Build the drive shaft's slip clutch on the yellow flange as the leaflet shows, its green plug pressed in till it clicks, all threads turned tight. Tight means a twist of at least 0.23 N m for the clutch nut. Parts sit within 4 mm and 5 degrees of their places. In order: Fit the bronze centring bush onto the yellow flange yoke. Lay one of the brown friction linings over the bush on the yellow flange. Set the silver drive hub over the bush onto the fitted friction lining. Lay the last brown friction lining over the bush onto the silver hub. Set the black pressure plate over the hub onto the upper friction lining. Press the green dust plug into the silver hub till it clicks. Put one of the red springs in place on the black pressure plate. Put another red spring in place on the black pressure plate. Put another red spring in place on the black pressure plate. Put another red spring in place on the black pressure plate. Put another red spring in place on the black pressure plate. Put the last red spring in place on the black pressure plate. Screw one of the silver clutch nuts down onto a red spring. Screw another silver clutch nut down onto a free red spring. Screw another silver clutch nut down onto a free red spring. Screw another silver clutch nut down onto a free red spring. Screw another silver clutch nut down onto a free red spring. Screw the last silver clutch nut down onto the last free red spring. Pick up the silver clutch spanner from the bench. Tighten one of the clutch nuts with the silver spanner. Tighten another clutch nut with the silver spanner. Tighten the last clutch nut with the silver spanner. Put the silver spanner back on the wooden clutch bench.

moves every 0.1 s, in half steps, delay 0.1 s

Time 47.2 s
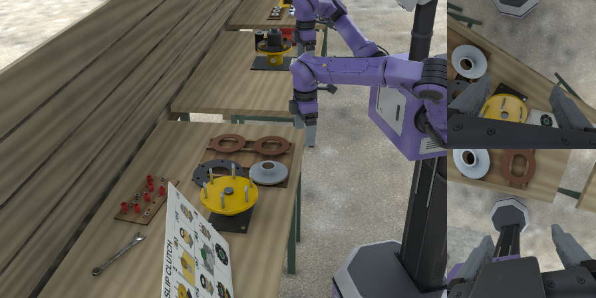C532 R561678660501600499484501599094e599652729 L547697564500600500516500401094e622637525

hold
B503500495
B510500483
B520499466
R494502502 L492502503 B530499451
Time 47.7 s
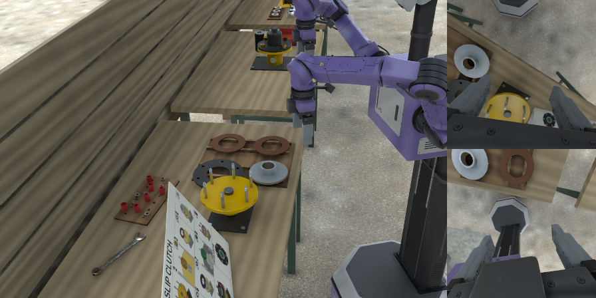C532 R561677664500600500488500599094e600652731 L542696568499600500512500401094e613637527

R491504505 B538498439
B543497431
R498502504 B545497427
B544497430
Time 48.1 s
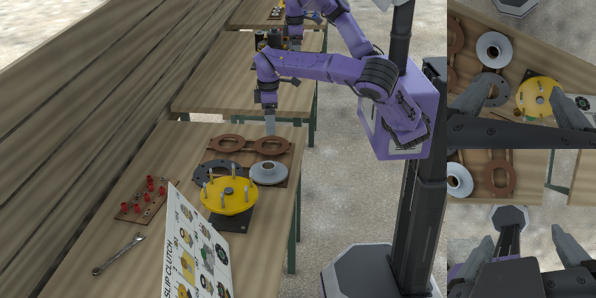C532 R552678682501600499508501600094e606652740 L515697592500600500492500400094e579637536

B540498436
B534498445
B526499458
B516499473
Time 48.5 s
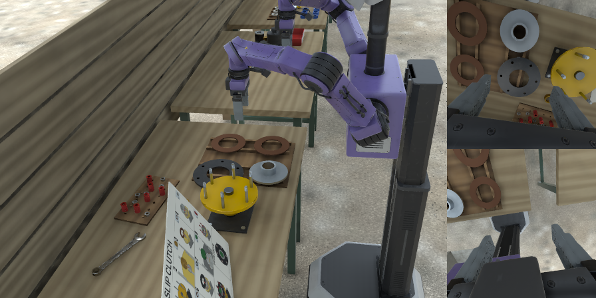C532 R548678699501600499525501597094e611652746 L497697616500600500475500403094e551637550

R505496496
R505496493 L507498492
hold
L502500496
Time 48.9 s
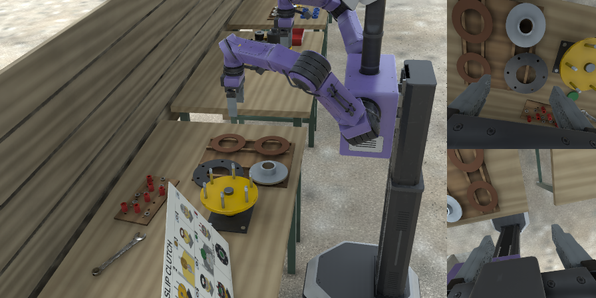C532 R549677698500600499525501597094e612652746 L497696616500600500475500403094e549637551

hold
hold
hold
hold
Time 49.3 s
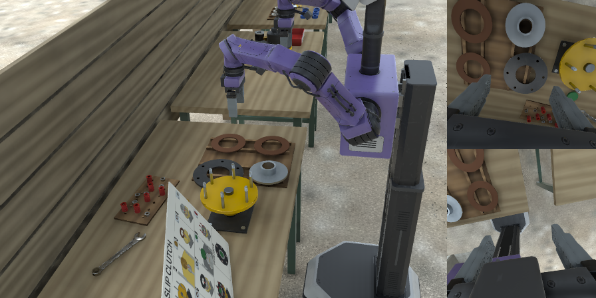C532 R549678699501600499525501597094e612652746 L497697617500600500475500403094e549637551

hold
hold
hold
hold
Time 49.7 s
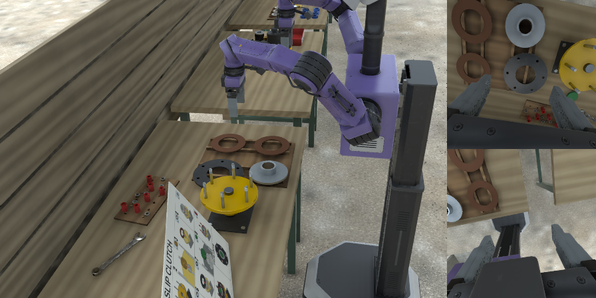C532 R549678699500600499525501597094e612652746 L497697617500600500475500403094e549637551

hold
R500504516 L489500489500490500468
R497512535 L474506477500478500500
R496538567 L448528460500458500500
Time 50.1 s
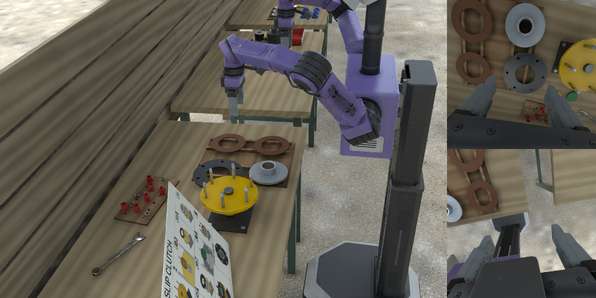C532 R549678702500600499526501597094e612653747 L495697615500600500481500402062e549637551

R494566592 L428550445500442500500
R492586609 L414570433500430500500e473522498
R491596614 L407578428500424500500e467528500
R491596614503500500500 L406582426500424500500e462532504
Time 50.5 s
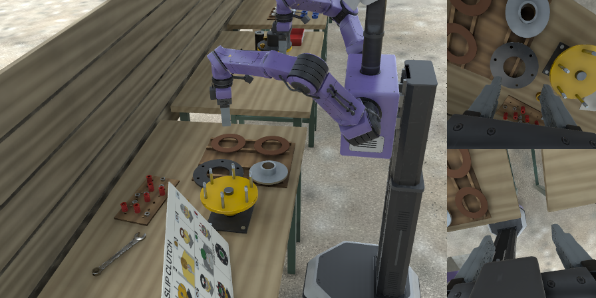C532 R548692719500600499526501597094e617664754 L481708605501600500518500402062e545640551

R493594610 L406582424498424501500e461534508
R494580596 L406582424498422501500
R497564577 L406582424498422501500
R497540548 L408582425500422503500
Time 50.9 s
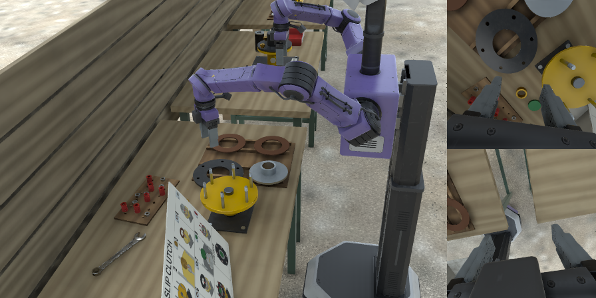C532 R547704734500600500526500597094e622676758 L466721593501600500557499418062e538646553

R499520524 L408582425500424503500
L409586427500426503500
L414590430498430501500
L428590445498442501500
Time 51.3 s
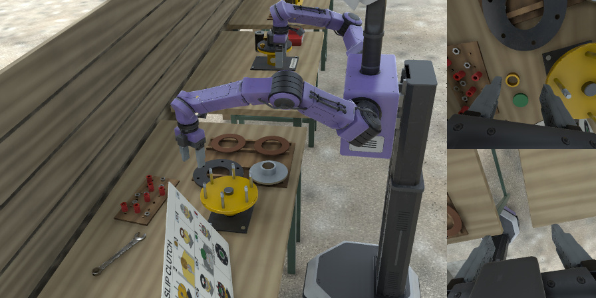C532 R547706735500600500526500597094e623678759 L454733583501600500582499443062e530656557

L447590458500456503500e457572511
L463588473500470503500
L478584482501480502500
L486578488
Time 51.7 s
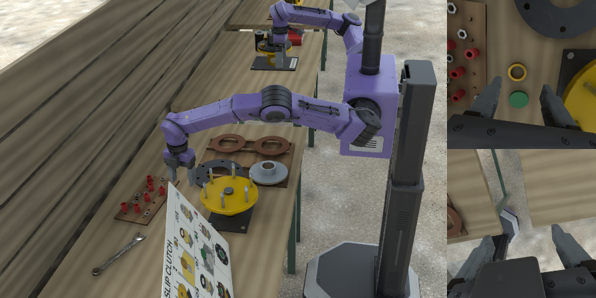C532 R547706735500600500526500597094e623678759 L446748577501600500593500463062e524667559

L492568493
L496548498
hold
hold
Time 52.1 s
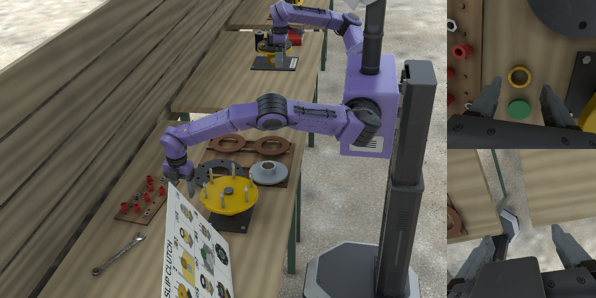C532 R547706735500600500526500597094e623678759 L445756577501600500593500464062e522672560

hold
hold
hold
L498522501500498500500
L495542504
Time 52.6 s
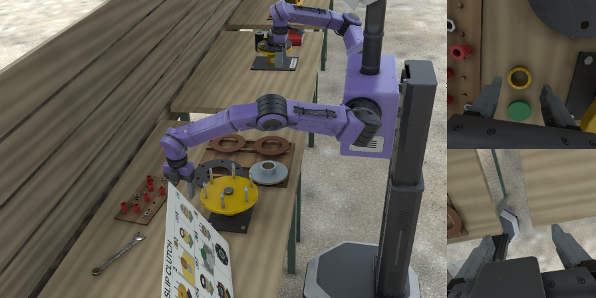C532 R547706735500600500526500597094e623678759 L445756577500600500593500464062e522672560

L495558504
L497558502
L498542501
hold
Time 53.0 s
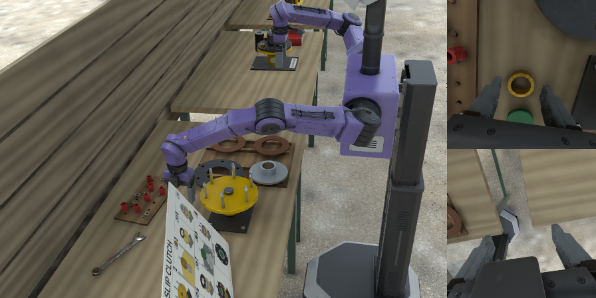C532 R547706735500600500526500597094e623678759 L444764577500600500594500465062e520677562

hold
hold
hold
hold
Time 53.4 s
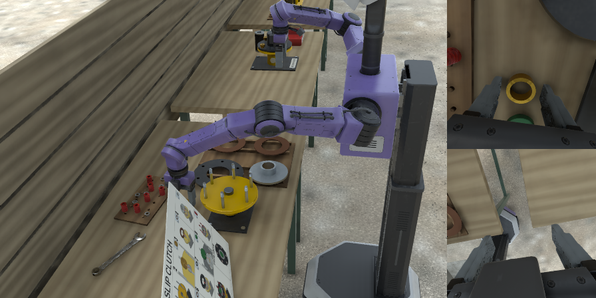C532 R547706735500600500526500597094e623678759 L445766577500600500594500465062e520678562

L500500500498500501460
L500498500498500501460
L500498500500500500460
L500498500500500500490
L500486500500500500490
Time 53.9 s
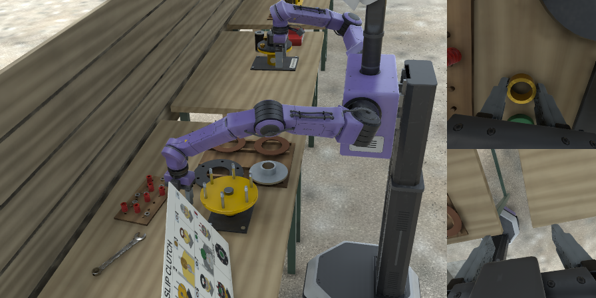C532 R547706735500600500526500597094e623678759 L445766577500600500594500465043e520678562

L500462500500500500490
L500432500
L502406499
L502390499e520448487
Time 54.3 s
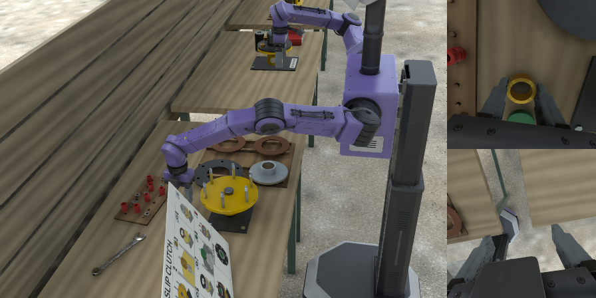C532 R547706735500600500526500597094e623678759 L444758577500600500594500465043e521673562

L504384499500502500500e520448487
L509382498500506500500e523446484
L515380496500510500500e528442483
L524376491500516500500
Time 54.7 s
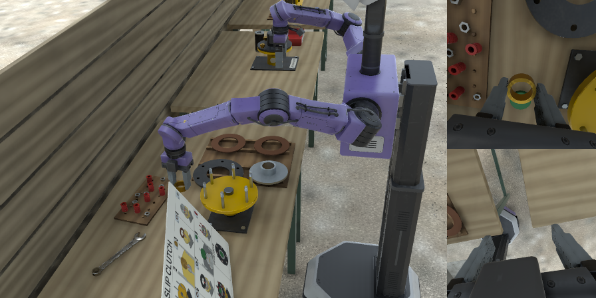C532 R547706735500600500526500597094e623678759 L445742577500600500593500463043e525664559

L537372486500524500500
L554376478500536500500
L576388470499550498500
L596412460499564498500e581434413
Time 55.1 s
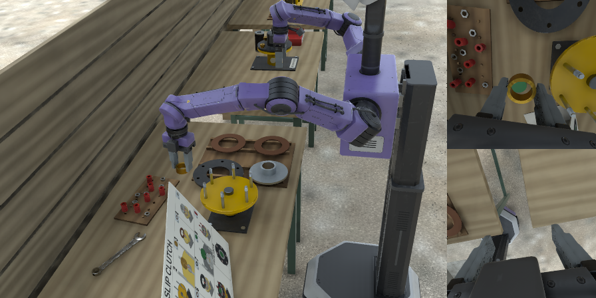C532 R547706736500600500526500597094e623678759 L452720574499600500585501447043e533652553

L615442455499578498500e591450392
L626472449500586497500e597474377
L631496450500590497500e596496373
L619518457500582497500e585518385
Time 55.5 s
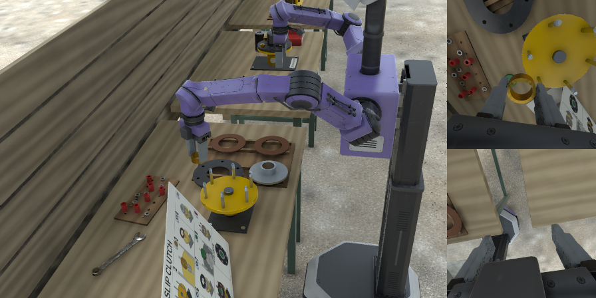C532 R547706735500600500526500597094e623678759 L468713567499600500560501420043e548646534

L596538467499566498500e564530404
L568554477499548498500
L544564485499532498500
L528572490499520498500
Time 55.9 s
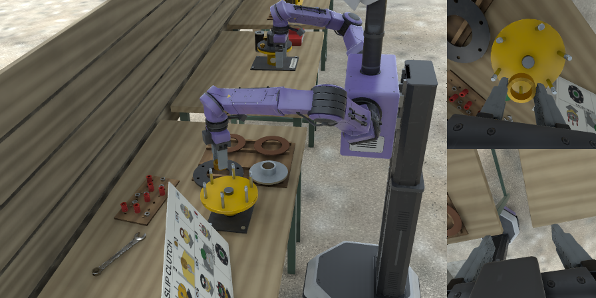C532 R547706735500600500526500597094e623678759 L483718562499600500528500404043e556651521

L516574495
L509572498e490530485
L504566499
L501552502
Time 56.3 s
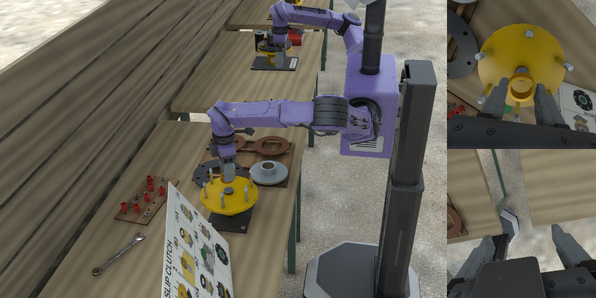C532 R547706735500600500526500597094e623678759 L486731561500600500522500402042e555655518

L500532500
hold
hold
hold
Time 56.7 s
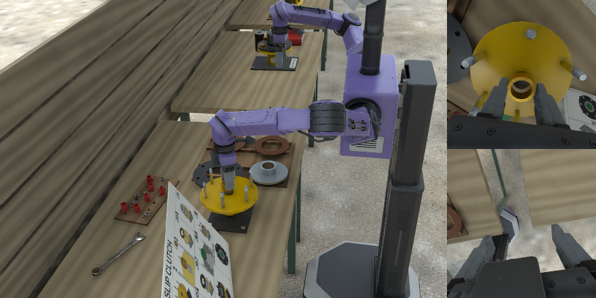C532 R547706735500600500526500597094e623678759 L486735561500600500522500402042e554656518

hold
L500502500
L500506500
L499510498
L499512498
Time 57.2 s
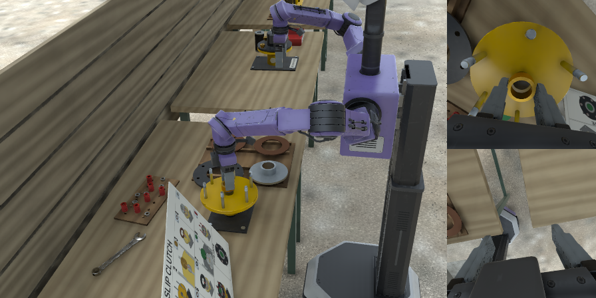C532 R547706735500600500526500597094e623678759 L486736561500600500522500402042e554657518

L500512500
L500512500
L501514502
L500516500
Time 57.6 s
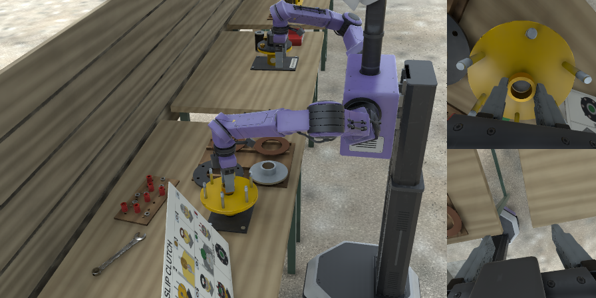C532 R547706735500600500526500597094e623678759 L486738561500600500522500402042e553657518

L500516500
L500514500
L500510500
hold
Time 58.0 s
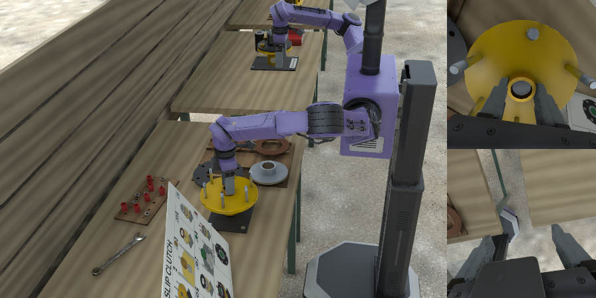C532 R547706735500600500526500597094e623678759 L486740561500600500522500402042e553658518

L500500500
hold
hold
hold
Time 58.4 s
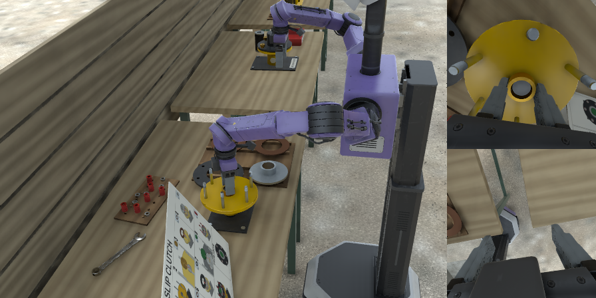C532 R547706735500600500526500597094e623678759 L486740561500600500522500402042e553658518

hold
hold
L500500500500500500513
hold
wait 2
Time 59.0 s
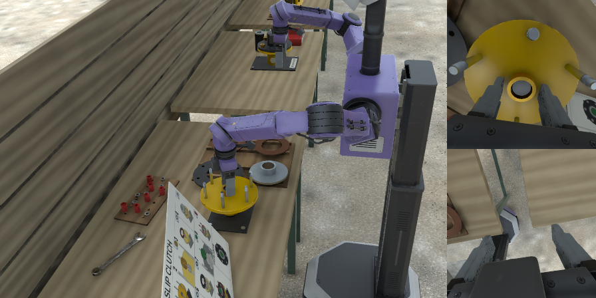C532 R547706735500600500526500597094e623678759 L486740561500600500522500402055e553658518

L500486500
L500460500
L500430500500502500500
L501406504e524472504
L505394516500510500492
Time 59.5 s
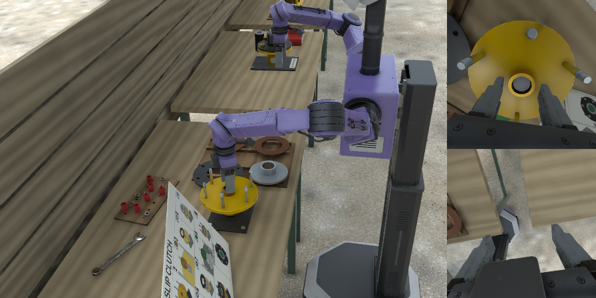C532 R547706735500600500526500597094e623678759 L486734561499600500522500402055e555654519

L511394537502520499500
L519412566502538499500
L528438597500556500500e490472533
L536466622500568500500e477480539
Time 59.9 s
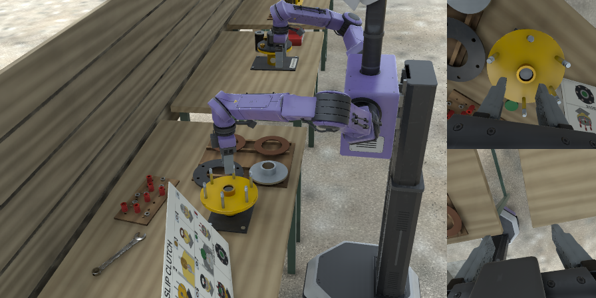C532 R547706735500600500526500597094e623678759 L488718567499600500509501400047e557649522

L540490634500576500500e465486543
L541508639500578500500e456490550
L541522639502580499500e449494555
L539534637502578499500e444498562
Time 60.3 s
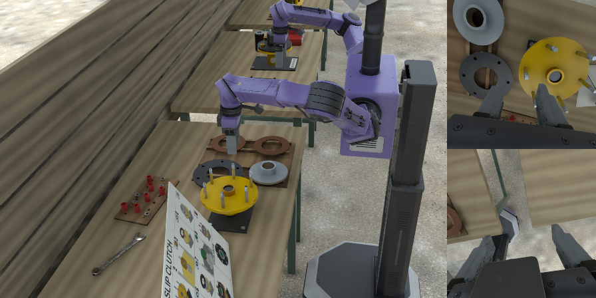C532 R547706735500600500526500597094e623678759 L495716590499600500464499407047e551647530

L538544635502576499500e441504567
L540552634502576499500e440508573
L539556633502574499500e440514578
L539560633503574500500e440520586
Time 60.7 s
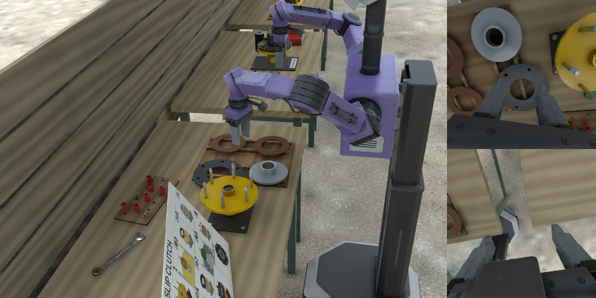C532 R547706735500600500526500597094e623678759 L501723611500600499429500430047e542647542

L537562631503574500500e441526590
L539562630503574500500e443530596
L539560630503574500500e447536601
L537562631503574500500e452542604
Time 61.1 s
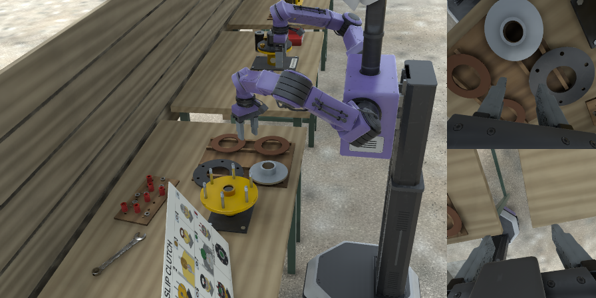C532 R547706735500600500526500597094e623678759 L507733632500600499407500463047e533651557

L537564631503574500500e458550608
L536566627503572500500e464556610
L534570621503568500500e470562608
L528570600501556502500e478560591
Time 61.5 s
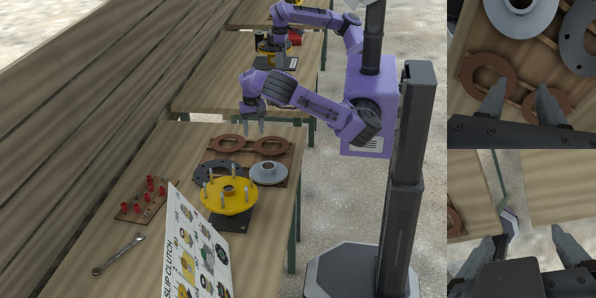C532 R547706736500600500526500597094e623678759 L513743652501600500400501502047e527659574

L521568568501538502500
L511554537501522502500
L505536516
hold
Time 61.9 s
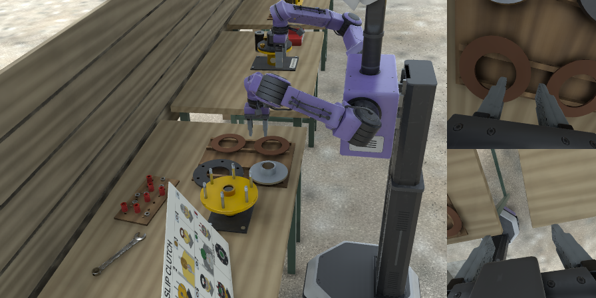C532 R547706736500600500526500597094e623678759 L516752661500600500402500520047e525666583

hold
hold
hold
L496522501
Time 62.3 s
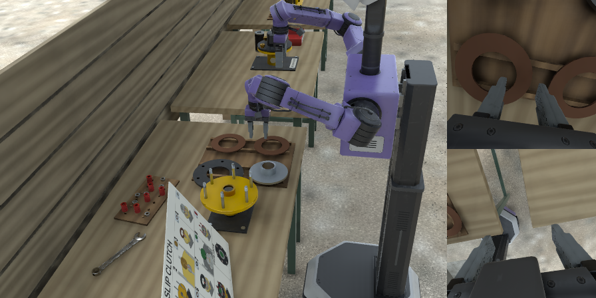C532 R547706736500600500526500597094e623678759 L516753661500600500402500520047e525666584

L494544502
L494560502
L496558501
L498540501
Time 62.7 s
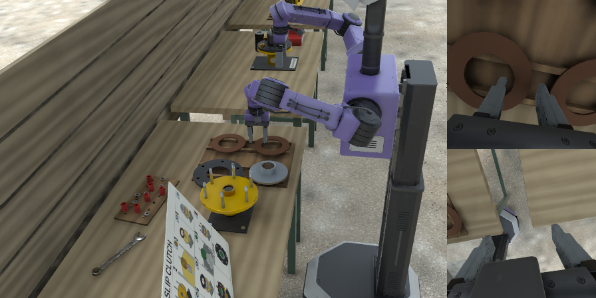C532 R547706736500600500526500597094e623678759 L515761661500600500402500520047e524670586

Le494518499
L500506500
hold
hold
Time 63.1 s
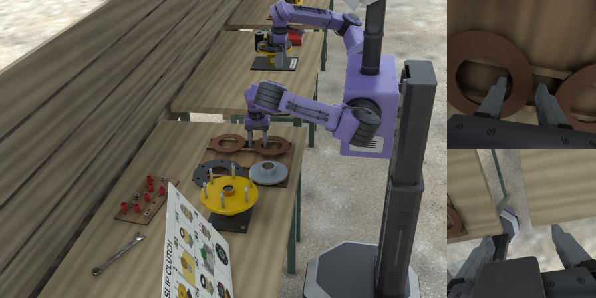C532 R547706735500600500526500597094e623678759 L515763661500600500402500520047e524672586

hold
L500500500500498500460
L500500500500498500460
L500500500500500500460
L500500500500500500490
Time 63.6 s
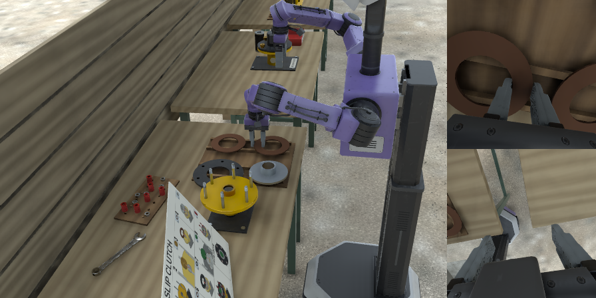C532 R547706735500600500526500597094e623678759 L515763661500600500402500519030e524672586

L500488497500500500490
L499464496500500500490
L491438479
L480420452
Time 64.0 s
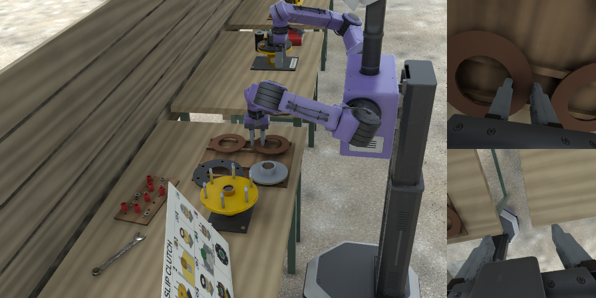C532 R547706736500600500526500597094e623678759 L515759661500600500402500519030e524670584

L468414424
L460414404e507462395
L456416392499502498500
L454418391
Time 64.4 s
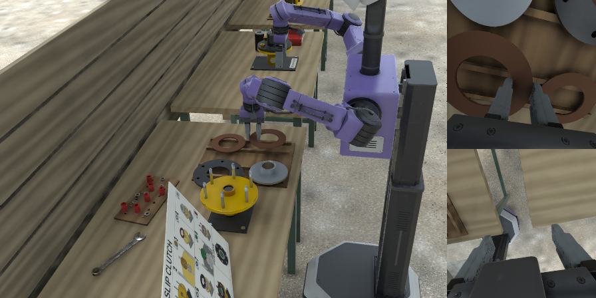C532 R547706735500600500526500597094e623678759 L509745648500600501402500520030e525663570

L453420389499502498500
L455422388
L452426385e530488400
L453432382e530498402
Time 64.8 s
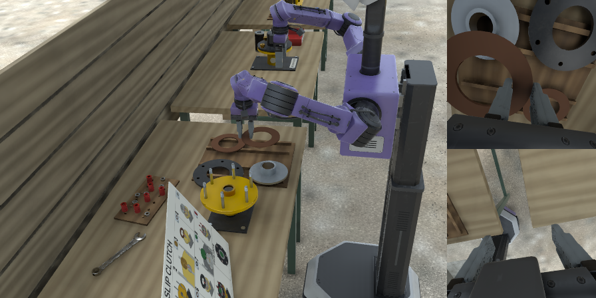C532 R547706736500600500526500597094e623678759 L501733630500600501402500521030e529659553

L449442377499502498500
L446452374
L445464370
L445474370e532524421
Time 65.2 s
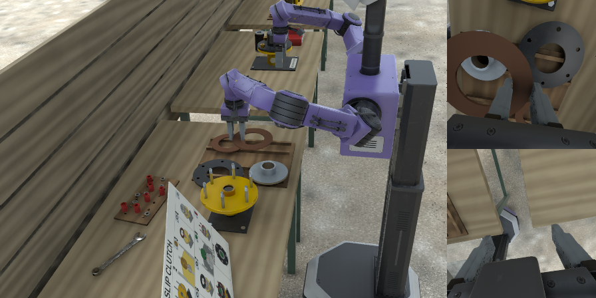C532 R547706735500600500526500597094e623678759 L493725611501600501402500521030e534660538

L446484367
L445492365498502501500
L443498364
L442500365
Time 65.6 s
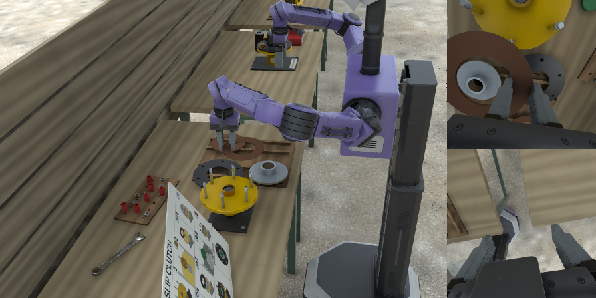C532 R547706735500600500526500597094e623678759 L484722591500600501403500522030e539665527

L443500367e522536454
L445500370499502498500
L453508386
L466520415
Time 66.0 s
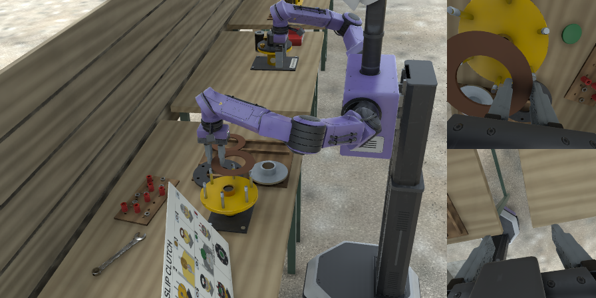C532 R547706735500600500526500597094e623678759 L475723570501600501403500523030e542670520

L479524448
L490518475
hold
hold
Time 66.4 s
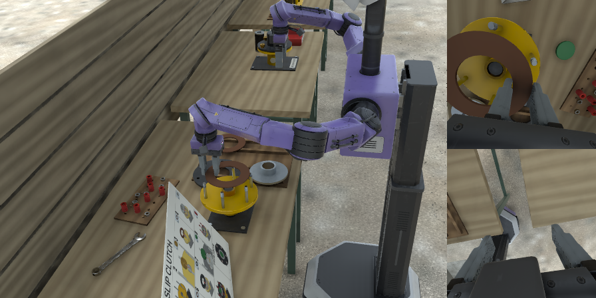C532 R547706735500600500526500597094e623678759 L472726564501600500403501523030e543672518

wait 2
L500502500498500501500
L500508500
L500518500
L500528500
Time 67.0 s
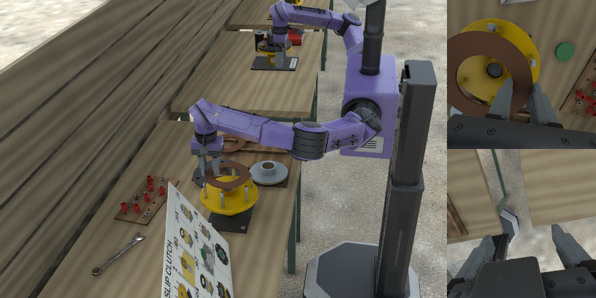C532 R547706735500600500526500597094e623678759 L472726564500600500403500523030e543672518

L500540500
L500552500
L501562502
L500566500
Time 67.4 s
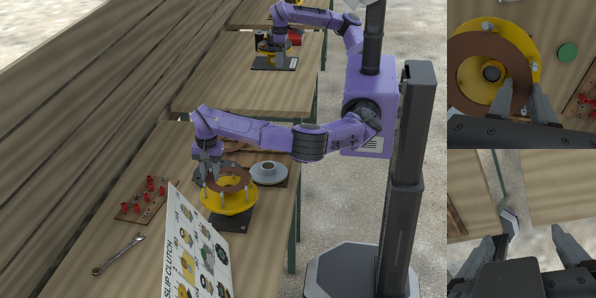C532 R547706735500600500526500597094e623678759 L472734564500600500403500523030e542674518

L500558500
L502546499
L502528499
L502514499501500502510
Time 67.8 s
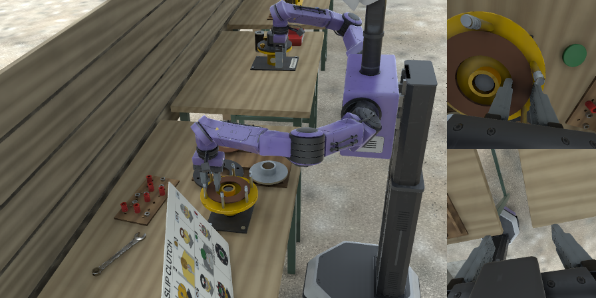C532 R547706735500600500526500597094e623678759 L472742564500600500403500523030e542677518

L500504500
hold
hold
hold
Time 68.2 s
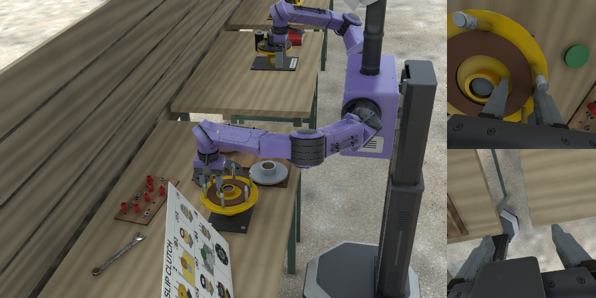C532 R547706735500600500526500597094e623678759 L472743564499600500403499523040e542677518

hold
L500476500e500500500
L500448500e503492500
L500418500e504480502
L502400503e507470505
L510392510499502498500e506464508
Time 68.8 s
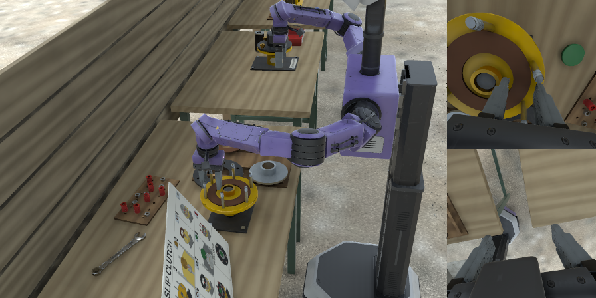C532 R547706735500600500526500597094e623678759 L472735564499600500403499523040e543675518

L521394519499504498538
L541408539499510498500
L563428560500518500500
L582454578500522500500
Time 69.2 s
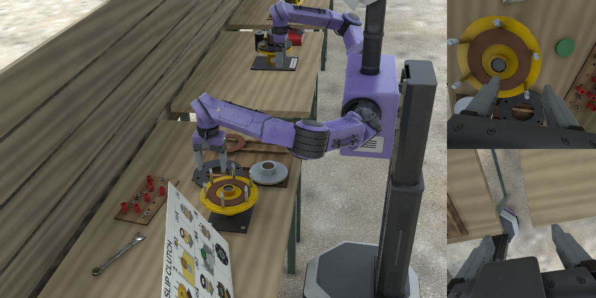C532 R547706735500600500526500597094e623678759 L476719567500600500404500526078e544669518

L594478589500526500500
L600500594500526497500e504490502
L601516596500526497500
L600532597500526497500
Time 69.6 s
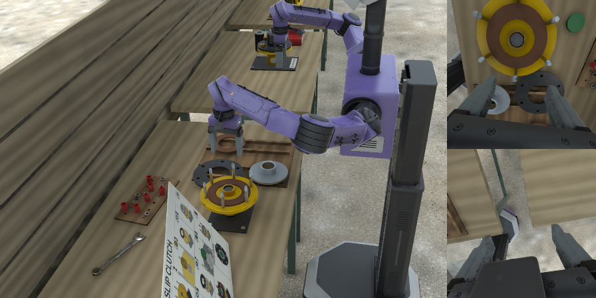C532 R547706735500600500526500597094e623678759 L490715581499600500408499539078e546666518

L597548594500526497500
L594562589502524499500
L590576585502524499500
L583586580502522499500e465508530
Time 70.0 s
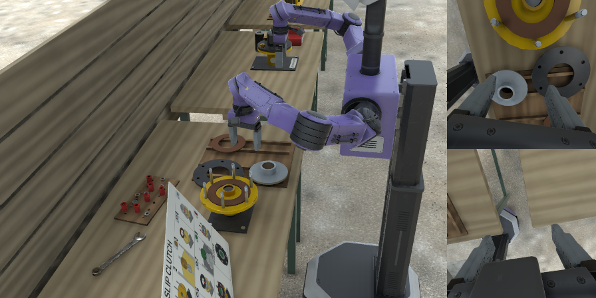C532 R547706735500600500526500597094e623678759 L506722596500600499414500551078e543665522

L580592575502522499500e459512538
L572592568502518499500
L563590560502516499500
L545582544502512499500
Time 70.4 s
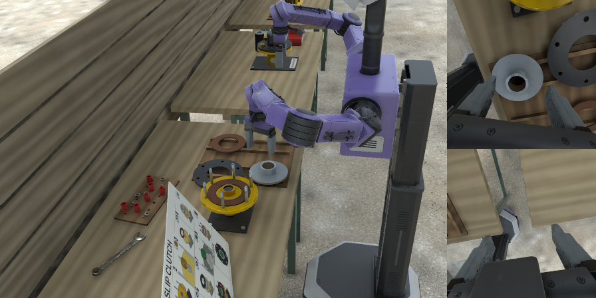C532 R547706735500600500526500597094e623678759 L518736607500600499420501561078e537666528

L527570525
L513548510
L505526503
hold
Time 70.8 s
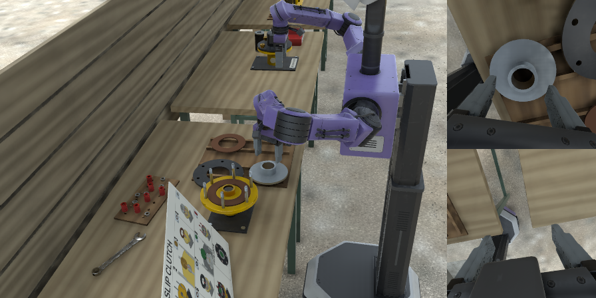C532 R547706736500600500526500597094e623678759 L522747611500600499423501564078e533668532

hold
hold
L498518501
L495536504
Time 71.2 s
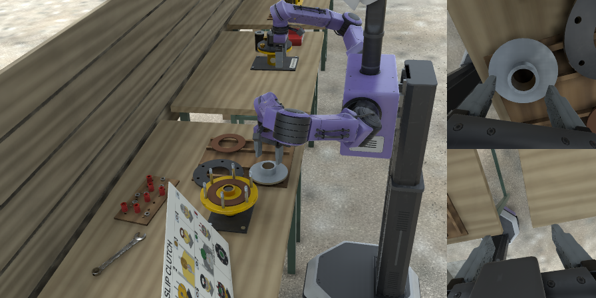C532 R547706735500600500526500597094e623678759 L522748611500600500423500564078e533669532

L494550502501500502500e485530507
L496554501e487528503
L498552501e487530503
L500546500
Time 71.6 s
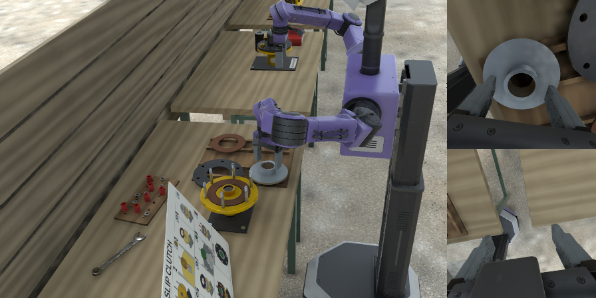C532 R547706735500600500526500597094e623678759 L522755612500600500423500564078e531673533

L500532500
hold
hold
hold
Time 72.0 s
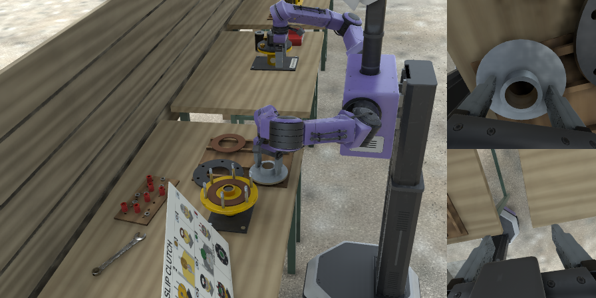C532 R547706735500600500526500597094e623678759 L522760612500600500423500564078e530675534

hold
L500500500502500499460
L500500500502500499460
L500500500500500500460
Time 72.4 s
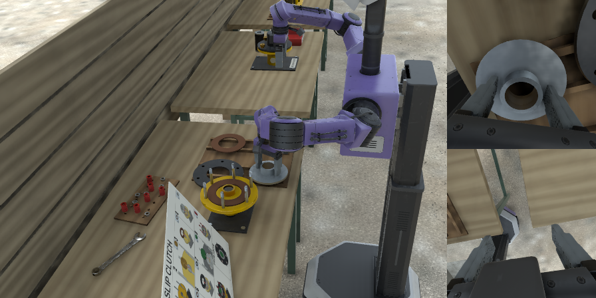C532 R547706735500600500526500597094e623678759 L522760612500600500423500564057e530675533

L500500500500500500490
L500496500500500500490
L499474498500500500490
L496446495
L488408482500496500500
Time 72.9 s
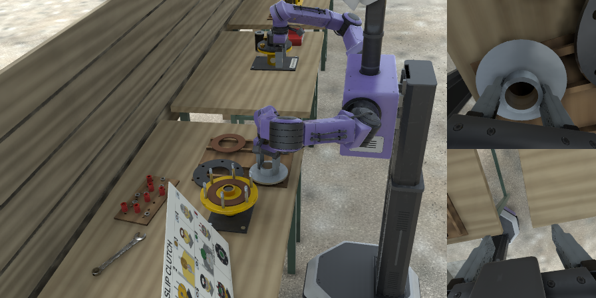C532 R546706735500600500526500597094e623678759 L521757611500600500423500564057e531674533

L480380468500492500500e545464454
L470358455501488502500
L463352447501488502500
L457356439501486502500
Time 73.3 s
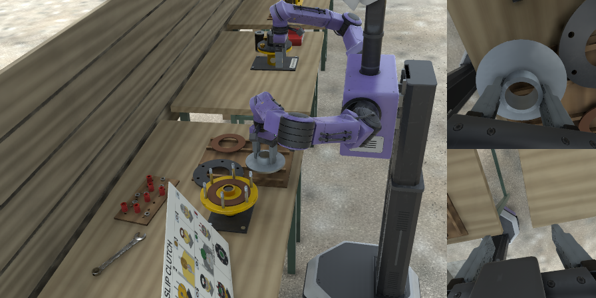C532 R547706735500600500526500597094e623678759 L517739605501600500420500560057e538668525

L451366432500484500500
L443384418500480500500
L434402404500478500500e544510455
L426426390501476502500
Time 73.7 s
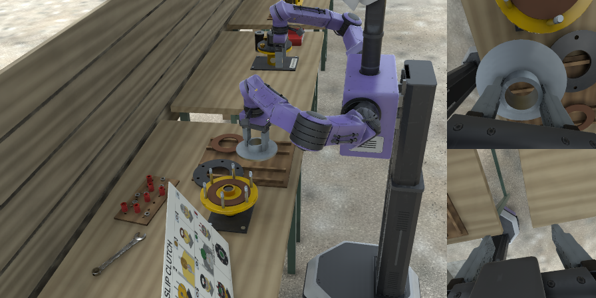C532 R547706736500600500526500597094e623678759 L507719591501600500414501550057e546666518

L420448382500474503500
L415468376500472503500
L415482376498470501500
L422496386500472500500
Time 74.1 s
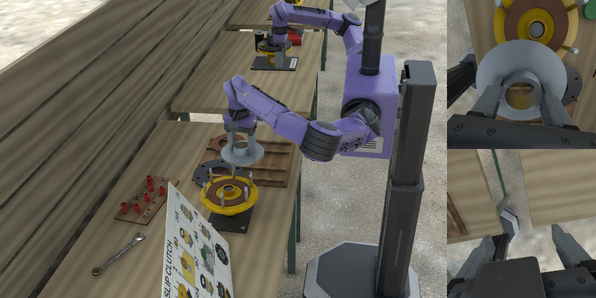C532 R547706735500600500526500597094e623678759 L494715572501600500407500537057e551671512

L433508400500476500500
L454524429500484503500
L474534457498490501500
L489526480
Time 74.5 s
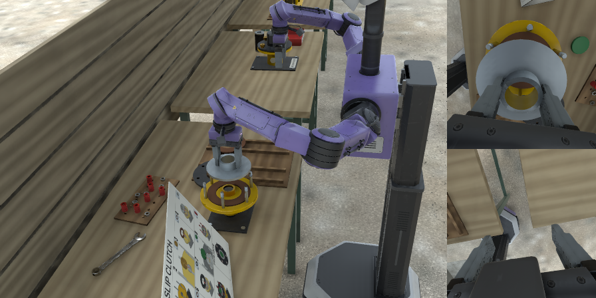C532 R547706735500600500526500597094e623678759 L486720561500600500404500529057e552674510

hold
L500498500
hold
hold
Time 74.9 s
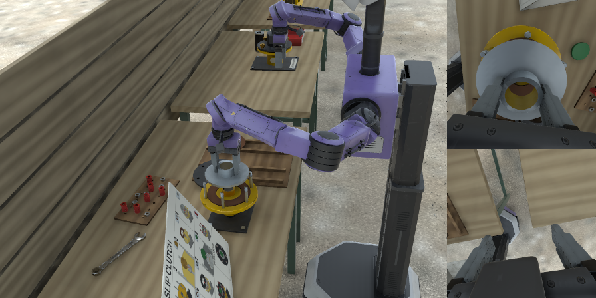C532 R547706735500600500526500597094e623678759 L486722560500600500404500528057e552675510

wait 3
L504490502
hold
L504490502
hold
hold
L504496502501500502500
L504502502
L504518502
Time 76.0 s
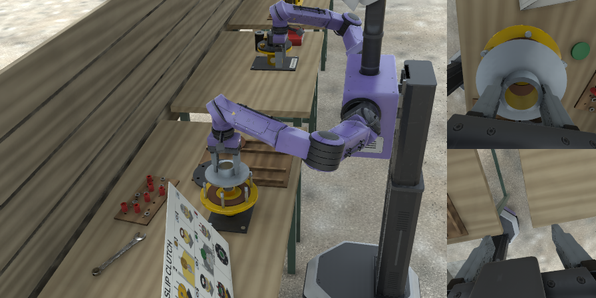C532 R547706735500600500526500597094e623678759 L486722561500600500404500528057e552676510

L503534500
L503544500
L503546500
L503538500
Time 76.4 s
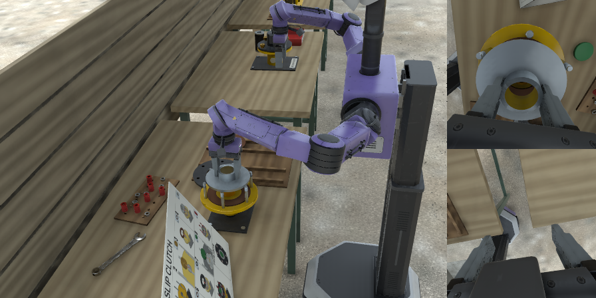C532 R547706735500600500526500597094e623678759 L486729561500600501404500528057e552678509

L503530500
hold
L503504500
hold
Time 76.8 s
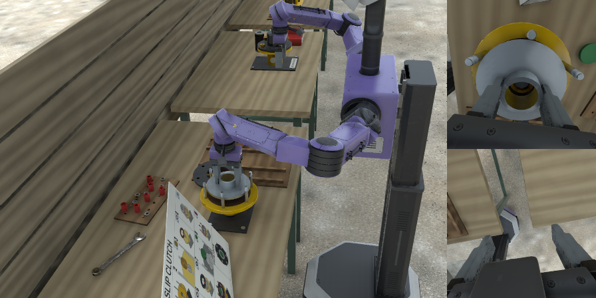C532 R547706735500600500526500597094e623678759 L486735561500600501404500528057e552679509

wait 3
L501492502
hold
L500492503
hold
L501496502
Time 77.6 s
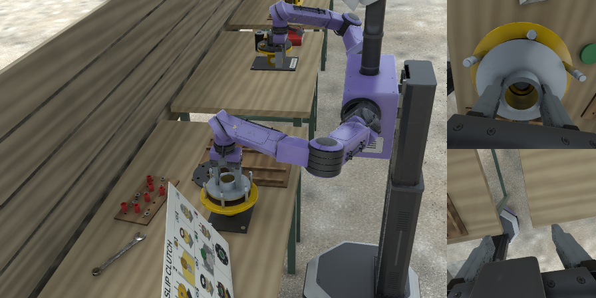C532 R547706735500600500526500597094e623678759 L486735561500600501404500528057e552679509

L503502500
L503506500
L503506500
L501506502
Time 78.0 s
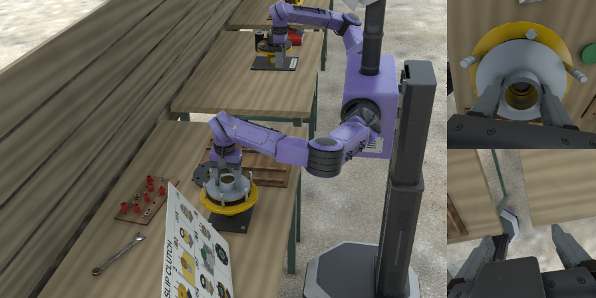C532 R547706735500600500526500597094e623678759 L486736561500600500404500528057e552680509

L501506502
L503506500
L503506500
L503506500e500512497
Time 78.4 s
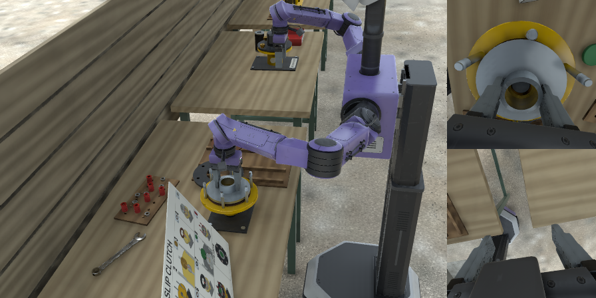C532 R547706735500600500526500597094e623678759 L486739561500600501404500528057e552680509

L501504502e499510498
L501500502
hold
hold
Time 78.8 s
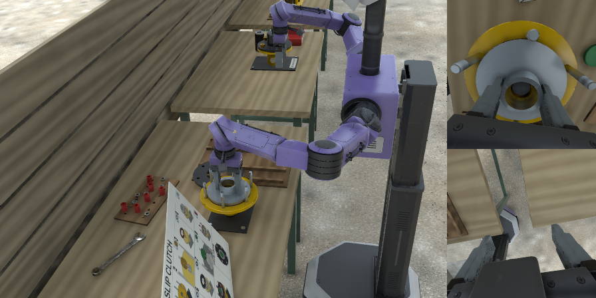C532 R547706735500600500526500597094e623678759 L486739561500600501404500528057e552681508

L501492502
hold
hold
hold
hold
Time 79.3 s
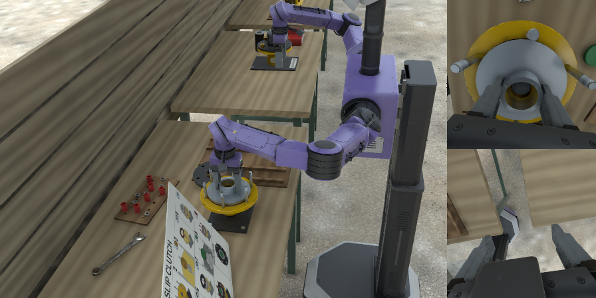C532 R547706735500600500526500597094e623678759 L486739561500600501404500528057e552681508

hold
L503500500500500500510
hold
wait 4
L500492500
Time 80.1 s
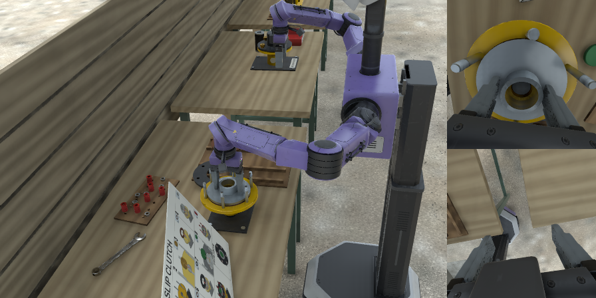C532 R547706735500600500526500597094e623678759 L486739561500600501404500528067e552681508

L500468500
L500440503
L502412506
L502398516500500500480
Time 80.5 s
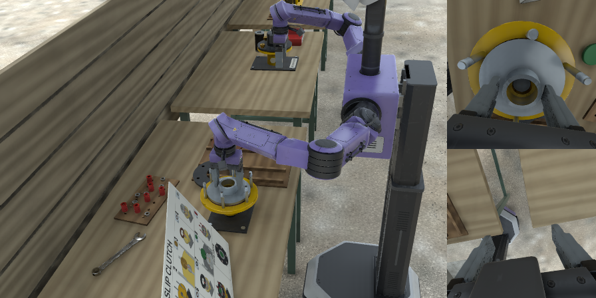C532 R547706735500600500526500597094e623678759 L486734561500600501404500528067e552679509

L504398540
L506412569500498500500
L509438602
L514464624500496500500e456444560
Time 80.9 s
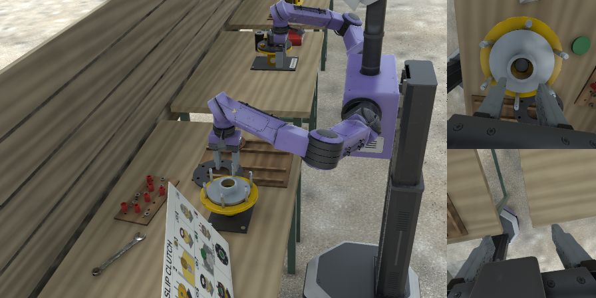C532 R547706735500600500526500597094e623678759 L487719568500600501404499528047e549671514

L515490638e449450571
L516508643500496500500e447456578
L514522644e445462585
L516532643502496499500e445470589
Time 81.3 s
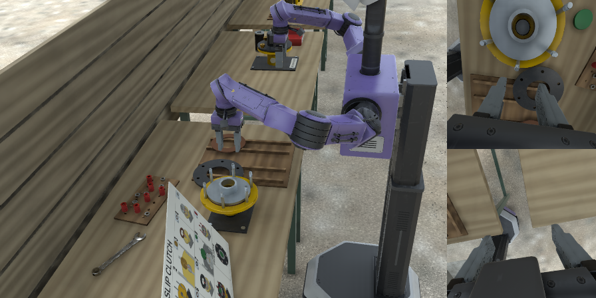C532 R547706735500600500526500597094e623678759 L489717592500600500403500525047e541663526

L516542643e446480593
L516548640e447488598
L514554637503498500500e450496601
L514558637501498502500e453502606
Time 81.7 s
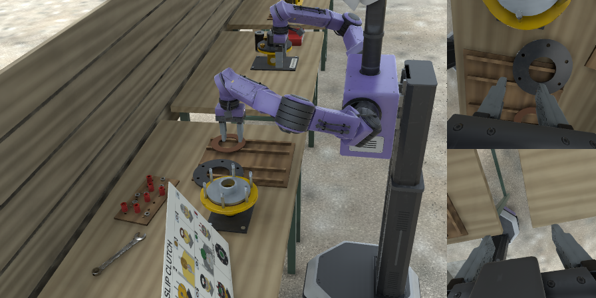C532 R547706735500600500526500597094e623678759 L492724614501600500403501524047e533660541

L513560635501496502500e457508610
L514560634e461514615
L514560634503496500500e468520617
L515560636e473528621
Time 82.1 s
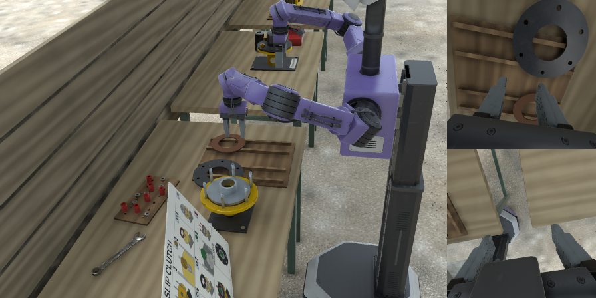C532 R547706735500600500526500597094e623678759 L494733635500600499403501522047e527661560

L513560635e481534625
L514562634501498502500e487544625
L512562628501496502500
L512564615
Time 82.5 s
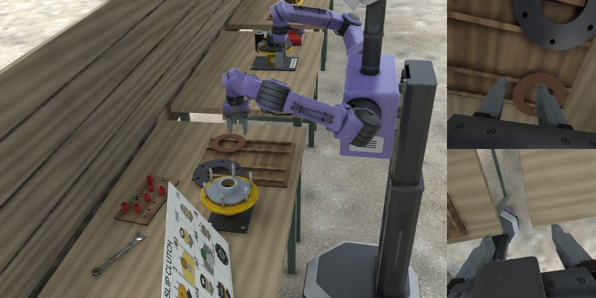C532 R547706735500600500526500597094e623678759 L497741654501600499402501521047e524667580

L507564583
L504558550
L500540523
hold
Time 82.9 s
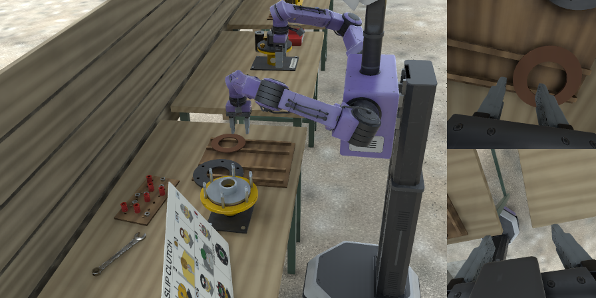C532 R547706736500600500526500597094e623678759 L498751667500600500402501520047e525673591

hold
hold
hold
hold
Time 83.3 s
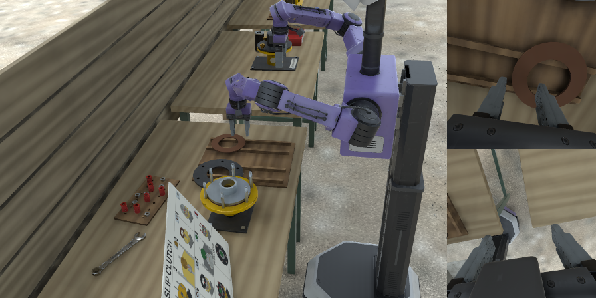C532 R547706736500600500526500597094e623678759 L498753667500600500402500520047e525674591

hold
L498500497
L498502497
hold
hold
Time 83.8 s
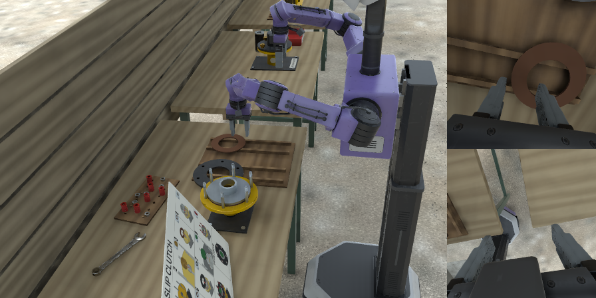C532 R547706735500600500526500597094e623678759 L498753667500600500402500520047e525674591

L499500498
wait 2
L502514499
L505528496
L505538493
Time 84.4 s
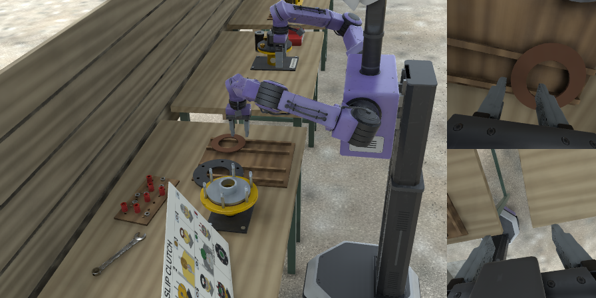C532 R547706735500600500526500597094e623678759 L498754667500600500402500520047e525674591

L505540493
L503540495
L503538498e494524502
L502528499
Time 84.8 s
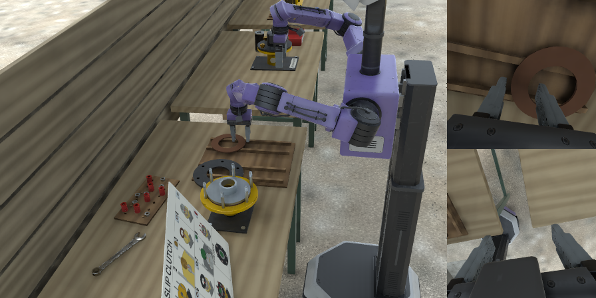C532 R547706735500600500526500597094e623678759 L498760666500600500402500520047e524677591

L500516500
hold
hold
hold
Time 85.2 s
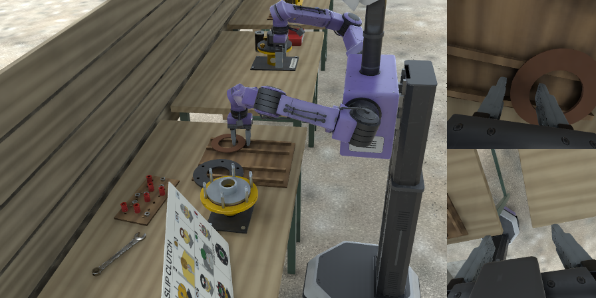C532 R547706735500600500526500597094e623678759 L498763666500600500402500520047e524679591

L500500500500500500460
L500500500500500500460
L500500500500500500467
hold
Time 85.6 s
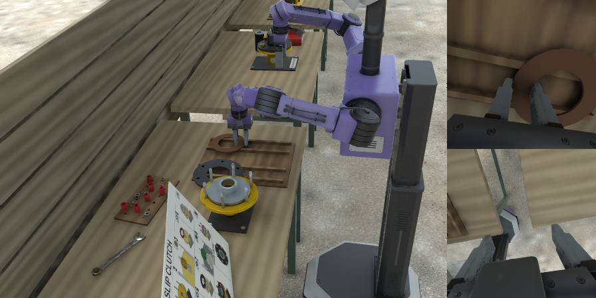C532 R547706735500600500526500597094e623678759 L498763666500600500402500520030e524679591

L502496499
L500474497
L501450489
L500426462
L503416429
L502414402e501438395
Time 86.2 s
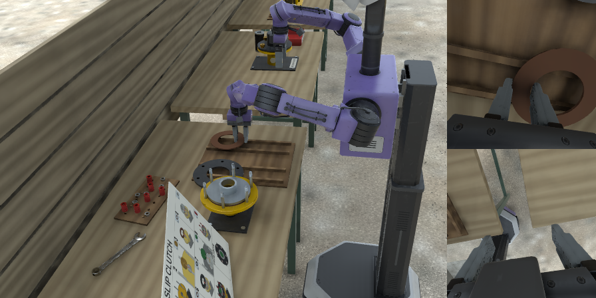C532 R547706736500600500526500597094e623678759 L498755663500600500402500520030e524672586

L503416385
L504418379499502498500
L503418378
L504418377e530460380
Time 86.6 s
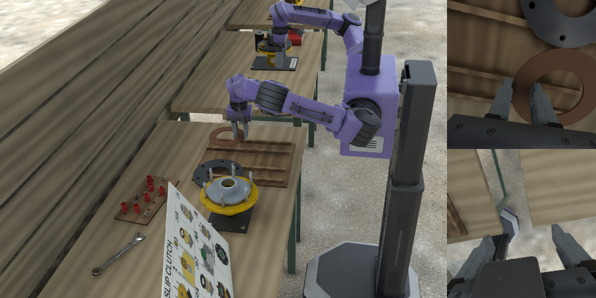C532 R547706735500600500526500597094e623678759 L498742646500600501402500520030e525663567

L504422377e536470377
L505428371
L504438367499502498500
L503448362
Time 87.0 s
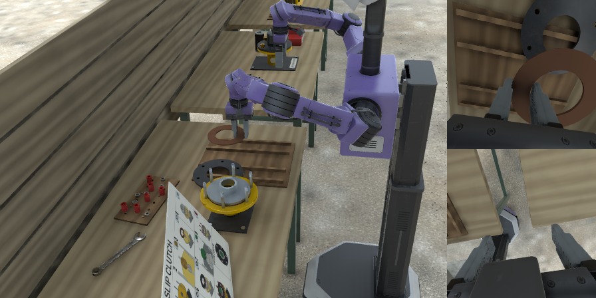C532 R547706735500600500526500597094e623678759 L499730626500600501402500520030e531658547

L504458359e557510381
L504470357e558526383
L503480355498502501500e562540385
L503490352e565548392
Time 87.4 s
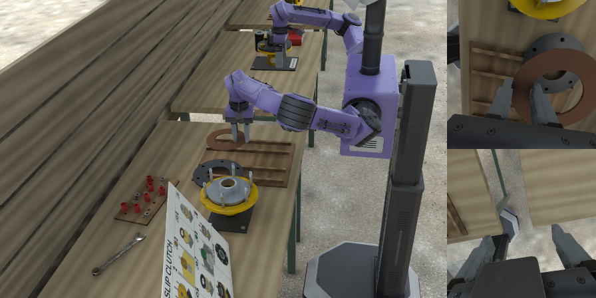C532 R547706736500600500526500597094e623678759 L499723604500600501402500521030e540661528

L503494352e569560397
L504498354499502498500
L504500354
L504502357
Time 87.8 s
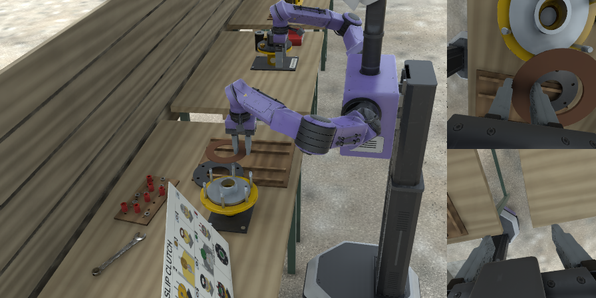C532 R547706735500600500526500597094e623678759 L499722581500600501402499522030e551671512

L505504364
L503514391497502500500
L502524425
L501522459
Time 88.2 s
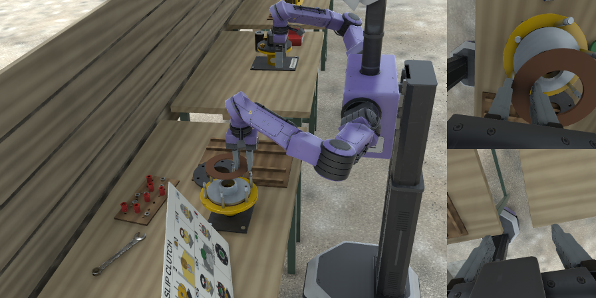C532 R547706735500600500526500597094e623678759 L499724560500600501403500523030e560683503

hold
hold
L500502497
hold
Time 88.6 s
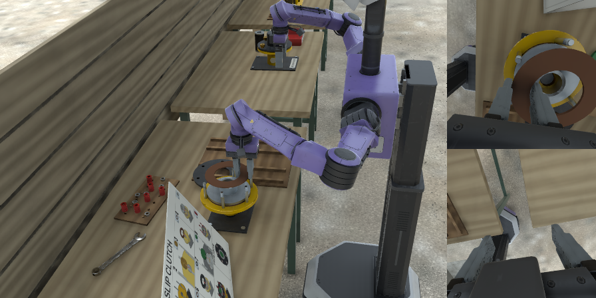C532 R547706735500600500526500597094e623678759 L499726557500600500403500523030e561685503

hold
L502502499
L502506499
L502516499
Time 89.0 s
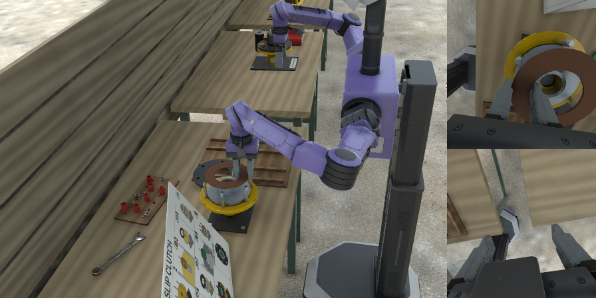C532 R547706735500600500526500597094e623678759 L499726557500600500403500523030e561685502

L502524499
L500534500
L500542500501500502500
L500550500
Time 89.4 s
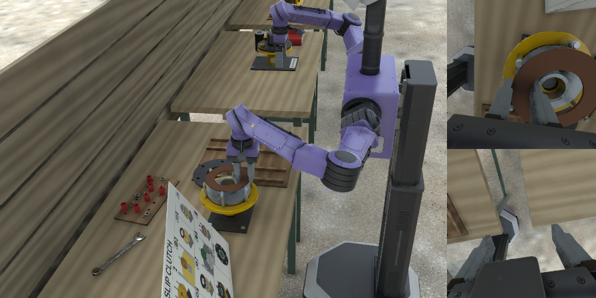C532 R547706735500600500526500597094e623678759 L499731557500600500403500523030e562687502

L502554499
L502548499
L502538499
L501524502
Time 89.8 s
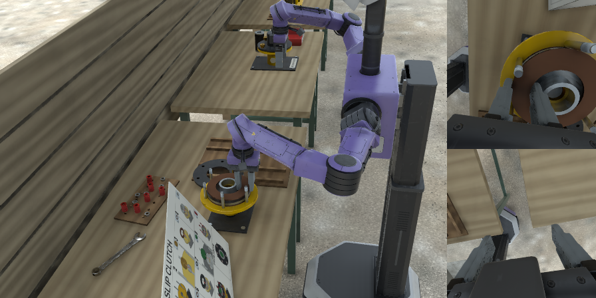C532 R547706735500600500526500597094e623678759 L500739557500600500403500523030e563690501

L501512502500500500510
L500504500500500500504
hold
hold
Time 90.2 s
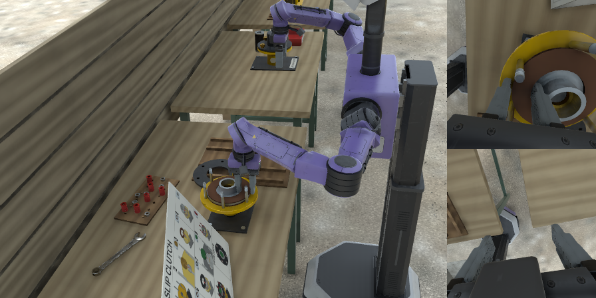C532 R547706735500600500526500597094e623678759 L500740557500600500403500523034e563690501

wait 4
L501500502
hold
hold
L501476502
L501450502
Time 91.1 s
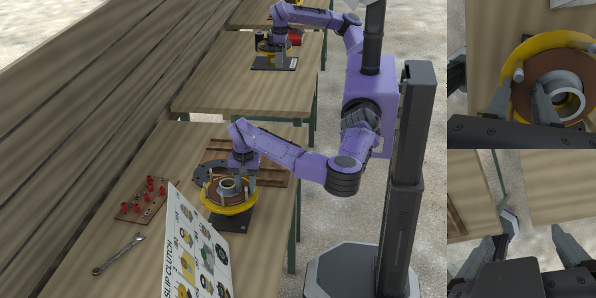C532 R547706735500600500526500597094e623678759 L500740557500600500403500523034e563690501

L500418503
L496402508500500500511
L490398523
L480404546
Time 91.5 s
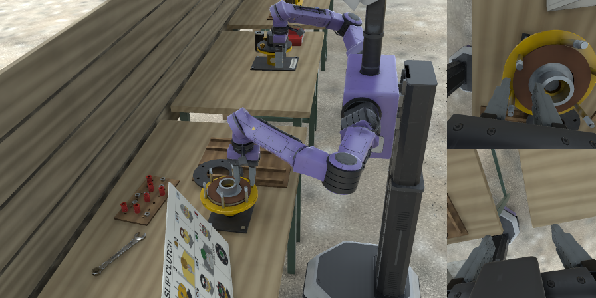C532 R547706735500600500526500597094e623678759 L500728558500600500403500523045e561685503

L468426576499498498500e446410548
L457450600
L449476619500498500500
L445494627
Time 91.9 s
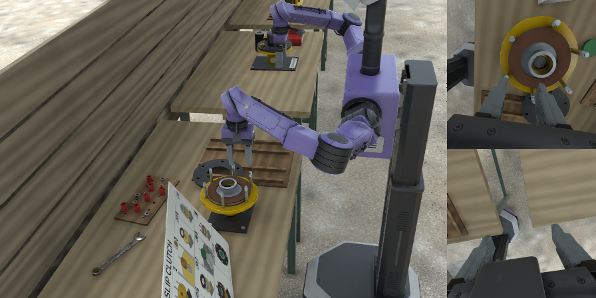C532 R547706735500600500526500597094e623678759 L495716569500600500403500522045e552670512

L446512629501498502500
L447530626
L449552619501498502500e426486597
L453572611
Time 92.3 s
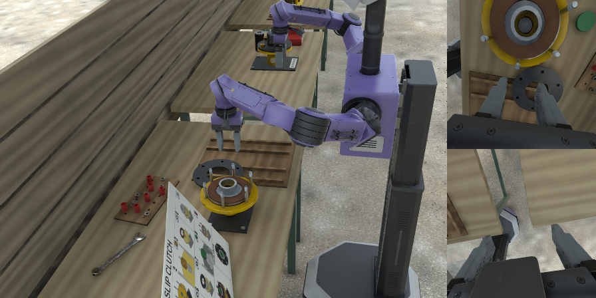C532 R547706735500600500526500597094e623678759 L486718589500600499402501521045e540662528

L457590600501498502500
L461602589
L465606579501498502500
L469604568e453544563
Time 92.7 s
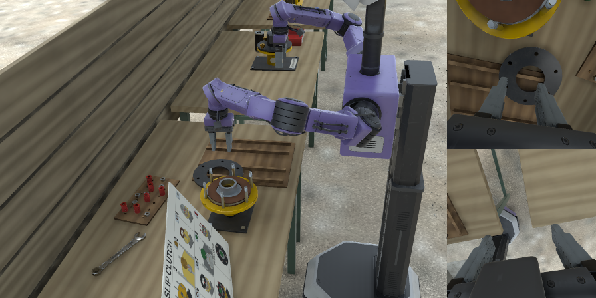C532 R547706735500600500526500597094e623678759 L480732605501600499402501520045e530665542

L479592547
L487576528
L493550511
L497526502
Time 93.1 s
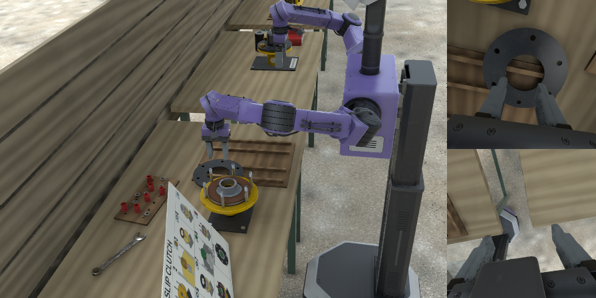C532 R547706736500600500526500597094e623678759 L477746613501600499402501520045e525670549

hold
hold
hold
hold
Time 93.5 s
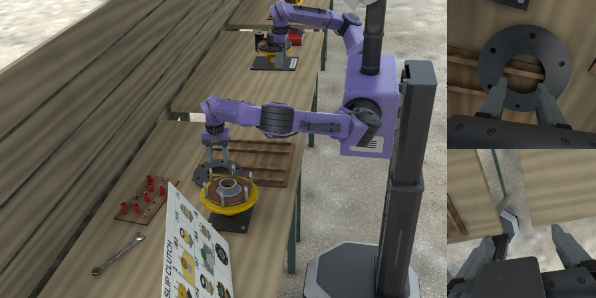C532 R547706735500600500526500597094e623678759 L476748614500600500402500520045e525671549

L497524500
L494546499
L493562501
L493564501
L496554501501498502500
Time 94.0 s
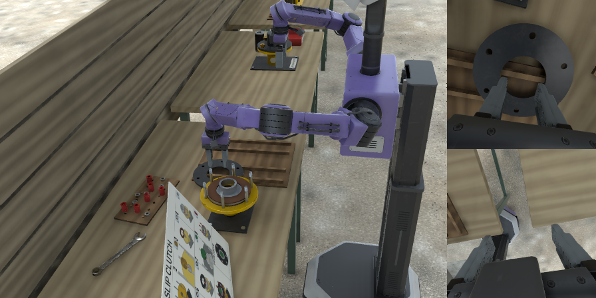C532 R547706735500600500526500597094e623678759 L475756614500600499402500520045e523674550

L498544501
L500532500
L500526500e496520498
L499518498e496518498
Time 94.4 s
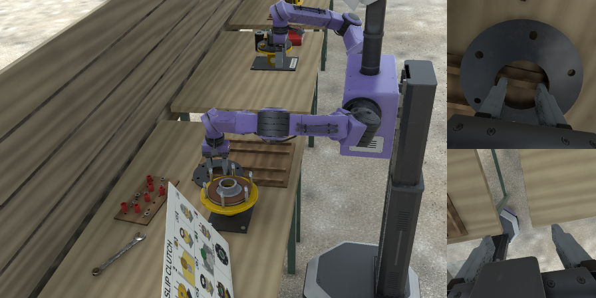C532 R547706735500600500526500597094e623678759 L475761614500600500402500519045e522677551

Le499508498
hold
hold
hold
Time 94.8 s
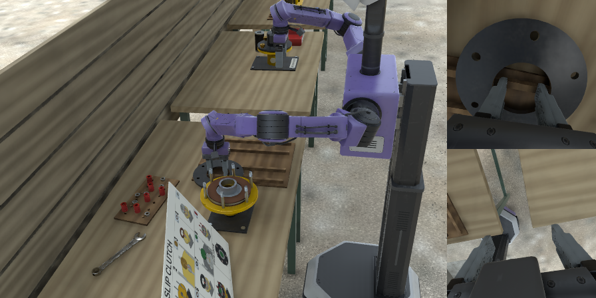C532 R547706735500600500526500597094e623678759 L475763614500600500402500519045e522678551

hold
L500502500500500500528
hold
hold
hold
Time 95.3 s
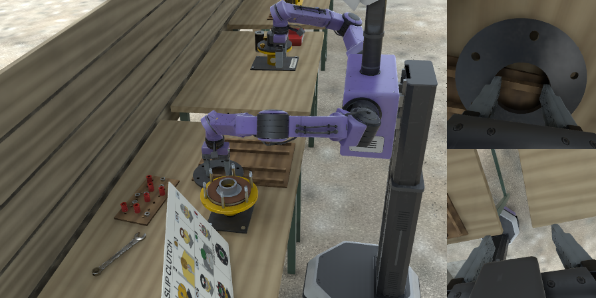C532 R547706735500600500526500597094e623678759 L475763614500600500402500519063e522678551

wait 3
L500498500
L500478500
L500456500
L500426500
L501402502e514462489
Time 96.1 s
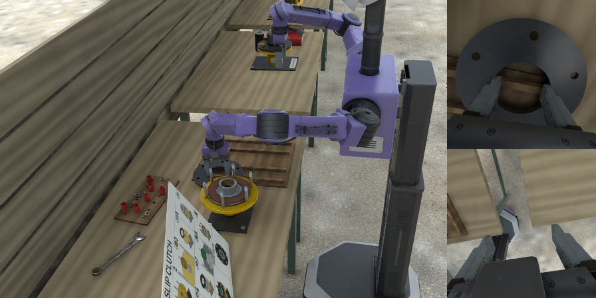C532 R546706735500600500526500597094e623678759 L475761614500600500402500519063e523676550

L504394502
L504394502
L501394502
L500394500
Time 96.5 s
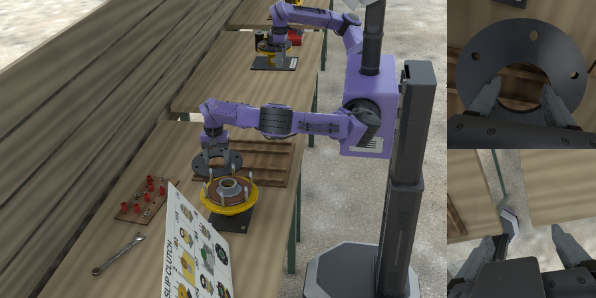C532 R547706735500600500526500597094e623678759 L475746614500600500402500519063e525670549

L502394496
L504396486e519466485
L510402467501502502500
L514412443
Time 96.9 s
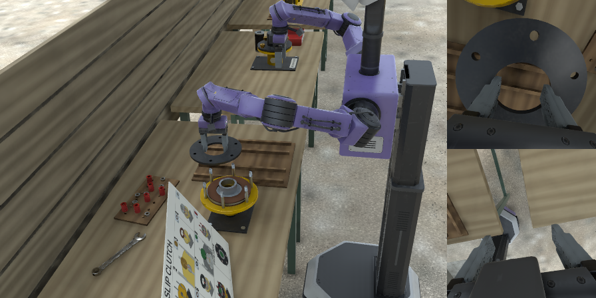C532 R547706736500600500526500597094e623678759 L475730612500600500402500519063e528664547

L522432411
L526452385500502500500
L531470368
L532480360500502500500e562526392
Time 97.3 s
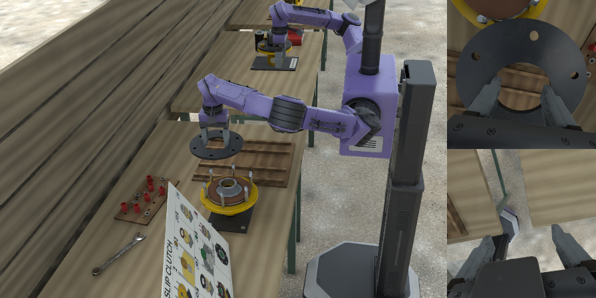C532 R547706735500600500526500597094e623678759 L478722596500600500402500520063e535662534

L534486359500502500500e567538394
L534490359500502500500e569548400
L533492364500502500500
L530494374
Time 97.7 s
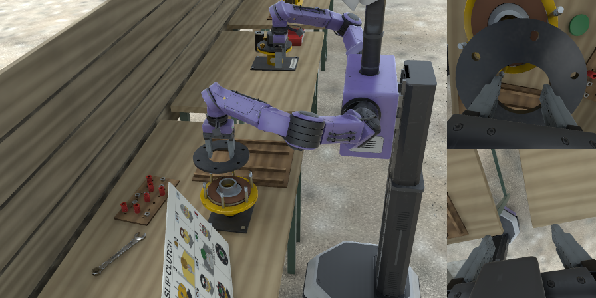C532 R546706735500600500526500597094e623678759 L482722576500600500402500521063e546669517

L524506405500502500500
L517518438
L509518470
hold
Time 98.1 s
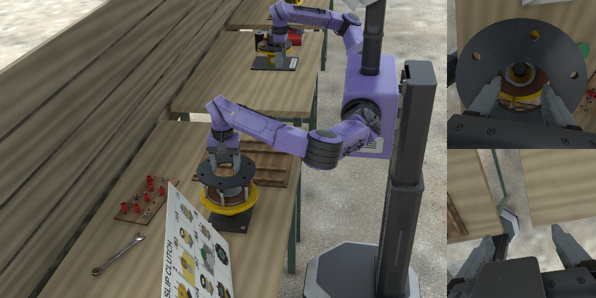C532 R547706735500600500526500597094e623678759 L486725561500600501402500522063e552676510

hold
hold
hold
hold
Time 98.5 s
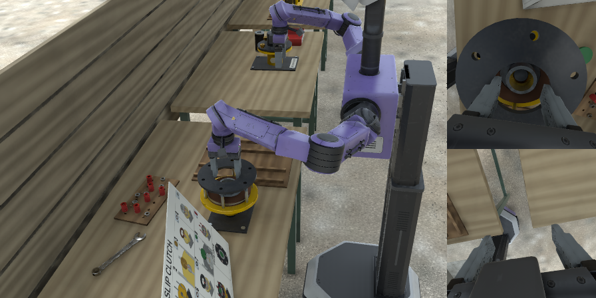C532 R547706735500600500526500597094e623678759 L486726560500600500402500522063e552676509

L504492502
L505494503500500503500
L507498502
L506502501
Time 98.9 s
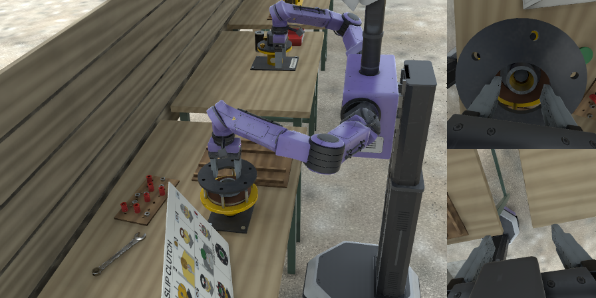C532 R546706735500600500526500597094e623678759 L486727560500600500402500522063e553677509

L506504501
L504504502
L501502502
hold
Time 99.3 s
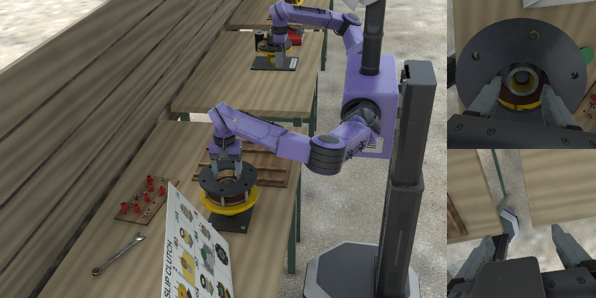C532 R547706735500600500526500597094e623678759 L486728560500600500402500522063e553677509

L503500500
L503494500
hold
hold
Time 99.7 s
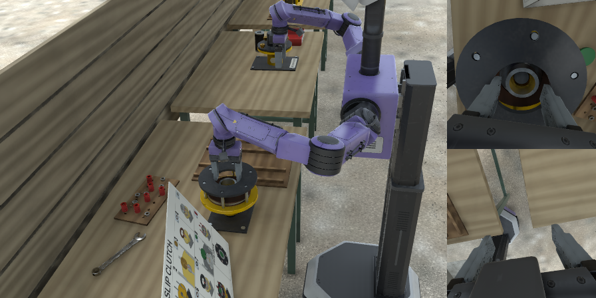C532 R547706735500600500526500597094e623678759 L486729560499600500402499522063e553678509

hold
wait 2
L503492500500500500506
L503502500
L503514500
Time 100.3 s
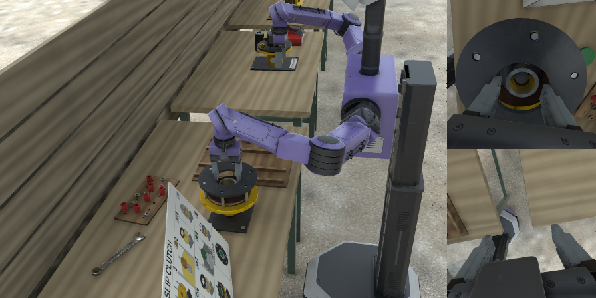C532 R547706735500600500526500597094e623678759 L486730560499600500402499522063e553678509

L503526500
L503530500
L504524499
L504524499
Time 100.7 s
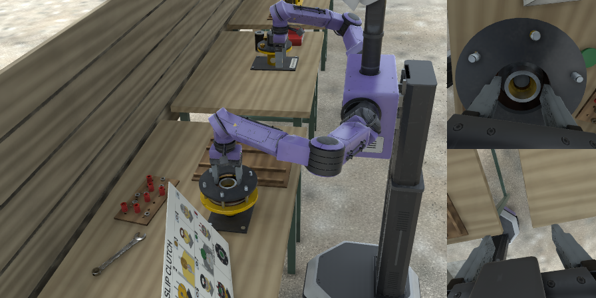C532 R547706735500600500526500597094e623678759 L486735560500600501402500522063e553679508

L504514499
L504508499
L504502499
L503498500
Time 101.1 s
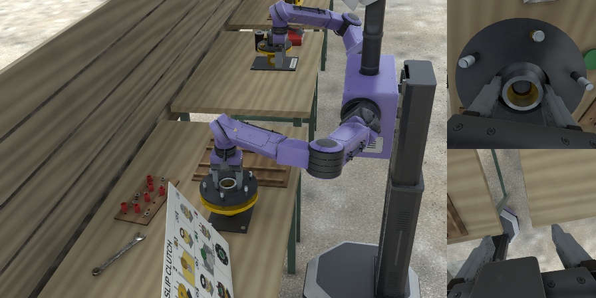C532 R547706735500600500526500597094e623678759 L486738560499600501402499522063e553680508

hold
hold
hold
L504494499
L504498499498500501497
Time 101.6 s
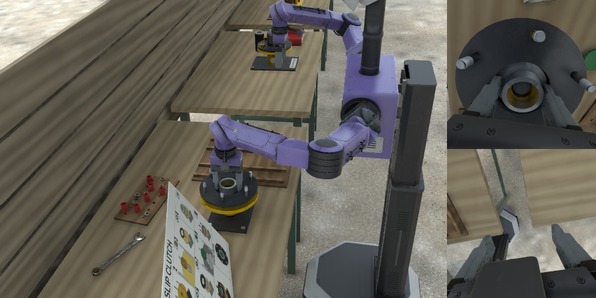C532 R547706735500600500526500597094e623678759 L486739560499600500402499522063e553680508

hold
L504500499500500500497
hold
L504498499
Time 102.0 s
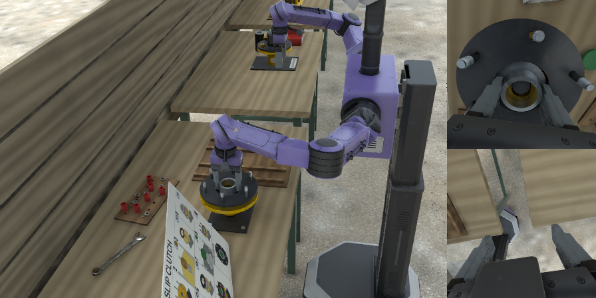C532 R547706735500600500526500597094e623678759 L486738560498600500402498522058e553680508

L504474499
L504446499
L506412501
L508392501499500498503
L510394503
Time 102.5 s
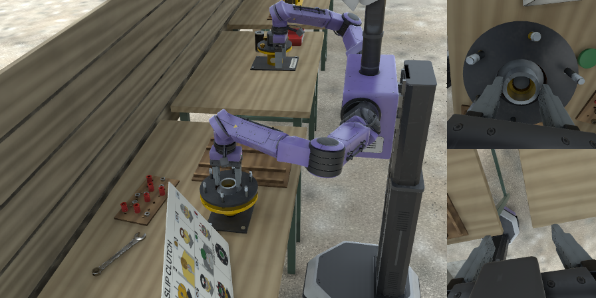C532 R547706735500600500526500597094e623678759 L486730560499600501402499522060e553677509

L508412504
L505444503500500497500
L503472500
hold
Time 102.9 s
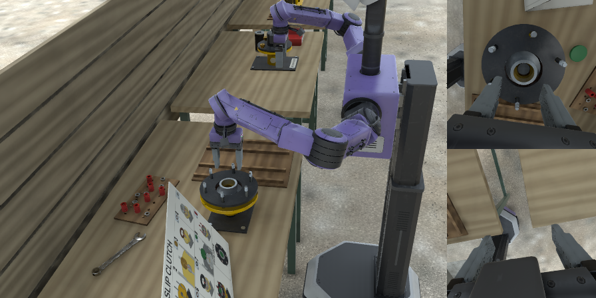C532 R547706735500600500526500597094e623678759 L487717561500600500402500522061e553673510

hold
hold
hold
B500500507
B500500519
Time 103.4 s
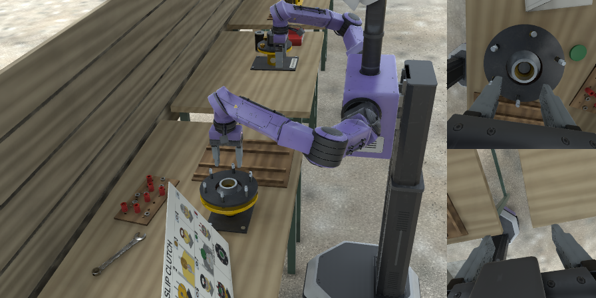C532 R546706735500600500526500597094e622678759 L488716560500600500402500521061e554672510

L500500497 B500500534
R499498496 B500500546
L501500494 B500500557
R498500497 B500500566
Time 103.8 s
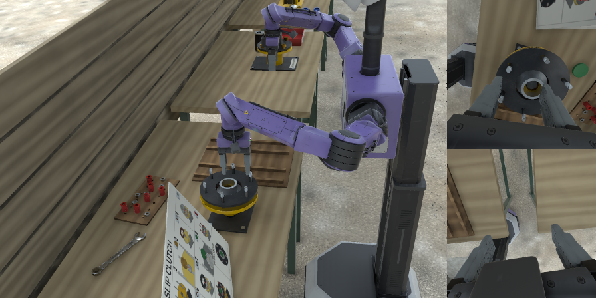C532 R531706722500600500511500599094e606678757 L499716541500600500400500507061e569673502

R499500498 B500500573
R499500498 B501500577
L502500499 B501500579
L502500499 B501500578
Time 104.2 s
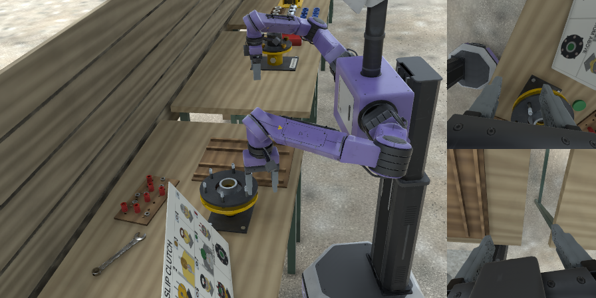C532 R513706702500600500492500600094e577678750 L517716518500600500401500487061e597673493

B501500574
B501500567
B501500559
B501500548
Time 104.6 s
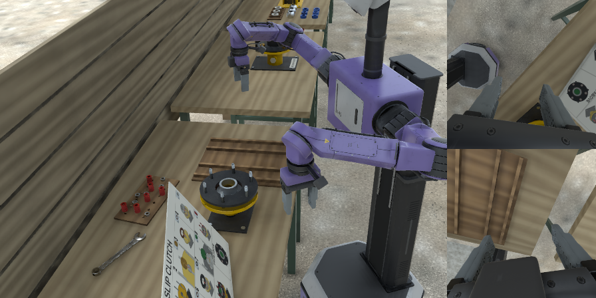C532 R500706679500600500472500596094e553678738 L541716499500600501405500468061e623673490

R500500503 B501500536
R500500503 L497498502 B500500522
R501500504 B501500510
L497498505 B509500504
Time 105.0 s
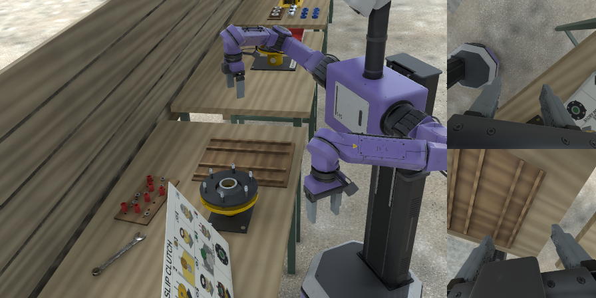C532 R496706670500600500465500594094e544678733 L550716493500600501408500461061e633673490

R501500504 B522500508
B536500517
B547501527
R491504492 L493508491 B556502531
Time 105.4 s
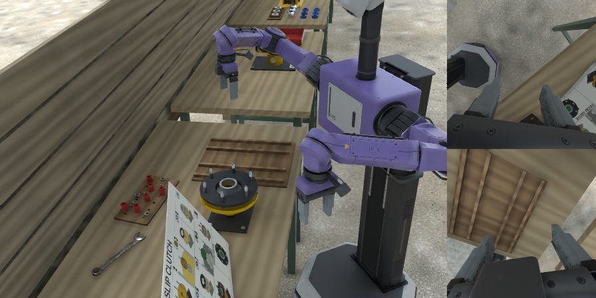C532 R480706660500600500462500592094e530678726 L539716486500600500409500458061e624672486

L499504493 B562502533
B564503532
B563503531
B557503527
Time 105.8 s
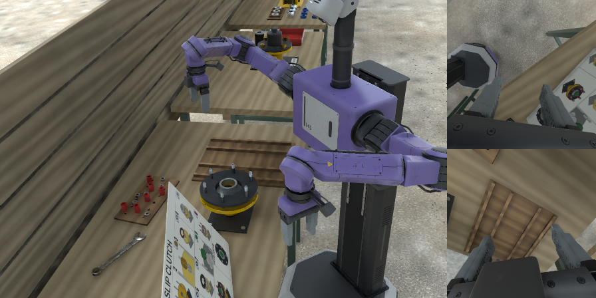C532 R453706637500600500454500589094e497678708 L527716468500600500413500450061e612673477

B549502521
B537502516
L504496505 B524502510
L505496506
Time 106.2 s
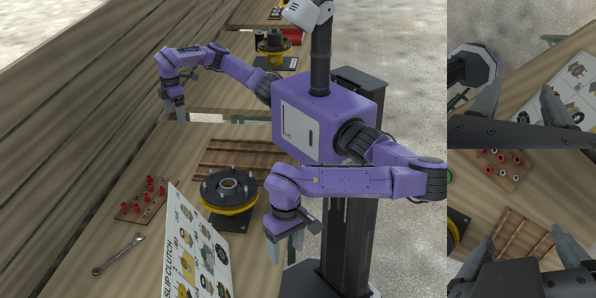C532 R439706624500600501450500587094e477678695 L521716459500600501416501446061e604672470

hold
hold
R502498503
hold
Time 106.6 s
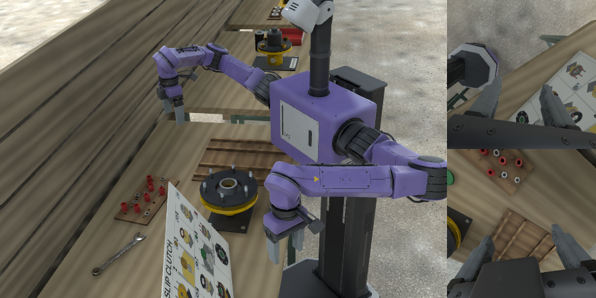C532 R440706626500600500450500587094e477678695 L521716460500600500415500447061e603672470

hold
hold
hold
hold
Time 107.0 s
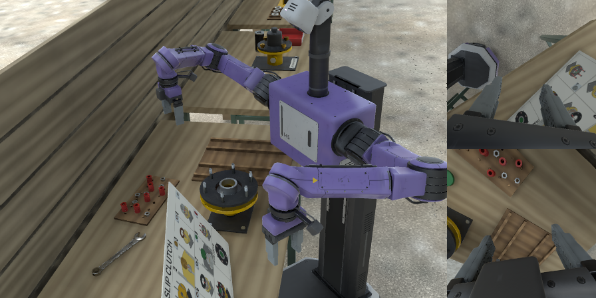C532 R440706625500600500450500587094e477678695 L521716460500600500415500447061e603672470

hold
L499500498
hold
hold
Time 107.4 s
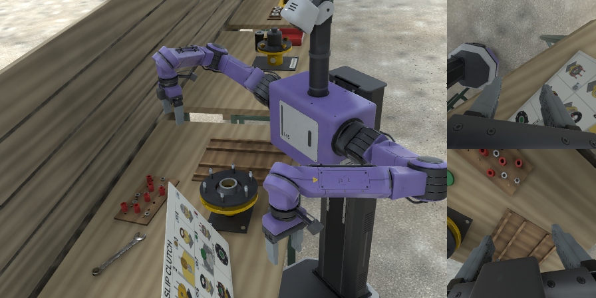C532 R440706625500600500450500587094e477678695 L521716460500600500415500447061e603672470

R502500499500498500480 B500500500
R502500486500494500500
R500506467500486500500
R500526439500474500500
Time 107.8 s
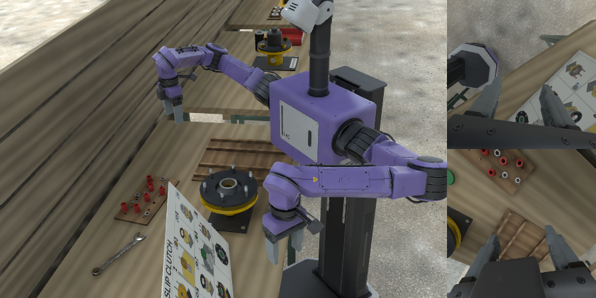C532 R440706624500600500448500585074e477677694 L521716460500600500415500447061e603672470

R503550413500462500500
R504568395500454500500
R503578388500450500500
R503582385498448501500e449500423
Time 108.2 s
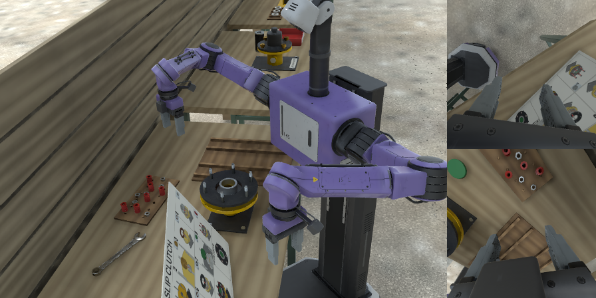C532 R440715609501600501431500572074e470674686 L521716460500600500415500447061e603672470

R503582385498446501500e449508416
R505582384498446501500
R505582384498448501500
R504582382498448501500
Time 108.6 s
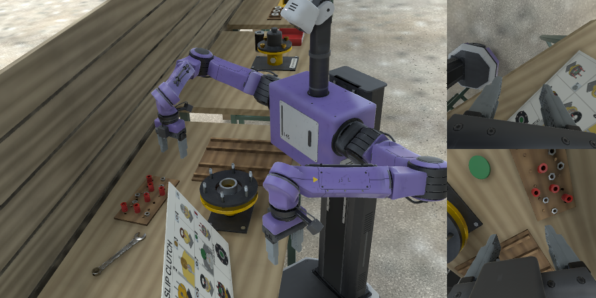C532 R440728591500600501413500549074e462675671 L521716460500600500415500447061e603672470

R504582382498448501500e462530397
R504582382498448501500e467538394
R505582384497448500500e474544396
R506582388497450500500e481546395
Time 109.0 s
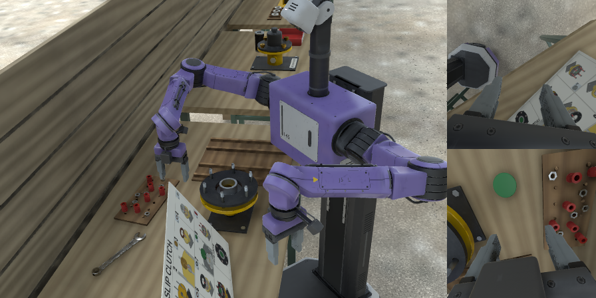C532 R441742570500600501402500520074e456680654 L521716460500600500415500447061e603672470

R503578398498454501500e489548402
R503572423498466501500
R503562452498478501500
R500544477
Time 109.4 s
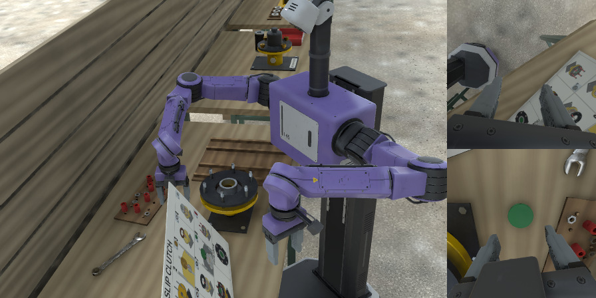C532 R441753559501600500400501503074e455686641 L521716459500600500415500447061e603672470

R499524493
hold
hold
hold
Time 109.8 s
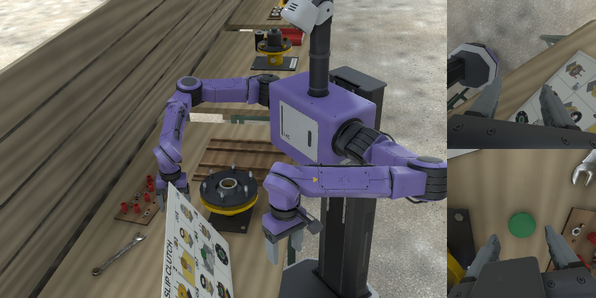C532 R441756558500600500400500501074e455688640 L521716460500600500415500447061e603672470

hold
R500522500
R497544500
R497560500e498532491
R499558498e499532496
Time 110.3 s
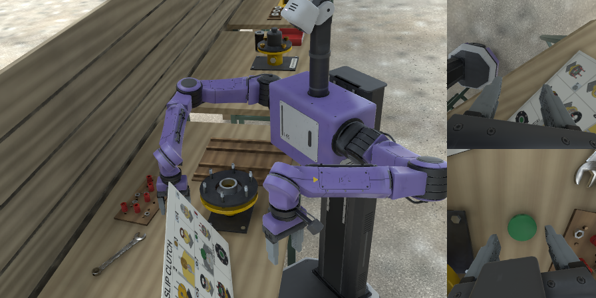C532 R441761558500600500400500501074e455690639 L521716460500600500415500447061e603672470

R500542500
hold
hold
hold
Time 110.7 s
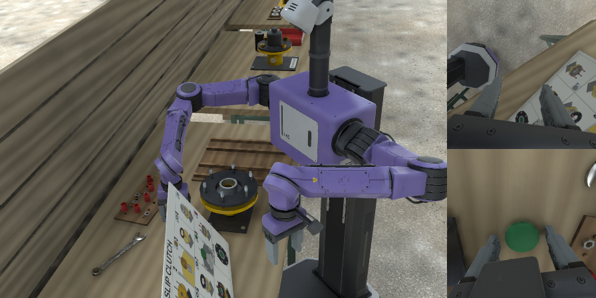C532 R441766558500600500400500501074e455693639 L521716460500600500415500447061e603672470

hold
R500500500500500500460
R500500500500500500460
R500500500500500500460
R500500500500500500490
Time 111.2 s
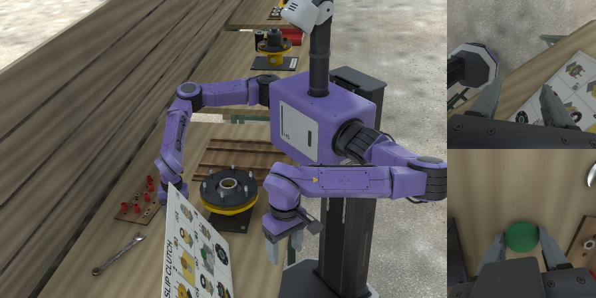C532 R441766558500600500400500501052e455693639 L521716460500600500415500447061e603672470

R500484500500500500490
R500458500500500500490
R500426500e501468507
R501402502
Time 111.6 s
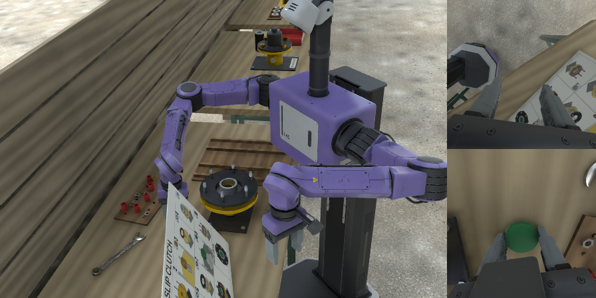C532 R441763558500600500400500501052e455691639 L521716460500600500415500447061e603672470

R504386502
R507380502
R516374500500498500500e509440505
R527370502502496499500e512438506
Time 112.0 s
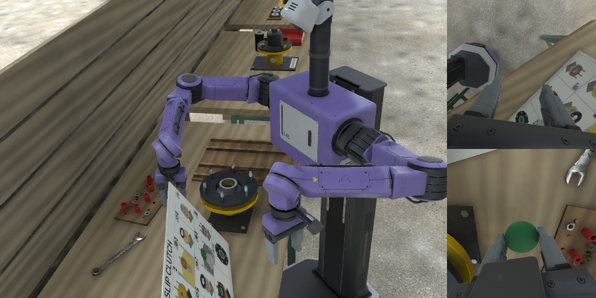C532 R441745558500600499400500501052e455681641 L521716460500600500415500447061e603672470

R544368504502492499500e515436506
R559370507503490500500e518432506
R583384508500486500500
R607408510500480500500
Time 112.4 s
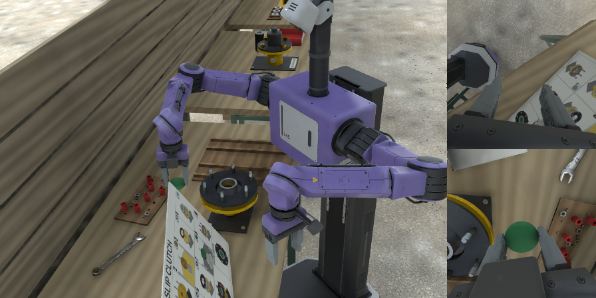C532 R450722558500600500400500495052e458671642 L521716460500600500415500447061e603672470

R628440511502476499500e518454506
R641468511502474499500e514466502
R641496511502474499500e509480495
R630520509502476499500e504490489
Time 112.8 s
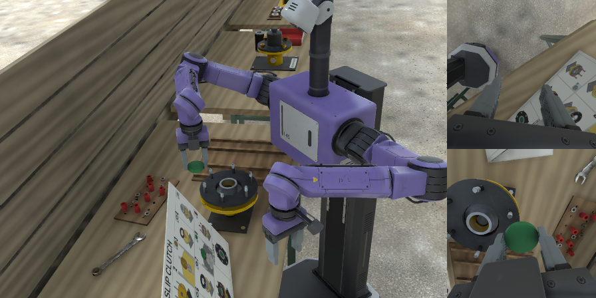C532 R468714560499600500401499484052e461665643 L521716460500600500415500447061e603672470

R607542510502480499500e499504486
R576558506500486497500e493518485
R548566506500490497500e489528489
R525568503e488532491
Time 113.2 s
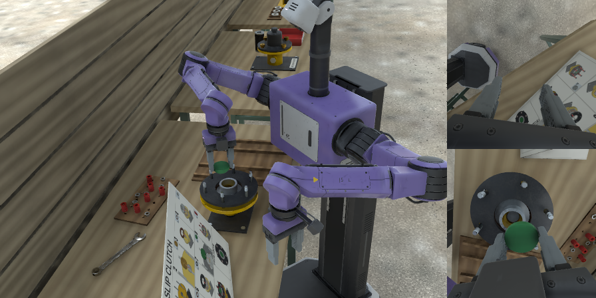C532 R485722561500600500404500473052e460666641 L521716460500600500415500447061e603672470

R511556501e489528496
hold
R503516500
hold
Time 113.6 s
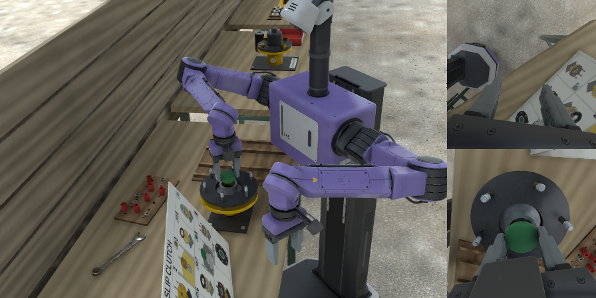C532 R486729561500600500404500472052e459670640 L521716460500600500415500447061e603672470

hold
hold
hold
R499504498
R499508498
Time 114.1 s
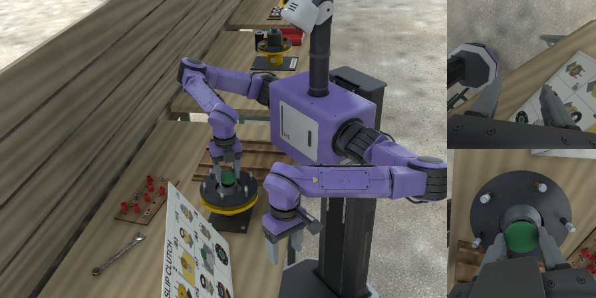C532 R486729561500600500404500472052e459670640 L521716460500600500415500447061e603672470

R499512498
R500514500
R500514500
R500514500
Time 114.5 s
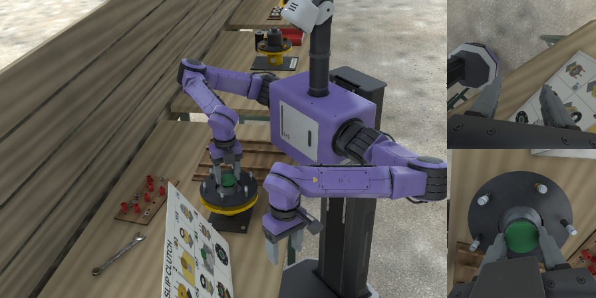C532 R486731561500600500404500472052e458671640 L521716460500600500415500447061e603672470

R500514500
R500514500
R500514500
R500514500
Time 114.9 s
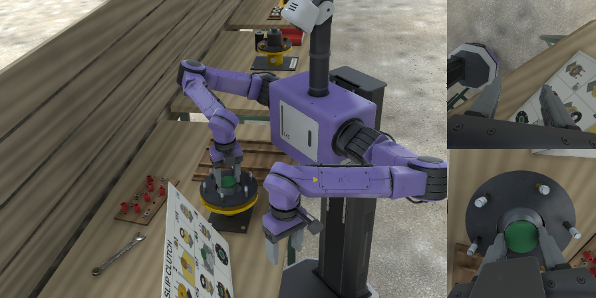C532 R486733561500600500404500472052e458671639 L521716460500600500415500447061e603672470

R500518500
R500522500500500500500
R500528500
R500532500
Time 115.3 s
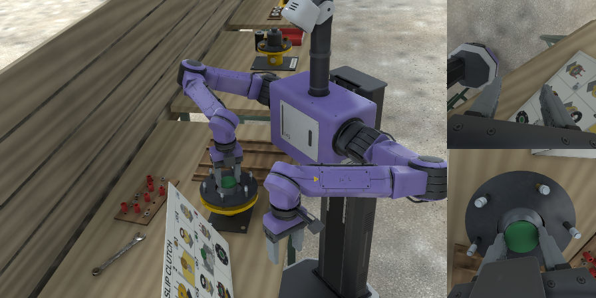C532 R486733561499600499404499472052e458671639 L521716460500600500415500447061e603672470

hold
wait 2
R500520500e496516498
R500512500
R500504500
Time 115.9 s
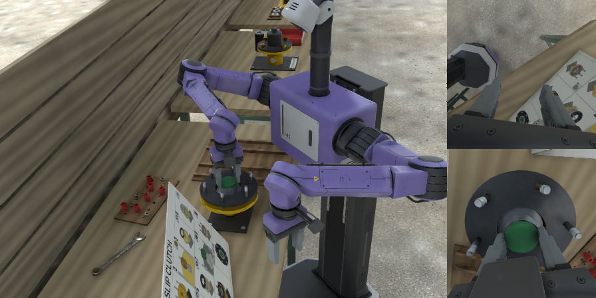C532 R486733561500600499404500472052e458672640 L521716460500600500415500447061e603673470

R500496500
hold
R500494500
hold
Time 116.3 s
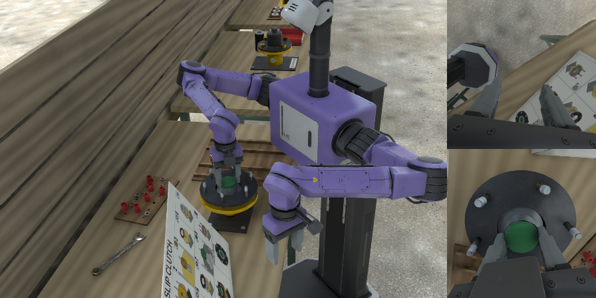C532 R486733561500600500404500472052e458672640 L521716460500600500415500447061e603673470

hold
hold
R500500500
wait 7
R500500500500500500512
hold
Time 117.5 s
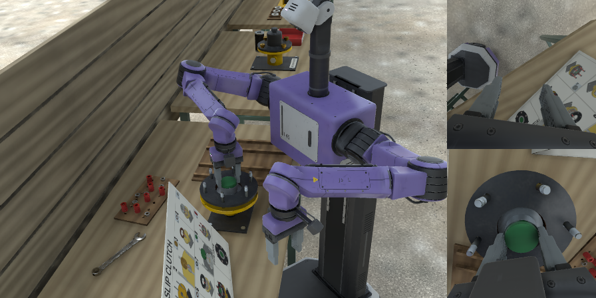C532 R486733561500600500404500472064e458672640 L521716460500600500415500447061e603672470

hold
hold
R500494500
R498470501
R492444503500500500469
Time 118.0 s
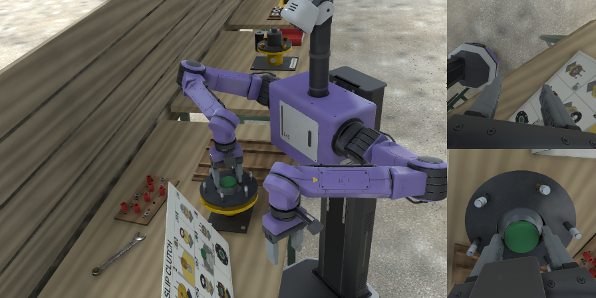C532 R486731561500600500404500472064e458671640 L521716460500600500415500447061e603672470

R480420511500502500500e511464524
R461416521500504500500e511468537
R433430538500506500500e506484556
R406452552500508500500e502500570
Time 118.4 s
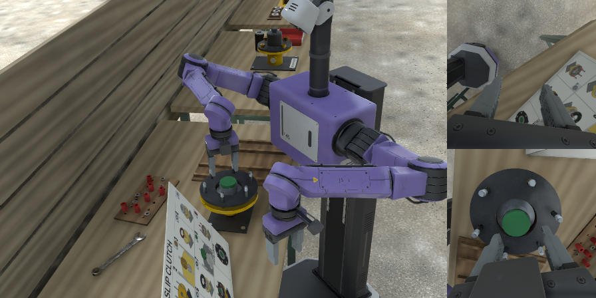C532 R481720563500600500404500473064e460666645 L521716460500600500415500447061e603672470

R388476561500508500500e498518578
R380498567502508499500e497530577
R380520567503508500500e496538569
R383538565501508502500e497544564
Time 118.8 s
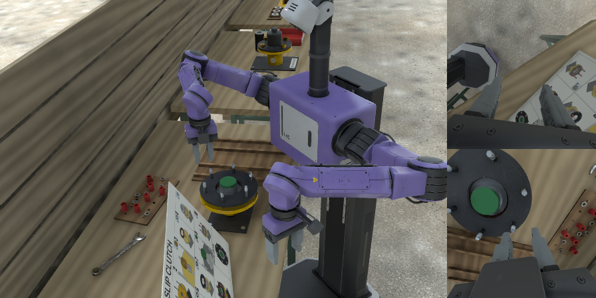C532 R463718573501600499403500478033e460670657 L521716460500600500415500447061e603673470

R389556560501508502500e496550557
R394570556501508502500e497554548
R400580554501508502500
R401586553501508502500
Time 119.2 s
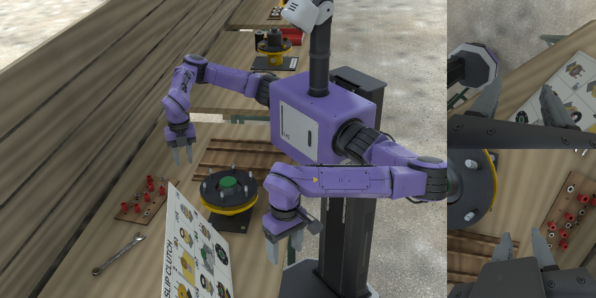C532 R446728583500600500402500482033e459678665 L521716460500600500415500447061e603673470

R406590552500506500500
R409590549500506500500
R416590546498506501500
R429586539e499542511
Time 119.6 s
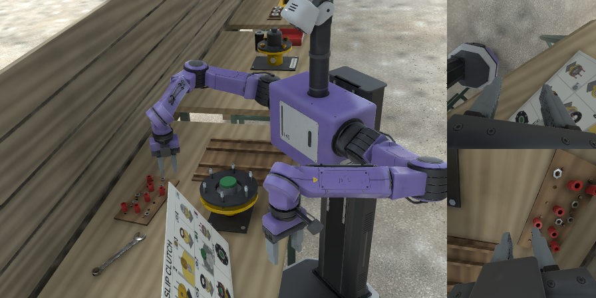C532 R430744592501600500401501486033e459685670 L521716460500600500415500447061e603673470

R451578526e499540508
R473564514501502502500
R489542506
hold
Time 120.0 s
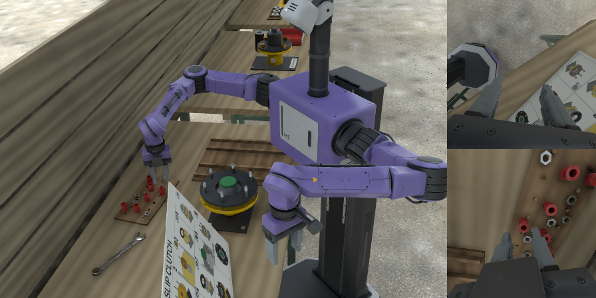C532 R425753594500600500401500487033e459691670 L521716460500600500415500447061e603673470

hold
hold
R500504500
R497520502498500501500
R496538501
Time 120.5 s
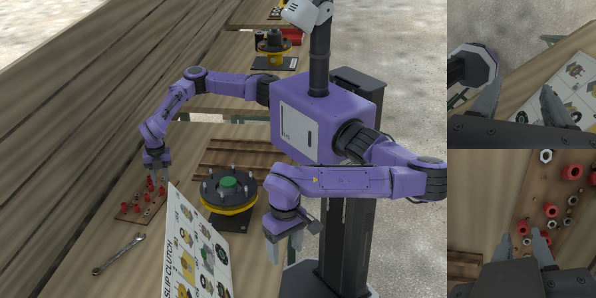C532 R425754594500600500401500487033e459691670 L521716460500600500415500447061e603673470

R497550502
R498552501
R498538501
R500522500
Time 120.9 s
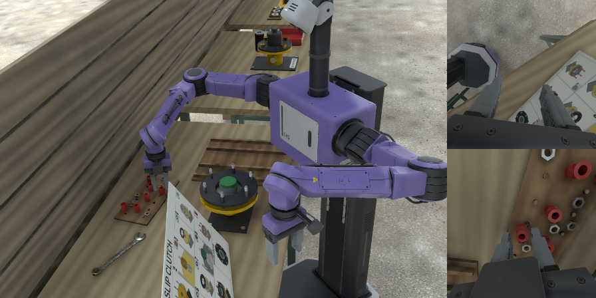C532 R424763595500600500401500487033e459694670 L521716460500600500415500447061e603673470

hold
hold
hold
R500500500500500500467
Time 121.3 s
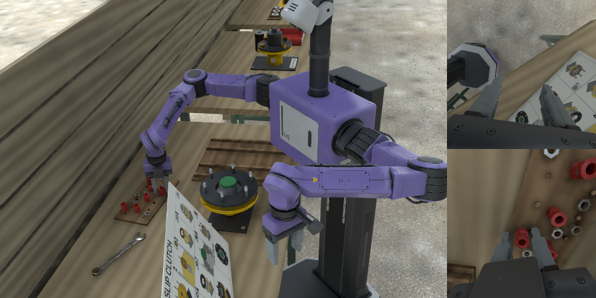C532 R424764595500600500401499487033e459694670 L521716460500600500415500447061e603673470

hold
hold
hold
R500496500
R500474500
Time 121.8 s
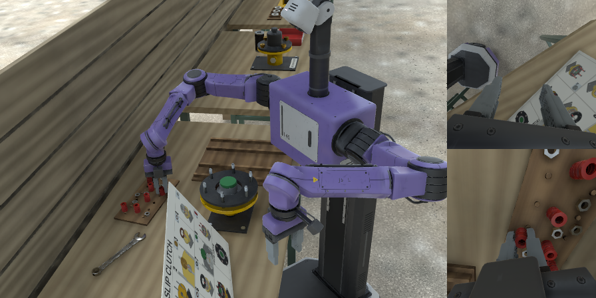C532 R424764595500600500401500487018e459694670 L521716460500600500415500447061e603673470

R503448498e502488506
R523420487500496500500
R547406473500492500500
R569400461500488500500
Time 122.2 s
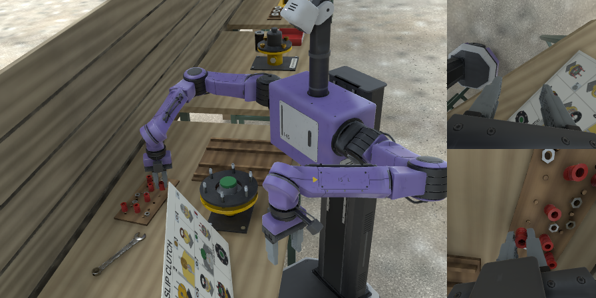C532 R428751592499600499401499485018e459691671 L521716460500600500415500447061e603672470

R581398451502486499500
R589400448502484499500
R592400445502484499500e496452462
R595404443502482499500e497450461
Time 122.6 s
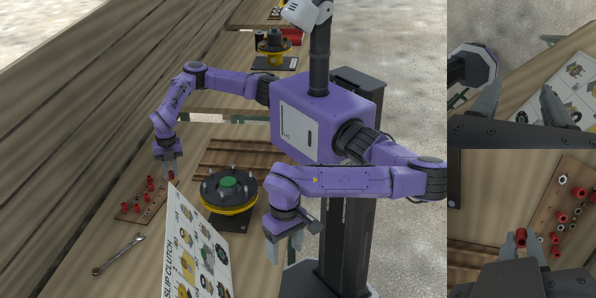C532 R440737585499600500403499478018e459683667 L521716460500600500415500447061e603672470

R599410442502482499500e497452451
R604422438500482497500
R610434433499480498500
R613450431500480500500
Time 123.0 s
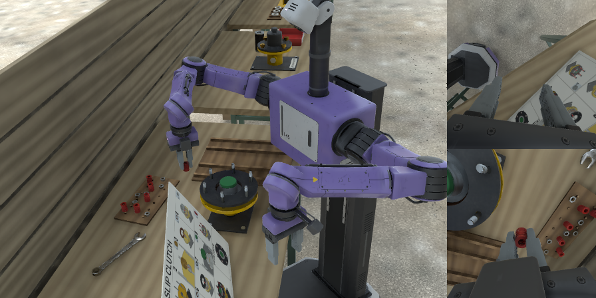C532 R456724575500600500405500468018e458675659 L521716460500600500415500447061e603672470

R619464429500478500500e504460421
R621478427500478500500e505468412
R624488425499478498500e508476407
R624496425499478498500e513476400
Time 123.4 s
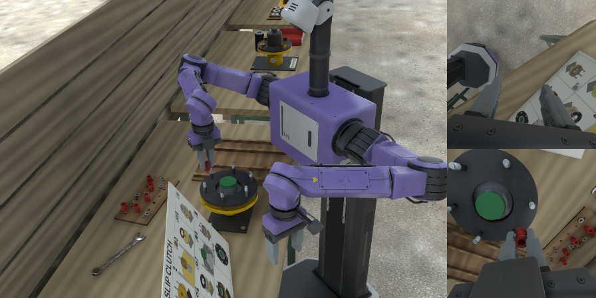C532 R477719561499600500411499455018e459668645 L521716460500600500415500447061e603672470

R623500426499478498500e519480398
R619502429500478500500e523482397
R609506434500480500500e526490403
R581520451499486498500
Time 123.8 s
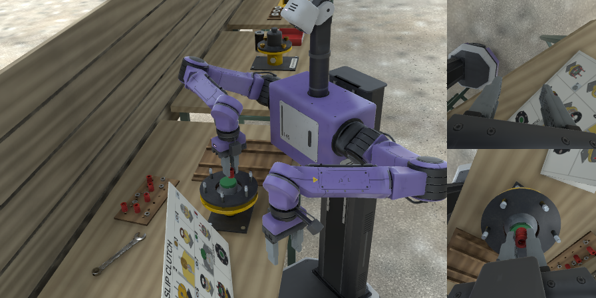C532 R494719551499600500416500446018e462665629 L521716460500600500415500447061e603672470

R552530469499492498500
R524528486499496498500
R508518494
hold
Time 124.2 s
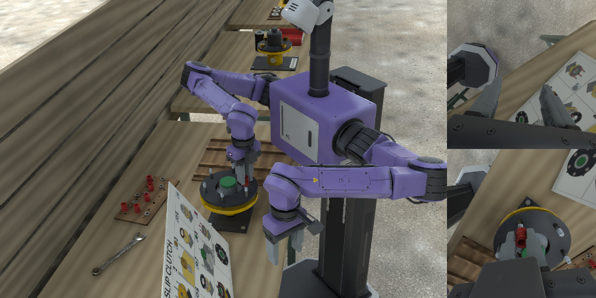C532 R500723547500600500418500443018e463667623 L521716460500600500415500447061e603672470

hold
R500500500
hold
R501502502
R501506502
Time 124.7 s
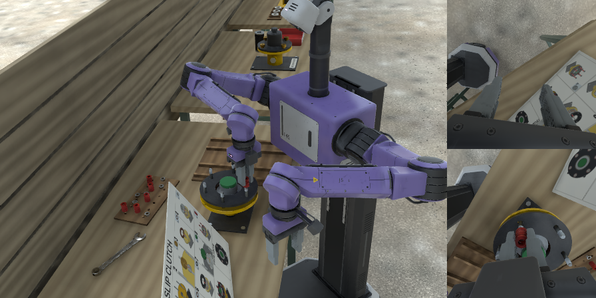C532 R500723547500600500418500443018e463667622 L521716460500600500415500447061e603672470

R502510503
R501514502
R501514502
R501516502
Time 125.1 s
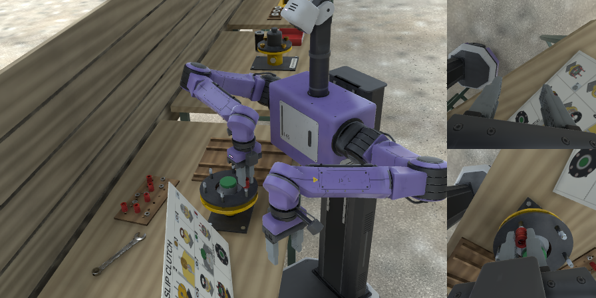C532 R500725547500600500418500443018e463667622 L521716460500600500415500447061e603672470

R500516500
R500516500
R500514500
R500514500
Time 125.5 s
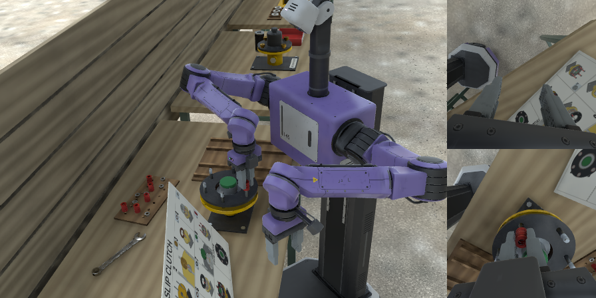C532 R500728547500600500418500443018e463669622 L521716460500600500415500447061e603672470

R500514500
R500516500
R500518500
R500522500e495518497
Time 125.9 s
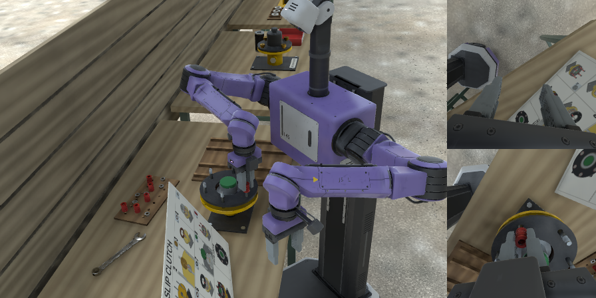C532 R500729547500600500418500443018e463669622 L521716460500600500415500447061e603672470

R500526500
R499500498
hold
hold
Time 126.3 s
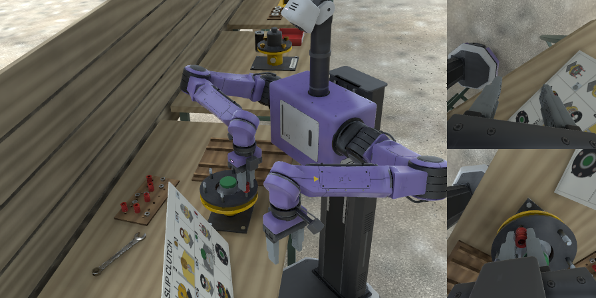C532 R500729547500600500418500443018e463669622 L521716460500600500415500447061e603673470

hold
R500500500
hold
R500502500
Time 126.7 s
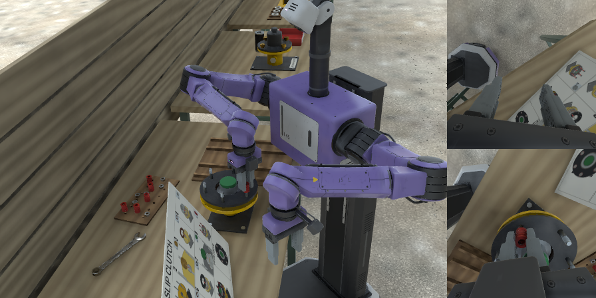C532 R500729547500600500418500443018e463669622 L521716460500600500415500447061e603672470

R501512502
R503522500
R503534500
R501544502
hold
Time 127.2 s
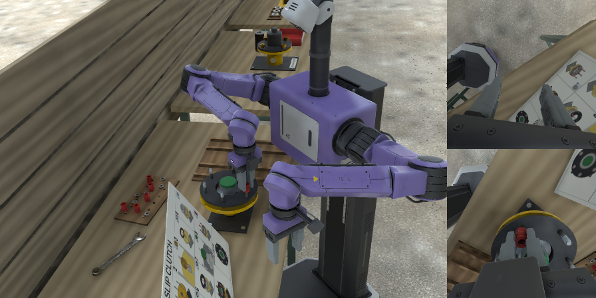C532 R500729547499600499418499443018e462669622 L521715460500600500415500447061e603672470

R500542500502498499511
hold
hold
R504500502500500500500
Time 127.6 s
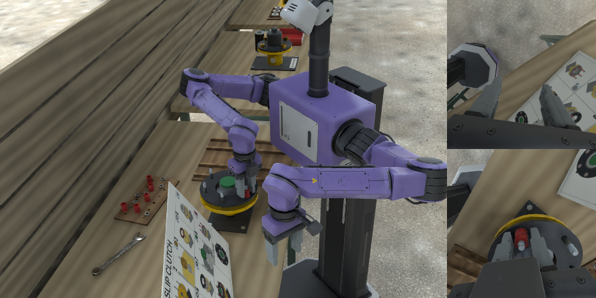C532 R500735547500600500418499443030e462672621 L521716459500600500415500447061e603672470

hold
R500500500
hold
hold
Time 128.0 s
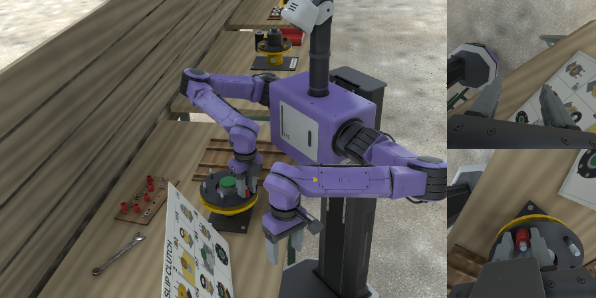C532 R501735547500600500418500443030e462672621 L521716460500600500415500447061e603672470

hold
hold
R497476500
R496450501500500500503
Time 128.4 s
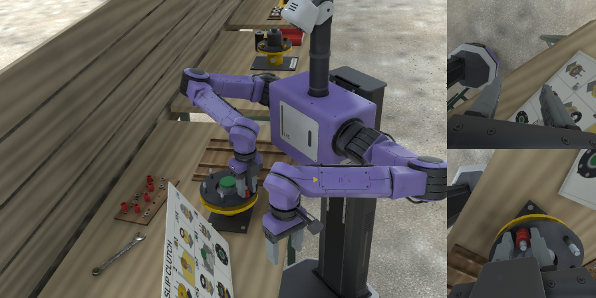C532 R501734547500600500418500443030e462671621 L521716460500600500415500447061e603672470

R487422506500502500500e508460519
R471412515500504500500e506460533
R438422528500508500500e495472555
R407444540500512500500e486488572
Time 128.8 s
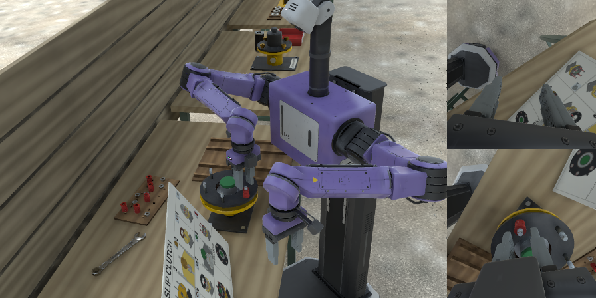C532 R497721549500600500417499444033e463665626 L521716460500600500415500447061e603672470

R384468551502516499500e480504582
R373486555502516499500e480514585
R371498556500516500500e482522583
R369504557500516500500e484528576
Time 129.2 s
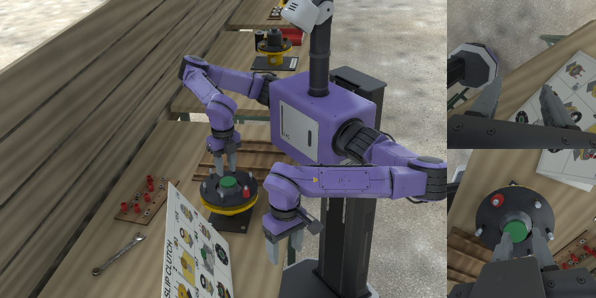C532 R480718556500600500413500450033e460667639 L521716460500600500415500447061e603672470

R371512556500516500500e487530571
R371520556501516502500e490534564
R373532555501516502500e491538556
R374542554501516502500e491542550
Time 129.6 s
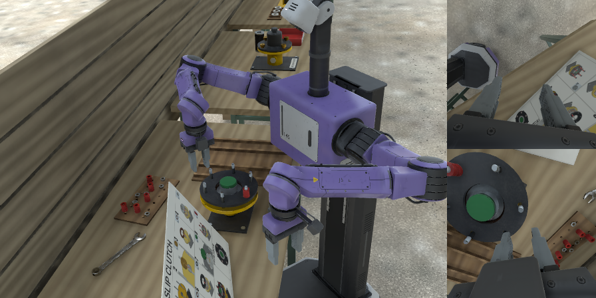C532 R460720565500600499409500458033e458672650 L521716460500600500415500447061e603672470

R379554553500516500500
R384564551500516500500
R389572550501514502500
R390576548501514502500
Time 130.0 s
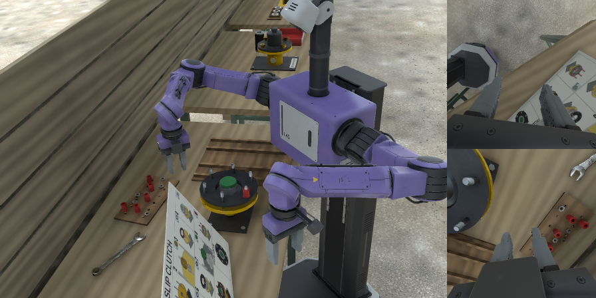C532 R441728574501600499406501466033e457679657 L521716460500600500415500447061e603672470

R392580547501514502500e494550515
R394580546498512501500
R398580542498512501500
R409578539500512503500
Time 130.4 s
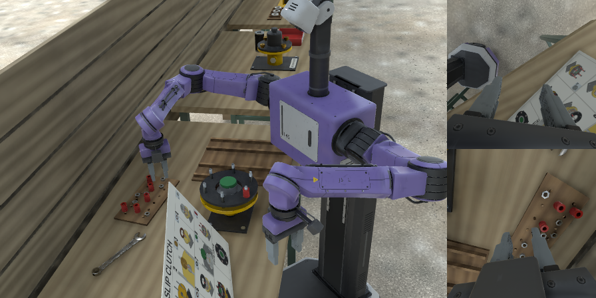C532 R421743582501600500403501474033e456687659 L521716460500600500415500447061e603672470

R433572528
R460564517
R481544505
hold
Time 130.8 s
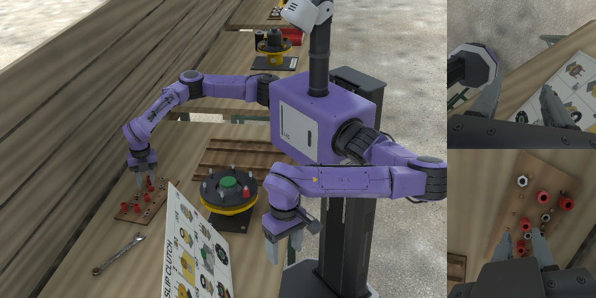C532 R413752586500600500402500478033e456691658 L521716460500600500415500447061e603672470

hold
hold
hold
R498518501499500498500
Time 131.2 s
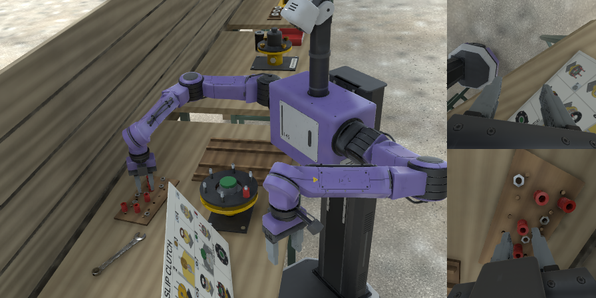C532 R412754586500600500402500478033e456691658 L521716460500600500415500447061e603672470

R497536502e499522498
R497552502e500528497 Le499504498
R497554502e498526494
R497538500e500518497
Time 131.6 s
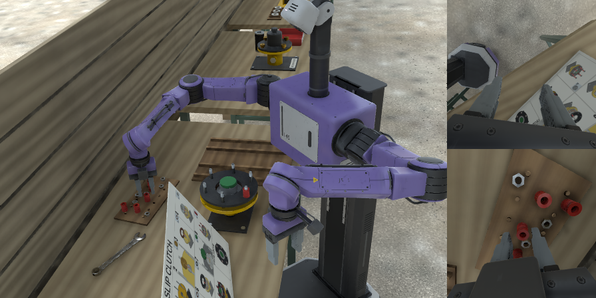C532 R412761587501600500402500478033e455695657 L521716460500600500415500447061e603673470

hold
hold
hold
hold
R501500502500500500467
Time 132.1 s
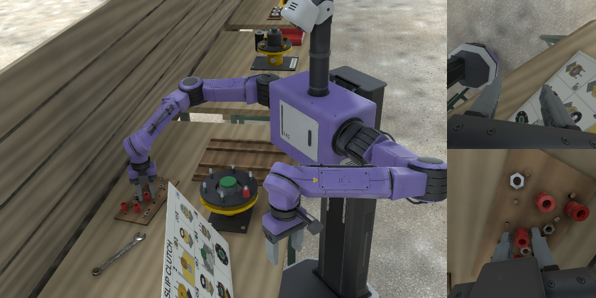C532 R412764586500600500402500478033e455696657 L521716460500600500415500447061e603673470

hold
hold
hold
R500496500
R500472500
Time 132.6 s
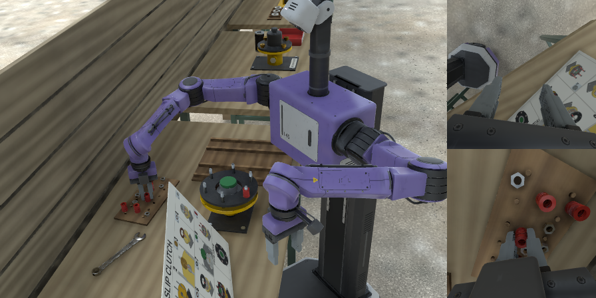C532 R412764587500600500402500478019e455696657 L521716460500600500415500447061e603673470

R506446498
R531420494500496500500
R563408489500490500500
R590404482502482499500e506460521
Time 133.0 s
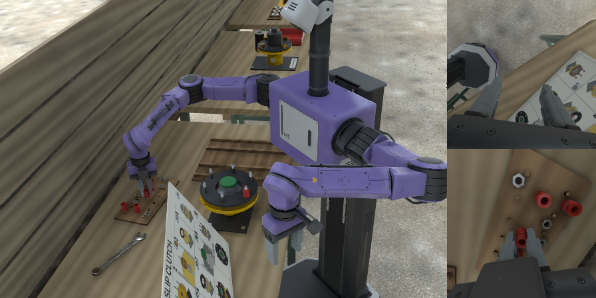C532 R414755586500600499403500477019e456691659 L521716460500600500415500447061e603673470

R606404480502480499500e509462524
R615406478502478499500
R618408478502478499500
R621410479502476499500
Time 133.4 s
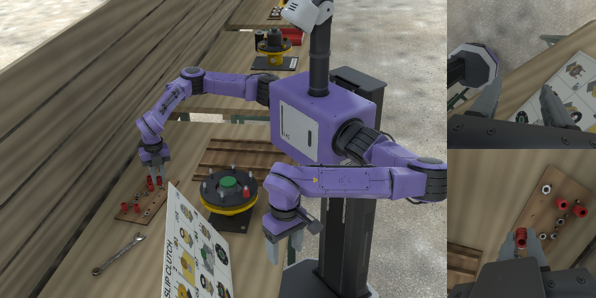C532 R430740582500600499406499467019e457684662 L521716460500600500415500447061e603673470

R622414477502476499500
R627422476502476499500e507454489
R633432474502476499500e505458481
R639444472502474499500
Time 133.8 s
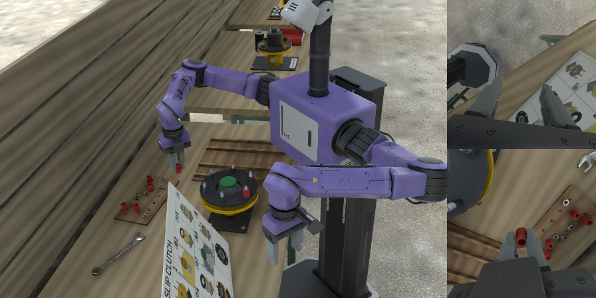C532 R449726578499600500411499455019e458677661 L521716460500600500415500447061e603673470

R643456471502472499500
R646472471500472497500
R649484472500472497500e503468446
R650494471500472497500e503472436
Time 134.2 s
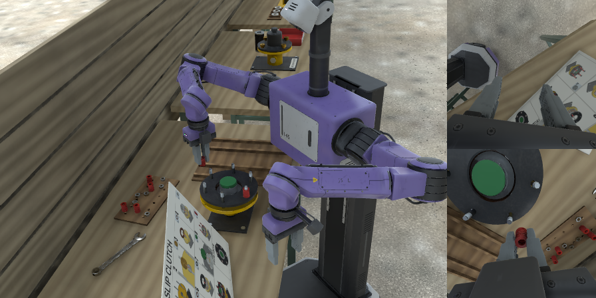C532 R471720574499600500418500442019e459670655 L521716460500600500415500447061e603673470

R647498470500470500500e504474425
R643502471500472500500e508474420
R633506474499474498500
R602520481500480497500
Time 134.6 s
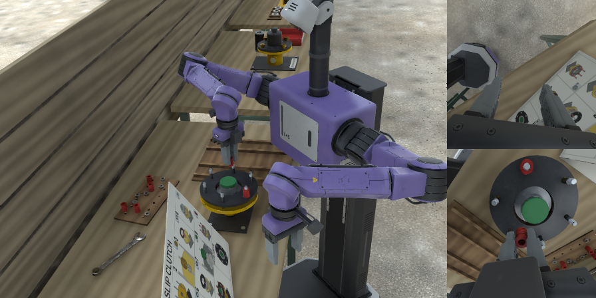C532 R494719569499600500428499430019e460666643 L521716460500600500415500447061e603673470

R567530488
R533530494
hold
R504508499499498498500
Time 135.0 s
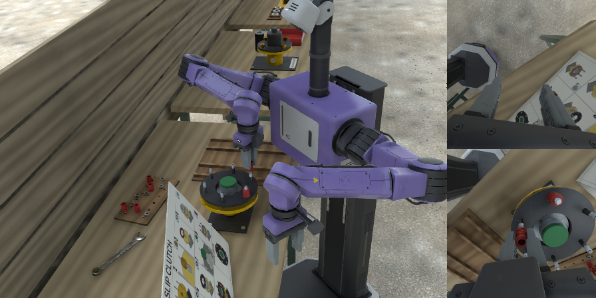C532 R505723566500600501433500426019e460666637 L521716460500600500415500447061e603673470

hold
hold
hold
R500502500
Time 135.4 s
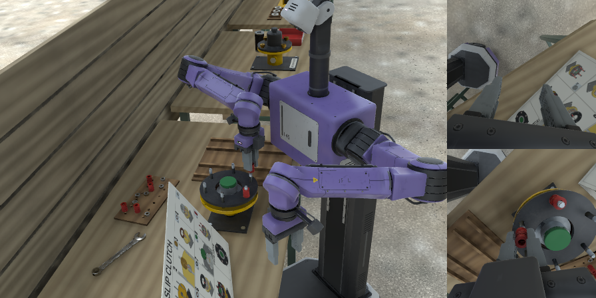C532 R505724566500600500434500425019e460666637 L521716460500600500415500447061e603673470

R499506498
R499510498
R499514498
R500514500
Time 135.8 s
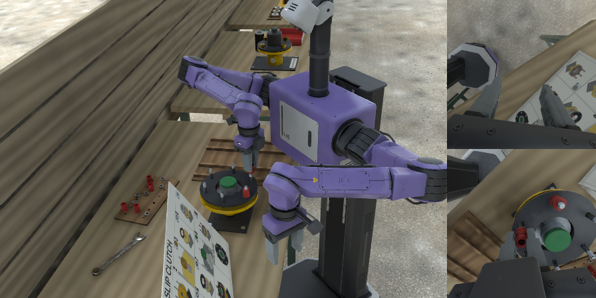C532 R505724566501600500434500425019e460667637 L521716460500600500415500447061e603673470

R500518500
R500522500
R498526501
R497500500500500500500
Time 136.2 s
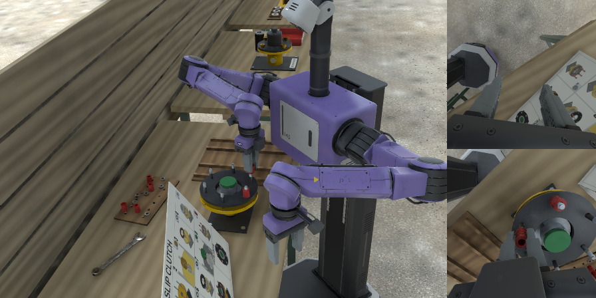C532 R505725566500600499434499425018e460667637 L521716460500600500415500447061e603673470

hold
hold
hold
R501500502500500500500
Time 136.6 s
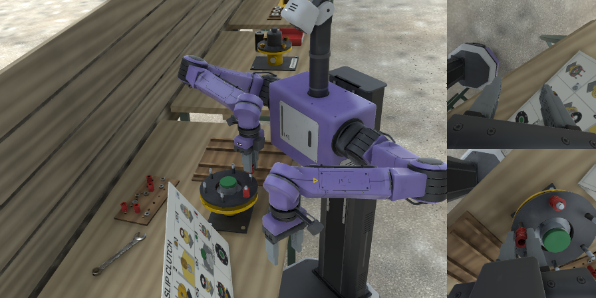C532 R505725566500600500434500425018e460666637 L521716460500600500415500447061e603673470

hold
R501498502
R500490500
R500478500
R500470500
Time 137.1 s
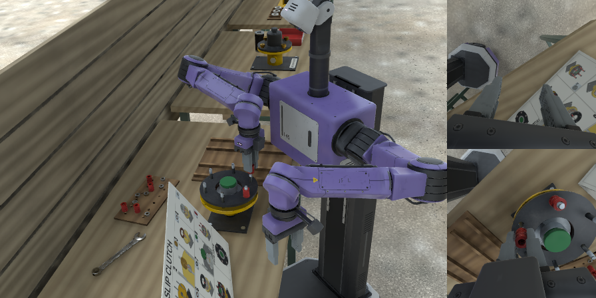C532 R505724566500600500434500425018e461665637 L521716460500600500415500447061e603673470

R501470502
R501478502
hold
hold
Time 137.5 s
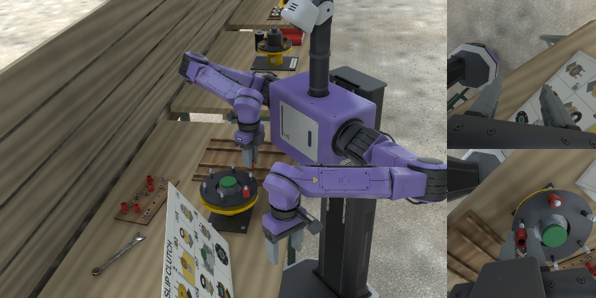C532 R505720566500600500434500425018e462663638 L521716460500600500415500447061e603673470

R500498500
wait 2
R500502500
R500508500
R500512500
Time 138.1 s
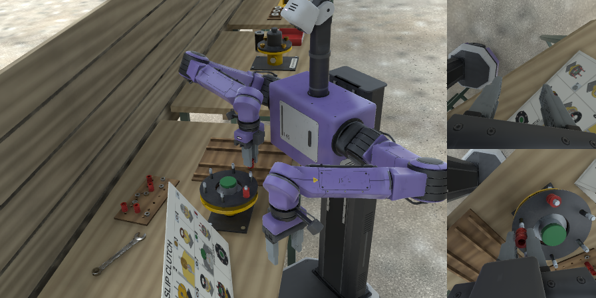C532 R505720566500600500434500425018e462663638 L521716460500600500415500447061e603673470

R500514500e493514495
R500514500
R500514500
R500514500
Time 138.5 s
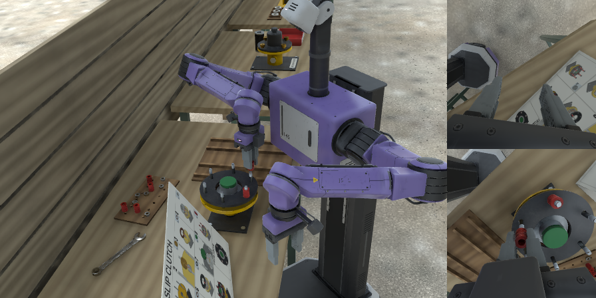C532 R505722566500600500434500425018e461665637 L521716460500600500415500447061e603673470

R500514500
R500514500
R500514500
R501514502
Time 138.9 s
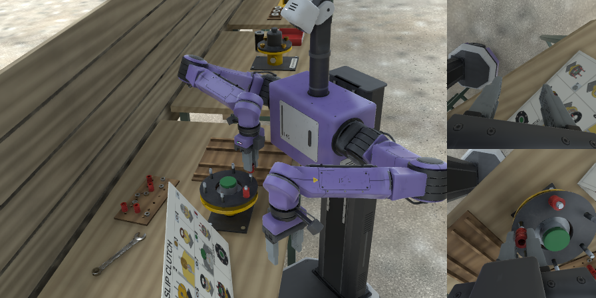C532 R505724566500600500434500425018e460666637 L521716460500600500415500447061e603673470

R501514502
R500516500
R500520500
R500526500
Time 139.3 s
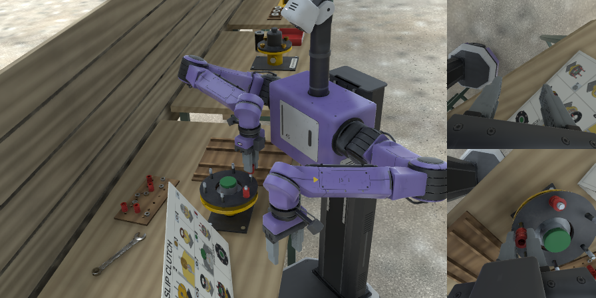C532 R505725566499600499434499425018e460666637 L521716460500600500415500447061e603673470

R499500498500500500500
R498500501502500499500
hold
R498500501
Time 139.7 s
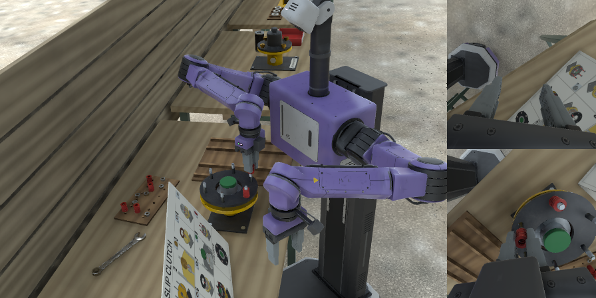C532 R505725566500600500434500425018e461666637 L521716460500600501415500447061e603673470

hold
hold
R501488502
R500478500
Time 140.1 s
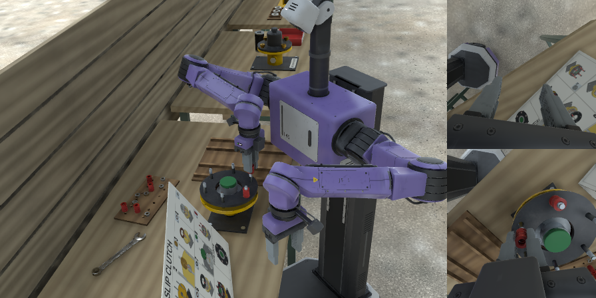C532 R505725566500600500434500425018e461665637 L521716460500600500415500447061e603673470

R500468500
R500468500
R500476500
hold
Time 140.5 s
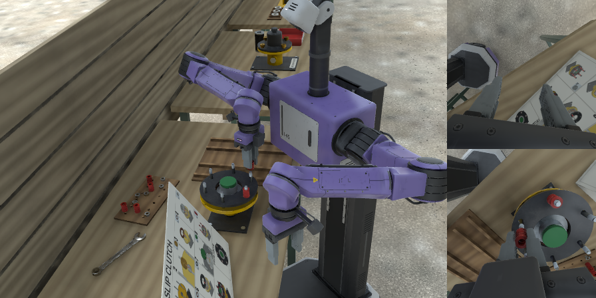C532 R505720566500600500434500425018e462663638 L521716460500600500415500447061e603673470

hold
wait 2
R501502502
R501506502
R500510500
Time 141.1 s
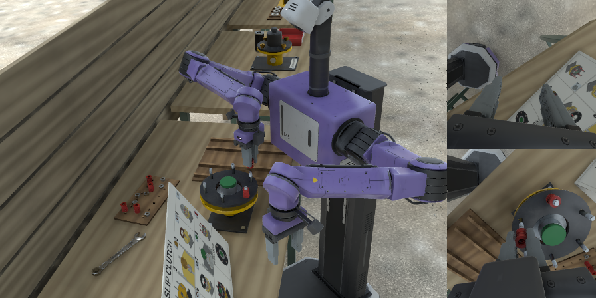C532 R505720566500600500434500425018e462662638 L521716460500600500415500447061e603673470

R500512500e493514495
R500514500
R500514500
R500516500
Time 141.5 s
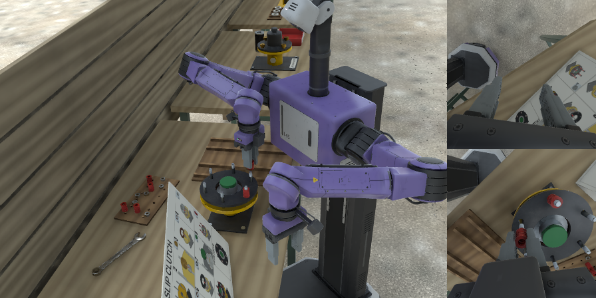C532 R505721566500600500434500425018e461664637 L521716460500600500415500447061e603673470

R501514502
R501514502
R500514500
R500514500
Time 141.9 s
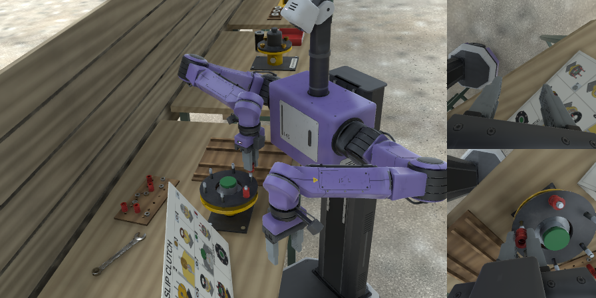C532 R505724566500600500434500425018e461665637 L521716460500600500415500447061e603673470

R500516500
R500514500
R500518500
R500524500
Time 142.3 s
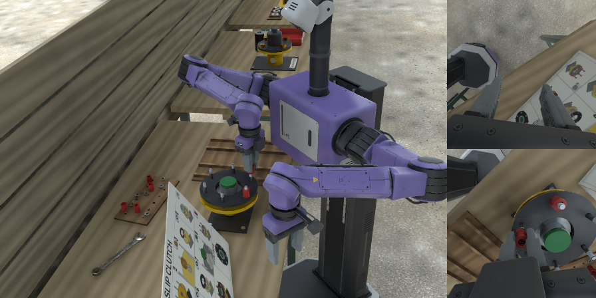C532 R505725566499600500434499425018e461665636 L521716460500600500415500447061e603673470

R500528500
R499500498
hold
hold
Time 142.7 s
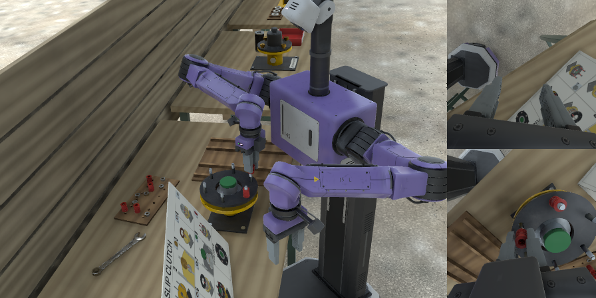C532 R506725566499600500434499425018e461665636 L521716460500600500415500447061e603673470

hold
hold
R501500502
R501496502
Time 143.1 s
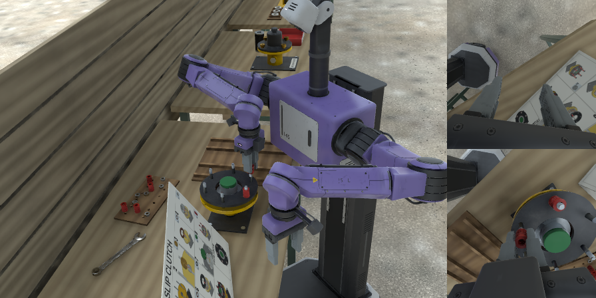C532 R505725566500600500434500425018e461665636 L521716460500600500415500447061e603673470

R501486502
R501474502
R501468502
R501470502
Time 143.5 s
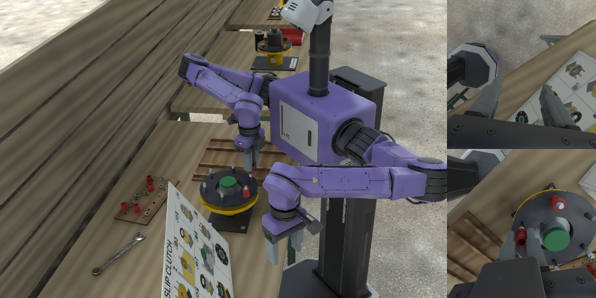C532 R505723566500600500434500425018e461663637 L521716460500600500415500447061e603673470

R500480500
hold
hold
R500498500
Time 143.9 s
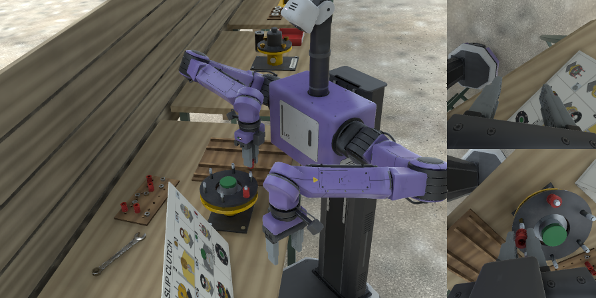C532 R505719566500600500434500425018e462662638 L521716460500600500415500447061e603673470

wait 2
R500504500
R500508500e493512498
R500512500
R500514500
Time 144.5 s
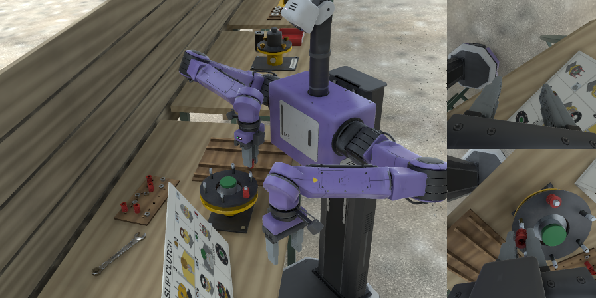C532 R505720566500600500434500425018e462663637 L521716460500600500415500447061e603673470

R500514500
R501514502
R501514502
R500514500
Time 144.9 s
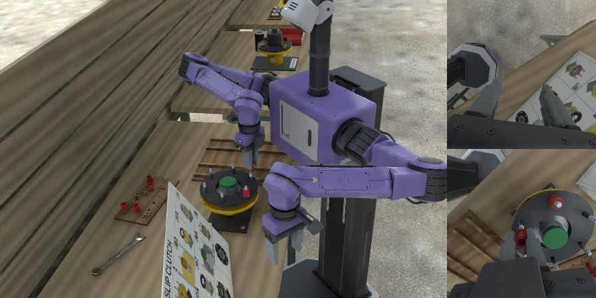C532 R505722566500600500434500425018e461664637 L521716460500600500415500447061e603673470

R498514501
R500516500
R500516500
R500516500
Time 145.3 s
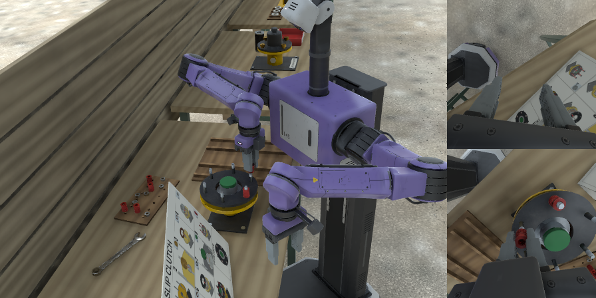C532 R505725566500600500434500425018e461665636 L521716460500600500415500447061e603673470

R500514500
R501516502
R503514500
R502514499
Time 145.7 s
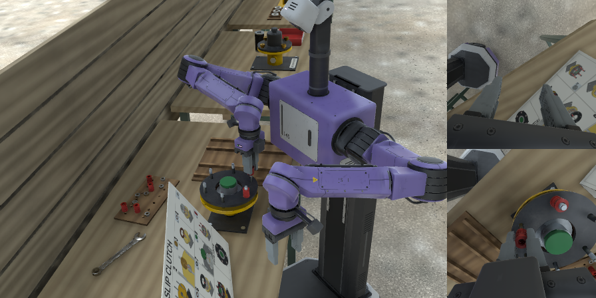C532 R505727566500600500434500425018e460666636 L521716460500600500415500447061e603673470

R502514499
R502514499
R503516498
R503516498
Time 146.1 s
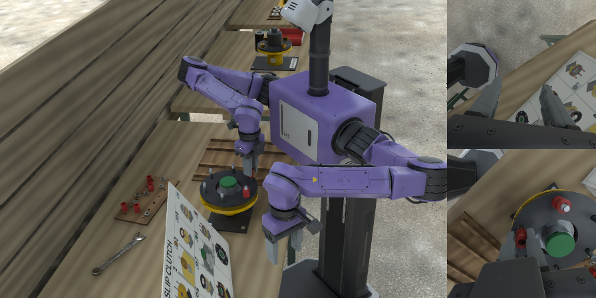C532 R505729566500600500434500425018e460667636 L521716460500600500415500447061e603673470

R503520498
R503526498e493520495
R500500497
R502500499
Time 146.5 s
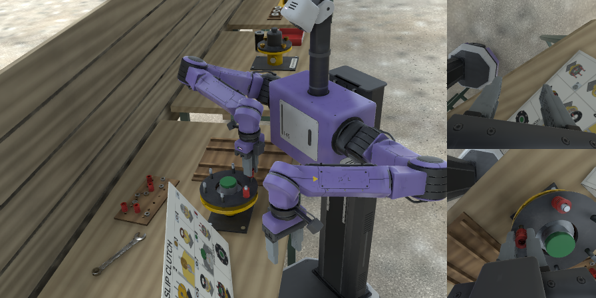C532 R505729566499600499434499425018e460667636 L521716460500600500415500447061e603673470

hold
hold
hold
hold
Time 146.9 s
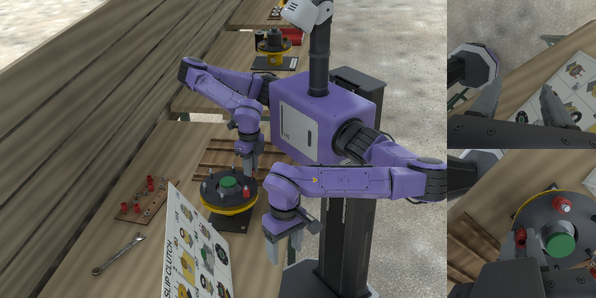C532 R505729566500600500434500425018e460667636 L521716460500600500415500447061e603673470

R503512498
R504522499
R504534499
R504542499
R504544499
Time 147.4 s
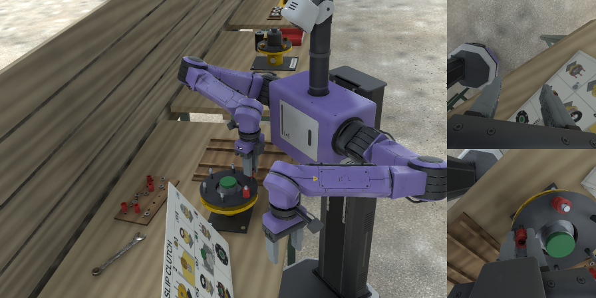C532 R505729566499600499434498425019e460667636 L521715460500600500415500447061e603673470

R504544499503500498511
hold
R504504499
hold
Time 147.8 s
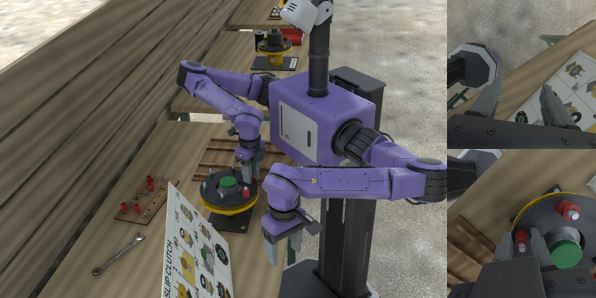C532 R506735566500600500434500425030e459670635 L521716459500600501415500447061e603673470

hold
hold
hold
hold
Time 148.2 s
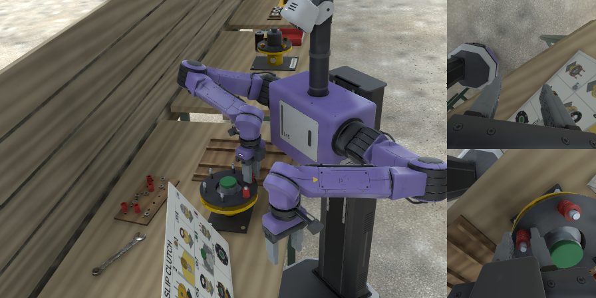C532 R505735566500600500434500425030e459670635 L521716460500600500415500447061e603673470

hold
hold
hold
R498476501
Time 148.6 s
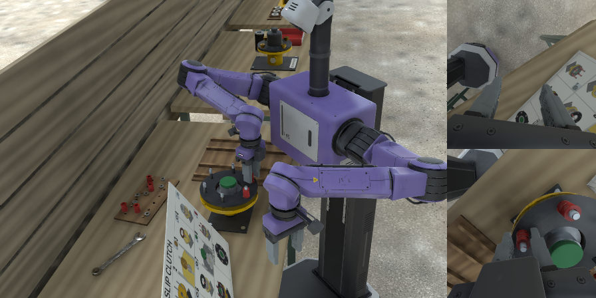C532 R505734566500600500434500425030e459670635 L521716460500600500415500447061e603673470

R497448500500500500503
R482422499500504500500
R463414501500506500500e510464535
R427428504500512500500e501484550
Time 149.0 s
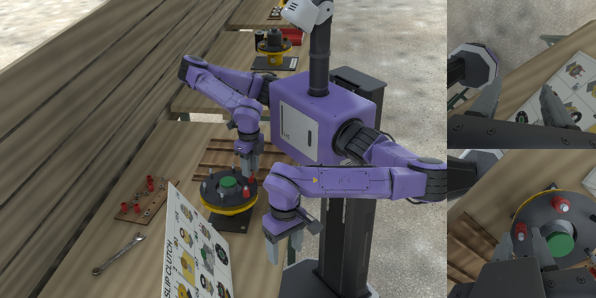C532 R502723566500600500432500426033e461664638 L521716460500600500415500447061e603673470

R394452508500516500500e495504558
R369476509500520500500e490518559
R359490509500522500500e489524554
R357498509500522500500e490526546
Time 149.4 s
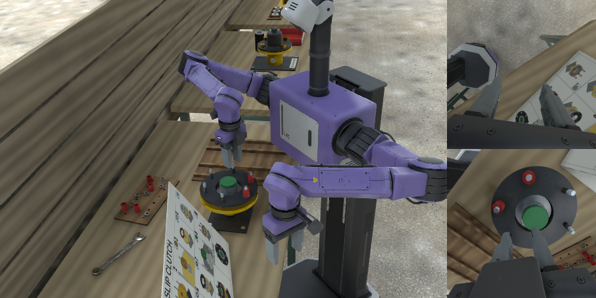C532 R482719567501600500425500434033e460666647 L521716460500600500415500447061e603673470

R357504509500522500500e493526536
R357512509501522502500e493528526
R357522509501524502500e491532517
R358532508500522503500
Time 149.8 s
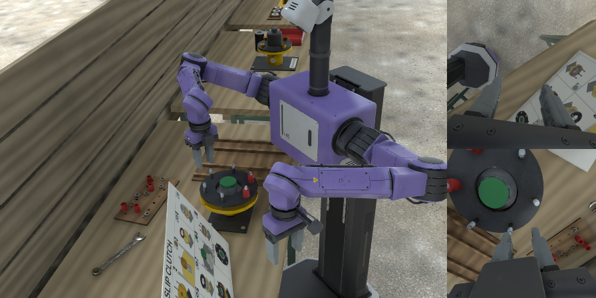C532 R463720569501600500418501442033e459670652 L521716460500600500415500447061e603673470

R361544508500522503500
R365554507500520503500
R371562508500520503500e488544491
R374570505498520501500e488548484
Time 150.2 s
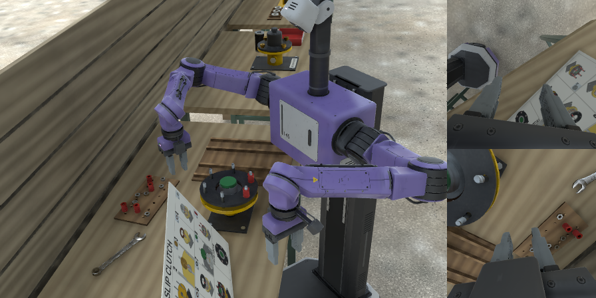C532 R441727570501600500412501452033e457676652 L521716460500600500415500447061e603673470

R377576506498520501500e488550479
R377580506501520502500e490548467
R380580506500518503500
R383578506500518503500
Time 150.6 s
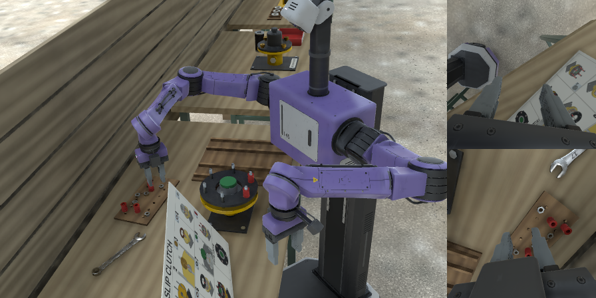C532 R422740571501600500407501462033e455684648 L521716460500600500415500447061e603673470

R391576504500516503500
R417572505500512503500
R447564501500508503500
R474544500
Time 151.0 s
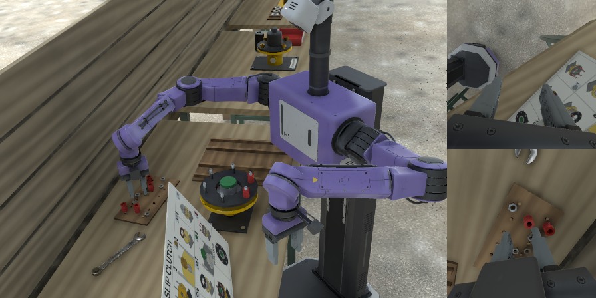C532 R407751573501600500405501469033e454690641 L521716460500600500415500447061e603672470

hold
hold
R499502498
hold
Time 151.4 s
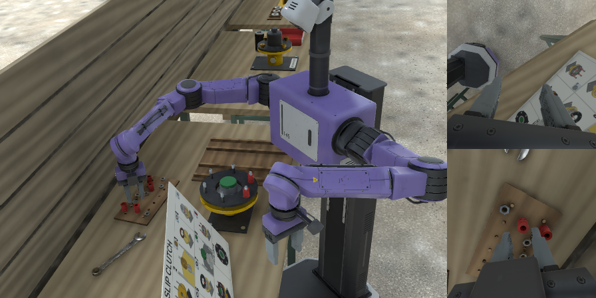C532 R406754573500600500405500470033e454691641 L521716460500600500415500447061e603672470

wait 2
R499520498
R498538497e498524491
R498554497e501530492
R498552497e500532490
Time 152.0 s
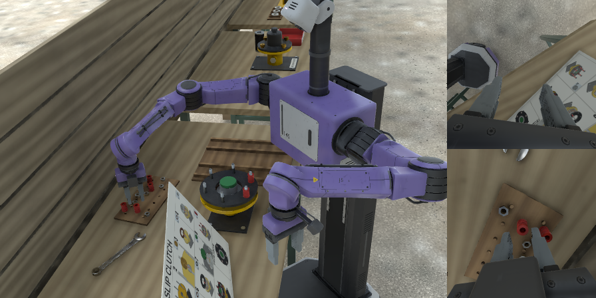C532 R405758572500600500405500470033e454693639 L521716460500600500415500447061e603673470

R499538498e501518494
Re500508497
R498508501
hold
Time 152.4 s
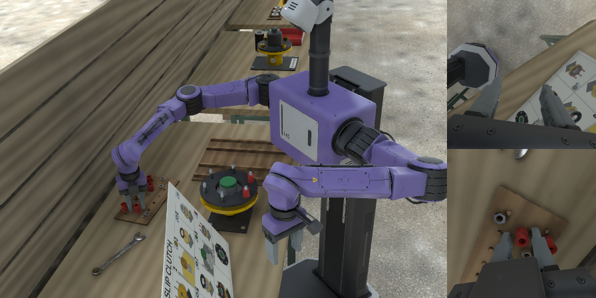C532 R405763572500600500405500470033e455696639 L521716460500600500415500447061e603672470

hold
R500500500
hold
hold
R501500502500500500467
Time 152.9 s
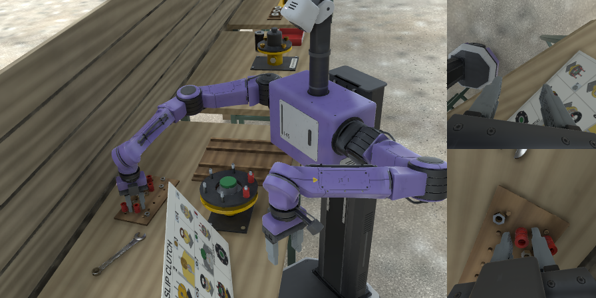C532 R405764572500600500405500470033e455696639 L521716460500600500415500447061e603672470

hold
R500500500
hold
R500486500
R500462500
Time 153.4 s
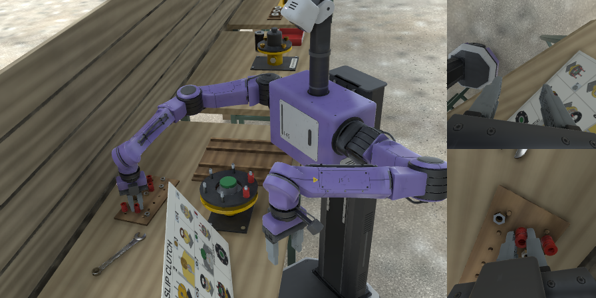C532 R405763572500600500405500470019e455696639 L521716460500600500415500447061e603672470

R516438495500498500500
R542420485500494500500e501462520
R574416475500488500500e500460523
R595416466500484500500e500462516
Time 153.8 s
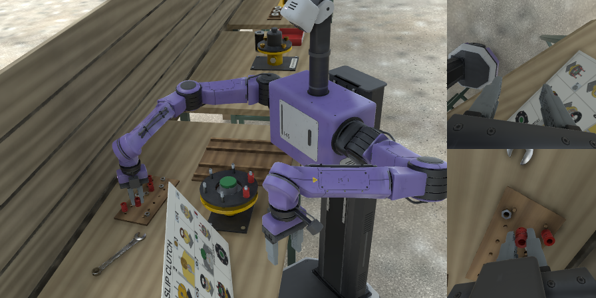C532 R412751569499600499406499467019e454690641 L521716460500600500415500447061e603673470

R607418461502482499500
R610420459502480499500
R613422456502480499500
R615422458502480499500
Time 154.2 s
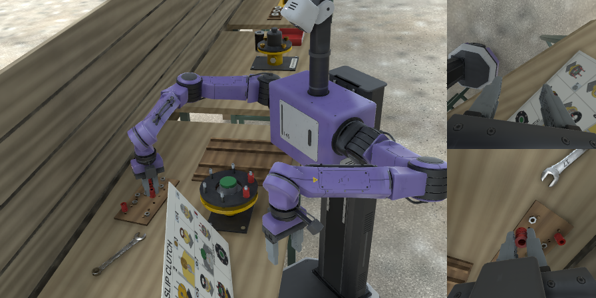C532 R429738563499600500410499457019e455683643 L521716460500600500415500447061e603673470

R616424457502480499500e510454484
R617426458502480499500e511456476
R619432457500480497500e512460470
R622442454500480497500e514460463
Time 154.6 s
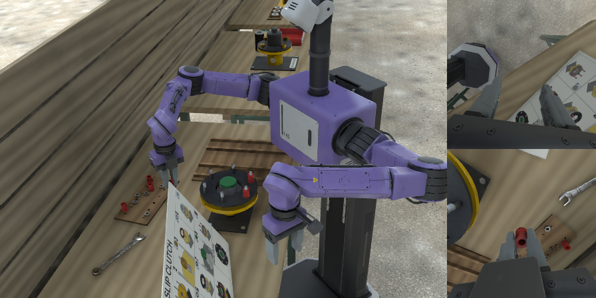C532 R447726555500600500415500447019e457676639 L521716460500600500415500447061e603673470

R625454452499478498500e516462456
R630470451500478500500e517468451
R631482450500478500500e519474444
R631492450500478500500e520482438
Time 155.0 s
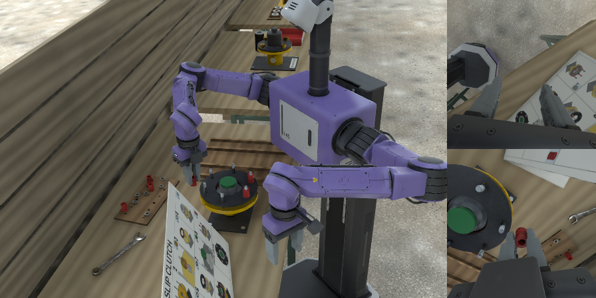C532 R465722548499600500421500438019e459670632 L521716460500600500415500447061e603672470

R615502458500480500500
R586514467499484498500
R554518481
R527514492
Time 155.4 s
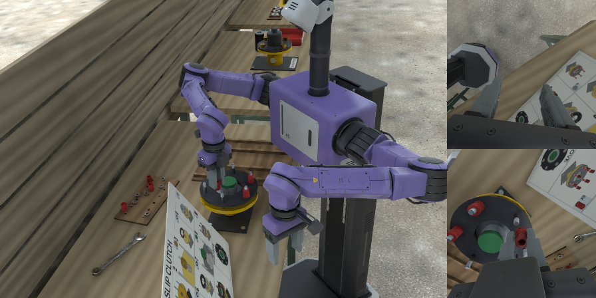C532 R480723542499600500427500431019e462669624 L521716459500600500415500447061e603673470

hold
hold
hold
hold
R502502499
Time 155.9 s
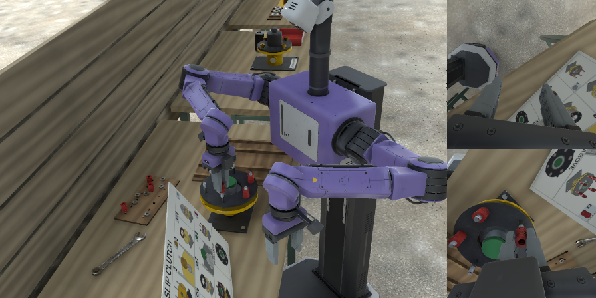C532 R482724542500600500428500431019e462669624 L521716460500600500415500447061e603673470

R503506500
R504510499
R503514500
R503514500
R501516502
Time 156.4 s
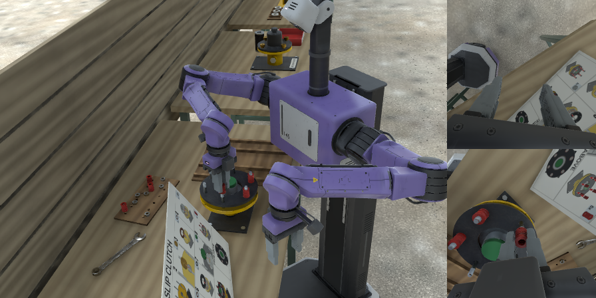C532 R482725542500600499428499431019e462670623 L521716460500600500415500447061e603673470

R501522502
R498526501
R498530501
R497500500502500499500
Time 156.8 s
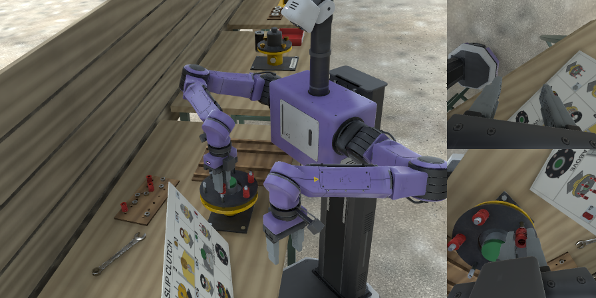C532 R482725542499600498428498431018e462670623 L521716460500600500415500447061e603673470

hold
hold
hold
R501498502
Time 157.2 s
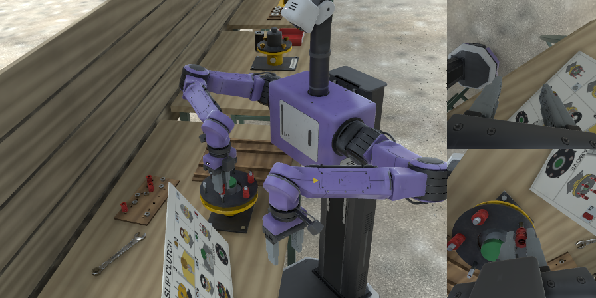C532 R482725541500600499428499431018e462669623 L521716459500600501415500447061e603673470

hold
R501496502502500499500
R501486502
R500474500
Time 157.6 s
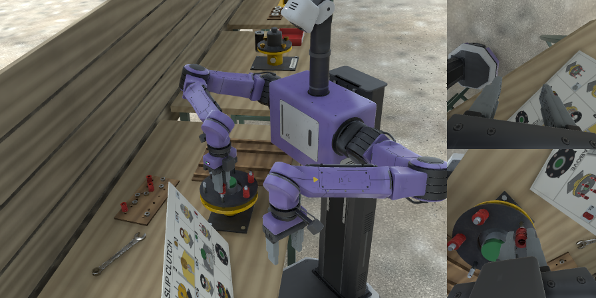C532 R482724542500600500428500431018e462669623 L521716460500600500415500447061e603673470

R501466502
R501466502
R501476502
hold
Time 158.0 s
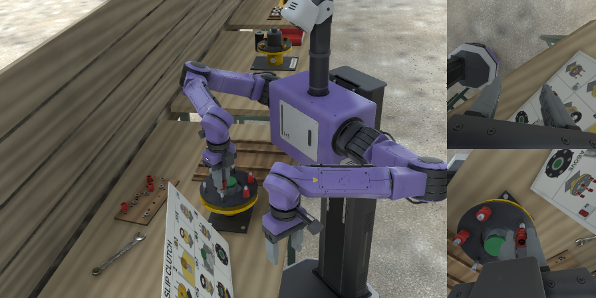C532 R482720542500600500428500431018e463666624 L521716460500600500415500447061e603673470

hold
hold
R500500500
R500504500
R500508500e496510498
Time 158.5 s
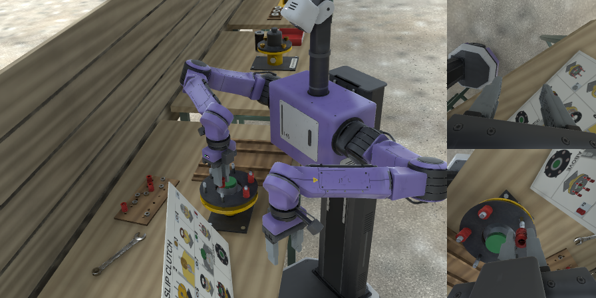C532 R482719542500600500428500431018e463665624 L521716460500600500415500447061e603673470

R500512500e495514497
R500514500
R500514500
R500514500
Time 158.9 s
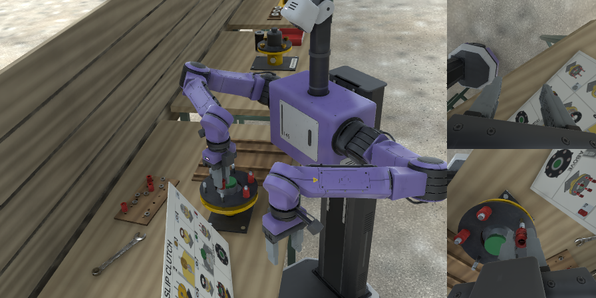C532 R482721542500600500428500431018e463667623 L521716460500600500415500447061e603672470

R500514500
R500514500
R500514500
R498514501
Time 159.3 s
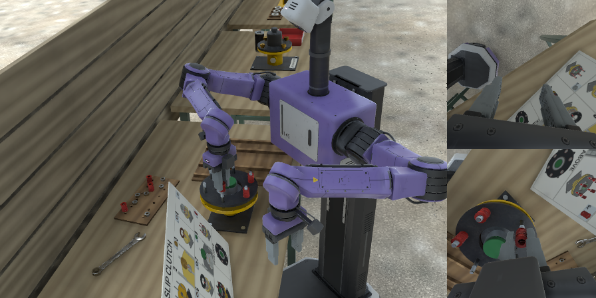C532 R482723542500600500428500431018e462668623 L521716460500600500415500447061e603673470

R498514501
R498514501
R500514500
R500514500
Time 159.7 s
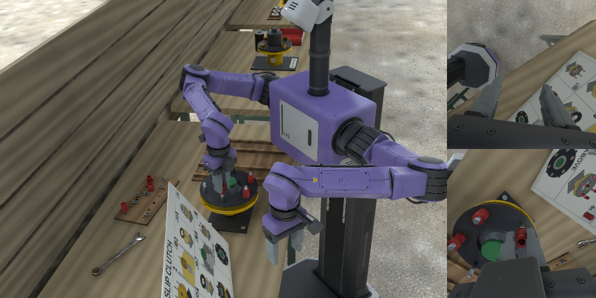C532 R482726542500600500428500431018e462669623 L521716460500600500415500447061e603673470

R500516500
R500516500
R500514500
R500514500
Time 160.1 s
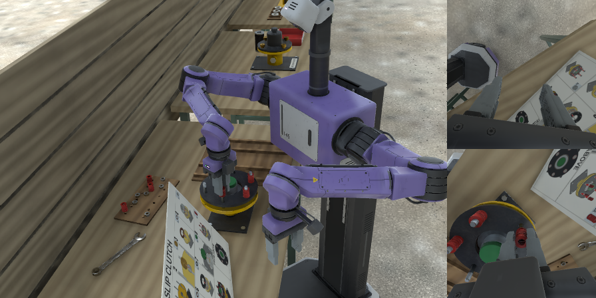C532 R482728542500600500428500431018e461670623 L521716460500600500415500447061e603672470

R502514499
R502514499
R502514499
R502514499
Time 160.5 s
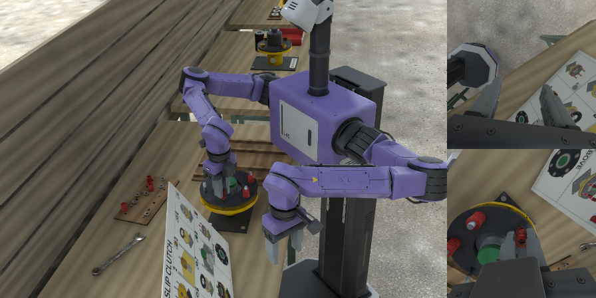C532 R482730542500600500428500431018e461671623 L521716460500600500415500447061e603672470

R502516499e496516498
R502516499
R503516500
R503516500
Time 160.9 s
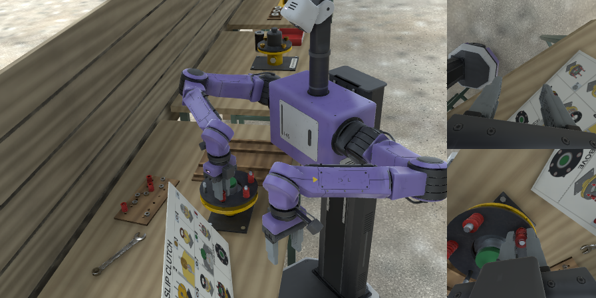C532 R482733542500600500428500431018e461673623 L521716460500600500415500447061e603673470

R503512500
R503506500500498500511
hold
hold
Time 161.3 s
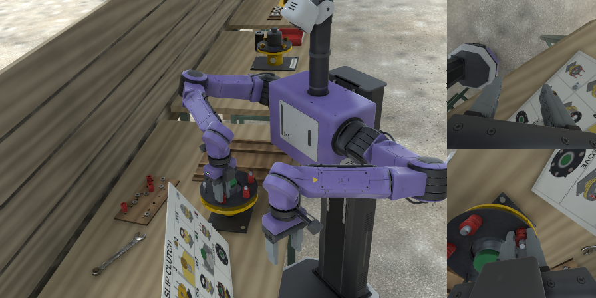C532 R482734542500600500428500431018e460674623 L521716460500600500415500447061e603673470

hold
R502502499
hold
hold
R500500500
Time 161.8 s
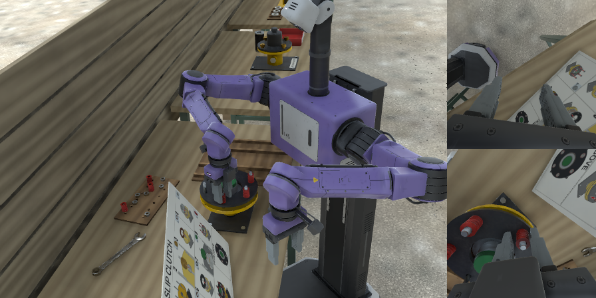C532 R482734542500600500428500430029e460674623 L521716460500600500415500447061e603673470

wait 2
R500474500
R497446502500502500503
R486420514500504500500e506460521
R468412528500508500500e503458536
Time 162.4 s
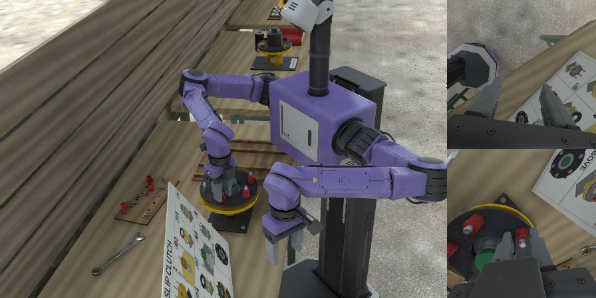C532 R482730542500600500428500431032e461671624 L521716460500600500415500447061e603673470

R441428552500512500500e494470561
R417454573500516500500e488484581
R400480587502520499500e482504596
R392496593502522499500e483514600
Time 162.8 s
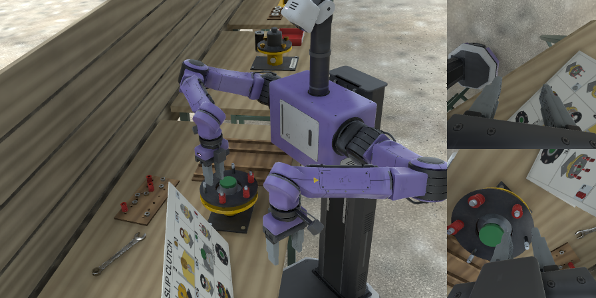C532 R473719550500600500424500435032e460667635 L521716460500600501415500447061e603673470

R392510596502522499500e486522598
R392522596500522500500e490526594
R395534593501522502500e494532589
R395544590501522502500e496540582
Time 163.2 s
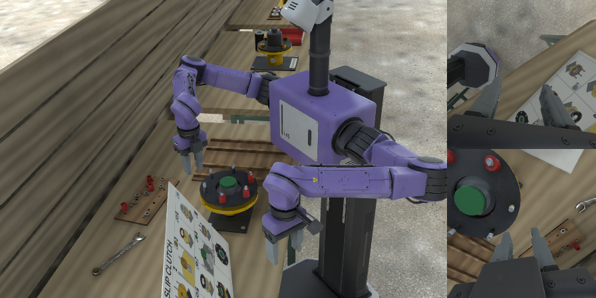C532 R455721565500600500416500445032e458671651 L521716460500600500415500447061e603673470

R399556588500520500500e498544575
R402566585500520500500e501548568
R403572584500518500500e503546562
R405574583501518502500e505546555
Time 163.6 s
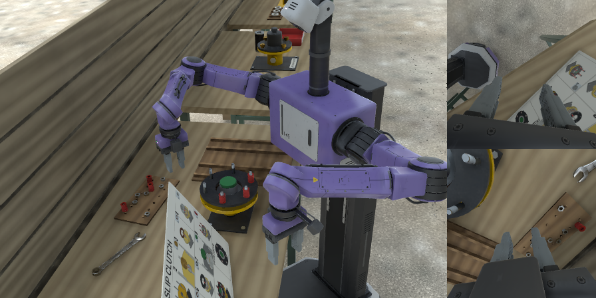C532 R439730579500600500411500455032e458679662 L521716460500600500415500447061e603673470

R405574583501518502500e505542545
R405574583501520502500e507538541
R407572579500518500500e506538533
R411572575500518500500
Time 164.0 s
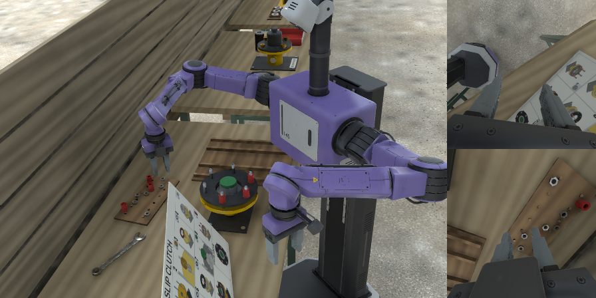C532 R424741592500600500406500465032e459685669 L521716460500600500415500447061e603673470

R433568558
R459560538501508502500
R479542519
hold
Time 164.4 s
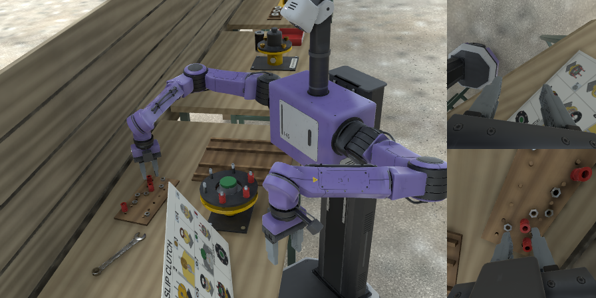C532 R414752601501600500404501471032e459689671 L521716460500600500415500447061e603673470

hold
hold
hold
R500520500
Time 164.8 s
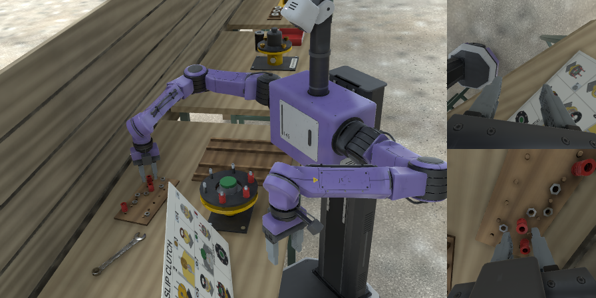C532 R414754602500600500404500472032e459690671 L521716460500600500415500447061e603673470

R500538500498502501500
R500552500
R500552500
R500540500
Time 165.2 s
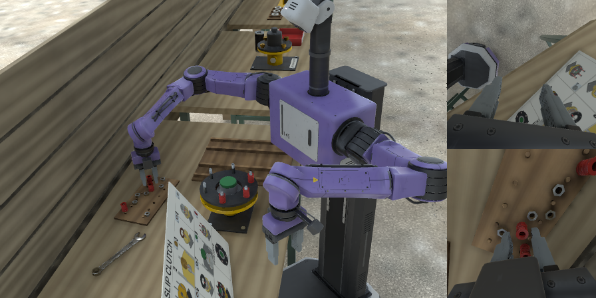C532 R414761602500600500404500473032e459691671 L521716460500600500415500447061e603673470

hold
hold
hold
hold
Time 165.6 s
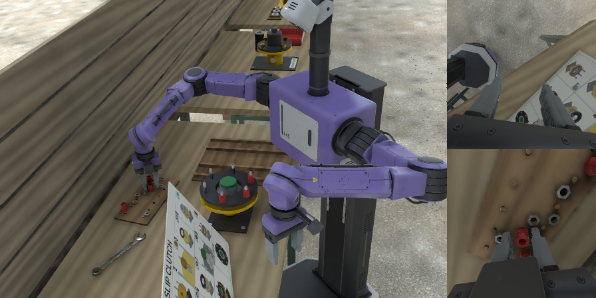C532 R414763602500600500404500473032e459692671 L521716460500600500415500447061e603673470

R500500500500500500467
hold
hold
hold
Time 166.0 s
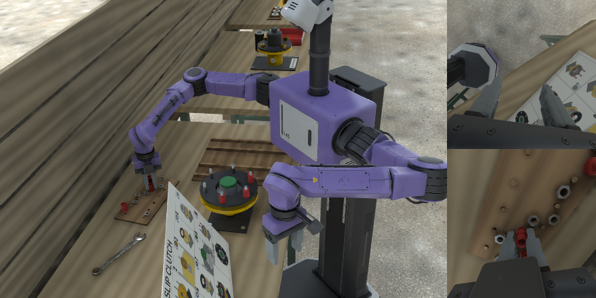C532 R414763602500600500404500473018e459692671 L521716460500600500415500447061e603673470

R500494500
R500474500e502500506
R504450499500498500500
R528428493500494500500
R557418485500488500500
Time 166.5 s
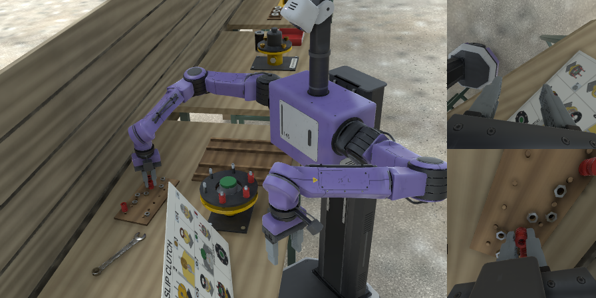C532 R415756601499600500404499471018e460691672 L521716460500600500415500447061e603673470

R587414477502484499500
R604418474500480497500
R613422472500478497500
R616426469500476497500e506476508
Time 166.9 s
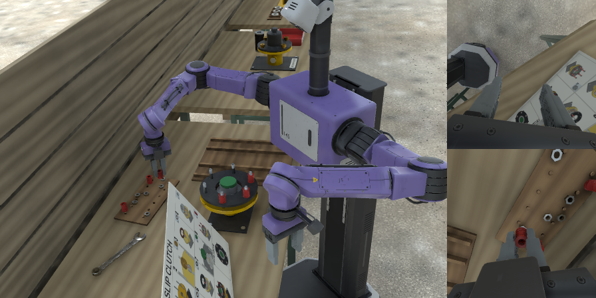C532 R429744597499600500407499462018e461686675 L521716460500600500415500447061e603673470

R619426470502476499500e505470503
R619426470502476499500e502468493
R619428470502476499500e501462489
R620430469502476499500e499460480
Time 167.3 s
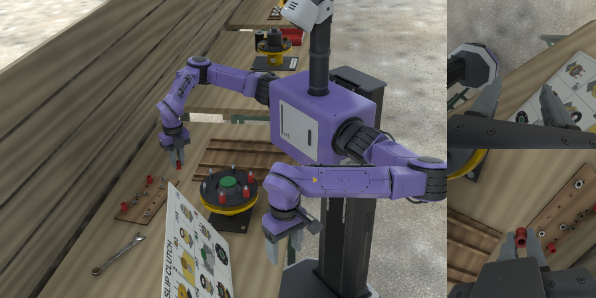C532 R447732592499600500413499451018e462681675 L521716460500600500415500447061e603672470

R622434467502476499500
R626444466500474497500
R629456467500474497500
R634470466500472497500
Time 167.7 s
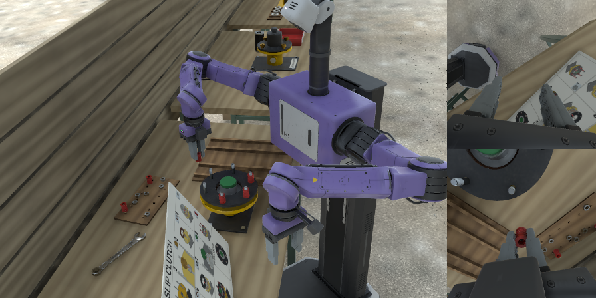C532 R466723587500600500421500439018e462674670 L521716460500600500415500447061e603672470

R634484466500472500500e493466442
R629496467500474500500
R604508474499480498500
R575518482500486497500
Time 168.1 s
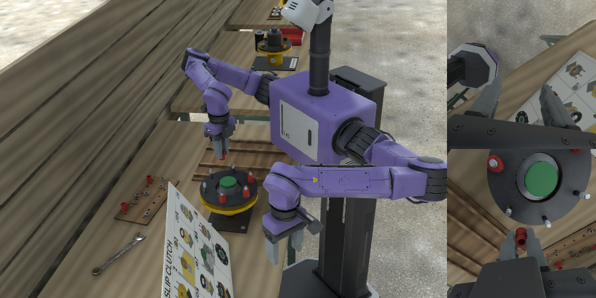C532 R486721581499600500430499429018e461669661 L521716460500600500415500447061e603672470

R543518489
hold
R507504499500498500500
hold
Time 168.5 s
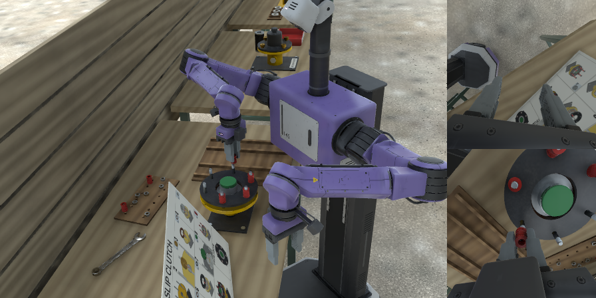C532 R491723580500600500433500426018e460668658 L521716460500600500415500447061e603672470

hold
hold
R499502498
R497506500
R496510498
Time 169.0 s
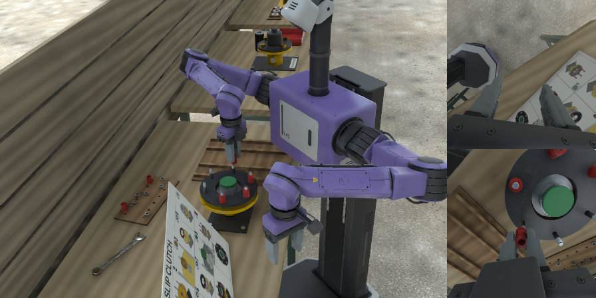C532 R491723580500600500433500426018e460668657 L521716460500600500415500447061e603672470

R494512499
R497514500
R498514501
R500516500
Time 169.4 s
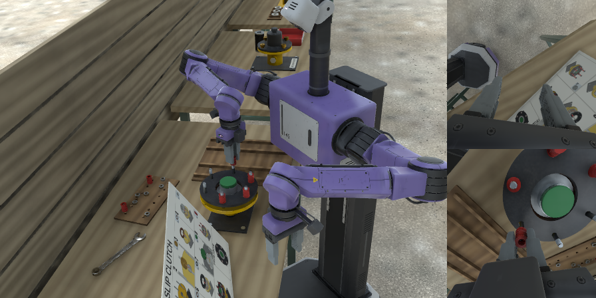C532 R491725579500600500433500426018e460669657 L521716460500600500415500447061e603672470

R500520500
R500524500
R497500500500500500500
hold
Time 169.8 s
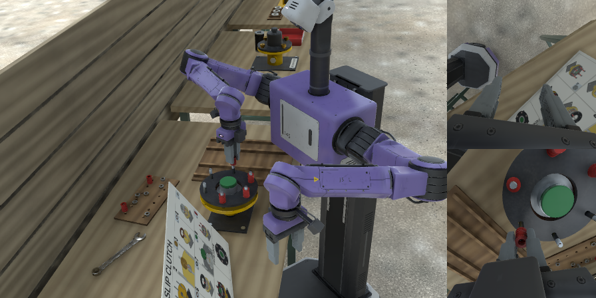C532 R491725579499600500433499426018e460669657 L521716460500600500415500447061e603672470

R497500500
hold
hold
hold
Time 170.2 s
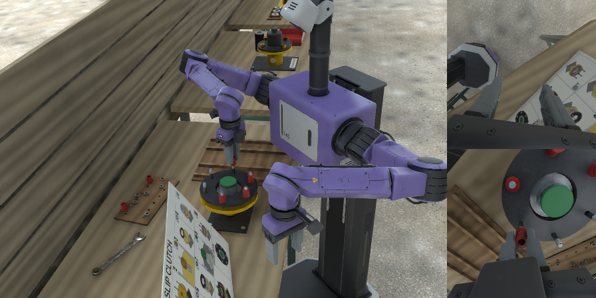C532 R490725579499600500433499426018e460668657 L521716460500600500415500447061e603673470

R501488502500500497500
R501476502
R501468502
R501468502
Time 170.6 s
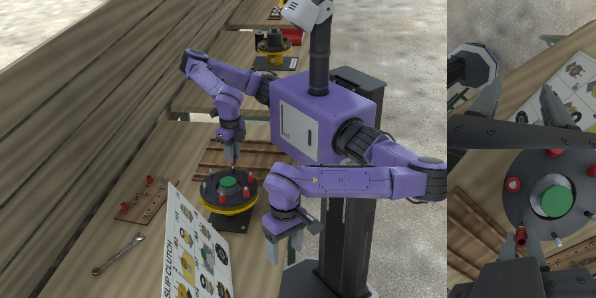C532 R491723579500600500433500426018e461667658 L521716460500600500415500447061e603672470

R500476500
R500486500
hold
hold
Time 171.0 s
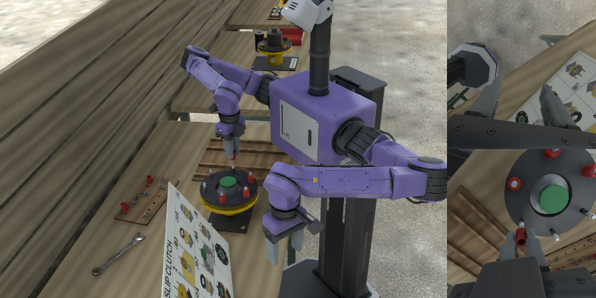C532 R491719580500600500433500426018e461666658 L521716460500600500415500447061e603672470

hold
R500502500
R500506500
R500512500
R500514500
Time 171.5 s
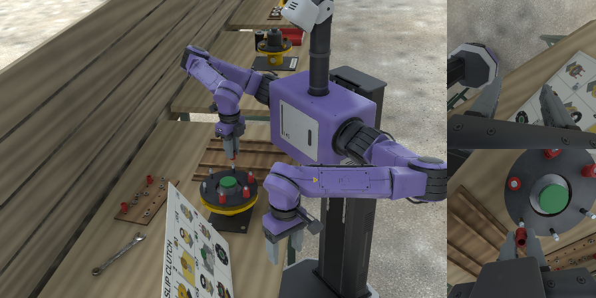C532 R491720580500600500433500426018e461666658 L521716460500600500415500447061e603672470

R500514500
R500514500
R500514500
R500514500
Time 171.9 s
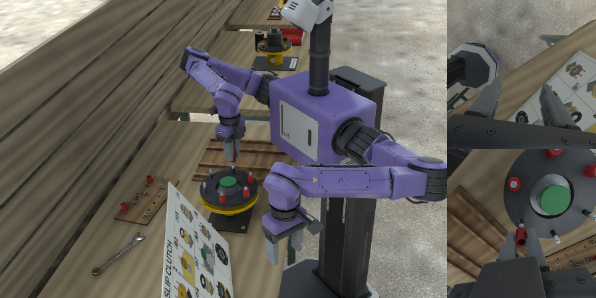C532 R491722579500600500433500426018e461667658 L521716460500600500415500447061e603672470

R500514500e495514497
R500514500
R500516500
R500516500
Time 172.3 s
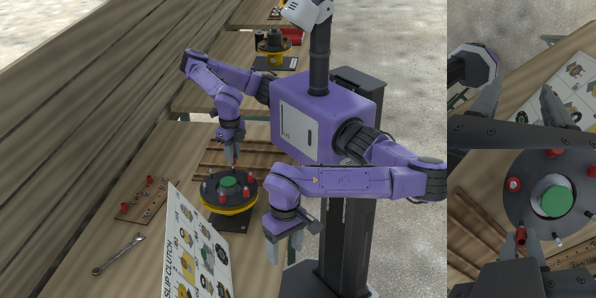C532 R491724579500600500433500426018e460669658 L521716460500600500415500447061e603673470

R501514502
R502516499
R502514499
R502514499
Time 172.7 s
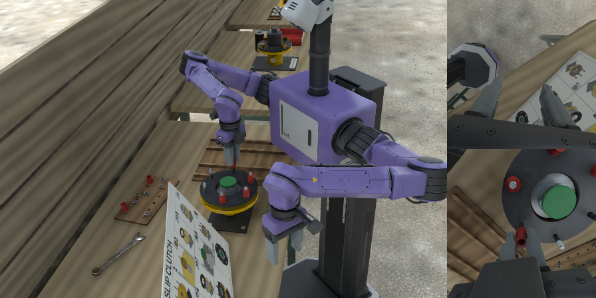C532 R490727579500600500433500426018e459670657 L521716460500600500415500447061e603673470

R503514500
R502514499
R502514499
R502514499
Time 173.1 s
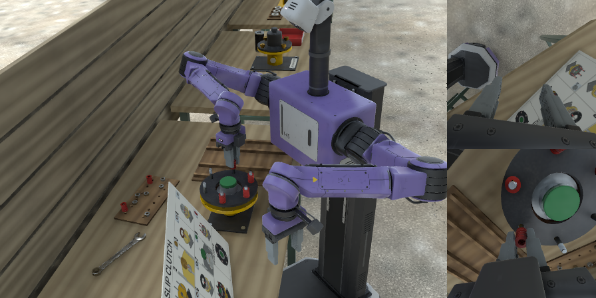C532 R490729580500600500433500426018e459671657 L521716460500600500415500447061e603673470

R502514499
R502516499
R502516499
R502516499
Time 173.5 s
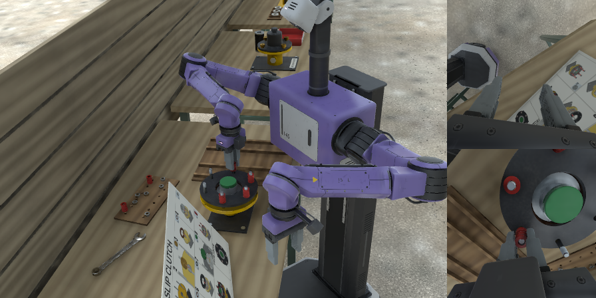C532 R490732580500600500433500426018e459672657 L521716460500600500415500447061e603673470

R502514499
R502514499
R502510499
hold
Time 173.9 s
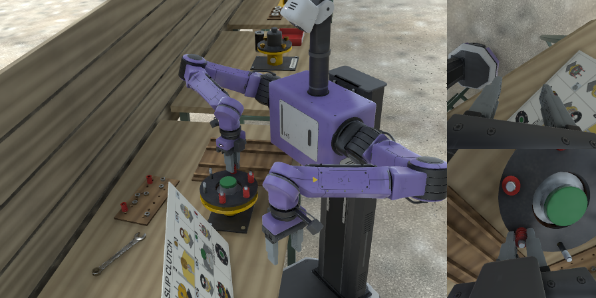C532 R490734580500600500432500426018e458673657 L521716460500600500415500447061e603673470

R502504499500500500512
hold
R502502499
hold
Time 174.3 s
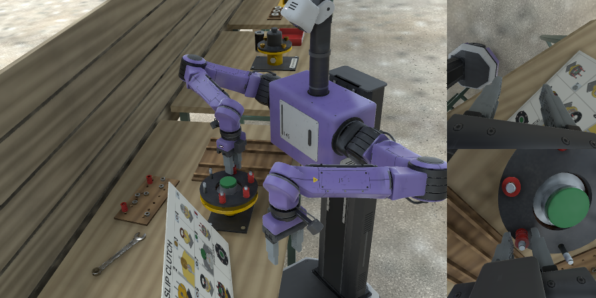C532 R491734579500600500432500426030e458673657 L521716460500600500415500447061e603673470

hold
hold
R500474500e502492503
R498448501500500500503e508480507
R485420507500502500500e513468520
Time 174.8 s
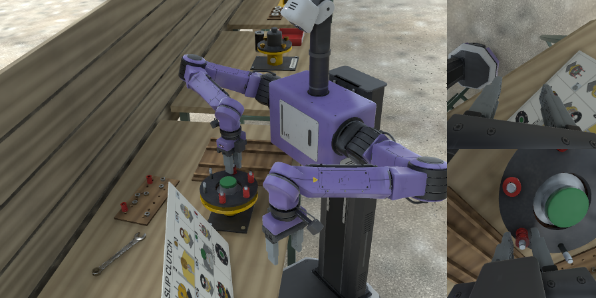C532 R491731579500600500433500426033e459672657 L521716460500600500415500447061e603673470

R468412515500506500500e519466534
R437424527500512500500e519480554
R407448538500518500500e518502568
R385476548500524500500e514524573
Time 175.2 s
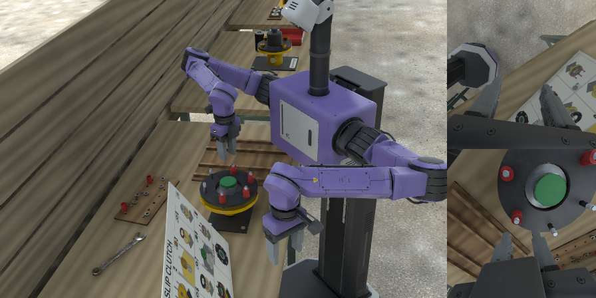C532 R483719583500600500429500430033e462668664 L521716460500600500415500447061e603673470

R373500552500526500500
R371524553501526502500
R373540552501526502500
R377552551501524502500
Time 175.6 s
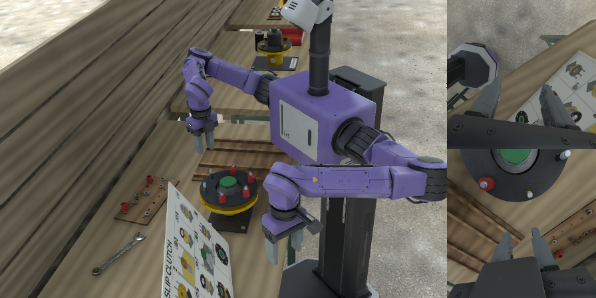C532 R463721591500600500420500440033e464674675 L521716460500600500415500447061e603672470

R380560551501524502500
R380564551501524502500
R380568551501524502500
R379568550501524502500e502542519
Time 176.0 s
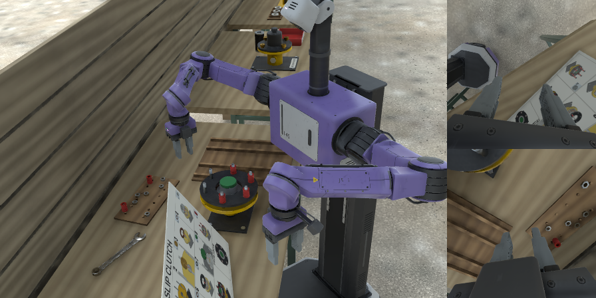C532 R444730599501600500413501452033e465680680 L521716460500600500415500447061e603672470

R380568549500524503500
R380568549500524503500
R382566550500524503500
R388566548501522502500
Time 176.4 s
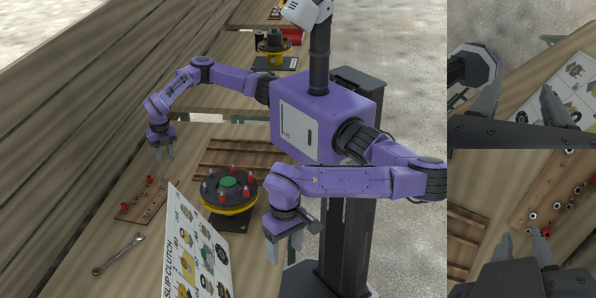C532 R425741607501600500407500464033e465686681 L521716460500600500415500447061e603672470

R397566543501520502500
R422566531501516502500
R451562518
R476544509500504503500
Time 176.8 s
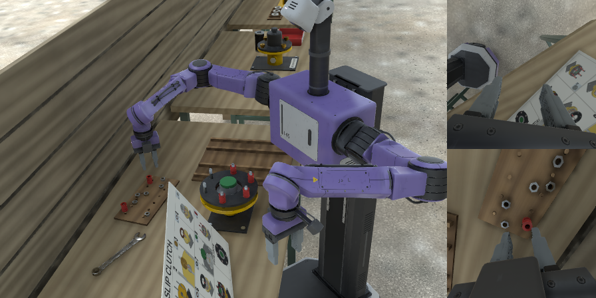C532 R412751613501600500404501473033e463688679 L521716460500600500415500447061e603672470

hold
hold
hold
hold
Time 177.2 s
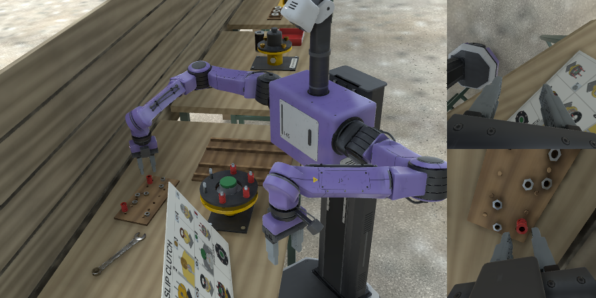C532 R411754614500600500404500473033e463689679 L521716460500600500415500447061e603672470

R499520498
R499540498
R499556498
R500556500e496522495
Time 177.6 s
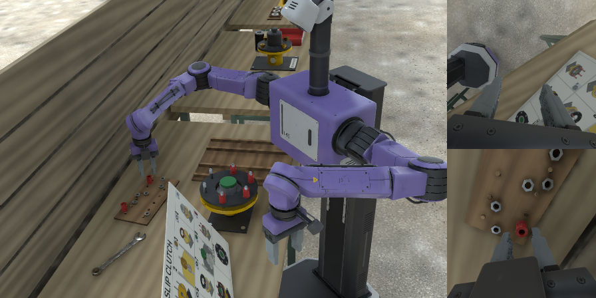C532 R410759614500600500404500473033e463690678 L521716460500600500415500447061e603672470

R502540499
hold
hold
R500502500
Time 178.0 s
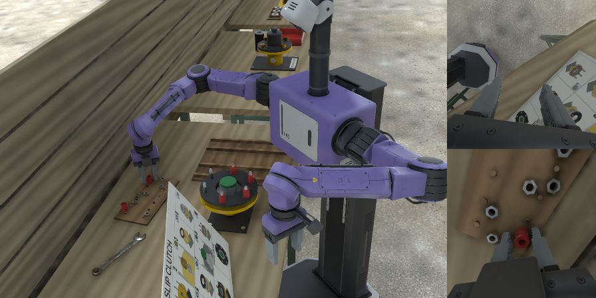C532 R411764614500600500404500473033e462693678 L521716460500600500415500447061e603673470

hold
hold
hold
R500500500500500500467
hold
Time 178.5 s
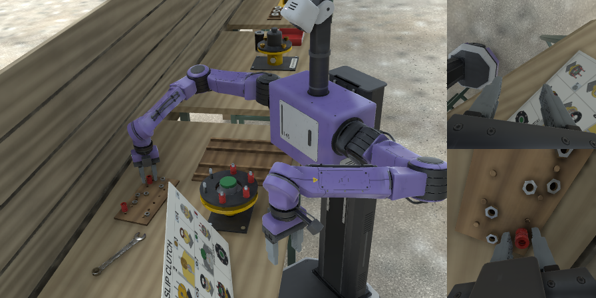C532 R410764614500600500404500473019e462693678 L521716460500600500415500447061e603673470

hold
hold
R500496500
R502472499
R506444495
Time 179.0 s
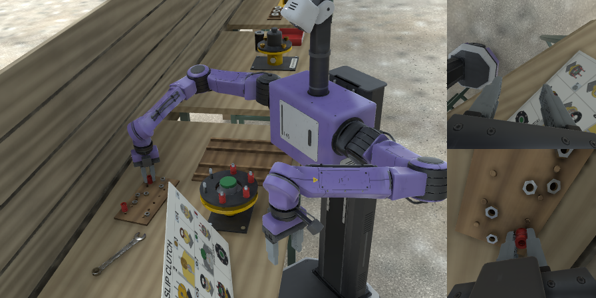C532 R410763613500600500404500473019e462692678 L521716460500600500415500447061e603673470

R527422473500496500500
R553414448500490500500
R576416425500484500500e492472481
R589420412502482499500e490474475
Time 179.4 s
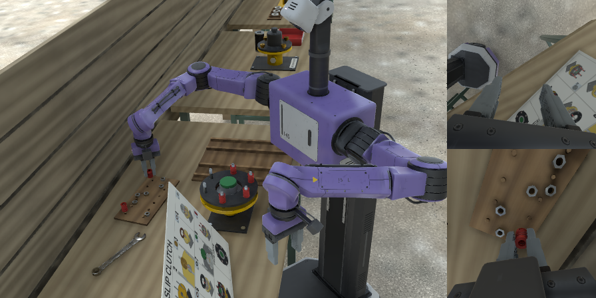C532 R415752609499600500404499471019e462688677 L521716460500600500415500447061e603673470

R595426407500480497500
R598428405500480497500
R598428405499480498500
R600428403500480500500
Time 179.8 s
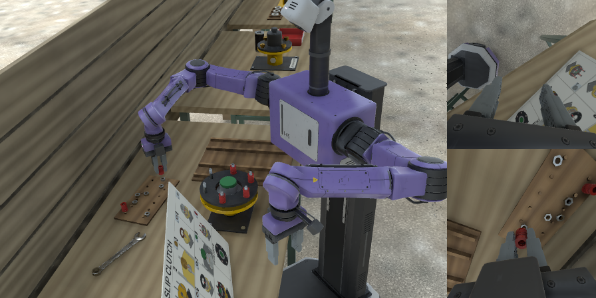C532 R430740594500600500408500460019e460683671 L521716460500600500415500447061e603672470

R598428405500480500500e488456433
R598430405500480500500e490456426
R598436402500478500500e493456417
R601444399500478500500e498454410
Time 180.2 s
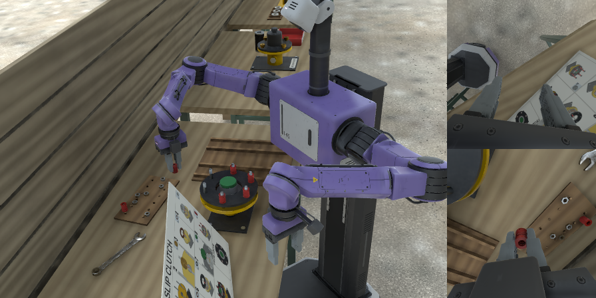C532 R445729578499600500413500450019e458675659 L521716460500600500415500447061e603672470

R605460397500478500500e502460402
R603474398499478498500e505470399
R587494416499482498500e504484415
R564508436499486498500e504496433
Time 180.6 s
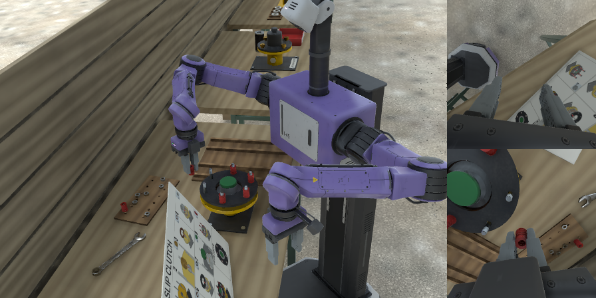C532 R461722562500600500420500440019e458670644 L521716460500600500415500447061e603672470

R537512463
hold
hold
hold
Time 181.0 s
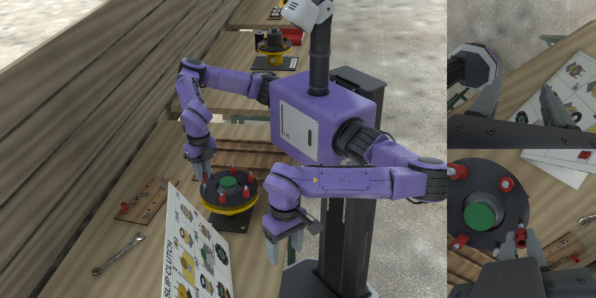C532 R467723555500600500423500436019e459670639 L521716460500600500415500447061e603673470

hold
R500502500
R503506500
R503510500
R503514500
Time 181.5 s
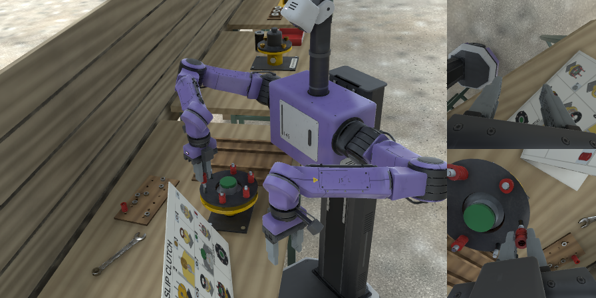C532 R467724555500600500423500436019e458670639 L521716460500600500415500447061e603673470

R500514500
R500514500
R500514500
R500514500
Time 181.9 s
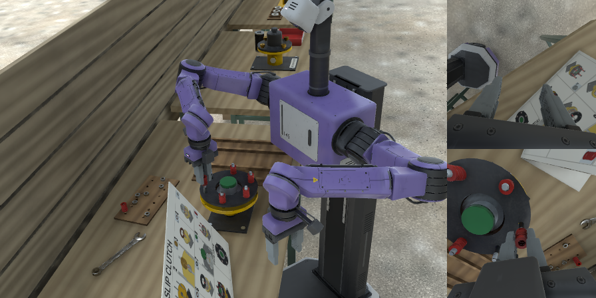C532 R467727555500600500423500436019e458671639 L521716460500600500415500447061e603673470

R500514500
R500514500
R500514500
R501514502
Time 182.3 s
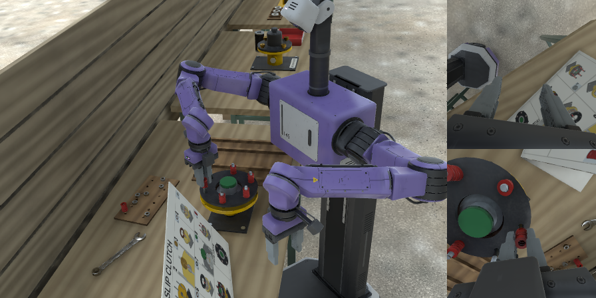C532 R467729555500600500423500436019e458672638 L521716460500600500415500447061e603673470

R501514502
R500514500
R500514500
R500516500
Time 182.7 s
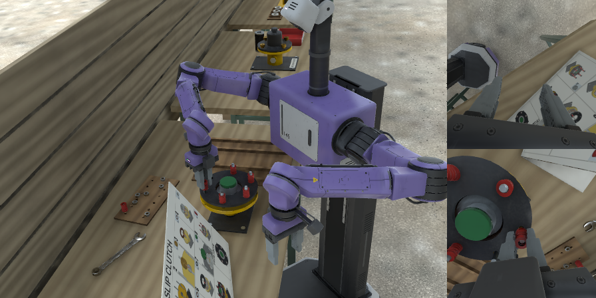C532 R468731555500600500423500436019e457673638 L521716460500600500415500447061e603673470

R500516500
R500514500
R500512500e496514501
hold
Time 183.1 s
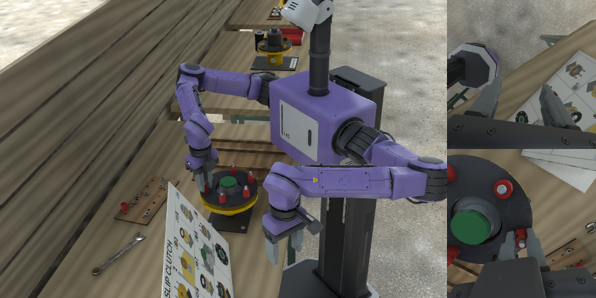C532 R468734555500600500423500436019e457674638 L521716460500600500415500447061e603673470

R500504500500500500511
hold
hold
hold
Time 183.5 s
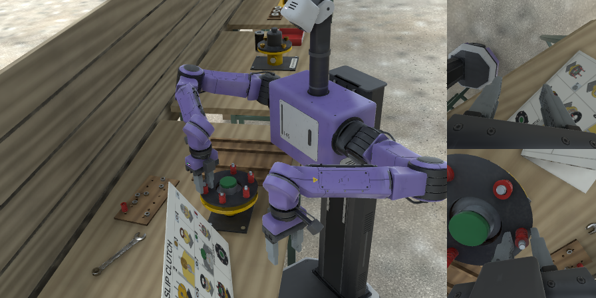C532 R468734555500600500423500436030e457675638 L521716460500600500415500447061e603672470

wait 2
R501474502
R498448501500500500503
R485422504500504500500
R467416510500508500500e511462514
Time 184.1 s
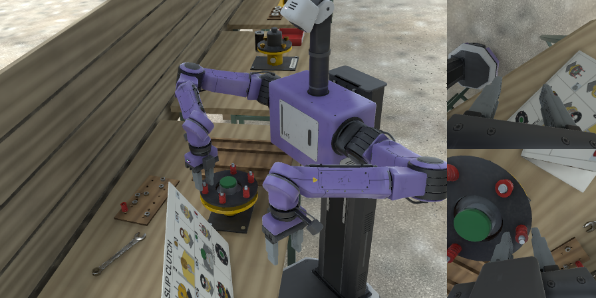C532 R466726555500600500422500437033e458672639 L521716460500600500415500447061e603672470

R434434519500514500500e506478523
R401464527500520500500e498498527
R381502533500524500500e493516526
R372530535500526500500e490530526
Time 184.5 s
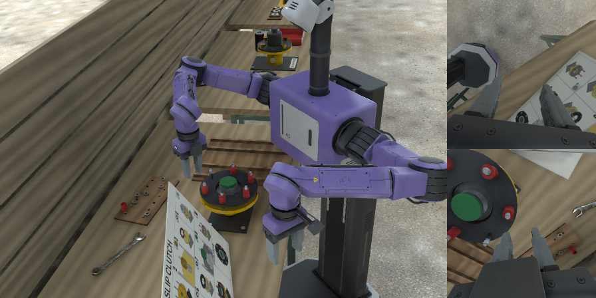C532 R454720559500600500417500444033e458670643 L521716460500600500415500447061e603672470

R374548534501526502500e489538521
R376558534501526502500
R378562533500526503500
R376564534500526503500
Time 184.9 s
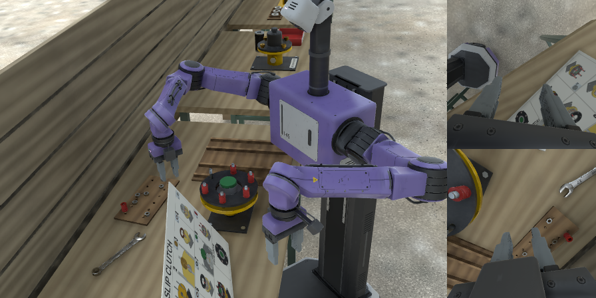C532 R435729564501600500410501457033e456676645 L521716460500600500415500447061e603672470

R376564534498526501500
R376564534500526500500e493546488
R378564533498526501500
R378564533500524503500
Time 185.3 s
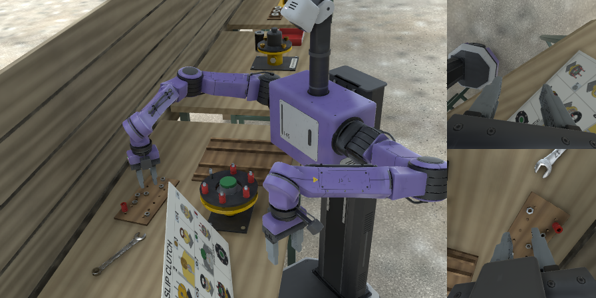C532 R413740570501600500404501472033e455682643 L521716460500600500415500447061e603672470

R380562531500524503500
R387560528500522503500
R413558523500518503500
R443554515500512503500
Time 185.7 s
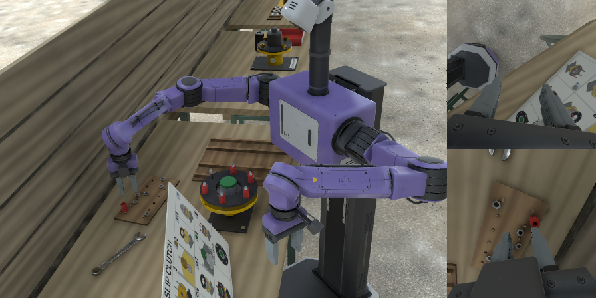C532 R396750575501600500401501483033e455688636 L521716460500600500415500447061e603672470

R471540508
hold
hold
hold
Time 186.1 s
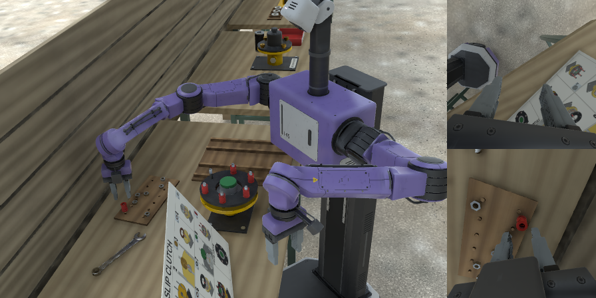C532 R394754576500600500401500485033e455691633 L521716460500600500415500447061e603672470

R500500497
hold
hold
R500518497
R501536494
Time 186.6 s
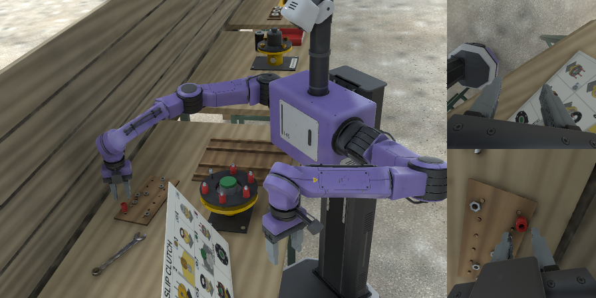C532 R394754576500600500401500485033e455691633 L521716460500600500415500447061e603672470

R501552494
R500552497
R500540500
hold
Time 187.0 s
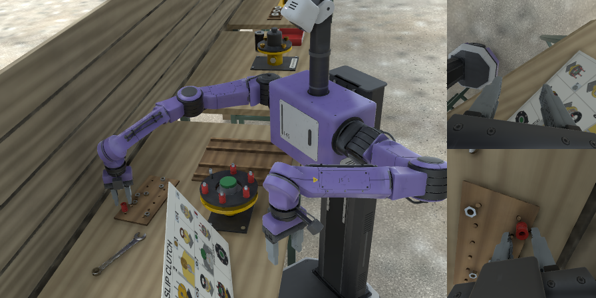C532 R394761575500600500401500485033e456695631 L521716460500600500415500447061e603672470

hold
hold
hold
R500500500502500499467
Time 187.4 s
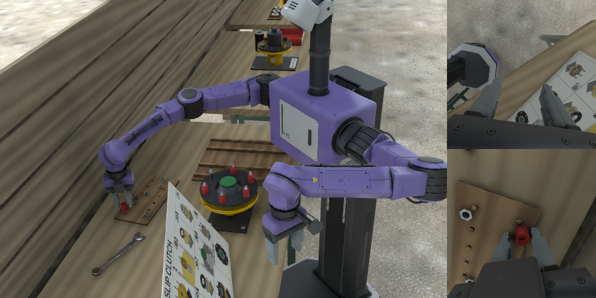C532 R394763575500600500401500485033e456695631 L521716460500600500415500447061e603672470

hold
hold
hold
R503486500e501498512
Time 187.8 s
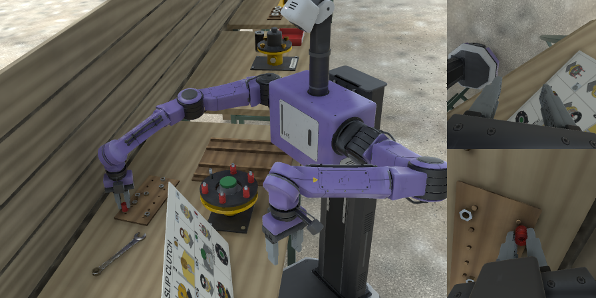C532 R394763575500600500401500485019e456695630 L521716460500600500415500447061e603672470

R511462501500498500500e495486522
R531436501500494500500e492472545
R564420500500488500500e491456569
R592414501500484500500
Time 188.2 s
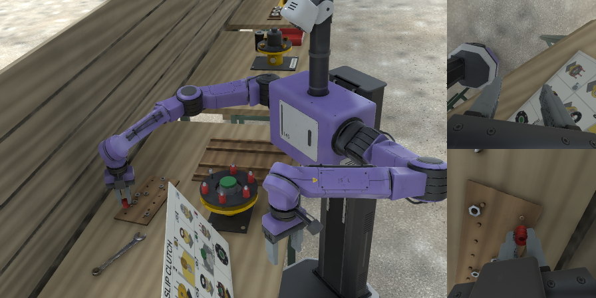C532 R398755575500600500402500483019e455692636 L521716460500600500415500447061e603672470

R616418502500480500500
R626422502500478497500
R632428503500476497500
R634430501502476496500e509460554
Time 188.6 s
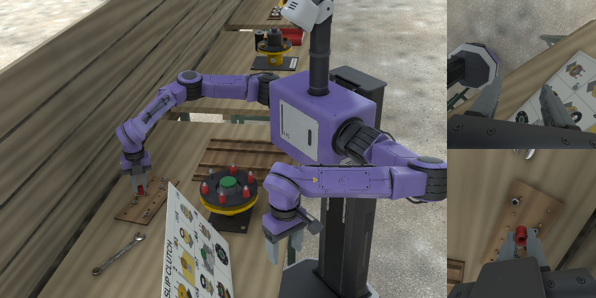C532 R418741575499600500405499470019e455683649 L521716460500600501415500447061e603672470

R634432501502476496500e510464545
R634432501500476497500e511464537
R634432501500476497500e512460528
R634434501502476499500e513458520
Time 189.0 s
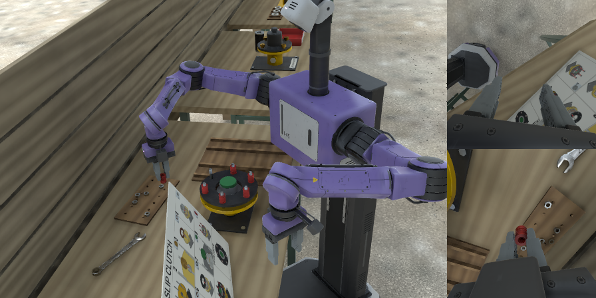C532 R437731574499600500409499459019e457677656 L521716460500600500415500447061e603672470

R636438502502476499500e513460513
R638450500502474499500
R642464500500474497500
R628482501500476497500
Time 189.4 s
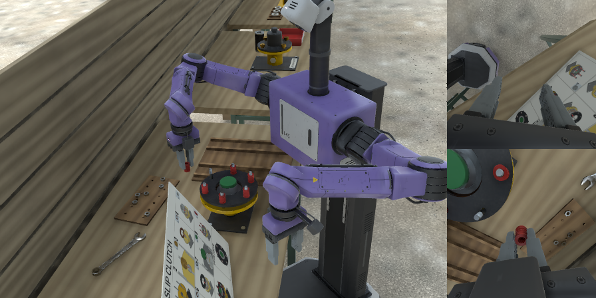C532 R458722574499600500415499447019e459671658 L521716460500600500415500447061e603672470

R604500502502480499500
R570510501e500498490
R538512500502492499500
hold
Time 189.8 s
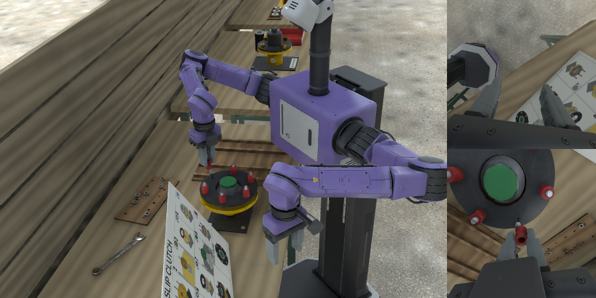C532 R472723574499600500420500439019e460669657 L521716460500600500415500447061e603672470

hold
hold
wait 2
R500504500
R500508500
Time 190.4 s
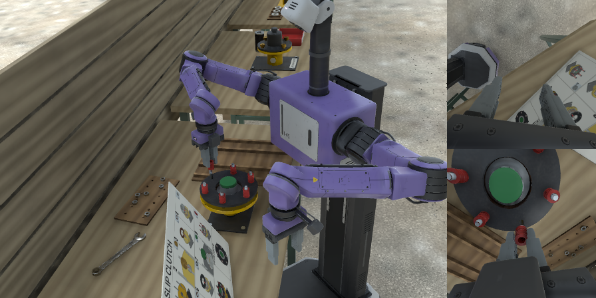C532 R472723574500600500421500439019e459670657 L521716460500600500415500447061e603672470

R500512500
R500514500
R500518500
R500522500
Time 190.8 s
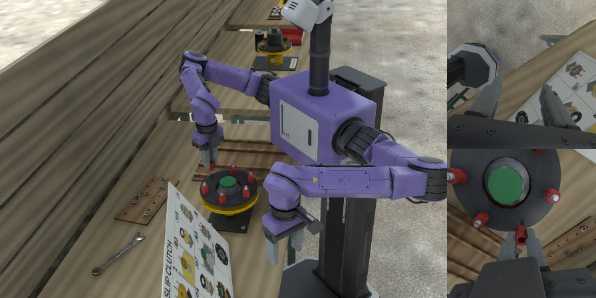C532 R472724574499600500421500439019e459670656 L521716460500600500415500447061e603672470

R498526501
R498530501
R498500501
R497500502
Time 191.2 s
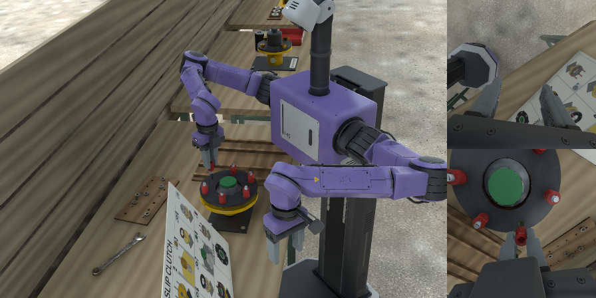C532 R473724573499600500421499439018e459670656 L521716460500600500415500447061e603672470

hold
hold
hold
hold
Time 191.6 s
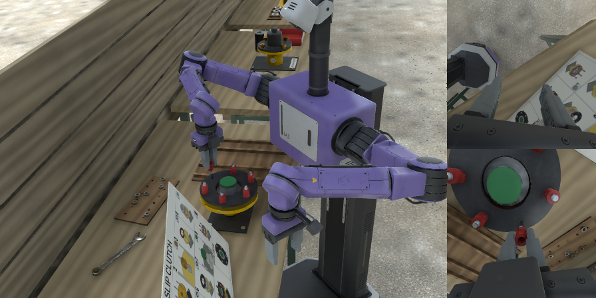C532 R472724574500600500421500439018e459670656 L521716460500600500415500447061e603673470

R500488500
R500478500
R498468501
R501468502
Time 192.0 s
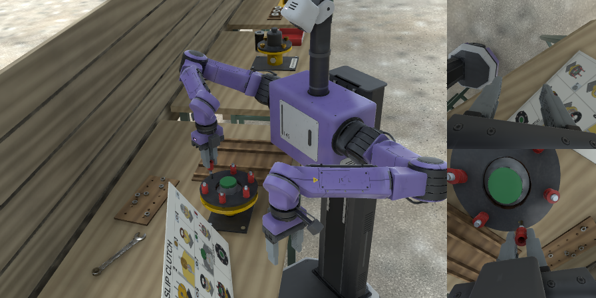C532 R472722574500600500421500439018e460668657 L521716460500600500415500447061e603672470

R501476502
R500486500
hold
hold
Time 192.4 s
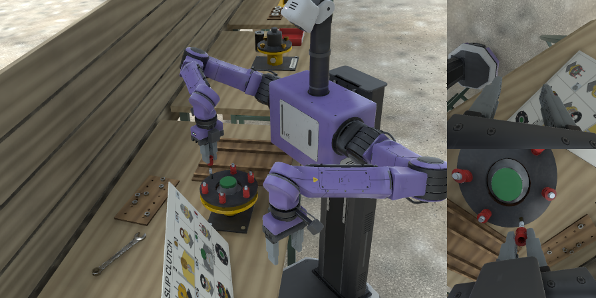C532 R472719574500600500421500439018e461666657 L521716460500600500415500447061e603672470

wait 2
R500502500
R500508500
R500512500
R501514502
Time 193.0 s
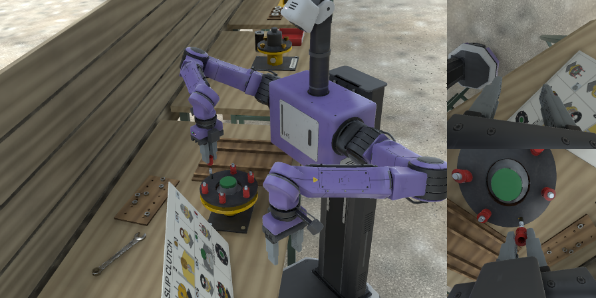C532 R472719574500600501421500439018e460667657 L521716460500600500415500447061e603672470

R501514502
R501514502
R502514499e494514499
R502514499
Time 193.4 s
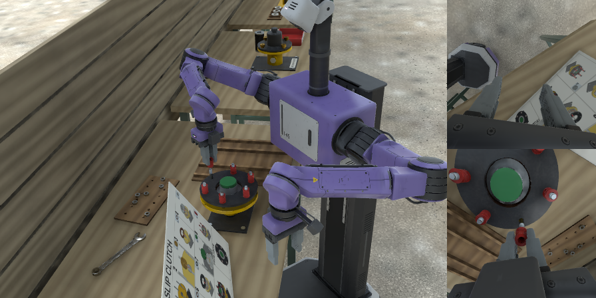C532 R472722574500600501421500439018e460668657 L521716460500600500415500447061e603672470

R502514499
R500514500
R500514500
R500514500
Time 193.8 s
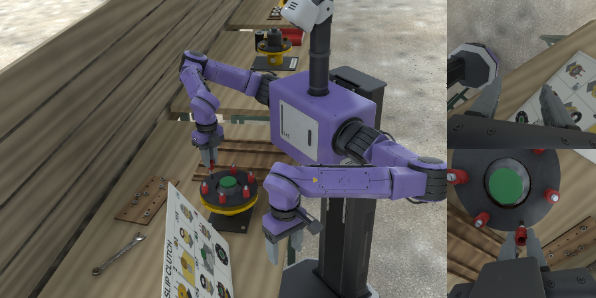C532 R472724574500600501421500439018e459670656 L521716460500600500415500447061e603673470

R500516500
R500516500
R502518499
R502514499
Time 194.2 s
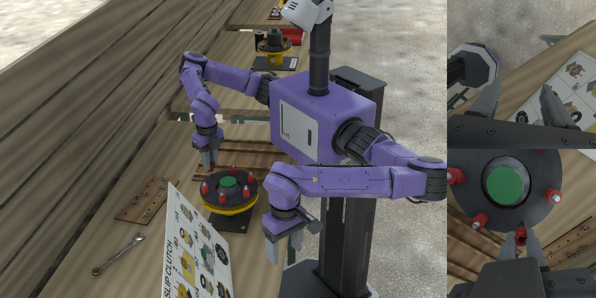C532 R472726574500600501421500439018e459671656 L521716460500600500415500447061e603673470

R504514499
R503514498
R503516498
R503518498
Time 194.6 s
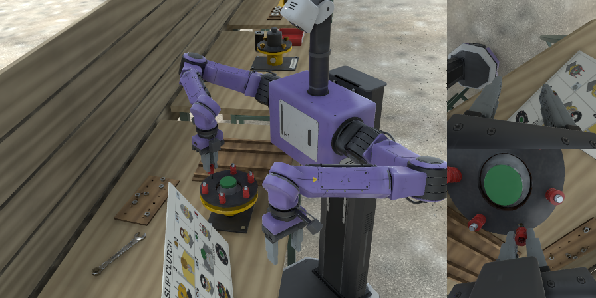C532 R472728574499600501421500439018e459671656 L521716460500600500415500447061e603672470

R503522498
R503526498
R499500498500500500500
R502500496502500499500
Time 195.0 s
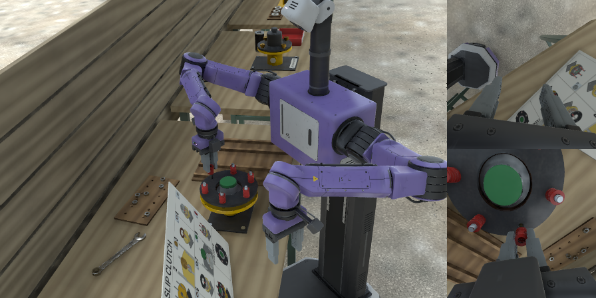C532 R472728574499600500421499439018e459671657 L521716460500600500415500447061e603673470

hold
hold
hold
hold
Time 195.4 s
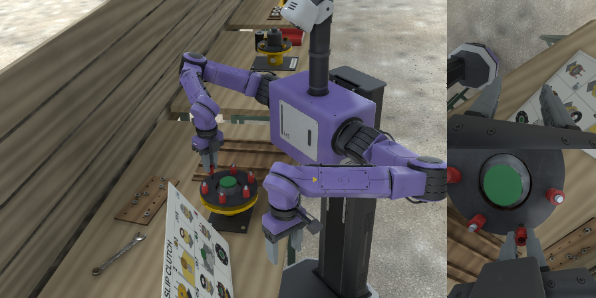C532 R472728574499600500421500439018e459671657 L521716460500600500415500447061e603673470

R503502498
R505508496
R505516496
R505524496
R505532496
R505540496500500497500
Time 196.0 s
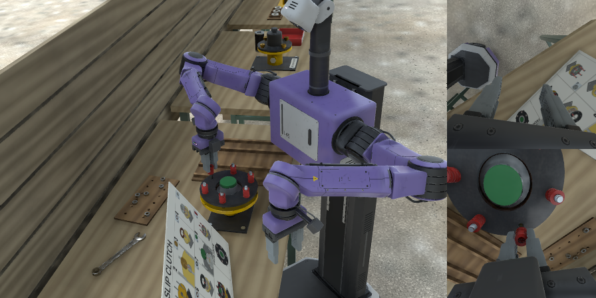C532 R472728574498600500421498439018e459671657 L521715460500600500415500447061e603672470

R505546496
hold
R505524496500500497511
hold
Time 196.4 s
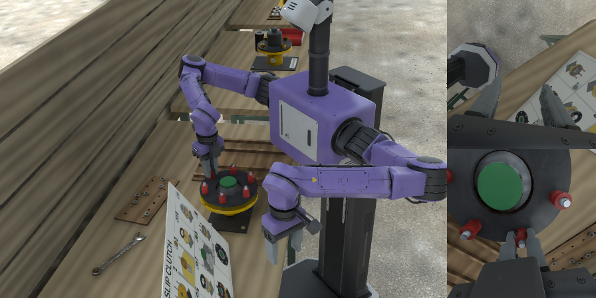C532 R472734574500600500421500439030e458674656 L520716460500600500415500447061e603673470

hold
hold
R497500502
hold
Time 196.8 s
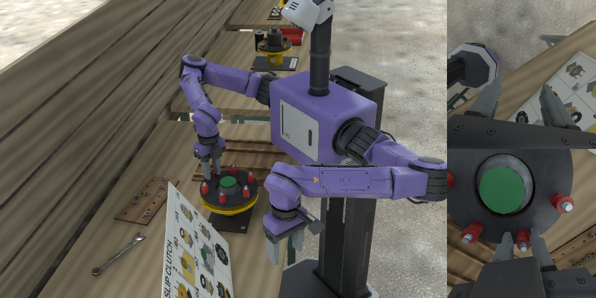C532 R472734574500600500421500439030e458674656 L521716460500600500415500447061e603673470

hold
hold
R500474500
R497450502500500500496e507480502
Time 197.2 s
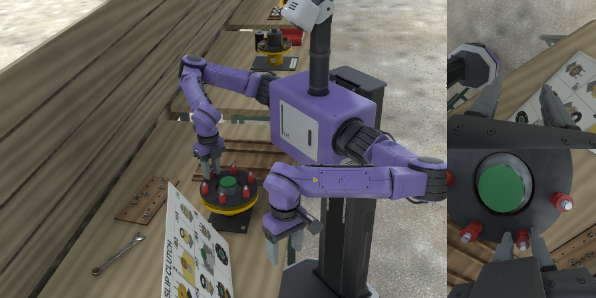C532 R472734574500600500421500439030e458673656 L521716460500600500415500447061e603673470

R484426512500504500500e512472518
R467422529500510500500e514476534
R441446552500518500500e516492556
R418478570500522500500e516512572
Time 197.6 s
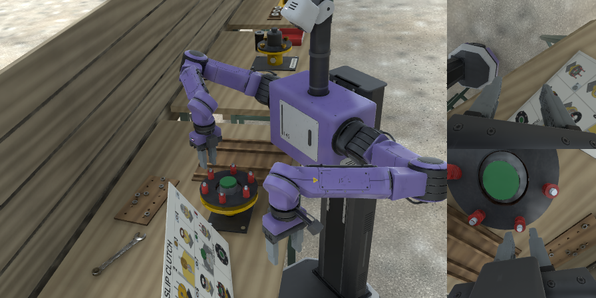C532 R467722579500600500417500444026e460670661 L521716459500600501415500447061e603672470

R405520580502526499500e514534578
R401548581502526499500e512548577
R404566578500526500500
R407574576500524500500
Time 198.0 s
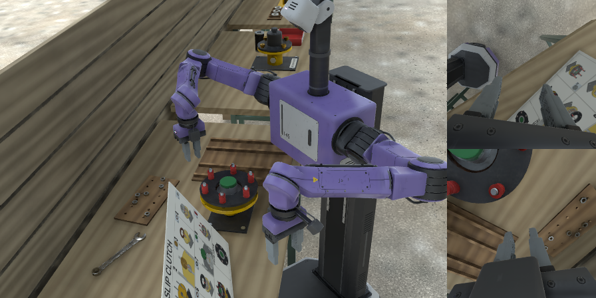C532 R451729591500600500410500456026e463676673 L521716460500600500415500447061e603673470

R410578576500524500500
R410578576501524502500
R408578578501524502500
R408578578501524502500
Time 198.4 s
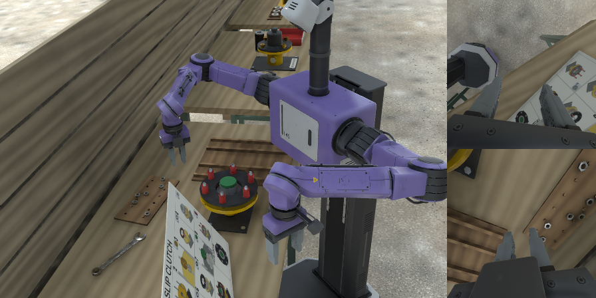C532 R439740602501600500406501467026e465683682 L521716460500600500415500447061e603673470

R410576576500524500500
R416574571500522500500e510534523
R435570554501518502500
R456560535500512503500
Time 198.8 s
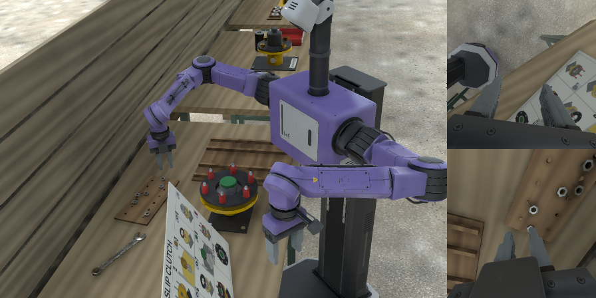C532 R424753615501600500402501480026e467688686 L521716460500600500415500447061e603672470

R478542517
hold
hold
hold
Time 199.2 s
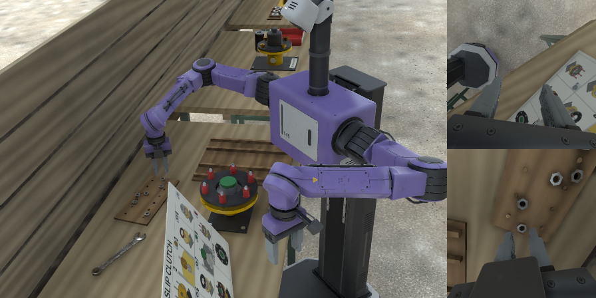C532 R423757616500600500402500482026e467690686 L521716460500600500415500447061e603672470

hold
R500520500
R500538500
R500552500
R498550501
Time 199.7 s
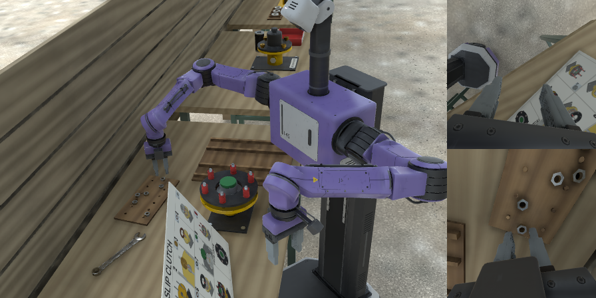C532 R423762616500600500402500482026e467690685 L521716460500600500415500447061e603672470

R500536500
R501520502500500500500
hold
hold
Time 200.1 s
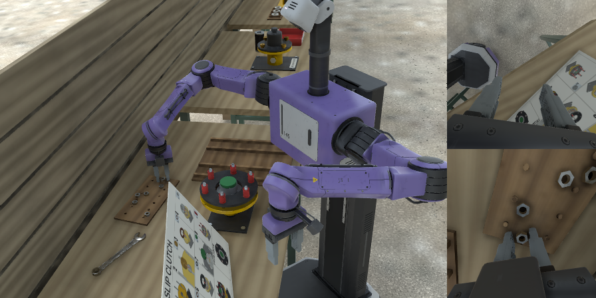C532 R423766616500600500402500482026e467691685 L521716460500600500415500447061e603672470

hold
R500500500500500500474
hold
hold
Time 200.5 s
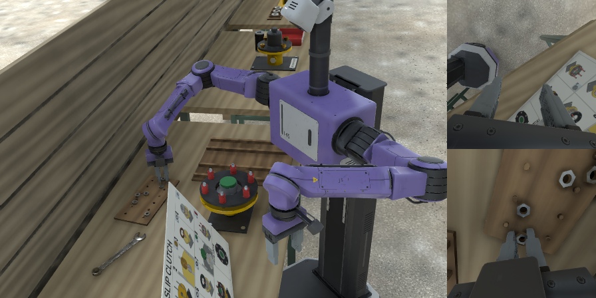C532 R423766616500600500402500482016e467691685 L521716460500600500415500447061e603672470

hold
R500496500
R502476499500498500500
R508450494500492500500
R527424476500472500500
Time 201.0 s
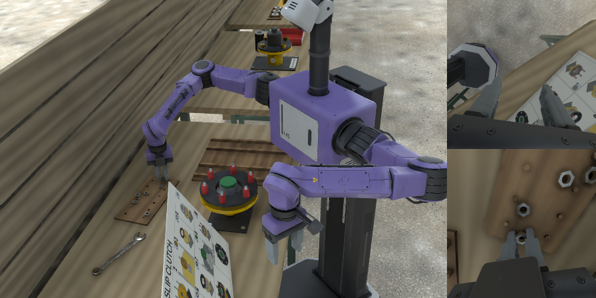C532 R423763616500600500402500481016e467691685 L521716460500600500415500447061e603672470

R549412459502450499500
R568408441502428499500e494480489
R579410432502416499500e488482479
R585414427502408499500
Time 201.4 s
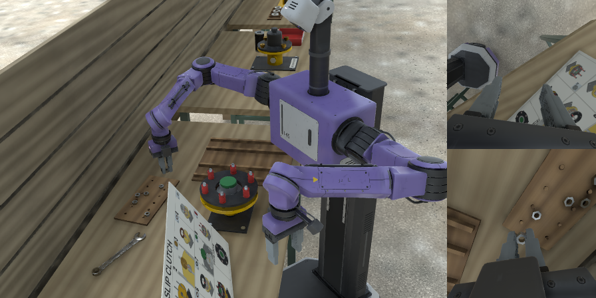C532 R432749608500600500413500450016e466687684 L521716460500600500415500447061e603672470

R589416425502406499500
R590420424500404500500
R590422424500404500500
R593428421502402499500
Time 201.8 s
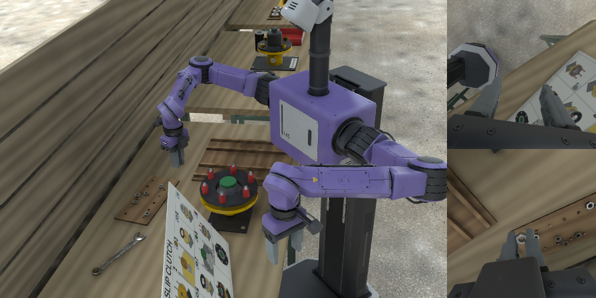C532 R445736596500600500450500413016e463682678 L521716460500600500415500447061e603672470

R595432420502400499500e476470427
R598442417502396499500e476472422
R600450413500392500500e477478413
R603462411500388500500e479484402
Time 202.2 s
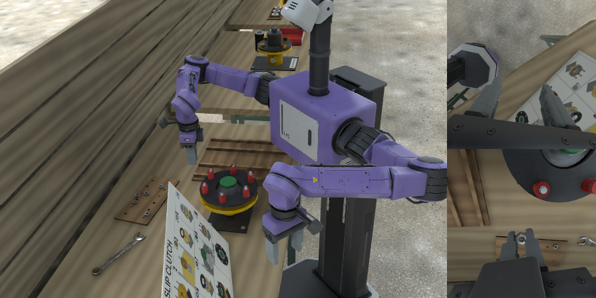C532 R460726582500600501505501400016e459677666 L521716460500600500415500447061e603672470

R605472410500386500500e481492392
R608482407502386499500e483504386
R608492407502386499500
R608496407502384499500
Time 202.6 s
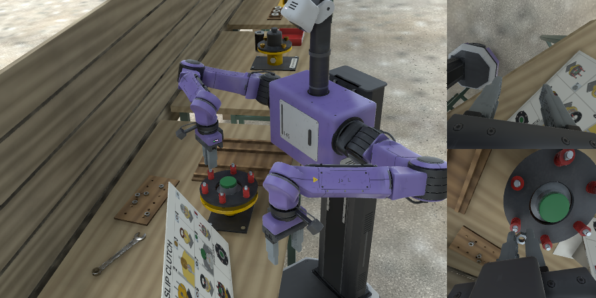C532 R477722568499600501563501422016e456676648 L521716460500600500415500447061e603672470

R608500407500384500500e505524371
R607500410499388498500e514530372
R600504416499396498500e520538380
R576514435499420498500
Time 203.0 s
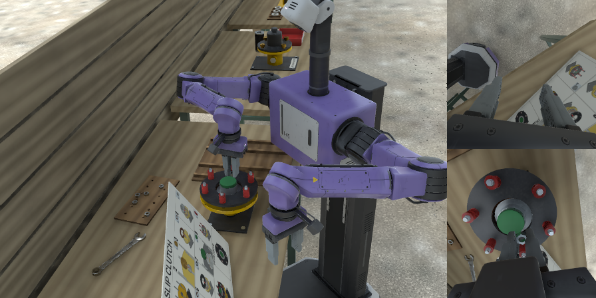C532 R494722553500600501597501474016e458680627 L521716460500600500415500447061e603672470

R549526456500446500500
R525524477500472500500
hold
hold
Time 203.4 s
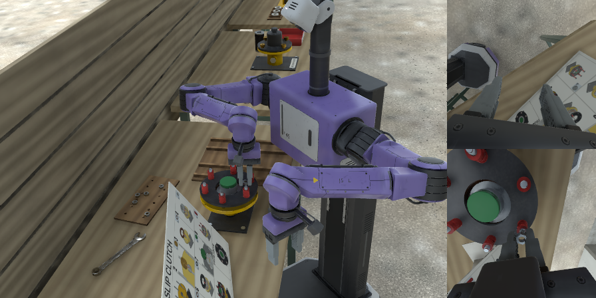C532 R500725547500600501600500498016e460684619 L521716460500600500415500447061e603672470

hold
hold
R500506500
R498510501
R498514501
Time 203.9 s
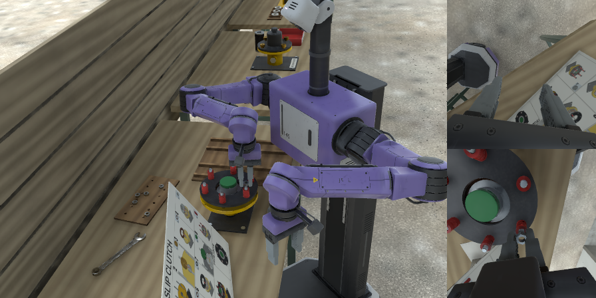C532 R500726547500600500600500498016e460685619 L521716460500600500415500447061e603672470

R498514501
R501514502
R501512502
R500508500
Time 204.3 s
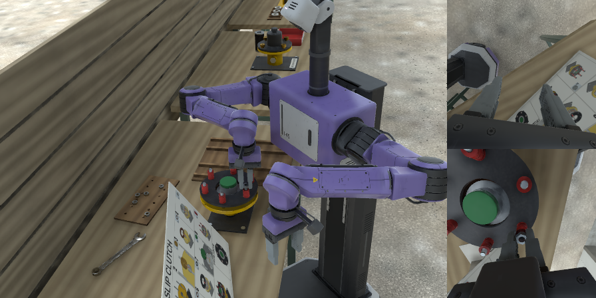C532 R500728547500600500600500498016e459687619 L521716460500600500415500447061e603672470

hold
hold
R500502500497544500500e499486506
R500502500497590500500
R500502500497626500500e504444512
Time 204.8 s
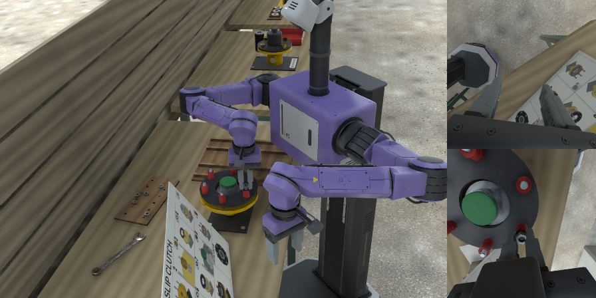C532 R500728547500600500598500480016e459685619 L521716460500600500415500447061e603672470

R500502500497642500500
R498502501497646500500e511434511
R498502501497648500500
R497502500497648500500e517434509
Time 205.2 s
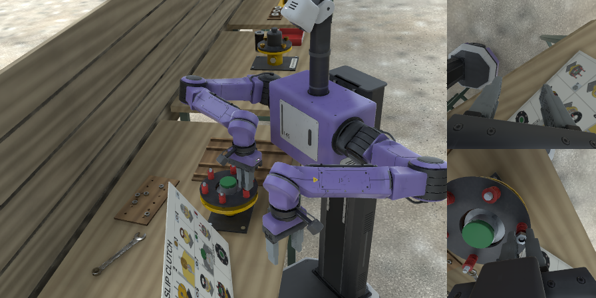C532 R500728547500600500555500417016e461674621 L521716460500600500415500447061e603672470

R497502500497648500500
R497502500497648500500e525436506
R496502501497648500500
R496502501498648501500e532436505
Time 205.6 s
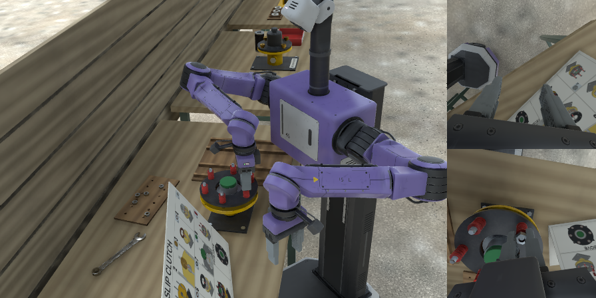C532 R500728547500600500488500401016e465663622 L521716460500600500415500447061e603672470

R496502501497648500500
R496502501498648501500e539436505
R494502502497648500500
R494500502498648501500
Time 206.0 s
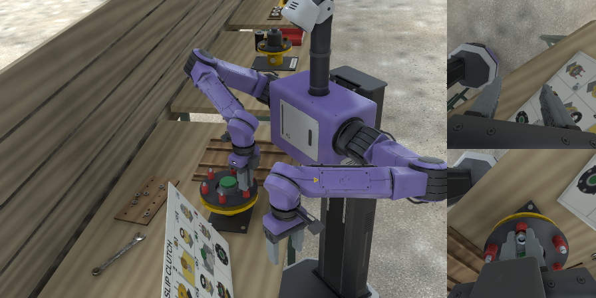C532 R501728547501600500420501440016e471653623 L521716460500600500415500447061e603673470

R494500502498648501500e554434501
R493500501498648501500
R491500502498648501500e562440497
R491500502498648501500e569442497
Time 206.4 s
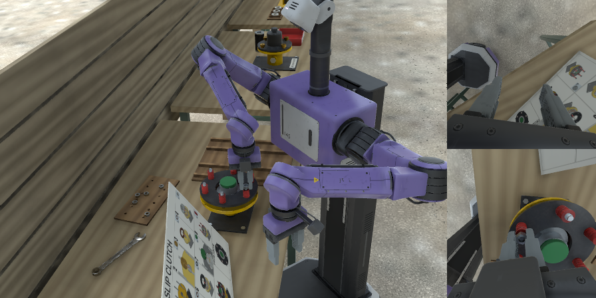C532 R501729547501600500404501527016e480643623 L521716460500600500415500447061e603672470

R491500502498648501500e575446494
R491500502497648502500e579448494
R491500502497642502500e579454491
R490498503498604504500
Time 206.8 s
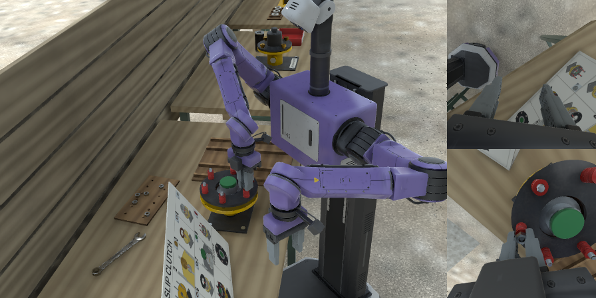C532 R501729547501600500445501583016e491635621 L521716460500600500415500447061e603672470

R490498503500560503510
hold
hold
R498500501
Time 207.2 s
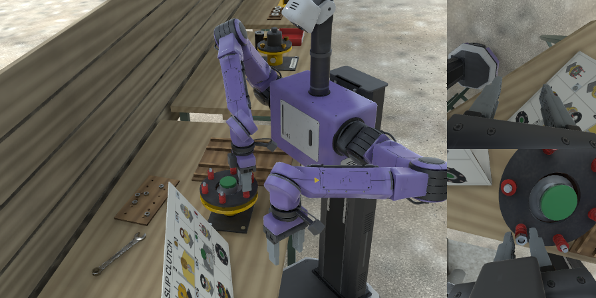C532 R500729547501600500478500597026e495632621 L521716460500600500415500447061e603673470

R503500500500492500500
R504500499501450502500
R503502500501404502500e445528508
R500502500503366500500
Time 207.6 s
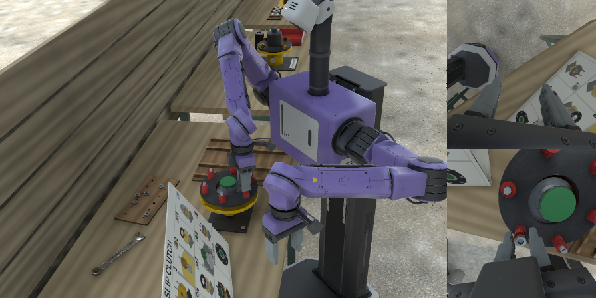C532 R500729547500600500466500594026e493634621 L521716460500600500415500447061e603673470

R500502500502350499500
R500500500502344499500e419560508
R503500500503342500500
R501500502503340500500e428568503
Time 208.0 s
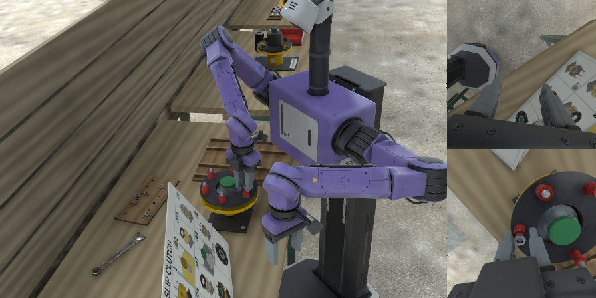C532 R500729547501600500408501540026e480642623 L521716459500600500415500447061e603672470

R500500500503342500500
R500502500503342500500e439574500
R502502499501342502500
R502500499501342502500e450576498
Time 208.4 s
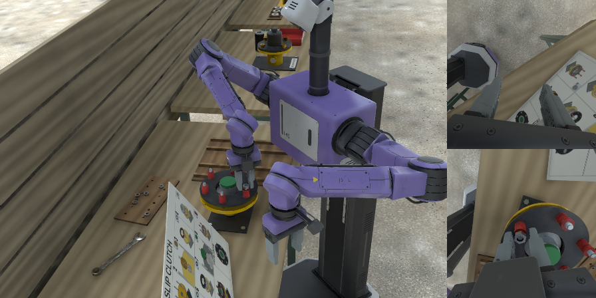C532 R500729547500600501416501446026e470653623 L521716460500600500415500447061e603672470

R502500499502342499500
R500500500503342500500e462574494
R500500500503342500500
R500500500503340500500e471574492
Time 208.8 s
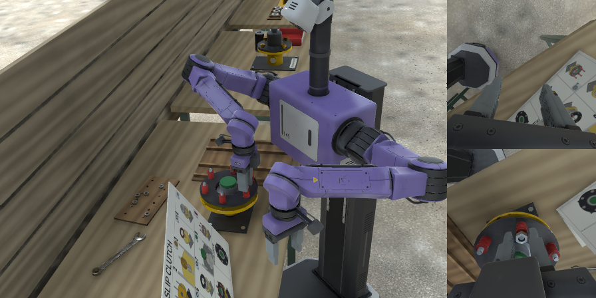C532 R500729547500600500476500403026e464665622 L521716460500600500415500447061e603672470

R502500499503340500500
R502500499502342499500e478576492
R502500499502342499500
R501500502500342500500e485580491
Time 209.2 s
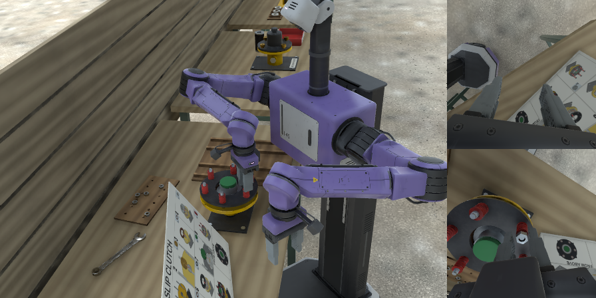C532 R500729547500600501568500426026e460676621 L521716460500600500415500447061e603672470

R501500502501342502500
R501500502501342502500e494578487
R502500499503342500500
R502500499503340500500e503576485
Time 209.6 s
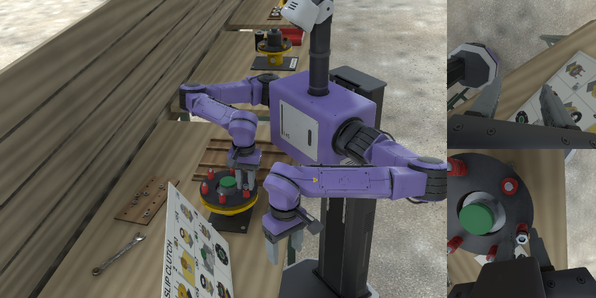C532 R500729547500600500600500493026e459688619 L521716460500600500415500447061e603673470

R500500500503348500500
R500500500500390500500
R500500500500438500474
hold
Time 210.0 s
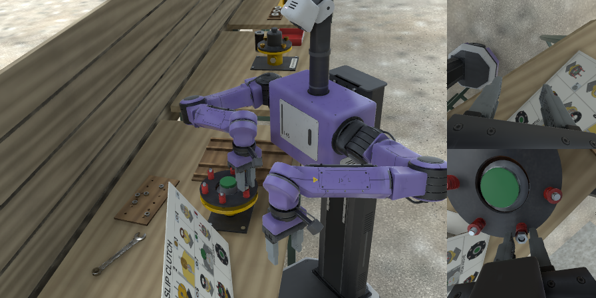C532 R500729547500600500575500566021e460697617 L521716460500600500415500447061e603672470

hold
R500500500500498500500
hold
hold
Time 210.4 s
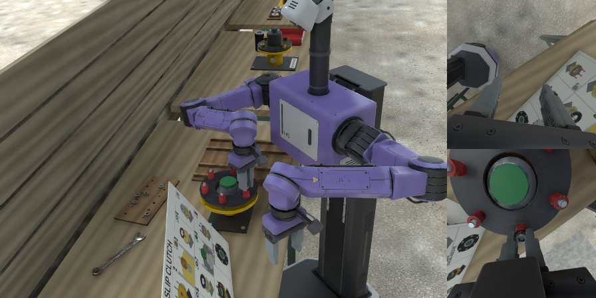C532 R500729547500600500573500568016e460697617 L521716460500600500415500447061e603672470

hold
R500500500500548500500e498484501
R500500500498594501500
R500502500497634500500e496442511
R498502501497648500500
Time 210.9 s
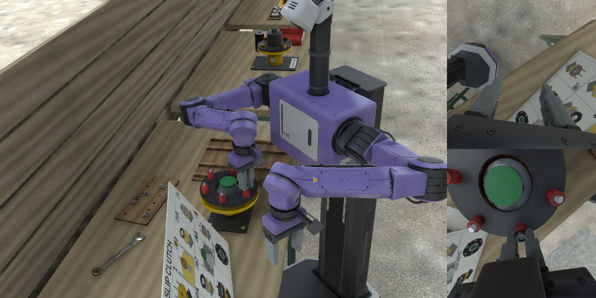C532 R500729547500600500593500536016e459693618 L521716460500600500415500447061e603673470

R498502501497652500500e500430516
R498502501498654501500
R498502501498654501500e507428512
R498502501498656501500
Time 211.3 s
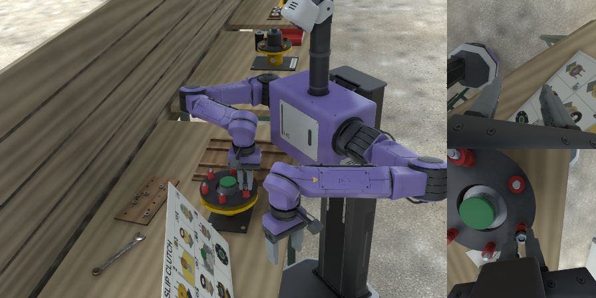C532 R500729547500600500594500465016e460681620 L521716460500600500415500447061e603673470

R498502501497654500500e513432510
R498502501497654500500
R498502501497654500500e520434509
R498502501497654500500
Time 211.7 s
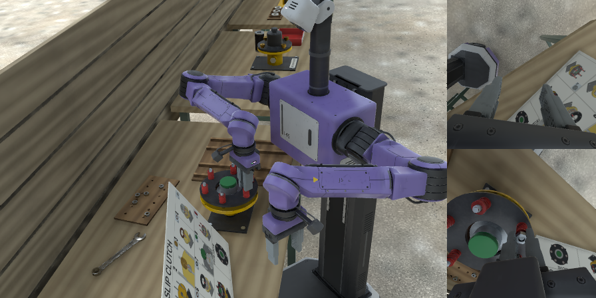C532 R500729547500600500535500406016e462669622 L521716460500600500415500447061e603672470

R498502501498656501500e529432508
R498502501498656501500
R496502501497656500500e535432506
R496502501497654500500
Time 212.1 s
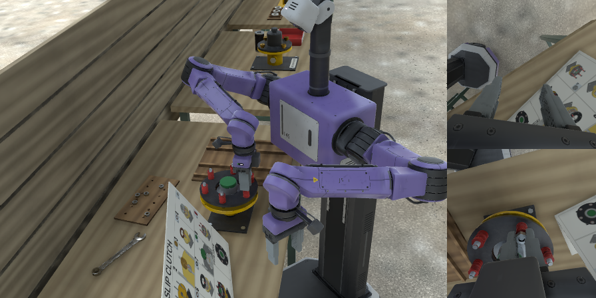C532 R500729547500600500444501417016e467658623 L521716460500600500415500447061e603673470

R496502501497654500500e544434504
R496502501498654501500
R496502501498654501500e556436499
R493500501498654501500
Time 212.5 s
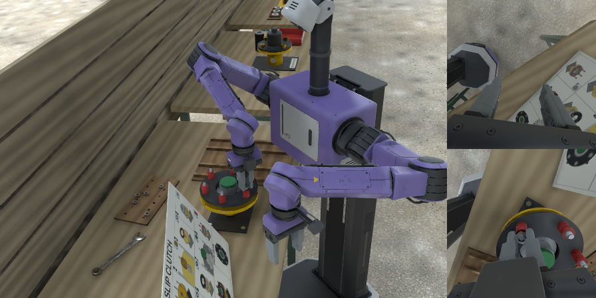C532 R501729547501600500401501487016e475647623 L521716460500600500415500447061e603673470

R493500501498654501500e564438498
R493500501498656501500
R491500502497656502500e576444493
R490500500497648502500e578450492
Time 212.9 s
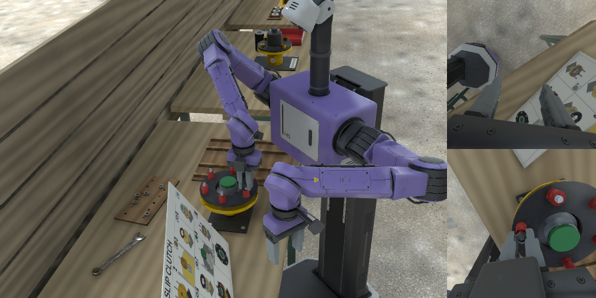C532 R501729547501600500418501558016e486638622 L521716460500600500415500447061e603672470

R490500500497608502500
R490500500500562503510
R490500500500524503500
hold
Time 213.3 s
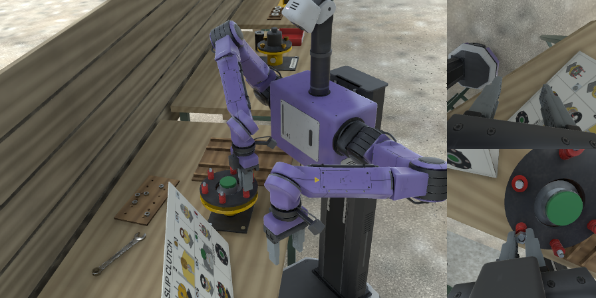C532 R500729547501600500464500593026e493634621 L521716460500600500415500447061e603673470

R498500501
R503498500500492500500
R504498502500450500500
R503500500501404502500e447530507
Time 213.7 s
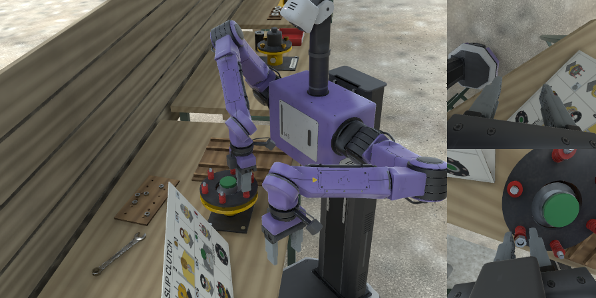C532 R500729547500600500462500593026e492634621 L521716460500600500415500447061e603673470

R501502502503366500500
R498502501503350500500
R500502500503344500500e424562507
R500500500503342500500
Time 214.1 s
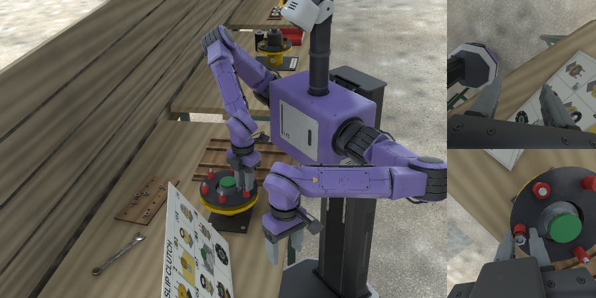C532 R500729547500600500412500547026e481641622 L521716460500600500415500447061e603672470

R501500502503340500500e431572503
R500500500502342499500
R500502500502342499500e443574499
R502502499502342499500
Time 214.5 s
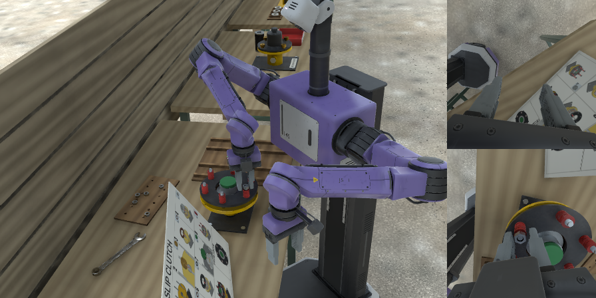C532 R500729547500600500407501462026e471653623 L521716460500600500415500447061e603673470

R502500499501342502500e456572496
R502500499501342502500
R503500500501342502500e465576494
R500500500503340500500
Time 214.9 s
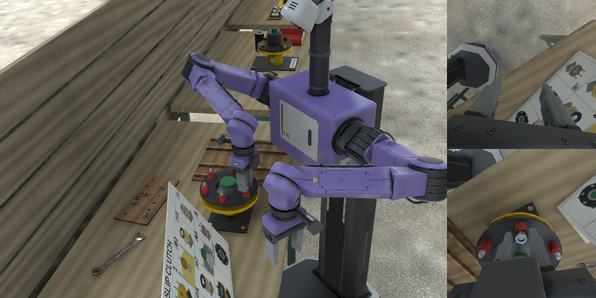C532 R500729547500600500469500405026e464664622 L521716460500600500415500447061e603672470

R500500500503340500500e474576493
R500500500503342500500
R503500500503342500500e481576489
R503500500503342500500
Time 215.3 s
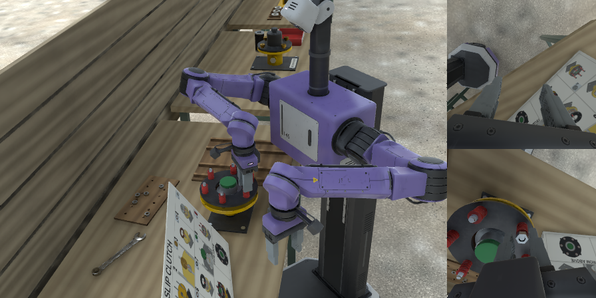C532 R500729547500600501562501421026e461675621 L521716460500600500415500447061e603673470

R502500499500342500500e489578489
R500500500502342499500
R500500500502342499500e497578487
R500500500503340500500
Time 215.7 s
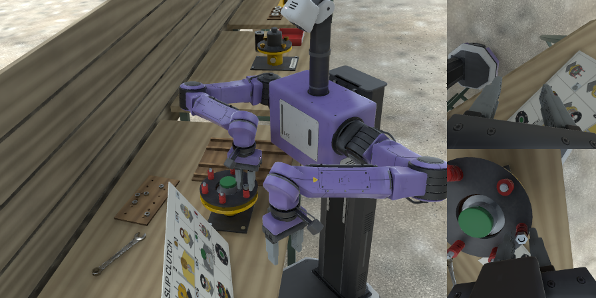C532 R500729547500600500600500497026e459687619 L521716460500600500415500447061e603672470

R502500499501340502500e505578483
R502500499501350502500
R503500500501390502500
R500500500500438500474
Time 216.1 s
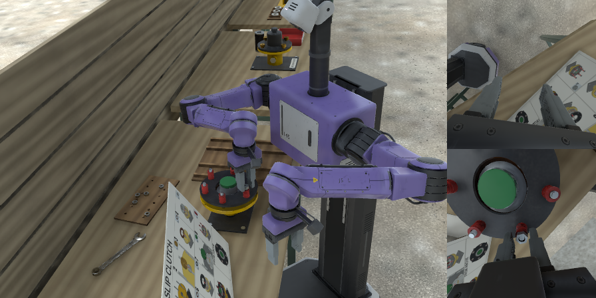C532 R500729547500600500571500571026e460698617 L521716460500600500415500447061e603673470

R500500500500474500500
hold
hold
hold
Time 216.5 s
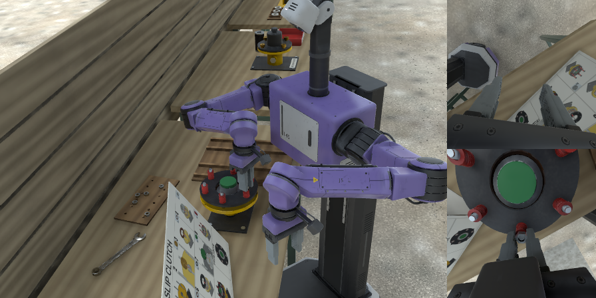C532 R500729547500600499562501578017e460699616 L521716460500600500415500447061e603673470

hold
R500500500500500500522
hold
hold
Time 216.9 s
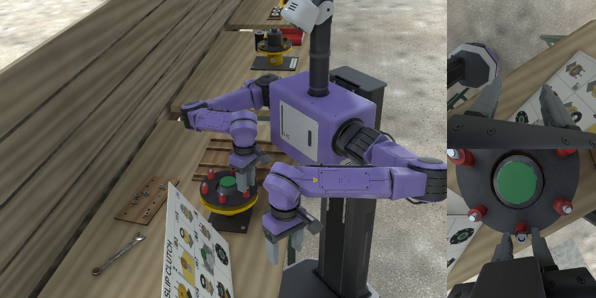C532 R500729547500600500562500578039e460699616 L521716460500600500415500447061e603673470

hold
R500492503500512500500
R498476501500530500500e498472501
R498468501500564500500e495450504
R500470500499602498500e496430511
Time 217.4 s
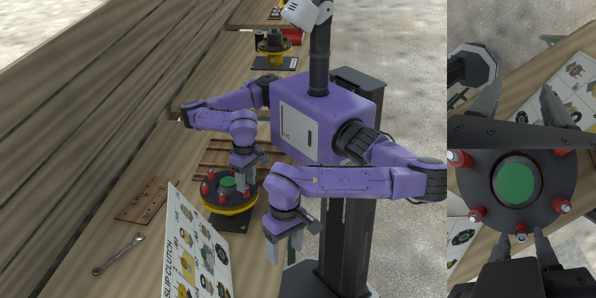C532 R500727547500600500569501573039e460696617 L521716460500600500415500447061e603672470

R500478500499632498500e497420515
R498482501497648500500e501414517
R498486501497638500500e502424519
R498494501497614500500e504442515
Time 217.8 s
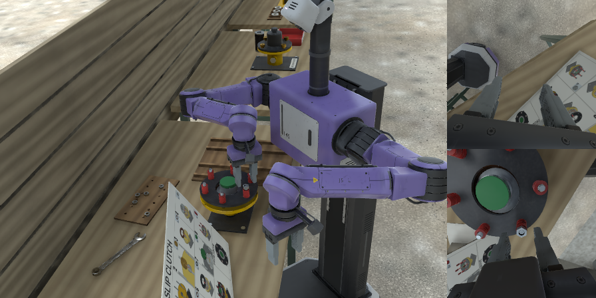C532 R500723547500600500600500502039e460683619 L521716460500600500415500447061e603673470

R500500500499578498500
R500502500500544500500
hold
hold
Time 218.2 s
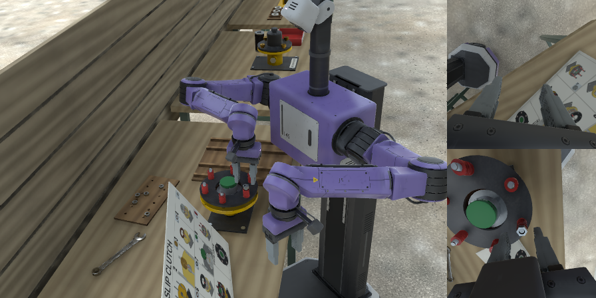C532 R500723547500600500595500468039e460678620 L521716460500600500415500447061e603673470

hold
hold
R500506500500486500486
R500512500500474500500
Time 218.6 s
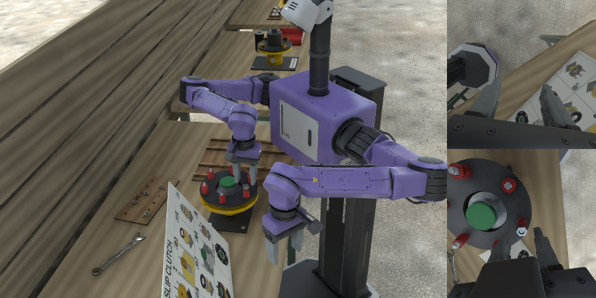C532 R500723547500600500595500469035e460678620 L521716460500600500415500447061e603673470

R500516500500464500500
R501518502500460500500
R501518502500458500500e495538497
R501518502500458500500
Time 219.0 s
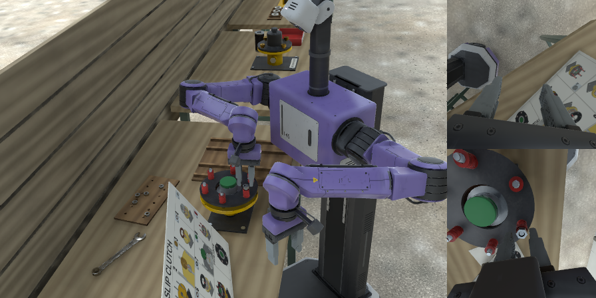C532 R500726547500600500599500489025e460683620 L521716460500600500415500447061e603673470

R500518500500460500500
R500516500502464499500
R500512500500474500500
hold
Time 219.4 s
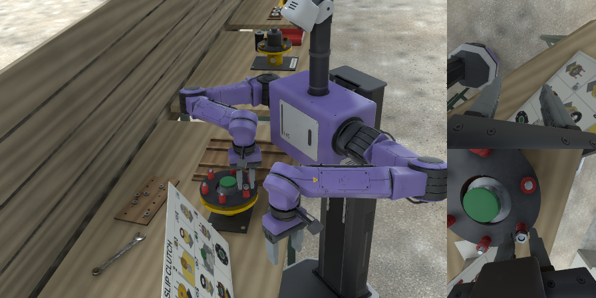C532 R500729547500600500600500509025e459688619 L521716460500600500415500447061e603672470

R500502500500494500500
hold
hold
R498500501500500500474
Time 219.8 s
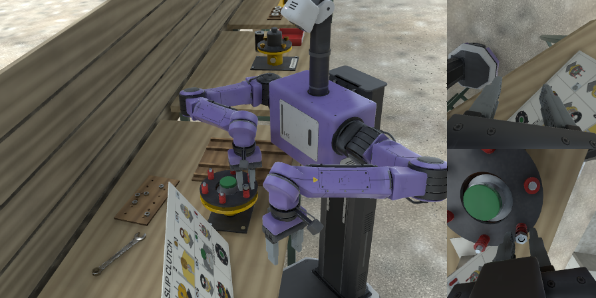C532 R500729547500600500599500512025e459688619 L521716460500600500415500447061e603672470

hold
R501500502
hold
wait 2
R501500502500546500500e501482502
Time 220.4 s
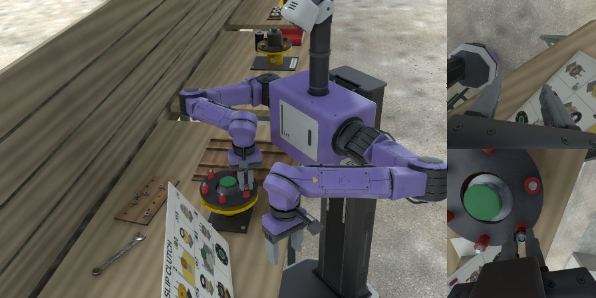C532 R500729547500600500599500512016e459688619 L521716460500600500415500447061e603672470

R500500503500594500500
R500502503497632500500e504440512
R500502503497646500500
R498502501497650500500e510432513
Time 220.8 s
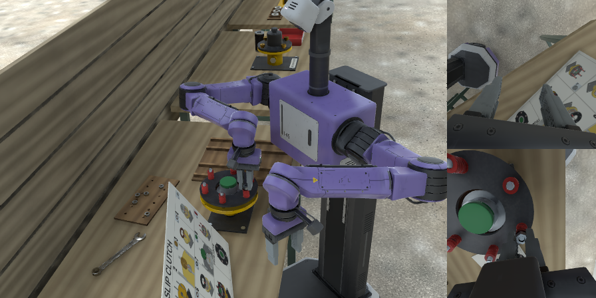C532 R500729547500600500590500456016e460681621 L521716460500600500415500447061e603672470

R498502501499652498500
R498502501500654500500e517432509
R498502501500654500500
R498502501498654501500e525432509
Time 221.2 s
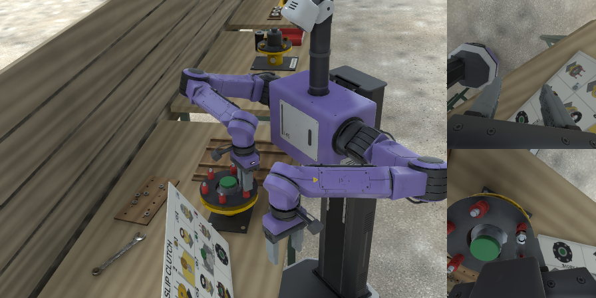C532 R500729547500600500528500404016e462669622 L521716460500600500415500447061e603673470

R497502502498654501500
R497502502497652500500e532432508
R497502502497652500500
R497502502497652500500e541432503
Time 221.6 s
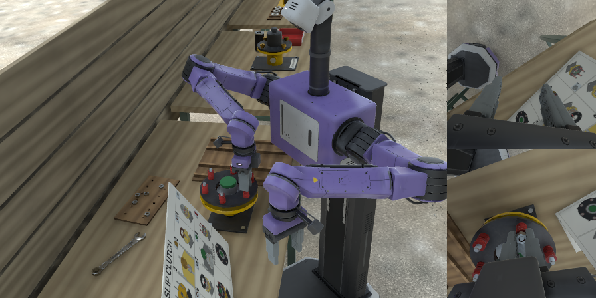C532 R501729547500600500439500421016e467658623 L521716460500600500415500447061e603673470

R496502501498652501500
R494500502498652501500e550434499
R494500502498654501500
R494500502498654501500e560438498
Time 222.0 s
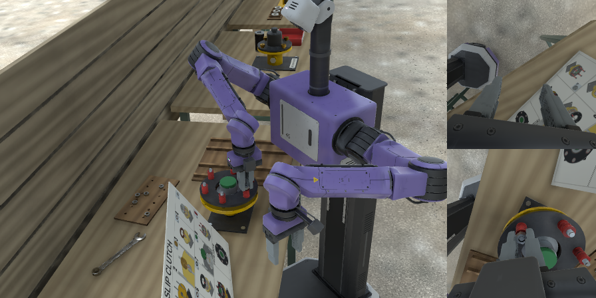C532 R501729547501600500402501482016e475647623 L521716460500600500415500447061e603672470

R494500502498654501500
R492500503498652501500e570442495
R491500502497652502500e576444493
R491500502497652502500e579448491
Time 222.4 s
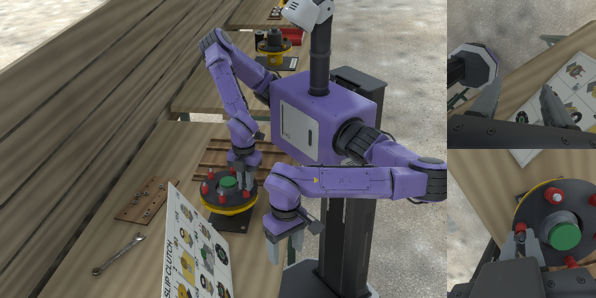C532 R501729547501600500421501561016e486638622 L521716459500600501415500447061e603672470

R491500502497646502500e581454490
R490498503498606501500
R490498503500562503510
hold
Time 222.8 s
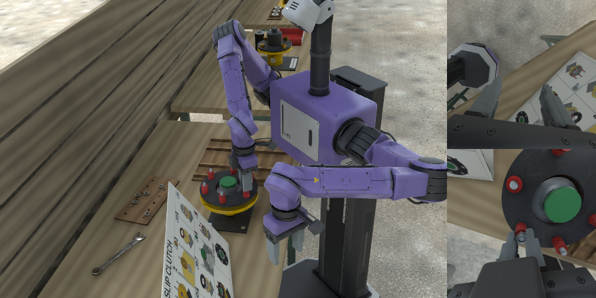C532 R501729547501600500476500597026e495633620 L521716459500600501415500447061e603673470

hold
hold
R503500500500492500500
R504502499500450500500
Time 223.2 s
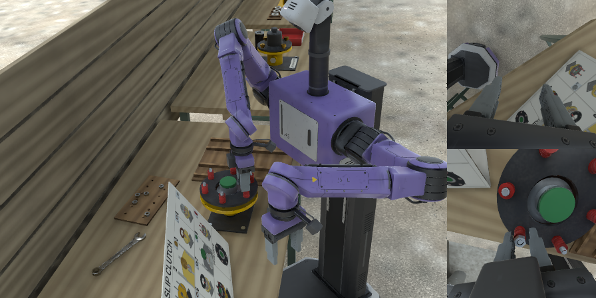C532 R500729547500600500477500597026e496632620 L521716460500600500415500447061e603672470

R503502500500404500500e445528508
R500502500503366500500
R498502501503348500500e416552510
R500500500503344500500
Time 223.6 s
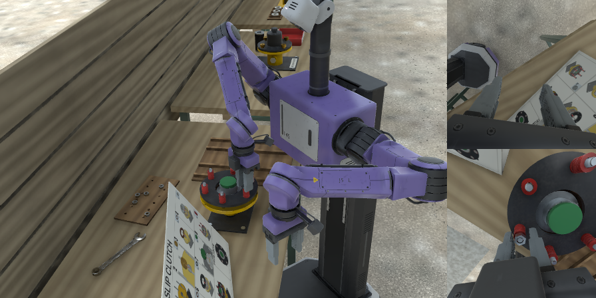C532 R500729547500600500426500567026e487637622 L521716460500600500415500447061e603672470

R500500500503342500500e422564508
R501500502503342500500
R500500500503342500500e433570505
R500500500502342499500
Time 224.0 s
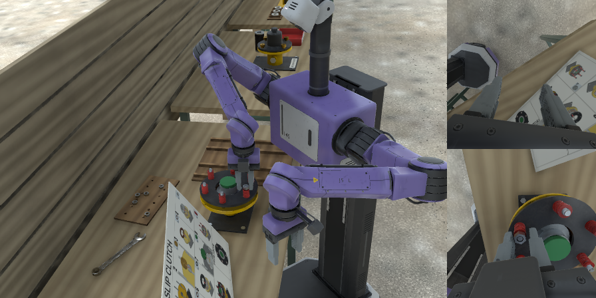C532 R500729548500600500401500486026e475647623 L521716460500600500415500447061e603673470

R502500499502342499500e444572501
R502500499502342499500
R502502499501340502500e456574496
R500502500501340502500
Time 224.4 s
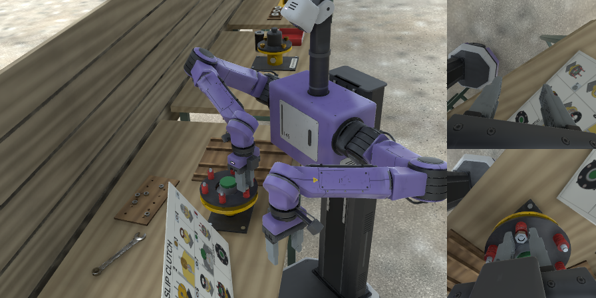C532 R500729547500600500447500415026e467658623 L521716460500600500415500447061e603673470

R502500499501342502500e465576494
R500500500503342500500
R502500499503342500500e473578491
R501500502503342500500
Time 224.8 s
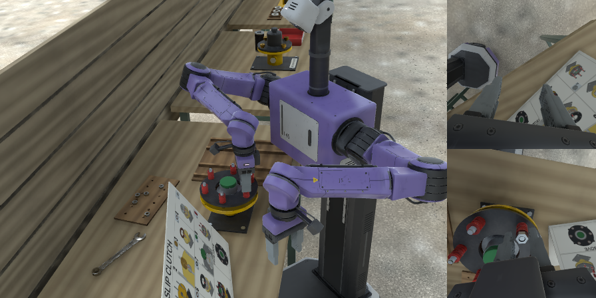C532 R500729547500600500531500405026e462670622 L521716460500600500415500447061e603673470

R503500500502342499500e481578489
R501500502502342499500
R502500499502340499500e490576487
R502500499501340502500
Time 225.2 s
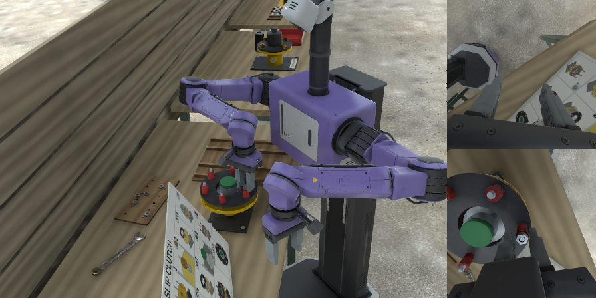C532 R500729547500600500593500462026e459682620 L521716460500600500415500447061e603672470

R502500499501342502500e499576483
R501500502501342502500
R501500502503350500500e506576482
R500500500502390499500
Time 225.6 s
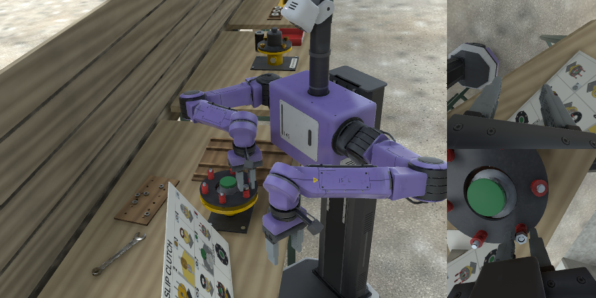C532 R500729547500600500589500546026e459693618 L521716460500600500415500447061e603672470

R500500500500436500474
hold
hold
hold
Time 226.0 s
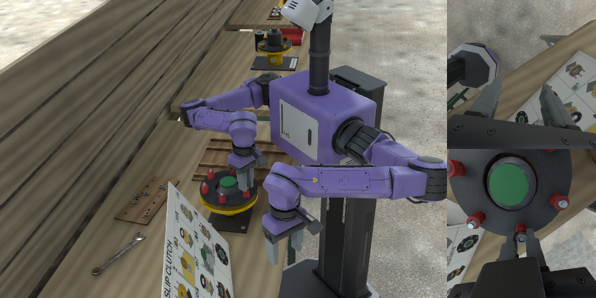C532 R500729547500600500573500569017e460698617 L521716460500600500415500447061e603672470

hold
hold
R501500502500502500523
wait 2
R500500500500500500500
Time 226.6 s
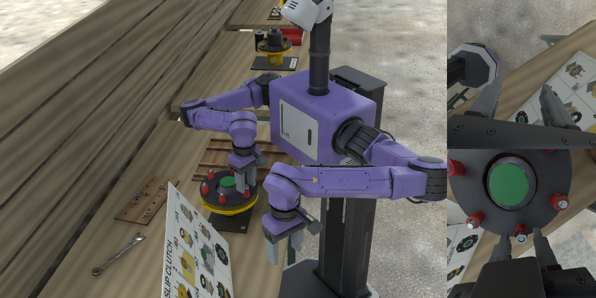C532 R500729547500600500573500568040e460698617 L521716460500600500415500447061e603672470

R500492500500508500500
R500476500500524500500
R500466500500554500500
R500468500500590500500
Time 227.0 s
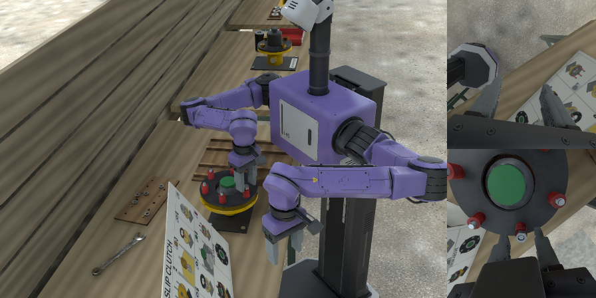C532 R500727547500600500580500560040e460694617 L521716460500600500415500447061e603672470

R498474501500620500500e500422513
R498480501497634500500
R498486501497624500500
R500496500497600500500
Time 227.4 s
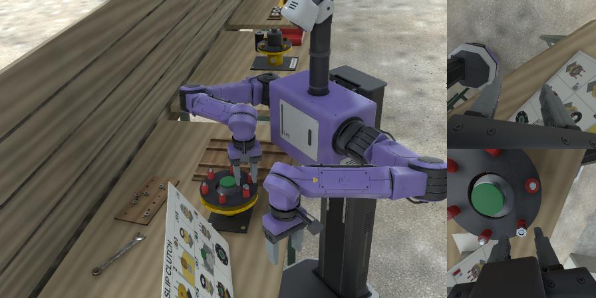C532 R500723547500600500600500490040e460681619 L521716460500600500415500447061e603672470

R500502500499566498500
R500502500500536500500
hold
hold
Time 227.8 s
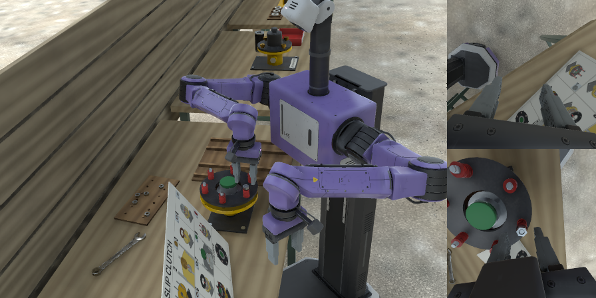C532 R500723547500600500595500469040e460677621 L521716460500600500415500447061e603672470

R500500500
hold
R500502500500498500486
R500508500500490500500
R500516500500482500500e494526499
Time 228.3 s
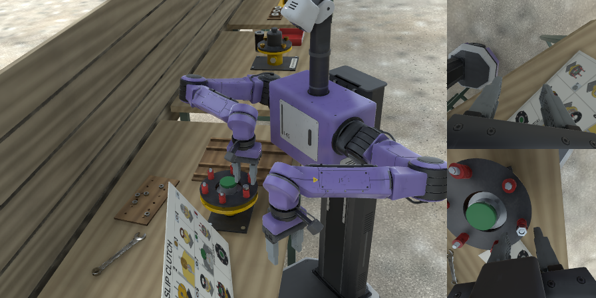C532 R500723547500600500595500469026e460677620 L521716460500600500415500447061e603672470

R500522500500476500500e495532497
R500524500500472500500e495534497
R500524500500472500500e496532495
R500522500500474500500
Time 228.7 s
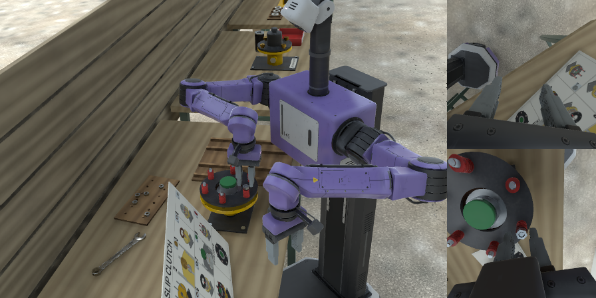C532 R500727547500600500599500483026e460682620 L521716460500600500415500447061e603673470

R500516500500482500500
hold
hold
hold
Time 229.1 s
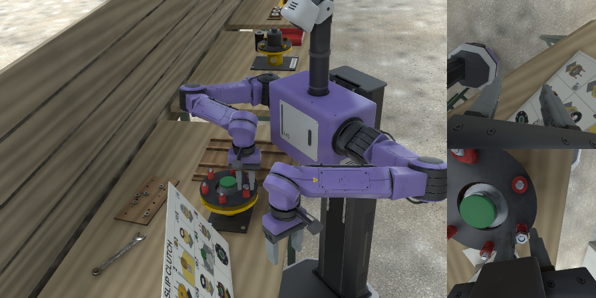C532 R500729547500600500600500491026e459685620 L521716460500600500415500447061e603672470

hold
R500500500500500500474
hold
hold
hold
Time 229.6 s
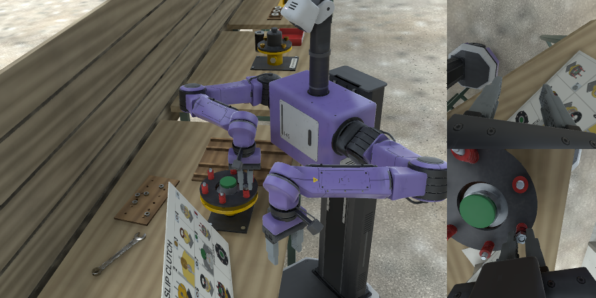C532 R500729547500600500600500491016e459685620 L521716460500600500415500447061e603672470

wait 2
R500500500500548500500
R498500501497598500500e505456509
R498500501497640500500
R498502501497656500500e511432514
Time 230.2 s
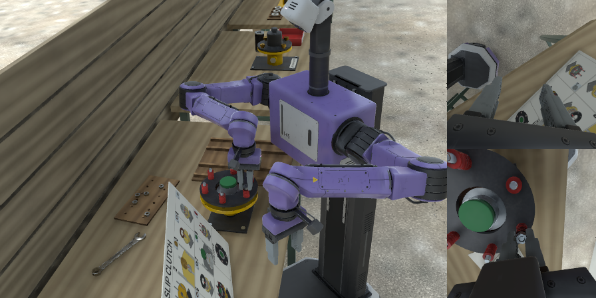C532 R500729547500600500593500463016e460679621 L521716460500600500415500447061e603673470

R498502501497660500500
R498502501497660500500e520428509
R498502501497662500500
R498502501497662500500e529428508
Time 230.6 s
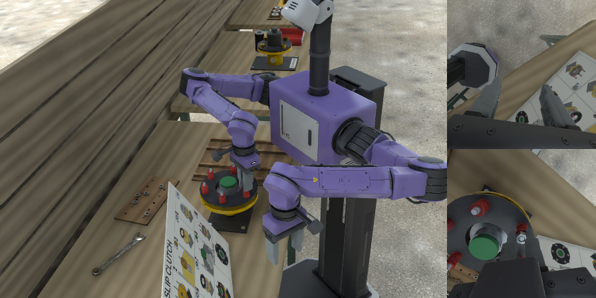C532 R500729547500600500521500402016e463667622 L521716460500600500415500447061e603672470

R497502502497662500500
R496500501497662500500e539428505
R496500501497662500500
R496500501498662501500e548430500
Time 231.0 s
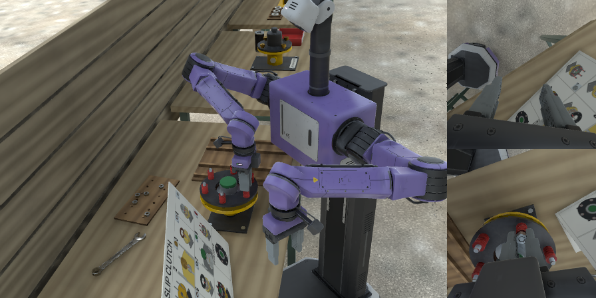C532 R501729547500600500446500416016e469655623 L521716460500600500415500447061e603673470

R496500501498662501500
R494500502498662501500e560432498
R494500502498662501500
R493500501498662501500e570436495
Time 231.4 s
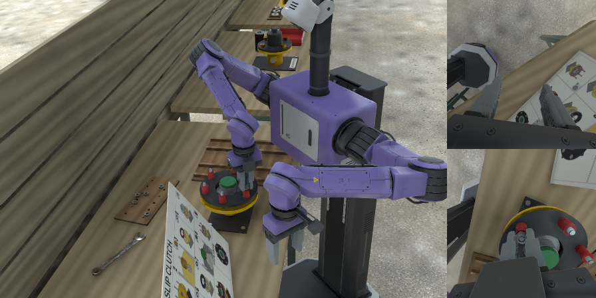C532 R501729547501600500400501500016e478645623 L521716460500600500415500447061e603673470

R491500502498662501500
R491500502497662502500e581442492
R491498502497662502500e587446490
R491498502497654502500e585454489
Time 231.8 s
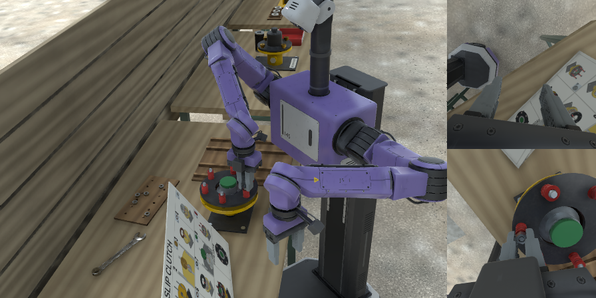C532 R501729547501600500437501577016e490635621 L521716460500600500415500447061e603672470

R490498503500612503500
R490498503500564503510
R490498503500526503500
hold
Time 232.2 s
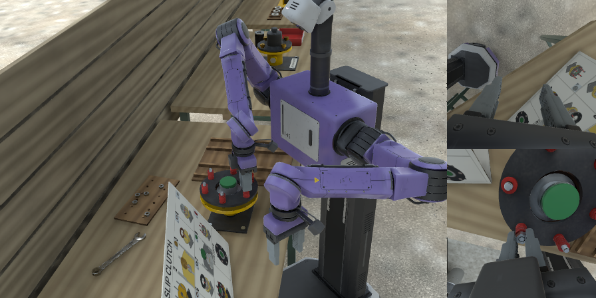C532 R501729547501600500480500598026e498631620 L521716459500600501415500447061e603672470

hold
R503500500501492502500
R504500499501450502500
R503500500501404502500
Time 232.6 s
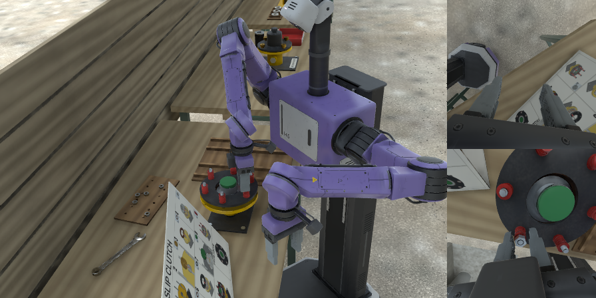C532 R500729547500600500480500598026e497632620 L521716460500600500415500447061e603672470

R500502500502366499500e423540512
R500502500502348499500
R500502500503344500500e412558511
R500500500503342500500
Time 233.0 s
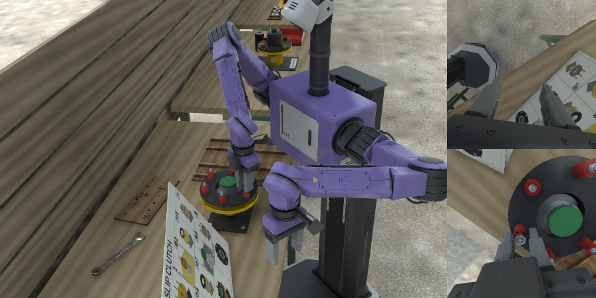C532 R500729547500600500422500562026e485638622 L521716460500600500415500447061e603673470

R501500502503342500500
R500500500503342500500e431566503
R502500499503342500500
R502500499503342500500e440574502
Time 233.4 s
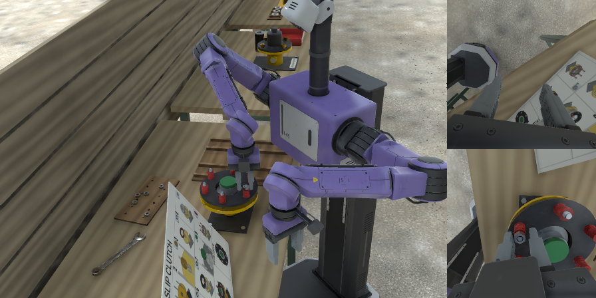C532 R500729547500600500402500480026e474648623 L521716460500600500415500447061e603672470

R502502499502342499500
R502502499502342499500
R500500500500342500500e458574498
R500500500501342502500
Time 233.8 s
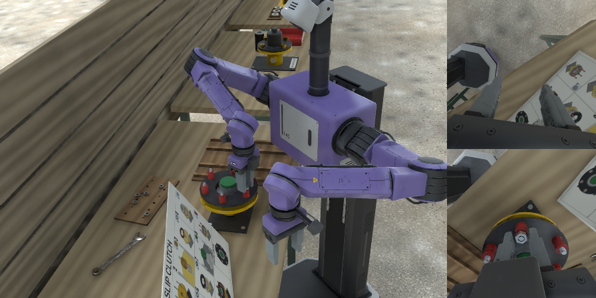C532 R500729547500600500452500412026e466660623 L521716460500600500415500447061e603673470

R500500500501340502500e467576493
R503500500503340500500
R503500500503340500500e475578491
R503500500503342500500
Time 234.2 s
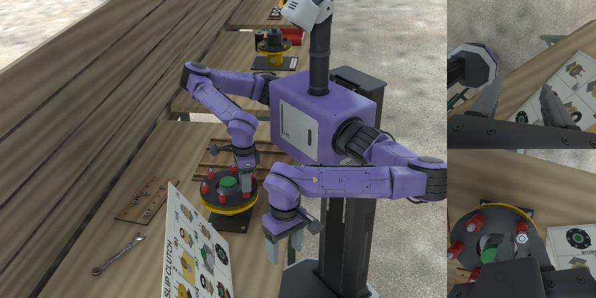C532 R500729547500600500537500407026e462671622 L521716460500600500415500447061e603672470

R500500500501342502500e484578490
R500500500500342500500
R500500500502342499500e493578485
R502500499503342500500
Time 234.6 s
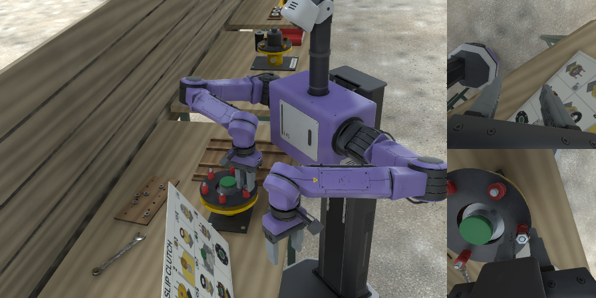C532 R500729547500600500595500468026e459683620 L521716460500600500415500447061e603673470

R502500499503342500500e501576482
R503500500501350502500
R501500502501390502500
R500500500500436500474
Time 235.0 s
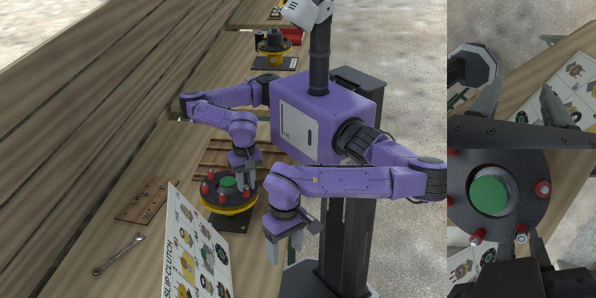C532 R500729547500600500583500556026e459694618 L521716460500600500415500447061e603672470

R500500500
hold
hold
hold
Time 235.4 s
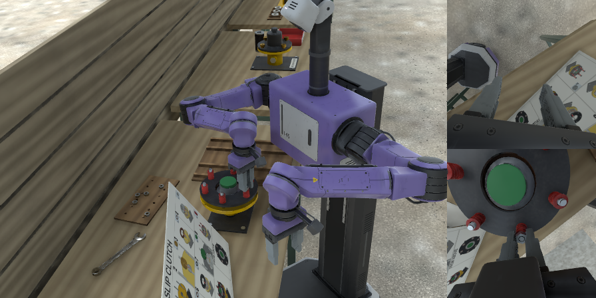C532 R500729547500600500576500565016e460695617 L521716460500600500415500447061e603672470

hold
R500500500500548500500e497482502
R500500500500594500500
R498500501498634501500e497438512
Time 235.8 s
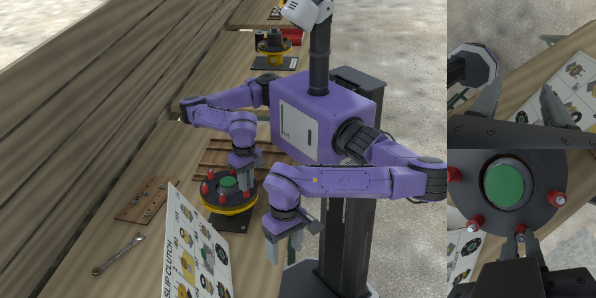C532 R500729547500600500587500550016e459693618 L521716460500600500415500447061e603672470

R498502501497648500500
R498502501497654500500e501430517
R498502501497654500500
R498502501497654500500e508430514
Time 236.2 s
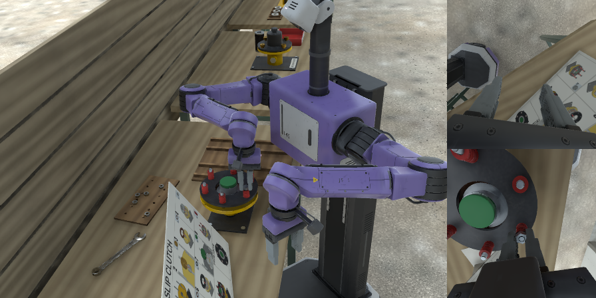C532 R500729547500600500596500471016e459682620 L521716460500600500415500447061e603672470

R498502501500654500500
R498502501500654500500e516430510
R498502501499656498500
R498502501497656500500e523432510
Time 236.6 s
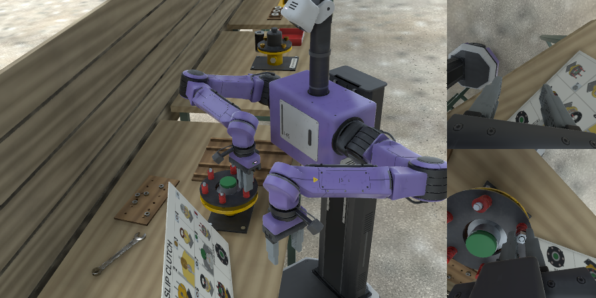C532 R500729547500600500531500405016e462670622 L521716460500600500415500447061e603672470

R498502501497656500500
R498502501498654501500e531432506
R497502502498654501500
R496502501498654501500e538432503
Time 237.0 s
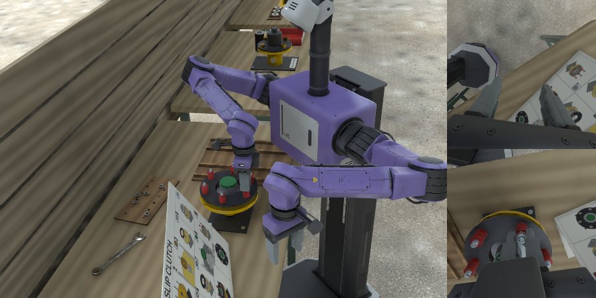C532 R500729547500600500459500409016e467659623 L521716460500600500415500447061e603673470

R496502501498654501500
R496502501498654501500e550432502
R496500501497656502500
R494500502497656502500e560436498
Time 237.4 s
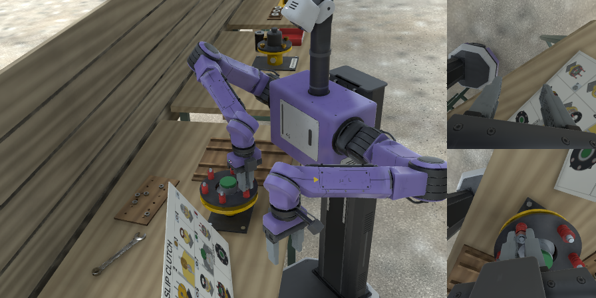C532 R501729547501600500404501471016e474648623 L521716460500600500415500447061e603672470

R493500501497656502500
R493500501497654502500
R491500502498654501500e577442490
R491500502498654501500e579446491
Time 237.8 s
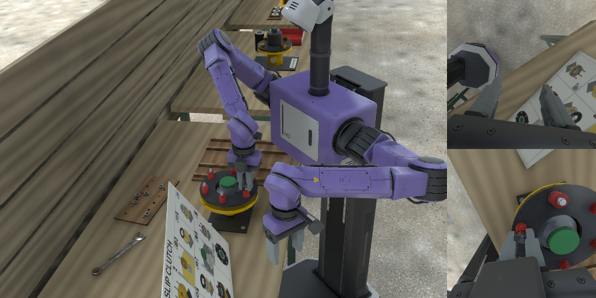C532 R501730547501600500421501561016e485639622 L521716460500600500415500447061e603672470

R491500502498646501500e578454489
R490498500500608503500e561468493
R488498501500562503510
hold
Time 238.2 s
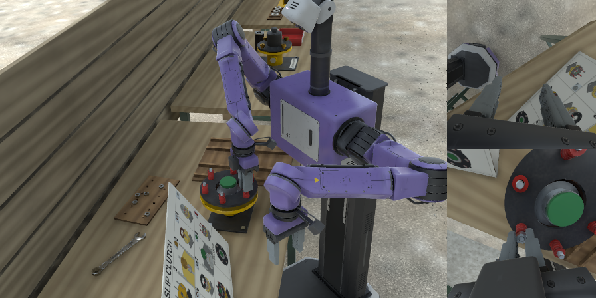C532 R500730547501600500466500594026e495633620 L521716460500600500415500447061e603673470

R494500502
hold
R504500499500494503500
R504500499501460502500
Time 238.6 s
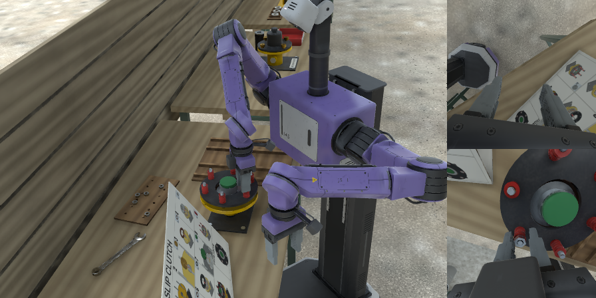C532 R500730547500600500466500594026e495633620 L521716460500600500415500447061e603673470

R503500500501424502500
R501502502502392499500e439532510
R498502501502380499500
R500502500502374499500e428546509
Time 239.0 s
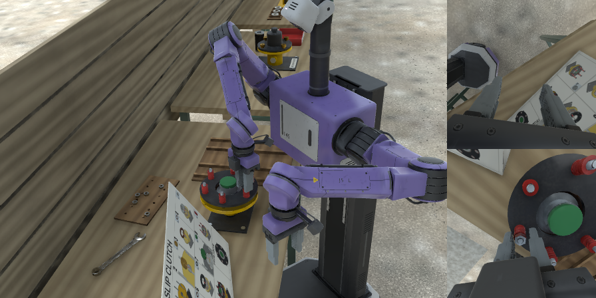C532 R500730547500600500427500569026e488636621 L521716460500600500415500447061e603673470

R500500500503380500500
R501500502501412502500
R500500503500450500474
hold
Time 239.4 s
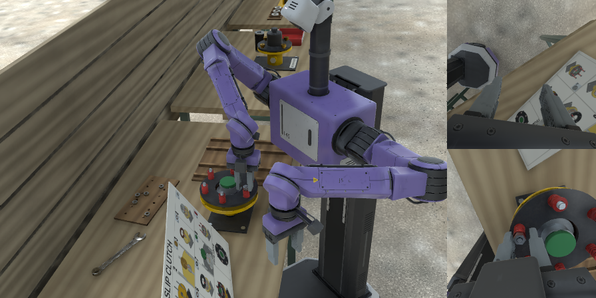C532 R501730547500600500402500520017e481642622 L521716459500600500415500447061e603672470

hold
R494500502
hold
hold
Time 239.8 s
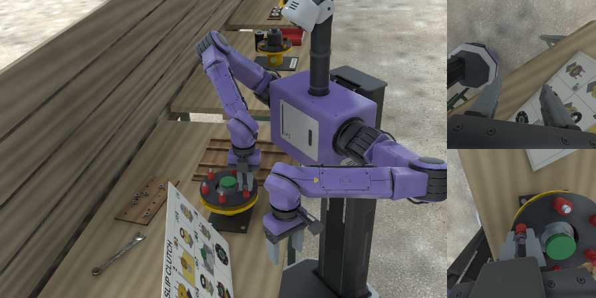C532 R501730547501600499402501519016e480642622 L521716459500600500415500447061e603672470

hold
R492500503501530502500e512490499
R492500503501560502500e526480497
R492500503501584502500e540470496
R492500503500588503500e545468495
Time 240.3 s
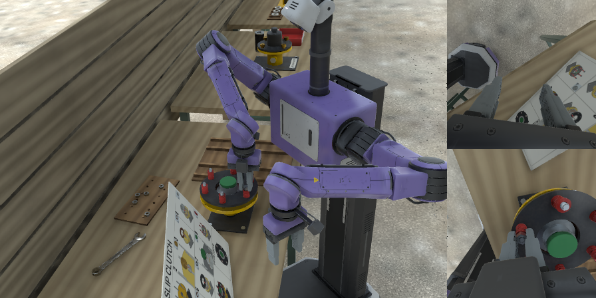C532 R501730547501600500406501535016e483640622 L521716459500600500415500447061e603672470

R492500503500568503500e536474497
Re523484497
hold
hold
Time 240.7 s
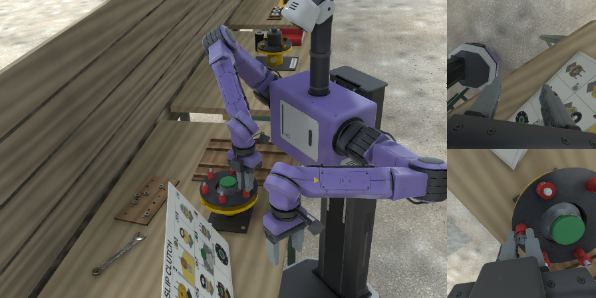C532 R501730547501600500423500564016e487638621 L521716459500600501415500447061e603673470

hold
hold
R492500503501530502500
R492500503498558501500
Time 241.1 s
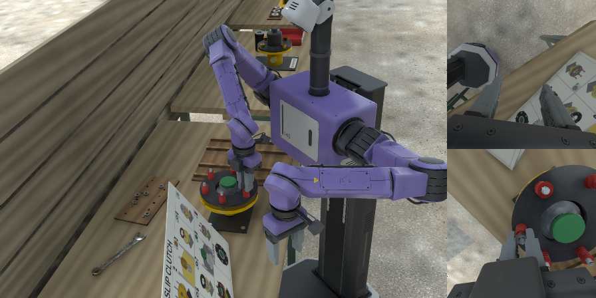C532 R501730547501600500425500567016e487637621 L521716459500600500415500447061e603673470

R492500503498582501500
R492498503498586501500
R492498503498566501500
Re519490498
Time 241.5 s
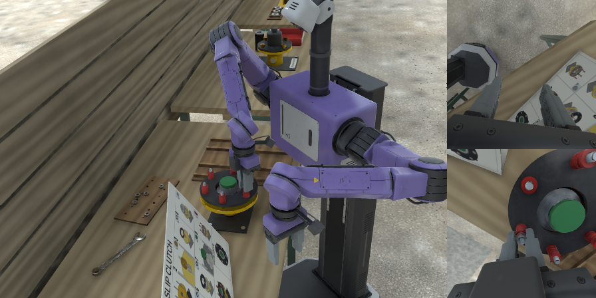C532 R501730547501600500454500589016e494633620 L521716459500600501415500447061e603673470

hold
hold
hold
hold
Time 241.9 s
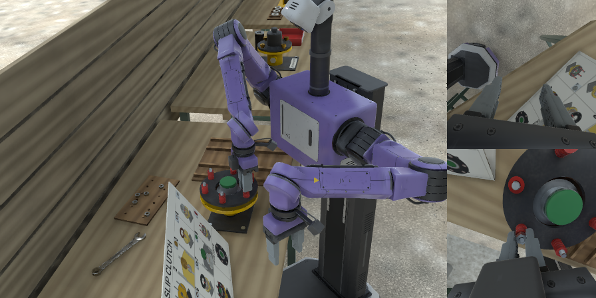C532 R501730547501600500464500593016e495633620 L521716459500600500415500447061e603672470

R492498503500530503500
R491498502500558503500
R490498503498582501500
R490498503498586501500
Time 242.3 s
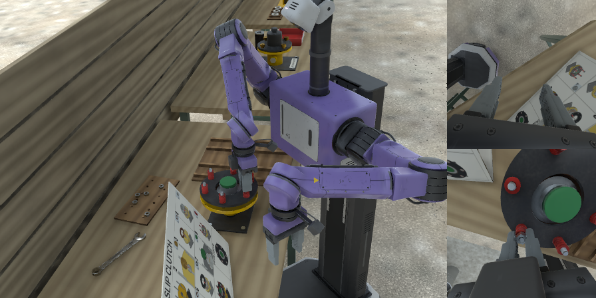C532 R501730547501600500480500598016e499631619 L521716459500600500415500447061e603672470

R490498503498566501500e536488494
R490498503500540503500
hold
hold
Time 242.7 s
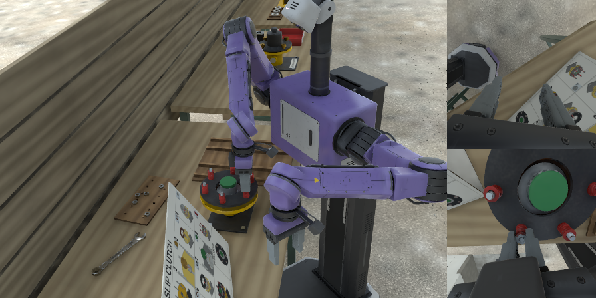C532 R501730547501600500511500599016e503630618 L521716459500600501415500447061e603672470

hold
hold
R497500502500500500500
hold
hold
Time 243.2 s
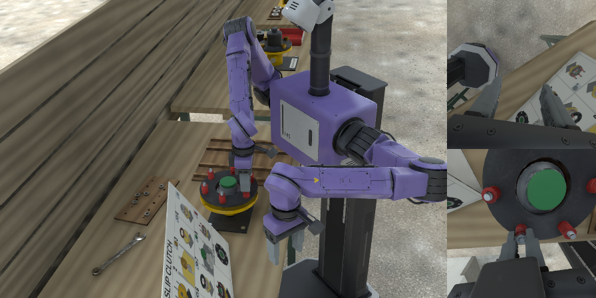C532 R501730547501600500512500599016e503630618 L521716459500600500415500447061e603672470

hold
R498500501
hold
hold
hold
R498500501500500500500
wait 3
R500500500500500500515
hold
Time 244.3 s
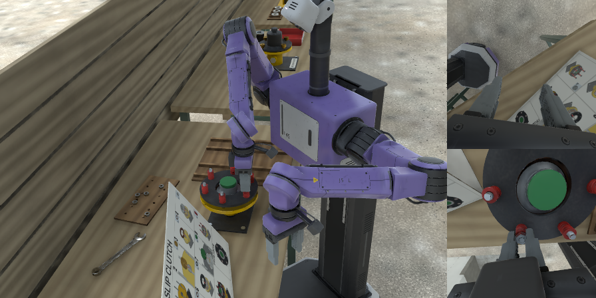C532 R501730547501600500512500599020e503630618 L521716460500600500415500447061e603672470

hold
hold
R498496501
R491476502500504503500
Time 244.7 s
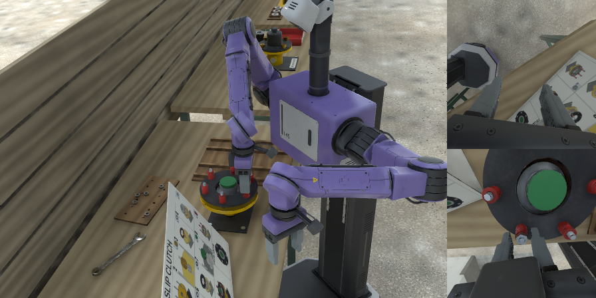C532 R501730547501600500512500599031e503630618 L521716460500600500415500447061e603672470

R479452506500502503495
R446446512500494503500
R409456521501484502500
R379474527502476499500e433516541
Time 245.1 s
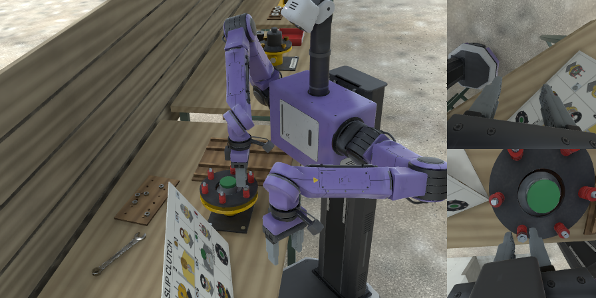C532 R495723548500600500510500600026e502629623 L521716460500600500415500447061e603672470

R361490531502472499500e423526538
R354500531502470499500e419532536
R354506534501470502500e422536531
R356514534501470502500e426542525
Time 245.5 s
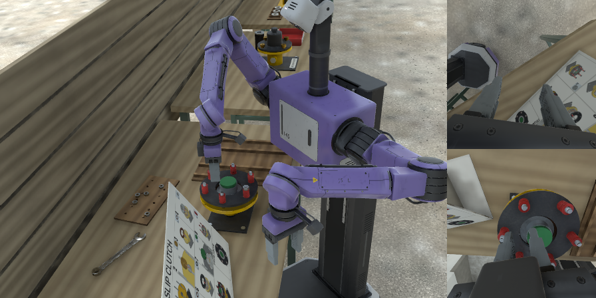C532 R469722554501600500492500600026e489633629 L521716460500600500415500447061e603672470

R358526533501470502500e429548520
R361540531501472502500e432554513
R363554530501472502500e432560508
R369566527501472502500e433566502
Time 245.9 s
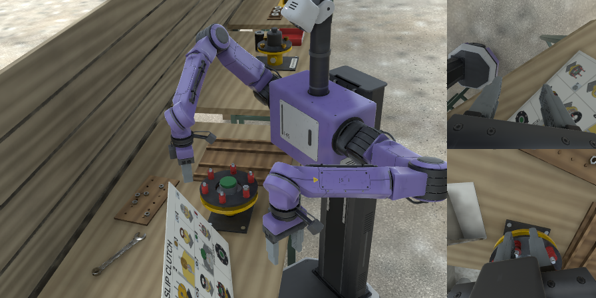C532 R450727558501600500478500598026e478641632 L521716460500600500415500447061e603673470

R376578527501474502500e438572498
R382586525501474502500
R386592524500476503500
R388592522500476503500
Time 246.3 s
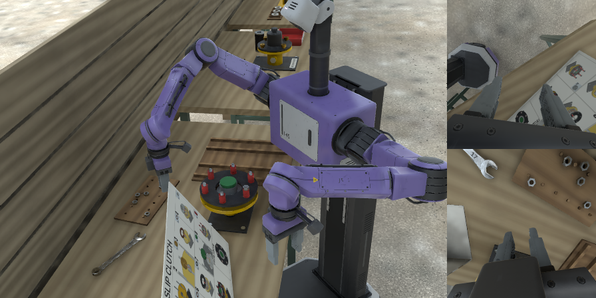C532 R428742563501600500463500593026e468653631 L521716460500600500415500447061e603673470

R392590522500478503500
R414582517498482501500
R442572510498488501500
R470550504
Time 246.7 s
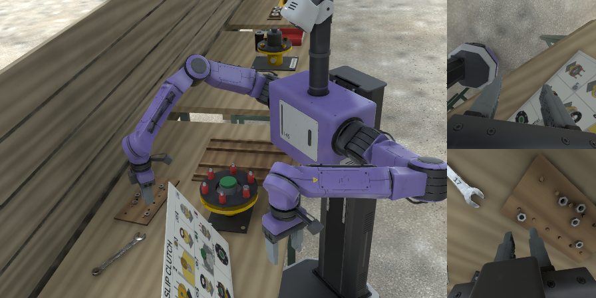C532 R415755566501600500455500589026e462666629 L521716460500600500415500447061e603673470

hold
hold
hold
hold
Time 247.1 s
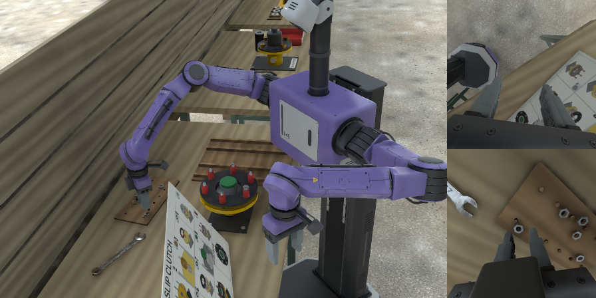C532 R414757566500600500454500589026e461668628 L521716460500600500415500447061e603673470

hold
R506516495500498500500
R509530493500496500500e495516494
R509540493e494522492
R506540495e494522492
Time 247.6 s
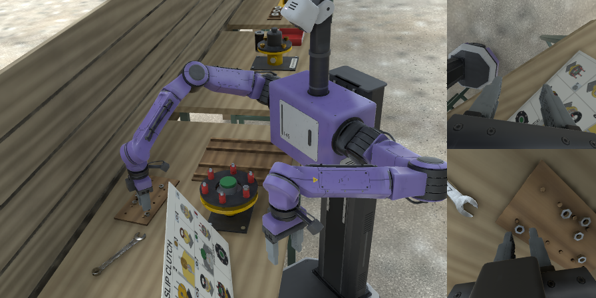C532 R415760566500600500453500588026e460670627 L521716460500600500415500447061e603672470

R503534498500498500500e495520494
R502530499
R500520500
R500510500
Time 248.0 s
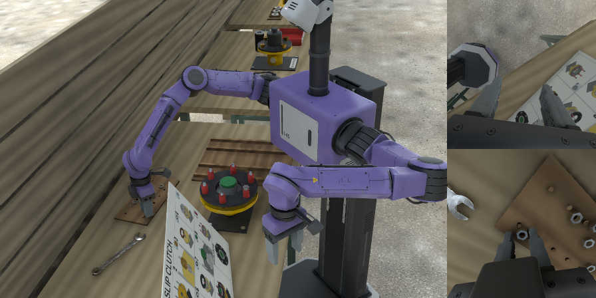C532 R416766565500600500452500588026e460673626 L521716460500600500415500447061e603673470

hold
hold
hold
R500504500500500500474
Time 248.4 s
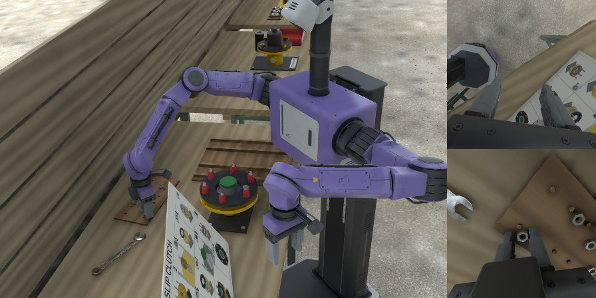C532 R416766565500600500452500588026e460673626 L521716460500600500415500447061e603673470

hold
hold
hold
R504490502500494500500
R514466502500482500500
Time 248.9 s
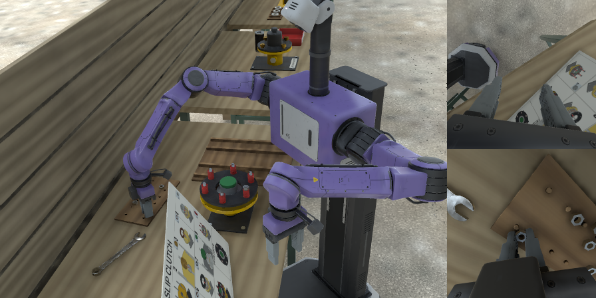C532 R416766565500600500452500588016e460673626 L521716460500600500415500447061e603673470

R532434502500456500500
R558404503502422499500
R581390502502392499500e513438561
R594384502504372499500e512446567
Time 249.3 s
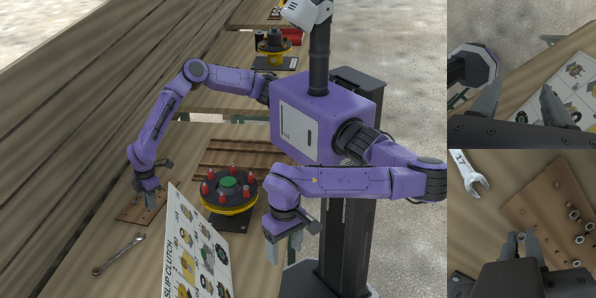C532 R423753565499600500425500566016e462664632 L521716460500600500415500447061e603673470

R601386502504360499500e512456570
R604388502504354499500e512466564
R609394503503350498500e510474558
R612402503503346498500e508482549
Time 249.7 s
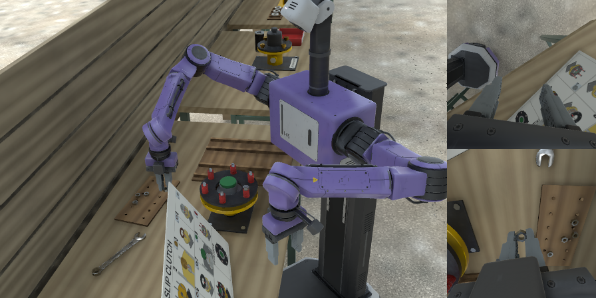C532 R439735565499600500400499495016e464658643 L521716460500600501415500447061e603673470

R615414503503344498500e505492542
R615430503503342500500e500502533
R614450502503342500500e495512522
R614468502503340500500e490518513
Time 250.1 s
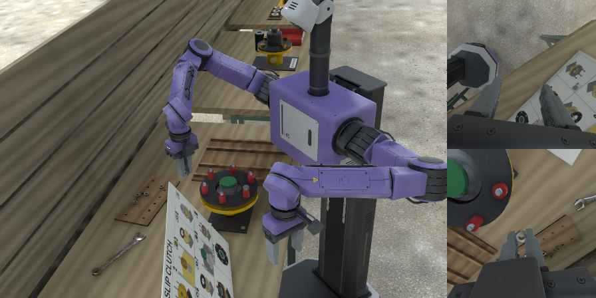C532 R459722565499600499448499415016e464657649 L521716460500600500415500447061e603673470

R614482502504340499500e487524503
R612490503503340498500e485528494
R613496505503342498500e483532488
R612500503502342499500e484532480
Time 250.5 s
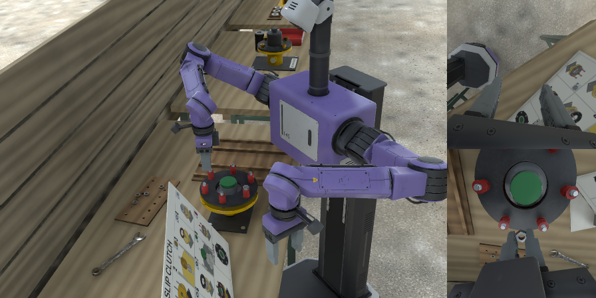C532 R477721566500600500532500405016e462661649 L521716460500600500415500447061e603672470

R614500502502342499500e482536471
R614502502502342499500e485536461
R612502503502346499500e486538453
R606504502502352499500e488540446
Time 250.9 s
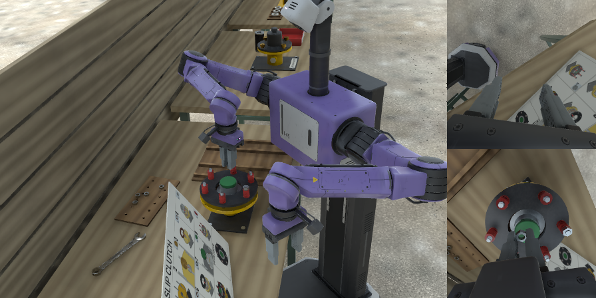C532 R492721566500600500588500453016e459666643 L521716460500600500415500447061e603673470

R589512503502376499500
R564526503502412499500
R535530503500448500500
R517524502
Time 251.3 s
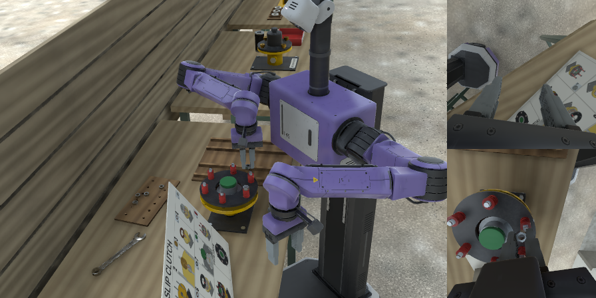C532 R504724566500600500600500509016e458672636 L521716460500600500415500447061e603672470

hold
hold
hold
R500500500
hold
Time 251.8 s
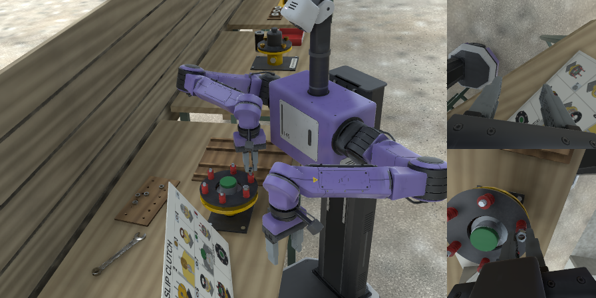C532 R505725566500600500599500513016e458673635 L521716460500600500415500447061e603672470

R498504501
R498508501
R498512501
R498514501
R498514501
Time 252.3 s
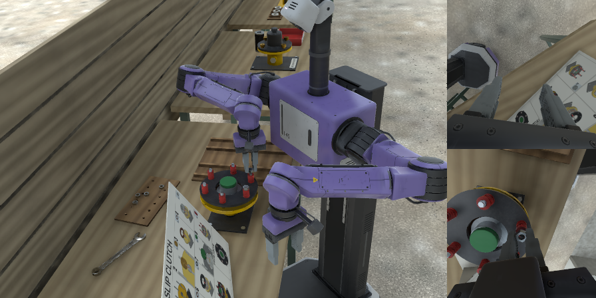C532 R505726566500600500599500513016e457674635 L521716460500600500415500447061e603672470

R498514501
R498512501502500499500
hold
hold
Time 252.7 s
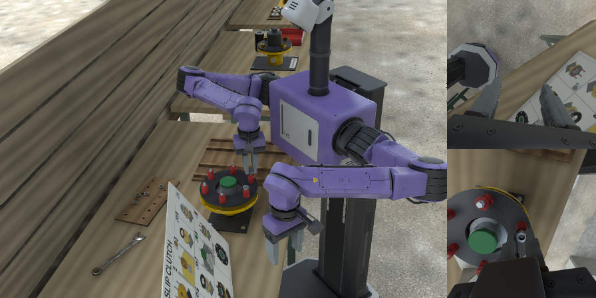C532 R505727566500600500599500513016e457675635 L521716460500600500415500447061e603672470

hold
R498500501
R498494501
R500492503
hold
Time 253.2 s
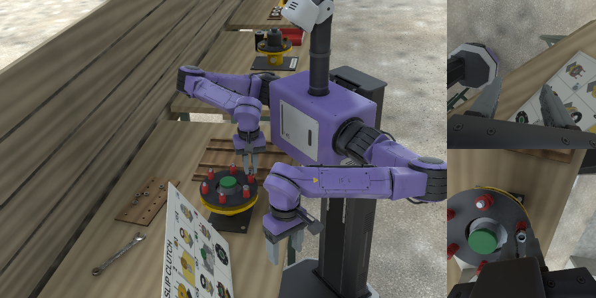C532 R505727566500600500599500513016e457675635 L521716459500600501415500447061e603673470

R498496504
R498500504
R500504503
R500510503
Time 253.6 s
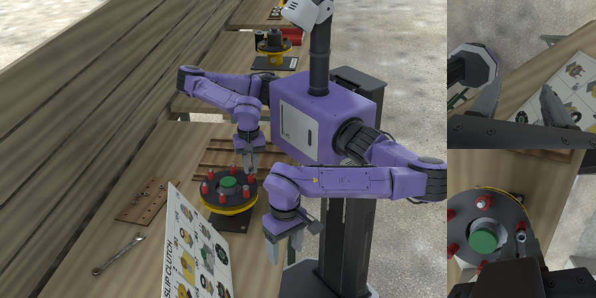C532 R505727566500600500599500513016e457675636 L521716460500600500415500447061e603672470

R498510501
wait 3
R498500501
R500494503
R500492503
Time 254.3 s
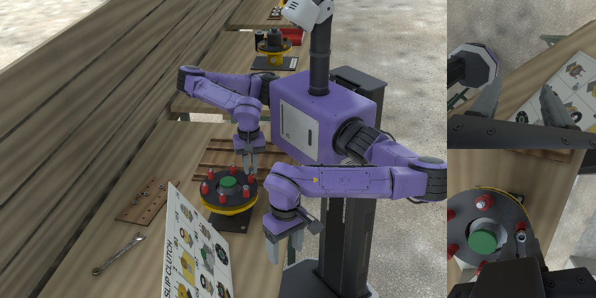C532 R505727566500600500599500513016e457674636 L521716460500600500415500447061e603673470

Re498502501
R500498503
R498506501
R498510501
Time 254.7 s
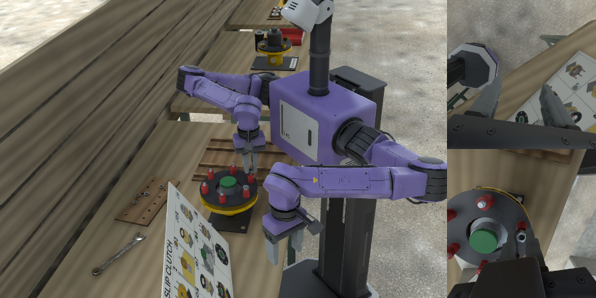C532 R505726566500600500599500513016e457675636 L521716460500600500415500447061e603672470

R498514501
hold
hold
hold
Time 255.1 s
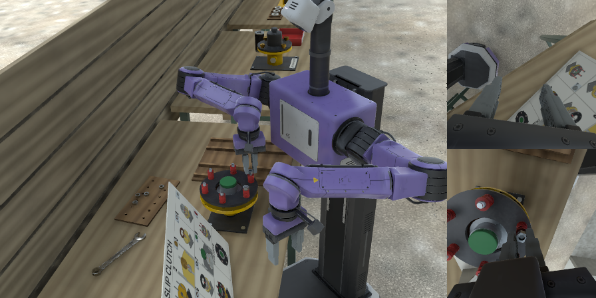C532 R505727566500600500599500513016e457675636 L521716460500600500415500447061e603672470

hold
R498494501
R498478501
R500464500
R500456500
R503468500
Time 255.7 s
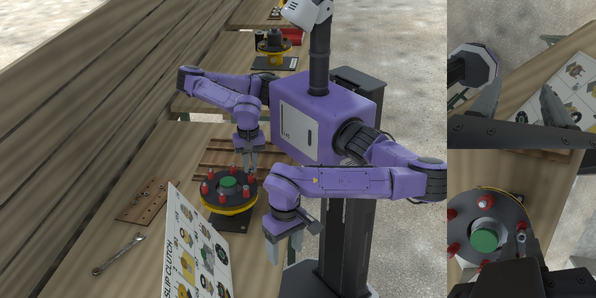C532 R504723566500600500599500513016e458672636 L521716460500600500415500447061e603672470

R502480499
hold
hold
hold
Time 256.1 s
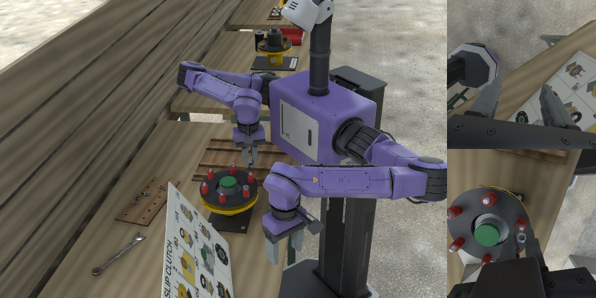C532 R505721566500600500599500513016e458671636 L521716460500600500415500447061e603672470

hold
R501512502
R500522503
R500532503
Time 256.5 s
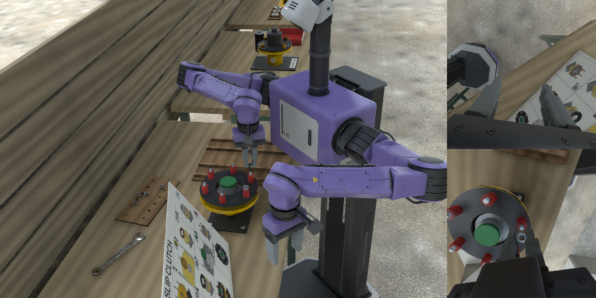C532 R505722566500600500599500513016e458671636 L521716460500600500415500447061e603672470

R500532503
R500528503
R501520502
R501516502
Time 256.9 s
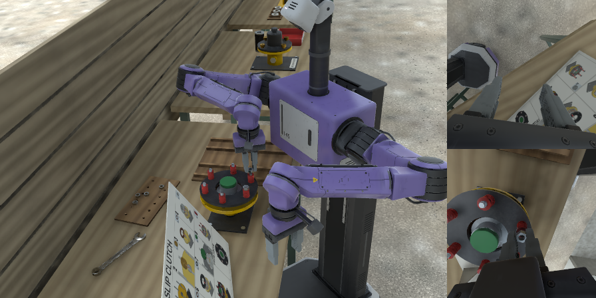C532 R505726566500600500599500513016e457674636 L521716460500600500415500447061e603672470

R500516500e496516498
Re496516498
hold
hold
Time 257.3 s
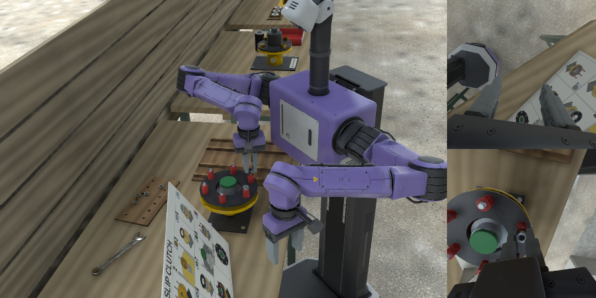C532 R505727567500600499599500512016e457675636 L521716460500600500415500447061e603672470

hold
hold
hold
hold
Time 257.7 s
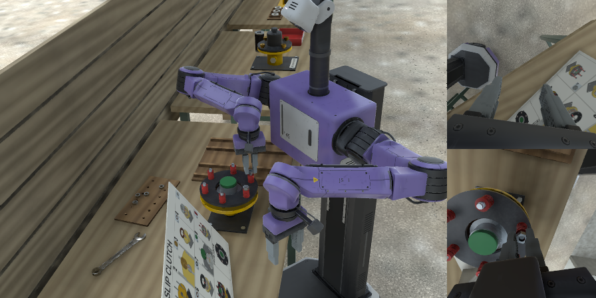C532 R505728566500600500599500513016e457675636 L521716460500600500415500447061e603673470

R501504502500546500500
R500500500500594500500e512456506
R500500500500634500500
R500500500499650498500e524432511
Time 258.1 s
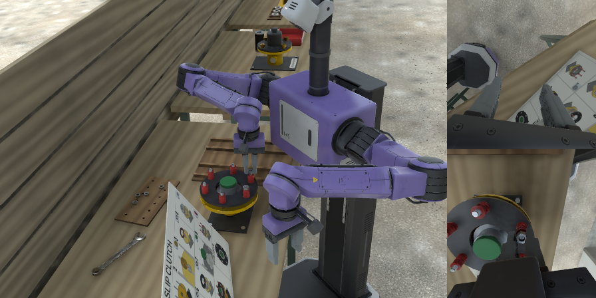C532 R505728566500600500597500475016e459670636 L521716460500600500415500447061e603672470

R500500500497654500500
R500500500497654500500e531430511
R500500500498654501500
R499500498498654501500e539432505
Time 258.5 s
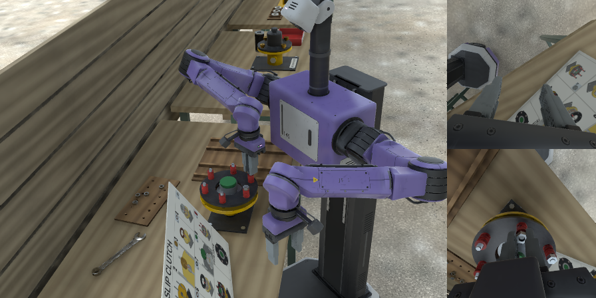C532 R505728566500600500546500411016e463659638 L521716460500600500415500447061e603672470

R499500498498654501500
R499500498497654500500
R499500498497654500500e554430503
R499500498497654500500
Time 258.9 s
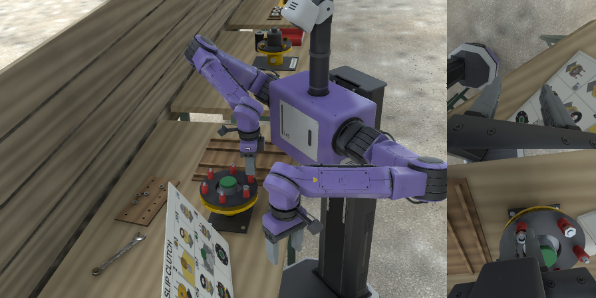C532 R505728566500600500464500407016e471648639 L521716460500600500415500447061e603673470

R497500500498654501500e563434499
R497500500498654501500
R497500500498654501500
R497500500497654502500e580438495
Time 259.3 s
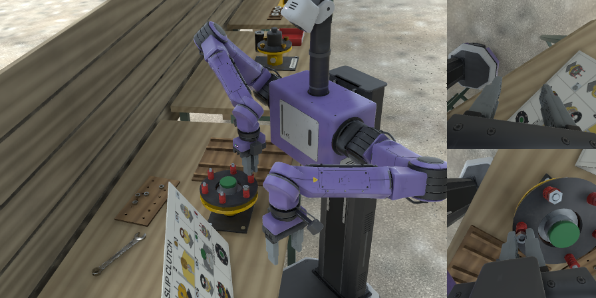C532 R505728566500600500406501465016e482637638 L521716460500600500415500447061e603672470

R497498500497654502500
R496498501497654502500e569458494
R497498500497654502500e546474497
R497498500498654501500e522490498
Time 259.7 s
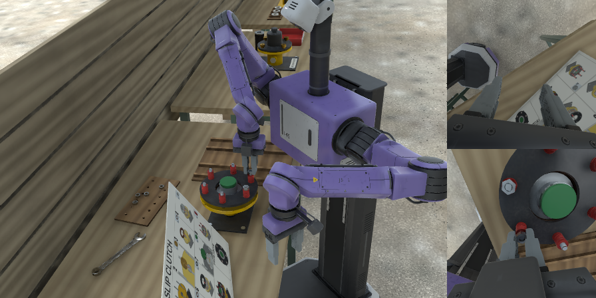C532 R505728566500600500412500547016e493630637 L521716460500600500415500447061e603672470

R497498500497654500500e508496501
R498498501497646500500e513494500
R497498500497608500500
R497498500498562501517
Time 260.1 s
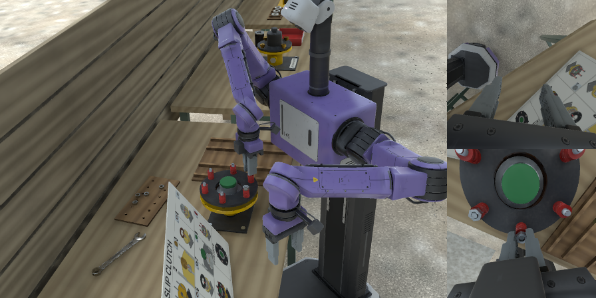C532 R505728566500600501471499596016e495629636 L521716460500600500415500447061e603672470

hold
hold
hold
R501502502500492500500
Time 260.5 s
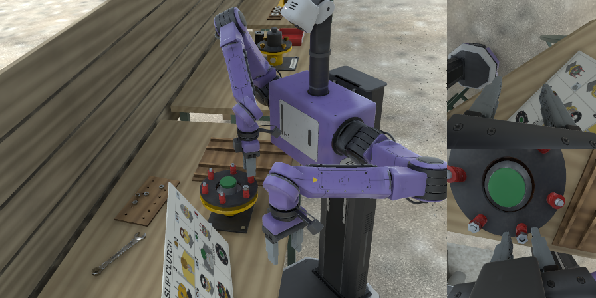C532 R505728566500600500482499598033e496628636 L521716460500600500415500447061e603672470

R503502500500450500500e464518506
R503504500502404499500
R503504500502366499500e415550509
R500504500503350500500
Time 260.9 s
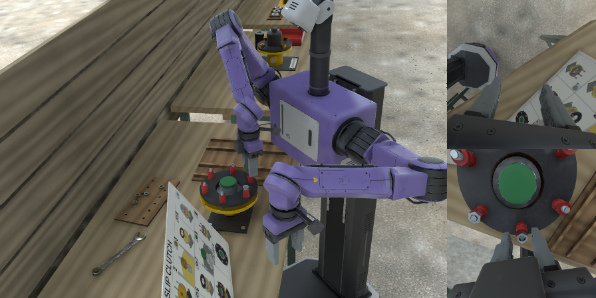C532 R505728566500600500445500584033e489632637 L521716460500600500415500447061e603673470

R500502500503344500500e414564507
R500500500501342502500
R500500500502342499500e424572504
R500500500502342499500
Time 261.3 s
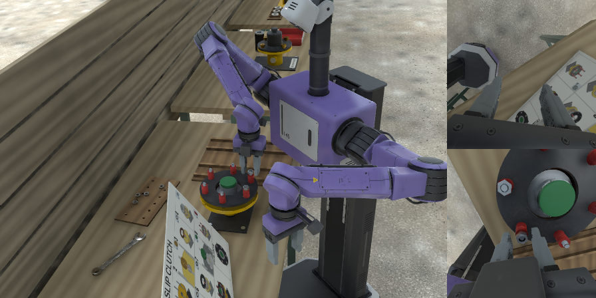C532 R505728566500600500401500513033e476642638 L521716460500600500415500447061e603673470

R500502500503342500500e436574497
R499500498501342502500
R500500500501342502500e448576495
R500500500500342500500
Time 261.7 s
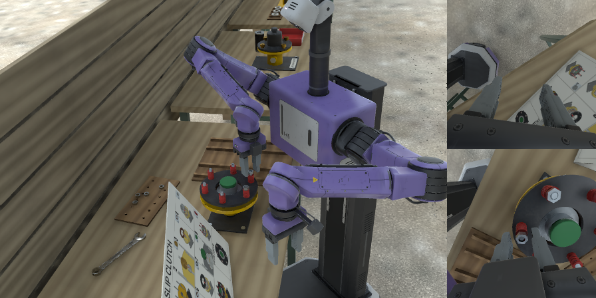C532 R505728566500600500426500433033e466654638 L521716460500600500415500447061e603673470

R500502500503342500500e458576492
R500500500503342500500
R500500500503340500500e469574486
R500500500503340500500
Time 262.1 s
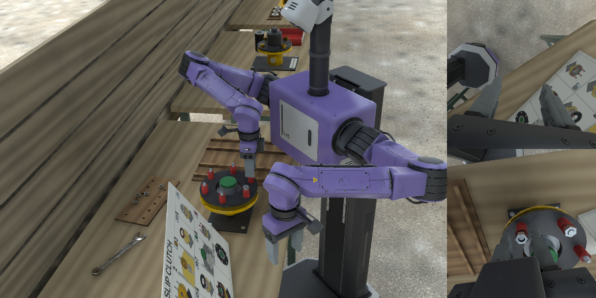C532 R505728566500600500504500400033e460665637 L521716460500600500415500447061e603673470

R500500500502340499500e474578490
R500500500500342500500
R500500500500342500500e481578489
R500500500500342500500
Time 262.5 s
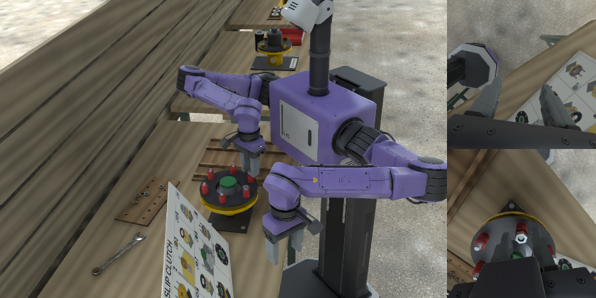C532 R505728566500600500579500439033e457677635 L521716460500600500415500447061e603673470

R500500500501342502500e489578483
R500500500503342500500
R500500500503342500500e497578480
R500500500503350500500
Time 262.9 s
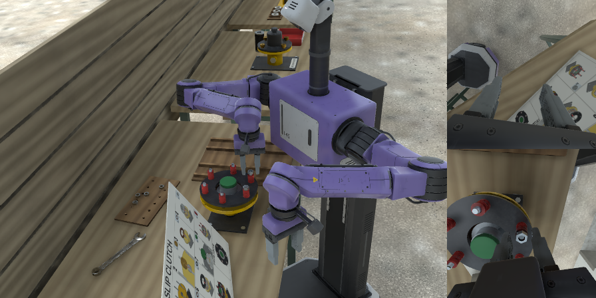C532 R504728566500600500595500532033e456689632 L521716460500600500415500447061e603672470

R500500500500390500500
R501500502500436500467
hold
hold
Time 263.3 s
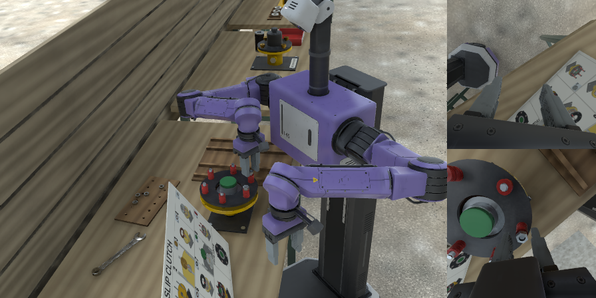C532 R505728566500600500576500564016e456695630 L521716460500600500415500447061e603672470

hold
hold
hold
R500502500500546500500
R500502500500592500500e499460508
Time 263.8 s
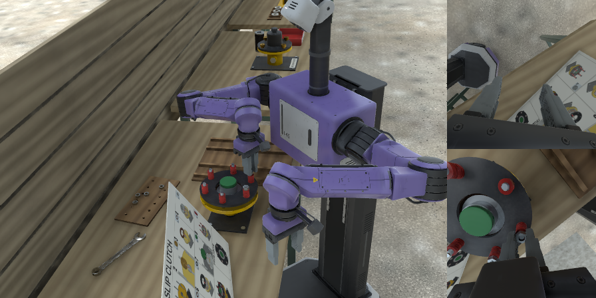C532 R505728566500600500578500562016e456695631 L521716460500600500415500447061e603672470

R500502500498630501500
R500502500498644501500e499436518
R500502500498650501500
R500502500497650500500e506432518
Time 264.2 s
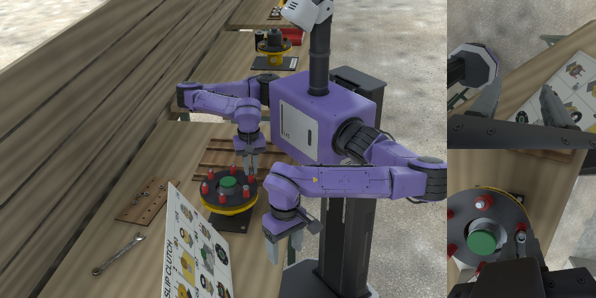C532 R505728566500600500600500493016e456685633 L521716460500600500415500447061e603672470

R500502500499650498500
R500502500499650498500e512432516
R500502500499650498500
R500502500498652501500e519434511
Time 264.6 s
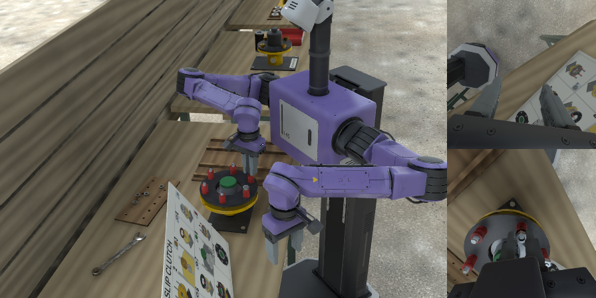C532 R505728566500600500554499416016e458674636 L521716460500600500415500447061e603672470

R500502500498650501500
R500502500498650501500
R500502500497650500500e530432509
R500502500497650500500
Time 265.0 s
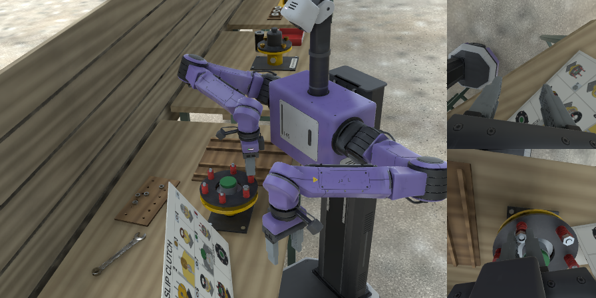C532 R505728566500600500485500401016e462662637 L521716460500600500415500447061e603673470

R500502500497650500500e535436506
R499502498497650500500
R499502498497652500500e544434504
R499502498497652500500
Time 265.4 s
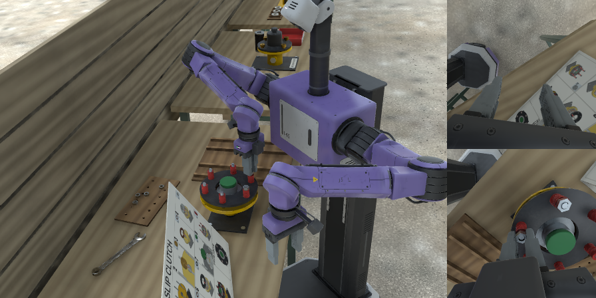C532 R505728566500600500412500453016e468652638 L521716460500600500415500447061e603672470

R499502498497650500500e554436501
R499502498497650500500
R499502498498650501500e564438498
R498500497498650501500
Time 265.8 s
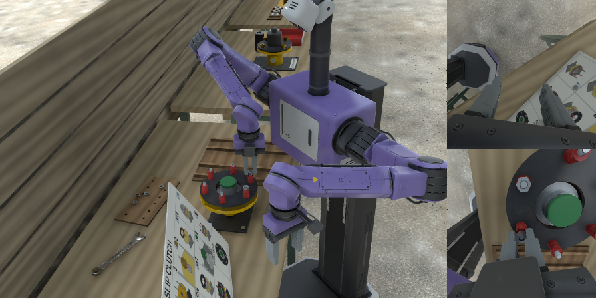C532 R505728566500600500403500523016e477641638 L521716460500600500415500447061e603672470

R496500498498650501500e575440494
R496500498498644501500
R496500498498606501500
R496500498498560501517
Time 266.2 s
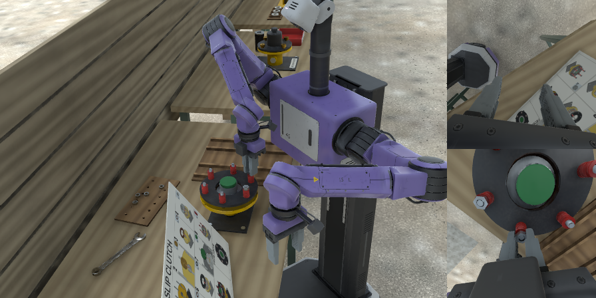C532 R506729566501600501446499584016e488632637 L521716460500600500415500447061e603672470

hold
R497500500498506501500
hold
R501500502498492501500
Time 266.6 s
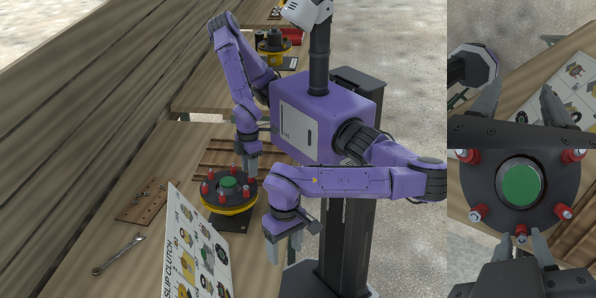C532 R505729566500600500456500590033e491631637 L521716460500600500415500447061e603672470

R503500500500450500500e467520503
R500500500502404499500
R500502500503366500500e421556506
R497502500503350500500
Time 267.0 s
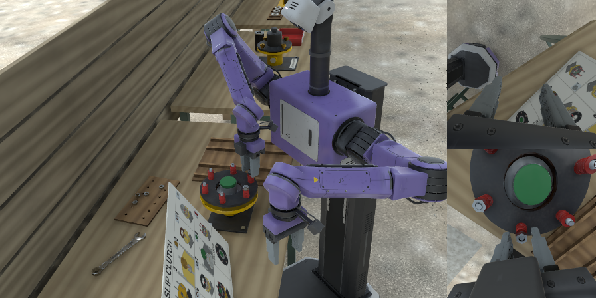C532 R505728566500600500424500565033e484635638 L521716460500600500415500447061e603672470

R500502500501344502500e421570504
R500500500501342502500
R500500500500342500500e434574501
R500500500503342500500
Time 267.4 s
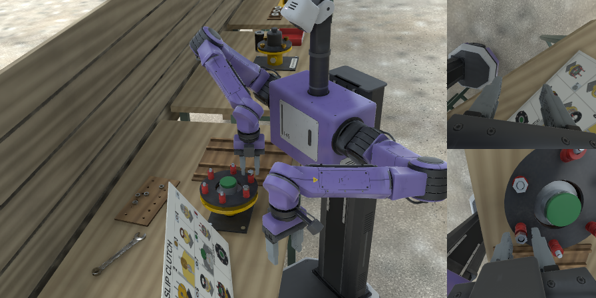C532 R505729566500600500401500485033e472646638 L521716460500600500415500447061e603672470

R500500500503342500500e445576495
R500500500503342500500
R500500500503342500500e454578493
R500500500502342499500
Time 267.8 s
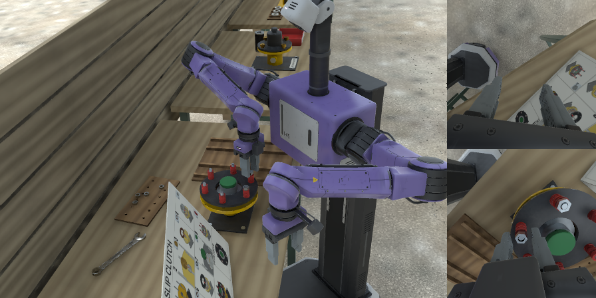C532 R505728566500600500448500415033e464658638 L521716460500600500415500447061e603672470

R500500500500340500500e465578492
R500500500500340500500
R500500500501342502500e474574487
R500500500501342502500
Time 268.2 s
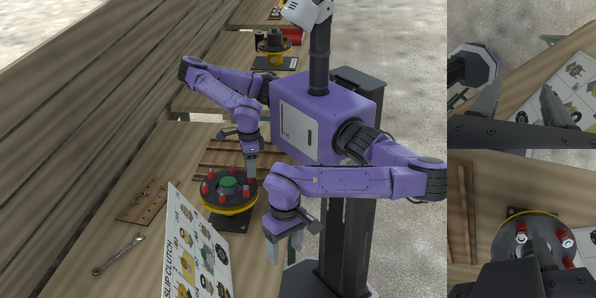C532 R505728566500600500542500409033e459670636 L521716460500600500415500447061e603672470

R500502500503342500500e482576484
R500502500503342500500
R500500500503342500500e488576484
R500500500500342500500
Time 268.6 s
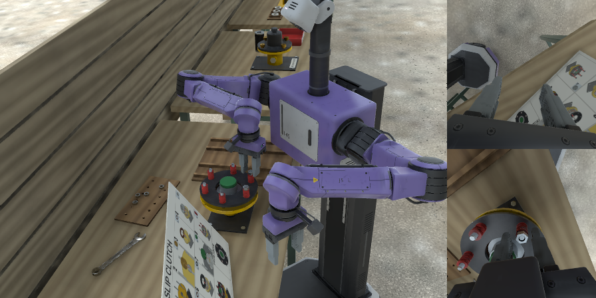C532 R504729566500600500593500463033e456681634 L521716460500600500415500447061e603673470

R500500500502340499500e497578480
R500500500503340500500
R500500500503342500500
R500500500501350502500e505568481
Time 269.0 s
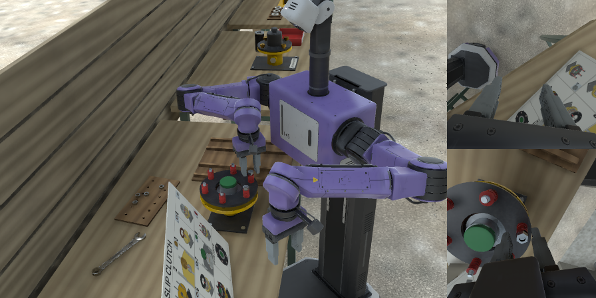C532 R504728566500600501588500548033e456693631 L521716460500600500415500447061e603673470

R500500500500390500500
R500500500500436500467
hold
hold
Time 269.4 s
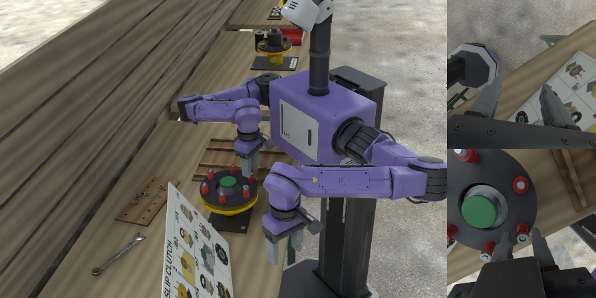C532 R504729566500600500555500583016e456699629 L521716460500600500415500447061e603672470

hold
hold
hold
R499500498500550500500
R499500498498596501500e494456512
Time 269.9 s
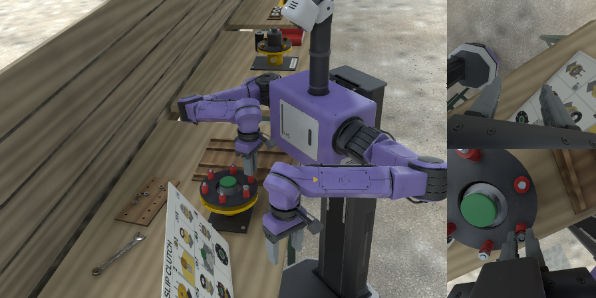C532 R504729566500600500558499581016e456699629 L521716460500600500415500447061e603672470

R499500498498636501500
R499500498498652501500e496432518
R499500498497658500500
R499502498497658500500
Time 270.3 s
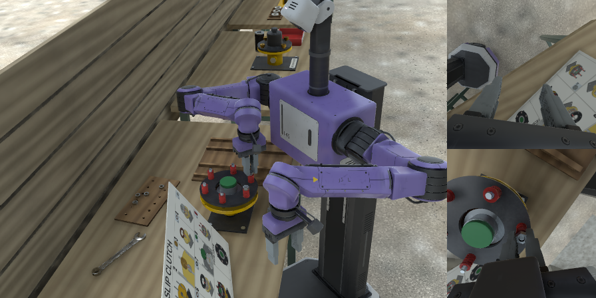C532 R505729566501600500600499507016e456689632 L521716460500600500415500447061e603672470

R499502498497658500500e506426521
R499502498498656501500
R499502498498656501500e513432513
R499502498498656501500
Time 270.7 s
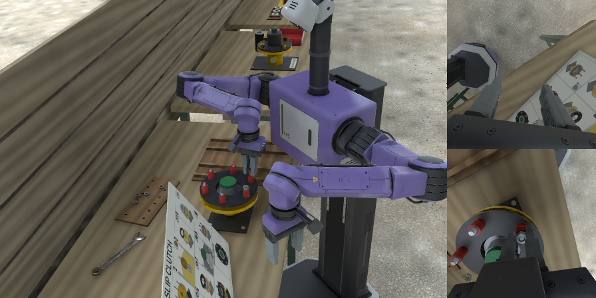C532 R505729566501600500570500429016e457677635 L521716460500600500415500447061e603672470

R499502498498658501500e518430514
R499502498498658501500
R499502498498658501500e526430510
R499502498498656501500
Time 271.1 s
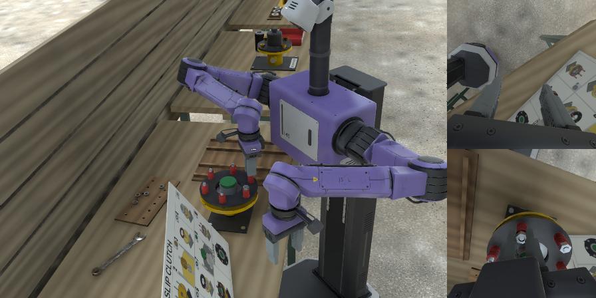C532 R505729566500600500502500400016e460665637 L521716460500600500415500447061e603672470

R499502498498656501500e533432507
R499502498498656501500
R499502498498658501500e542430505
R497502500497658502500
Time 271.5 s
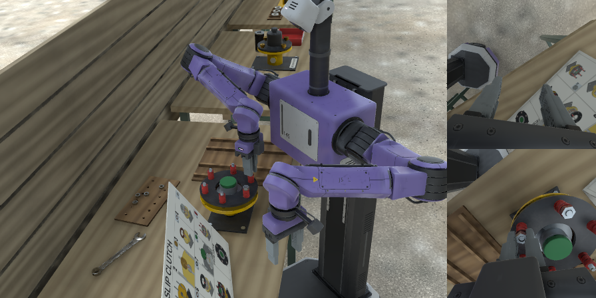C532 R505729566500600501419501441016e466654638 L521716460500600500415500447061e603672470

R497502500497658502500e552430505
R497500500497656502500
R497500500498656501500e564432500
R497500500498656501500
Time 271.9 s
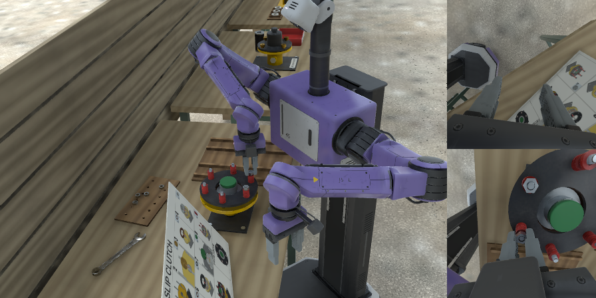C532 R505729566500600500401500513016e475643638 L521716460500600500415500447061e603672470

R497500500498658501500e576434496
R497500500498650501500
R497500500498610501500
R497500500498562501517
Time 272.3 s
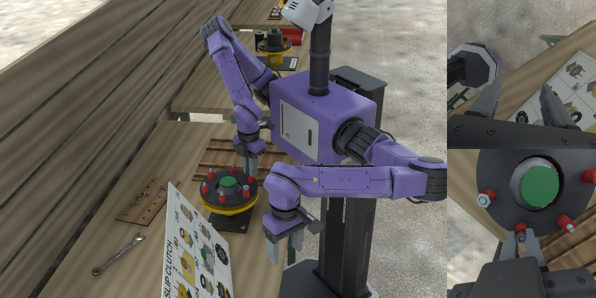C532 R505729566501600501444500583021e487633637 L521716460500600500415500447061e603672470

hold
hold
hold
R500500500500492500500
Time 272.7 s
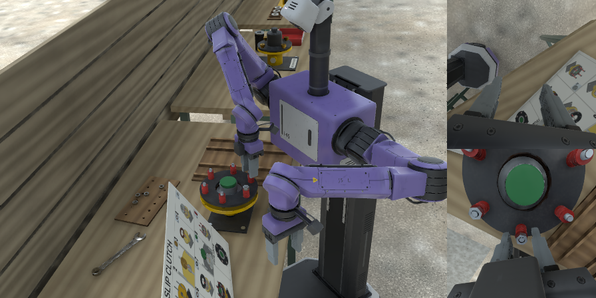C532 R505729566500600500449500586033e489632637 L521716460500600500415500447061e603672470

R500500500500452500500e470520504
R500500500501404502500
R500500500501366502500e425556506
R500500500501348502500
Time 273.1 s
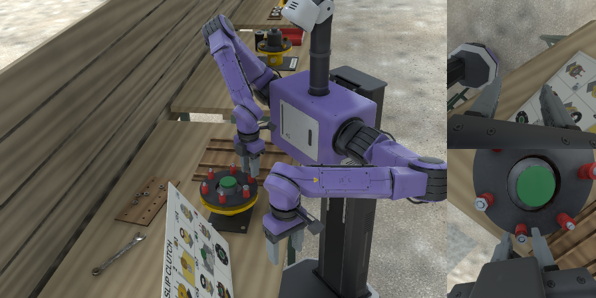C532 R505729566500600500420500560033e483636638 L521716460500600500415500447061e603672470

R500500500503344500500e423572502
R500500500503342500500
R500500500503342500500e436576500
R500500500502342499500
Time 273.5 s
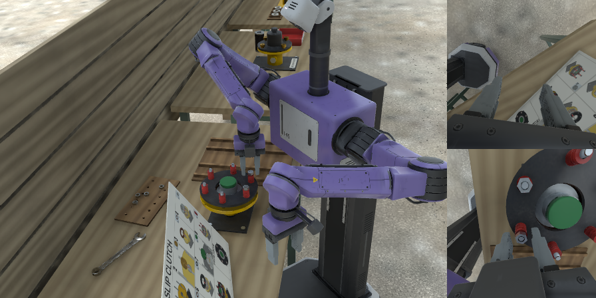C532 R505729566500600500405500468033e471647638 L521716460500600500415500447061e603673470

R500502500502342499500e448576495
R500502500502342499500
R500502500501342502500e458574492
R500500500501342502500
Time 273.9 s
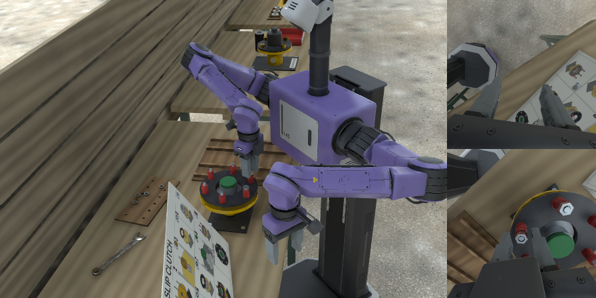C532 R505729566500600500454500411033e463659638 L521716460500600500415500447061e603672470

R500500500501342502500e467576490
R500500500503342500500
R500500500502342499500e476578486
R500500500502342499500
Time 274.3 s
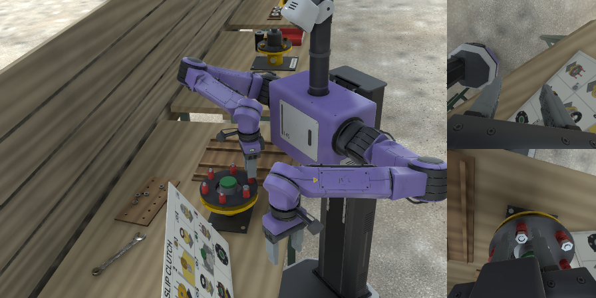C532 R505729566500600500538500407033e459670636 L521716460500600500415500447061e603673470

R500500500500340500500e481578489
R500500500500340500500
R500500500501340502500e489578483
R500500500501342502500
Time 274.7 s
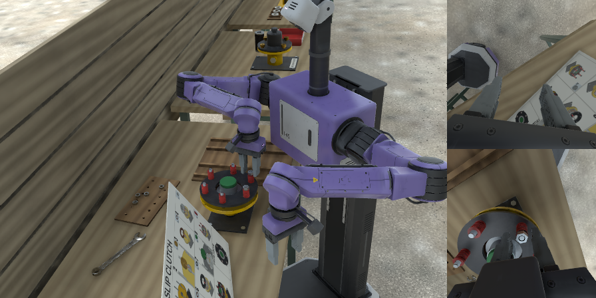C532 R504729566500600500595500470033e456682634 L521716460500600500415500447061e603673470

R500500500503342500500
R500500500503342500500e499572483
R500500500503342500500
R500500500500350500500e508574478
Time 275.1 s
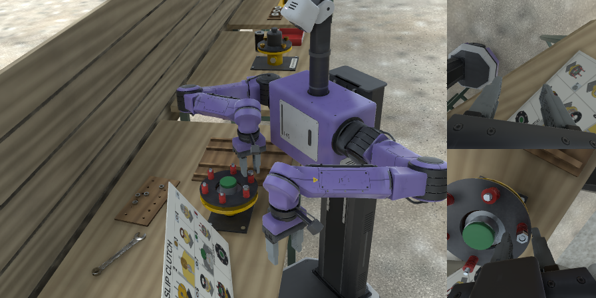C532 R504729566500600500578500562033e456694631 L521716460500600500415500447061e603672470

R500500500500390500500
R500500500500436500467
hold
hold
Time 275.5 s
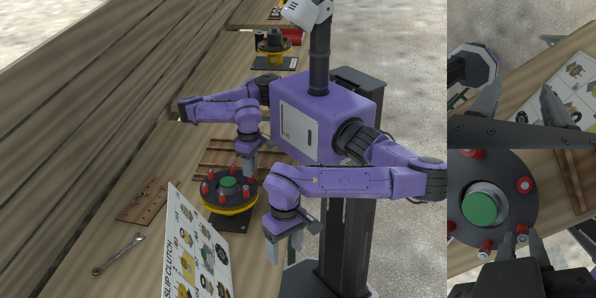C532 R504729566500600500549500587016e456701629 L521716460500600500415500447061e603673470

hold
hold
hold
R499500498500550500500
R499500498500598500500e494454512
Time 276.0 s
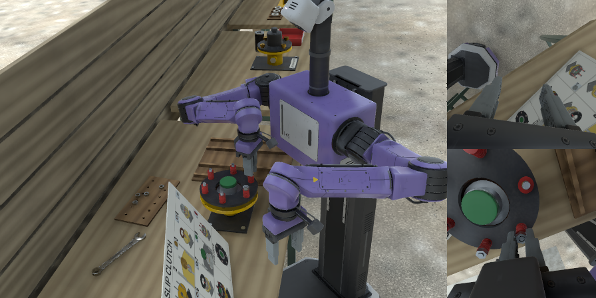C532 R504729566500600500552500585016e456700629 L521716460500600500415500447061e603673470

R499500498498638501500
R499500498498654501500e495430519
R499500498498658501500
R499502498498660501500e501428520
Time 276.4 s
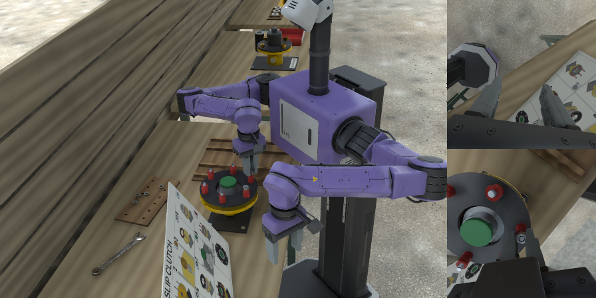C532 R504729566501600500597499524016e455690632 L521716460500600500415500447061e603672470

R499502498497660500500
R499502498497660500500e509428518
R499502498498658501500
R499502498498658501500e516428513
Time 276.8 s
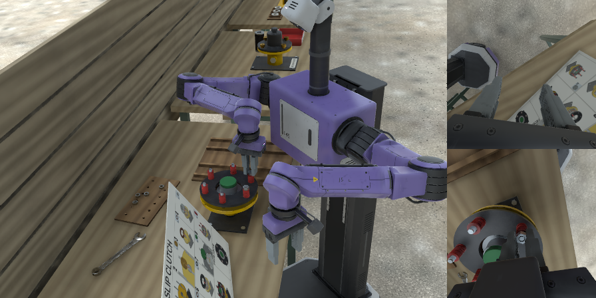C532 R505729566501600500574500432016e457678635 L521716460500600500415500447061e603673470

R499502498498658501500
R499502498498658501500e521430511
R499502498498658501500
R499502498497658500500e529430510
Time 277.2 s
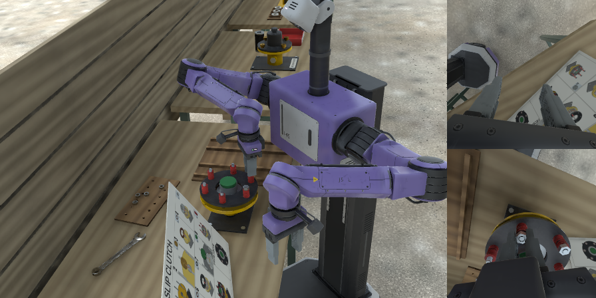C532 R505729566500600500496500400016e460666637 L521716460500600500415500447061e603672470

R499502498497660500500
R499502498498660501500e536430507
R499502498498658501500
R497502500498658501500e547432504
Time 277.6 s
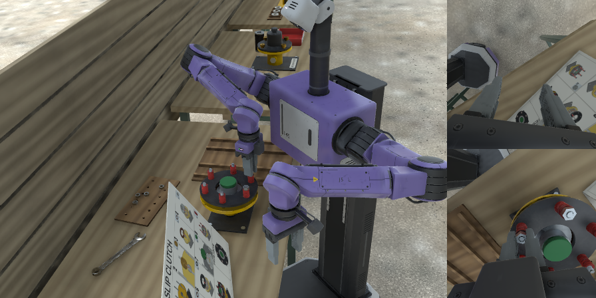C532 R505729566500600500428500431016e466655638 L521716460500600500415500447061e603672470

R497502500498658501500
R497500500498658501500e558430503
R497500500498658501500
R497500500498658501500e569432497
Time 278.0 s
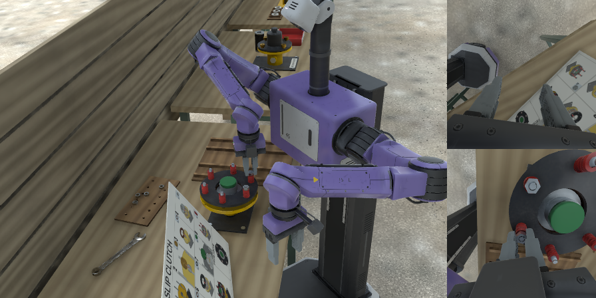C532 R505729566501600500401501510016e475643638 L521716460500600500415500447061e603673470

R497500500497660502500
R497500500497652502500e577440495
R497500500498610501500
R497500500498562501517
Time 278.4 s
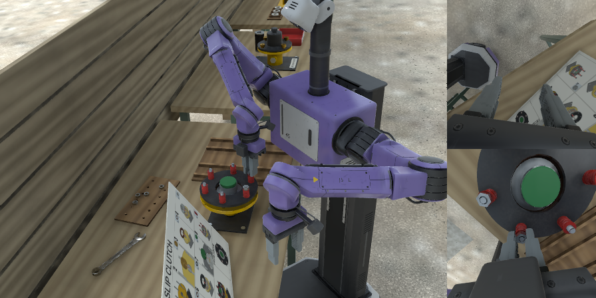C532 R505729566500600500443500582016e486634637 L521716460500600500415500447061e603672470

hold
hold
hold
R500500500501492502500
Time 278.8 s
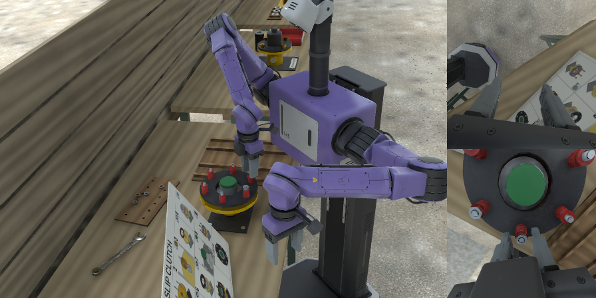C532 R505729566500600500448500586033e488633637 L521716460500600500415500447061e603672470

R502500499501452502500
R500500500503404500500e447538504
R500500500502366499500
R498500501502350499500e421566506
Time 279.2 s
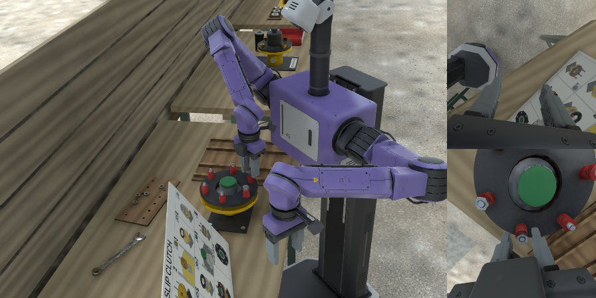C532 R505729566500600500413500550033e482637637 L521716460500600500415500447061e603673470

R500500500502344499500
R500500500501342502500e432572501
R502502499501342502500
R500502500501342502500e442576497
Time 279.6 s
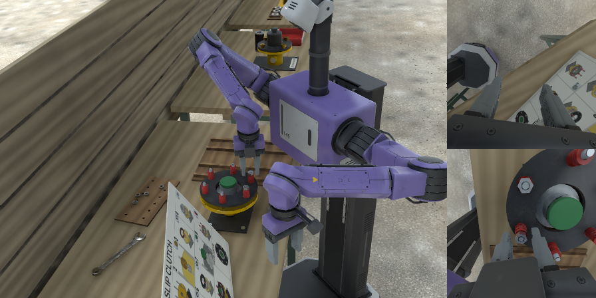C532 R505729566500600500406500467033e471648638 L521716460500600500415500447061e603672470

R500502500503342500500
R498500501503342500500e453576496
R500500500503342500500
R500500500500342500500e464576493
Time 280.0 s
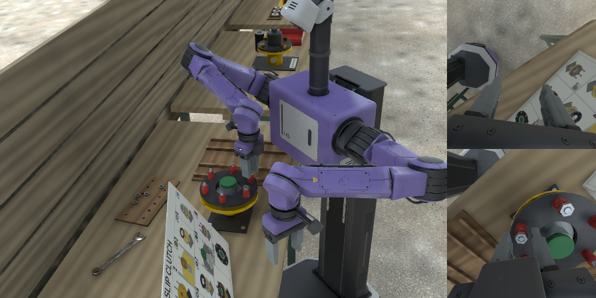C532 R505729566500600500455500411033e463659637 L521716460500600500415500447061e603673470

R500500500500340500500
R500500500502340499500e471576490
R500500500501342502500
R500500500501342502500e479576489
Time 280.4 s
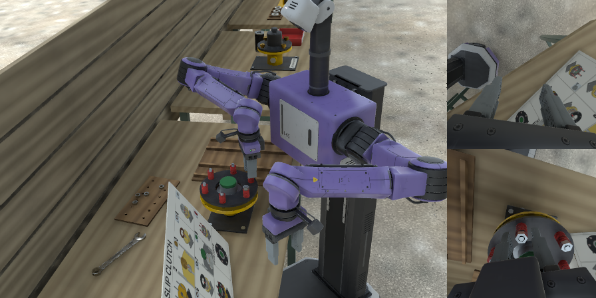C532 R504729566500600500549500413033e458671636 L521716460500600500415500447061e603672470

R500500500501342502500
R500500500503342500500e486578483
R500500500503342500500
R500500500503342500500e492578483
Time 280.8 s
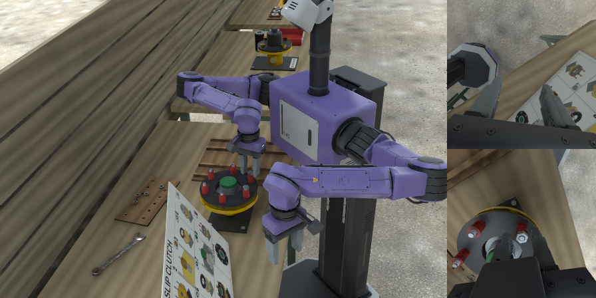C532 R504729566500600500596500471033e456683634 L521716460500600500415500447061e603672470

R500500500502340499500
R500500500502340499500e501576482
R500500500500342500500
R500500500501350502500e507570479
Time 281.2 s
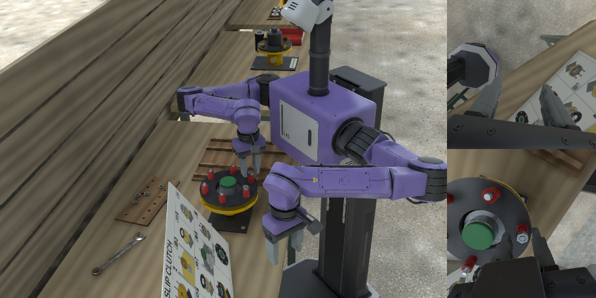C532 R504729566501600500584499555033e456694631 L521716460500600500415500447061e603672470

R501500502501390502500
R500500500501436502467
hold
hold
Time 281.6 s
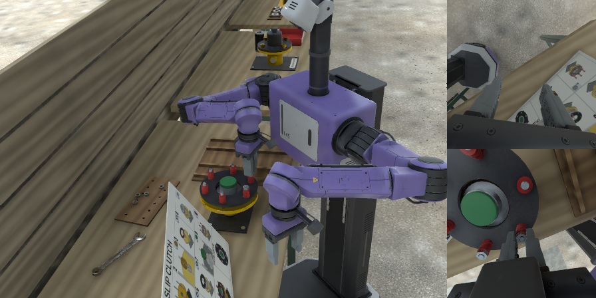C532 R504729566500600500548500588016e456701629 L521716460500600500415500447061e603672470

hold
hold
hold
R499500498500550500500
R499500498497598500500
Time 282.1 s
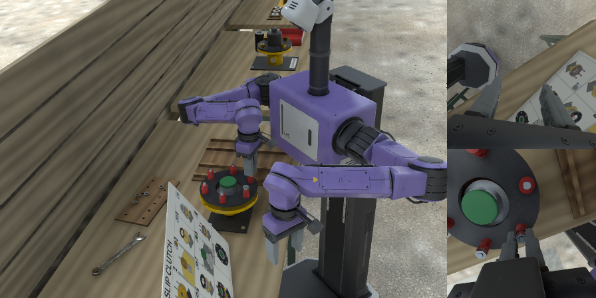C532 R504729566500600501557499582016e456700629 L521716460500600500415500447061e603672470

R499502498497638500500e495438517
R499502498497652500500
R499502498498656501500e500430516
R499502498498658501500
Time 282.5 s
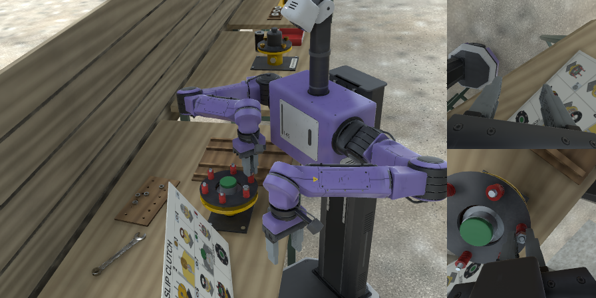C532 R504729566500600500597500526016e455690632 L521716460500600500415500447061e603672470

R499502498498658501500e504428518
R499502498497658500500
R499502498497658500500e513430513
R499502498497658500500
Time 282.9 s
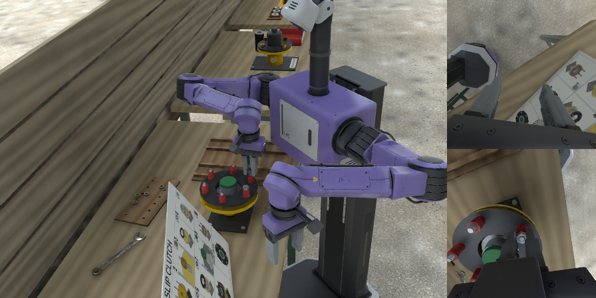C532 R505729566500600500582500443016e457678635 L521716460500600500415500447061e603672470

R499502498497658500500e519432511
R499502498497656500500
R499502498497656500500e524430511
R499502498497656500500
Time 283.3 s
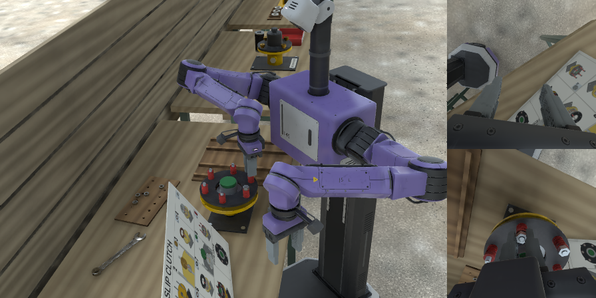C532 R505729566500600500510500401016e460667637 L521716460500600500415500447061e603672470

R499502498497658500500e532430508
R499502498498658501500
R497502500498658501500e541432506
R497502500498658501500
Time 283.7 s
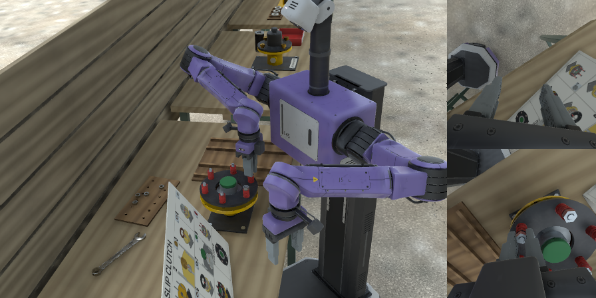C532 R505729566500600500431500428016e465655638 L521716460500600500415500447061e603672470

R497502500498658501500e549432504
R497502500498656501500
R497502500498656501500e561430500
R497502500498648501500
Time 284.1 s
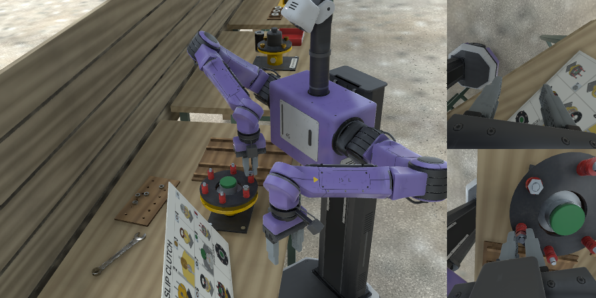C532 R505729566500600501400500505016e474644638 L521716460500600500415500447061e603673470

R497500500498610501500
R497500500498564501500
Re510490500
hold
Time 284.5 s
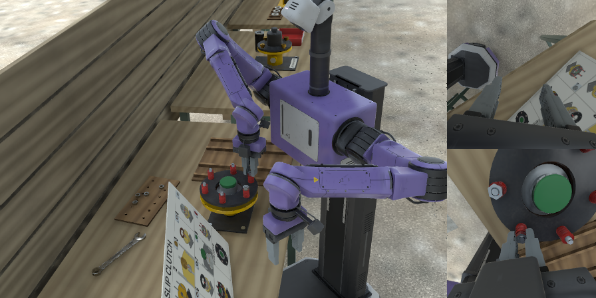C532 R505729566500600500414500550016e480638638 L521716460500600500415500447061e603673470

hold
hold
hold
R497500500498500501514
hold
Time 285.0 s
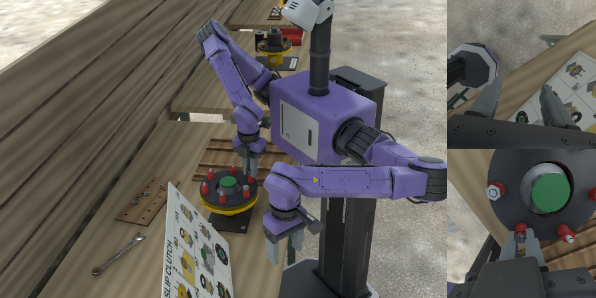C532 R505729566500600500414500551030e480638638 L521716460500600500415500447061e603672470

hold
hold
R497486502500498500496
R491464505500494500500
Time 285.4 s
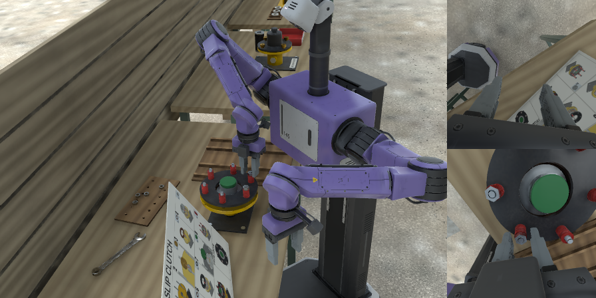C532 R505729566500600500414500551026e480638638 L521716460500600500415500447061e603672470

R467452516500480500500
R429460533501460502500e463532570
R396476549501442502500
R373492559503432500500
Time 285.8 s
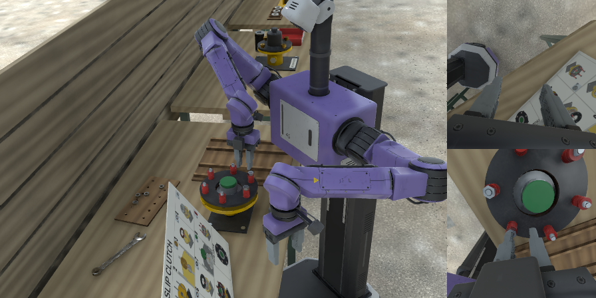C532 R496723570500600499407500536026e476641648 L521716459500600501415500447061e603673470

R364502564503426500500
R363510562503424500500e454584593
R366518563501424502500e461588587
R366528563501426502500e468588576
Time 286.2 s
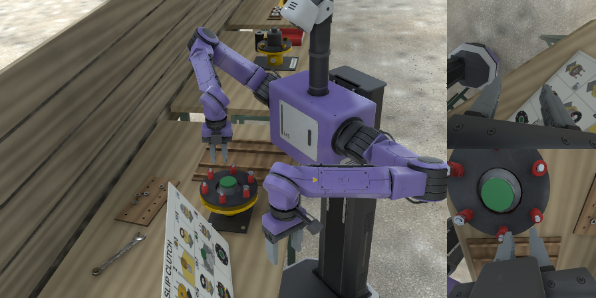C532 R475723580500600499400500496026e469654663 L521716460500600500415500447061e603673470

R368540561501428502500e476584567
R369552560503430500500e482578555
R375564558503432500500e485578545
R378572556501434502500
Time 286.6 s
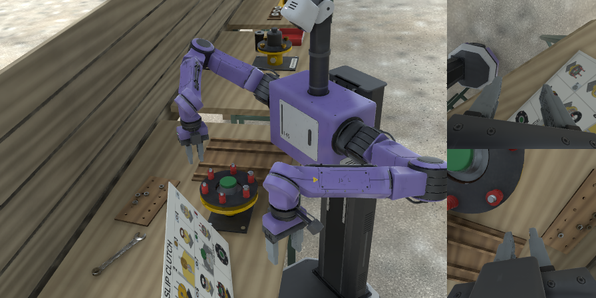C532 R452732590501600499411501455026e465667673 L521716460500600500415500447061e603673470

R383580555501436502500
R384584553501436502500
R386586552501436502500
R387586551501438502500
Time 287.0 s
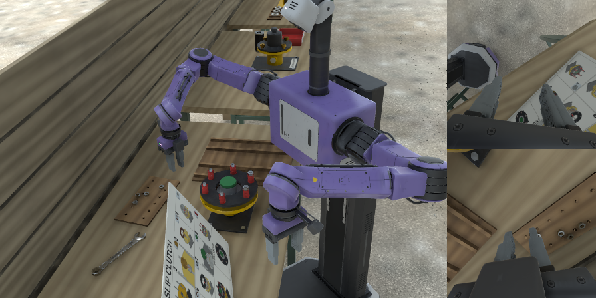C532 R436743598501600500429501430026e464677677 L521716460500600500415500447061e603672470

R404580543500448503500
R429574533500462503500
R458556518500476503500
R479536509
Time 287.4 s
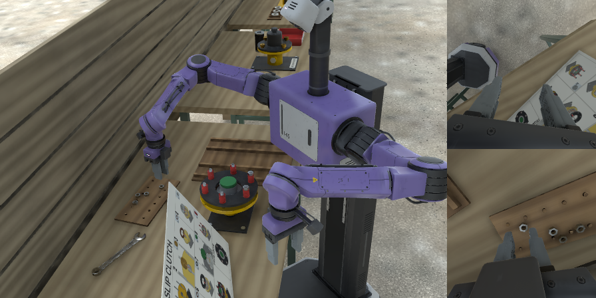C532 R423755604501600500447500415026e462683676 L521716460500600500415500447061e603672470

hold
hold
hold
hold
R500518500e498514501
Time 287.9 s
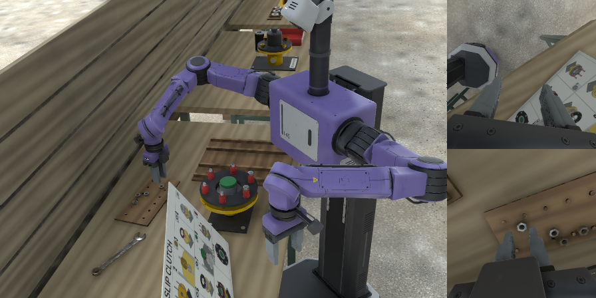C532 R422757604500600500449500414026e462684676 L521716460500600500415500447061e603672470

R497538500501500502500
R497552500
R499552498
R500536500
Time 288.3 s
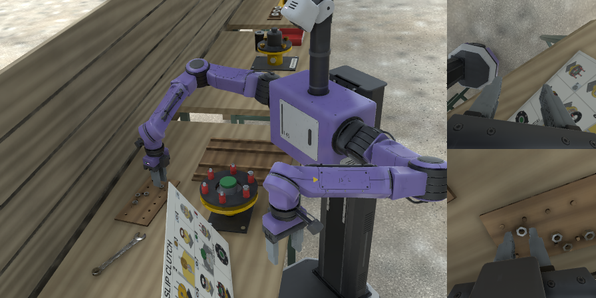C532 R422764604500600500449500414026e461686675 L521716460500600500415500447061e603672470

hold
hold
R500502500
hold
hold
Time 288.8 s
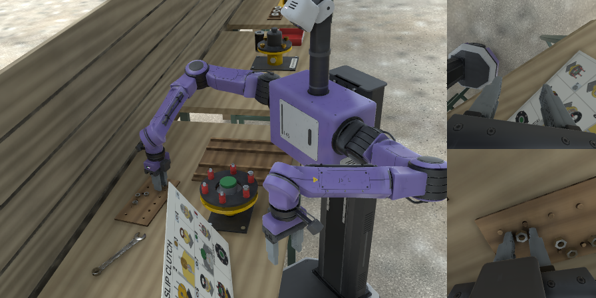C532 R422766604500600500449500414026e461687675 L521716460500600500415500447061e603672470

hold
R500500500500500500474
hold
hold
hold
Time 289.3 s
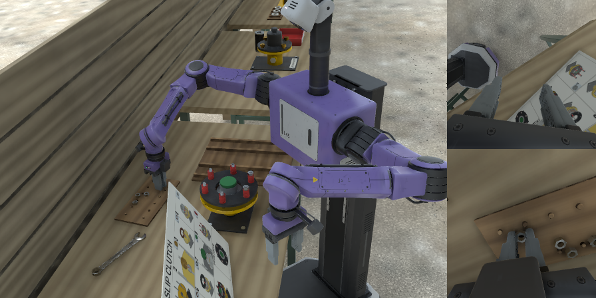C532 R422766604500600500449500414016e461687675 L521716460500600500415500447061e603672470

R502496499
R508476494500496500500
R516450485500488500500
R534422466500472500500
R550404448500456500500
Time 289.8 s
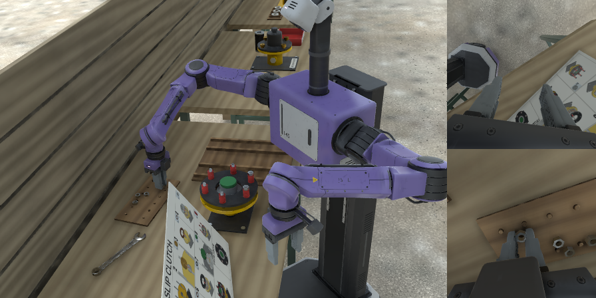C532 R424760602500600500454500411016e461685675 L521716460500600500415500447061e603672470

R566398432500442500500e496466475
R573398425502436499500e494462467
R578402421502432499500e492464458
R581404418502430499500e491460446
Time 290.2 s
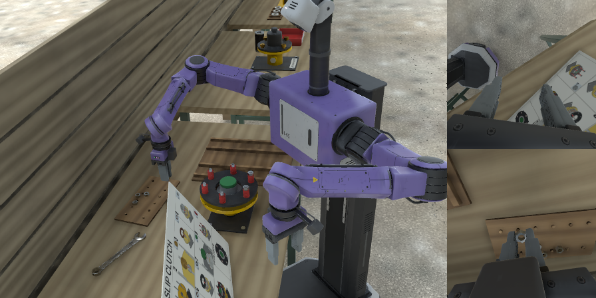C532 R433746592499600500481500402016e461679670 L521716460500600500415500447061e603673470

R584410416502428499500e491460441
R587414413502426499500e492460432
R589424409500422500500
R591434405500420500500
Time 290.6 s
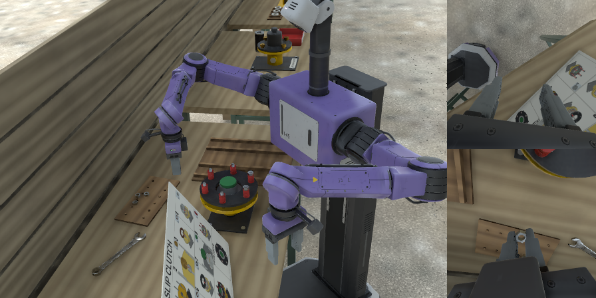C532 R446732579500600500521500402016e459672660 L521716460500600500415500447061e603672470

R596448402500416500500
R599462396502414499500e498484397
R602476394502410499500e500496390
R604488393500410500500e503508385
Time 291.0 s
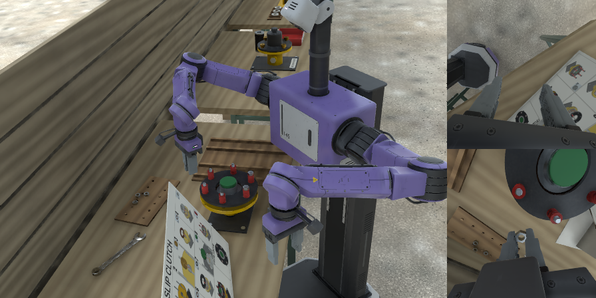C532 R461723563500600500562501422016e459669644 L521716460500600500415500447061e603672470

R602496394499412498500e509514386
R596502402499416498500e514518389
R574514423499434498500e513524413
R552524449500456500500e508526440
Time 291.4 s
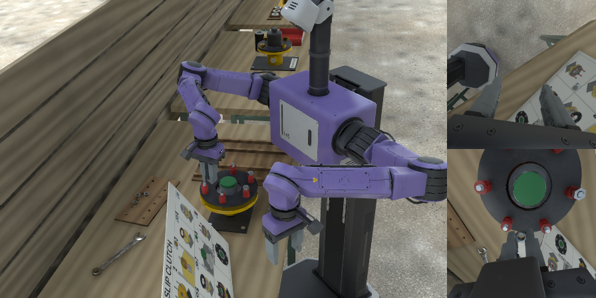C532 R476722546500600500592500460016e460671626 L521716460500600500415500447061e603672470

R526524475498476501500e504522469
R510516490
hold
R500502500
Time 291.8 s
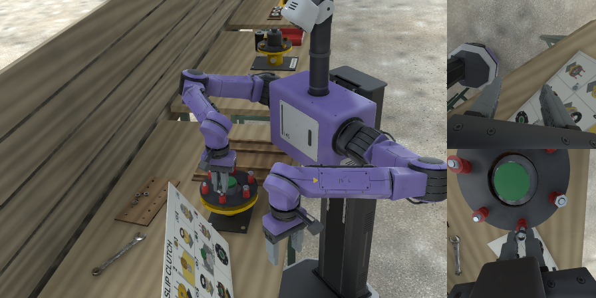C532 R481725541500600500597500474016e461674622 L521716460500600500415500447061e603673470

hold
hold
R500506500
R502510499
R502512499
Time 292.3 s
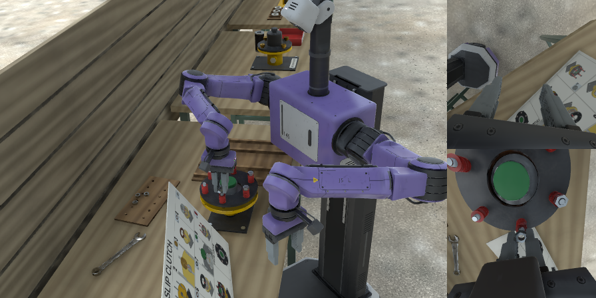C532 R481726541500600500597500474016e461674622 L521716460500600500415500447061e603673470

R502512499
R502512499
R500512500
R500510500
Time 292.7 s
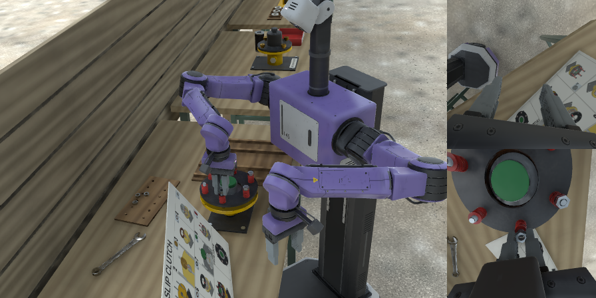C532 R481728541500600500597500474016e460675622 L521716460500600500415500447061e603673470

hold
hold
hold
R500502500500546500500
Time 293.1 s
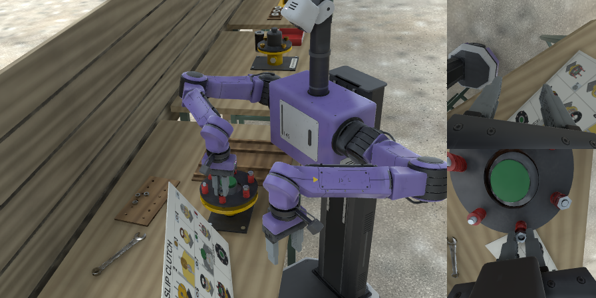C532 R481729541500600500597500474016e460675622 L521716460500600500415500447061e603673470

R498500501499594498500e509464505
R497500502497632500500
R497500502497648500500
R498500504497652500500e522440505
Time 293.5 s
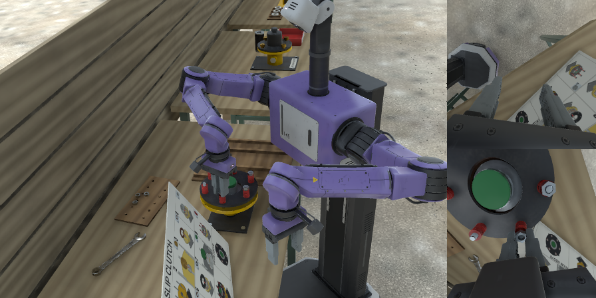C532 R481729541500600500566500425016e462668623 L521716460500600500415500447061e603673470

R498500504497652500500
R498500504497652500500
R500500503497652500500e533440500
R501500504497652500500
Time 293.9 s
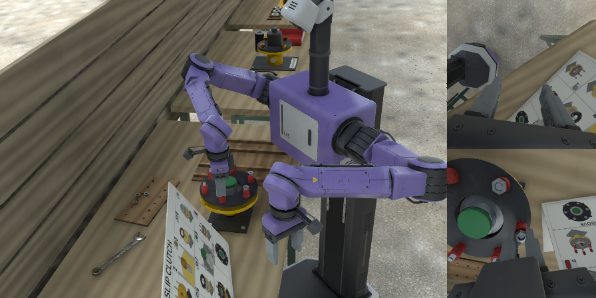C532 R481729542500600500489500401016e467658623 L521716460500600500415500447061e603672470

R501500504497652500500
R502500503497652500500e548440493
R501500502498654501500
R501500502498654501500e556446487
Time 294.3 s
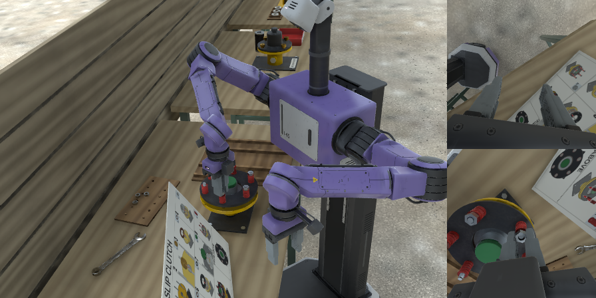C532 R482729542500600500419500442016e474648622 L521716460500600500415500447061e603672470

R501500502497654502500
R500500500497652502500
R500498500497652502500e569452481
R499498498497652502500
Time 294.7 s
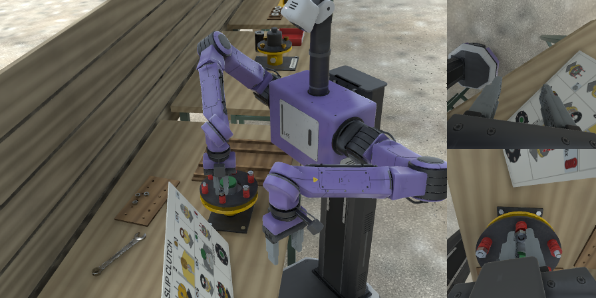C532 R483729542500600500402500521016e484640619 L521716460500600500415500447061e603672470

R499498498497654502500
R499498498497654502500e577466475
R498498497497654502500
R498496497497652502500e571478474
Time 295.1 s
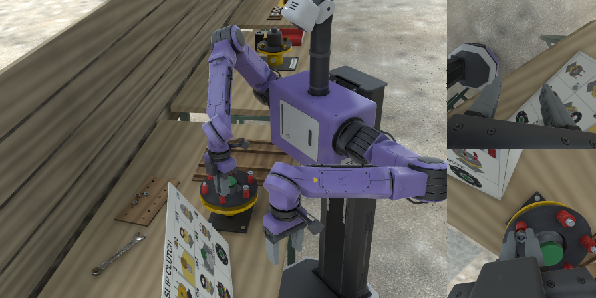C532 R483729542501600501451500587016e496635615 L521716460500600500415500447061e603672470

R495496497497644502500e555486479
R496496498497606502500
R494496499497562502517
hold
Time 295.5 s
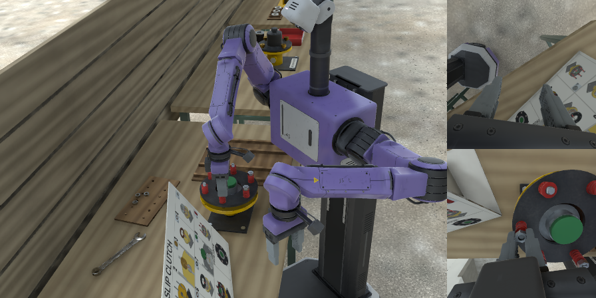C532 R484729541501600501514499599016e503633612 L521716459500600500415500447061e603673470

hold
hold
hold
hold
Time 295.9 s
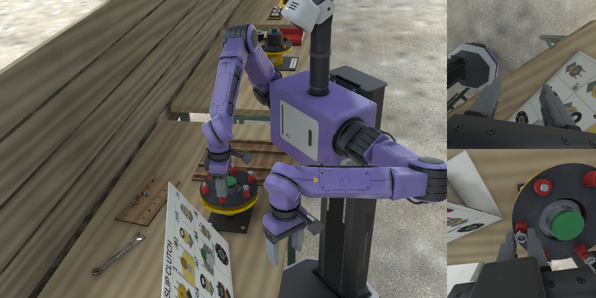C532 R483729541500600500518500598033e504633612 L521716460500600500415500447061e603672470

R500500500500490500500
R500502500503450500500
R497502500503404500500e445514518
R496502501503366500500
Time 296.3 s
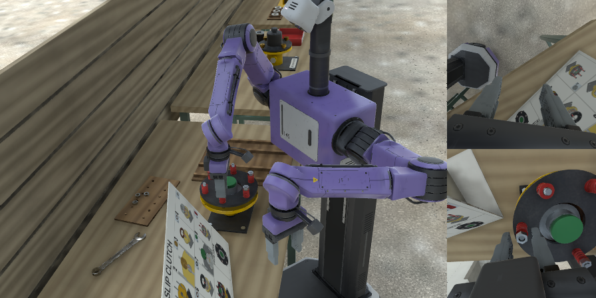C532 R483729541500600501497499600033e501633613 L521716460500600500415500447061e603673470

R496500501503348500500
R498500501503342500500e420534528
R501500502503342500500
R501502502503342500500
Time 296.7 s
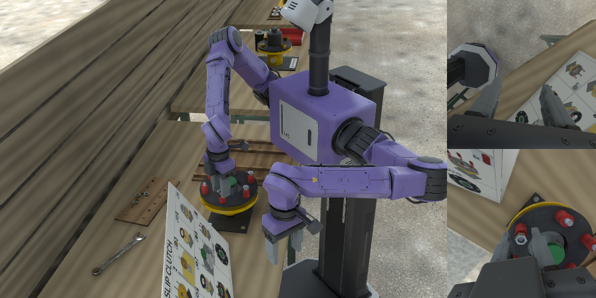C532 R482729541500600500423500564033e488638617 L521716460500600500415500447061e603672470

R500502500503342500500e428550521
R500502500503342500500
R499500498503342500500
R500500500503342500500e438560516
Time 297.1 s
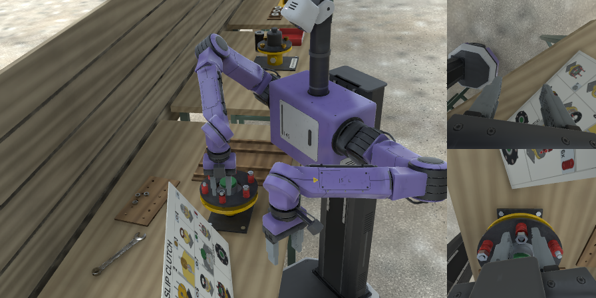C532 R482729541500600500404500472033e477646621 L521716460500600500415500447061e603673470

R500500500503342500500
R500500500503342500500
R500500500503342500500e452566507
R500500500503342500500
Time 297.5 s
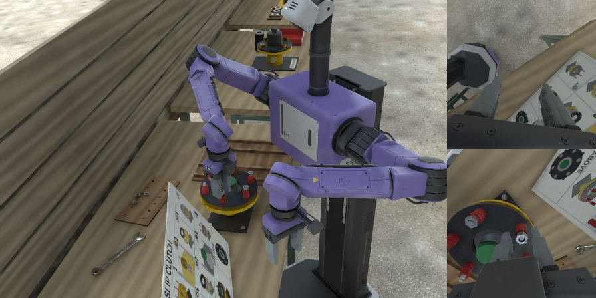C532 R482729541500600500450500414033e469656623 L521716460500600500415500447061e603672470

R500500500503342500500
R500500500503340500500e466568502
R500500500502340499500
R500500500503342500500e473570498
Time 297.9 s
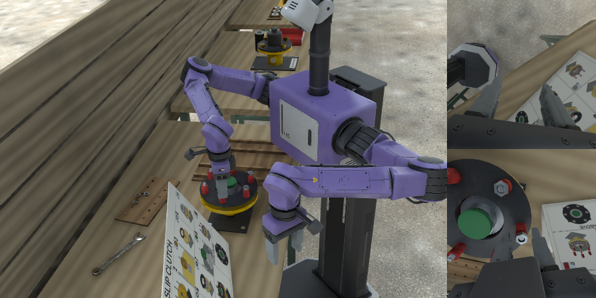C532 R482729542500600500534500406033e463666623 L521716460500600500415500447061e603672470

R500500500503342500500
R501500502503342500500e482566494
R501500502503342500500
R500500500502342499500e487570493
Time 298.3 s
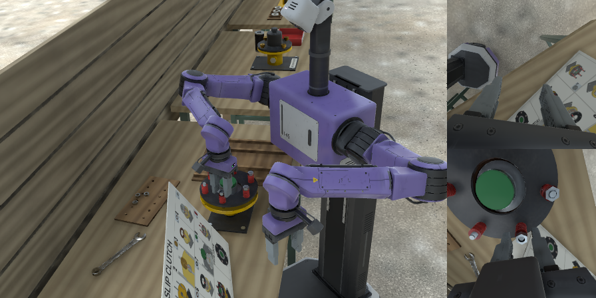C532 R482729542500600500594500465033e460677623 L521716460500600500415500447061e603673470

R500500500502350499500
R500500500502390499500
R500500500500436500467
hold
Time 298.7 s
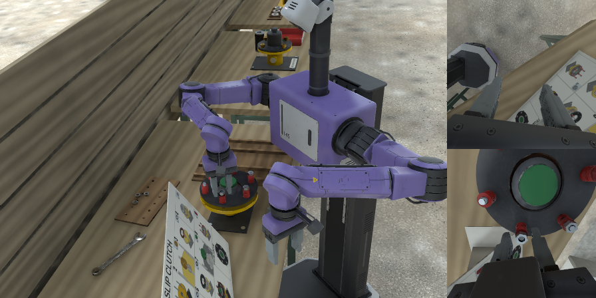C532 R481729542501600500594499533016e459684622 L521716460500600500415500447061e603672470

hold
hold
hold
hold
R500500500500548500500e501484504
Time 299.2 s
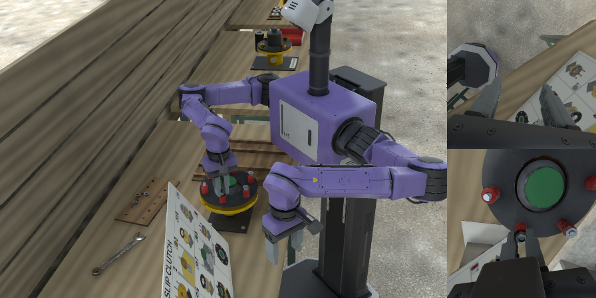C532 R481729542501600500594499535016e459685622 L521716460500600500415500447061e603672470

R500500500498594501500
R500500500498634501500e508446507
R500500500498648501500
R500500500497654500500e513438507
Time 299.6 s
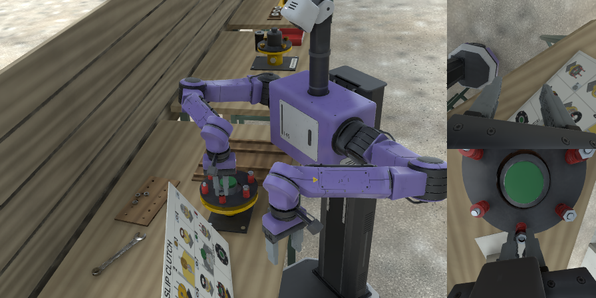C532 R482729542500600500597500477016e459678622 L521716460500600500415500447061e603673470

R500500500497656500500
R500500500497656500500e519438505
R500500500498656501500
R500500500498654501500e524440501
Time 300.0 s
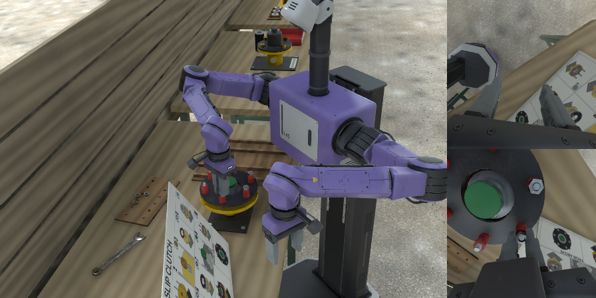C532 R482729542500600500546500411016e463668623 L521716460500600500415500447061e603673470

R500500500498654501500
R500500500497654500500
R500500500496656501500e536438497
R500500500496656501500
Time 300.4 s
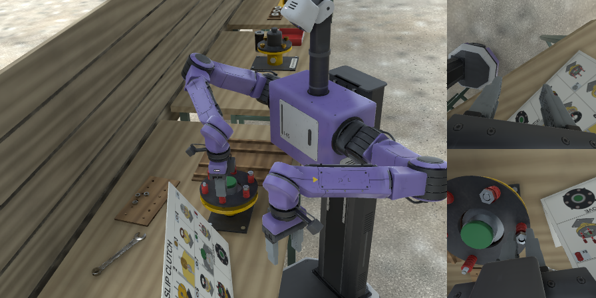C532 R482729542500600500464500407016e468657623 L521716460500600500415500447061e603672470

R500500500498656501500
R498500501498656501500e549442492
R498500501498656501500
R497500500497656502500
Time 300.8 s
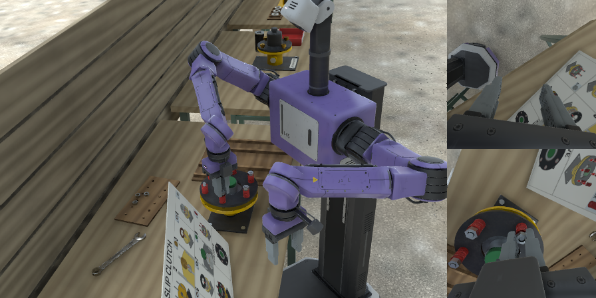C532 R482729541500600500406500466016e475648621 L521716460500600500415500447061e603672470

R497500500497654502500e562448484
R497500500497654502500
R497498500497654502500
R497498500497656502500e572456479
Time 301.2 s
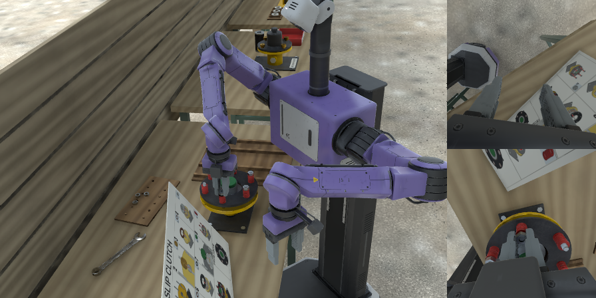C532 R482729541500600501412500548016e485640618 L521716460500600500415500447061e603673470

R497498500497656502500
R496498501497656502500
R496498501497648502500
R496498501497608502500
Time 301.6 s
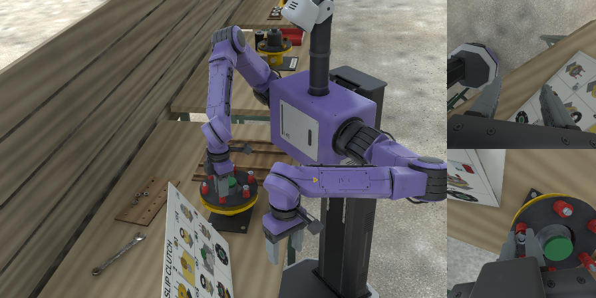C532 R483729541501600501487499599016e497635614 L521716459500600500415500447061e603672470

R496496501497562502517
hold
hold
R500500500
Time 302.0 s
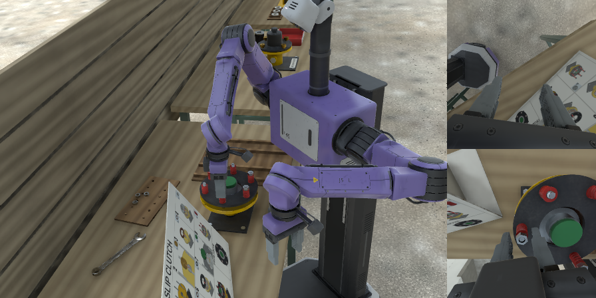C532 R482729541500600500505500600033e502633613 L521716460500600500415500447061e603672470

R502500499500490500500
R502500499502450499500e467510510
R500502500503404500500
R498502501503366500500
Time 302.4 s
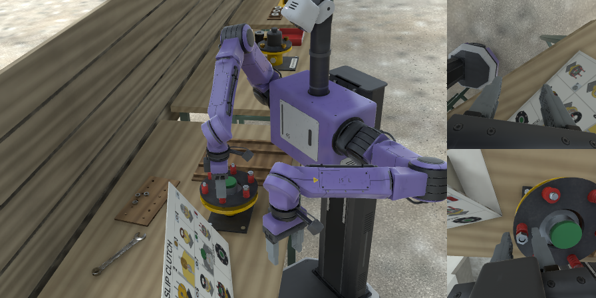C532 R482729541500600500476500597033e498634614 L521716460500600500415500447061e603672470

R498502501503348500500e423532528
R501500502503344500500
R502500499503342500500
R502500499503342500500e426548523
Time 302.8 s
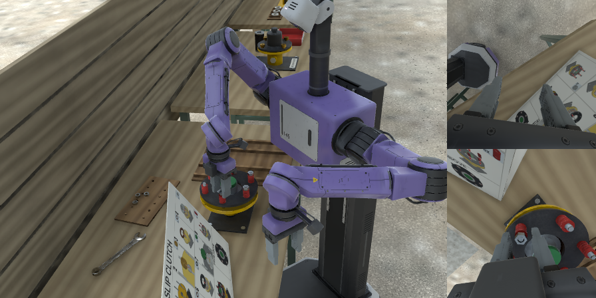C532 R482729541500600500411500545033e486639618 L521716460500600500415500447061e603673470

R500502500503342500500
R500502500503342500500
R500502500503342500500e437560517
R500500500503342500500
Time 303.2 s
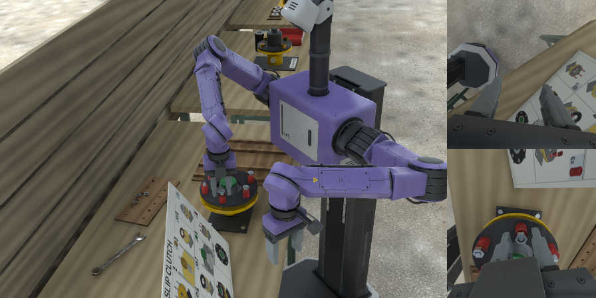C532 R482729541500600500408500461033e476648621 L521716460500600500415500447061e603673470

R500500500503342500500
R500500500503342500500e451564508
R500500500503342500500
R500500500503342500500e458568505
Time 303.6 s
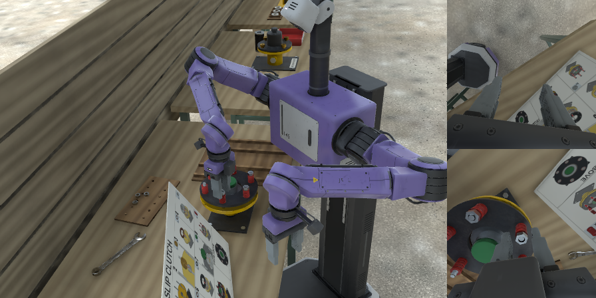C532 R482729542500600500471500404033e468658623 L521716460500600500415500447061e603672470

R500500500502342499500
R500500500503340500500e468568502
R500500500503340500500
R501500502503340500500e476568499
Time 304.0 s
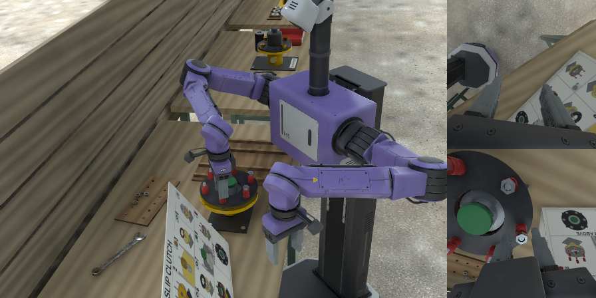C532 R482729542500600500545500411033e462668623 L521716460500600500415500447061e603672470

R500500500503342500500
R500500500503342500500e482570496
R500500500503342500500
R501500502502342499500
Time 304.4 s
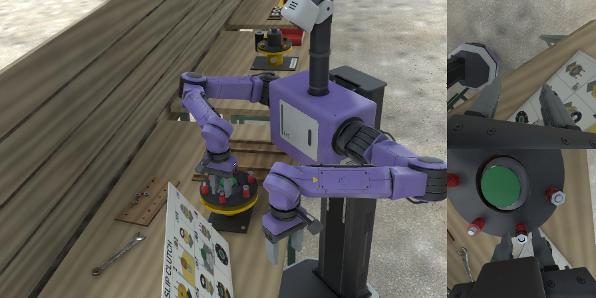C532 R482729542500600500597500477033e459679622 L521716460500600500415500447061e603672470

R500500500502350499500e492564493
R500500500502390499500
R500500500500436500467
hold
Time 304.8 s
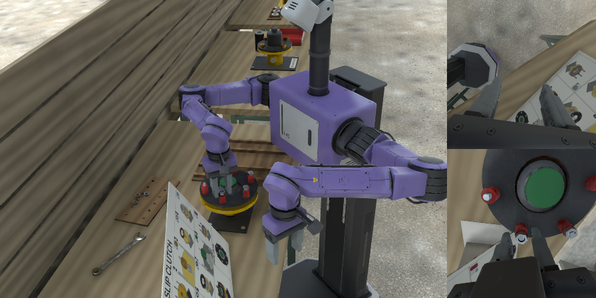C532 R481729542501600500590499543033e458687621 L521716460500600500415500447061e603672470

hold
hold
hold
hold
R500500500500550500500
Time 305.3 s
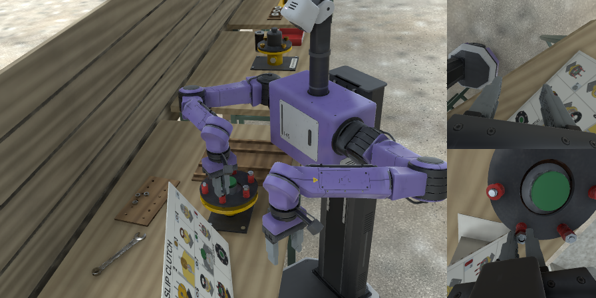C532 R481729542501600500589500546016e458687621 L521716460500600500415500447061e603672470

R500500500500598500500e504458505
R500500500498638501500
R500500500498652501500e509440508
R500500500498656501500
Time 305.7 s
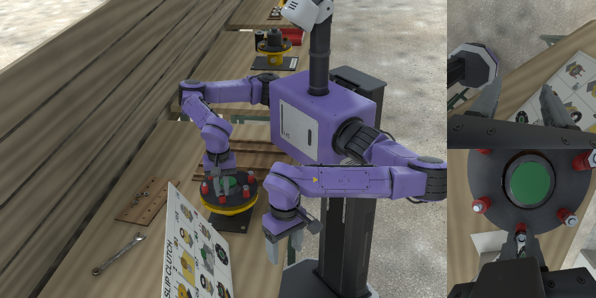C532 R482729542500600500597500477016e459679622 L521716460500600500415500447061e603672470

R500500500497656500500
R500500500497658500500e518436504
R500500500497658500500
R500500500498658501500e524438501
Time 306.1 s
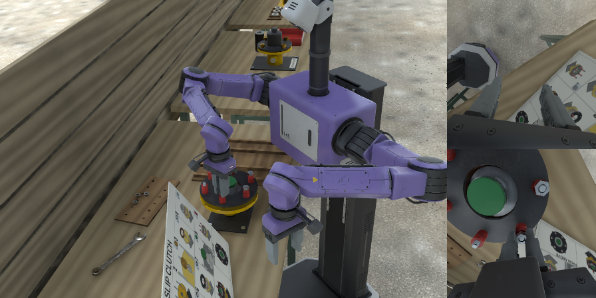C532 R482729542500600500555500416016e462669623 L521716460500600500415500447061e603672470

R500500500497658500500
R500500500498658501500e532438498
R500500500497658500500
R500500500497658500500
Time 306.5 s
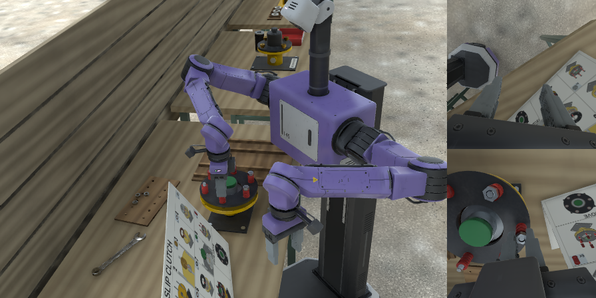C532 R482729542500600500472500404016e467659623 L521716460500600500415500447061e603672470

R500500500497658500500e543438494
R500500500498658501500
R500500500498658501500e551442487
R497500500497658502500
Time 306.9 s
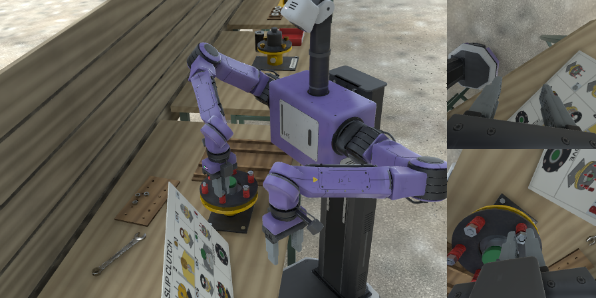C532 R482729542500600500409501460016e474649621 L521716460500600500415500447061e603672470

R497500500497658502500e560446486
R497500500497658502500
R497498500497660502500
R497498500497660502500e574456477
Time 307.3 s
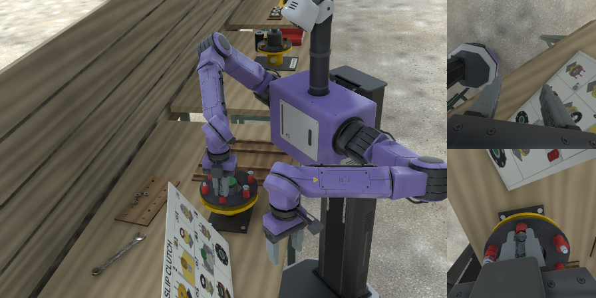C532 R482730541500600500410500544016e484641618 L521716460500600500415500447061e603672470

R497498500497658502500
R496498501497658502500
R496498501497650502500
R496498501497610502500
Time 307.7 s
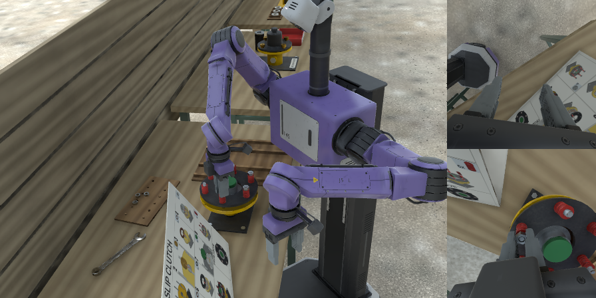C532 R483730541501600501475499597016e496635614 L521716460500600500415500447061e603672470

R496496501498564501517
hold
hold
R498500501
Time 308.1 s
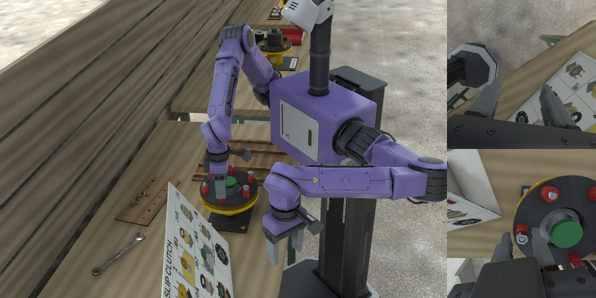C532 R482729541501600500503500600033e501633613 L521716460500600500415500447061e603672470

R500500500498490501500
R502502499501450502500e470508511
R503502500501404502500
R501502502503366500500
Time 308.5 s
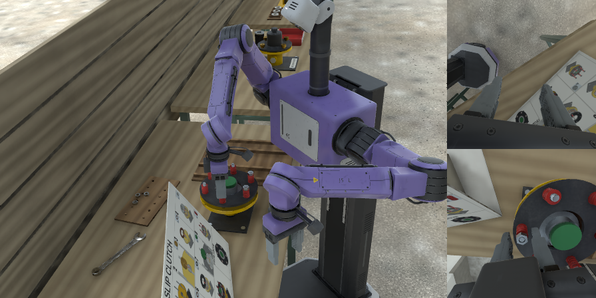C532 R482729541500600500483500598033e497634614 L521716460500600500415500447061e603672470

R498500501503348500500
R500500500503342500500e420540525
R500500500503342500500
R502500499503342500500
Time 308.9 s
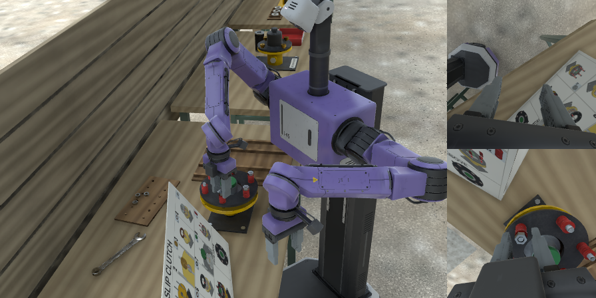C532 R482729541500600500415500552033e485640618 L521716460500600500415500447061e603672470

R500500500503342500500e431554519
R500502500503342500500
R500502500503342500500
R500500500503342500500e443562512
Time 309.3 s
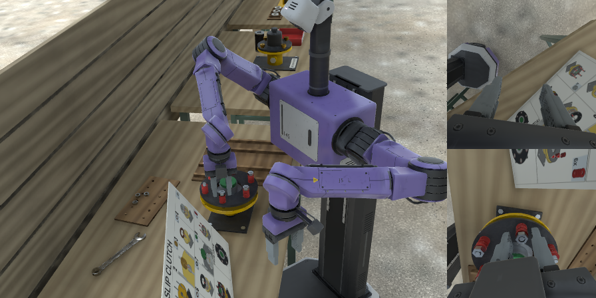C532 R482729541500600500405500469033e475648621 L521716460500600500415500447061e603673470

R500500500503342500500
R500500500503342500500e451568508
R500500500503342500500
R500500500503342500500e460568504
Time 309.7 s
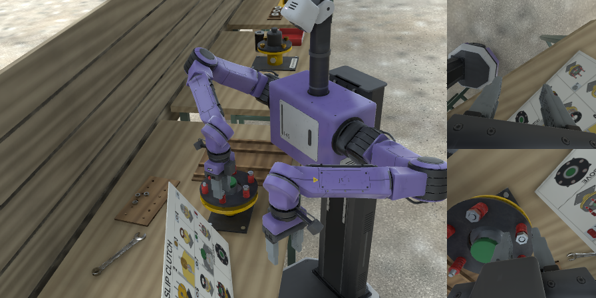C532 R482729542500600500463500407033e467658623 L521716460500600500415500447061e603673470

R500500500503342500500
R500500500503342500500
R500502500503342500500e474566500
R500500500503340500500
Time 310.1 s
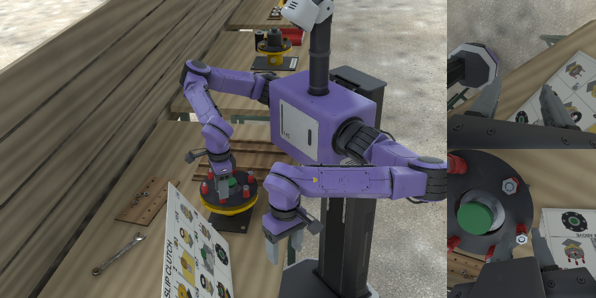C532 R482729542500600500547500412033e462668623 L521716460500600500415500447061e603672470

R500500500502340499500e479572496
R500500500502342499500
R500500500502342499500e487568493
R501500502503342500500
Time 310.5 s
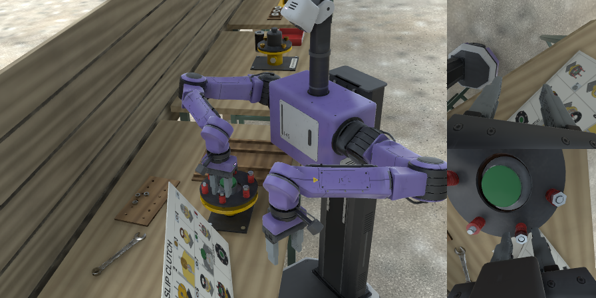C532 R482729542501600500598499479033e459679622 L521716460500600500415500447061e603672470

R500500500501350502500e494562489
R500500500501390502500
R500500500500436500467
hold
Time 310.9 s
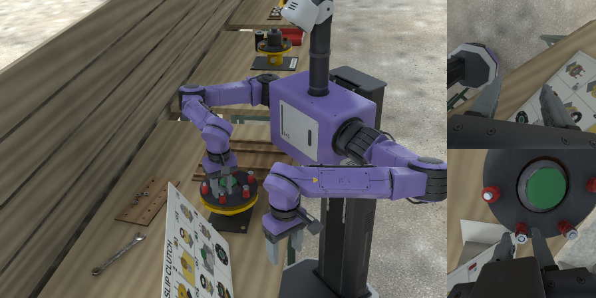C532 R481729542500600500589500545021e458687621 L521716460500600500415500447061e603673470

hold
hold
hold
hold
R501500502500550500500
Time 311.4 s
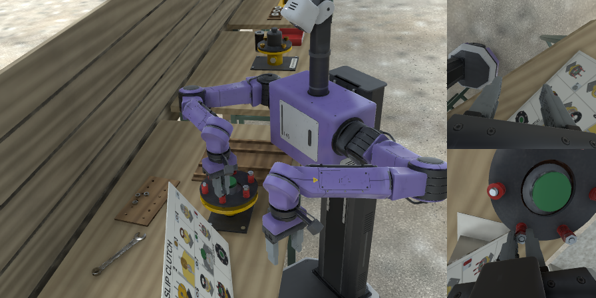C532 R481729542500600500588500548016e458687621 L521716460500600500415500447061e603673470

R501500502500598500500e502464506
R501500502497638500500
R501500502497652500500
R501500502497658500500e511438507
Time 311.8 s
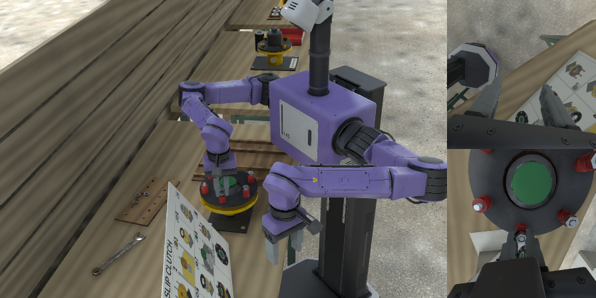C532 R481729542500600500599500490016e459680622 L521716460500600500415500447061e603672470

R501500502497660500500
R501500502497660500500
R501500502497660500500e522434503
R500500500499658498500
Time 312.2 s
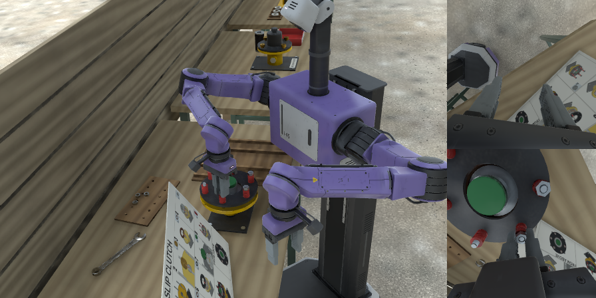C532 R482729542500600499547500412016e462670623 L521716460500600500415500447061e603672470

R500500500499658498500e527438499
R500500500497660500500
R500500500497660500500e535436496
R500500500497660500500
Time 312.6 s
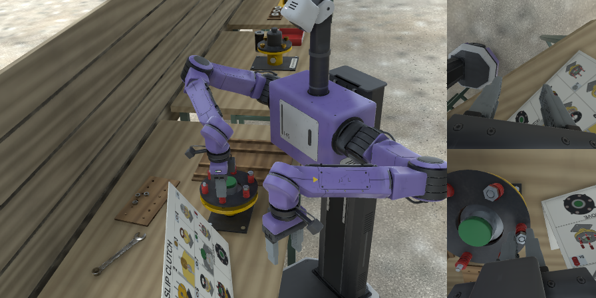C532 R482730542500600500473500404016e467659623 L521716460500600500415500447061e603672470

R500500500497658500500e543440494
R500500500498658501500
R500500500497658502500e553442489
R499500498497660502500
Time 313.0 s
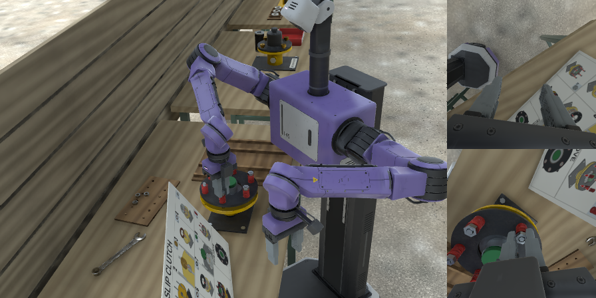C532 R482730542501600500409501459016e474650621 L521716460500600500415500447061e603673470

R497500500497660502500
R497500500497660502500e565446482
R497498500497660502500
R497498500497658502500
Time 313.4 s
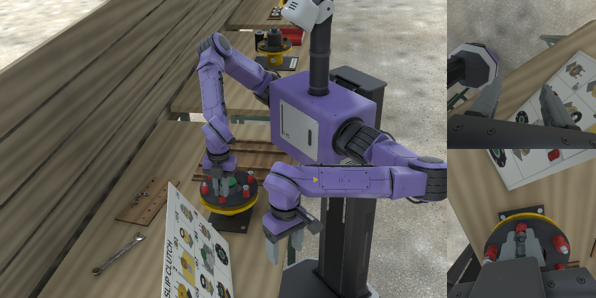C532 R483730541501600500415500553016e484641618 L521716460500600500415500447061e603672470

R497498500497658502500e575460476
R496498501497658502500
R496498501497652502500
R494498499497610502500
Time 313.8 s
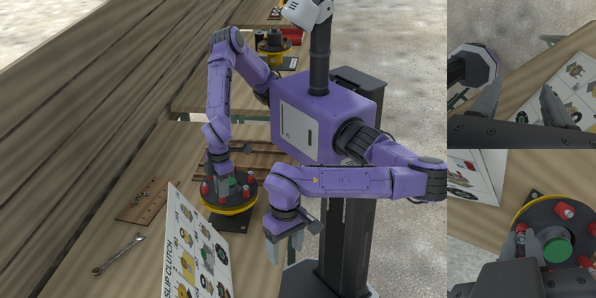C532 R483730541501600501475500597016e496635614 L521716460500600500415500447061e603672470

R494496499498564501517
hold
hold
hold
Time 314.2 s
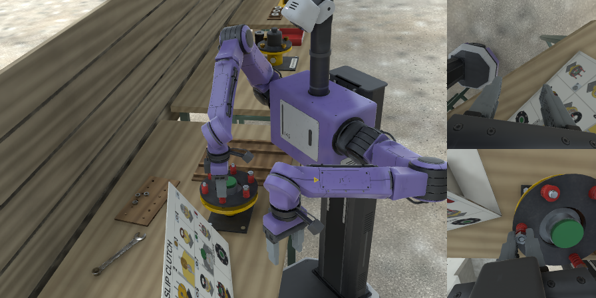C532 R483730541501600501503499600016e500634613 L521716460500600500415500447061e603672470

hold
hold
R501502502500490500500
R503502500501450502500
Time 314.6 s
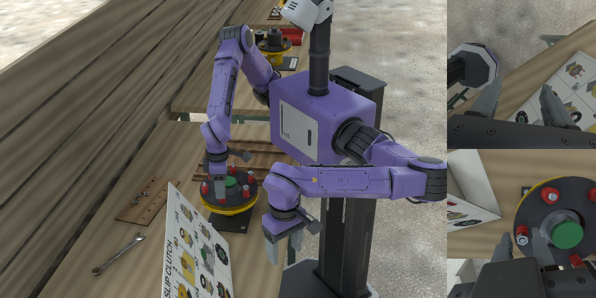C532 R482730541500600500501500600033e500634613 L521716460500600500415500447061e603672470

R501502502501404502500e451516518
R501502502503366500500
R500500500503350500500
R500500500503344500500e421540526
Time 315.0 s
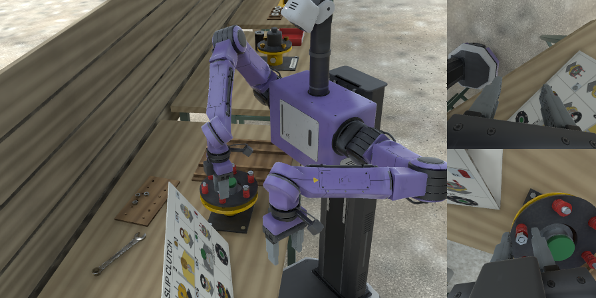C532 R482730541500600500445500584033e491637616 L521716460500600500415500447061e603673470

R500500500503342500500
R500500500503342500500
R500500500503342500500e429554520
R500500500503342500500
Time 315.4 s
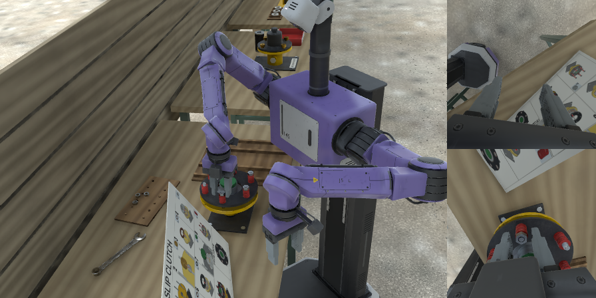C532 R482730541500600500401499512033e480644620 L521716460500600500415500447061e603673470

R500502500503342500500
R500502500503342500500e443562512
R500502500503342500500
R500500500503340500500
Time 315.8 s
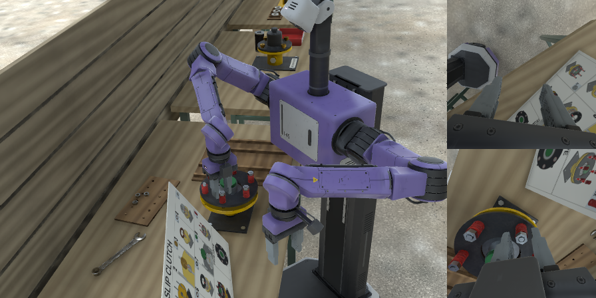C532 R482730541500600500427500432033e470653622 L521716460500600500415500447061e603672470

R500500500503340500500e458566505
R500500500503342500500
R500500500503342500500e466570502
R500500500503342500500
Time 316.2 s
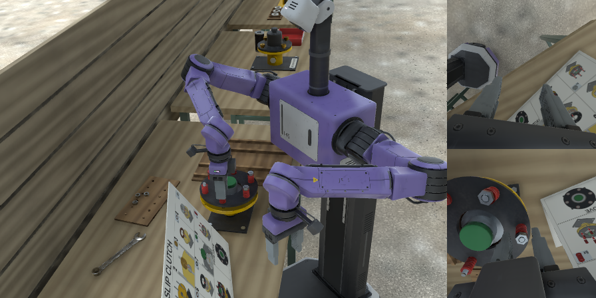C532 R482730542500600500506500400033e464664623 L521716460500600500415500447061e603672470

R500500500503342500500e473568501
R500500500503342500500
R501500502502342499500e481566495
R500500500502342499500
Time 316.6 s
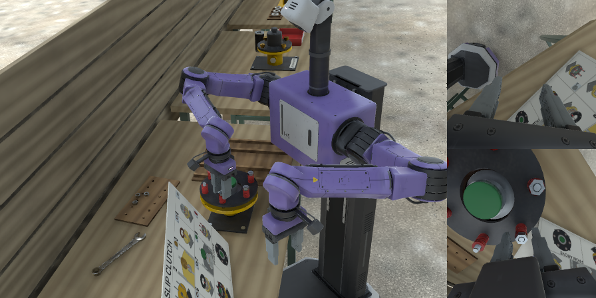C532 R482730542500600500580500440033e460674623 L521716460500600500415500447061e603672470

R501500502502340499500e487570493
R500500500503340500500
R500500500501350502500e494564489
R500500500501390502500
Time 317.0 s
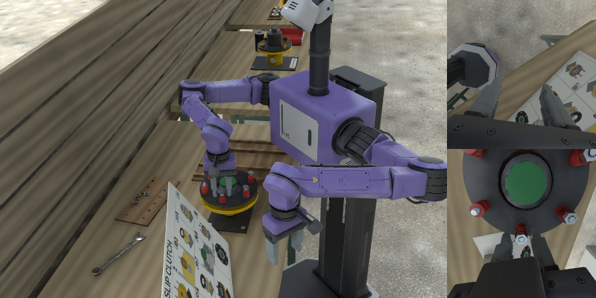C532 R481730542500600500598500522033e459684622 L521716460500600500415500447061e603672470

R500500500500438500467
R500500500500474500500
hold
hold
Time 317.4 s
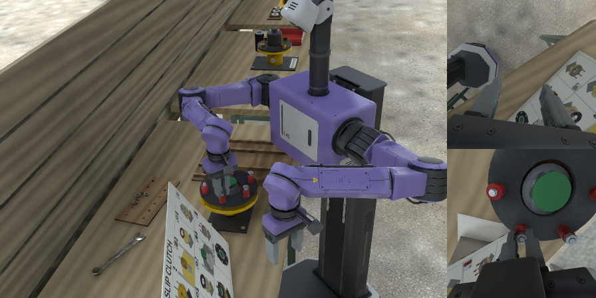C532 R481730542500600500588500548016e458688621 L521716460500600500415500447061e603673470

hold
hold
R501500502500546500500
R501500502500594500500e502462506
R501500502499632498500
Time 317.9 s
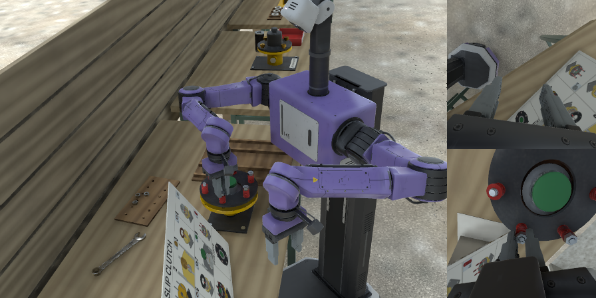C532 R481730542500600500592500539016e459685622 L521716460500600500415500447061e603673470

R501500502497646500500e508442507
R501500502497650500500
R501500502497650500500e512442506
R501500502497652500500
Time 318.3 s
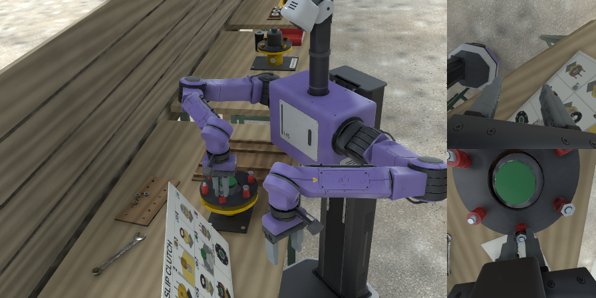C532 R482730542500600500593500463016e460676623 L521716460500600500415500447061e603672470

R501500502497652500500
R501500502497652500500e523438500
R501500502497652500500
R501500502497652500500e527442499
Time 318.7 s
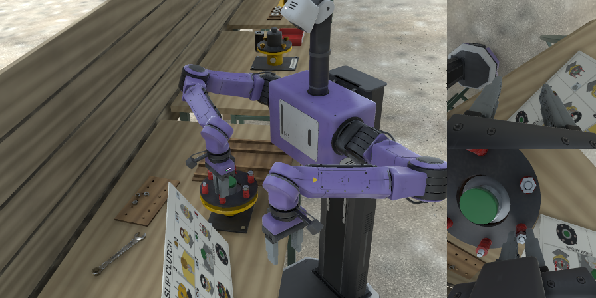C532 R482730542500600500535500406016e463666623 L521716460500600500415500447061e603672470

R501500502497650500500
R500500500497650500500e535442496
R498500501497652500500
R498500501497652500500e542442492
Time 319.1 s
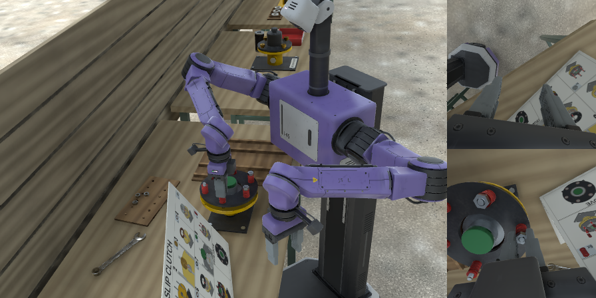C532 R482730542500600500454500411016e468656622 L521716460500600500415500447061e603673470

R498500501497652500500
R498500501498652501500e550444489
R498500501498652501500
R498500501498650501500
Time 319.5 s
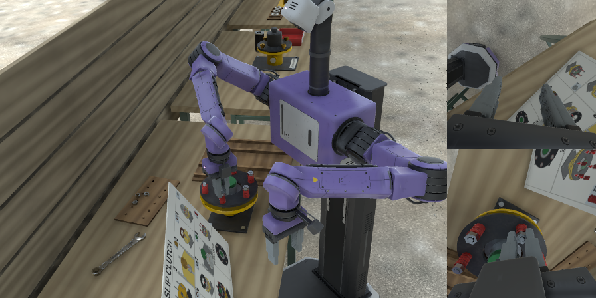C532 R482730542500600500403500474016e476647621 L521716460500600500415500447061e603672470

R498500501497650502500e563448483
R497498502497650502500
R497498502497644502500
R496498501498606501500
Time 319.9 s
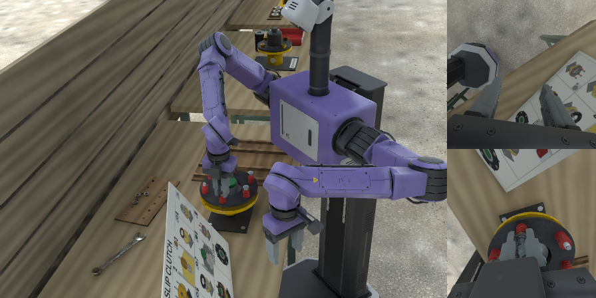C532 R482730541501600500415500553016e486639618 L521716460500600500415500447061e603672470

R496498501498562501500
hold
hold
R498500501500500500500
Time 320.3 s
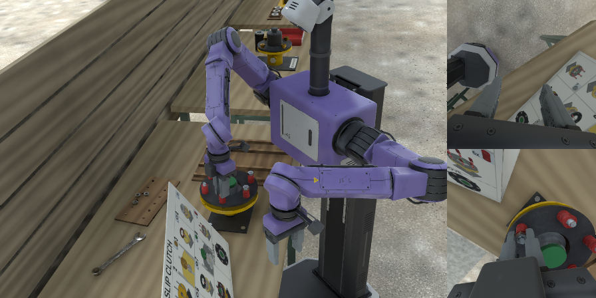C532 R483730541501600500440500580016e490637616 L521716460500600500415500447061e603672470

hold
hold
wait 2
R498500501500498500514
hold
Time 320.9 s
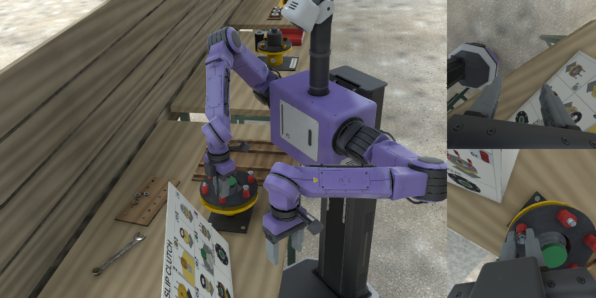C532 R482730541501600500440500580030e490637616 L521716460500600500415500447061e603672470

hold
R500500500500498500500
R500498500500498500496
R495480504500496500500
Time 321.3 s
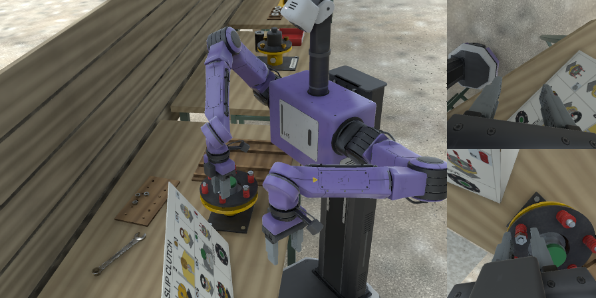C532 R482730541501600500439500579026e490637617 L521716460500600500415500447061e603672470

R487458510500490500500
R460454529500472500500
R428466554501452502500
R400484574503434500500e432522582
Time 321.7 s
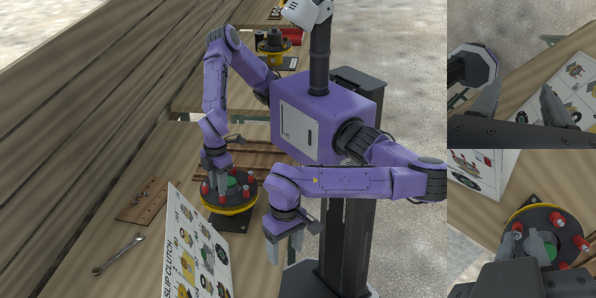C532 R476724546500600500427500568026e488636622 L521716459500600501415500447061e603672470

R388498584503426500500e424534588
R382508586503422500500e423544589
R382518586503422500500e430550586
R385528583503424500500e435556582
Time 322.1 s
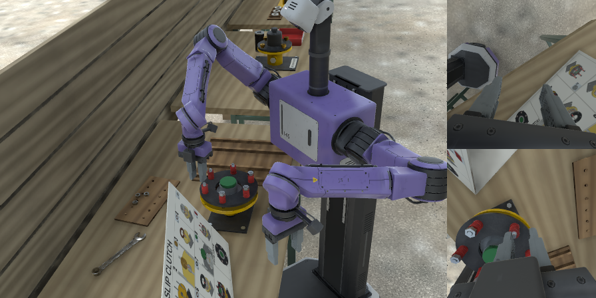C532 R459725558500600500407500537026e476642637 L521716460500600500415500447061e603672470

R386538582501424502500e441562574
R390550580501426502500e446568571
R391560578501428502500
R394568576503430500500
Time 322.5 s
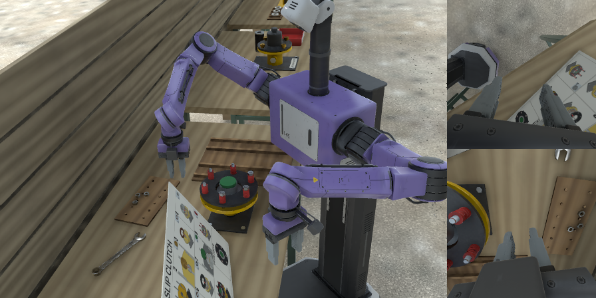C532 R441732571500600500400500497026e467653648 L521716460500600500415500447061e603672470

R394570576503430500500
R396572575501430502500
R396572575501432502500e471576541
R397572573501432502500
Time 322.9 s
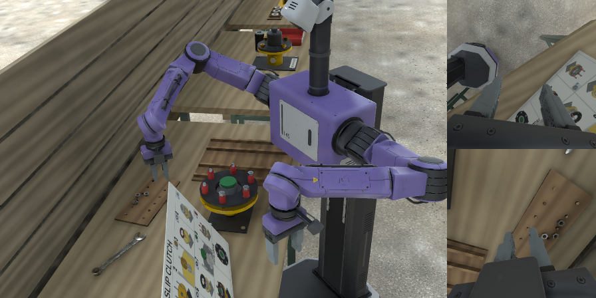C532 R423744585500600500410500456026e461664656 L521716460500600500415500447061e603672470

R401572571501434502500
R421568558501446502500
R445562541500464500500
R471544521500480500500
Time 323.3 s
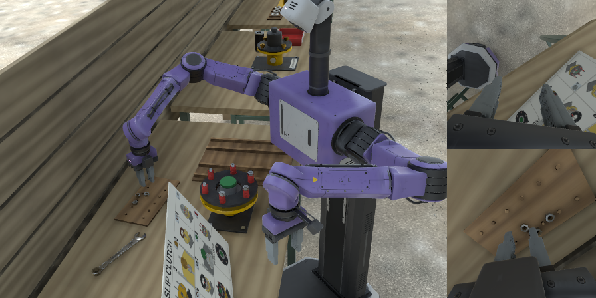C532 R411754594500600500425500434026e458674659 L521716460500600500415500447061e603673470

hold
R496510501
hold
hold
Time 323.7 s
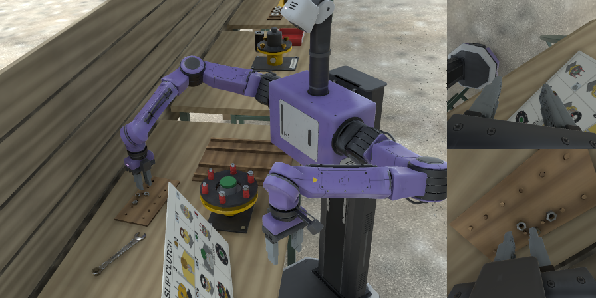C532 R409757595500600500428500431026e458676658 L521716460500600500415500447061e603672470

hold
R506508495
R510516490
R514522486
R513524487500500503500
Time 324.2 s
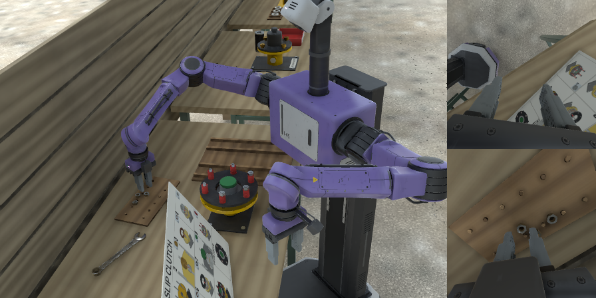C532 R411760593500600500428500431026e457676657 L521716460500600500415500447061e603672470

R508526491
R505530496
R503530498500500500500
R502528499
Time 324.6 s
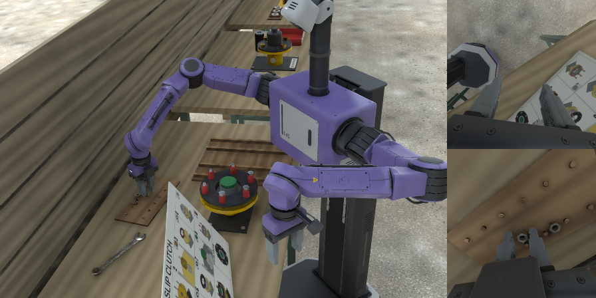C532 R412764592499600500428500431026e457678656 L521716460500600500415500447061e603672470

R500520500
hold
hold
hold
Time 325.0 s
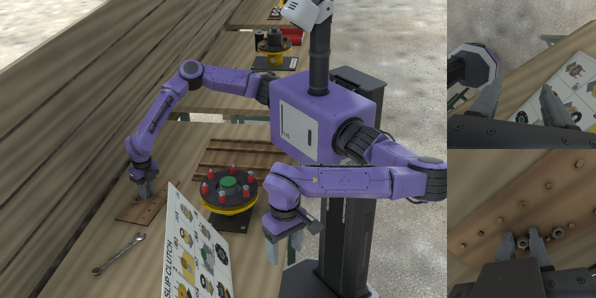C532 R412766592499600500428500431026e457679656 L521716460500600500415500447061e603672470

R500500500
hold
hold
R500500500500500500474
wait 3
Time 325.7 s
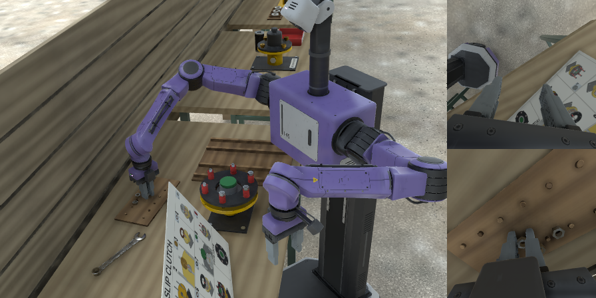C532 R412766592499600500428500431016e457679656 L521716460500600500415500447061e603672470

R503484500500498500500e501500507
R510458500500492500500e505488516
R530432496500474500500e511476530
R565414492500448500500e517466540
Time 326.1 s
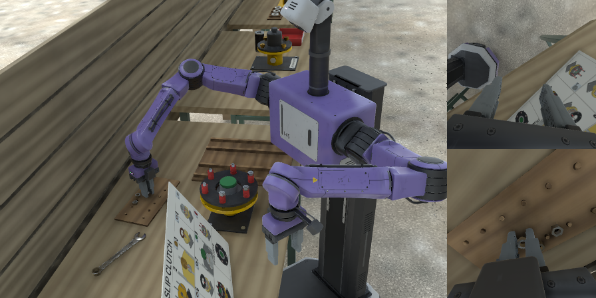C532 R413762592499600500431499428016e457677658 L521716460500600500415500447061e603672470

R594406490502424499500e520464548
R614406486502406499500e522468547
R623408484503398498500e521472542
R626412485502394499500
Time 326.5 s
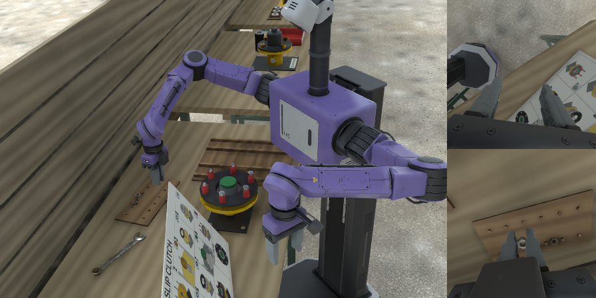C532 R429747590499600500469499405016e461672666 L521716460500600500415500447061e603673470

R628414485503394498500
R628414485502392499500
R631416485503390498500
R636424485502388499500e511478504
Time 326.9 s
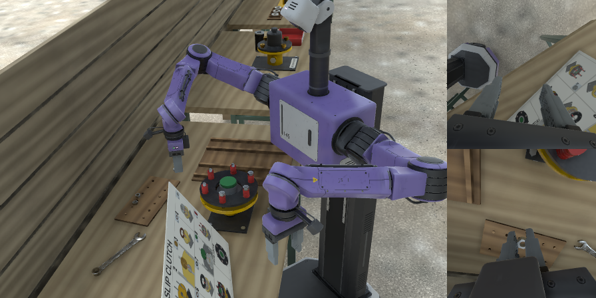C532 R451731587499600500534500406016e464668670 L521716460500600500415500447061e603672470

R640436484503382498500e505482496
R646454484502378499500e500488484
R650470483502374499500e496488472
R650484483502374499500e492490458
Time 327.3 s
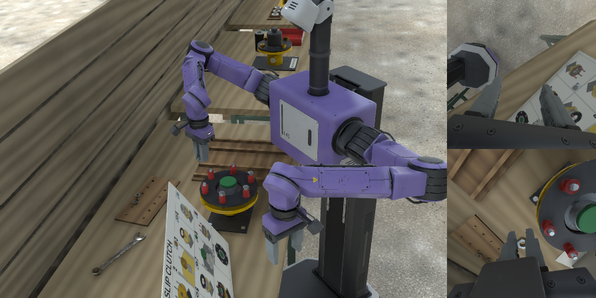C532 R474724584499600500585500447016e464665668 L521716460500600500415500447061e603672470

R636498485502386499500e487496454
R605514488502412499500
R571520493500442497500
R536516497500468497500
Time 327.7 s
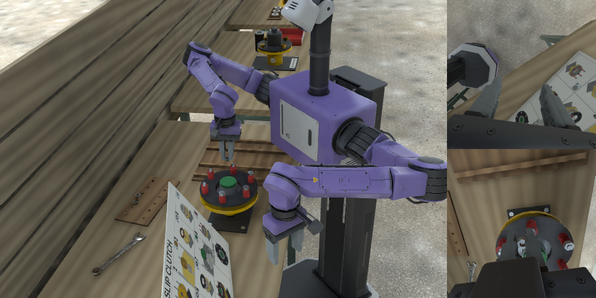C532 R489725582499600500599501489016e462664661 L521716460500600500415500447061e603672470

hold
R506502501
hold
hold
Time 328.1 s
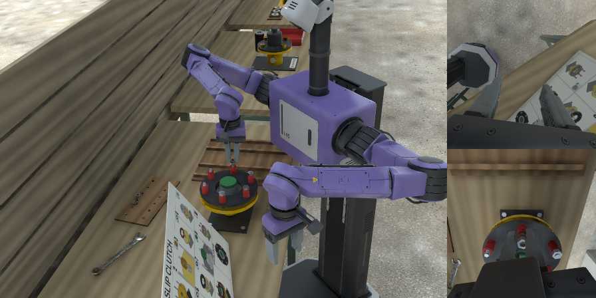C532 R491726582500600500600500495016e462665661 L521716460500600500415500447061e603672470

R500504500
R498508501
R498512501
R498514501
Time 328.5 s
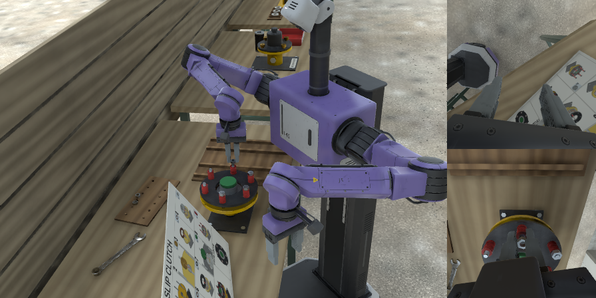C532 R491727582500600500600500495016e462665661 L521716460500600500415500447061e603672470

R500514500
R500512500
R500508500
hold
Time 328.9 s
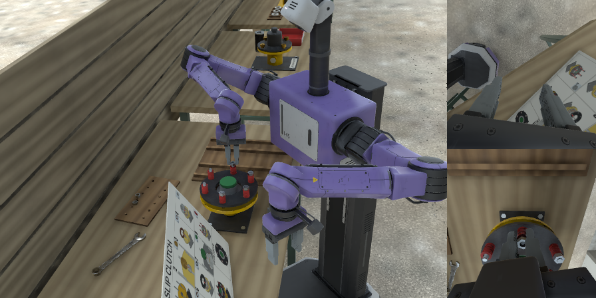C532 R491728582500600500600500495016e461666660 L521716460500600500415500447061e603672470

hold
hold
R504502499500548500500
R509500498500598500500
R512500496499638498500e524450491
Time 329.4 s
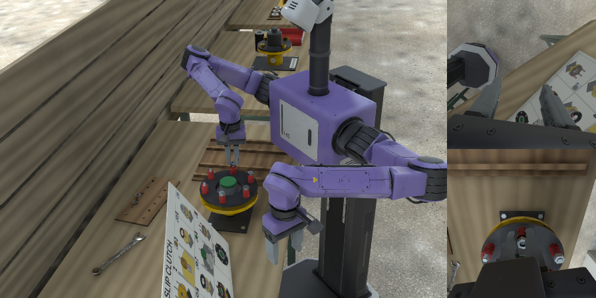C532 R491728582500600500599500485016e462664660 L521716460500600500415500447061e603672470

R512500493497654500500e528444490
R510500490497658500500e531442488
R509500488497658500500e536438484
R506500488497660500500e540436483
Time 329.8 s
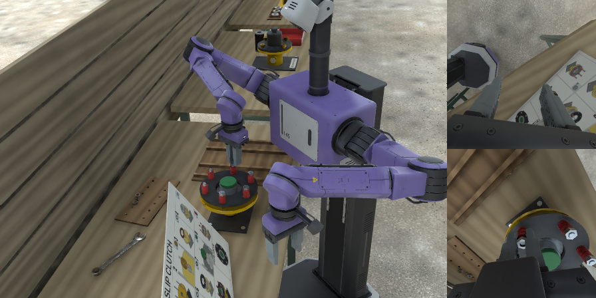C532 R493728581500600500556500417016e467654658 L521716460500600500415500447061e603672470

R503500488497660500500e546434484
R500500487497660500500e551434480
R497500487497660500500e557434478
R494500487497660500500e561436477
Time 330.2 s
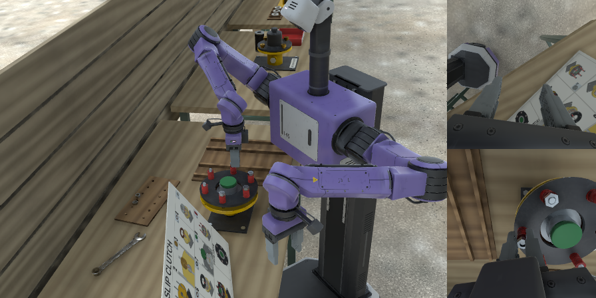C532 R493728579500600500472500404016e475644655 L521716460500600500415500447061e603672470

R491500489498660501500e565436476
R490500490498660501500e573438476
R488500494497658502500e564450480
R488498497497658502500e544468488
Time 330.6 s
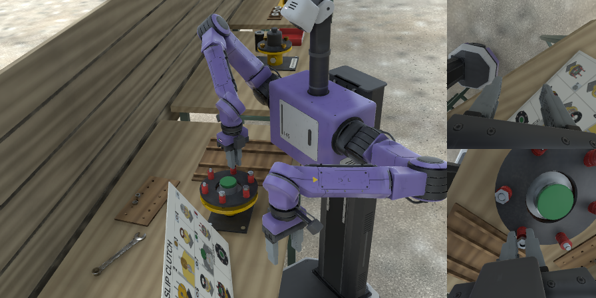C532 R492729577501600501408501460016e485634651 L521716460500600500415500447061e603672470

R487498500497658502500e522484495
R488498501498660501500e513490500
R488498504498660501500e508494504
R491498507498660501500e505498506
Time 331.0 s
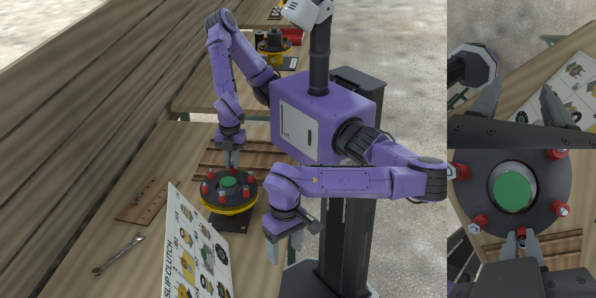C532 R490729577500600501416500554016e488632650 L521716460500600500415500447061e603672470

R493498508497660500500e494506515
R495498509496660501500e492506516
R497500510497652500500e491508517
R501498507498610501500e493506513
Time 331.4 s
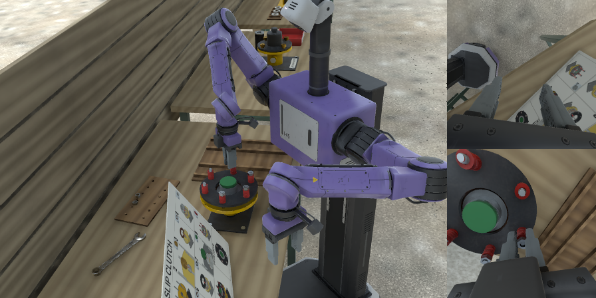C532 R489729579500600500477500597016e487633652 L521716460500600500415500447061e603672470

R501500504500564500517
hold
R500500500
hold
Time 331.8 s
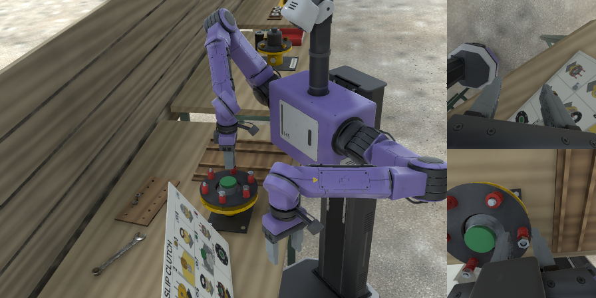C532 R489729579500600501515499599033e487633653 L521716460500600500415500447061e603672470

R503500500500492500500
R510500500500450500500
R519500498500404500500e456534512
R517500499500366500500e438552516
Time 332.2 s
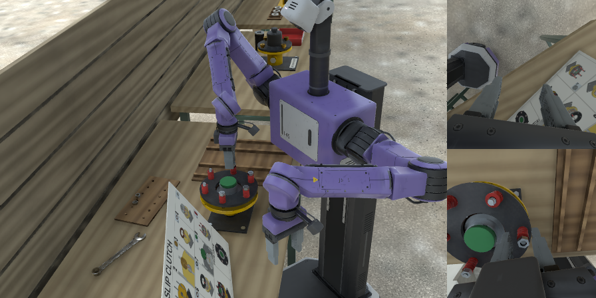C532 R490729579500600501503499600033e484635654 L521716460500600500415500447061e603672470

R510500500502350499500e431562516
R503502500502344499500e434566514
R500502500503342500500
R500500500501342502500e446564509
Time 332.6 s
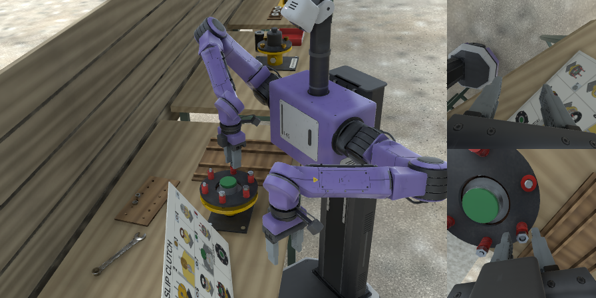C532 R491729579500600500422500563033e474645656 L521716460500600500415500447061e603673470

R500500500501342502500
R500500500500342500500e454566506
R500500500502342499500
R500500500502340499500e463564501
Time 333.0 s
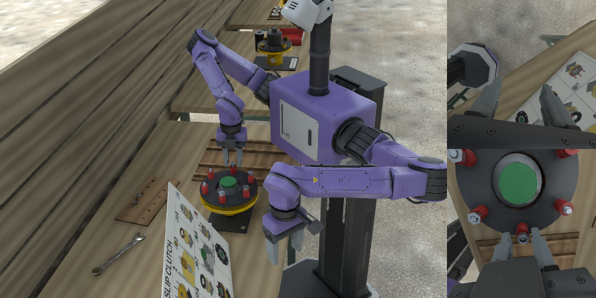C532 R491729579500600500400500492033e467655657 L521716460500600500415500447061e603672470

R500500500503340500500
R500500500501340502500e469562499
R500500500501342502500
R500500500500342500500e475560497
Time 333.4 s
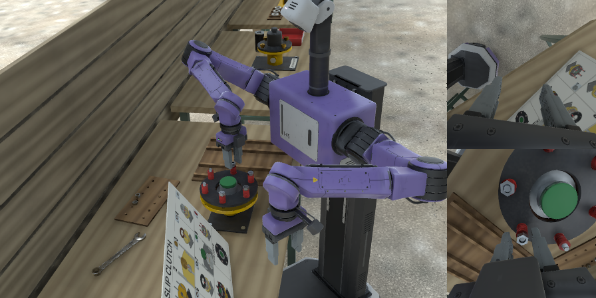C532 R491729579500600500443500418033e462664657 L521716460500600500415500447061e603672470

R500500500502342499500
R500500500503342500500e478558495
R500500500501342502500
R500500500501342502500
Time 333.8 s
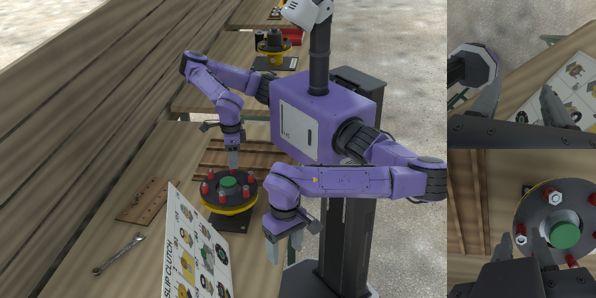C532 R491728579500600500536500407033e458673656 L521716460500600500415500447061e603672470

R500500500500342500500e485560494
R500500503502340499500
R500500503502340499500
R498500501501340502500e490560490
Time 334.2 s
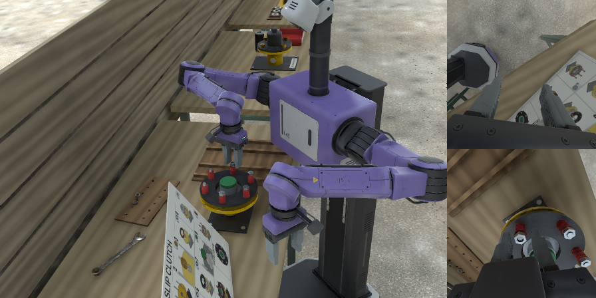C532 R491728579500600500590500457033e456682655 L521716460500600500415500447061e603672470

R500502500501350502500
R500502500501390502500
R500500500500438500467
hold
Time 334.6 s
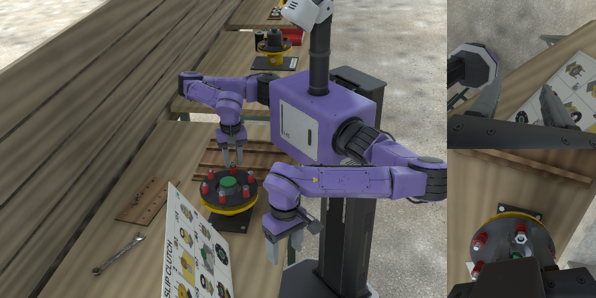C532 R491729580500600500595500531033e455689654 L521716460500600500415500447061e603672470

R500500500500492500500
R503500500
hold
hold
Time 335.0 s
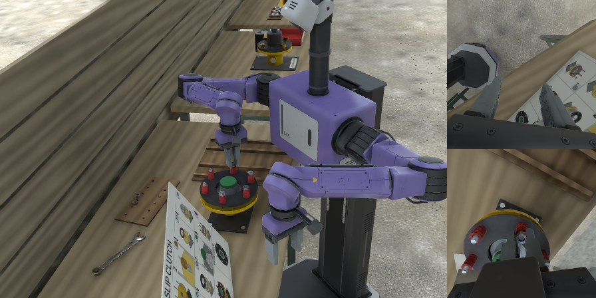C532 R490729579500600500593500537016e455689654 L521716460500600500415500447061e603672470

R503500500500546500500
R503500500499592498500e503470510
R503500500499630498500
R503500500499644498500e507454512
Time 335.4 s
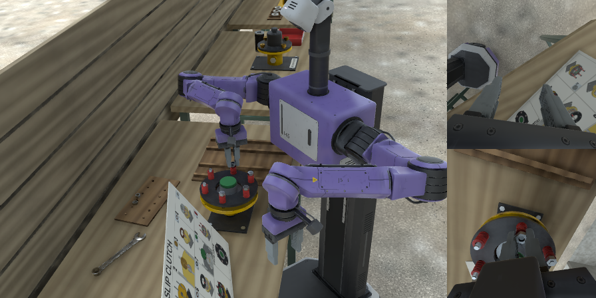C532 R490729579500600500600500501016e455685655 L521716460500600500415500447061e603672470

R503500500499650498500
R503500500499652498500
R503500500497652500500e513448510
R504500499497652500500
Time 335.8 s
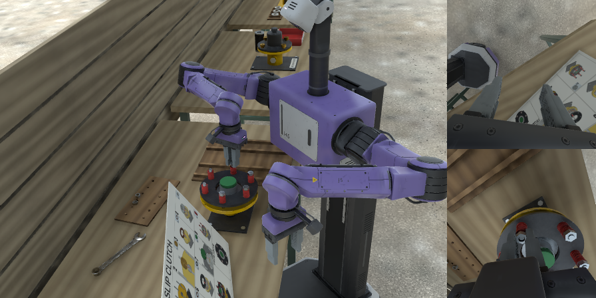C532 R490729579500600500562500422016e457677656 L521716460500600500415500447061e603672470

R504500499497650500500
R504500499499650498500e517450505
R504500499499652498500
R504500499497652500500e519452505
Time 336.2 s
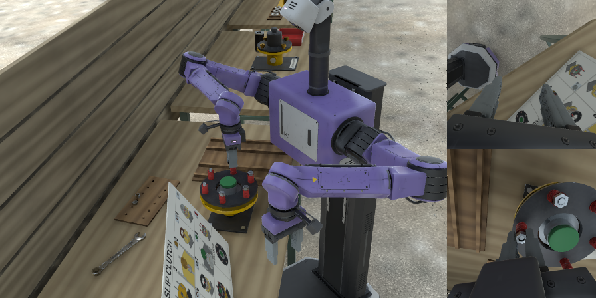C532 R490729580500600500485500401016e460669657 L521716460500600500415500447061e603672470

R504500499497652500500
R504500499497652500500
R505500496497652500500e527446502
R505500496497652500500
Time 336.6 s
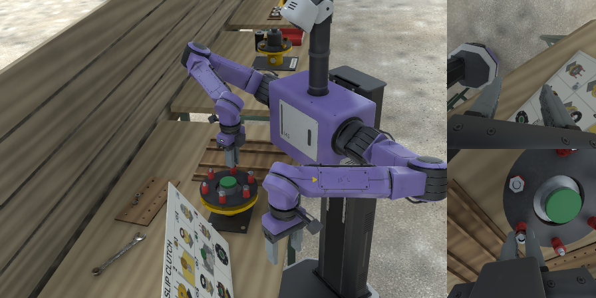C532 R491729580500600501424500435016e464660657 L521716460500600500415500447061e603672470

R505500496497652500500e530448499
R503500498497652500500
R503500498497652500500e537444499
R503500498497652500500
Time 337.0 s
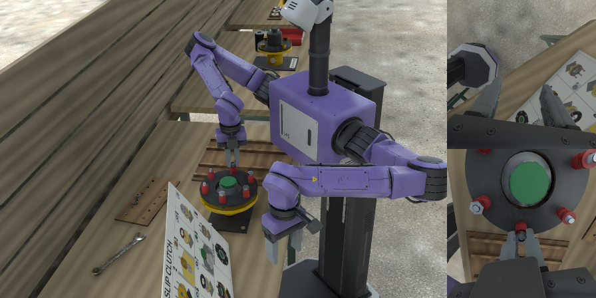C532 R491729580500600501401500512016e469651657 L521716460500600500415500447061e603672470

R503500498497652500500e546442494
R502500496497652500500
R502500496496652501500e557442488
R502500496497644502500
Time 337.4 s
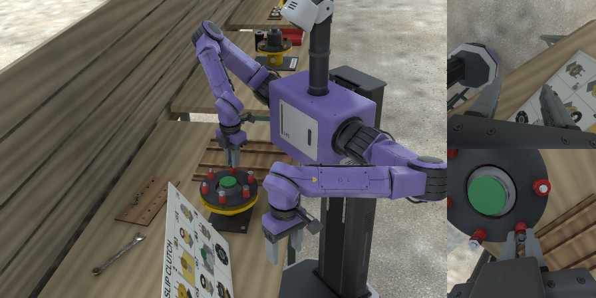C532 R491729579500600501450500586016e477642655 L521716460500600500415500447061e603672470

R500500497498606501500
R500500497498562501517
hold
hold
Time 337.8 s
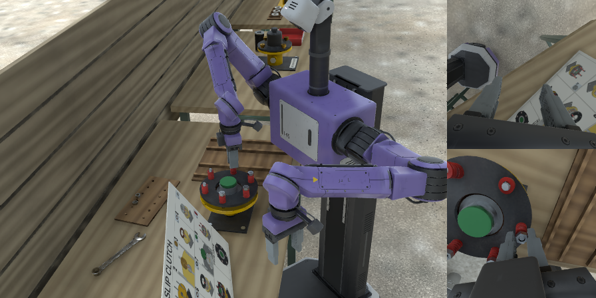C532 R491729579500600501483499599033e483636654 L521716460500600500415500447061e603672470

hold
R498500501500492500500
R501500502500452500500e472524510
R502500499500404500500
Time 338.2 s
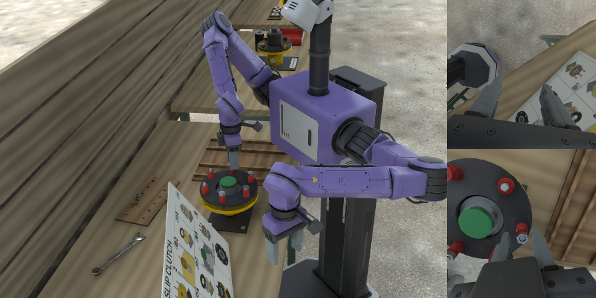C532 R491729579500600501478499598033e482637654 L521716460500600500415500447061e603672470

R500500500502366499500e438560516
R498500501502350499500
R498500501503344500500e442566513
R500500500501342502500
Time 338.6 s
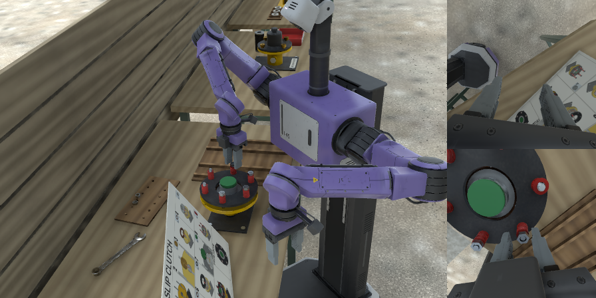C532 R491729579500600500417500555033e473646656 L521716460500600500415500447061e603672470

R500500500501342502500e451566506
R500500500503342500500
R500500500503342500500e460564501
R500500500502340499500
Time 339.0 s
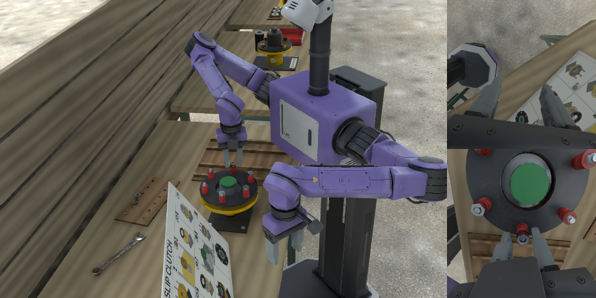C532 R491729579500600500408500462033e466656657 L521716460500600500415500447061e603672470

R500500500502340499500
R500500500500342500500e473558501
R500500500501342502500
R500502500501342502500e475560497
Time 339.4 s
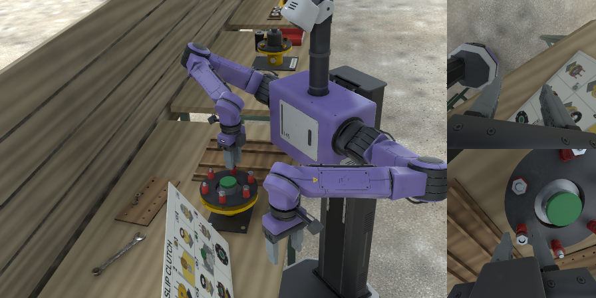C532 R491729579500600500460500408033e461665657 L521716460500600500415500447061e603672470

R500502500501342502500
R500502500502342499500e479560493
R500500500502342499500
R500500500503340500500e482558494
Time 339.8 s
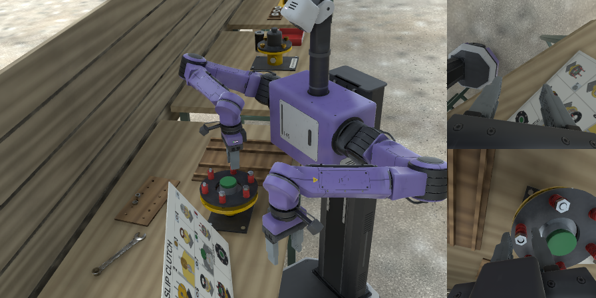C532 R491729579500600500544500410033e458674656 L521716460500600500415500447061e603672470

R500500500501340502500
R500500500501340502500e487558493
R501500502502342499500
R501500502502342499500e491560489
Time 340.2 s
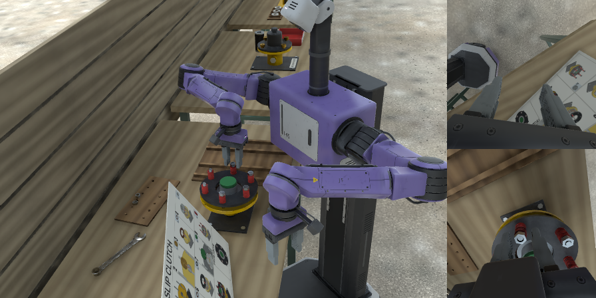C532 R491729579500600500597500477033e456683655 L521716460500600500415500447061e603672470

R498500501502342499500
R498500501500350500500e494564487
R500500500500390500500
R500500500500436500467
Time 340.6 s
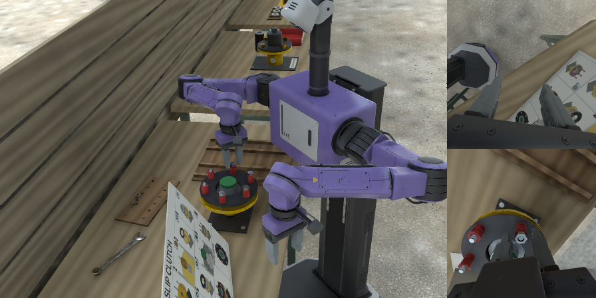C532 R491729580501600500584499554033e455692653 L521716460500600500415500447061e603672470

hold
hold
hold
hold
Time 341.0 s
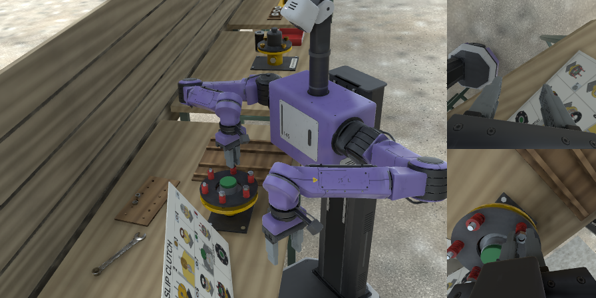C532 R490729579501600500577500564016e455694653 L521716460500600500415500447061e603672470

hold
R501500502500548500500
R501500502500596500500
R503500500498636501500e504446512
R503500500498652501500
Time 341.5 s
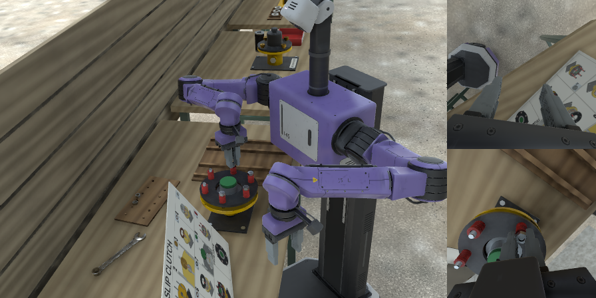C532 R490729579500600500598500520016e455689654 L521716460500600500415500447061e603672470

R503500500498656501500e507442512
R503500500499658498500
R503500500499660498500e510448510
R503500500499660498500
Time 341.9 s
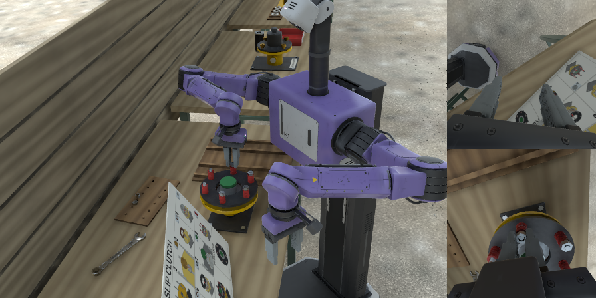C532 R490729579500600500585500448016e456680656 L521716460500600500415500447061e603672470

R506500501499660498500
R506500501499658498500e516444508
R504500499497658500500
R504500499497658500500e519448505
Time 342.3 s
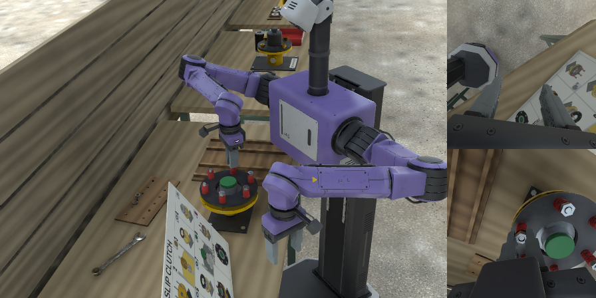C532 R490729580500600500516500401016e459671657 L520716460500600500415500447061e603672470

R506500498497660500500
R506500498497660500500e524446501
R506500498497660500500
R506500498497660500500e528446500
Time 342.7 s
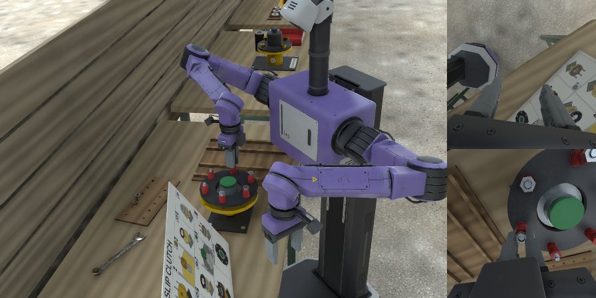C532 R490729580499600500428500431016e463662657 L520716460500600500415500447061e603673470

R505500496497660500500
R505500496497658500500e533444497
R505500496497658500500
R503500495497658500500e540440496
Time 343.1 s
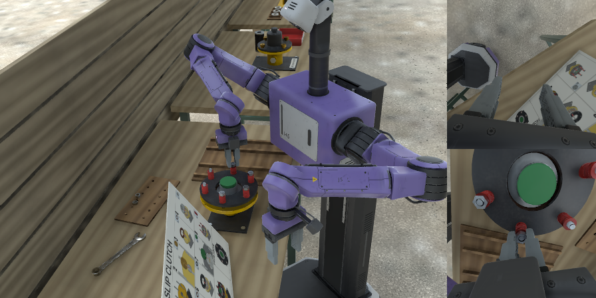C532 R491729580499600501400499499016e468653657 L521716460500600500415500447061e603673470

R503500495497660500500
R502500496496660501500e551438493
R502500496496660501500
R502500496496652501500e558442490
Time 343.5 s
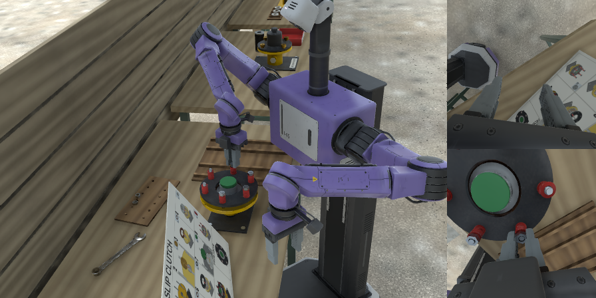C532 R491729580500600501434499575016e476643655 L521716460500600500415500447061e603672470

R500500497497612500500
R500500497497564500517
hold
R500500497498508501500
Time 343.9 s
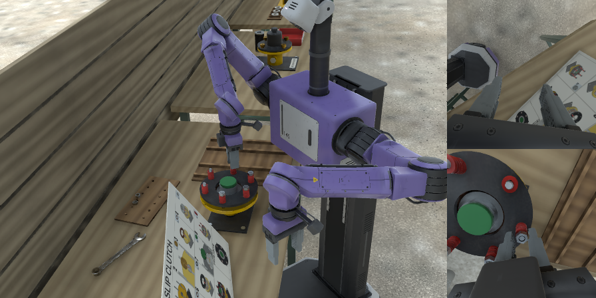C532 R491729579501600500477500597033e481638654 L521716460500600500415500447061e603673470

hold
R500500500500494500500
R500500500500452500500
R500500500500404500500e456540512
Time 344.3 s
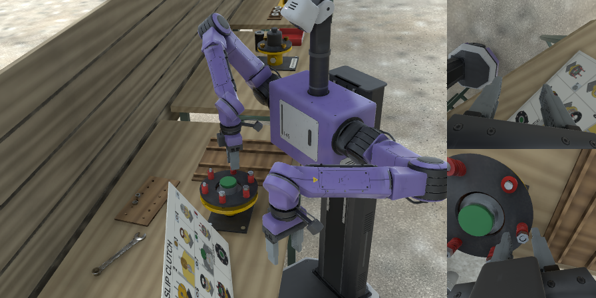C532 R491729579500600500472500596033e481638654 L521716460500600500415500447061e603673470

R500500500503366500500
R498500501503350500500e439566513
R498500501503344500500
R500500500500342500500
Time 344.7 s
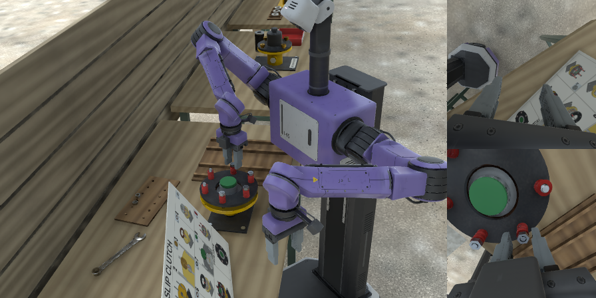C532 R491729579500600501414500550033e472647656 L521716460500600500415500447061e603673470

R500500500500342500500e455564508
R500500500500342500500
R500500500503342500500e460564501
R500502500503340500500
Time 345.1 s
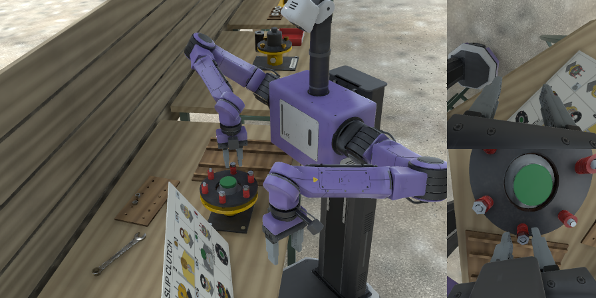C532 R491729579500600500410500456033e465657657 L521716460500600500415500447061e603672470

R500502500501340502500
R500500500501342502500e472558500
R501500502501342502500
R500500503503342500500e476560496
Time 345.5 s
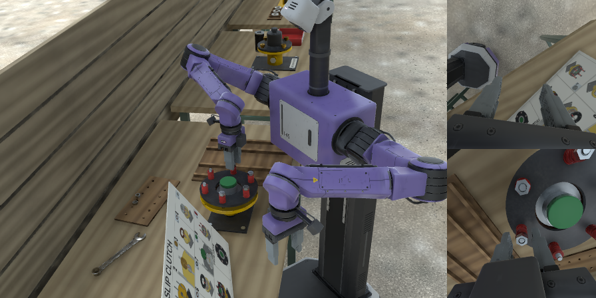C532 R491729579500600500476500403033e461666657 L521716460500600500415500447061e603672470

R500500500502342499500
R500500500502342499500
R500500500500340500500e483558495
R500500500501340502500
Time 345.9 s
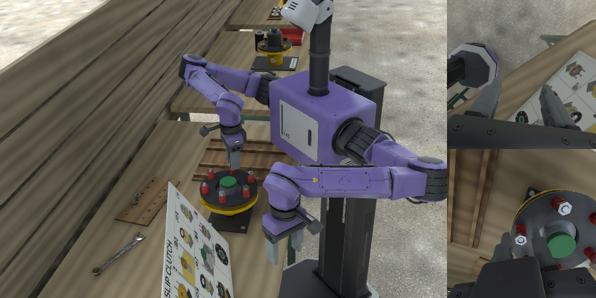C532 R491729579500600500549500413033e458675656 L521716460500600500415500447061e603672470

R498500501501340502500e485562491
R500500500501342502500
R500500500502342499500
R500500500502342499500e493560485
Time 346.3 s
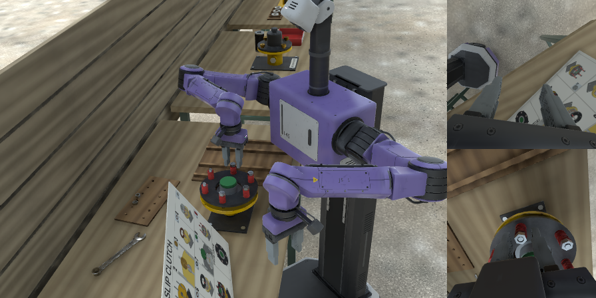C532 R491729579500600500600500493033e456684655 L521716460500600500415500447061e603672470

R500500500502342499500
R500500500501350502500
R500500500500390500500
R500500500500436500467
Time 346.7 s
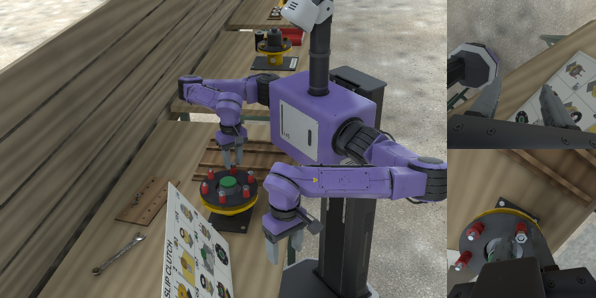C532 R491729579500600500581500559033e455692653 L521716460500600500415500447061e603673470

hold
hold
R501500502
hold
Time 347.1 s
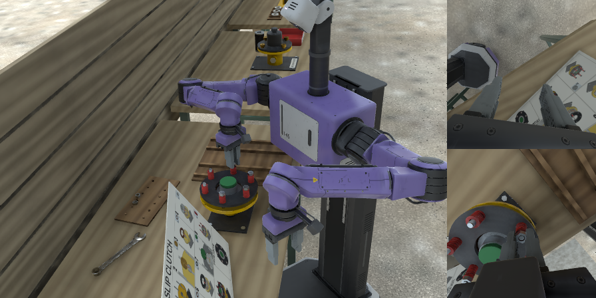C532 R491729579500600500573500568016e455694653 L521716460500600500415500447061e603673470

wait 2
R501500502500548500500e501486502
R501500502500598500500
R501502502500638500500e503454510
R501502502500654500500
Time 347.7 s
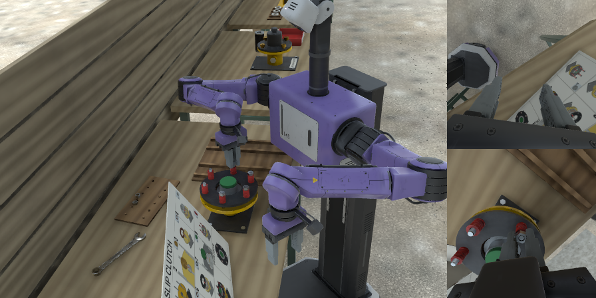C532 R490729579500600500594500535016e455690654 L521716460500600500415500447061e603673470

R501502502499658498500
R504502502499660498500e508446514
R504502502497660500500
R504502502499660498500
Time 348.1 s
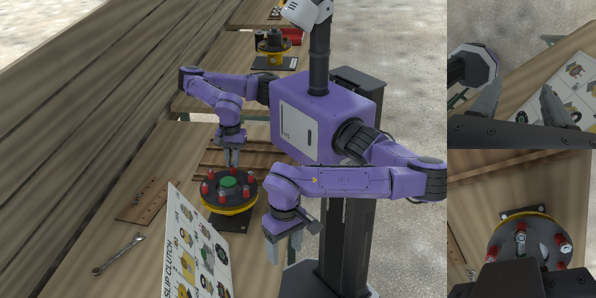C532 R490729579500600499582500443016e456681656 L520716460500600500415500447061e603673470

R506502501499660498500e513444507
R506502501499662498500
R506502501499662498500e517448505
R507502499499662498500
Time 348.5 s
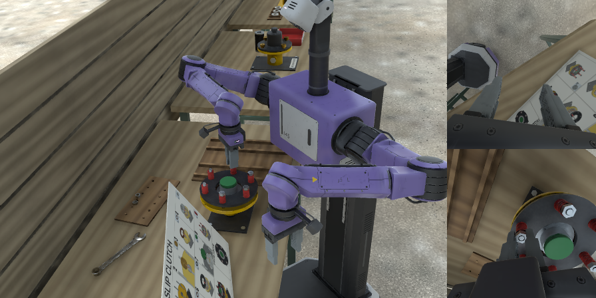C532 R490729579499600500519500402016e459671657 L520716460500600500415500447061e603672470

R507502499499660498500e521448504
R506502498497660500500
R506502498497660500500e524446501
R508502497497662500500
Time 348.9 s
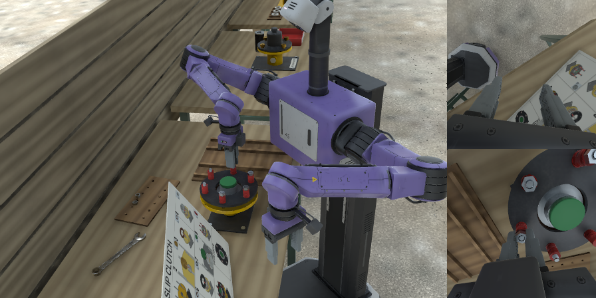C532 R490729580499600500437500422016e462662657 L521716460500600500415500447061e603673470

R506502495497662500500e530444499
R506502495497662500500e533442500
R505502496497660500500e536444497
R503502495497660500500
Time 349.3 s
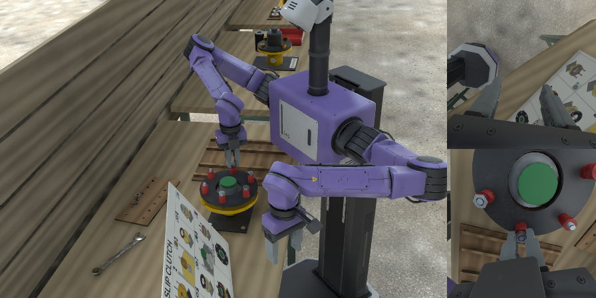C532 R491729580500600501400500498016e468653657 L521716460500600500415500447061e603673470

R503500495496660501500e546438494
R503500495496662501500
R502500496496662501500e555438489
R501500494497654500500
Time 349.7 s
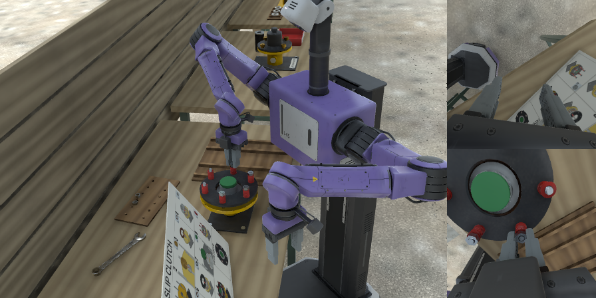C532 R491729580500600501443499582016e475643655 L521716460500600500415500447061e603672470

R499500496497612500500
R499500496497566500517
hold
hold
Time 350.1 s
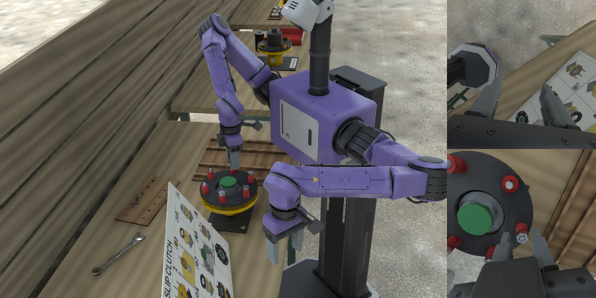C532 R491729579500600500477500597033e481638654 L521716460500600500415500447061e603672470

hold
R501500502500492500500
R501500502501452502500e477522506
R500500500501404502500
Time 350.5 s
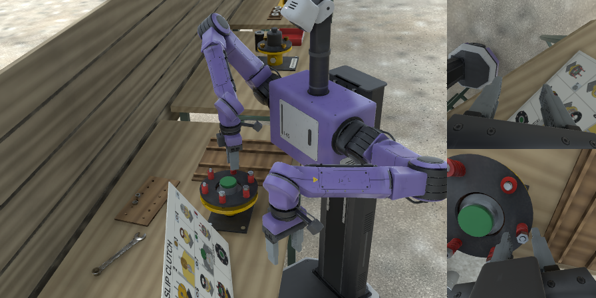C532 R491729579500600500473500596033e480638654 L521716460500600500415500447061e603672470

R500502500501366502500e444558513
R498500501502350499500
R498500501503344500500e445566511
R500500500503342500500
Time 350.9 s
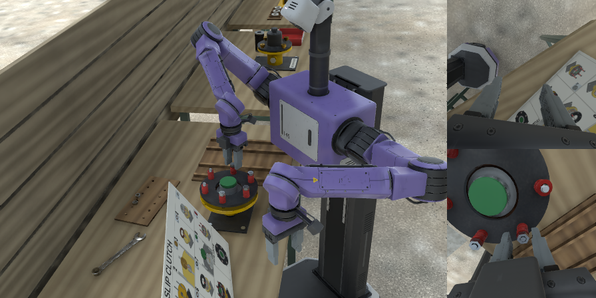C532 R491729579500600500414500551033e472647656 L521716460500600500415500447061e603672470

R500500500501342502500e454566506
R500502500500342500500
R500500500502342499500e462564504
R500502500503340500500
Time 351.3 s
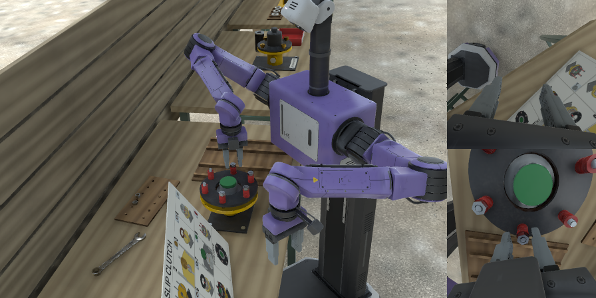C532 R491729579500600500410500457033e465657657 L521716460500600500415500447061e603672470

R500500500501340502500e470560498
R500500500501340502500
R500500500501342502500e474558500
R500500500503342500500
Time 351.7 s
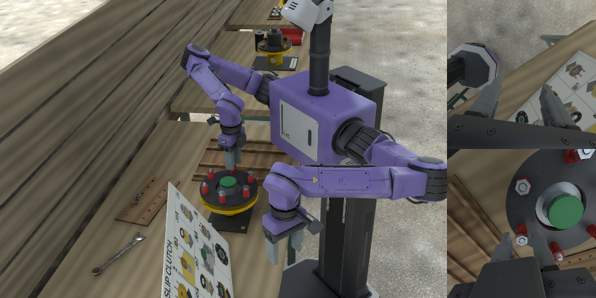C532 R491729579500600500465500406033e461666657 L521716460500600500415500447061e603672470

R500500500502342499500e479558496
R500500500502342499500
R500500500500342500500e483560495
R500500500501342502500
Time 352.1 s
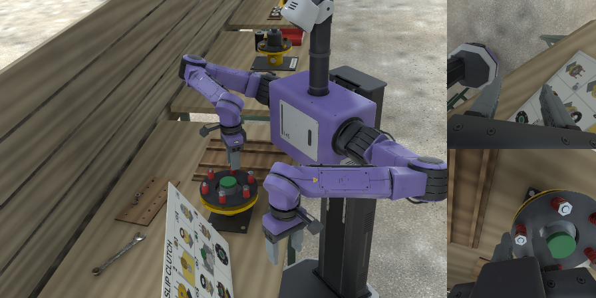C532 R491729579500600500549500413033e458675656 L521716460500600500415500447061e603673470

R498500501501340502500e487558490
R501500502501340502500
R500500500502340499500e490560490
R500500500502342499500
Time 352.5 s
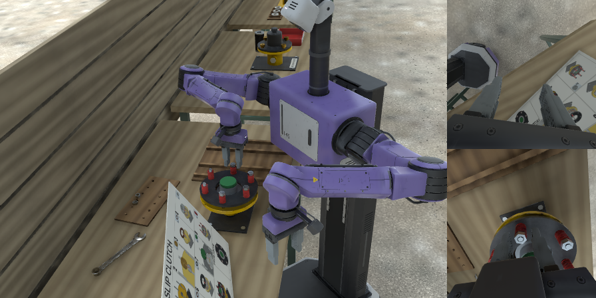C532 R491729579500600500600500493033e456684655 L521716460500600500415500447061e603672470

R500502500503342500500e493560485
R500500500501350502500
R500500500500390500500
R501500502500436500467
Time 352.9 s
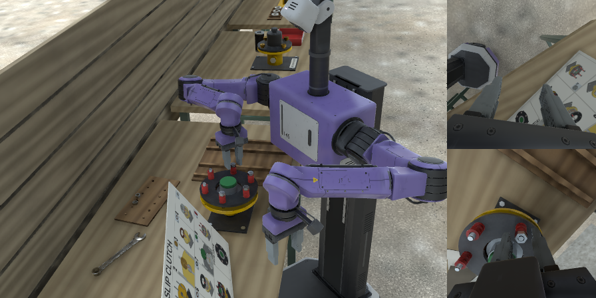C532 R491729579500600500578500563033e455693653 L521716460500600500415500447061e603673470

hold
hold
R501500502
hold
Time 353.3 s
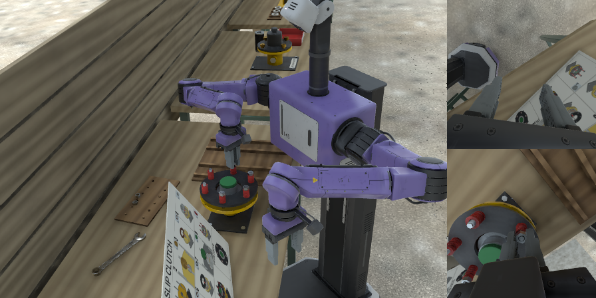C532 R491730579500600500573500568016e455694653 L521716460500600500415500447061e603673470

hold
R501500502500548500500e499488506
R501500502500594500500
R501500502500632500500
R501500502499648498500e506446513
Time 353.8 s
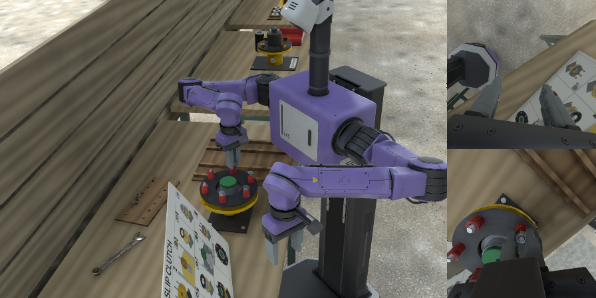C532 R490730579500600500589500546016e455690654 L521716460500600500415500447061e603672470

R501500502499652498500
R503500500499654498500e509446511
R504502502499654498500
R504502502499654498500e512448509
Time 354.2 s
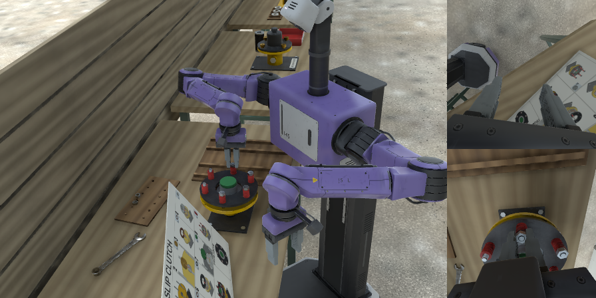C532 R490730579500600500594500466016e456681655 L521716460500600500415500447061e603672470

R506502501497654500500
R506502501499654498500e513450507
R506502501499656498500
R507502499499656498500e517450505
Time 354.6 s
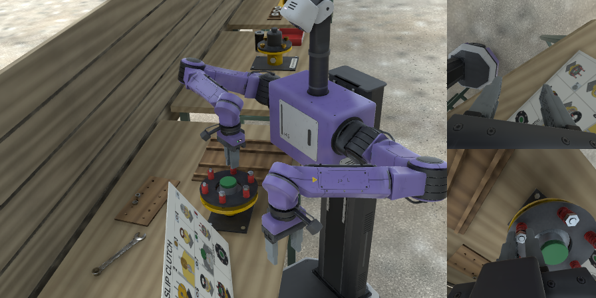C532 R490730579499600500538500408016e458673657 L520716460500600500415500447061e603672470

R507502499499656498500
R506502498497654500500e520450502
R506502498497654500500
R508502497497654500500e524448501
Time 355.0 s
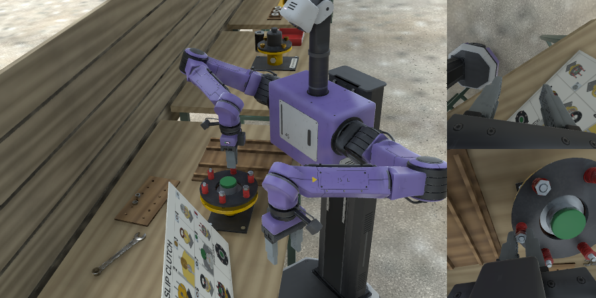C532 R490730580499600501457500410016e462664657 L520716460500600500415500447061e603672470

R508502497497654500500e527446502
R506502495497656500500e529446498
R506500495497656500500e532444498
R505500496497656500500e536442497
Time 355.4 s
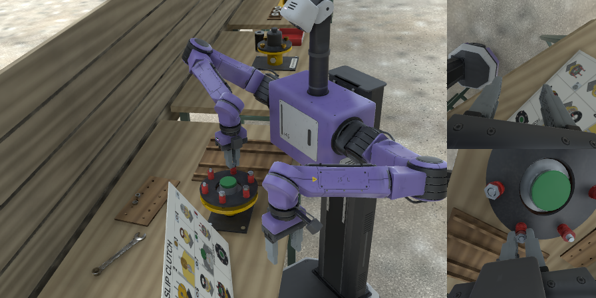C532 R491730580499600501404500471016e466655657 L520716460500600500415500447061e603672470

R503500495496654501500
R503500495496646501500e542442495
R503500495496608501500
R502500496497564500500
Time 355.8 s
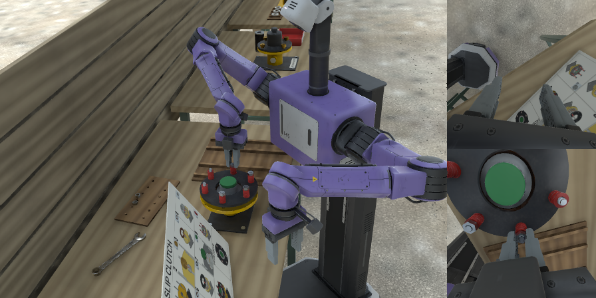C532 R491730580500600501413499550016e472647656 L521716460500600500415500447061e603672470

hold
hold
hold
R502500499500500500500
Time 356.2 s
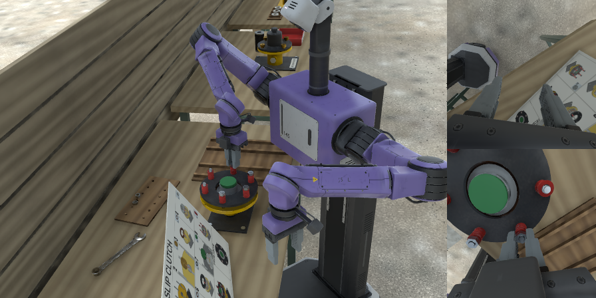C532 R491730580500600501423499564016e473646656 L521716460500600500415500447061e603672470

hold
hold
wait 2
R502500499500500500514
hold
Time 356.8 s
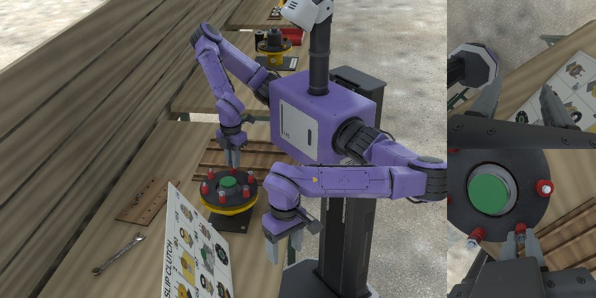C532 R491730580500600501423499564030e473646656 L521716460500600500415500447061e603672470

R500498500500500500496
R493480501
R483460501
R447456501500498500500
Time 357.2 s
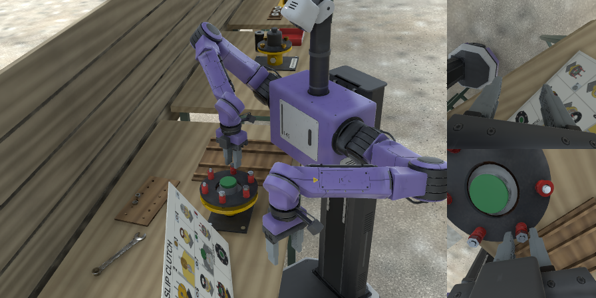C532 R490727580500600501423499564026e474645657 L521716460500600500415500447061e603672470

R410468502500496500500e488524533
R377486503500494500500e475540530
R360500504500492500500e470546524
R356512504500492500500e470544514
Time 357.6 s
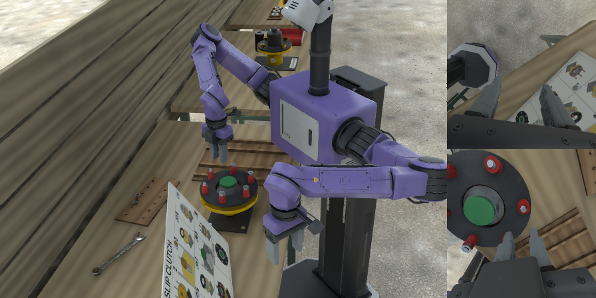C532 R474723580500600500421500561026e471650662 L521716460500600500415500447061e603672470

R356522504500492500500e471544505
R358536505501492502500e469546496
R361546505500492503500e469548489
R364558505500492503500e468548482
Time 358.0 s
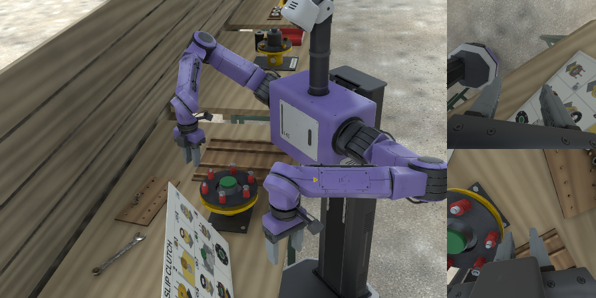C532 R452728581501600500418501558026e466657662 L521716460500600500415500447061e603673470

R366564504500492503500e467550478
R367566503e468550469
R369568502501494502500e469552461
R369568502500494503500e471554457
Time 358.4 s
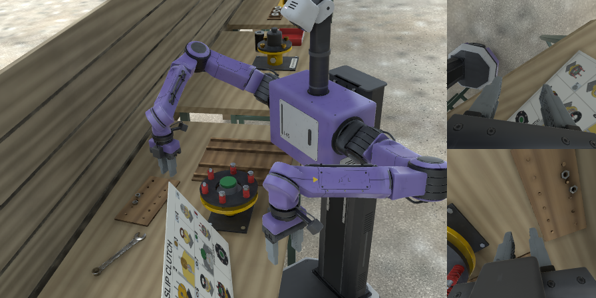C532 R431738582501600500416501555026e461665658 L521716460500600500415500447061e603672470

R369568502500492503500e473556450
R372568502500492503500e475560446
R374566502500492503500
R399564501
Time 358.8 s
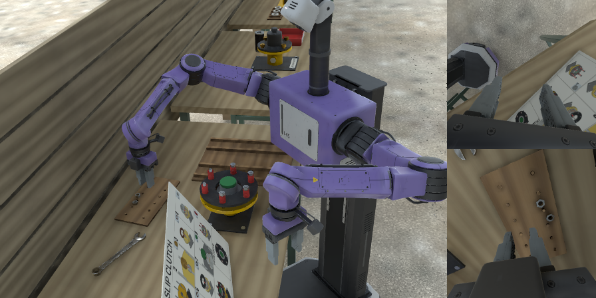C532 R408750583501600500414500551026e457674649 L521716460500600500415500447061e603672470

R430558499500496503500
R463544499
hold
hold
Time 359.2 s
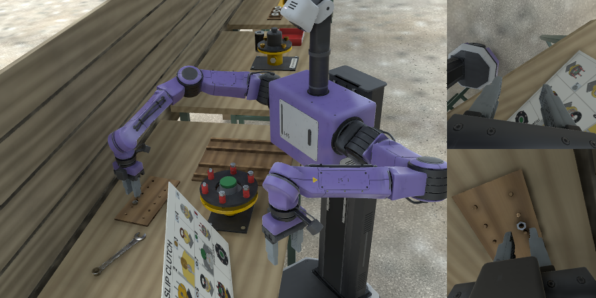C532 R402757583500600500414500550026e455680643 L521716460500600500415500447061e603672470

hold
hold
R500510497
R499520496
R501526494499498498500
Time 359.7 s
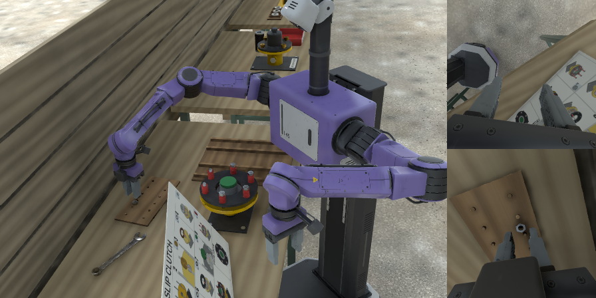C532 R401758582500600500414500550026e455681643 L521716460500600500415500447061e603672470

R499526496
R499528496
R500530497
R499530498
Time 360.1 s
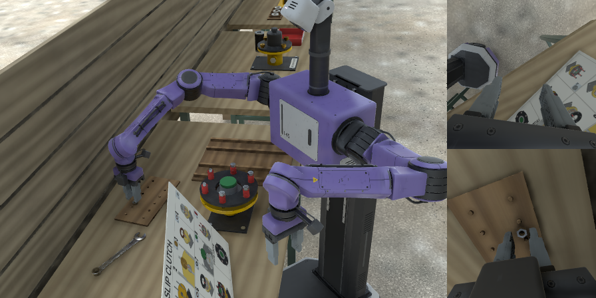C532 R401762582501600500413501550026e455683641 L521716460500600500415500447061e603672470

R500528500
R500520500
hold
hold
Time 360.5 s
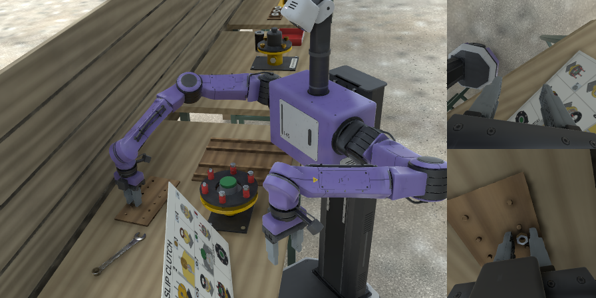C532 R401767582500600500413501550026e455685641 L521716460500600500415500447061e603672470

hold
hold
R500500500500500500474
hold
hold
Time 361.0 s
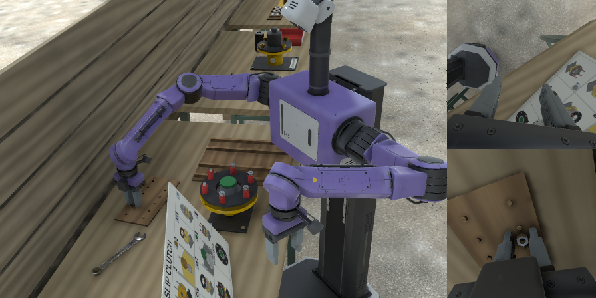C532 R401767582500600500413501550016e455685641 L521716460500600500415500447061e603672470

hold
R506486498500492500500
R516464495500478500500e501486517
R537436486500450500500e502474529
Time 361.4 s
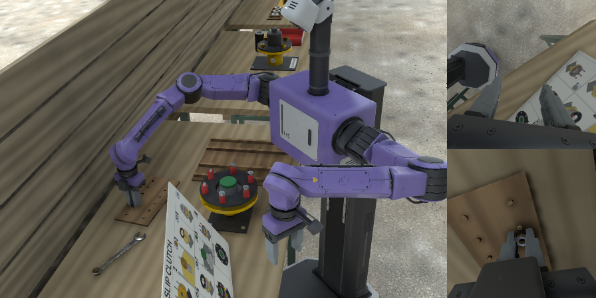C532 R403764581500600500410501544016e455684641 L521716460500600500415500447061e603672470

R563414476501412502500e504462535
R586406467501380502500e507460538
R603408462503358500500e509464537
R609414460502348499500e507474528
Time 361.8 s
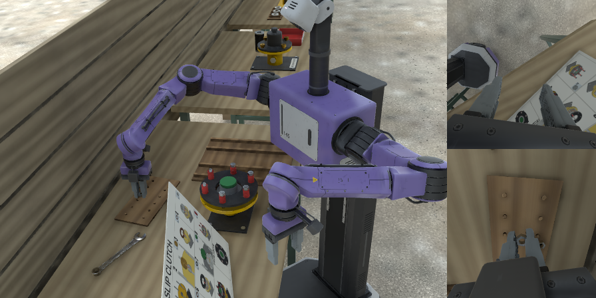C532 R413751577499600499400499493016e456678647 L521716460500600500415500447061e603672470

R613420459503344498500e505480516
R613424459503342498500e505484509
R613426459503342500500e503488500
R613426459503342500500e502490493
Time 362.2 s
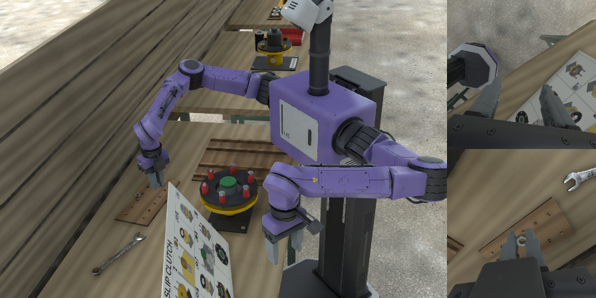C532 R431739570500600500441500420016e457675650 L521716460500600500415500447061e603672470

R615426458503342500500e502490483
R612432458503344498500e500496474
R612442458503344498500e500500467
R612456458503344498500e497508461
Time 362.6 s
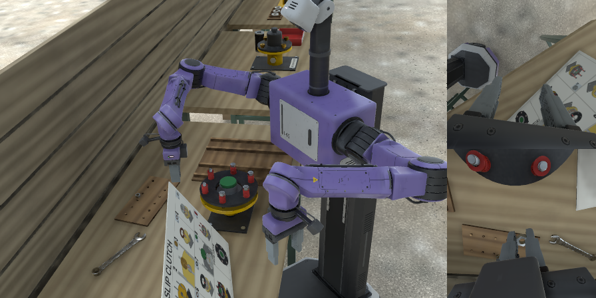C532 R449728563500600500523500403016e457674647 L521716460500600500415500447061e603672470

R610472459502344499500e497516457
R600488465502362499500e497522457
R577504472500392500500e496528465
R549512482500428500500
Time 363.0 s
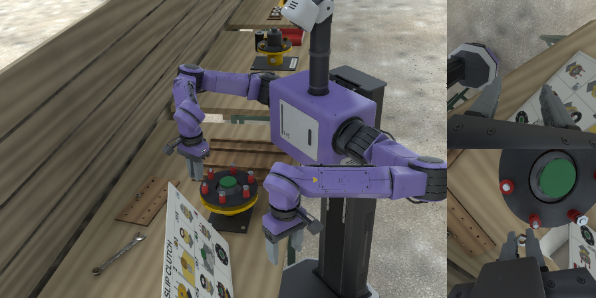C532 R464724557500600501585500447016e456677640 L521716460500600500415500447061e603672470

R525510490
R510506497
hold
R503500500500498500500
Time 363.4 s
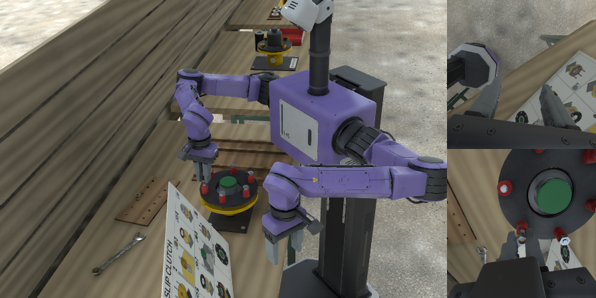C532 R468726556500600500592500462016e456679638 L521716460500600500415500447061e603672470

R500500500
hold
hold
R498504501
R498510501
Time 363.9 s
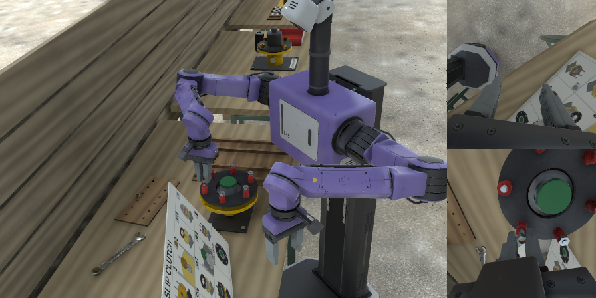C532 R468726556500600500593500462016e456679638 L521716460500600500415500447061e603672470

R500514503
R498514501
R498512501
R500512500
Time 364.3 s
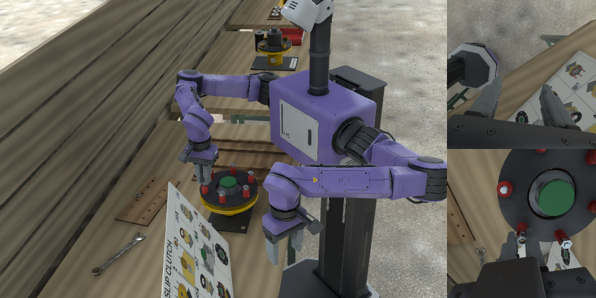C532 R467728556500600500593500462016e456680638 L521716460500600500415500447061e603672470

hold
R500508500
hold
hold
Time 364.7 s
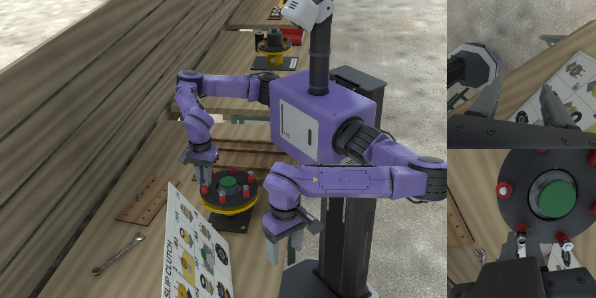C532 R468729556500600500593500462016e456680638 L521716460500600500415500447061e603672470

R500502500500546500500
R502502499500592500500e507468502
R503502498497630500500
R502502496497644500500e513452500
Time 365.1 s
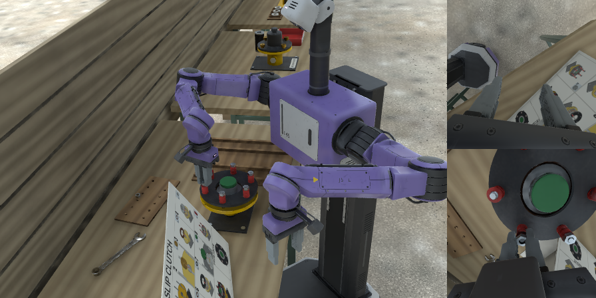C532 R468729556500600500565500424016e457676639 L521716460500600500415500447061e603672470

R502502496497650500500
R499502496497650500500e516448498
R499502496497652500500
R499502496498650501500e522446495
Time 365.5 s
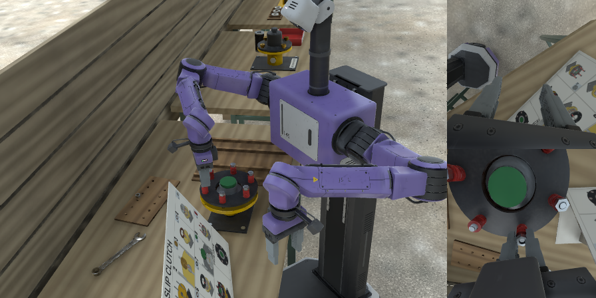C532 R468729555501600500489500401016e459668638 L521716460500600500415500447061e603672470

R496502495498652501500
R496502495497650500500e525450493
R495502497497652500500
R494500499498650501500e529448492
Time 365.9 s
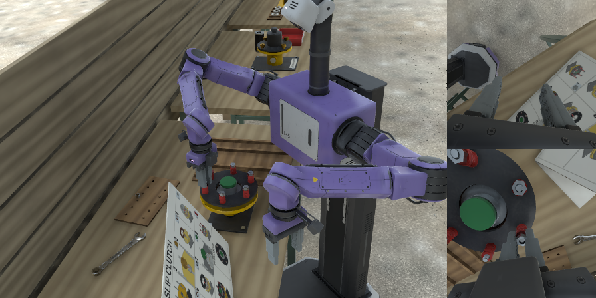C532 R468729554501600500426501433016e463659637 L521716460500600500415500447061e603672470

R494500499498650501500
R493500501498650501500
R493500501497652502500e543444487
R494500502497652502500
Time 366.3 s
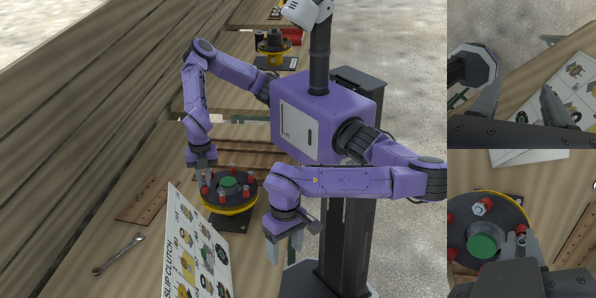C532 R468729554501600500400501509016e469650635 L521716460500600500415500447061e603672470

R492500503497652502500e548448483
R494500505498650501500e554448481
R494500505498650501500e557450478
R495500507498650501500e561452474
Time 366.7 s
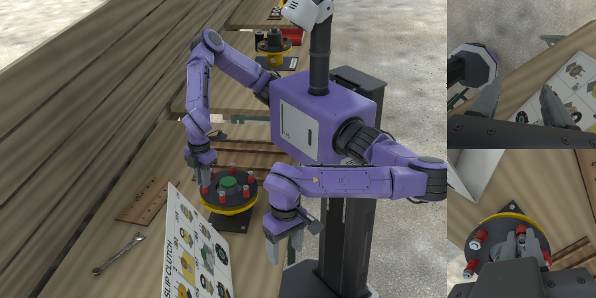C532 R467729554500600500448500586016e477642632 L521716460500600500415500447061e603672470

R497500505498650501500e565452472
R497498505497644502500
R497498505498606501500
R498498504500560503517
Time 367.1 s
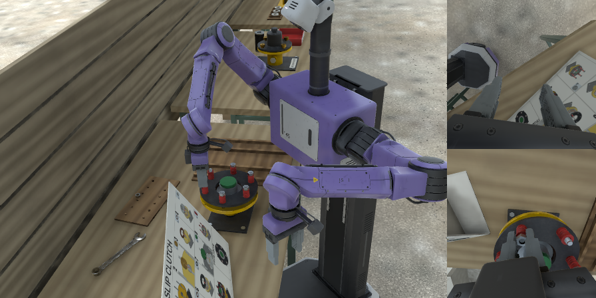C532 R467729555501600500517500598016e487635627 L521716459500600500415500447061e603672470

R497498502
hold
hold
R502500499500492500500
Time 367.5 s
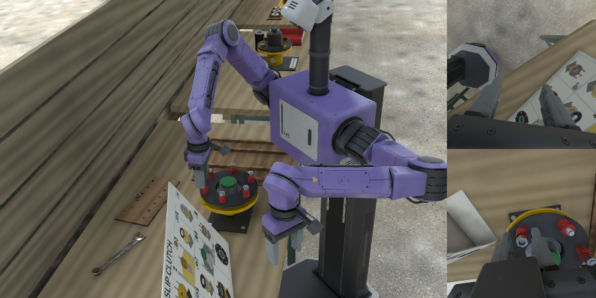C532 R467729555500600501523500597033e489634626 L521716460500600500415500447061e603672470

R506500498500452500500e474514515
R507502499502404499500
R506502501502366499500
R503502500502348499500e433546535
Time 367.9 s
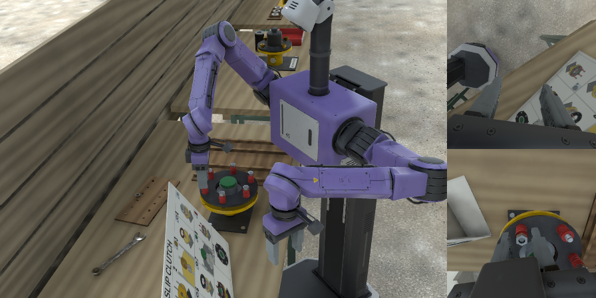C532 R468729555500600500484500599033e483637629 L521716460500600500415500447061e603672470

R502500499502344499500
R502500499503342500500e434558529
R500500500503342500500
R500500500501342502500
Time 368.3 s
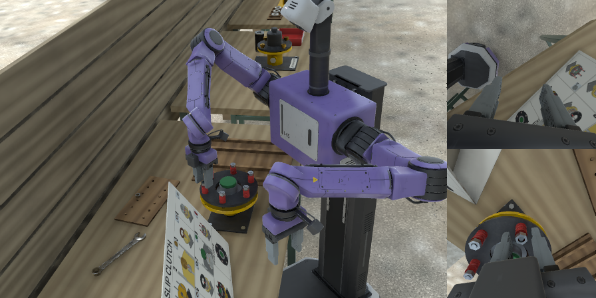C532 R468729555500600500409500542033e473645634 L521716460500600500415500447061e603672470

R500502500503342500500e449562520
R500502500502342499500
R500500500503342500500
R500500500502342499500e462562513
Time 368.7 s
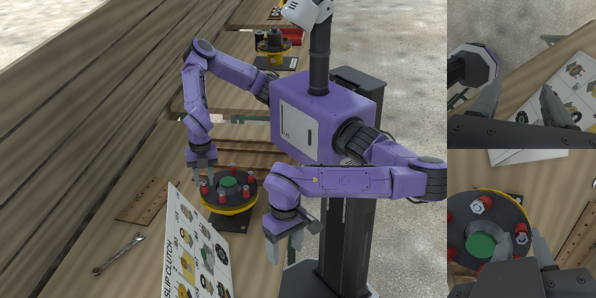C532 R468729555500600500405500468033e466655637 L521716460500600500415500447061e603672470

R500500500503342500500
R500500500503340500500e468562508
R500500500503340500500
R500500500502340499500e474562503
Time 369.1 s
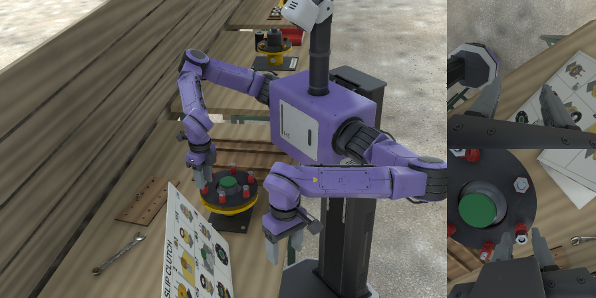C532 R468729555500600500475500403033e461664638 L521716460500600500415500447061e603672470

R500500500502342499500
R500500500500342500500e480562501
R500500500501342502500
R500500500501342502500e485560497
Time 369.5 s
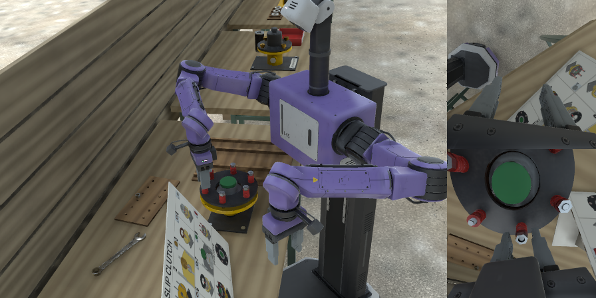C532 R467729555501600500548500412033e457674638 L521716460500600500415500447061e603673470

R500500500503342500500
R501500502503342500500e489558493
R500500500502342499500
R500500500502348499500e494558492
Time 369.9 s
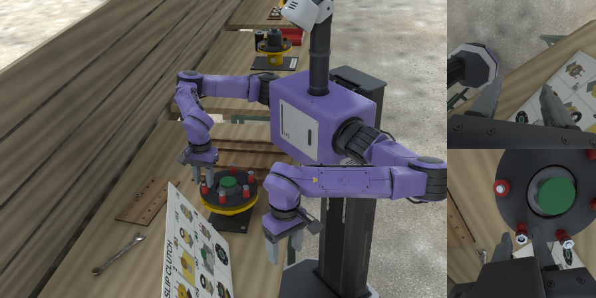C532 R467729555500600500600500491033e455683637 L521716460500600500415500447061e603672470

R498500501502390499500
R500500500500436500467
hold
R500500500
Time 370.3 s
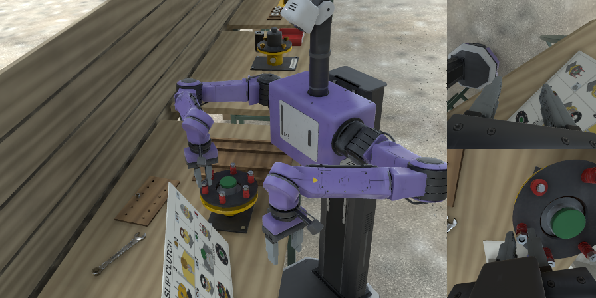C532 R467729555500600500596500529016e455688637 L521716460500600500415500447061e603673470

hold
hold
hold
R500500500500548500500
R500500500500596500500e502466503
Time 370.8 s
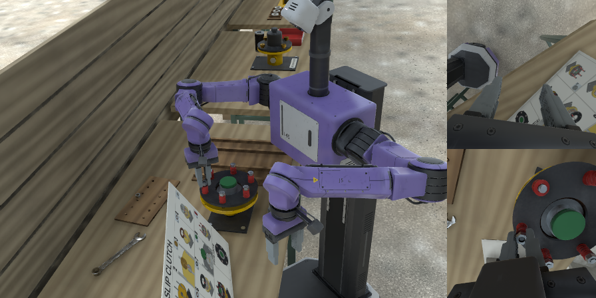C532 R467729555500600500598500519016e455687637 L521716460500600500415500447061e603673470

R500500500498636501500
R500500500498650501500
R500500500497654500500e509444508
R500500500497656500500
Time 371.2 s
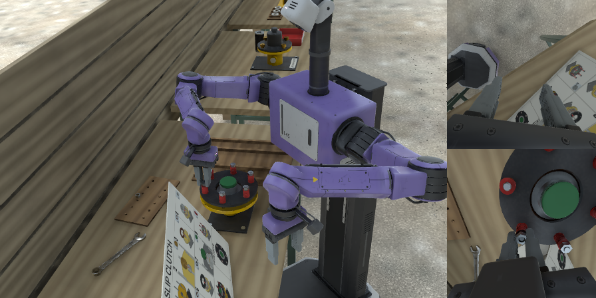C532 R467729555500600500587500451016e456679638 L521716460500600500415500447061e603672470

R500500500497656500500e512450506
R500502500497656500500
R500502500497656500500e517448502
R500502500497656500500
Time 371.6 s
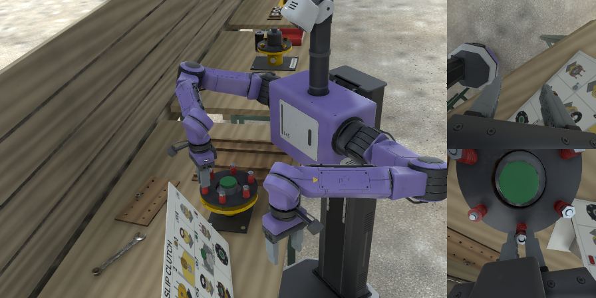C532 R467729555500600500520500402016e458670638 L521716460500600500415500447061e603672470

R500500500497656500500e522446498
R500500500497656500500
R500500500497656500500e525446496
R500500500497656500500
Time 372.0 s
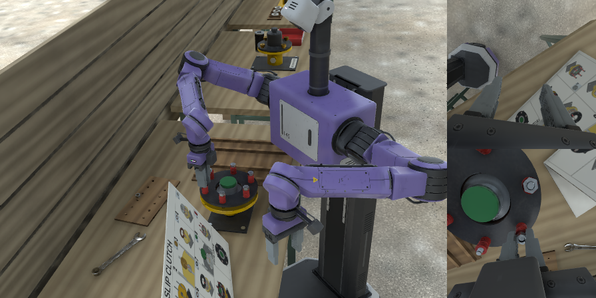C532 R468729555501600500439500421016e462661638 L521716460500600500415500447061e603672470

R500500500498656501500e531444491
R500500500498656501500
R498500501498656501500
R498500501498656501500e546442484
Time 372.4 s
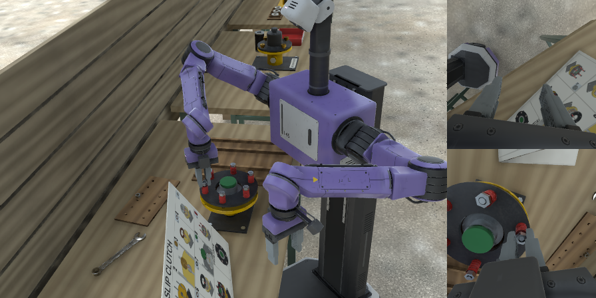C532 R468729555501600500400501494016e468652636 L521716460500600500415500447061e603672470

R498500501497658502500
R498500501497658502500e552446479
R497500500497658502500
R497500500498656501500
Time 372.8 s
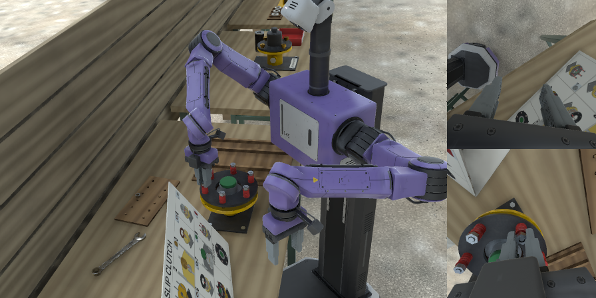C532 R468729555500600500431500572016e476643633 L521716460500600500415500447061e603672470

R496500501498656501500e565452469
R496498501497648502500
R496498501497608502500
R496498501498562501517
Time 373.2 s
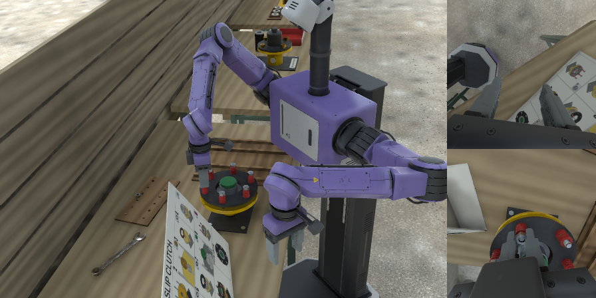C532 R468730555500600500508500600016e486636627 L521716459500600500415500447061e603672470

hold
hold
hold
R503500500500492500500
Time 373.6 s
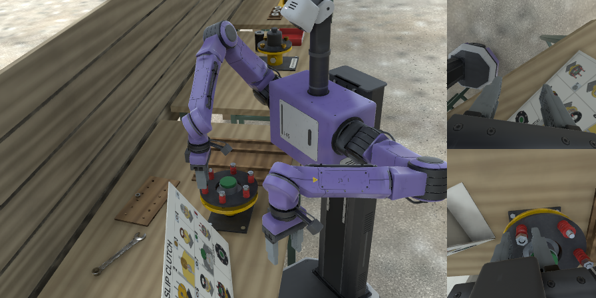C532 R468729555500600500515500599033e487635627 L521716460500600500415500447061e603672470

R503500500501450502500e476512514
R503502500501404502500
R500502500503366500500e438540531
R498502501502350499500
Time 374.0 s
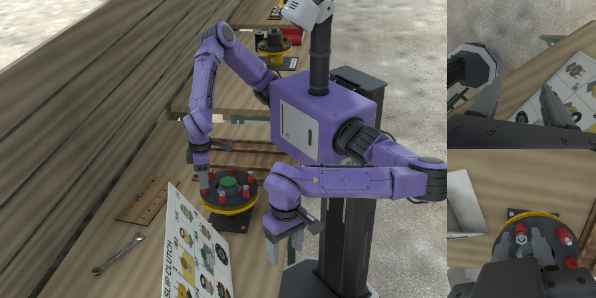C532 R468730555500600500465500594033e482638630 L521716460500600500415500447061e603672470

R499500498502344499500e434556532
R500500500502342499500
R500500500503342500500e443560525
R500500500503342500500
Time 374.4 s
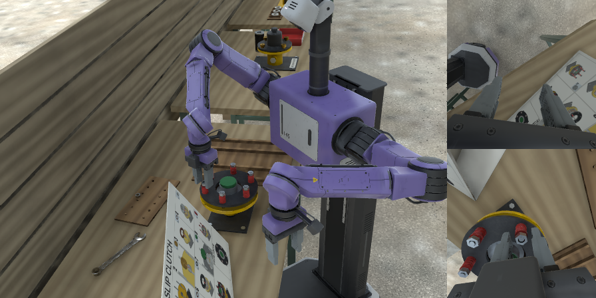C532 R468729555500600500406500534033e472647634 L521716460500600500415500447061e603672470

R500500500503342500500e451562518
R500500500503342500500
R500500500502340499500
R500500500502340499500e463562511
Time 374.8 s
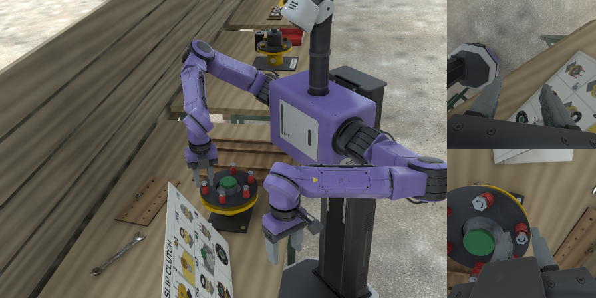C532 R468729555500600500409500460033e465656637 L521716460500600500415500447061e603672470

R500500500502342499500
R500500500501342502500e469564506
R500502500501342502500
R500502500501342502500
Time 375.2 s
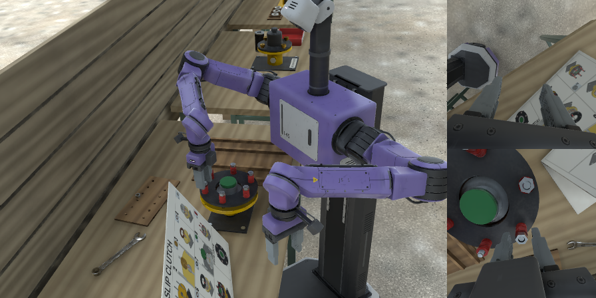C532 R468729555500600500472500404033e460666638 L521716460500600500415500447061e603672470

R500500500503342500500e480558501
R500500500502342499500
R500500500502340499500e483562498
R498500501503340500500
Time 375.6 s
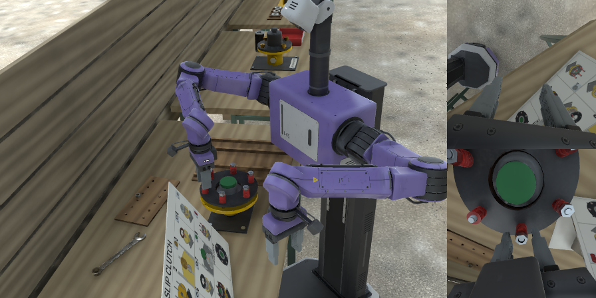C532 R467729555501600500556500417033e457675638 L521716460500600500415500447061e603672470

R500500500503340500500e488560494
R501500502503342500500
R501500502502342499500e492560493
R500500500502350499500
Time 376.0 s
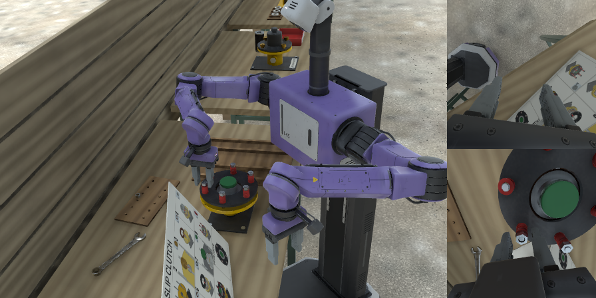C532 R467729555500600501599500489033e455684637 L521716460500600500415500447061e603672470

R500500500500390500500
R500500500500436500467
hold
hold
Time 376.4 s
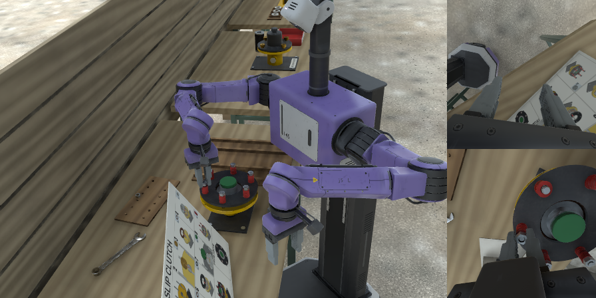C532 R467729555500600500593500537016e455689637 L521716460500600500415500447061e603673470

hold
hold
hold
R500500500500550500500e500490500
R500500500500598500500
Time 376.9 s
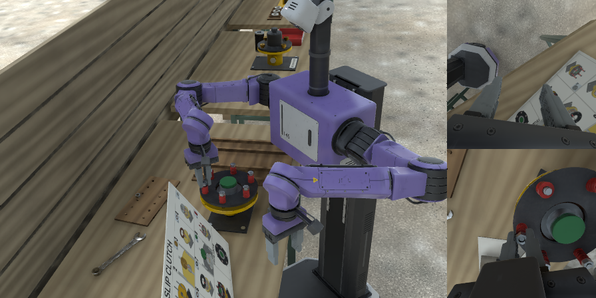C532 R467729555500600500594500534016e455688637 L521716460500600500415500447061e603672470

R500500500498638501500
R500500500498652501500e506446508
R500500500498656501500
R500500500497658500500
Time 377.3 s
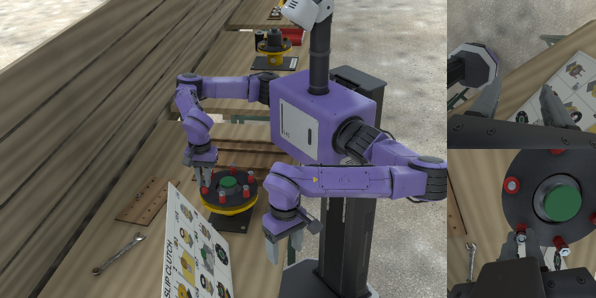C532 R467729555501600501586500448016e456681638 L521716460500600500415500447061e603672470

R500502500497658500500e512444506
R500502500498660501500
R500502500498660501500e515446503
R500502500498658501500
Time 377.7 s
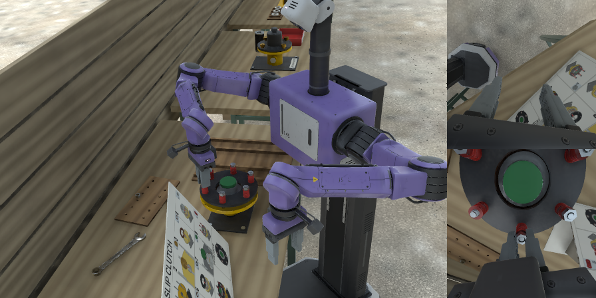C532 R467729555501600500526500403016e458671638 L521716460500600500415500447061e603672470

R500502500498658501500e520448499
R500502500497658500500
R500502500497660500500e526444497
R500500500497660500500
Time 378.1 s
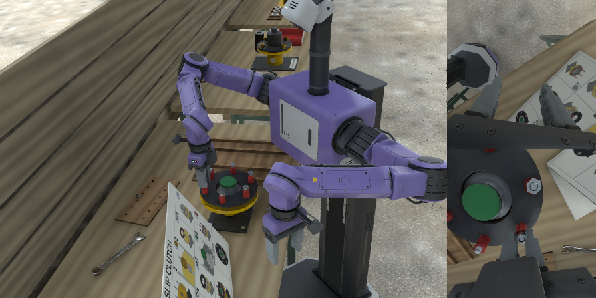C532 R468729555501600500443500418016e462662638 L521716460500600500415500447061e603672470

R500500500498658501500e532442492
R500500500498658501500
R498500501498658501500e538444487
R498500501497660502500
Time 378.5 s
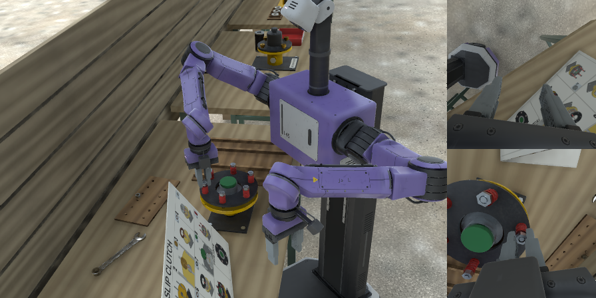C532 R468730555501600500400501491016e467653636 L521716460500600500415500447061e603672470

R498500501497658502500e548442483
R498500501497658502500
R498500501498658501500e557444475
R498500501498660501500
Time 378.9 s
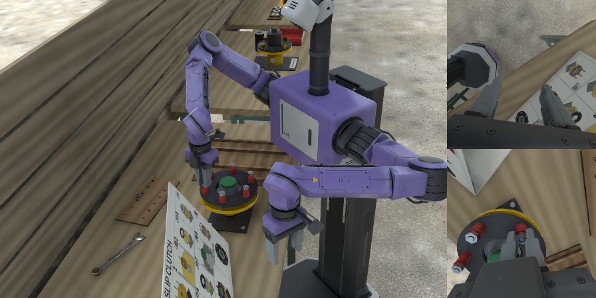C532 R468730555500600500437500578016e475643633 L521716460500600500415500447061e603672470

R498500501498660501500e566450468
R496498501498652501500
R496498501498610501500
R496498501498562501517
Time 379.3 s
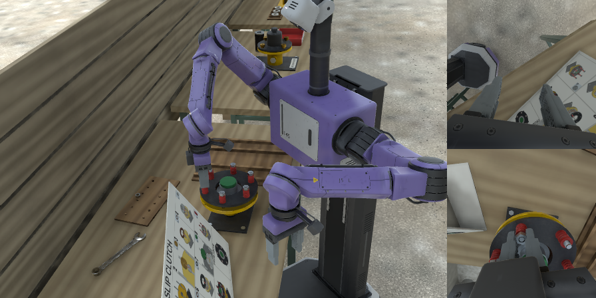C532 R468730555501600500503499600016e485636628 L521716460500600500415500447061e603672470

hold
hold
hold
R503500500501492502500
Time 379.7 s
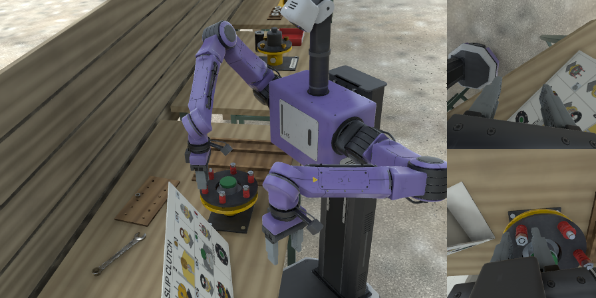C532 R468730555500600500514500599033e487635627 L521716460500600500415500447061e603672470

R503500500501452502500e477514513
R503502500501404502500
R500502500502366499500
R498502501502348499500e434550532
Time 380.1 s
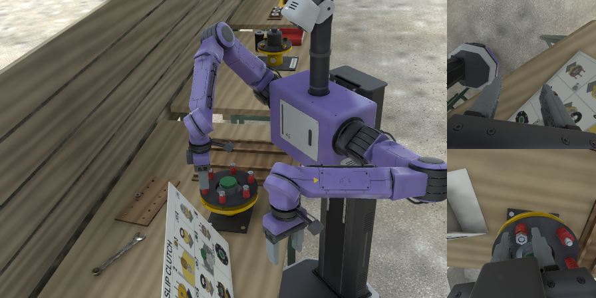C532 R468730555499600500474500597033e482638630 L521716460500600500415500447061e603672470

R499500498502344499500
R500500500503342500500e435558528
R500500500503342500500
R500500500503342500500e446562522
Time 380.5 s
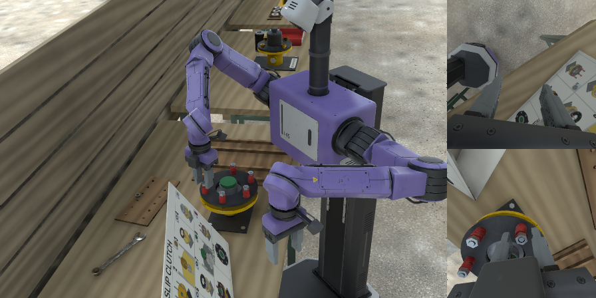C532 R468730555500600500410500543033e472647634 L521716460500600500415500447061e603672470

R500500500503342500500
R500500500502342499500e457564516
R500500500502342499500
R500500500502342499500e463562511
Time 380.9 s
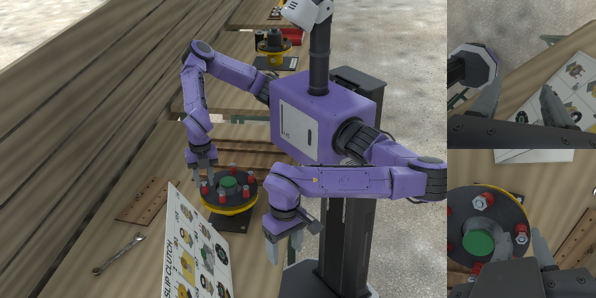C532 R468730555501600500414500449033e465657637 L521716460500600500415500447061e603672470

R500500500501342502500
R500500500501342502500e469564506
R500502500501342502500
R500502500503342500500
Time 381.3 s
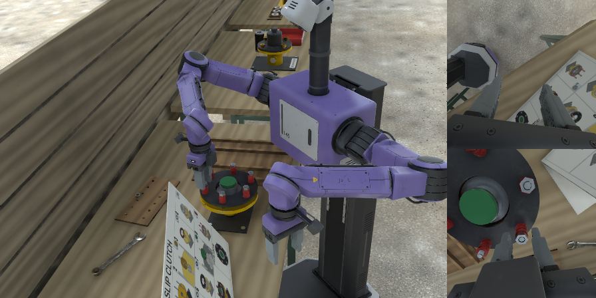C532 R468730555500600500483500401033e460666638 L521716460500600500415500447061e603672470

R500500500503340500500e480558501
R500500500502340499500
R500500500502340499500e484558500
R500500500502342499500e488556497
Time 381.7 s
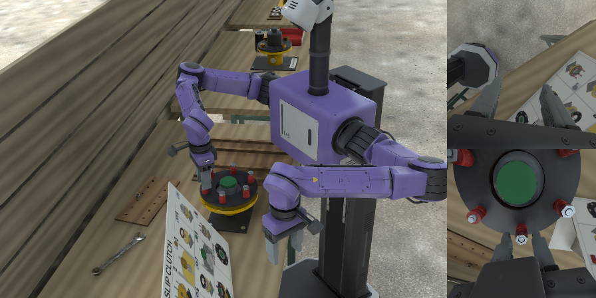C532 R467730555501600500556500417033e457675638 L521716460500600500415500447061e603672470

R500500500503342500500e489558496
R500500500501342502500
R500500500501342502500e492562493
R500500500503350500500
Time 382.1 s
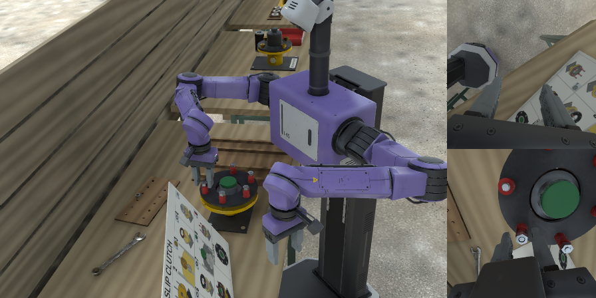C532 R467730555500600500599500490033e455684637 L521716460500600500415500447061e603672470

R501500502503390500500
R500500500502436499467
hold
R500500500
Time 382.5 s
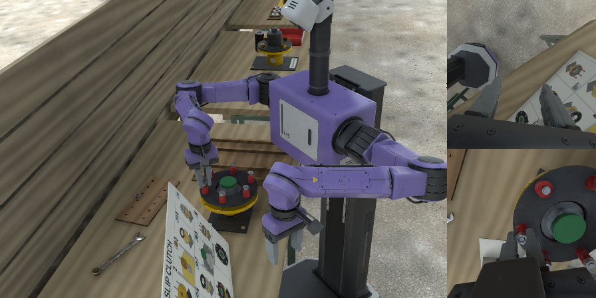C532 R467730555500600501593500537016e455689636 L521716460500600500415500447061e603672470

hold
hold
hold
R500500500498548501500
R500500500497598500500e502468506
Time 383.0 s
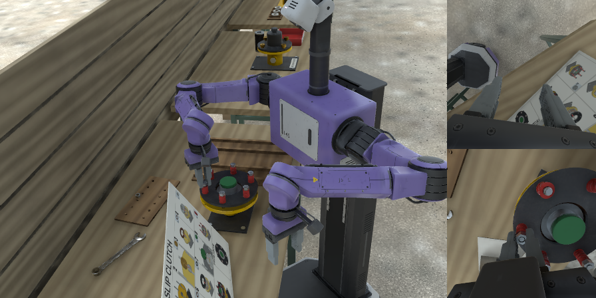C532 R467730555500600501596500528016e455689636 L521716460500600500415500447061e603672470

R500500500497638500500
R500500500497652500500e506448508
R500500500497656500500
R500500500498658501500e509446505
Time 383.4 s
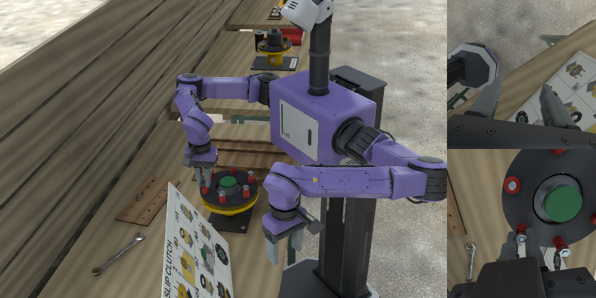C532 R467730555501600500591500458016e456681638 L521716460500600500415500447061e603672470

R500500500498658501500
R500500500498658501500e514446504
R500502500497658500500
R500502500497658500500e518446501
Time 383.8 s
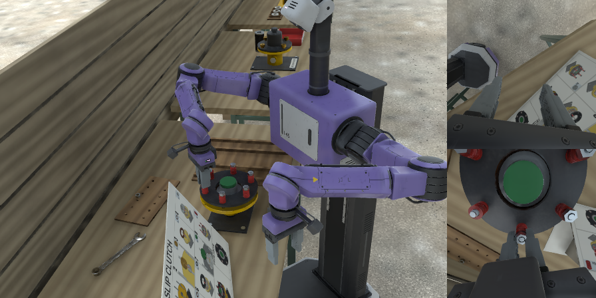C532 R467730555501600500527500404016e458672638 L521716460500600500415500447061e603672470

R500502500497660500500
R500500500498660501500e522446498
R500500500498658501500
R500500500498658501500
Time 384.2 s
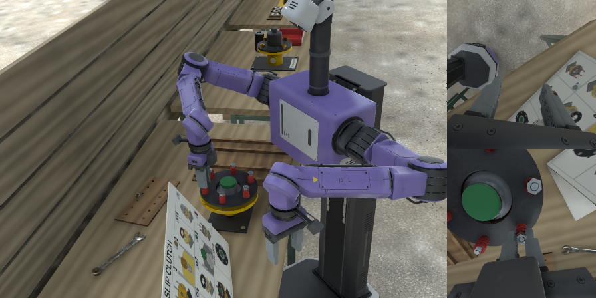C532 R468730555501600500443500418016e461663638 L521716460500600500415500447061e603672470

R500500500498658501500e532442492
R500500500497658502500
R498500501497658502500
R498500501497658502500e543442487
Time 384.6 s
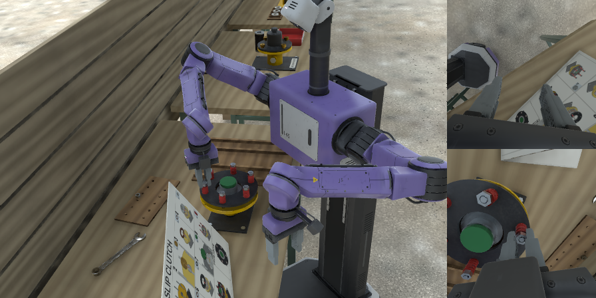C532 R468730555500600500401500490016e467653636 L521716460500600500415500447061e603672470

R498500501498660501500
R498500501498660501500
R498500501498660501500e557444475
R497500500497658502500
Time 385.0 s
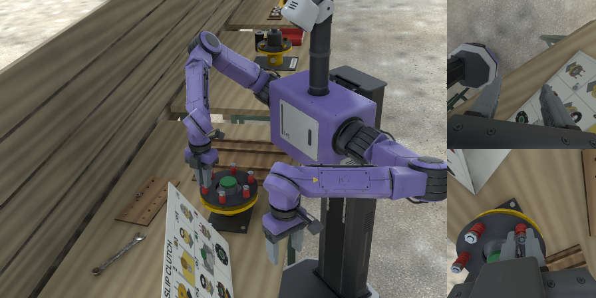C532 R468730555500600500436500577016e475644633 L521716460500600500415500447061e603672470

R497500500497658502500e562450472
R496498501497650502500
R496498501498610501500
R496498501498564501517
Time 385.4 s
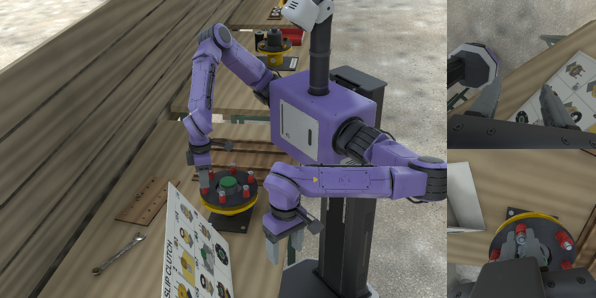C532 R468730555500600500501500600016e484637628 L521716460500600500415500447061e603672470

hold
hold
hold
R503500500500490500500
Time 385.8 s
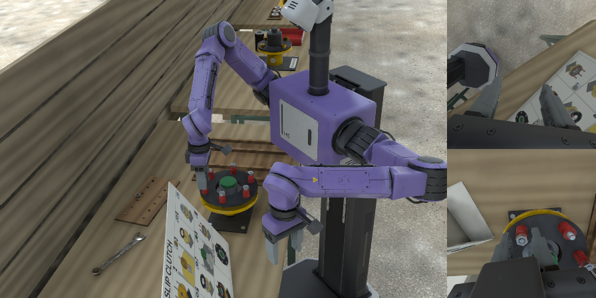C532 R468730555500600500513500599033e486635627 L521716460500600500415500447061e603672470

R503500500501450502500
R503500500503404500500e455530523
R500502500503366500500
R500502500502350499500
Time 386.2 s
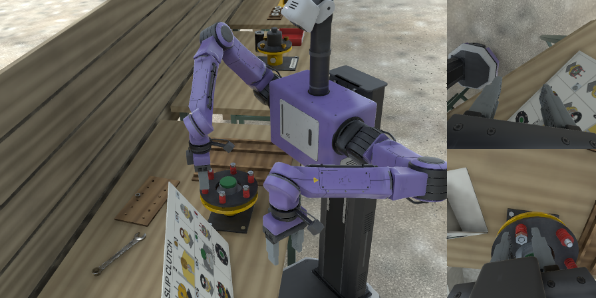C532 R468730555500600500473499596033e481639630 L521716460500600500415500447061e603672470

R497502500502344499500e435556531
R500500500502342499500
R500500500503342500500e441562526
R500500500503342500500
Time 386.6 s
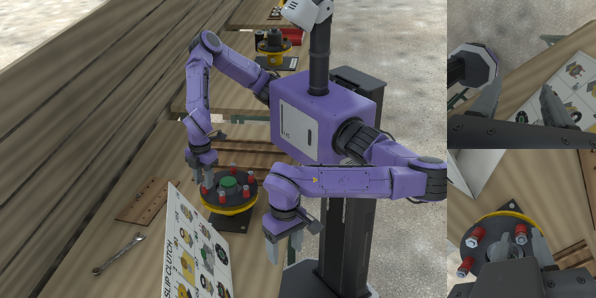C532 R468730555500600500409500542033e471647635 L521716460500600500415500447061e603672470

R500500500503342500500
R500500500503342500500e458562515
R500500500502342499500
R500500500502342499500
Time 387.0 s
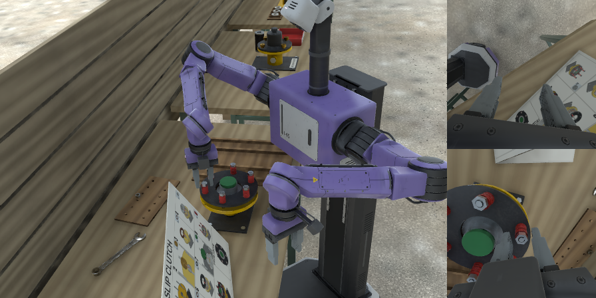C532 R468730555500600500409500458033e464657637 L521716460500600500415500447061e603672470

R500500500500340500500e468562508
R500500500500340500500
R500502500501340502500e472564504
R500500500503342500500
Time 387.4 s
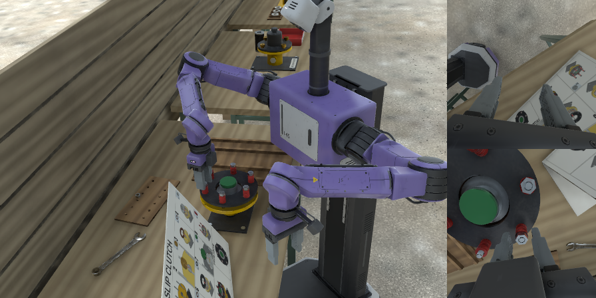C532 R467730555501600500474500403033e460667638 L521716460500600500415500447061e603672470

R500500500503342500500e480560498
R500500500503342500500
R500500500501342502500e484560500
R501500502500342500500
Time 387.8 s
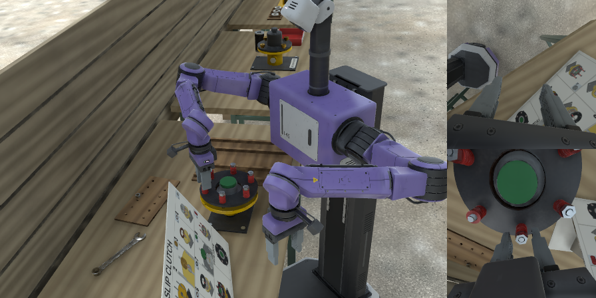C532 R467730555500600500557500418033e457676638 L521716460500600500415500447061e603672470

R501500502502342499500e489558496
R498500501503340500500
R500500500503340500500e494558489
R500500500503348500500
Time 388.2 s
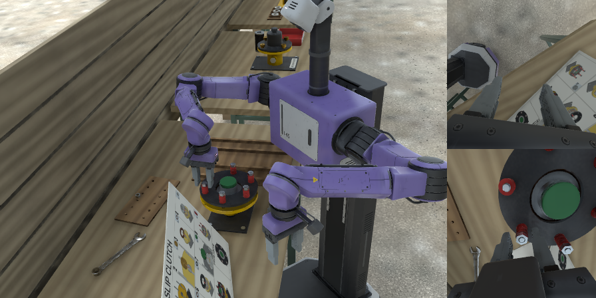C532 R467730555500600500600500491033e455684637 L521716460500600500415500447061e603672470

R500500500500390500500
R500500500500438500467
hold
hold
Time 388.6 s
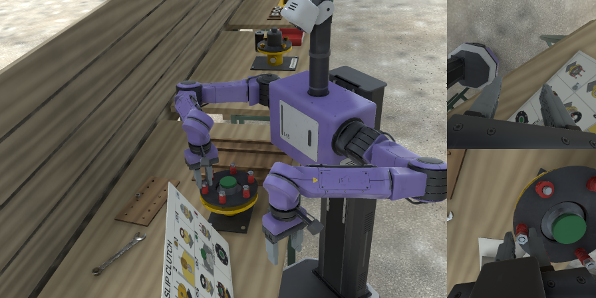C532 R467730555500600500592500538016e455689637 L521716460500600500415500447061e603673470

hold
hold
hold
R500500500500546500500e500490503
R500500500500592500500
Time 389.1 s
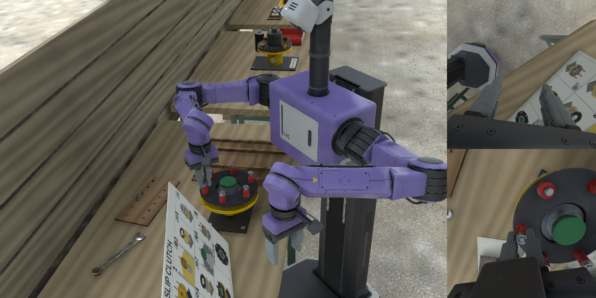C532 R467730555500600500594500535016e455689637 L521716460500600500415500447061e603673470

R500500500498632501500
R500500500498646501500e505450509
R500500500498650501500
R500502500497652500500
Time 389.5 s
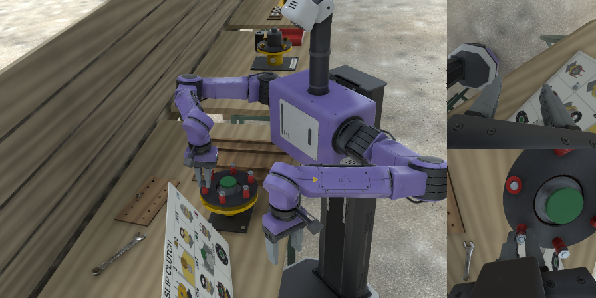C532 R467730555500600500593500462016e455682638 L521716460500600500415500447061e603672470

R500502500497652500500e511446507
R500502500497652500500
R500502500497652500500e514448502
R500502500497652500500
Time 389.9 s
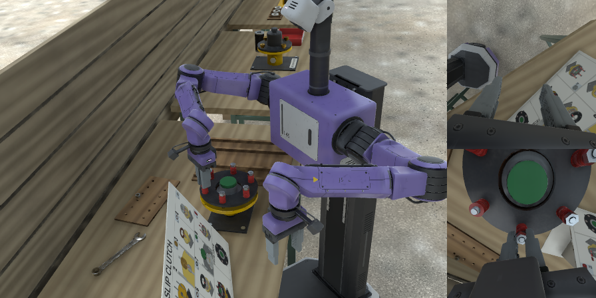C532 R467730555500600500524500403016e457673638 L521716460500600500415500447061e603672470

R500502500497652500500e519448498
R500502500497652500500
R500500500497652500500e522450495
R500500500497652500500
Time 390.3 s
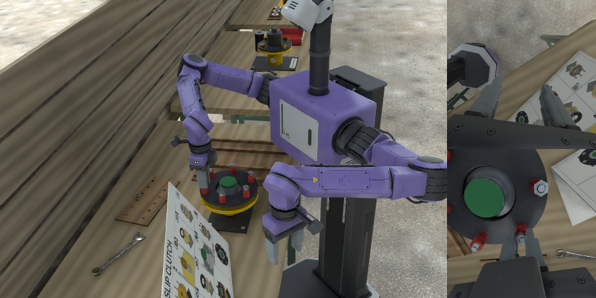C532 R468730555500600500453500412016e461664638 L521716460500600500415500447061e603672470

R500500500497652500500
R500500500497652500500e531444491
R500500500497652500500
R500500500498652501500e537446486
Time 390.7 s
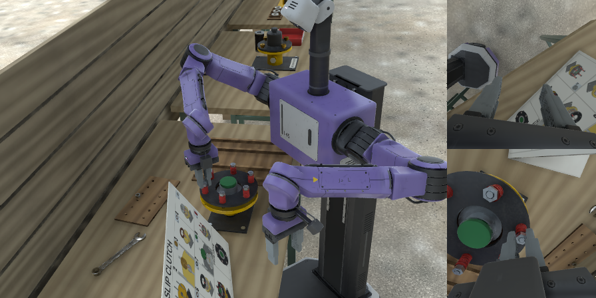C532 R468730555500600500403500475016e465655637 L521716460500600500415500447061e603672470

R498500501498652501500
R498500501498652501500e545446482
R498500501498652501500
R497500500498644501500
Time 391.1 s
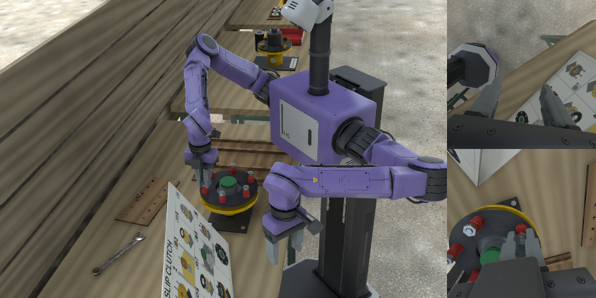C532 R468730555500600500417500555016e472646634 L521716460500600500415500447061e603672470

R497500500498606501500e540464483
R497500500498562501500
hold
hold
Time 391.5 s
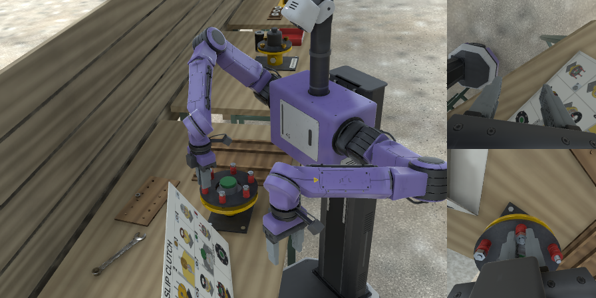C532 R468730555500600500450500586016e477642631 L521716460500600500415500447061e603673470

hold
R500500500500500500500
hold
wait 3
R500500500500498500514
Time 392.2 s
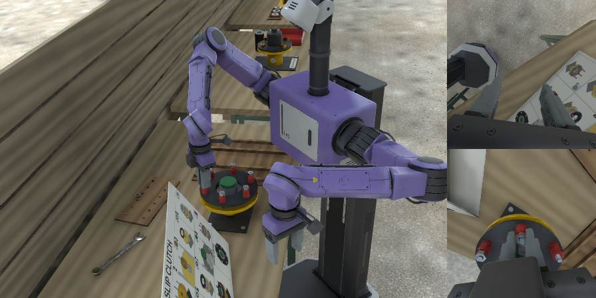C532 R468730555500600500450500587016e477642631 L521716460500600500415500447061e603672470

hold
hold
R500500500500500500500
R498496501500500500496
R494476505
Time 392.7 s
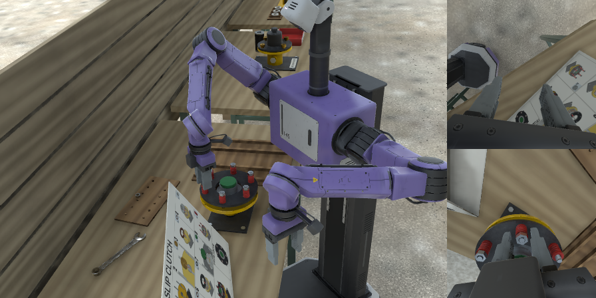C532 R468730555500600500449500586030e477642631 L521716460500600500415500447061e603673470

R485456510
R453456527500494500500
R422470546500490500500e477512551
R393496562500486500500e463528557
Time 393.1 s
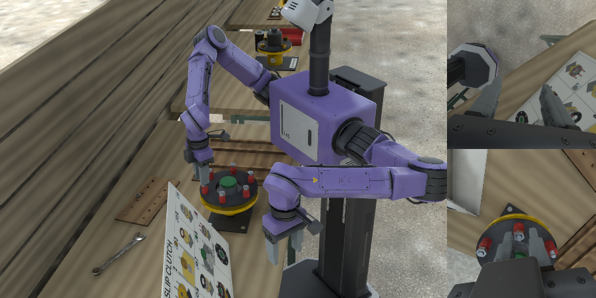C532 R462724558500600500448500585026e477641636 L521716459500600501415500447061e603672470

R382518567500486500500e458540556
R382540567500486500500e457546549
R385554568501486502500e457550542
R390562564501486502500e459554535
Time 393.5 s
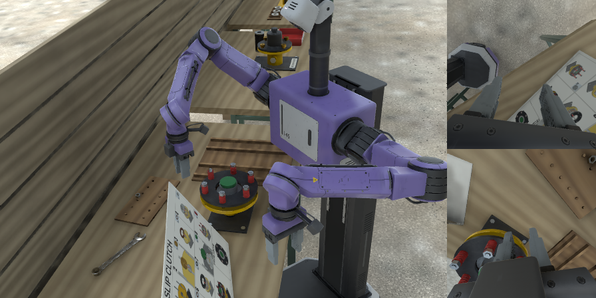C532 R446728567500600499442501581026e470648645 L521716460500600500415500447061e603673470

R390566564501486502500
R390566564500486500500
R388566565500488500500
R390566564501488502500
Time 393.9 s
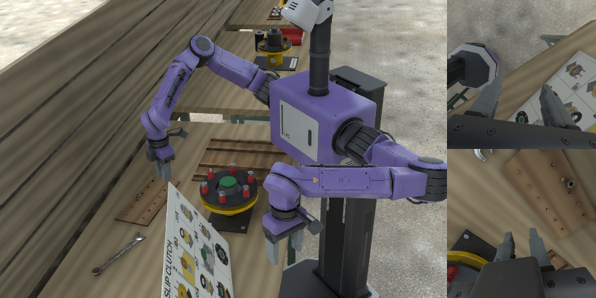C532 R426739579501600500435501576026e464657649 L521716460500600500415500447061e603673470

R390566564501486502500e469564512
R392566563501486502500e471566508
R396564559501488502500e473566501
R419562546501490502500
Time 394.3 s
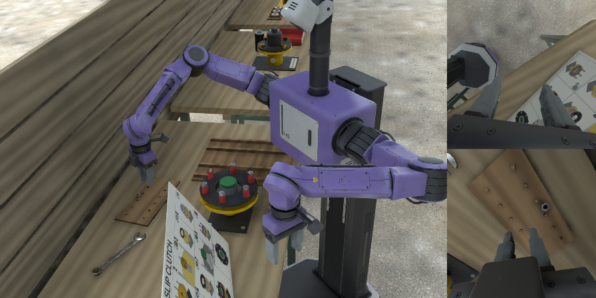C532 R411749588501600500430501572026e460667651 L521716460500600500415500447061e603673470

R447556529
R474538513
R491520505
hold
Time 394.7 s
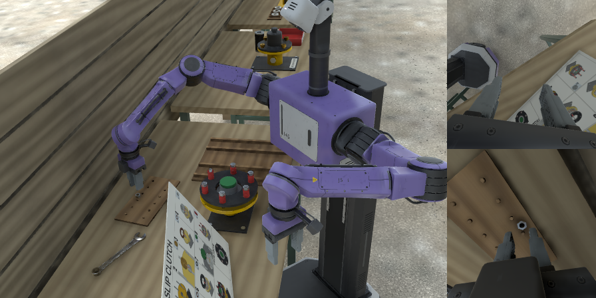C532 R403757593500600500428500569026e458672649 L521716460500600500415500447061e603673470

hold
hold
R503516500
R507530502
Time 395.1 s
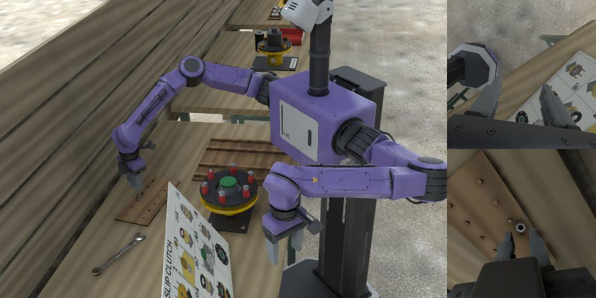C532 R402758593500600500428500569026e458673649 L521716460500600500415500447061e603673470

R507540502499498498500
R504540502
R501536502
R501530502
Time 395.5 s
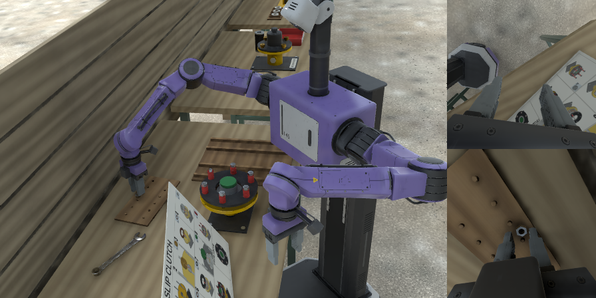C532 R403764593501600500428501569026e457675649 L521716460500600500415500447061e603673470

R500520500
hold
hold
hold
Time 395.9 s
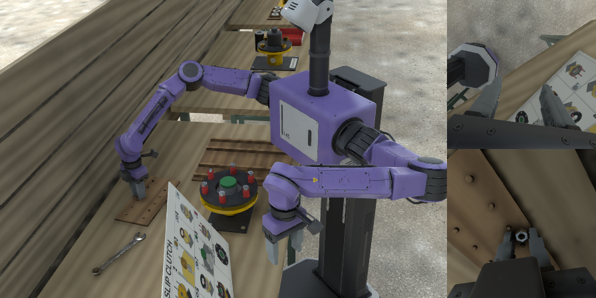C532 R403767593501600500428501569026e457676648 L521716460500600500415500447061e603673470

hold
R500500500501500502474
hold
hold
hold
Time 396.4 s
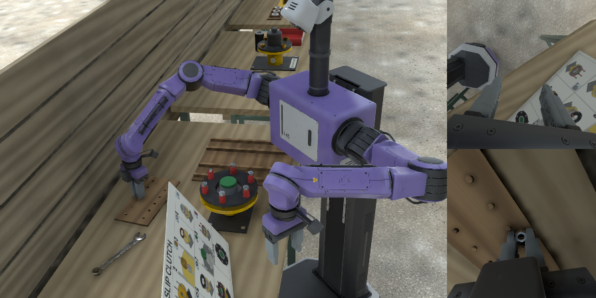C532 R403767593500600500428500569016e457676648 L521716460500600500415500447061e603673470

R507486499500492500500
R515464496500480500500
R535440490500450500500e509474534
R560420483500412500500e513468546
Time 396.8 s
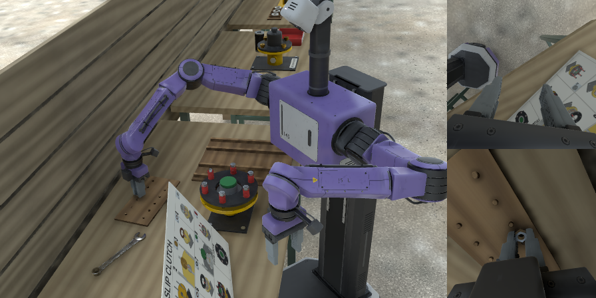C532 R405763593500600500421500562016e457674650 L521716460500600500415500447061e603673470

R584414477502378499500e515472554
R596414473502360499500
R600422472502352499500
R602428471502350499500e511488537
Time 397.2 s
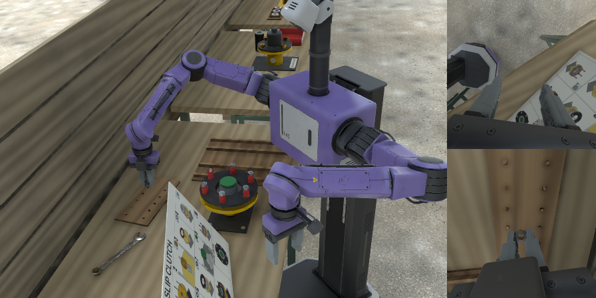C532 R419749589500600499400500497016e460669658 L521716460500600500415500447061e603673470

R602434471502348499500e508494529
R602436471503348500500e506496521
R600436472503346500500e506496513
R600436472503348500500e503496508
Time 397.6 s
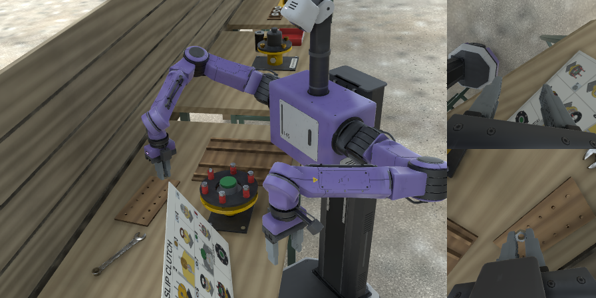C532 R437737583499600499444499417016e461668663 L521716460500600500415500447061e603672470

R602436471503348498500e501496502
R602438471503348498500e501494494
R600444472503348498500e499498488
R600454472502348499500e496502482
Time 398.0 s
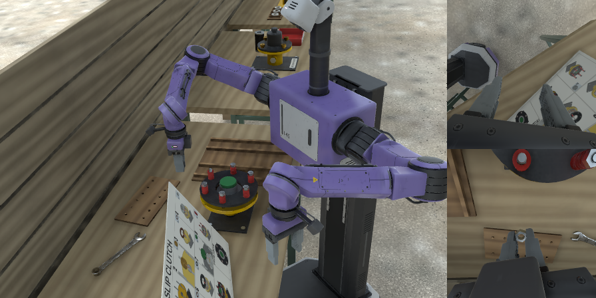C532 R450728579500600500514500401016e461667662 L521716460500600500415500447061e603673470

R600466472502350499500e491508476
R600480472502352499500e488514472
R587494475502370499500e486518470
R569508481502398499500
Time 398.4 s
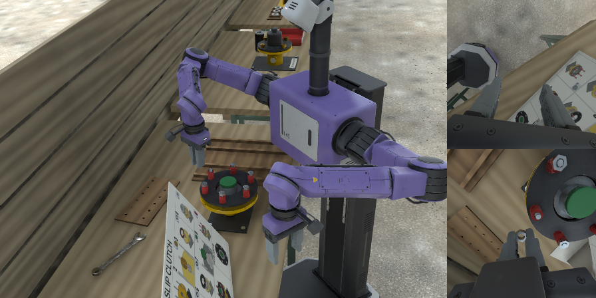C532 R467724574500600500586500448016e460669658 L521716460500600500415500447061e603672470

R544512488500434500500
R523510494500464500500
hold
hold
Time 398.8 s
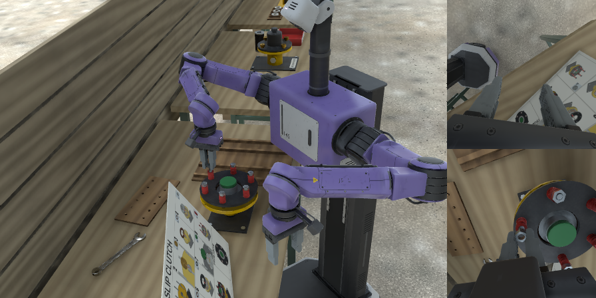C532 R472726573500600500595500468016e459671656 L521716460500600500415500447061e603673470

hold
hold
R498504501
R498508501
R498512501
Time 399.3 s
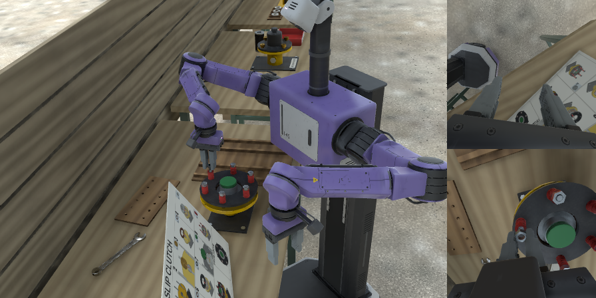C532 R471726573500600500595500468016e459671656 L521716460500600500415500447061e603673470

R500514500
R500514500
R500512500
R500508500
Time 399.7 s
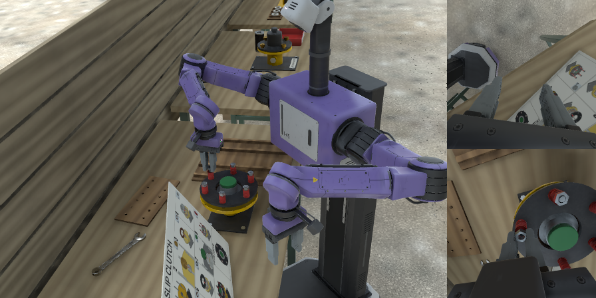C532 R471728573500600500595500468016e458672656 L521716460500600500415500447061e603673470

hold
hold
R498502501500548500500
R497500502498594501500e509474505
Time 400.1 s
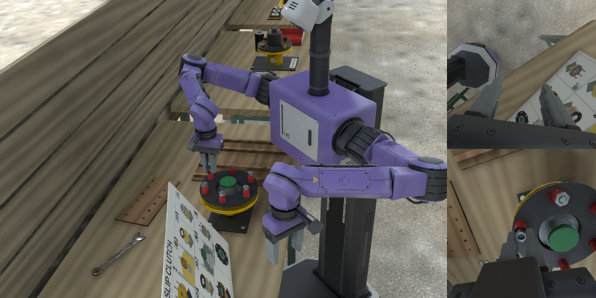C532 R471729573500600500593500464016e458672656 L521716460500600500415500447061e603673470

R495500504497634500500
R497500505497648500500
R497500505497654500500e521454507
R498500507498654501500
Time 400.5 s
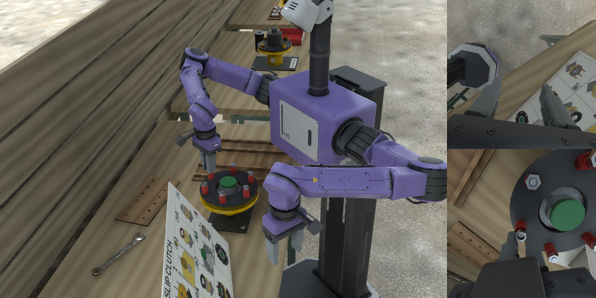C532 R471729573500600500543500410016e461665657 L521716460500600500415500447061e603673470

R499500508499654498500
R501500507497654500500e527450502
R501500507497656500500
R503500508497656500500e532448498
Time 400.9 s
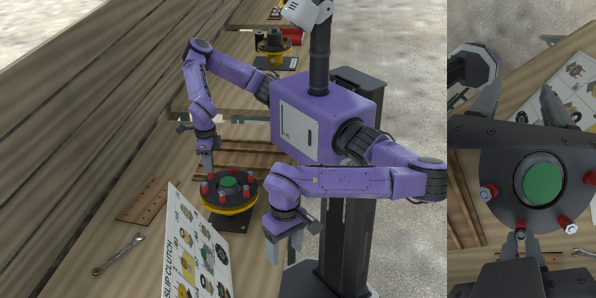C532 R471729574500600500451500413016e465657657 L521716460500600500415500447061e603673470

R505500506497656500500e535446493
R505500506500654500500e540444489
R505500503499654498500e544440485
R507500502497654500500
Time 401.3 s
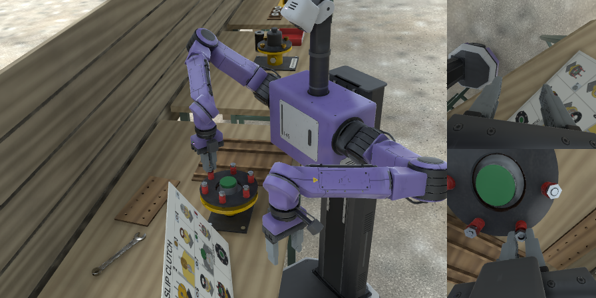C532 R472729575500600500405500469016e471648655 L521716460500600500415500447061e603673470

R506500501498656501500e554438475
R506500501498656501500
R506500498498656501500
R506498498497656500500e569442461
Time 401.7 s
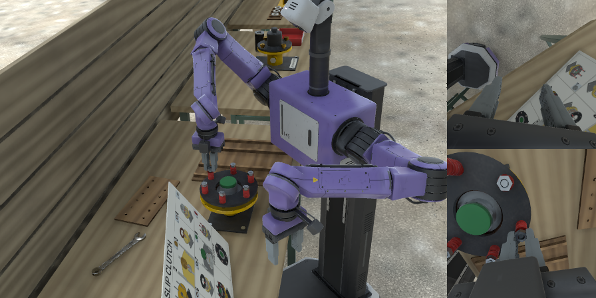C532 R473729575500600500420500560016e480638651 L521716460500600500415500447061e603673470

R503498498497656500500
R502498496497654500500
R501498494498654501500e579456448
R499498496498646501500
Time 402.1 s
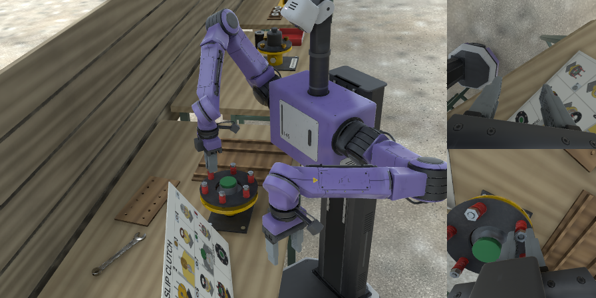C532 R474729574500600500482500598016e492630643 L521716459500600500415500447061e603672470

R498498497498608501500
R499498498498562501517
hold
hold
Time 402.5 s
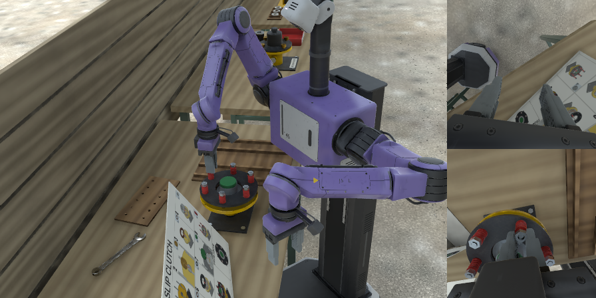C532 R474729573500600500529500596033e499627638 L521716460500600500415500447061e603673470

hold
R500500500500492500500
R496500501501450502500
R492500503501404502500e443524535
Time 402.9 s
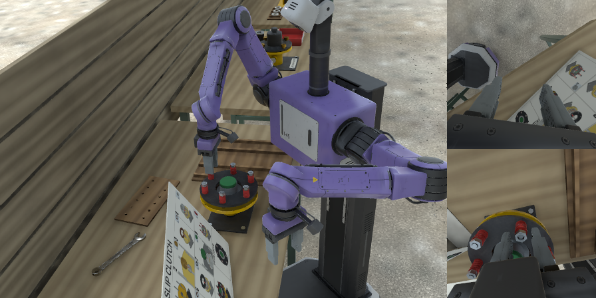C532 R474729573500600500523500597033e499627639 L521716460500600500415500447061e603673470

R492500503503366500500e423536548
R492502503502350499500e414546550
R496502501502344499500e419552546
R497500500502342499500
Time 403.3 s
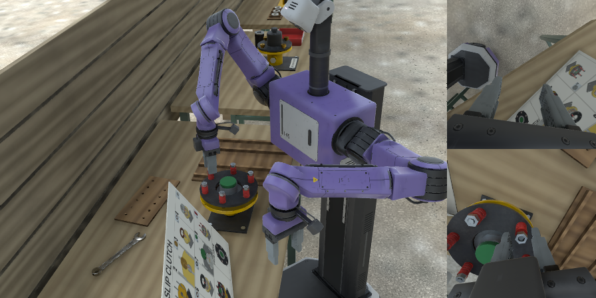C532 R472729574500600500450500586033e486633646 L521716460500600500415500447061e603672470

R502500499501342502500e429560539
R500500500501342502500
R500500500501342502500
R498500501503342500500e443564525
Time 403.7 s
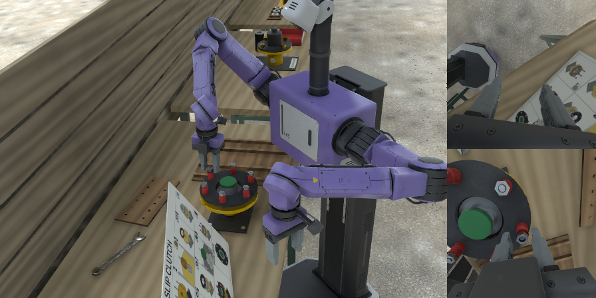C532 R472729574500600500401500517033e476642652 L521716460500600500415500447061e603673470

R500500500503342500500
R500500500503342500500
R500500500503342500500e458562515
R500500500502342499500
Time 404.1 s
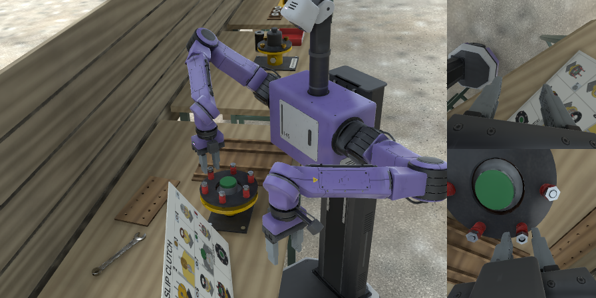C532 R472729574500600500424500436033e468652655 L521716460500600500415500447061e603673470

R500502500502342499500
R500500500500340500500e469558509
R500500500500340500500
R500500500501340502500e472558504
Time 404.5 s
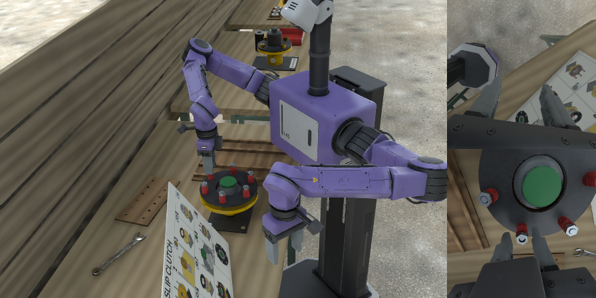C532 R472729574501600500500500400033e463661657 L521716460500600500415500447061e603673470

R500500500503342500500
R500500500503342500500
R500500500502342499500e482552499
R500500500502342499500
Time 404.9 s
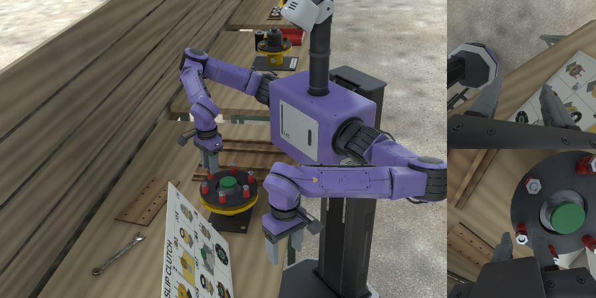C532 R472729574500600501583500445033e459669657 L521716460500600500415500447061e603673470

R500502500500342500500
R498500501500350500500e486550498
R500500500500390500500
R500500500500436500467
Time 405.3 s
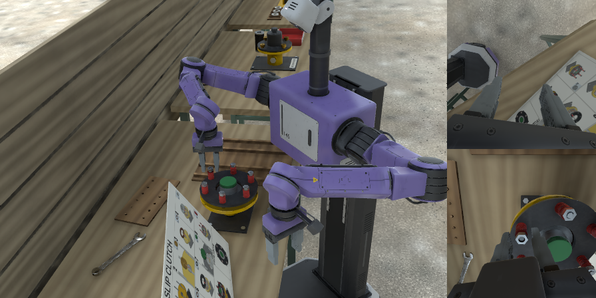C532 R472729574500600500599500511033e457677657 L521716460500600500415500447061e603672470

hold
hold
hold
hold
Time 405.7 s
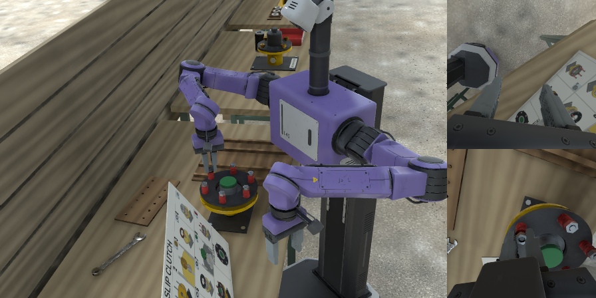C532 R472729574500600500597500523016e457678657 L521716460500600500415500447061e603672470

hold
R500500500500548500500
R500500500500596500500
R500500500500636500500e511458501
R500500500500650500500
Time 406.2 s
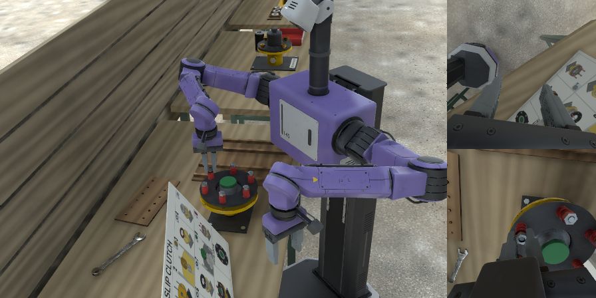C532 R472729574500600500599500484016e458674657 L521716460500600500415500447061e603672470

R500500500498654501500
R500500500498656501500e517452502
R500500500498656501500
R500500500497656500500
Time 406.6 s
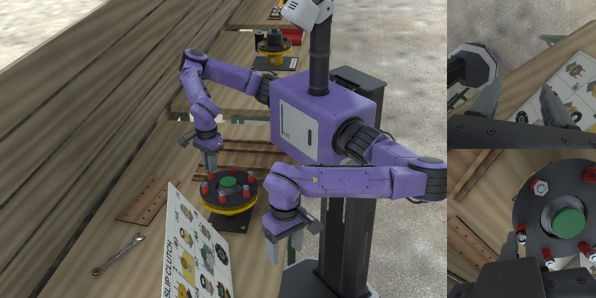C532 R472729574500600500544500410016e460667657 L521716460500600500415500447061e603672470

R500500500497658500500e523450500
R500500500497658500500
R500500500498658501500
R500500500498656501500e531446494
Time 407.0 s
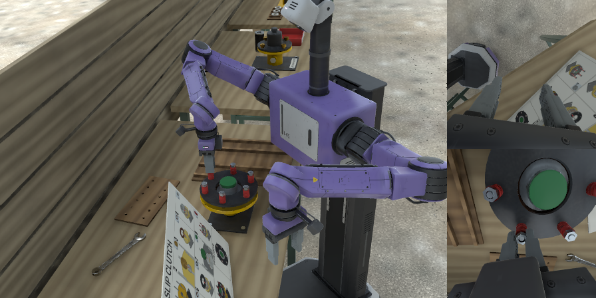C532 R472729574500600500470500404016e464658656 L521716460500600500415500447061e603672470

R500500500498656501500
R500500500497656500500
R500500500497656500500e540442486
R500500500498658501500
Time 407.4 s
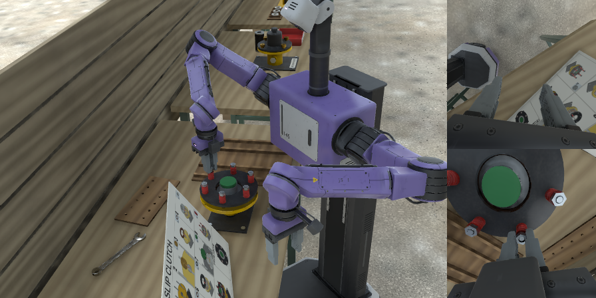C532 R472729574500600500408500460016e470649654 L521716460500600500415500447061e603673470

R498500501498658501500e548442480
R498500501498658501500
R498500501498656501500
R498500501498656501500e566442468
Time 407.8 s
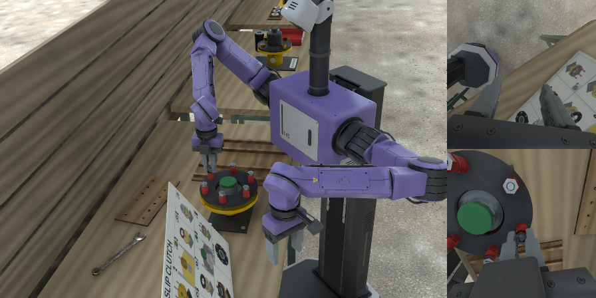C532 R472729574500600500415500553016e479639650 L521716460500600500415500447061e603672470

R498498501498656501500
R498498501498656501500e573448463
R498498501497656502500
R498498501497650502500
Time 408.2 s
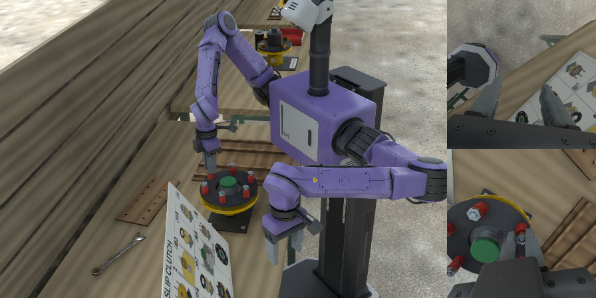C532 R473729574500600501474500597016e490631644 L521716460500600500415500447061e603673470

R498498501497610502500
R498498501498562501517
Re510496497
hold
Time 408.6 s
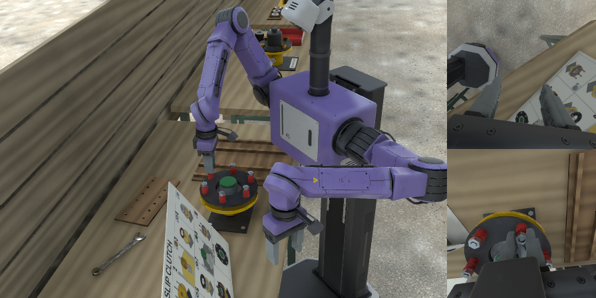C532 R472729574500600500522500598033e497627639 L521716460500600500415500447061e603673470

hold
R500500500500492500500
R502500499500452500500
R502500499503404500500e448524531
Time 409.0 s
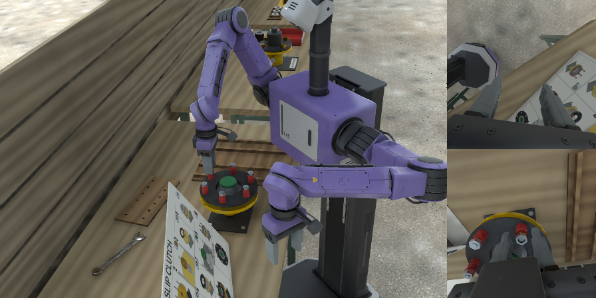C532 R472729574500600500516500599033e496628640 L521716460500600500415500447061e603673470

R501500502503366500500
R498502501503350500500
R498502501502344499500e421554545
R500502500502342499500
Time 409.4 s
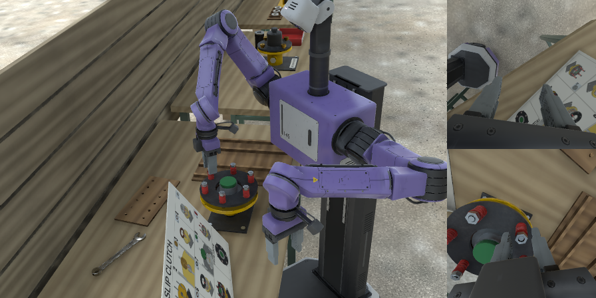C532 R472729574500600500435500576033e485634647 L521716460500600500415500447061e603673470

R500500500502342499500e429564539
R500500500501342502500
R500500500501342502500e441564529
R500500500501342502500
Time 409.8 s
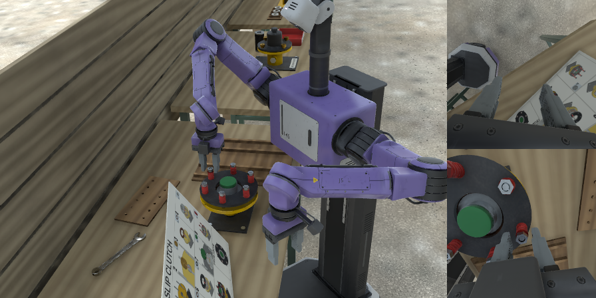C532 R472729574500600500400500499033e475644653 L521716460500600500415500447061e603673470

R500500500503342500500
R500500500502342499500e455562518
R500500500502342499500
R500500500502342499500e462564513
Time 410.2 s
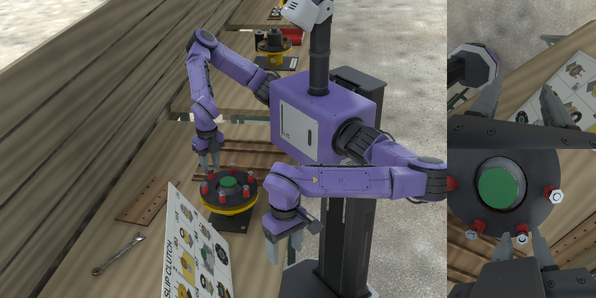C532 R472729574500600500428500430033e467653656 L521716460500600500415500447061e603672470

R500502500501342502500
R500500500501340502500
R500500500501340502500e472556504
R500500500503340500500
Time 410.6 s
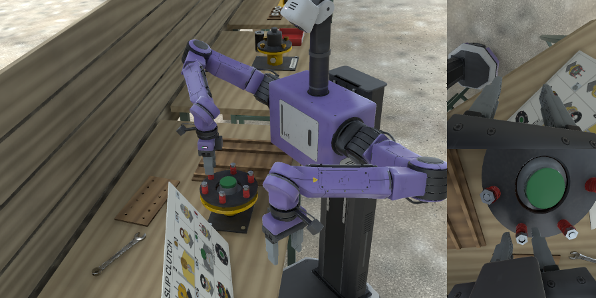C532 R472729574500600500519500402033e462662657 L521716460500600500415500447061e603673470

R500500500503342500500
R498502501502342499500e480554501
R500500500502342499500
R500500500502342499500
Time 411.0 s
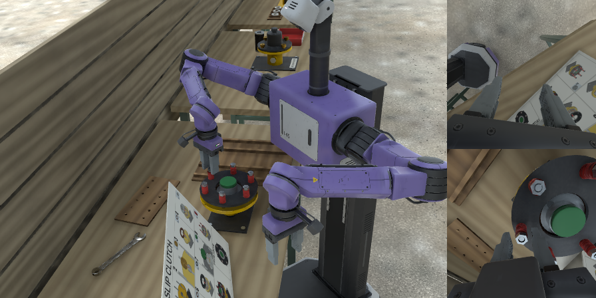C532 R472729574500600500581500442033e459671657 L521716460500600500415500447061e603672470

R500500500500342500500e486552498
R500500500500350500500
R498500501500390500500
R498500501501436502467
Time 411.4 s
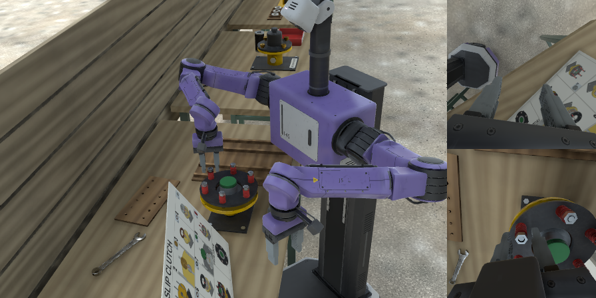C532 R472729574500600500598500519033e457678657 L521716460500600500415500447061e603673470

hold
hold
hold
R500500500500500500500
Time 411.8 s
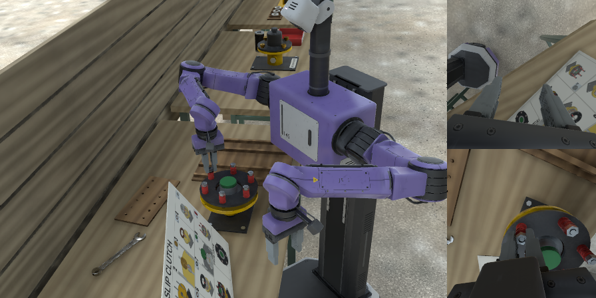C532 R472729574500600500595500530016e457679656 L521716460500600500415500447061e603673470

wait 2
R500500500500548500500e502492499
R500500500500598500500
R500500500497638500500
R500500500497652500500
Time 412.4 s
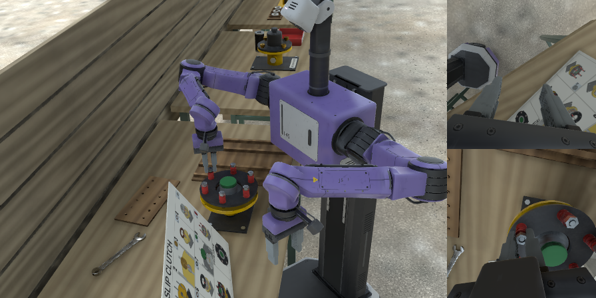C532 R472729574500600501600500491016e458676656 L521716460500600500415500447061e603672470

R500500500497656500500e515452503
R500500500497658500500
R500500500497660500500
R500500500497660500500e520452499
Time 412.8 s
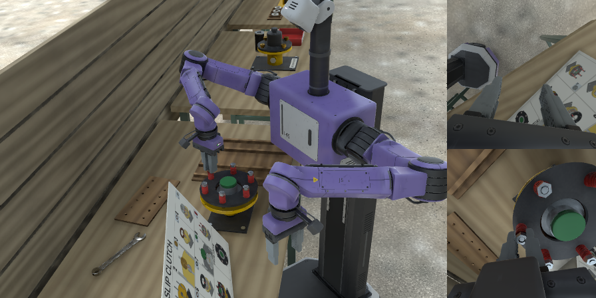C532 R472729574500600500549500413016e460667657 L521716460500600500415500447061e603672470

R500500500497658500500
R500500500497658500500
R500500500497658500500e526448495
R500500500497660500500
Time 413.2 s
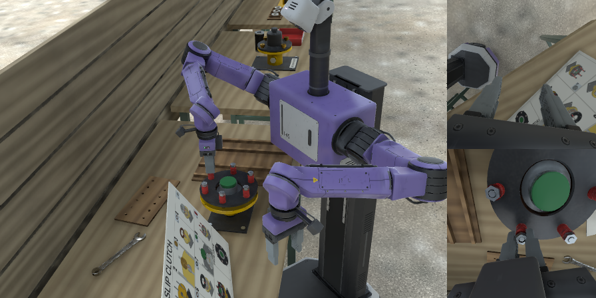C532 R472729574500600500475500403016e464659656 L521716460500600500415500447061e603673470

R500500500497660500500e531446491
R500500500497660500500
R498500501498658501500e540444486
R498500501498658501500
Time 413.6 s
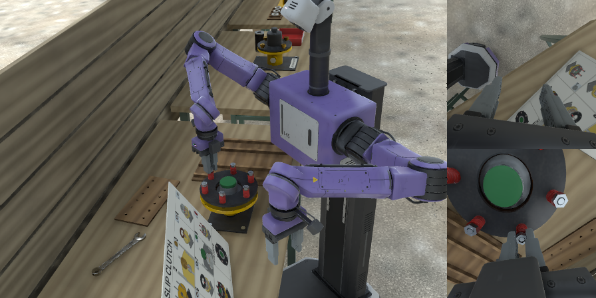C532 R472729574500600500410500457016e469650654 L521716460500600500415500447061e603672470

R498500501498658501500
R498500501498658501500e555438477
R500500503498660501500
R500498503498660501500e563442470
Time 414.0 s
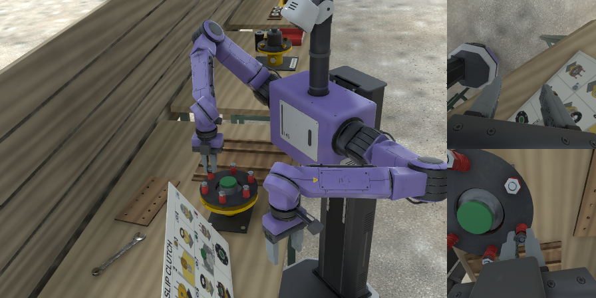C532 R472730574500600500409500541016e478640651 L521716460500600500415500447061e603673470

R500498503498660501500
R500498503498658501500
R500498503498658501500e578448456
R498498501498650501500
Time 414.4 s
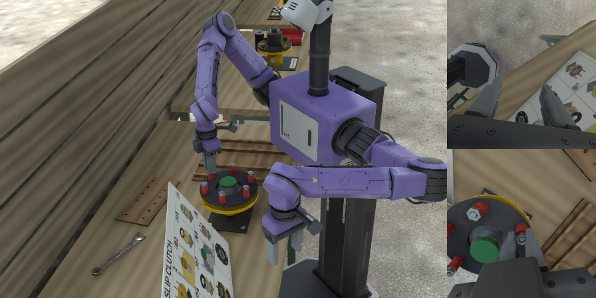C532 R472730574501600500473500596016e489631644 L521716460500600500415500447061e603673470

R498498501498610501500
R498498501500564503517
hold
hold
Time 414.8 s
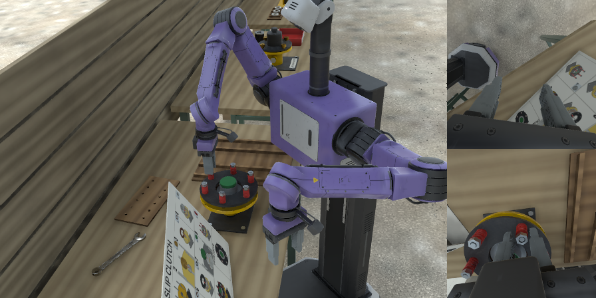C532 R472730574500600500521500598033e496628639 L521716460500600500415500447061e603672470

hold
R500500500500490500500
R502500499500450500500e471514521
R503500500502404499500
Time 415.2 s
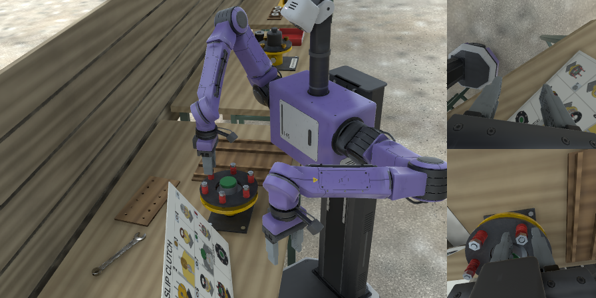C532 R472730574500600500516500599033e496628640 L521716460500600500415500447061e603673470

R501500502502366499500
R498500501502350499500e422548546
R500502500502344499500
R500502500501342502500e423560541
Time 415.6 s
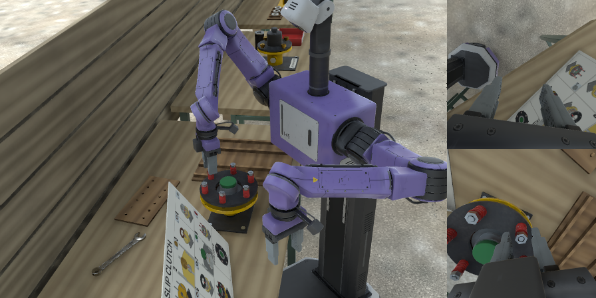C532 R472729574500600500443500582033e484634647 L521716460500600500415500447061e603673470

R500500500501342502500
R500500500501342502500e436566532
R500500500503342500500
R500500500503342500500
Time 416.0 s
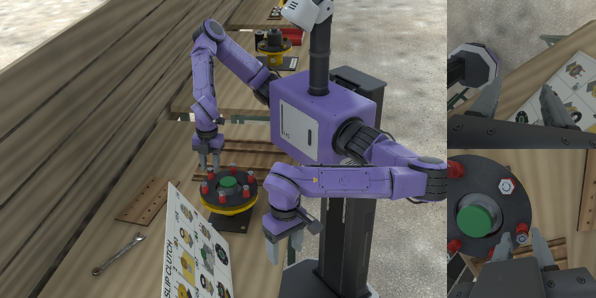C532 R472729574500600500400500499033e474644653 L521716460500600500415500447061e603673470

R499500498503342500500e451564518
R500500500502342499500
R500500500502342499500
R498500501502342499500e465560510
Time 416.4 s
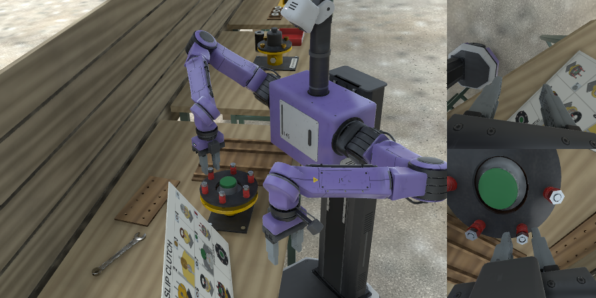C532 R472729574500600500429500430033e467654655 L521716460500600500415500447061e603673470

R500500500501340502500
R500500500501340502500
R500502500501340502500e474556505
R500500500502342499500
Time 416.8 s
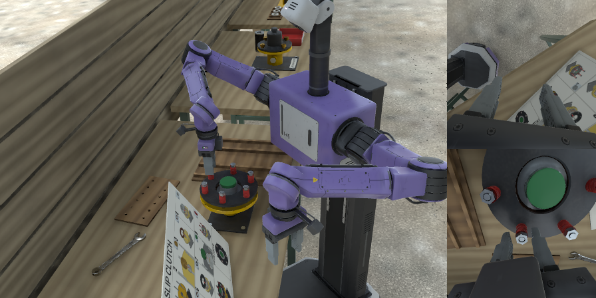C532 R472729574500600500508500400033e462663657 L521716460500600500415500447061e603673470

R500500500502342499500
R498500501502342499500e480552501
R500500500501342502500
R500500500501342502500e483554498
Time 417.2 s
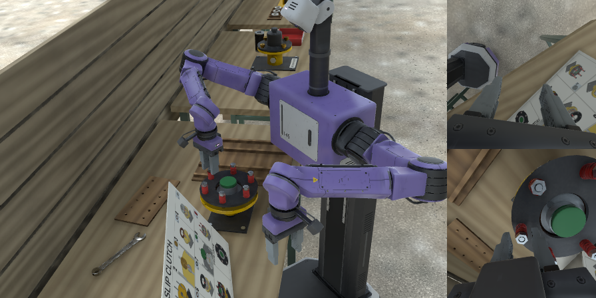C532 R472729574500600500587500451033e459671657 L521716460500600500415500447061e603672470

R500500500501342502500
R500500500502348499500
R500500500502390499500
R500500500502436499467
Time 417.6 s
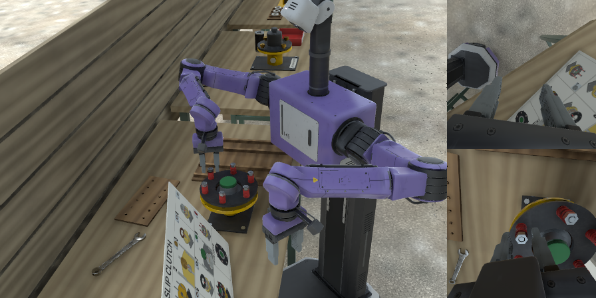C532 R472729574500600500597500524030e457678656 L521716460500600500415500447061e603673470

hold
R500500500
hold
hold
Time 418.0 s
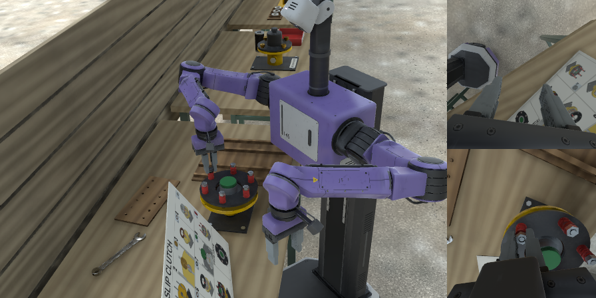C532 R472729574500600501595500530016e457679656 L521716460500600500415500447061e603673470

hold
R500500500498548501500e501494502
R500500500498598501500
R500500500498638501500
R500500500498652501500
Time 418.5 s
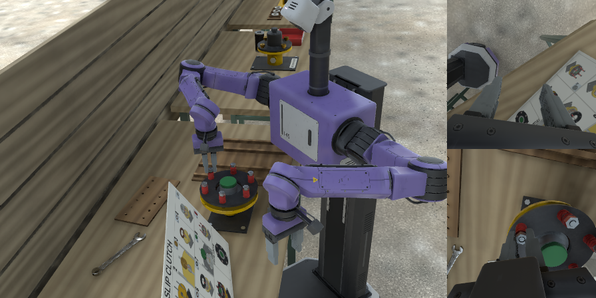C532 R472729574500600501600500492016e457676656 L521716460500600500415500447061e603672470

R500500500498658501500e515452503
R500500500498658501500
R500500500497660500500
R500500500497658500500e518452501
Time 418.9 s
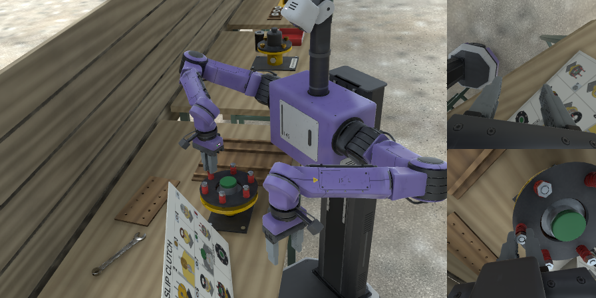C532 R472729574501600501558500419016e460668657 L521716460500600500415500447061e603673470

R500500500498660501500
R500500500498658501500e522450498
R500500500498660501500
R500500500498658501500
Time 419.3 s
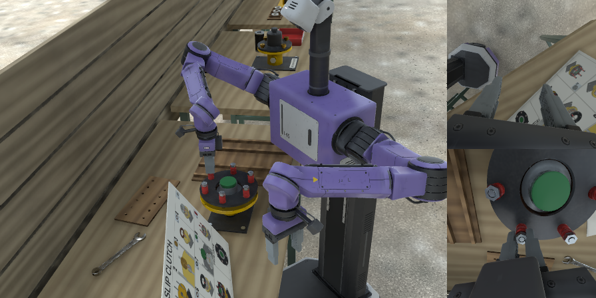C532 R472730574500600500475500403016e464660656 L521716460500600500415500447061e603672470

R500500500497660500500e532446492
R500500500497660500500
R500500500498660501500e538446490
R500500500498658501500
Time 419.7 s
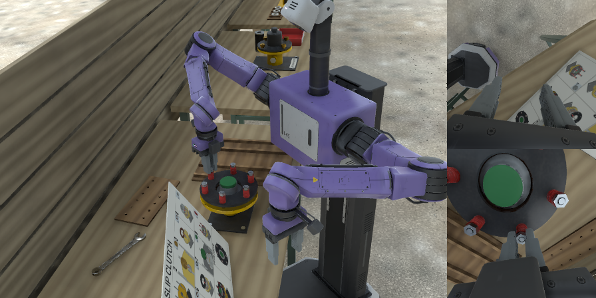C532 R472730574501600500406500467016e469650654 L521716460500600500415500447061e603673470

R500500500498658501500
R500500500498658501500e554438478
R500500500498660501500
R498500501498660501500e562440469
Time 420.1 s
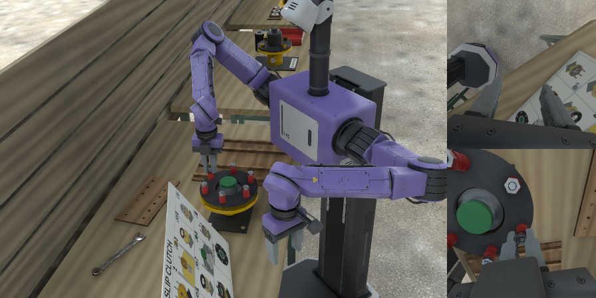C532 R472730574500600500414500551016e477641651 L521716460500600500415500447061e603673470

R498500501498660501500
R498498501498658501500e573444460
R498498501498658501500
R498498501498652501500e578456456
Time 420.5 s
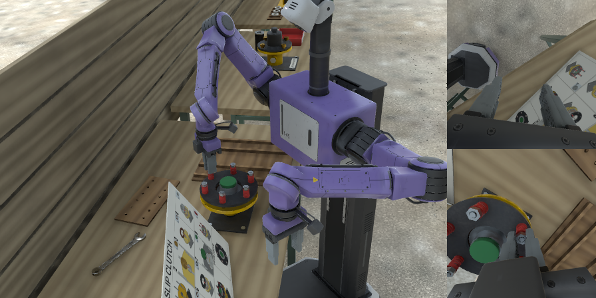C532 R473730574501600500484500599016e488632644 L521716460500600500415500447061e603672470

R498498501500612503500
R498498501500564503517
hold
hold
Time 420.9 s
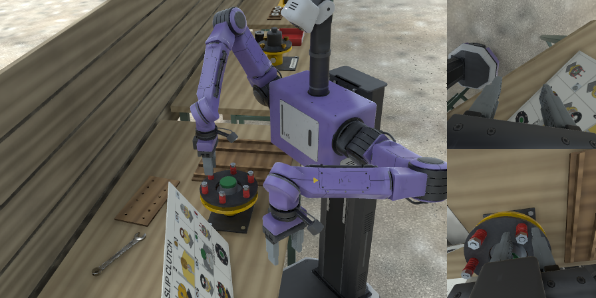C532 R473730574500600500521500598033e496628640 L521716460500600500415500447061e603673470

hold
R500500500500492500500
R500500500500450500500
R500500500500404500500e448526534
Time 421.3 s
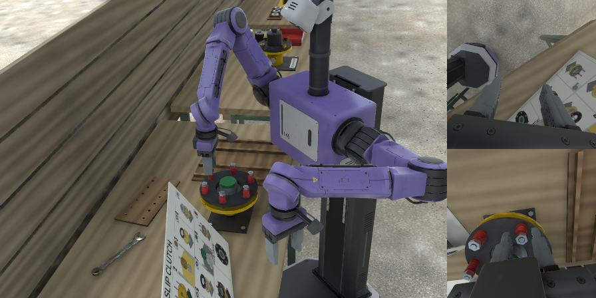C532 R472730574500600500516500599033e495628640 L521716460500600500415500447061e603673470

R500502500502366499500
R498502501503348500500e419550546
R500502500503344500500
R500500500501342502500
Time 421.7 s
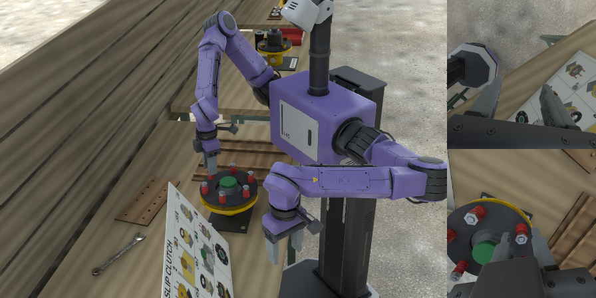C532 R472730574500600500435500576033e484635647 L521716460500600500415500447061e603673470

R502500499500342500500e432562536
R500500500502342499500
R500500500503342500500e440566527
R498500501503342500500
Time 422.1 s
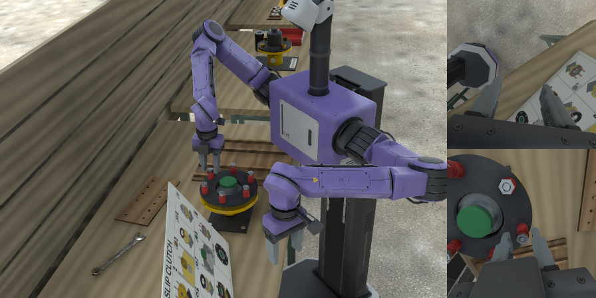C532 R472730574500600500400500509033e473645653 L521716460500600500415500447061e603672470

R500500500501342502500
R500500500500342500500e460562517
R500500500502342499500
R500500500503342500500e465562510
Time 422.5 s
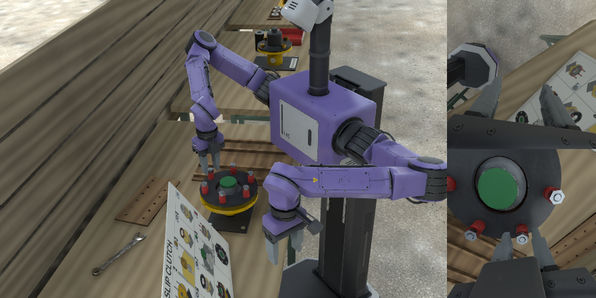C532 R472730574500600500429500430033e467654656 L521716460500600500415500447061e603673470

R500500500501342502500
R500500500501340502500
R500500500502340499500e474556505
R500500500502340499500
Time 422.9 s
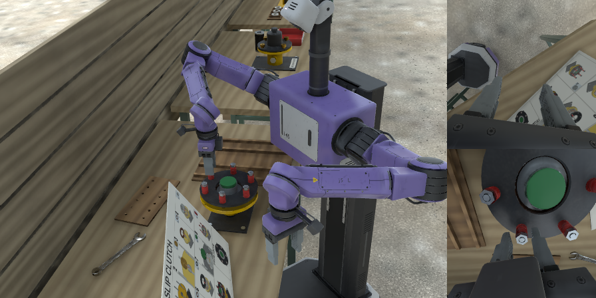C532 R472730574500600500508500400033e462663657 L521716460500600500415500447061e603673470

R500502500502342499500
R498500501501342502500e482550499
R498500501501342502500
R500500500501342502500e483554498
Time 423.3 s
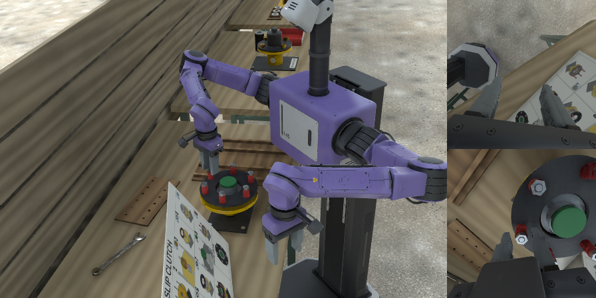C532 R472730574500600500581500442033e459671657 L521716460500600500415500447061e603673470

R500500500502342499500
R500500500502350499500
R500500500502390499500
R500500500500436500467
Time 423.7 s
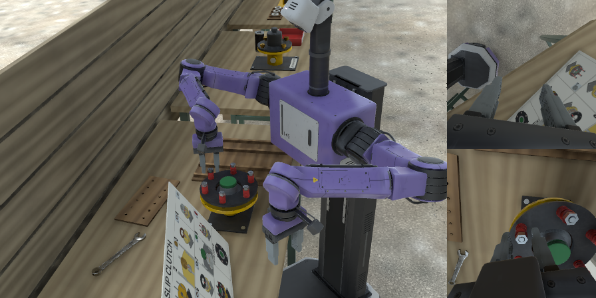C532 R472730574500600500598500519033e457678656 L521716460500600500415500447061e603673470

hold
hold
hold
hold
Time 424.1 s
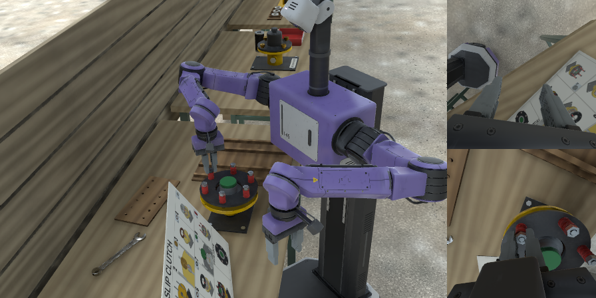C532 R472730574500600500595500530016e457679656 L521716460500600500415500447061e603673470

hold
R500500500500550500500e501492502
R500500500500598500500
R500500500498640501500
R500500500498654501500e512454506
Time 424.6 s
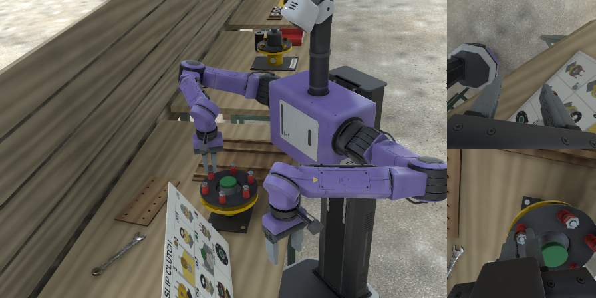C532 R472730574500600501598500480016e457676656 L521716460500600500415500447061e603672470

R500500500497660500500
R500500500497662500500
R500500500498662501500e518450501
R500500500498662501500
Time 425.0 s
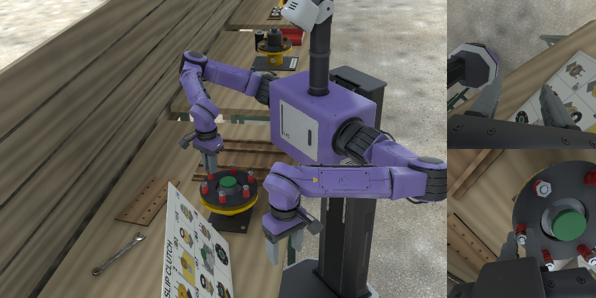C532 R472730574500600500556500417016e460668657 L521716460500600500415500447061e603673470

R500500500498662501500
R500500500497662500500e523448497
R500500500497662500500
R500500500497660500500
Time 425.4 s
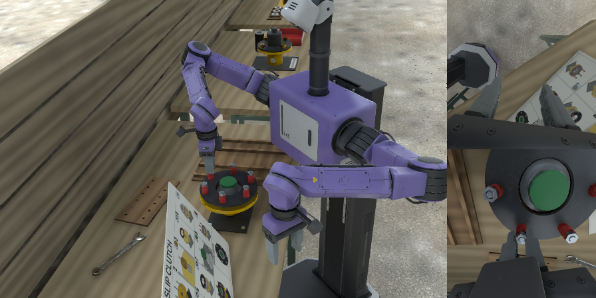C532 R472730574500600500471500404016e464660656 L521716460500600500415500447061e603672470

R500500500497660500500e532444492
R500500500498662501500
R500500500498662501500e538444487
R500500500498662501500
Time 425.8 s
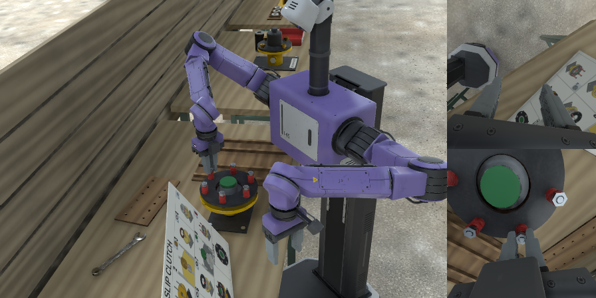C532 R472730574500600500404500472016e469650654 L521716460500600500415500447061e603672470

R500500500498662501500
R500500500498662501500e555438477
R500500500498662501500
R498500501498654501500
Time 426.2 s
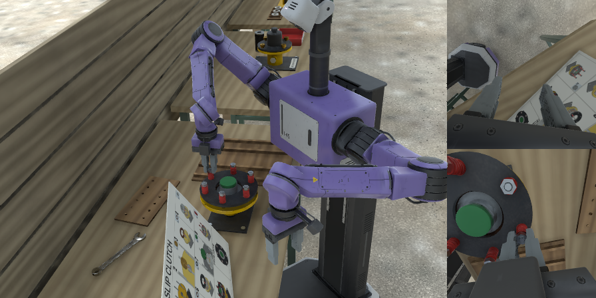C532 R472730574500600500412500547016e477641650 L521716460500600500415500447061e603673470

R498498501498612501500e547458478
R498498501498564501500
hold
hold
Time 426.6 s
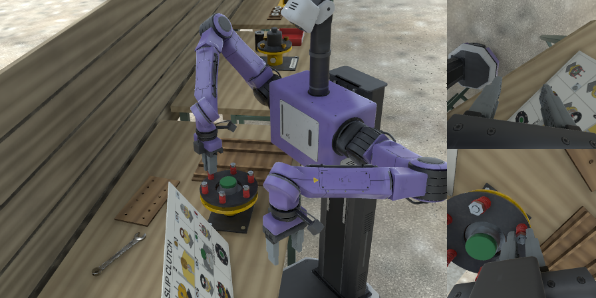C532 R472730574500600500444500583016e483636648 L521716460500600500415500447061e603673470

hold
hold
R498498501500502500514
hold
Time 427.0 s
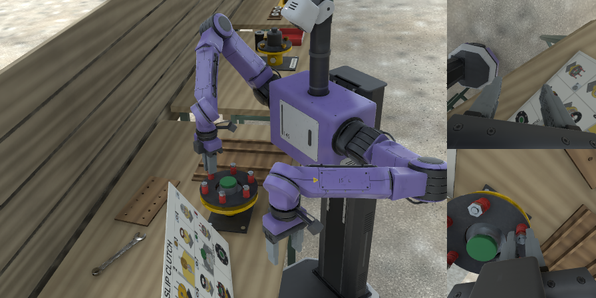C532 R472730574500600500445500583030e483635648 L521716460500600500415500447061e603673470

hold
hold
R500496500500498500514
R498476507500494500500
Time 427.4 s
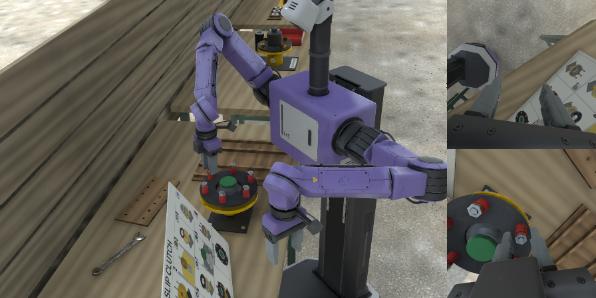C532 R472730574500600500445500584044e483635648 L521716460500600500415500447061e603673470

R489456519500486500500
R467454552500466500500
R445468585501444502500e479538609
R428484613500426500500e472562632
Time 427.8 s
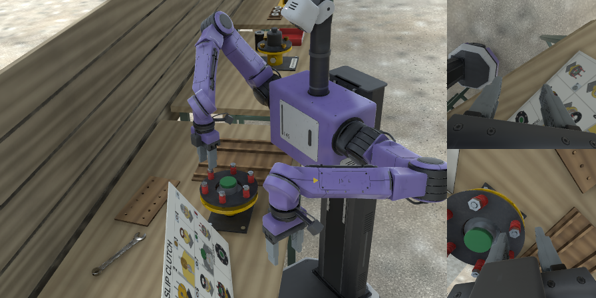C532 R468723580500600500433500574044e483637657 L521716459500600501415500447061e603673470

R420494624503418500500e472580639
R417498627502414499500e474602638
R418500626503414500500e477624633
R418500626503412500500e483640623
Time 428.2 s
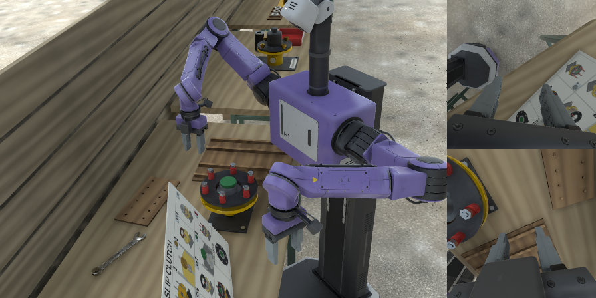C532 R454722602500600499405501532044e479652680 L521716460500600501415500447061e603673470

R417500627503414500500e493646607
R415500628504414502500e505640590
R414500629504414502500
R415500628504414502500
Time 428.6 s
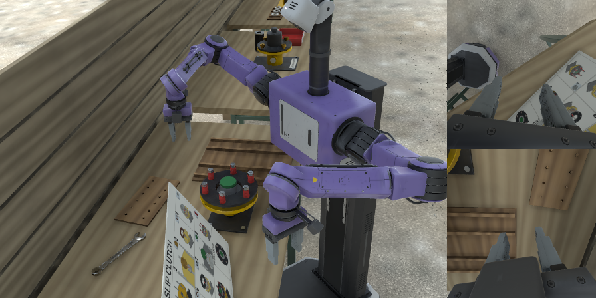C532 R441722622500600499401500485044e479674696 L521716460500600500415500447061e603673470

R415498628503414500500
R417498627503414500500
R417498624503416500500
R429498607503428500500
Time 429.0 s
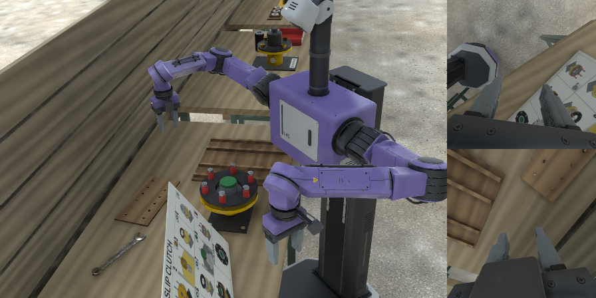C532 R429722640501600499415500447044e483686702 L521716460500600500415500447061e603673470

R443498586503444500500
R465498553501464502500
hold
R493500511
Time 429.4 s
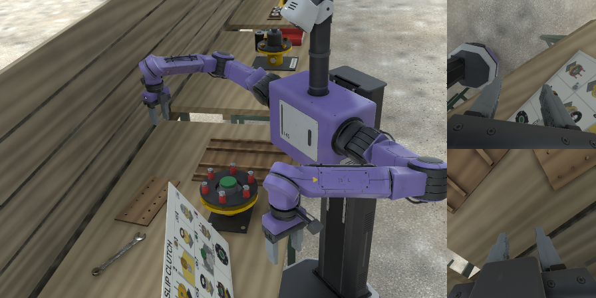C532 R422722651501600499431500427044e484689703 L521716460500600500415500447061e603673470

R498500504
hold
hold
B496500500
B485500500
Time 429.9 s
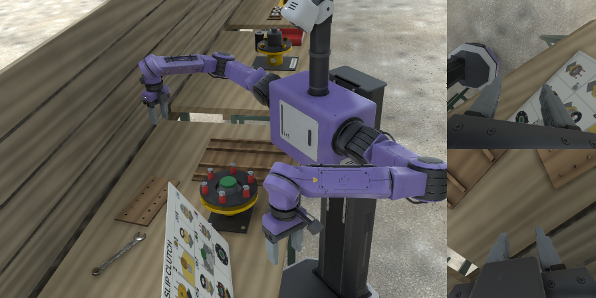C532 R422722651500600499432500427044e484690703 L521716460500600500415500447061e604673470

B469500500
B455500501
B445500501
B441500501
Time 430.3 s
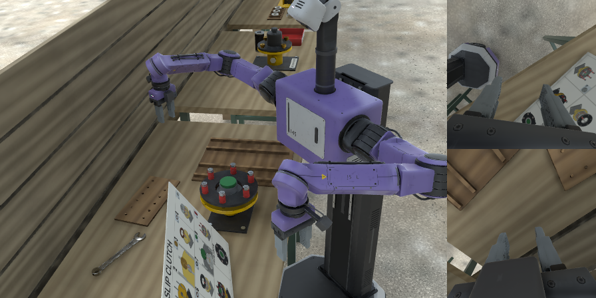C532 R434722658501600500432500427044e499690712 L532716466500600501415501447061e618673478

B443500501
B451500501
B462500501
R495502497502500499500 B478500500
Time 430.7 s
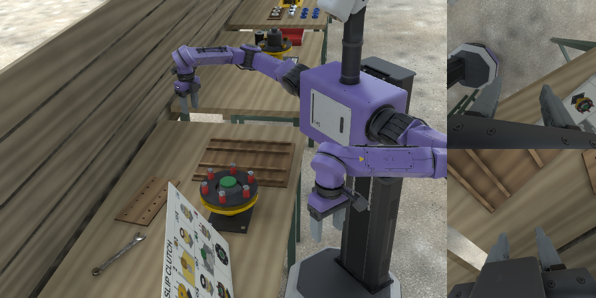C532 R454721670500600499432499427044e517690722 L553716478500600500415500447061e636673489

B492500503
B500500512
B501500527
R499500496 L500502497 B501500542
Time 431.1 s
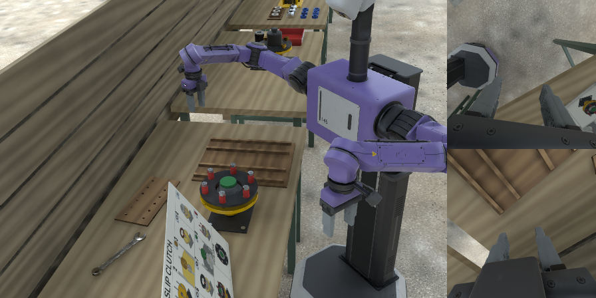C532 R455722668500600500433500425044e515689720 L558716479500600500417500445061e643673491

L510498500 B500500555
B500500566
R500498497 B500500573
B500500576
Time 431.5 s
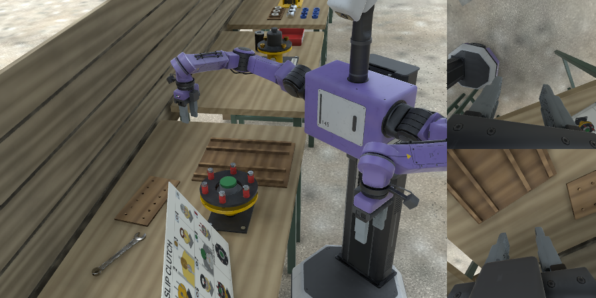C532 R450721642500600500447500415044e498689701 L583716472500600500427500432061e666673499

B500500574
B500500571
B500500563
B499500553
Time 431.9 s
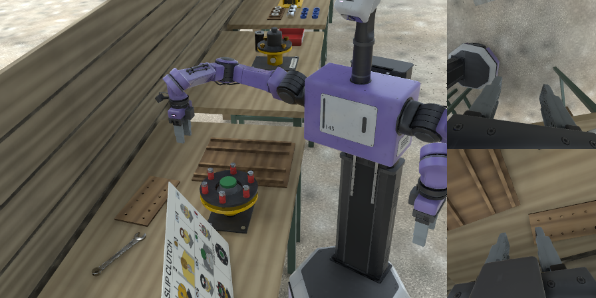C532 R449721607500600500466500406044e484689677 L615716470500600500443500418061e689673514

B500500540
B500500525
R498502504 L496500501 B501500510
R498502504 L494500499 B508500501
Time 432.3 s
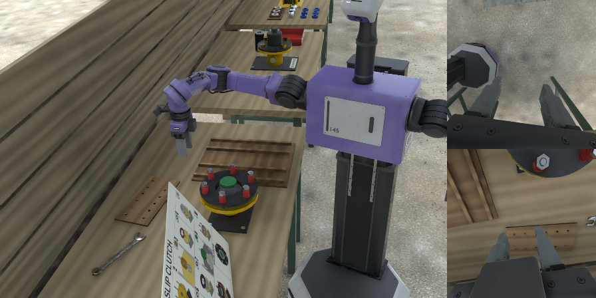C532 R451721591500600500476500403044e479689666 L631716472500600500452500412061e698673521

B521500499
B536500499
B548500499
B557500500
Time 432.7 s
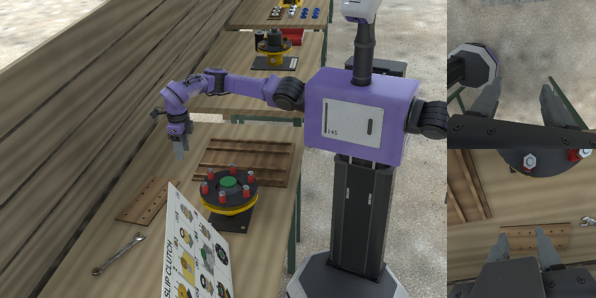C532 R446721584500600500476500403044e473689655 L625715464499600500452500412061e690673509

B562500500
B564500500
B561500500
B556500500
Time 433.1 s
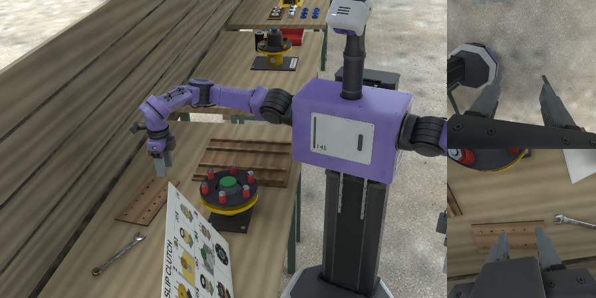C532 R432722560500600500476500403044e460689633 L611716441500600500452500412061e677673487

B547500500
B535500500
B520500500
hold
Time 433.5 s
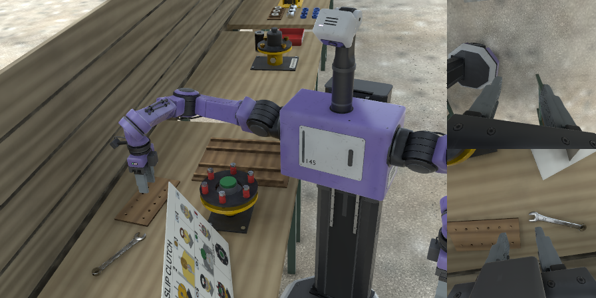C532 R422722544501600501476501403044e452689620 L602716425500600501452501412061e669673474

hold
hold
hold
hold
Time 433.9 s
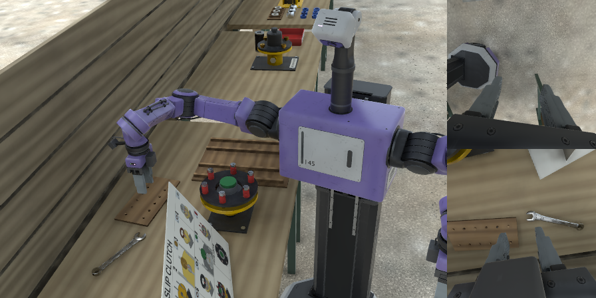C532 R423721545500600500476500403044e452689620 L602716426500600500452500412061e669673474

hold
hold
hold
R490502490500488500500
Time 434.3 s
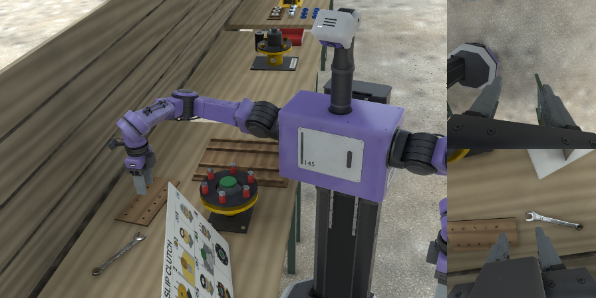C532 R423721545500600500476500403044e452689620 L602716425500600500452500412061e669673474

R476510476500472500500
R454536455500450500500
R436562438500430500500e485456443
R425582427500418503500
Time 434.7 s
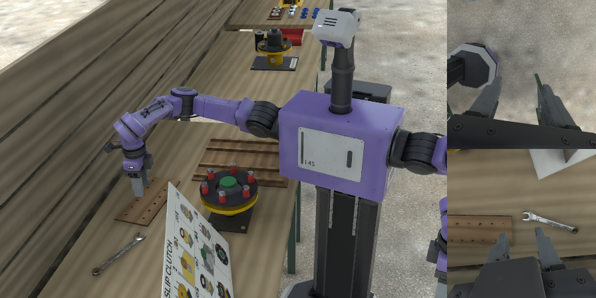C532 R419724540501600500492500400044e450683615 L602716425500600500452500412061e669673474

R418592422500410503500
R417594420500408503500
R417594420498408501500
R418592419498408501500
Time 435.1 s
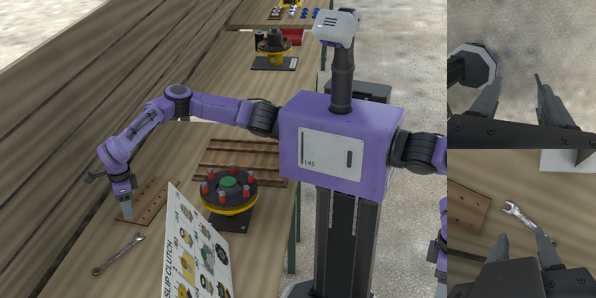C532 R406738529501600501539501408044e447678598 L602716425500600500452500412061e669673474

R422590424497414502500
R440582440497432502500
R461570460498456504500
R481548479500476503500
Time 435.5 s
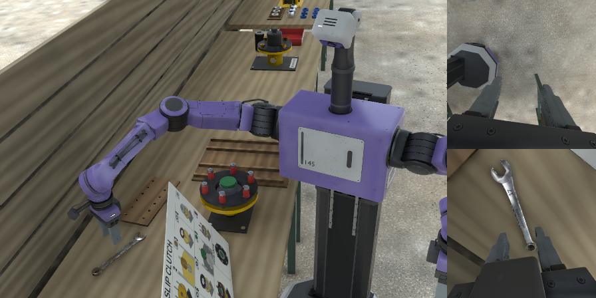C532 R395752518501600501574499433044e446683580 L602716425500600500452500412061e669673474

hold
R496510498498496501500
hold
R500500500
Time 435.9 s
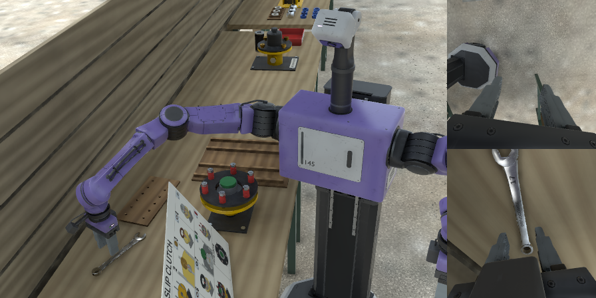C532 R393757516500600500579500438044e446684578 L602716425500600500452500412061e669673474

hold
hold
hold
R504520505500500500490
R507542505
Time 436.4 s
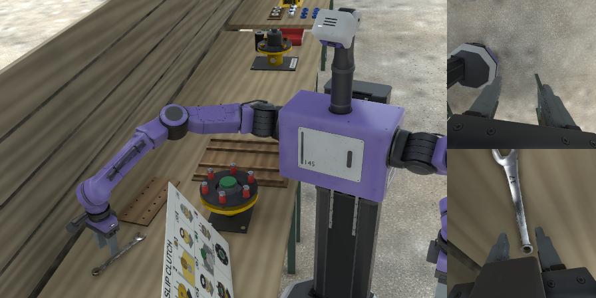C532 R393757516500600500579500438036e446684579 L602716425500600500452500412061e669673474

R508554507
R505554506
R504548505
R502542503
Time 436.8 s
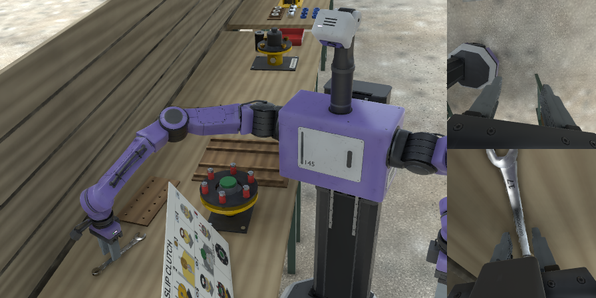C532 R394766517500600500579500438034e446687579 L602716425500600500452500412061e669673474

R500528500
hold
hold
hold
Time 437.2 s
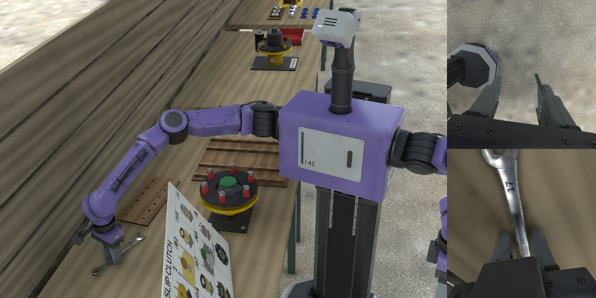C532 R394769517500600500579500438034e446688578 L602716425500600500452500412061e669673474

hold
R500504500500500500466
hold
hold
hold
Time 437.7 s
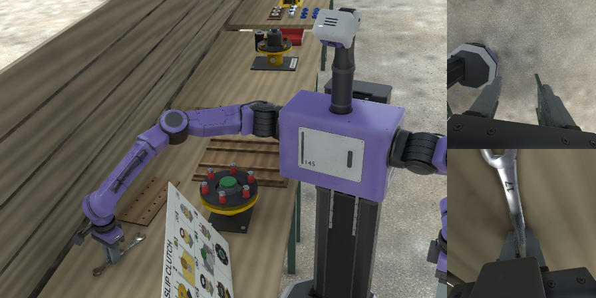C532 R394769517501600500579499438016e446688578 L602716425500600500452500412061e669673474

R498500501
R498480501
R498456501501502502500e498488514
R501430502500514500500
R505416506500530500500
R507414509500552500500
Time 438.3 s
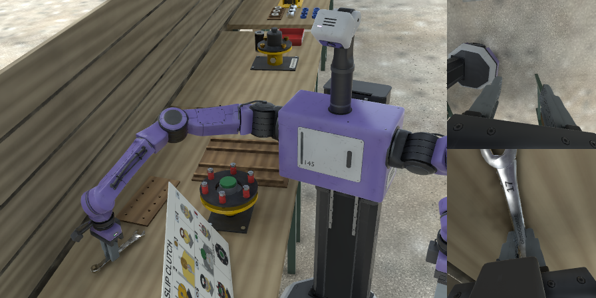C532 R394761517500600500575500434016e446685581 L602716425500600500452500412061e669672474

R510420513500568500500
R510428515500580500500
R510430515499584498500
R510430515499586498500
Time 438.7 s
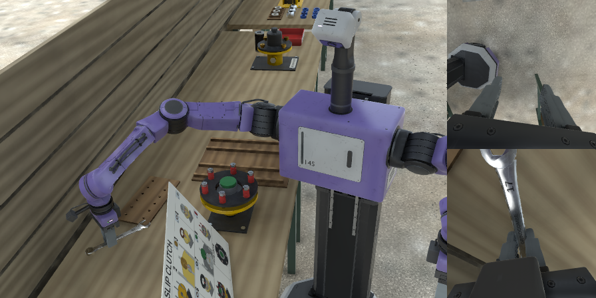C532 R396748519500600500543500410016e446679585 L602716425500600500452500412061e669672474

R510430515499586498500
R511430517500586500500
R510430515500586500500e507474522
R510430515500586500500
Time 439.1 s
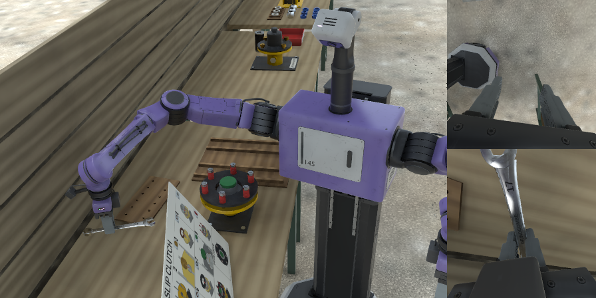C532 R397737522499600499497499400016e448674589 L602716425500600500452500412061e669672474

R510432515499584498500
R510436515499580498500
R508442514499570498500
R507460509502548499500
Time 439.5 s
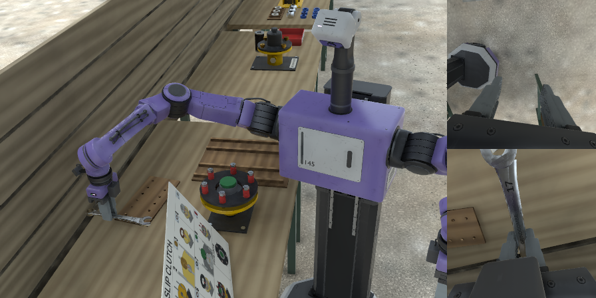C532 R398727524500600499454499411016e449670592 L602716425500600500452500412061e669673474

R504478505502526499500
hold
hold
hold
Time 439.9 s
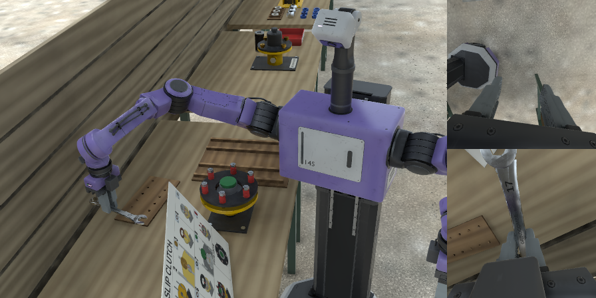C532 R399724524500600500445500417016e449668592 L602716425500600500452500412061e669673474

hold
B498500496
B490500486
B480501471
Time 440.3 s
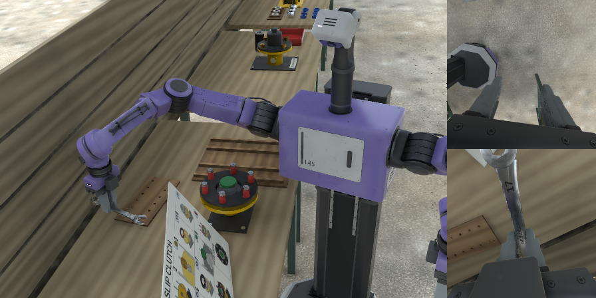C532 R399725527500600501443501417016e451668594 L600716425500600501451501413061e669673474

R502496509 L499496506 B469501455
R501494514 B460502443
R501496512 B453503434
L501498504 B449503427
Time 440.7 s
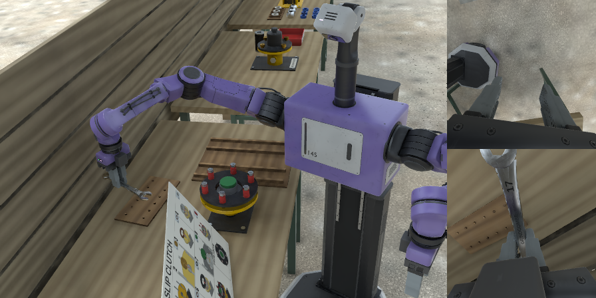C532 R404725577500600500429500429016e464668627 L583716439500600500436500424061e661672474

R502498503 B448504426
R503498500500502500500 B448503427
B451503431
B457503440
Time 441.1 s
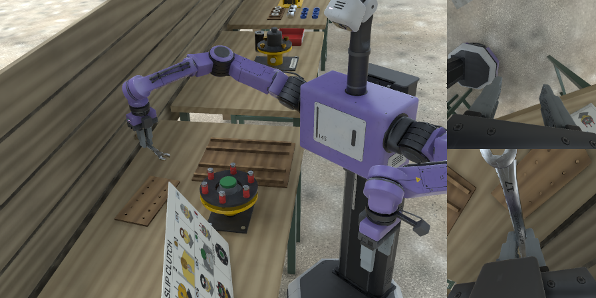C532 R419725625500600500417500444016e491668668 L570716456500600500423500437061e651672476

R502498496 B465502449
B474501464
R497500490 L499504493 B484501480
hold
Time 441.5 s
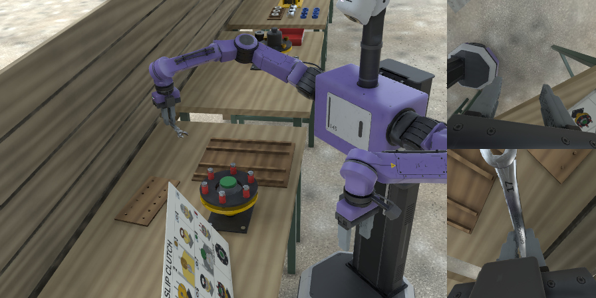C532 R434724653500600500411500454016e509668687 L564715468500600500416500446061e646672478

R495500491500498500500
L499502496
hold
R501498502500500500500
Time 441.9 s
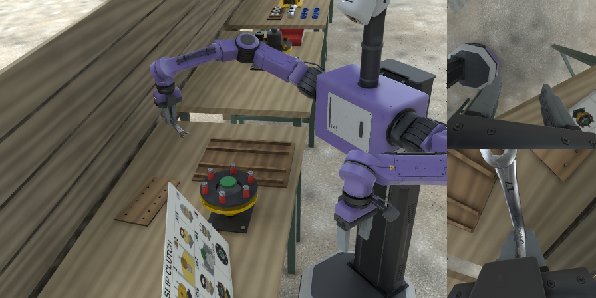C532 R432725651500600500412500453016e509668687 L563716467500600501416500446061e646673478

hold
hold
hold
hold
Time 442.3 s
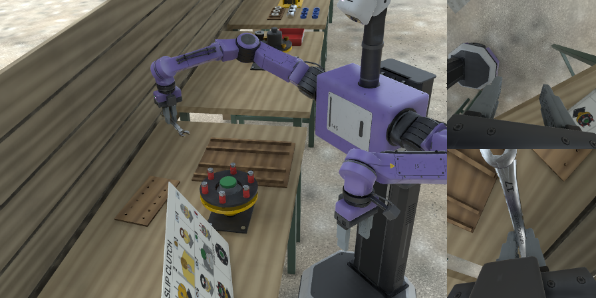C532 R433725652500600500411500454016e509668686 L563716467500600500416500446061e646673478

hold
hold
R508492478500496500500
R517488451501490502500
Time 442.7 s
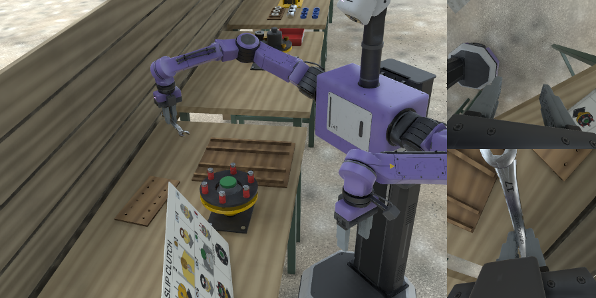C532 R433724651500600500412500453016e509668686 L564716468500600500416500446061e646673478

R530488412502480503500
R541490384502474506500
R547492366502470506500
R549494359502470506500e490476452
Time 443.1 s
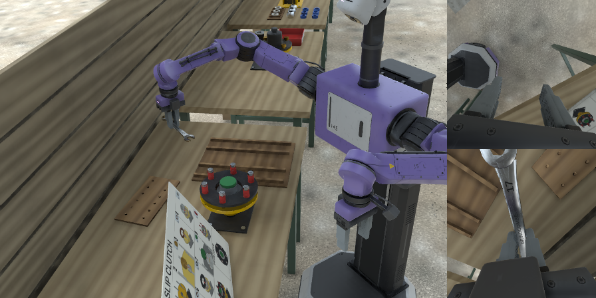C532 R438723635497600502418499443016e509664682 L564716467500600500416500446061e646672478

R549494359501470504500e487478442
R550494356501470504500e486480434
R550496356501468504500e487480426
R550494356502468506500e488480420
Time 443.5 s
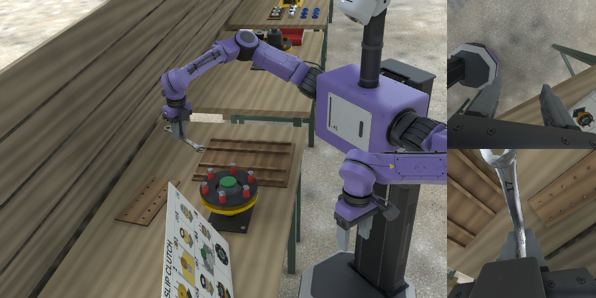C532 R445722613494600502429498430016e507661672 L563716468500600500416500446061e646673478

R550496356502468506500e490482413
R550494356502468506500e494484408
R550496356502468506500e497490403
R550494356502468506500e501494398
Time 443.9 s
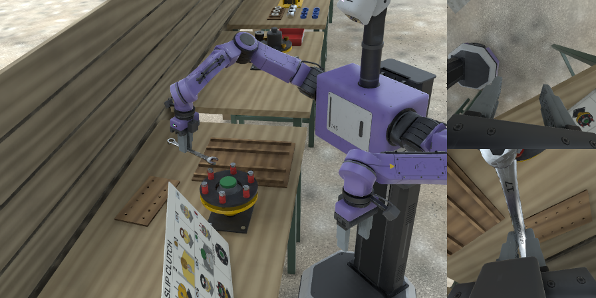C532 R453722590491600503442497418016e505658657 L564716467500600500416500446061e646672478

R550494356501470507500e505498394
R548494360502470506500e508504394
R541496381501474504500
R534498407501480504500
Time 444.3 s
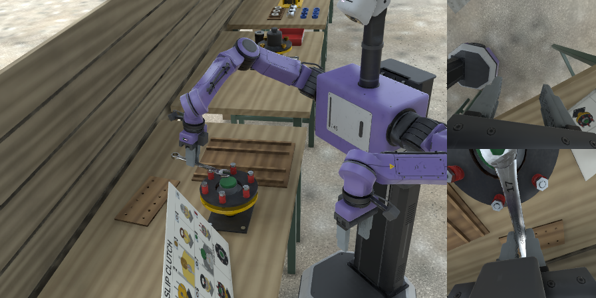C532 R460721568487599503456497410016e506658641 L564716467500600500416500446061e646672478

R525508442500488503500
R520516471498494501500
R513516490
R509512498
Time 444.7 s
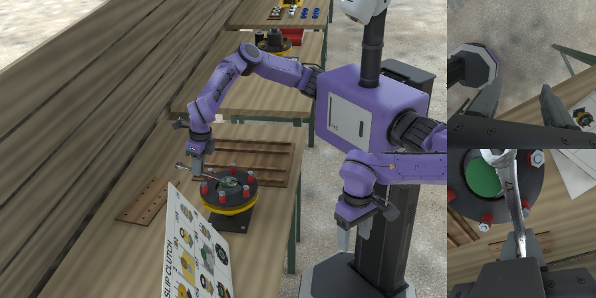C532 R464723560486599502462496408016e507659635 L564716467500600500416500446061e646672478

R503504500
hold
hold
R502500493500498500500
R507502487500496500500
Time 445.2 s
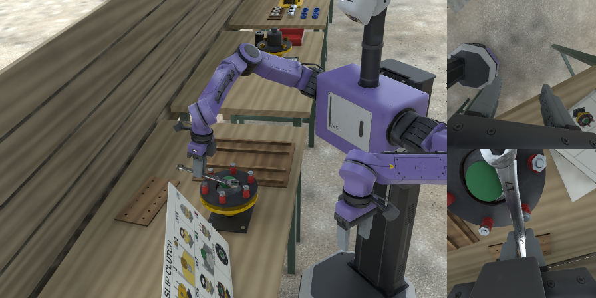C532 R464724560486599501462496408016e507659635 L564716467500600500416500446061e646672478

R514504486
R523504490
R531504494
R534504498
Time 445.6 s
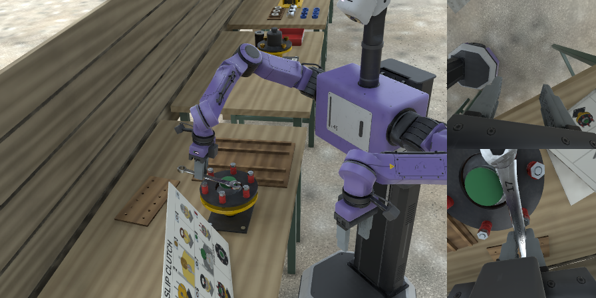C532 R466724558486599501463496407016e507659634 L564716467500600500416500446061e646672478

R534506498
R530506499
R520502499502498499500
hold
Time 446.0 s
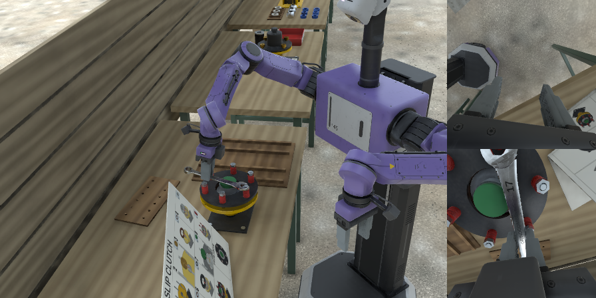C532 R471725557486599501463496407016e508657635 L564716467500600500416500446061e646672478

hold
hold
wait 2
R508500517500514500500
R515498532500530500500
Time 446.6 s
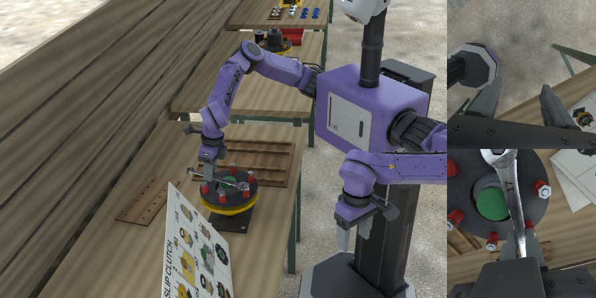C532 R472725557486599502463496407016e508657635 L564716467500600500416500446061e646672478

R523498545500544500500
R527496547500550500500e512472531
R533498548499552498500
R536500545499552498500
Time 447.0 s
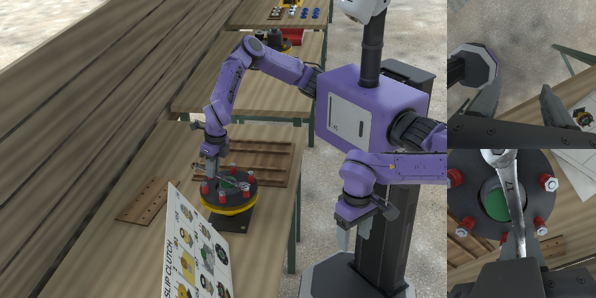C532 R475725563486599505443496418016e510652639 L564716467500600501416500446061e646672478

R539500543499552498500
R542498541499552498500
R544498536499552498500
R546498535499552498500
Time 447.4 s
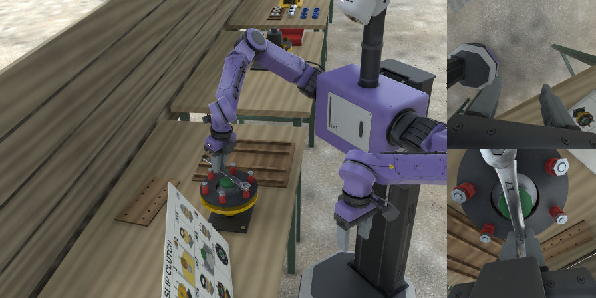C532 R481725570488599508422496438016e513647643 L563716467500600501416500446061e646672478

R544498529499546498500
R539498523499540498500
R527498515
R517498509499516498500
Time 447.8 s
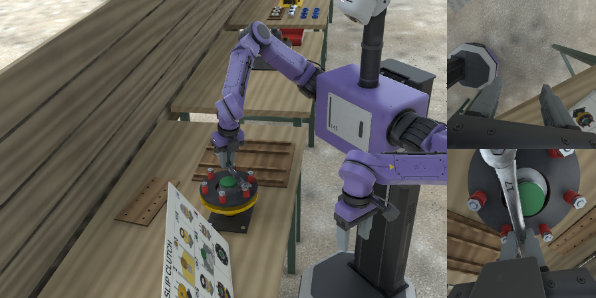C532 R487725574490599511409496459016e517643644 L563716467500600501416500446061e646672478

hold
hold
hold
hold
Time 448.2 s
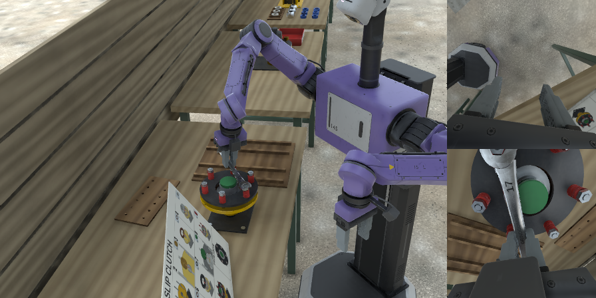C532 R488725574491599511408496461016e517642644 L563716467500600501416500446061e646672478

R500498500499498498500
R497498500499494498500
R496498498e490510503
R494498499
R491498507
R485496517
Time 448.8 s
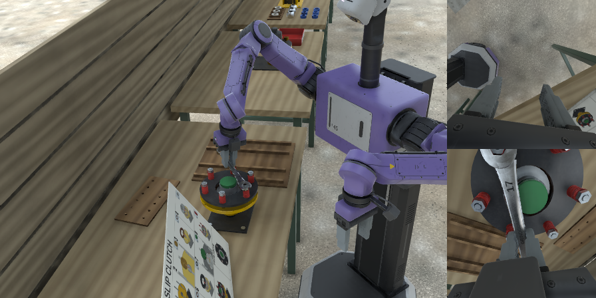C532 R487725574491599511409496459016e516643645 L564716467500600500416500446061e646672478

R478492527500498500500
R475486533
R477478529
R485472520
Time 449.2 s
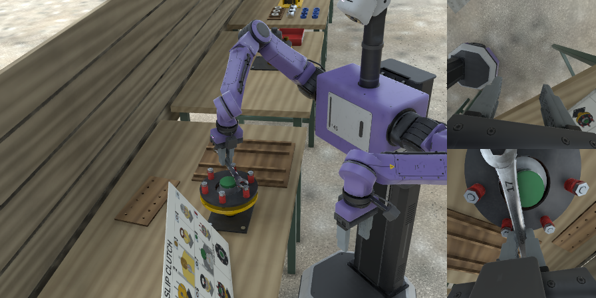C532 R484724579491599511409496458016e516643648 L564716467500600500416500446061e646672478

R492470509
R493476501
R474486487500490500500
R448494473500478500500
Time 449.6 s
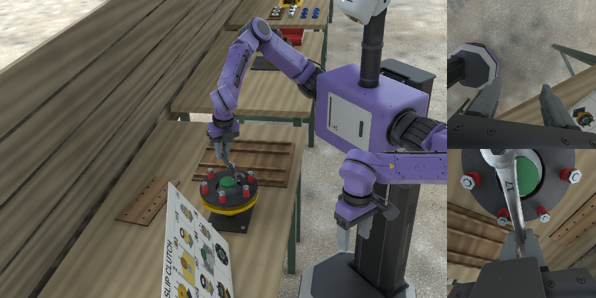C532 R482720580491599511409496458016e516643649 L564716467500600500416500446061e646672478

R413500454500462500500e464548455
R384502441500452500500e456566438
R370504432501446502500e456580422
R366504430501444502500
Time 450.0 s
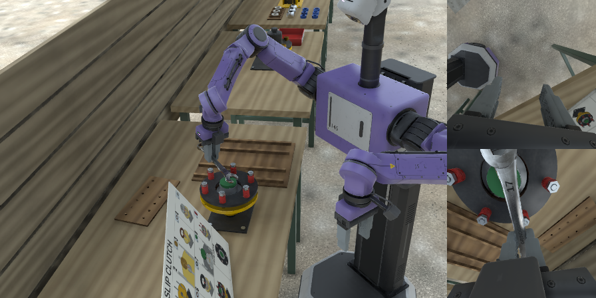C532 R469720573490599509419497441016e510652640 L564716468500600500416500446061e646673478

R385504438500452503500
R410504451500462503500
R450514468500476503500
R484522482
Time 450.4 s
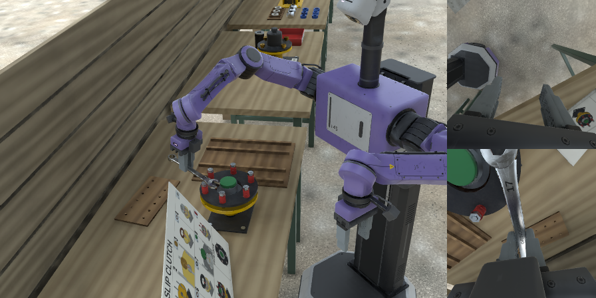C532 R450721563488599506438497422016e507663628 L563716467500600500416500446061e646673478

R511524489498494501500
R525516490
R531508488
R533504487
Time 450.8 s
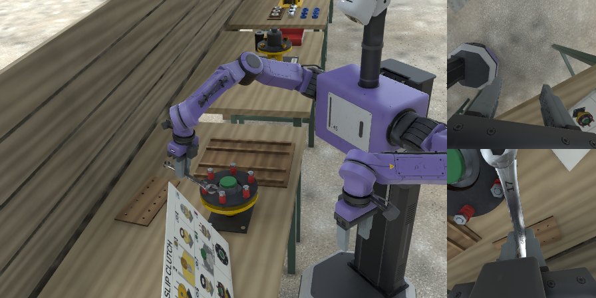C532 R452725561487599505440496420016e507663628 L564716467500600500416500446061e646673478

R533504487
R530506489
R521502494
hold
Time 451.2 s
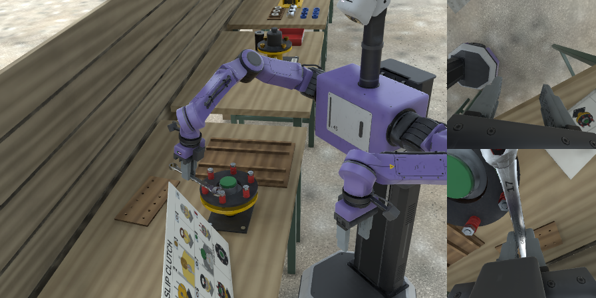C532 R457725559487599505439496421016e508662628 L564716467500600500416500446061e646673478

hold
hold
R513500513500514500500
R524500527500530500500
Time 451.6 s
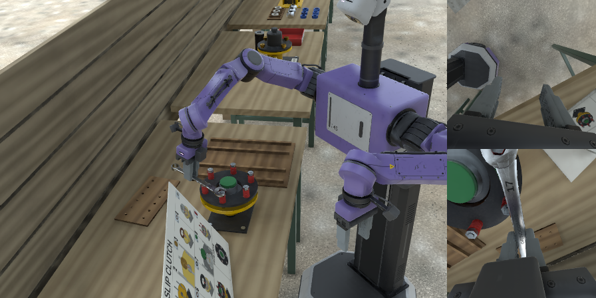C532 R458725559487599505438496421016e508661628 L564716467500600500416500446061e646673478

R534498537500544500500e505470532
R539498540499550498500
R543498538500552497500
R546500535498552497500
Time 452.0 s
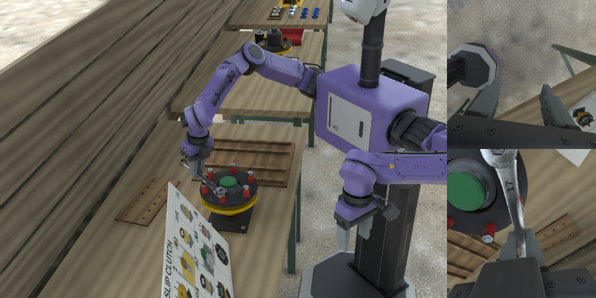C532 R464725565488599509418496442016e509656633 L563716467500600500416500446061e646673478

R548498531499552498500
R551498529499552498500
R553498525499552498500
R552498520499552498500
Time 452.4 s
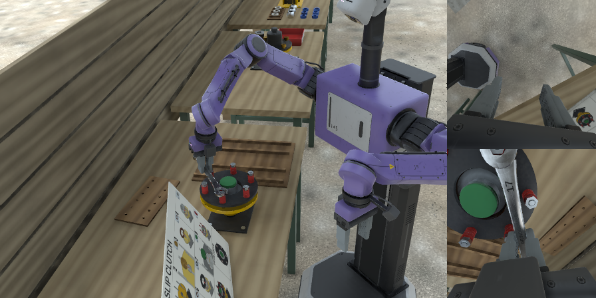C532 R471725569491599512405496468016e513650636 L563716467500600501416500446061e646673478

R548498516498546497500
R543498512499540498500e513480507
hold
R518498504499516498500
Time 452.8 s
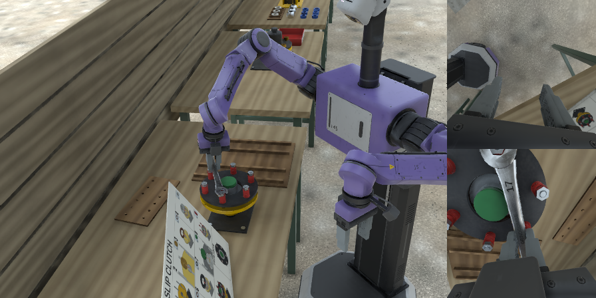C532 R477725571494599514401496486016e515646636 L563716467500600500416500446061e646672478

R510498503
hold
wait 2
R500498500499498498500
R497498500499494498500
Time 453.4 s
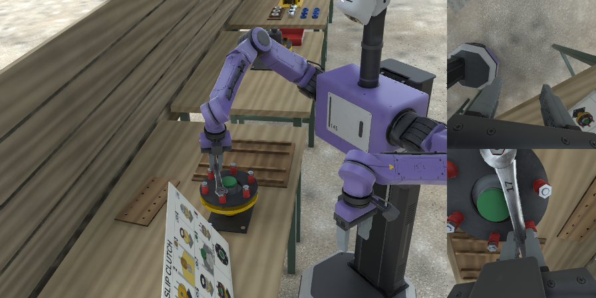C532 R477725571494599514401496488016e515646637 L563716467500600500416500446061e646672478

R496498501
hold
R493498511
R491496520
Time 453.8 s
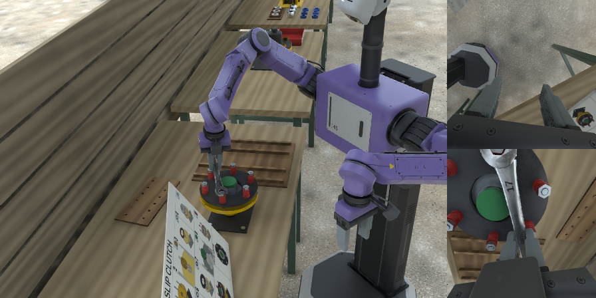C532 R477725571495599513401496486016e515647637 L563716467500600500416500446061e646672478

R486492534
R483486539
R486478534
R490470523
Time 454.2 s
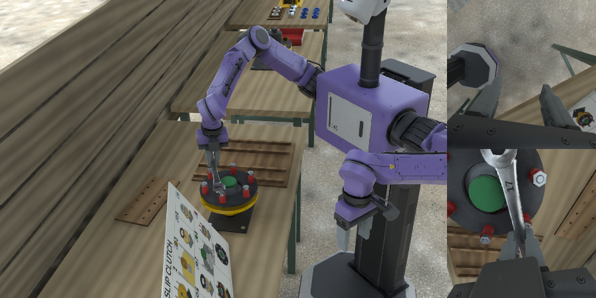C532 R474724577494599513401496485016e515646642 L564716468500600500416500446061e646672478

R496470511
R494476505500498500500
R474486503500486500500
R444494503500470500500
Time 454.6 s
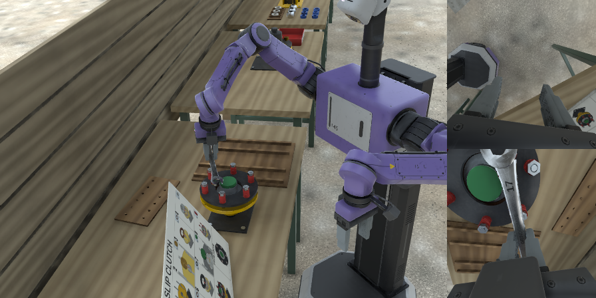C532 R473720578494599513401496483016e515645643 L564716467500600500416500446061e646672478

R406500503500452500500
R377502506500438500500
R358504505500430500500e451578483
R357504506501428502500
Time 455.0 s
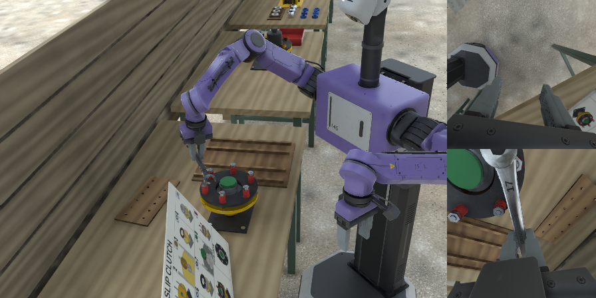C532 R456720579492599510411497455016e509653641 L564716467500600500416500446061e646672478

R377504506501436502500
R405504506500450503500
R446514502500468503500
R481522495
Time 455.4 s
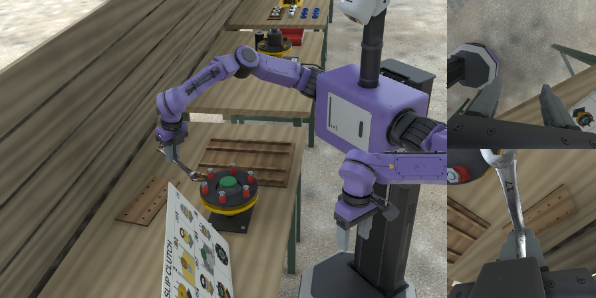C532 R439721580489599507428497431016e504663637 L563716467500600500416500446061e646673478

R508522491
R524516486
R530508484
R532506482
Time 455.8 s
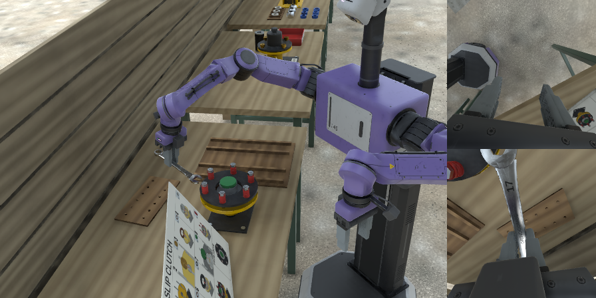C532 R441725578488599507430496429016e504663637 L564716467500600500416500446061e646673478

R530504484
R529504485
R521502491
hold
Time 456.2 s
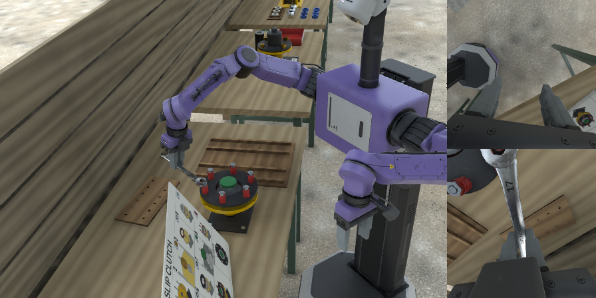C532 R446725575487599507430496429016e505662637 L564716467500600500416500446061e646673478

hold
hold
R513498513500514500500
R527498525500530500500
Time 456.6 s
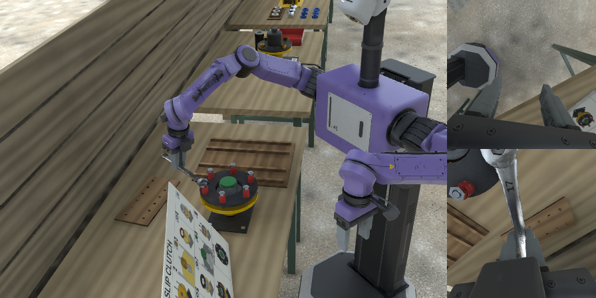C532 R446726576488599507427496431016e505661637 L563716467500600500416500446061e646673478

R539498533500544500500
R543498535499550498500e510470533
R546498532499550498500e511472530
R549498530498550497500
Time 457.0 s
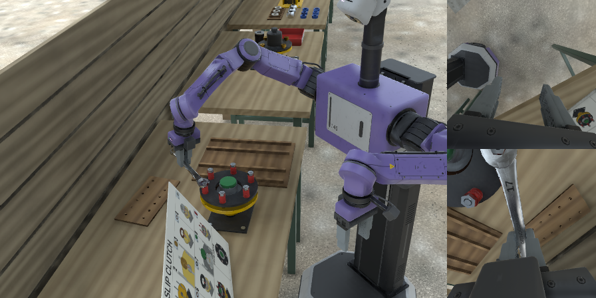C532 R452725580489599510413495450016e507656642 L564716467500600500416500446061e646672478

R551498526498552497500
R554498523498552497500
R556498519499552498500
R555498515499552498500
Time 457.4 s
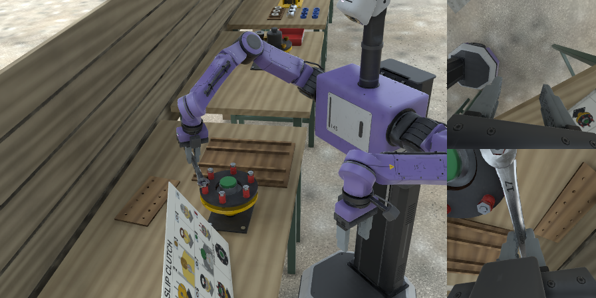C532 R460726584492599512403495476016e510651645 L563716467500600501416500446061e646673478

R551498510499546498500
R545498508499540498500
R532498505499528498500
hold
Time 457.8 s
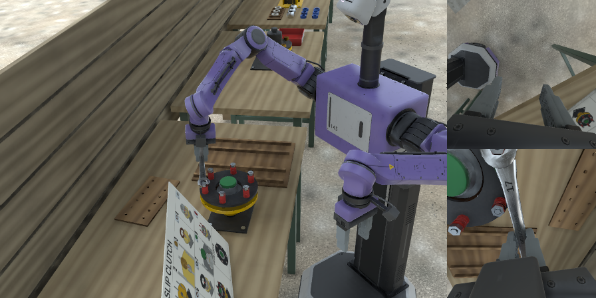C532 R467726585495599514400496499016e513647645 L563716467500600501416500446061e646673478

hold
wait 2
R501498502499498498500
R497498502499494498500
hold
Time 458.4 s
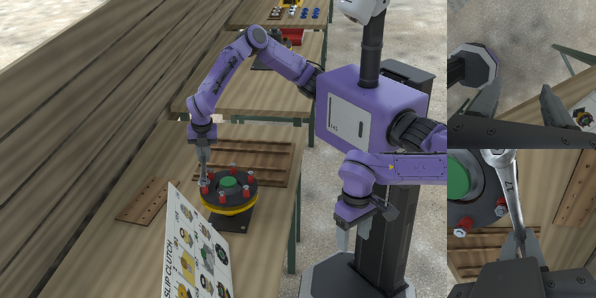C532 R467726585496599514400496500016e513647645 L563716467500600501416500446061e646673478

R495496504
R496496511
R493494521
R490492533e496500531
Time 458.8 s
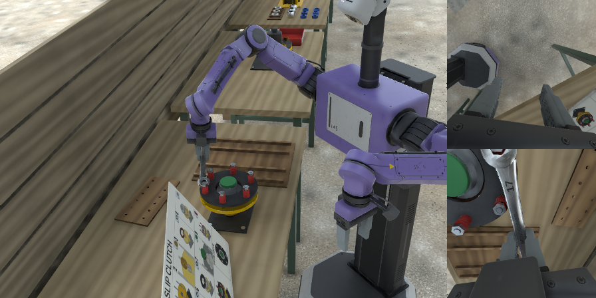C532 R466725586496599513400496498016e513647647 L563716467500600500416500446061e646673478

R488486540500498500500e496500537
R490478536
R494472525
R497472512
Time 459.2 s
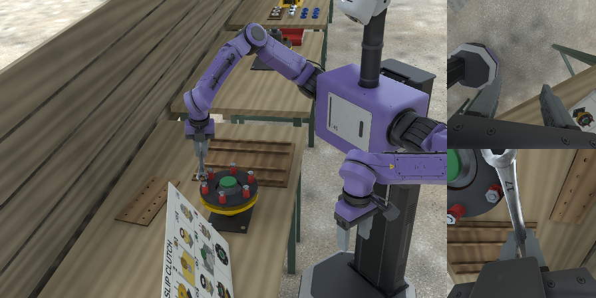C532 R464723591496599513400496497016e513646652 L564716468500600500416500446061e646672478

R498476501500496500500
R501484489500478500500
R503492478500456500500
R504500466500436500500
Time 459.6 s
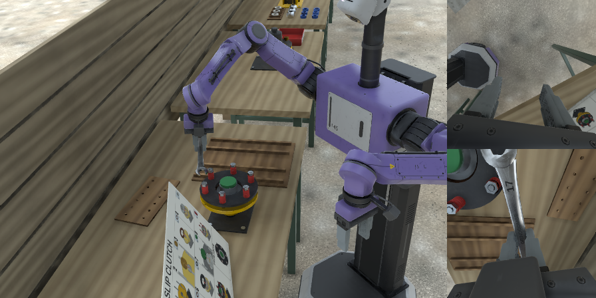C532 R464720591495599513401496488016e513646652 L564716467500600500416500446061e646672478

R505502461500426500500
R506502457500420500500
R506502457500418500500e480526501
R506502457500418500500
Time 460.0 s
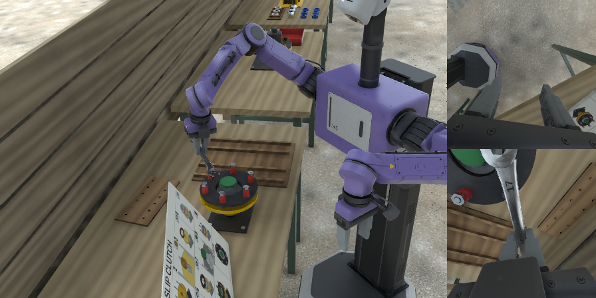C532 R465720585491599510412496453016e511649651 L564716467500600500416500446061e646672478

R506502457500418500500
R506502457500418500500
R506502457501420502500
R506502459501424502500
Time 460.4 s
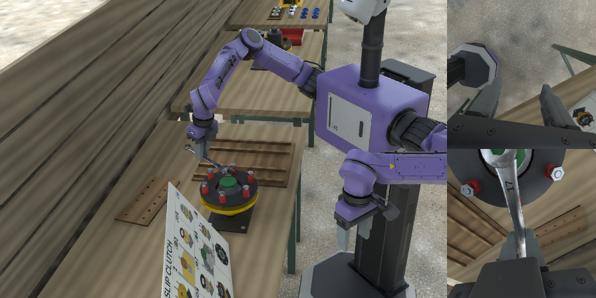C532 R466720578487599505441496419016e508653651 L564716467500600500416500446061e646673478

R507504464500434500500e483526495
R510514474500454500500
R514524486
R523524497500490500500
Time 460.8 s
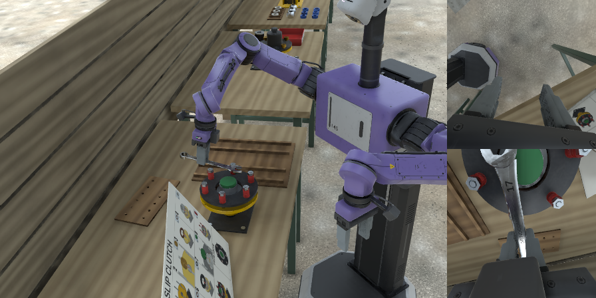C532 R467722573486599500473496404016e506656650 L564716467500600500416500446061e646673478

R531516501
R537508501
R537504501
R534504501
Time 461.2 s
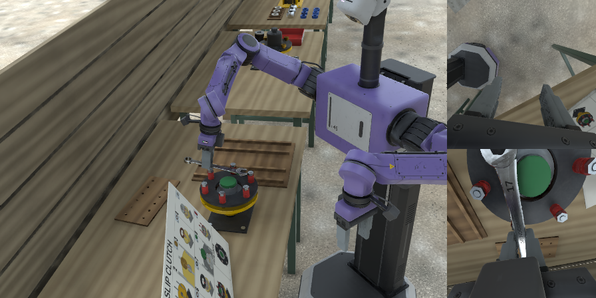C532 R471725573485599500474496404016e506655651 L564716467500600500416500446061e646673478

R530504502500498497500
R520502502
R511502501
hold
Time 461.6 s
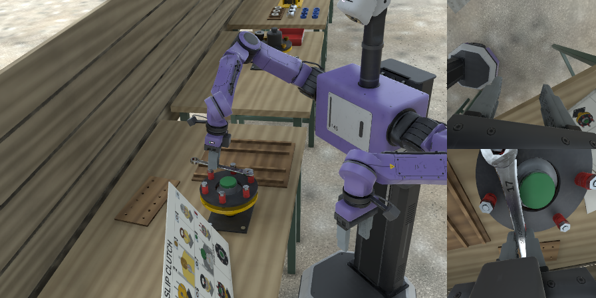C532 R476725573486599500474496404016e507655652 L564716467500600500416500446061e646673478

hold
hold
R506498518500514500500
R512498534500530500500
R519498546500544500500e514480530
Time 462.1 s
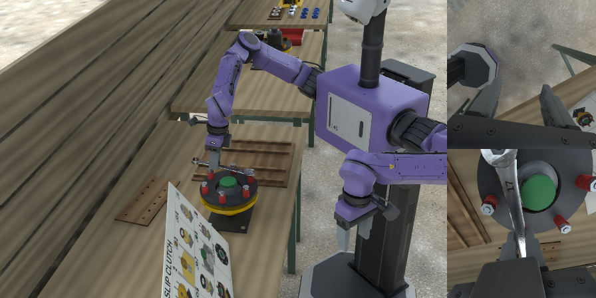C532 R476725574486599500471496404016e508654654 L564716467500600500416500446061e646673478

R523498551500550500500e515480532
R528498552502552499500
R531498549500552497500
R536498548500552497500
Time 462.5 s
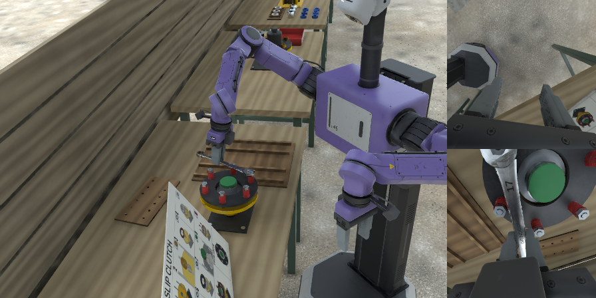C532 R479725581486599504446495416016e510650658 L563716467500600500416500446061e646673478

R539498546500552497500
R542498543500552497500
R544498539500552497500
R542498533500546497500e521478517
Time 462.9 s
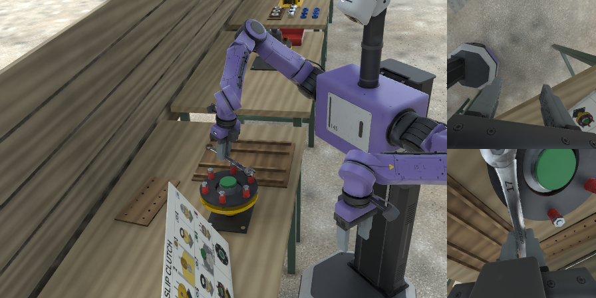C532 R485725588487599508425496434016e515645662 L563716467500600501416500446061e646673478

R537498527500540497500e518484514
R528498519500526497500
hold
hold
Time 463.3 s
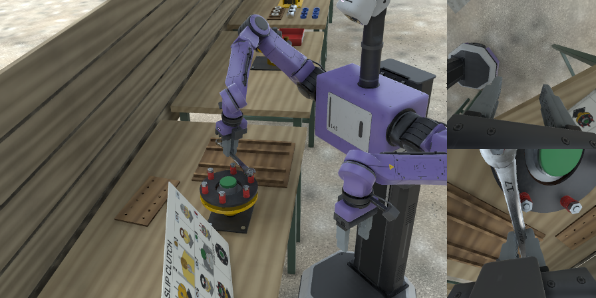C532 R489725591489599510413496450016e517643663 L563716467500600501416500446061e646673478

hold
hold
R502498503500498497500
R500498500500494497500
R499498498
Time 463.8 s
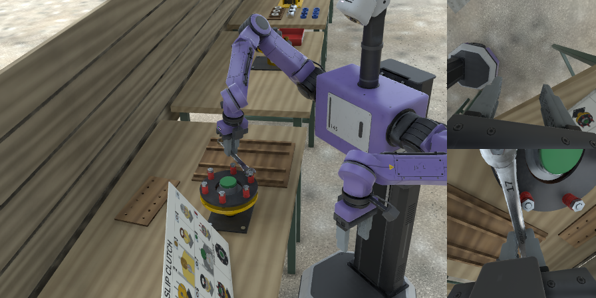C532 R489725591490599510413496451016e517643663 L563716467500600501416500446061e646673478

R497498500
R491496507
R482494516
R475490527
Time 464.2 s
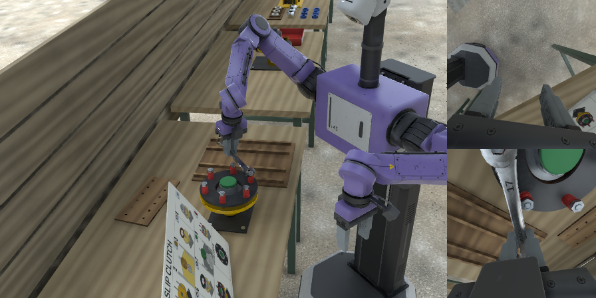C532 R488725592490599510414497449016e516644663 L563716467500600500416500446061e646673478

R471486531
R477478526
R484472518500498500500
R491472507
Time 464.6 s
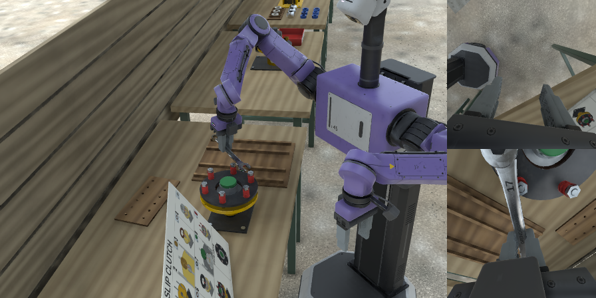C532 R484722596490599510414497449016e517645667 L564716468500600500416500446061e646673478

R493476501500498500500
R478486497500488500500
R454494493500472500500
R422500488500454500500e463538496
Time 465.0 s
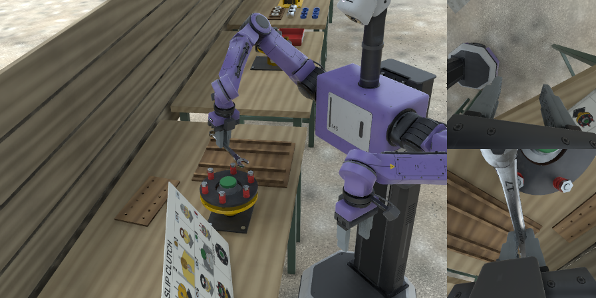C532 R481720596490599509417497444016e517645667 L564716467500600500416500446061e646673478

R396502485500440500500e454550490
R384504482500432500500e452556484
R381506482500430503500e455556479
R398504484500440503500
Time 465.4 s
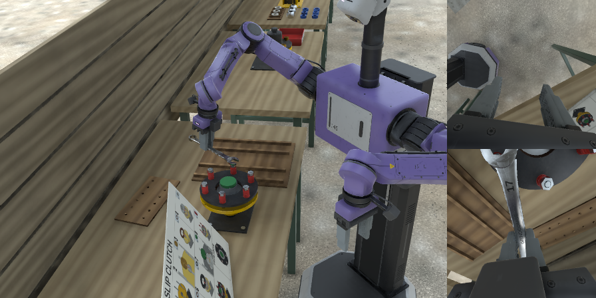C532 R462720593488599505445497417016e509653665 L563716467500600500416500446061e646673478

R423504487500452503500
R458514492
R488522494498484501500
R513522494
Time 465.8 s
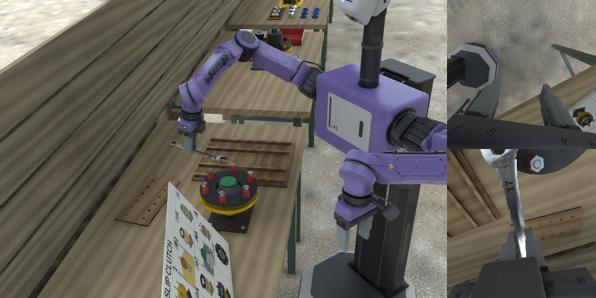C532 R455722592486599502459497409016e506658663 L563716467500600500416500446061e646673478

R529516495
R535510496500500500500
R538506496
R536504497
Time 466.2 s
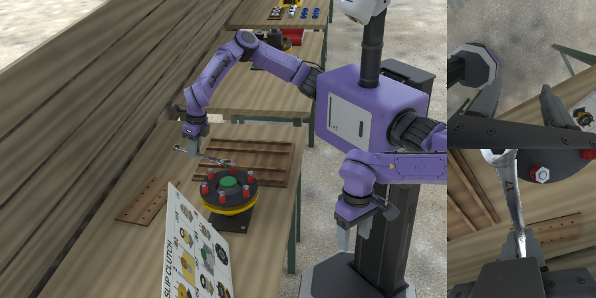C532 R459725591485599502459496409016e506657664 L564716467500600500416500446061e646673478

R533504497
R522502498
hold
R504500502
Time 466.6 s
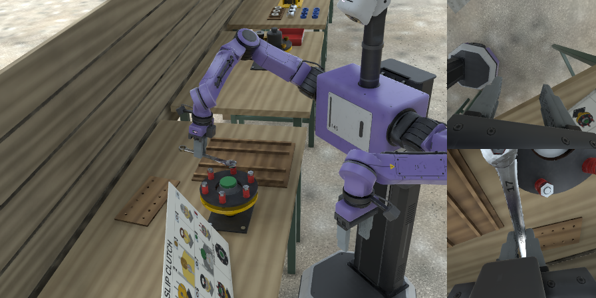C532 R463725591486599502459496409016e507656665 L564716467500600500416500446061e646673478

hold
hold
hold
R511500517500514500500
R519500531500530500500
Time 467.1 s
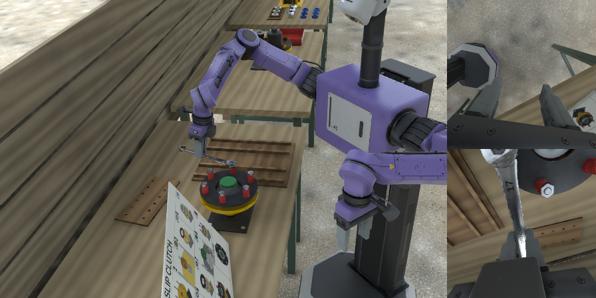C532 R463725591486599502459496409016e507656665 L564716467500600500416500446061e646673478

R526500543499544498500e515488529
R532498546502548499500e516486530
R536498545500550497500
R540498545500552497500
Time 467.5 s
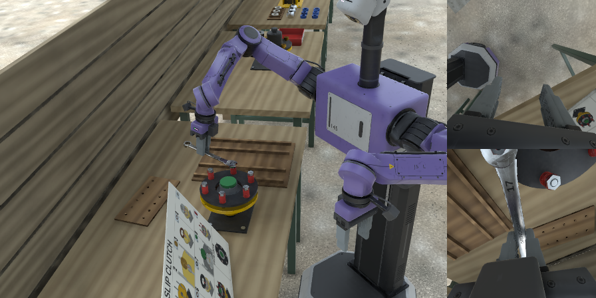C532 R467725598486599506436496423016e510654669 L563716467500600500416500446061e646673478

R543498542500552497500
R547498540499552498500
R549498536499552498500
R550498532498552497500
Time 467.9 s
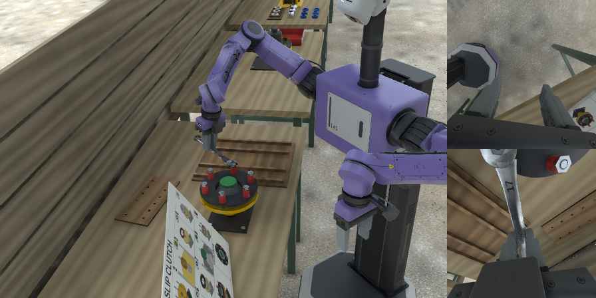C532 R473725604488599509417495444016e514650673 L563716467500600501416500446061e646672478

R548498528498546497500
R543498522498540497500e518486514
R531498514500526497500e510494510
Re504498505
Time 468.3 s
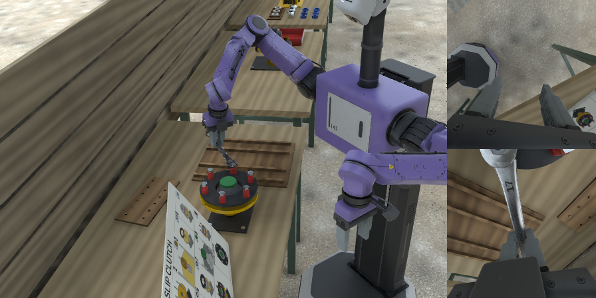C532 R478725607490599511408495462016e517647675 L563716467500600501416500446061e646673478

hold
hold
hold
R504498502500498497500
R501498502500494497500
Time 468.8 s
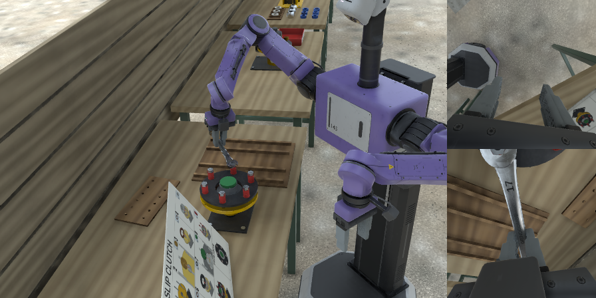C532 R479725607491599512406495465016e517647675 L563716467500600500416500446061e646672478

R500498500
R498498501
R495498509
R488496520
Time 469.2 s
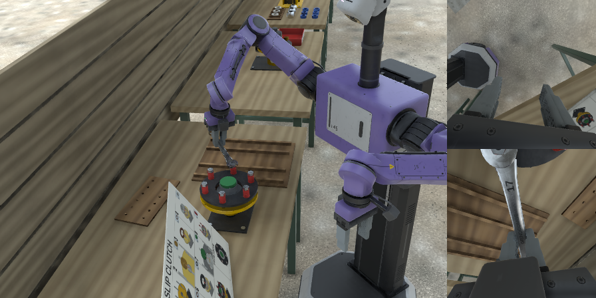C532 R479725607491599512407496464016e517648675 L563716467500600500416500446061e646673478

R481492530
R477486536
R481478530
R486470521
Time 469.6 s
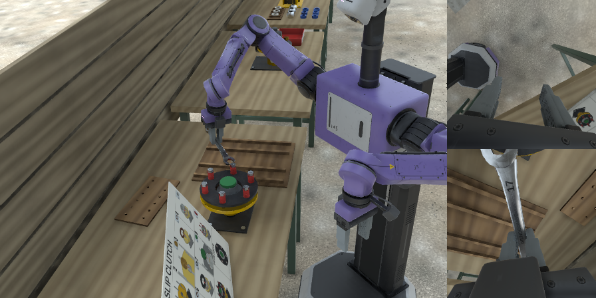C532 R476724612492599511407497463016e517649679 L563716468500600500416500446061e646673478

R492470509
R493476501500498500500
R473486488500490500500
R446492474500478500500
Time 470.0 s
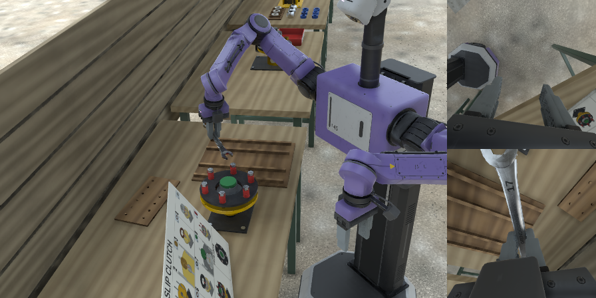C532 R474720613491599511408496461016e518648679 L564716467500600500416500446061e646673478

R411500458500464500500e458524449
R384502444500454500500e448536431
R368504436498448501500e443544418
R367504435500446503500e446548410
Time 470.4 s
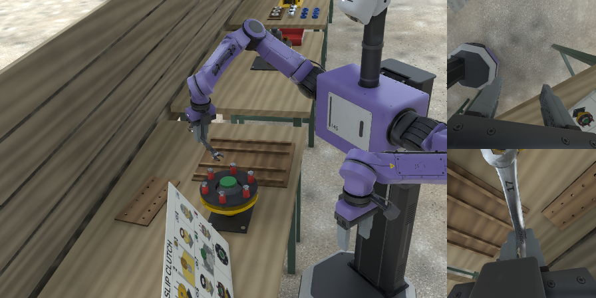C532 R455720604490599509421498439016e511652669 L564716467500600500416500446061e646673478

R384504444500452503500
R410504457500462503500
R448514470
R482522481498488501500
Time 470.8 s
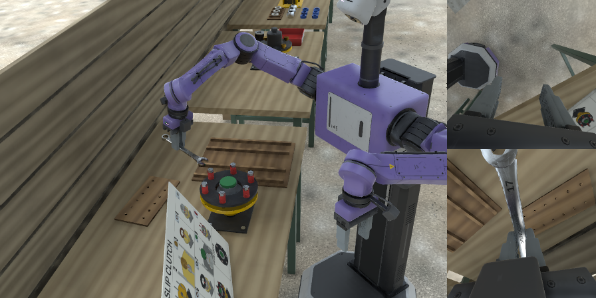C532 R442721598488599507433497426016e505659657 L563716467500600500416500446061e646672478

R509522485
R524516489
R531508488
R534506486
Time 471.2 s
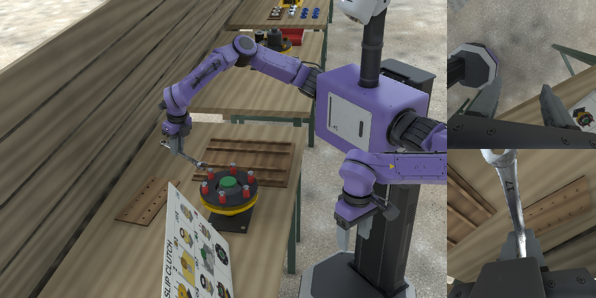C532 R445725595487599506435496424016e504659657 L564716467500600500416500446061e646672478

R532504485
R532506485
hold
hold
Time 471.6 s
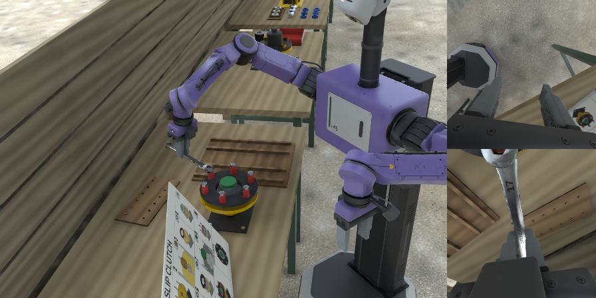C532 R449725593487599506434496425016e505658657 L564716467500600501416500446061e646672478

hold
hold
hold
R502498503
hold
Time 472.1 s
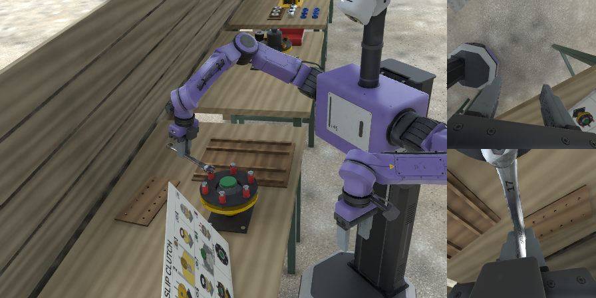C532 R449726593488599506434496425016e505658657 L564716467500600500416500446061e646672478

hold
hold
R513498513500514500500
R525498526500530500500e509488521
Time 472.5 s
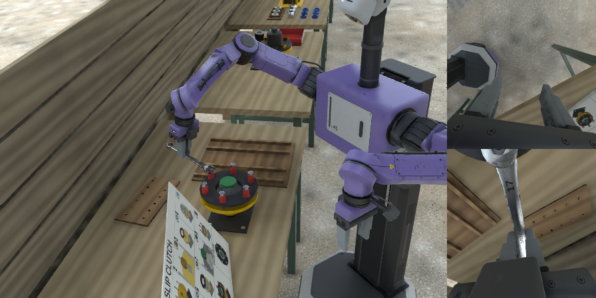C532 R449725593488599506433496426016e505657657 L563716467500600500416500446061e646672478

R536498536500544500500
R543498538499548498500
R546498535500550497500
R549500533499550498500
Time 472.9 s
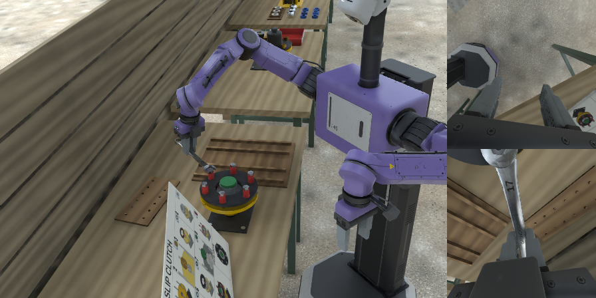C532 R455725598489599509417495445016e508654661 L563716467500600501416500446061e646672478

R551498529499550498500
R554500526499552498500
R556498522499552498500e521476517
R556498519499550498500
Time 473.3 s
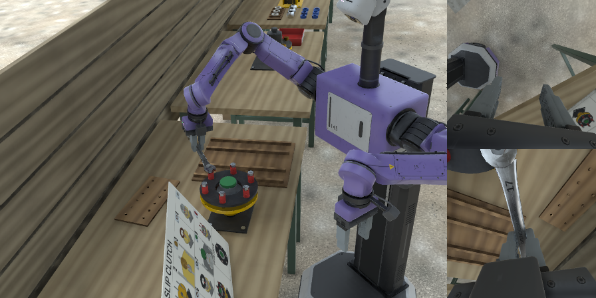C532 R463725602491599512404495471016e512649664 L563716467500600501416500446061e646672478

R550498514499546498500
R544498511498538497500
R532498508499526496500
hold
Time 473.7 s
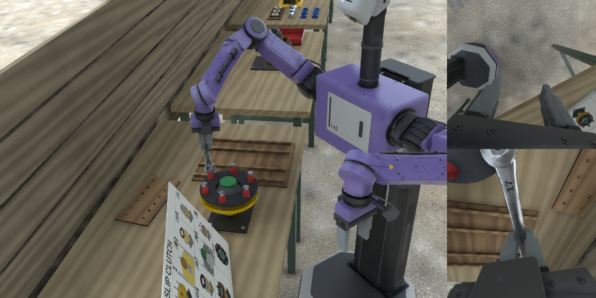C532 R469725603494599513400495492016e515646665 L563716467500600501416500446061e646672478

hold
hold
R508498504499502498500
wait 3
R502498503499496498500
R500498503499494498500
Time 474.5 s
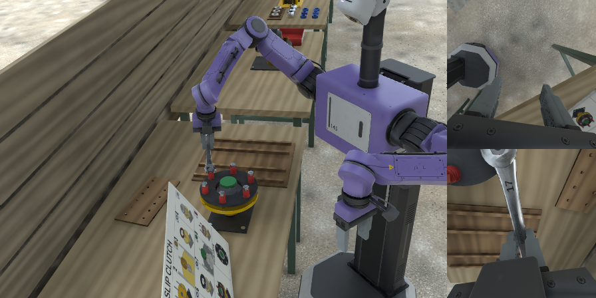C532 R470726603495599513400496494016e515646665 L563716467500600501416500446061e646672478

R497498502499492498500
R498498504
R496496511
R495494522
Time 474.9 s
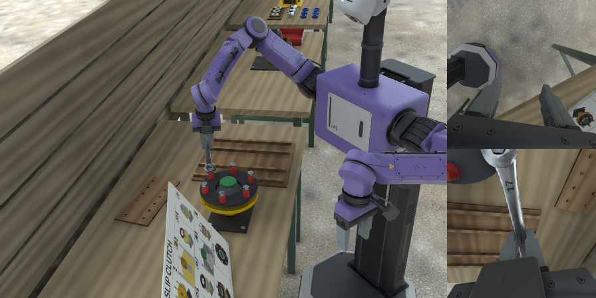C532 R469725604495599513400496492016e515646666 L563716467500600500416500446061e646672478

R489492534
R488488540
R489478534
R493470523
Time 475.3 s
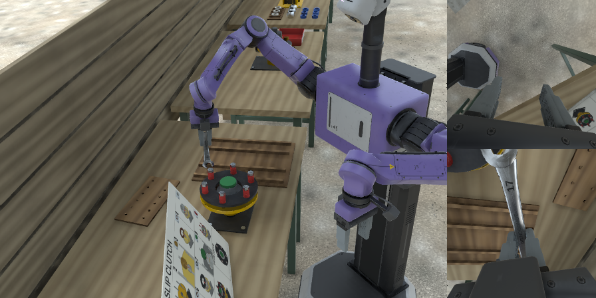C532 R467723610495599513400496491016e516647670 L564716468500600500416500446061e646672478

R496470511
R495476507
R484486518500496500500e498510517
R469496538499490498500
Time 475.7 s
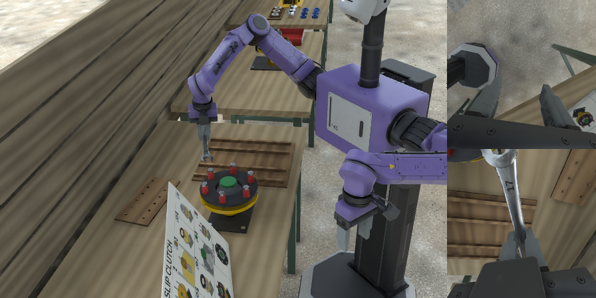C532 R466720612495599513401496490016e517646671 L564716467500600501416500446061e646672478

R446502563495482497500
R430506583493476495500
R420508596492474493500
R417508601493472495500e487556554
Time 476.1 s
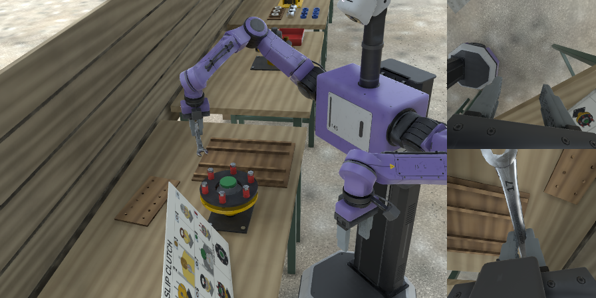C532 R456720623496600509402498479016e515652679 L564716468500600500416500446061e646673478

R415508603492472496500
R414508601492472496500
R414508601492472496500
R417508599493474495500
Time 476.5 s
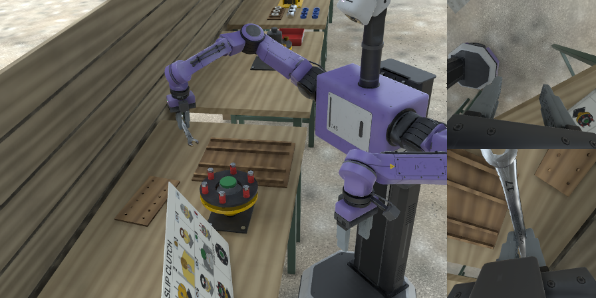C532 R441722641499600503407500463016e513661685 L564716468500600500416500446061e646673478

R430506583495478497500
R447504565496482498500
R469500538497488500500
hold
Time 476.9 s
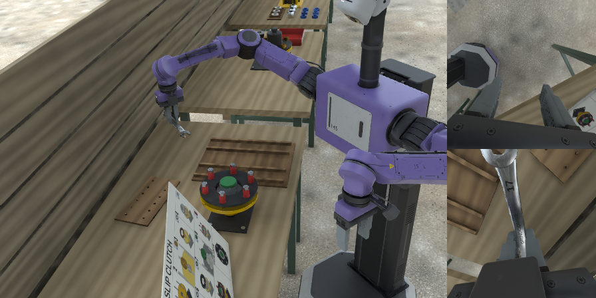C532 R433723651500600500411500454016e510665685 L563716468500600500416500446061e646673478

R495498507
hold
hold
hold
B503500504
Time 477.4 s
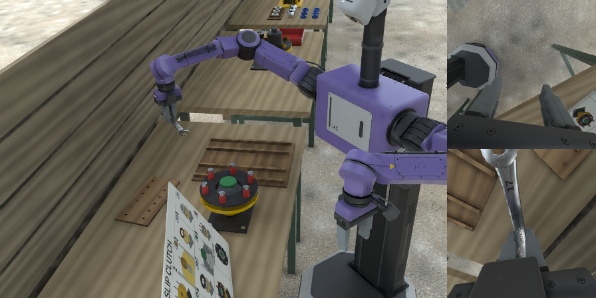C532 R433723652500600500411500454016e510665685 L564716467500600500416500446061e646673478

B510500514
B520500528
R497500490 L499504493 B531501538
B540501545
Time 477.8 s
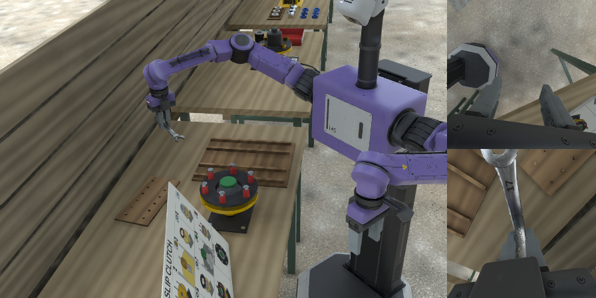C532 R421723625500600500417500444016e497665671 L573715458500600500423500437061e652673478

R495502491 L498504494 B547501554
B551502562
R502498496 L503500500 B553502568
B551502568
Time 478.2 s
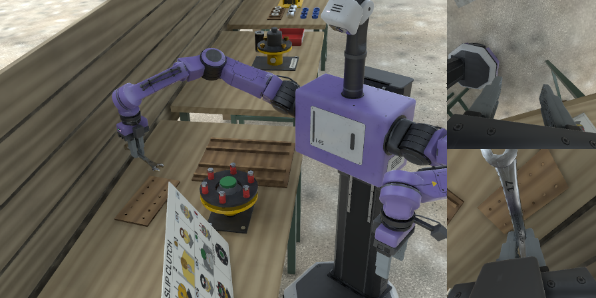C532 R406723580500600500428500430016e471665634 L584716441500600500435500424061e660673475

B547501564
B542501558
R502496506 B534500547
B525500535
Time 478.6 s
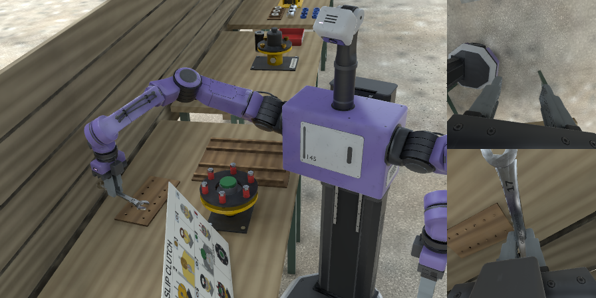C532 R399723533500600501441500419016e454665598 L599716427500600501449500414061e668673474

R501496507 L501496504 B514499520
R502496509
R500496510 L499496506
hold
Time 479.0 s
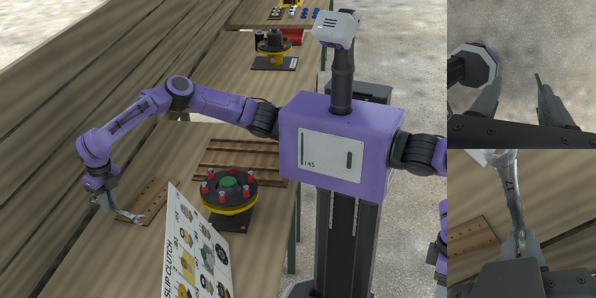C532 R399723526500600500444500417016e451665591 L601716425500600500451500413061e669673473

hold
hold
hold
L500500500
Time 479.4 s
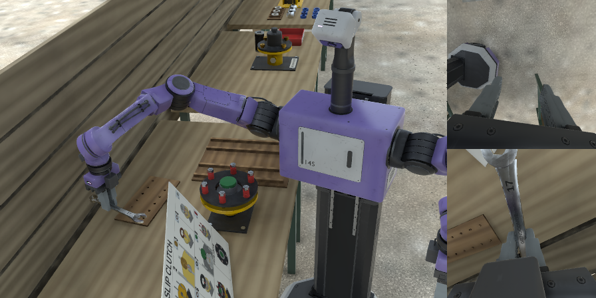C532 R399723525500600500444500417016e451665591 L602716425500600500452500413061e669673474

hold
hold
hold
hold
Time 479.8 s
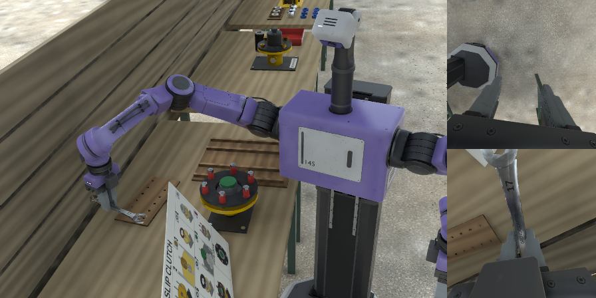C532 R399723525500600500444500417016e451665591 L602716425500600500452500412061e669673474

R498520494500476500500 B500500500
R494542492500450500500
R491564489500428500500
R489574486500416500500
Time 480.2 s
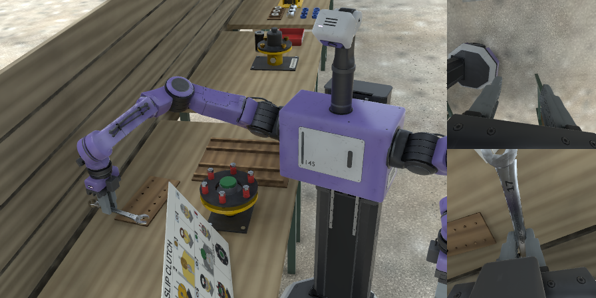C532 R398728524500600500462500407016e450667590 L602716425500600500452500412061e669673474

R490578485500412500500
R490578485500410500500
R492578483500410500500
R490578485500410500500
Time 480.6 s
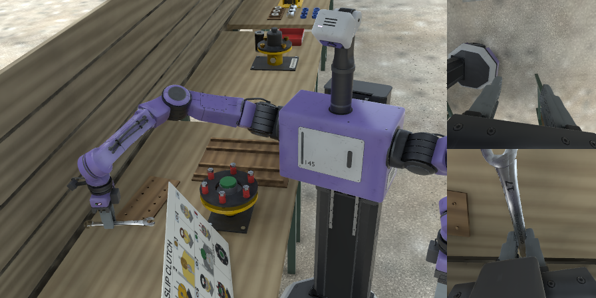C532 R396742521500600500516500401016e448673587 L602716425500600500452500412061e669673474

R490580485500410500500
R490578485501410502500
R490578485500410500500
R490578485500414500500e495548471
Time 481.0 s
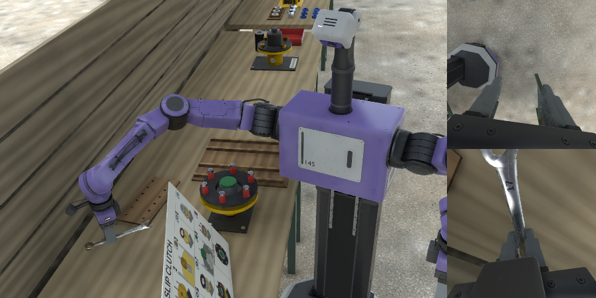C532 R395754519500600500556500417016e447680582 L602716425500600500452500412061e669673474

R493576488500434500500
R497570492500456500500
R498558497
R500544500
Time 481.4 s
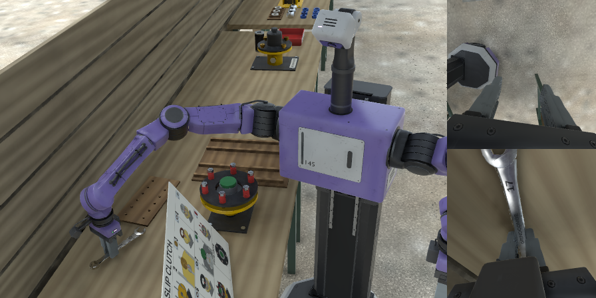C532 R394766517500600500578500438016e447686579 L602716425500600500452500412061e669673474

R500526500
R501514502501500502523
hold
R501500502500500500500
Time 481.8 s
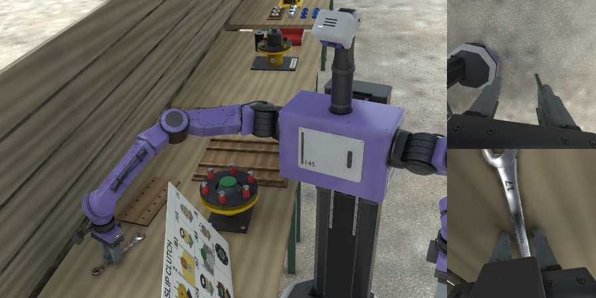C532 R394769517500600500579500438039e447687578 L602716425500600500452500412061e669673474

R500500500
hold
hold
hold
R501476502500502500540
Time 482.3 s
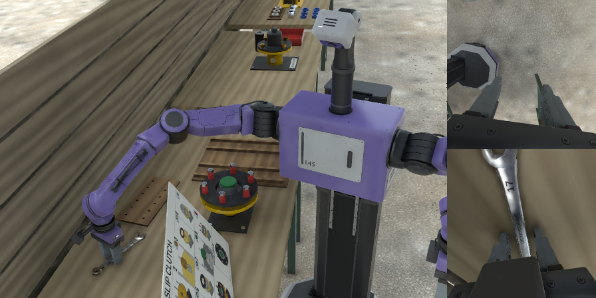C532 R394769517500600500579500438039e447687578 L602716425500600500452500412061e669673474

R505452506500508500540
R515424526500530500540
R529410546500554500525
R539402566500574500500e500460607
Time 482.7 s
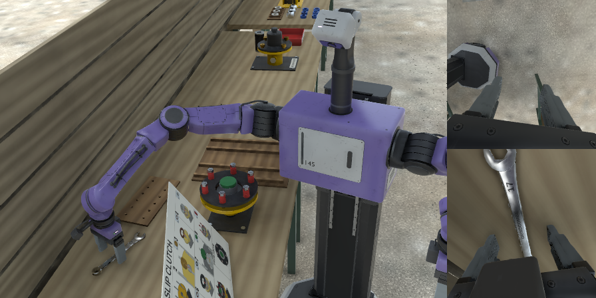C532 R396759520500600500571500429094e446682584 L602716425500600500452500412061e669673474

R545398574500586500500
R548398577499590498500
R548398577499594498500
R551398577500594497500
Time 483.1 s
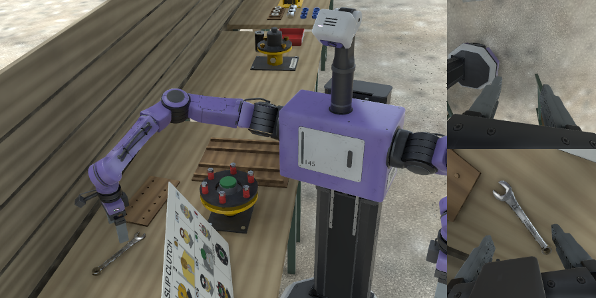C532 R402745530499600499536500407094e448678603 L602716425500600500452500412061e669672474

R551398577500594497500
R550400576500592497500
R547404572500588497500e513554561
R538420561502574499500e509554544
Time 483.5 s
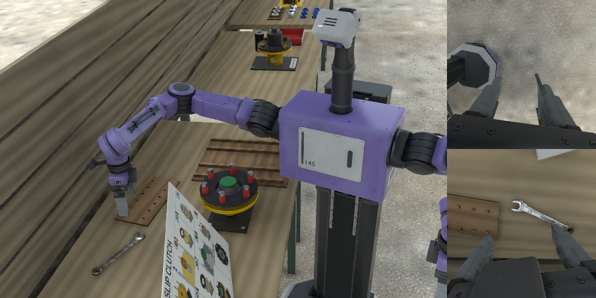C532 R410729542500600499486499401094e451684617 L602716425500600500452500412061e669673474

R528436549502558499500
R515460532503536500500
R508480517502520499500
hold
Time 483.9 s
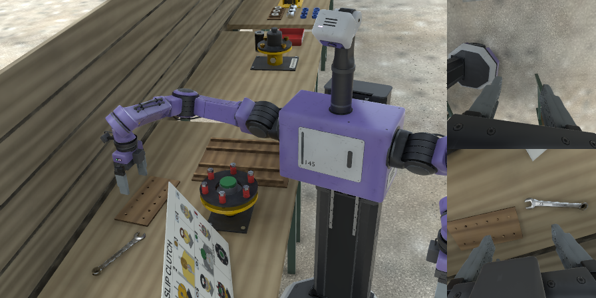C532 R414719550499600499457499410094e452690620 L602716425500600500452500412061e669673474

hold
hold
hold
hold
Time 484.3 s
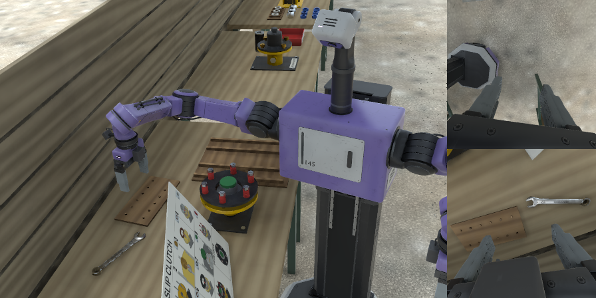C532 R414718550500600500455500411094e452690620 L602716425500600500452500412061e669673474

hold
hold
hold
hold
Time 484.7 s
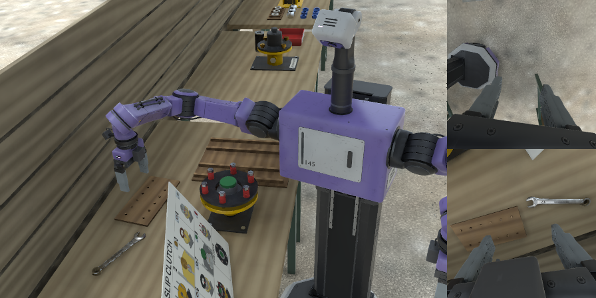C532 R414718550500600500455500411094e452689620 L602716425500600500452500412061e669673474

hold
hold
hold
hold
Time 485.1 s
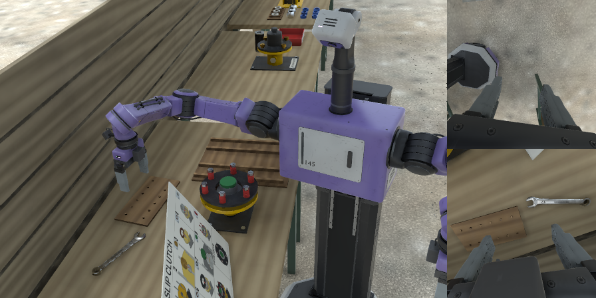C532 R414718550500600500455500411094e452689620 L602716425500600500452500412061e669673474

done
